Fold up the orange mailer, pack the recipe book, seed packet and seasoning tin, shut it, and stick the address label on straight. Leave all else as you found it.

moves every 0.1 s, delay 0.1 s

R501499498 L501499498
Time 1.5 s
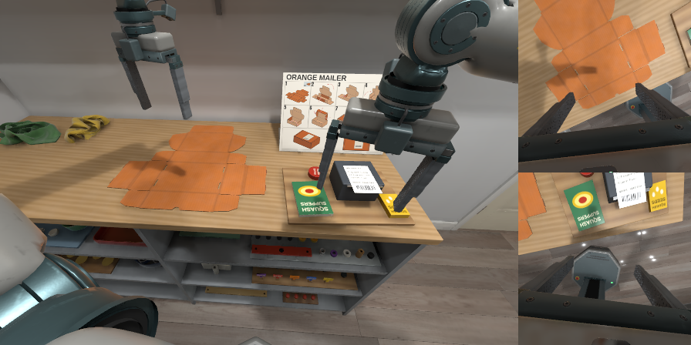C543 R548574315500600500592500460128e626521285 L439561376500600500592500460128e382490313 E523542

R500497498 L501497498
R500493498e500495501 L501492498e502494502
R500486499e500488501 L500485499e502486502
R501478499e500480501 L500477499e502478502
R501472499e500475500 L500471498e502473502
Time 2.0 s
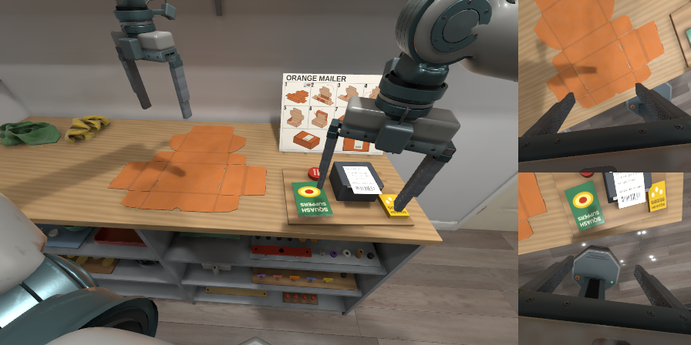C543 R548574314500600500592500460128e626521285 L439561376500600500592500460128e382490312 E523542

R501467498e500472500 L501466498e503471501
R500468498e499472500 L501467498e503472502
R500470498e499473500 L501470499e503473502
R500474499e500475501 L500473499e502474502
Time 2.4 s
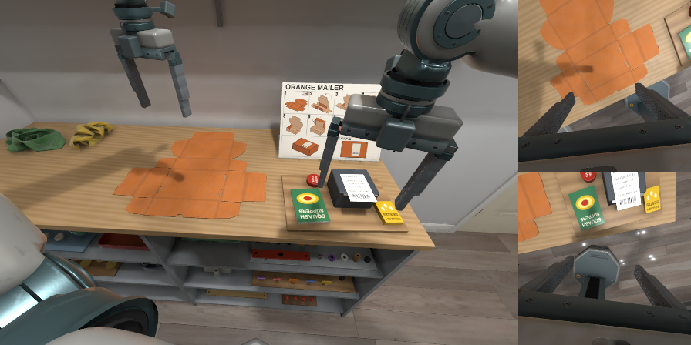C543 R548573314500600500592500460128e626520285 L439559376500600500592500460128e382490312 E523542

R501474499e500476501 L500474499e502474502
R501473499e500476501 L500473498e502474502
R501473498e500476501 L501473498e502474502
R501473498e500475501 L501473498e502474502
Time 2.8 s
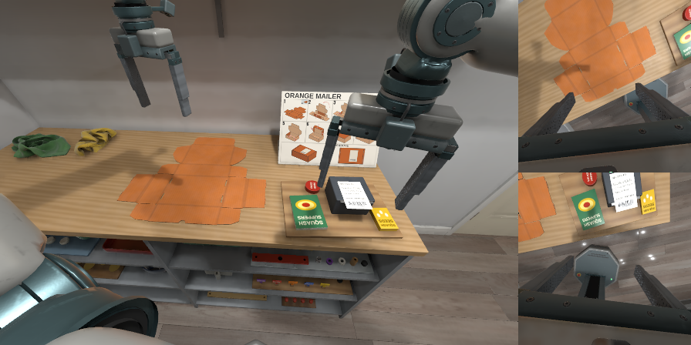C543 R548573314500600500592500460128e626520285 L439559376500600500592500460128e382490312 E523542

R501474498e500475501 L501473498e502474503
R500473499e500475501 L500472498e502473503
R500472499e500474501 L500471498e502473502
R500473499e500475501 L500472498e502473502
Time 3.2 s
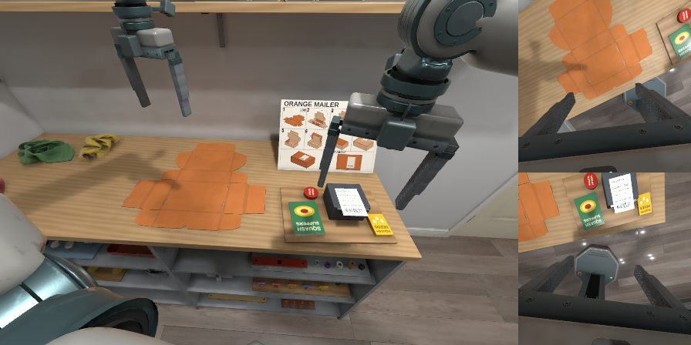C543 R548573314500600500592500460128e626520285 L439559376500600500592500460128e382490312 E523542

R501473498e500475501 L501473498e502474503
R501476498e501476501 L501476498e501474503
R501481498e501480501 L501481498e501477504
L500488499
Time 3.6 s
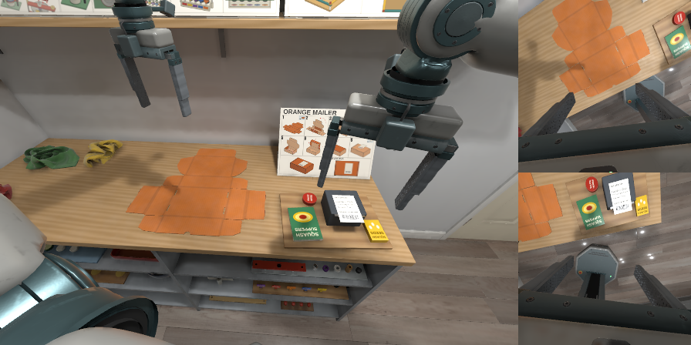C543 R548573314500600500592500460128e626520285 L439560376500600500592500460128e382490312 E523542

R500495498
hold
hold
hold
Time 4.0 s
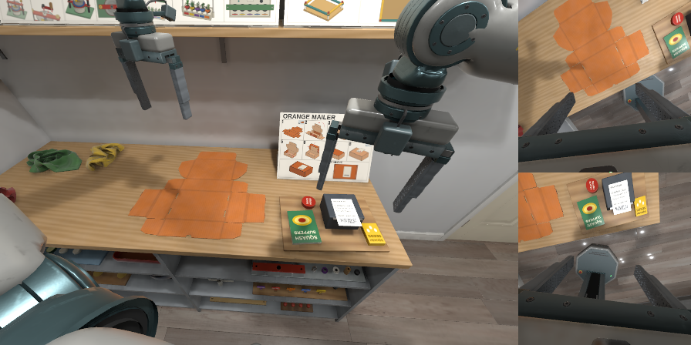C543 R548575314500600500592500460128e626521285 L439561376500600500592500460128e382490312 E523542

R501498498
hold
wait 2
L501499499501501499500
L502499500503503498500
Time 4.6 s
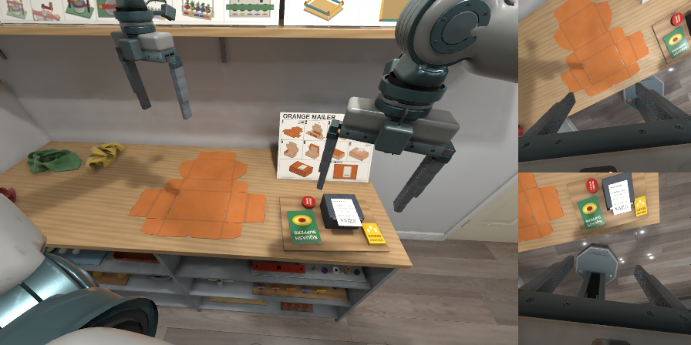C543 R548574314500600500592500460128e626521285 L439561376500600500592500460128e382490312 E523542

L503499501504504497500e496502498
L503499503505506496500e495502496
L503499504506507495500e493502495
L505499505508508493500e490505493
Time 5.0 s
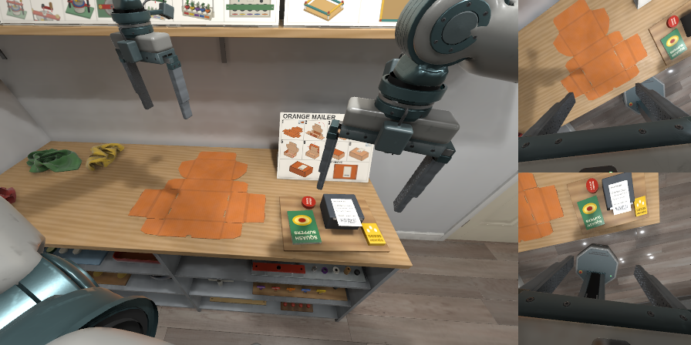C543 R548574314500600500592500460128e626521285 L439561378504600504590498456128e380491311 E523542

L506498506509510493500e488506492
L507498507510511492500e486508491
L508497508512513491500e485510490
L510496509514514490500e483512488
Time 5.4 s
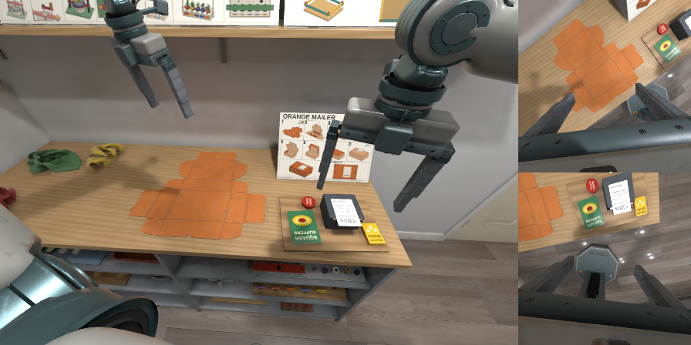C543 R548575314500600500592500460128e626521285 L441561380513598513584496445128e376493308 E523542

L512494509516516490500e481514488
L515491510518517489500e480516488
L518489509520518489500e480518487
L520487509522519489500e479521487
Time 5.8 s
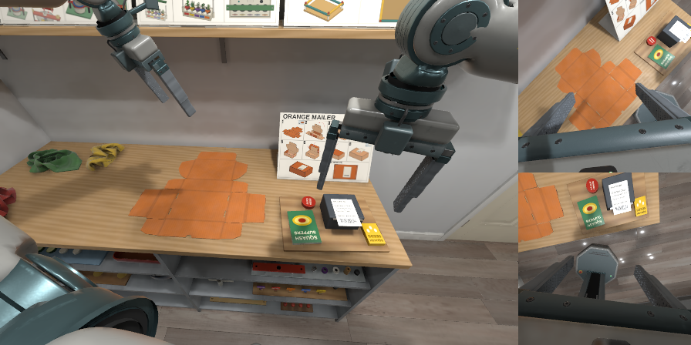C543 R548575314500600500592500460128e626521285 L445560384528592527572498430128e370498303 E523542

L523483508524520489500e479523488
L525479508526521488500e479526489
L526475508529521488500e479529490
L527472509532520489500e479532491
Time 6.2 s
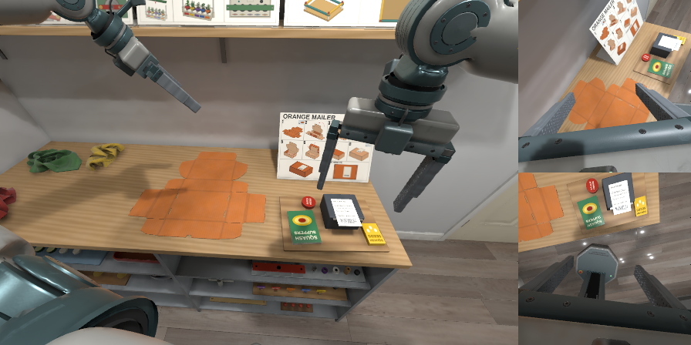C543 R548574314500600500592500460128e626521285 L453555388547578541554511417128e362505299 E523542

L526468509535518489500e481534494
L525466511537517490500e483535497
L522464512538515490500e485537500
L518463513539513491500e487538503
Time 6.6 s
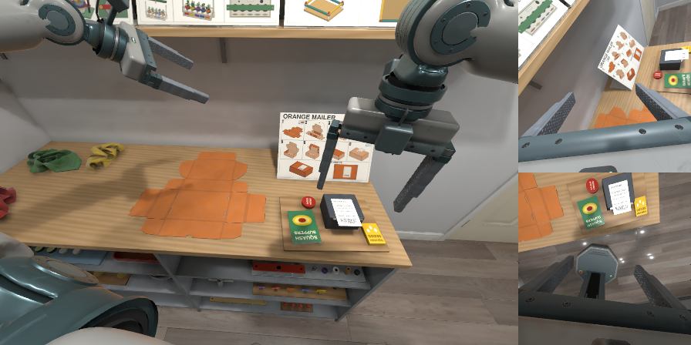C543 R548574315500600500592500460128e626521285 L461545392566551555539539417128e356515296 E523542

L515463513540510491500e489538505
L512464511541509492500e492537508
L510467506542508492500
L510469500543508493500
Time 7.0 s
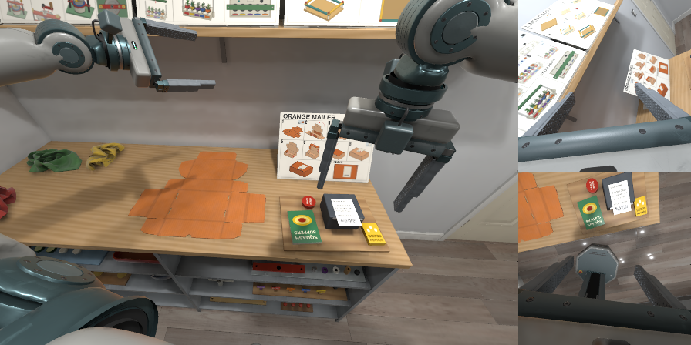C543 R548574315500600500592500460128e626521285 L466533397576517562535570438128e352527297 E523542

L511473491543509494500e498541514
L514476481543510495500e500539515
L518480469543511496500e502538516
L522484457544512497500e504539518
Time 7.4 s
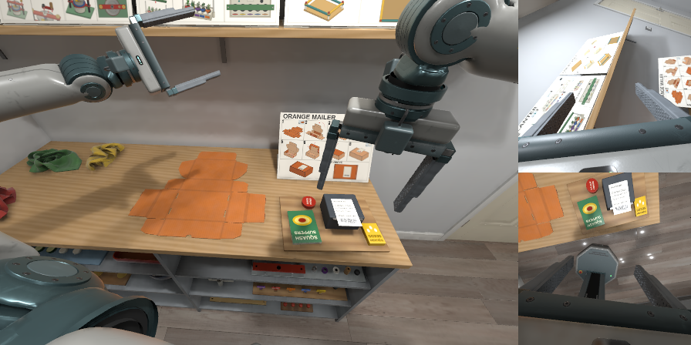C543 R548574314500600500592500460128e626521285 L469524394583483554535590474128e351539300 E523542

L525487446545513498500e506538519
L528491437546514499500e508538520
L530495429547515500500e510538523
L531499423548516500500e513536526
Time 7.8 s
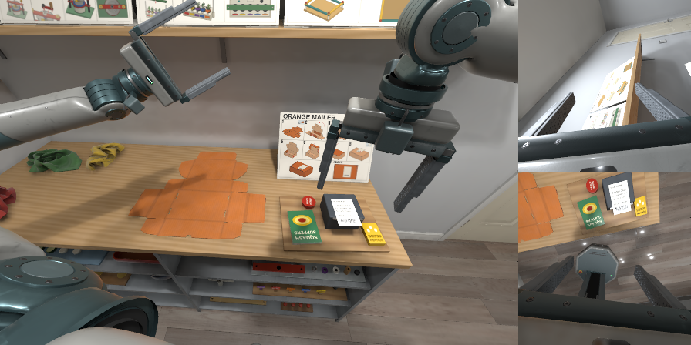C543 R548574314500600500592500460128e626521285 L477520378588460526536592517128e352551305 E523542

L532504419548516500500e517532528
L532510415550517500500e519528530
L531517413551518500500e523524533
L528525416550518500500e524519533
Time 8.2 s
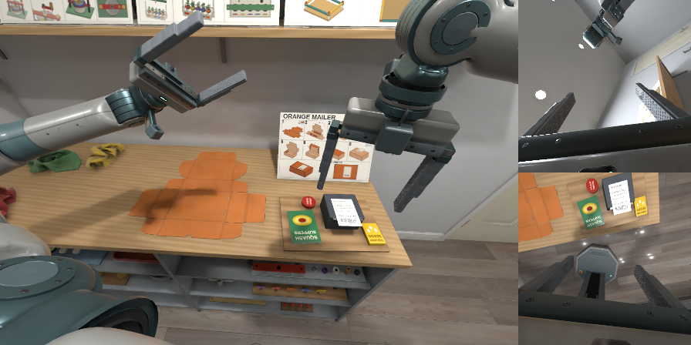C543 R548574314500600500592500460128e626521285 L487522352589456486543570556128e356561313 E523542

L525533420549519500500e527513535
L521540425549520500500e529509536
L517547431549520500500e530506535
L513553439548521500500e531500535
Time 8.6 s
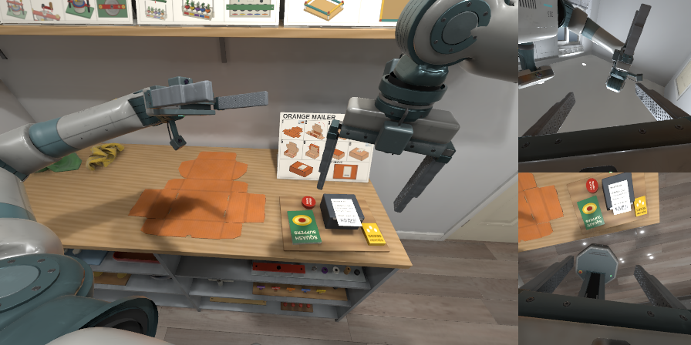C543 R548574314500600500592500460128e626521285 L495533326581475448558532575128e364566323 E523542

L510557448547521501500e532497534
L506560457546521502500e531492532
L503561468545521502500e532489531
L499561478543521503500e530485528
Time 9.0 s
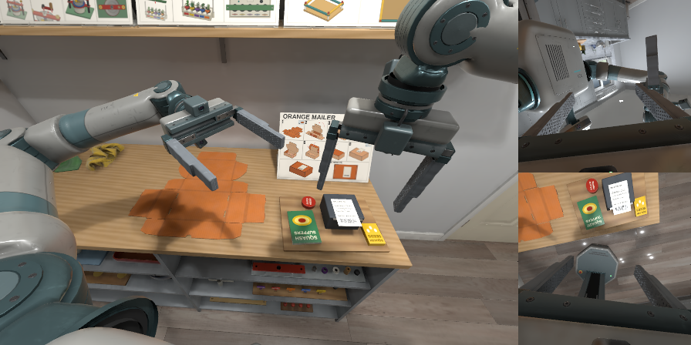C543 R548575314500600500592500460128e626521285 L498552309566509425575493566128e374566334 E523542

L497559489542521503500e532481527
L495557498541521504500e531479525
L494553506539520505500e530479523
L493548514538519506500e528478521
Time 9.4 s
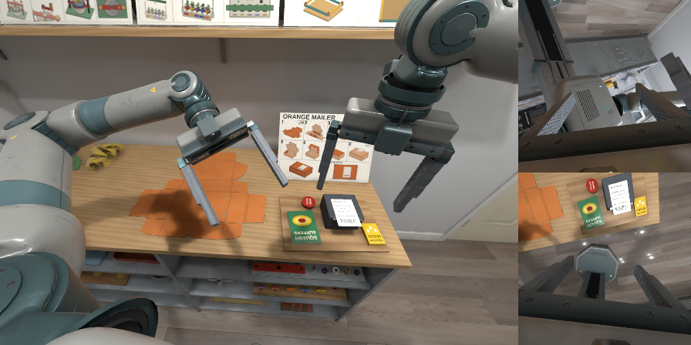C543 R548575314500600500592500460128e626521285 L497572306547547425588470536128e383560342 E523542

L492542521536518506500e528477518
L492536526534518507500e525473516
L492530530532517507500e524473514
L492524532530515507500e524476512
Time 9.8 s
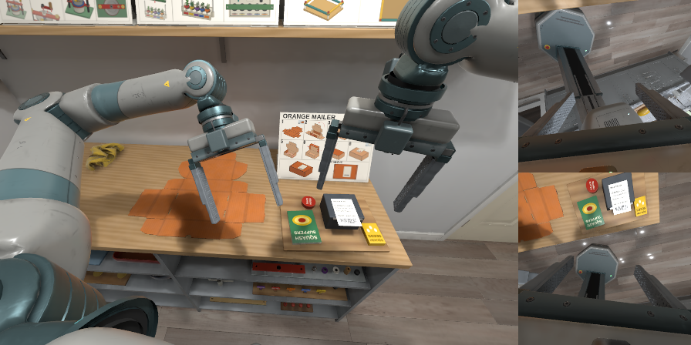C543 R548574314500600500592500460128e626520285 L494586313528577442595468504128e391552348 E523542

L493518534528514507500e521476510
L493514534527512507500e520477508
L494509533525511507500e519478507
L495504532522510507500e517479506
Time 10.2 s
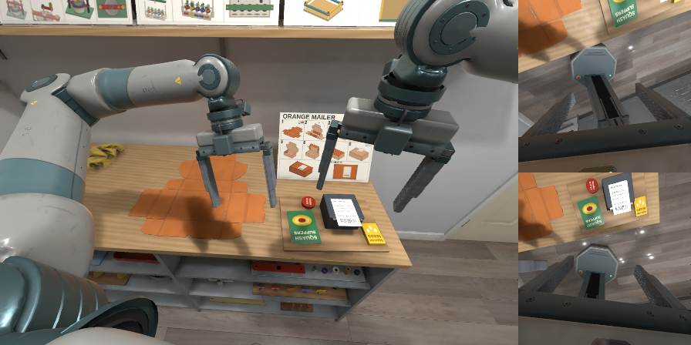C543 R548574314500600500592500460128e626521285 L492593324514593466595478480128e398545352 E523542

L496501529520509506500e516482505
L496499527518508506500e513484504
L497498523515506505500e512486503
L497497519513505504500e510486501
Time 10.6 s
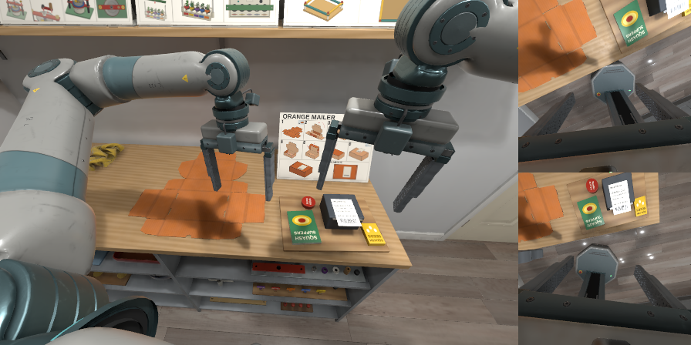C543 R548575314500600500592500460128e626521285 L490594334505599487594491466128e403538353 E523542

L498497516510504504500
L499497512508503503500
L499497508506502502500
hold
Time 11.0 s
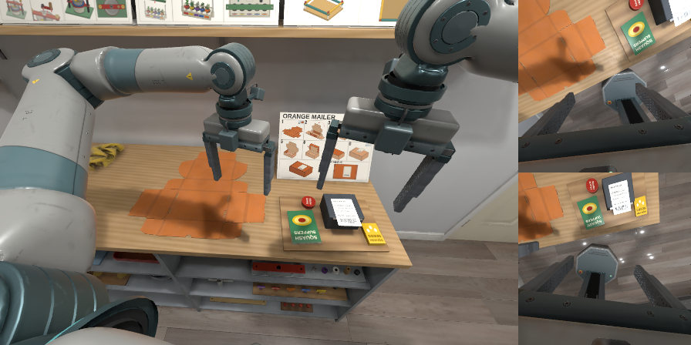C543 R548574314500600500592500460128e626521285 L489593340501600497592499462128e406534354 E523542

hold
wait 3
L501499498
L501498497
hold
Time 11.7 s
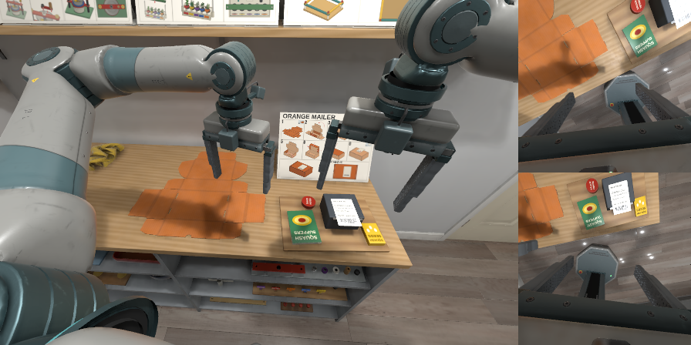C543 R548574314500600500592500460128e626521285 L489592341500600500592500461128e406533353 E523542

hold
hold
hold
B502505505
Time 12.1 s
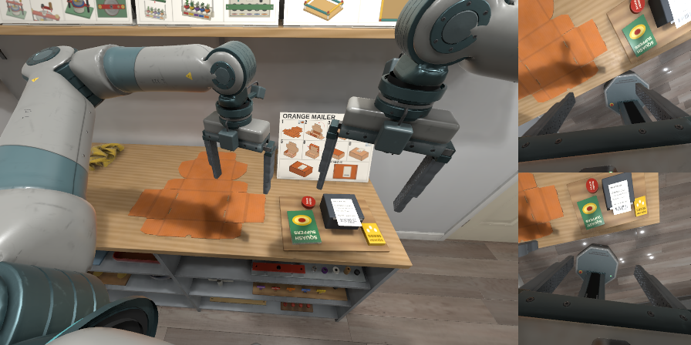C543 R548574314500600500592500460128e626521285 L489592341500600500592500461128e406533354 E523542

B505516513
B509528523
B512539532
B514549540
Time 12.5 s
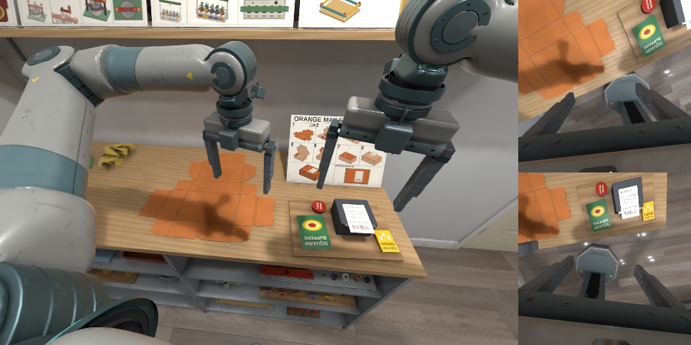C542 R547574315499600500592501460128e626521283 L489592341499600500592501461128e407533355 E523542

B516556545
B517560549
B517562551
B517561550
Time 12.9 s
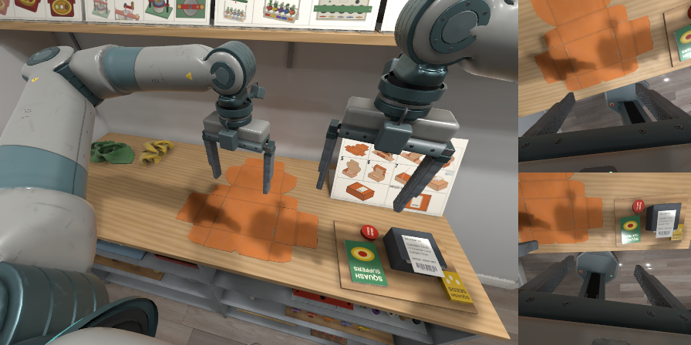C543 R548574314500600500592500460128e629521279 L489592340500600500592500461128e411533352 E523542

B516557547
B515551543
B513543536
B510533528
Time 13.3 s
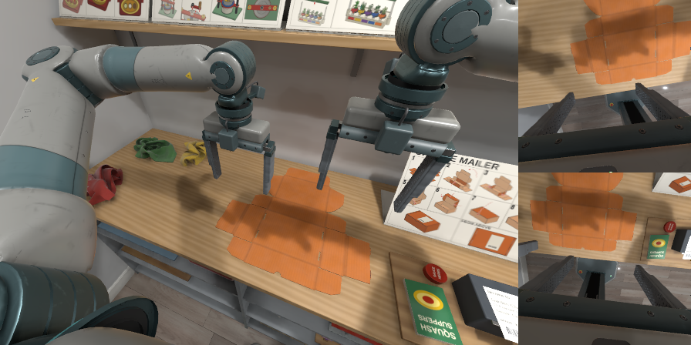C543 R548574314501600499592499460128e630521280 L490592340501600500592499461128e411533352 E523542

B506521518
B503509508
hold
hold
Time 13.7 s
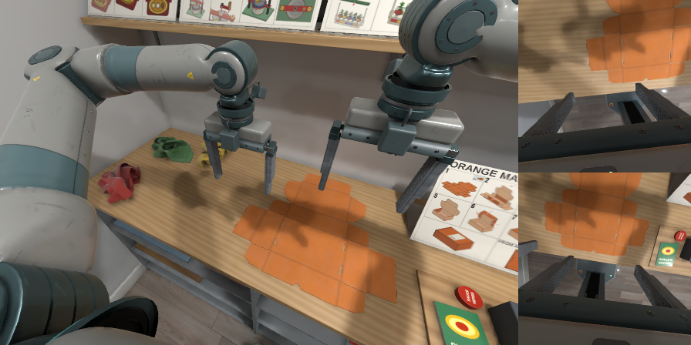C543 R549574313501600500592499460128e628521283 L490592340501600500592499461128e408533353 E523542

hold
hold
hold
hold
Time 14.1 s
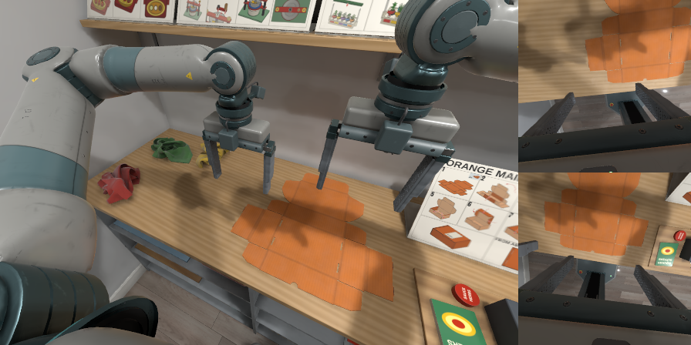C543 R548574314500600500592500460128e625521285 L489592341500600500592500461128e406533354 E523542

hold
hold
B500500501
B500500506
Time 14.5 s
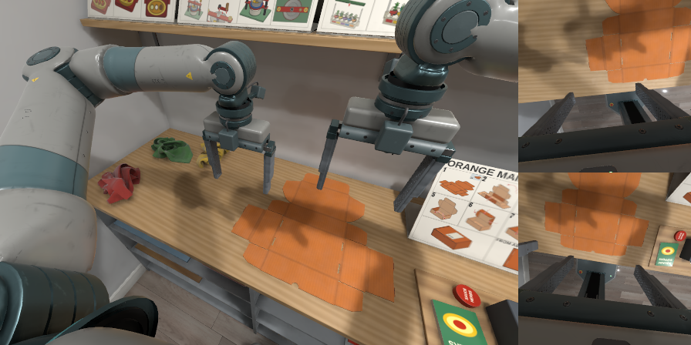C543 R548574314500600500592500460128e626521285 L489592341500600500592500461128e406533354 E523542

B500500512
B501500513
hold
hold
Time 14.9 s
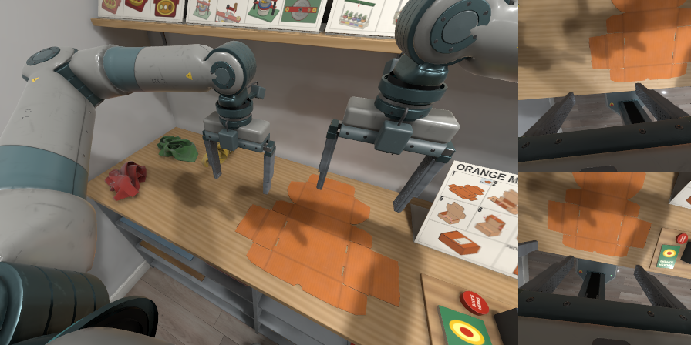C543 R548574314500600500592500460128e626521284 L489592341500600500592500461128e407533354 E523542

hold
hold
hold
hold
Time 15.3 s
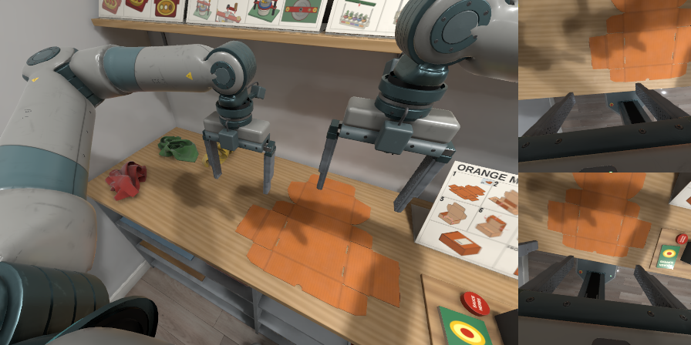C543 R548574314500600500592500460128e625521285 L489592341500600500592500461128e406533354 E523542

hold
hold
hold
R501508509497500502482 L509509490500492500460
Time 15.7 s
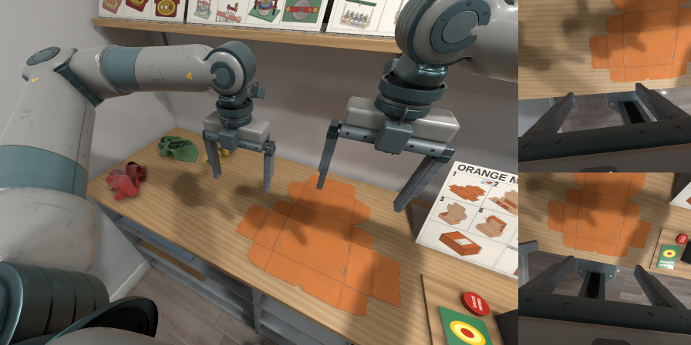C543 R548574314500600500592500460128e626521285 L489592341500600500592500461128e406533353 E523542

R500516519493501503500 L516519482500485500460
R501524527490502505500 L523528476500479500460
R501528529489502505500 L525530475500477500460
R502530528490501505500 L525531474500476500460
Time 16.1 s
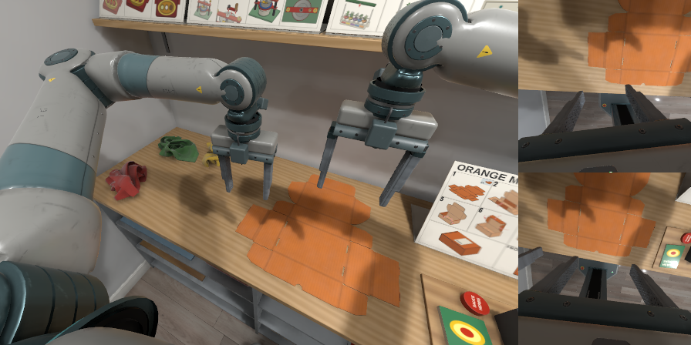C543 R548580321496600492591500459110e625526288 L494599336500600500597500477070e411534356 E523542

R501532525491501504500 L525530473500476500460
R500534520492501504500 L524530472500477500460e539508511
R500537517493501503500 L525530472500477499483
R501539514494501503500 L525530473500477499500
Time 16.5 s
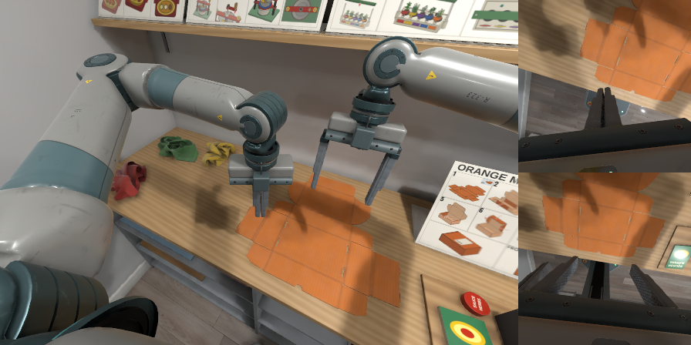C543 R548590329491598480591500458110e622536293 L502609327499600500600501504000e424537360 E523542

R501540512495501503500e496528507 L526531472500476499500
R501541510496501503500 L526531472500476500500
R501542508496501502500 L526531471500476500500
R501543506496501502500 L527530471500476500500
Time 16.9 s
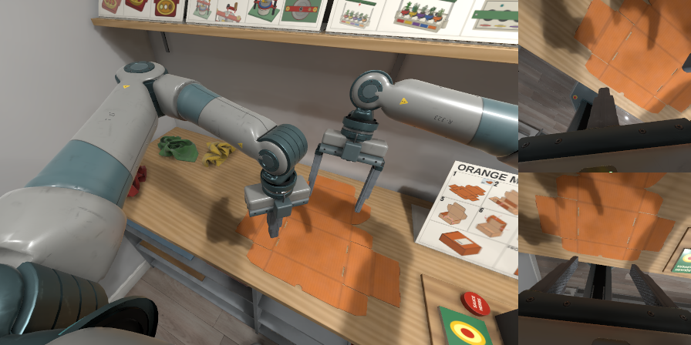C543 R548604334488596474590500457110e620546295 L511619319499600500595501531000e438541363 E523542

R501543505497501502500 L528530470500476499500
R501543504497500502500 L528530470500476499500
R501543504497500502500 L528531470500476499500
R501543504497500502500 L529531469500476499500
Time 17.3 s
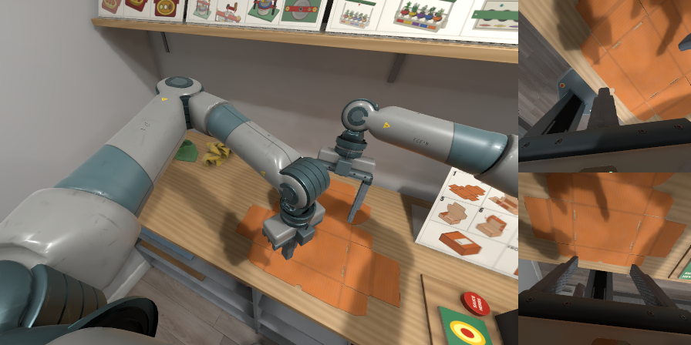C543 R548619336485594469590500457110e619556297 L520630309500600500583500556000e455549364 E523542

R501543504497501502500 L529531469500476499500e547528492
R501543504497501501500 L530530468500477499500e547530489
R501542504496501501500 L530530468500477499500e546532486
R500542504496501501500 L529531468500477500500e543534485
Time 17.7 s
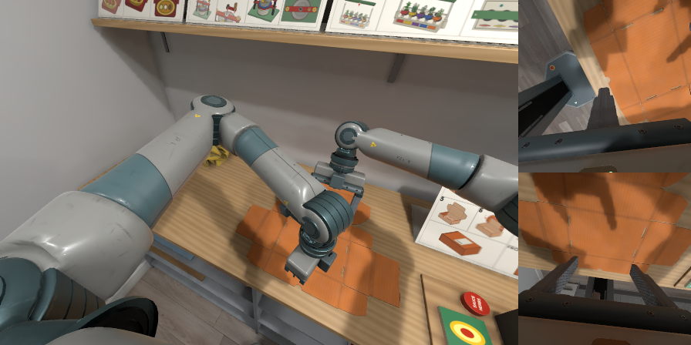C543 R548633337483592465590500456110e617565297 L529640299500600500565500576000e472559361 E523542

R500540504497501502500 L528529470500477499500
R500529503 L520521478500484499500
L510511487500491499500
L503503495
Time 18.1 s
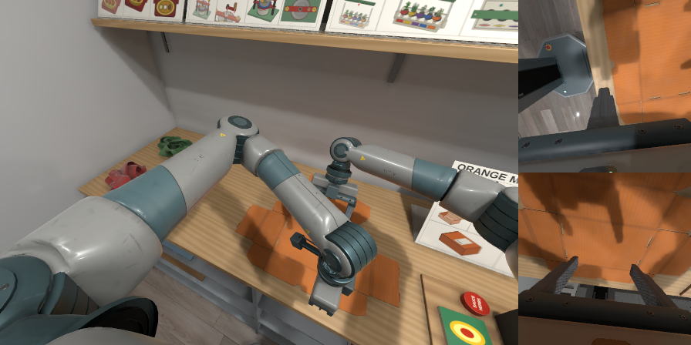C543 R549645339481590462589500455110e614574298 L538649291500600500546500589000e485569356 E523542

hold
hold
hold
hold
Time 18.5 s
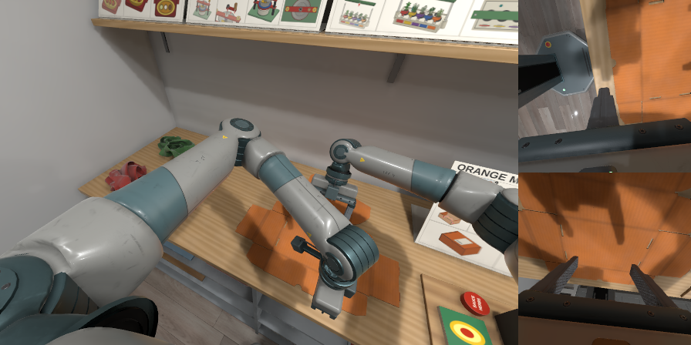C543 R549646339481591462589500455110e614574298 L538650290500600500544500590000e486571355 E523542

hold
L499499500
R499498498
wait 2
R499499499
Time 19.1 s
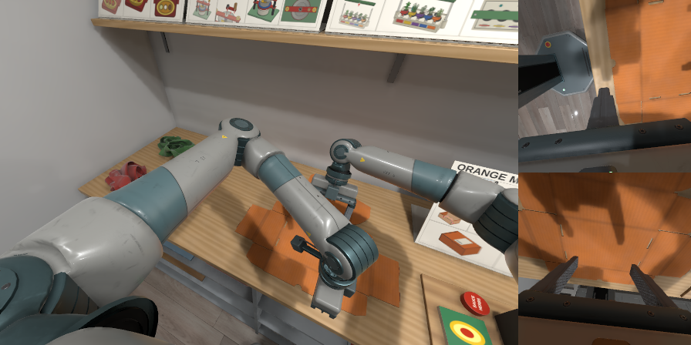C543 R549646339481591463589500455110e614574298 L538650291500600500545500590000e486571355 E523542

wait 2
E491504
E468516
E439531
E419542
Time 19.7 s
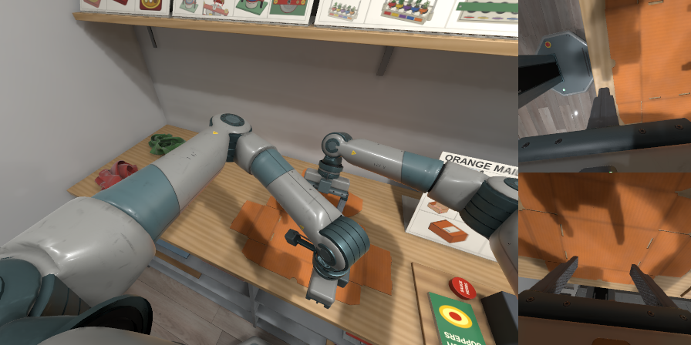C545 R541645342483591461592500461110e609574306 L534649293500600500538500592000e477570355 E519544

E418542
E439531
hold
hold
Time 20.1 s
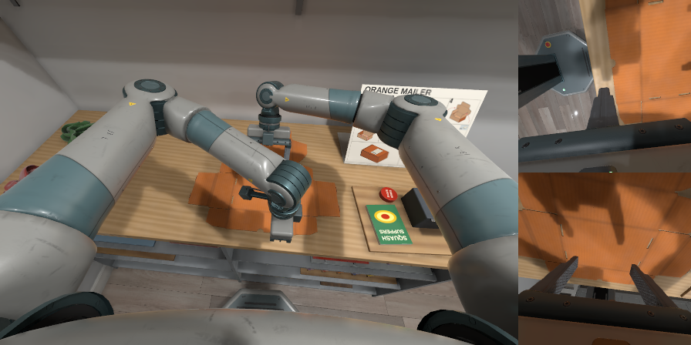C554 R504642351496591458600500492110e580571338 L513646303500600500508500600000e440567343 E501554

hold
hold
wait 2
R499514499 L499511500
R498528500 L499523501
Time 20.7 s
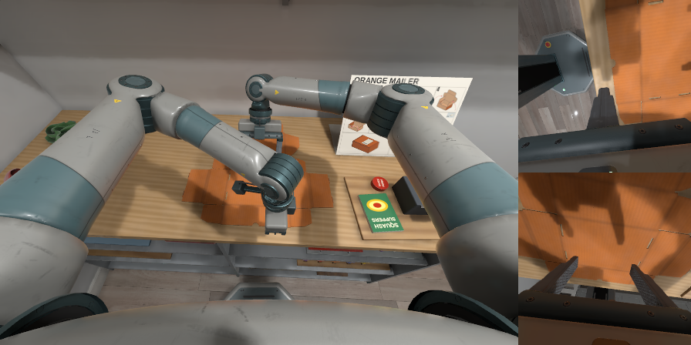C555 R501642352497591458600500495110e577570340 L511646303500600500505500600000e437566342 E500554

R498539500 L498533502
R498538500 L498533503
R499532499 L498524502
R499525499
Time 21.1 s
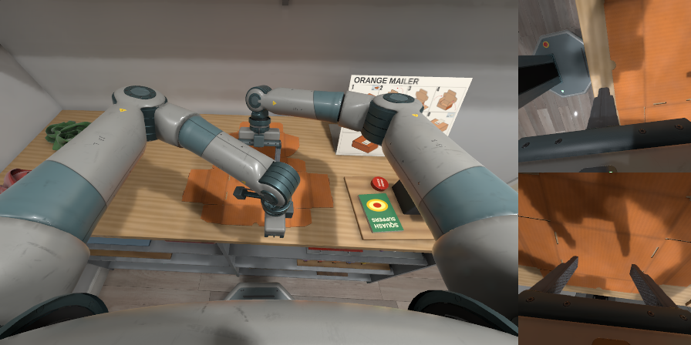C555 R500652352498590457600500495110e575576339 L510654304500600500505500600000e436573340 E500554

R500520498 L500504499
R500516499
R500510499
hold
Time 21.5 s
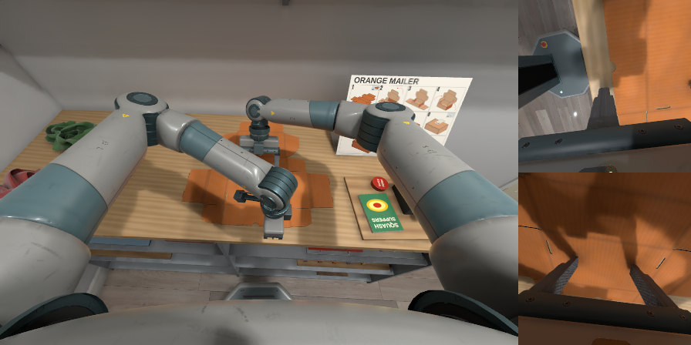C555 R500659352498591458600500495111e573580338 L510658304500600500505500600000e435575340 E500554

hold
R500507499
hold
hold
R500508499 L500502501
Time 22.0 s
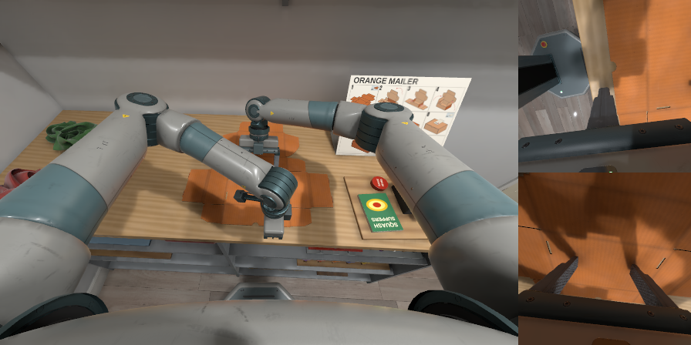C555 R500660353498591458600500495111e573581339 L510658305500600500505500600000e435575340 E500554

R500509499 L500506503
L500509504
L500509506
L500506508
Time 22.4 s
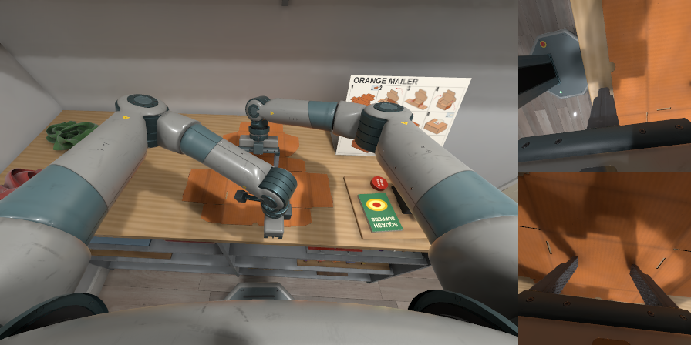C555 R500660353498590457600500495111e573581339 L510660306500600500505500600000e435576340 E500554

L500503509
L500501507
hold
hold
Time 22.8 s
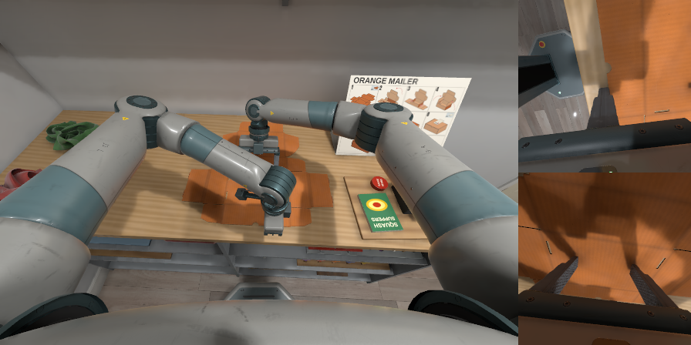C555 R500660353498590457600500495111e573581339 L510661308500600500505500600000e434577340 E500554

hold
L499498503
L499495503
L499492503
L499490504
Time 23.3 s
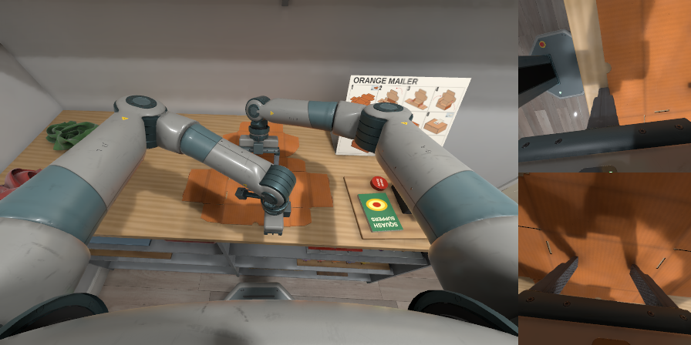C555 R500660353498590457600500495111e572581340 L510661308500600499505501600000e434577340 E500554

L500488504
L500487505
L500486506
L500486507
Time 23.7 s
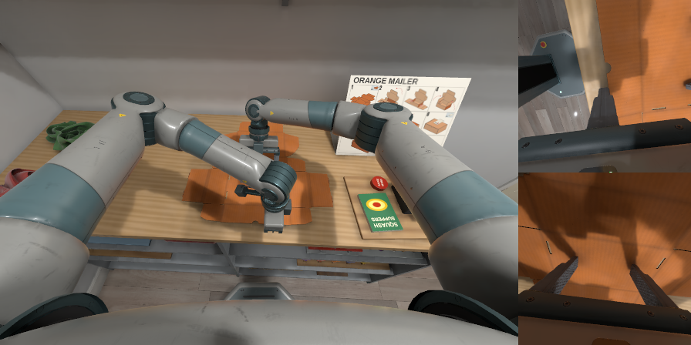C555 R500660353498591458600500495111e572581339 L510658309500600499505501600000e434575341 E500554

L500486508
R500509498500500500500 L500487508
L500488509
L499489508502500500500e499488502
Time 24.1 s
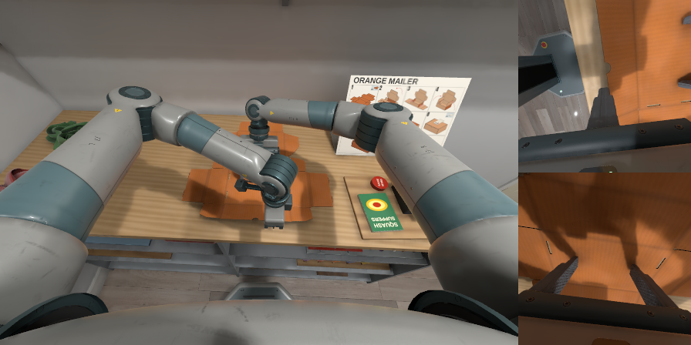C555 R500660353498591458600500495111e572581339 L510654310500600499505501600000e433572341 E500554

L499495504506500500500e505491502
L499502499511500500500
L499512492516499500500
L499520487520499499500
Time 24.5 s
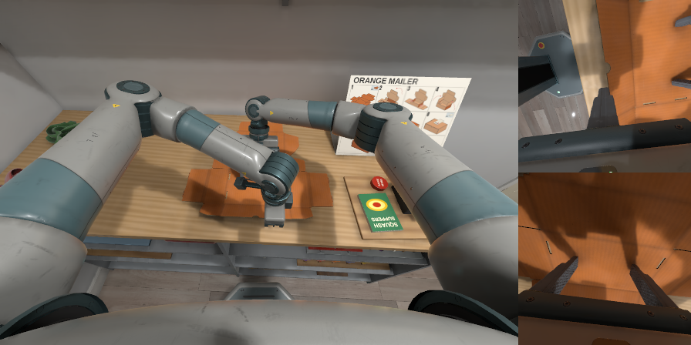C555 R500659353498590457600500495111e572581339 L510652311500600503505497600000e434569342 E500554

L499524487521500499500
L500522491521500498500
L501514501520500498500
L501506509519500499500
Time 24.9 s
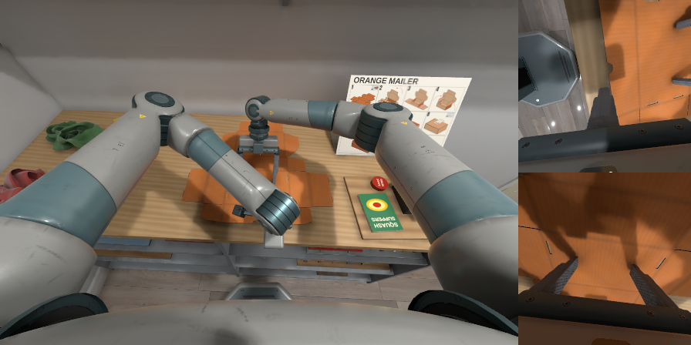C555 R500659353498590457600500495111e572581339 L510659307501597526504474596000e445576340 E500554

L500497513513500499500
L500491514507500500500
L500484516
L500478521502501501500
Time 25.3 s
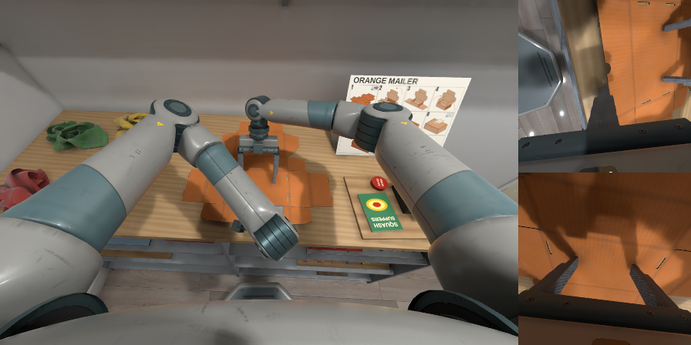C555 R500659353498591458600500495111e572581340 L510660310502591541504459591000e451579340 E500554

R500509497 L501477530501507503500
L502478537502514507500
L502482539502519509500e489455508
L501488535502522510500e492457506
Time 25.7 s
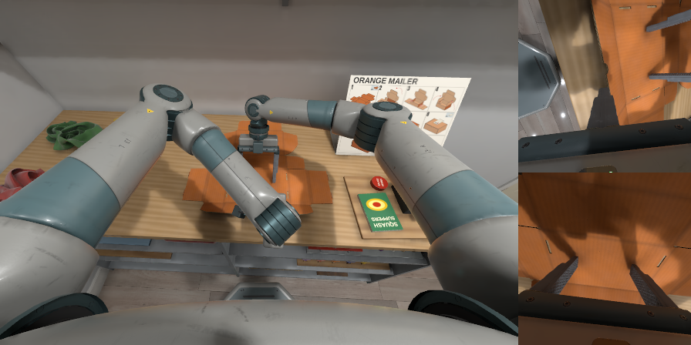C555 R500659354498591459600500496110e572580340 L511652316502591541511459590000e448569342 E500554

L501494529501523510500
L500498526501523511500
L500502525500523511500
L499506524500523511500
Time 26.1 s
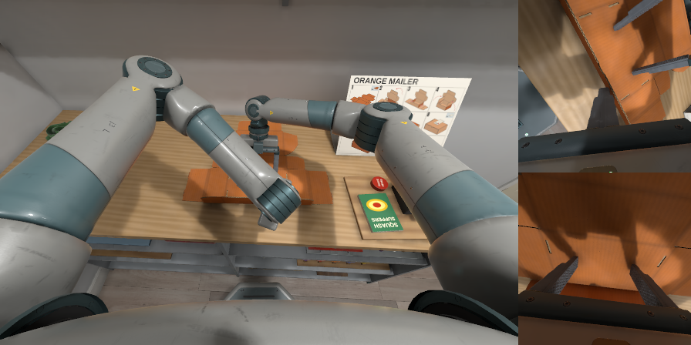C555 R500660354498591458600500496110e572580339 L511650326502591542538460584000e447557343 E500554

L499508522500523510500
L498510519500523510500
L498510517501523510500
L498509515501523511500
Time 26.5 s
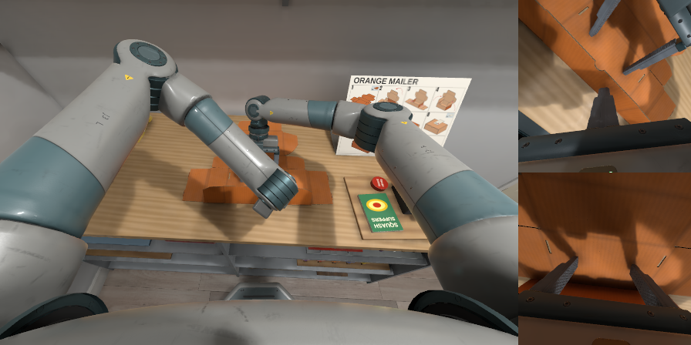C555 R500660354498591458600500496110e572580339 L511652333502591542562466570000e446552343 E500554

L498507514501523511500e507484499
Re499503499 L499505513500523511500e507482499
L500503511501523511500e509480499
L500502510501523510500
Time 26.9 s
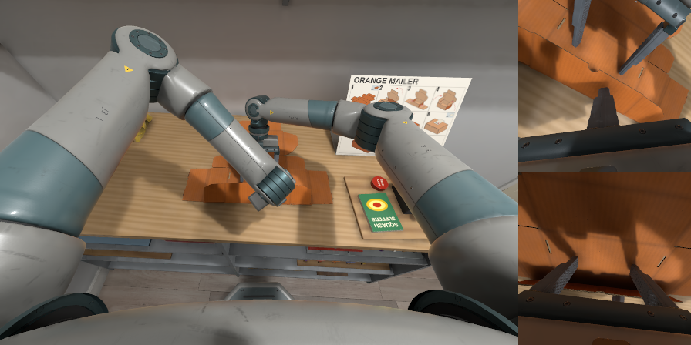C555 R500659354498591459600500496110e572580340 L510654337502591542582475551000e448546343 E500554

L501501509502523510500
L501501507501523510500
L502501506501523511500
L502501506501523510500
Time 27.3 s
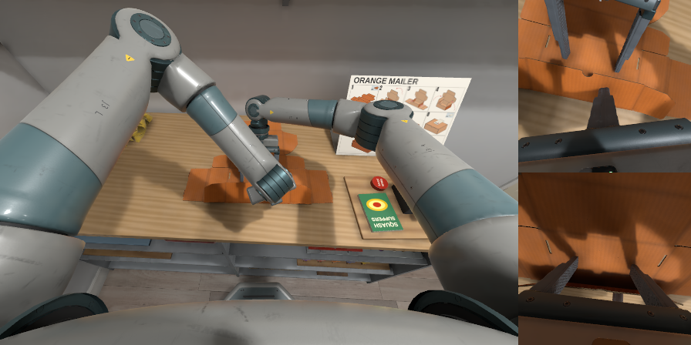C555 R500660354498591459600500495110e573579340 L510655338502591542595485528000e452541343 E500554

L502501505502523510500e508494498
L503500503502522509500e501500500
L502495495501516507500
L502490485
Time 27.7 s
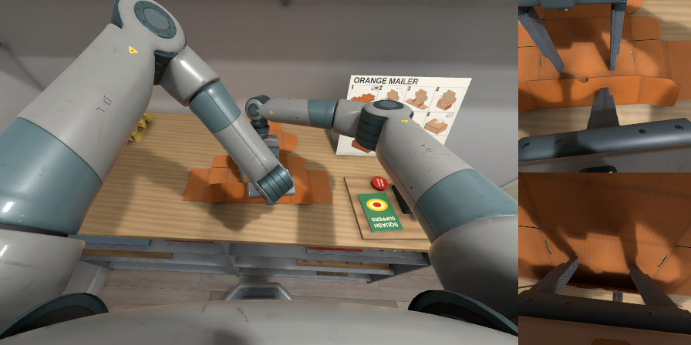C555 R500659354498591459600500495110e572579340 L510654338501591542600497503000e455537342 E500554

L501486474
L500486467
L499491463
L499496463
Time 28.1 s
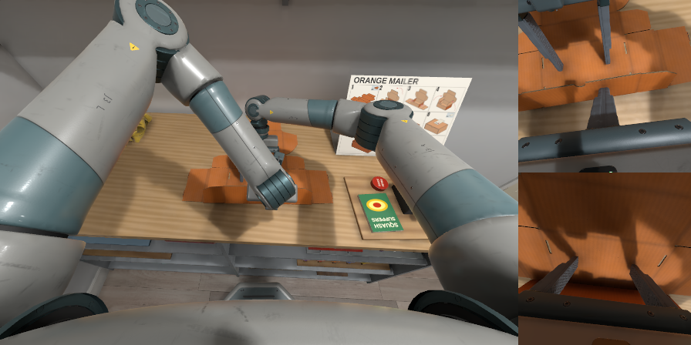C555 R500659353498591458600500495110e572579339 L510651331502591542600500496000e456536341 E500554

L499500472
L499500484
hold
hold
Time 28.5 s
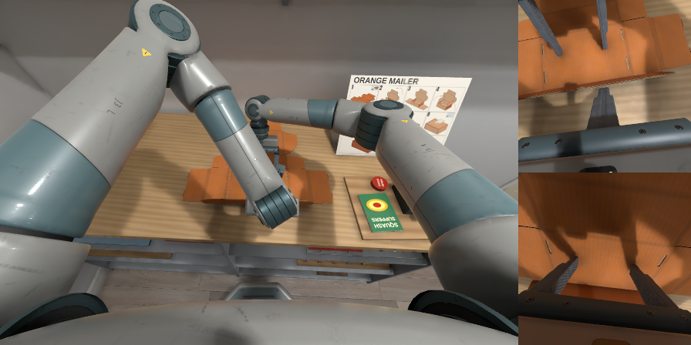C555 R500659354498591458600500495110e572579339 L509650322502591542600500495000e461538341 E500554

hold
hold
hold
R509493498501500500460 L499480494500500500540
R520481502503500500460 L497462492500500500540
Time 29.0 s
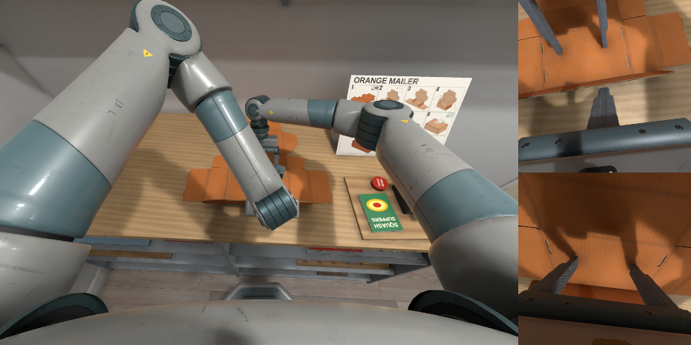C555 R500659353498591458600500495110e572579339 L509650321502591542600500495000e461538340 E500554

R536480511508500501466 L488460506500500500540
R546485520513501502500 L478472524500500500536e458466499
R553497525516501502500 L469486541
R555502528517501502500 L465495550
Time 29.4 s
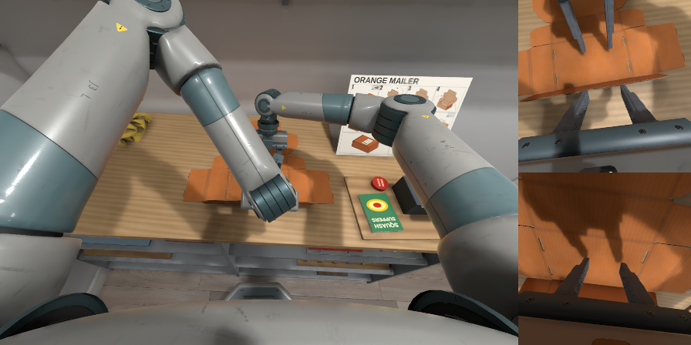C555 R509655356497594465600501495065e583575338 L506639323502591542600500495077e455528340 E500554

R556504529517500501500 L463501552
R556504528517500501500 L462506550e436504499
R557505528518500501500 L461514546e428528500
R554504526517501501500 L459523542501500500500e427543499
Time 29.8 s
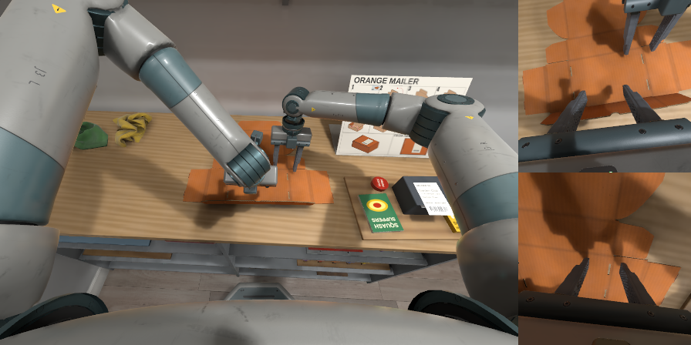C555 R528656366495599484600504495065e602572333 L495639339502591542600500495076e435524339 E500554

R538503518512501501500 L458530539e428555495
R520501510 L458532537e437549491
R506500503503500500500 L462532531e447547489
L469530525e461538490
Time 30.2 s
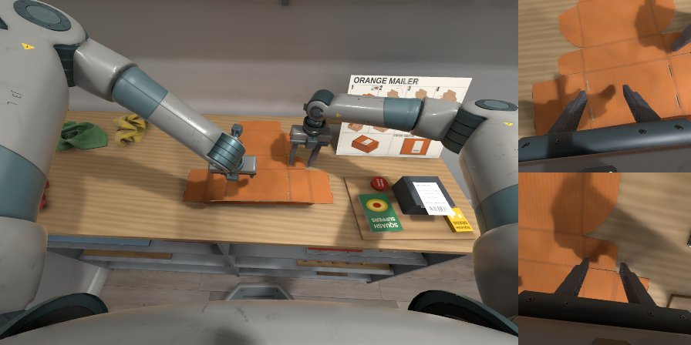C555 R542657373494600499600506495065e614571327 L482647353502591542600500495076e411538338 E500554

R500499499 L480527516e476532494
L489524508e491523497
L496520503e498520499
L499517500e500516500
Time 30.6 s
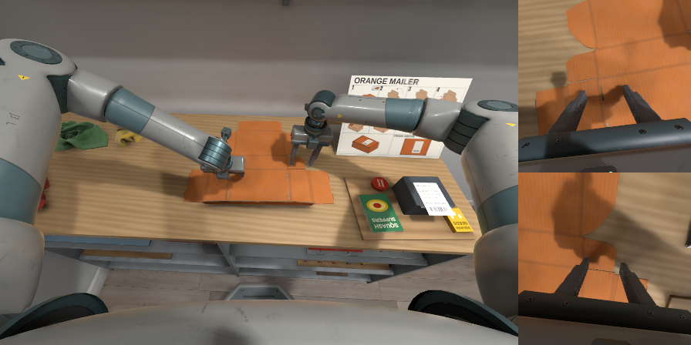C555 R542658373494600501600506495065e615571326 L474657360502591542600500495076e402550335 E500554

L500511499e500512500
Le503507501
hold
hold
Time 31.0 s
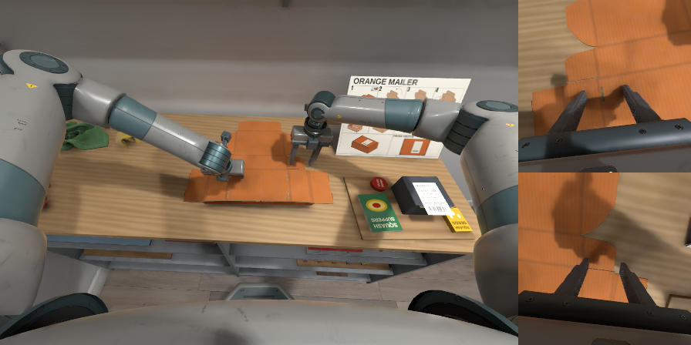C555 R542658374494600501600506495065e615571327 L474660361502590543600500495076e402553336 E500554

hold
hold
hold
R499503503500499500500
R498506506500498500500
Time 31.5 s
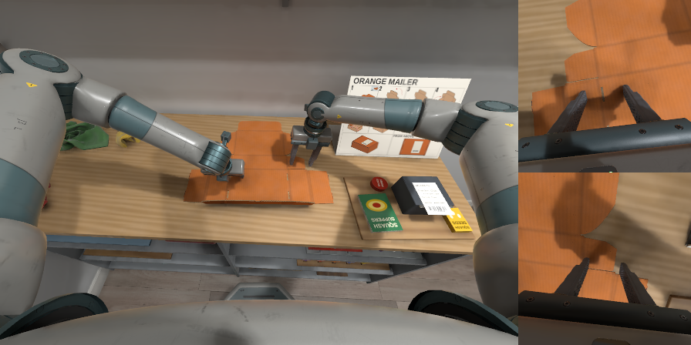C555 R542658374494600501600506495065e615571327 L474660361502590543600500495076e402553336 E500554

R497509508
R495508508500498500500
R492506506
R490503503
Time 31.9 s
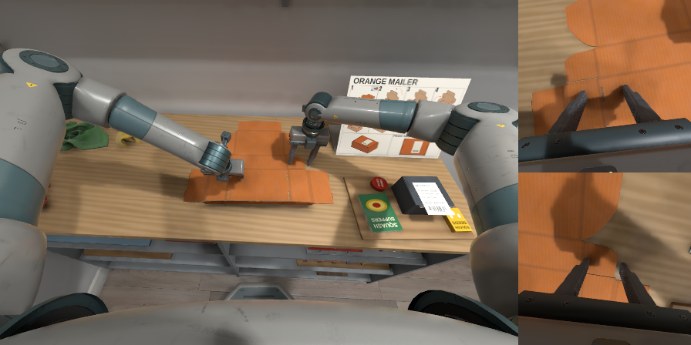C555 R541661376494600500600506497065e613573328 L474660361502590543600500495076e402553336 E500554

R492501501500499500500
hold
hold
hold
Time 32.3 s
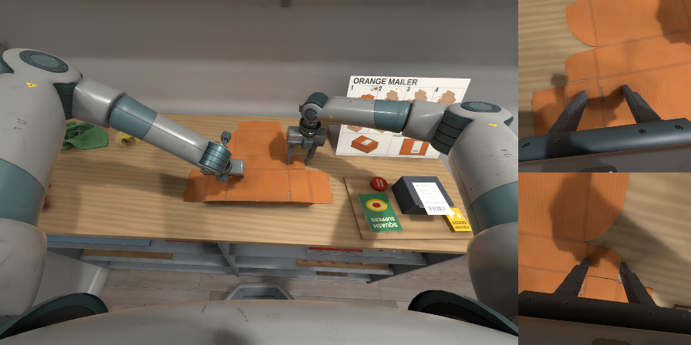C555 R539661377495600500600505498065e610573329 L473660361502590543600500495076e402553336 E500554

R498497500
R498495500500500502500
R498491500500500505500
R497487501501500507500
R497484500501500510500
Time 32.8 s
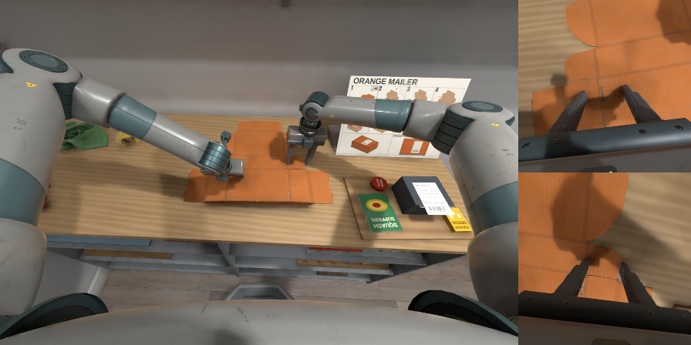C555 R539660377493600500600507498065e611573329 L474660361502590543600500495076e402553336 E500554

R496482500501500512500
R494479500500500513500
R492478500500500513500
R490478500500500512500
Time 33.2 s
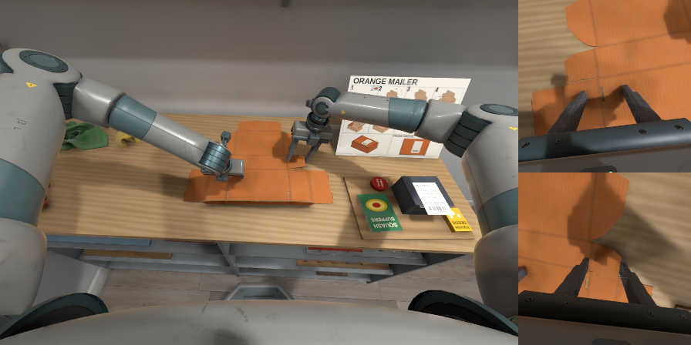C555 R539655377482598500598518498065e617572325 L473660361502590543600500495076e401553336 E500554

R489479500500500510500
R488482500500499509500
R489485500500499508500
R496492500501500508500
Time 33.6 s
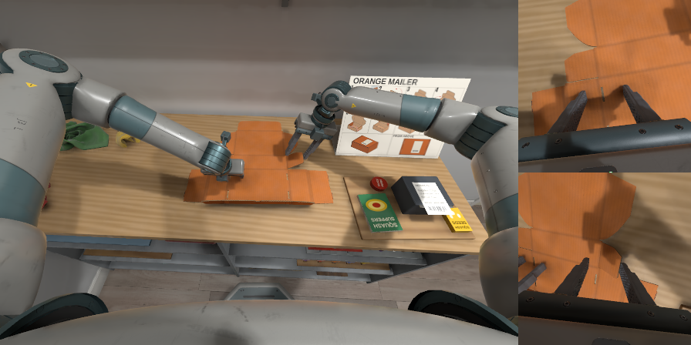C555 R536648377470596500596530498065e621572323 L473660361502590543600500495076e401553336 E500554

R504500500501500509500
R513510499500500510500
R520517500500500509500
R518523499500500507500
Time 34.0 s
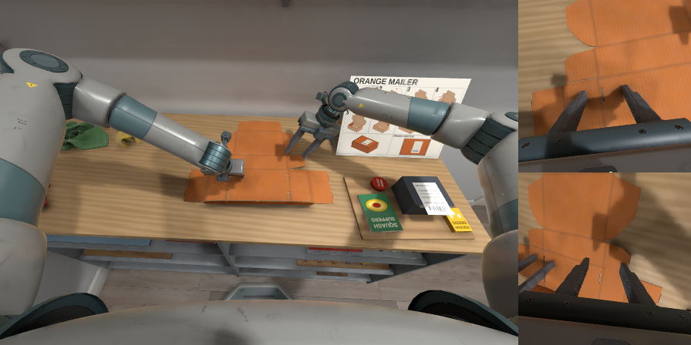C555 R536647377461592501592539499065e625574320 L474660361502590543600500495076e402553336 E500554

R513525500500500505500
R501519500500500504500
R493510500499500503500
R488498500495499502500
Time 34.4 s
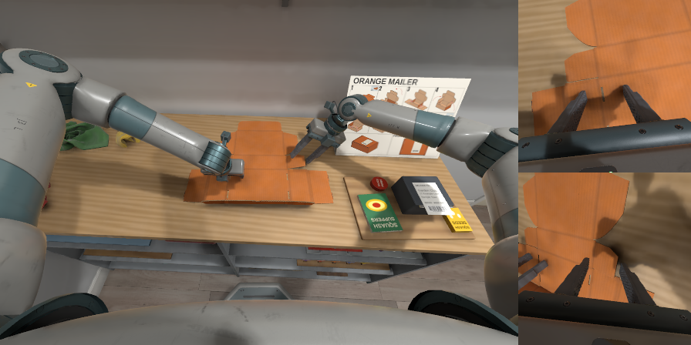C555 R541655377455589500589545499065e628579315 L473660361502590543600500495076e401553336 E500554

R486490500489498500500
R485487500484496497500
R484487499482495495500
R484491496481495493500
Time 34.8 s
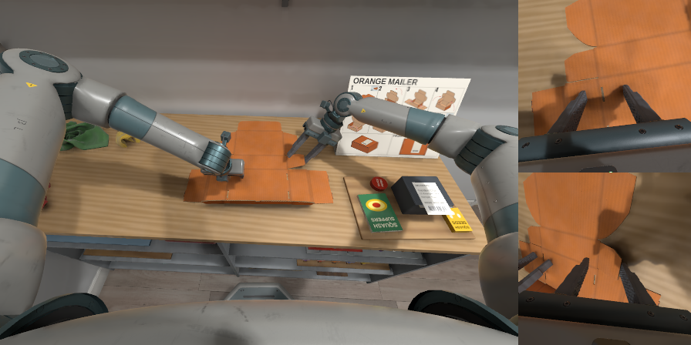C555 R537654377454588491589546496065e622579320 L473660361502590543600500495076e401553336 E500554

R485494494481495491500
R486497493482495489500
R487499493483494487500
R489501492484494487500
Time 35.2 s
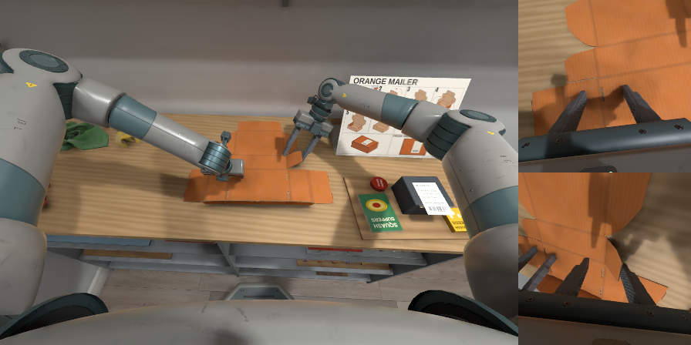C555 R533651376463588469593536492065e608577329 L473660361502590543600500495076e402553336 E500554

R491502492484494486500
R493502492484495486500
R495502492485495485500
R497503491487494484500
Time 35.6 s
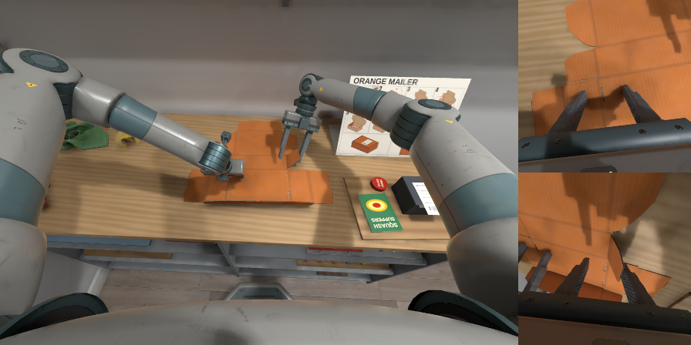C555 R530652373479585451598521493065e590576337 L474660361502590543600500495076e402552336 E500554

R500503491489494483500
R501502493493495487500
hold
hold
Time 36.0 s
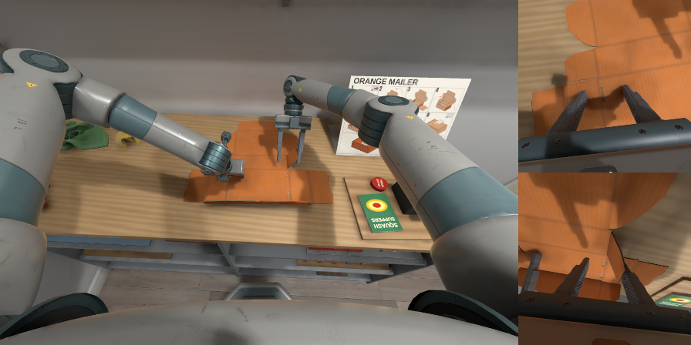C555 R529653371496579439600503498065e572577340 L474660361502590543600500495076e402552336 E500554

hold
hold
hold
R500500499500500499460
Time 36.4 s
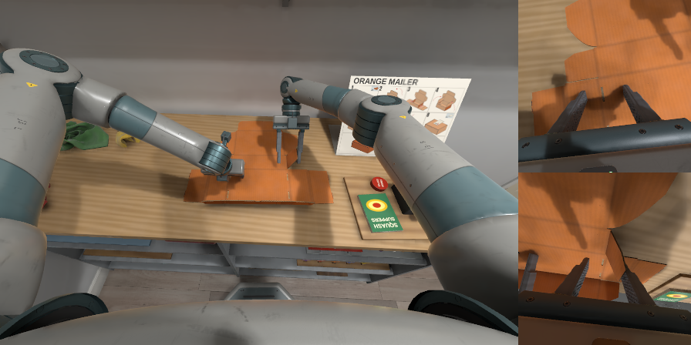C555 R529653370499579438600500499065e570577340 L474660361502590543600500495076e402553336 E500554

R500500499500500500460
R500500499500500500460
R500500499500500500474
hold
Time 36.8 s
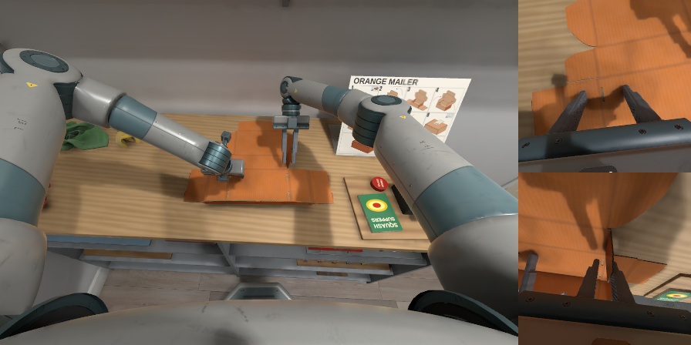C555 R529653370499579438600500499008e570577340 L474660361502590543600500495076e402553336 E500554

hold
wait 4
R501500499504500500500
R501500497511500500500
R501499495517500500500e547485497
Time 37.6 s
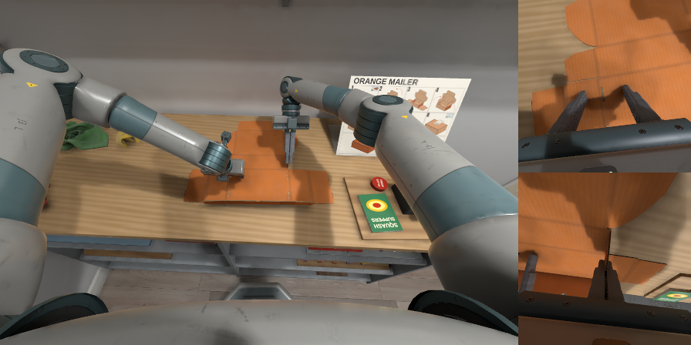C555 R530653370499580440600500498002e571577340 L474660361502590543600500495076e402553336 E500554

R501500493521500500500e552481495
R501500493522500500500
R501500493523500499500
R501501493523500499500
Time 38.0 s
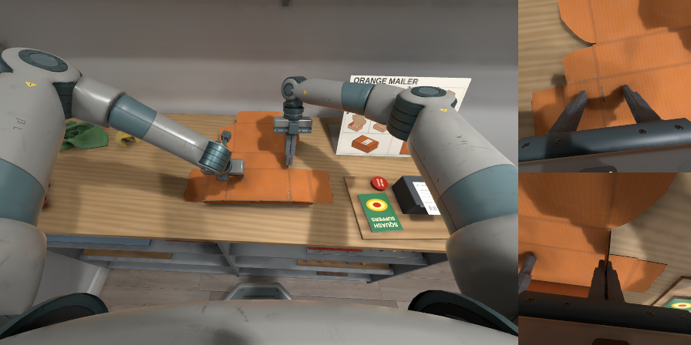C555 R529652368499592460600500498002e588571339 L474660361502590543600500495076e402552336 E500554

R500501493524500499500
R501501493524500500500
R501502493523500500500
R501502493523500499500
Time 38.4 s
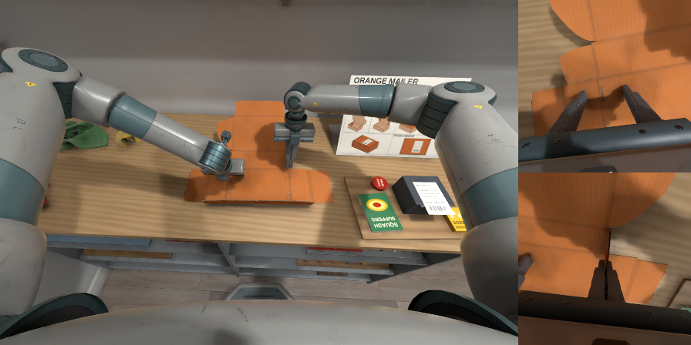C555 R529653366500599487600500498002e600566336 L474660361502590543600500495076e402552336 E500554

R500503494523500498500
R500503494523501498500
R500503494523501498500
R500504494522502498500
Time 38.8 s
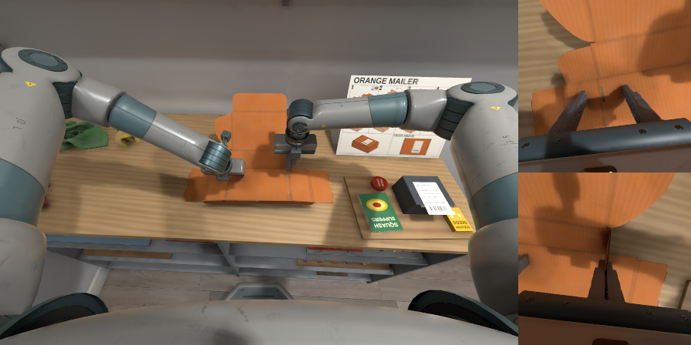C555 R529654364501599514600499497002e607565333 L474660361502590543600500496076e402552336 E500554

R499504494522502497500
R499504495522503497500
R499504495522503498500
R499505495523503498500
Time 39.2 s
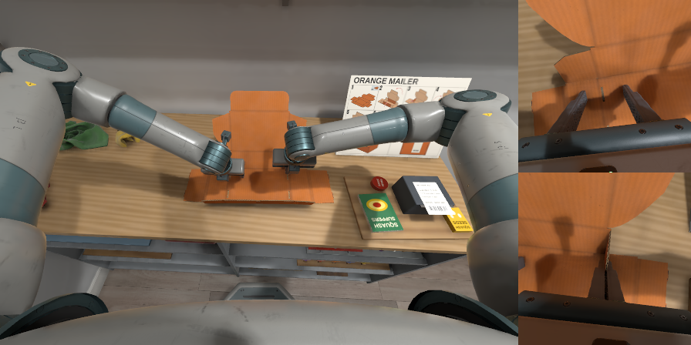C555 R529655362504592539600498494002e607568332 L474660361502590543600500495076e402552336 E500554

R499505496523503498500
R499505496523503498500
R499505496523503498500e478523503
R499506497520503499500e473511508
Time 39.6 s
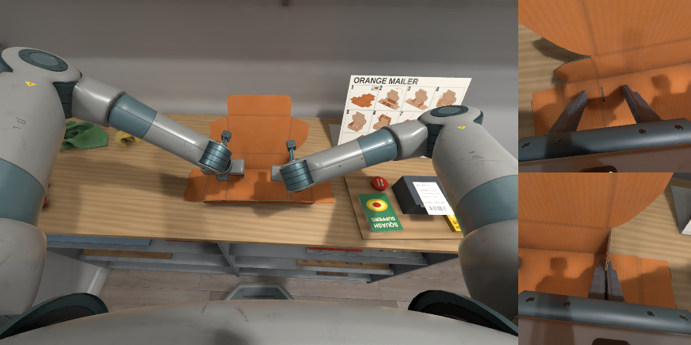C555 R529657361508578562599498490002e604577331 L474660361502590543600500495076e402552336 E500554

R499509497513502499500e475501510
R499510498e482497508
R499509499501500500500e490496505
R500509499
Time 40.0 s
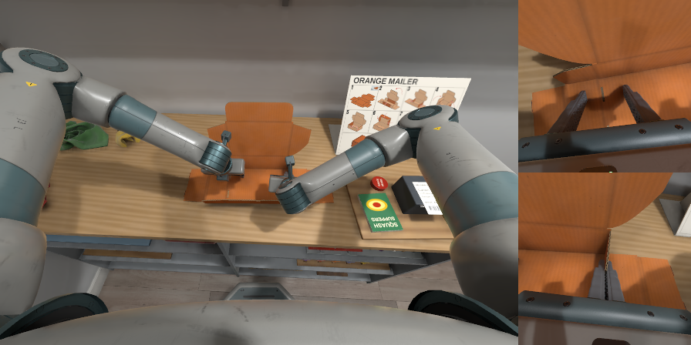C555 R528659361510568573599499488002e596579334 L474660362502590543600500495076e402552337 E500554

hold
hold
hold
L494494503497498498460
L487481506494497494460
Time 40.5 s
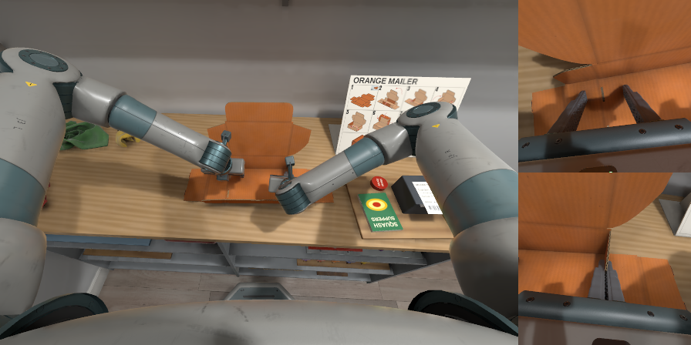C555 R528659361509567573599499488002e595578335 L474660362502590543600500495076e402552337 E500554

L476478508491498489460
L467482505489501485464e433491464
L460491502487503483500e428497457
L457495502487504481500e430504452
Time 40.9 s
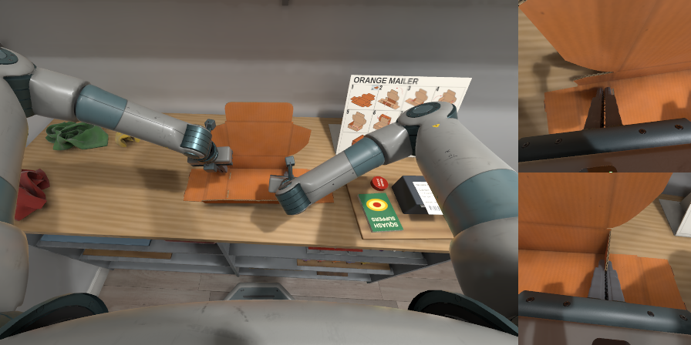C555 R528658361509567573599499488002e595578335 L466654363512593534599488497000e389547330 E500554

L457496502487504481500e439506452
Re499505499 L459498503487504481500e450508457
L466498508488504481500
L474499514488504480500
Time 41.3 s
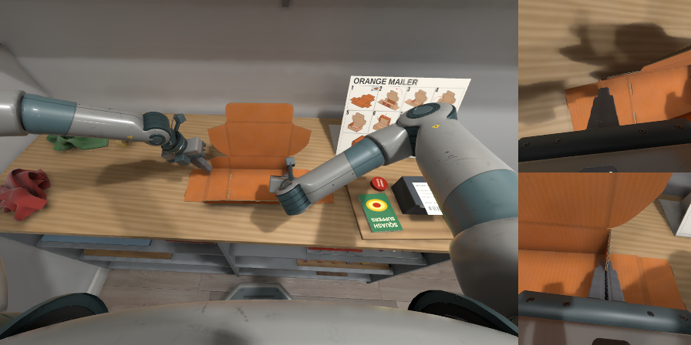C555 R529659361509567573599499488002e596578335 L452654364533593518594467496000e368549315 E500554

L486499521489504480500
L496499526489504479500
L507500528489504479500
L518501527490504480500
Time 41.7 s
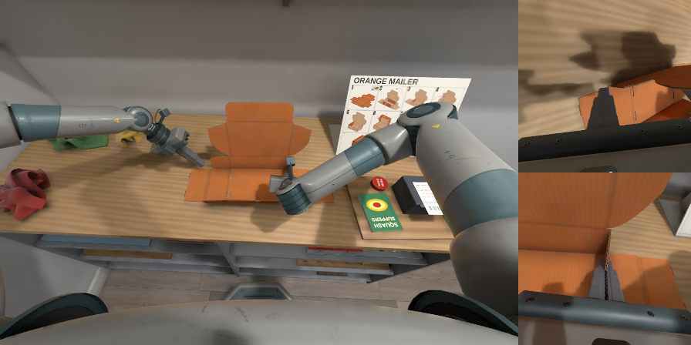C555 R529659361510567573599499488002e596578335 L446654371554584504584447498000e362557309 E500554

L535501520493503485500e526538518
L547502508497501491500e524527517
L535505491502499496500
L515508476506497499500
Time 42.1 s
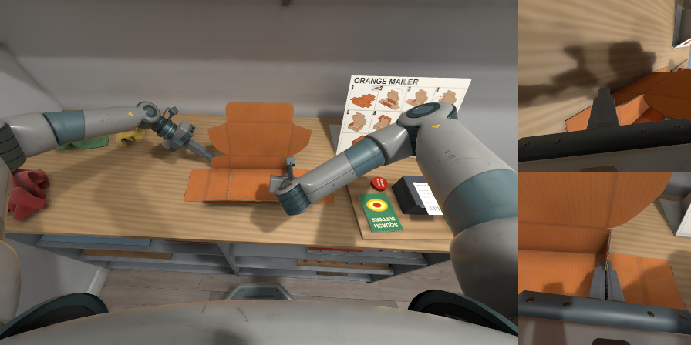C555 R529659360510567573599499488002e596578334 L457655377566575496575434501000e369570314 E500554

L503508467510496501500
R499509499 L506504464513495502500
L515501468513495504500
L522499474511496506500e500471506
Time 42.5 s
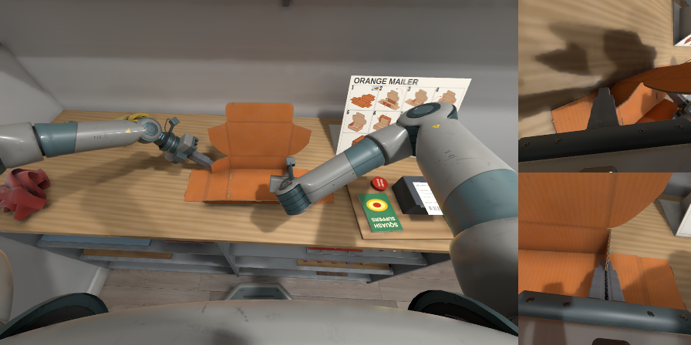C555 R529659361509567573599499488002e596578335 L460657367565576508576435497000e364569309 E500554

L526498478508497508500e512465519
L528498478506498509500e520473524
L529500478504498510500e518492519
L532501484503498512500e522508520
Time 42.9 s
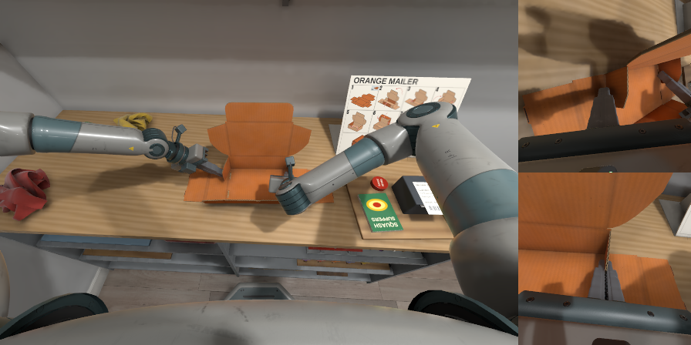C555 R529659361509567573599499488002e595578335 L468657360557580518582443493000e365559312 E500554

L534501493504497513500
L535500507504497513500
L532499518504497511500
L526498524503498508500
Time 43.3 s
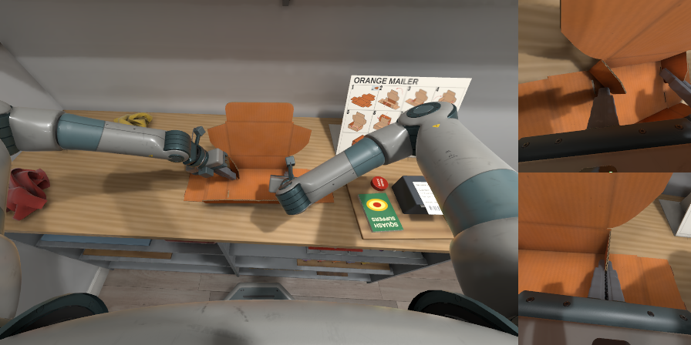C555 R529659361510567573599499488002e596578335 L478657358545587522589455494000e373562319 E500554

L518498523
L511498516
L505499508501500501500
L502499503
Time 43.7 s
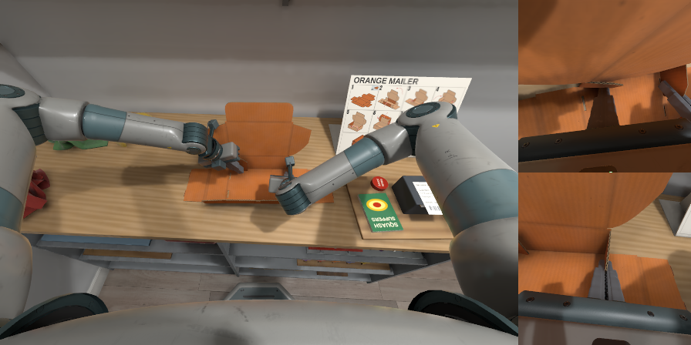C555 R528659361509567573599499488002e595578335 L484657365540588524592460494000e383562326 E500554

L500499500
L495500492500500499500
L489501482499500497500
L482501476498501495500
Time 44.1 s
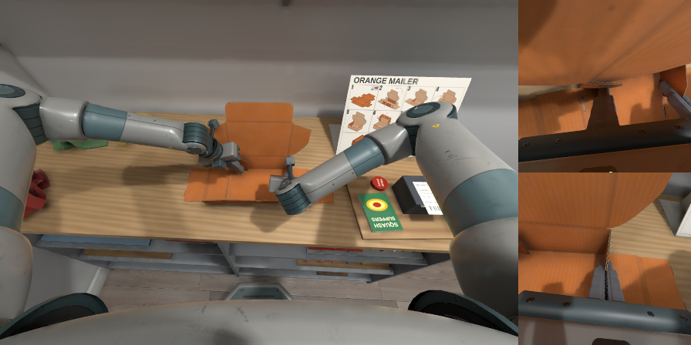C555 R528659361509567573599499488002e595578335 L484657364540588525592460494000e383562326 E500554

L476501475497502493500
L473500483497502491500e466495474
L472499492496502489500
L472498504496502488500
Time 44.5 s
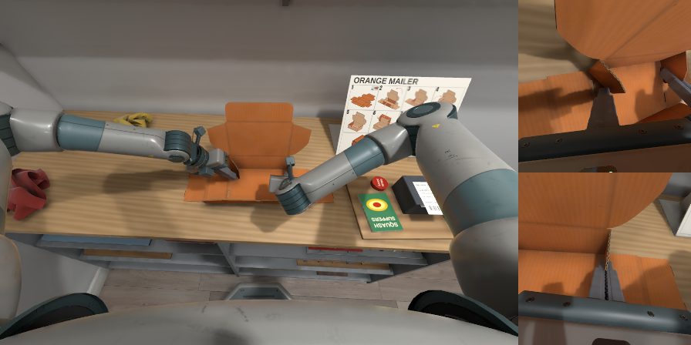C555 R529659361509567573599499488002e595578335 L476657357547585521588453494000e373563319 E500554

L472497512497502489500
L467496504495502496500e485479488
L461495487492502507500e489475491
L457495470490502515500e488477489
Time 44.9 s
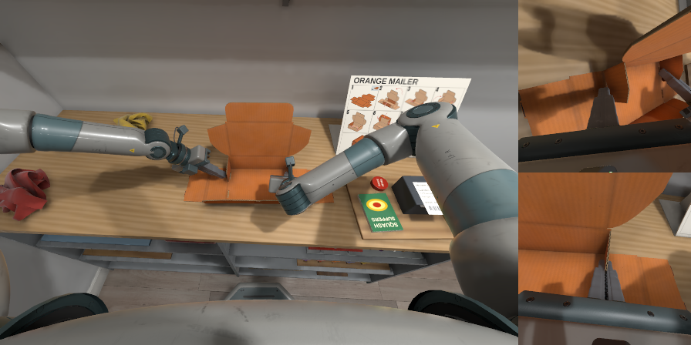C555 R529659361509567573599499488002e596578335 L466657358556582516583445494000e366558313 E500554

L456495461488502520500e487482488
L458496454489501520500
L463497447490501520500e490491489
L474498442493501516500e489499488
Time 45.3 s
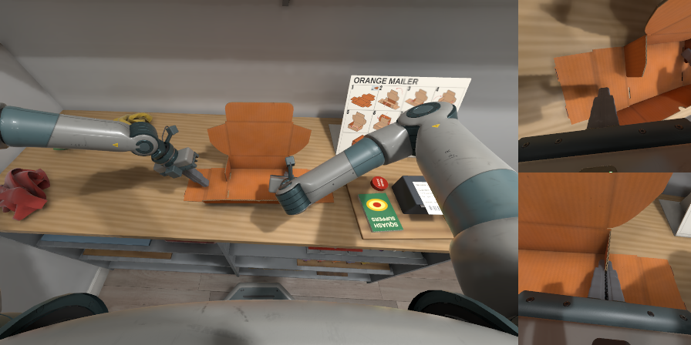C555 R529659361509567573599499488002e595578335 L452655346538592505592462498000e361551308 E500554

L485500440496501513500e490505489
L493501446498501509500
L498501455499500507500
L512502471
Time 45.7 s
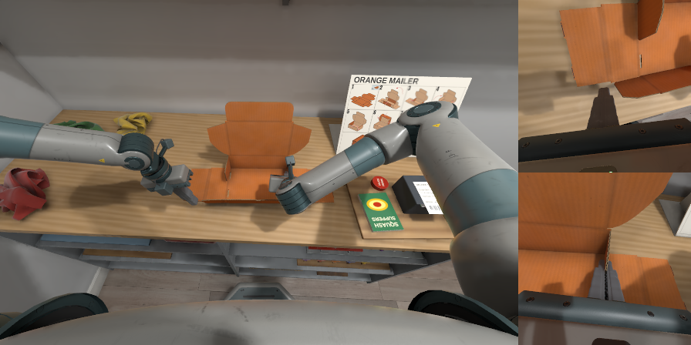C555 R529658361509567573599499488002e596577335 L446654327525597500597475499000e357551304 E500554

L528504486499500503500
L541505497
L545506503500500502500
L529503512499500501500
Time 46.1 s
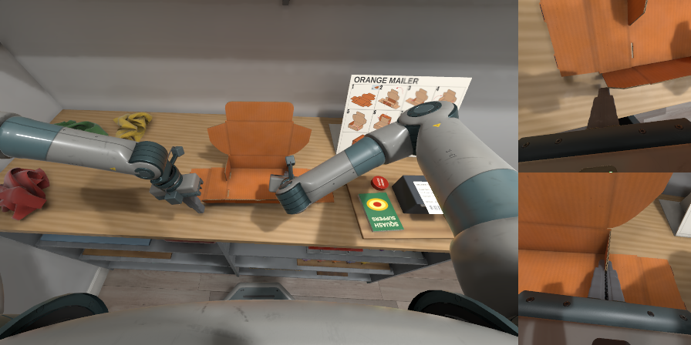C555 R529658361510567573599499488002e596577335 L455656322522598500598478499000e363554310 E500554

L507498523e513493512
L496494532496501499500
L498492537492501498500
L510491536489501496500
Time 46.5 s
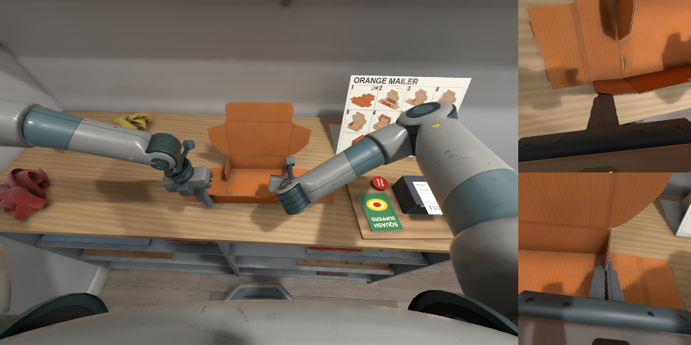C555 R529659361510567573599499488002e595578335 L458656330521598497598479499000e369553316 E500554

L523489534489501494500
L533491530491501493500
L538495527493500492500
L540500520495500492500
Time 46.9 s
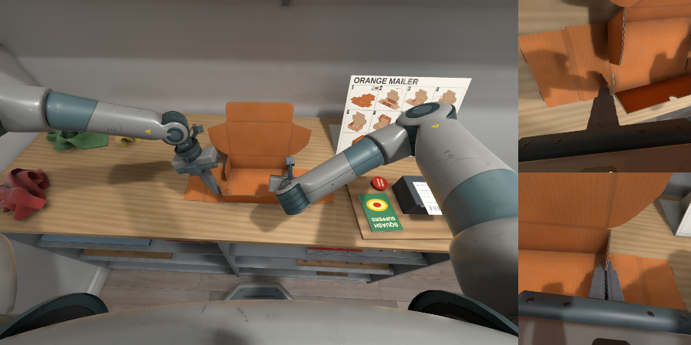C555 R529659361510567573599499487002e595578335 L466653340527595485596473501000e375552321 E500554

L541504510497499491500e523515515
L539507495498499492500e516515510
L535507483499499492500e511514506
L527506478
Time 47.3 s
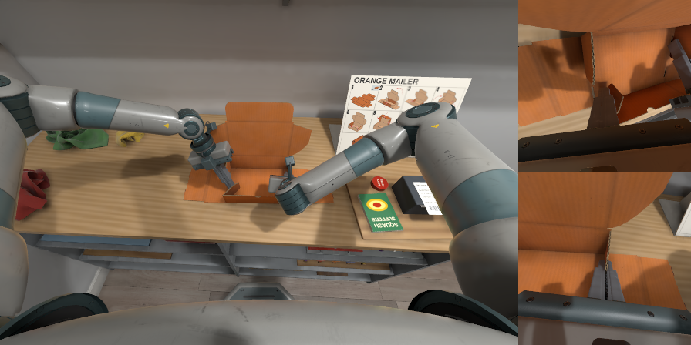C555 R529659361510567573599499487002e595578335 L478654343536591481593464503000e382557326 E500554

L521504479500500496500
L514502486
hold
L503500497
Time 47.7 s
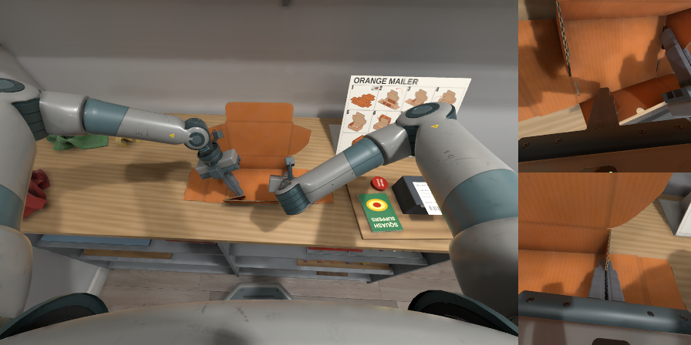C555 R528659361510567573599499487002e595578335 L485656337540590481592460503000e385560327 E500554

L500500499
L494499506500500501500
L486497514500500502500
L479495521500500503500
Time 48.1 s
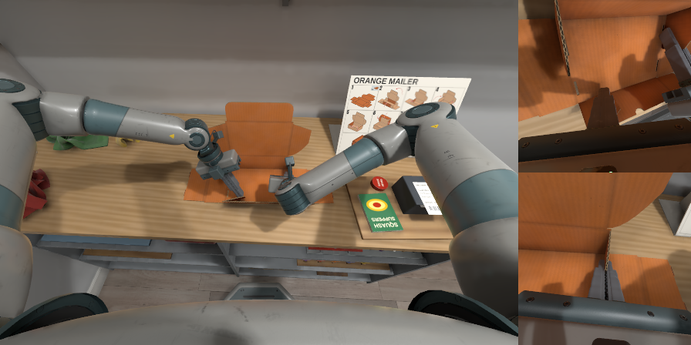C555 R528659361510567573599499487002e595578335 L484656337539590481592461503000e385560327 E500554

L476494523501500504500
L472494517501500506500
L470494510502500507500
L476495504
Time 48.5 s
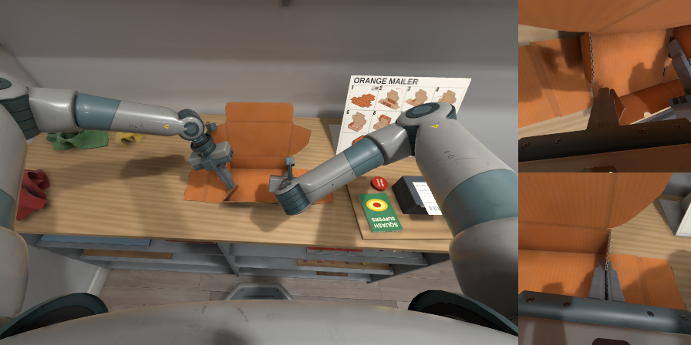C555 R529659361510567573599499487002e595578335 L476654344535592481594465503000e382558326 E500554

hold
L495499500
hold
L500500500500500501500
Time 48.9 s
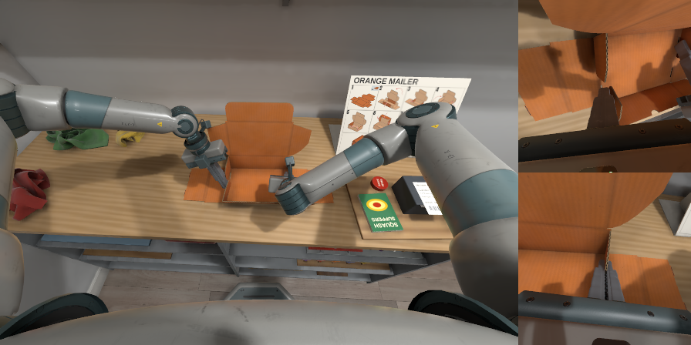C555 R529659361510567573599499487002e595578335 L471653345532593482595468502000e380555324 E500554

hold
hold
L492498492501500502500e495493497
L481498488503500505500e491488494
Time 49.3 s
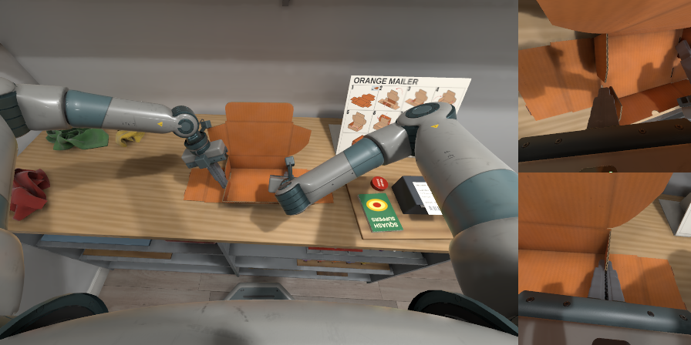C555 R529659361510567573599499487002e595578335 L471653344531593482595469502000e380555324 E500554

L465501502507500509500e489484493
L455506519510500513500
L463506523509500511500
L479504515
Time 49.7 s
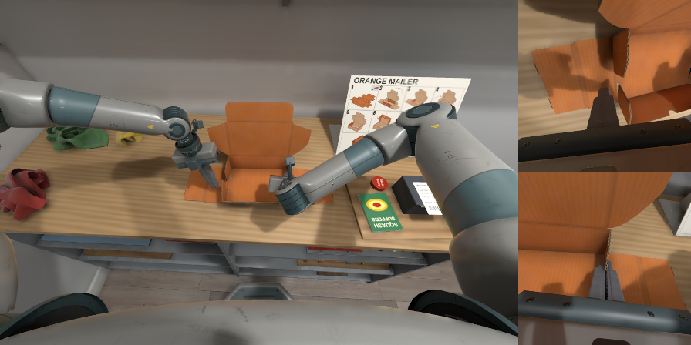C555 R529659361510567573599499487002e595578335 L460654346522597490598478500000e377551322 E500554

hold
hold
hold
hold
hold
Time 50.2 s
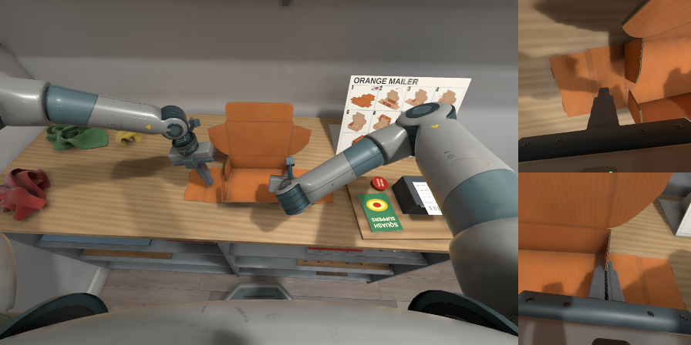C555 R529659361510567573599499487002e595578335 L457654349518598493598482500000e376549322 E500554

hold
L501500500
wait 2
L480500503502500504513
L459501506503500508500
L442501508504500511500e482489485
L438503508504501512500
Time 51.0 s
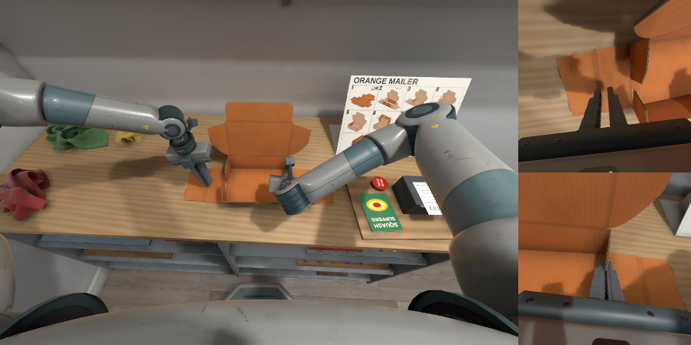C555 R528659361510567573599499487002e595578335 L451655350514599495599486500013e374549320 E500554

L438508507504501511500
L443513505503500509500
L460512503e485509486
L478507502501500503500e490507491
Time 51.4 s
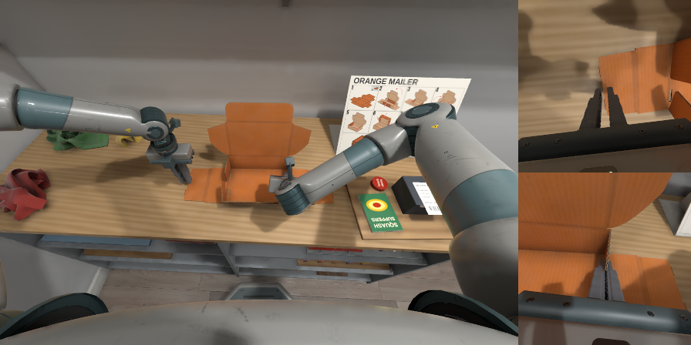C555 R529659361510567573599499487002e595578335 L431657352503600499600497498013e367547314 E500554

hold
hold
hold
hold
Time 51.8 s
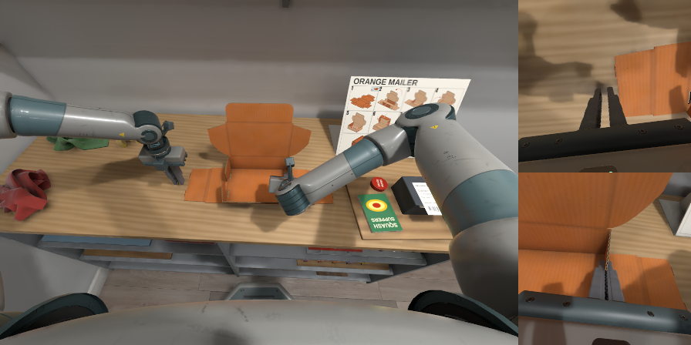C555 R529660361510567573599499487002e595579335 L426660353500600500600500498013e365549312 E500554

L503504499
L506509499
L510509499
L512507499
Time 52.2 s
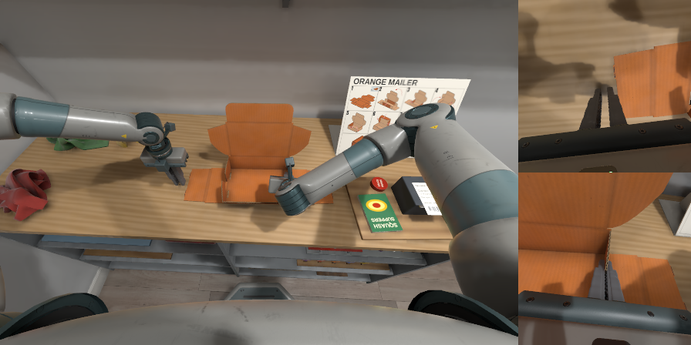C555 R529660361510567573599499487002e595579335 L427661353500600500600500498013e365550313 E500554

L510503500
hold
hold
hold
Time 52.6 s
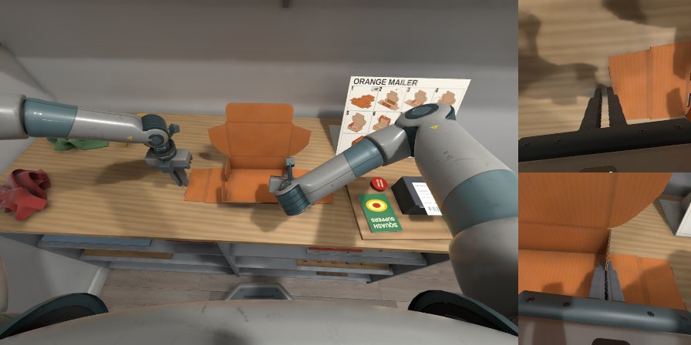C555 R529660361510567573599499487002e595579335 L429662353500600500600500499012e367551315 E500554

L503499500
L504498500
L505496500500500498500
L505493500500500496500
L506489500500500494500
L507487500500500493500
L509485500500500491500
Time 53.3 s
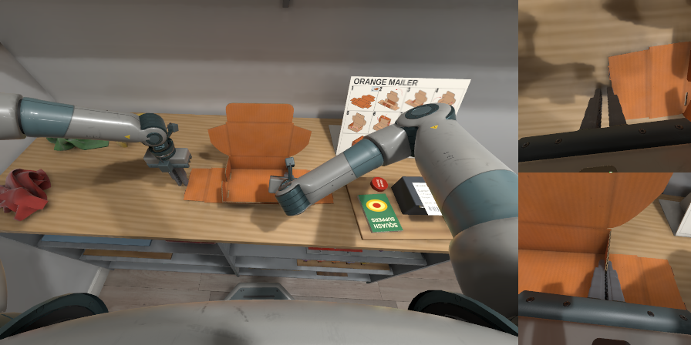C555 R529660361510567573599499487002e596579335 L429661352502600500600498499012e366551313 E500554

L510484500501500491500
L511484500500500491500
L512485500500500491500
L514486500500500492500
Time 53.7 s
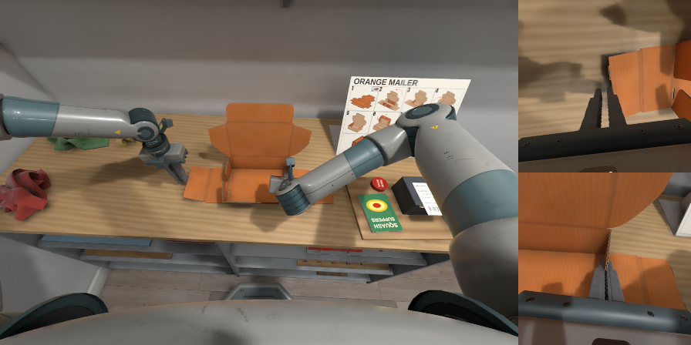C555 R529660361510567573599499487002e596579335 L431656352510599500599490499012e363550310 E500554

L515487500500500492500
L516487500500500493500
L515489500
L508494500
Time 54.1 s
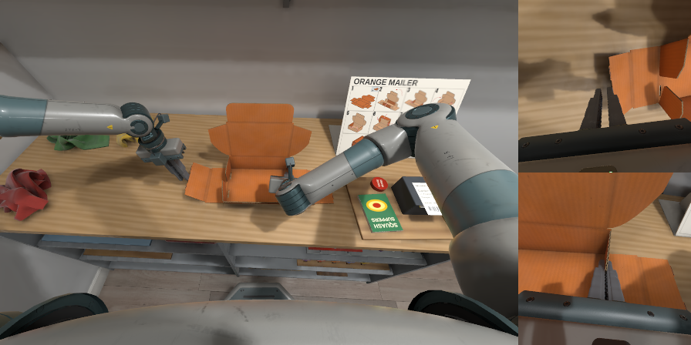C555 R529660361510567573599499487002e596579335 L434652353518598500598482499012e361549307 E500554

L500500500
L489509500500500500500
Re500504500 L482517501501500503500e498504498
L482523501501500507500
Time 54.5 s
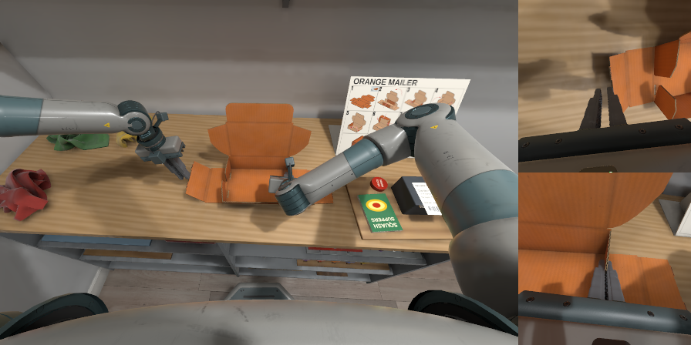C555 R529660361510567573599499487002e595579335 L434651352520598499598480498013e359549306 E500554

L486526501501500511500
L492523500500500513500
L497518499500500513500
L503510495500500509500
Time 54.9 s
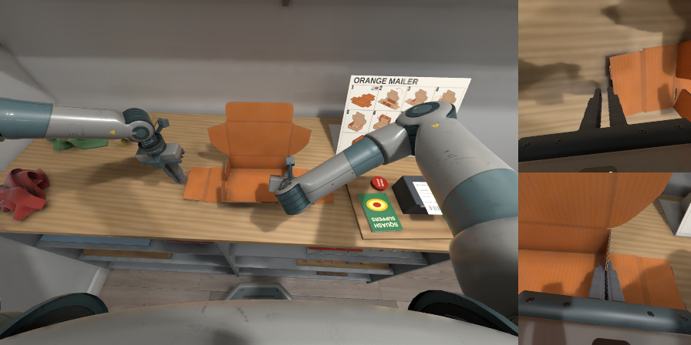C555 R529659361510567573599499487002e595578335 L428658353510600500599490498013e362550309 E500554

L507504492
L510497493500500497500
L510492496500500491500
L511489497500500485500
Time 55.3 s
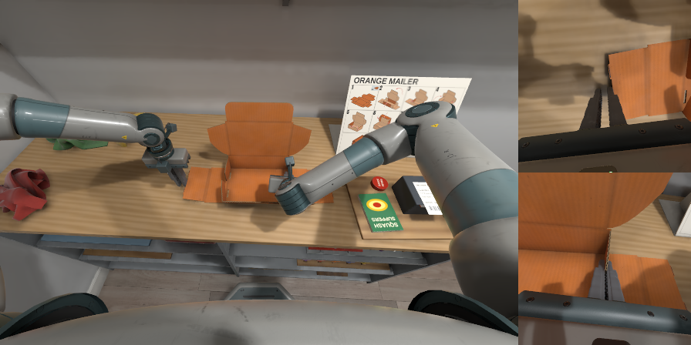C555 R529659361510567573599499488002e595578335 L429660351503600500600497498012e365550312 E500554

L513488498500500482500
L514488498499500480500
L517487499499500479500
L522485499500500478500
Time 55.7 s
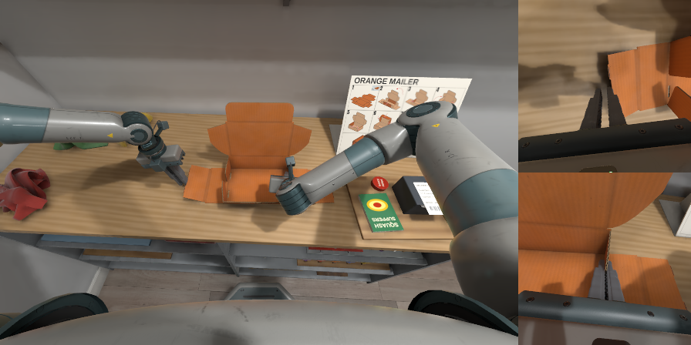C555 R529659361510567573599499488002e596578335 L432657351520598500598480499011e359552305 E500554

L527484499500500478500e488508484
L533485500500500480500e493511490
L533488500500500482500e496511494
L530499500500500484500
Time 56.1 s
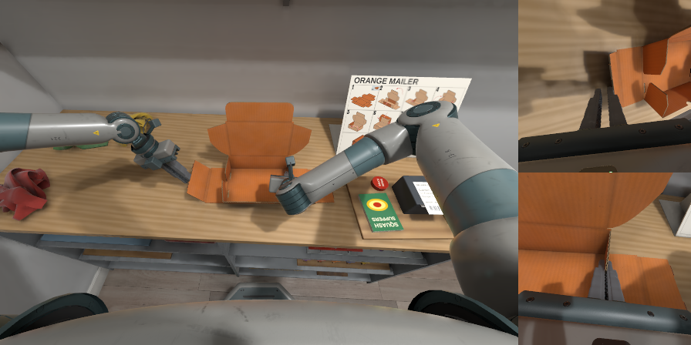C555 R529658361509567573599499488002e596577335 L439652350542591499591458499013e354554299 E500554

L523511500500500487500
L516520500500500496500
L511524500501500506500
L508519500501500511500
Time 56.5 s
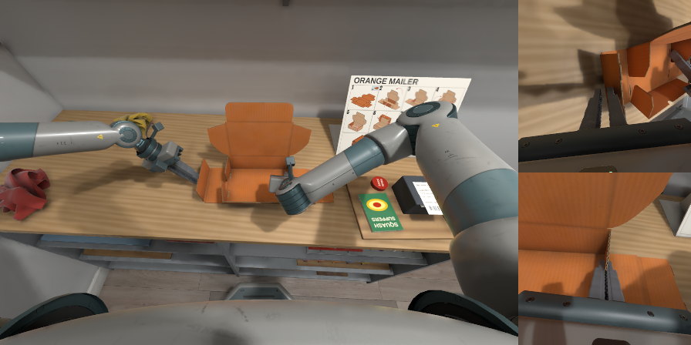C555 R529659361509567573599499488002e596578335 L447654350555584499584445499013e355560299 E500554

L506512499500499511500
L505500498496493506500
L505491497492487501500e502491504
L507484496490482498500
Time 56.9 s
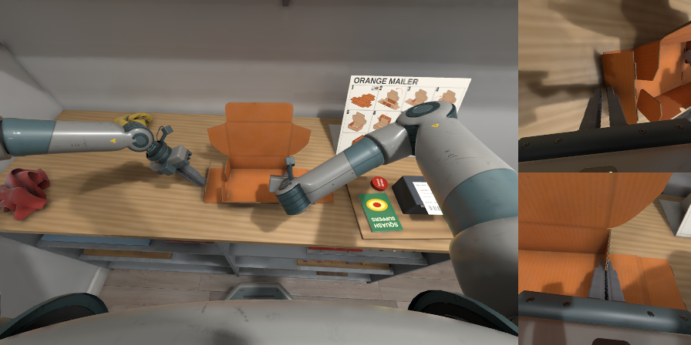C555 R529659361509567573599499488002e595578335 L448658350546589500589454501013e358558305 E500554

L509480496489479497500
L512479496488479497500
L513481496489480497500
L511486498492485497500
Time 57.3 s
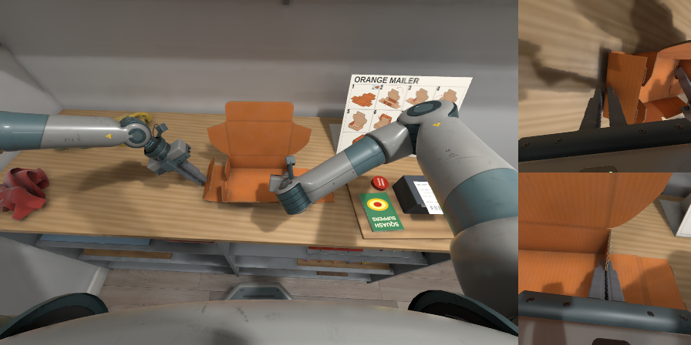C555 R529658361509567573599499488002e596577335 L451652349548588499585454525013e358554304 E500554

hold
hold
hold
hold
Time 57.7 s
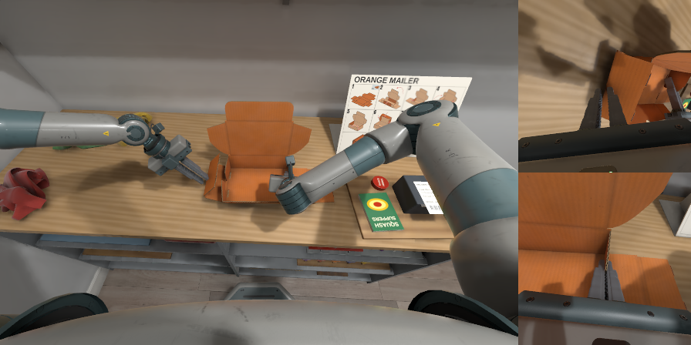C555 R529658361509567573599499488002e595577335 L453648348550587500580454539013e357553304 E500554

hold
L504498496498493501540
L506496492496485502540
L509494490495479503540e502487503
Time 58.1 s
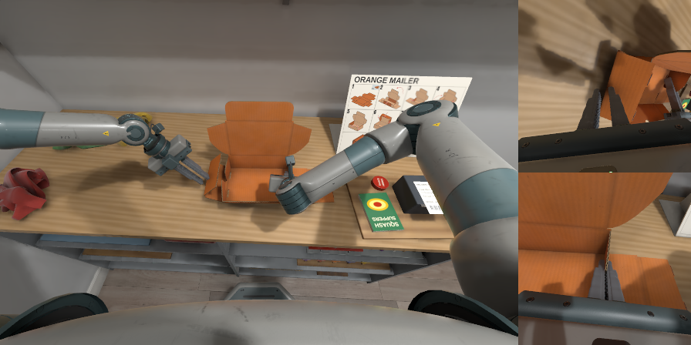C555 R529658361510567573599499488002e595577335 L453648348550587500579455541033e357553304 E500554

L512494489495477503540
L514495489496477503540
L515495489497476503524
L516496489498476502500
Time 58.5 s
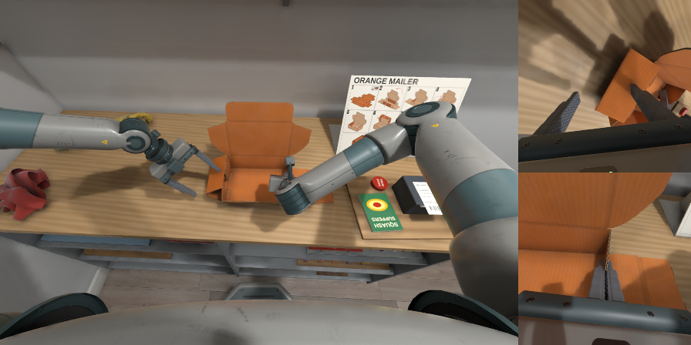C555 R529659361510567573599499487002e595578335 L456647345546588507568460561113e358550304 E500554

L517496490498476501500
L517497490498476501500e508511509
L518497491498476500500e510513511
L518498492498477500500
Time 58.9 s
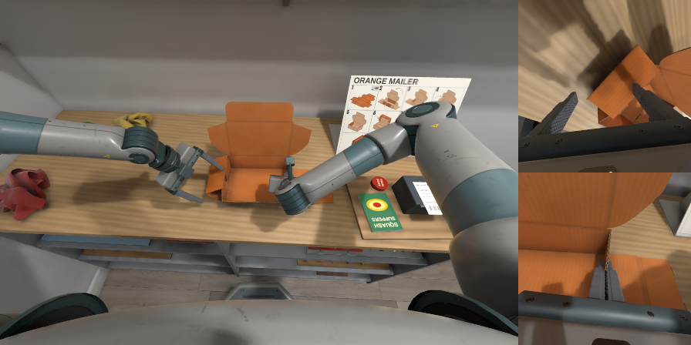C555 R529659361510567573599499487002e595578335 L461646341541590517549462578116e359552306 E500554

L519498493498477499500
L519498493498477499500
L518499494499477498500
L516499495499479497500
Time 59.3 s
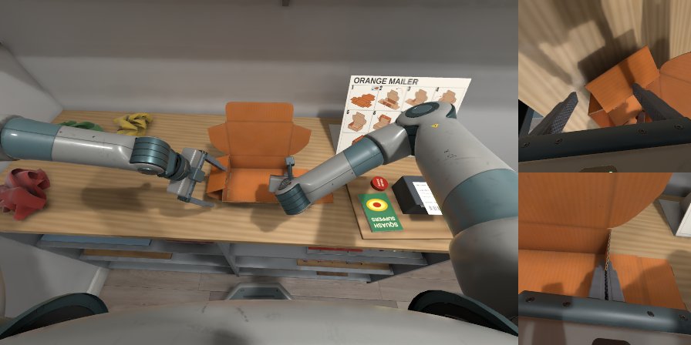C555 R529659361510567573599499487002e595578335 L467645339536590526526464589116e363558310 E500554

L513499497498482497500
L511498497498485497500
L510498497498487497500e510507509
L507499498498491498500e508506506
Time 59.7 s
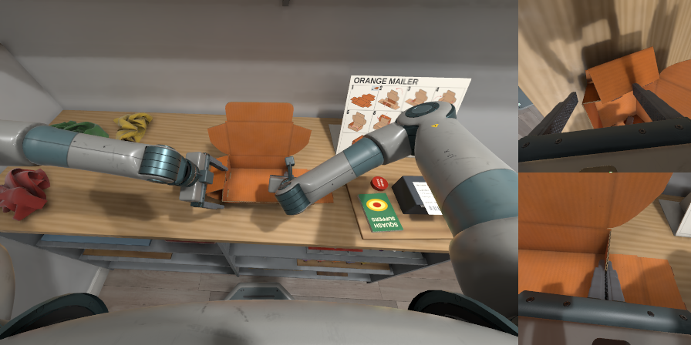C555 R529659361510567573599499487002e595578335 L471645338532589533504464593116e367565313 E500554

Le505502504
hold
hold
hold
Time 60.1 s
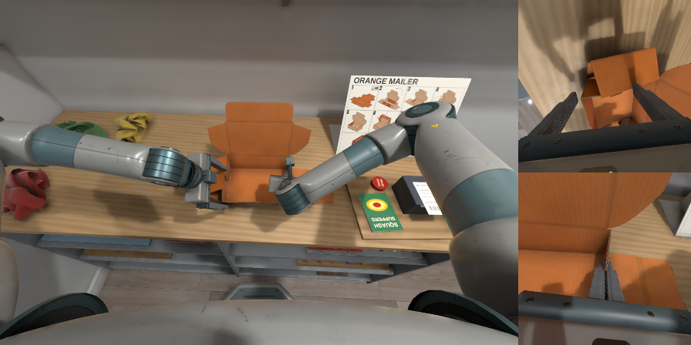C555 R529659361510567573599499487002e595578335 L472645337531589534496466594116e369566315 E500554

L491500498496502497500
L482500498492503494500
L472503498489503492500
L467505498488504491500
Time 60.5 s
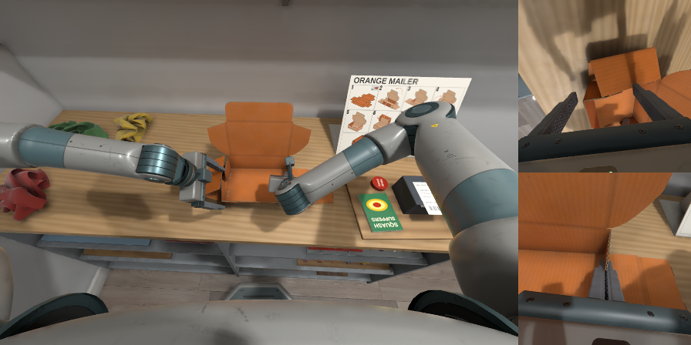C555 R528659361510567573599499487002e595578335 L469645337535589529497471596116e365565311 E500554

L465509498487504491500e467483463
L465513499487504490500e475486468
L468517500487503491500
L471521501488502492500
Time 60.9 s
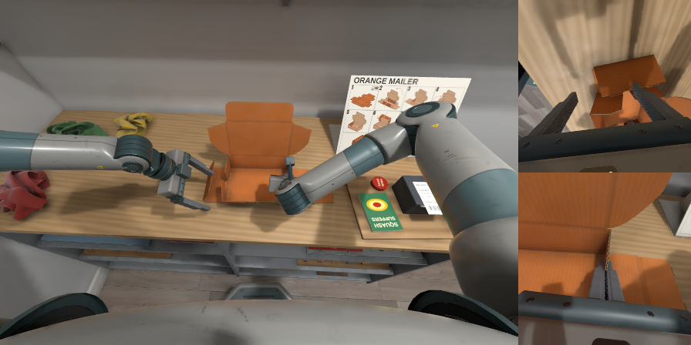C555 R529659361510567573599499487002e595578335 L458648336545588514499485599116e354559299 E500554

L475524501490502495500
L481523500491502498500
L487520499494502500500
L493517499495501500500
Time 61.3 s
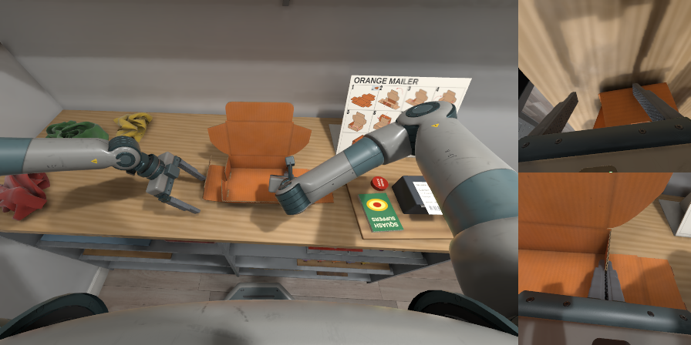C555 R529658361510567573599499487002e595578335 L449655336550586503501497600116e351560294 E500554

hold
L499506500
hold
hold
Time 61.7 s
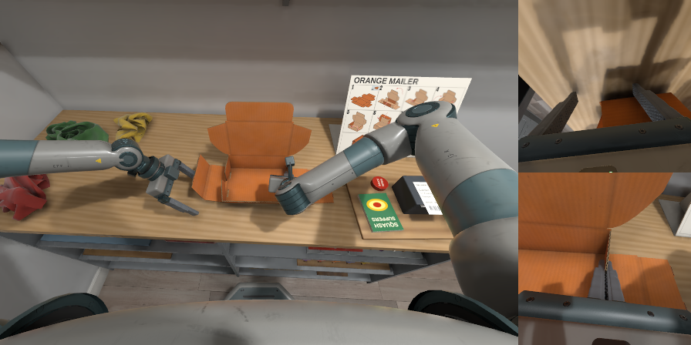C555 R529659361510567573599499487002e595578335 L448659336551586499501500600116e351562294 E500554

hold
L502501510500500506500
L503502519500500510500
L505502516
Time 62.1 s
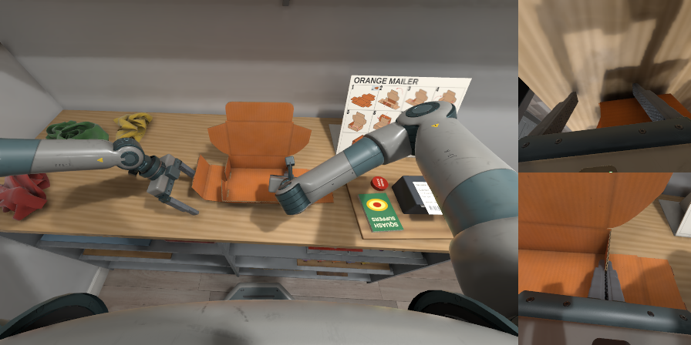C555 R529659361510567573599499487002e595578335 L448659338548588499501500600116e352562296 E500554

L506501505
L507498493500500499500
L508494489501500495500
L510490491503498493500e494499491
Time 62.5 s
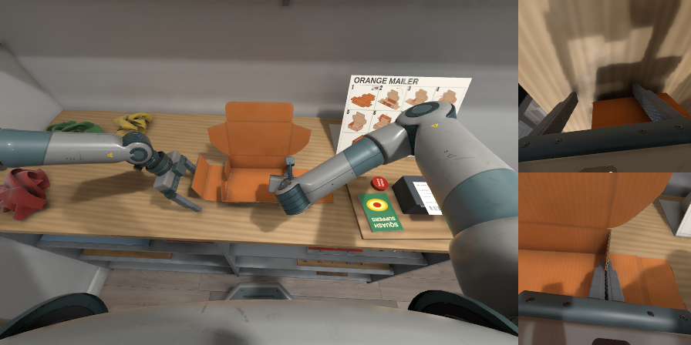C555 R529658361510567573599499487002e595578335 L450660339544590499501500600116e356561301 E500554

L513487495505495493500e493498490
L517484497507493496500
L521482498507493498500
L524481499507493501500
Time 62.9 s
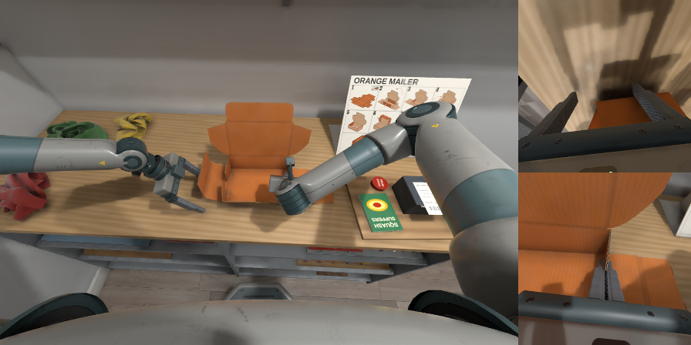C555 R529659361510567574599499488002e595578335 L454656338549587507495494600116e353561297 E500554

L526481499506493503500
L528484498505493506500
L529486498505493508500
L527488499505493509500
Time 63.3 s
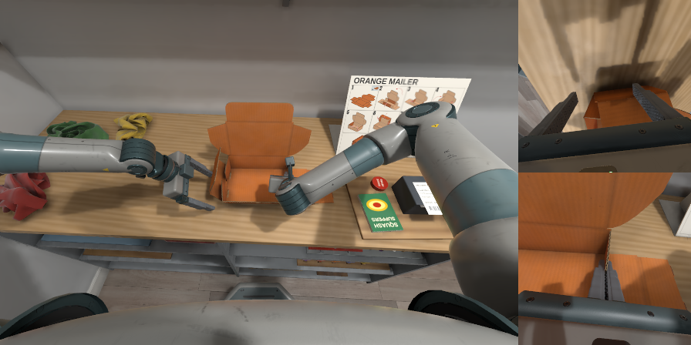C555 R529659361510567574599499488002e595578335 L461650338544588517487488598116e355561300 E500554

L524489499505494508500
L516492500
L509495500
L504497500501500501500
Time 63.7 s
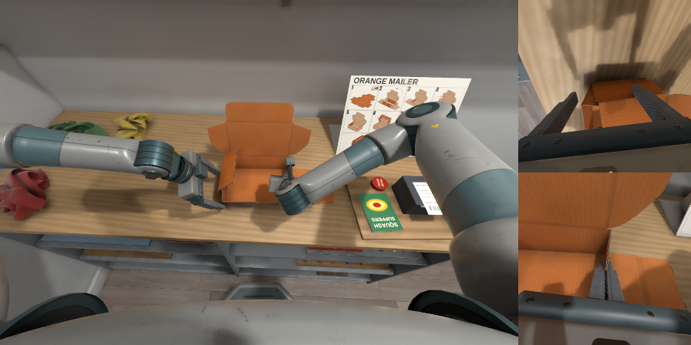C555 R528659361509567574599500488002e595578335 L468647337536590524482482597116e363563309 E500554

L502499500
hold
hold
hold
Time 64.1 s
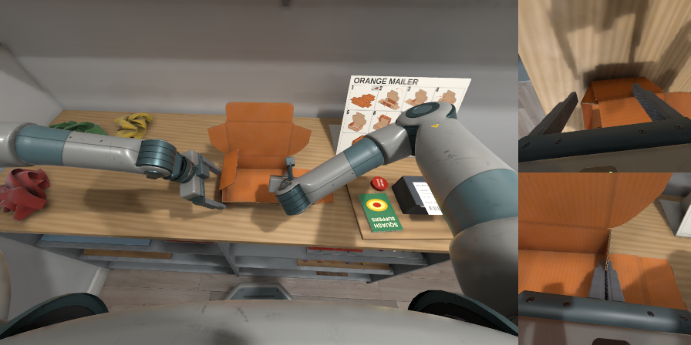C555 R529659361509567574599500488002e595578335 L468647337535590524482481597116e364564310 E500554

L501500502500500500460e502495503
L502500505500500500460e503496504
L502500504500500500460
L501501500499502501469
L500498500501507501500
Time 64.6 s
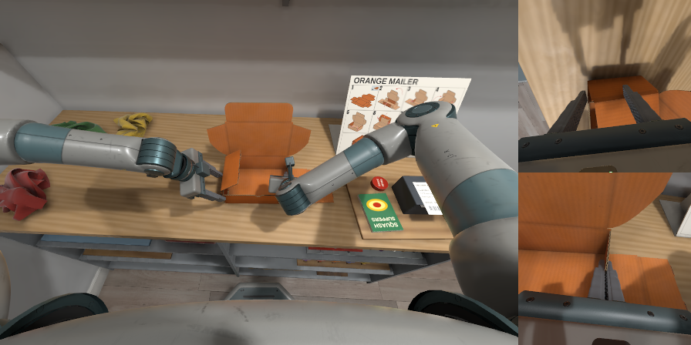C555 R528659361509567574599499488002e595578335 L469646339536590525481480596073e364562311 E500554

L499496502504513502500
L502494504506517503500
L506493504509519503500
L510494503511520504500
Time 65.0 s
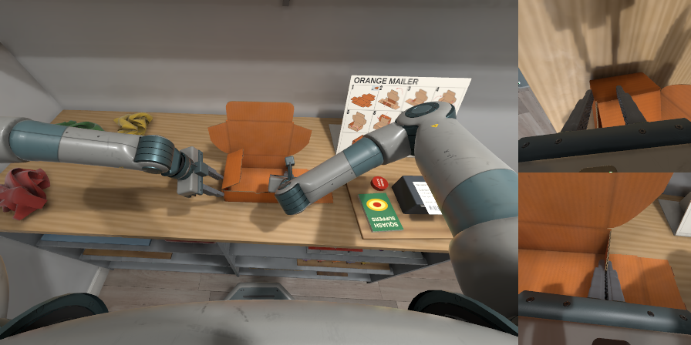C555 R529658361510567574599500487003e595578335 L469645339537590524492477597049e364560310 E500554

L513496501512521505500e508492510
L516497500512521507500
L517498499512521509500
L518498498510520509500
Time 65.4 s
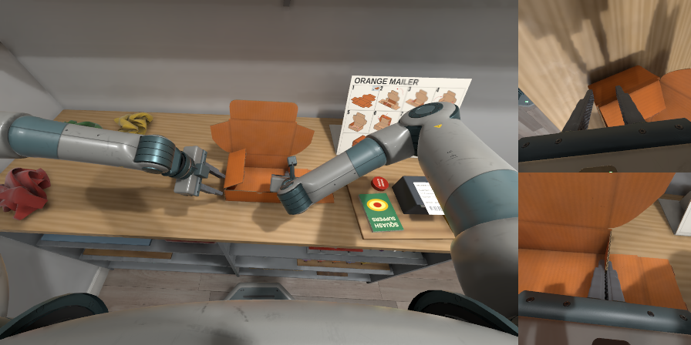C555 R530659361509567573599501487003e598578335 L469644340536589527513467593047e366558312 E500554

L517499496508519508500
L517499496507518507500
L517500496506518507500
L517502497502517508500
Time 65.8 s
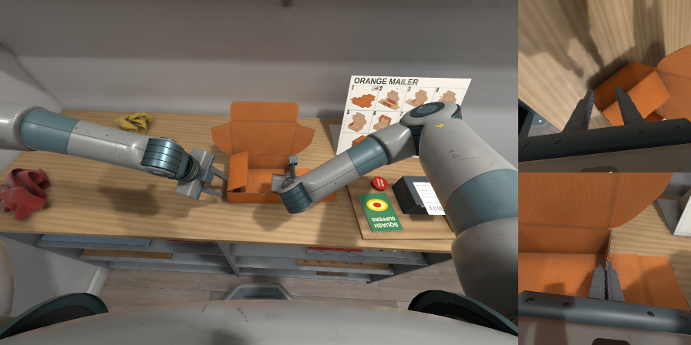C555 R531659362510567573599500486003e597577335 L470644339529591529534461586046e371555317 E500554

L517505499499516509500
Re494506501 L517507501495513510500e535482526
L517508502492510510500
L516510504489506511500
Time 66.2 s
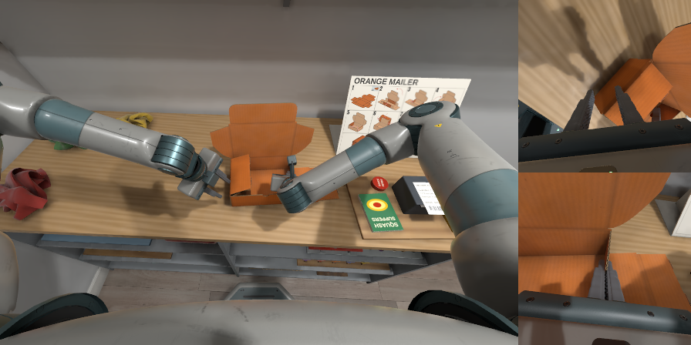C554 R532659362512567573599498485003e597577335 L471645337521594525550467580044e379551324 E500554

L517514503486504511500
L517521503486506512500
L518527502486508511500
R502501502500500500500 L502501502501500499500
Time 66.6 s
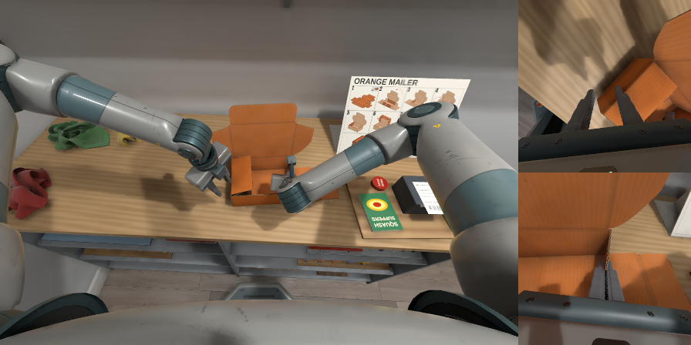C554 R532659363513567573599498485002e597578336 L471644339508599513556485581043e390543332 E500554

L502502502504498495500
hold
L503501500501500498497
R499502498500499500500
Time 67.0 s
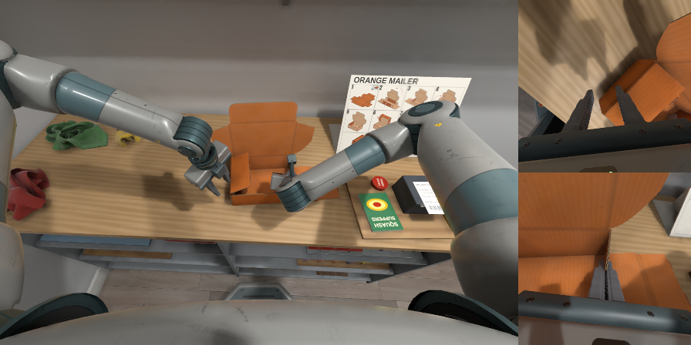C555 R532658362514567573599498484003e596577335 L470644338508599514555484582047e388542329 E500554

R499502497
L503500497
hold
hold
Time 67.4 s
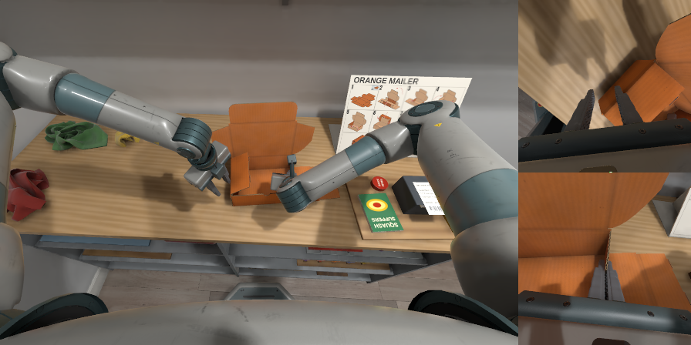C555 R532658362513567573599498484002e596577334 L470644337508599514555484582043e388542329 E500554

hold
hold
R500502494500499500500
R502502490500498500500
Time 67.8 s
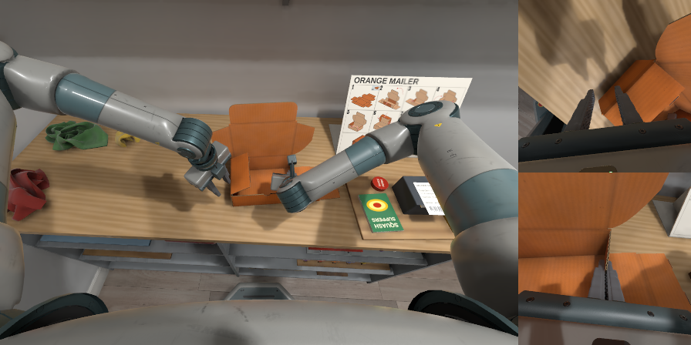C555 R532658362513567573599498484002e596577334 L470644337508599514555484582043e388542329 E500554

R504502485500497500500e500493502
R505502483500496500500e495486505
R505502483e491481508
R505503484500496499500e489483508
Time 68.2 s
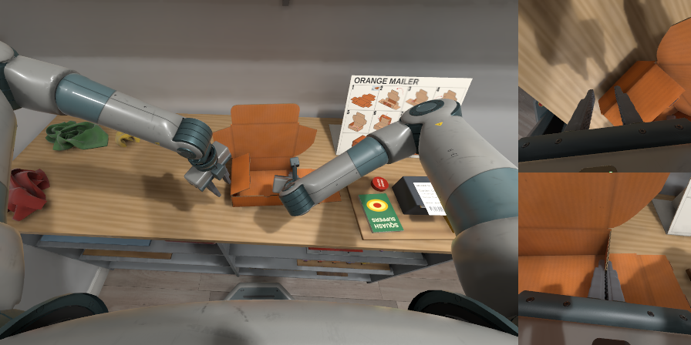C555 R533659359512567573599499485003e596575334 L470644337508599514556484582043e388543329 E500554

R503506488e487485508
R501510491e486490507
R500511493e489494505
hold
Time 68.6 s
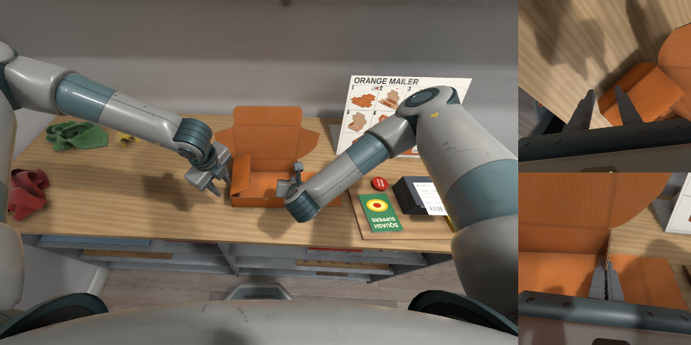C555 R535659357511566575599499486003e592570337 L471644337508599514556484581043e388543329 E500554

hold
hold
L502501500500497497505
L503502499501493494500
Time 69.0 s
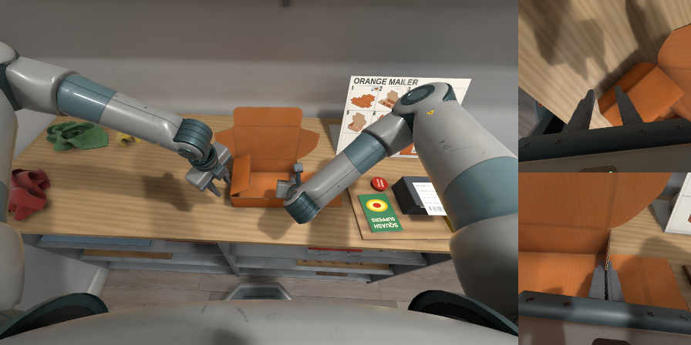C555 R535659357511565575599499486003e591569338 L471645337508599514556484581043e388543329 E500554

L503503499501490492500
R500511494497497499500 L504503500502488492500
L505504500501484492500
L505504500500481492500
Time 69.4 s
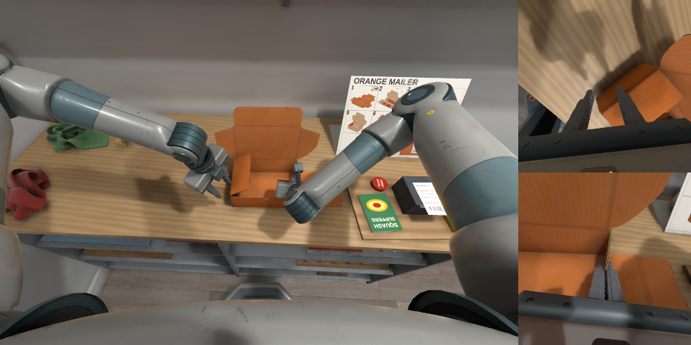C555 R535659357511565575599499486003e591569338 L471645337514598516547479586047e384546327 E500554

L506504500500481493500
L505504500500484494500
L505503499500487495500
L505501498500487494500
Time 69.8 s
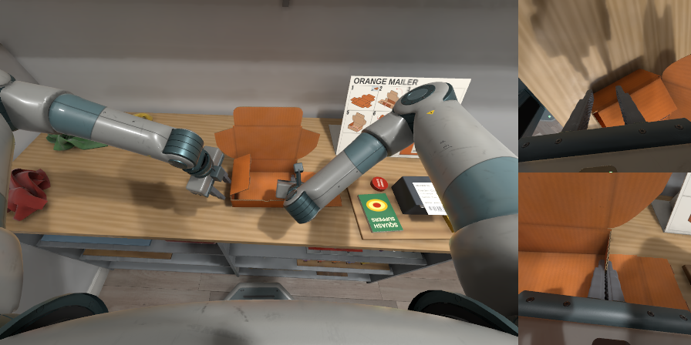C555 R535659357511565575599499486003e591569338 L472646337518596520527476593048e381552325 E500554

L505500498501484493500
L506498498502482493500
L505494498505485493500e496512496
L504490498509491495500e496509497
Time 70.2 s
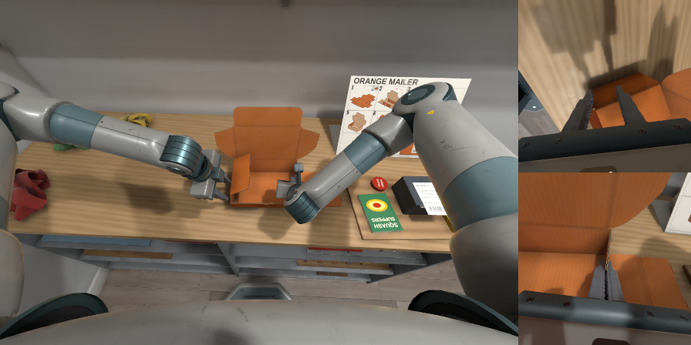C555 R535659357511565575599499486003e591569338 L474647336521595524508474596048e379558323 E500554

L503489498511500498500
L503490499511507500500
R500511494 L505493500509514502500
L506496500508518504500
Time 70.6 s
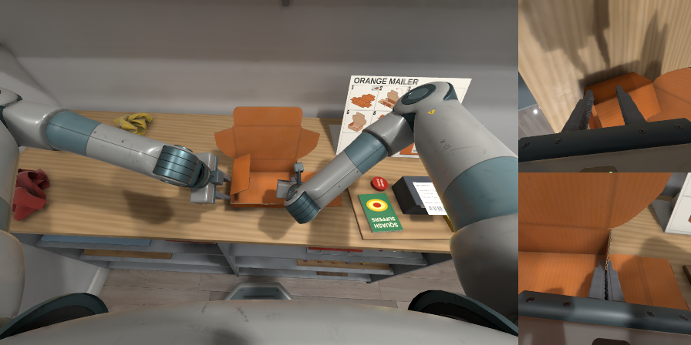C555 R535659357511565575599499487003e591569338 L474643336524591535503464593048e378560323 E500554

L506497498506521505500
L506498496505521506500
L506499494504520505500e501486503
L505499494503517503500
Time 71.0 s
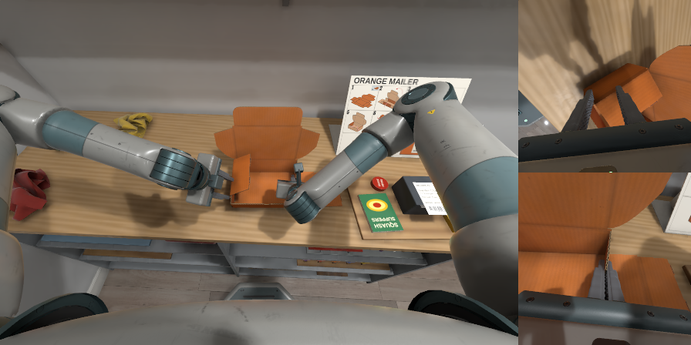C555 R535659357511565575599499487003e591569338 L476642336527589536525457587048e378557323 E500554

L504500495501511502500
hold
hold
hold
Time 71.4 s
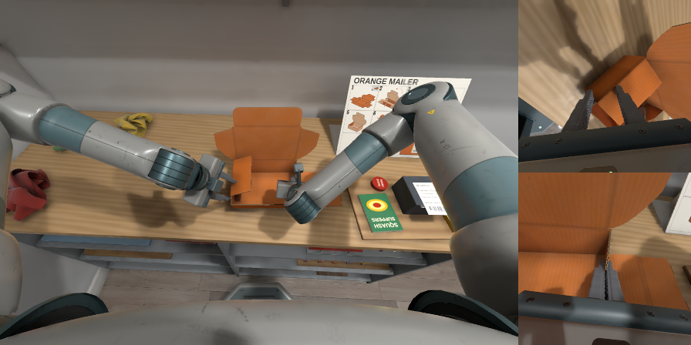C555 R535659357510565575599499487003e591569338 L477642334529589534539456581048e379554323 E500554

hold
L501500504497496498512
L501501508493491496500
L500503509490487493500
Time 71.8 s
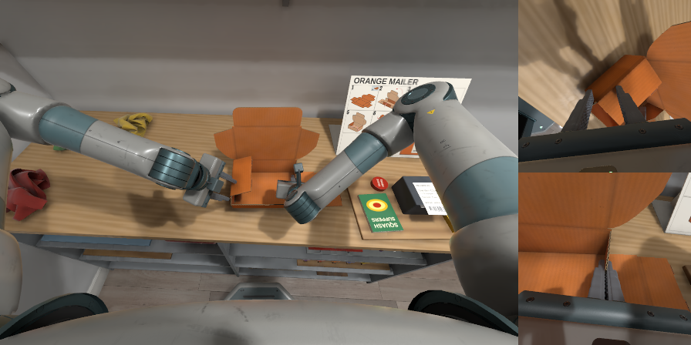C555 R535659357511565575599499487003e591569338 L477642334530589534538457582060e379554323 E500554

L499504508490486491500
L499504506491487491500
L499504504493489493500
L499504496495493496500
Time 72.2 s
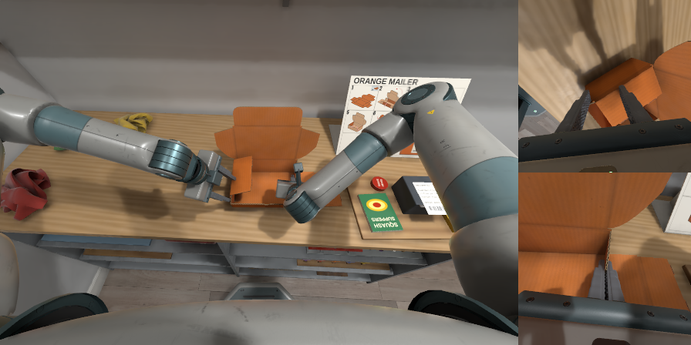C555 R535659357511565575599499486003e591569339 L477643336533590527523465591061e375555321 E500554

L500503487
L501503478e497509498
L502503472499499500500e500509500
L502503476497493498500e501512499
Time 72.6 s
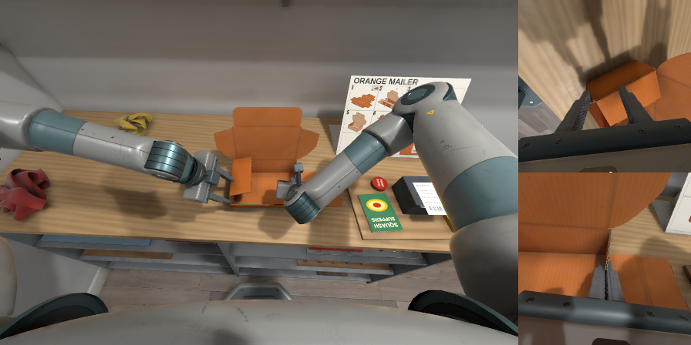C555 R534659357510565575599499487003e591569338 L476644333535590526516467593061e372557318 E500554

L504502483495487497500e501515500
L505503489493482495500e503516500
L506503495492482495500
L507503503494486496500
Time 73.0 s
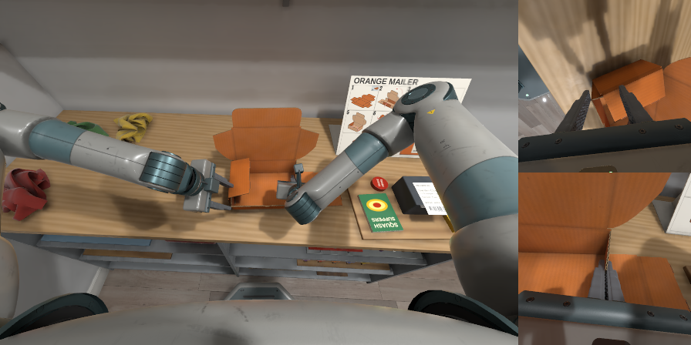C555 R535659357510565575599499488002e591569338 L477643328535590528504469595061e372562318 E500554

L507503513
L508503521498497499500
L508504527499500499500
L507505523
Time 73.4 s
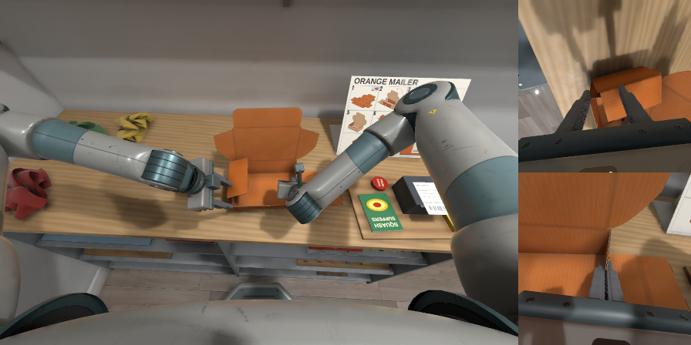C554 R535659358510565575599499489002e592569339 L477643330534590527493474596059e373562319 E500554

hold
hold
hold
L507506505
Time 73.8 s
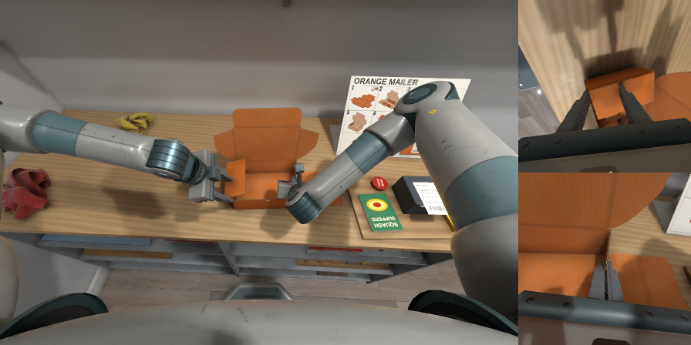C554 R535659358510565575599499489002e592569339 L477642334534590525494475597060e373560319 E500554

hold
hold
L503498501501500499540
L499491497501500500540
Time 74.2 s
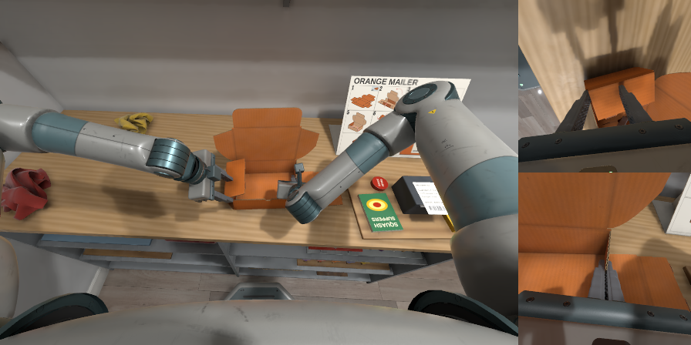C554 R535659358509565575599499489002e592569339 L477642334534591525495475597060e373560319 E500554

L493488494500500500540e489490492
L487489491500499499520e483490486
L481492490498497496500
L478495491496496494500
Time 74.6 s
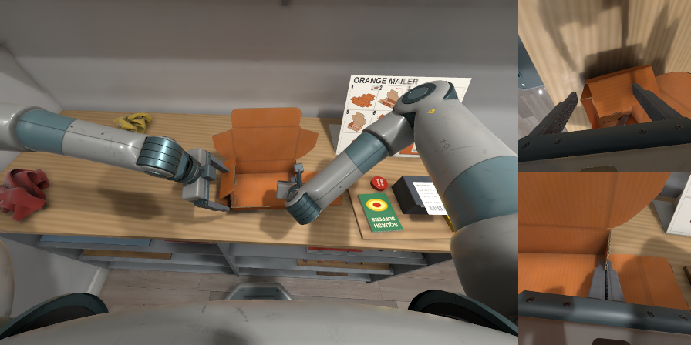C555 R534659357509565575599499489002e591569338 L474639332534590525495475597116e370557316 E500554

L477497492494495492500
L476500493493495491500
L470508493491497490500
L464517494490500491500e465498453
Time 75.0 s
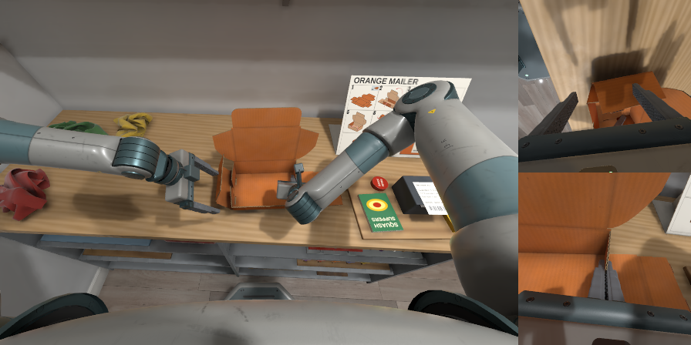C555 R534659357509565575599499489002e591569338 L466638329541589521487483598116e359556305 E500554

L466528496491502492500e475501463
L476536498493502494500e488507480
L491539499495501497500
L503536499497501499500
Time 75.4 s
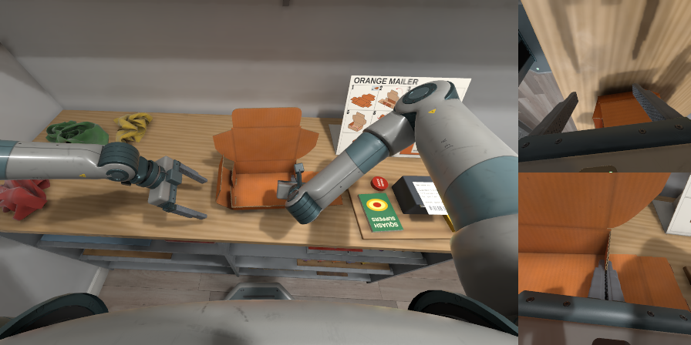C555 R535659357509565575599499489002e592569338 L456648328549586512488494599116e350557293 E500554

L507525499
L505513499499500500500
hold
hold
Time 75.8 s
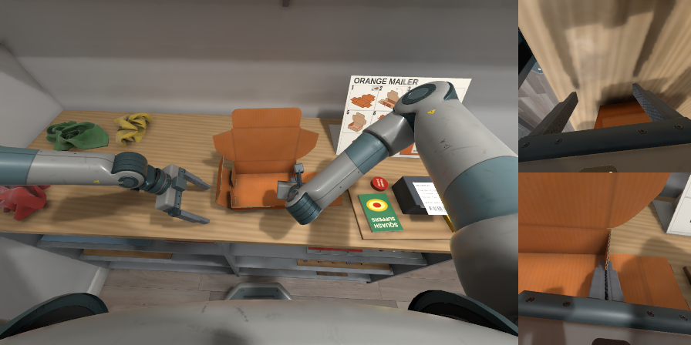C555 R534659357509565575599499489002e591569338 L457656328550586509489496599116e352562295 E500554

hold
hold
L516494504502498500500
L530488506503496501500
L537483505504494503500
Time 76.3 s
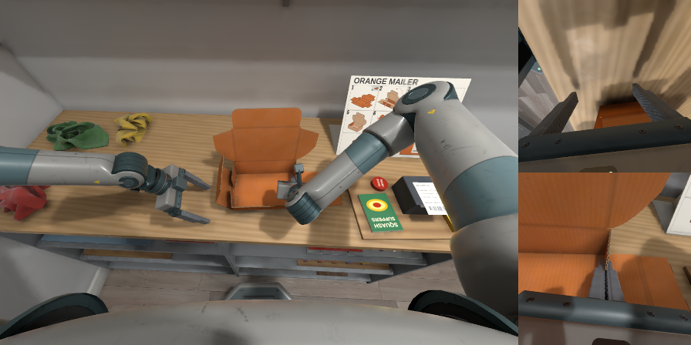C555 R535659357509565575599499489002e591569338 L458656328550586510488496599116e352562295 E500554

L535482504503493506500e526507533
L530483502503493508500e530503536
L527485502503494509500e535499539
L525488501503495509500
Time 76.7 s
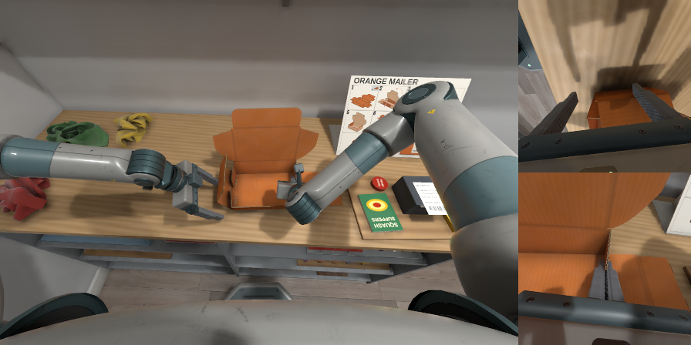C555 R534659357509565575599499489002e591569338 L469650330544588516481491598116e360565305 E500554

L523490501502496507500
L516493500
hold
L504498500500500501500
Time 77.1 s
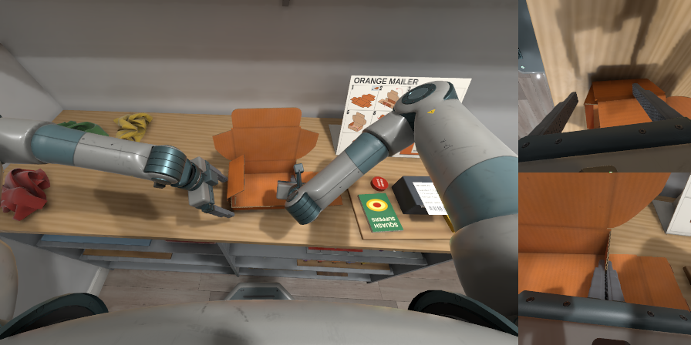C555 R534659357509565575599499489002e591569338 L476647330536591520477487596116e370565316 E500554

hold
L501500500
hold
hold
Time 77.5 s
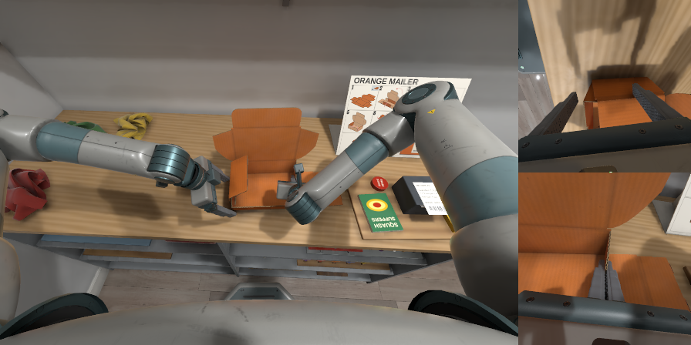C555 R534659357509565575599499489002e591569338 L477647330535591521477487596116e371564317 E500554

hold
L500500499
hold
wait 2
L501500502500500500460
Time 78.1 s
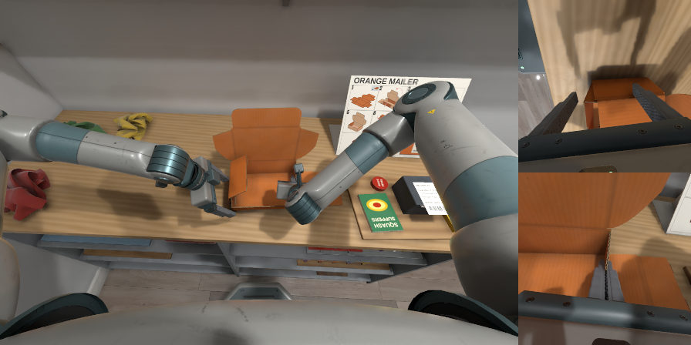C555 R534659357509565575599499489002e591569338 L476647330535591521477487596116e371564316 E500554

L500500505500499500460
L500499505500499500460
L500499503500499500480
L500497501503499500500
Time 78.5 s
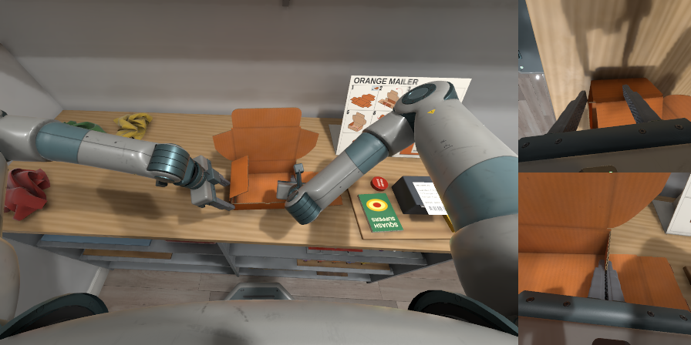C555 R534659357509565575599499489002e591569338 L476647331535591521476487596072e371564316 E500554

L501494500506498500500
L501491499509498501500
L501490499510499501500
L502492500508500501500
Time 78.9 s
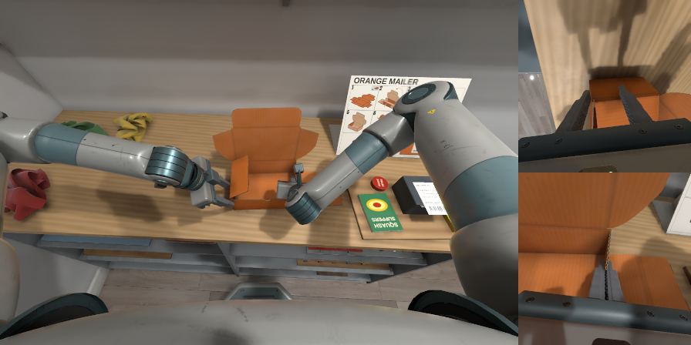C555 R534659357509565575599499489002e591569338 L476645331534590526475482595060e371566316 E500554

L502495501506502501500
L504498501504507503500
L505500502504512504500e507490507
L506501502504515504500
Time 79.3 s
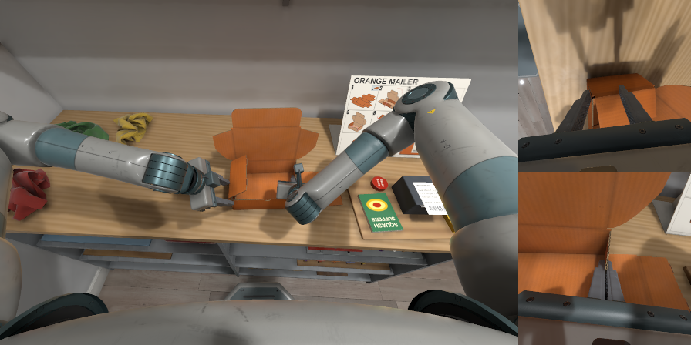C555 R534659357509565575599499489002e591569338 L476643332533589533477474594060e372567317 E500554

L507501502505517504500
L507501502505517504500
L507501501505518505500
L508500501505518506500
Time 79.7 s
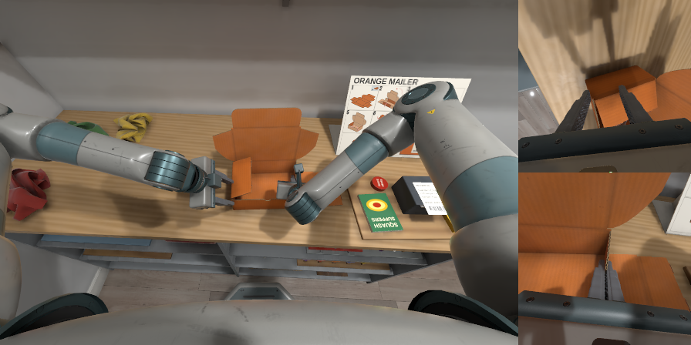C555 R534659357509565575599499489002e591569338 L478644332535589531496469595061e373563319 E500554

L509500501504517507500
L508500501503512505500
L506501501502507503500
hold
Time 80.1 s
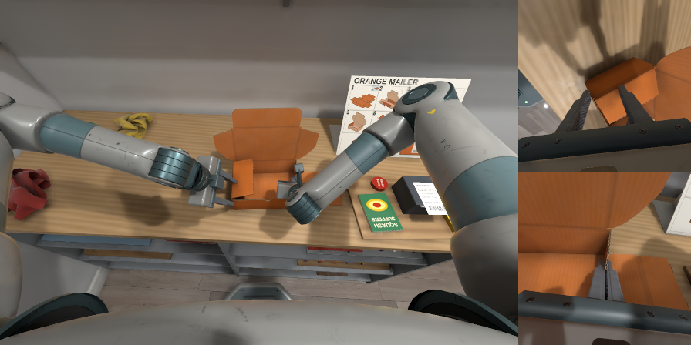C555 R535659357510565575599499488002e591569339 L479643332534590529515465592061e376559322 E500554

hold
hold
hold
hold
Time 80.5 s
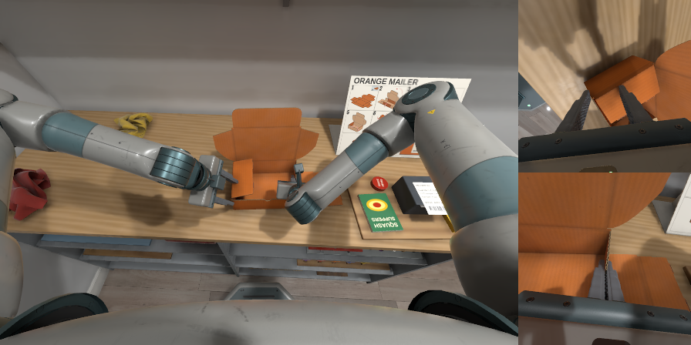C555 R535659357510565575599499488002e591569339 L480643332533590529518464592061e377559322 E500554

L505501500501505503500e508493507
L506502498502510505500e514490510
L508502496503514508500
L509503495503515509500
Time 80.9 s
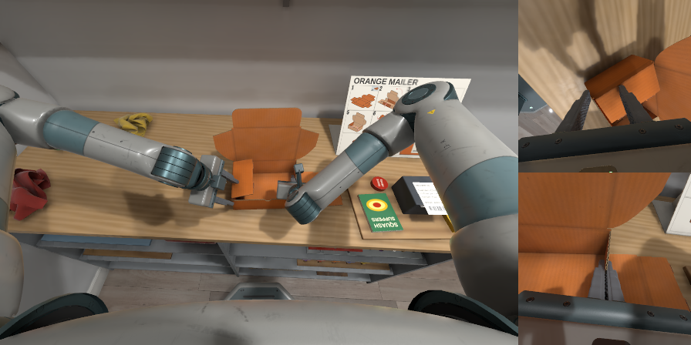C555 R535659357510565575599499489002e592569338 L480643332532590529522463590061e379557324 E500554

L508506496499512510500
L506509497495508510500
L504510499491505511500
L503511499489502511500
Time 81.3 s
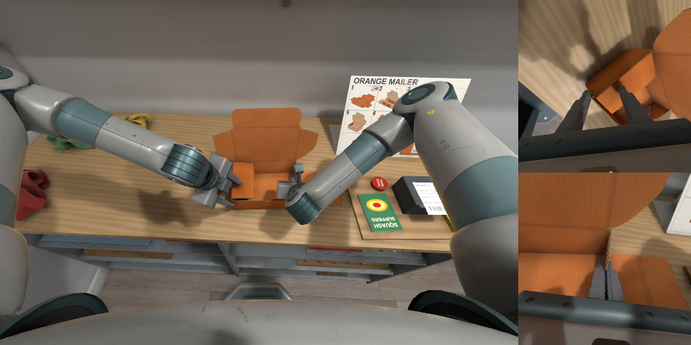C555 R534659357509565575599499489002e591569338 L481644331526593526538466586060e386553329 E500554

L502511500488500512500
L501513500487499513500e538485517
L502514501489501514500e537489517
L501517499490504513500e537495515
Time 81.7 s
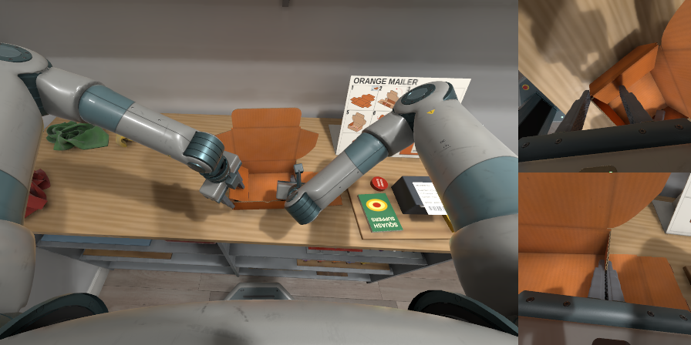C555 R534659357509565575599499489002e591569338 L482647331514598513543482588061e396547334 E500554

L503520493492508510500e532504512
L505522486494510507500e526510510
L507523486496508505500
L507522490
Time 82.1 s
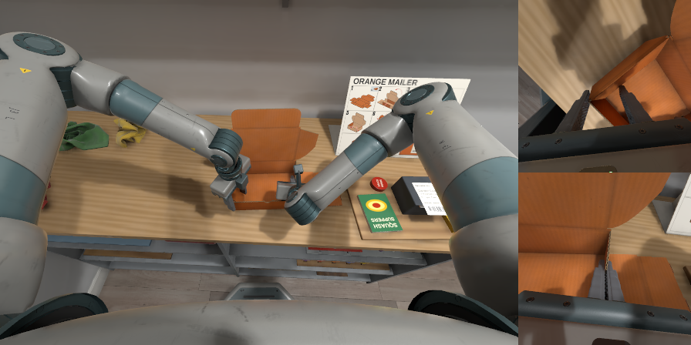C555 R534659357509565575599499489002e591569338 L483654329502600502551497586060e407547338 E500554

L503518496499501503500
L498512498499500503500
L492506499499500504500
L488501500500500505500
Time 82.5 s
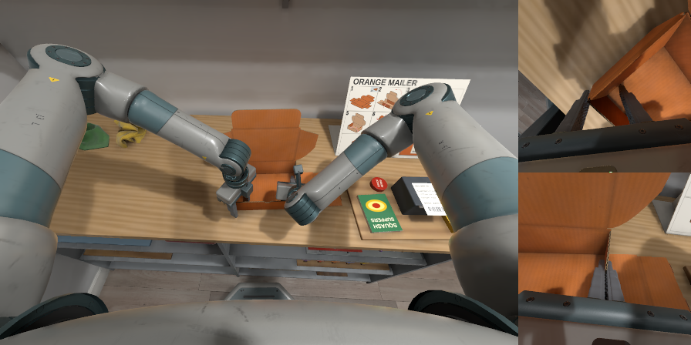C555 R534660357509565575599499489002e590570338 L485660327498600500555501584060e413552340 E500554

L485499500500500505500
L483497499500499505500
L482496499
L483496498
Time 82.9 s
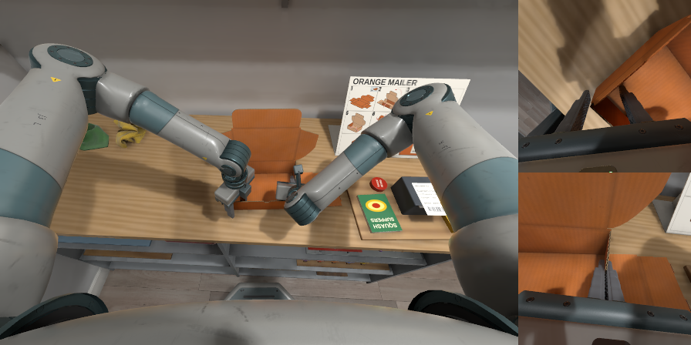C555 R534660356509565575599500488002e590570338 L481661327494600500555503583061e412552340 E500554

L484497499
L487498499
L490499499
L493501499
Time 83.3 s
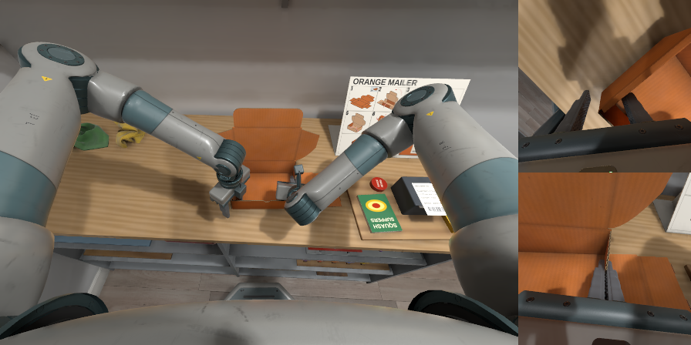C555 R534660356509565575599501488003e591570338 L478660327493600500555504583061e409551339 E500554

L495503499
L496505499
L498505499
L500505499
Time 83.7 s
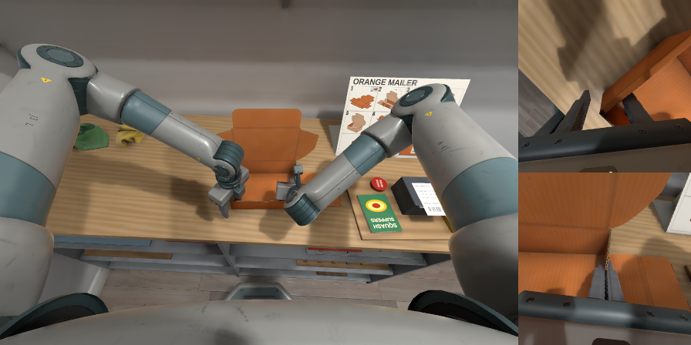C555 R534660356509565576599500488003e590570338 L477661327493600500555504583061e409552339 E500554

L501505499
L502505499
L503505499
L504505499
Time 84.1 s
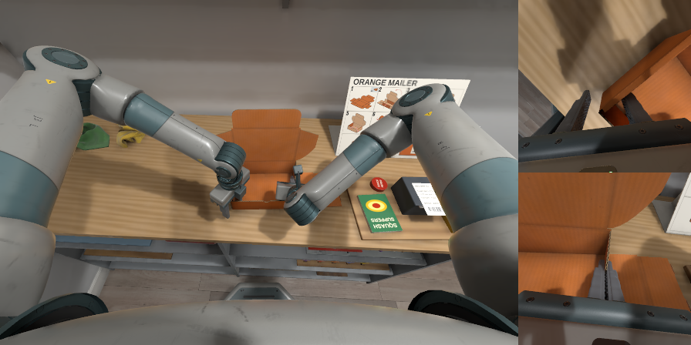C555 R534660357510565576599499488003e590570338 L478662327493600501555503584060e410553339 E500554

L505505499499500499500
L506504499499500497500
L508501499499500494500
L509494499499500493500e488497497
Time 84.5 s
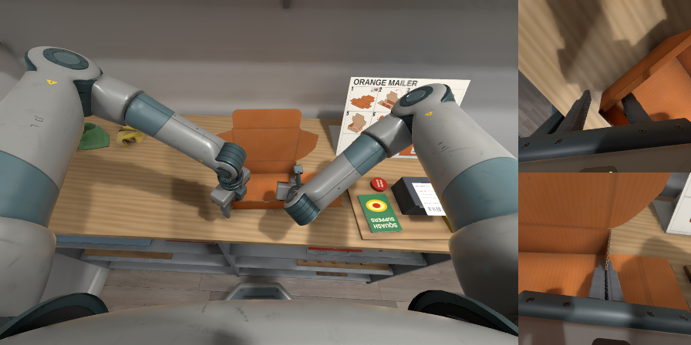C555 R534660357510565576599499488003e591570338 L478662327494600501554502584059e410553339 E500554

L509476499e490483497
L505455500499501497500e491466496
L502443501499502499500e492455495
L497445503499505501500e490456493
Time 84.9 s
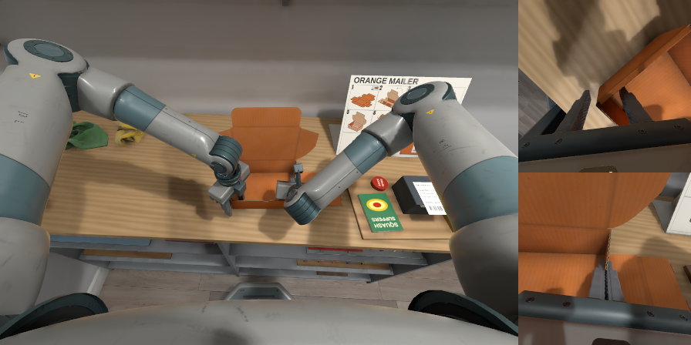C555 R534659356510565575599499488003e590569338 L481655327500600501554500584060e407548338 E500554

L491461508499511503500e492467494
L485477514499516504500e493478494
L483489517499520505500
L482495517499520505500
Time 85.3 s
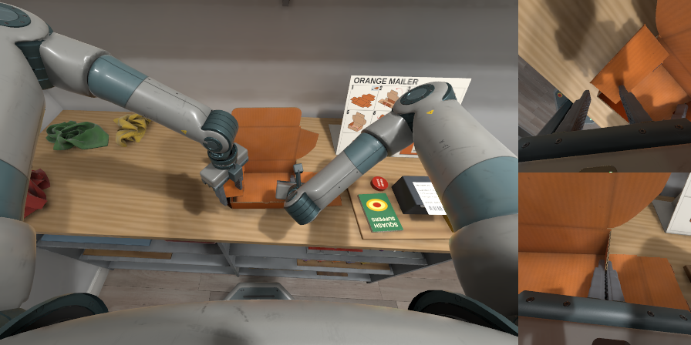C555 R534659357510565575599499488003e591569338 L478640329498600500563501578060e404536336 E500554

L487497512499515504500
hold
hold
hold
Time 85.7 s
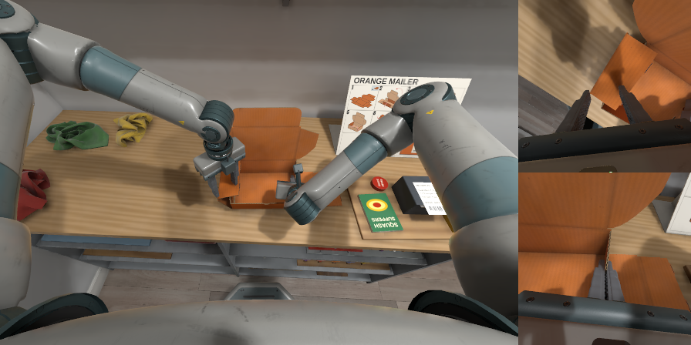C555 R534659357510565575599499488003e591569338 L474639334494600499576505565060e402533335 E500554

hold
L496500499501494497536
L492499498502488492500
L488499497502483489500
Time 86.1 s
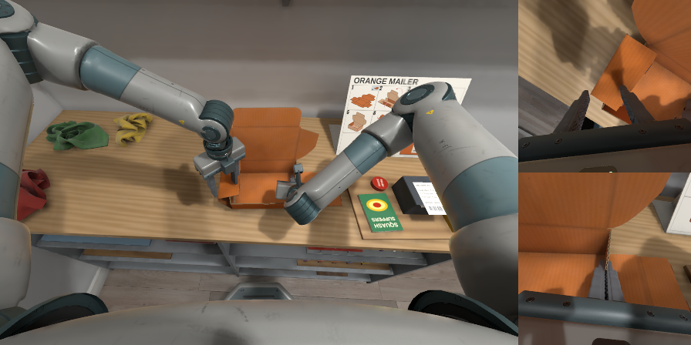C555 R534659357510565575599499488003e590569338 L473639334494600500576504565080e402533335 E500554

L486498496502481488500
L486498496501480488500
L487498496501480487500
L488499496501481487500e456512472
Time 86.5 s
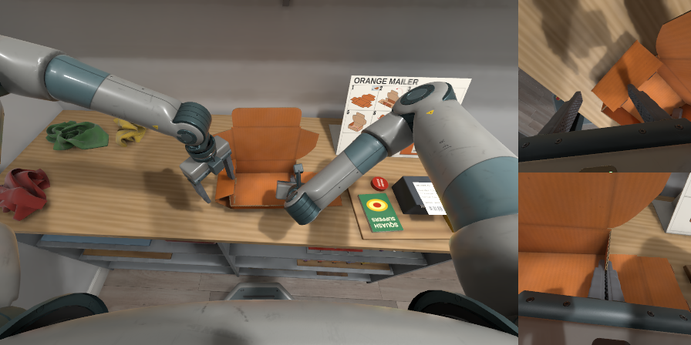C555 R534659357510565575599499488003e591569338 L469638333507600502561494579096e387536328 E500554

L489499496501481488500
L490500497500481488500
L491501497499480488500
L491502497498480488500
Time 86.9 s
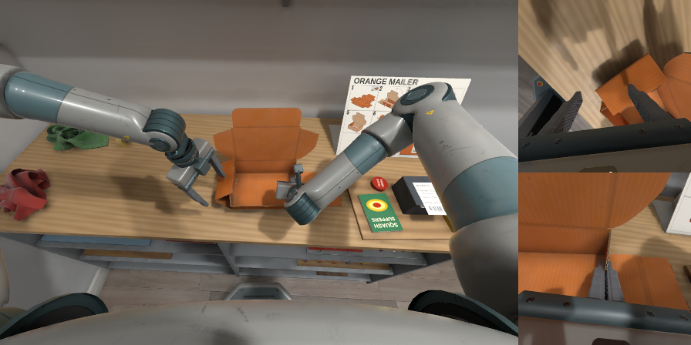C555 R534659357510565575599499488003e591569338 L465638332521598506540486590096e373541319 E500554

L492503497497481488500
L494504498496481488500
L495506499496481488500
L496509499495481489500
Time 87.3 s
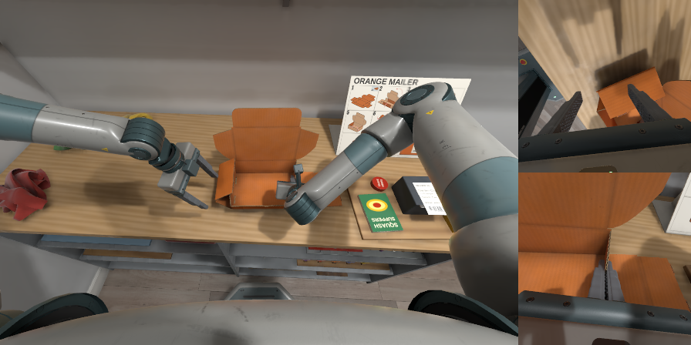C555 R534659357510565575599499488003e591569338 L462639331532594509517485597096e362547309 E500554

L497513499496481489500e481519477
L501524499496483489500e486525482
L507533499497485490500e494531490
L517527500498489493500
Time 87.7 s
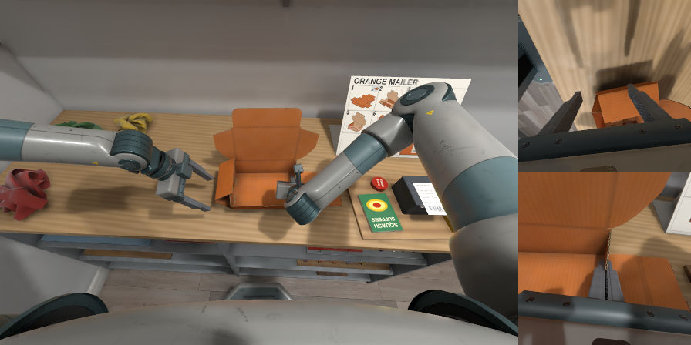C555 R534659357510565575599499488003e591569338 L460644331542590513494489599096e356554301 E500554

L526513500500492498500
L530499500502495504500
L531492499502495508500
L529490501502495508500
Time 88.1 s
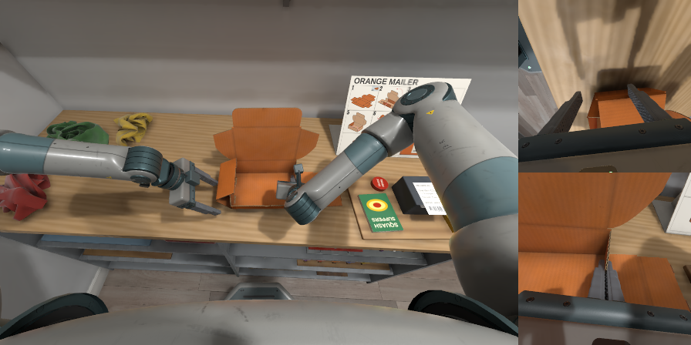C555 R535659357510565575599499488003e591569338 L467650331544588516482491598096e359562305 E500554

L525491502501495507500e532499533
L517494502
hold
hold
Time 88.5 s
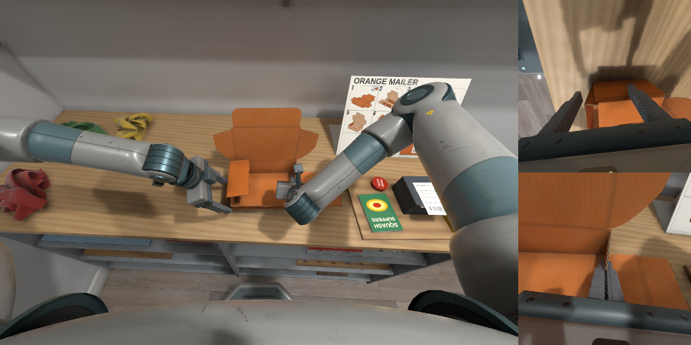C555 R534659357510565575599499488003e591569338 L475647331536591520478488597096e369563315 E500554

hold
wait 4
L503499500
hold
hold
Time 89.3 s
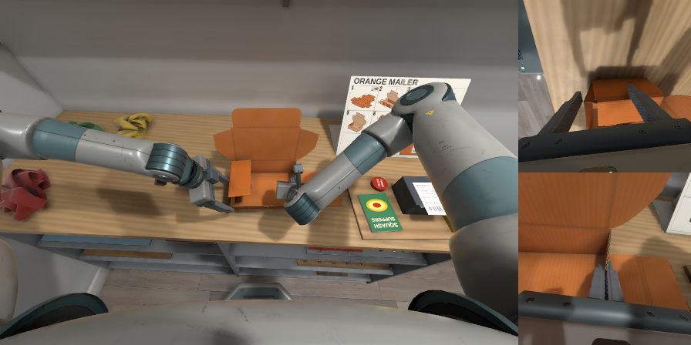C555 R534659357510565575599499488003e591569338 L475647331535591520478487597096e371563316 E500554

hold
hold
L501500502500500500464
L501500504
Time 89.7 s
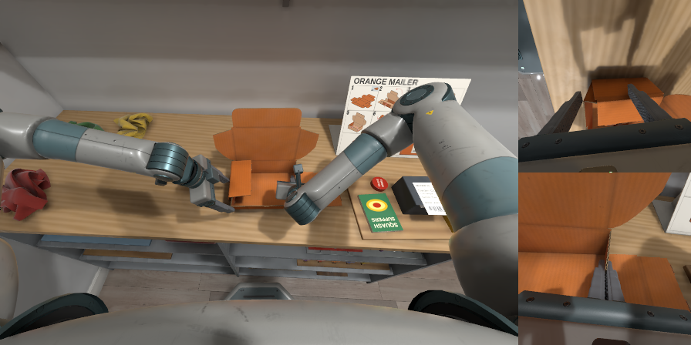C555 R534659357510565575599499488003e591569338 L476647331535591520478487597091e371563317 E500554

hold
hold
L501497501503499501500
L501494500506499501500
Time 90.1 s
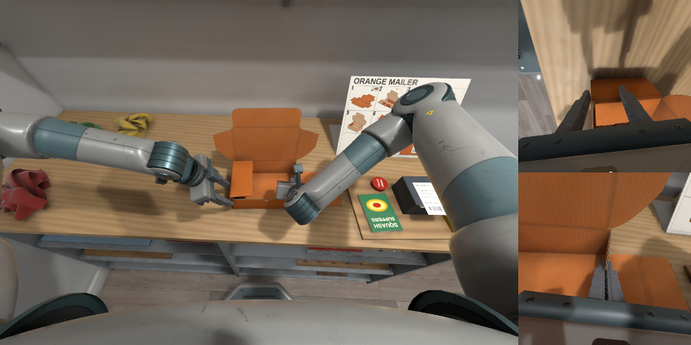C555 R534659357510565575599499488003e591569338 L476647333535591520477488597060e371562317 E500554

L501492500508499501500
L501492500508500501500
L502494500507501501500
L502497500505503501500
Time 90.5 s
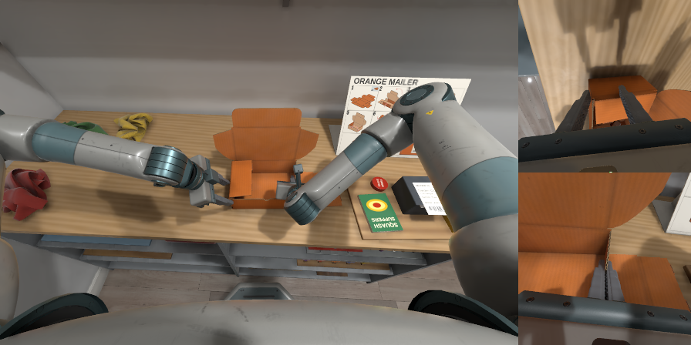C555 R534659357510565575599499488003e591569338 L475645333534590528477479595060e371564316 E500554

L504499501503507502500
L505501502503511503500e505491506
L507501502503515503500
L508501502504516503500
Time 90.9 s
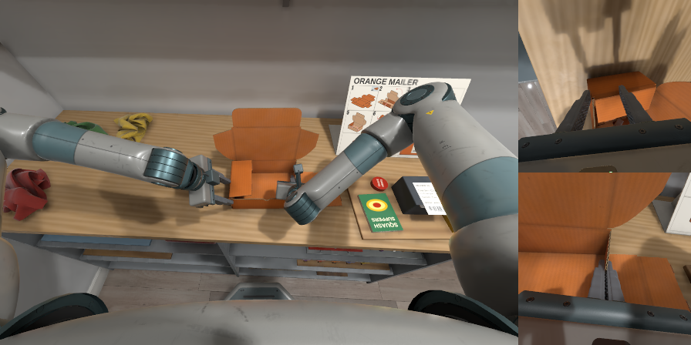C555 R534659357510565575599499488003e591569338 L476644333534589529486475596060e372563317 E500554

L508500501505517504500
L508500501506518505500
L508499500506518506500
L509499500506517506500
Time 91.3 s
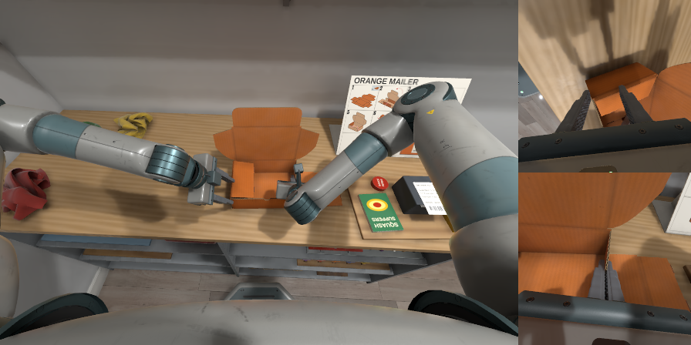C555 R534659357510565575599499488003e591569339 L478644333536589527505469595061e373559319 E500554

L507500500504512505500e512489510
Le509492507
hold
hold
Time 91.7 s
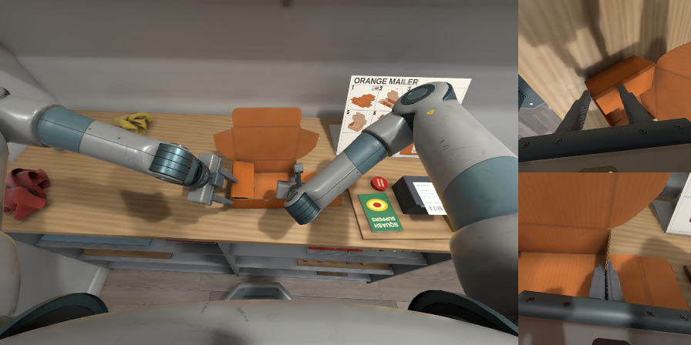C555 R534659357510565575599499488003e591569339 L479644333534590527519466592061e377556322 E500554

L503501501500501500500
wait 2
L505501500502505502500
L506502498503509505500
L507502497505513507500
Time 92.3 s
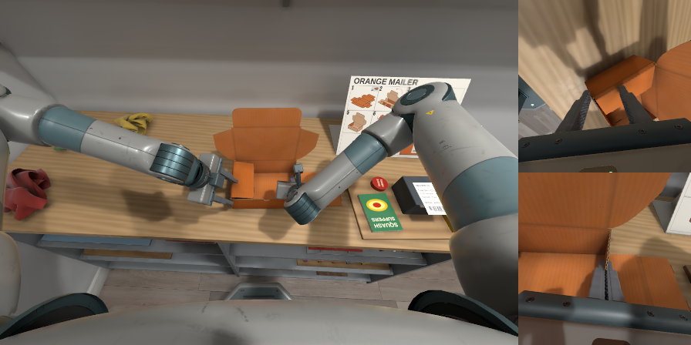C555 R534659357510565575599499488003e591569339 L479644333534590527521465591061e377555323 E500554

L507503496504514509500
L506504497501512510500
L505506498497509511500
L504507499493505512500
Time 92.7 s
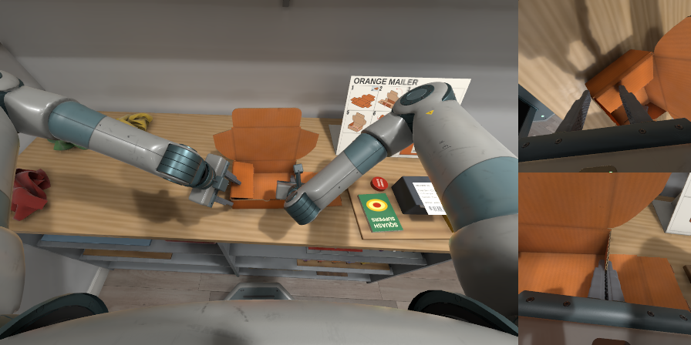C555 R534659357510565575599499488003e591569338 L481644332529592527536464586060e383553327 E500554

L503508500490502512500
L502510501488500513500
L502511501488499513500e537484517
L502513501489501513500
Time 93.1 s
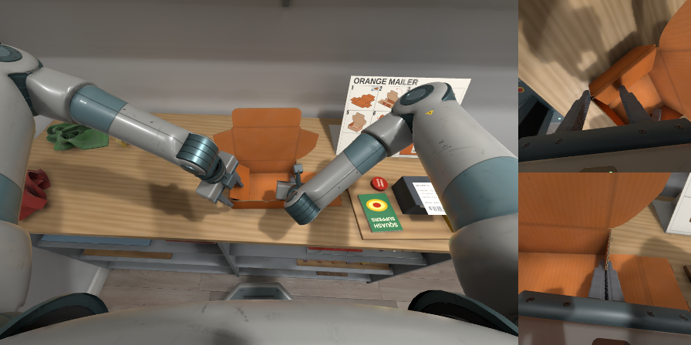C555 R534659357510565575599499488003e591569338 L481647332517597516544478587061e394547333 E500554

L502515501491504512500
L502516500493508510500
L501514499495511506500
L502512499497513503500
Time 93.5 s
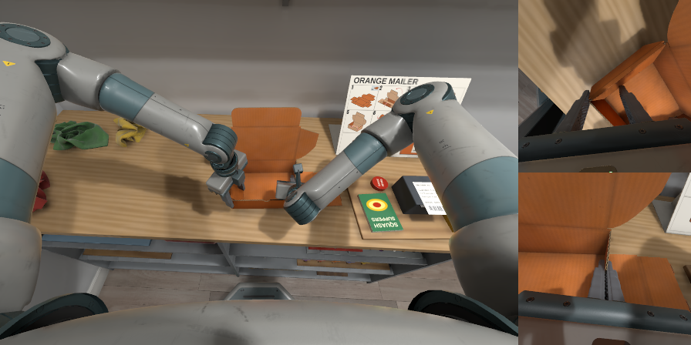C555 R534659357510565576599499488003e590569338 L481650332503600504550495587060e405543337 E500554

L502512499498514502500
L503514498499516501500
L502517499500516501500
L500515501500506500500
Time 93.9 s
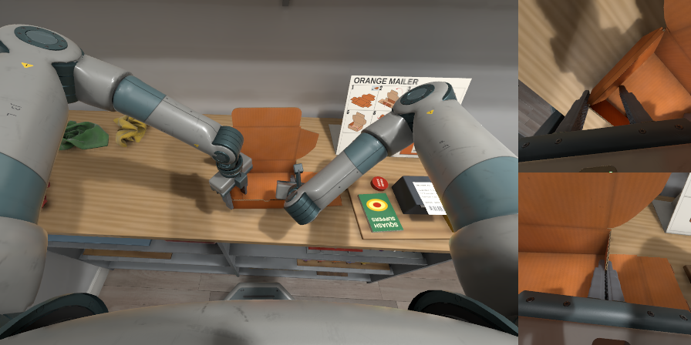C555 R534659357510565576599499488003e591569338 L482654331500600500563500578061e409545339 E500554

L498511503500494500500
L497505503500484500500e496506499
L496502503500479500500e493505498
L495500503500479501500e496501499
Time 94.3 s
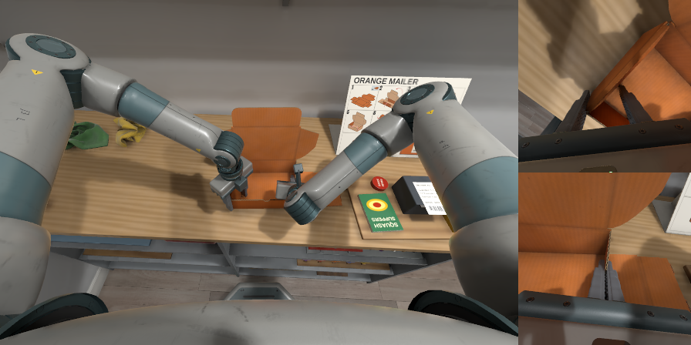C555 R534659357510565575599499488003e591569338 L482658332500600500563500578060e409548339 E500554

L495499502500480502500e497502499
L495499502500483503500
L495499502501486503500
L495498502501490503500
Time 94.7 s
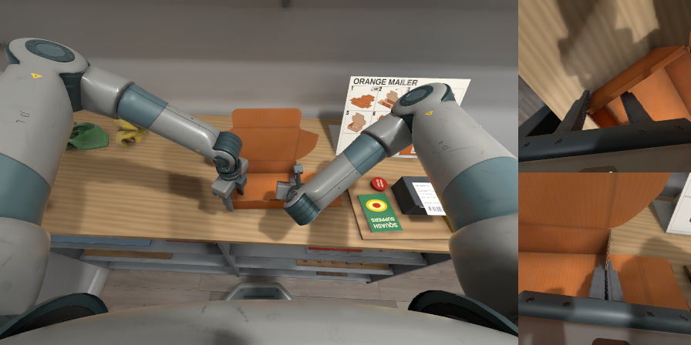C555 R534659357510565576599499488003e590570338 L480659332499600500544501590061e408549338 E500554

L496498502501492502500
hold
hold
hold
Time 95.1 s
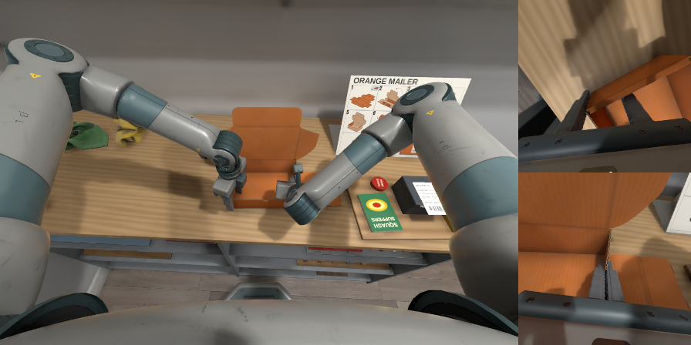C555 R534659357510565576599500487003e590569338 L479658333498600500536501593061e407549338 E500554

L497499500
hold
hold
hold
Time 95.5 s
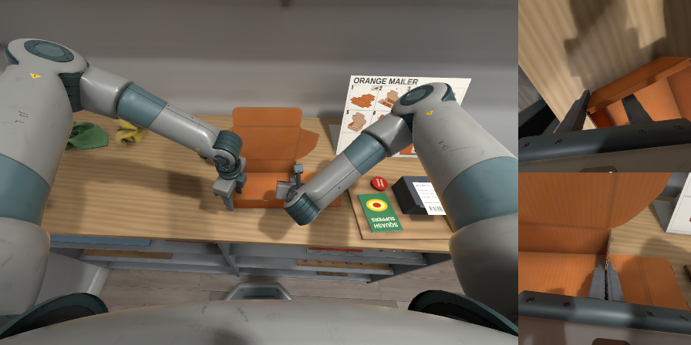C555 R534659357510565576599500487003e590570338 L479659333498600500535501594060e407549338 E500554

hold
hold
hold
hold
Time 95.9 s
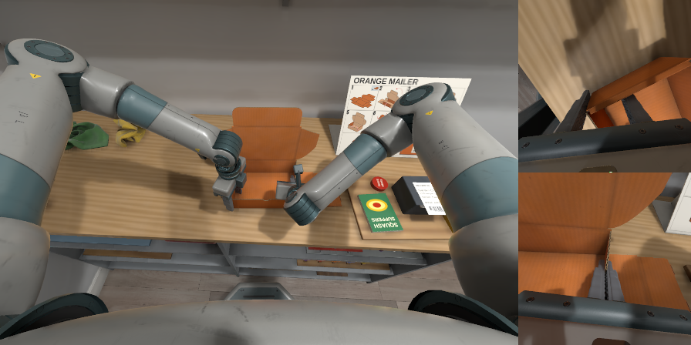C555 R534659357510564576599500488003e590570338 L479659333498600500535501594060e407549338 E500554

hold
L498501500500500501500
L498503500
L499505500
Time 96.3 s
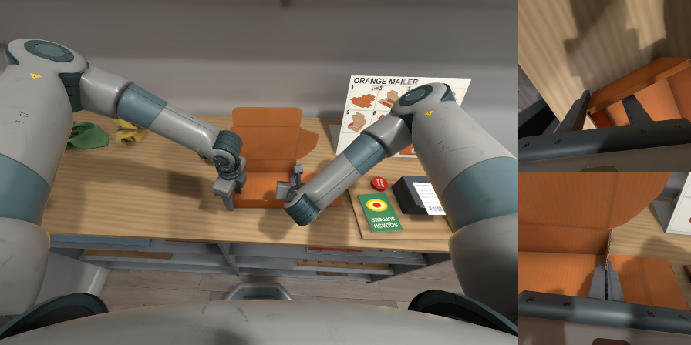C555 R534659357510564576599500488003e590570338 L479659333498600500535501594060e407549338 E500554

L499506500500501501500
L499506499500502501500
L499505499500503501500
L500503499500503501500
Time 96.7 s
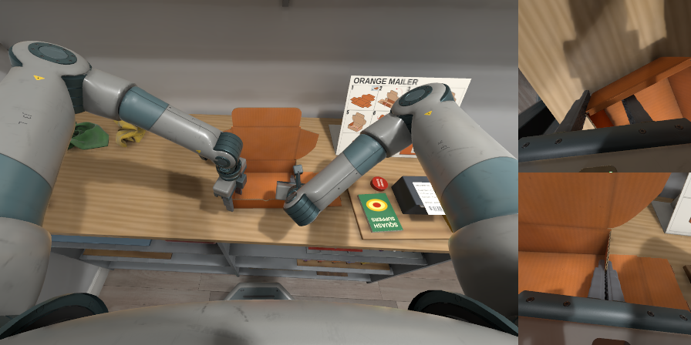C555 R534659357510564576599499488003e590570338 L479660333497600500536501593060e408551339 E500554

L500502499499503501500
hold
hold
L500500499500501500500
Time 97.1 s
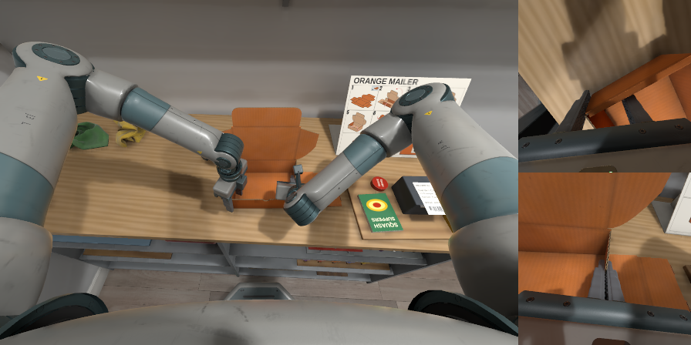C555 R534659357510564576599499488003e590570338 L479661333497600500539501592060e409551339 E500554

hold
hold
hold
L502499499500498500500
L504497499500497500500
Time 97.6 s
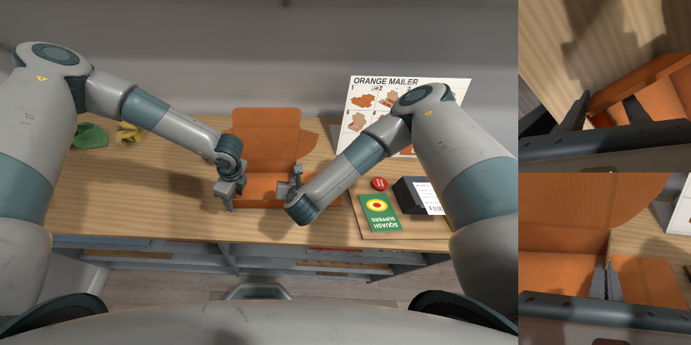C555 R534659357510564576599499488003e590570338 L479661333497600500540501592060e408551339 E500554

L504494499500497500500
L502492499
L499493499
L495495500
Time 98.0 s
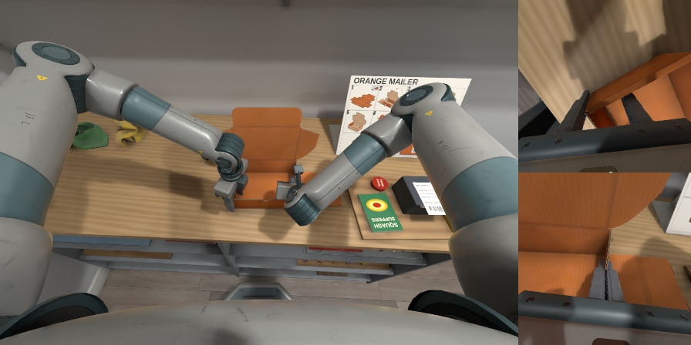C555 R534659357510564576599499488003e590570338 L480660332497600500537501593060e409550339 E500554

L492498500
L491499500
L492501500
L493502500
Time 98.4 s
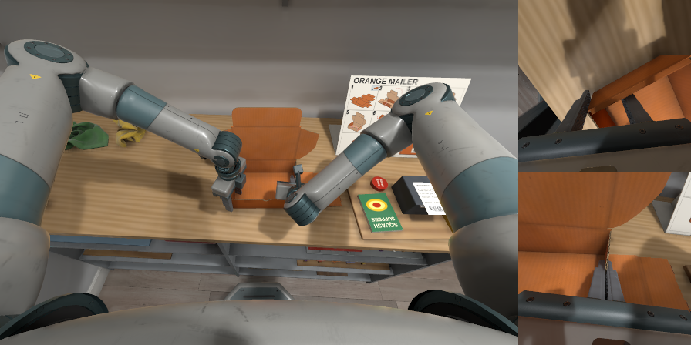C555 R534659357510564576599500488003e590570338 L479659332498600500538501593061e406550338 E500554

L494503500
L496504499
L498503499
L499503499
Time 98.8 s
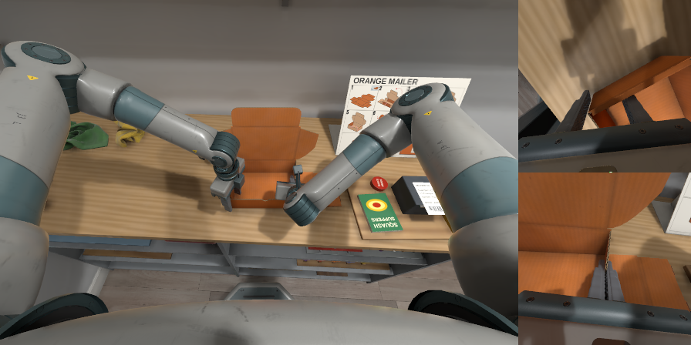C555 R534659357510564576599499488003e590570338 L478659333499600500538500592061e405550338 E500554

hold
L499502499
hold
hold
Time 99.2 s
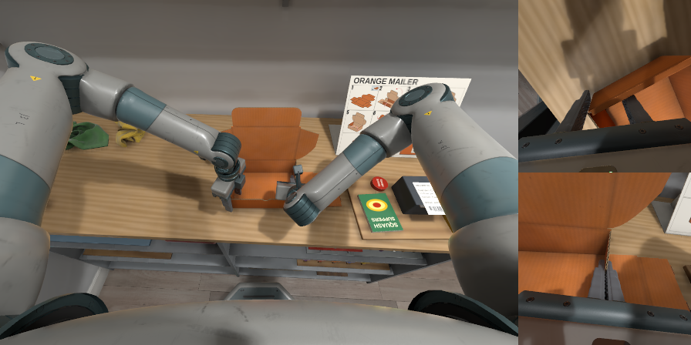C555 R534659357510564576599499488003e590570338 L478660333498600501538500593060e406551338 E500554

hold
L501501499499503501500e506496502
L502501499499507501500e507497503
L504500499499509500500
L504497499500508499500
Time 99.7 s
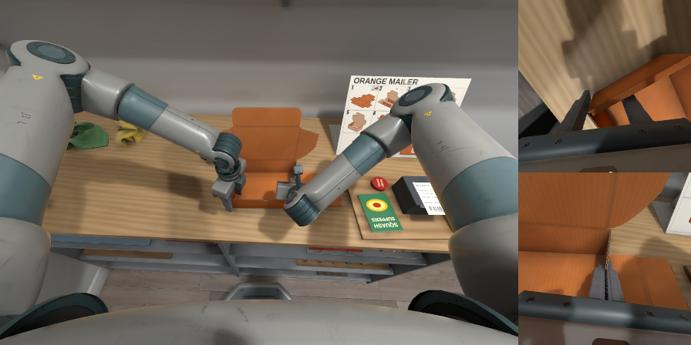C555 R534659357510564576599499488003e590570338 L479660332497600500540501592060e408550338 E500554

L504489499501506498500
L504479499503503497500
L504471499507501497500
L503467498511500497500
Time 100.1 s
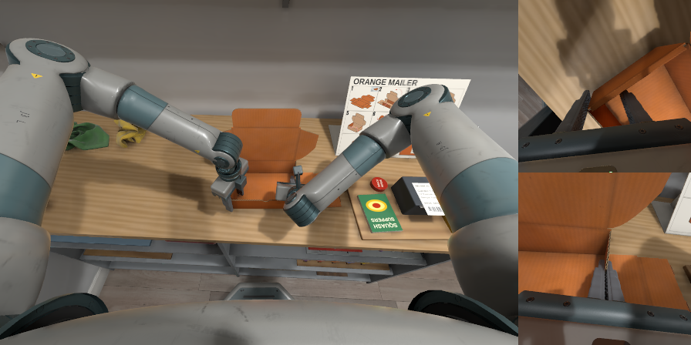C555 R534660357510564576599499488003e590570338 L480658332499600501547499588060e407549338 E500554

L502468498514498498500e500479498
L501471499516494499500
L500477500515491500500
L499482500513489500500
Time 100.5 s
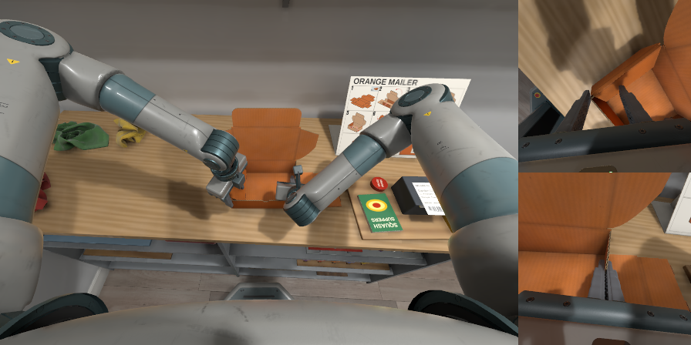C555 R534659357510564576599499488003e590570338 L481647332502599516546485588060e406542337 E500554

L498489500509488500500
L498494501505487500500
L498498501502487500500
L498500501501487499500
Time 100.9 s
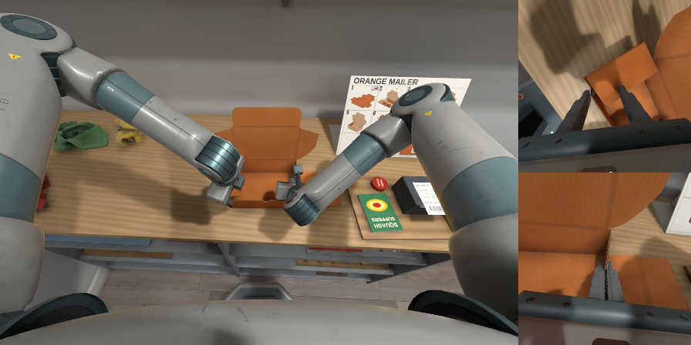C555 R534659357510564576599499488003e590570338 L480642332499596527534474591060e409541338 E500554

L498501501499486498500
L497503502498485497500
L497505502498488498500
L498508501498493499500e496504500
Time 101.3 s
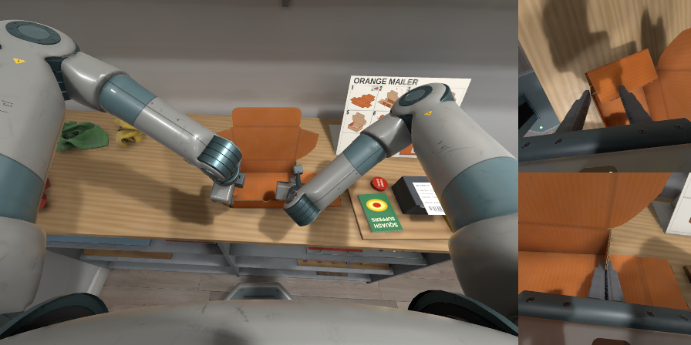C555 R534659357510564576599499488003e590570338 L479643332497596527518474595060e408543338 E500554

L500509500497497499500e498505499
L500510500
L499511500497500500500
L498512500
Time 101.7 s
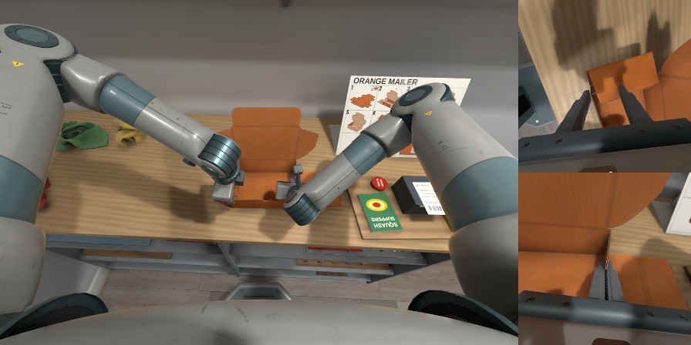C555 R534658357510564576599499488003e590570339 L479643333498597525512476596060e407544338 E500554

L497512500
hold
hold
L495511500497499503500
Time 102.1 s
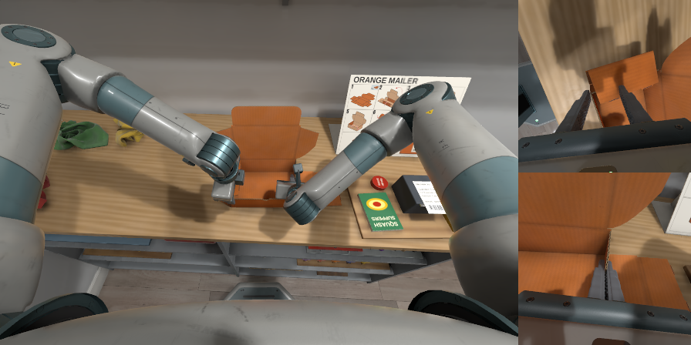C554 R534658357510564576599499488003e590569339 L480643333499597525513475596060e406544338 E500554

hold
hold
L498500499498500501532
L498490498499500499500
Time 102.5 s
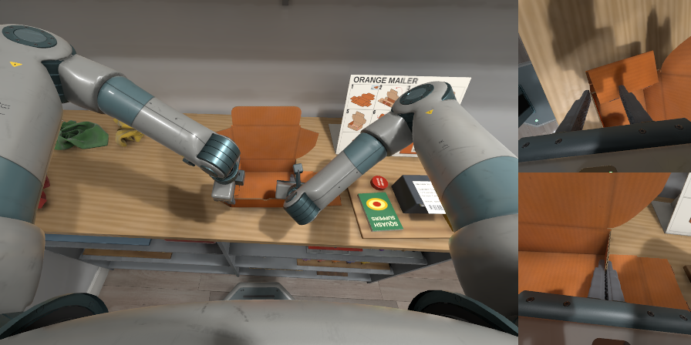C554 R534658357510564576599499488003e590569339 L480643333499597525513475596060e406544339 E500554

L491486498498498493500
L482484497496496487500e441495474
L473487495494495483500e421500461
L469491495493494481500e417503452
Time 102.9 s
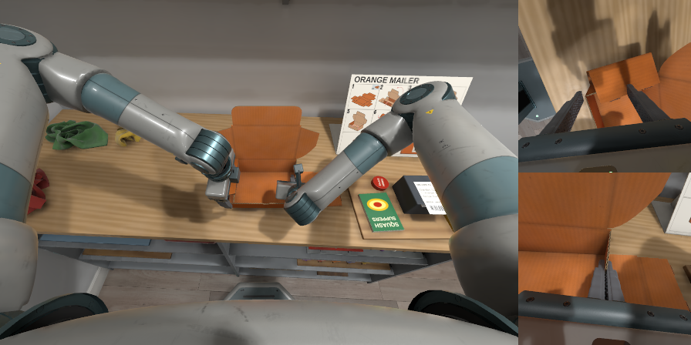C555 R534658356510564576599499488003e590569338 L477640332505597523510476597092e397543334 E500554

L470496496493494480500
L472501496494493480500
L475506496494493480500
L478512496495492480500
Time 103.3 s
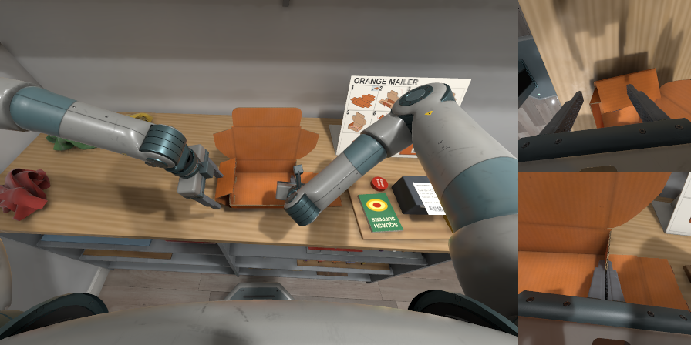C555 R534659357510564576599499488003e591570338 L467639331525595517498483599092e371546318 E500554

L486525497496492482500
L495536498497493485500e479531472
L510530499499494492500e497528495
L523515500501495498500e513522514
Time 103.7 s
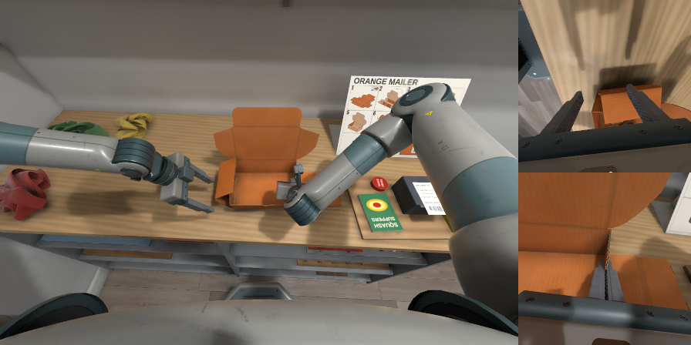C555 R534659357510564576599499488003e591570339 L462646330543589515487490599092e356555302 E500554

L530500500503495504500e525516528
L531492500504494507500e533510535
L529491500503494508500
L525491501502494506500
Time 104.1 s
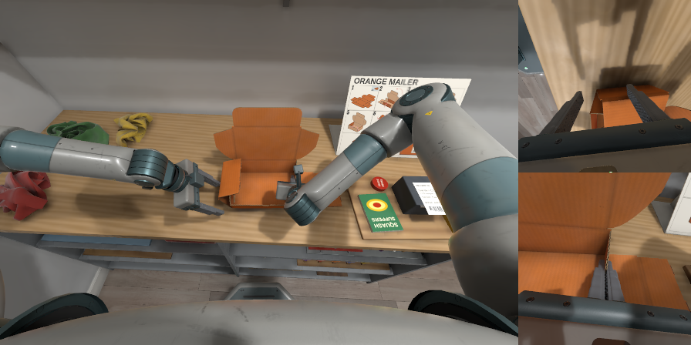C555 R534659357510564576599499488003e591570338 L469649330541589519481488597092e362561308 E500554

L517493501502496504500
hold
hold
hold
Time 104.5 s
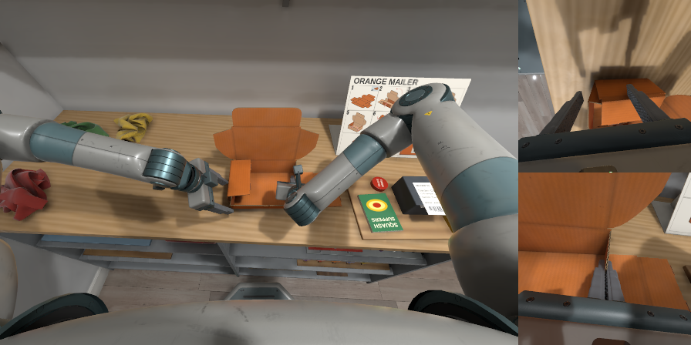C555 R534659357510564576599499488003e590570338 L475647330535591524476484596092e370563316 E500554

hold
L501500503500501500460
L500500507
L500500508
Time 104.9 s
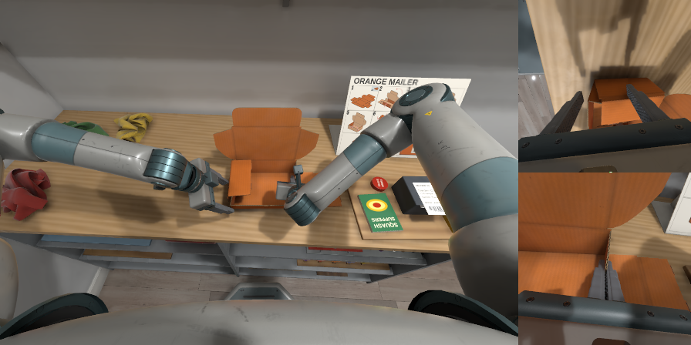C555 R534659357510564576599499488002e591570338 L475647330535591524476484596078e371563317 E500554

hold
L500497502503499500500
L500494500505498500500
L501492499508498501500
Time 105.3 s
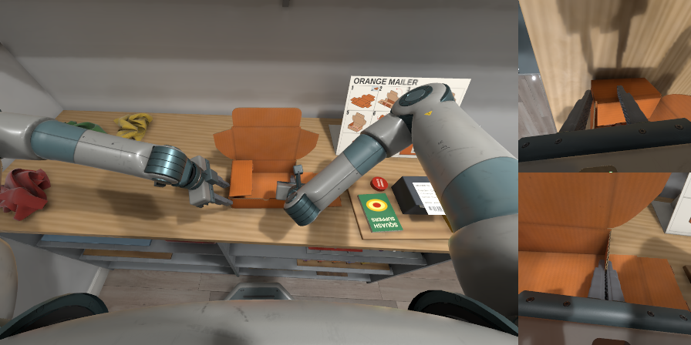C555 R534659357510564576599499488002e590570338 L475647332535590524477484596053e370562316 E500554

L501492499509499501500
L502494500507501501500
L503497501504503501500
L504499502503508503500e504494505
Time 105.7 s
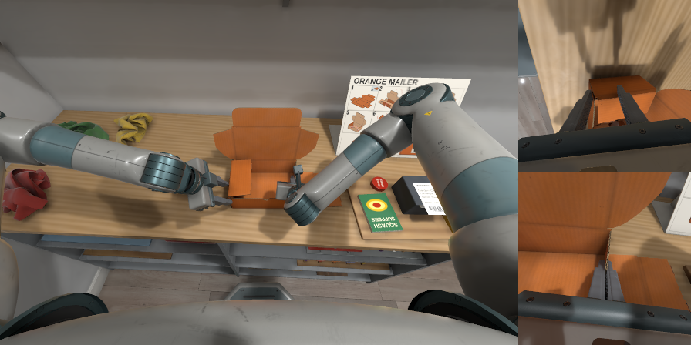C555 R534659357510564576599499488002e590570338 L475645332534588532475475594052e370564316 E500554

L506500502503512504500e508489508
L507501502504516505500e507488508
L507501501505518505500e506487507
L508500501506520505500e507487507
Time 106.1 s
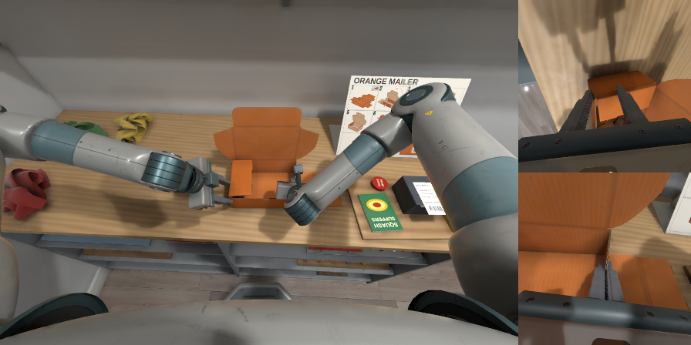C555 R534659357510564576599499488002e591570339 L476644333534588532487471595052e372562318 E500554

L508499500506519505500e508486508
L507499500504514504500e507489507
hold
hold
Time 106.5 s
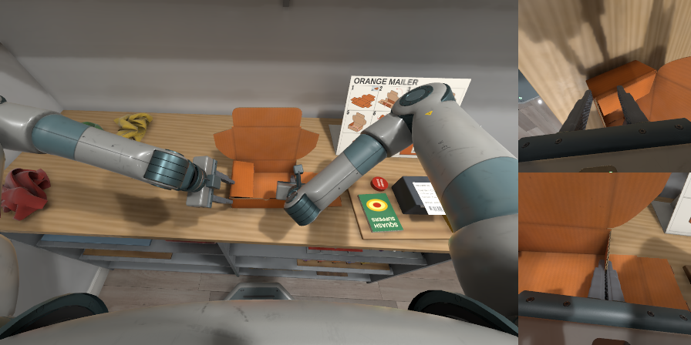C555 R534659357510564576599499488002e591570339 L478644333536588530509464593053e374557320 E500554

hold
hold
L503502501499499506500
L503502501498498513500
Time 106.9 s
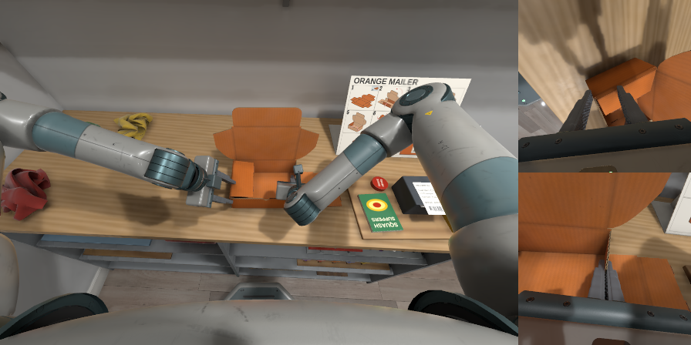C555 R534659357510564576599499488002e591570339 L478644333536588530511464593053e375557321 E500554

L504504501496497518500
L504505501496497520500
L504506501495497519500
L504507501495497518500e552486526
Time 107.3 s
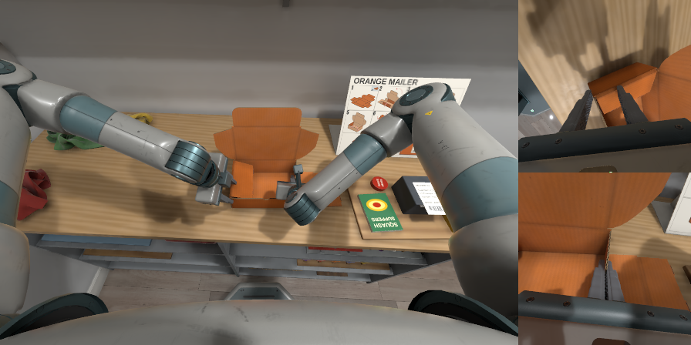C555 R534659357510564576599499488002e591570339 L478644333517595528515470594052e387552330 E500554

L504509501495498515500e547491520
L504510501496499513500e541494516
L504510501497499509500
L503509501498500506500
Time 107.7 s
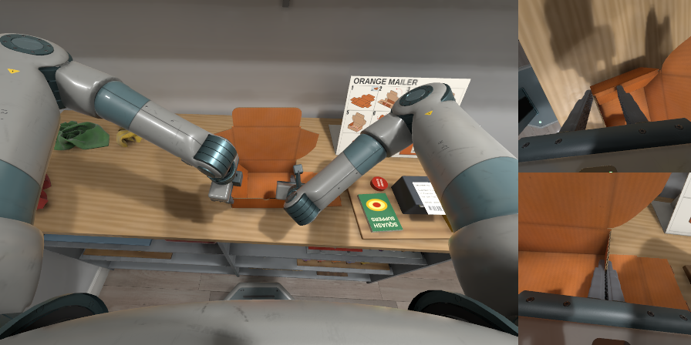C554 R534659357510564576599499488002e590570339 L479645333499597524517476596052e403547337 E500554

L503508501
hold
hold
hold
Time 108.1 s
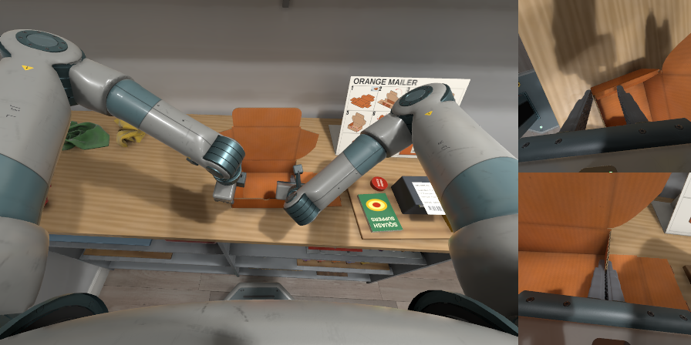C554 R534659357510564576599499488002e591570339 L479645333494597525517477596052e409546339 E500554

hold
L503505501498502496500
L503502501499504494500
L503500501501508491500
L504499501502511491500
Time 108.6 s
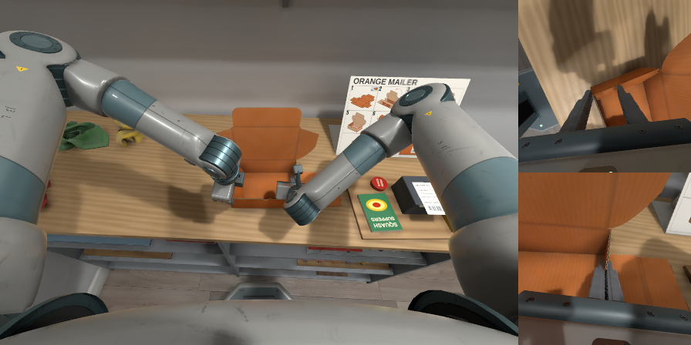C555 R534659357510564576599499488002e590570339 L479645333498597525519476595053e407546338 E500554

L504499500501513492500
L505499499501515494500
L506500498500519497500
L507502497499521500500e495493497
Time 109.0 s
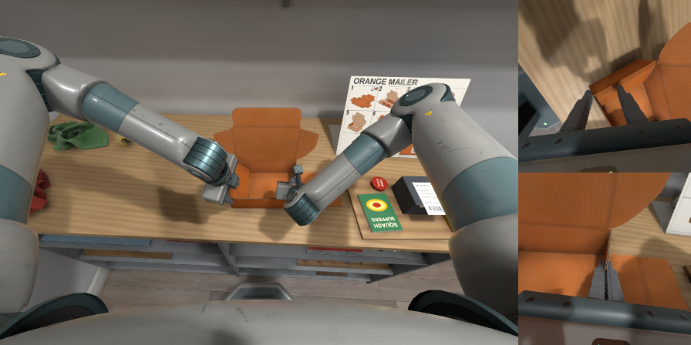C555 R534659357510564576599499488002e591570339 L479644333510596526530472591053e399547335 E500554

L506506497496521503500e504488501
L505509498492519506500
L504513499488515508500
L504517499487512510500
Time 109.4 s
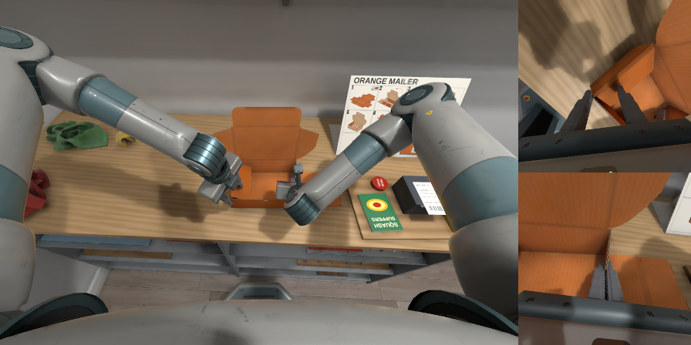C555 R534659357510564576599499488002e590570339 L481646332511598518551479583053e399543335 E500554

L504518500489513509500
L504517500492515507500
L503516500494517505500
L503516500495517503500e515504505
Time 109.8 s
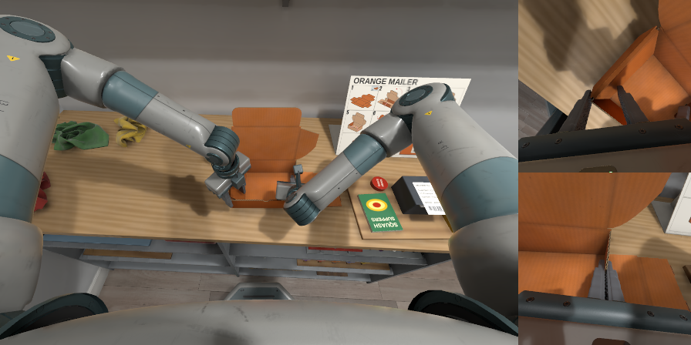C555 R534659357510564576599499488002e590570339 L482651331503600505565495576053e407541338 E500554

L503515500496516502500
L502514500498514501500
L502514500500513500500
L502513500501512500500
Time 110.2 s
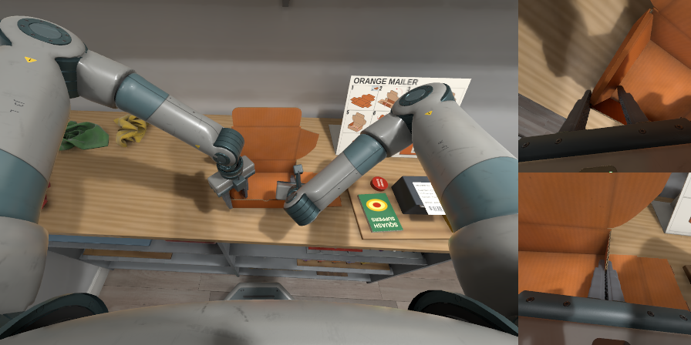C555 R534659357510564576599499488003e590570339 L482656331500600500578500563053e411542339 E500554

L501510501500505500500
L500507502500497500500
L499505503500490500500
L499503503500488500500
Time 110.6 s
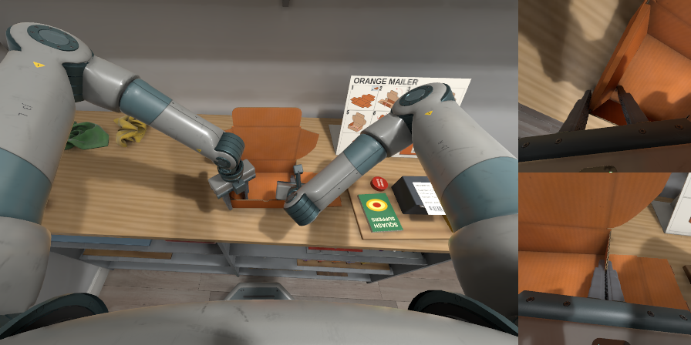C555 R534659357510564576599499488003e590570338 L482658331500600500581500559053e412544340 E500554

L499502503500486500500
L499501503500485500500
L498500503500483500500
L498500503500483500500
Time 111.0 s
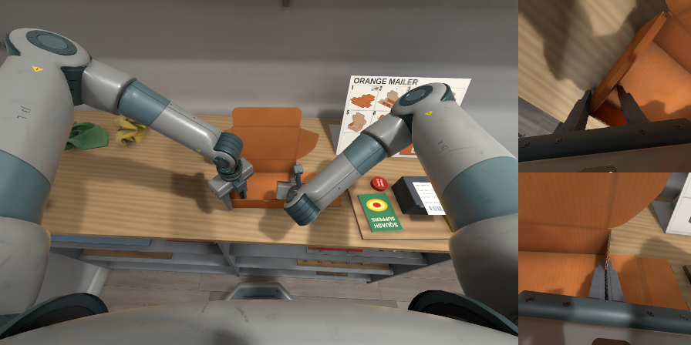C555 R534659357510564576599499488003e590570338 L481659332500600500571500571053e410546339 E500554

L497499503501481502500e500501500
L495498502501480504500
L493498501501484504497
L491498500
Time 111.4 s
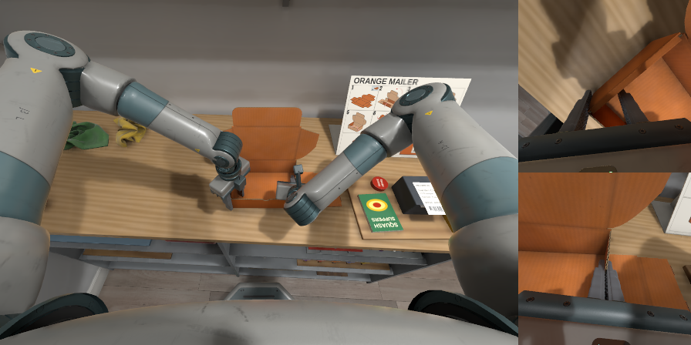C555 R534659357510564576599499488002e590570338 L480659332498600500555501584052e409547339 E500554

L491499500
L491500499
L493501499
L493502499
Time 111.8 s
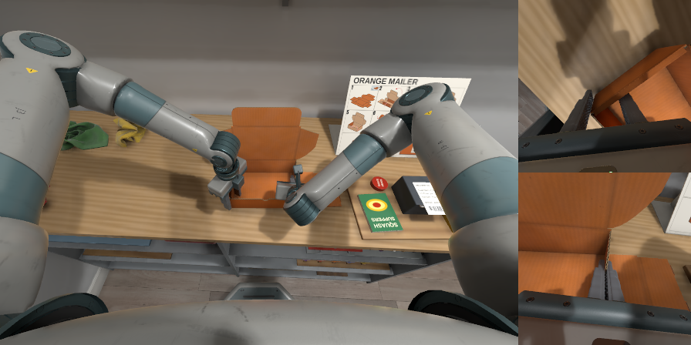C555 R534659357510564576599499488003e590570338 L478658332498600501550500586051e407547338 E500554

L495503499
L496504499
L499504499
L501504499
L502504499
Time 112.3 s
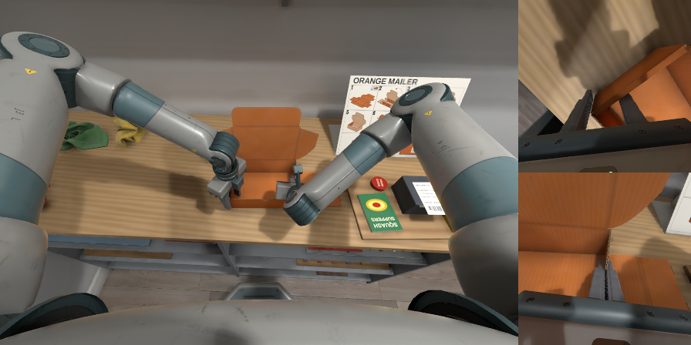C555 R534659357510564576599499488003e590570338 L478659333498600501551500586050e407547338 E500554

L503502499499499501503
L505501499
L506499499
L505499499
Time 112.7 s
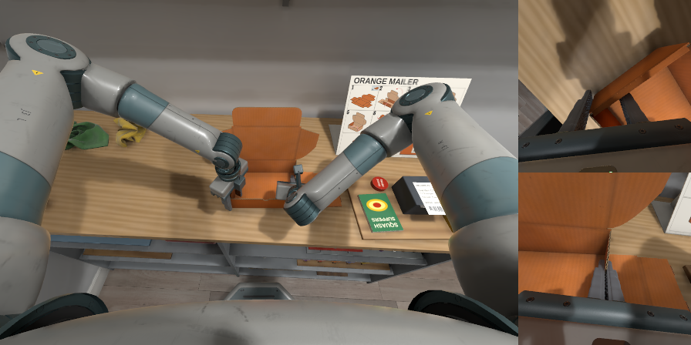C555 R534659357510564576599499488003e590570338 L479660332497600500550501587053e409548339 E500554

L504498499
hold
hold
hold
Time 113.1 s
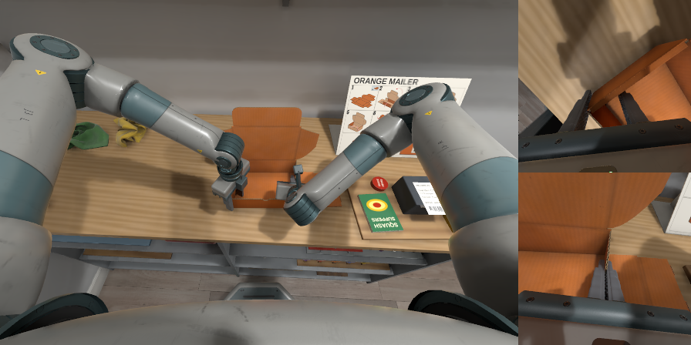C555 R534659357510564576599499488003e590570338 L480659332497600500550501587053e410548339 E500554

hold
L501490499501503498500
L502481499502506497500e492484497
L502470499506505496500e490478495
L502466498510502497500e493475496
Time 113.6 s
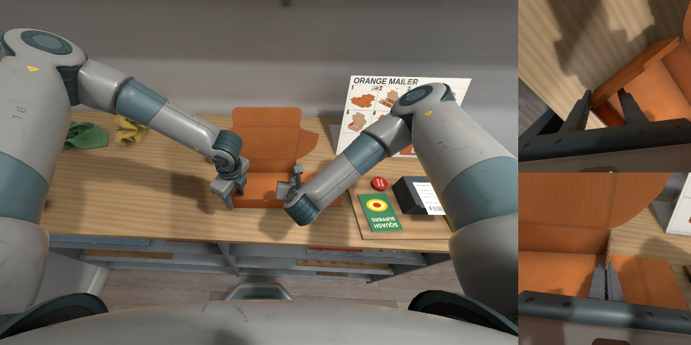C555 R534659357510564576599499488003e590570338 L480656332500600502553499585053e409546339 E500554

L501468498514497498500
L502471498516494498500
L501478499516490499500
L500483500514488499500
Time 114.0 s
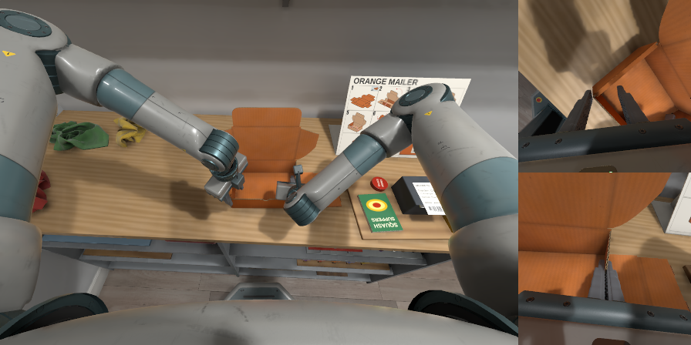C555 R534659357510564576599499488003e590570338 L481646332502598518550484585053e407539338 E500554

L499490501509485499500
L499495502505484499500
L499498503502483498500
L499499502500483498500e502503501
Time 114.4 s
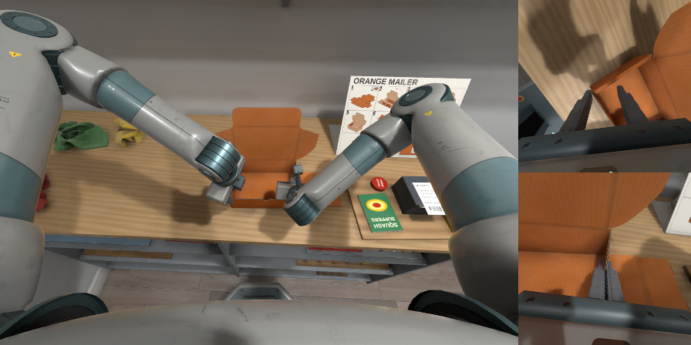C555 R534659357510564576599499488003e590570338 L480642332499596528535474590053e409540338 E500554

L498501502499485499500
L498503502499488500500
L498506502498492500500
L499508501498496500500
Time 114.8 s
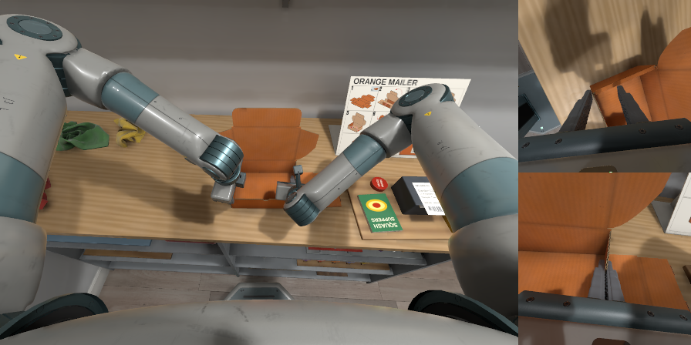C555 R534659357510564576599499488002e590570338 L479643333496596526520475595053e410541339 E500554

L500509501497499500500
L500509500497500500500
L500508500
L499509500
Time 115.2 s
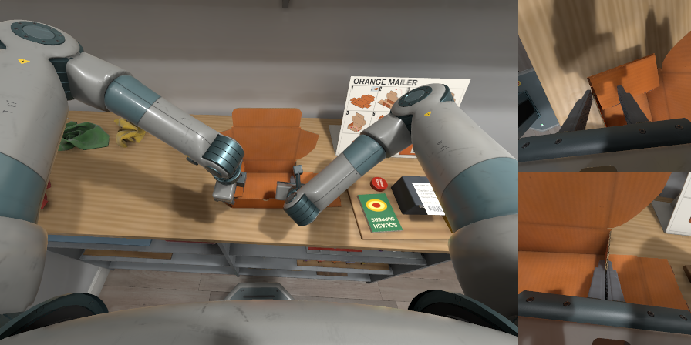C555 R534659357510564576599499488002e590570339 L479645333496597524518477596053e409543339 E500554

L499509500
L499507500
L498500500499500501500
L498493500500500501500
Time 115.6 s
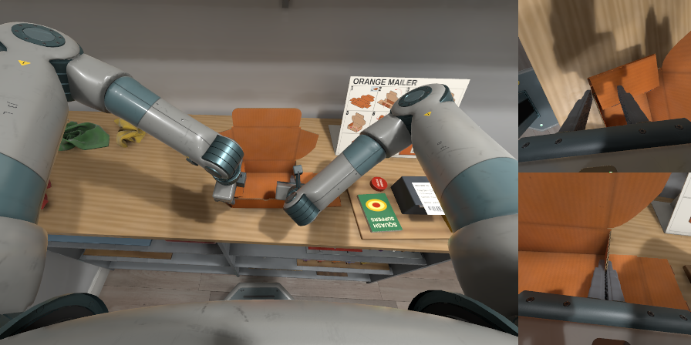C554 R534660357510564576599499488002e590570339 L480645333496597524518477596054e409544339 E500554

L498491500
hold
hold
hold
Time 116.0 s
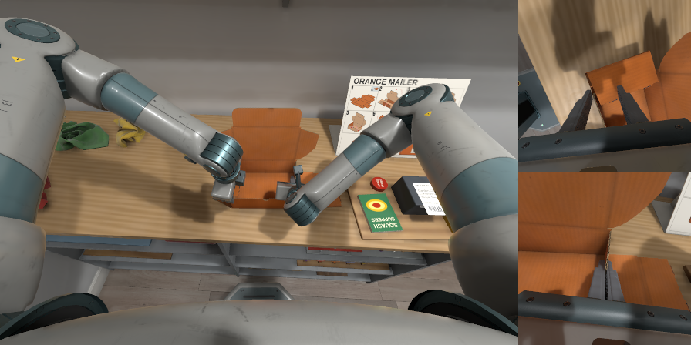C555 R534659357510564576599499488002e590570338 L479643333496597524518477596053e409542338 E500554

L501499500
hold
L501497499500500500539
L500494497
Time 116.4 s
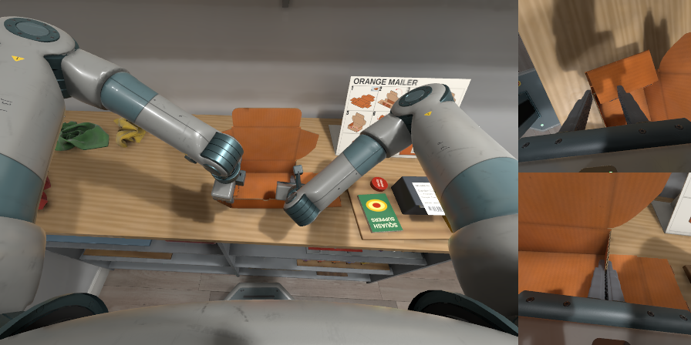C555 R534659357510564576599499488002e590570338 L479643333496597524518477596058e409542338 E500554

L495492496499499496500
L486492497497497489500
L479494498495494483500e428505469
L474495499495493480500e418508459
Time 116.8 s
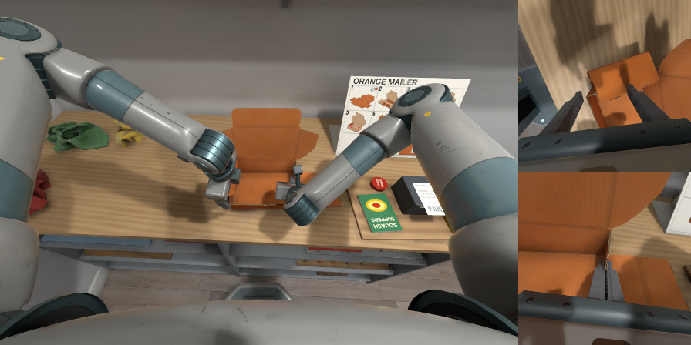C555 R534659357510564576599499488003e590570338 L476641332502597522515478596092e403541336 E500554

L474497499494492479500
L474499499494492479500
L475504497494492478500
L476508496494492478500
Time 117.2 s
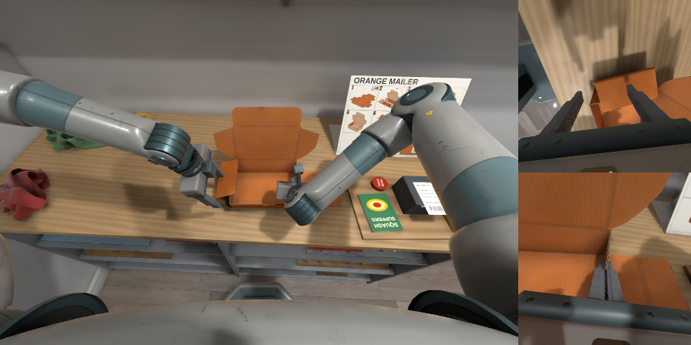C555 R534659357510564576599499488002e591570338 L468639332523596517501483598092e377544322 E500554

L480517496495492479500
L488531497495492482500e466531460
L501534498497493487500e486530481
L517523499500494494500
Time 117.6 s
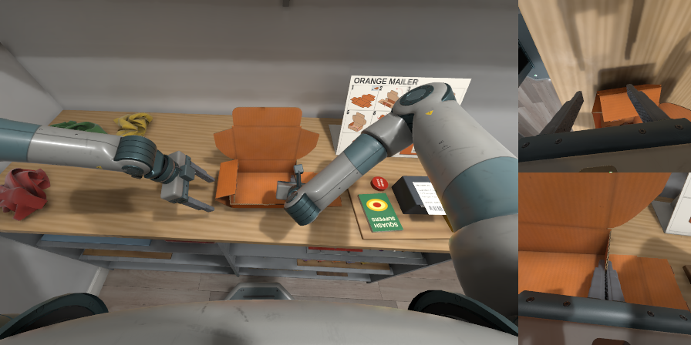C555 R535659357510564576599499488002e591570339 L462646331543589514489490599092e358553304 E500554

L527507500502495500500
L531495500504494506500
L529490500504494508500
L527490500504494507500
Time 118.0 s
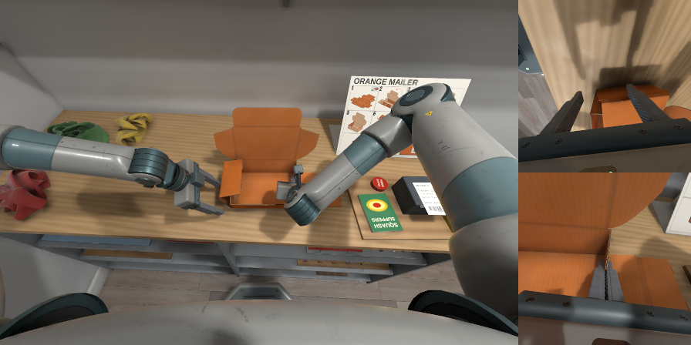C555 R534659357510564576599499488002e591570338 L469650331542589518482488598092e361560307 E500554

L521492500502495505500
hold
hold
hold
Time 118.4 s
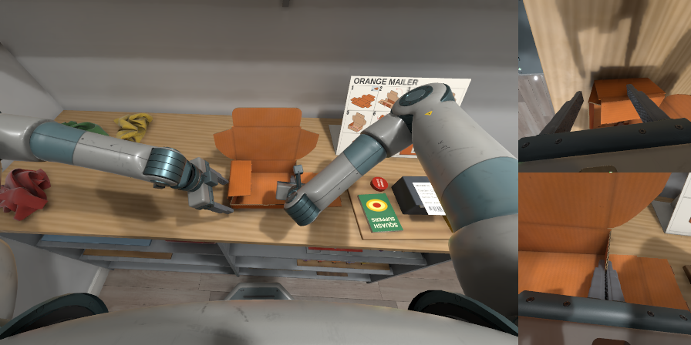C555 R534659357510564576599499488002e590570338 L475647331535591523478485596092e370562316 E500554

hold
L502500503500500500460e502495503
L502500506e502495503
hold
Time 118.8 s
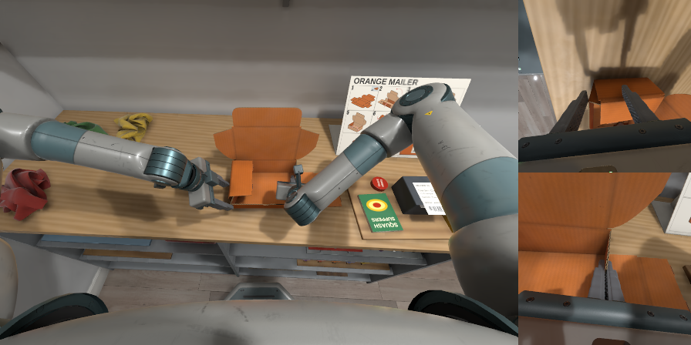C555 R534659357510564576599499488002e591570338 L475647331535591523478485596057e371562317 E500554

L501499504501500500500
L501497501503499500500
L500494500506498500500
L500492499508498500500
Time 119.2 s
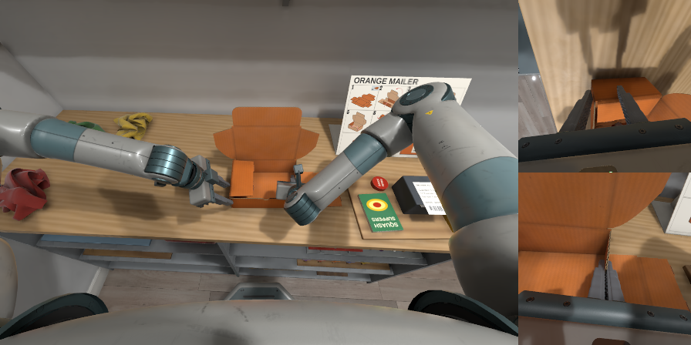C555 R534659357510564576599499488002e591569338 L475646332535590524477483596052e371561317 E500554

L501492500509498501500
L502494500507500501500
L503497501504502501500
L504499501503507502500
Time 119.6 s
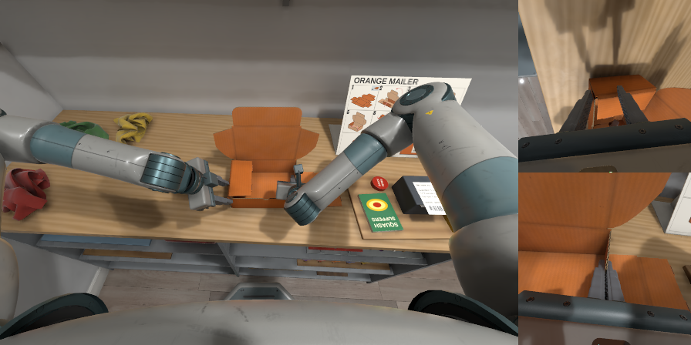C555 R534659357510564576599499488002e591569338 L475644332534588533476475594052e371563317 E500554

L505500502503512504500
L506501502504516505500e506488507
L507501502505519505500e507486507
L508500502506520505500e509485508
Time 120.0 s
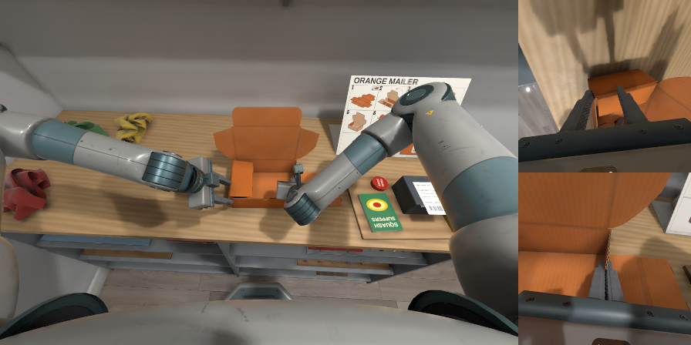C555 R534659357510564576599499488002e591570339 L477644333535588531490470595052e372562318 E500554

L508500501506519506500
L507499500505514504500
L505500500
hold
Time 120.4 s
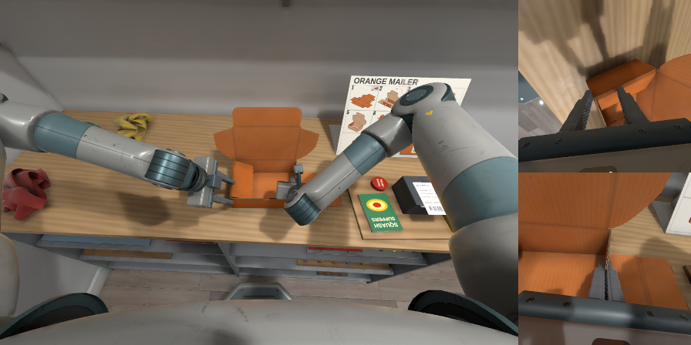C555 R534659357510564576599499488002e591570339 L478644333536588530510464593053e375557320 E500554

hold
hold
L504500500502506504500
L506500500503511508500
L507501499503514511500
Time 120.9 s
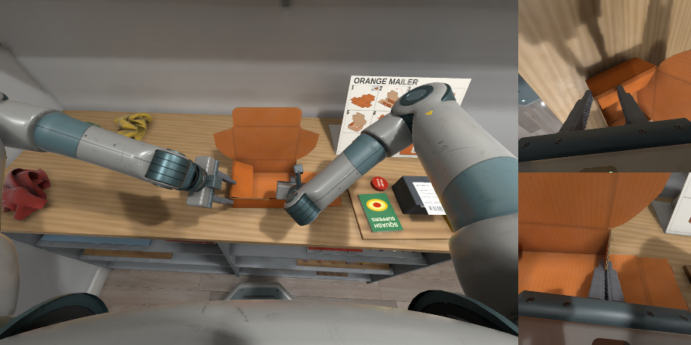C555 R534659357510564576599499488002e591570339 L479644333536588530513464592053e375557321 E500554

L506502498502513513500
L506502498502512513500e534479522
L505503498501511514500e536480522
L505503498499510515500e539478522
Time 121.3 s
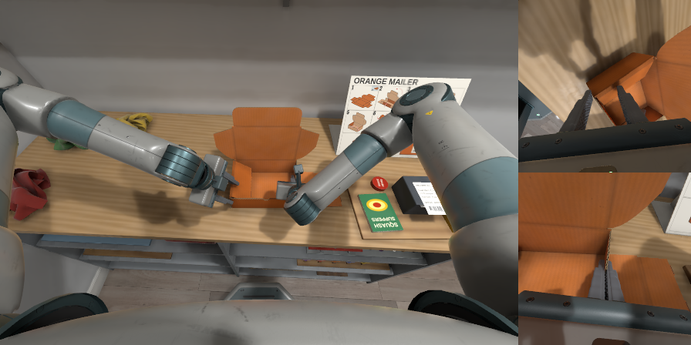C555 R534659357510564576599499488002e591570339 L480644332528592528531464588053e384551327 E500554

L504503499496510516500e543474521
L504505499492511515500
L504508500489511513500
L504512500488510511500
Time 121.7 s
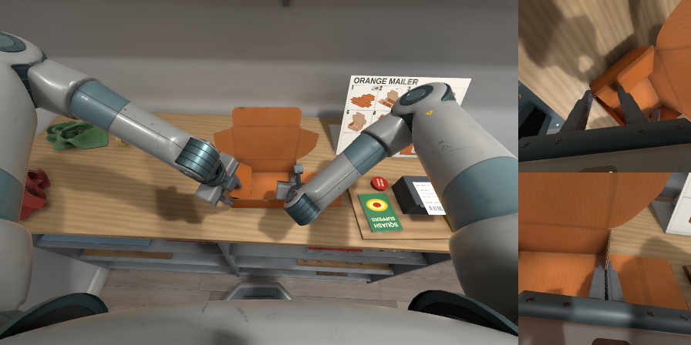C555 R534659357510564576599499488002e590570338 L481645332515596522547474584053e397543334 E500554

L504516500489510510500
L504517500491512508500
L503516500493515506500
L503515500494517504500
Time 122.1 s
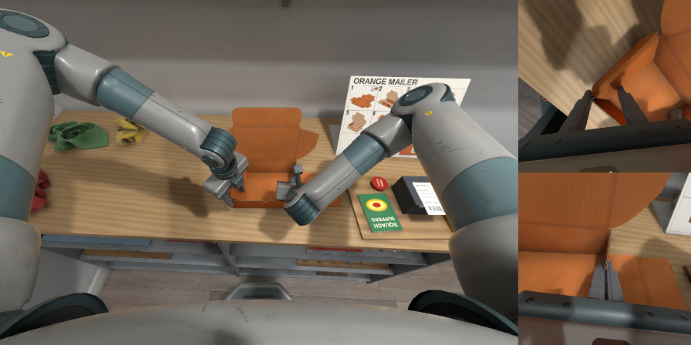C555 R534659357510564576599499488002e590570339 L482650331504600507560491580053e407539338 E500554

L503514500495518503500
L503514500497516502500
L503513500499515501500
L502514500500513500500e506507502
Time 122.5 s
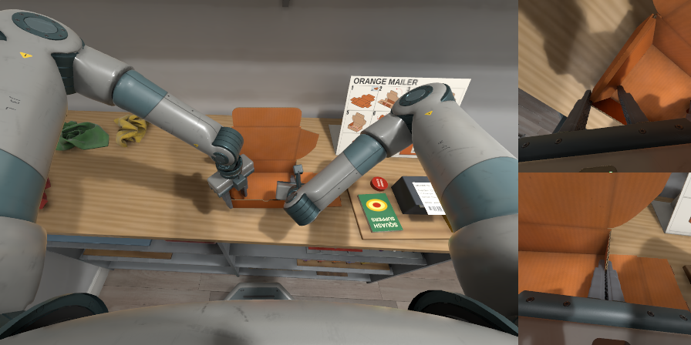C555 R534659357510564576599499488002e590570339 L482654331500600500574499567053e412540339 E500554

L502513500500512500500e505506502
L501511502500505500500e503507501
L501507502500497500500e500505501
L500505503500491500500
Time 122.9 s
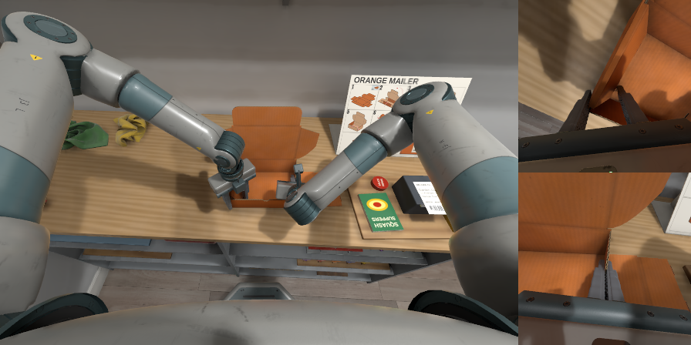C555 R534658357510564576599499488002e590569339 L482657330500600500582500557053e413541340 E500554

L499503503500488500500
L499503503500486500500
L499501503500484500500
L499501503500483500500
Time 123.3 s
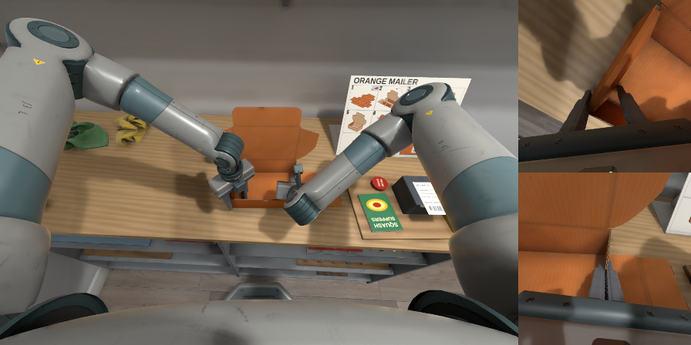C555 R534659357510564576599499488002e590570338 L482659331500600500575500566053e412543340 E500554

L498500503500483500500
L497499503501481502500
L495498503501480504500
L493498502501484504500
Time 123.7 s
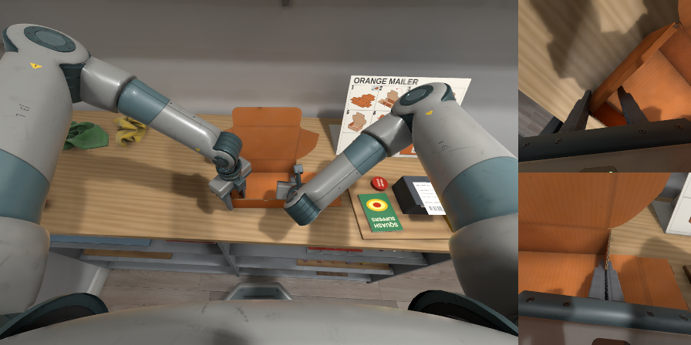C555 R534659357510564576599499488002e591570338 L481659332500600500561500579053e410545339 E500554

L492498500500491502500e497496499
L491499499e494497498
L491500498
L493501499
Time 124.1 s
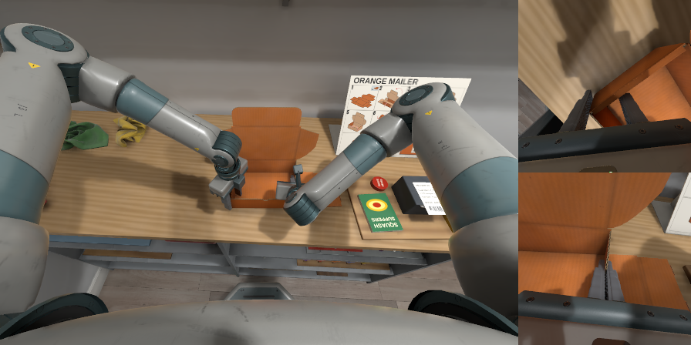C555 R534659357510564576599499488002e590570338 L478658332497600500550501586052e409544339 E500554

L494503499
L496504499
L497504499
L499504499
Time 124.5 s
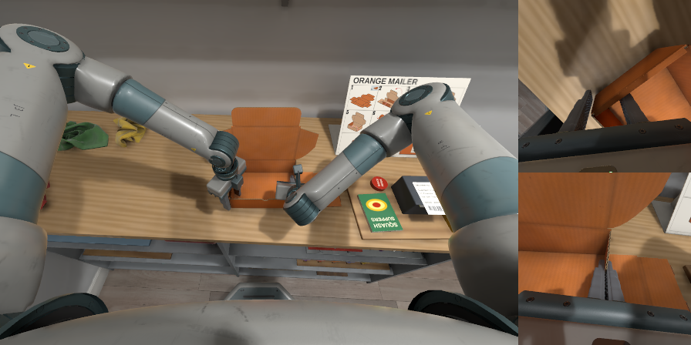C555 R534659357510564576599499488003e590570338 L477659332499600501551500586053e408545338 E500554

L501504499
L503503499
L504502499
L505500500
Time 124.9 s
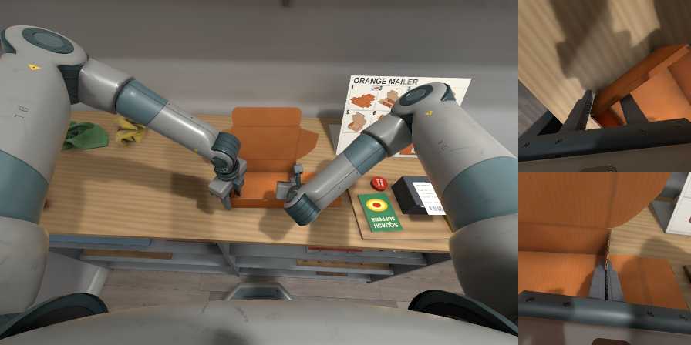C555 R534659357510564576599499488002e590570338 L478660332498600500550501586052e409545339 E500554

L505499500500501500500
L504498501500507499500
L502497501500513498500
L501494503500515498500
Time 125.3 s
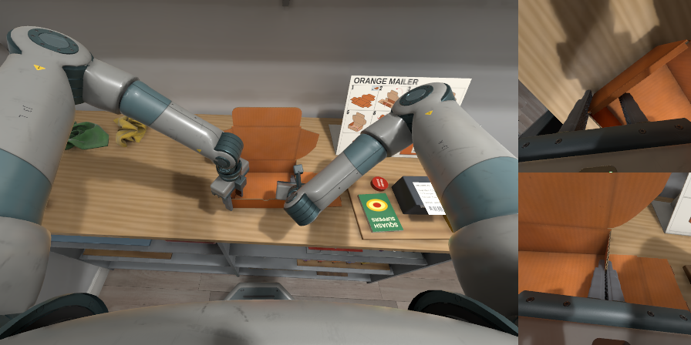C555 R534659357510564576599499488002e590570338 L479660332498600500552501585053e411546339 E500554

L499491504500514498500
L499485506503510499500
L500480508505506499500e496483497
L501483507505502500497e499483499
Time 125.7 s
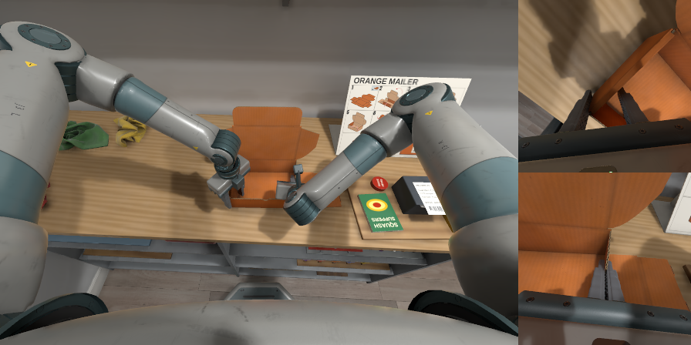C555 R534659357510564576599500487003e590570338 L479657333500600501565499576053e409543339 E500554

L502489505503501500509
hold
hold
hold
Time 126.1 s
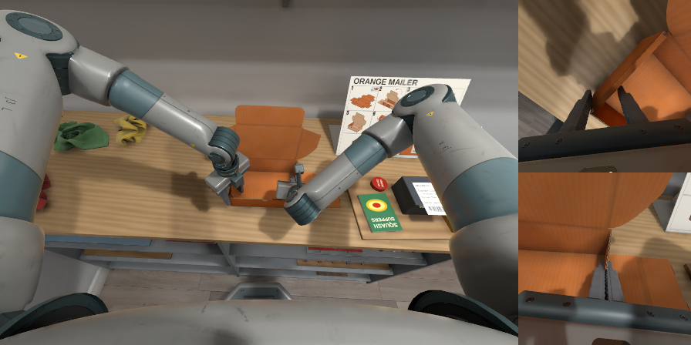C555 R534659357510565576599501486003e591570338 L479654334500600505567497574053e409540338 E500554

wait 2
L502502500500501499500
L501507498499503499500
L501512497497505500500
L500514498496505500500
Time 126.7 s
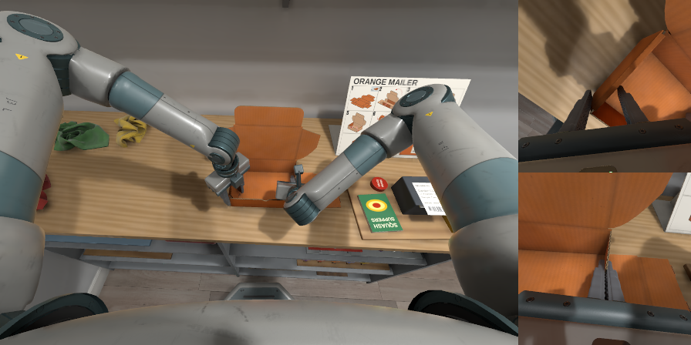C555 R534659357510564576599500487003e591570338 L479655334500600504568497573053e409541338 E500554

L500511498496504500500
L500508499498503500500
L500504499
hold
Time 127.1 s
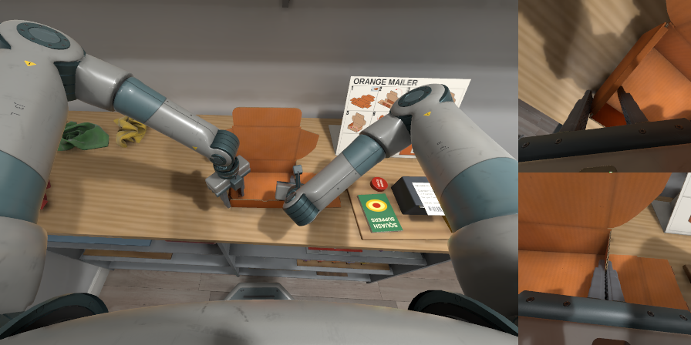C555 R534659357511564576599499487003e590570338 L479659334501600500571499570052e409544338 E500554

hold
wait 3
L499500499
hold
hold
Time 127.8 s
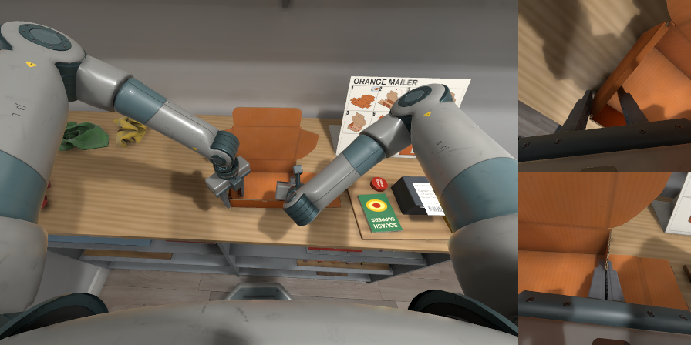C555 R534659357511564576599499487003e590570338 L479659334501600500572499569052e409544339 E500554

hold
hold
L498500501500501500500
L497500503
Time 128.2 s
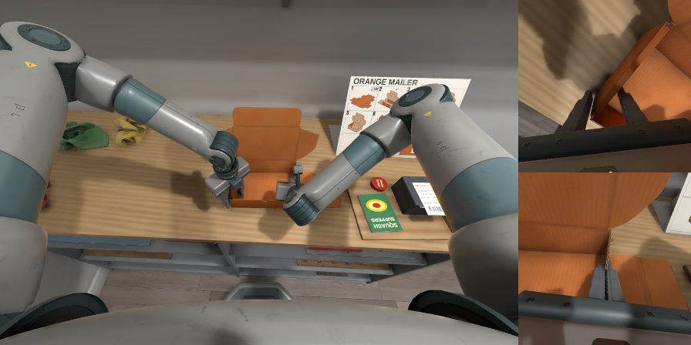C555 R534659357510564576599499487003e590570338 L479659333501600500572499569052e409544338 E500554

L496500504
L496499506e494505498
L497499506500499501500e493509498
L499499507500496501500e493512498
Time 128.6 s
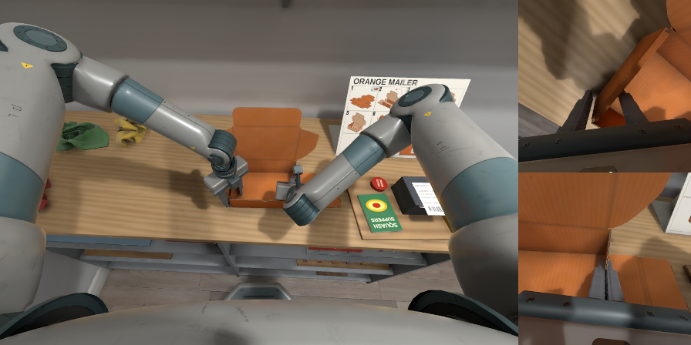C555 R534660357510564576599499487003e590570338 L477660335501600500573499569052e407544338 E500554

L501500506500493501500e496511499
L502500505500490502500
L501499504500488503500
L500499502500486503500
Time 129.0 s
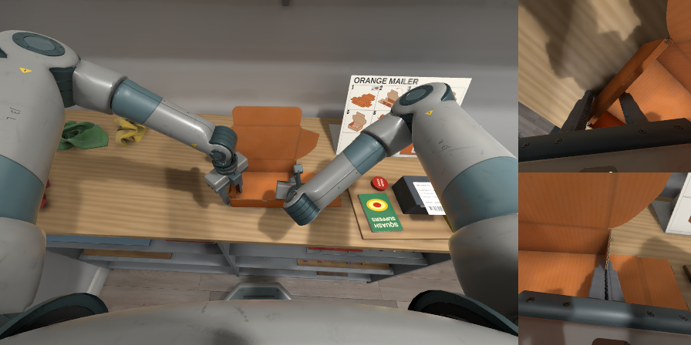C555 R534659357510564576599499487003e590570338 L478658337499600500567500574052e406546338 E500554

L498499501501485502500
L498499501501485501500
L498499500501486501500
L497500501501486502500
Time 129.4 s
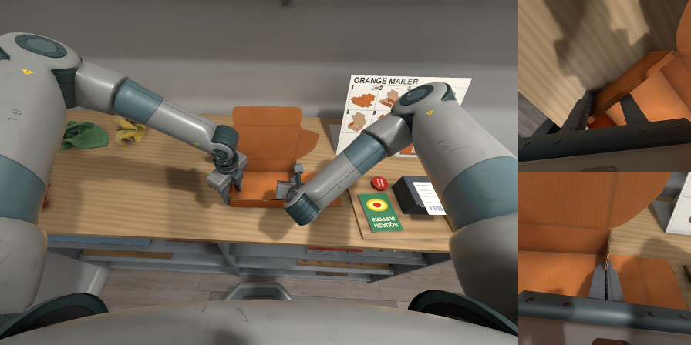C555 R534659357510564576599499488003e590570338 L477658337498600500556501583052e406547338 E500554

L496501503501487502500
L495503505
L495504505501490502500
L495504505
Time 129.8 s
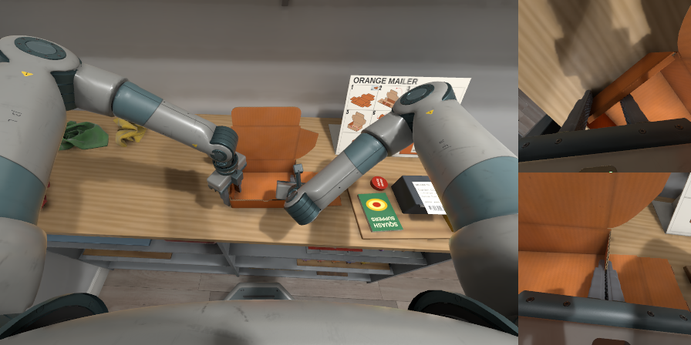C555 R534659357509564576599499489002e590569339 L477658336499600500553501585053e405548338 E500554

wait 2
L495505503499490503500
L495505502498490503500
L495506501496490503500
L495506500494491503500
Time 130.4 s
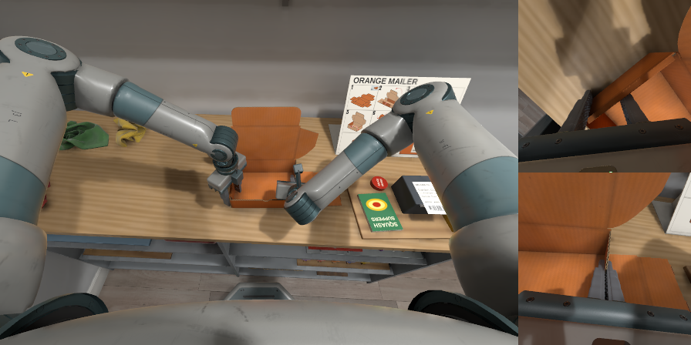C555 R534659357509564576599499488002e590569339 L477659337499600499553501585054e405548338 E500554

L495507500493491503500
L495507500492492503500
L495507501493492503507
hold
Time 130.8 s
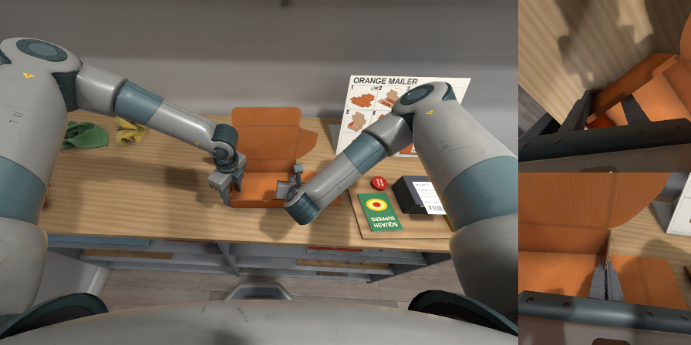C555 R534659357509564576599499488002e590569339 L477659336499600496552504586056e405549338 E500554

hold
hold
hold
hold
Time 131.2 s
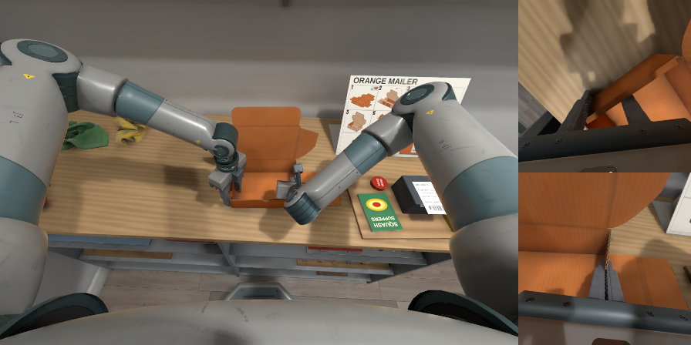C554 R534659357509564576599499488002e590569339 L477659336499600494551506586056e405549338 E500554

L496506501497498503500
L497505500498502502500e506500502
L498503500499507502500
L499502500501510502500
L500500499503512502500
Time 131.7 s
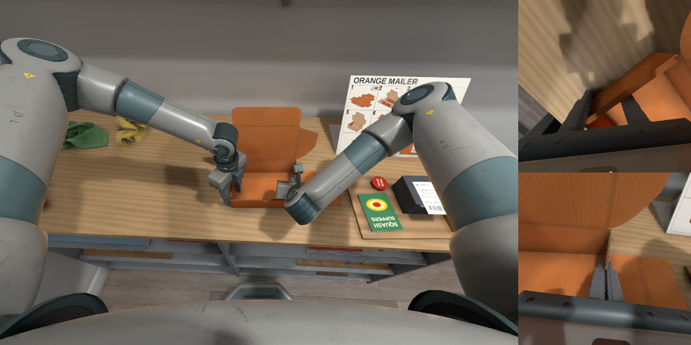C555 R534659357509564576599499488002e590569339 L478659336499600493554506584054e406549338 E500554

L501498498504512501500
L502498498504509500500
L502498499
hold
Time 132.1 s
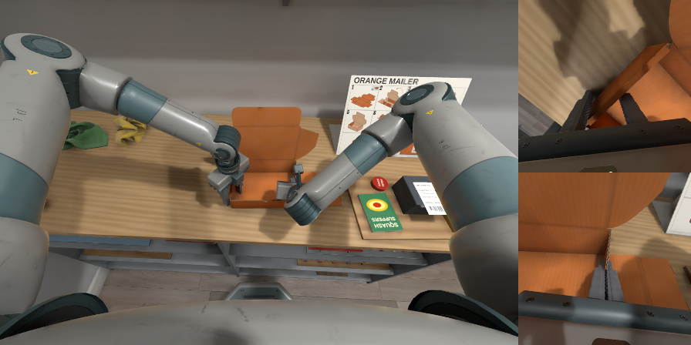C555 R534659357510564576599499488002e590569338 L478659336497600497564504577052e408547338 E500554

hold
hold
L501489500504501498500
L502478500508502497500
L502468501513502496500
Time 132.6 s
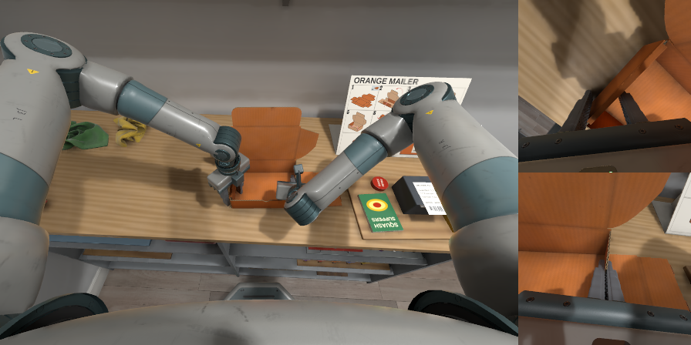C555 R534659357510564576599499488002e590569338 L478658336497600499565502576052e407547338 E500554

L501464501516501495500
L500468500518499494500e484485493
L499473500519496492500e483492493
L499482499516491491500e480506493
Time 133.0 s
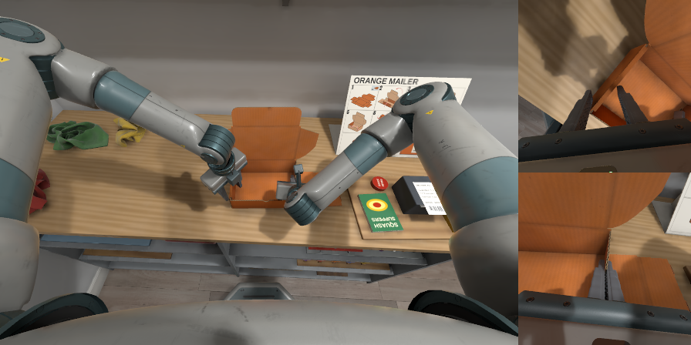C555 R534659357510564576599499488002e590569338 L478647336503599516566486574052e403541336 E500554

L498488500513487490500e480514493
L497494500508486493500e490514496
L497497500504486498500
L498499500501486501500
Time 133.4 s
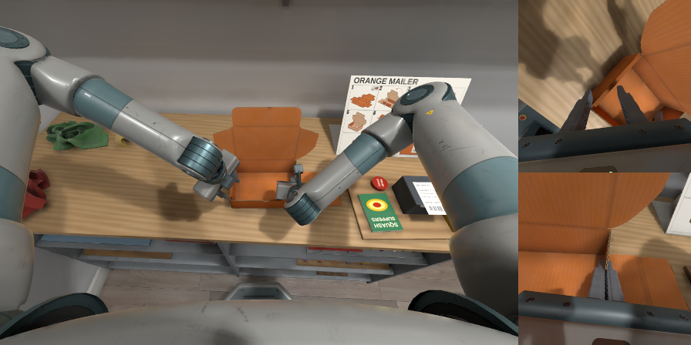C555 R534659357510564576599499488002e591569338 L477643336509594532555468577052e397543334 E500554

L499501499500487503500
L499504500498490503500
L499507500497493502500
L500508500496496500500
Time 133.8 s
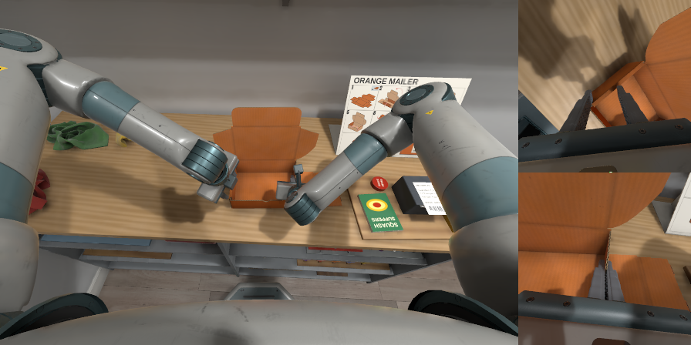C555 R534659357510564576599499488002e590569338 L476643336503594534543468584052e401545336 E500554

L500508500496498499500
L500508500
L500510500
L500511500
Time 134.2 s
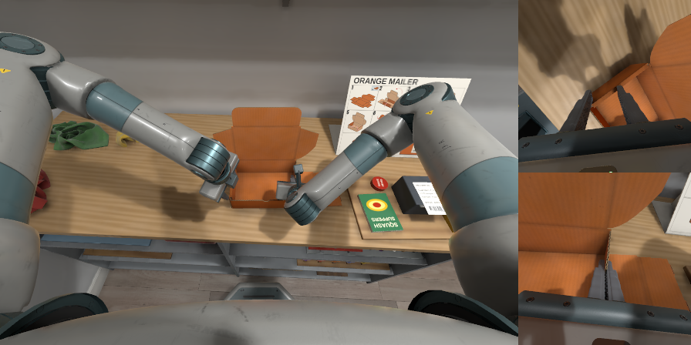C555 R534659357510564576599499488002e591569339 L476644337502595531540471587053e400546336 E500554

hold
hold
L499512500
L499513500
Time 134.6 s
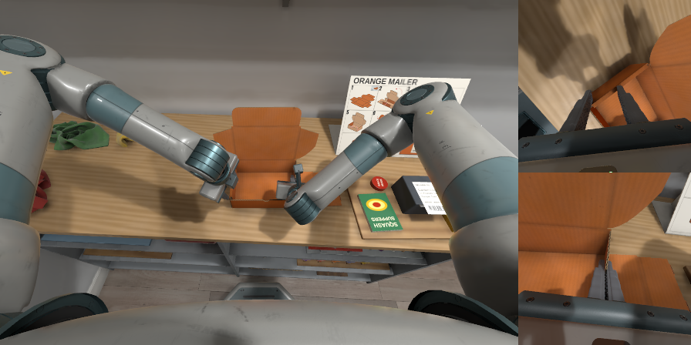C554 R534659358510564576599499488002e591569339 L476645337503595532540469586053e400547336 E500554

hold
L499514500496500501500
hold
hold
L499509500
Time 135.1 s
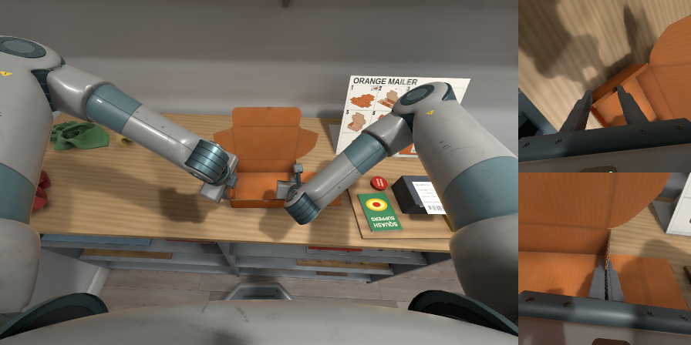C554 R534659358510564576599499488002e591569339 L476645337503594533540469586053e400547336 E500554

L499504500
L499501500498500501500
L500498499500501501500
L501496499502504501500
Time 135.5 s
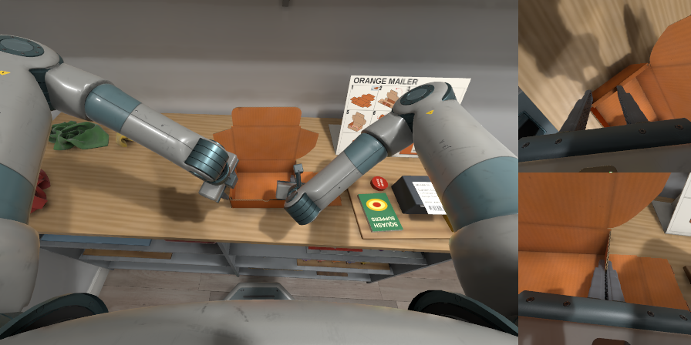C555 R534659357510564576599499488002e591569339 L476644337503595532540469587052e400547336 E500554

L502495499502508502500e502492501
L503495499502511502500e502491500
L504496499501513502500e501488500
L505499499497515503500
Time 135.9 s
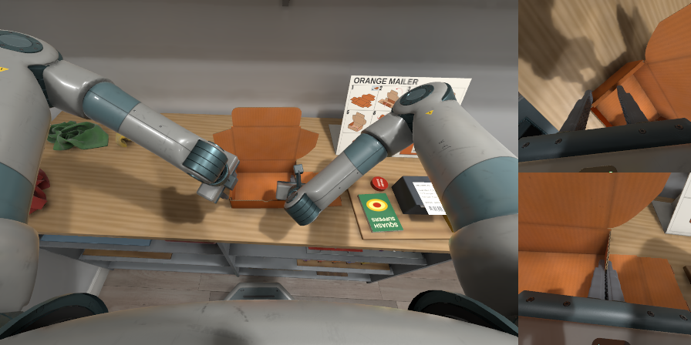C555 R534658357510564576599499488002e591569338 L477643336504594534548468582052e400545335 E500554

L505502499493517505500
L504508500486514506500
L503511500481509506500
L501512501479502507500
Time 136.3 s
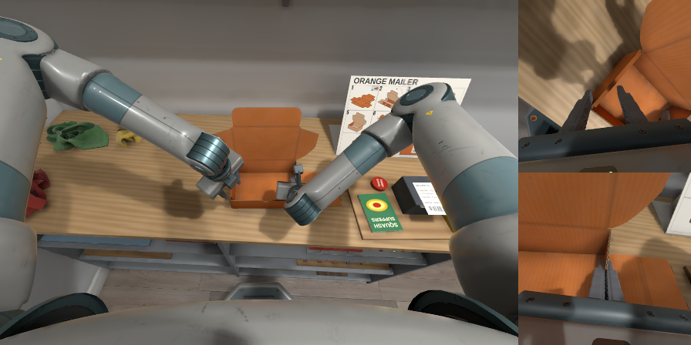C555 R534659357510564576599499488002e591570338 L478645336504597524563479575052e402541336 E500554

L500511501479496507500
L500507500484491506500
L500504500490488504500
L499501500496488502500
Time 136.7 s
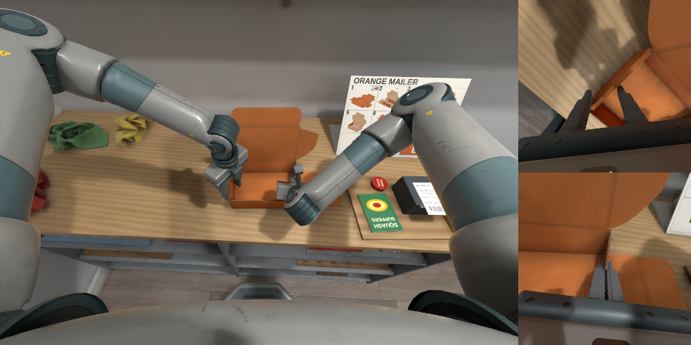C555 R534659357510564576599499488002e590570338 L478648336496600502560500580052e406539337 E500554

L499500500499489501500
L499500500500492500500
hold
hold
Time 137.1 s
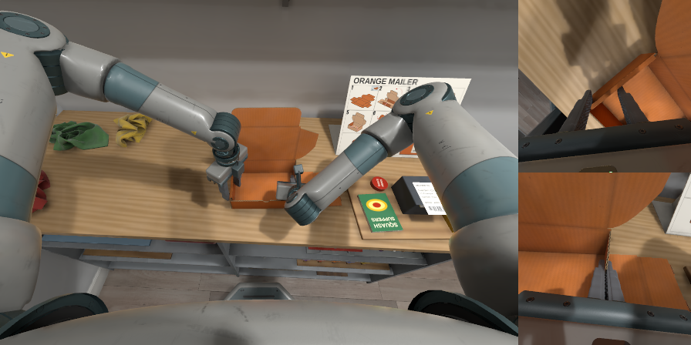C555 R534659357509564576599499489002e590569338 L478648336496600500553502585053e406540337 E500554

hold
L498501501500494502500
L498501500499493502500e503499501
L498503500497493502500
L498504499496493502500
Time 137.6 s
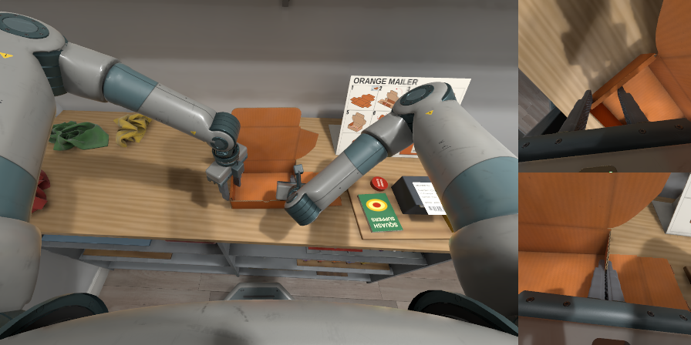C555 R534659357509564576599499489002e590569338 L478648336497600500553502585053e406540337 E500554

L497506499495494502500
L497507499494494502500
hold
L497507499
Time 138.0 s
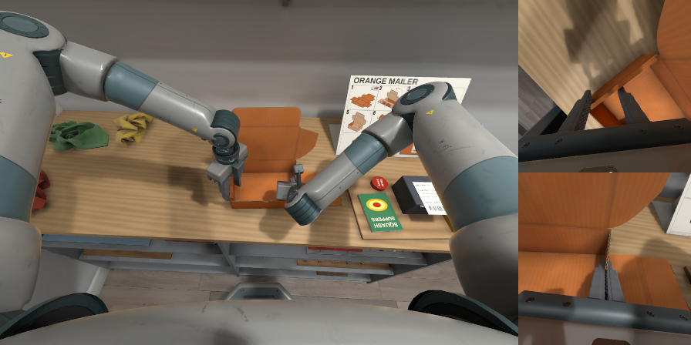C555 R534659357509564576599499489002e590569339 L478648336497600496552505586055e406540337 E500554

hold
hold
hold
L498507499497495500500
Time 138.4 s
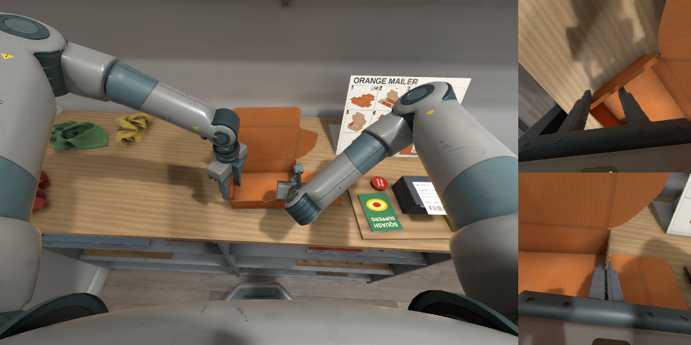C555 R534659357509564576599499489002e590569339 L478648336497600494551507586055e406540338 E500554

L498508499497495498500
L498508499496494495500
L498508500496494494506
L499509500496494494500
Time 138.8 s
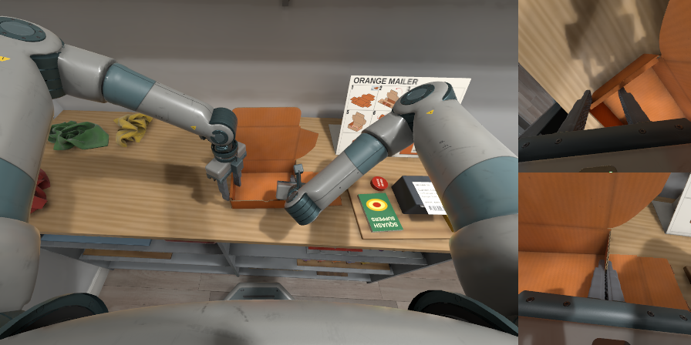C555 R534659357509564576599499489002e590569339 L478648336500600492551507586055e403541337 E500554

L499509500496494494500
L499509500497494495500
hold
hold
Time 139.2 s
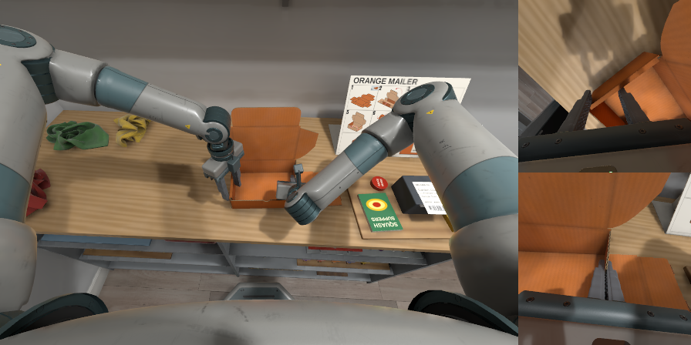C555 R534659357509564576599499489002e591569339 L478649336505599490552506585055e399543336 E500554

hold
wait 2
L499509500498494495500
L499509500498496492500
L500509500497498488500
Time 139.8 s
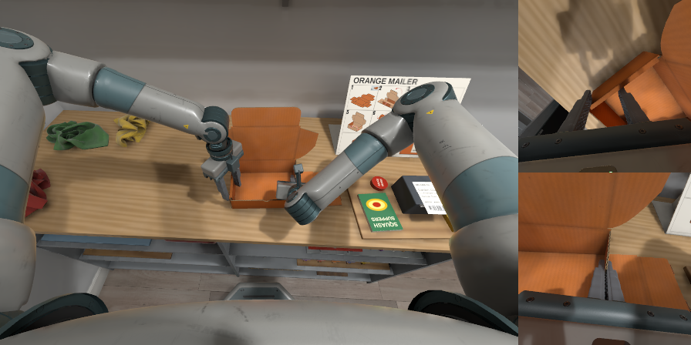C554 R534659357509564576599499489002e590569339 L478649336507599490553505585055e398544335 E500554

L500509500497499487500
L500509500498500488500e474517487
L500508500498500489500e480514489
Le485511492
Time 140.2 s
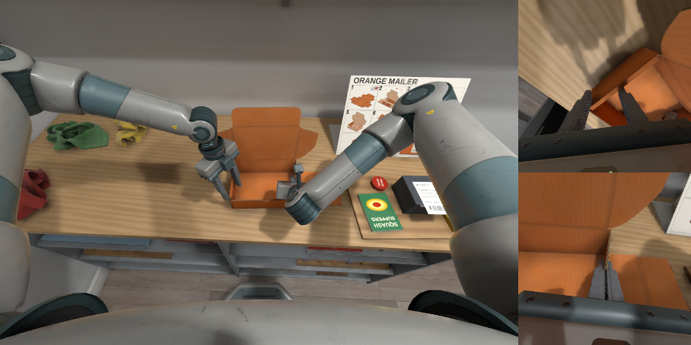C554 R534659357509564576599499489002e591569339 L479648336520597487557500582055e390547331 E500554

L499509500499498496500
hold
L499509500
hold
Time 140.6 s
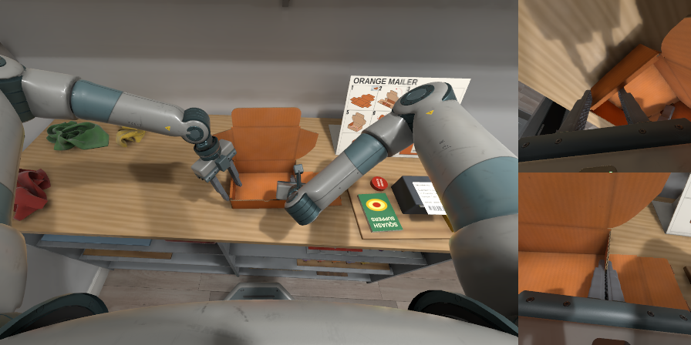C555 R534659357509564576599499489002e591569339 L479649336526596486558497581055e386549329 E500554

hold
L499507500
L499505500499498500500
L500504500499499500500
L500502499499500500500
L500501499500502502500
L500500499501504503500
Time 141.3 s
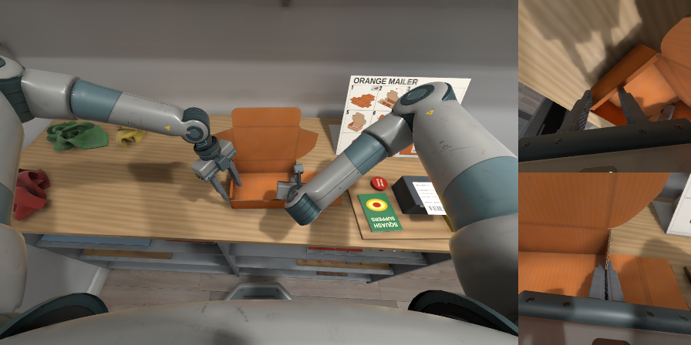C555 R534659357509564576599499489002e591569339 L479649336526595485559497580054e386549329 E500554

L500499499504504506500
L500498500507503507500
L501498500510502508500
L501497500510501508500
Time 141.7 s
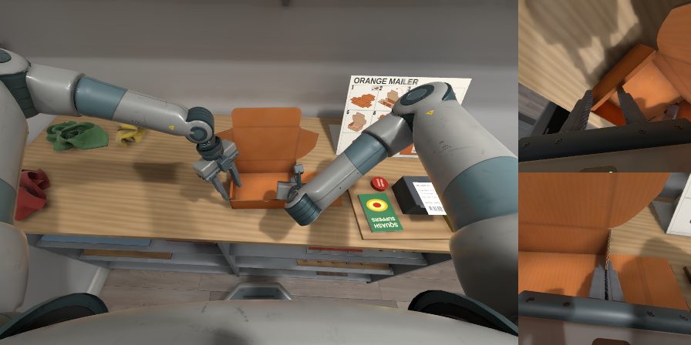C555 R534659357509564576599499489002e591569338 L479648336520597487563497578051e390547330 E500554

L501498500507501506500
L501499500504500504500
hold
hold
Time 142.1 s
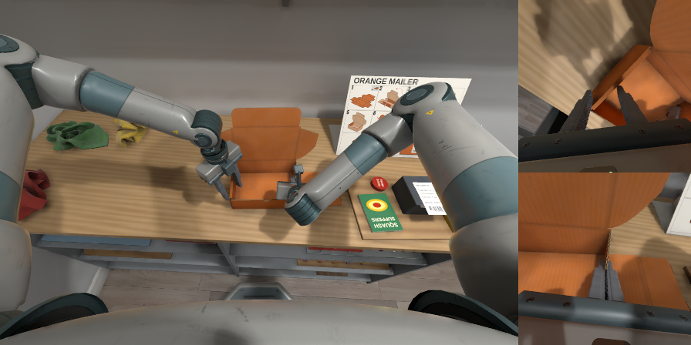C555 R534659357509564576599499489002e591569338 L479648336513599496564495577052e394544333 E500554

L500500499500500500500
hold
hold
R500500500500500500500e499499500
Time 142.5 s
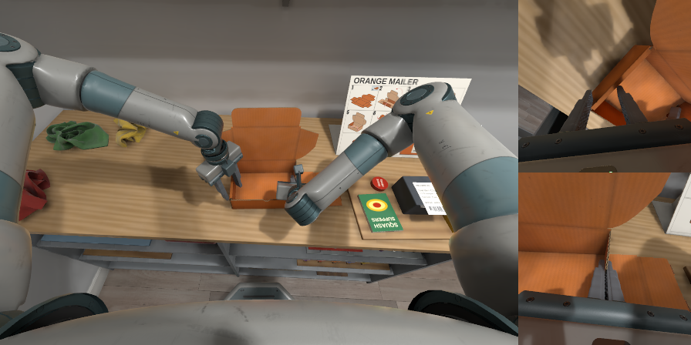C555 R534659357509564576599499489002e591569338 L479648336512599496564495577051e394544333 E500554

hold
L501499500
hold
R501500499
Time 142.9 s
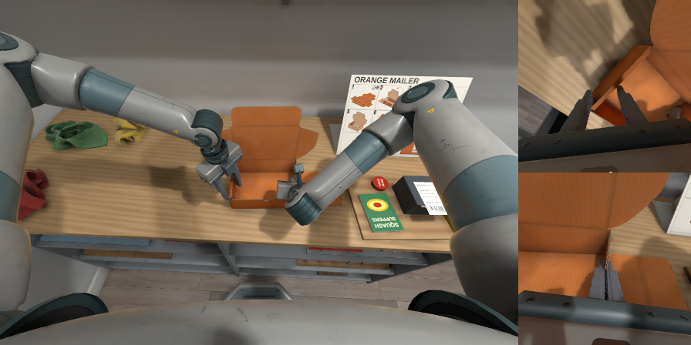C555 R534658356509565576599499489002e590568338 L478647335512599496564495577052e394543332 E500554

L500499498502500502500
L500498498505501507500
L500497498507501510500
L501497499506501509500
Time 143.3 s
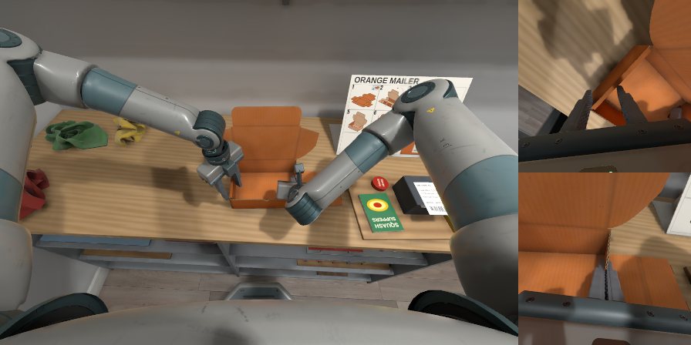C555 R534658356509565576599499489002e590568338 L479647335508600499564495576051e396542333 E500554

hold
R500500499
hold
hold
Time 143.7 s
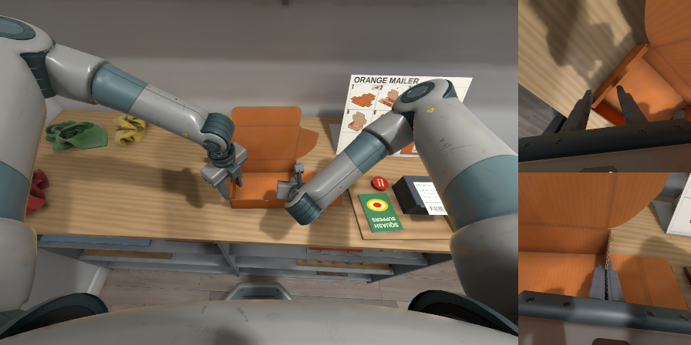C555 R534658356509565576599499489002e590568338 L479646335502600503565496576051e402540335 E500554

L499497499507500499500
L500494500514499497500
L500491499519499496500
L500489499520497495500
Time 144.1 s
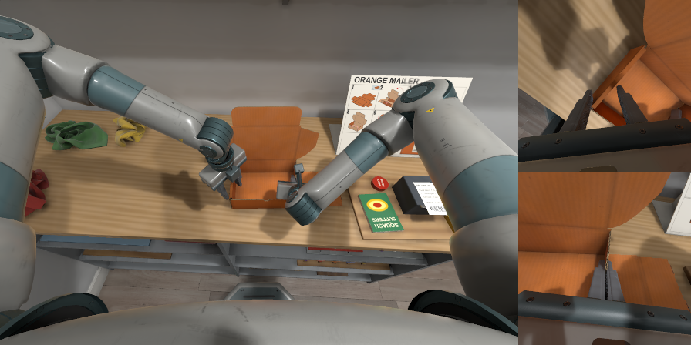C555 R534658356509565576599499489002e590568338 L478645335504599512565488575051e401540335 E500554

L499490499518492494500
L497492500514486493500e493512498
Re501502499 L496495500509482496500e501512502
L495498500504480499500e509510504
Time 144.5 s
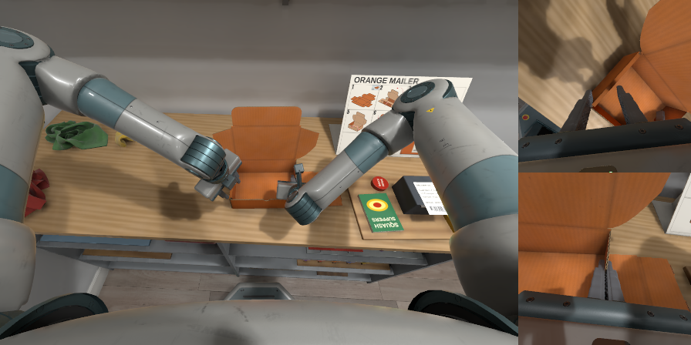C555 R534658356509565576599499489002e590568338 L478643335508595532555470578051e399543334 E500554

Re501502499 L497503499500483502500
L498506499497488502500
L499508499496494501500
L500508499496498499500
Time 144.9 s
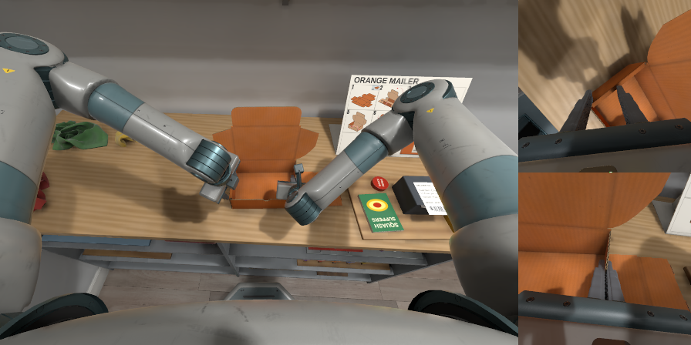C555 R534658356509565576599499489002e590568338 L476643336501595532541470586051e401546336 E500554

L500508499
L500510499
L499511499
L499511499498500500500
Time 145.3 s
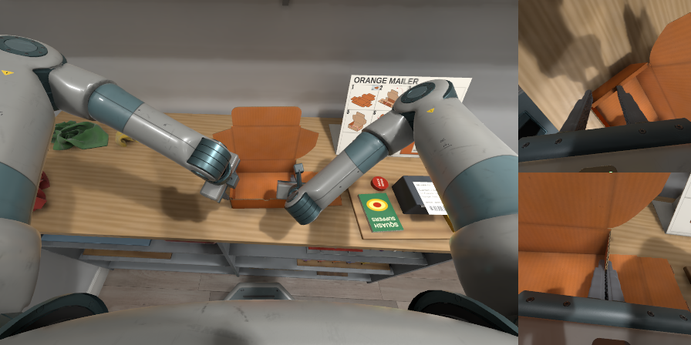C555 R534658357509565576599499489002e590568339 L477644336502595531540471587052e401547336 E500554

hold
hold
hold
hold
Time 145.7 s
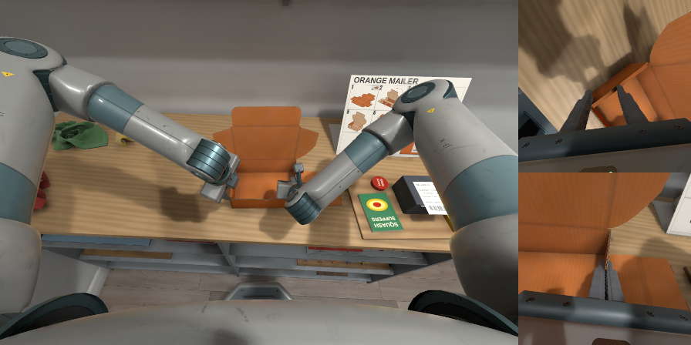C555 R534658357509565576599499489002e590568339 L477645336503595532540470586052e400548336 E500554

L499505499
L499501499
L498497499498499501500
L497494499499499501500
L497494499500500500500
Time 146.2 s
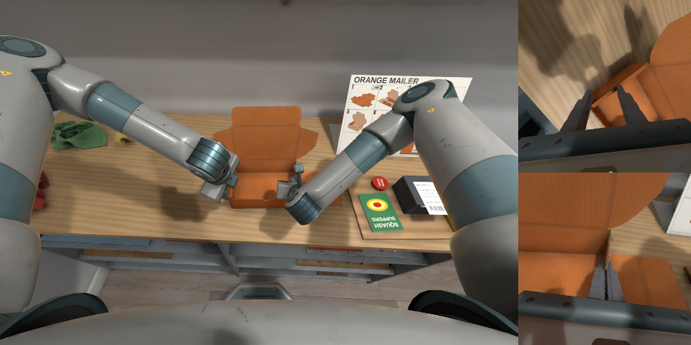C555 R534658356509565576599499489002e590568338 L476644336502595531540471587051e400547335 E500554

hold
hold
hold
hold
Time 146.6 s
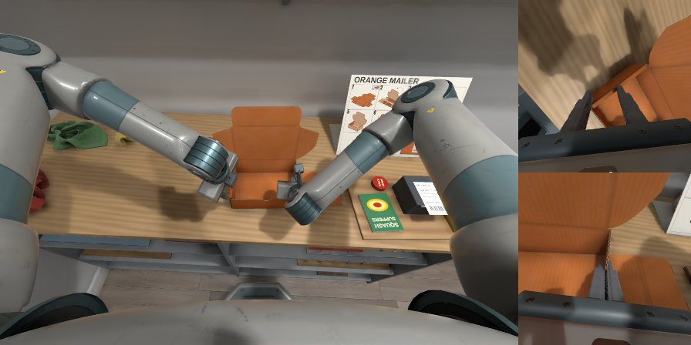C555 R534658356509565576599499489002e590568338 L476643336502595531540471587051e399546334 E500554

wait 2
L501498501497506502500
L502497503494513503500e501483499
Re500501499 L503496505492518504500
L503496506491520505500
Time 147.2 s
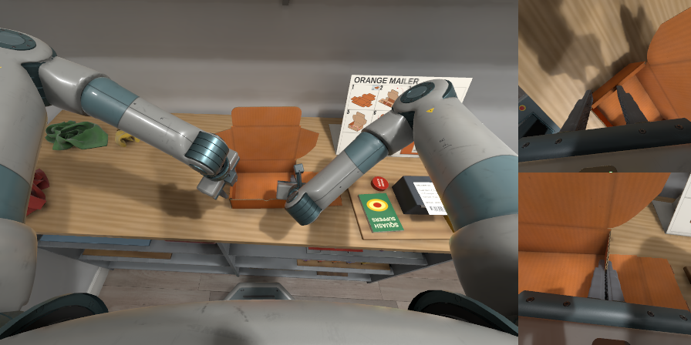C555 R534658356509565576599499489002e590568338 L476643336502596527548475584051e399544334 E500554

L503497506491520505500
L503497506491520504500
L503498505491520504500
L503500505492521504500
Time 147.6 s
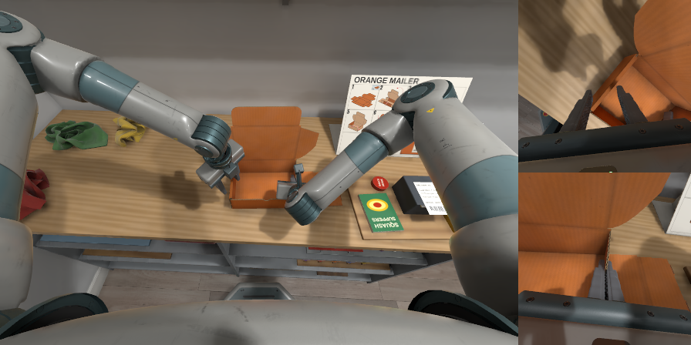C555 R534658356509565576599499489002e590568338 L477642339502599516567487573051e400538334 E500554

L503502505493522504500e508492503
Re500501499 L502504505494522503500
L501507505495522503500
L500510505496522502500
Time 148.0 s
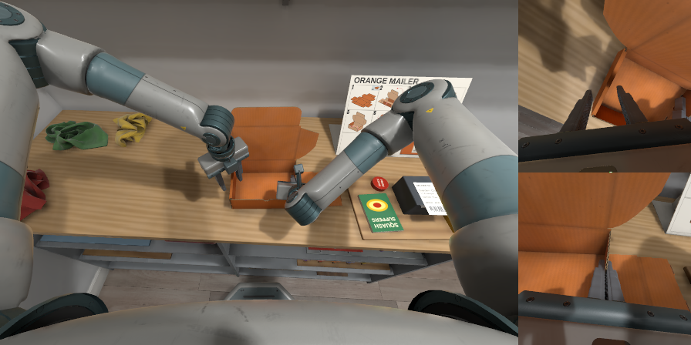C555 R534658356509565576599499489002e590568338 L478643341501600508584495555051e402535335 E500554

L500512505497522501500
L500514505497523501500
L500514505498523501500
L500514505498523501500e508507504
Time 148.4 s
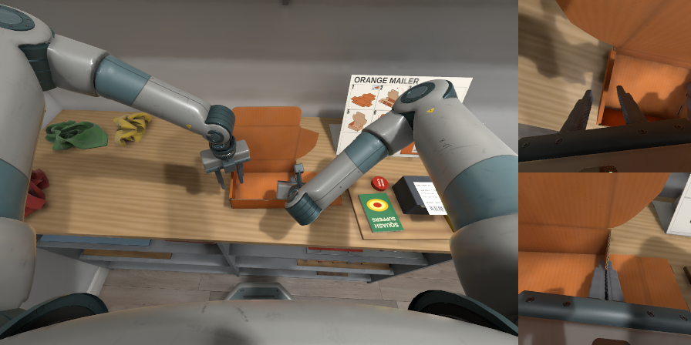C555 R534658356509565576599499489002e590568338 L478647343500600503595499531051e404537335 E500554

Re500501499 L500514505498522501500
L500513504498521501500
L500510502498515500500
L500504501
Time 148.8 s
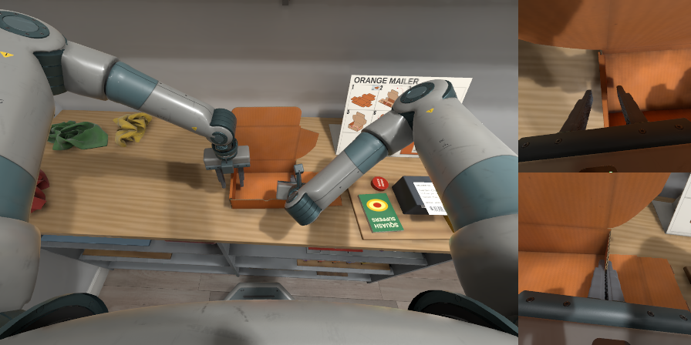C555 R534658356509565576599499489002e590568338 L478652344500600501600500507051e406539337 E500554

L500501500500503500500
hold
hold
hold
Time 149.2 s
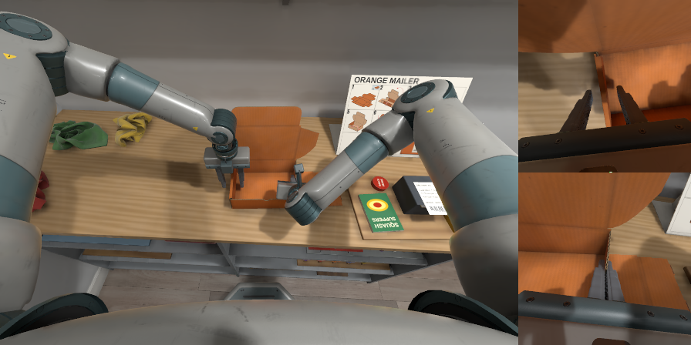C555 R534658356509565576599499489002e590568338 L478652345500600500600500502051e406540337 E500554

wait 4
L500499499500500500460
L500499499500500500460
L500499499500500500460
L500499499500500500487
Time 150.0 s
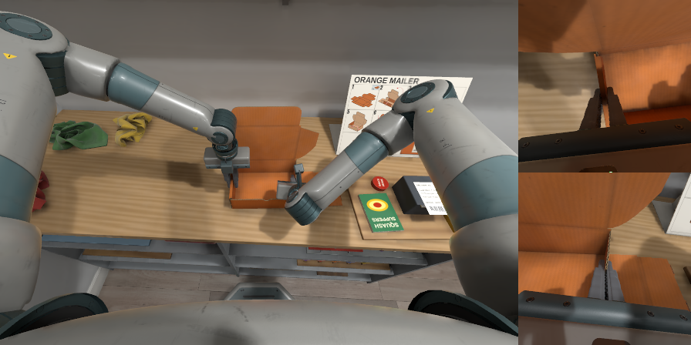C555 R534658356509565576599499489002e590568338 L478652345500600500600500502009e406540337 E500554

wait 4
L500501499
L500504499
L500505499
hold
L500506499
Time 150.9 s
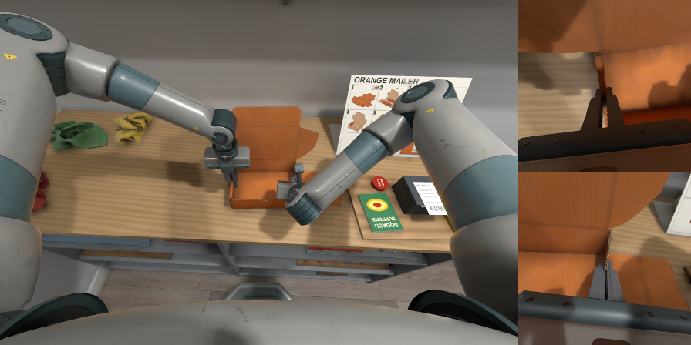C555 R534658357509565576599499489002e590568338 L478652345500600500600500502008e406540337 E500554

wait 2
R490495499495495501540
R480490499490490502540
R471486498485487504540e516468499
R472485497483487505518e527473494
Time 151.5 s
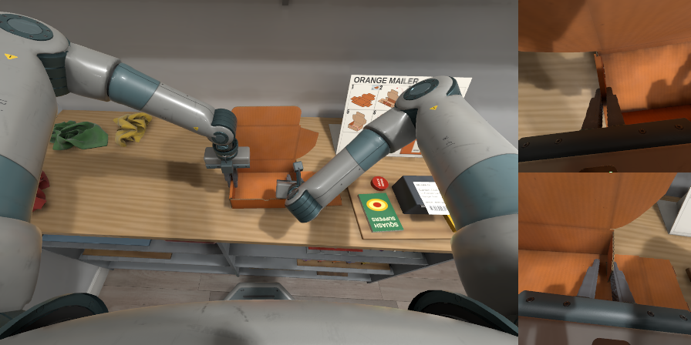C555 R532657357505568573600499493038e591565339 L478652345500600500600500502008e406540337 E500554

R476488496482489508500e537481489
R480491496481491512500e543489484
R482492497481493514500e542491483
R482492499482493516500e537487484
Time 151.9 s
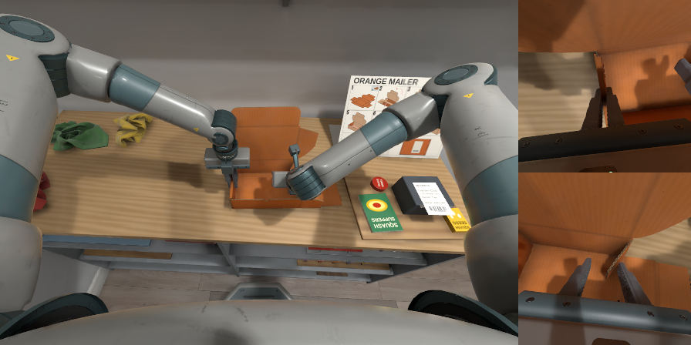C555 R524654356491581558600507505057e600559336 L478653345500600500600500502008e406541337 E500554

R482492503483493517500
R482492507484493518500
R485492511486494517500
R488493513489495514500
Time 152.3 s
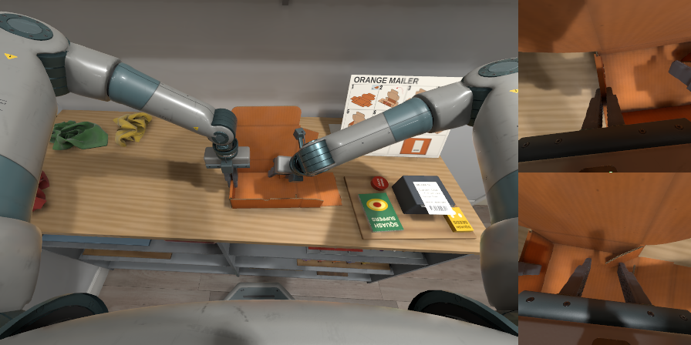C555 R518652356473588539596526509056e611553331 L478652345500600500600500502008e406540337 E500554

R493495511493497510500
R496497506
hold
R500499498500500500500
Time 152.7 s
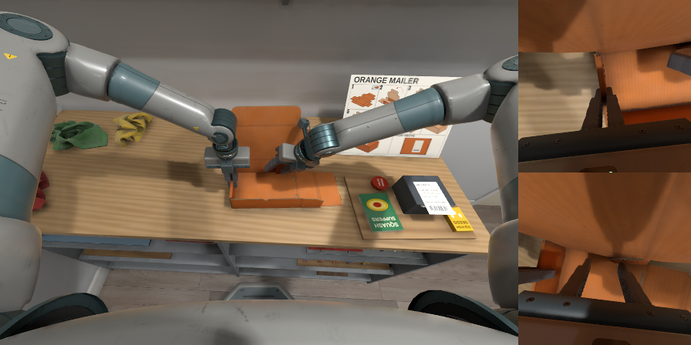C555 R515650360460587529591539510056e615550329 L478652345500600500600500502008e406540337 E500554

R507502485500501494500
R515504471499501488500
R525505464497501485500e493488504
R534505464495501485500
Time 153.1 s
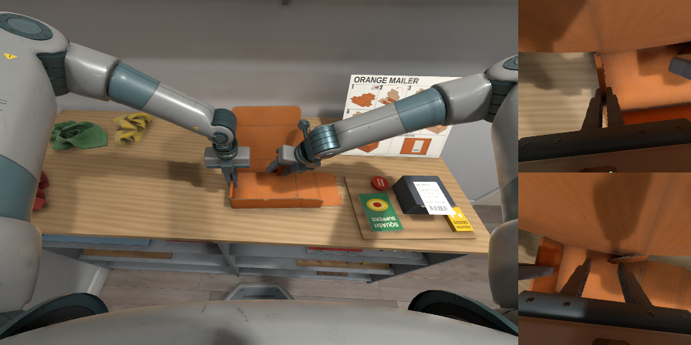C555 R517650356464589529593535509056e615549329 L478652345500600500600500502008e406540337 E500554

R541505469494501487500e512493493
R546505474493501490500e524499485
R549503479491500493500e534498478
R550502484489499496500e539500472
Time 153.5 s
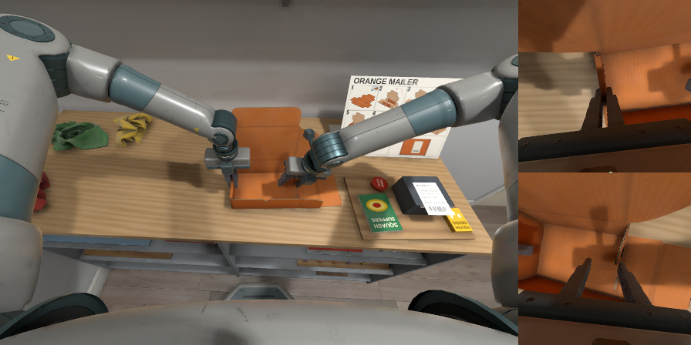C555 R529653345478595524598521506056e618548327 L478654345500600500600500502008e406541337 E500554

R549500488488499500500e544498466
R548499490489499503500e547503460
R548499491489499504500e545506458
R545500492490498505500
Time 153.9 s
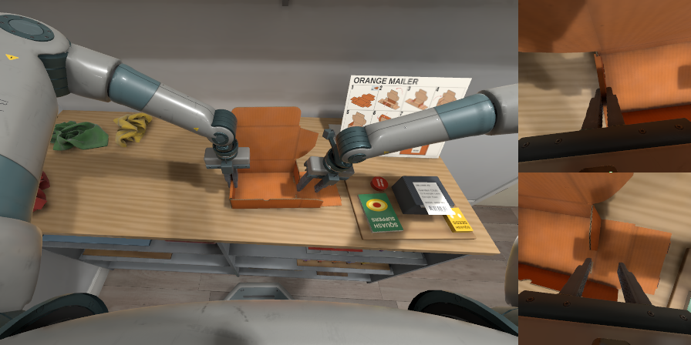C555 R545653341479597512598520505056e632547316 L478653345500600500600500502008e406541337 E500554

R532500494
hold
hold
hold
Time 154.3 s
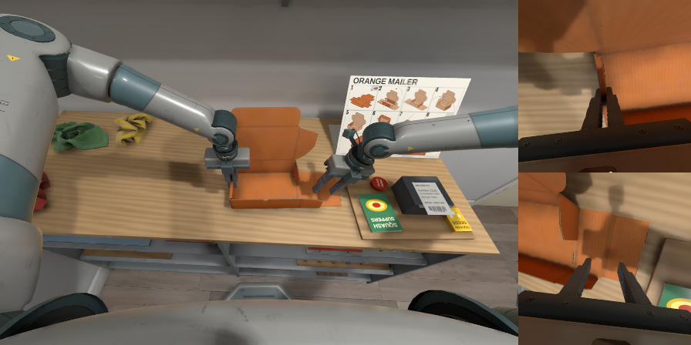C555 R557654339475597503597525504056e642549306 L477653345499600500600501502008e406541337 E500554

hold
R494499501500500500460 L494506501
R487499503500500500460 L487506503
R481499505500500500460 L480506505500501500500
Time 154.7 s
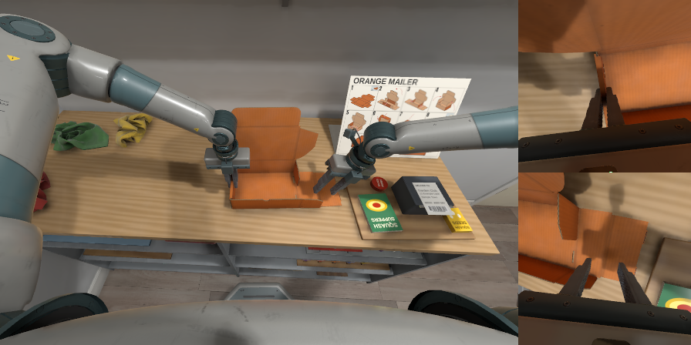C555 R557654339475597503597525504052e642549306 L477653345500600500600500502008e406541337 E500554

R477500506500500500480 L475506506
R478499505 L475505505500501501500
R482500501499501500500 L477505503
R494502486498502502500 L484505501
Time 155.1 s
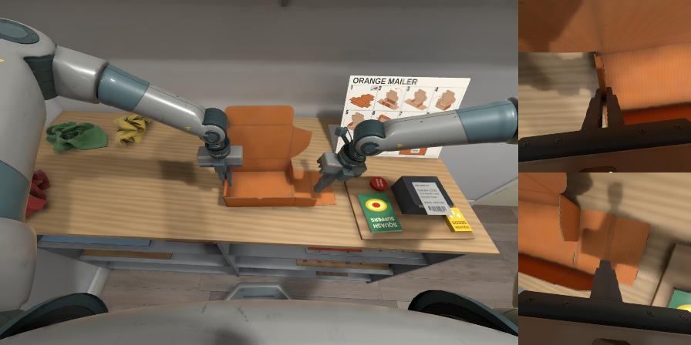C555 R551654341475597503597525504000e638550311 L472653347501600500600499501008e400541335 E500554

R505504469497504503500e513506486
R509505455497503501500e518506481
R506503449498502498500e512505487
R502501453499501496500e504506494
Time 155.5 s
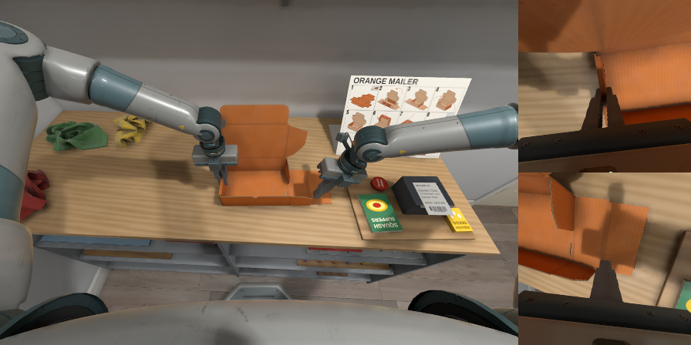C555 R551654333473596501596527501000e640551308 L469653348501600500600499500008e397541334 E500554

R497500461500500495500e499505501
R484500476e486507514
R469501489e473507528
R458501499500500498500
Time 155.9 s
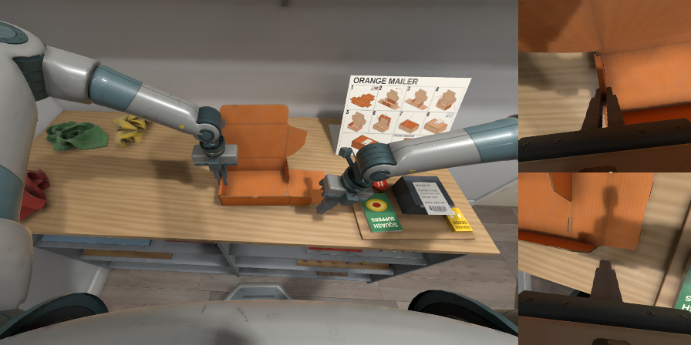C555 R550655320477597501597523500000e641553307 L469653348500600500600500500008e397541334 E500554

R456501505
R474502514499500499500
R495501525498500500500
R505501533495499501500
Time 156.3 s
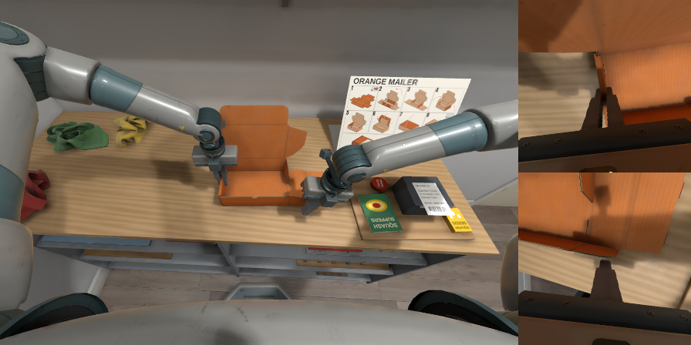C555 R538656321479598500598521500000e629556319 L469654348500600500600500500008e398541334 E500554

R501499537492499502500
R487498536490499504500
R475498534489499506500 L498505498500501500500
R466499530491499507500e474507519
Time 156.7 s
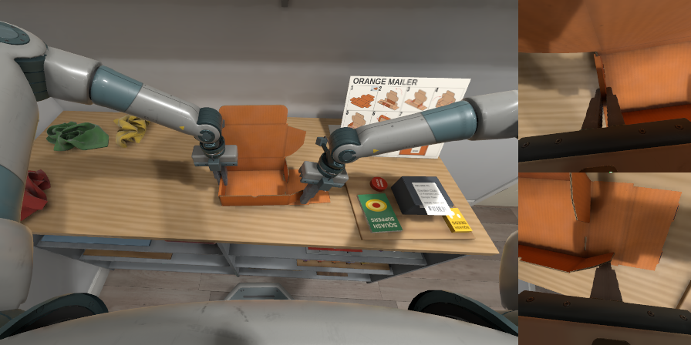C555 R538657333477597492597523499000e627553321 L468654348500600500600500501008e397541334 E500554

R462501526493500508500e472511519
R460502518496500508500
R459502508497500509500 L499505498
R462501494498501508500
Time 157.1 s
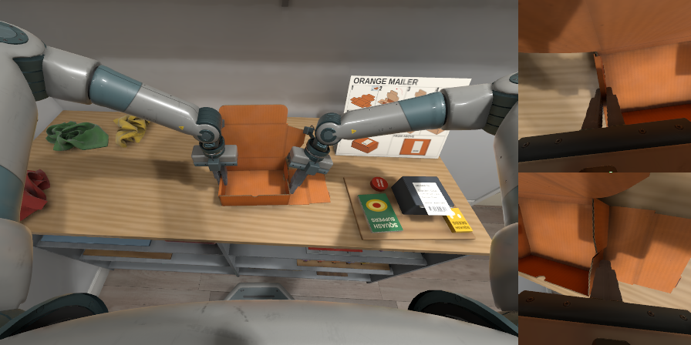C555 R527657341470594483595530497000e619556326 L468653348500600501600500501008e397541334 E500554

R467501482499501507500
R476500476500501506500
R483500478
R490499484
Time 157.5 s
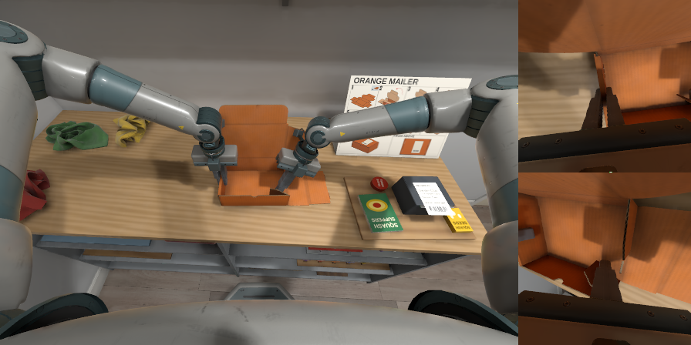C555 R516657338462591481592538496000e615560328 L468653348500600501600500500008e398540334 E500554

hold
hold
R501500500
R506500509500500499500
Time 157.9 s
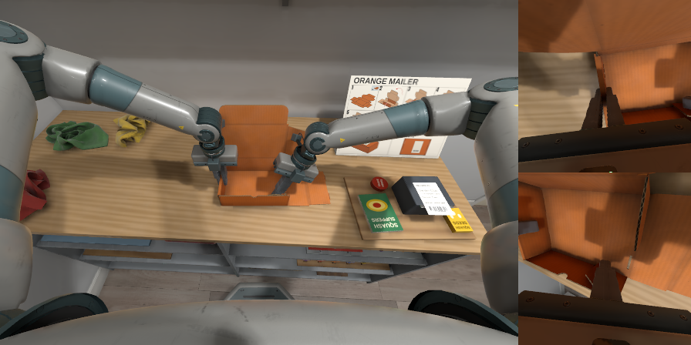C555 R513657334460590482592540496000e615560328 L468653348500600501600500500008e398540334 E500554

R512500518500500498500e499495501
R518499524500500496500e501495500
R524498523500499495500e501492500
R528498515501499494500
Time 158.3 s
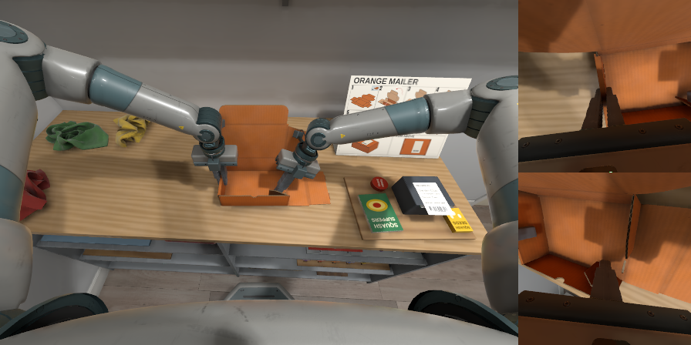C555 R516657339462591482592538496000e615559328 L468653348500600501600500500008e398540334 E500554

R531497506502499493500
R530497494503500493500
R530496488504500493500
R538495498507500490500
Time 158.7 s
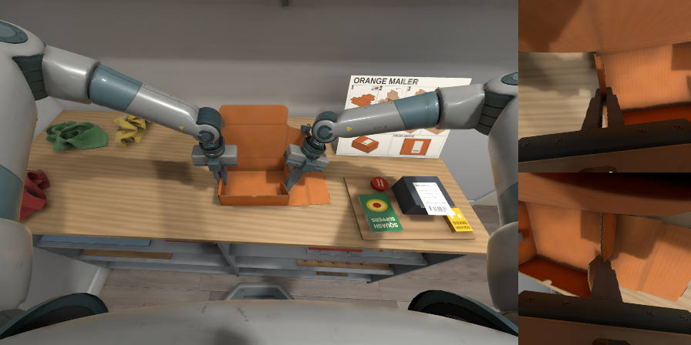C555 R526656342468593483595532497000e618556326 L468653348500600501600500500008e398540334 E500554

R545494512510500487500
R537495516509501488500
hold
hold
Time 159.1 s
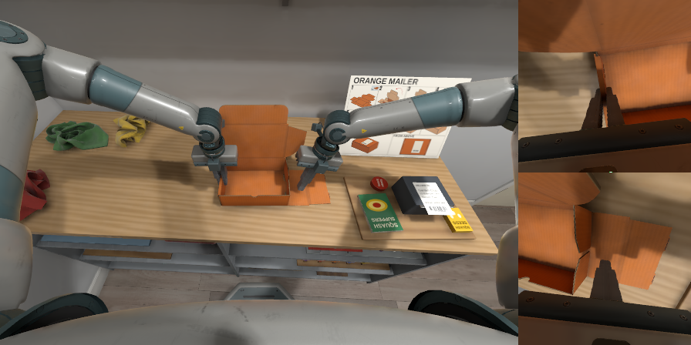C555 R539655344480598492598520499000e623550323 L468653348500600501600500500008e398540334 E500554

R501499501 L499505498
hold
hold
hold
hold
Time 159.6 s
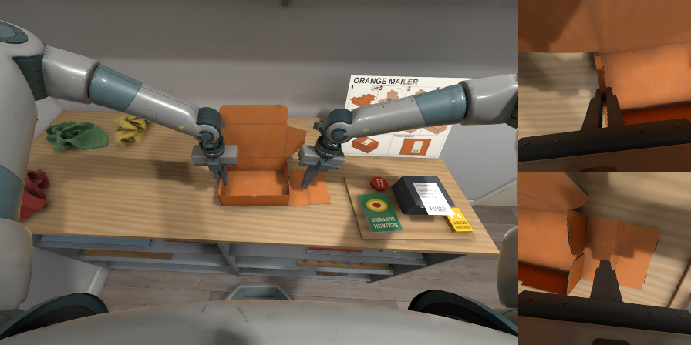C555 R541655345483598493598517499000e623549323 L468653348500600501600500500008e398540334 E500554

R499500500
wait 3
R520500502502500496513e505494496
R541500505503500492500e513489490
R558501508504500489500e519487485
R563502508504500488500
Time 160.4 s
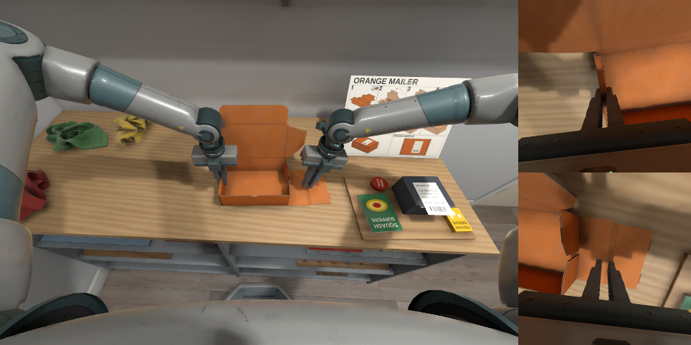C555 R546655346486599495599514500013e625548322 L468653348500600501600500500008e398541334 E500554

R561508507504499490500e525503479
R556512505503500492500e525513478
R540511503502500495500e520515482
R522507501
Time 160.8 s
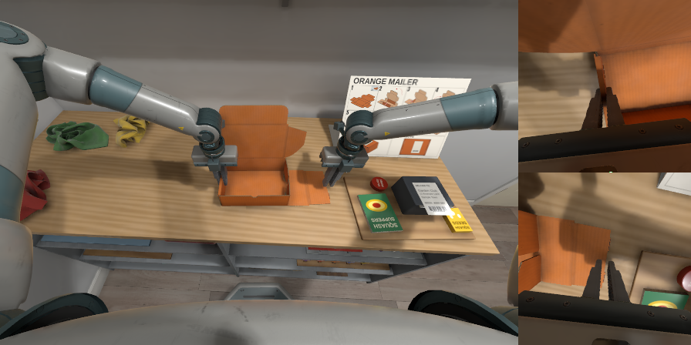C555 R566657348497600499600503500013e633548315 L468654348500600501600500500008e398541334 E500554

R507502501501500498500
hold
hold
hold
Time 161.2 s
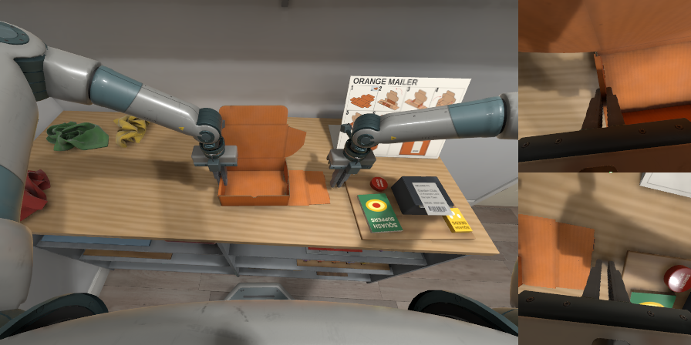C555 R572659349500600500600500500013e636550312 L468654348500600501600500500008e397541334 E500554

R497504499
R495508499
R491509499
R488506499
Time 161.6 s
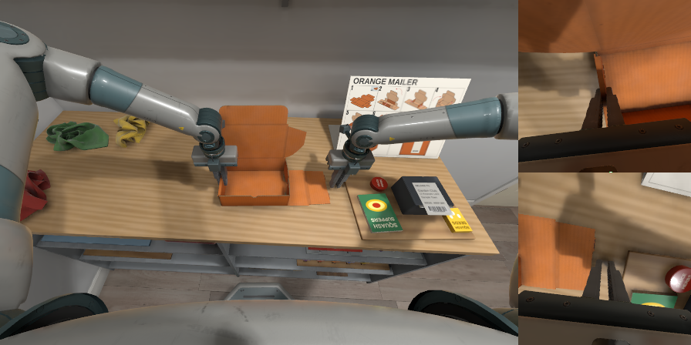C555 R571661349500600500600500500013e635551313 L468654348500600501600500500008e397541334 E500554

R490503499
hold
hold
hold
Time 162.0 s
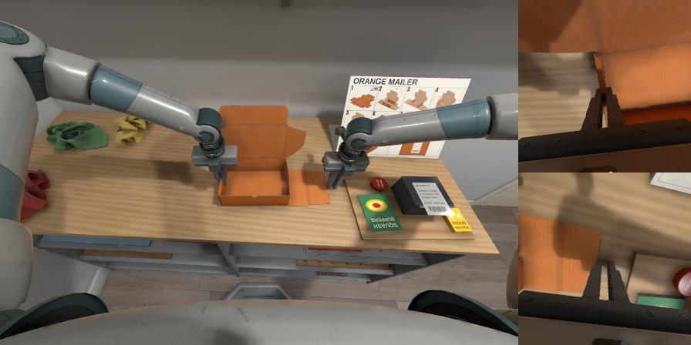C555 R568662349500600500600500500013e633552315 L468654348500600501600500500008e398541334 E500554

R497499499
R496498499
R495496499500500502500
R495492499500500505500
R494489499500500506500
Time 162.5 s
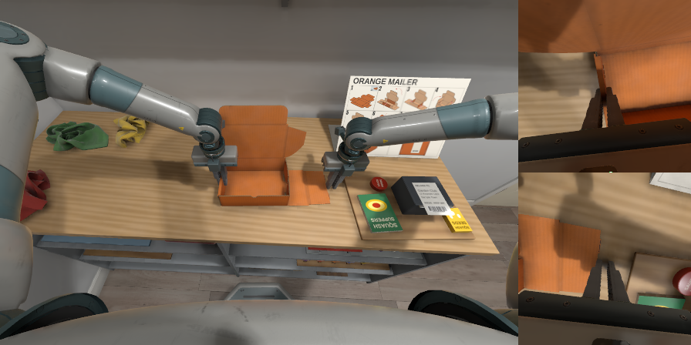C555 R568662349500600500600500500012e633552315 L468654348500600501600500500008e397541334 E500554

R493486499500500507500
R492485500500499508500
R491484500500500509500
R490484500501500509500
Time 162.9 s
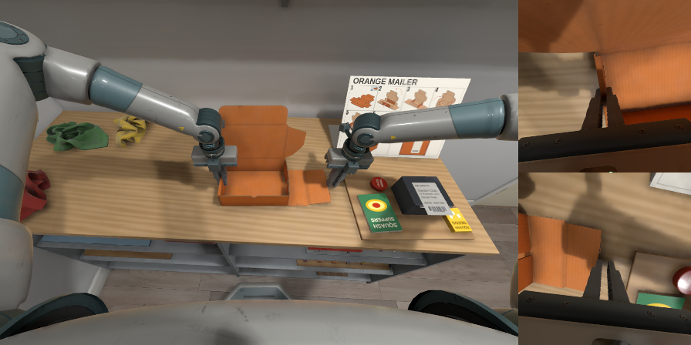C555 R567658349493600500600507500012e636551312 L468654348500600501600500500008e397541334 E500554

R488484499500500508500
R487485499500500508500
R486486499500500508500
R485487500
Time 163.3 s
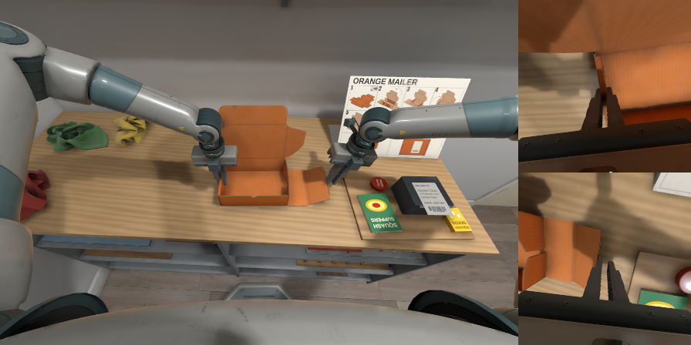C555 R565653349485599500599515500012e640550309 L468654348500600501600500500008e397541334 E500554

R486488499500500505500
R492493499
R501500499e503499496 Le501505501
R511509500500500500500
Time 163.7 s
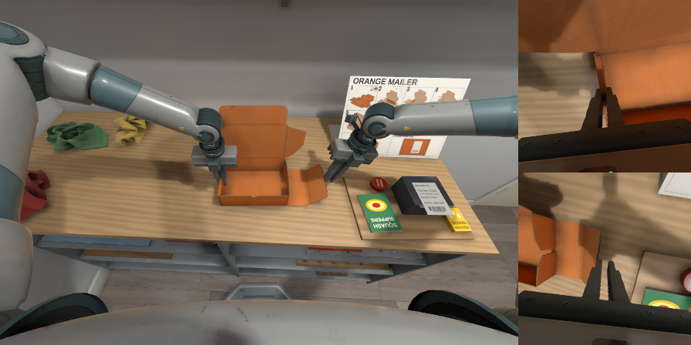C555 R562650349480598500598520500013e641549307 L468654348500600501600500500008e397541334 E500554

R518516500500500497500
R518522500501500493500
R514525500501500489500
R508523499500500487500
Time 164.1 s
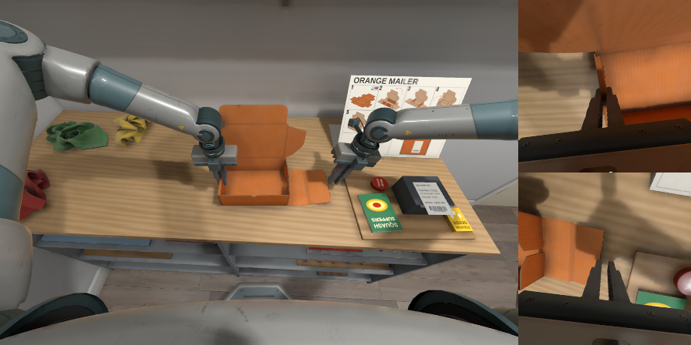C555 R568655349485599500599515500013e642549306 L468653348500600501600500500008e397540334 E500554

R503518499500500487500
R497510495500500491500
R492503492
R490496492500500503500
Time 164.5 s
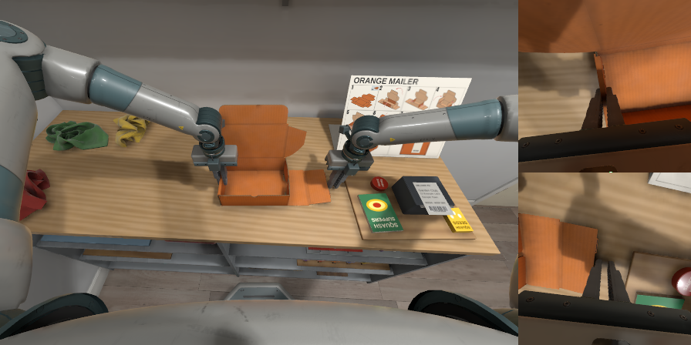C555 R569660348497600500600503500013e636551312 L468653348500600501600500500008e398540334 E500554

R490492495500500509500
R490489497500500515500
R488488497500500518500e521503477
R486488498500499520500e521504476
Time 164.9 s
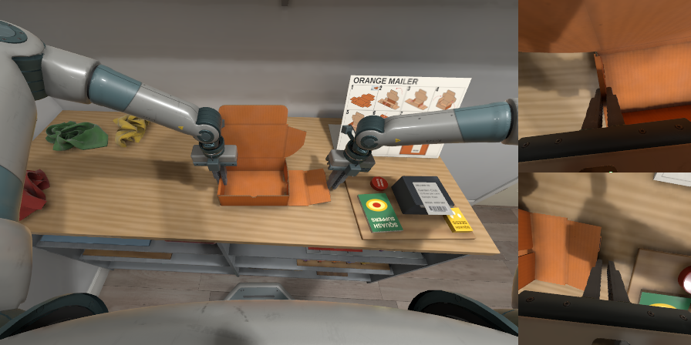C555 R566658347488599500599512500012e639552310 L468653348499600501600501500008e397540334 E500554

R484487498500499520500
R479485499500499521500
R474484499500500522500
R473489499500500521500
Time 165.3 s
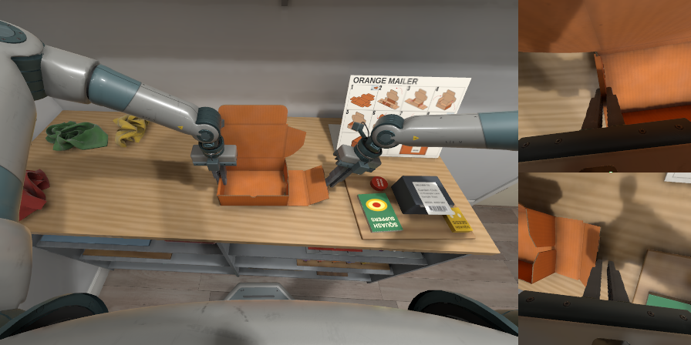C555 R562654347466594500594534500013e645553302 L467653348499600501600501500009e397540334 E500554

R477495500500500520500
R481504500500500517500
R484512500501500514500
R485518500501500510500
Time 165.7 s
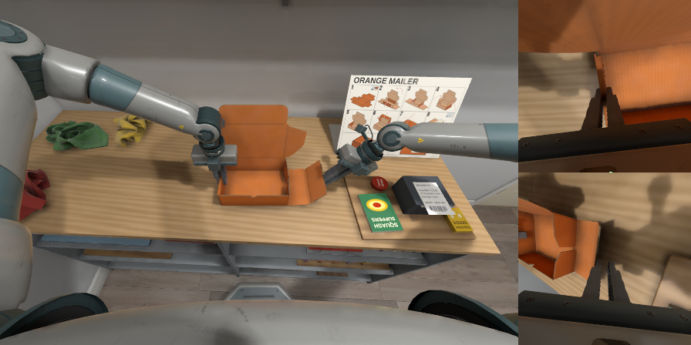C555 R555653347447585500585553500013e649558297 L468653348499600501600501500009e397540334 E500554

R486519499500501506500
R487507498496507503500e494506507
R485493497491512501500e494493510
R483482496488517500500e495485510
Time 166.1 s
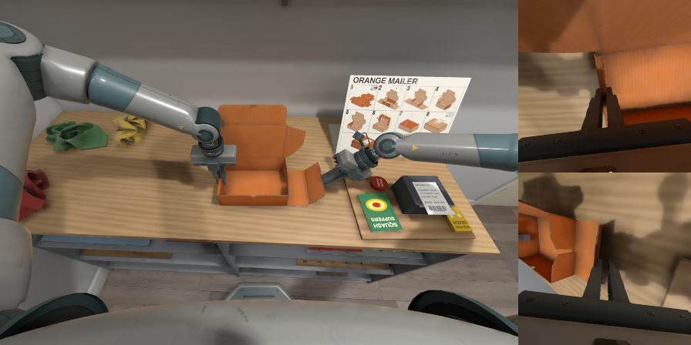C555 R552658347441581500581559496012e648563296 L467653348499600501600501500009e396540334 E500554

R480477495486519500500e494486510
R478476495486520500500e493486511
R480478495486519499500
R486484497490514499500
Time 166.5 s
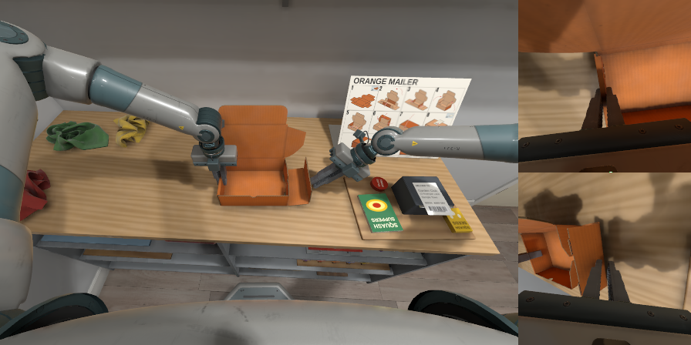C555 R547651345442582501578555470013e647558299 L468653348499600501600501500008e398540334 E500554

R491490498
hold
hold
hold
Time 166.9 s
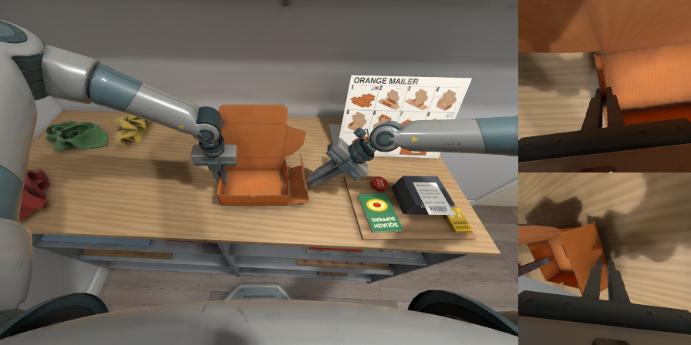C555 R545648345443582500575552460013e646555301 L468653348499600501600501500008e398540334 E500554

hold
R508504504504501499487
R516509510508503498500
R517520514510504495500
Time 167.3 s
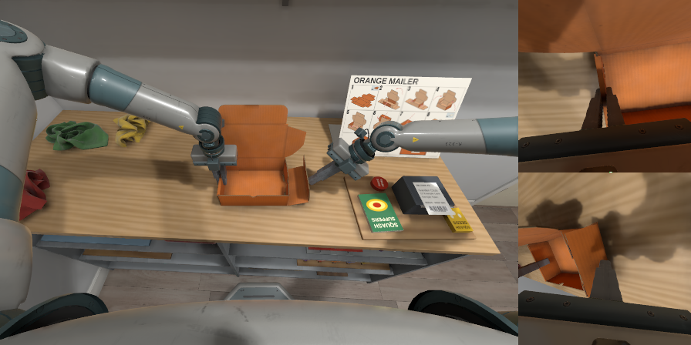C555 R546648346443582502575553460000e647555300 L468653348499600501600501500008e398540334 E500554

R512527517511504493500
R504529518511504490500
R498526517510504489500
R494517510
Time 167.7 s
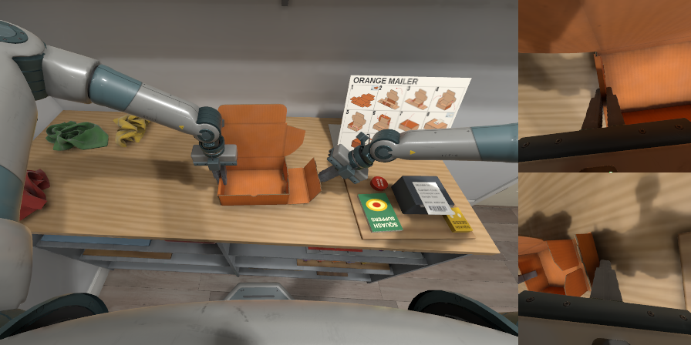C555 R550657351450586514578551463000e646557301 L467653348499600501600501501009e397540334 E500554

R493509503
R493502496e495501506
R492500492501501500500
R491497489499503503500
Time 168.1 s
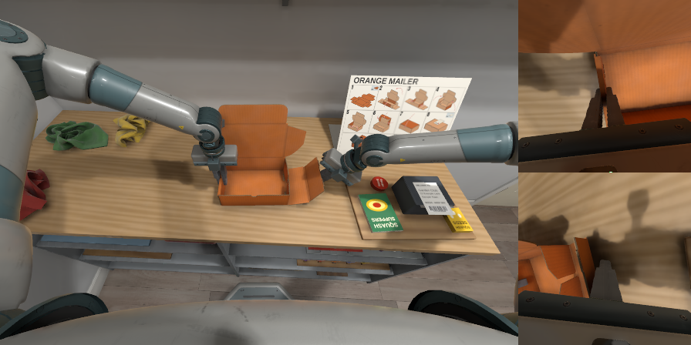C555 R548660352455587519579549464000e643559304 L468653348499600501600501501008e398540334 E500554

R491494486496506507500
R491490486493510511500
R490486485491513513500
R487482485490515512500
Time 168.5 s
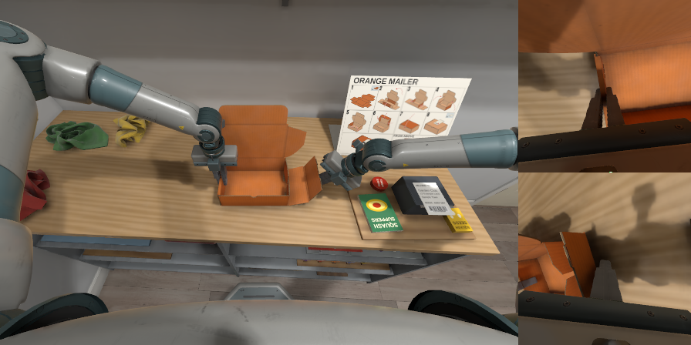C555 R545658348449584518572553455000e645560302 L468653348499600501600501500008e398540334 E500554

R485480484488517510500
R481479485488518507500
R481482486488518504500
R485487490491513502500
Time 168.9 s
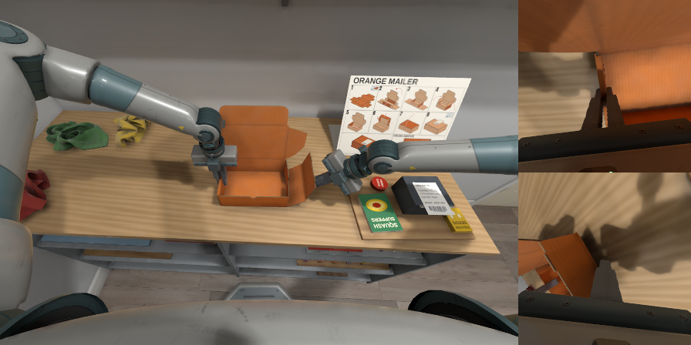C555 R541652344444581518556553436000e648561298 L468653348499600501600501498009e397540334 E500554

hold
R496497497
hold
hold
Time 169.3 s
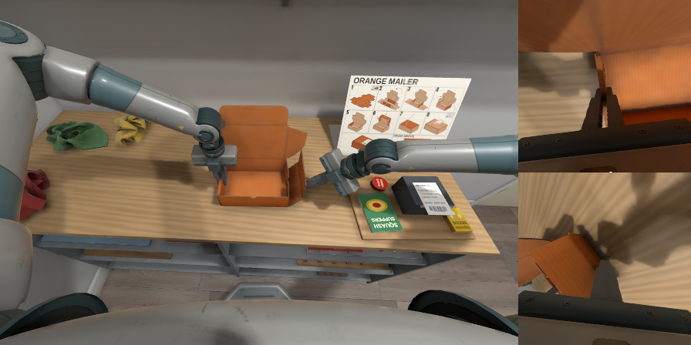C555 R538650342445581518549549428000e647562298 L468653348500600501600500499009e397540334 E500554

hold
R497500496498505499540
R496500493496509499540e496504504
R494501491494513498540
R493501492494515498519
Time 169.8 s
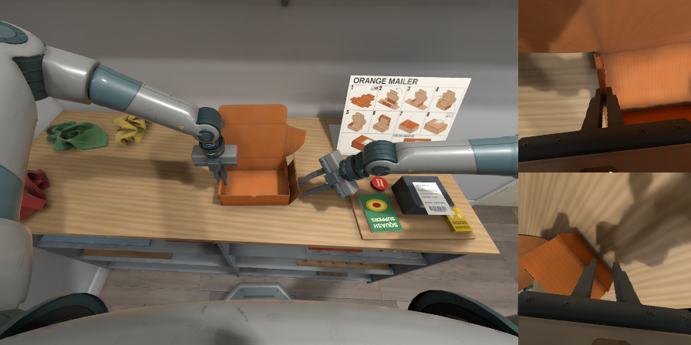C555 R538650340447582519545547424043e647563299 L468653348500600501600500501008e397540334 E500554

R488499492493517498500
R484496493493520497500
R481495494493522497500
R481494495494523497500
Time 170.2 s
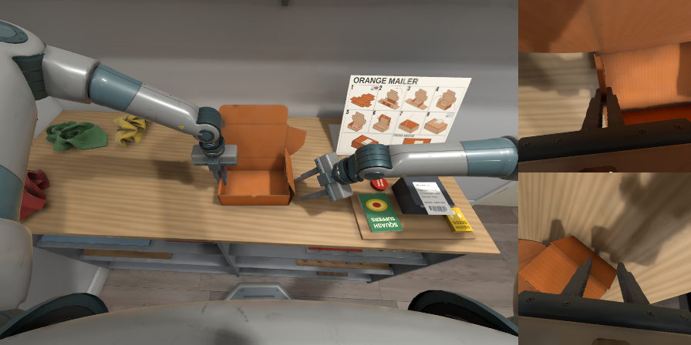C555 R534650338453586523529539413053e644566301 L468653348500600501600500500008e397540334 E500554

R483492496496523498500e477513522
R486489497497522499500
R491487498500518499500
R495486498501513497500
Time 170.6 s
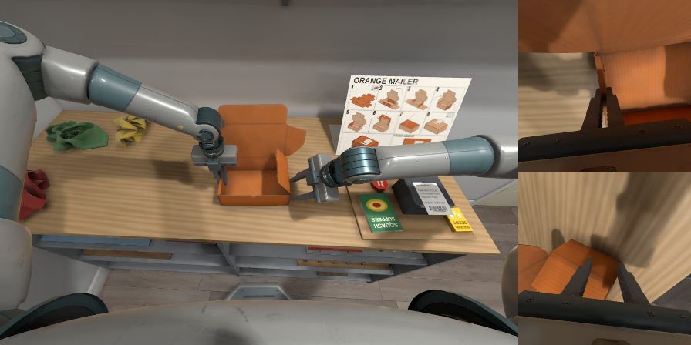C555 R530647337463588529506534406053e638571308 L468653348500600501600500500008e397540334 E500554

R496488498503505495500
R496492499503499492500
R496495500503494491500
R496497501502493490500
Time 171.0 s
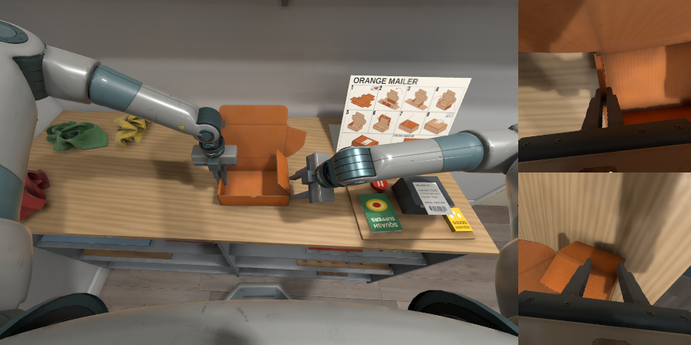C555 R529644337470589534502536407053e633572313 L468653348499600501600501499008e397540334 E500554

R496498500502492490500
R496499500501492490500
R495499500501492489500
R495500500500491488500
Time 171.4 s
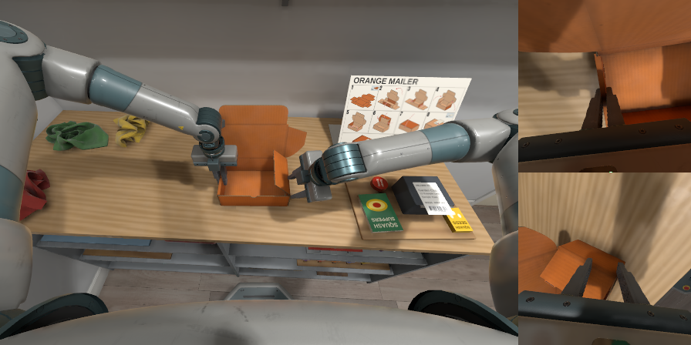C555 R528643337478592534514537408053e627569319 L468653348499600501600501499009e397540334 E500554

R494502500500490486500
R493504500499490484500e463487527
R493507499498491485500
R494509499497493487500
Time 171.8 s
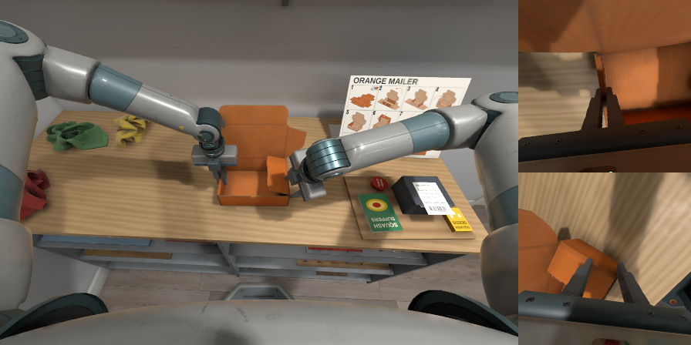C555 R527643338490594533528534410053e618566326 L468653348499600501600501499009e398540334 E500554

R495511499
R496511499498497496500
hold
hold
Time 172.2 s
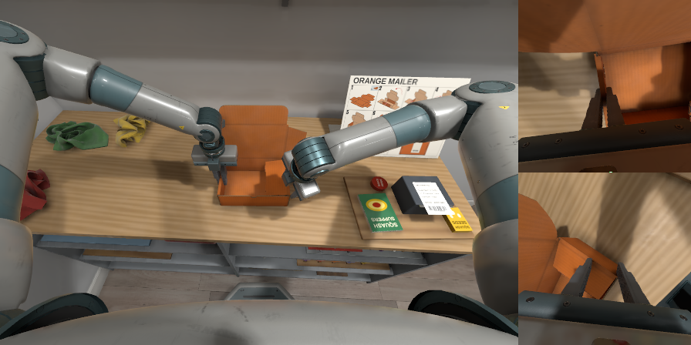C555 R527645338498595531535530411053e610563331 L468653348499600501600501499009e398540334 E500554

R497509499
hold
hold
hold
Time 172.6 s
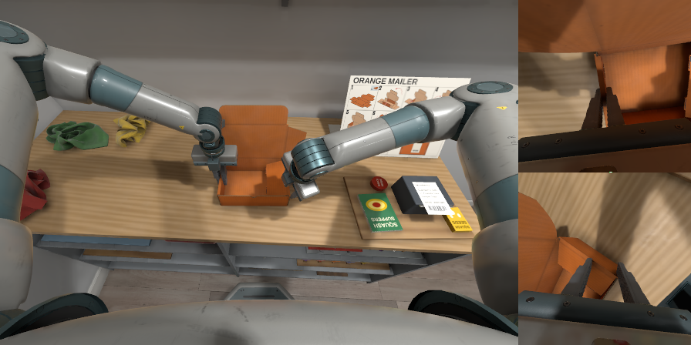C555 R526645338498595532536530412053e609564332 L468653349499600501600501499009e398541334 E500554

hold
hold
R497502499497496498500
R497498500497492496500
R495496500498485494500
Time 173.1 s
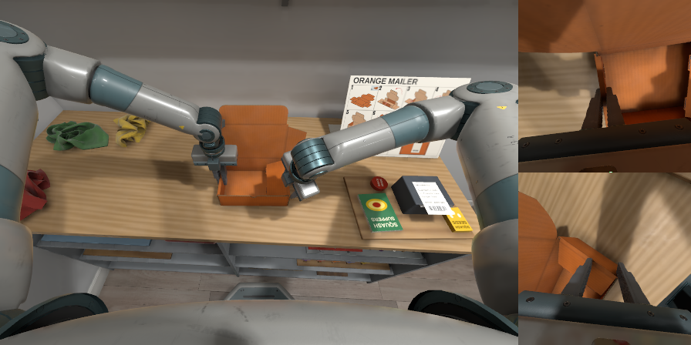C555 R526645338498595531537530412053e609564332 L468653348499600501600501499009e398540334 E500554

R494497500498480494500
R493499499497478494500
R493501498495478494500
R494505498492481495500e493487504
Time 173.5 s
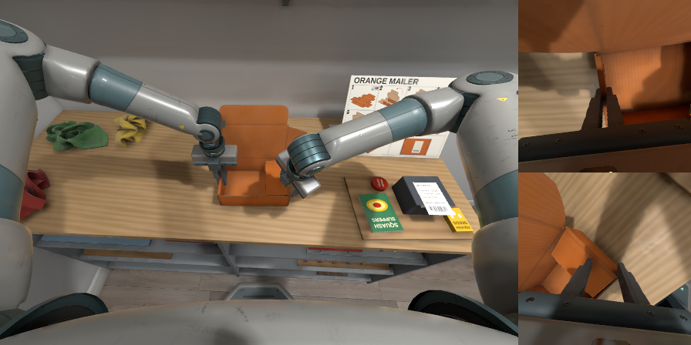C555 R525644338499596529556524421053e607560333 L468653348499600501600501499009e398540334 E500554

R496508499488485495500
R497512499485490495500
R498515499483493495500
R499518499483496496500
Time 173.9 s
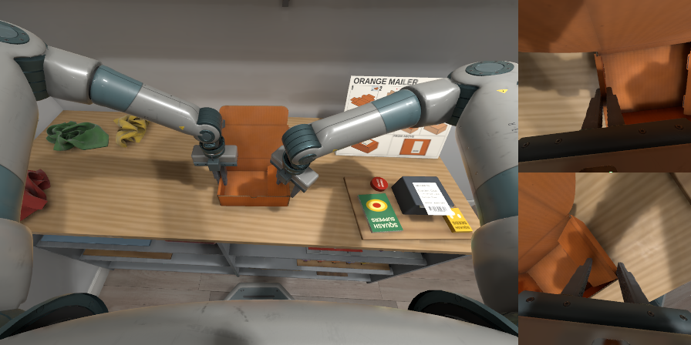C555 R524646338501599516570511429053e604556335 L468654348499600501600501499009e398541334 E500554

R500519500485498496500
R502516500490505497500
R503510500495511497500
R504506500499517498500
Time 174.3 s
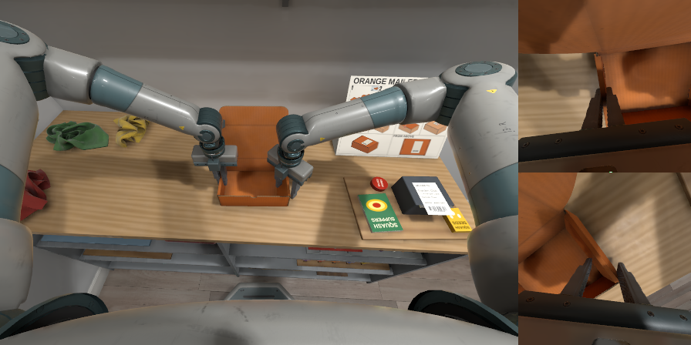C555 R524650338506600501570497429054e601557336 L468654348499600501600501499009e398541334 E500554

R504504500501520499500
R506504502502523499500
R507503503502524498500
R507504504502521497500
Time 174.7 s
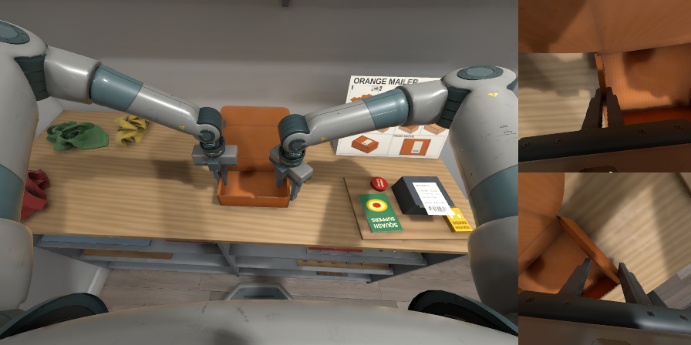C555 R524650337503600500560498420058e603559335 L468654349500600501600500497009e398541334 E500554

hold
hold
R506504504500514494505
hold
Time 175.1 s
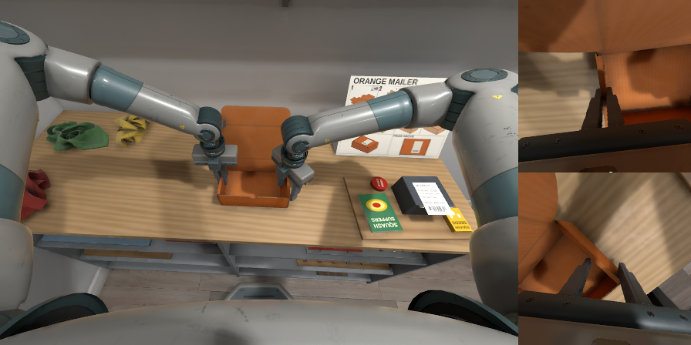C555 R525650337502600501556500417057e604559334 L468654349500600501600500498009e398541334 E500554

hold
hold
hold
hold
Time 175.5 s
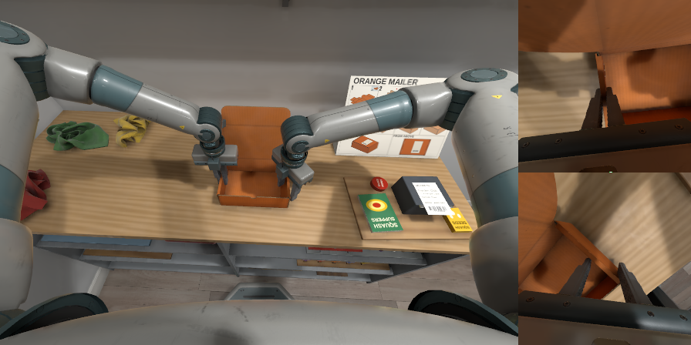C555 R525650337502600502555500417057e604559334 L468654349500600501600500498009e398541334 E500554

R504502503501511495500
R504500502503510495500
R503499502504510495500
R502498501504509496500
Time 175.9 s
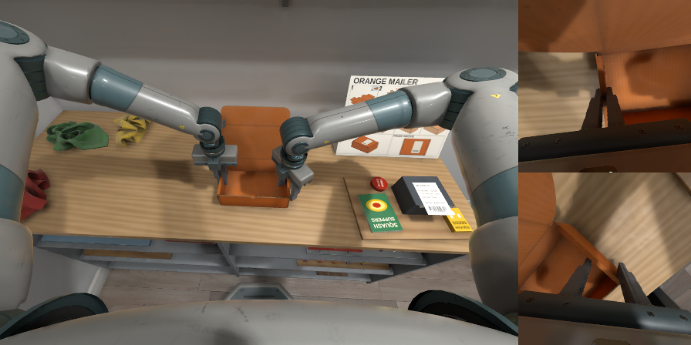C555 R525650337504600504553501415055e604559334 L468653349500600501600500498009e398541334 E500554

R501498501504508497500
R501498501503507499500
R501499501503507499500
hold
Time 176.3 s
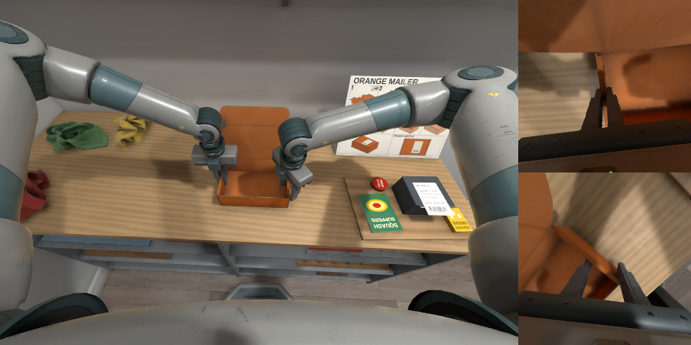C555 R525650337505600505550502414054e603558335 L468653348500600501600500498009e398540334 E500554

R501500502
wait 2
R501501501500506498500e496499502
R501503500497507498500
R501505499495507499500
R501506499493507500500
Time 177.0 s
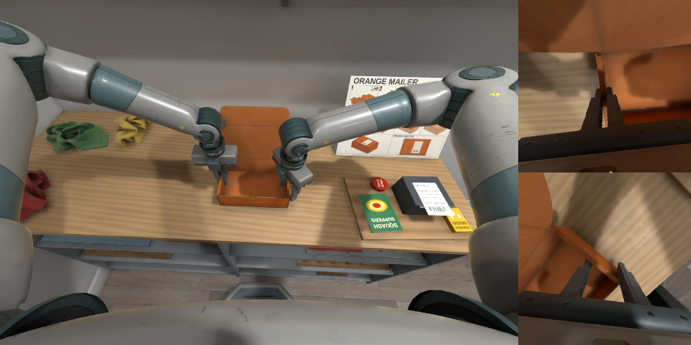C555 R525650337505600504550501413054e603558335 L468654348500600501600500498009e398541334 E500554

R501506499493507503500
R501506499493507505500
R500506499493506508500
R500507499494505510500
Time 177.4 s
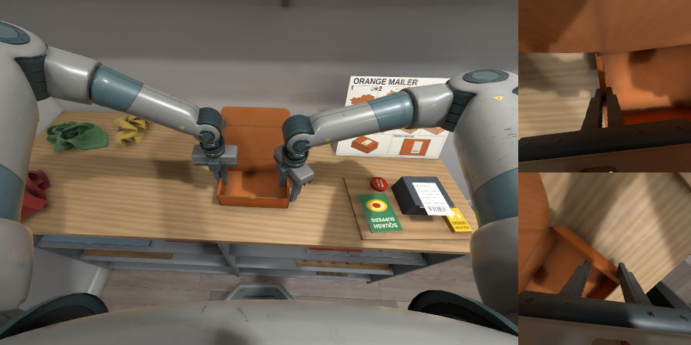C555 R525651336501600499548498412056e606560333 L468654348500600501600500498009e398541334 E500554

R499506499495503512500
R499506499496501514500
R498506499497500515500
R499505500497500513500
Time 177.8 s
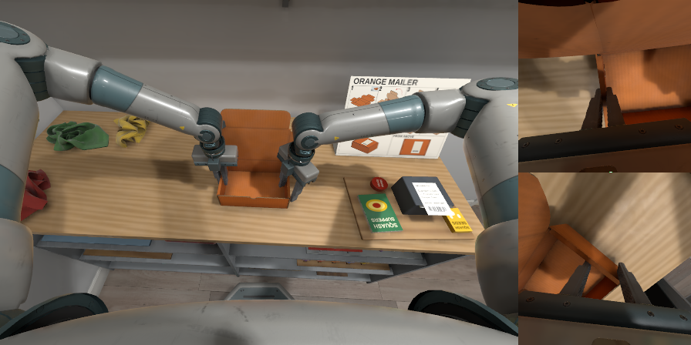C555 R525651336491599495551500414055e612562330 L468654349500600501600500498009e398541334 E500554

R499504499498500509500
R499502499498500505500
R499500499498500502500
R499499499499499500500
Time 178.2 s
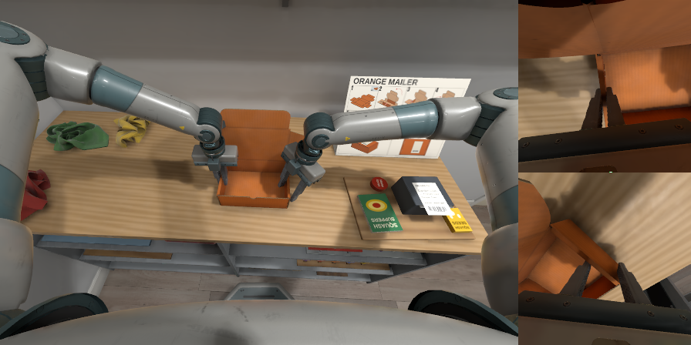C555 R525651336481598493555505417055e618564326 L468654348500600501600500498009e398541334 E500554

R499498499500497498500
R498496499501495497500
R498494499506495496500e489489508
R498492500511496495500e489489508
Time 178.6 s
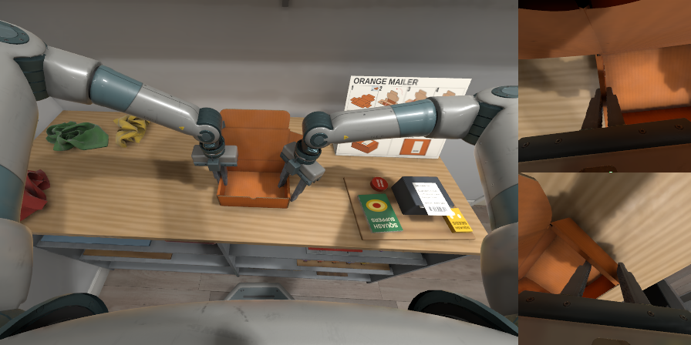C555 R524651336483598492558503419053e617563327 L468654348500600501600500498009e398541334 E500554

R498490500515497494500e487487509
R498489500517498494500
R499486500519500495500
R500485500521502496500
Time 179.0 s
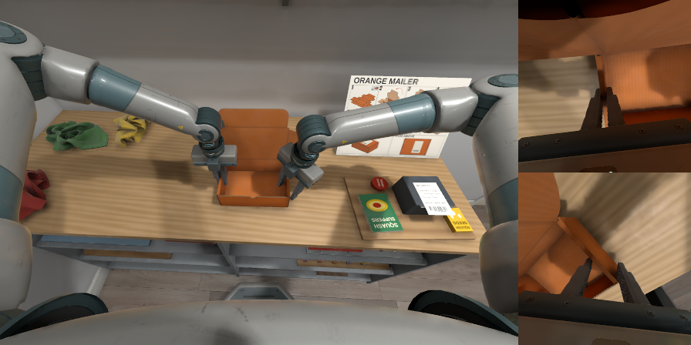C555 R524648336490599505562511422053e613559330 L468653348500600501600500499010e397540333 E500554

R500487500518505499500
R501490500514508502500
R501494499510509504500
R501495499508510504500
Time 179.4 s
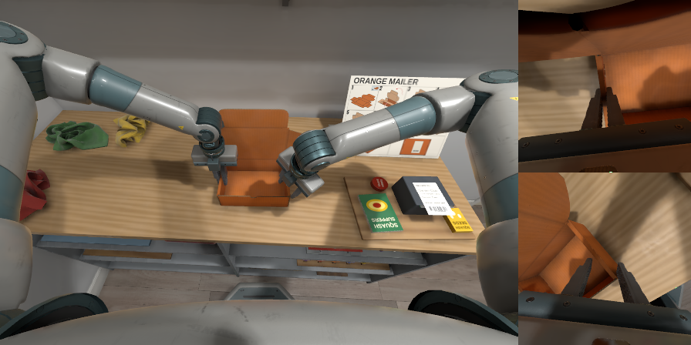C555 R525644337493596526559525423053e610559331 L468653348500600501600500499009e397541334 E500554

R502497499505514503500
R503498499502517501500
R502502499499516500500
R501506499497512500500
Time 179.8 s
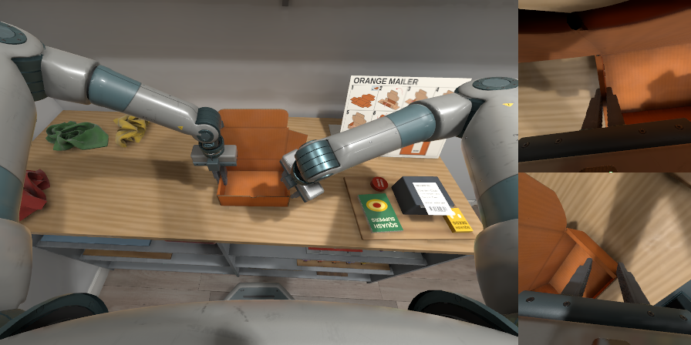C555 R526643337495594534547533418053e610562331 L468653348500600501600500499009e397541333 E500554

R500509499496507500500
R499510499496503500500
R498509500
R498510499
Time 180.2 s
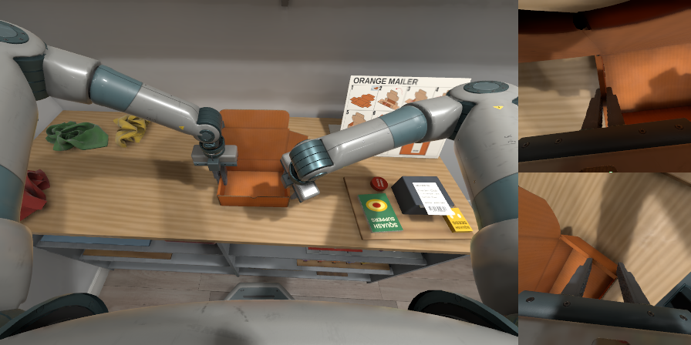C555 R526645337499595531538529412053e608564332 L468653348499600501600501499009e398540334 E500554

R498510499498500501500
hold
hold
hold
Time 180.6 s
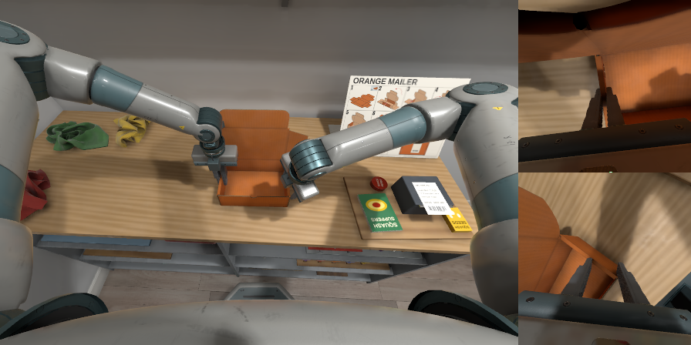C555 R526645337499595531538529412053e608565332 L468653349499600501600501499009e398541334 E500554

R498509500
L500504498500498499531
R498505500 L500503498
R500500499 L498501498
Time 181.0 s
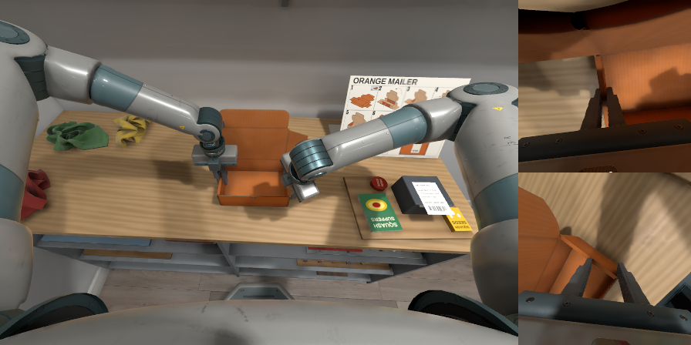C555 R526645337498595532538530412053e608565332 L468653349500600501600500499026e398541335 E500554

R502495499e501491500 L500496499500499500500
R504489499498500499500 L501495499
R512480498498495498500 L501492499
R520474498497490497500 L501487499500501500500e500490499
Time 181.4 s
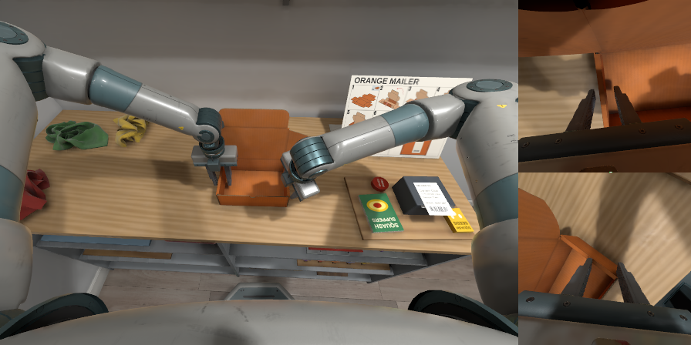C555 R527644337499595530538528412053e609562331 L468653347500600500600500500040e398540333 E500554

R529479498496485496500 L501480499e499485498
R534487499495481495500 L502473500
R538495499495479495500 L502463501500502500500
R539499500495478494500 L499455501
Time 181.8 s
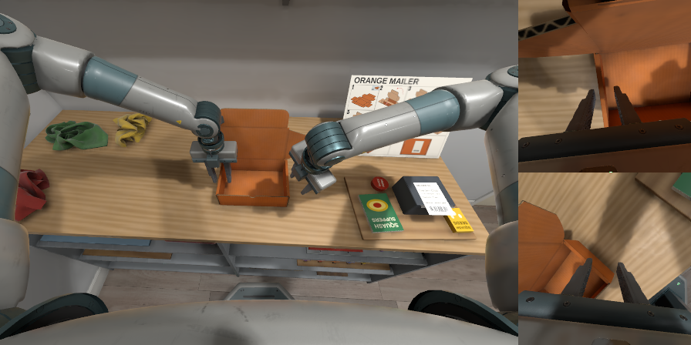C555 R535637336498596526552523418053e618554327 L469648348500600500600500500040e397536333 E500554

R540500498495478494500 L485456499500502500500
R539499497495478495500 L468463497e468477478
R540499493494478495500 L452474494e458484472
R540498491495478495500 L443481493e452490467
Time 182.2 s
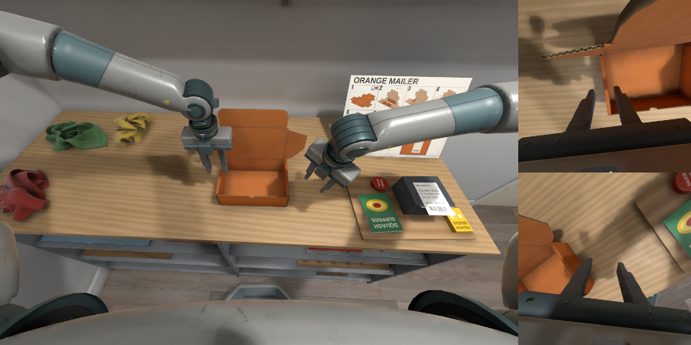C555 R547637336498598520572515432053e630550318 L465634348500600501600500498040e391527328 E500554

R541498489495478496500 L439486492e451495464
R542499487495478496500 L441488493
R544499486495478496500 L458492494
R546500484494478496500e530495461
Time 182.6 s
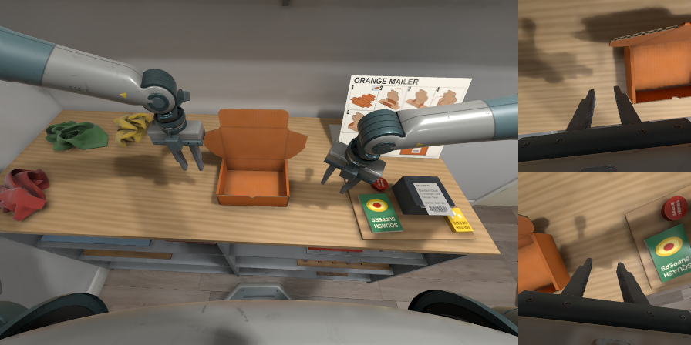C555 R561637334499599514587508452053e642547306 L446629346501600501600500497040e375524316 E500554

R550501484494477497500e531494456
R554502484494477498500
R558503484495477498500
R560505483495478498500 L499500499
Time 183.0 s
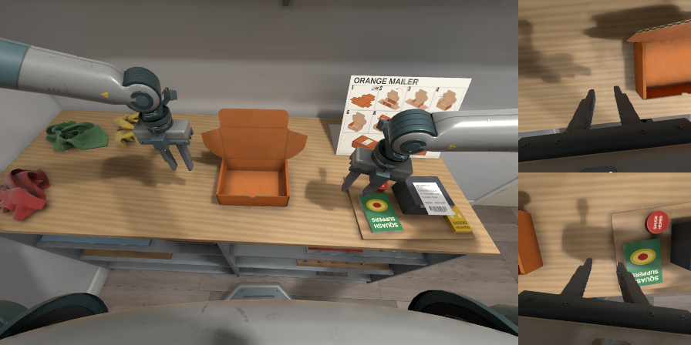C555 R577637329499600507597503476053e653546291 L440628346500600500600500497040e370525312 E500554

R558511484495479498500
R551516486496482498500
R535515491497487499500
R518509495
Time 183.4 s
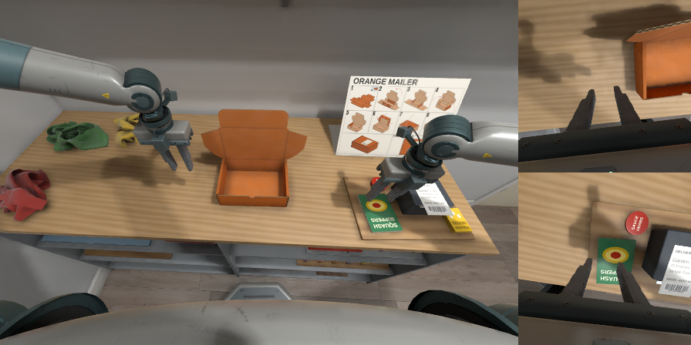C555 R596641324499600502600501500053e661548273 L440628346500600500600500497040e370525313 E500554

hold
hold
hold
hold
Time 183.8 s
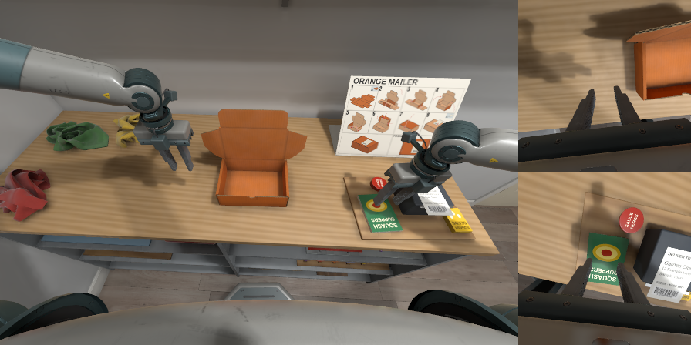C555 R601643323499600500600501506053e662550270 L440628346500600500600500497040e370525313 E500554

hold
R500514497500500500540 L500499499
R500529495500500500540
R500536494500500500540
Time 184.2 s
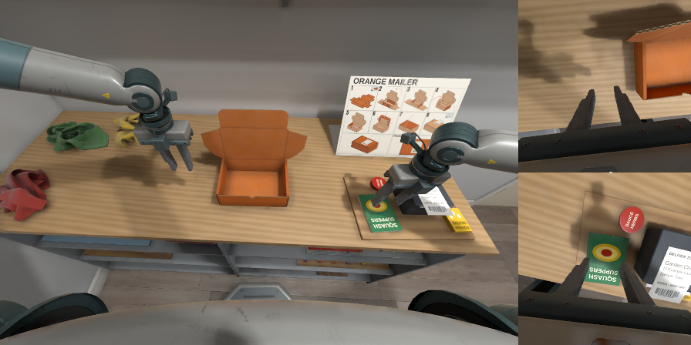C555 R601645323500600500600500506079e662550270 L440628346500600500600500497040e370525313 E500554

R500533495500500500524
R499526497e496505512
R499521498
R499513499
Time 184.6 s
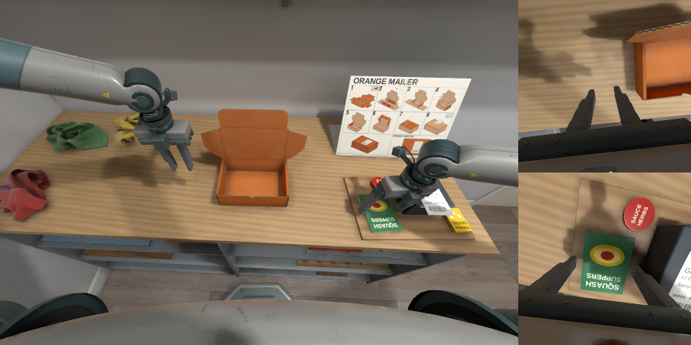C555 R601656321500600500600500506117e661553272 L440628346500600500600500497040e370525313 E500554

hold
hold
hold
hold
R500499499500500499475
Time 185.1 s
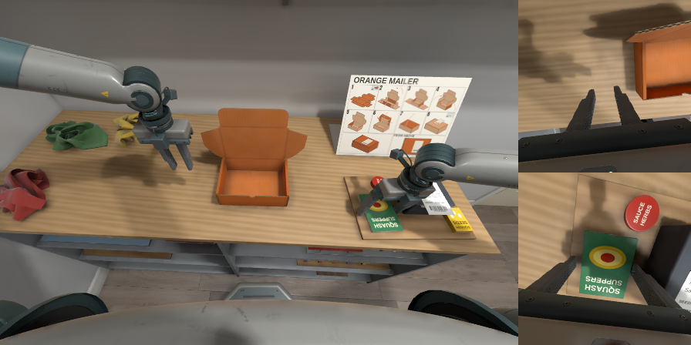C555 R601658321499600500600501506117e661553274 L440627346500600500600500497040e370524313 E500554

hold
hold
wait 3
R499496499
R499492499
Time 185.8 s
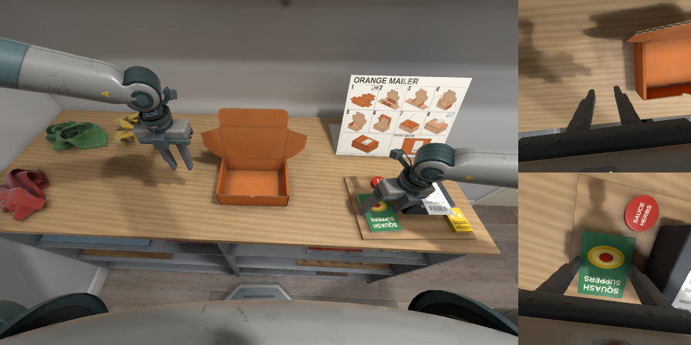C555 R601658321500600500600500506100e661553274 L440627346500600500600500497040e370524313 E500554

R499481499
R499466499
R499463499
R499473498
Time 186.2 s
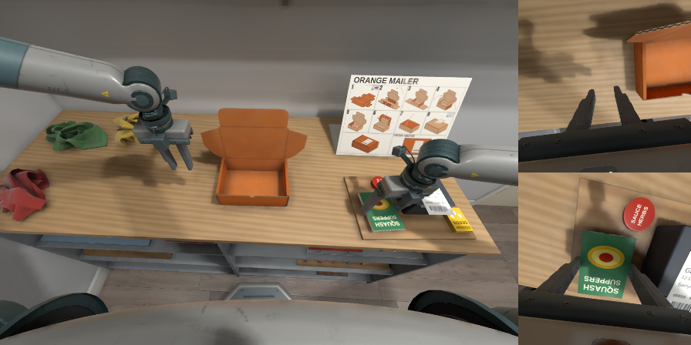C555 R601653321500600500600500506100e661551272 L440627346500600500600500497040e370524312 E500554

hold
hold
R500498500
hold
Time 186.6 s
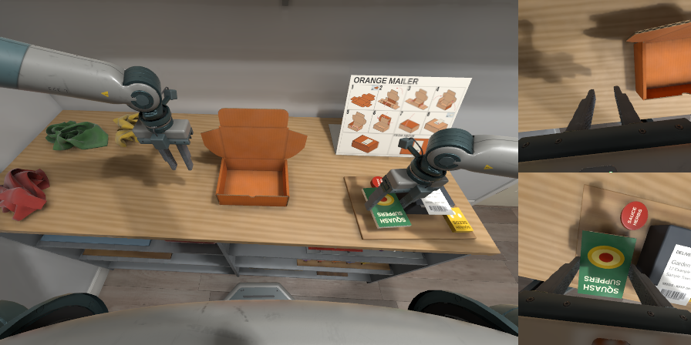C555 R601647321500600500600500506100e662550270 L440627346500600500600500497040e370524313 E500554

R496498500
R479494506
R459490513
R444487519e473488562
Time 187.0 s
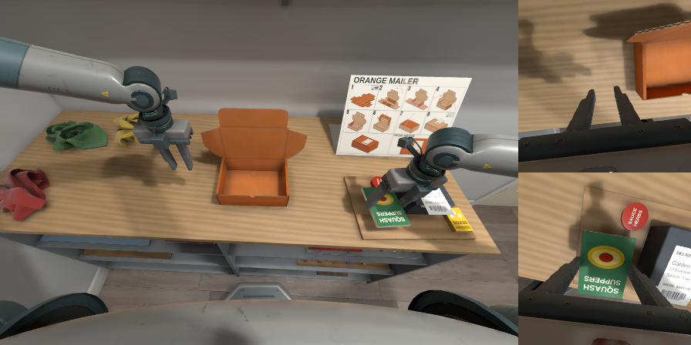C555 R599647322500600500600500506100e661550272 L440627346500600500600500497040e370524313 E500554

R437486521500501500500e465488568
R435485520e462487566
R435484518e458489563
R435483516501501501500e455489559
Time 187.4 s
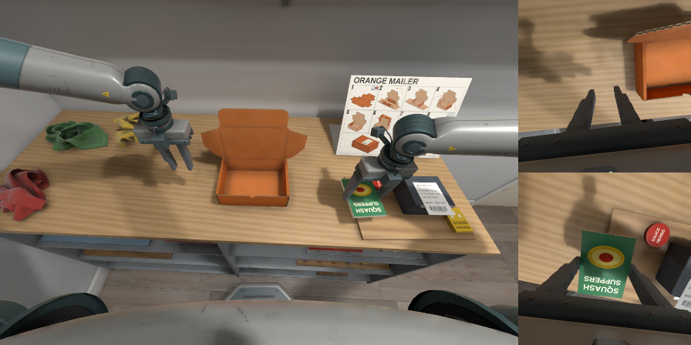C555 R581643328501600500600499505100e652546293 L440628346500600500600500497040e370524312 E500554

R434484514
R434484512500501501500
R433484510500502501500
R433485508
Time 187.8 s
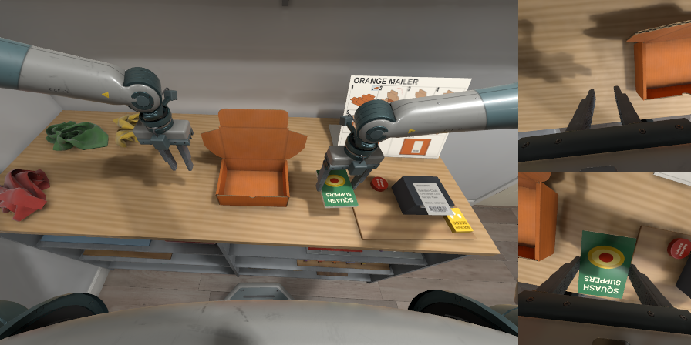C555 R559638334501600500600499504100e636543312 L440628346500600500600500497040e370525313 E500554

R433486507500502501500e441492543
R433489506500502501500e437493540
R433493507500503500500
R433498510
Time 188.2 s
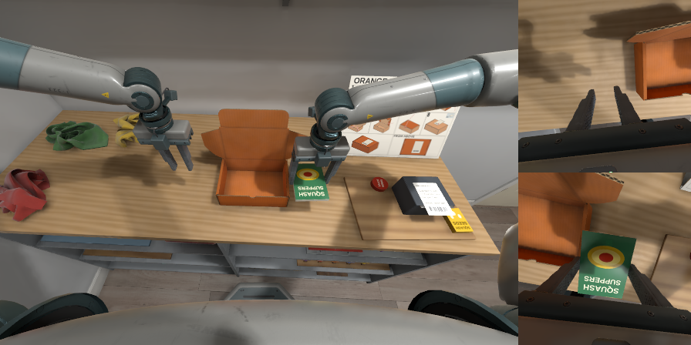C555 R537634337500600500600500501100e617541327 L440628346500600500600500497040e370525312 E500554

R434502513501502501500
R435507518501502501500
R438511521501502501500e438512521
R443519521501502501500
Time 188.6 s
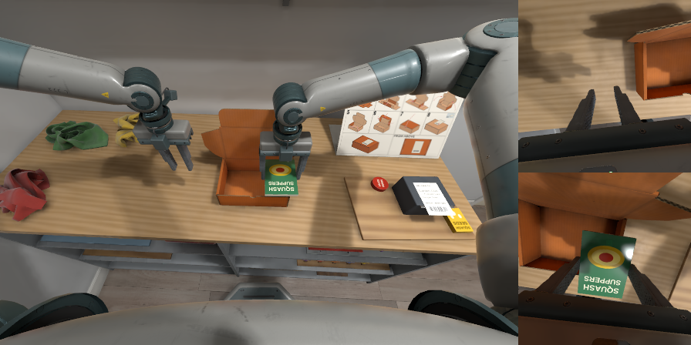C555 R515634341501600500600499499100e596542337 L440628346500600500600500497040e371525312 E500554

R451528519
R468540513501501501500
R484547507
R496545502
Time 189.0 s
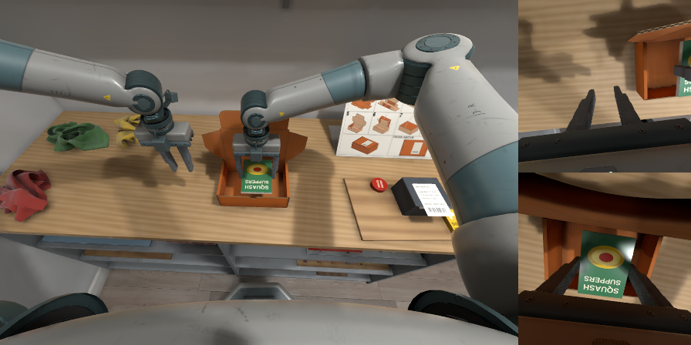C555 R498644348501600500600499497100e579550342 L441629345500600500600500497040e371525313 E500554

R501537500
R502527499
R501521499
R501513501
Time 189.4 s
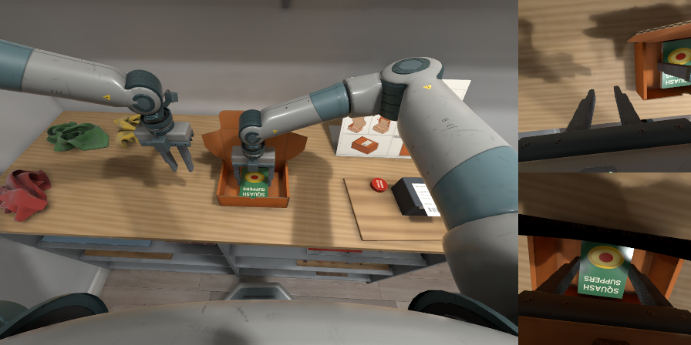C555 R497657349500600500600500496100e576559342 L441629345500600500600500497040e371525313 E500554

R501508503
R501503504
R502501504
R501501502
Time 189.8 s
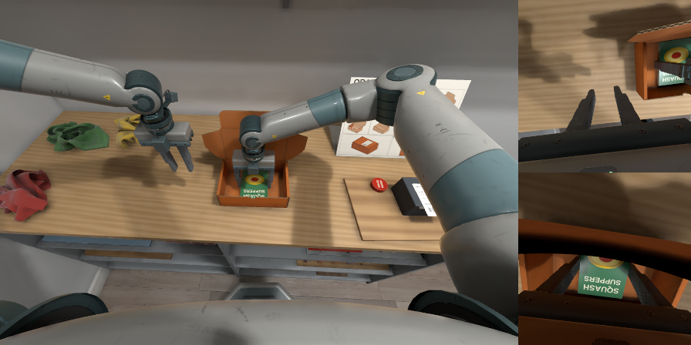C555 R497661350500600500600500497100e575562342 L440629345500600500600500497040e371525313 E500554

R501501501
hold
R501500499
hold
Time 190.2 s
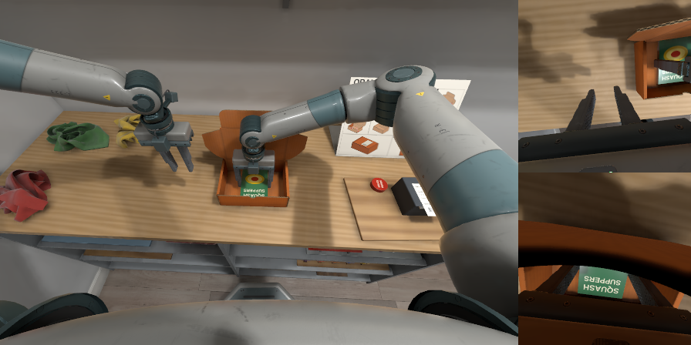C555 R497662351500600500600500497100e575562342 L440629345500600500600500497040e371525313 E500554

hold
hold
hold
R503498498
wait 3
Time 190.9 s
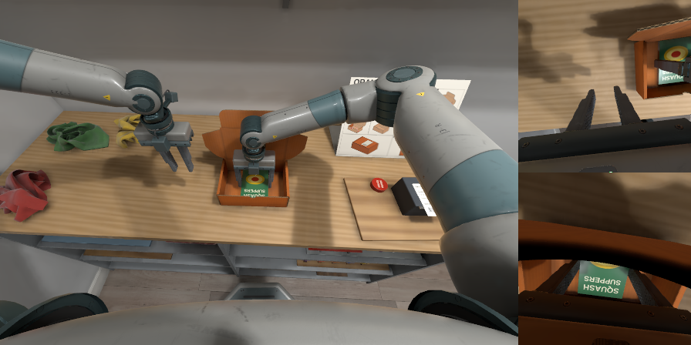C555 R497662350500600500600500497100e576562342 L441629345500600500600500497040e371525313 E500554

hold
R501499499500500500511
hold
hold
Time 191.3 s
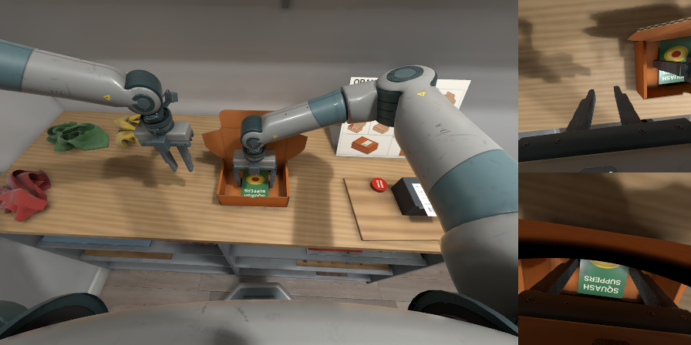C555 R497662350500600500600500497111e576562342 L440629345500600500600500497040e371525313 E500554

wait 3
R500490499
R500479499
R501463499
R503452498
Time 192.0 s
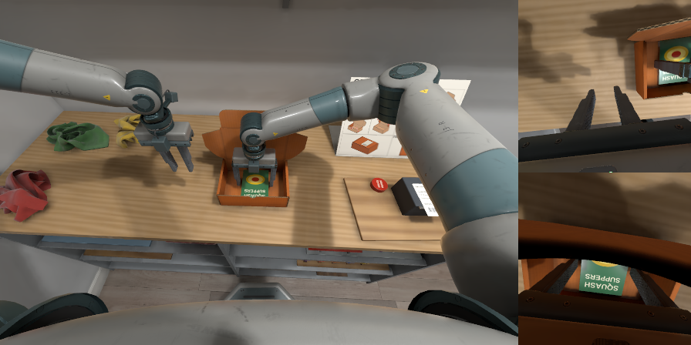C555 R497658350500600500600500496111e576561342 L440629345500600500600500497040e371525312 E500554

R510445495500502500500
R520444492500504499500
R536454486500507499500
R550465481500509498500
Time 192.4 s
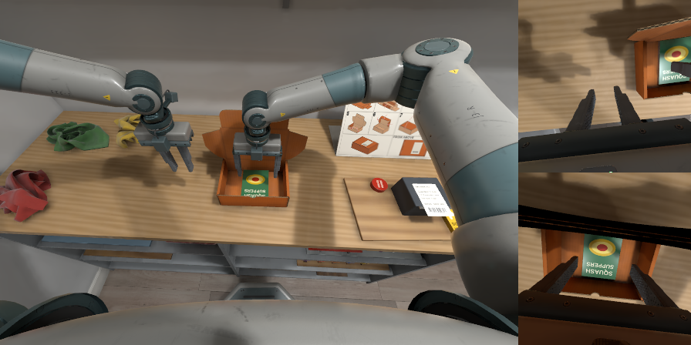C555 R501641349500600501600500494111e581550342 L441629345500600500600500497040e371525313 E500554

R560474478499510498500
R563477477499511498500
R565478477500513498500e558482475
R565479477500514497500e557482472
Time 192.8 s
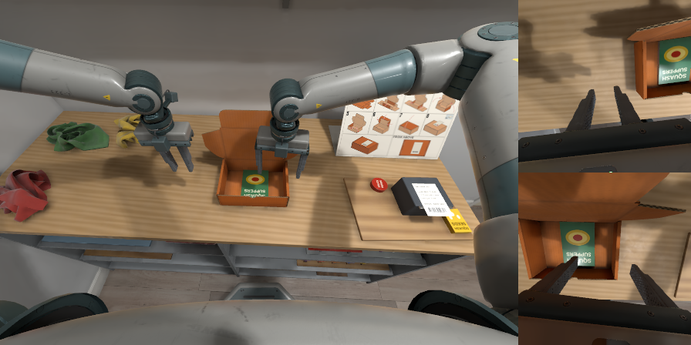C555 R519632343502600501598498482111e597543337 L440629346500600500600500497040e371525313 E500554

R565479479500515497500e557483468
R565478480500515497500e556485465
R566479482500516496500e556487462
R567480482500517496500e555489458
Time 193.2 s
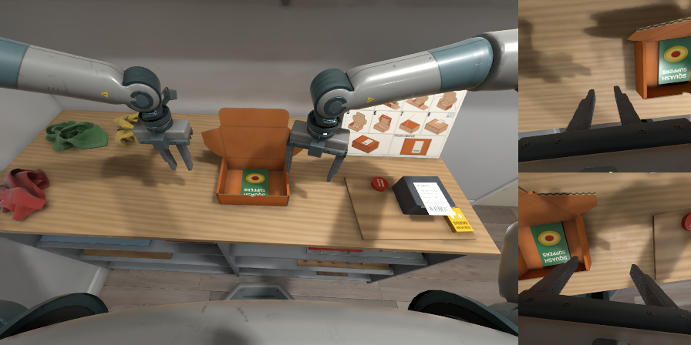C555 R541623336504600501594496466111e617535326 L440628346500600500600500497040e370524312 E500554

R568482484500518496500e552493455
R568483485501519496500e552496451
R569485486501520496500e550500448
R569487487502520496500e546502446
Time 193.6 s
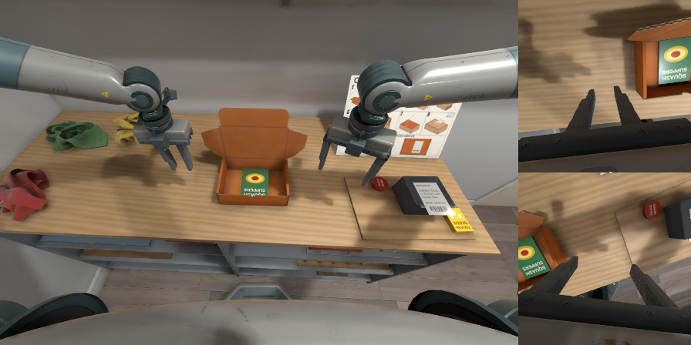C555 R563617331508600501585493447111e635532311 L440628346500600500600500497040e370525312 E500554

R570491487502521496500e544506443
R570494488502521496500
R570498489502522496500
R570501489503522495500
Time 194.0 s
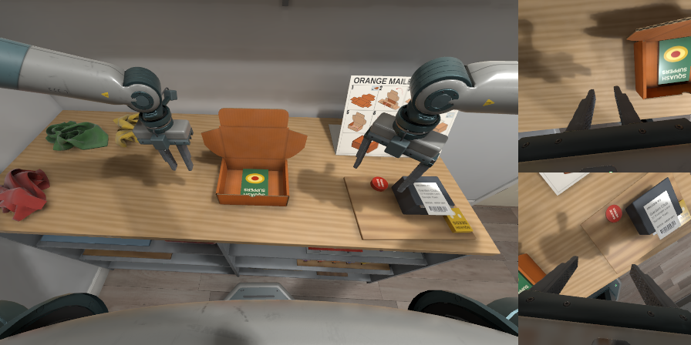C555 R586614328512599501570492429111e651534292 L440628346500600500600500497040e370525313 E500554

R570505489503522495500
R569508489503521495500
R569512489503521495500
R568515488504520495500
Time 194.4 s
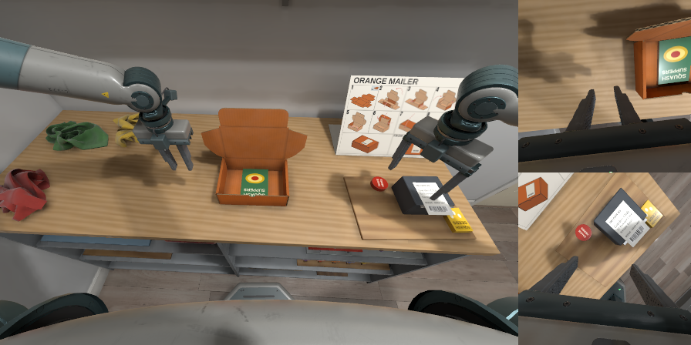C555 R608616324516599500550492413111e661541272 L440628346500600500600500497040e370525313 E500554

R567518488504519496500
R566520487504518496500
R565522487504518496500
R565524486504517496500
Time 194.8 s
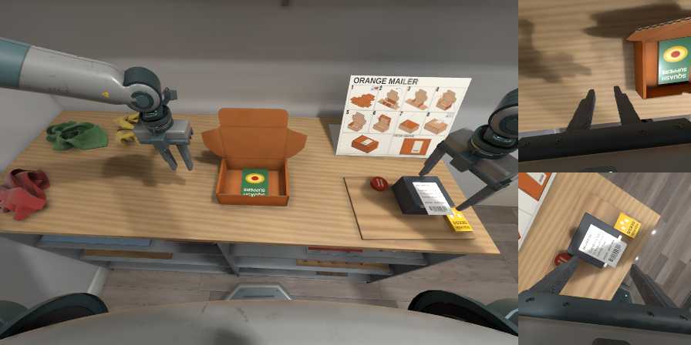C555 R631623321520598500529494404111e666549254 L440628346500600500600500497040e370525313 E500554

R564525486504517496500
R562527485504516496500e500513464
R557532486504514496500e500512471
R549534488504512497500e500509478
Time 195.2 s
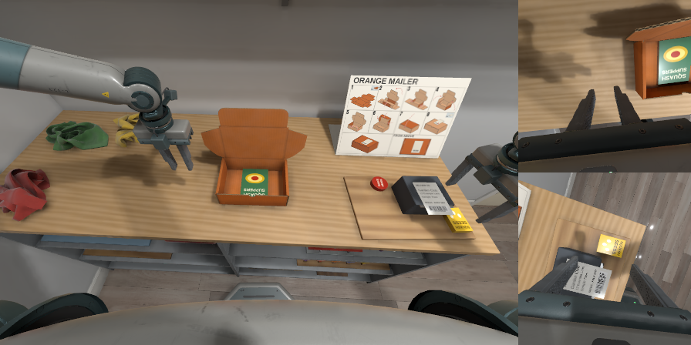C555 R652632316523597500510498401111e667553240 L440628346500600500600500497040e370525313 E500554

R532526492503508498500e499506490
R516514495
hold
hold
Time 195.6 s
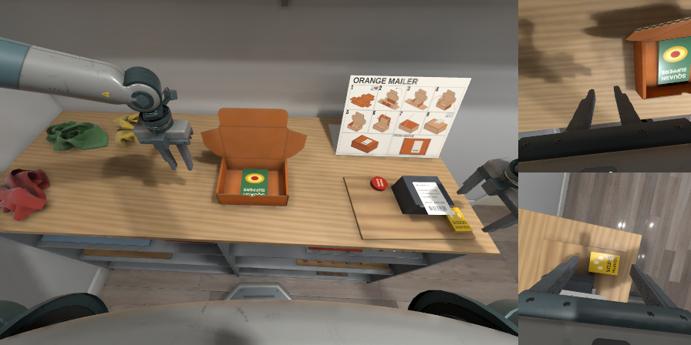C555 R662640314525597500501500400111e667556234 L440628346500600500600500497040e370525313 E500554

R499499499500500499500
hold
hold
R499516499500499500486
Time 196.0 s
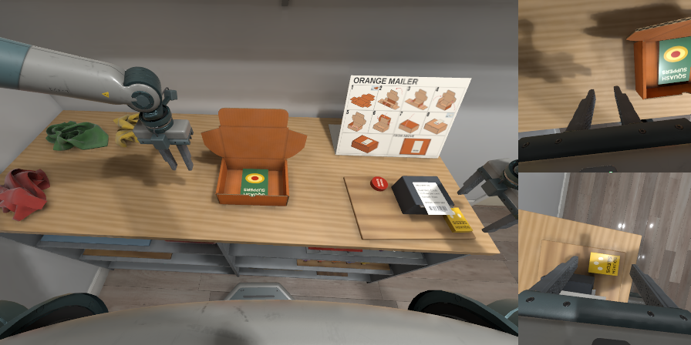C555 R663640314526597500501500400111e667556233 L440628346500600500600500497040e370525313 E500554

R500532498
R500540498
R500537498
R499529499
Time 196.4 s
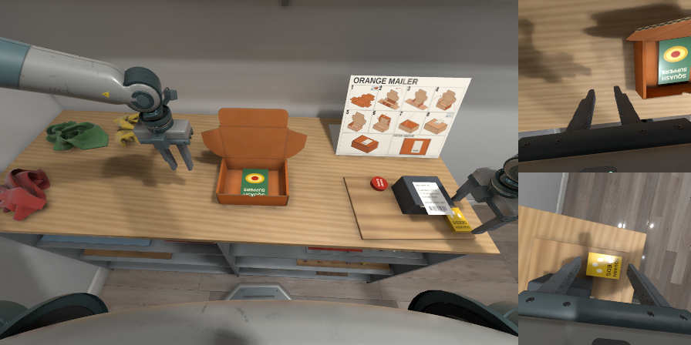C555 R663650314526597500502500400097e667556236 L440628346500600500600500497040e370525313 E500554

R499522498
R498513499
R499506499
hold
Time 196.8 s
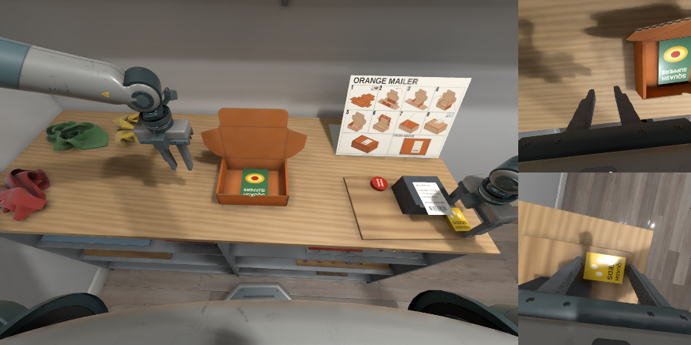C555 R663657314526597500502500400097e667555240 L440628346500600500600500497040e370525313 E500554

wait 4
R498498499
R497498499
hold
hold
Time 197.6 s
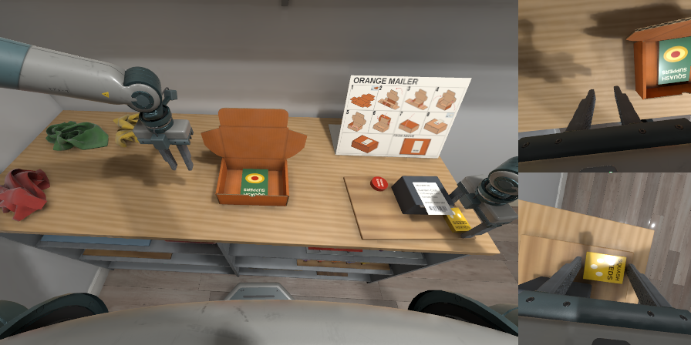C555 R663658314526597501502500400097e667555240 L440628346500600500600500497040e370525313 E500554

hold
R499498499500500500475
hold
hold
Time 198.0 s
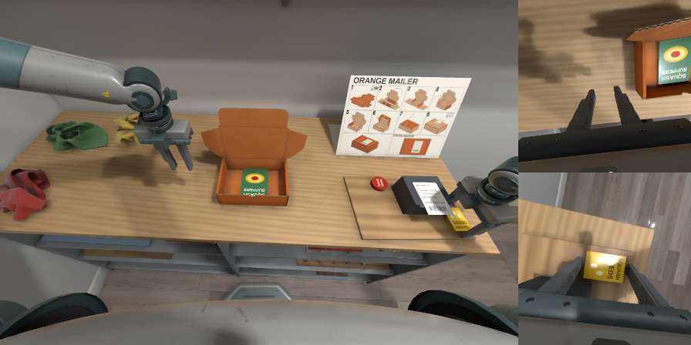C555 R662658314526597500502500400081e667555240 L440628346500600500600500497040e370525313 E500554

hold
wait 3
R499494499
R499487499
R499473499
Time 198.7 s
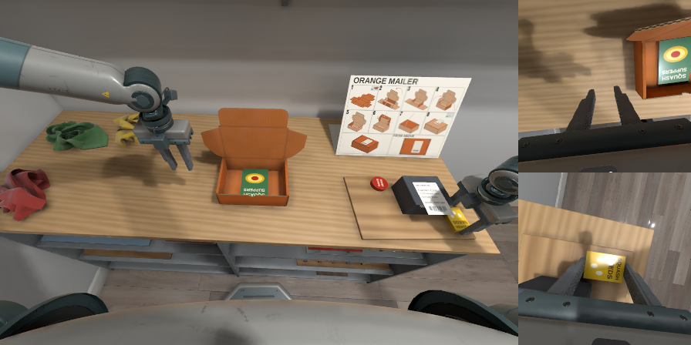C555 R662657314526597500502500400078e667555240 L440628346500600500600500497040e370525313 E500554

R499463499
R499468499
R499480499
hold
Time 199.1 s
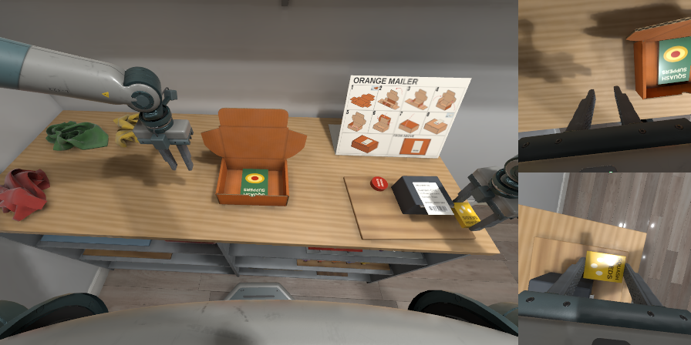C555 R662647314525597501502500400078e667555236 L440628346500600500600500497040e370525313 E500554

hold
hold
hold
R496477500
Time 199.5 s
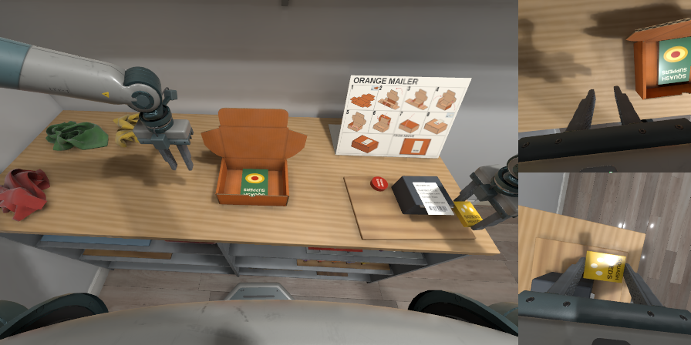C555 R662646314526597500502500400078e667555235 L440628346500600500600500497040e370525313 E500554

R490458502500499500500
R474452509500498500500
R458461515500497500500
R445472520499496500500
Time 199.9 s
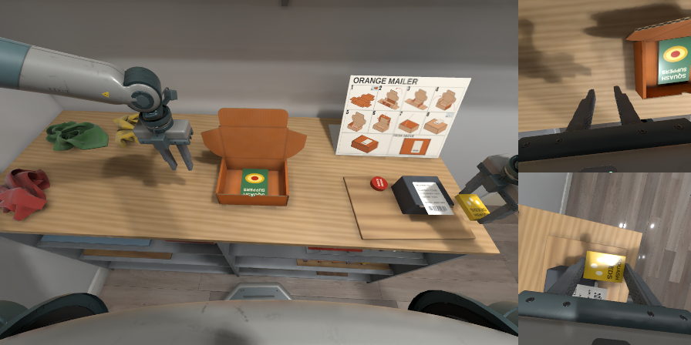C555 R658635316525597501503501400078e667555235 L440628346500600500600500497040e370525313 E500554

R439478523499495501500
R436482522499495501500
R435484520499494501500
R434485518500493501500
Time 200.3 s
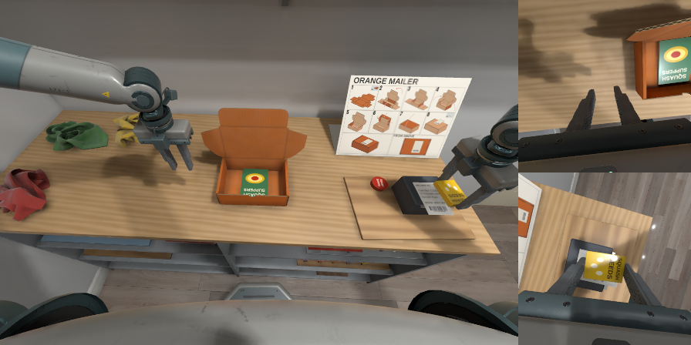C555 R638628323525597502508500400078e667551248 L440628346500600500600500497040e370525313 E500554

R433486516500492502500e486483557
R432488515499491502500e483485560
R432490514499491502500e480484560
R431492513499489502500e475487562
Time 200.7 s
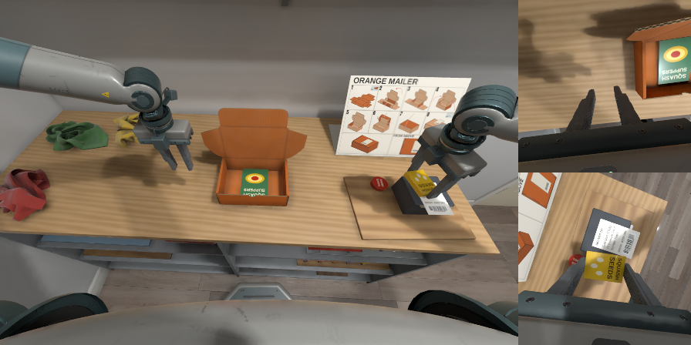C555 R616624329524597503517499402078e663547267 L440628346500600500600500497040e370525313 E500554

R431494511499488502500e473487560
R430495509499486502500e468489561
R430497507500485502500e465489559
R430500506500483502500e461491558
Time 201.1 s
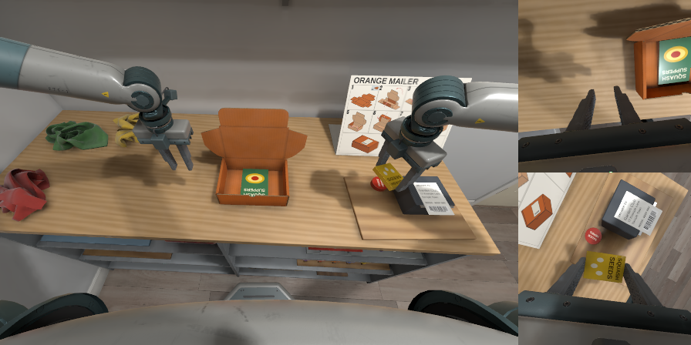C555 R594622333522597506531498405078e654542287 L440628346500600500600500497040e370525313 E500554

R430502506500482503500
R430504505499480503500
R430505505499479502500
R430508506500478502500e448501551
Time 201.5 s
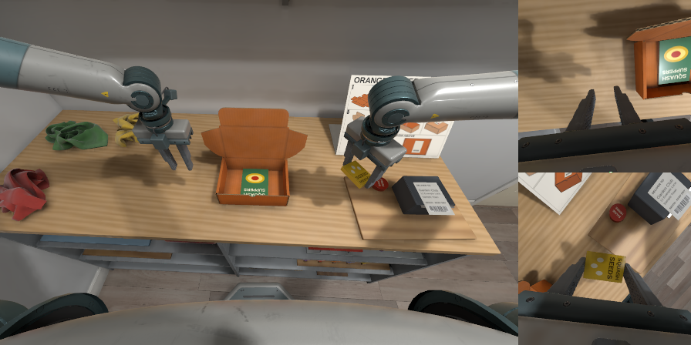C555 R571623335518598509550499414078e641539306 L440627346500600500600500497040e370524312 E500554

R431509507501477502500e446503547
R433510508501476502500e446504542
R435511509501476502500e448507537
R438511511501476501500e449508533
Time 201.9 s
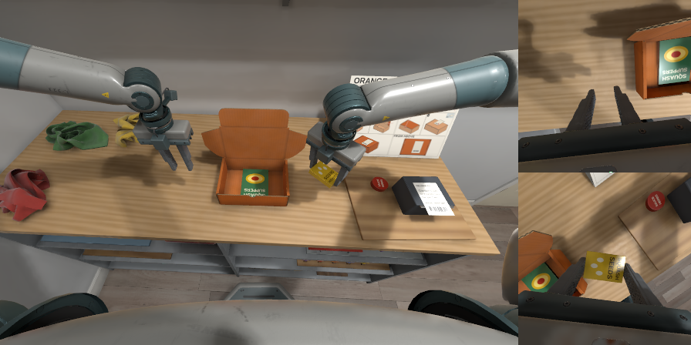C555 R549627338514598514571500430078e624540322 L440628346500600500600500497040e370525312 E500554

R439511513502476501500e450508529
R441512515502475500500e450509526
R442511517502475500500e449508523
R442511520503476500500e452508520
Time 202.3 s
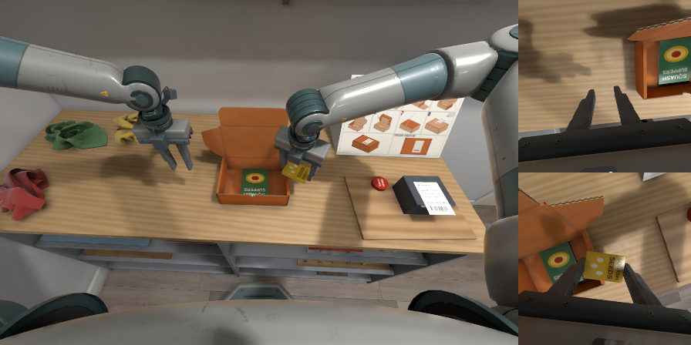C555 R528630343509598518588500452078e606541333 L440627346500600500600500497040e370524312 E500554

R443510523503476500500e453508517
R443511524503476500500e451507515
R445512526504476499500e453509513
R451522524504479499500
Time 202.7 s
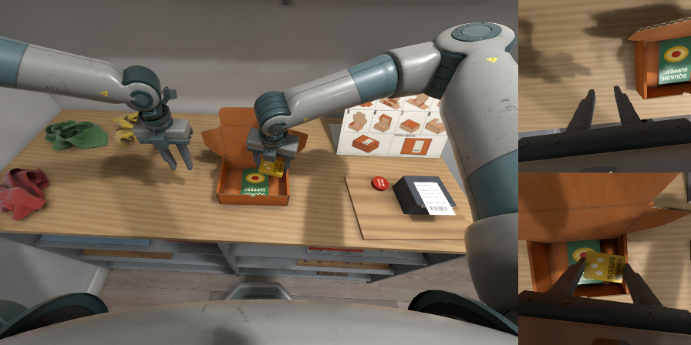C555 R509634351505597522598500478078e590544339 L440628346500600500600500497040e371525312 E500554

R461533519503483500500
R476540512502489500500
R489540506
R498534502
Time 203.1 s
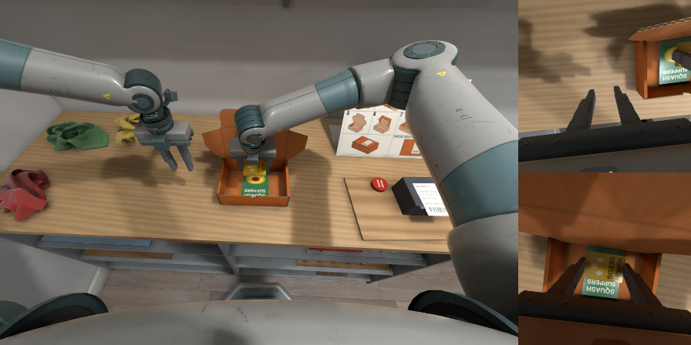C555 R497646357501597525600499497078e577552342 L441629346500600500600500497040e371525312 E500554

R501527499
R501521499
R501518498
R501511499
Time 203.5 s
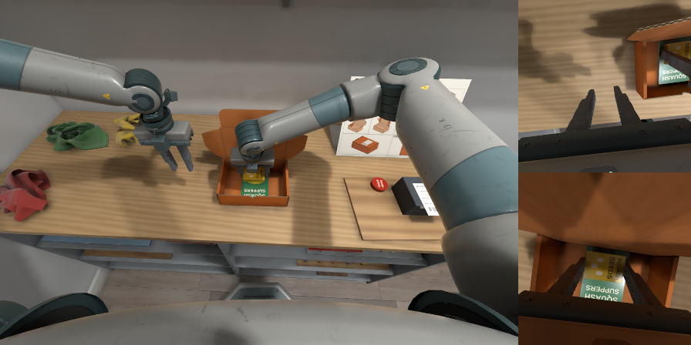C555 R496655357501597526600500498078e575559342 L440629345500600500600500497040e371525312 E500554

hold
hold
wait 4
R502500499
R503500499
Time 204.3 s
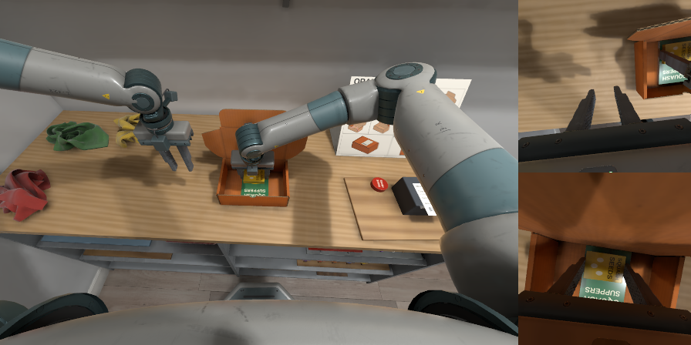C555 R496657357501597526600500497078e575561342 L440629346500600500600500497040e371525312 E500554

hold
hold
hold
hold
R501499499500500500511
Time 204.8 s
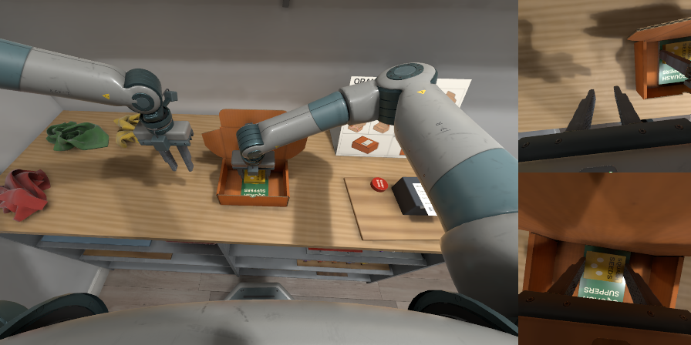C555 R497658357501597526600500497078e575561342 L440629346500600500600500497040e371525312 E500554

hold
hold
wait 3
R501490499
R501479499
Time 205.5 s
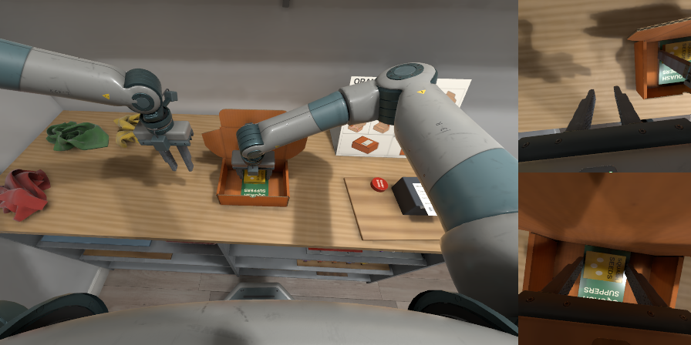C555 R497658357501597526600500497089e575561342 L440629346500600500600500497040e371525312 E500554

R501465499
R503455498
R515451495499499500500
R529454492498497500500
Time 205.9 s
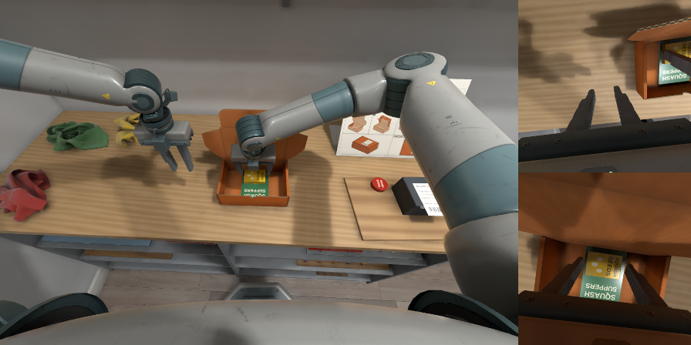C555 R497649357501597526600500497089e577555342 L440629345500600500600500497040e371525312 E500554

R546463489497496499500e547470489
R557473486496494499500e555475484
R563482486496494498500
R566487487496494498500
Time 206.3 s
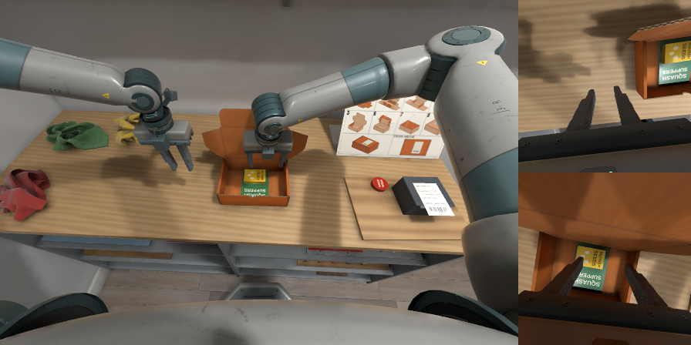C555 R509635355500597524600499502089e590544339 L441628346500600500600500497040e371525312 E500554

R567493489495493498500
R568496491495493498500
R568499493495493499500
R569501495495493499500e560499461
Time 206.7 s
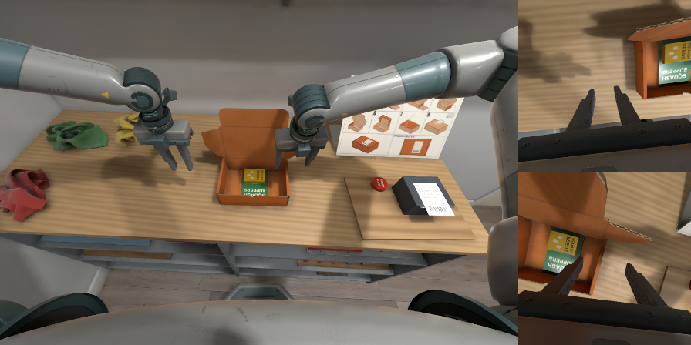C555 R531632351500598519599498510089e612541330 L440628346500600500600500497040e370525312 E500554

R569504496495493499500e554499460
R568505497496493498500
R567506497496493498500
R567506498496493499500
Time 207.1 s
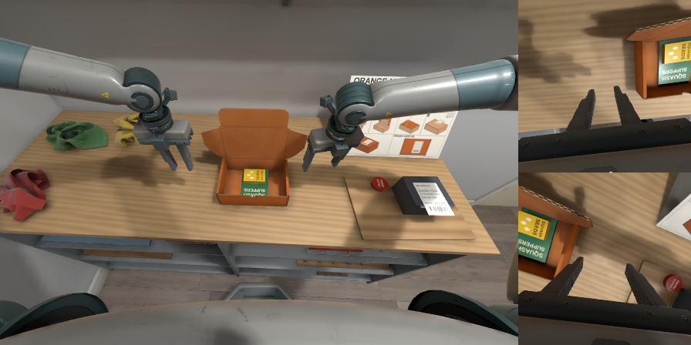C555 R553633350500599514598498518089e631540317 L440628346500600500600500497040e370525312 E500554

R568506498496493499500
R568506498495493499500
R568506499495493499500e530504460
R567505498495493499500e526503462
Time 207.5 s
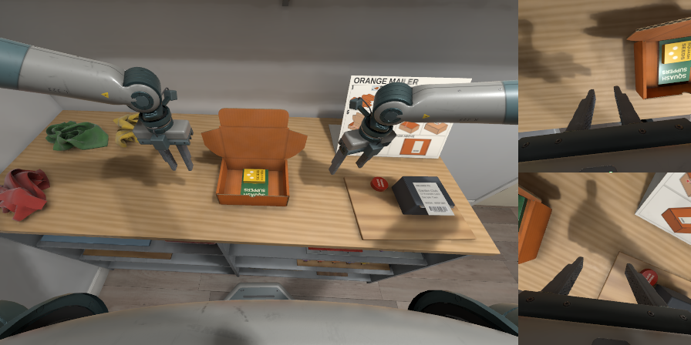C555 R576635350500600509596498526089e645543301 L440628346500600500600500497040e370525312 E500554

R567503498496493499500e523503464
R566503497496493499500e522504464
R562508497496493499500e516506472
R555514496497494499500e511508479
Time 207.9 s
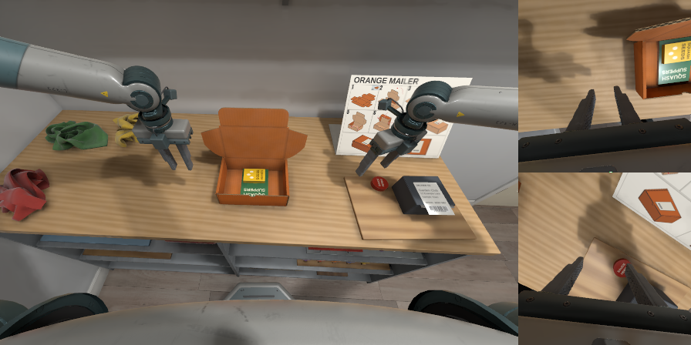C555 R598637350499600503594500534089e654544288 L440628346500600500600500497040e370524312 E500554

R537512497498496499500
hold
R506501499
hold
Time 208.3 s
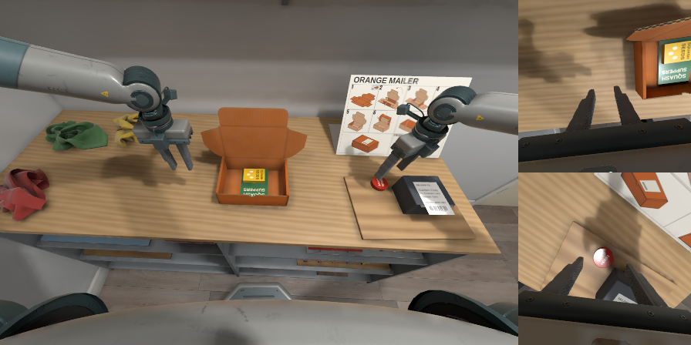C555 R612640349499600500592501540089e657545282 L440627346500600500600500497040e370524312 E500554

hold
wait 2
R499499499
R498499499
R497499499
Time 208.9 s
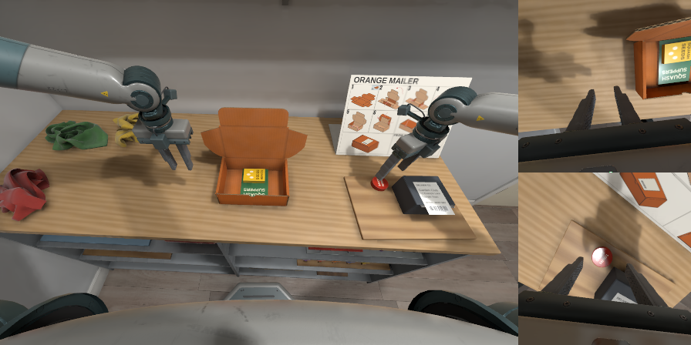C555 R613640349500600500592500540089e657545281 L440627346500600500600500497040e370524312 E500554

hold
hold
hold
R497516498500499500482
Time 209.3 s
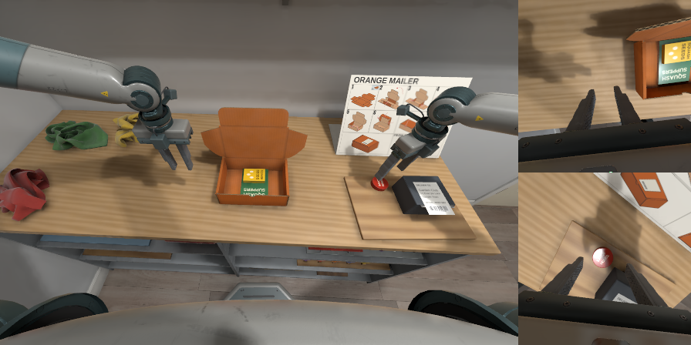C555 R612640349500600500592500540089e657545282 L440627346500600500600500497040e370524312 E500554

R495533497500498500500
R495541497
R497538498
R499530499
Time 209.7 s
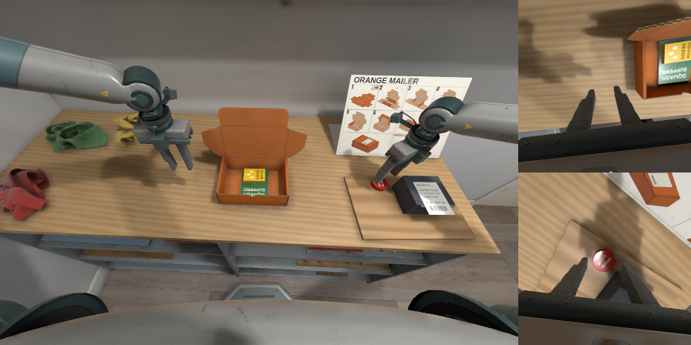C555 R611649349500600500591500541071e656548284 L440627346500600500600500497040e370524313 E500554

R499523498
R499513498
R499506499
hold
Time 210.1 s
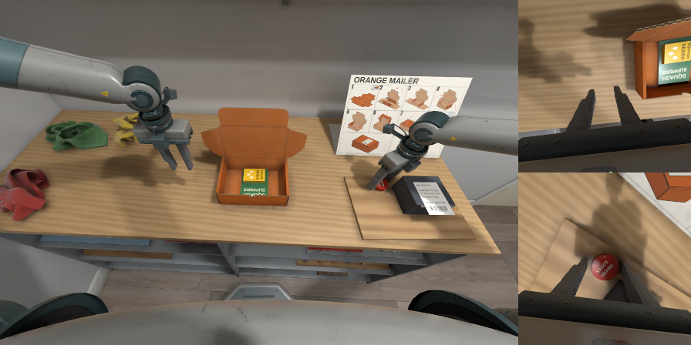C555 R611657348500600500591500541071e655551286 L440627346500600500600500497040e370524312 E500554

hold
hold
R499498499500500500477
hold
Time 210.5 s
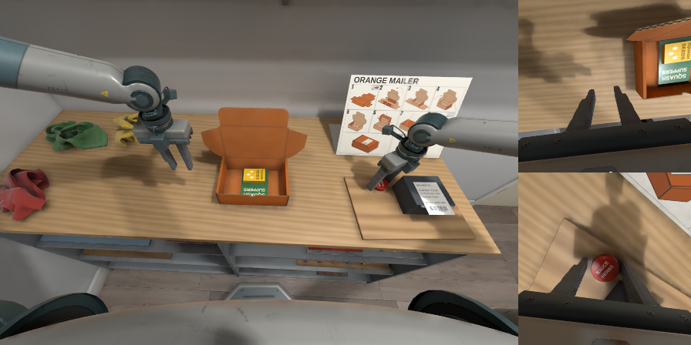C555 R611658349500600500591500541071e655552286 L440627346500600500600500497040e370524312 E500554

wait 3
R500499499
R500498499
R500494499
R499487499
R499474499e501490497
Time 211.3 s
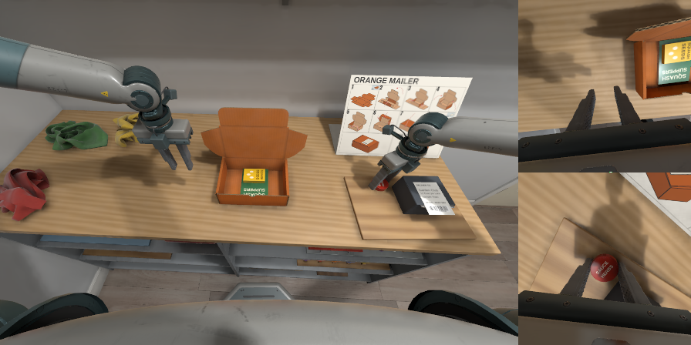C555 R611658348500600500591500541055e655552286 L440627346500600500600500497040e370524312 E500554

R499463498e502485495
R500468499
R500481498
hold
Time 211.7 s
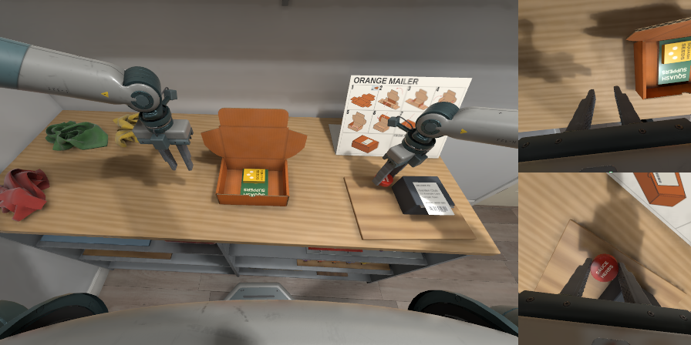C555 R611649349500600500591500541055e656548284 L440628346500600500600500497040e370524312 E500554

hold
hold
R499498499
hold
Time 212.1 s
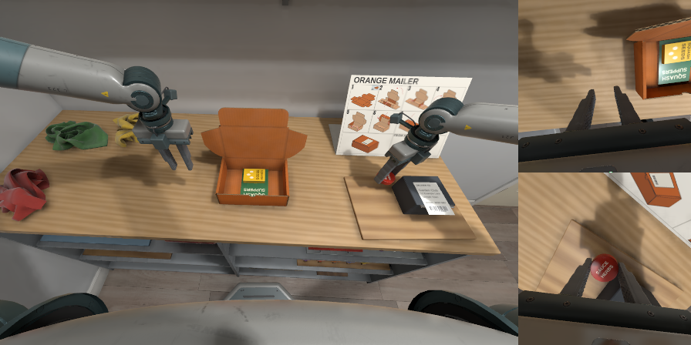C555 R611647348500600500591500541055e657547284 L440627346500600500600500497040e370524312 E500554

hold
R499498499
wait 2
R477497497500502500500
R456495496500504500500
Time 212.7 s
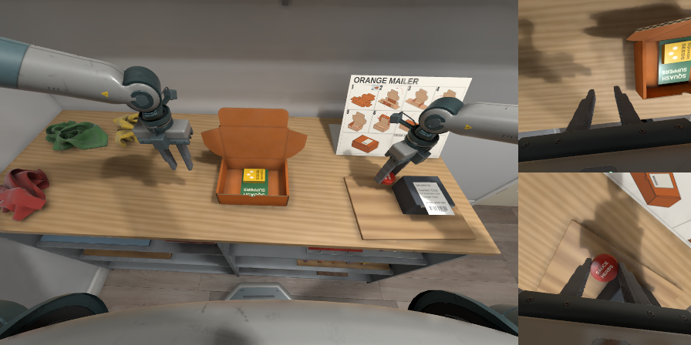C555 R611647348500600500591500541055e657547284 L440627346500600500600500497040e370524312 E500554

R439492495500506500500
R434490495500507500500e477495538
R432487494500508500500e472492542
R433486494500508500500e469491543
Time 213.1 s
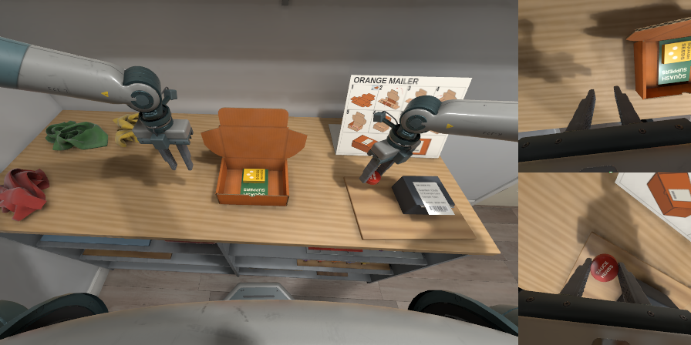C555 R595645348500600500593500536055e652546292 L440627346500600500600500497040e370524312 E500554

R433484494500507501500
R434484495500507501500
R434484495500507501500
R434484495500508501500e456492543
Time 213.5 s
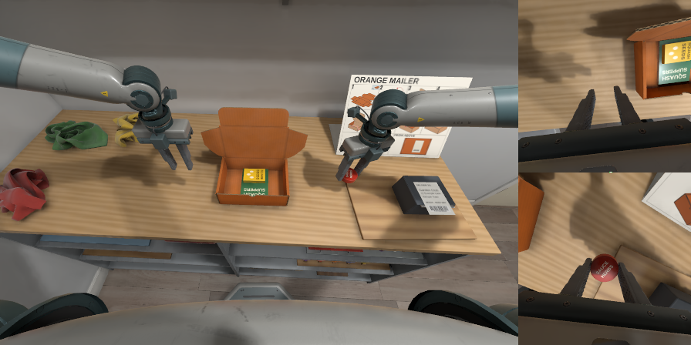C555 R573640346500600500596500527055e642543306 L440627346500600500600500497040e370524312 E500554

R433485495500508501500e454491542
R434486495500508500500
R434488495500508500500
R434490495500508500500
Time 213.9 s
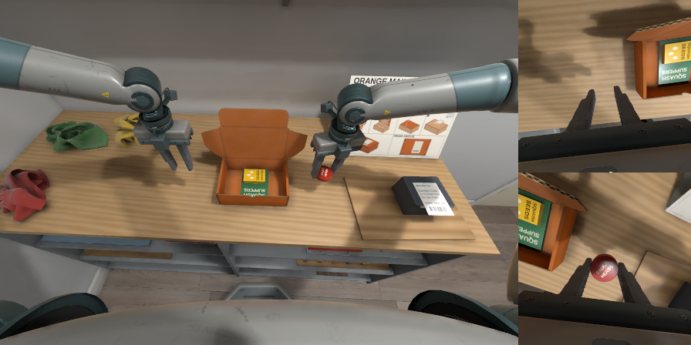C555 R551636345500600500598500518055e627541320 L440628346500600500600500497040e370525312 E500554

R433492495500508501500e443497534
R432495494500507501500
R432499495500507501500
R433503494500507501500
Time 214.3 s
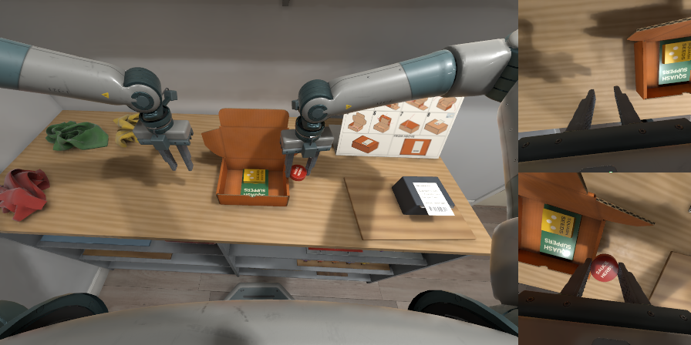C555 R529633344501600500600499509055e609540332 L440628346500600500600500497040e370525312 E500554

R434508494500507501500
R436512494500507501500e437512519
R446524495501506501500
R459536495501504501500
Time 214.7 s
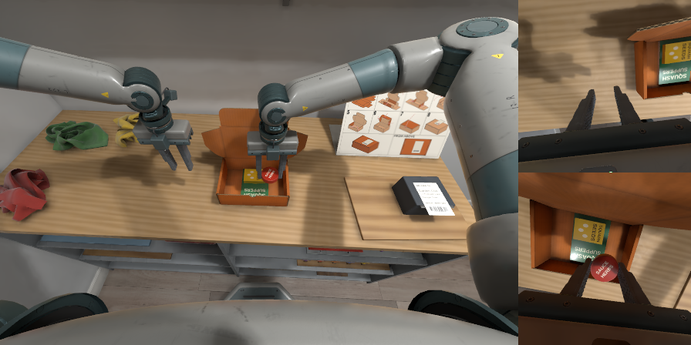C555 R507636342501600500600500501055e588543340 L440628346500600500600500497040e371524312 E500554

R476542496
R490540498
R498533499
R501526499
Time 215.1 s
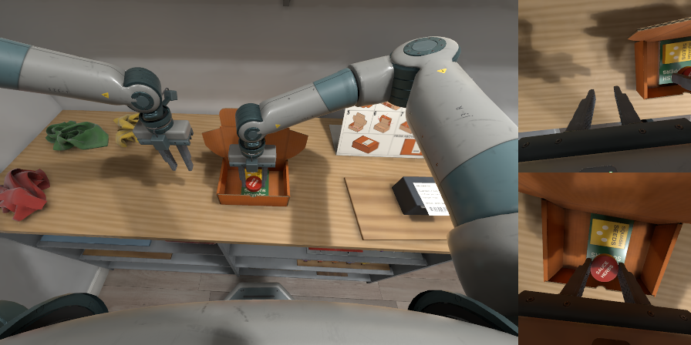C555 R496648341500600500600500497055e576551342 L441628346500600500600500497040e371525312 E500554

R501520499500500500500
R501516499
R501511499
hold
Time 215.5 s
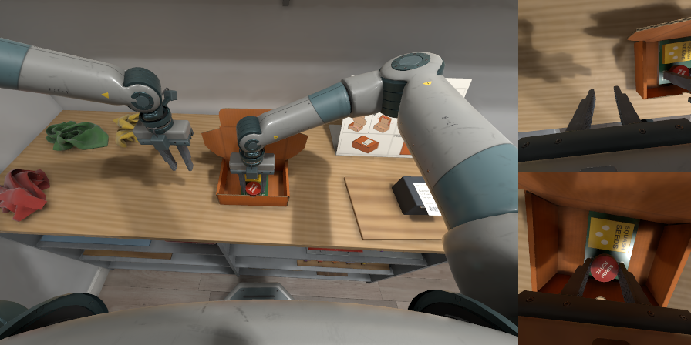C555 R496656341500600500600500497055e575557342 L440628346500600500600500497040e371525312 E500554

hold
hold
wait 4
R502500499
R503500499
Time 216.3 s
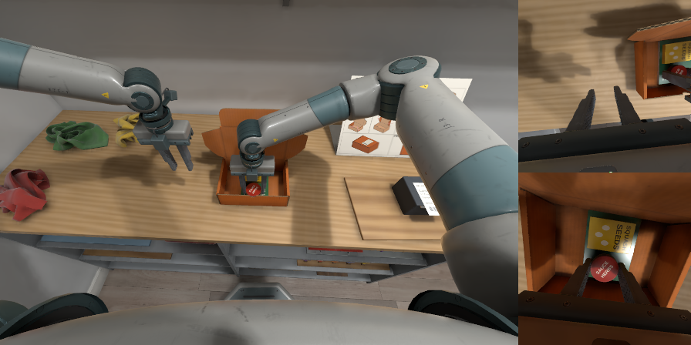C555 R496658341500600500600500497055e575558342 L440628346500600500600500497040e371525312 E500554

hold
hold
hold
hold
R501499499500501500511
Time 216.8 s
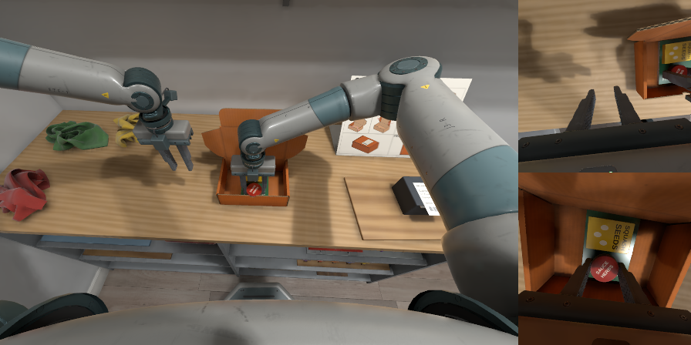C555 R497658341500600500600500497055e575558342 L440628346500600500600500497040e371525312 E500554

hold
hold
hold
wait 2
R501477499
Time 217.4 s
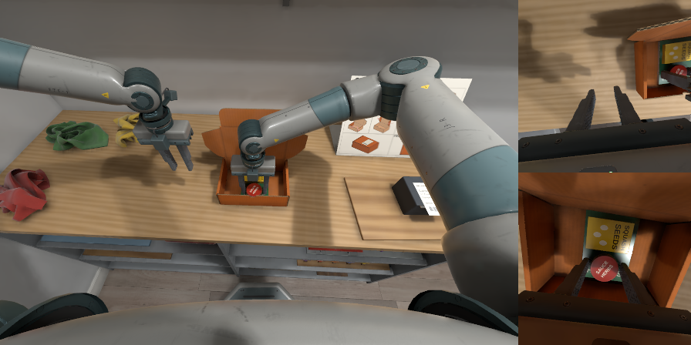C555 R497658341500600500600500497066e575558342 L440628346500600500600500497040e371525312 E500554

R501455499e505470501
R500438500e505456500
R501437498e507456498
R501454498e505469498
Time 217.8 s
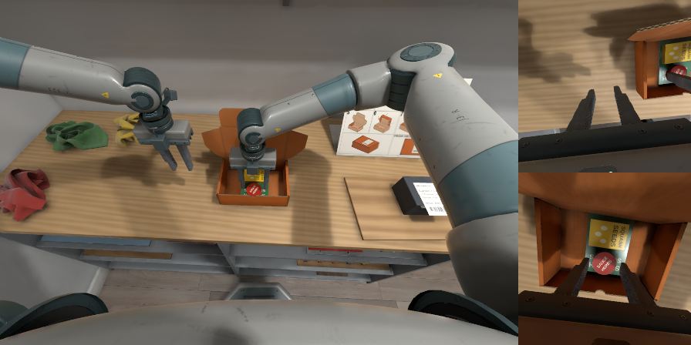C555 R497647342500600500600500496066e577550342 L440628345500600500600500497040e371525312 E500554

R501475498e502486499
R501490499
hold
hold
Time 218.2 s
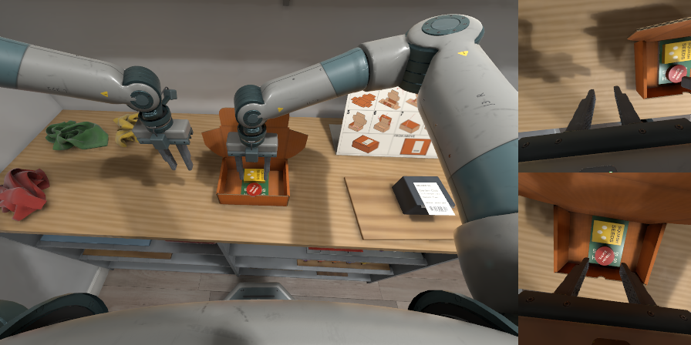C555 R497635342500600500600500497066e578542342 L441628346500600500600500497040e371524312 E500554

R501499499
B496501500
B486505500
B472510500
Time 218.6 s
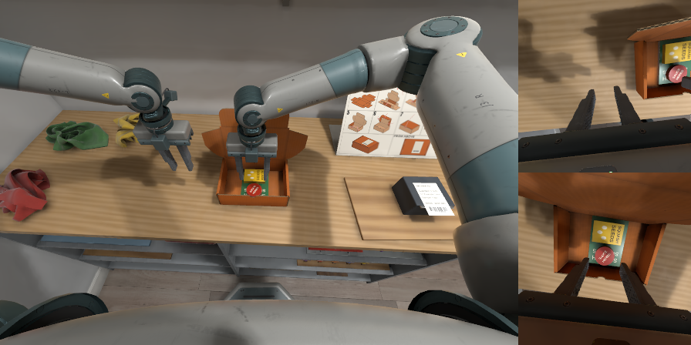C555 R496636341500600500600500497066e577543341 L440628345500600500600500497040e371525312 E500554

B459515500
B450518501
B446519501
B448518500
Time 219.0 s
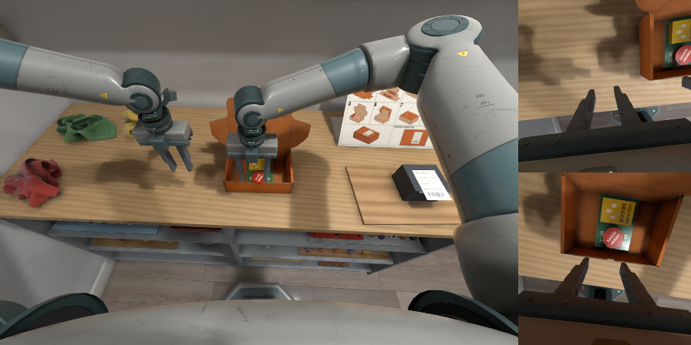C555 R496635340500600500600500497066e577542341 L440628344500600500600500497040e370524311 E500554

B454516500
B464513500
B477508500
B491503500
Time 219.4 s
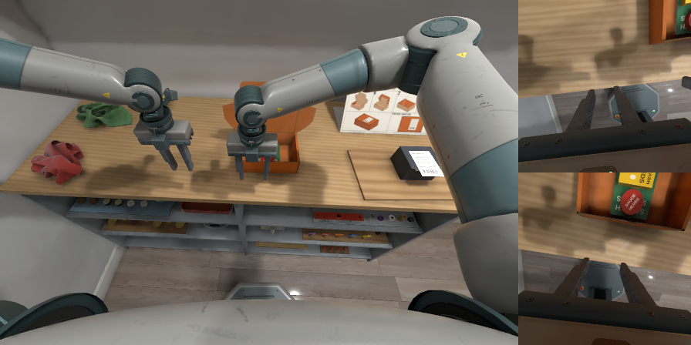C554 R497635343500600500600500497066e578543344 L441628347500600501600500497040e372525314 E500554

hold
hold
hold
hold
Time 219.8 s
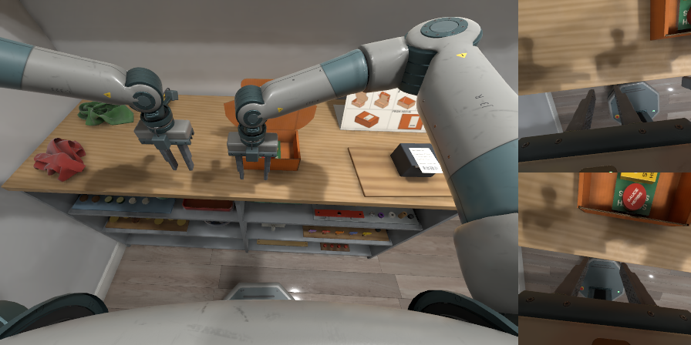C555 R497636342500600500600500496066e578543341 L441629346500600500600500497040e371525312 E500554

hold
hold
hold
hold
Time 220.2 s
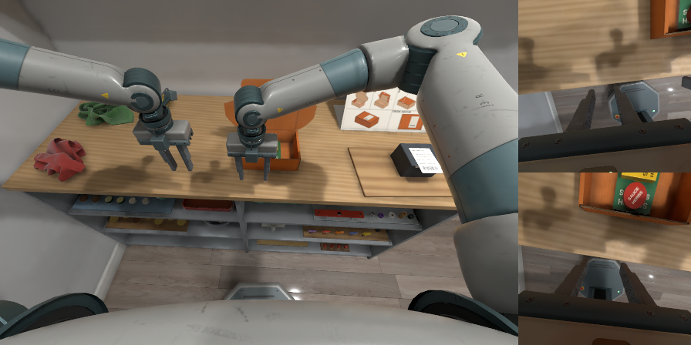C555 R497635342500600500600500497066e578543342 L440628346500600501600500497040e371525313 E500554

hold
hold
hold
R501500498 L501500498
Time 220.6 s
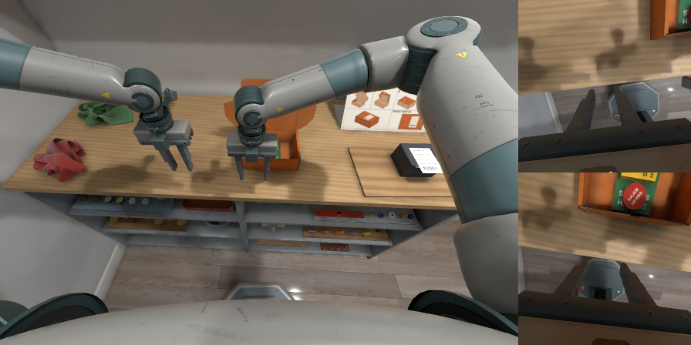C555 R497636341500600500600500497066e578543342 L440628345500600500600500497040e371525312 E500554

R501505499e500507500 L501505499e502507502
R501513499e500515500 L501513499e502515502
R501523500e500524500 L501522499e501524502
R501529499e499530500 L501529499e502529503
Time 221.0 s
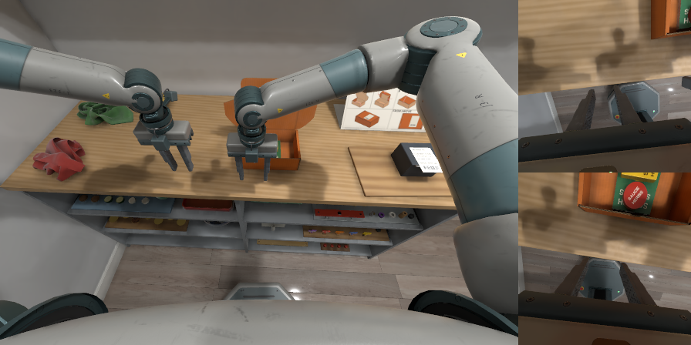C555 R497636342500600500600500497066e578543342 L441629346500600500600500497040e371525313 E500554

R501531499e500532500 L501531499e502531503
R501530499e500532500 L501530499e502531502
R501527499e500530500 L501527499e501530501
R501522499e501526500 L501521499e500526500
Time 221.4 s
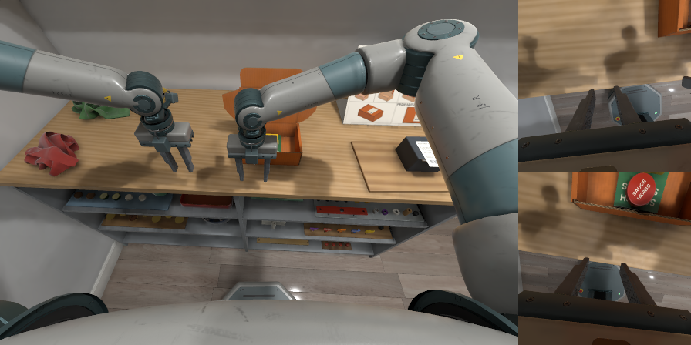C555 R497637342500600500600500497066e577544342 L440630345500600500600500497040e371526313 E500554

Re501517500 L501512499e501518500
R501505499
hold
hold
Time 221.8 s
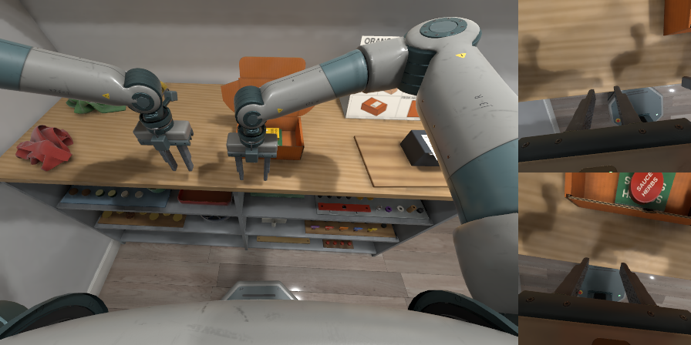C555 R497636342500600500600500497066e578543342 L441628346500600500600500497040e371525312 E500554

hold
E500499
E497485
E490461
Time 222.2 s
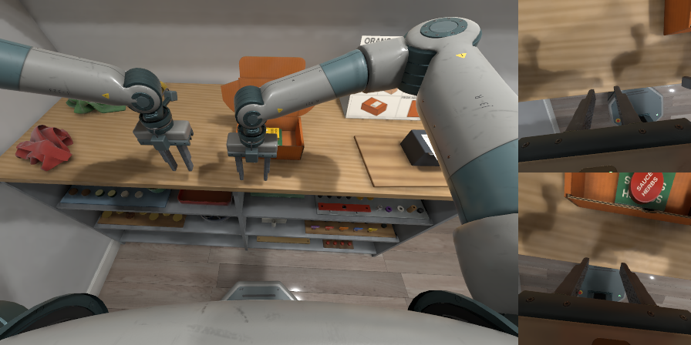C554 R497636342500600500600500497066e578543342 L440628346500600500600500498040e371525312 E500554

E485440
E485439
E489458
hold
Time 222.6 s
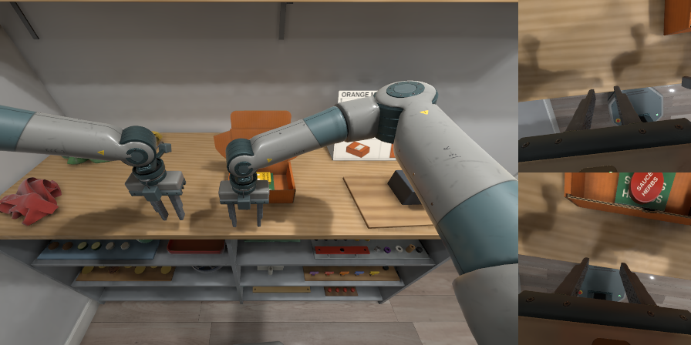C542 R490640339500600500600500502066e571547343 L434633339500600500600500503040e366529302 E496541

hold
hold
hold
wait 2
R515487511500508501479 L509486511500500496460
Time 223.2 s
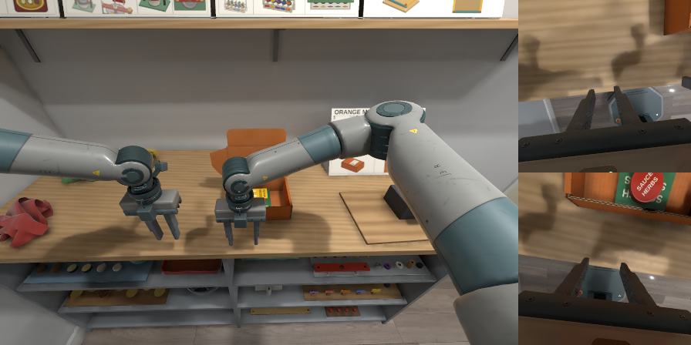C539 R489641338500600500600500504066e570548344 L433634338500600500600500505040e365530300 E496539

R530476523500516503500 L518473522500500492500
R543468532499522504500 L526462531501500489500
R550467534499524504500 L531458531501500488500
R552469534499525504500 L533457530501500487500e508493505
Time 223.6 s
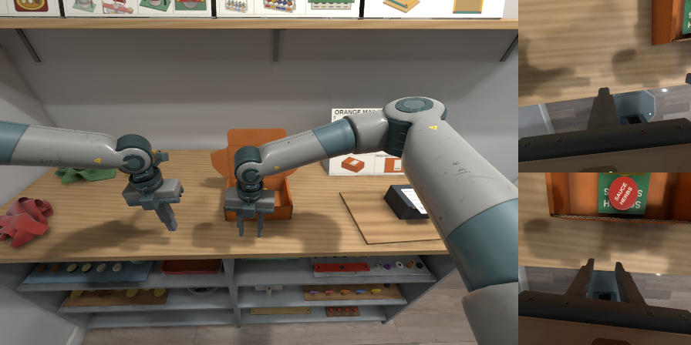C539 R496635344498600500599502490045e580545342 L437627344507600500600493505000e366529300 E496539

R553472533499525504500e556488481 L534456528500500487500e510492507
R553475532498525504500e554489479 L535456527500500486500
R554478531498525504500 L536456527501500486500
R554480530497524504500 L537458527501500486500
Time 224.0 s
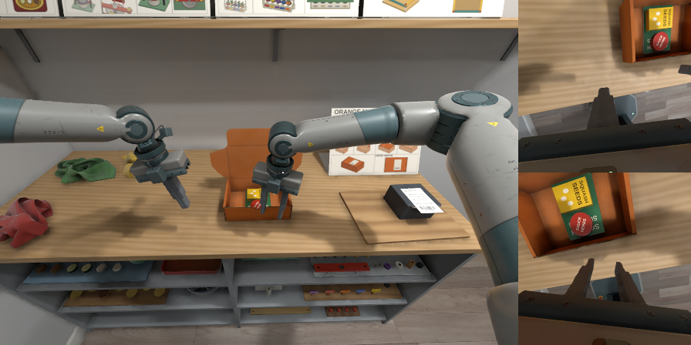C539 R513626355493600500592507462045e599541336 L447613353521598500598479505000e368526301 E496539

R554482531497524503500 L538458527501500486500
R552484531497524503500 L538459528501500486500
R550486531497525503500 L538460529501500486500e518502517
R546487532497525504500 L537462531501501486500e521503519
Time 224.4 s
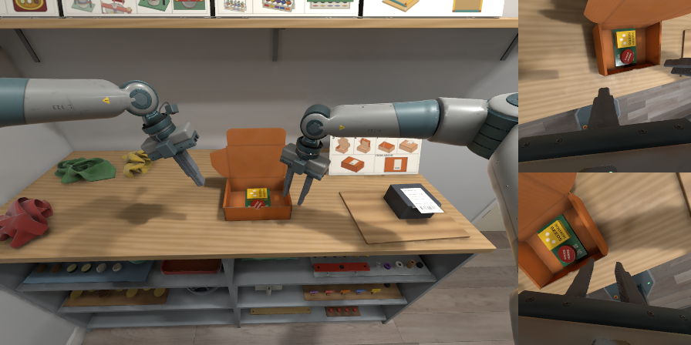C539 R530620366488599499578508438045e614540329 L459599363536593501593464505000e372526305 E496539

R542488533497525504500 L537463533501500486500e523504520
R538490534496524504500 L536465535501500486500
R533490535496524503500 L535467538501500486500
R526491536496524503500 L533469540501500486500
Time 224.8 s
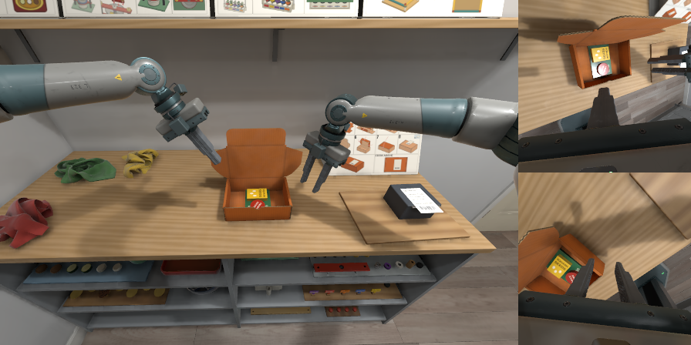C539 R545616377483599499557509418045e622541324 L471587374550586501586450504000e379527311 E496539

R520492538496525503500 L532470542501500486500
R513492540495524503500 L530472544501500486500
R506492542495524503500e476501516 L529473545501500486500
R497492544495524504500e467499521 L528476547501499487500
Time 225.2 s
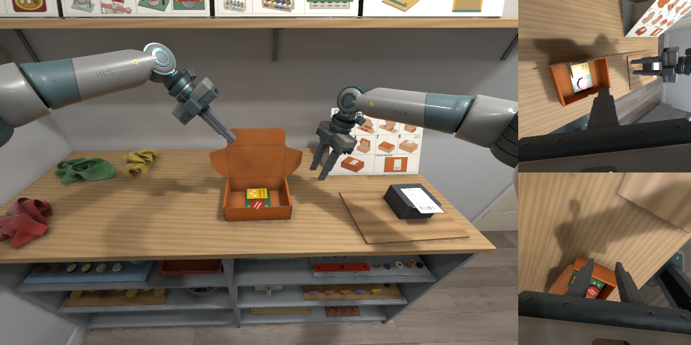C539 R552613390479598498531505405045e621541325 L482577388563578501577437503000e389531319 E496539

R492492543495523503500e463502522 L525479545501499488500
R492494531497517502500e469503519 L518485532501499491500
R495496516
hold
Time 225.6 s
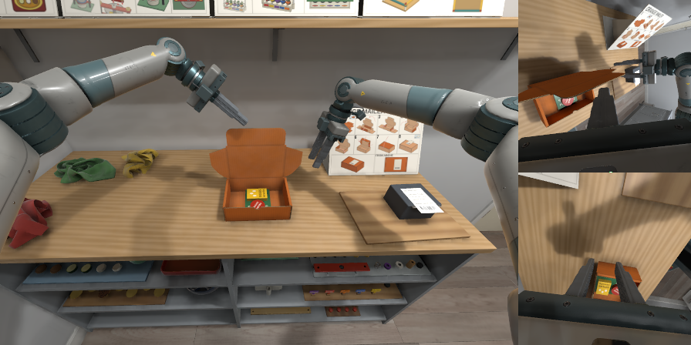C539 R551611404474597498506499400045e611541330 L491570403573568501568427503000e402535326 E496539

R499497499 L500497499
hold
L499499499500500500500
hold
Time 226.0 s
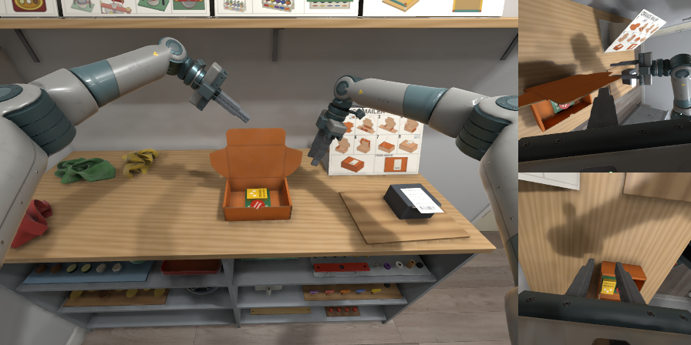C539 R551611405474597499503499400045e610541331 L492569404574567502567426503000e404536327 E496539

hold
hold
R499498498
hold
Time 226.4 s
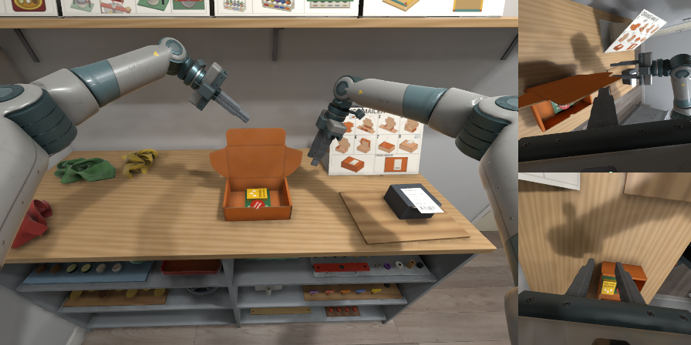C539 R551611405474597499503499400045e610541331 L492569404574567502567426503000e404536326 E496539

R498498498 L499498497
hold
hold
L499499498
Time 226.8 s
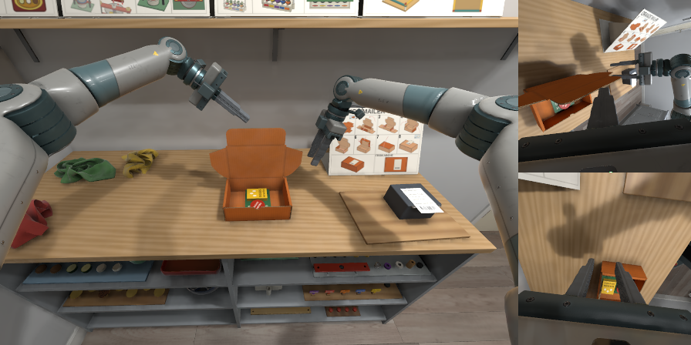C539 R550611405474597499503500400045e610541331 L492569404574567502567426503000e404536326 E496539

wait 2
L499507498
L498515498
L498519498
L498517499
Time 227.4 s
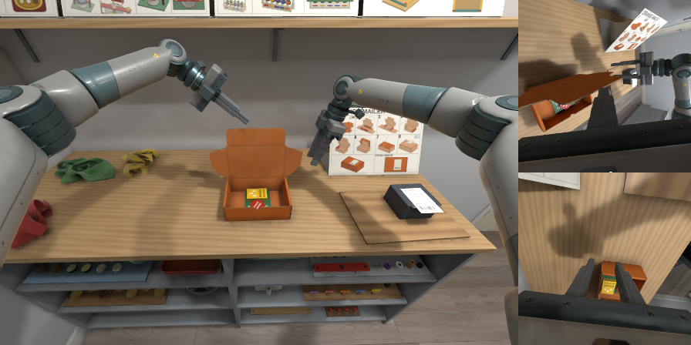C539 R550611405474597499503500400045e610541331 L491571404574567502567426503000e403537327 E496539

L499510498501500500500
L500505497e500502499
L500504493503500500500
L500504489505500501500
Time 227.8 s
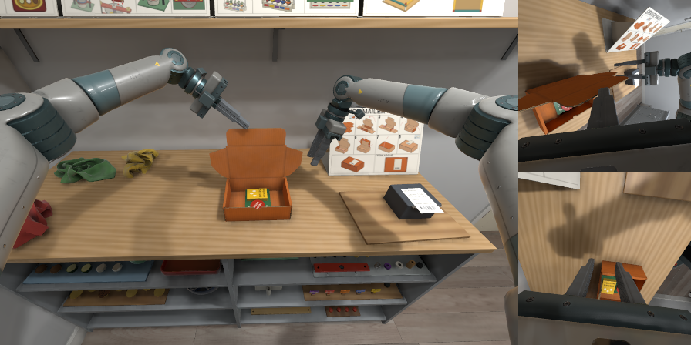C539 R550611405474597499503500400045e610541331 L491575404574567503567425503000e402539326 E496539

L500505485507500501500
L500506481509500501500
L500509477511500501500
L501512474513500502500
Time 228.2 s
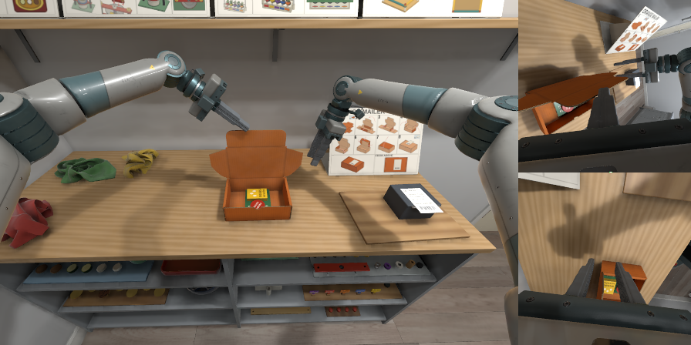C539 R550611405474597499503500400045e610541331 L491575401575566508566425498000e395538324 E496539

L501518472515500502500
L501524472515500502500
L501530474515501502500e474505484
L500536478514501502500e480504487
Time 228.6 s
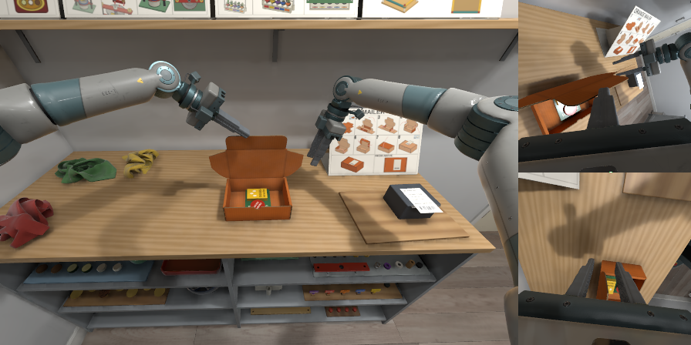C539 R550611406474597499503500400045e610542332 L492577393574564520567427485000e383538318 E496539

L500540483513501503500e485505490
L500537488513500502500
L500533491512500502500
L500533496510500501500
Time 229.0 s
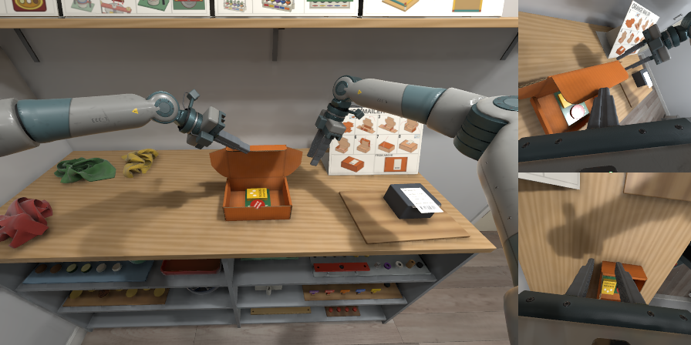C539 R550611405474597498503499400045e609541331 L492588386574561529568431474000e377538312 E496539

L500533503507500501500
R500499499 L499533508
L499524508
hold
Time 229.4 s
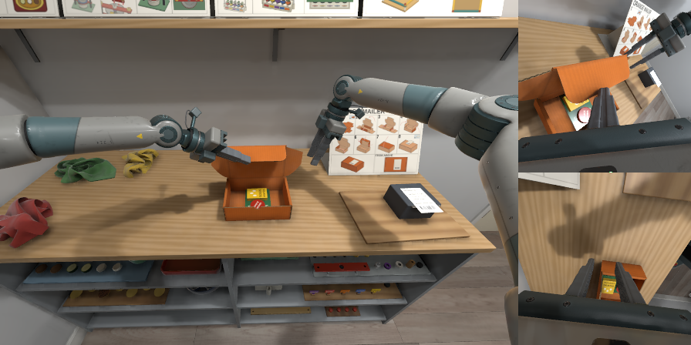C539 R550610405474597499503500400045e610541332 L492599387573558535568434467000e376543313 E496539

hold
L499499498
L500484494498500501500
L500468490495500501500e501482498
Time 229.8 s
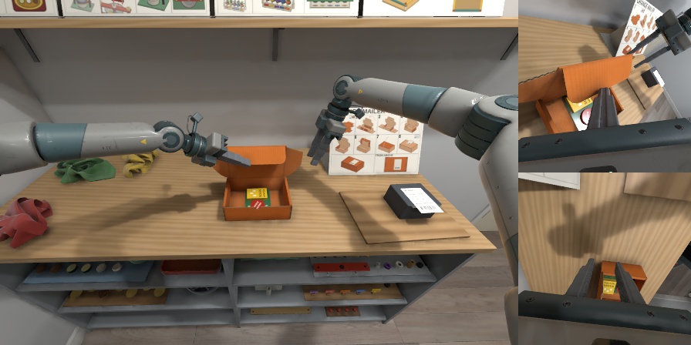C539 R550611405474597499503500400045e610541331 L492602388573558535568434467000e376545313 E496539

L500454494491500500500e504480500
L500449498487500500500e508483503
L500446501486500499500e512485506
L499448500487500499500e512483505
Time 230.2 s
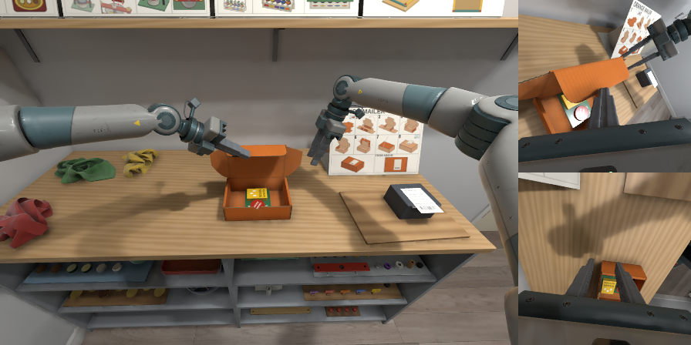C539 R550611405474597499503500400045e610541331 L492590387573561530568432473000e377539313 E496539

L493459498486496500500
L484474497484491501500
L477486497482487502500
L473492499482485503500
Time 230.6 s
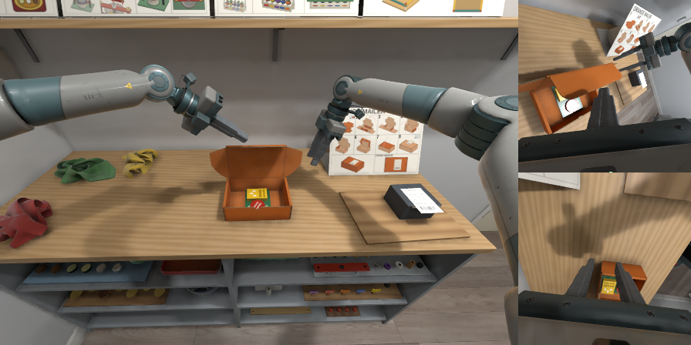C539 R550611405474597499503499400045e610541331 L490576387572566522569429487000e379532312 E496539

L472495501482484503500
L471497502482484503500
L470500504482484504500
L469501505482484504500e505488499
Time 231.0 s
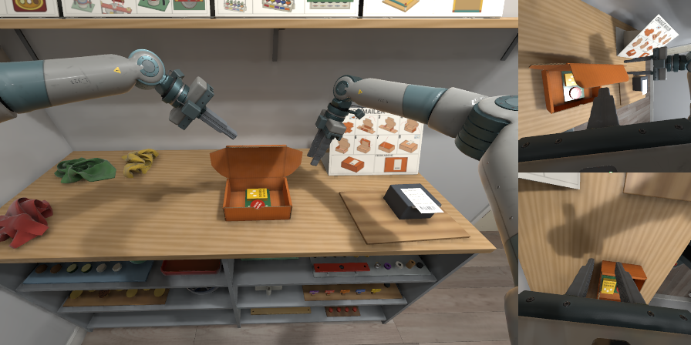C539 R550611405474597499503500400045e610541331 L481575387566572520571431515000e378527310 E496539

L468504506483483504500e506488500
L468505507483483504500
L468508508484482504500
L468509510484482504500
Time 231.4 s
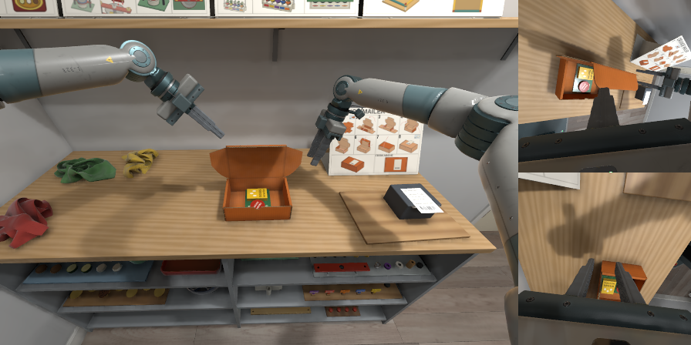C539 R550611405474597499503500400045e610541331 L470576389560579517568440541000e379522309 E496539

L468511511485482505500
L468514511485481505500
L470516511486481505500
L471518511486481505500
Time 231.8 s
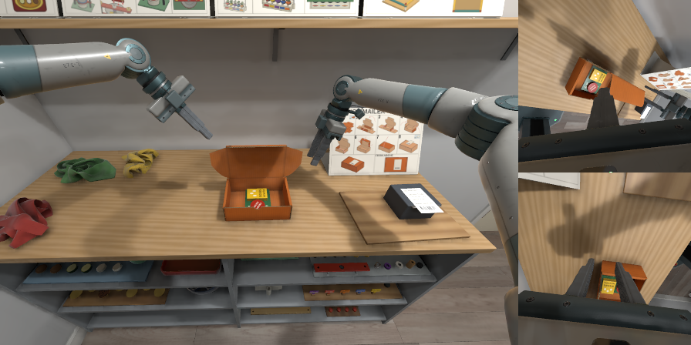C539 R550611405474597499503500400045e610541331 L460579393553584513560452565000e381521310 E496539

L473520511486480506500e516501511
L475522510487480506500e518499512
L478524510488480506500e518501512
L480525509488480506500
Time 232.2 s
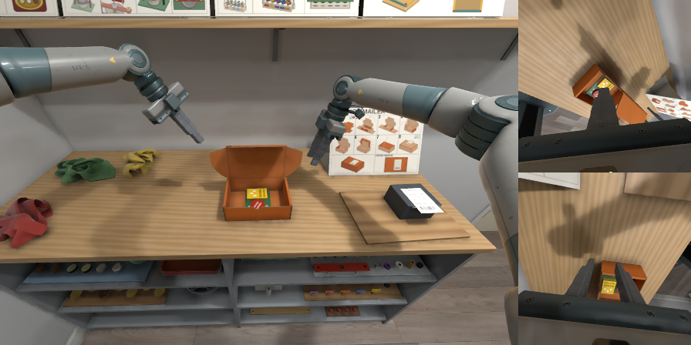C539 R550611405474597499503500400045e610541331 L451586397545589510545468583000e385521312 E496539

L484528507488480506500
L488530506489479507500
L493532504489479507500
L497533502490479507500
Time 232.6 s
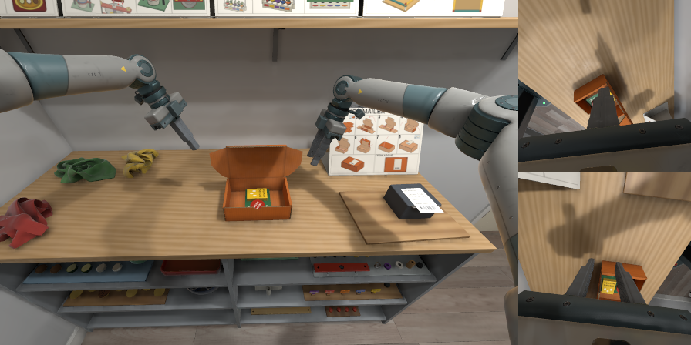C539 R550611405474597499503500400045e610541331 L445595400537593507526483595000e390522316 E496539

L503535500490479507500
L507535498491480507500e520517515
L507525498494485505500
L504513498
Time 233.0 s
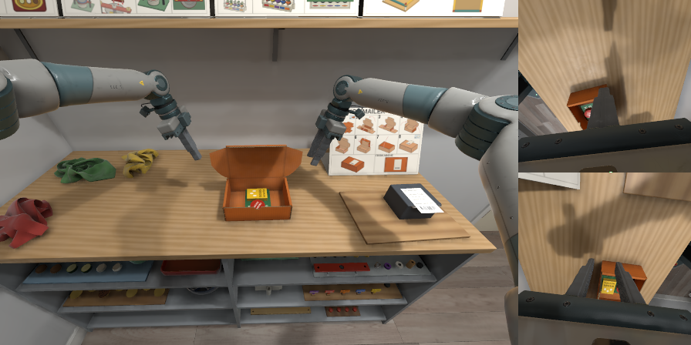C539 R550611405474597499503500400045e610541331 L445607401528596503503496600000e396525320 E496539

L501504498
hold
hold
hold
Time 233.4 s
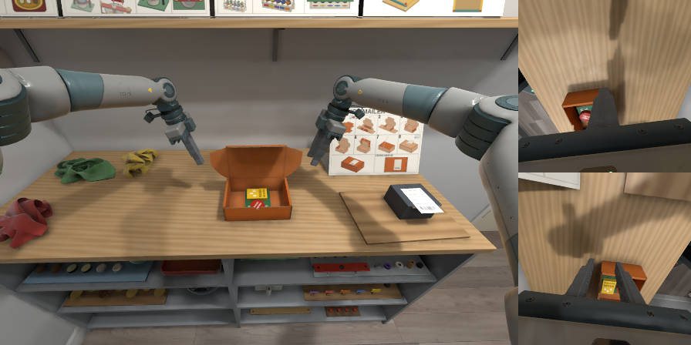C539 R550611405474597499503500400045e610541331 L446611401526597503496498600000e397527321 E496539

hold
hold
L500500499
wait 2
L500499499
hold
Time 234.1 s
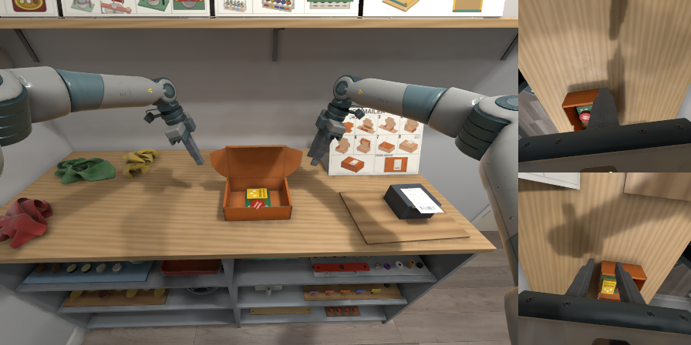C539 R550611405474597499503500400045e610541331 L446611401526597503496498600000e397527321 E496539

hold
L500499499500500500540
L500499499500500500540
L500499499500500500532
hold
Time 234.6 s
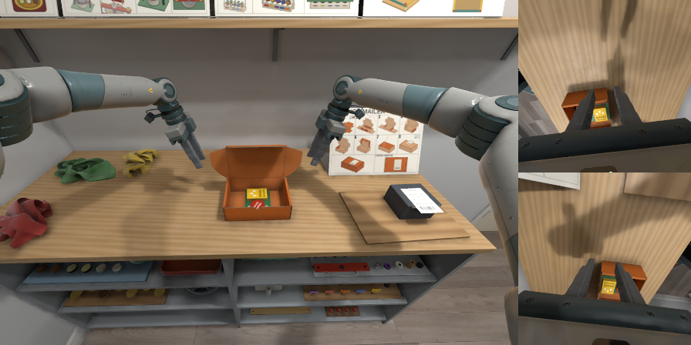C539 R550611405474597499503500400045e610541331 L446611401526597502496499600044e397527322 E496539

R496499499 L504499499500501500500
R491499498500499500500 L511498501500502500500
R484499498501499500500 L518498502
R479499498 L522499502500502500500
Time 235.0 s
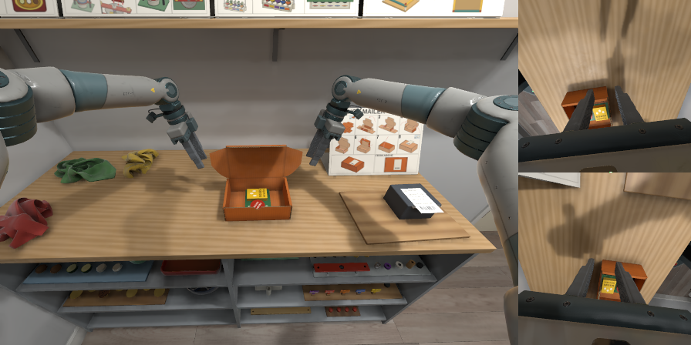C539 R549611405474597499504500400045e609541331 L449611402526597502497499600044e398527322 E496539

R475499498502499500500 L524500501
R473498498 L524499500
R477498498 L520499499
hold
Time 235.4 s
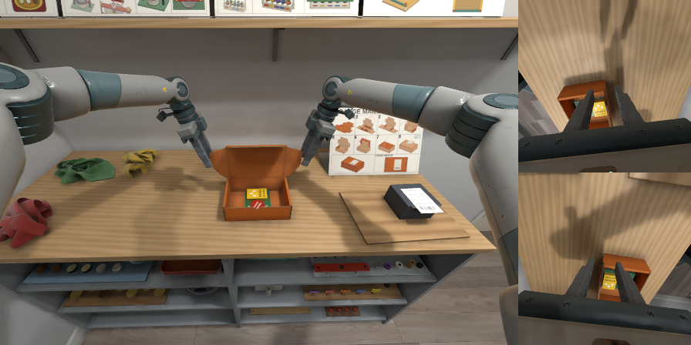C539 R541611405474597500505501400045e606541333 L456611402526597501499499600044e403528324 E496539

R494499498
hold
hold
hold
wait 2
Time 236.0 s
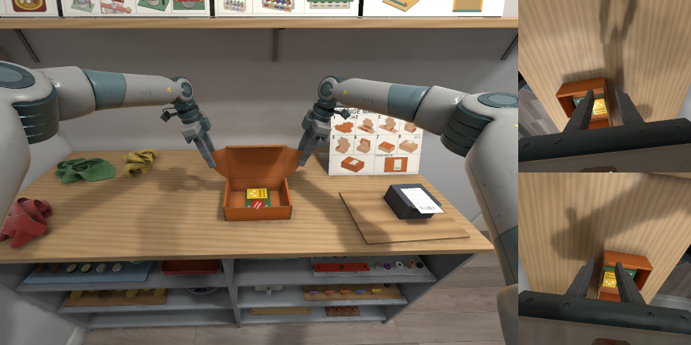C539 R539611405474597500505501400045e604541334 L458611402526597501499499600044e405528325 E496539

R500499499
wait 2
R500499499500500500460 L500499499500500500460
R500499499500500500460 L500499499500500500460
R500499499500500500473 L500499499500500500467
hold
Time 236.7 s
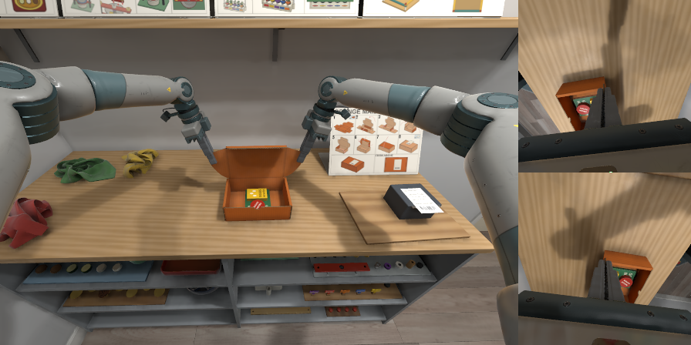C539 R539611405474597500505501400003e604541334 L458611402526597501499499600002e405528325 E496539

hold
hold
R499499496500504500500 L500499496500495500500
R499499493500512500500 L500499493501488500500
R499499489501519500500 L501499489501481500500
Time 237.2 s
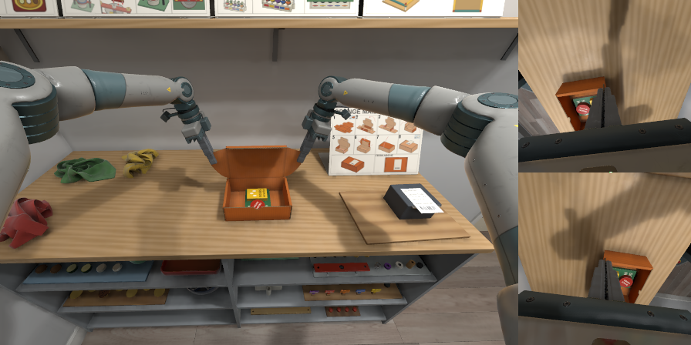C539 R539611405474597500502501400003e604541334 L459611402526597502496499600002e405528325 E496539

R498500487501522501500 L501499487501478500500
R498500487501524501500e512491492 L502499487501476500500e489489492
R497500487500524501500 L503499487500476499500e490492493
R496499488500524501500 L504500488500475499500e490496494
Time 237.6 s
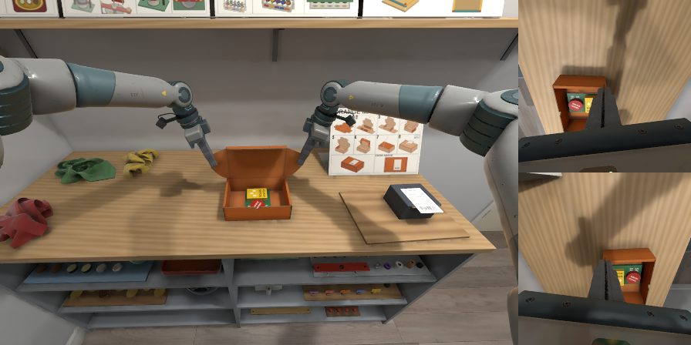C539 R538611401475596508477502403003e610539331 L459611399524596510472497596002e401522322 E496539

R495499488500524501500 L504500488500476499500e494494495
R495500488500525501500 L505499488500476499500e497494496
R494500488500525501500 L506499488500476499500e498495497
R493500488500525501500 L507499488500475499500e499497498
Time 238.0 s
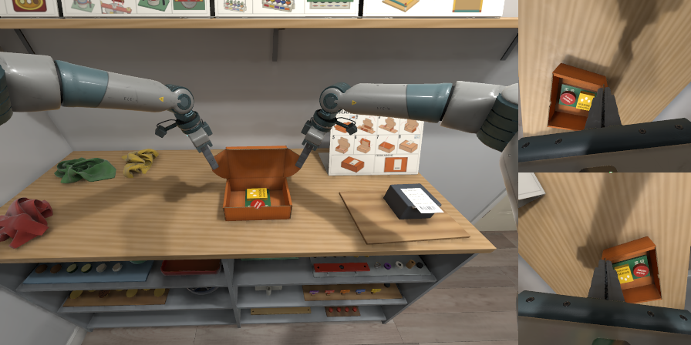C539 R537611398477596516451503413003e613534328 L460611395522596517446497584002e397519319 E496539

R493500489500524501500 L508499489500475499500e501499500
R492500490500524501500 L508499490500475499500e505496501
R492500490500524501500 L509500491500476499500e506498502
R491500491500525501500 L509500492501476499500e508498503
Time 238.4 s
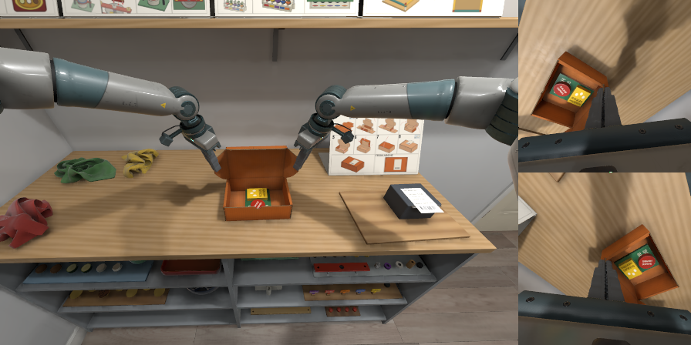C539 R535611394481596522429502430003e613531327 L463611392517596523424497565002e397516318 E496539

R491500491500525501500 L510500492501476499500
R490500492500524501500 L510500493500476499500e515496505
R490500492500524501500 L510500493500476499500e513500506
R489500493500524501500 L511500494500476499500e515501507
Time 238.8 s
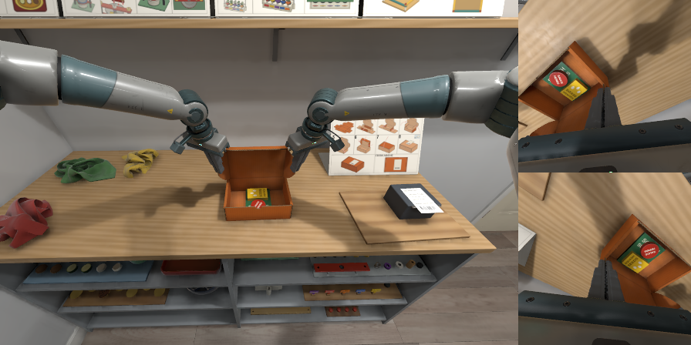C539 R532611392487595527412502452003e610527328 L466611390511595528409498542002e400514318 E496539

R489500494501524501500 L511500494501476499500
R489500495501524501500 L511500495501476499500
R489500496500524501500 L511500496501476499500
R489499497500524501500 L512499497500476498500e519505509
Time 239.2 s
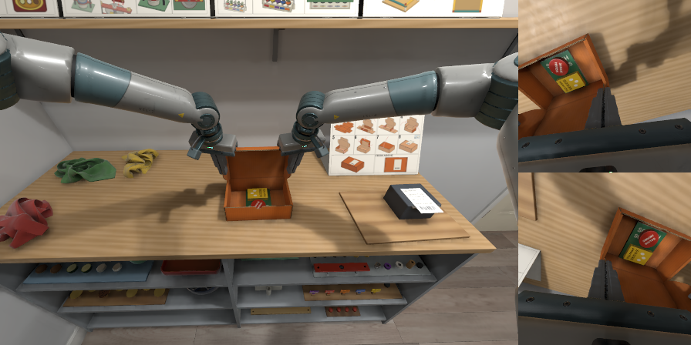C539 R528612391494595531402501479003e605524329 L470612389504595531401499515002e405512319 E496539

R488499497500525501500 L512499498500476498500e518508510
R490502496504521501500 L509502497504480498500e512507507
R494505492510513501500 L505505493511488499500e503506504
R498509488516505501500 L502509489516494500500e495506501
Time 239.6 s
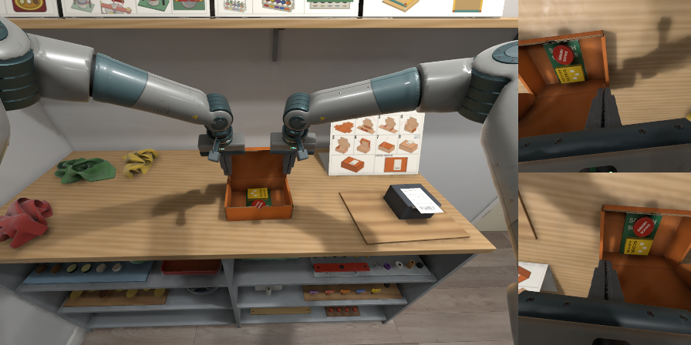C539 R525612390501594534400499505003e598522332 L473612388497594534401500489002e411512321 E496539

R500510486519501501500 L501511486519498500500e492510502
R500512486519500500500 L500512486520499500500e490518504
R500512488520501500500 L500513487520500500500e491524507
R500513489520501500500 L500514488520500500500
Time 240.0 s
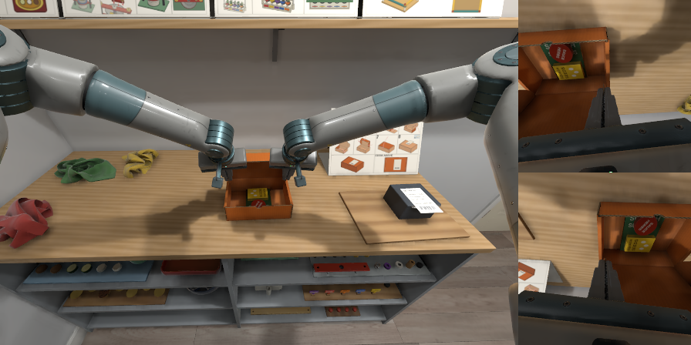C539 R524616386501585553400497506003e599522332 L473616385495585553401502487002e409514322 E496539

R500514490520501500500 L500515489520500500500
R500514490520500500500 L500515490520500500500
R500515491520500500500e488532513 L500516490520500500500
R499512493516500500500e488527511 L500513492516500500500
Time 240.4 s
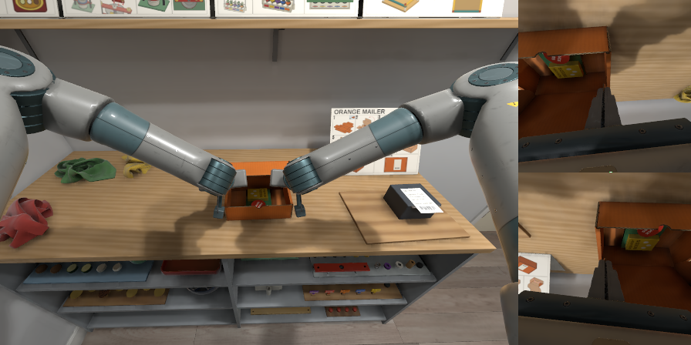C539 R525621383500569572400495505003e598530334 L474620382495569572401505488002e408523325 E496539

R499507495510501501500e490517507
Re495508503 L500504497504500499500
hold
hold
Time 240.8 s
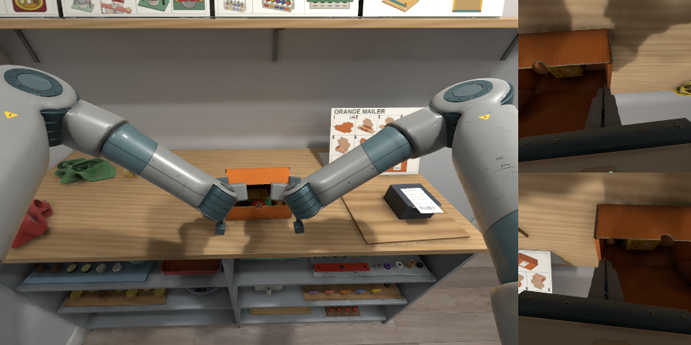C539 R525623382500560580400493505003e596537337 L474623381494560580401506489002e410530328 E496539

hold
L499501498500501501540
L499502497500502502500
L499501491496503502500
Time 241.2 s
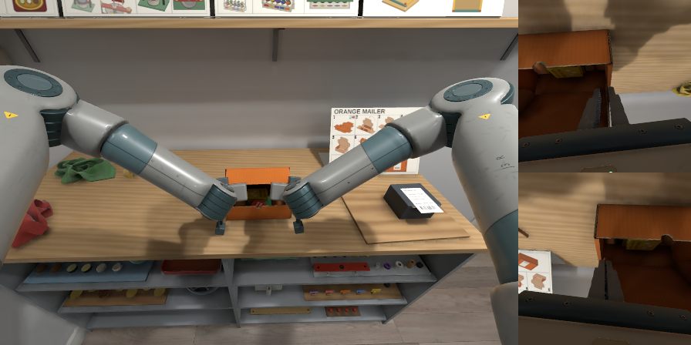C539 R525623382500561579400493505003e595536337 L474623380495560580401505489032e410530328 E496539

L499500485492504502500e489493495
L499500478487504502500e482493493
L498500475484503501500e482492492
L490500477485502500500e477489489
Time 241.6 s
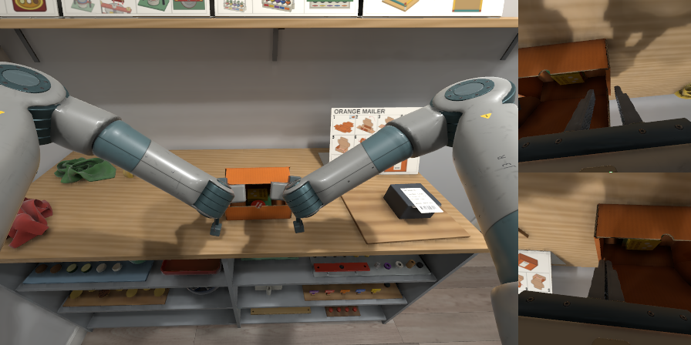C539 R525623382500561579400493505003e596536337 L473624376496568574400502493042e408529327 E496539

L481499482488502500500
L472499488492501500500
L467498492495501500500
L464498494496500500500e461504482
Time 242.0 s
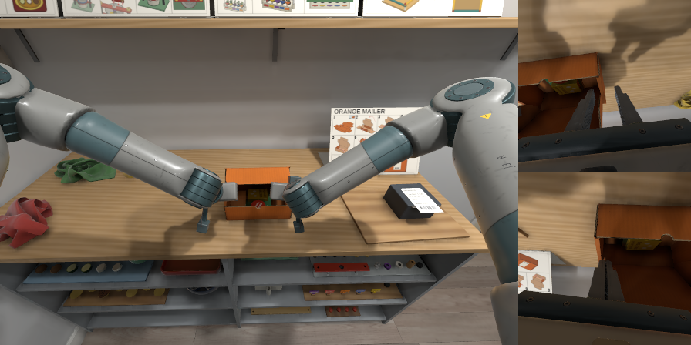C539 R525623382500561579400493505003e596536337 L467624370497577564400501495042e400526323 E496539

L465496496497501501500e459508481
L475481499496506504500e469492480
L487466501495513507500e482471478
L498455503495518510500e495456479
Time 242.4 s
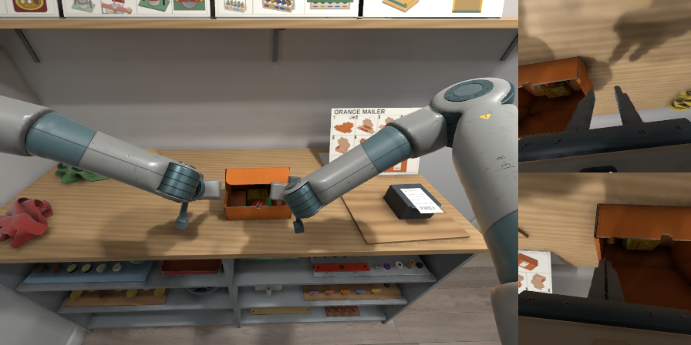C539 R525623382500561579400493505003e596536337 L457621369498579561400499498042e387526316 E496539

L503454503494520511500e502455480
L506459503494521512500e506459483
L507464502494522511500e507465485
L509470502495522511500e508472489
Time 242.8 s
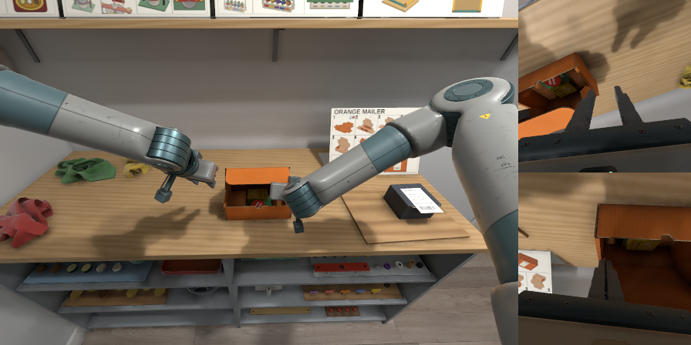C539 R525623382500561579400493505003e596536337 L458607371501583556403487522042e386512309 E496539

L510474502495522510500e509477492
L512478502495522510500e510482495
L514481503495523510500e511486498
L517485503495523509500e512491501
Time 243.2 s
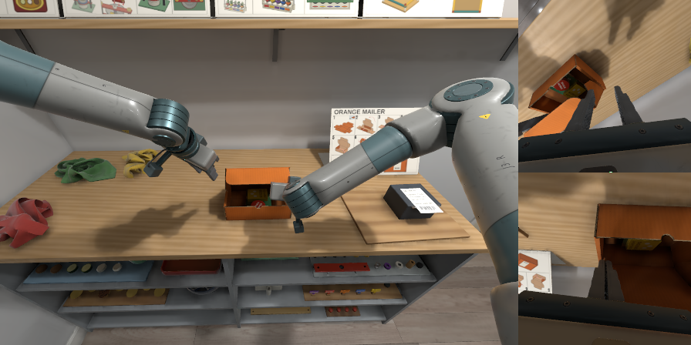C539 R525623382500561579400493505003e596536337 L461599372504587550414478546042e389503306 E496539

L518488503496523509500e513495504
L520490503496523508500e514498507
L522491503496524508500
L525493503496524508500
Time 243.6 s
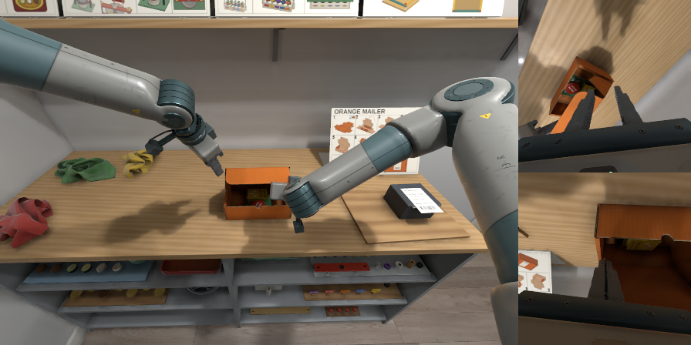C539 R525623382500561579400493505003e596536337 L467595373508590544432473568042e393500306 E496539

L527495503497524507500
L529497504497524507500
L531497505497524506500
L533498505497524506500
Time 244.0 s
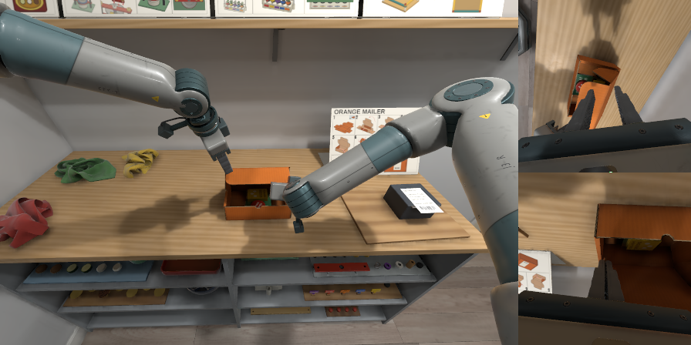C539 R525623382500561579400493505003e596536337 L476593375511592537456471585042e398501310 E496539

L535498506498524506500
L538499506498524505500e528512519
L537500506498523505500
L527506504498516503500
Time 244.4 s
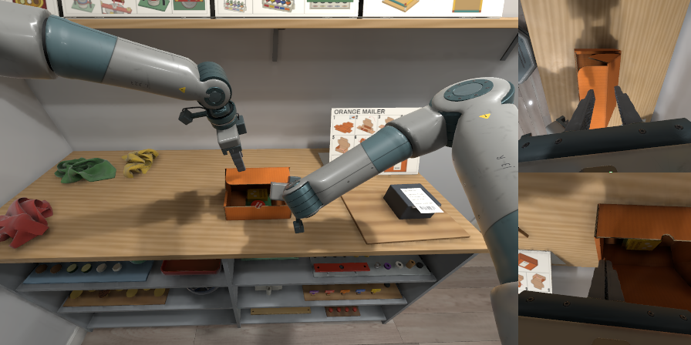C539 R525623382500561579400493505003e596536337 L488593377514594530482472594042e406504315 E496539

L515513501499509501500
L504517500
L500517499
L499515499
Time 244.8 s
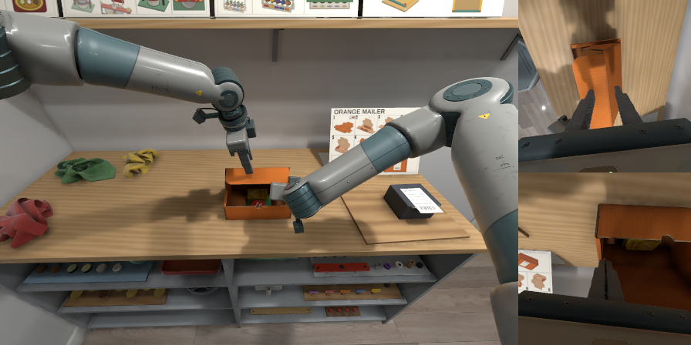C539 R525623382500561579400494505003e595536337 L493597378515595527494473596042e411508319 E496539

L500512499
L500507499
hold
hold
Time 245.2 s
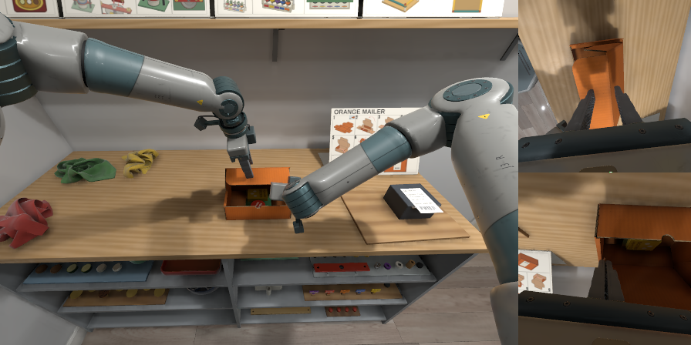C539 R525623382500561579400493505003e595536337 L493601378516595528494473596042e411510321 E496539

hold
hold
hold
R501499500501498499513
R502500499501496498500
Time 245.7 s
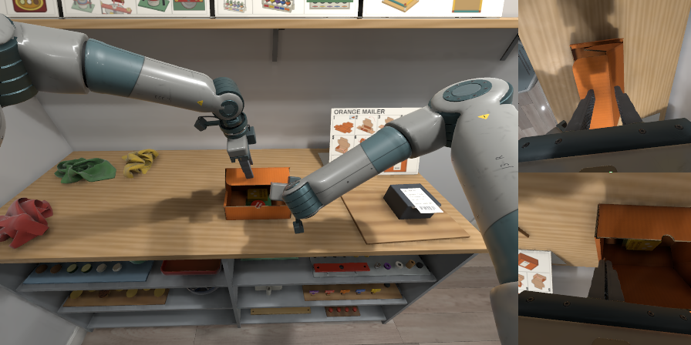C539 R525623382500561579400493505003e595536337 L493601378516595528494473596042e411510321 E496539

R503500493496494497500e513502495
R503500484491494497500e521501492
R504500476485495497500e521494490
R506501472482496497500e516487490
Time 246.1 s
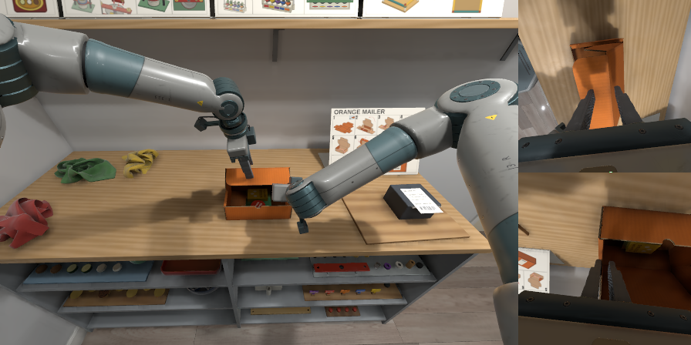C539 R526624380498564577400496500016e599537335 L493602378516595528494473596042e411510321 E496539

R515500478484498498500e522485487
R526499485489499499500e530488483
R535498492493500500500e539492478
R537497499494500500500e541502477
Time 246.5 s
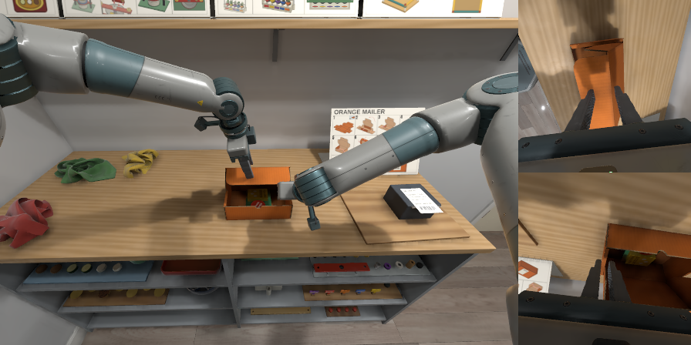C539 R530624373498576565400499497016e606532331 L493601378516595528494473596042e411510321 E496539

R530494514490500499500e535501480
R521489531484499499500
R513483545481499499500
R506477551480500499500
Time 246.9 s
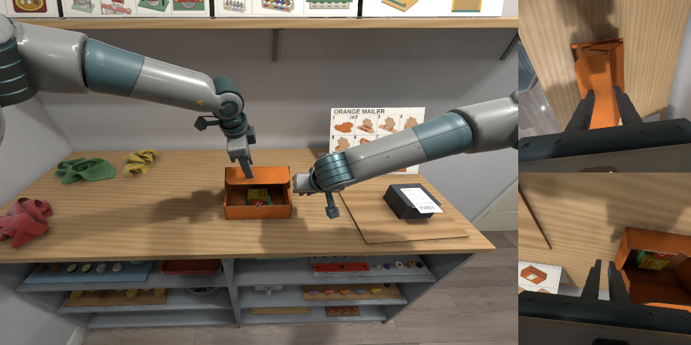C539 R540623377498583556400500497016e617531325 L493601378516595528494473596042e411510321 E496539

R499475553480500499500 L498500499
R491476552481500500500
R479484549481499500500
R467494544482499500500
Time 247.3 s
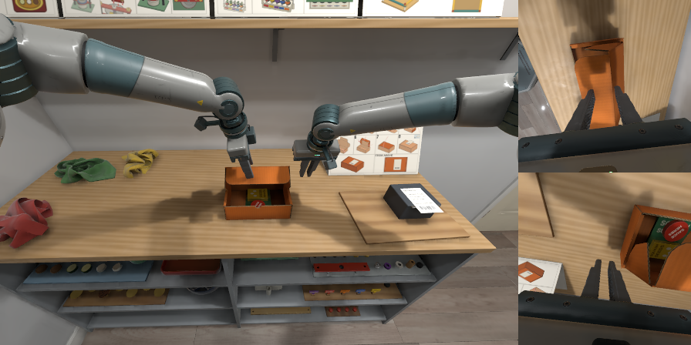C539 R542616394499593535400500497016e611526327 L493601378516595528494473596042e411510321 E496539

R456507536484499500500
R449517527486499500500
R446526518489499499500
R446532511491500499500
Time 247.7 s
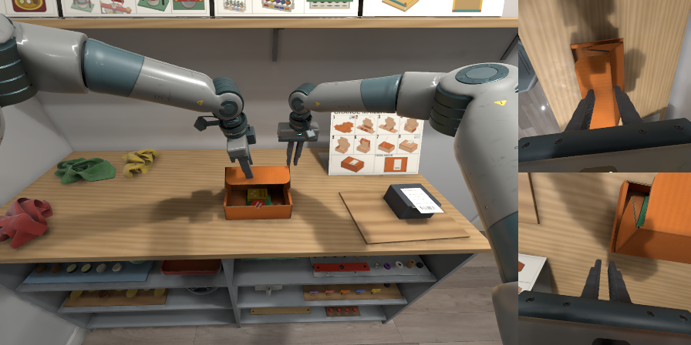C539 R530616408499599516400499496016e590532337 L493601378516595528494473596042e411510320 E496539

R446535506493500499500
R447538503494500499500
R447538501494500500500
R450537500495500500500
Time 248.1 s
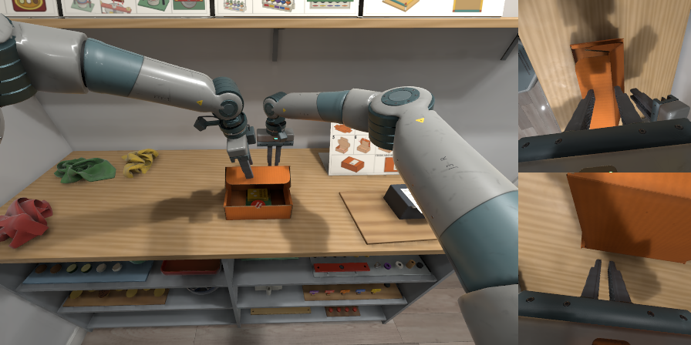C539 R512628411500600505400500496016e567543343 L493601378516595528494473596042e411510320 E496539

R464526499497500500500
hold
R494504498500500500500
R500500498
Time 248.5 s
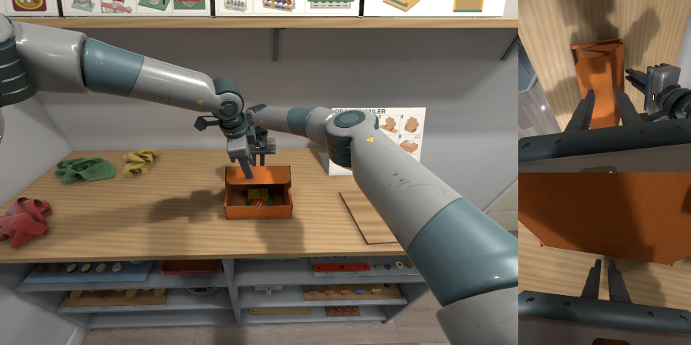C539 R499637411500600500400500496016e550553344 L493601378516595528493473596042e412510320 E496539

hold
hold
hold
R497500495500500500540
R494501491500501500540
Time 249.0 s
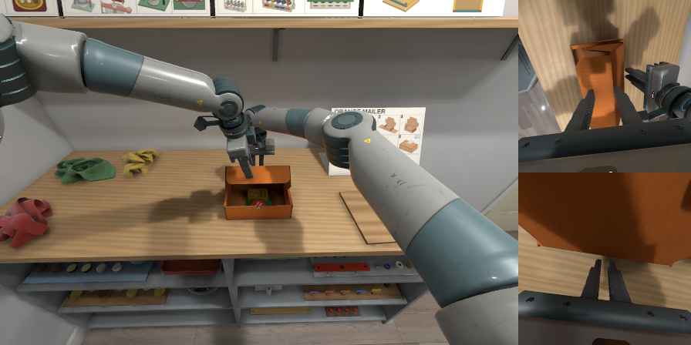C539 R499638412500600500400500496016e549554344 L493601378516595528494473596042e411510320 E496539

R493502488500501500537
R494502486 L501501499
R497502489 L501508498
L502516498500501500500
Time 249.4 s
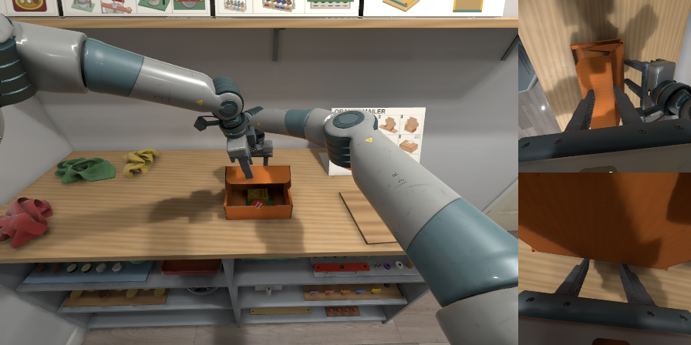C539 R497639409500600500400500497064e550553344 L493601378516595528494473596042e411510320 E496539

L502523496
L501526495e505512507
L500527495501500500500e505512507
R500499498 L500527495502500501500e505511506
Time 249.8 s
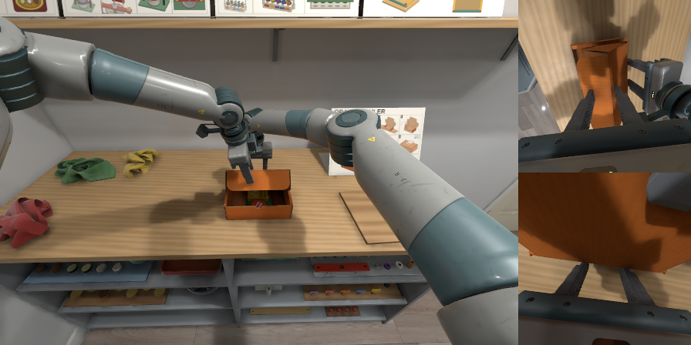C539 R496639408500600500400500497064e551553344 L493607377516595527494473596043e412513322 E496539

Re493500499 L500527495506500501500e506508505
L500526494510499501500
L499525493514499501500
L499523492518498501500
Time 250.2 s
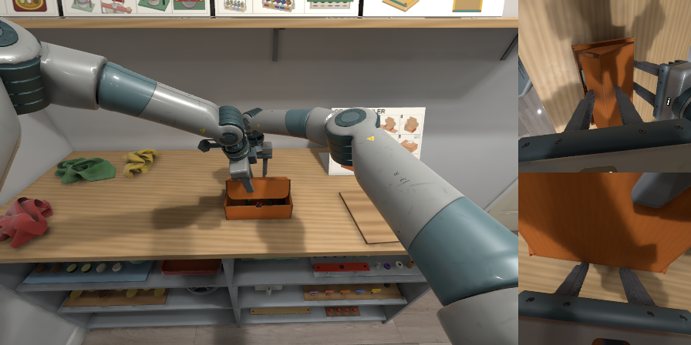C539 R496639408500600500400500497064e551552344 L493615376515593533494468594043e414514323 E496539

L499521491520498502500
L500518490519498501500
L501512491511499500500
L501506493500500499500e503503502
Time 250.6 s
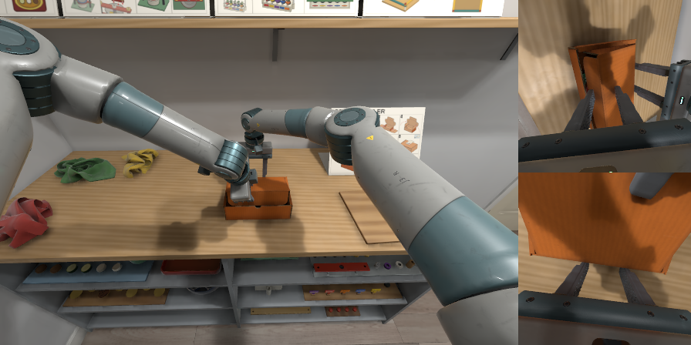C539 R496639408500600500400500497064e550551344 L493623373512585552493449585043e416516325 E496539

L501503495492501499500e501495499
L501501496488501499500e496499499
L501502497487501499500e490508501
L501503497487501499500
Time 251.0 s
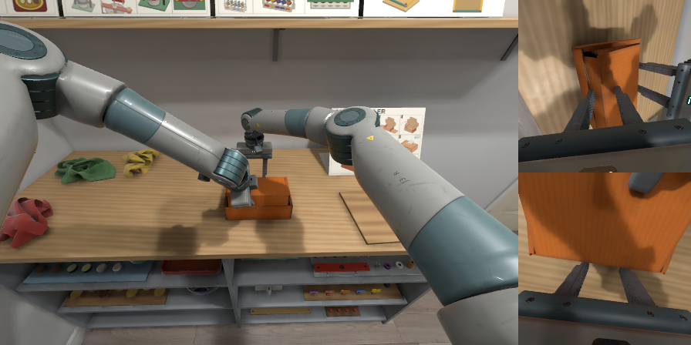C539 R496639407500600500400500497064e550552344 L493625372513586549493451587042e416517325 E496539

L501503497487502499500
L501502497487502499500
L501502497487501499500
L501503497487501499500
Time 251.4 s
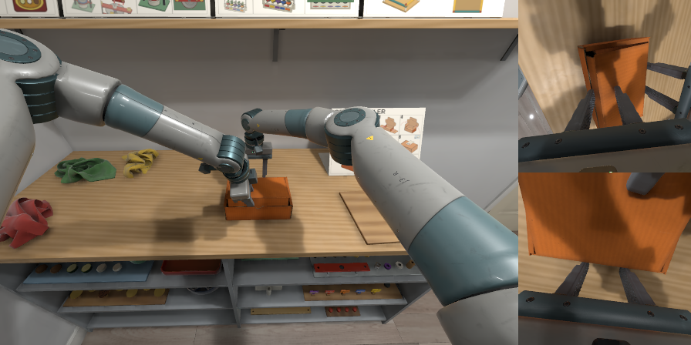C539 R496639407500600500400500497064e550552344 L493626371515592536494465593042e414519325 E496539

L501504497487501499500
L500504497487501499500
L500506497485501499500
L500508497483502499500
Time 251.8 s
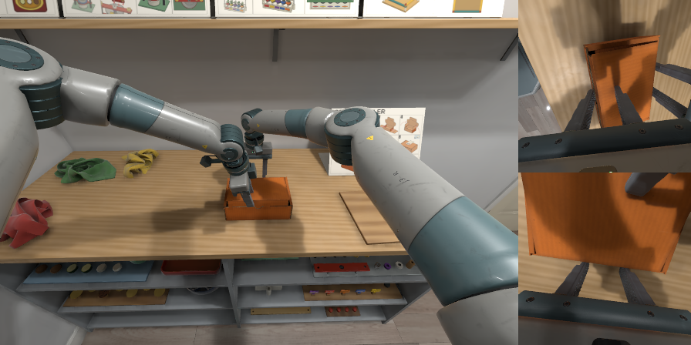C539 R496639407500600500400500497064e550552344 L493627370516596522495479598042e413522326 E496539

L500510497484502499500
L500510498487502499500
L500509498
L501508498
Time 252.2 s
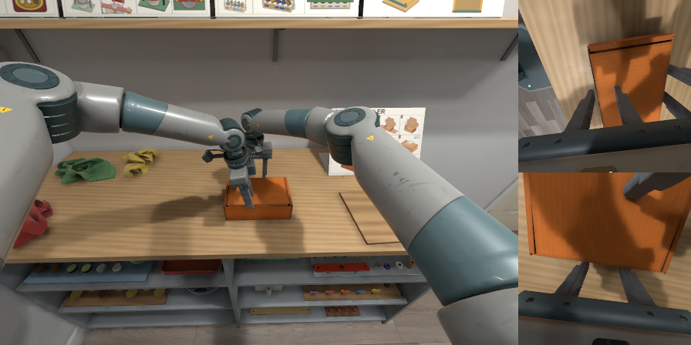C539 R496639407500600500400500497064e550552344 L493629370517598504496497600042e413530328 E496539

L501505498499500500500
hold
hold
hold
hold
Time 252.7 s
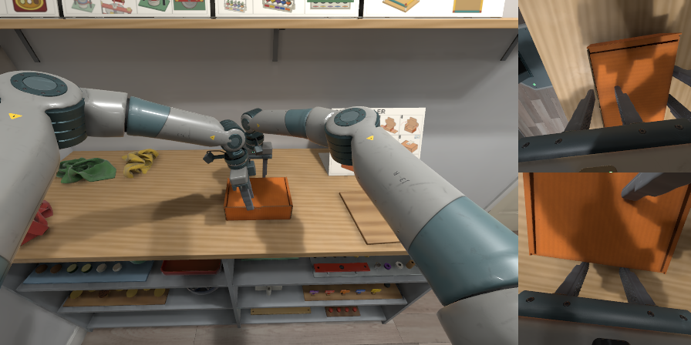C539 R496639407500600500400500497064e551552344 L493631370517598501497499600042e413532329 E496539

hold
R501499498
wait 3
R501487509500500500476 L500494497
R504475519501499500500 L500487496
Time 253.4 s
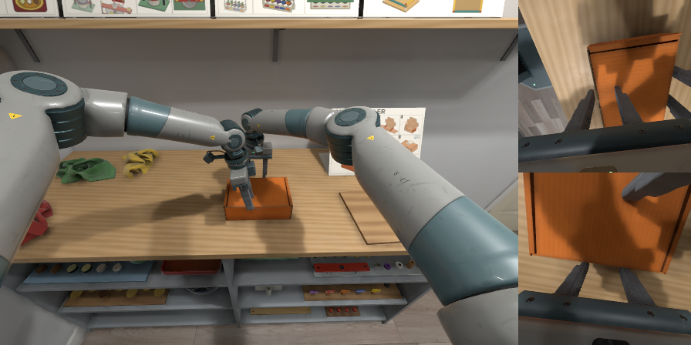C539 R496639407500600500400500497064e551552344 L493631370517598501497499600042e413532329 E496539

R520468523502496500500 L500480496
R540469520504493500500 L500477496
R558471515506490500500 L499479498499497501500
R566472511507489500500 L498484501499493501500
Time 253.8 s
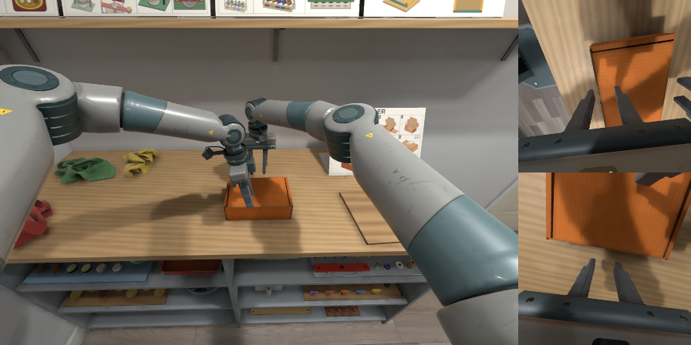C539 R502631414500600501400500493040e551549344 L493626369518598501497500600042e413529328 E496539

R568474504507487500500 L495489506498487502500
R568476498508486499500 L492493510497484502500
R567478491508486499500 L490495512497481502500e507497501
R566481485508485498500 L490496513497481502500e507498501
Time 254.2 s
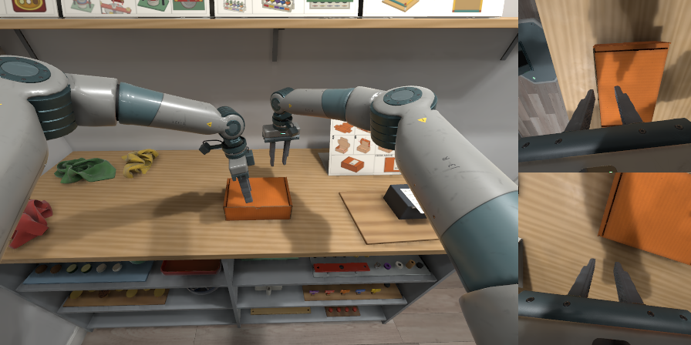C539 R523623417499600510402501479040e574540342 L491622370516599501485502599042e412526327 E496539

R565483479508484498500 L490496513497480502500e508497501
R564485474509484497500 L490496513497480502500
R563487469509483497500 L489496513498480502500
R561489466509483496500 L489496513498480502500
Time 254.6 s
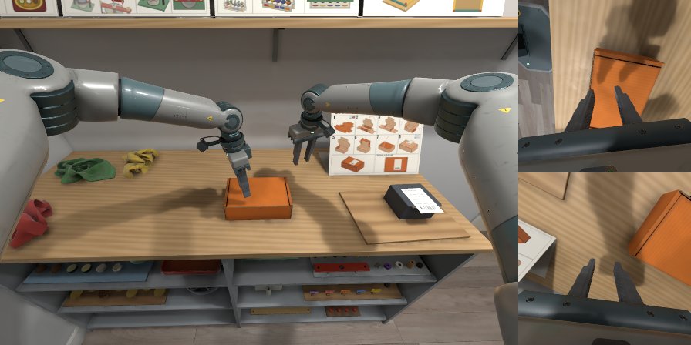C539 R545617412499598520408507463040e600533334 L488621375514599500463505593042e414525327 E496539

R559491463509483496500 L489496513498480502500
R557493461509483495500e564497453 L489496514498480502500
R556495459510483495500 L489497514498481502500
R555497457510483494500 L489497513498481503500
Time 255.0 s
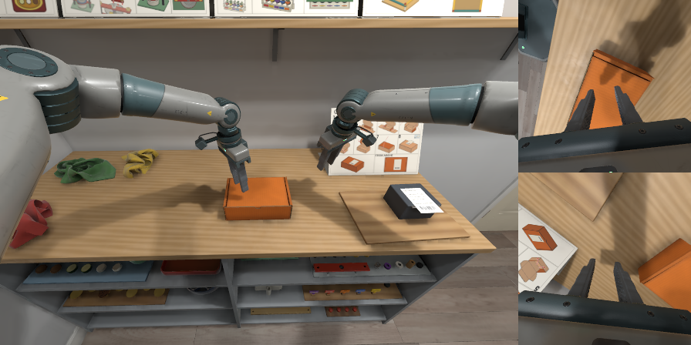C539 R565614400498595531417516447040e624531319 L485620380511599500443506582042e415524327 E496539

R554498456510482493500 L489496513498480503500
R553498456510482493500 L489496513499480502500
R553499456510482492500 L488496513499480502500
R552501456511483491500 L488497513499480502500
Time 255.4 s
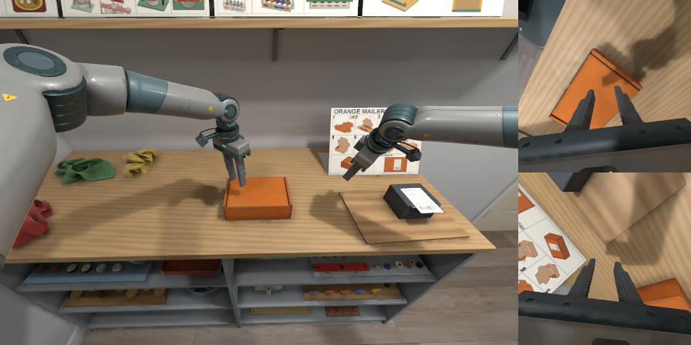C539 R583613387498591542431529434040e644534299 L481619385508600500426506567042e418523328 E496539

R552501456511483490500 L488496513499480502500
R553502456511482490500 L489496513499480502500
R554503457512482489500 L489496513499480503500
R554503459512482488500 L489496513499480503500
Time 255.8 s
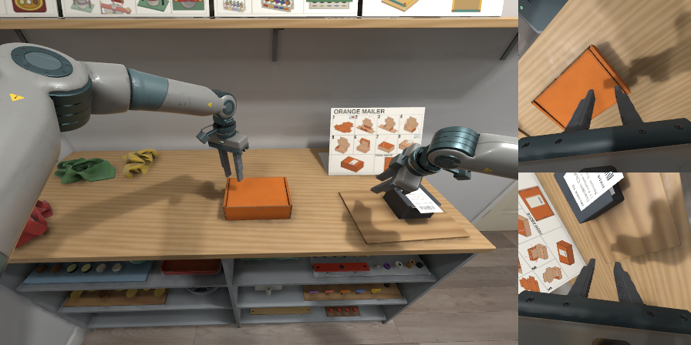C539 R601614373497585553449545426040e660545274 L477618390506600500412505548042e420523328 E496539

R554503461512483487500 L489497513500480502500
R554503463512483487500 L489496513500481502500
R554504466513484486500 L488497513500481502500e507509504
R553504468513484485500 L488497513500480502500e507511505
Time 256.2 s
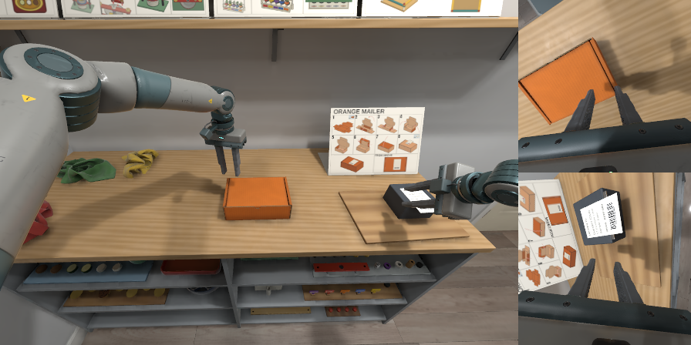C539 R619615360496577564472560425040e666561244 L474617395503600500404503526042e422524329 E496539

R553504471513485484500 L488497513500480502500
R551504474512486485500 L489496513500481502500
R537502482509490489500 L492497509500487502500
hold
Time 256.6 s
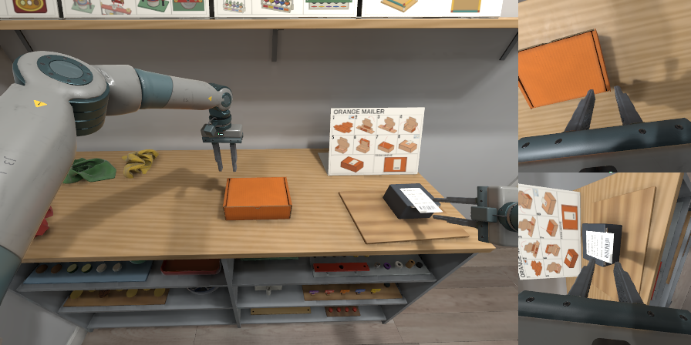C539 R637617351496567574496574433040e664572219 L471616399501600500400501504042e424526330 E496539

R507499496
L498500500500499500500
R499499499
hold
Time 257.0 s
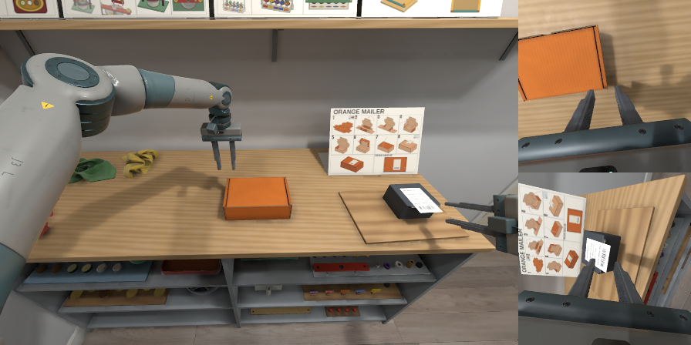C539 R642618349496564576503577436040e662573213 L470616401500600500400500498042e425527331 E496539

hold
hold
R497498499 L499498498
hold
hold
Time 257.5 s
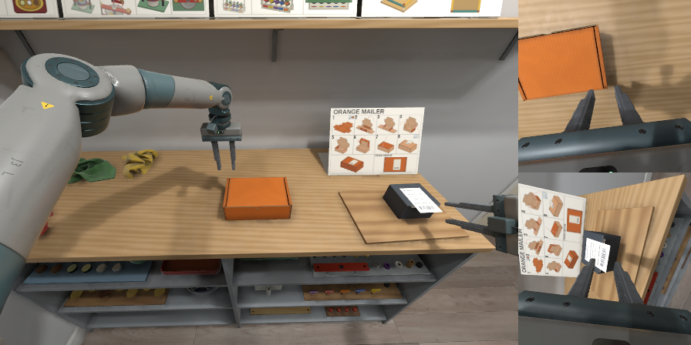C539 R642618348496564576503577436040e662573213 L470616401500600500400500498042e425527331 E496539

hold
R499499499
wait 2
E494500
E471499
E439499
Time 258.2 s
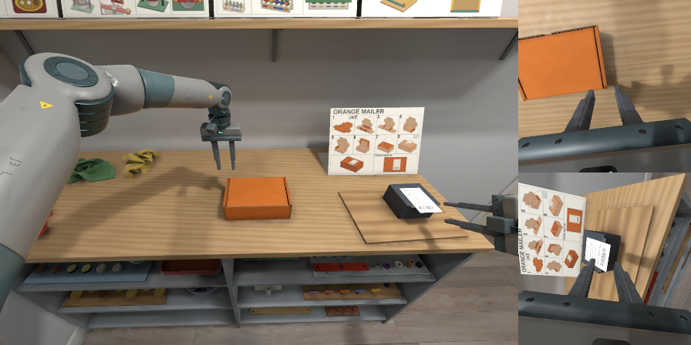C539 R641618349496564576503576436040e663573214 L469616401500600500400500497042e424527330 E495539

E409498
E395498
E400498
E426499
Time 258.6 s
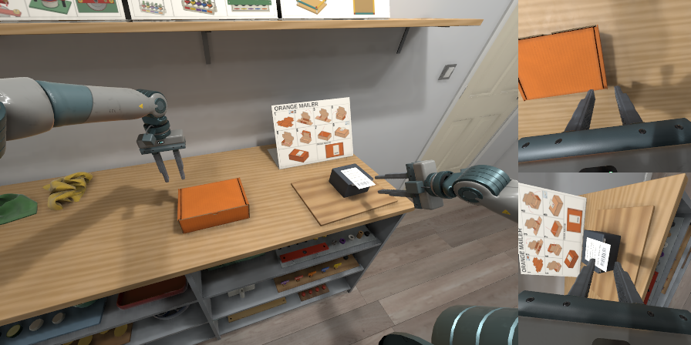C539 R596618387472564571524576440040e659573266 L416616382500600500406500466042e396527301 E477538

hold
hold
hold
hold
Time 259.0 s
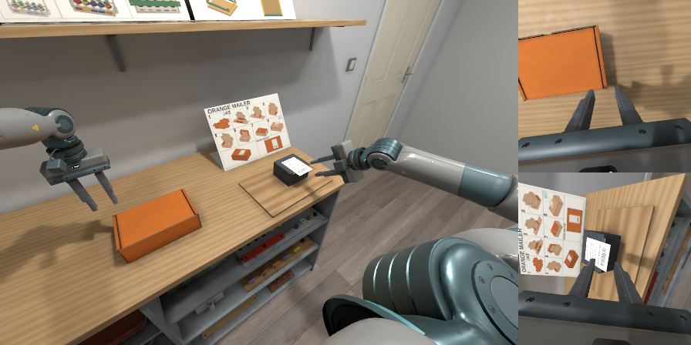C538 R554618406455564562538576448040e645573304 L381616356500600500418500443042e382527273 E462538

hold
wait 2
R496504504e496502509
R492510509
R489515514
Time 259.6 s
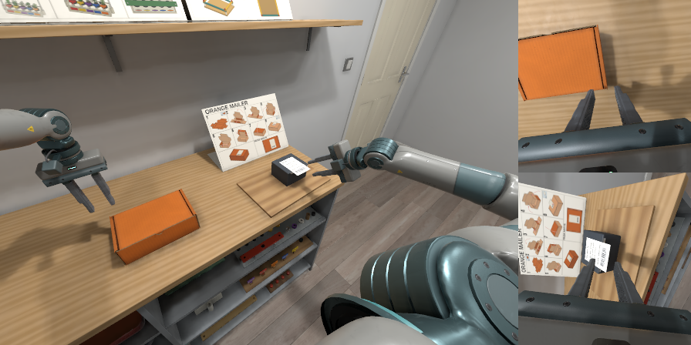C538 R552619407454564561538577448040e644574306 L380616355500600500418500443042e382527272 E462538

R488517515
R489516514
R489514513
R491512511
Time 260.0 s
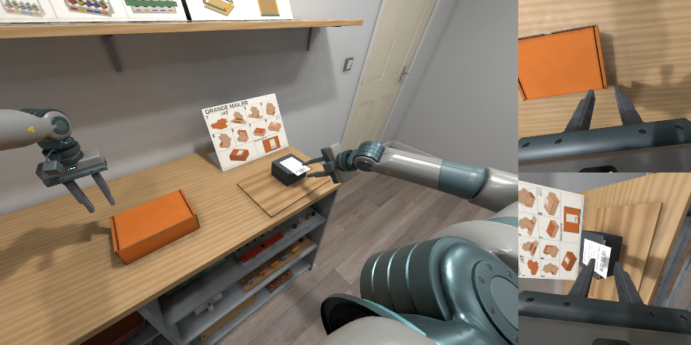C538 R548625412454565561538576448040e642573312 L380617355500600500418500443042e382527272 E462538

R492509509
R495505505
hold
hold
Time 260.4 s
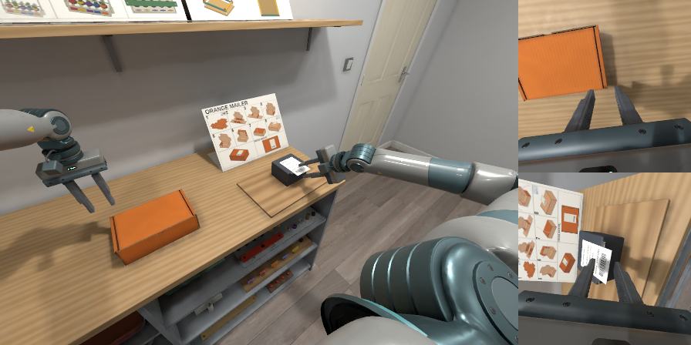C538 R546628416454564561538576448040e639571317 L380617355500600500418500443042e382527272 E462538

hold
R500499499500500500460
hold
hold
hold
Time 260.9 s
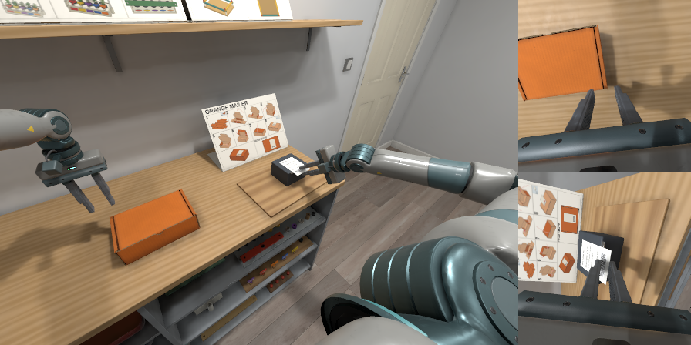C538 R546629416455565561538576448008e639571318 L380616355500600500418500443042e381527272 E462538

hold
R499504500
hold
R499502500
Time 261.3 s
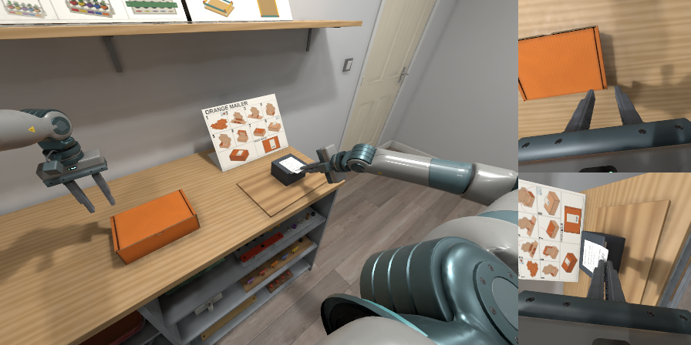C538 R546627416454563562538578449004e639571318 L380617355500600500418500443042e382527273 E462538

R499500500
R499499500
R498499500
R498499500
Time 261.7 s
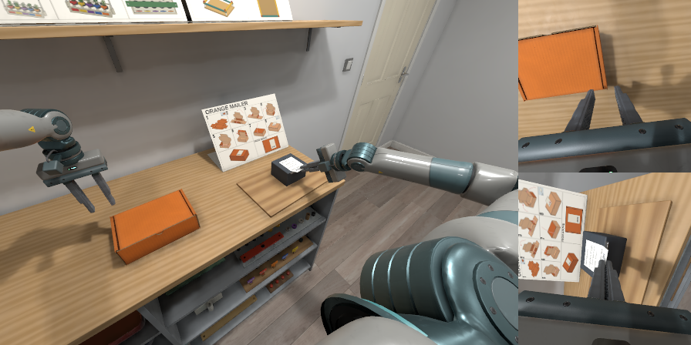C538 R546625417454563563537578450003e640571318 L380617355500600500418500443042e382527273 E462538

R498497500
R498494501
R498491501
R498484500
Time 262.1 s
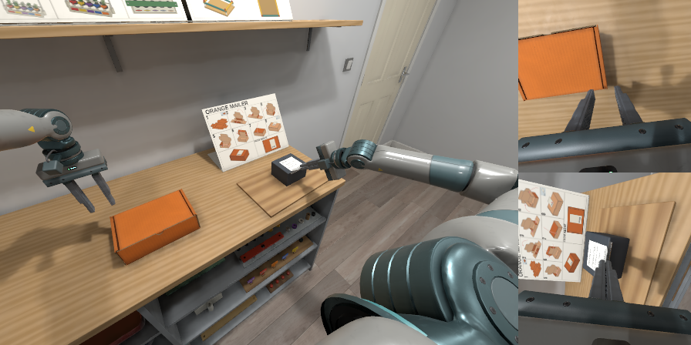C538 R545624417454563562538577449000e639570318 L380617355500600500418500443042e382527272 E462538

R499477499
R501473496
R504470493
R507465490
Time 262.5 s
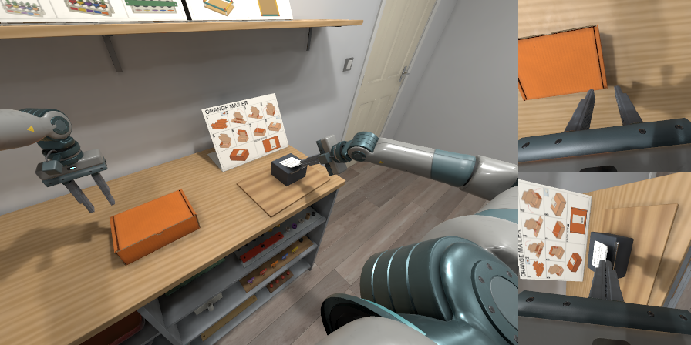C538 R545618417454565561538576448000e639569318 L380616355500600500418500443042e382527272 E462538

R508461487e505503490
R508458487e504505491
R507459489
R504470493
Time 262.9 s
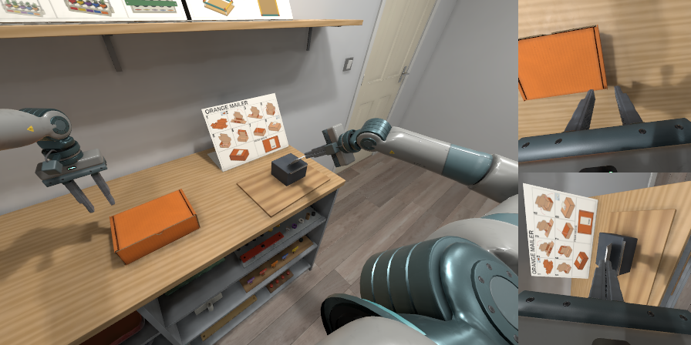C538 R548606414455564561538576448000e641570315 L380616355500600500418500443042e382527272 E462538

R502483496
hold
hold
L500499498
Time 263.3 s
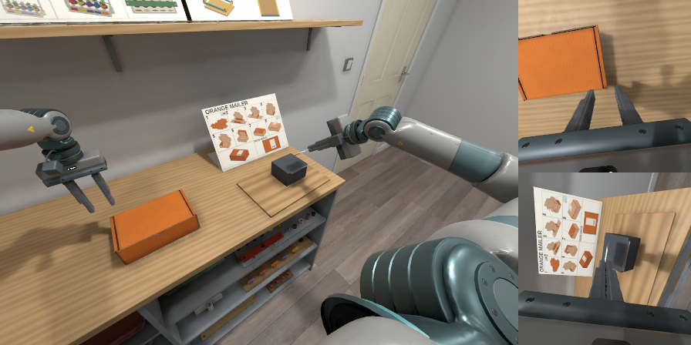C538 R549599412454565561538576448000e641571314 L380617355500600500418500443042e382527272 E462538

hold
hold
E502500
E519503
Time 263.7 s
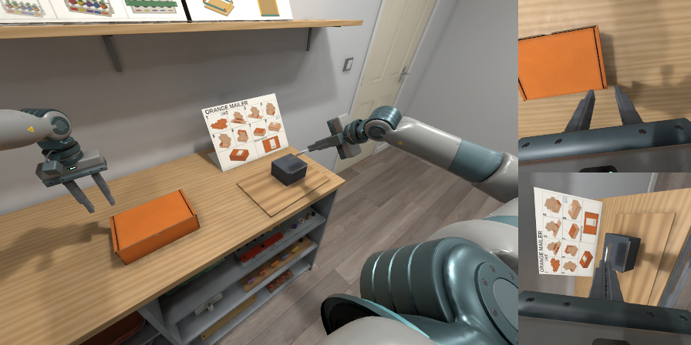C538 R549599412454564561538576448000e641571314 L380617355500600500418500443042e382527272 E462538

E549509
E581515
E603519
E605520
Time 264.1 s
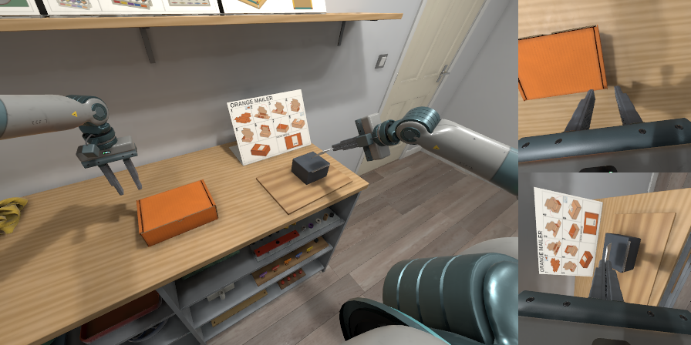C540 R578598402465564568529576442000e653570290 L402616373500600500410500457042e390526291 E472540

R499499498 E587516
E554510
hold
hold
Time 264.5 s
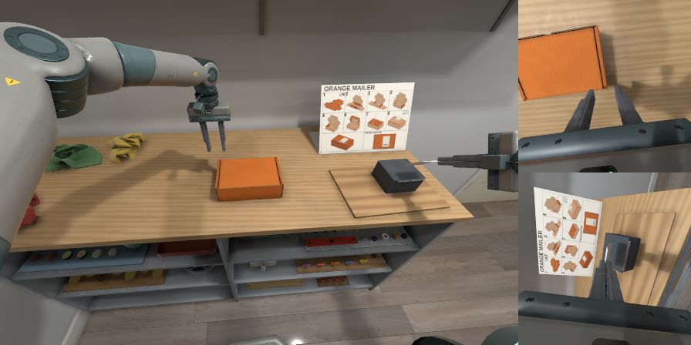C544 R638597360494564576505576436000e665568227 L465614401500600500400500495042e422525330 E494544

hold
hold
hold
hold
R478498508 L499499499500500500503
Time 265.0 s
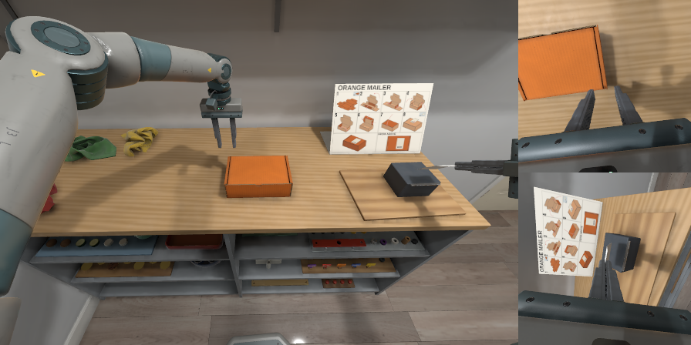C545 R642597355496564576503576436000e665568222 L471614402500600500400500498042e426525332 E496544

R457498518
R439498525
R433499528 L498500499
R432499527
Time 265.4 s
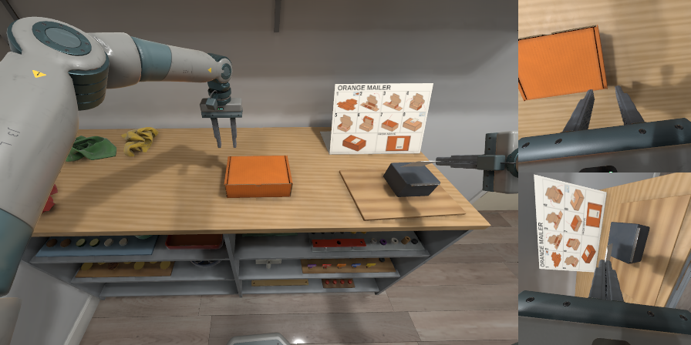C545 R629597361497565576503576436000e666564230 L471614402500600500400500498045e426525332 E496544

R432498525
R431498524
R431499524
R430500523e481467578
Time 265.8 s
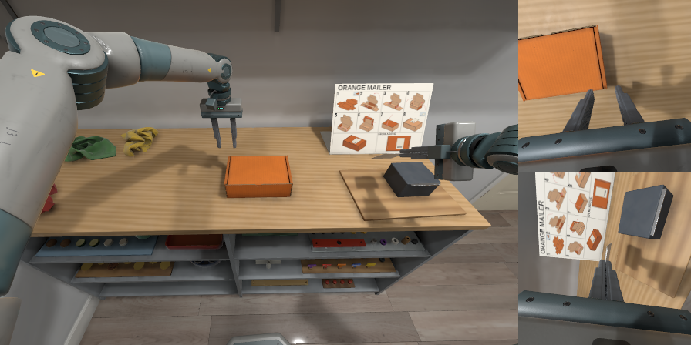C545 R607597370497565576503576435000e666555252 L471614402500600500400500498045e426525332 E496544

R430500522e474468580
R431500520 L498499499
R430500518500501500500
R429502515
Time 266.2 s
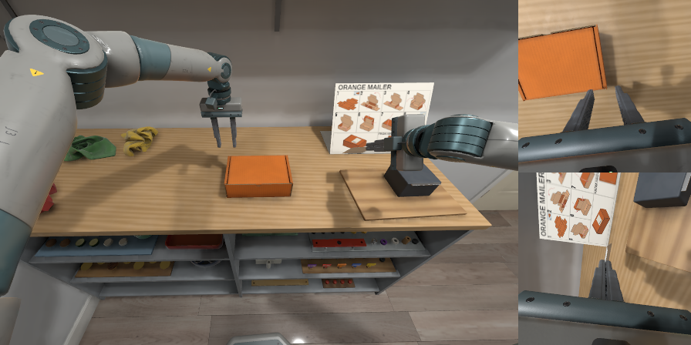C545 R585597378497565576502576435000e659544277 L471614402500600500400500498045e426524332 E496544

R428502513e450482576
R428503510e446484571
R427503507e442485567 L499499498
R427504505501500500500e439489563
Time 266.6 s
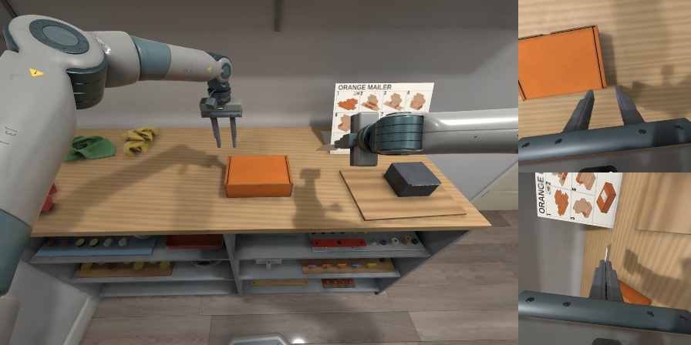C545 R562598382497565576502576435000e644537302 L471614402500600500400500498045e426524332 E496544

R427504502
R427505500
R427504499
R427504498e428500544
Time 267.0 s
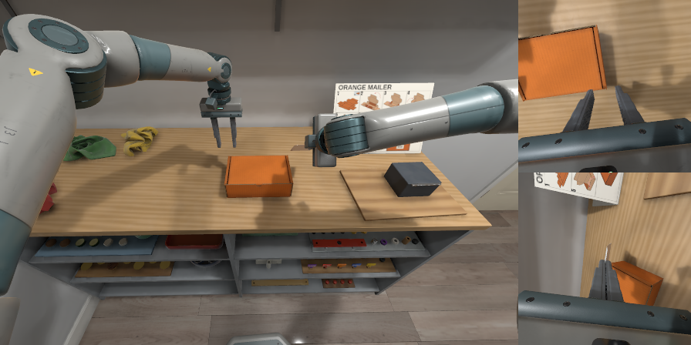C545 R538600384498564577502577436000e624534322 L471614401500600500400500498045e426524331 E496544

R427504497e424500539 L498499498
R427504497e424502534
R431504497e428502527
R450503498500500500500e448505518
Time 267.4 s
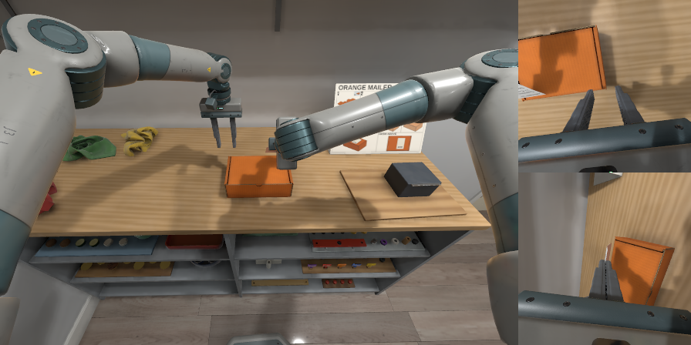C545 R514602383498564577502577436000e600534335 L471614401500600500400500498045e426524331 E496544

R473501498e471504509
Re490503503
hold
hold
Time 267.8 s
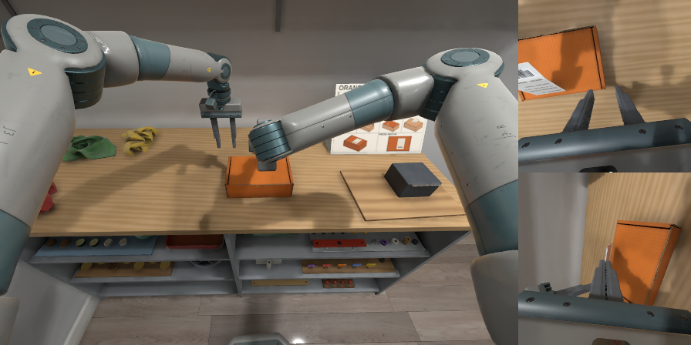C545 R505603383498564576502576436000e587535340 L471614401500600500400500498045e426524331 E496544

L500499499
hold
hold
R501499499
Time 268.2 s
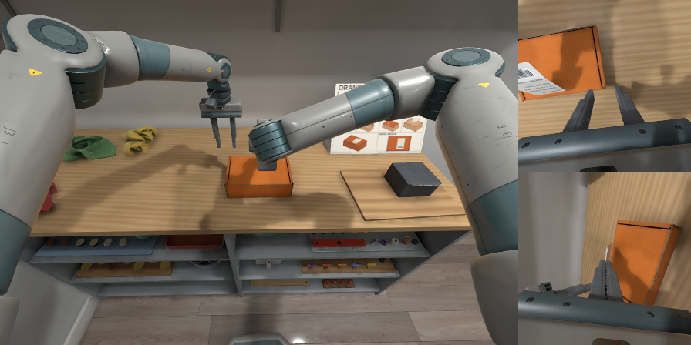C545 R505603383498564577502577436000e587535340 L471614401500600500400500498045e426524331 E496544

hold
hold
hold
hold
R501506499
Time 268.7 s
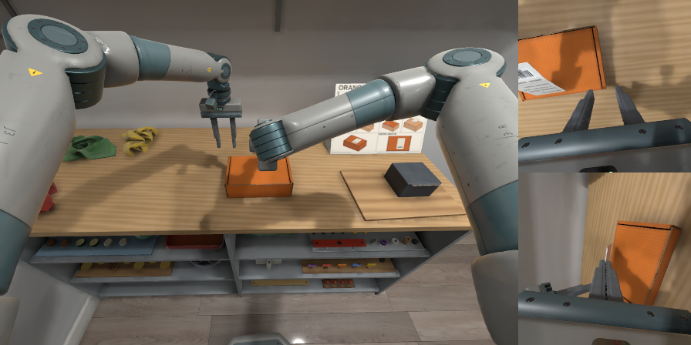C545 R505603383498564577502577436000e587535340 L471614401500600500400500498045e426524331 E496544

R502512499500501500500
R503518499
R502519499
R502519495
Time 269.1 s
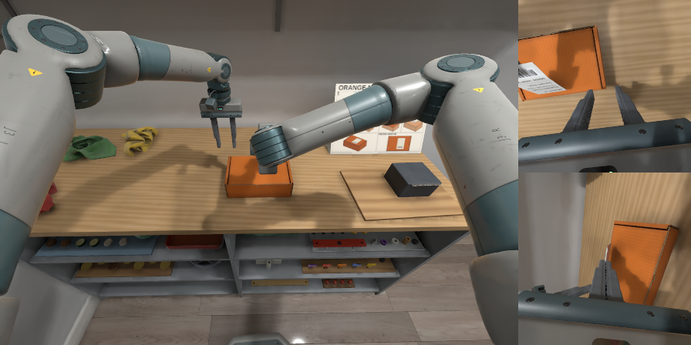C545 R506607383499564576501576436000e587537340 L471614401500600500400500498045e426524331 E496544

R501517490
R500516487
R500516486 L503499498
R500516487 L519502496
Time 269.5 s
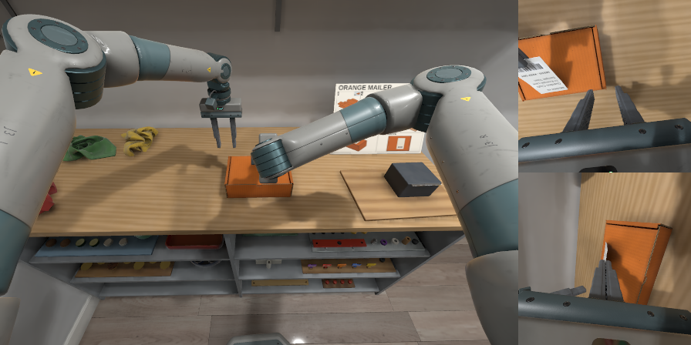C545 R506613381499564576501576436000e586542341 L471614401500600500400500498045e426524331 E496544

R500517488 L538506495
R500518489e495513502 L553509493
R501519491e496512502 L559510493
R500519492 L561510492
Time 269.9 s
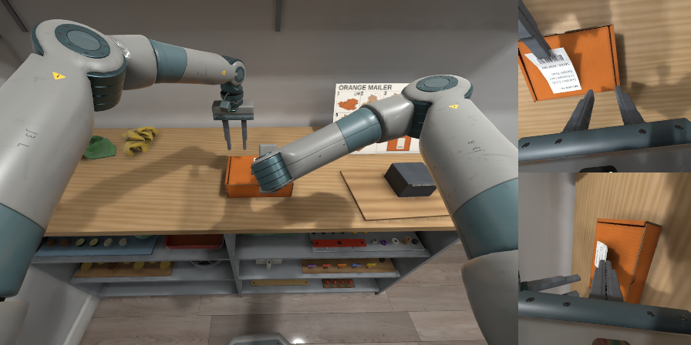C545 R506618377499564577501577436000e585546342 L483616400500600500400500498045e433526333 E496544

R500518492 L559511492
R499513494 L550516491
L539520491
L523521492
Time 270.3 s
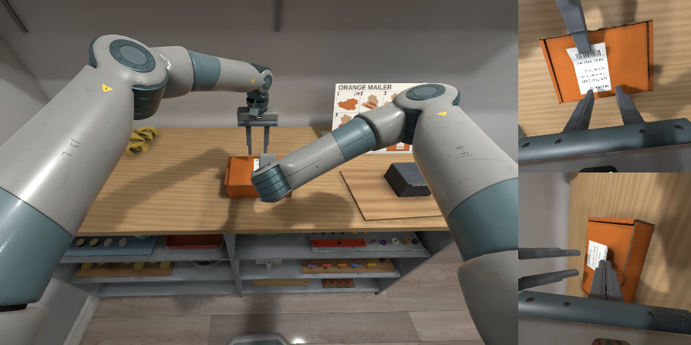C545 R506624376499564577501577436000e583550342 L501621398500600500400500498045e447530334 E496544

L511522493
L503519495
L500516497
L499510498
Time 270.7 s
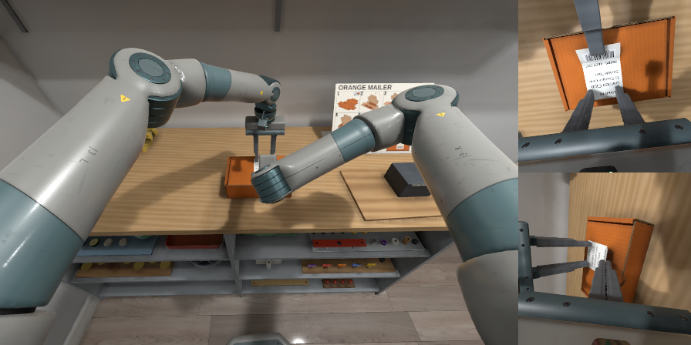C545 R506625375499564577501577436000e583551342 L506628396500600500400500498045e452535334 E496544

hold
hold
hold
R499499499500500501514
hold
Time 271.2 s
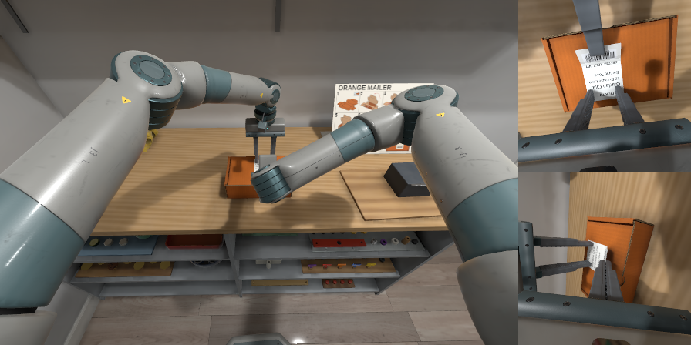C545 R506625376499564577501577436000e583551343 L506629397500600500400500498045e452536335 E496544

R499498498
hold
R499498495
R500497491
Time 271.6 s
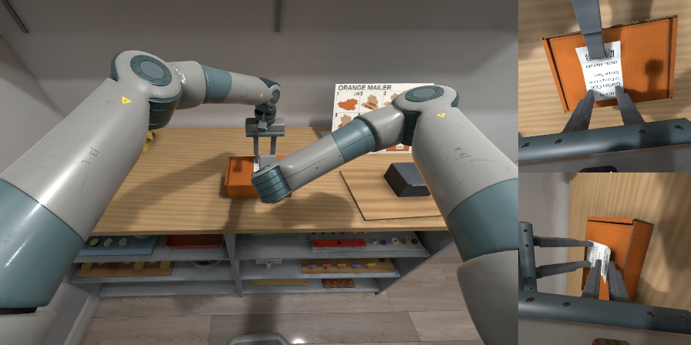C545 R506625376498564577501577436015e584551343 L506629397500600500400500498045e452536335 E496544

R501496486
R502494481
R511489481499500500500
R524482484498500499500
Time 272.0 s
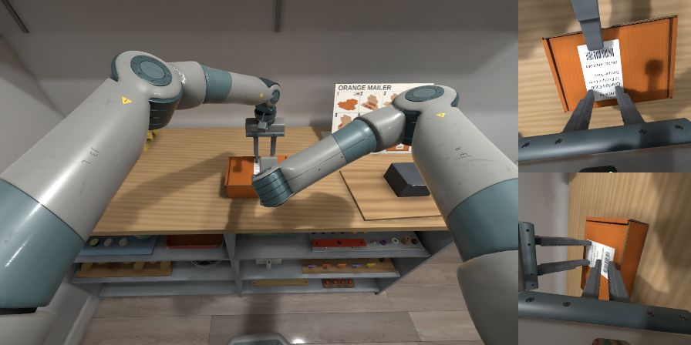C545 R506624372498564577501577436015e583551343 L506629397500600500400500498045e452536335 E496544

R541478491495500499500e547475485
R554480498490500499500e566472475
R562483504486500500500e578470465 L499502498
R566485506484500500500e582472457 L499496498
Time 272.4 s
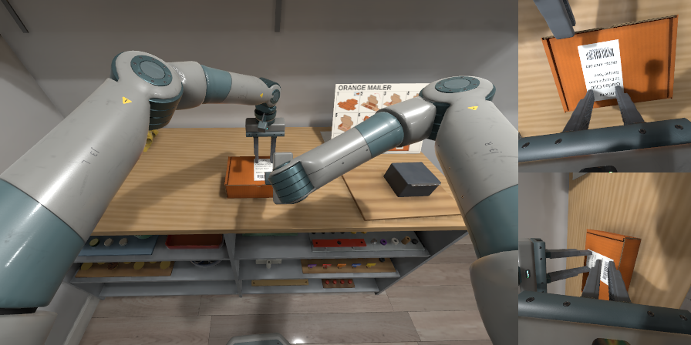C545 R518618368499568573502573432015e596545339 L506629397500600500400500498045e452536335 E496544

R567486507483500500500e576477453 L499493488
R567486506483500500500e570481450 L500493471
R554487504486500500500e552487459 L499497464
R533491501e531493474 L499505472
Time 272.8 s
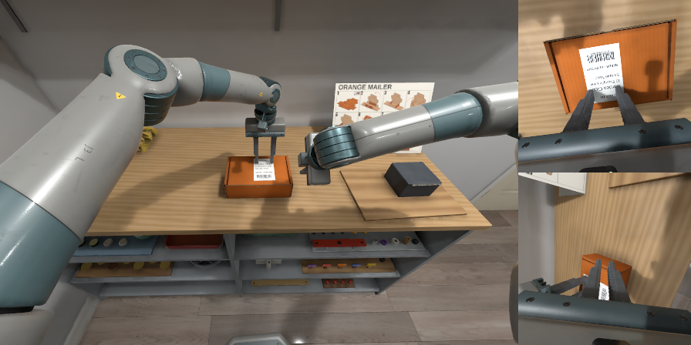C545 R540614370499581559502559419015e621536323 L505628393500600500400500498045e449532334 E496544

L498509485
L498508496
L498501499
L498494499
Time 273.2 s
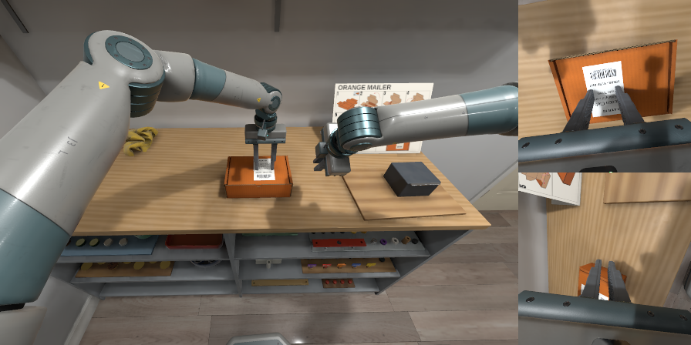C545 R548611371498585553502553415015e629534317 L506629387500600500400500498045e446529334 E496544

L498491489e499490498
L499491471
L500497464
L500506472
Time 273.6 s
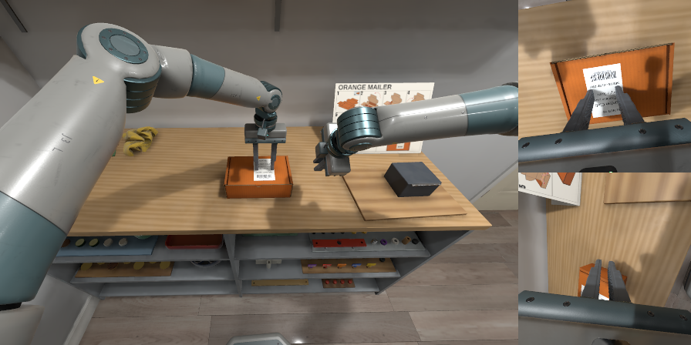C545 R548612371499585553502553415015e629534317 L505628384500600500400500498045e445526332 E496544

L499510486
L499509496
L499500499
L499490499
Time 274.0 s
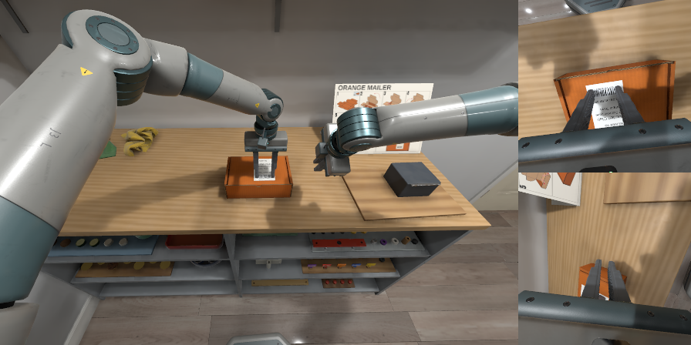C545 R548612371499585553502553415015e629534317 L506630377500600500400500498045e444523332 E496544

L499485499
hold
R499498498
L499497498
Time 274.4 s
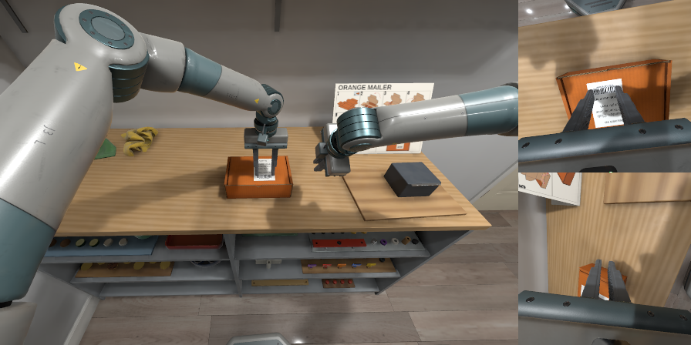C545 R548612371499585553502553415015e629534317 L506626377500600500400500498045e443521332 E496544

hold
hold
hold
hold
R499499499500500500540 L492483498500500500525
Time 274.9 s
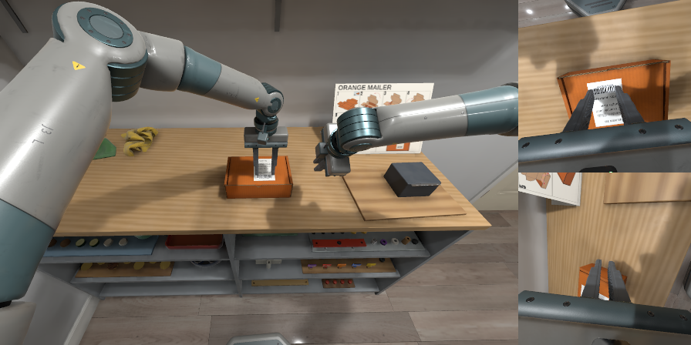C545 R548612371499585553502553415015e629534317 L506626377500600500400500498045e443521332 E496544

R499499499500500500540 L482468497
R499498499500500500535 L466464496
R499498498 L453472494
L443480494500500500500
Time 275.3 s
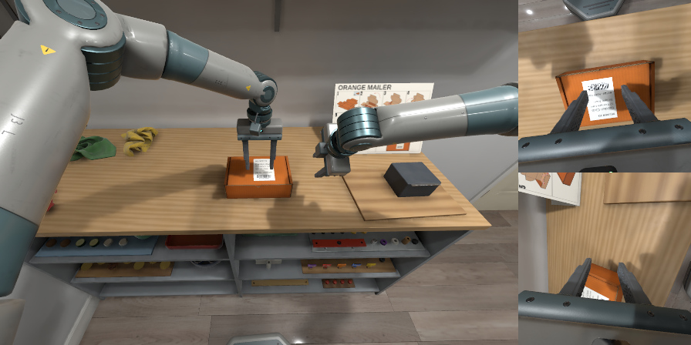C545 R548612371498585553502553415070e629534317 L499617377500600500400500498070e438516330 E496544

L440484494e453485488
L439485494e451488486
L440486493e446498487
L439485493e444503486
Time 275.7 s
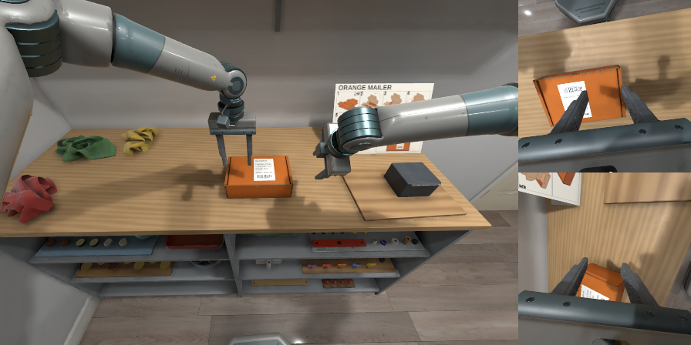C545 R549612371499585553502553415070e630534317 L480612375500600500400500498070e422510325 E496544

L442486493
L458490495
L477494496
L492498498
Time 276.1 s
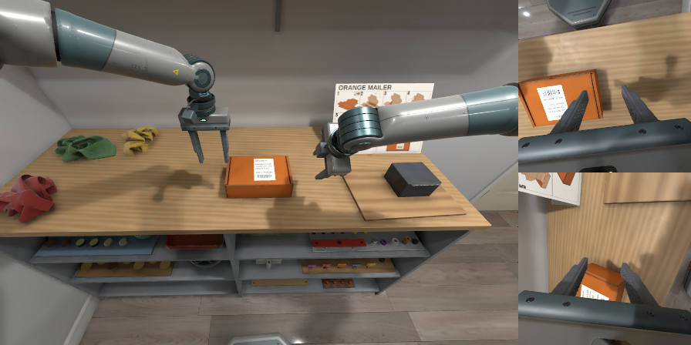C545 R549611371499585553502553415070e630534317 L463608374501600500400501498070e405509320 E496544

hold
hold
hold
hold
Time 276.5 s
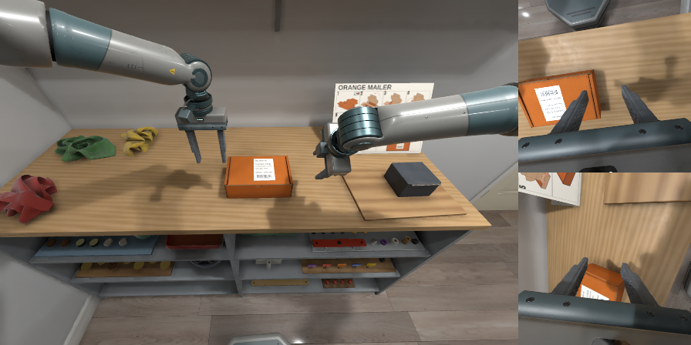C545 R549612371499585553502553415070e630534317 L462608373500600500400500498070e403509320 E496544

hold
R499499498
hold
hold
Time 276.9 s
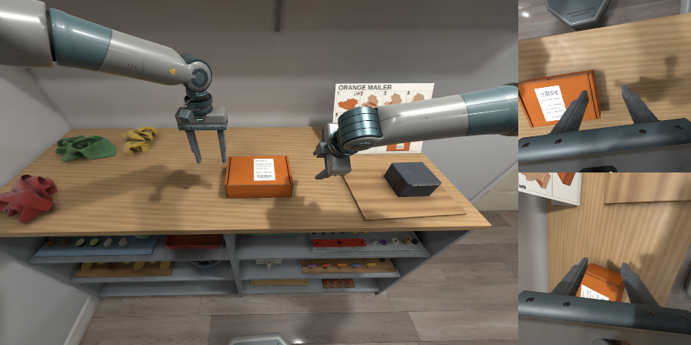C545 R549612371499585553502553415070e630534317 L462608373500600500400500498070e403509320 E496544

R499499499
hold
hold
hold
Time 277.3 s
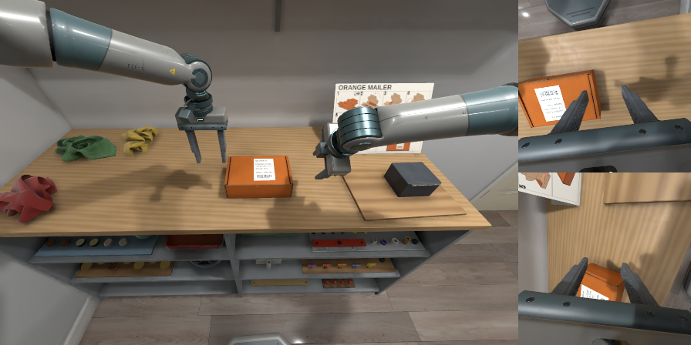C545 R549612371499585553502553415070e630534317 L462608373500600500400500498070e403509320 E496544

done
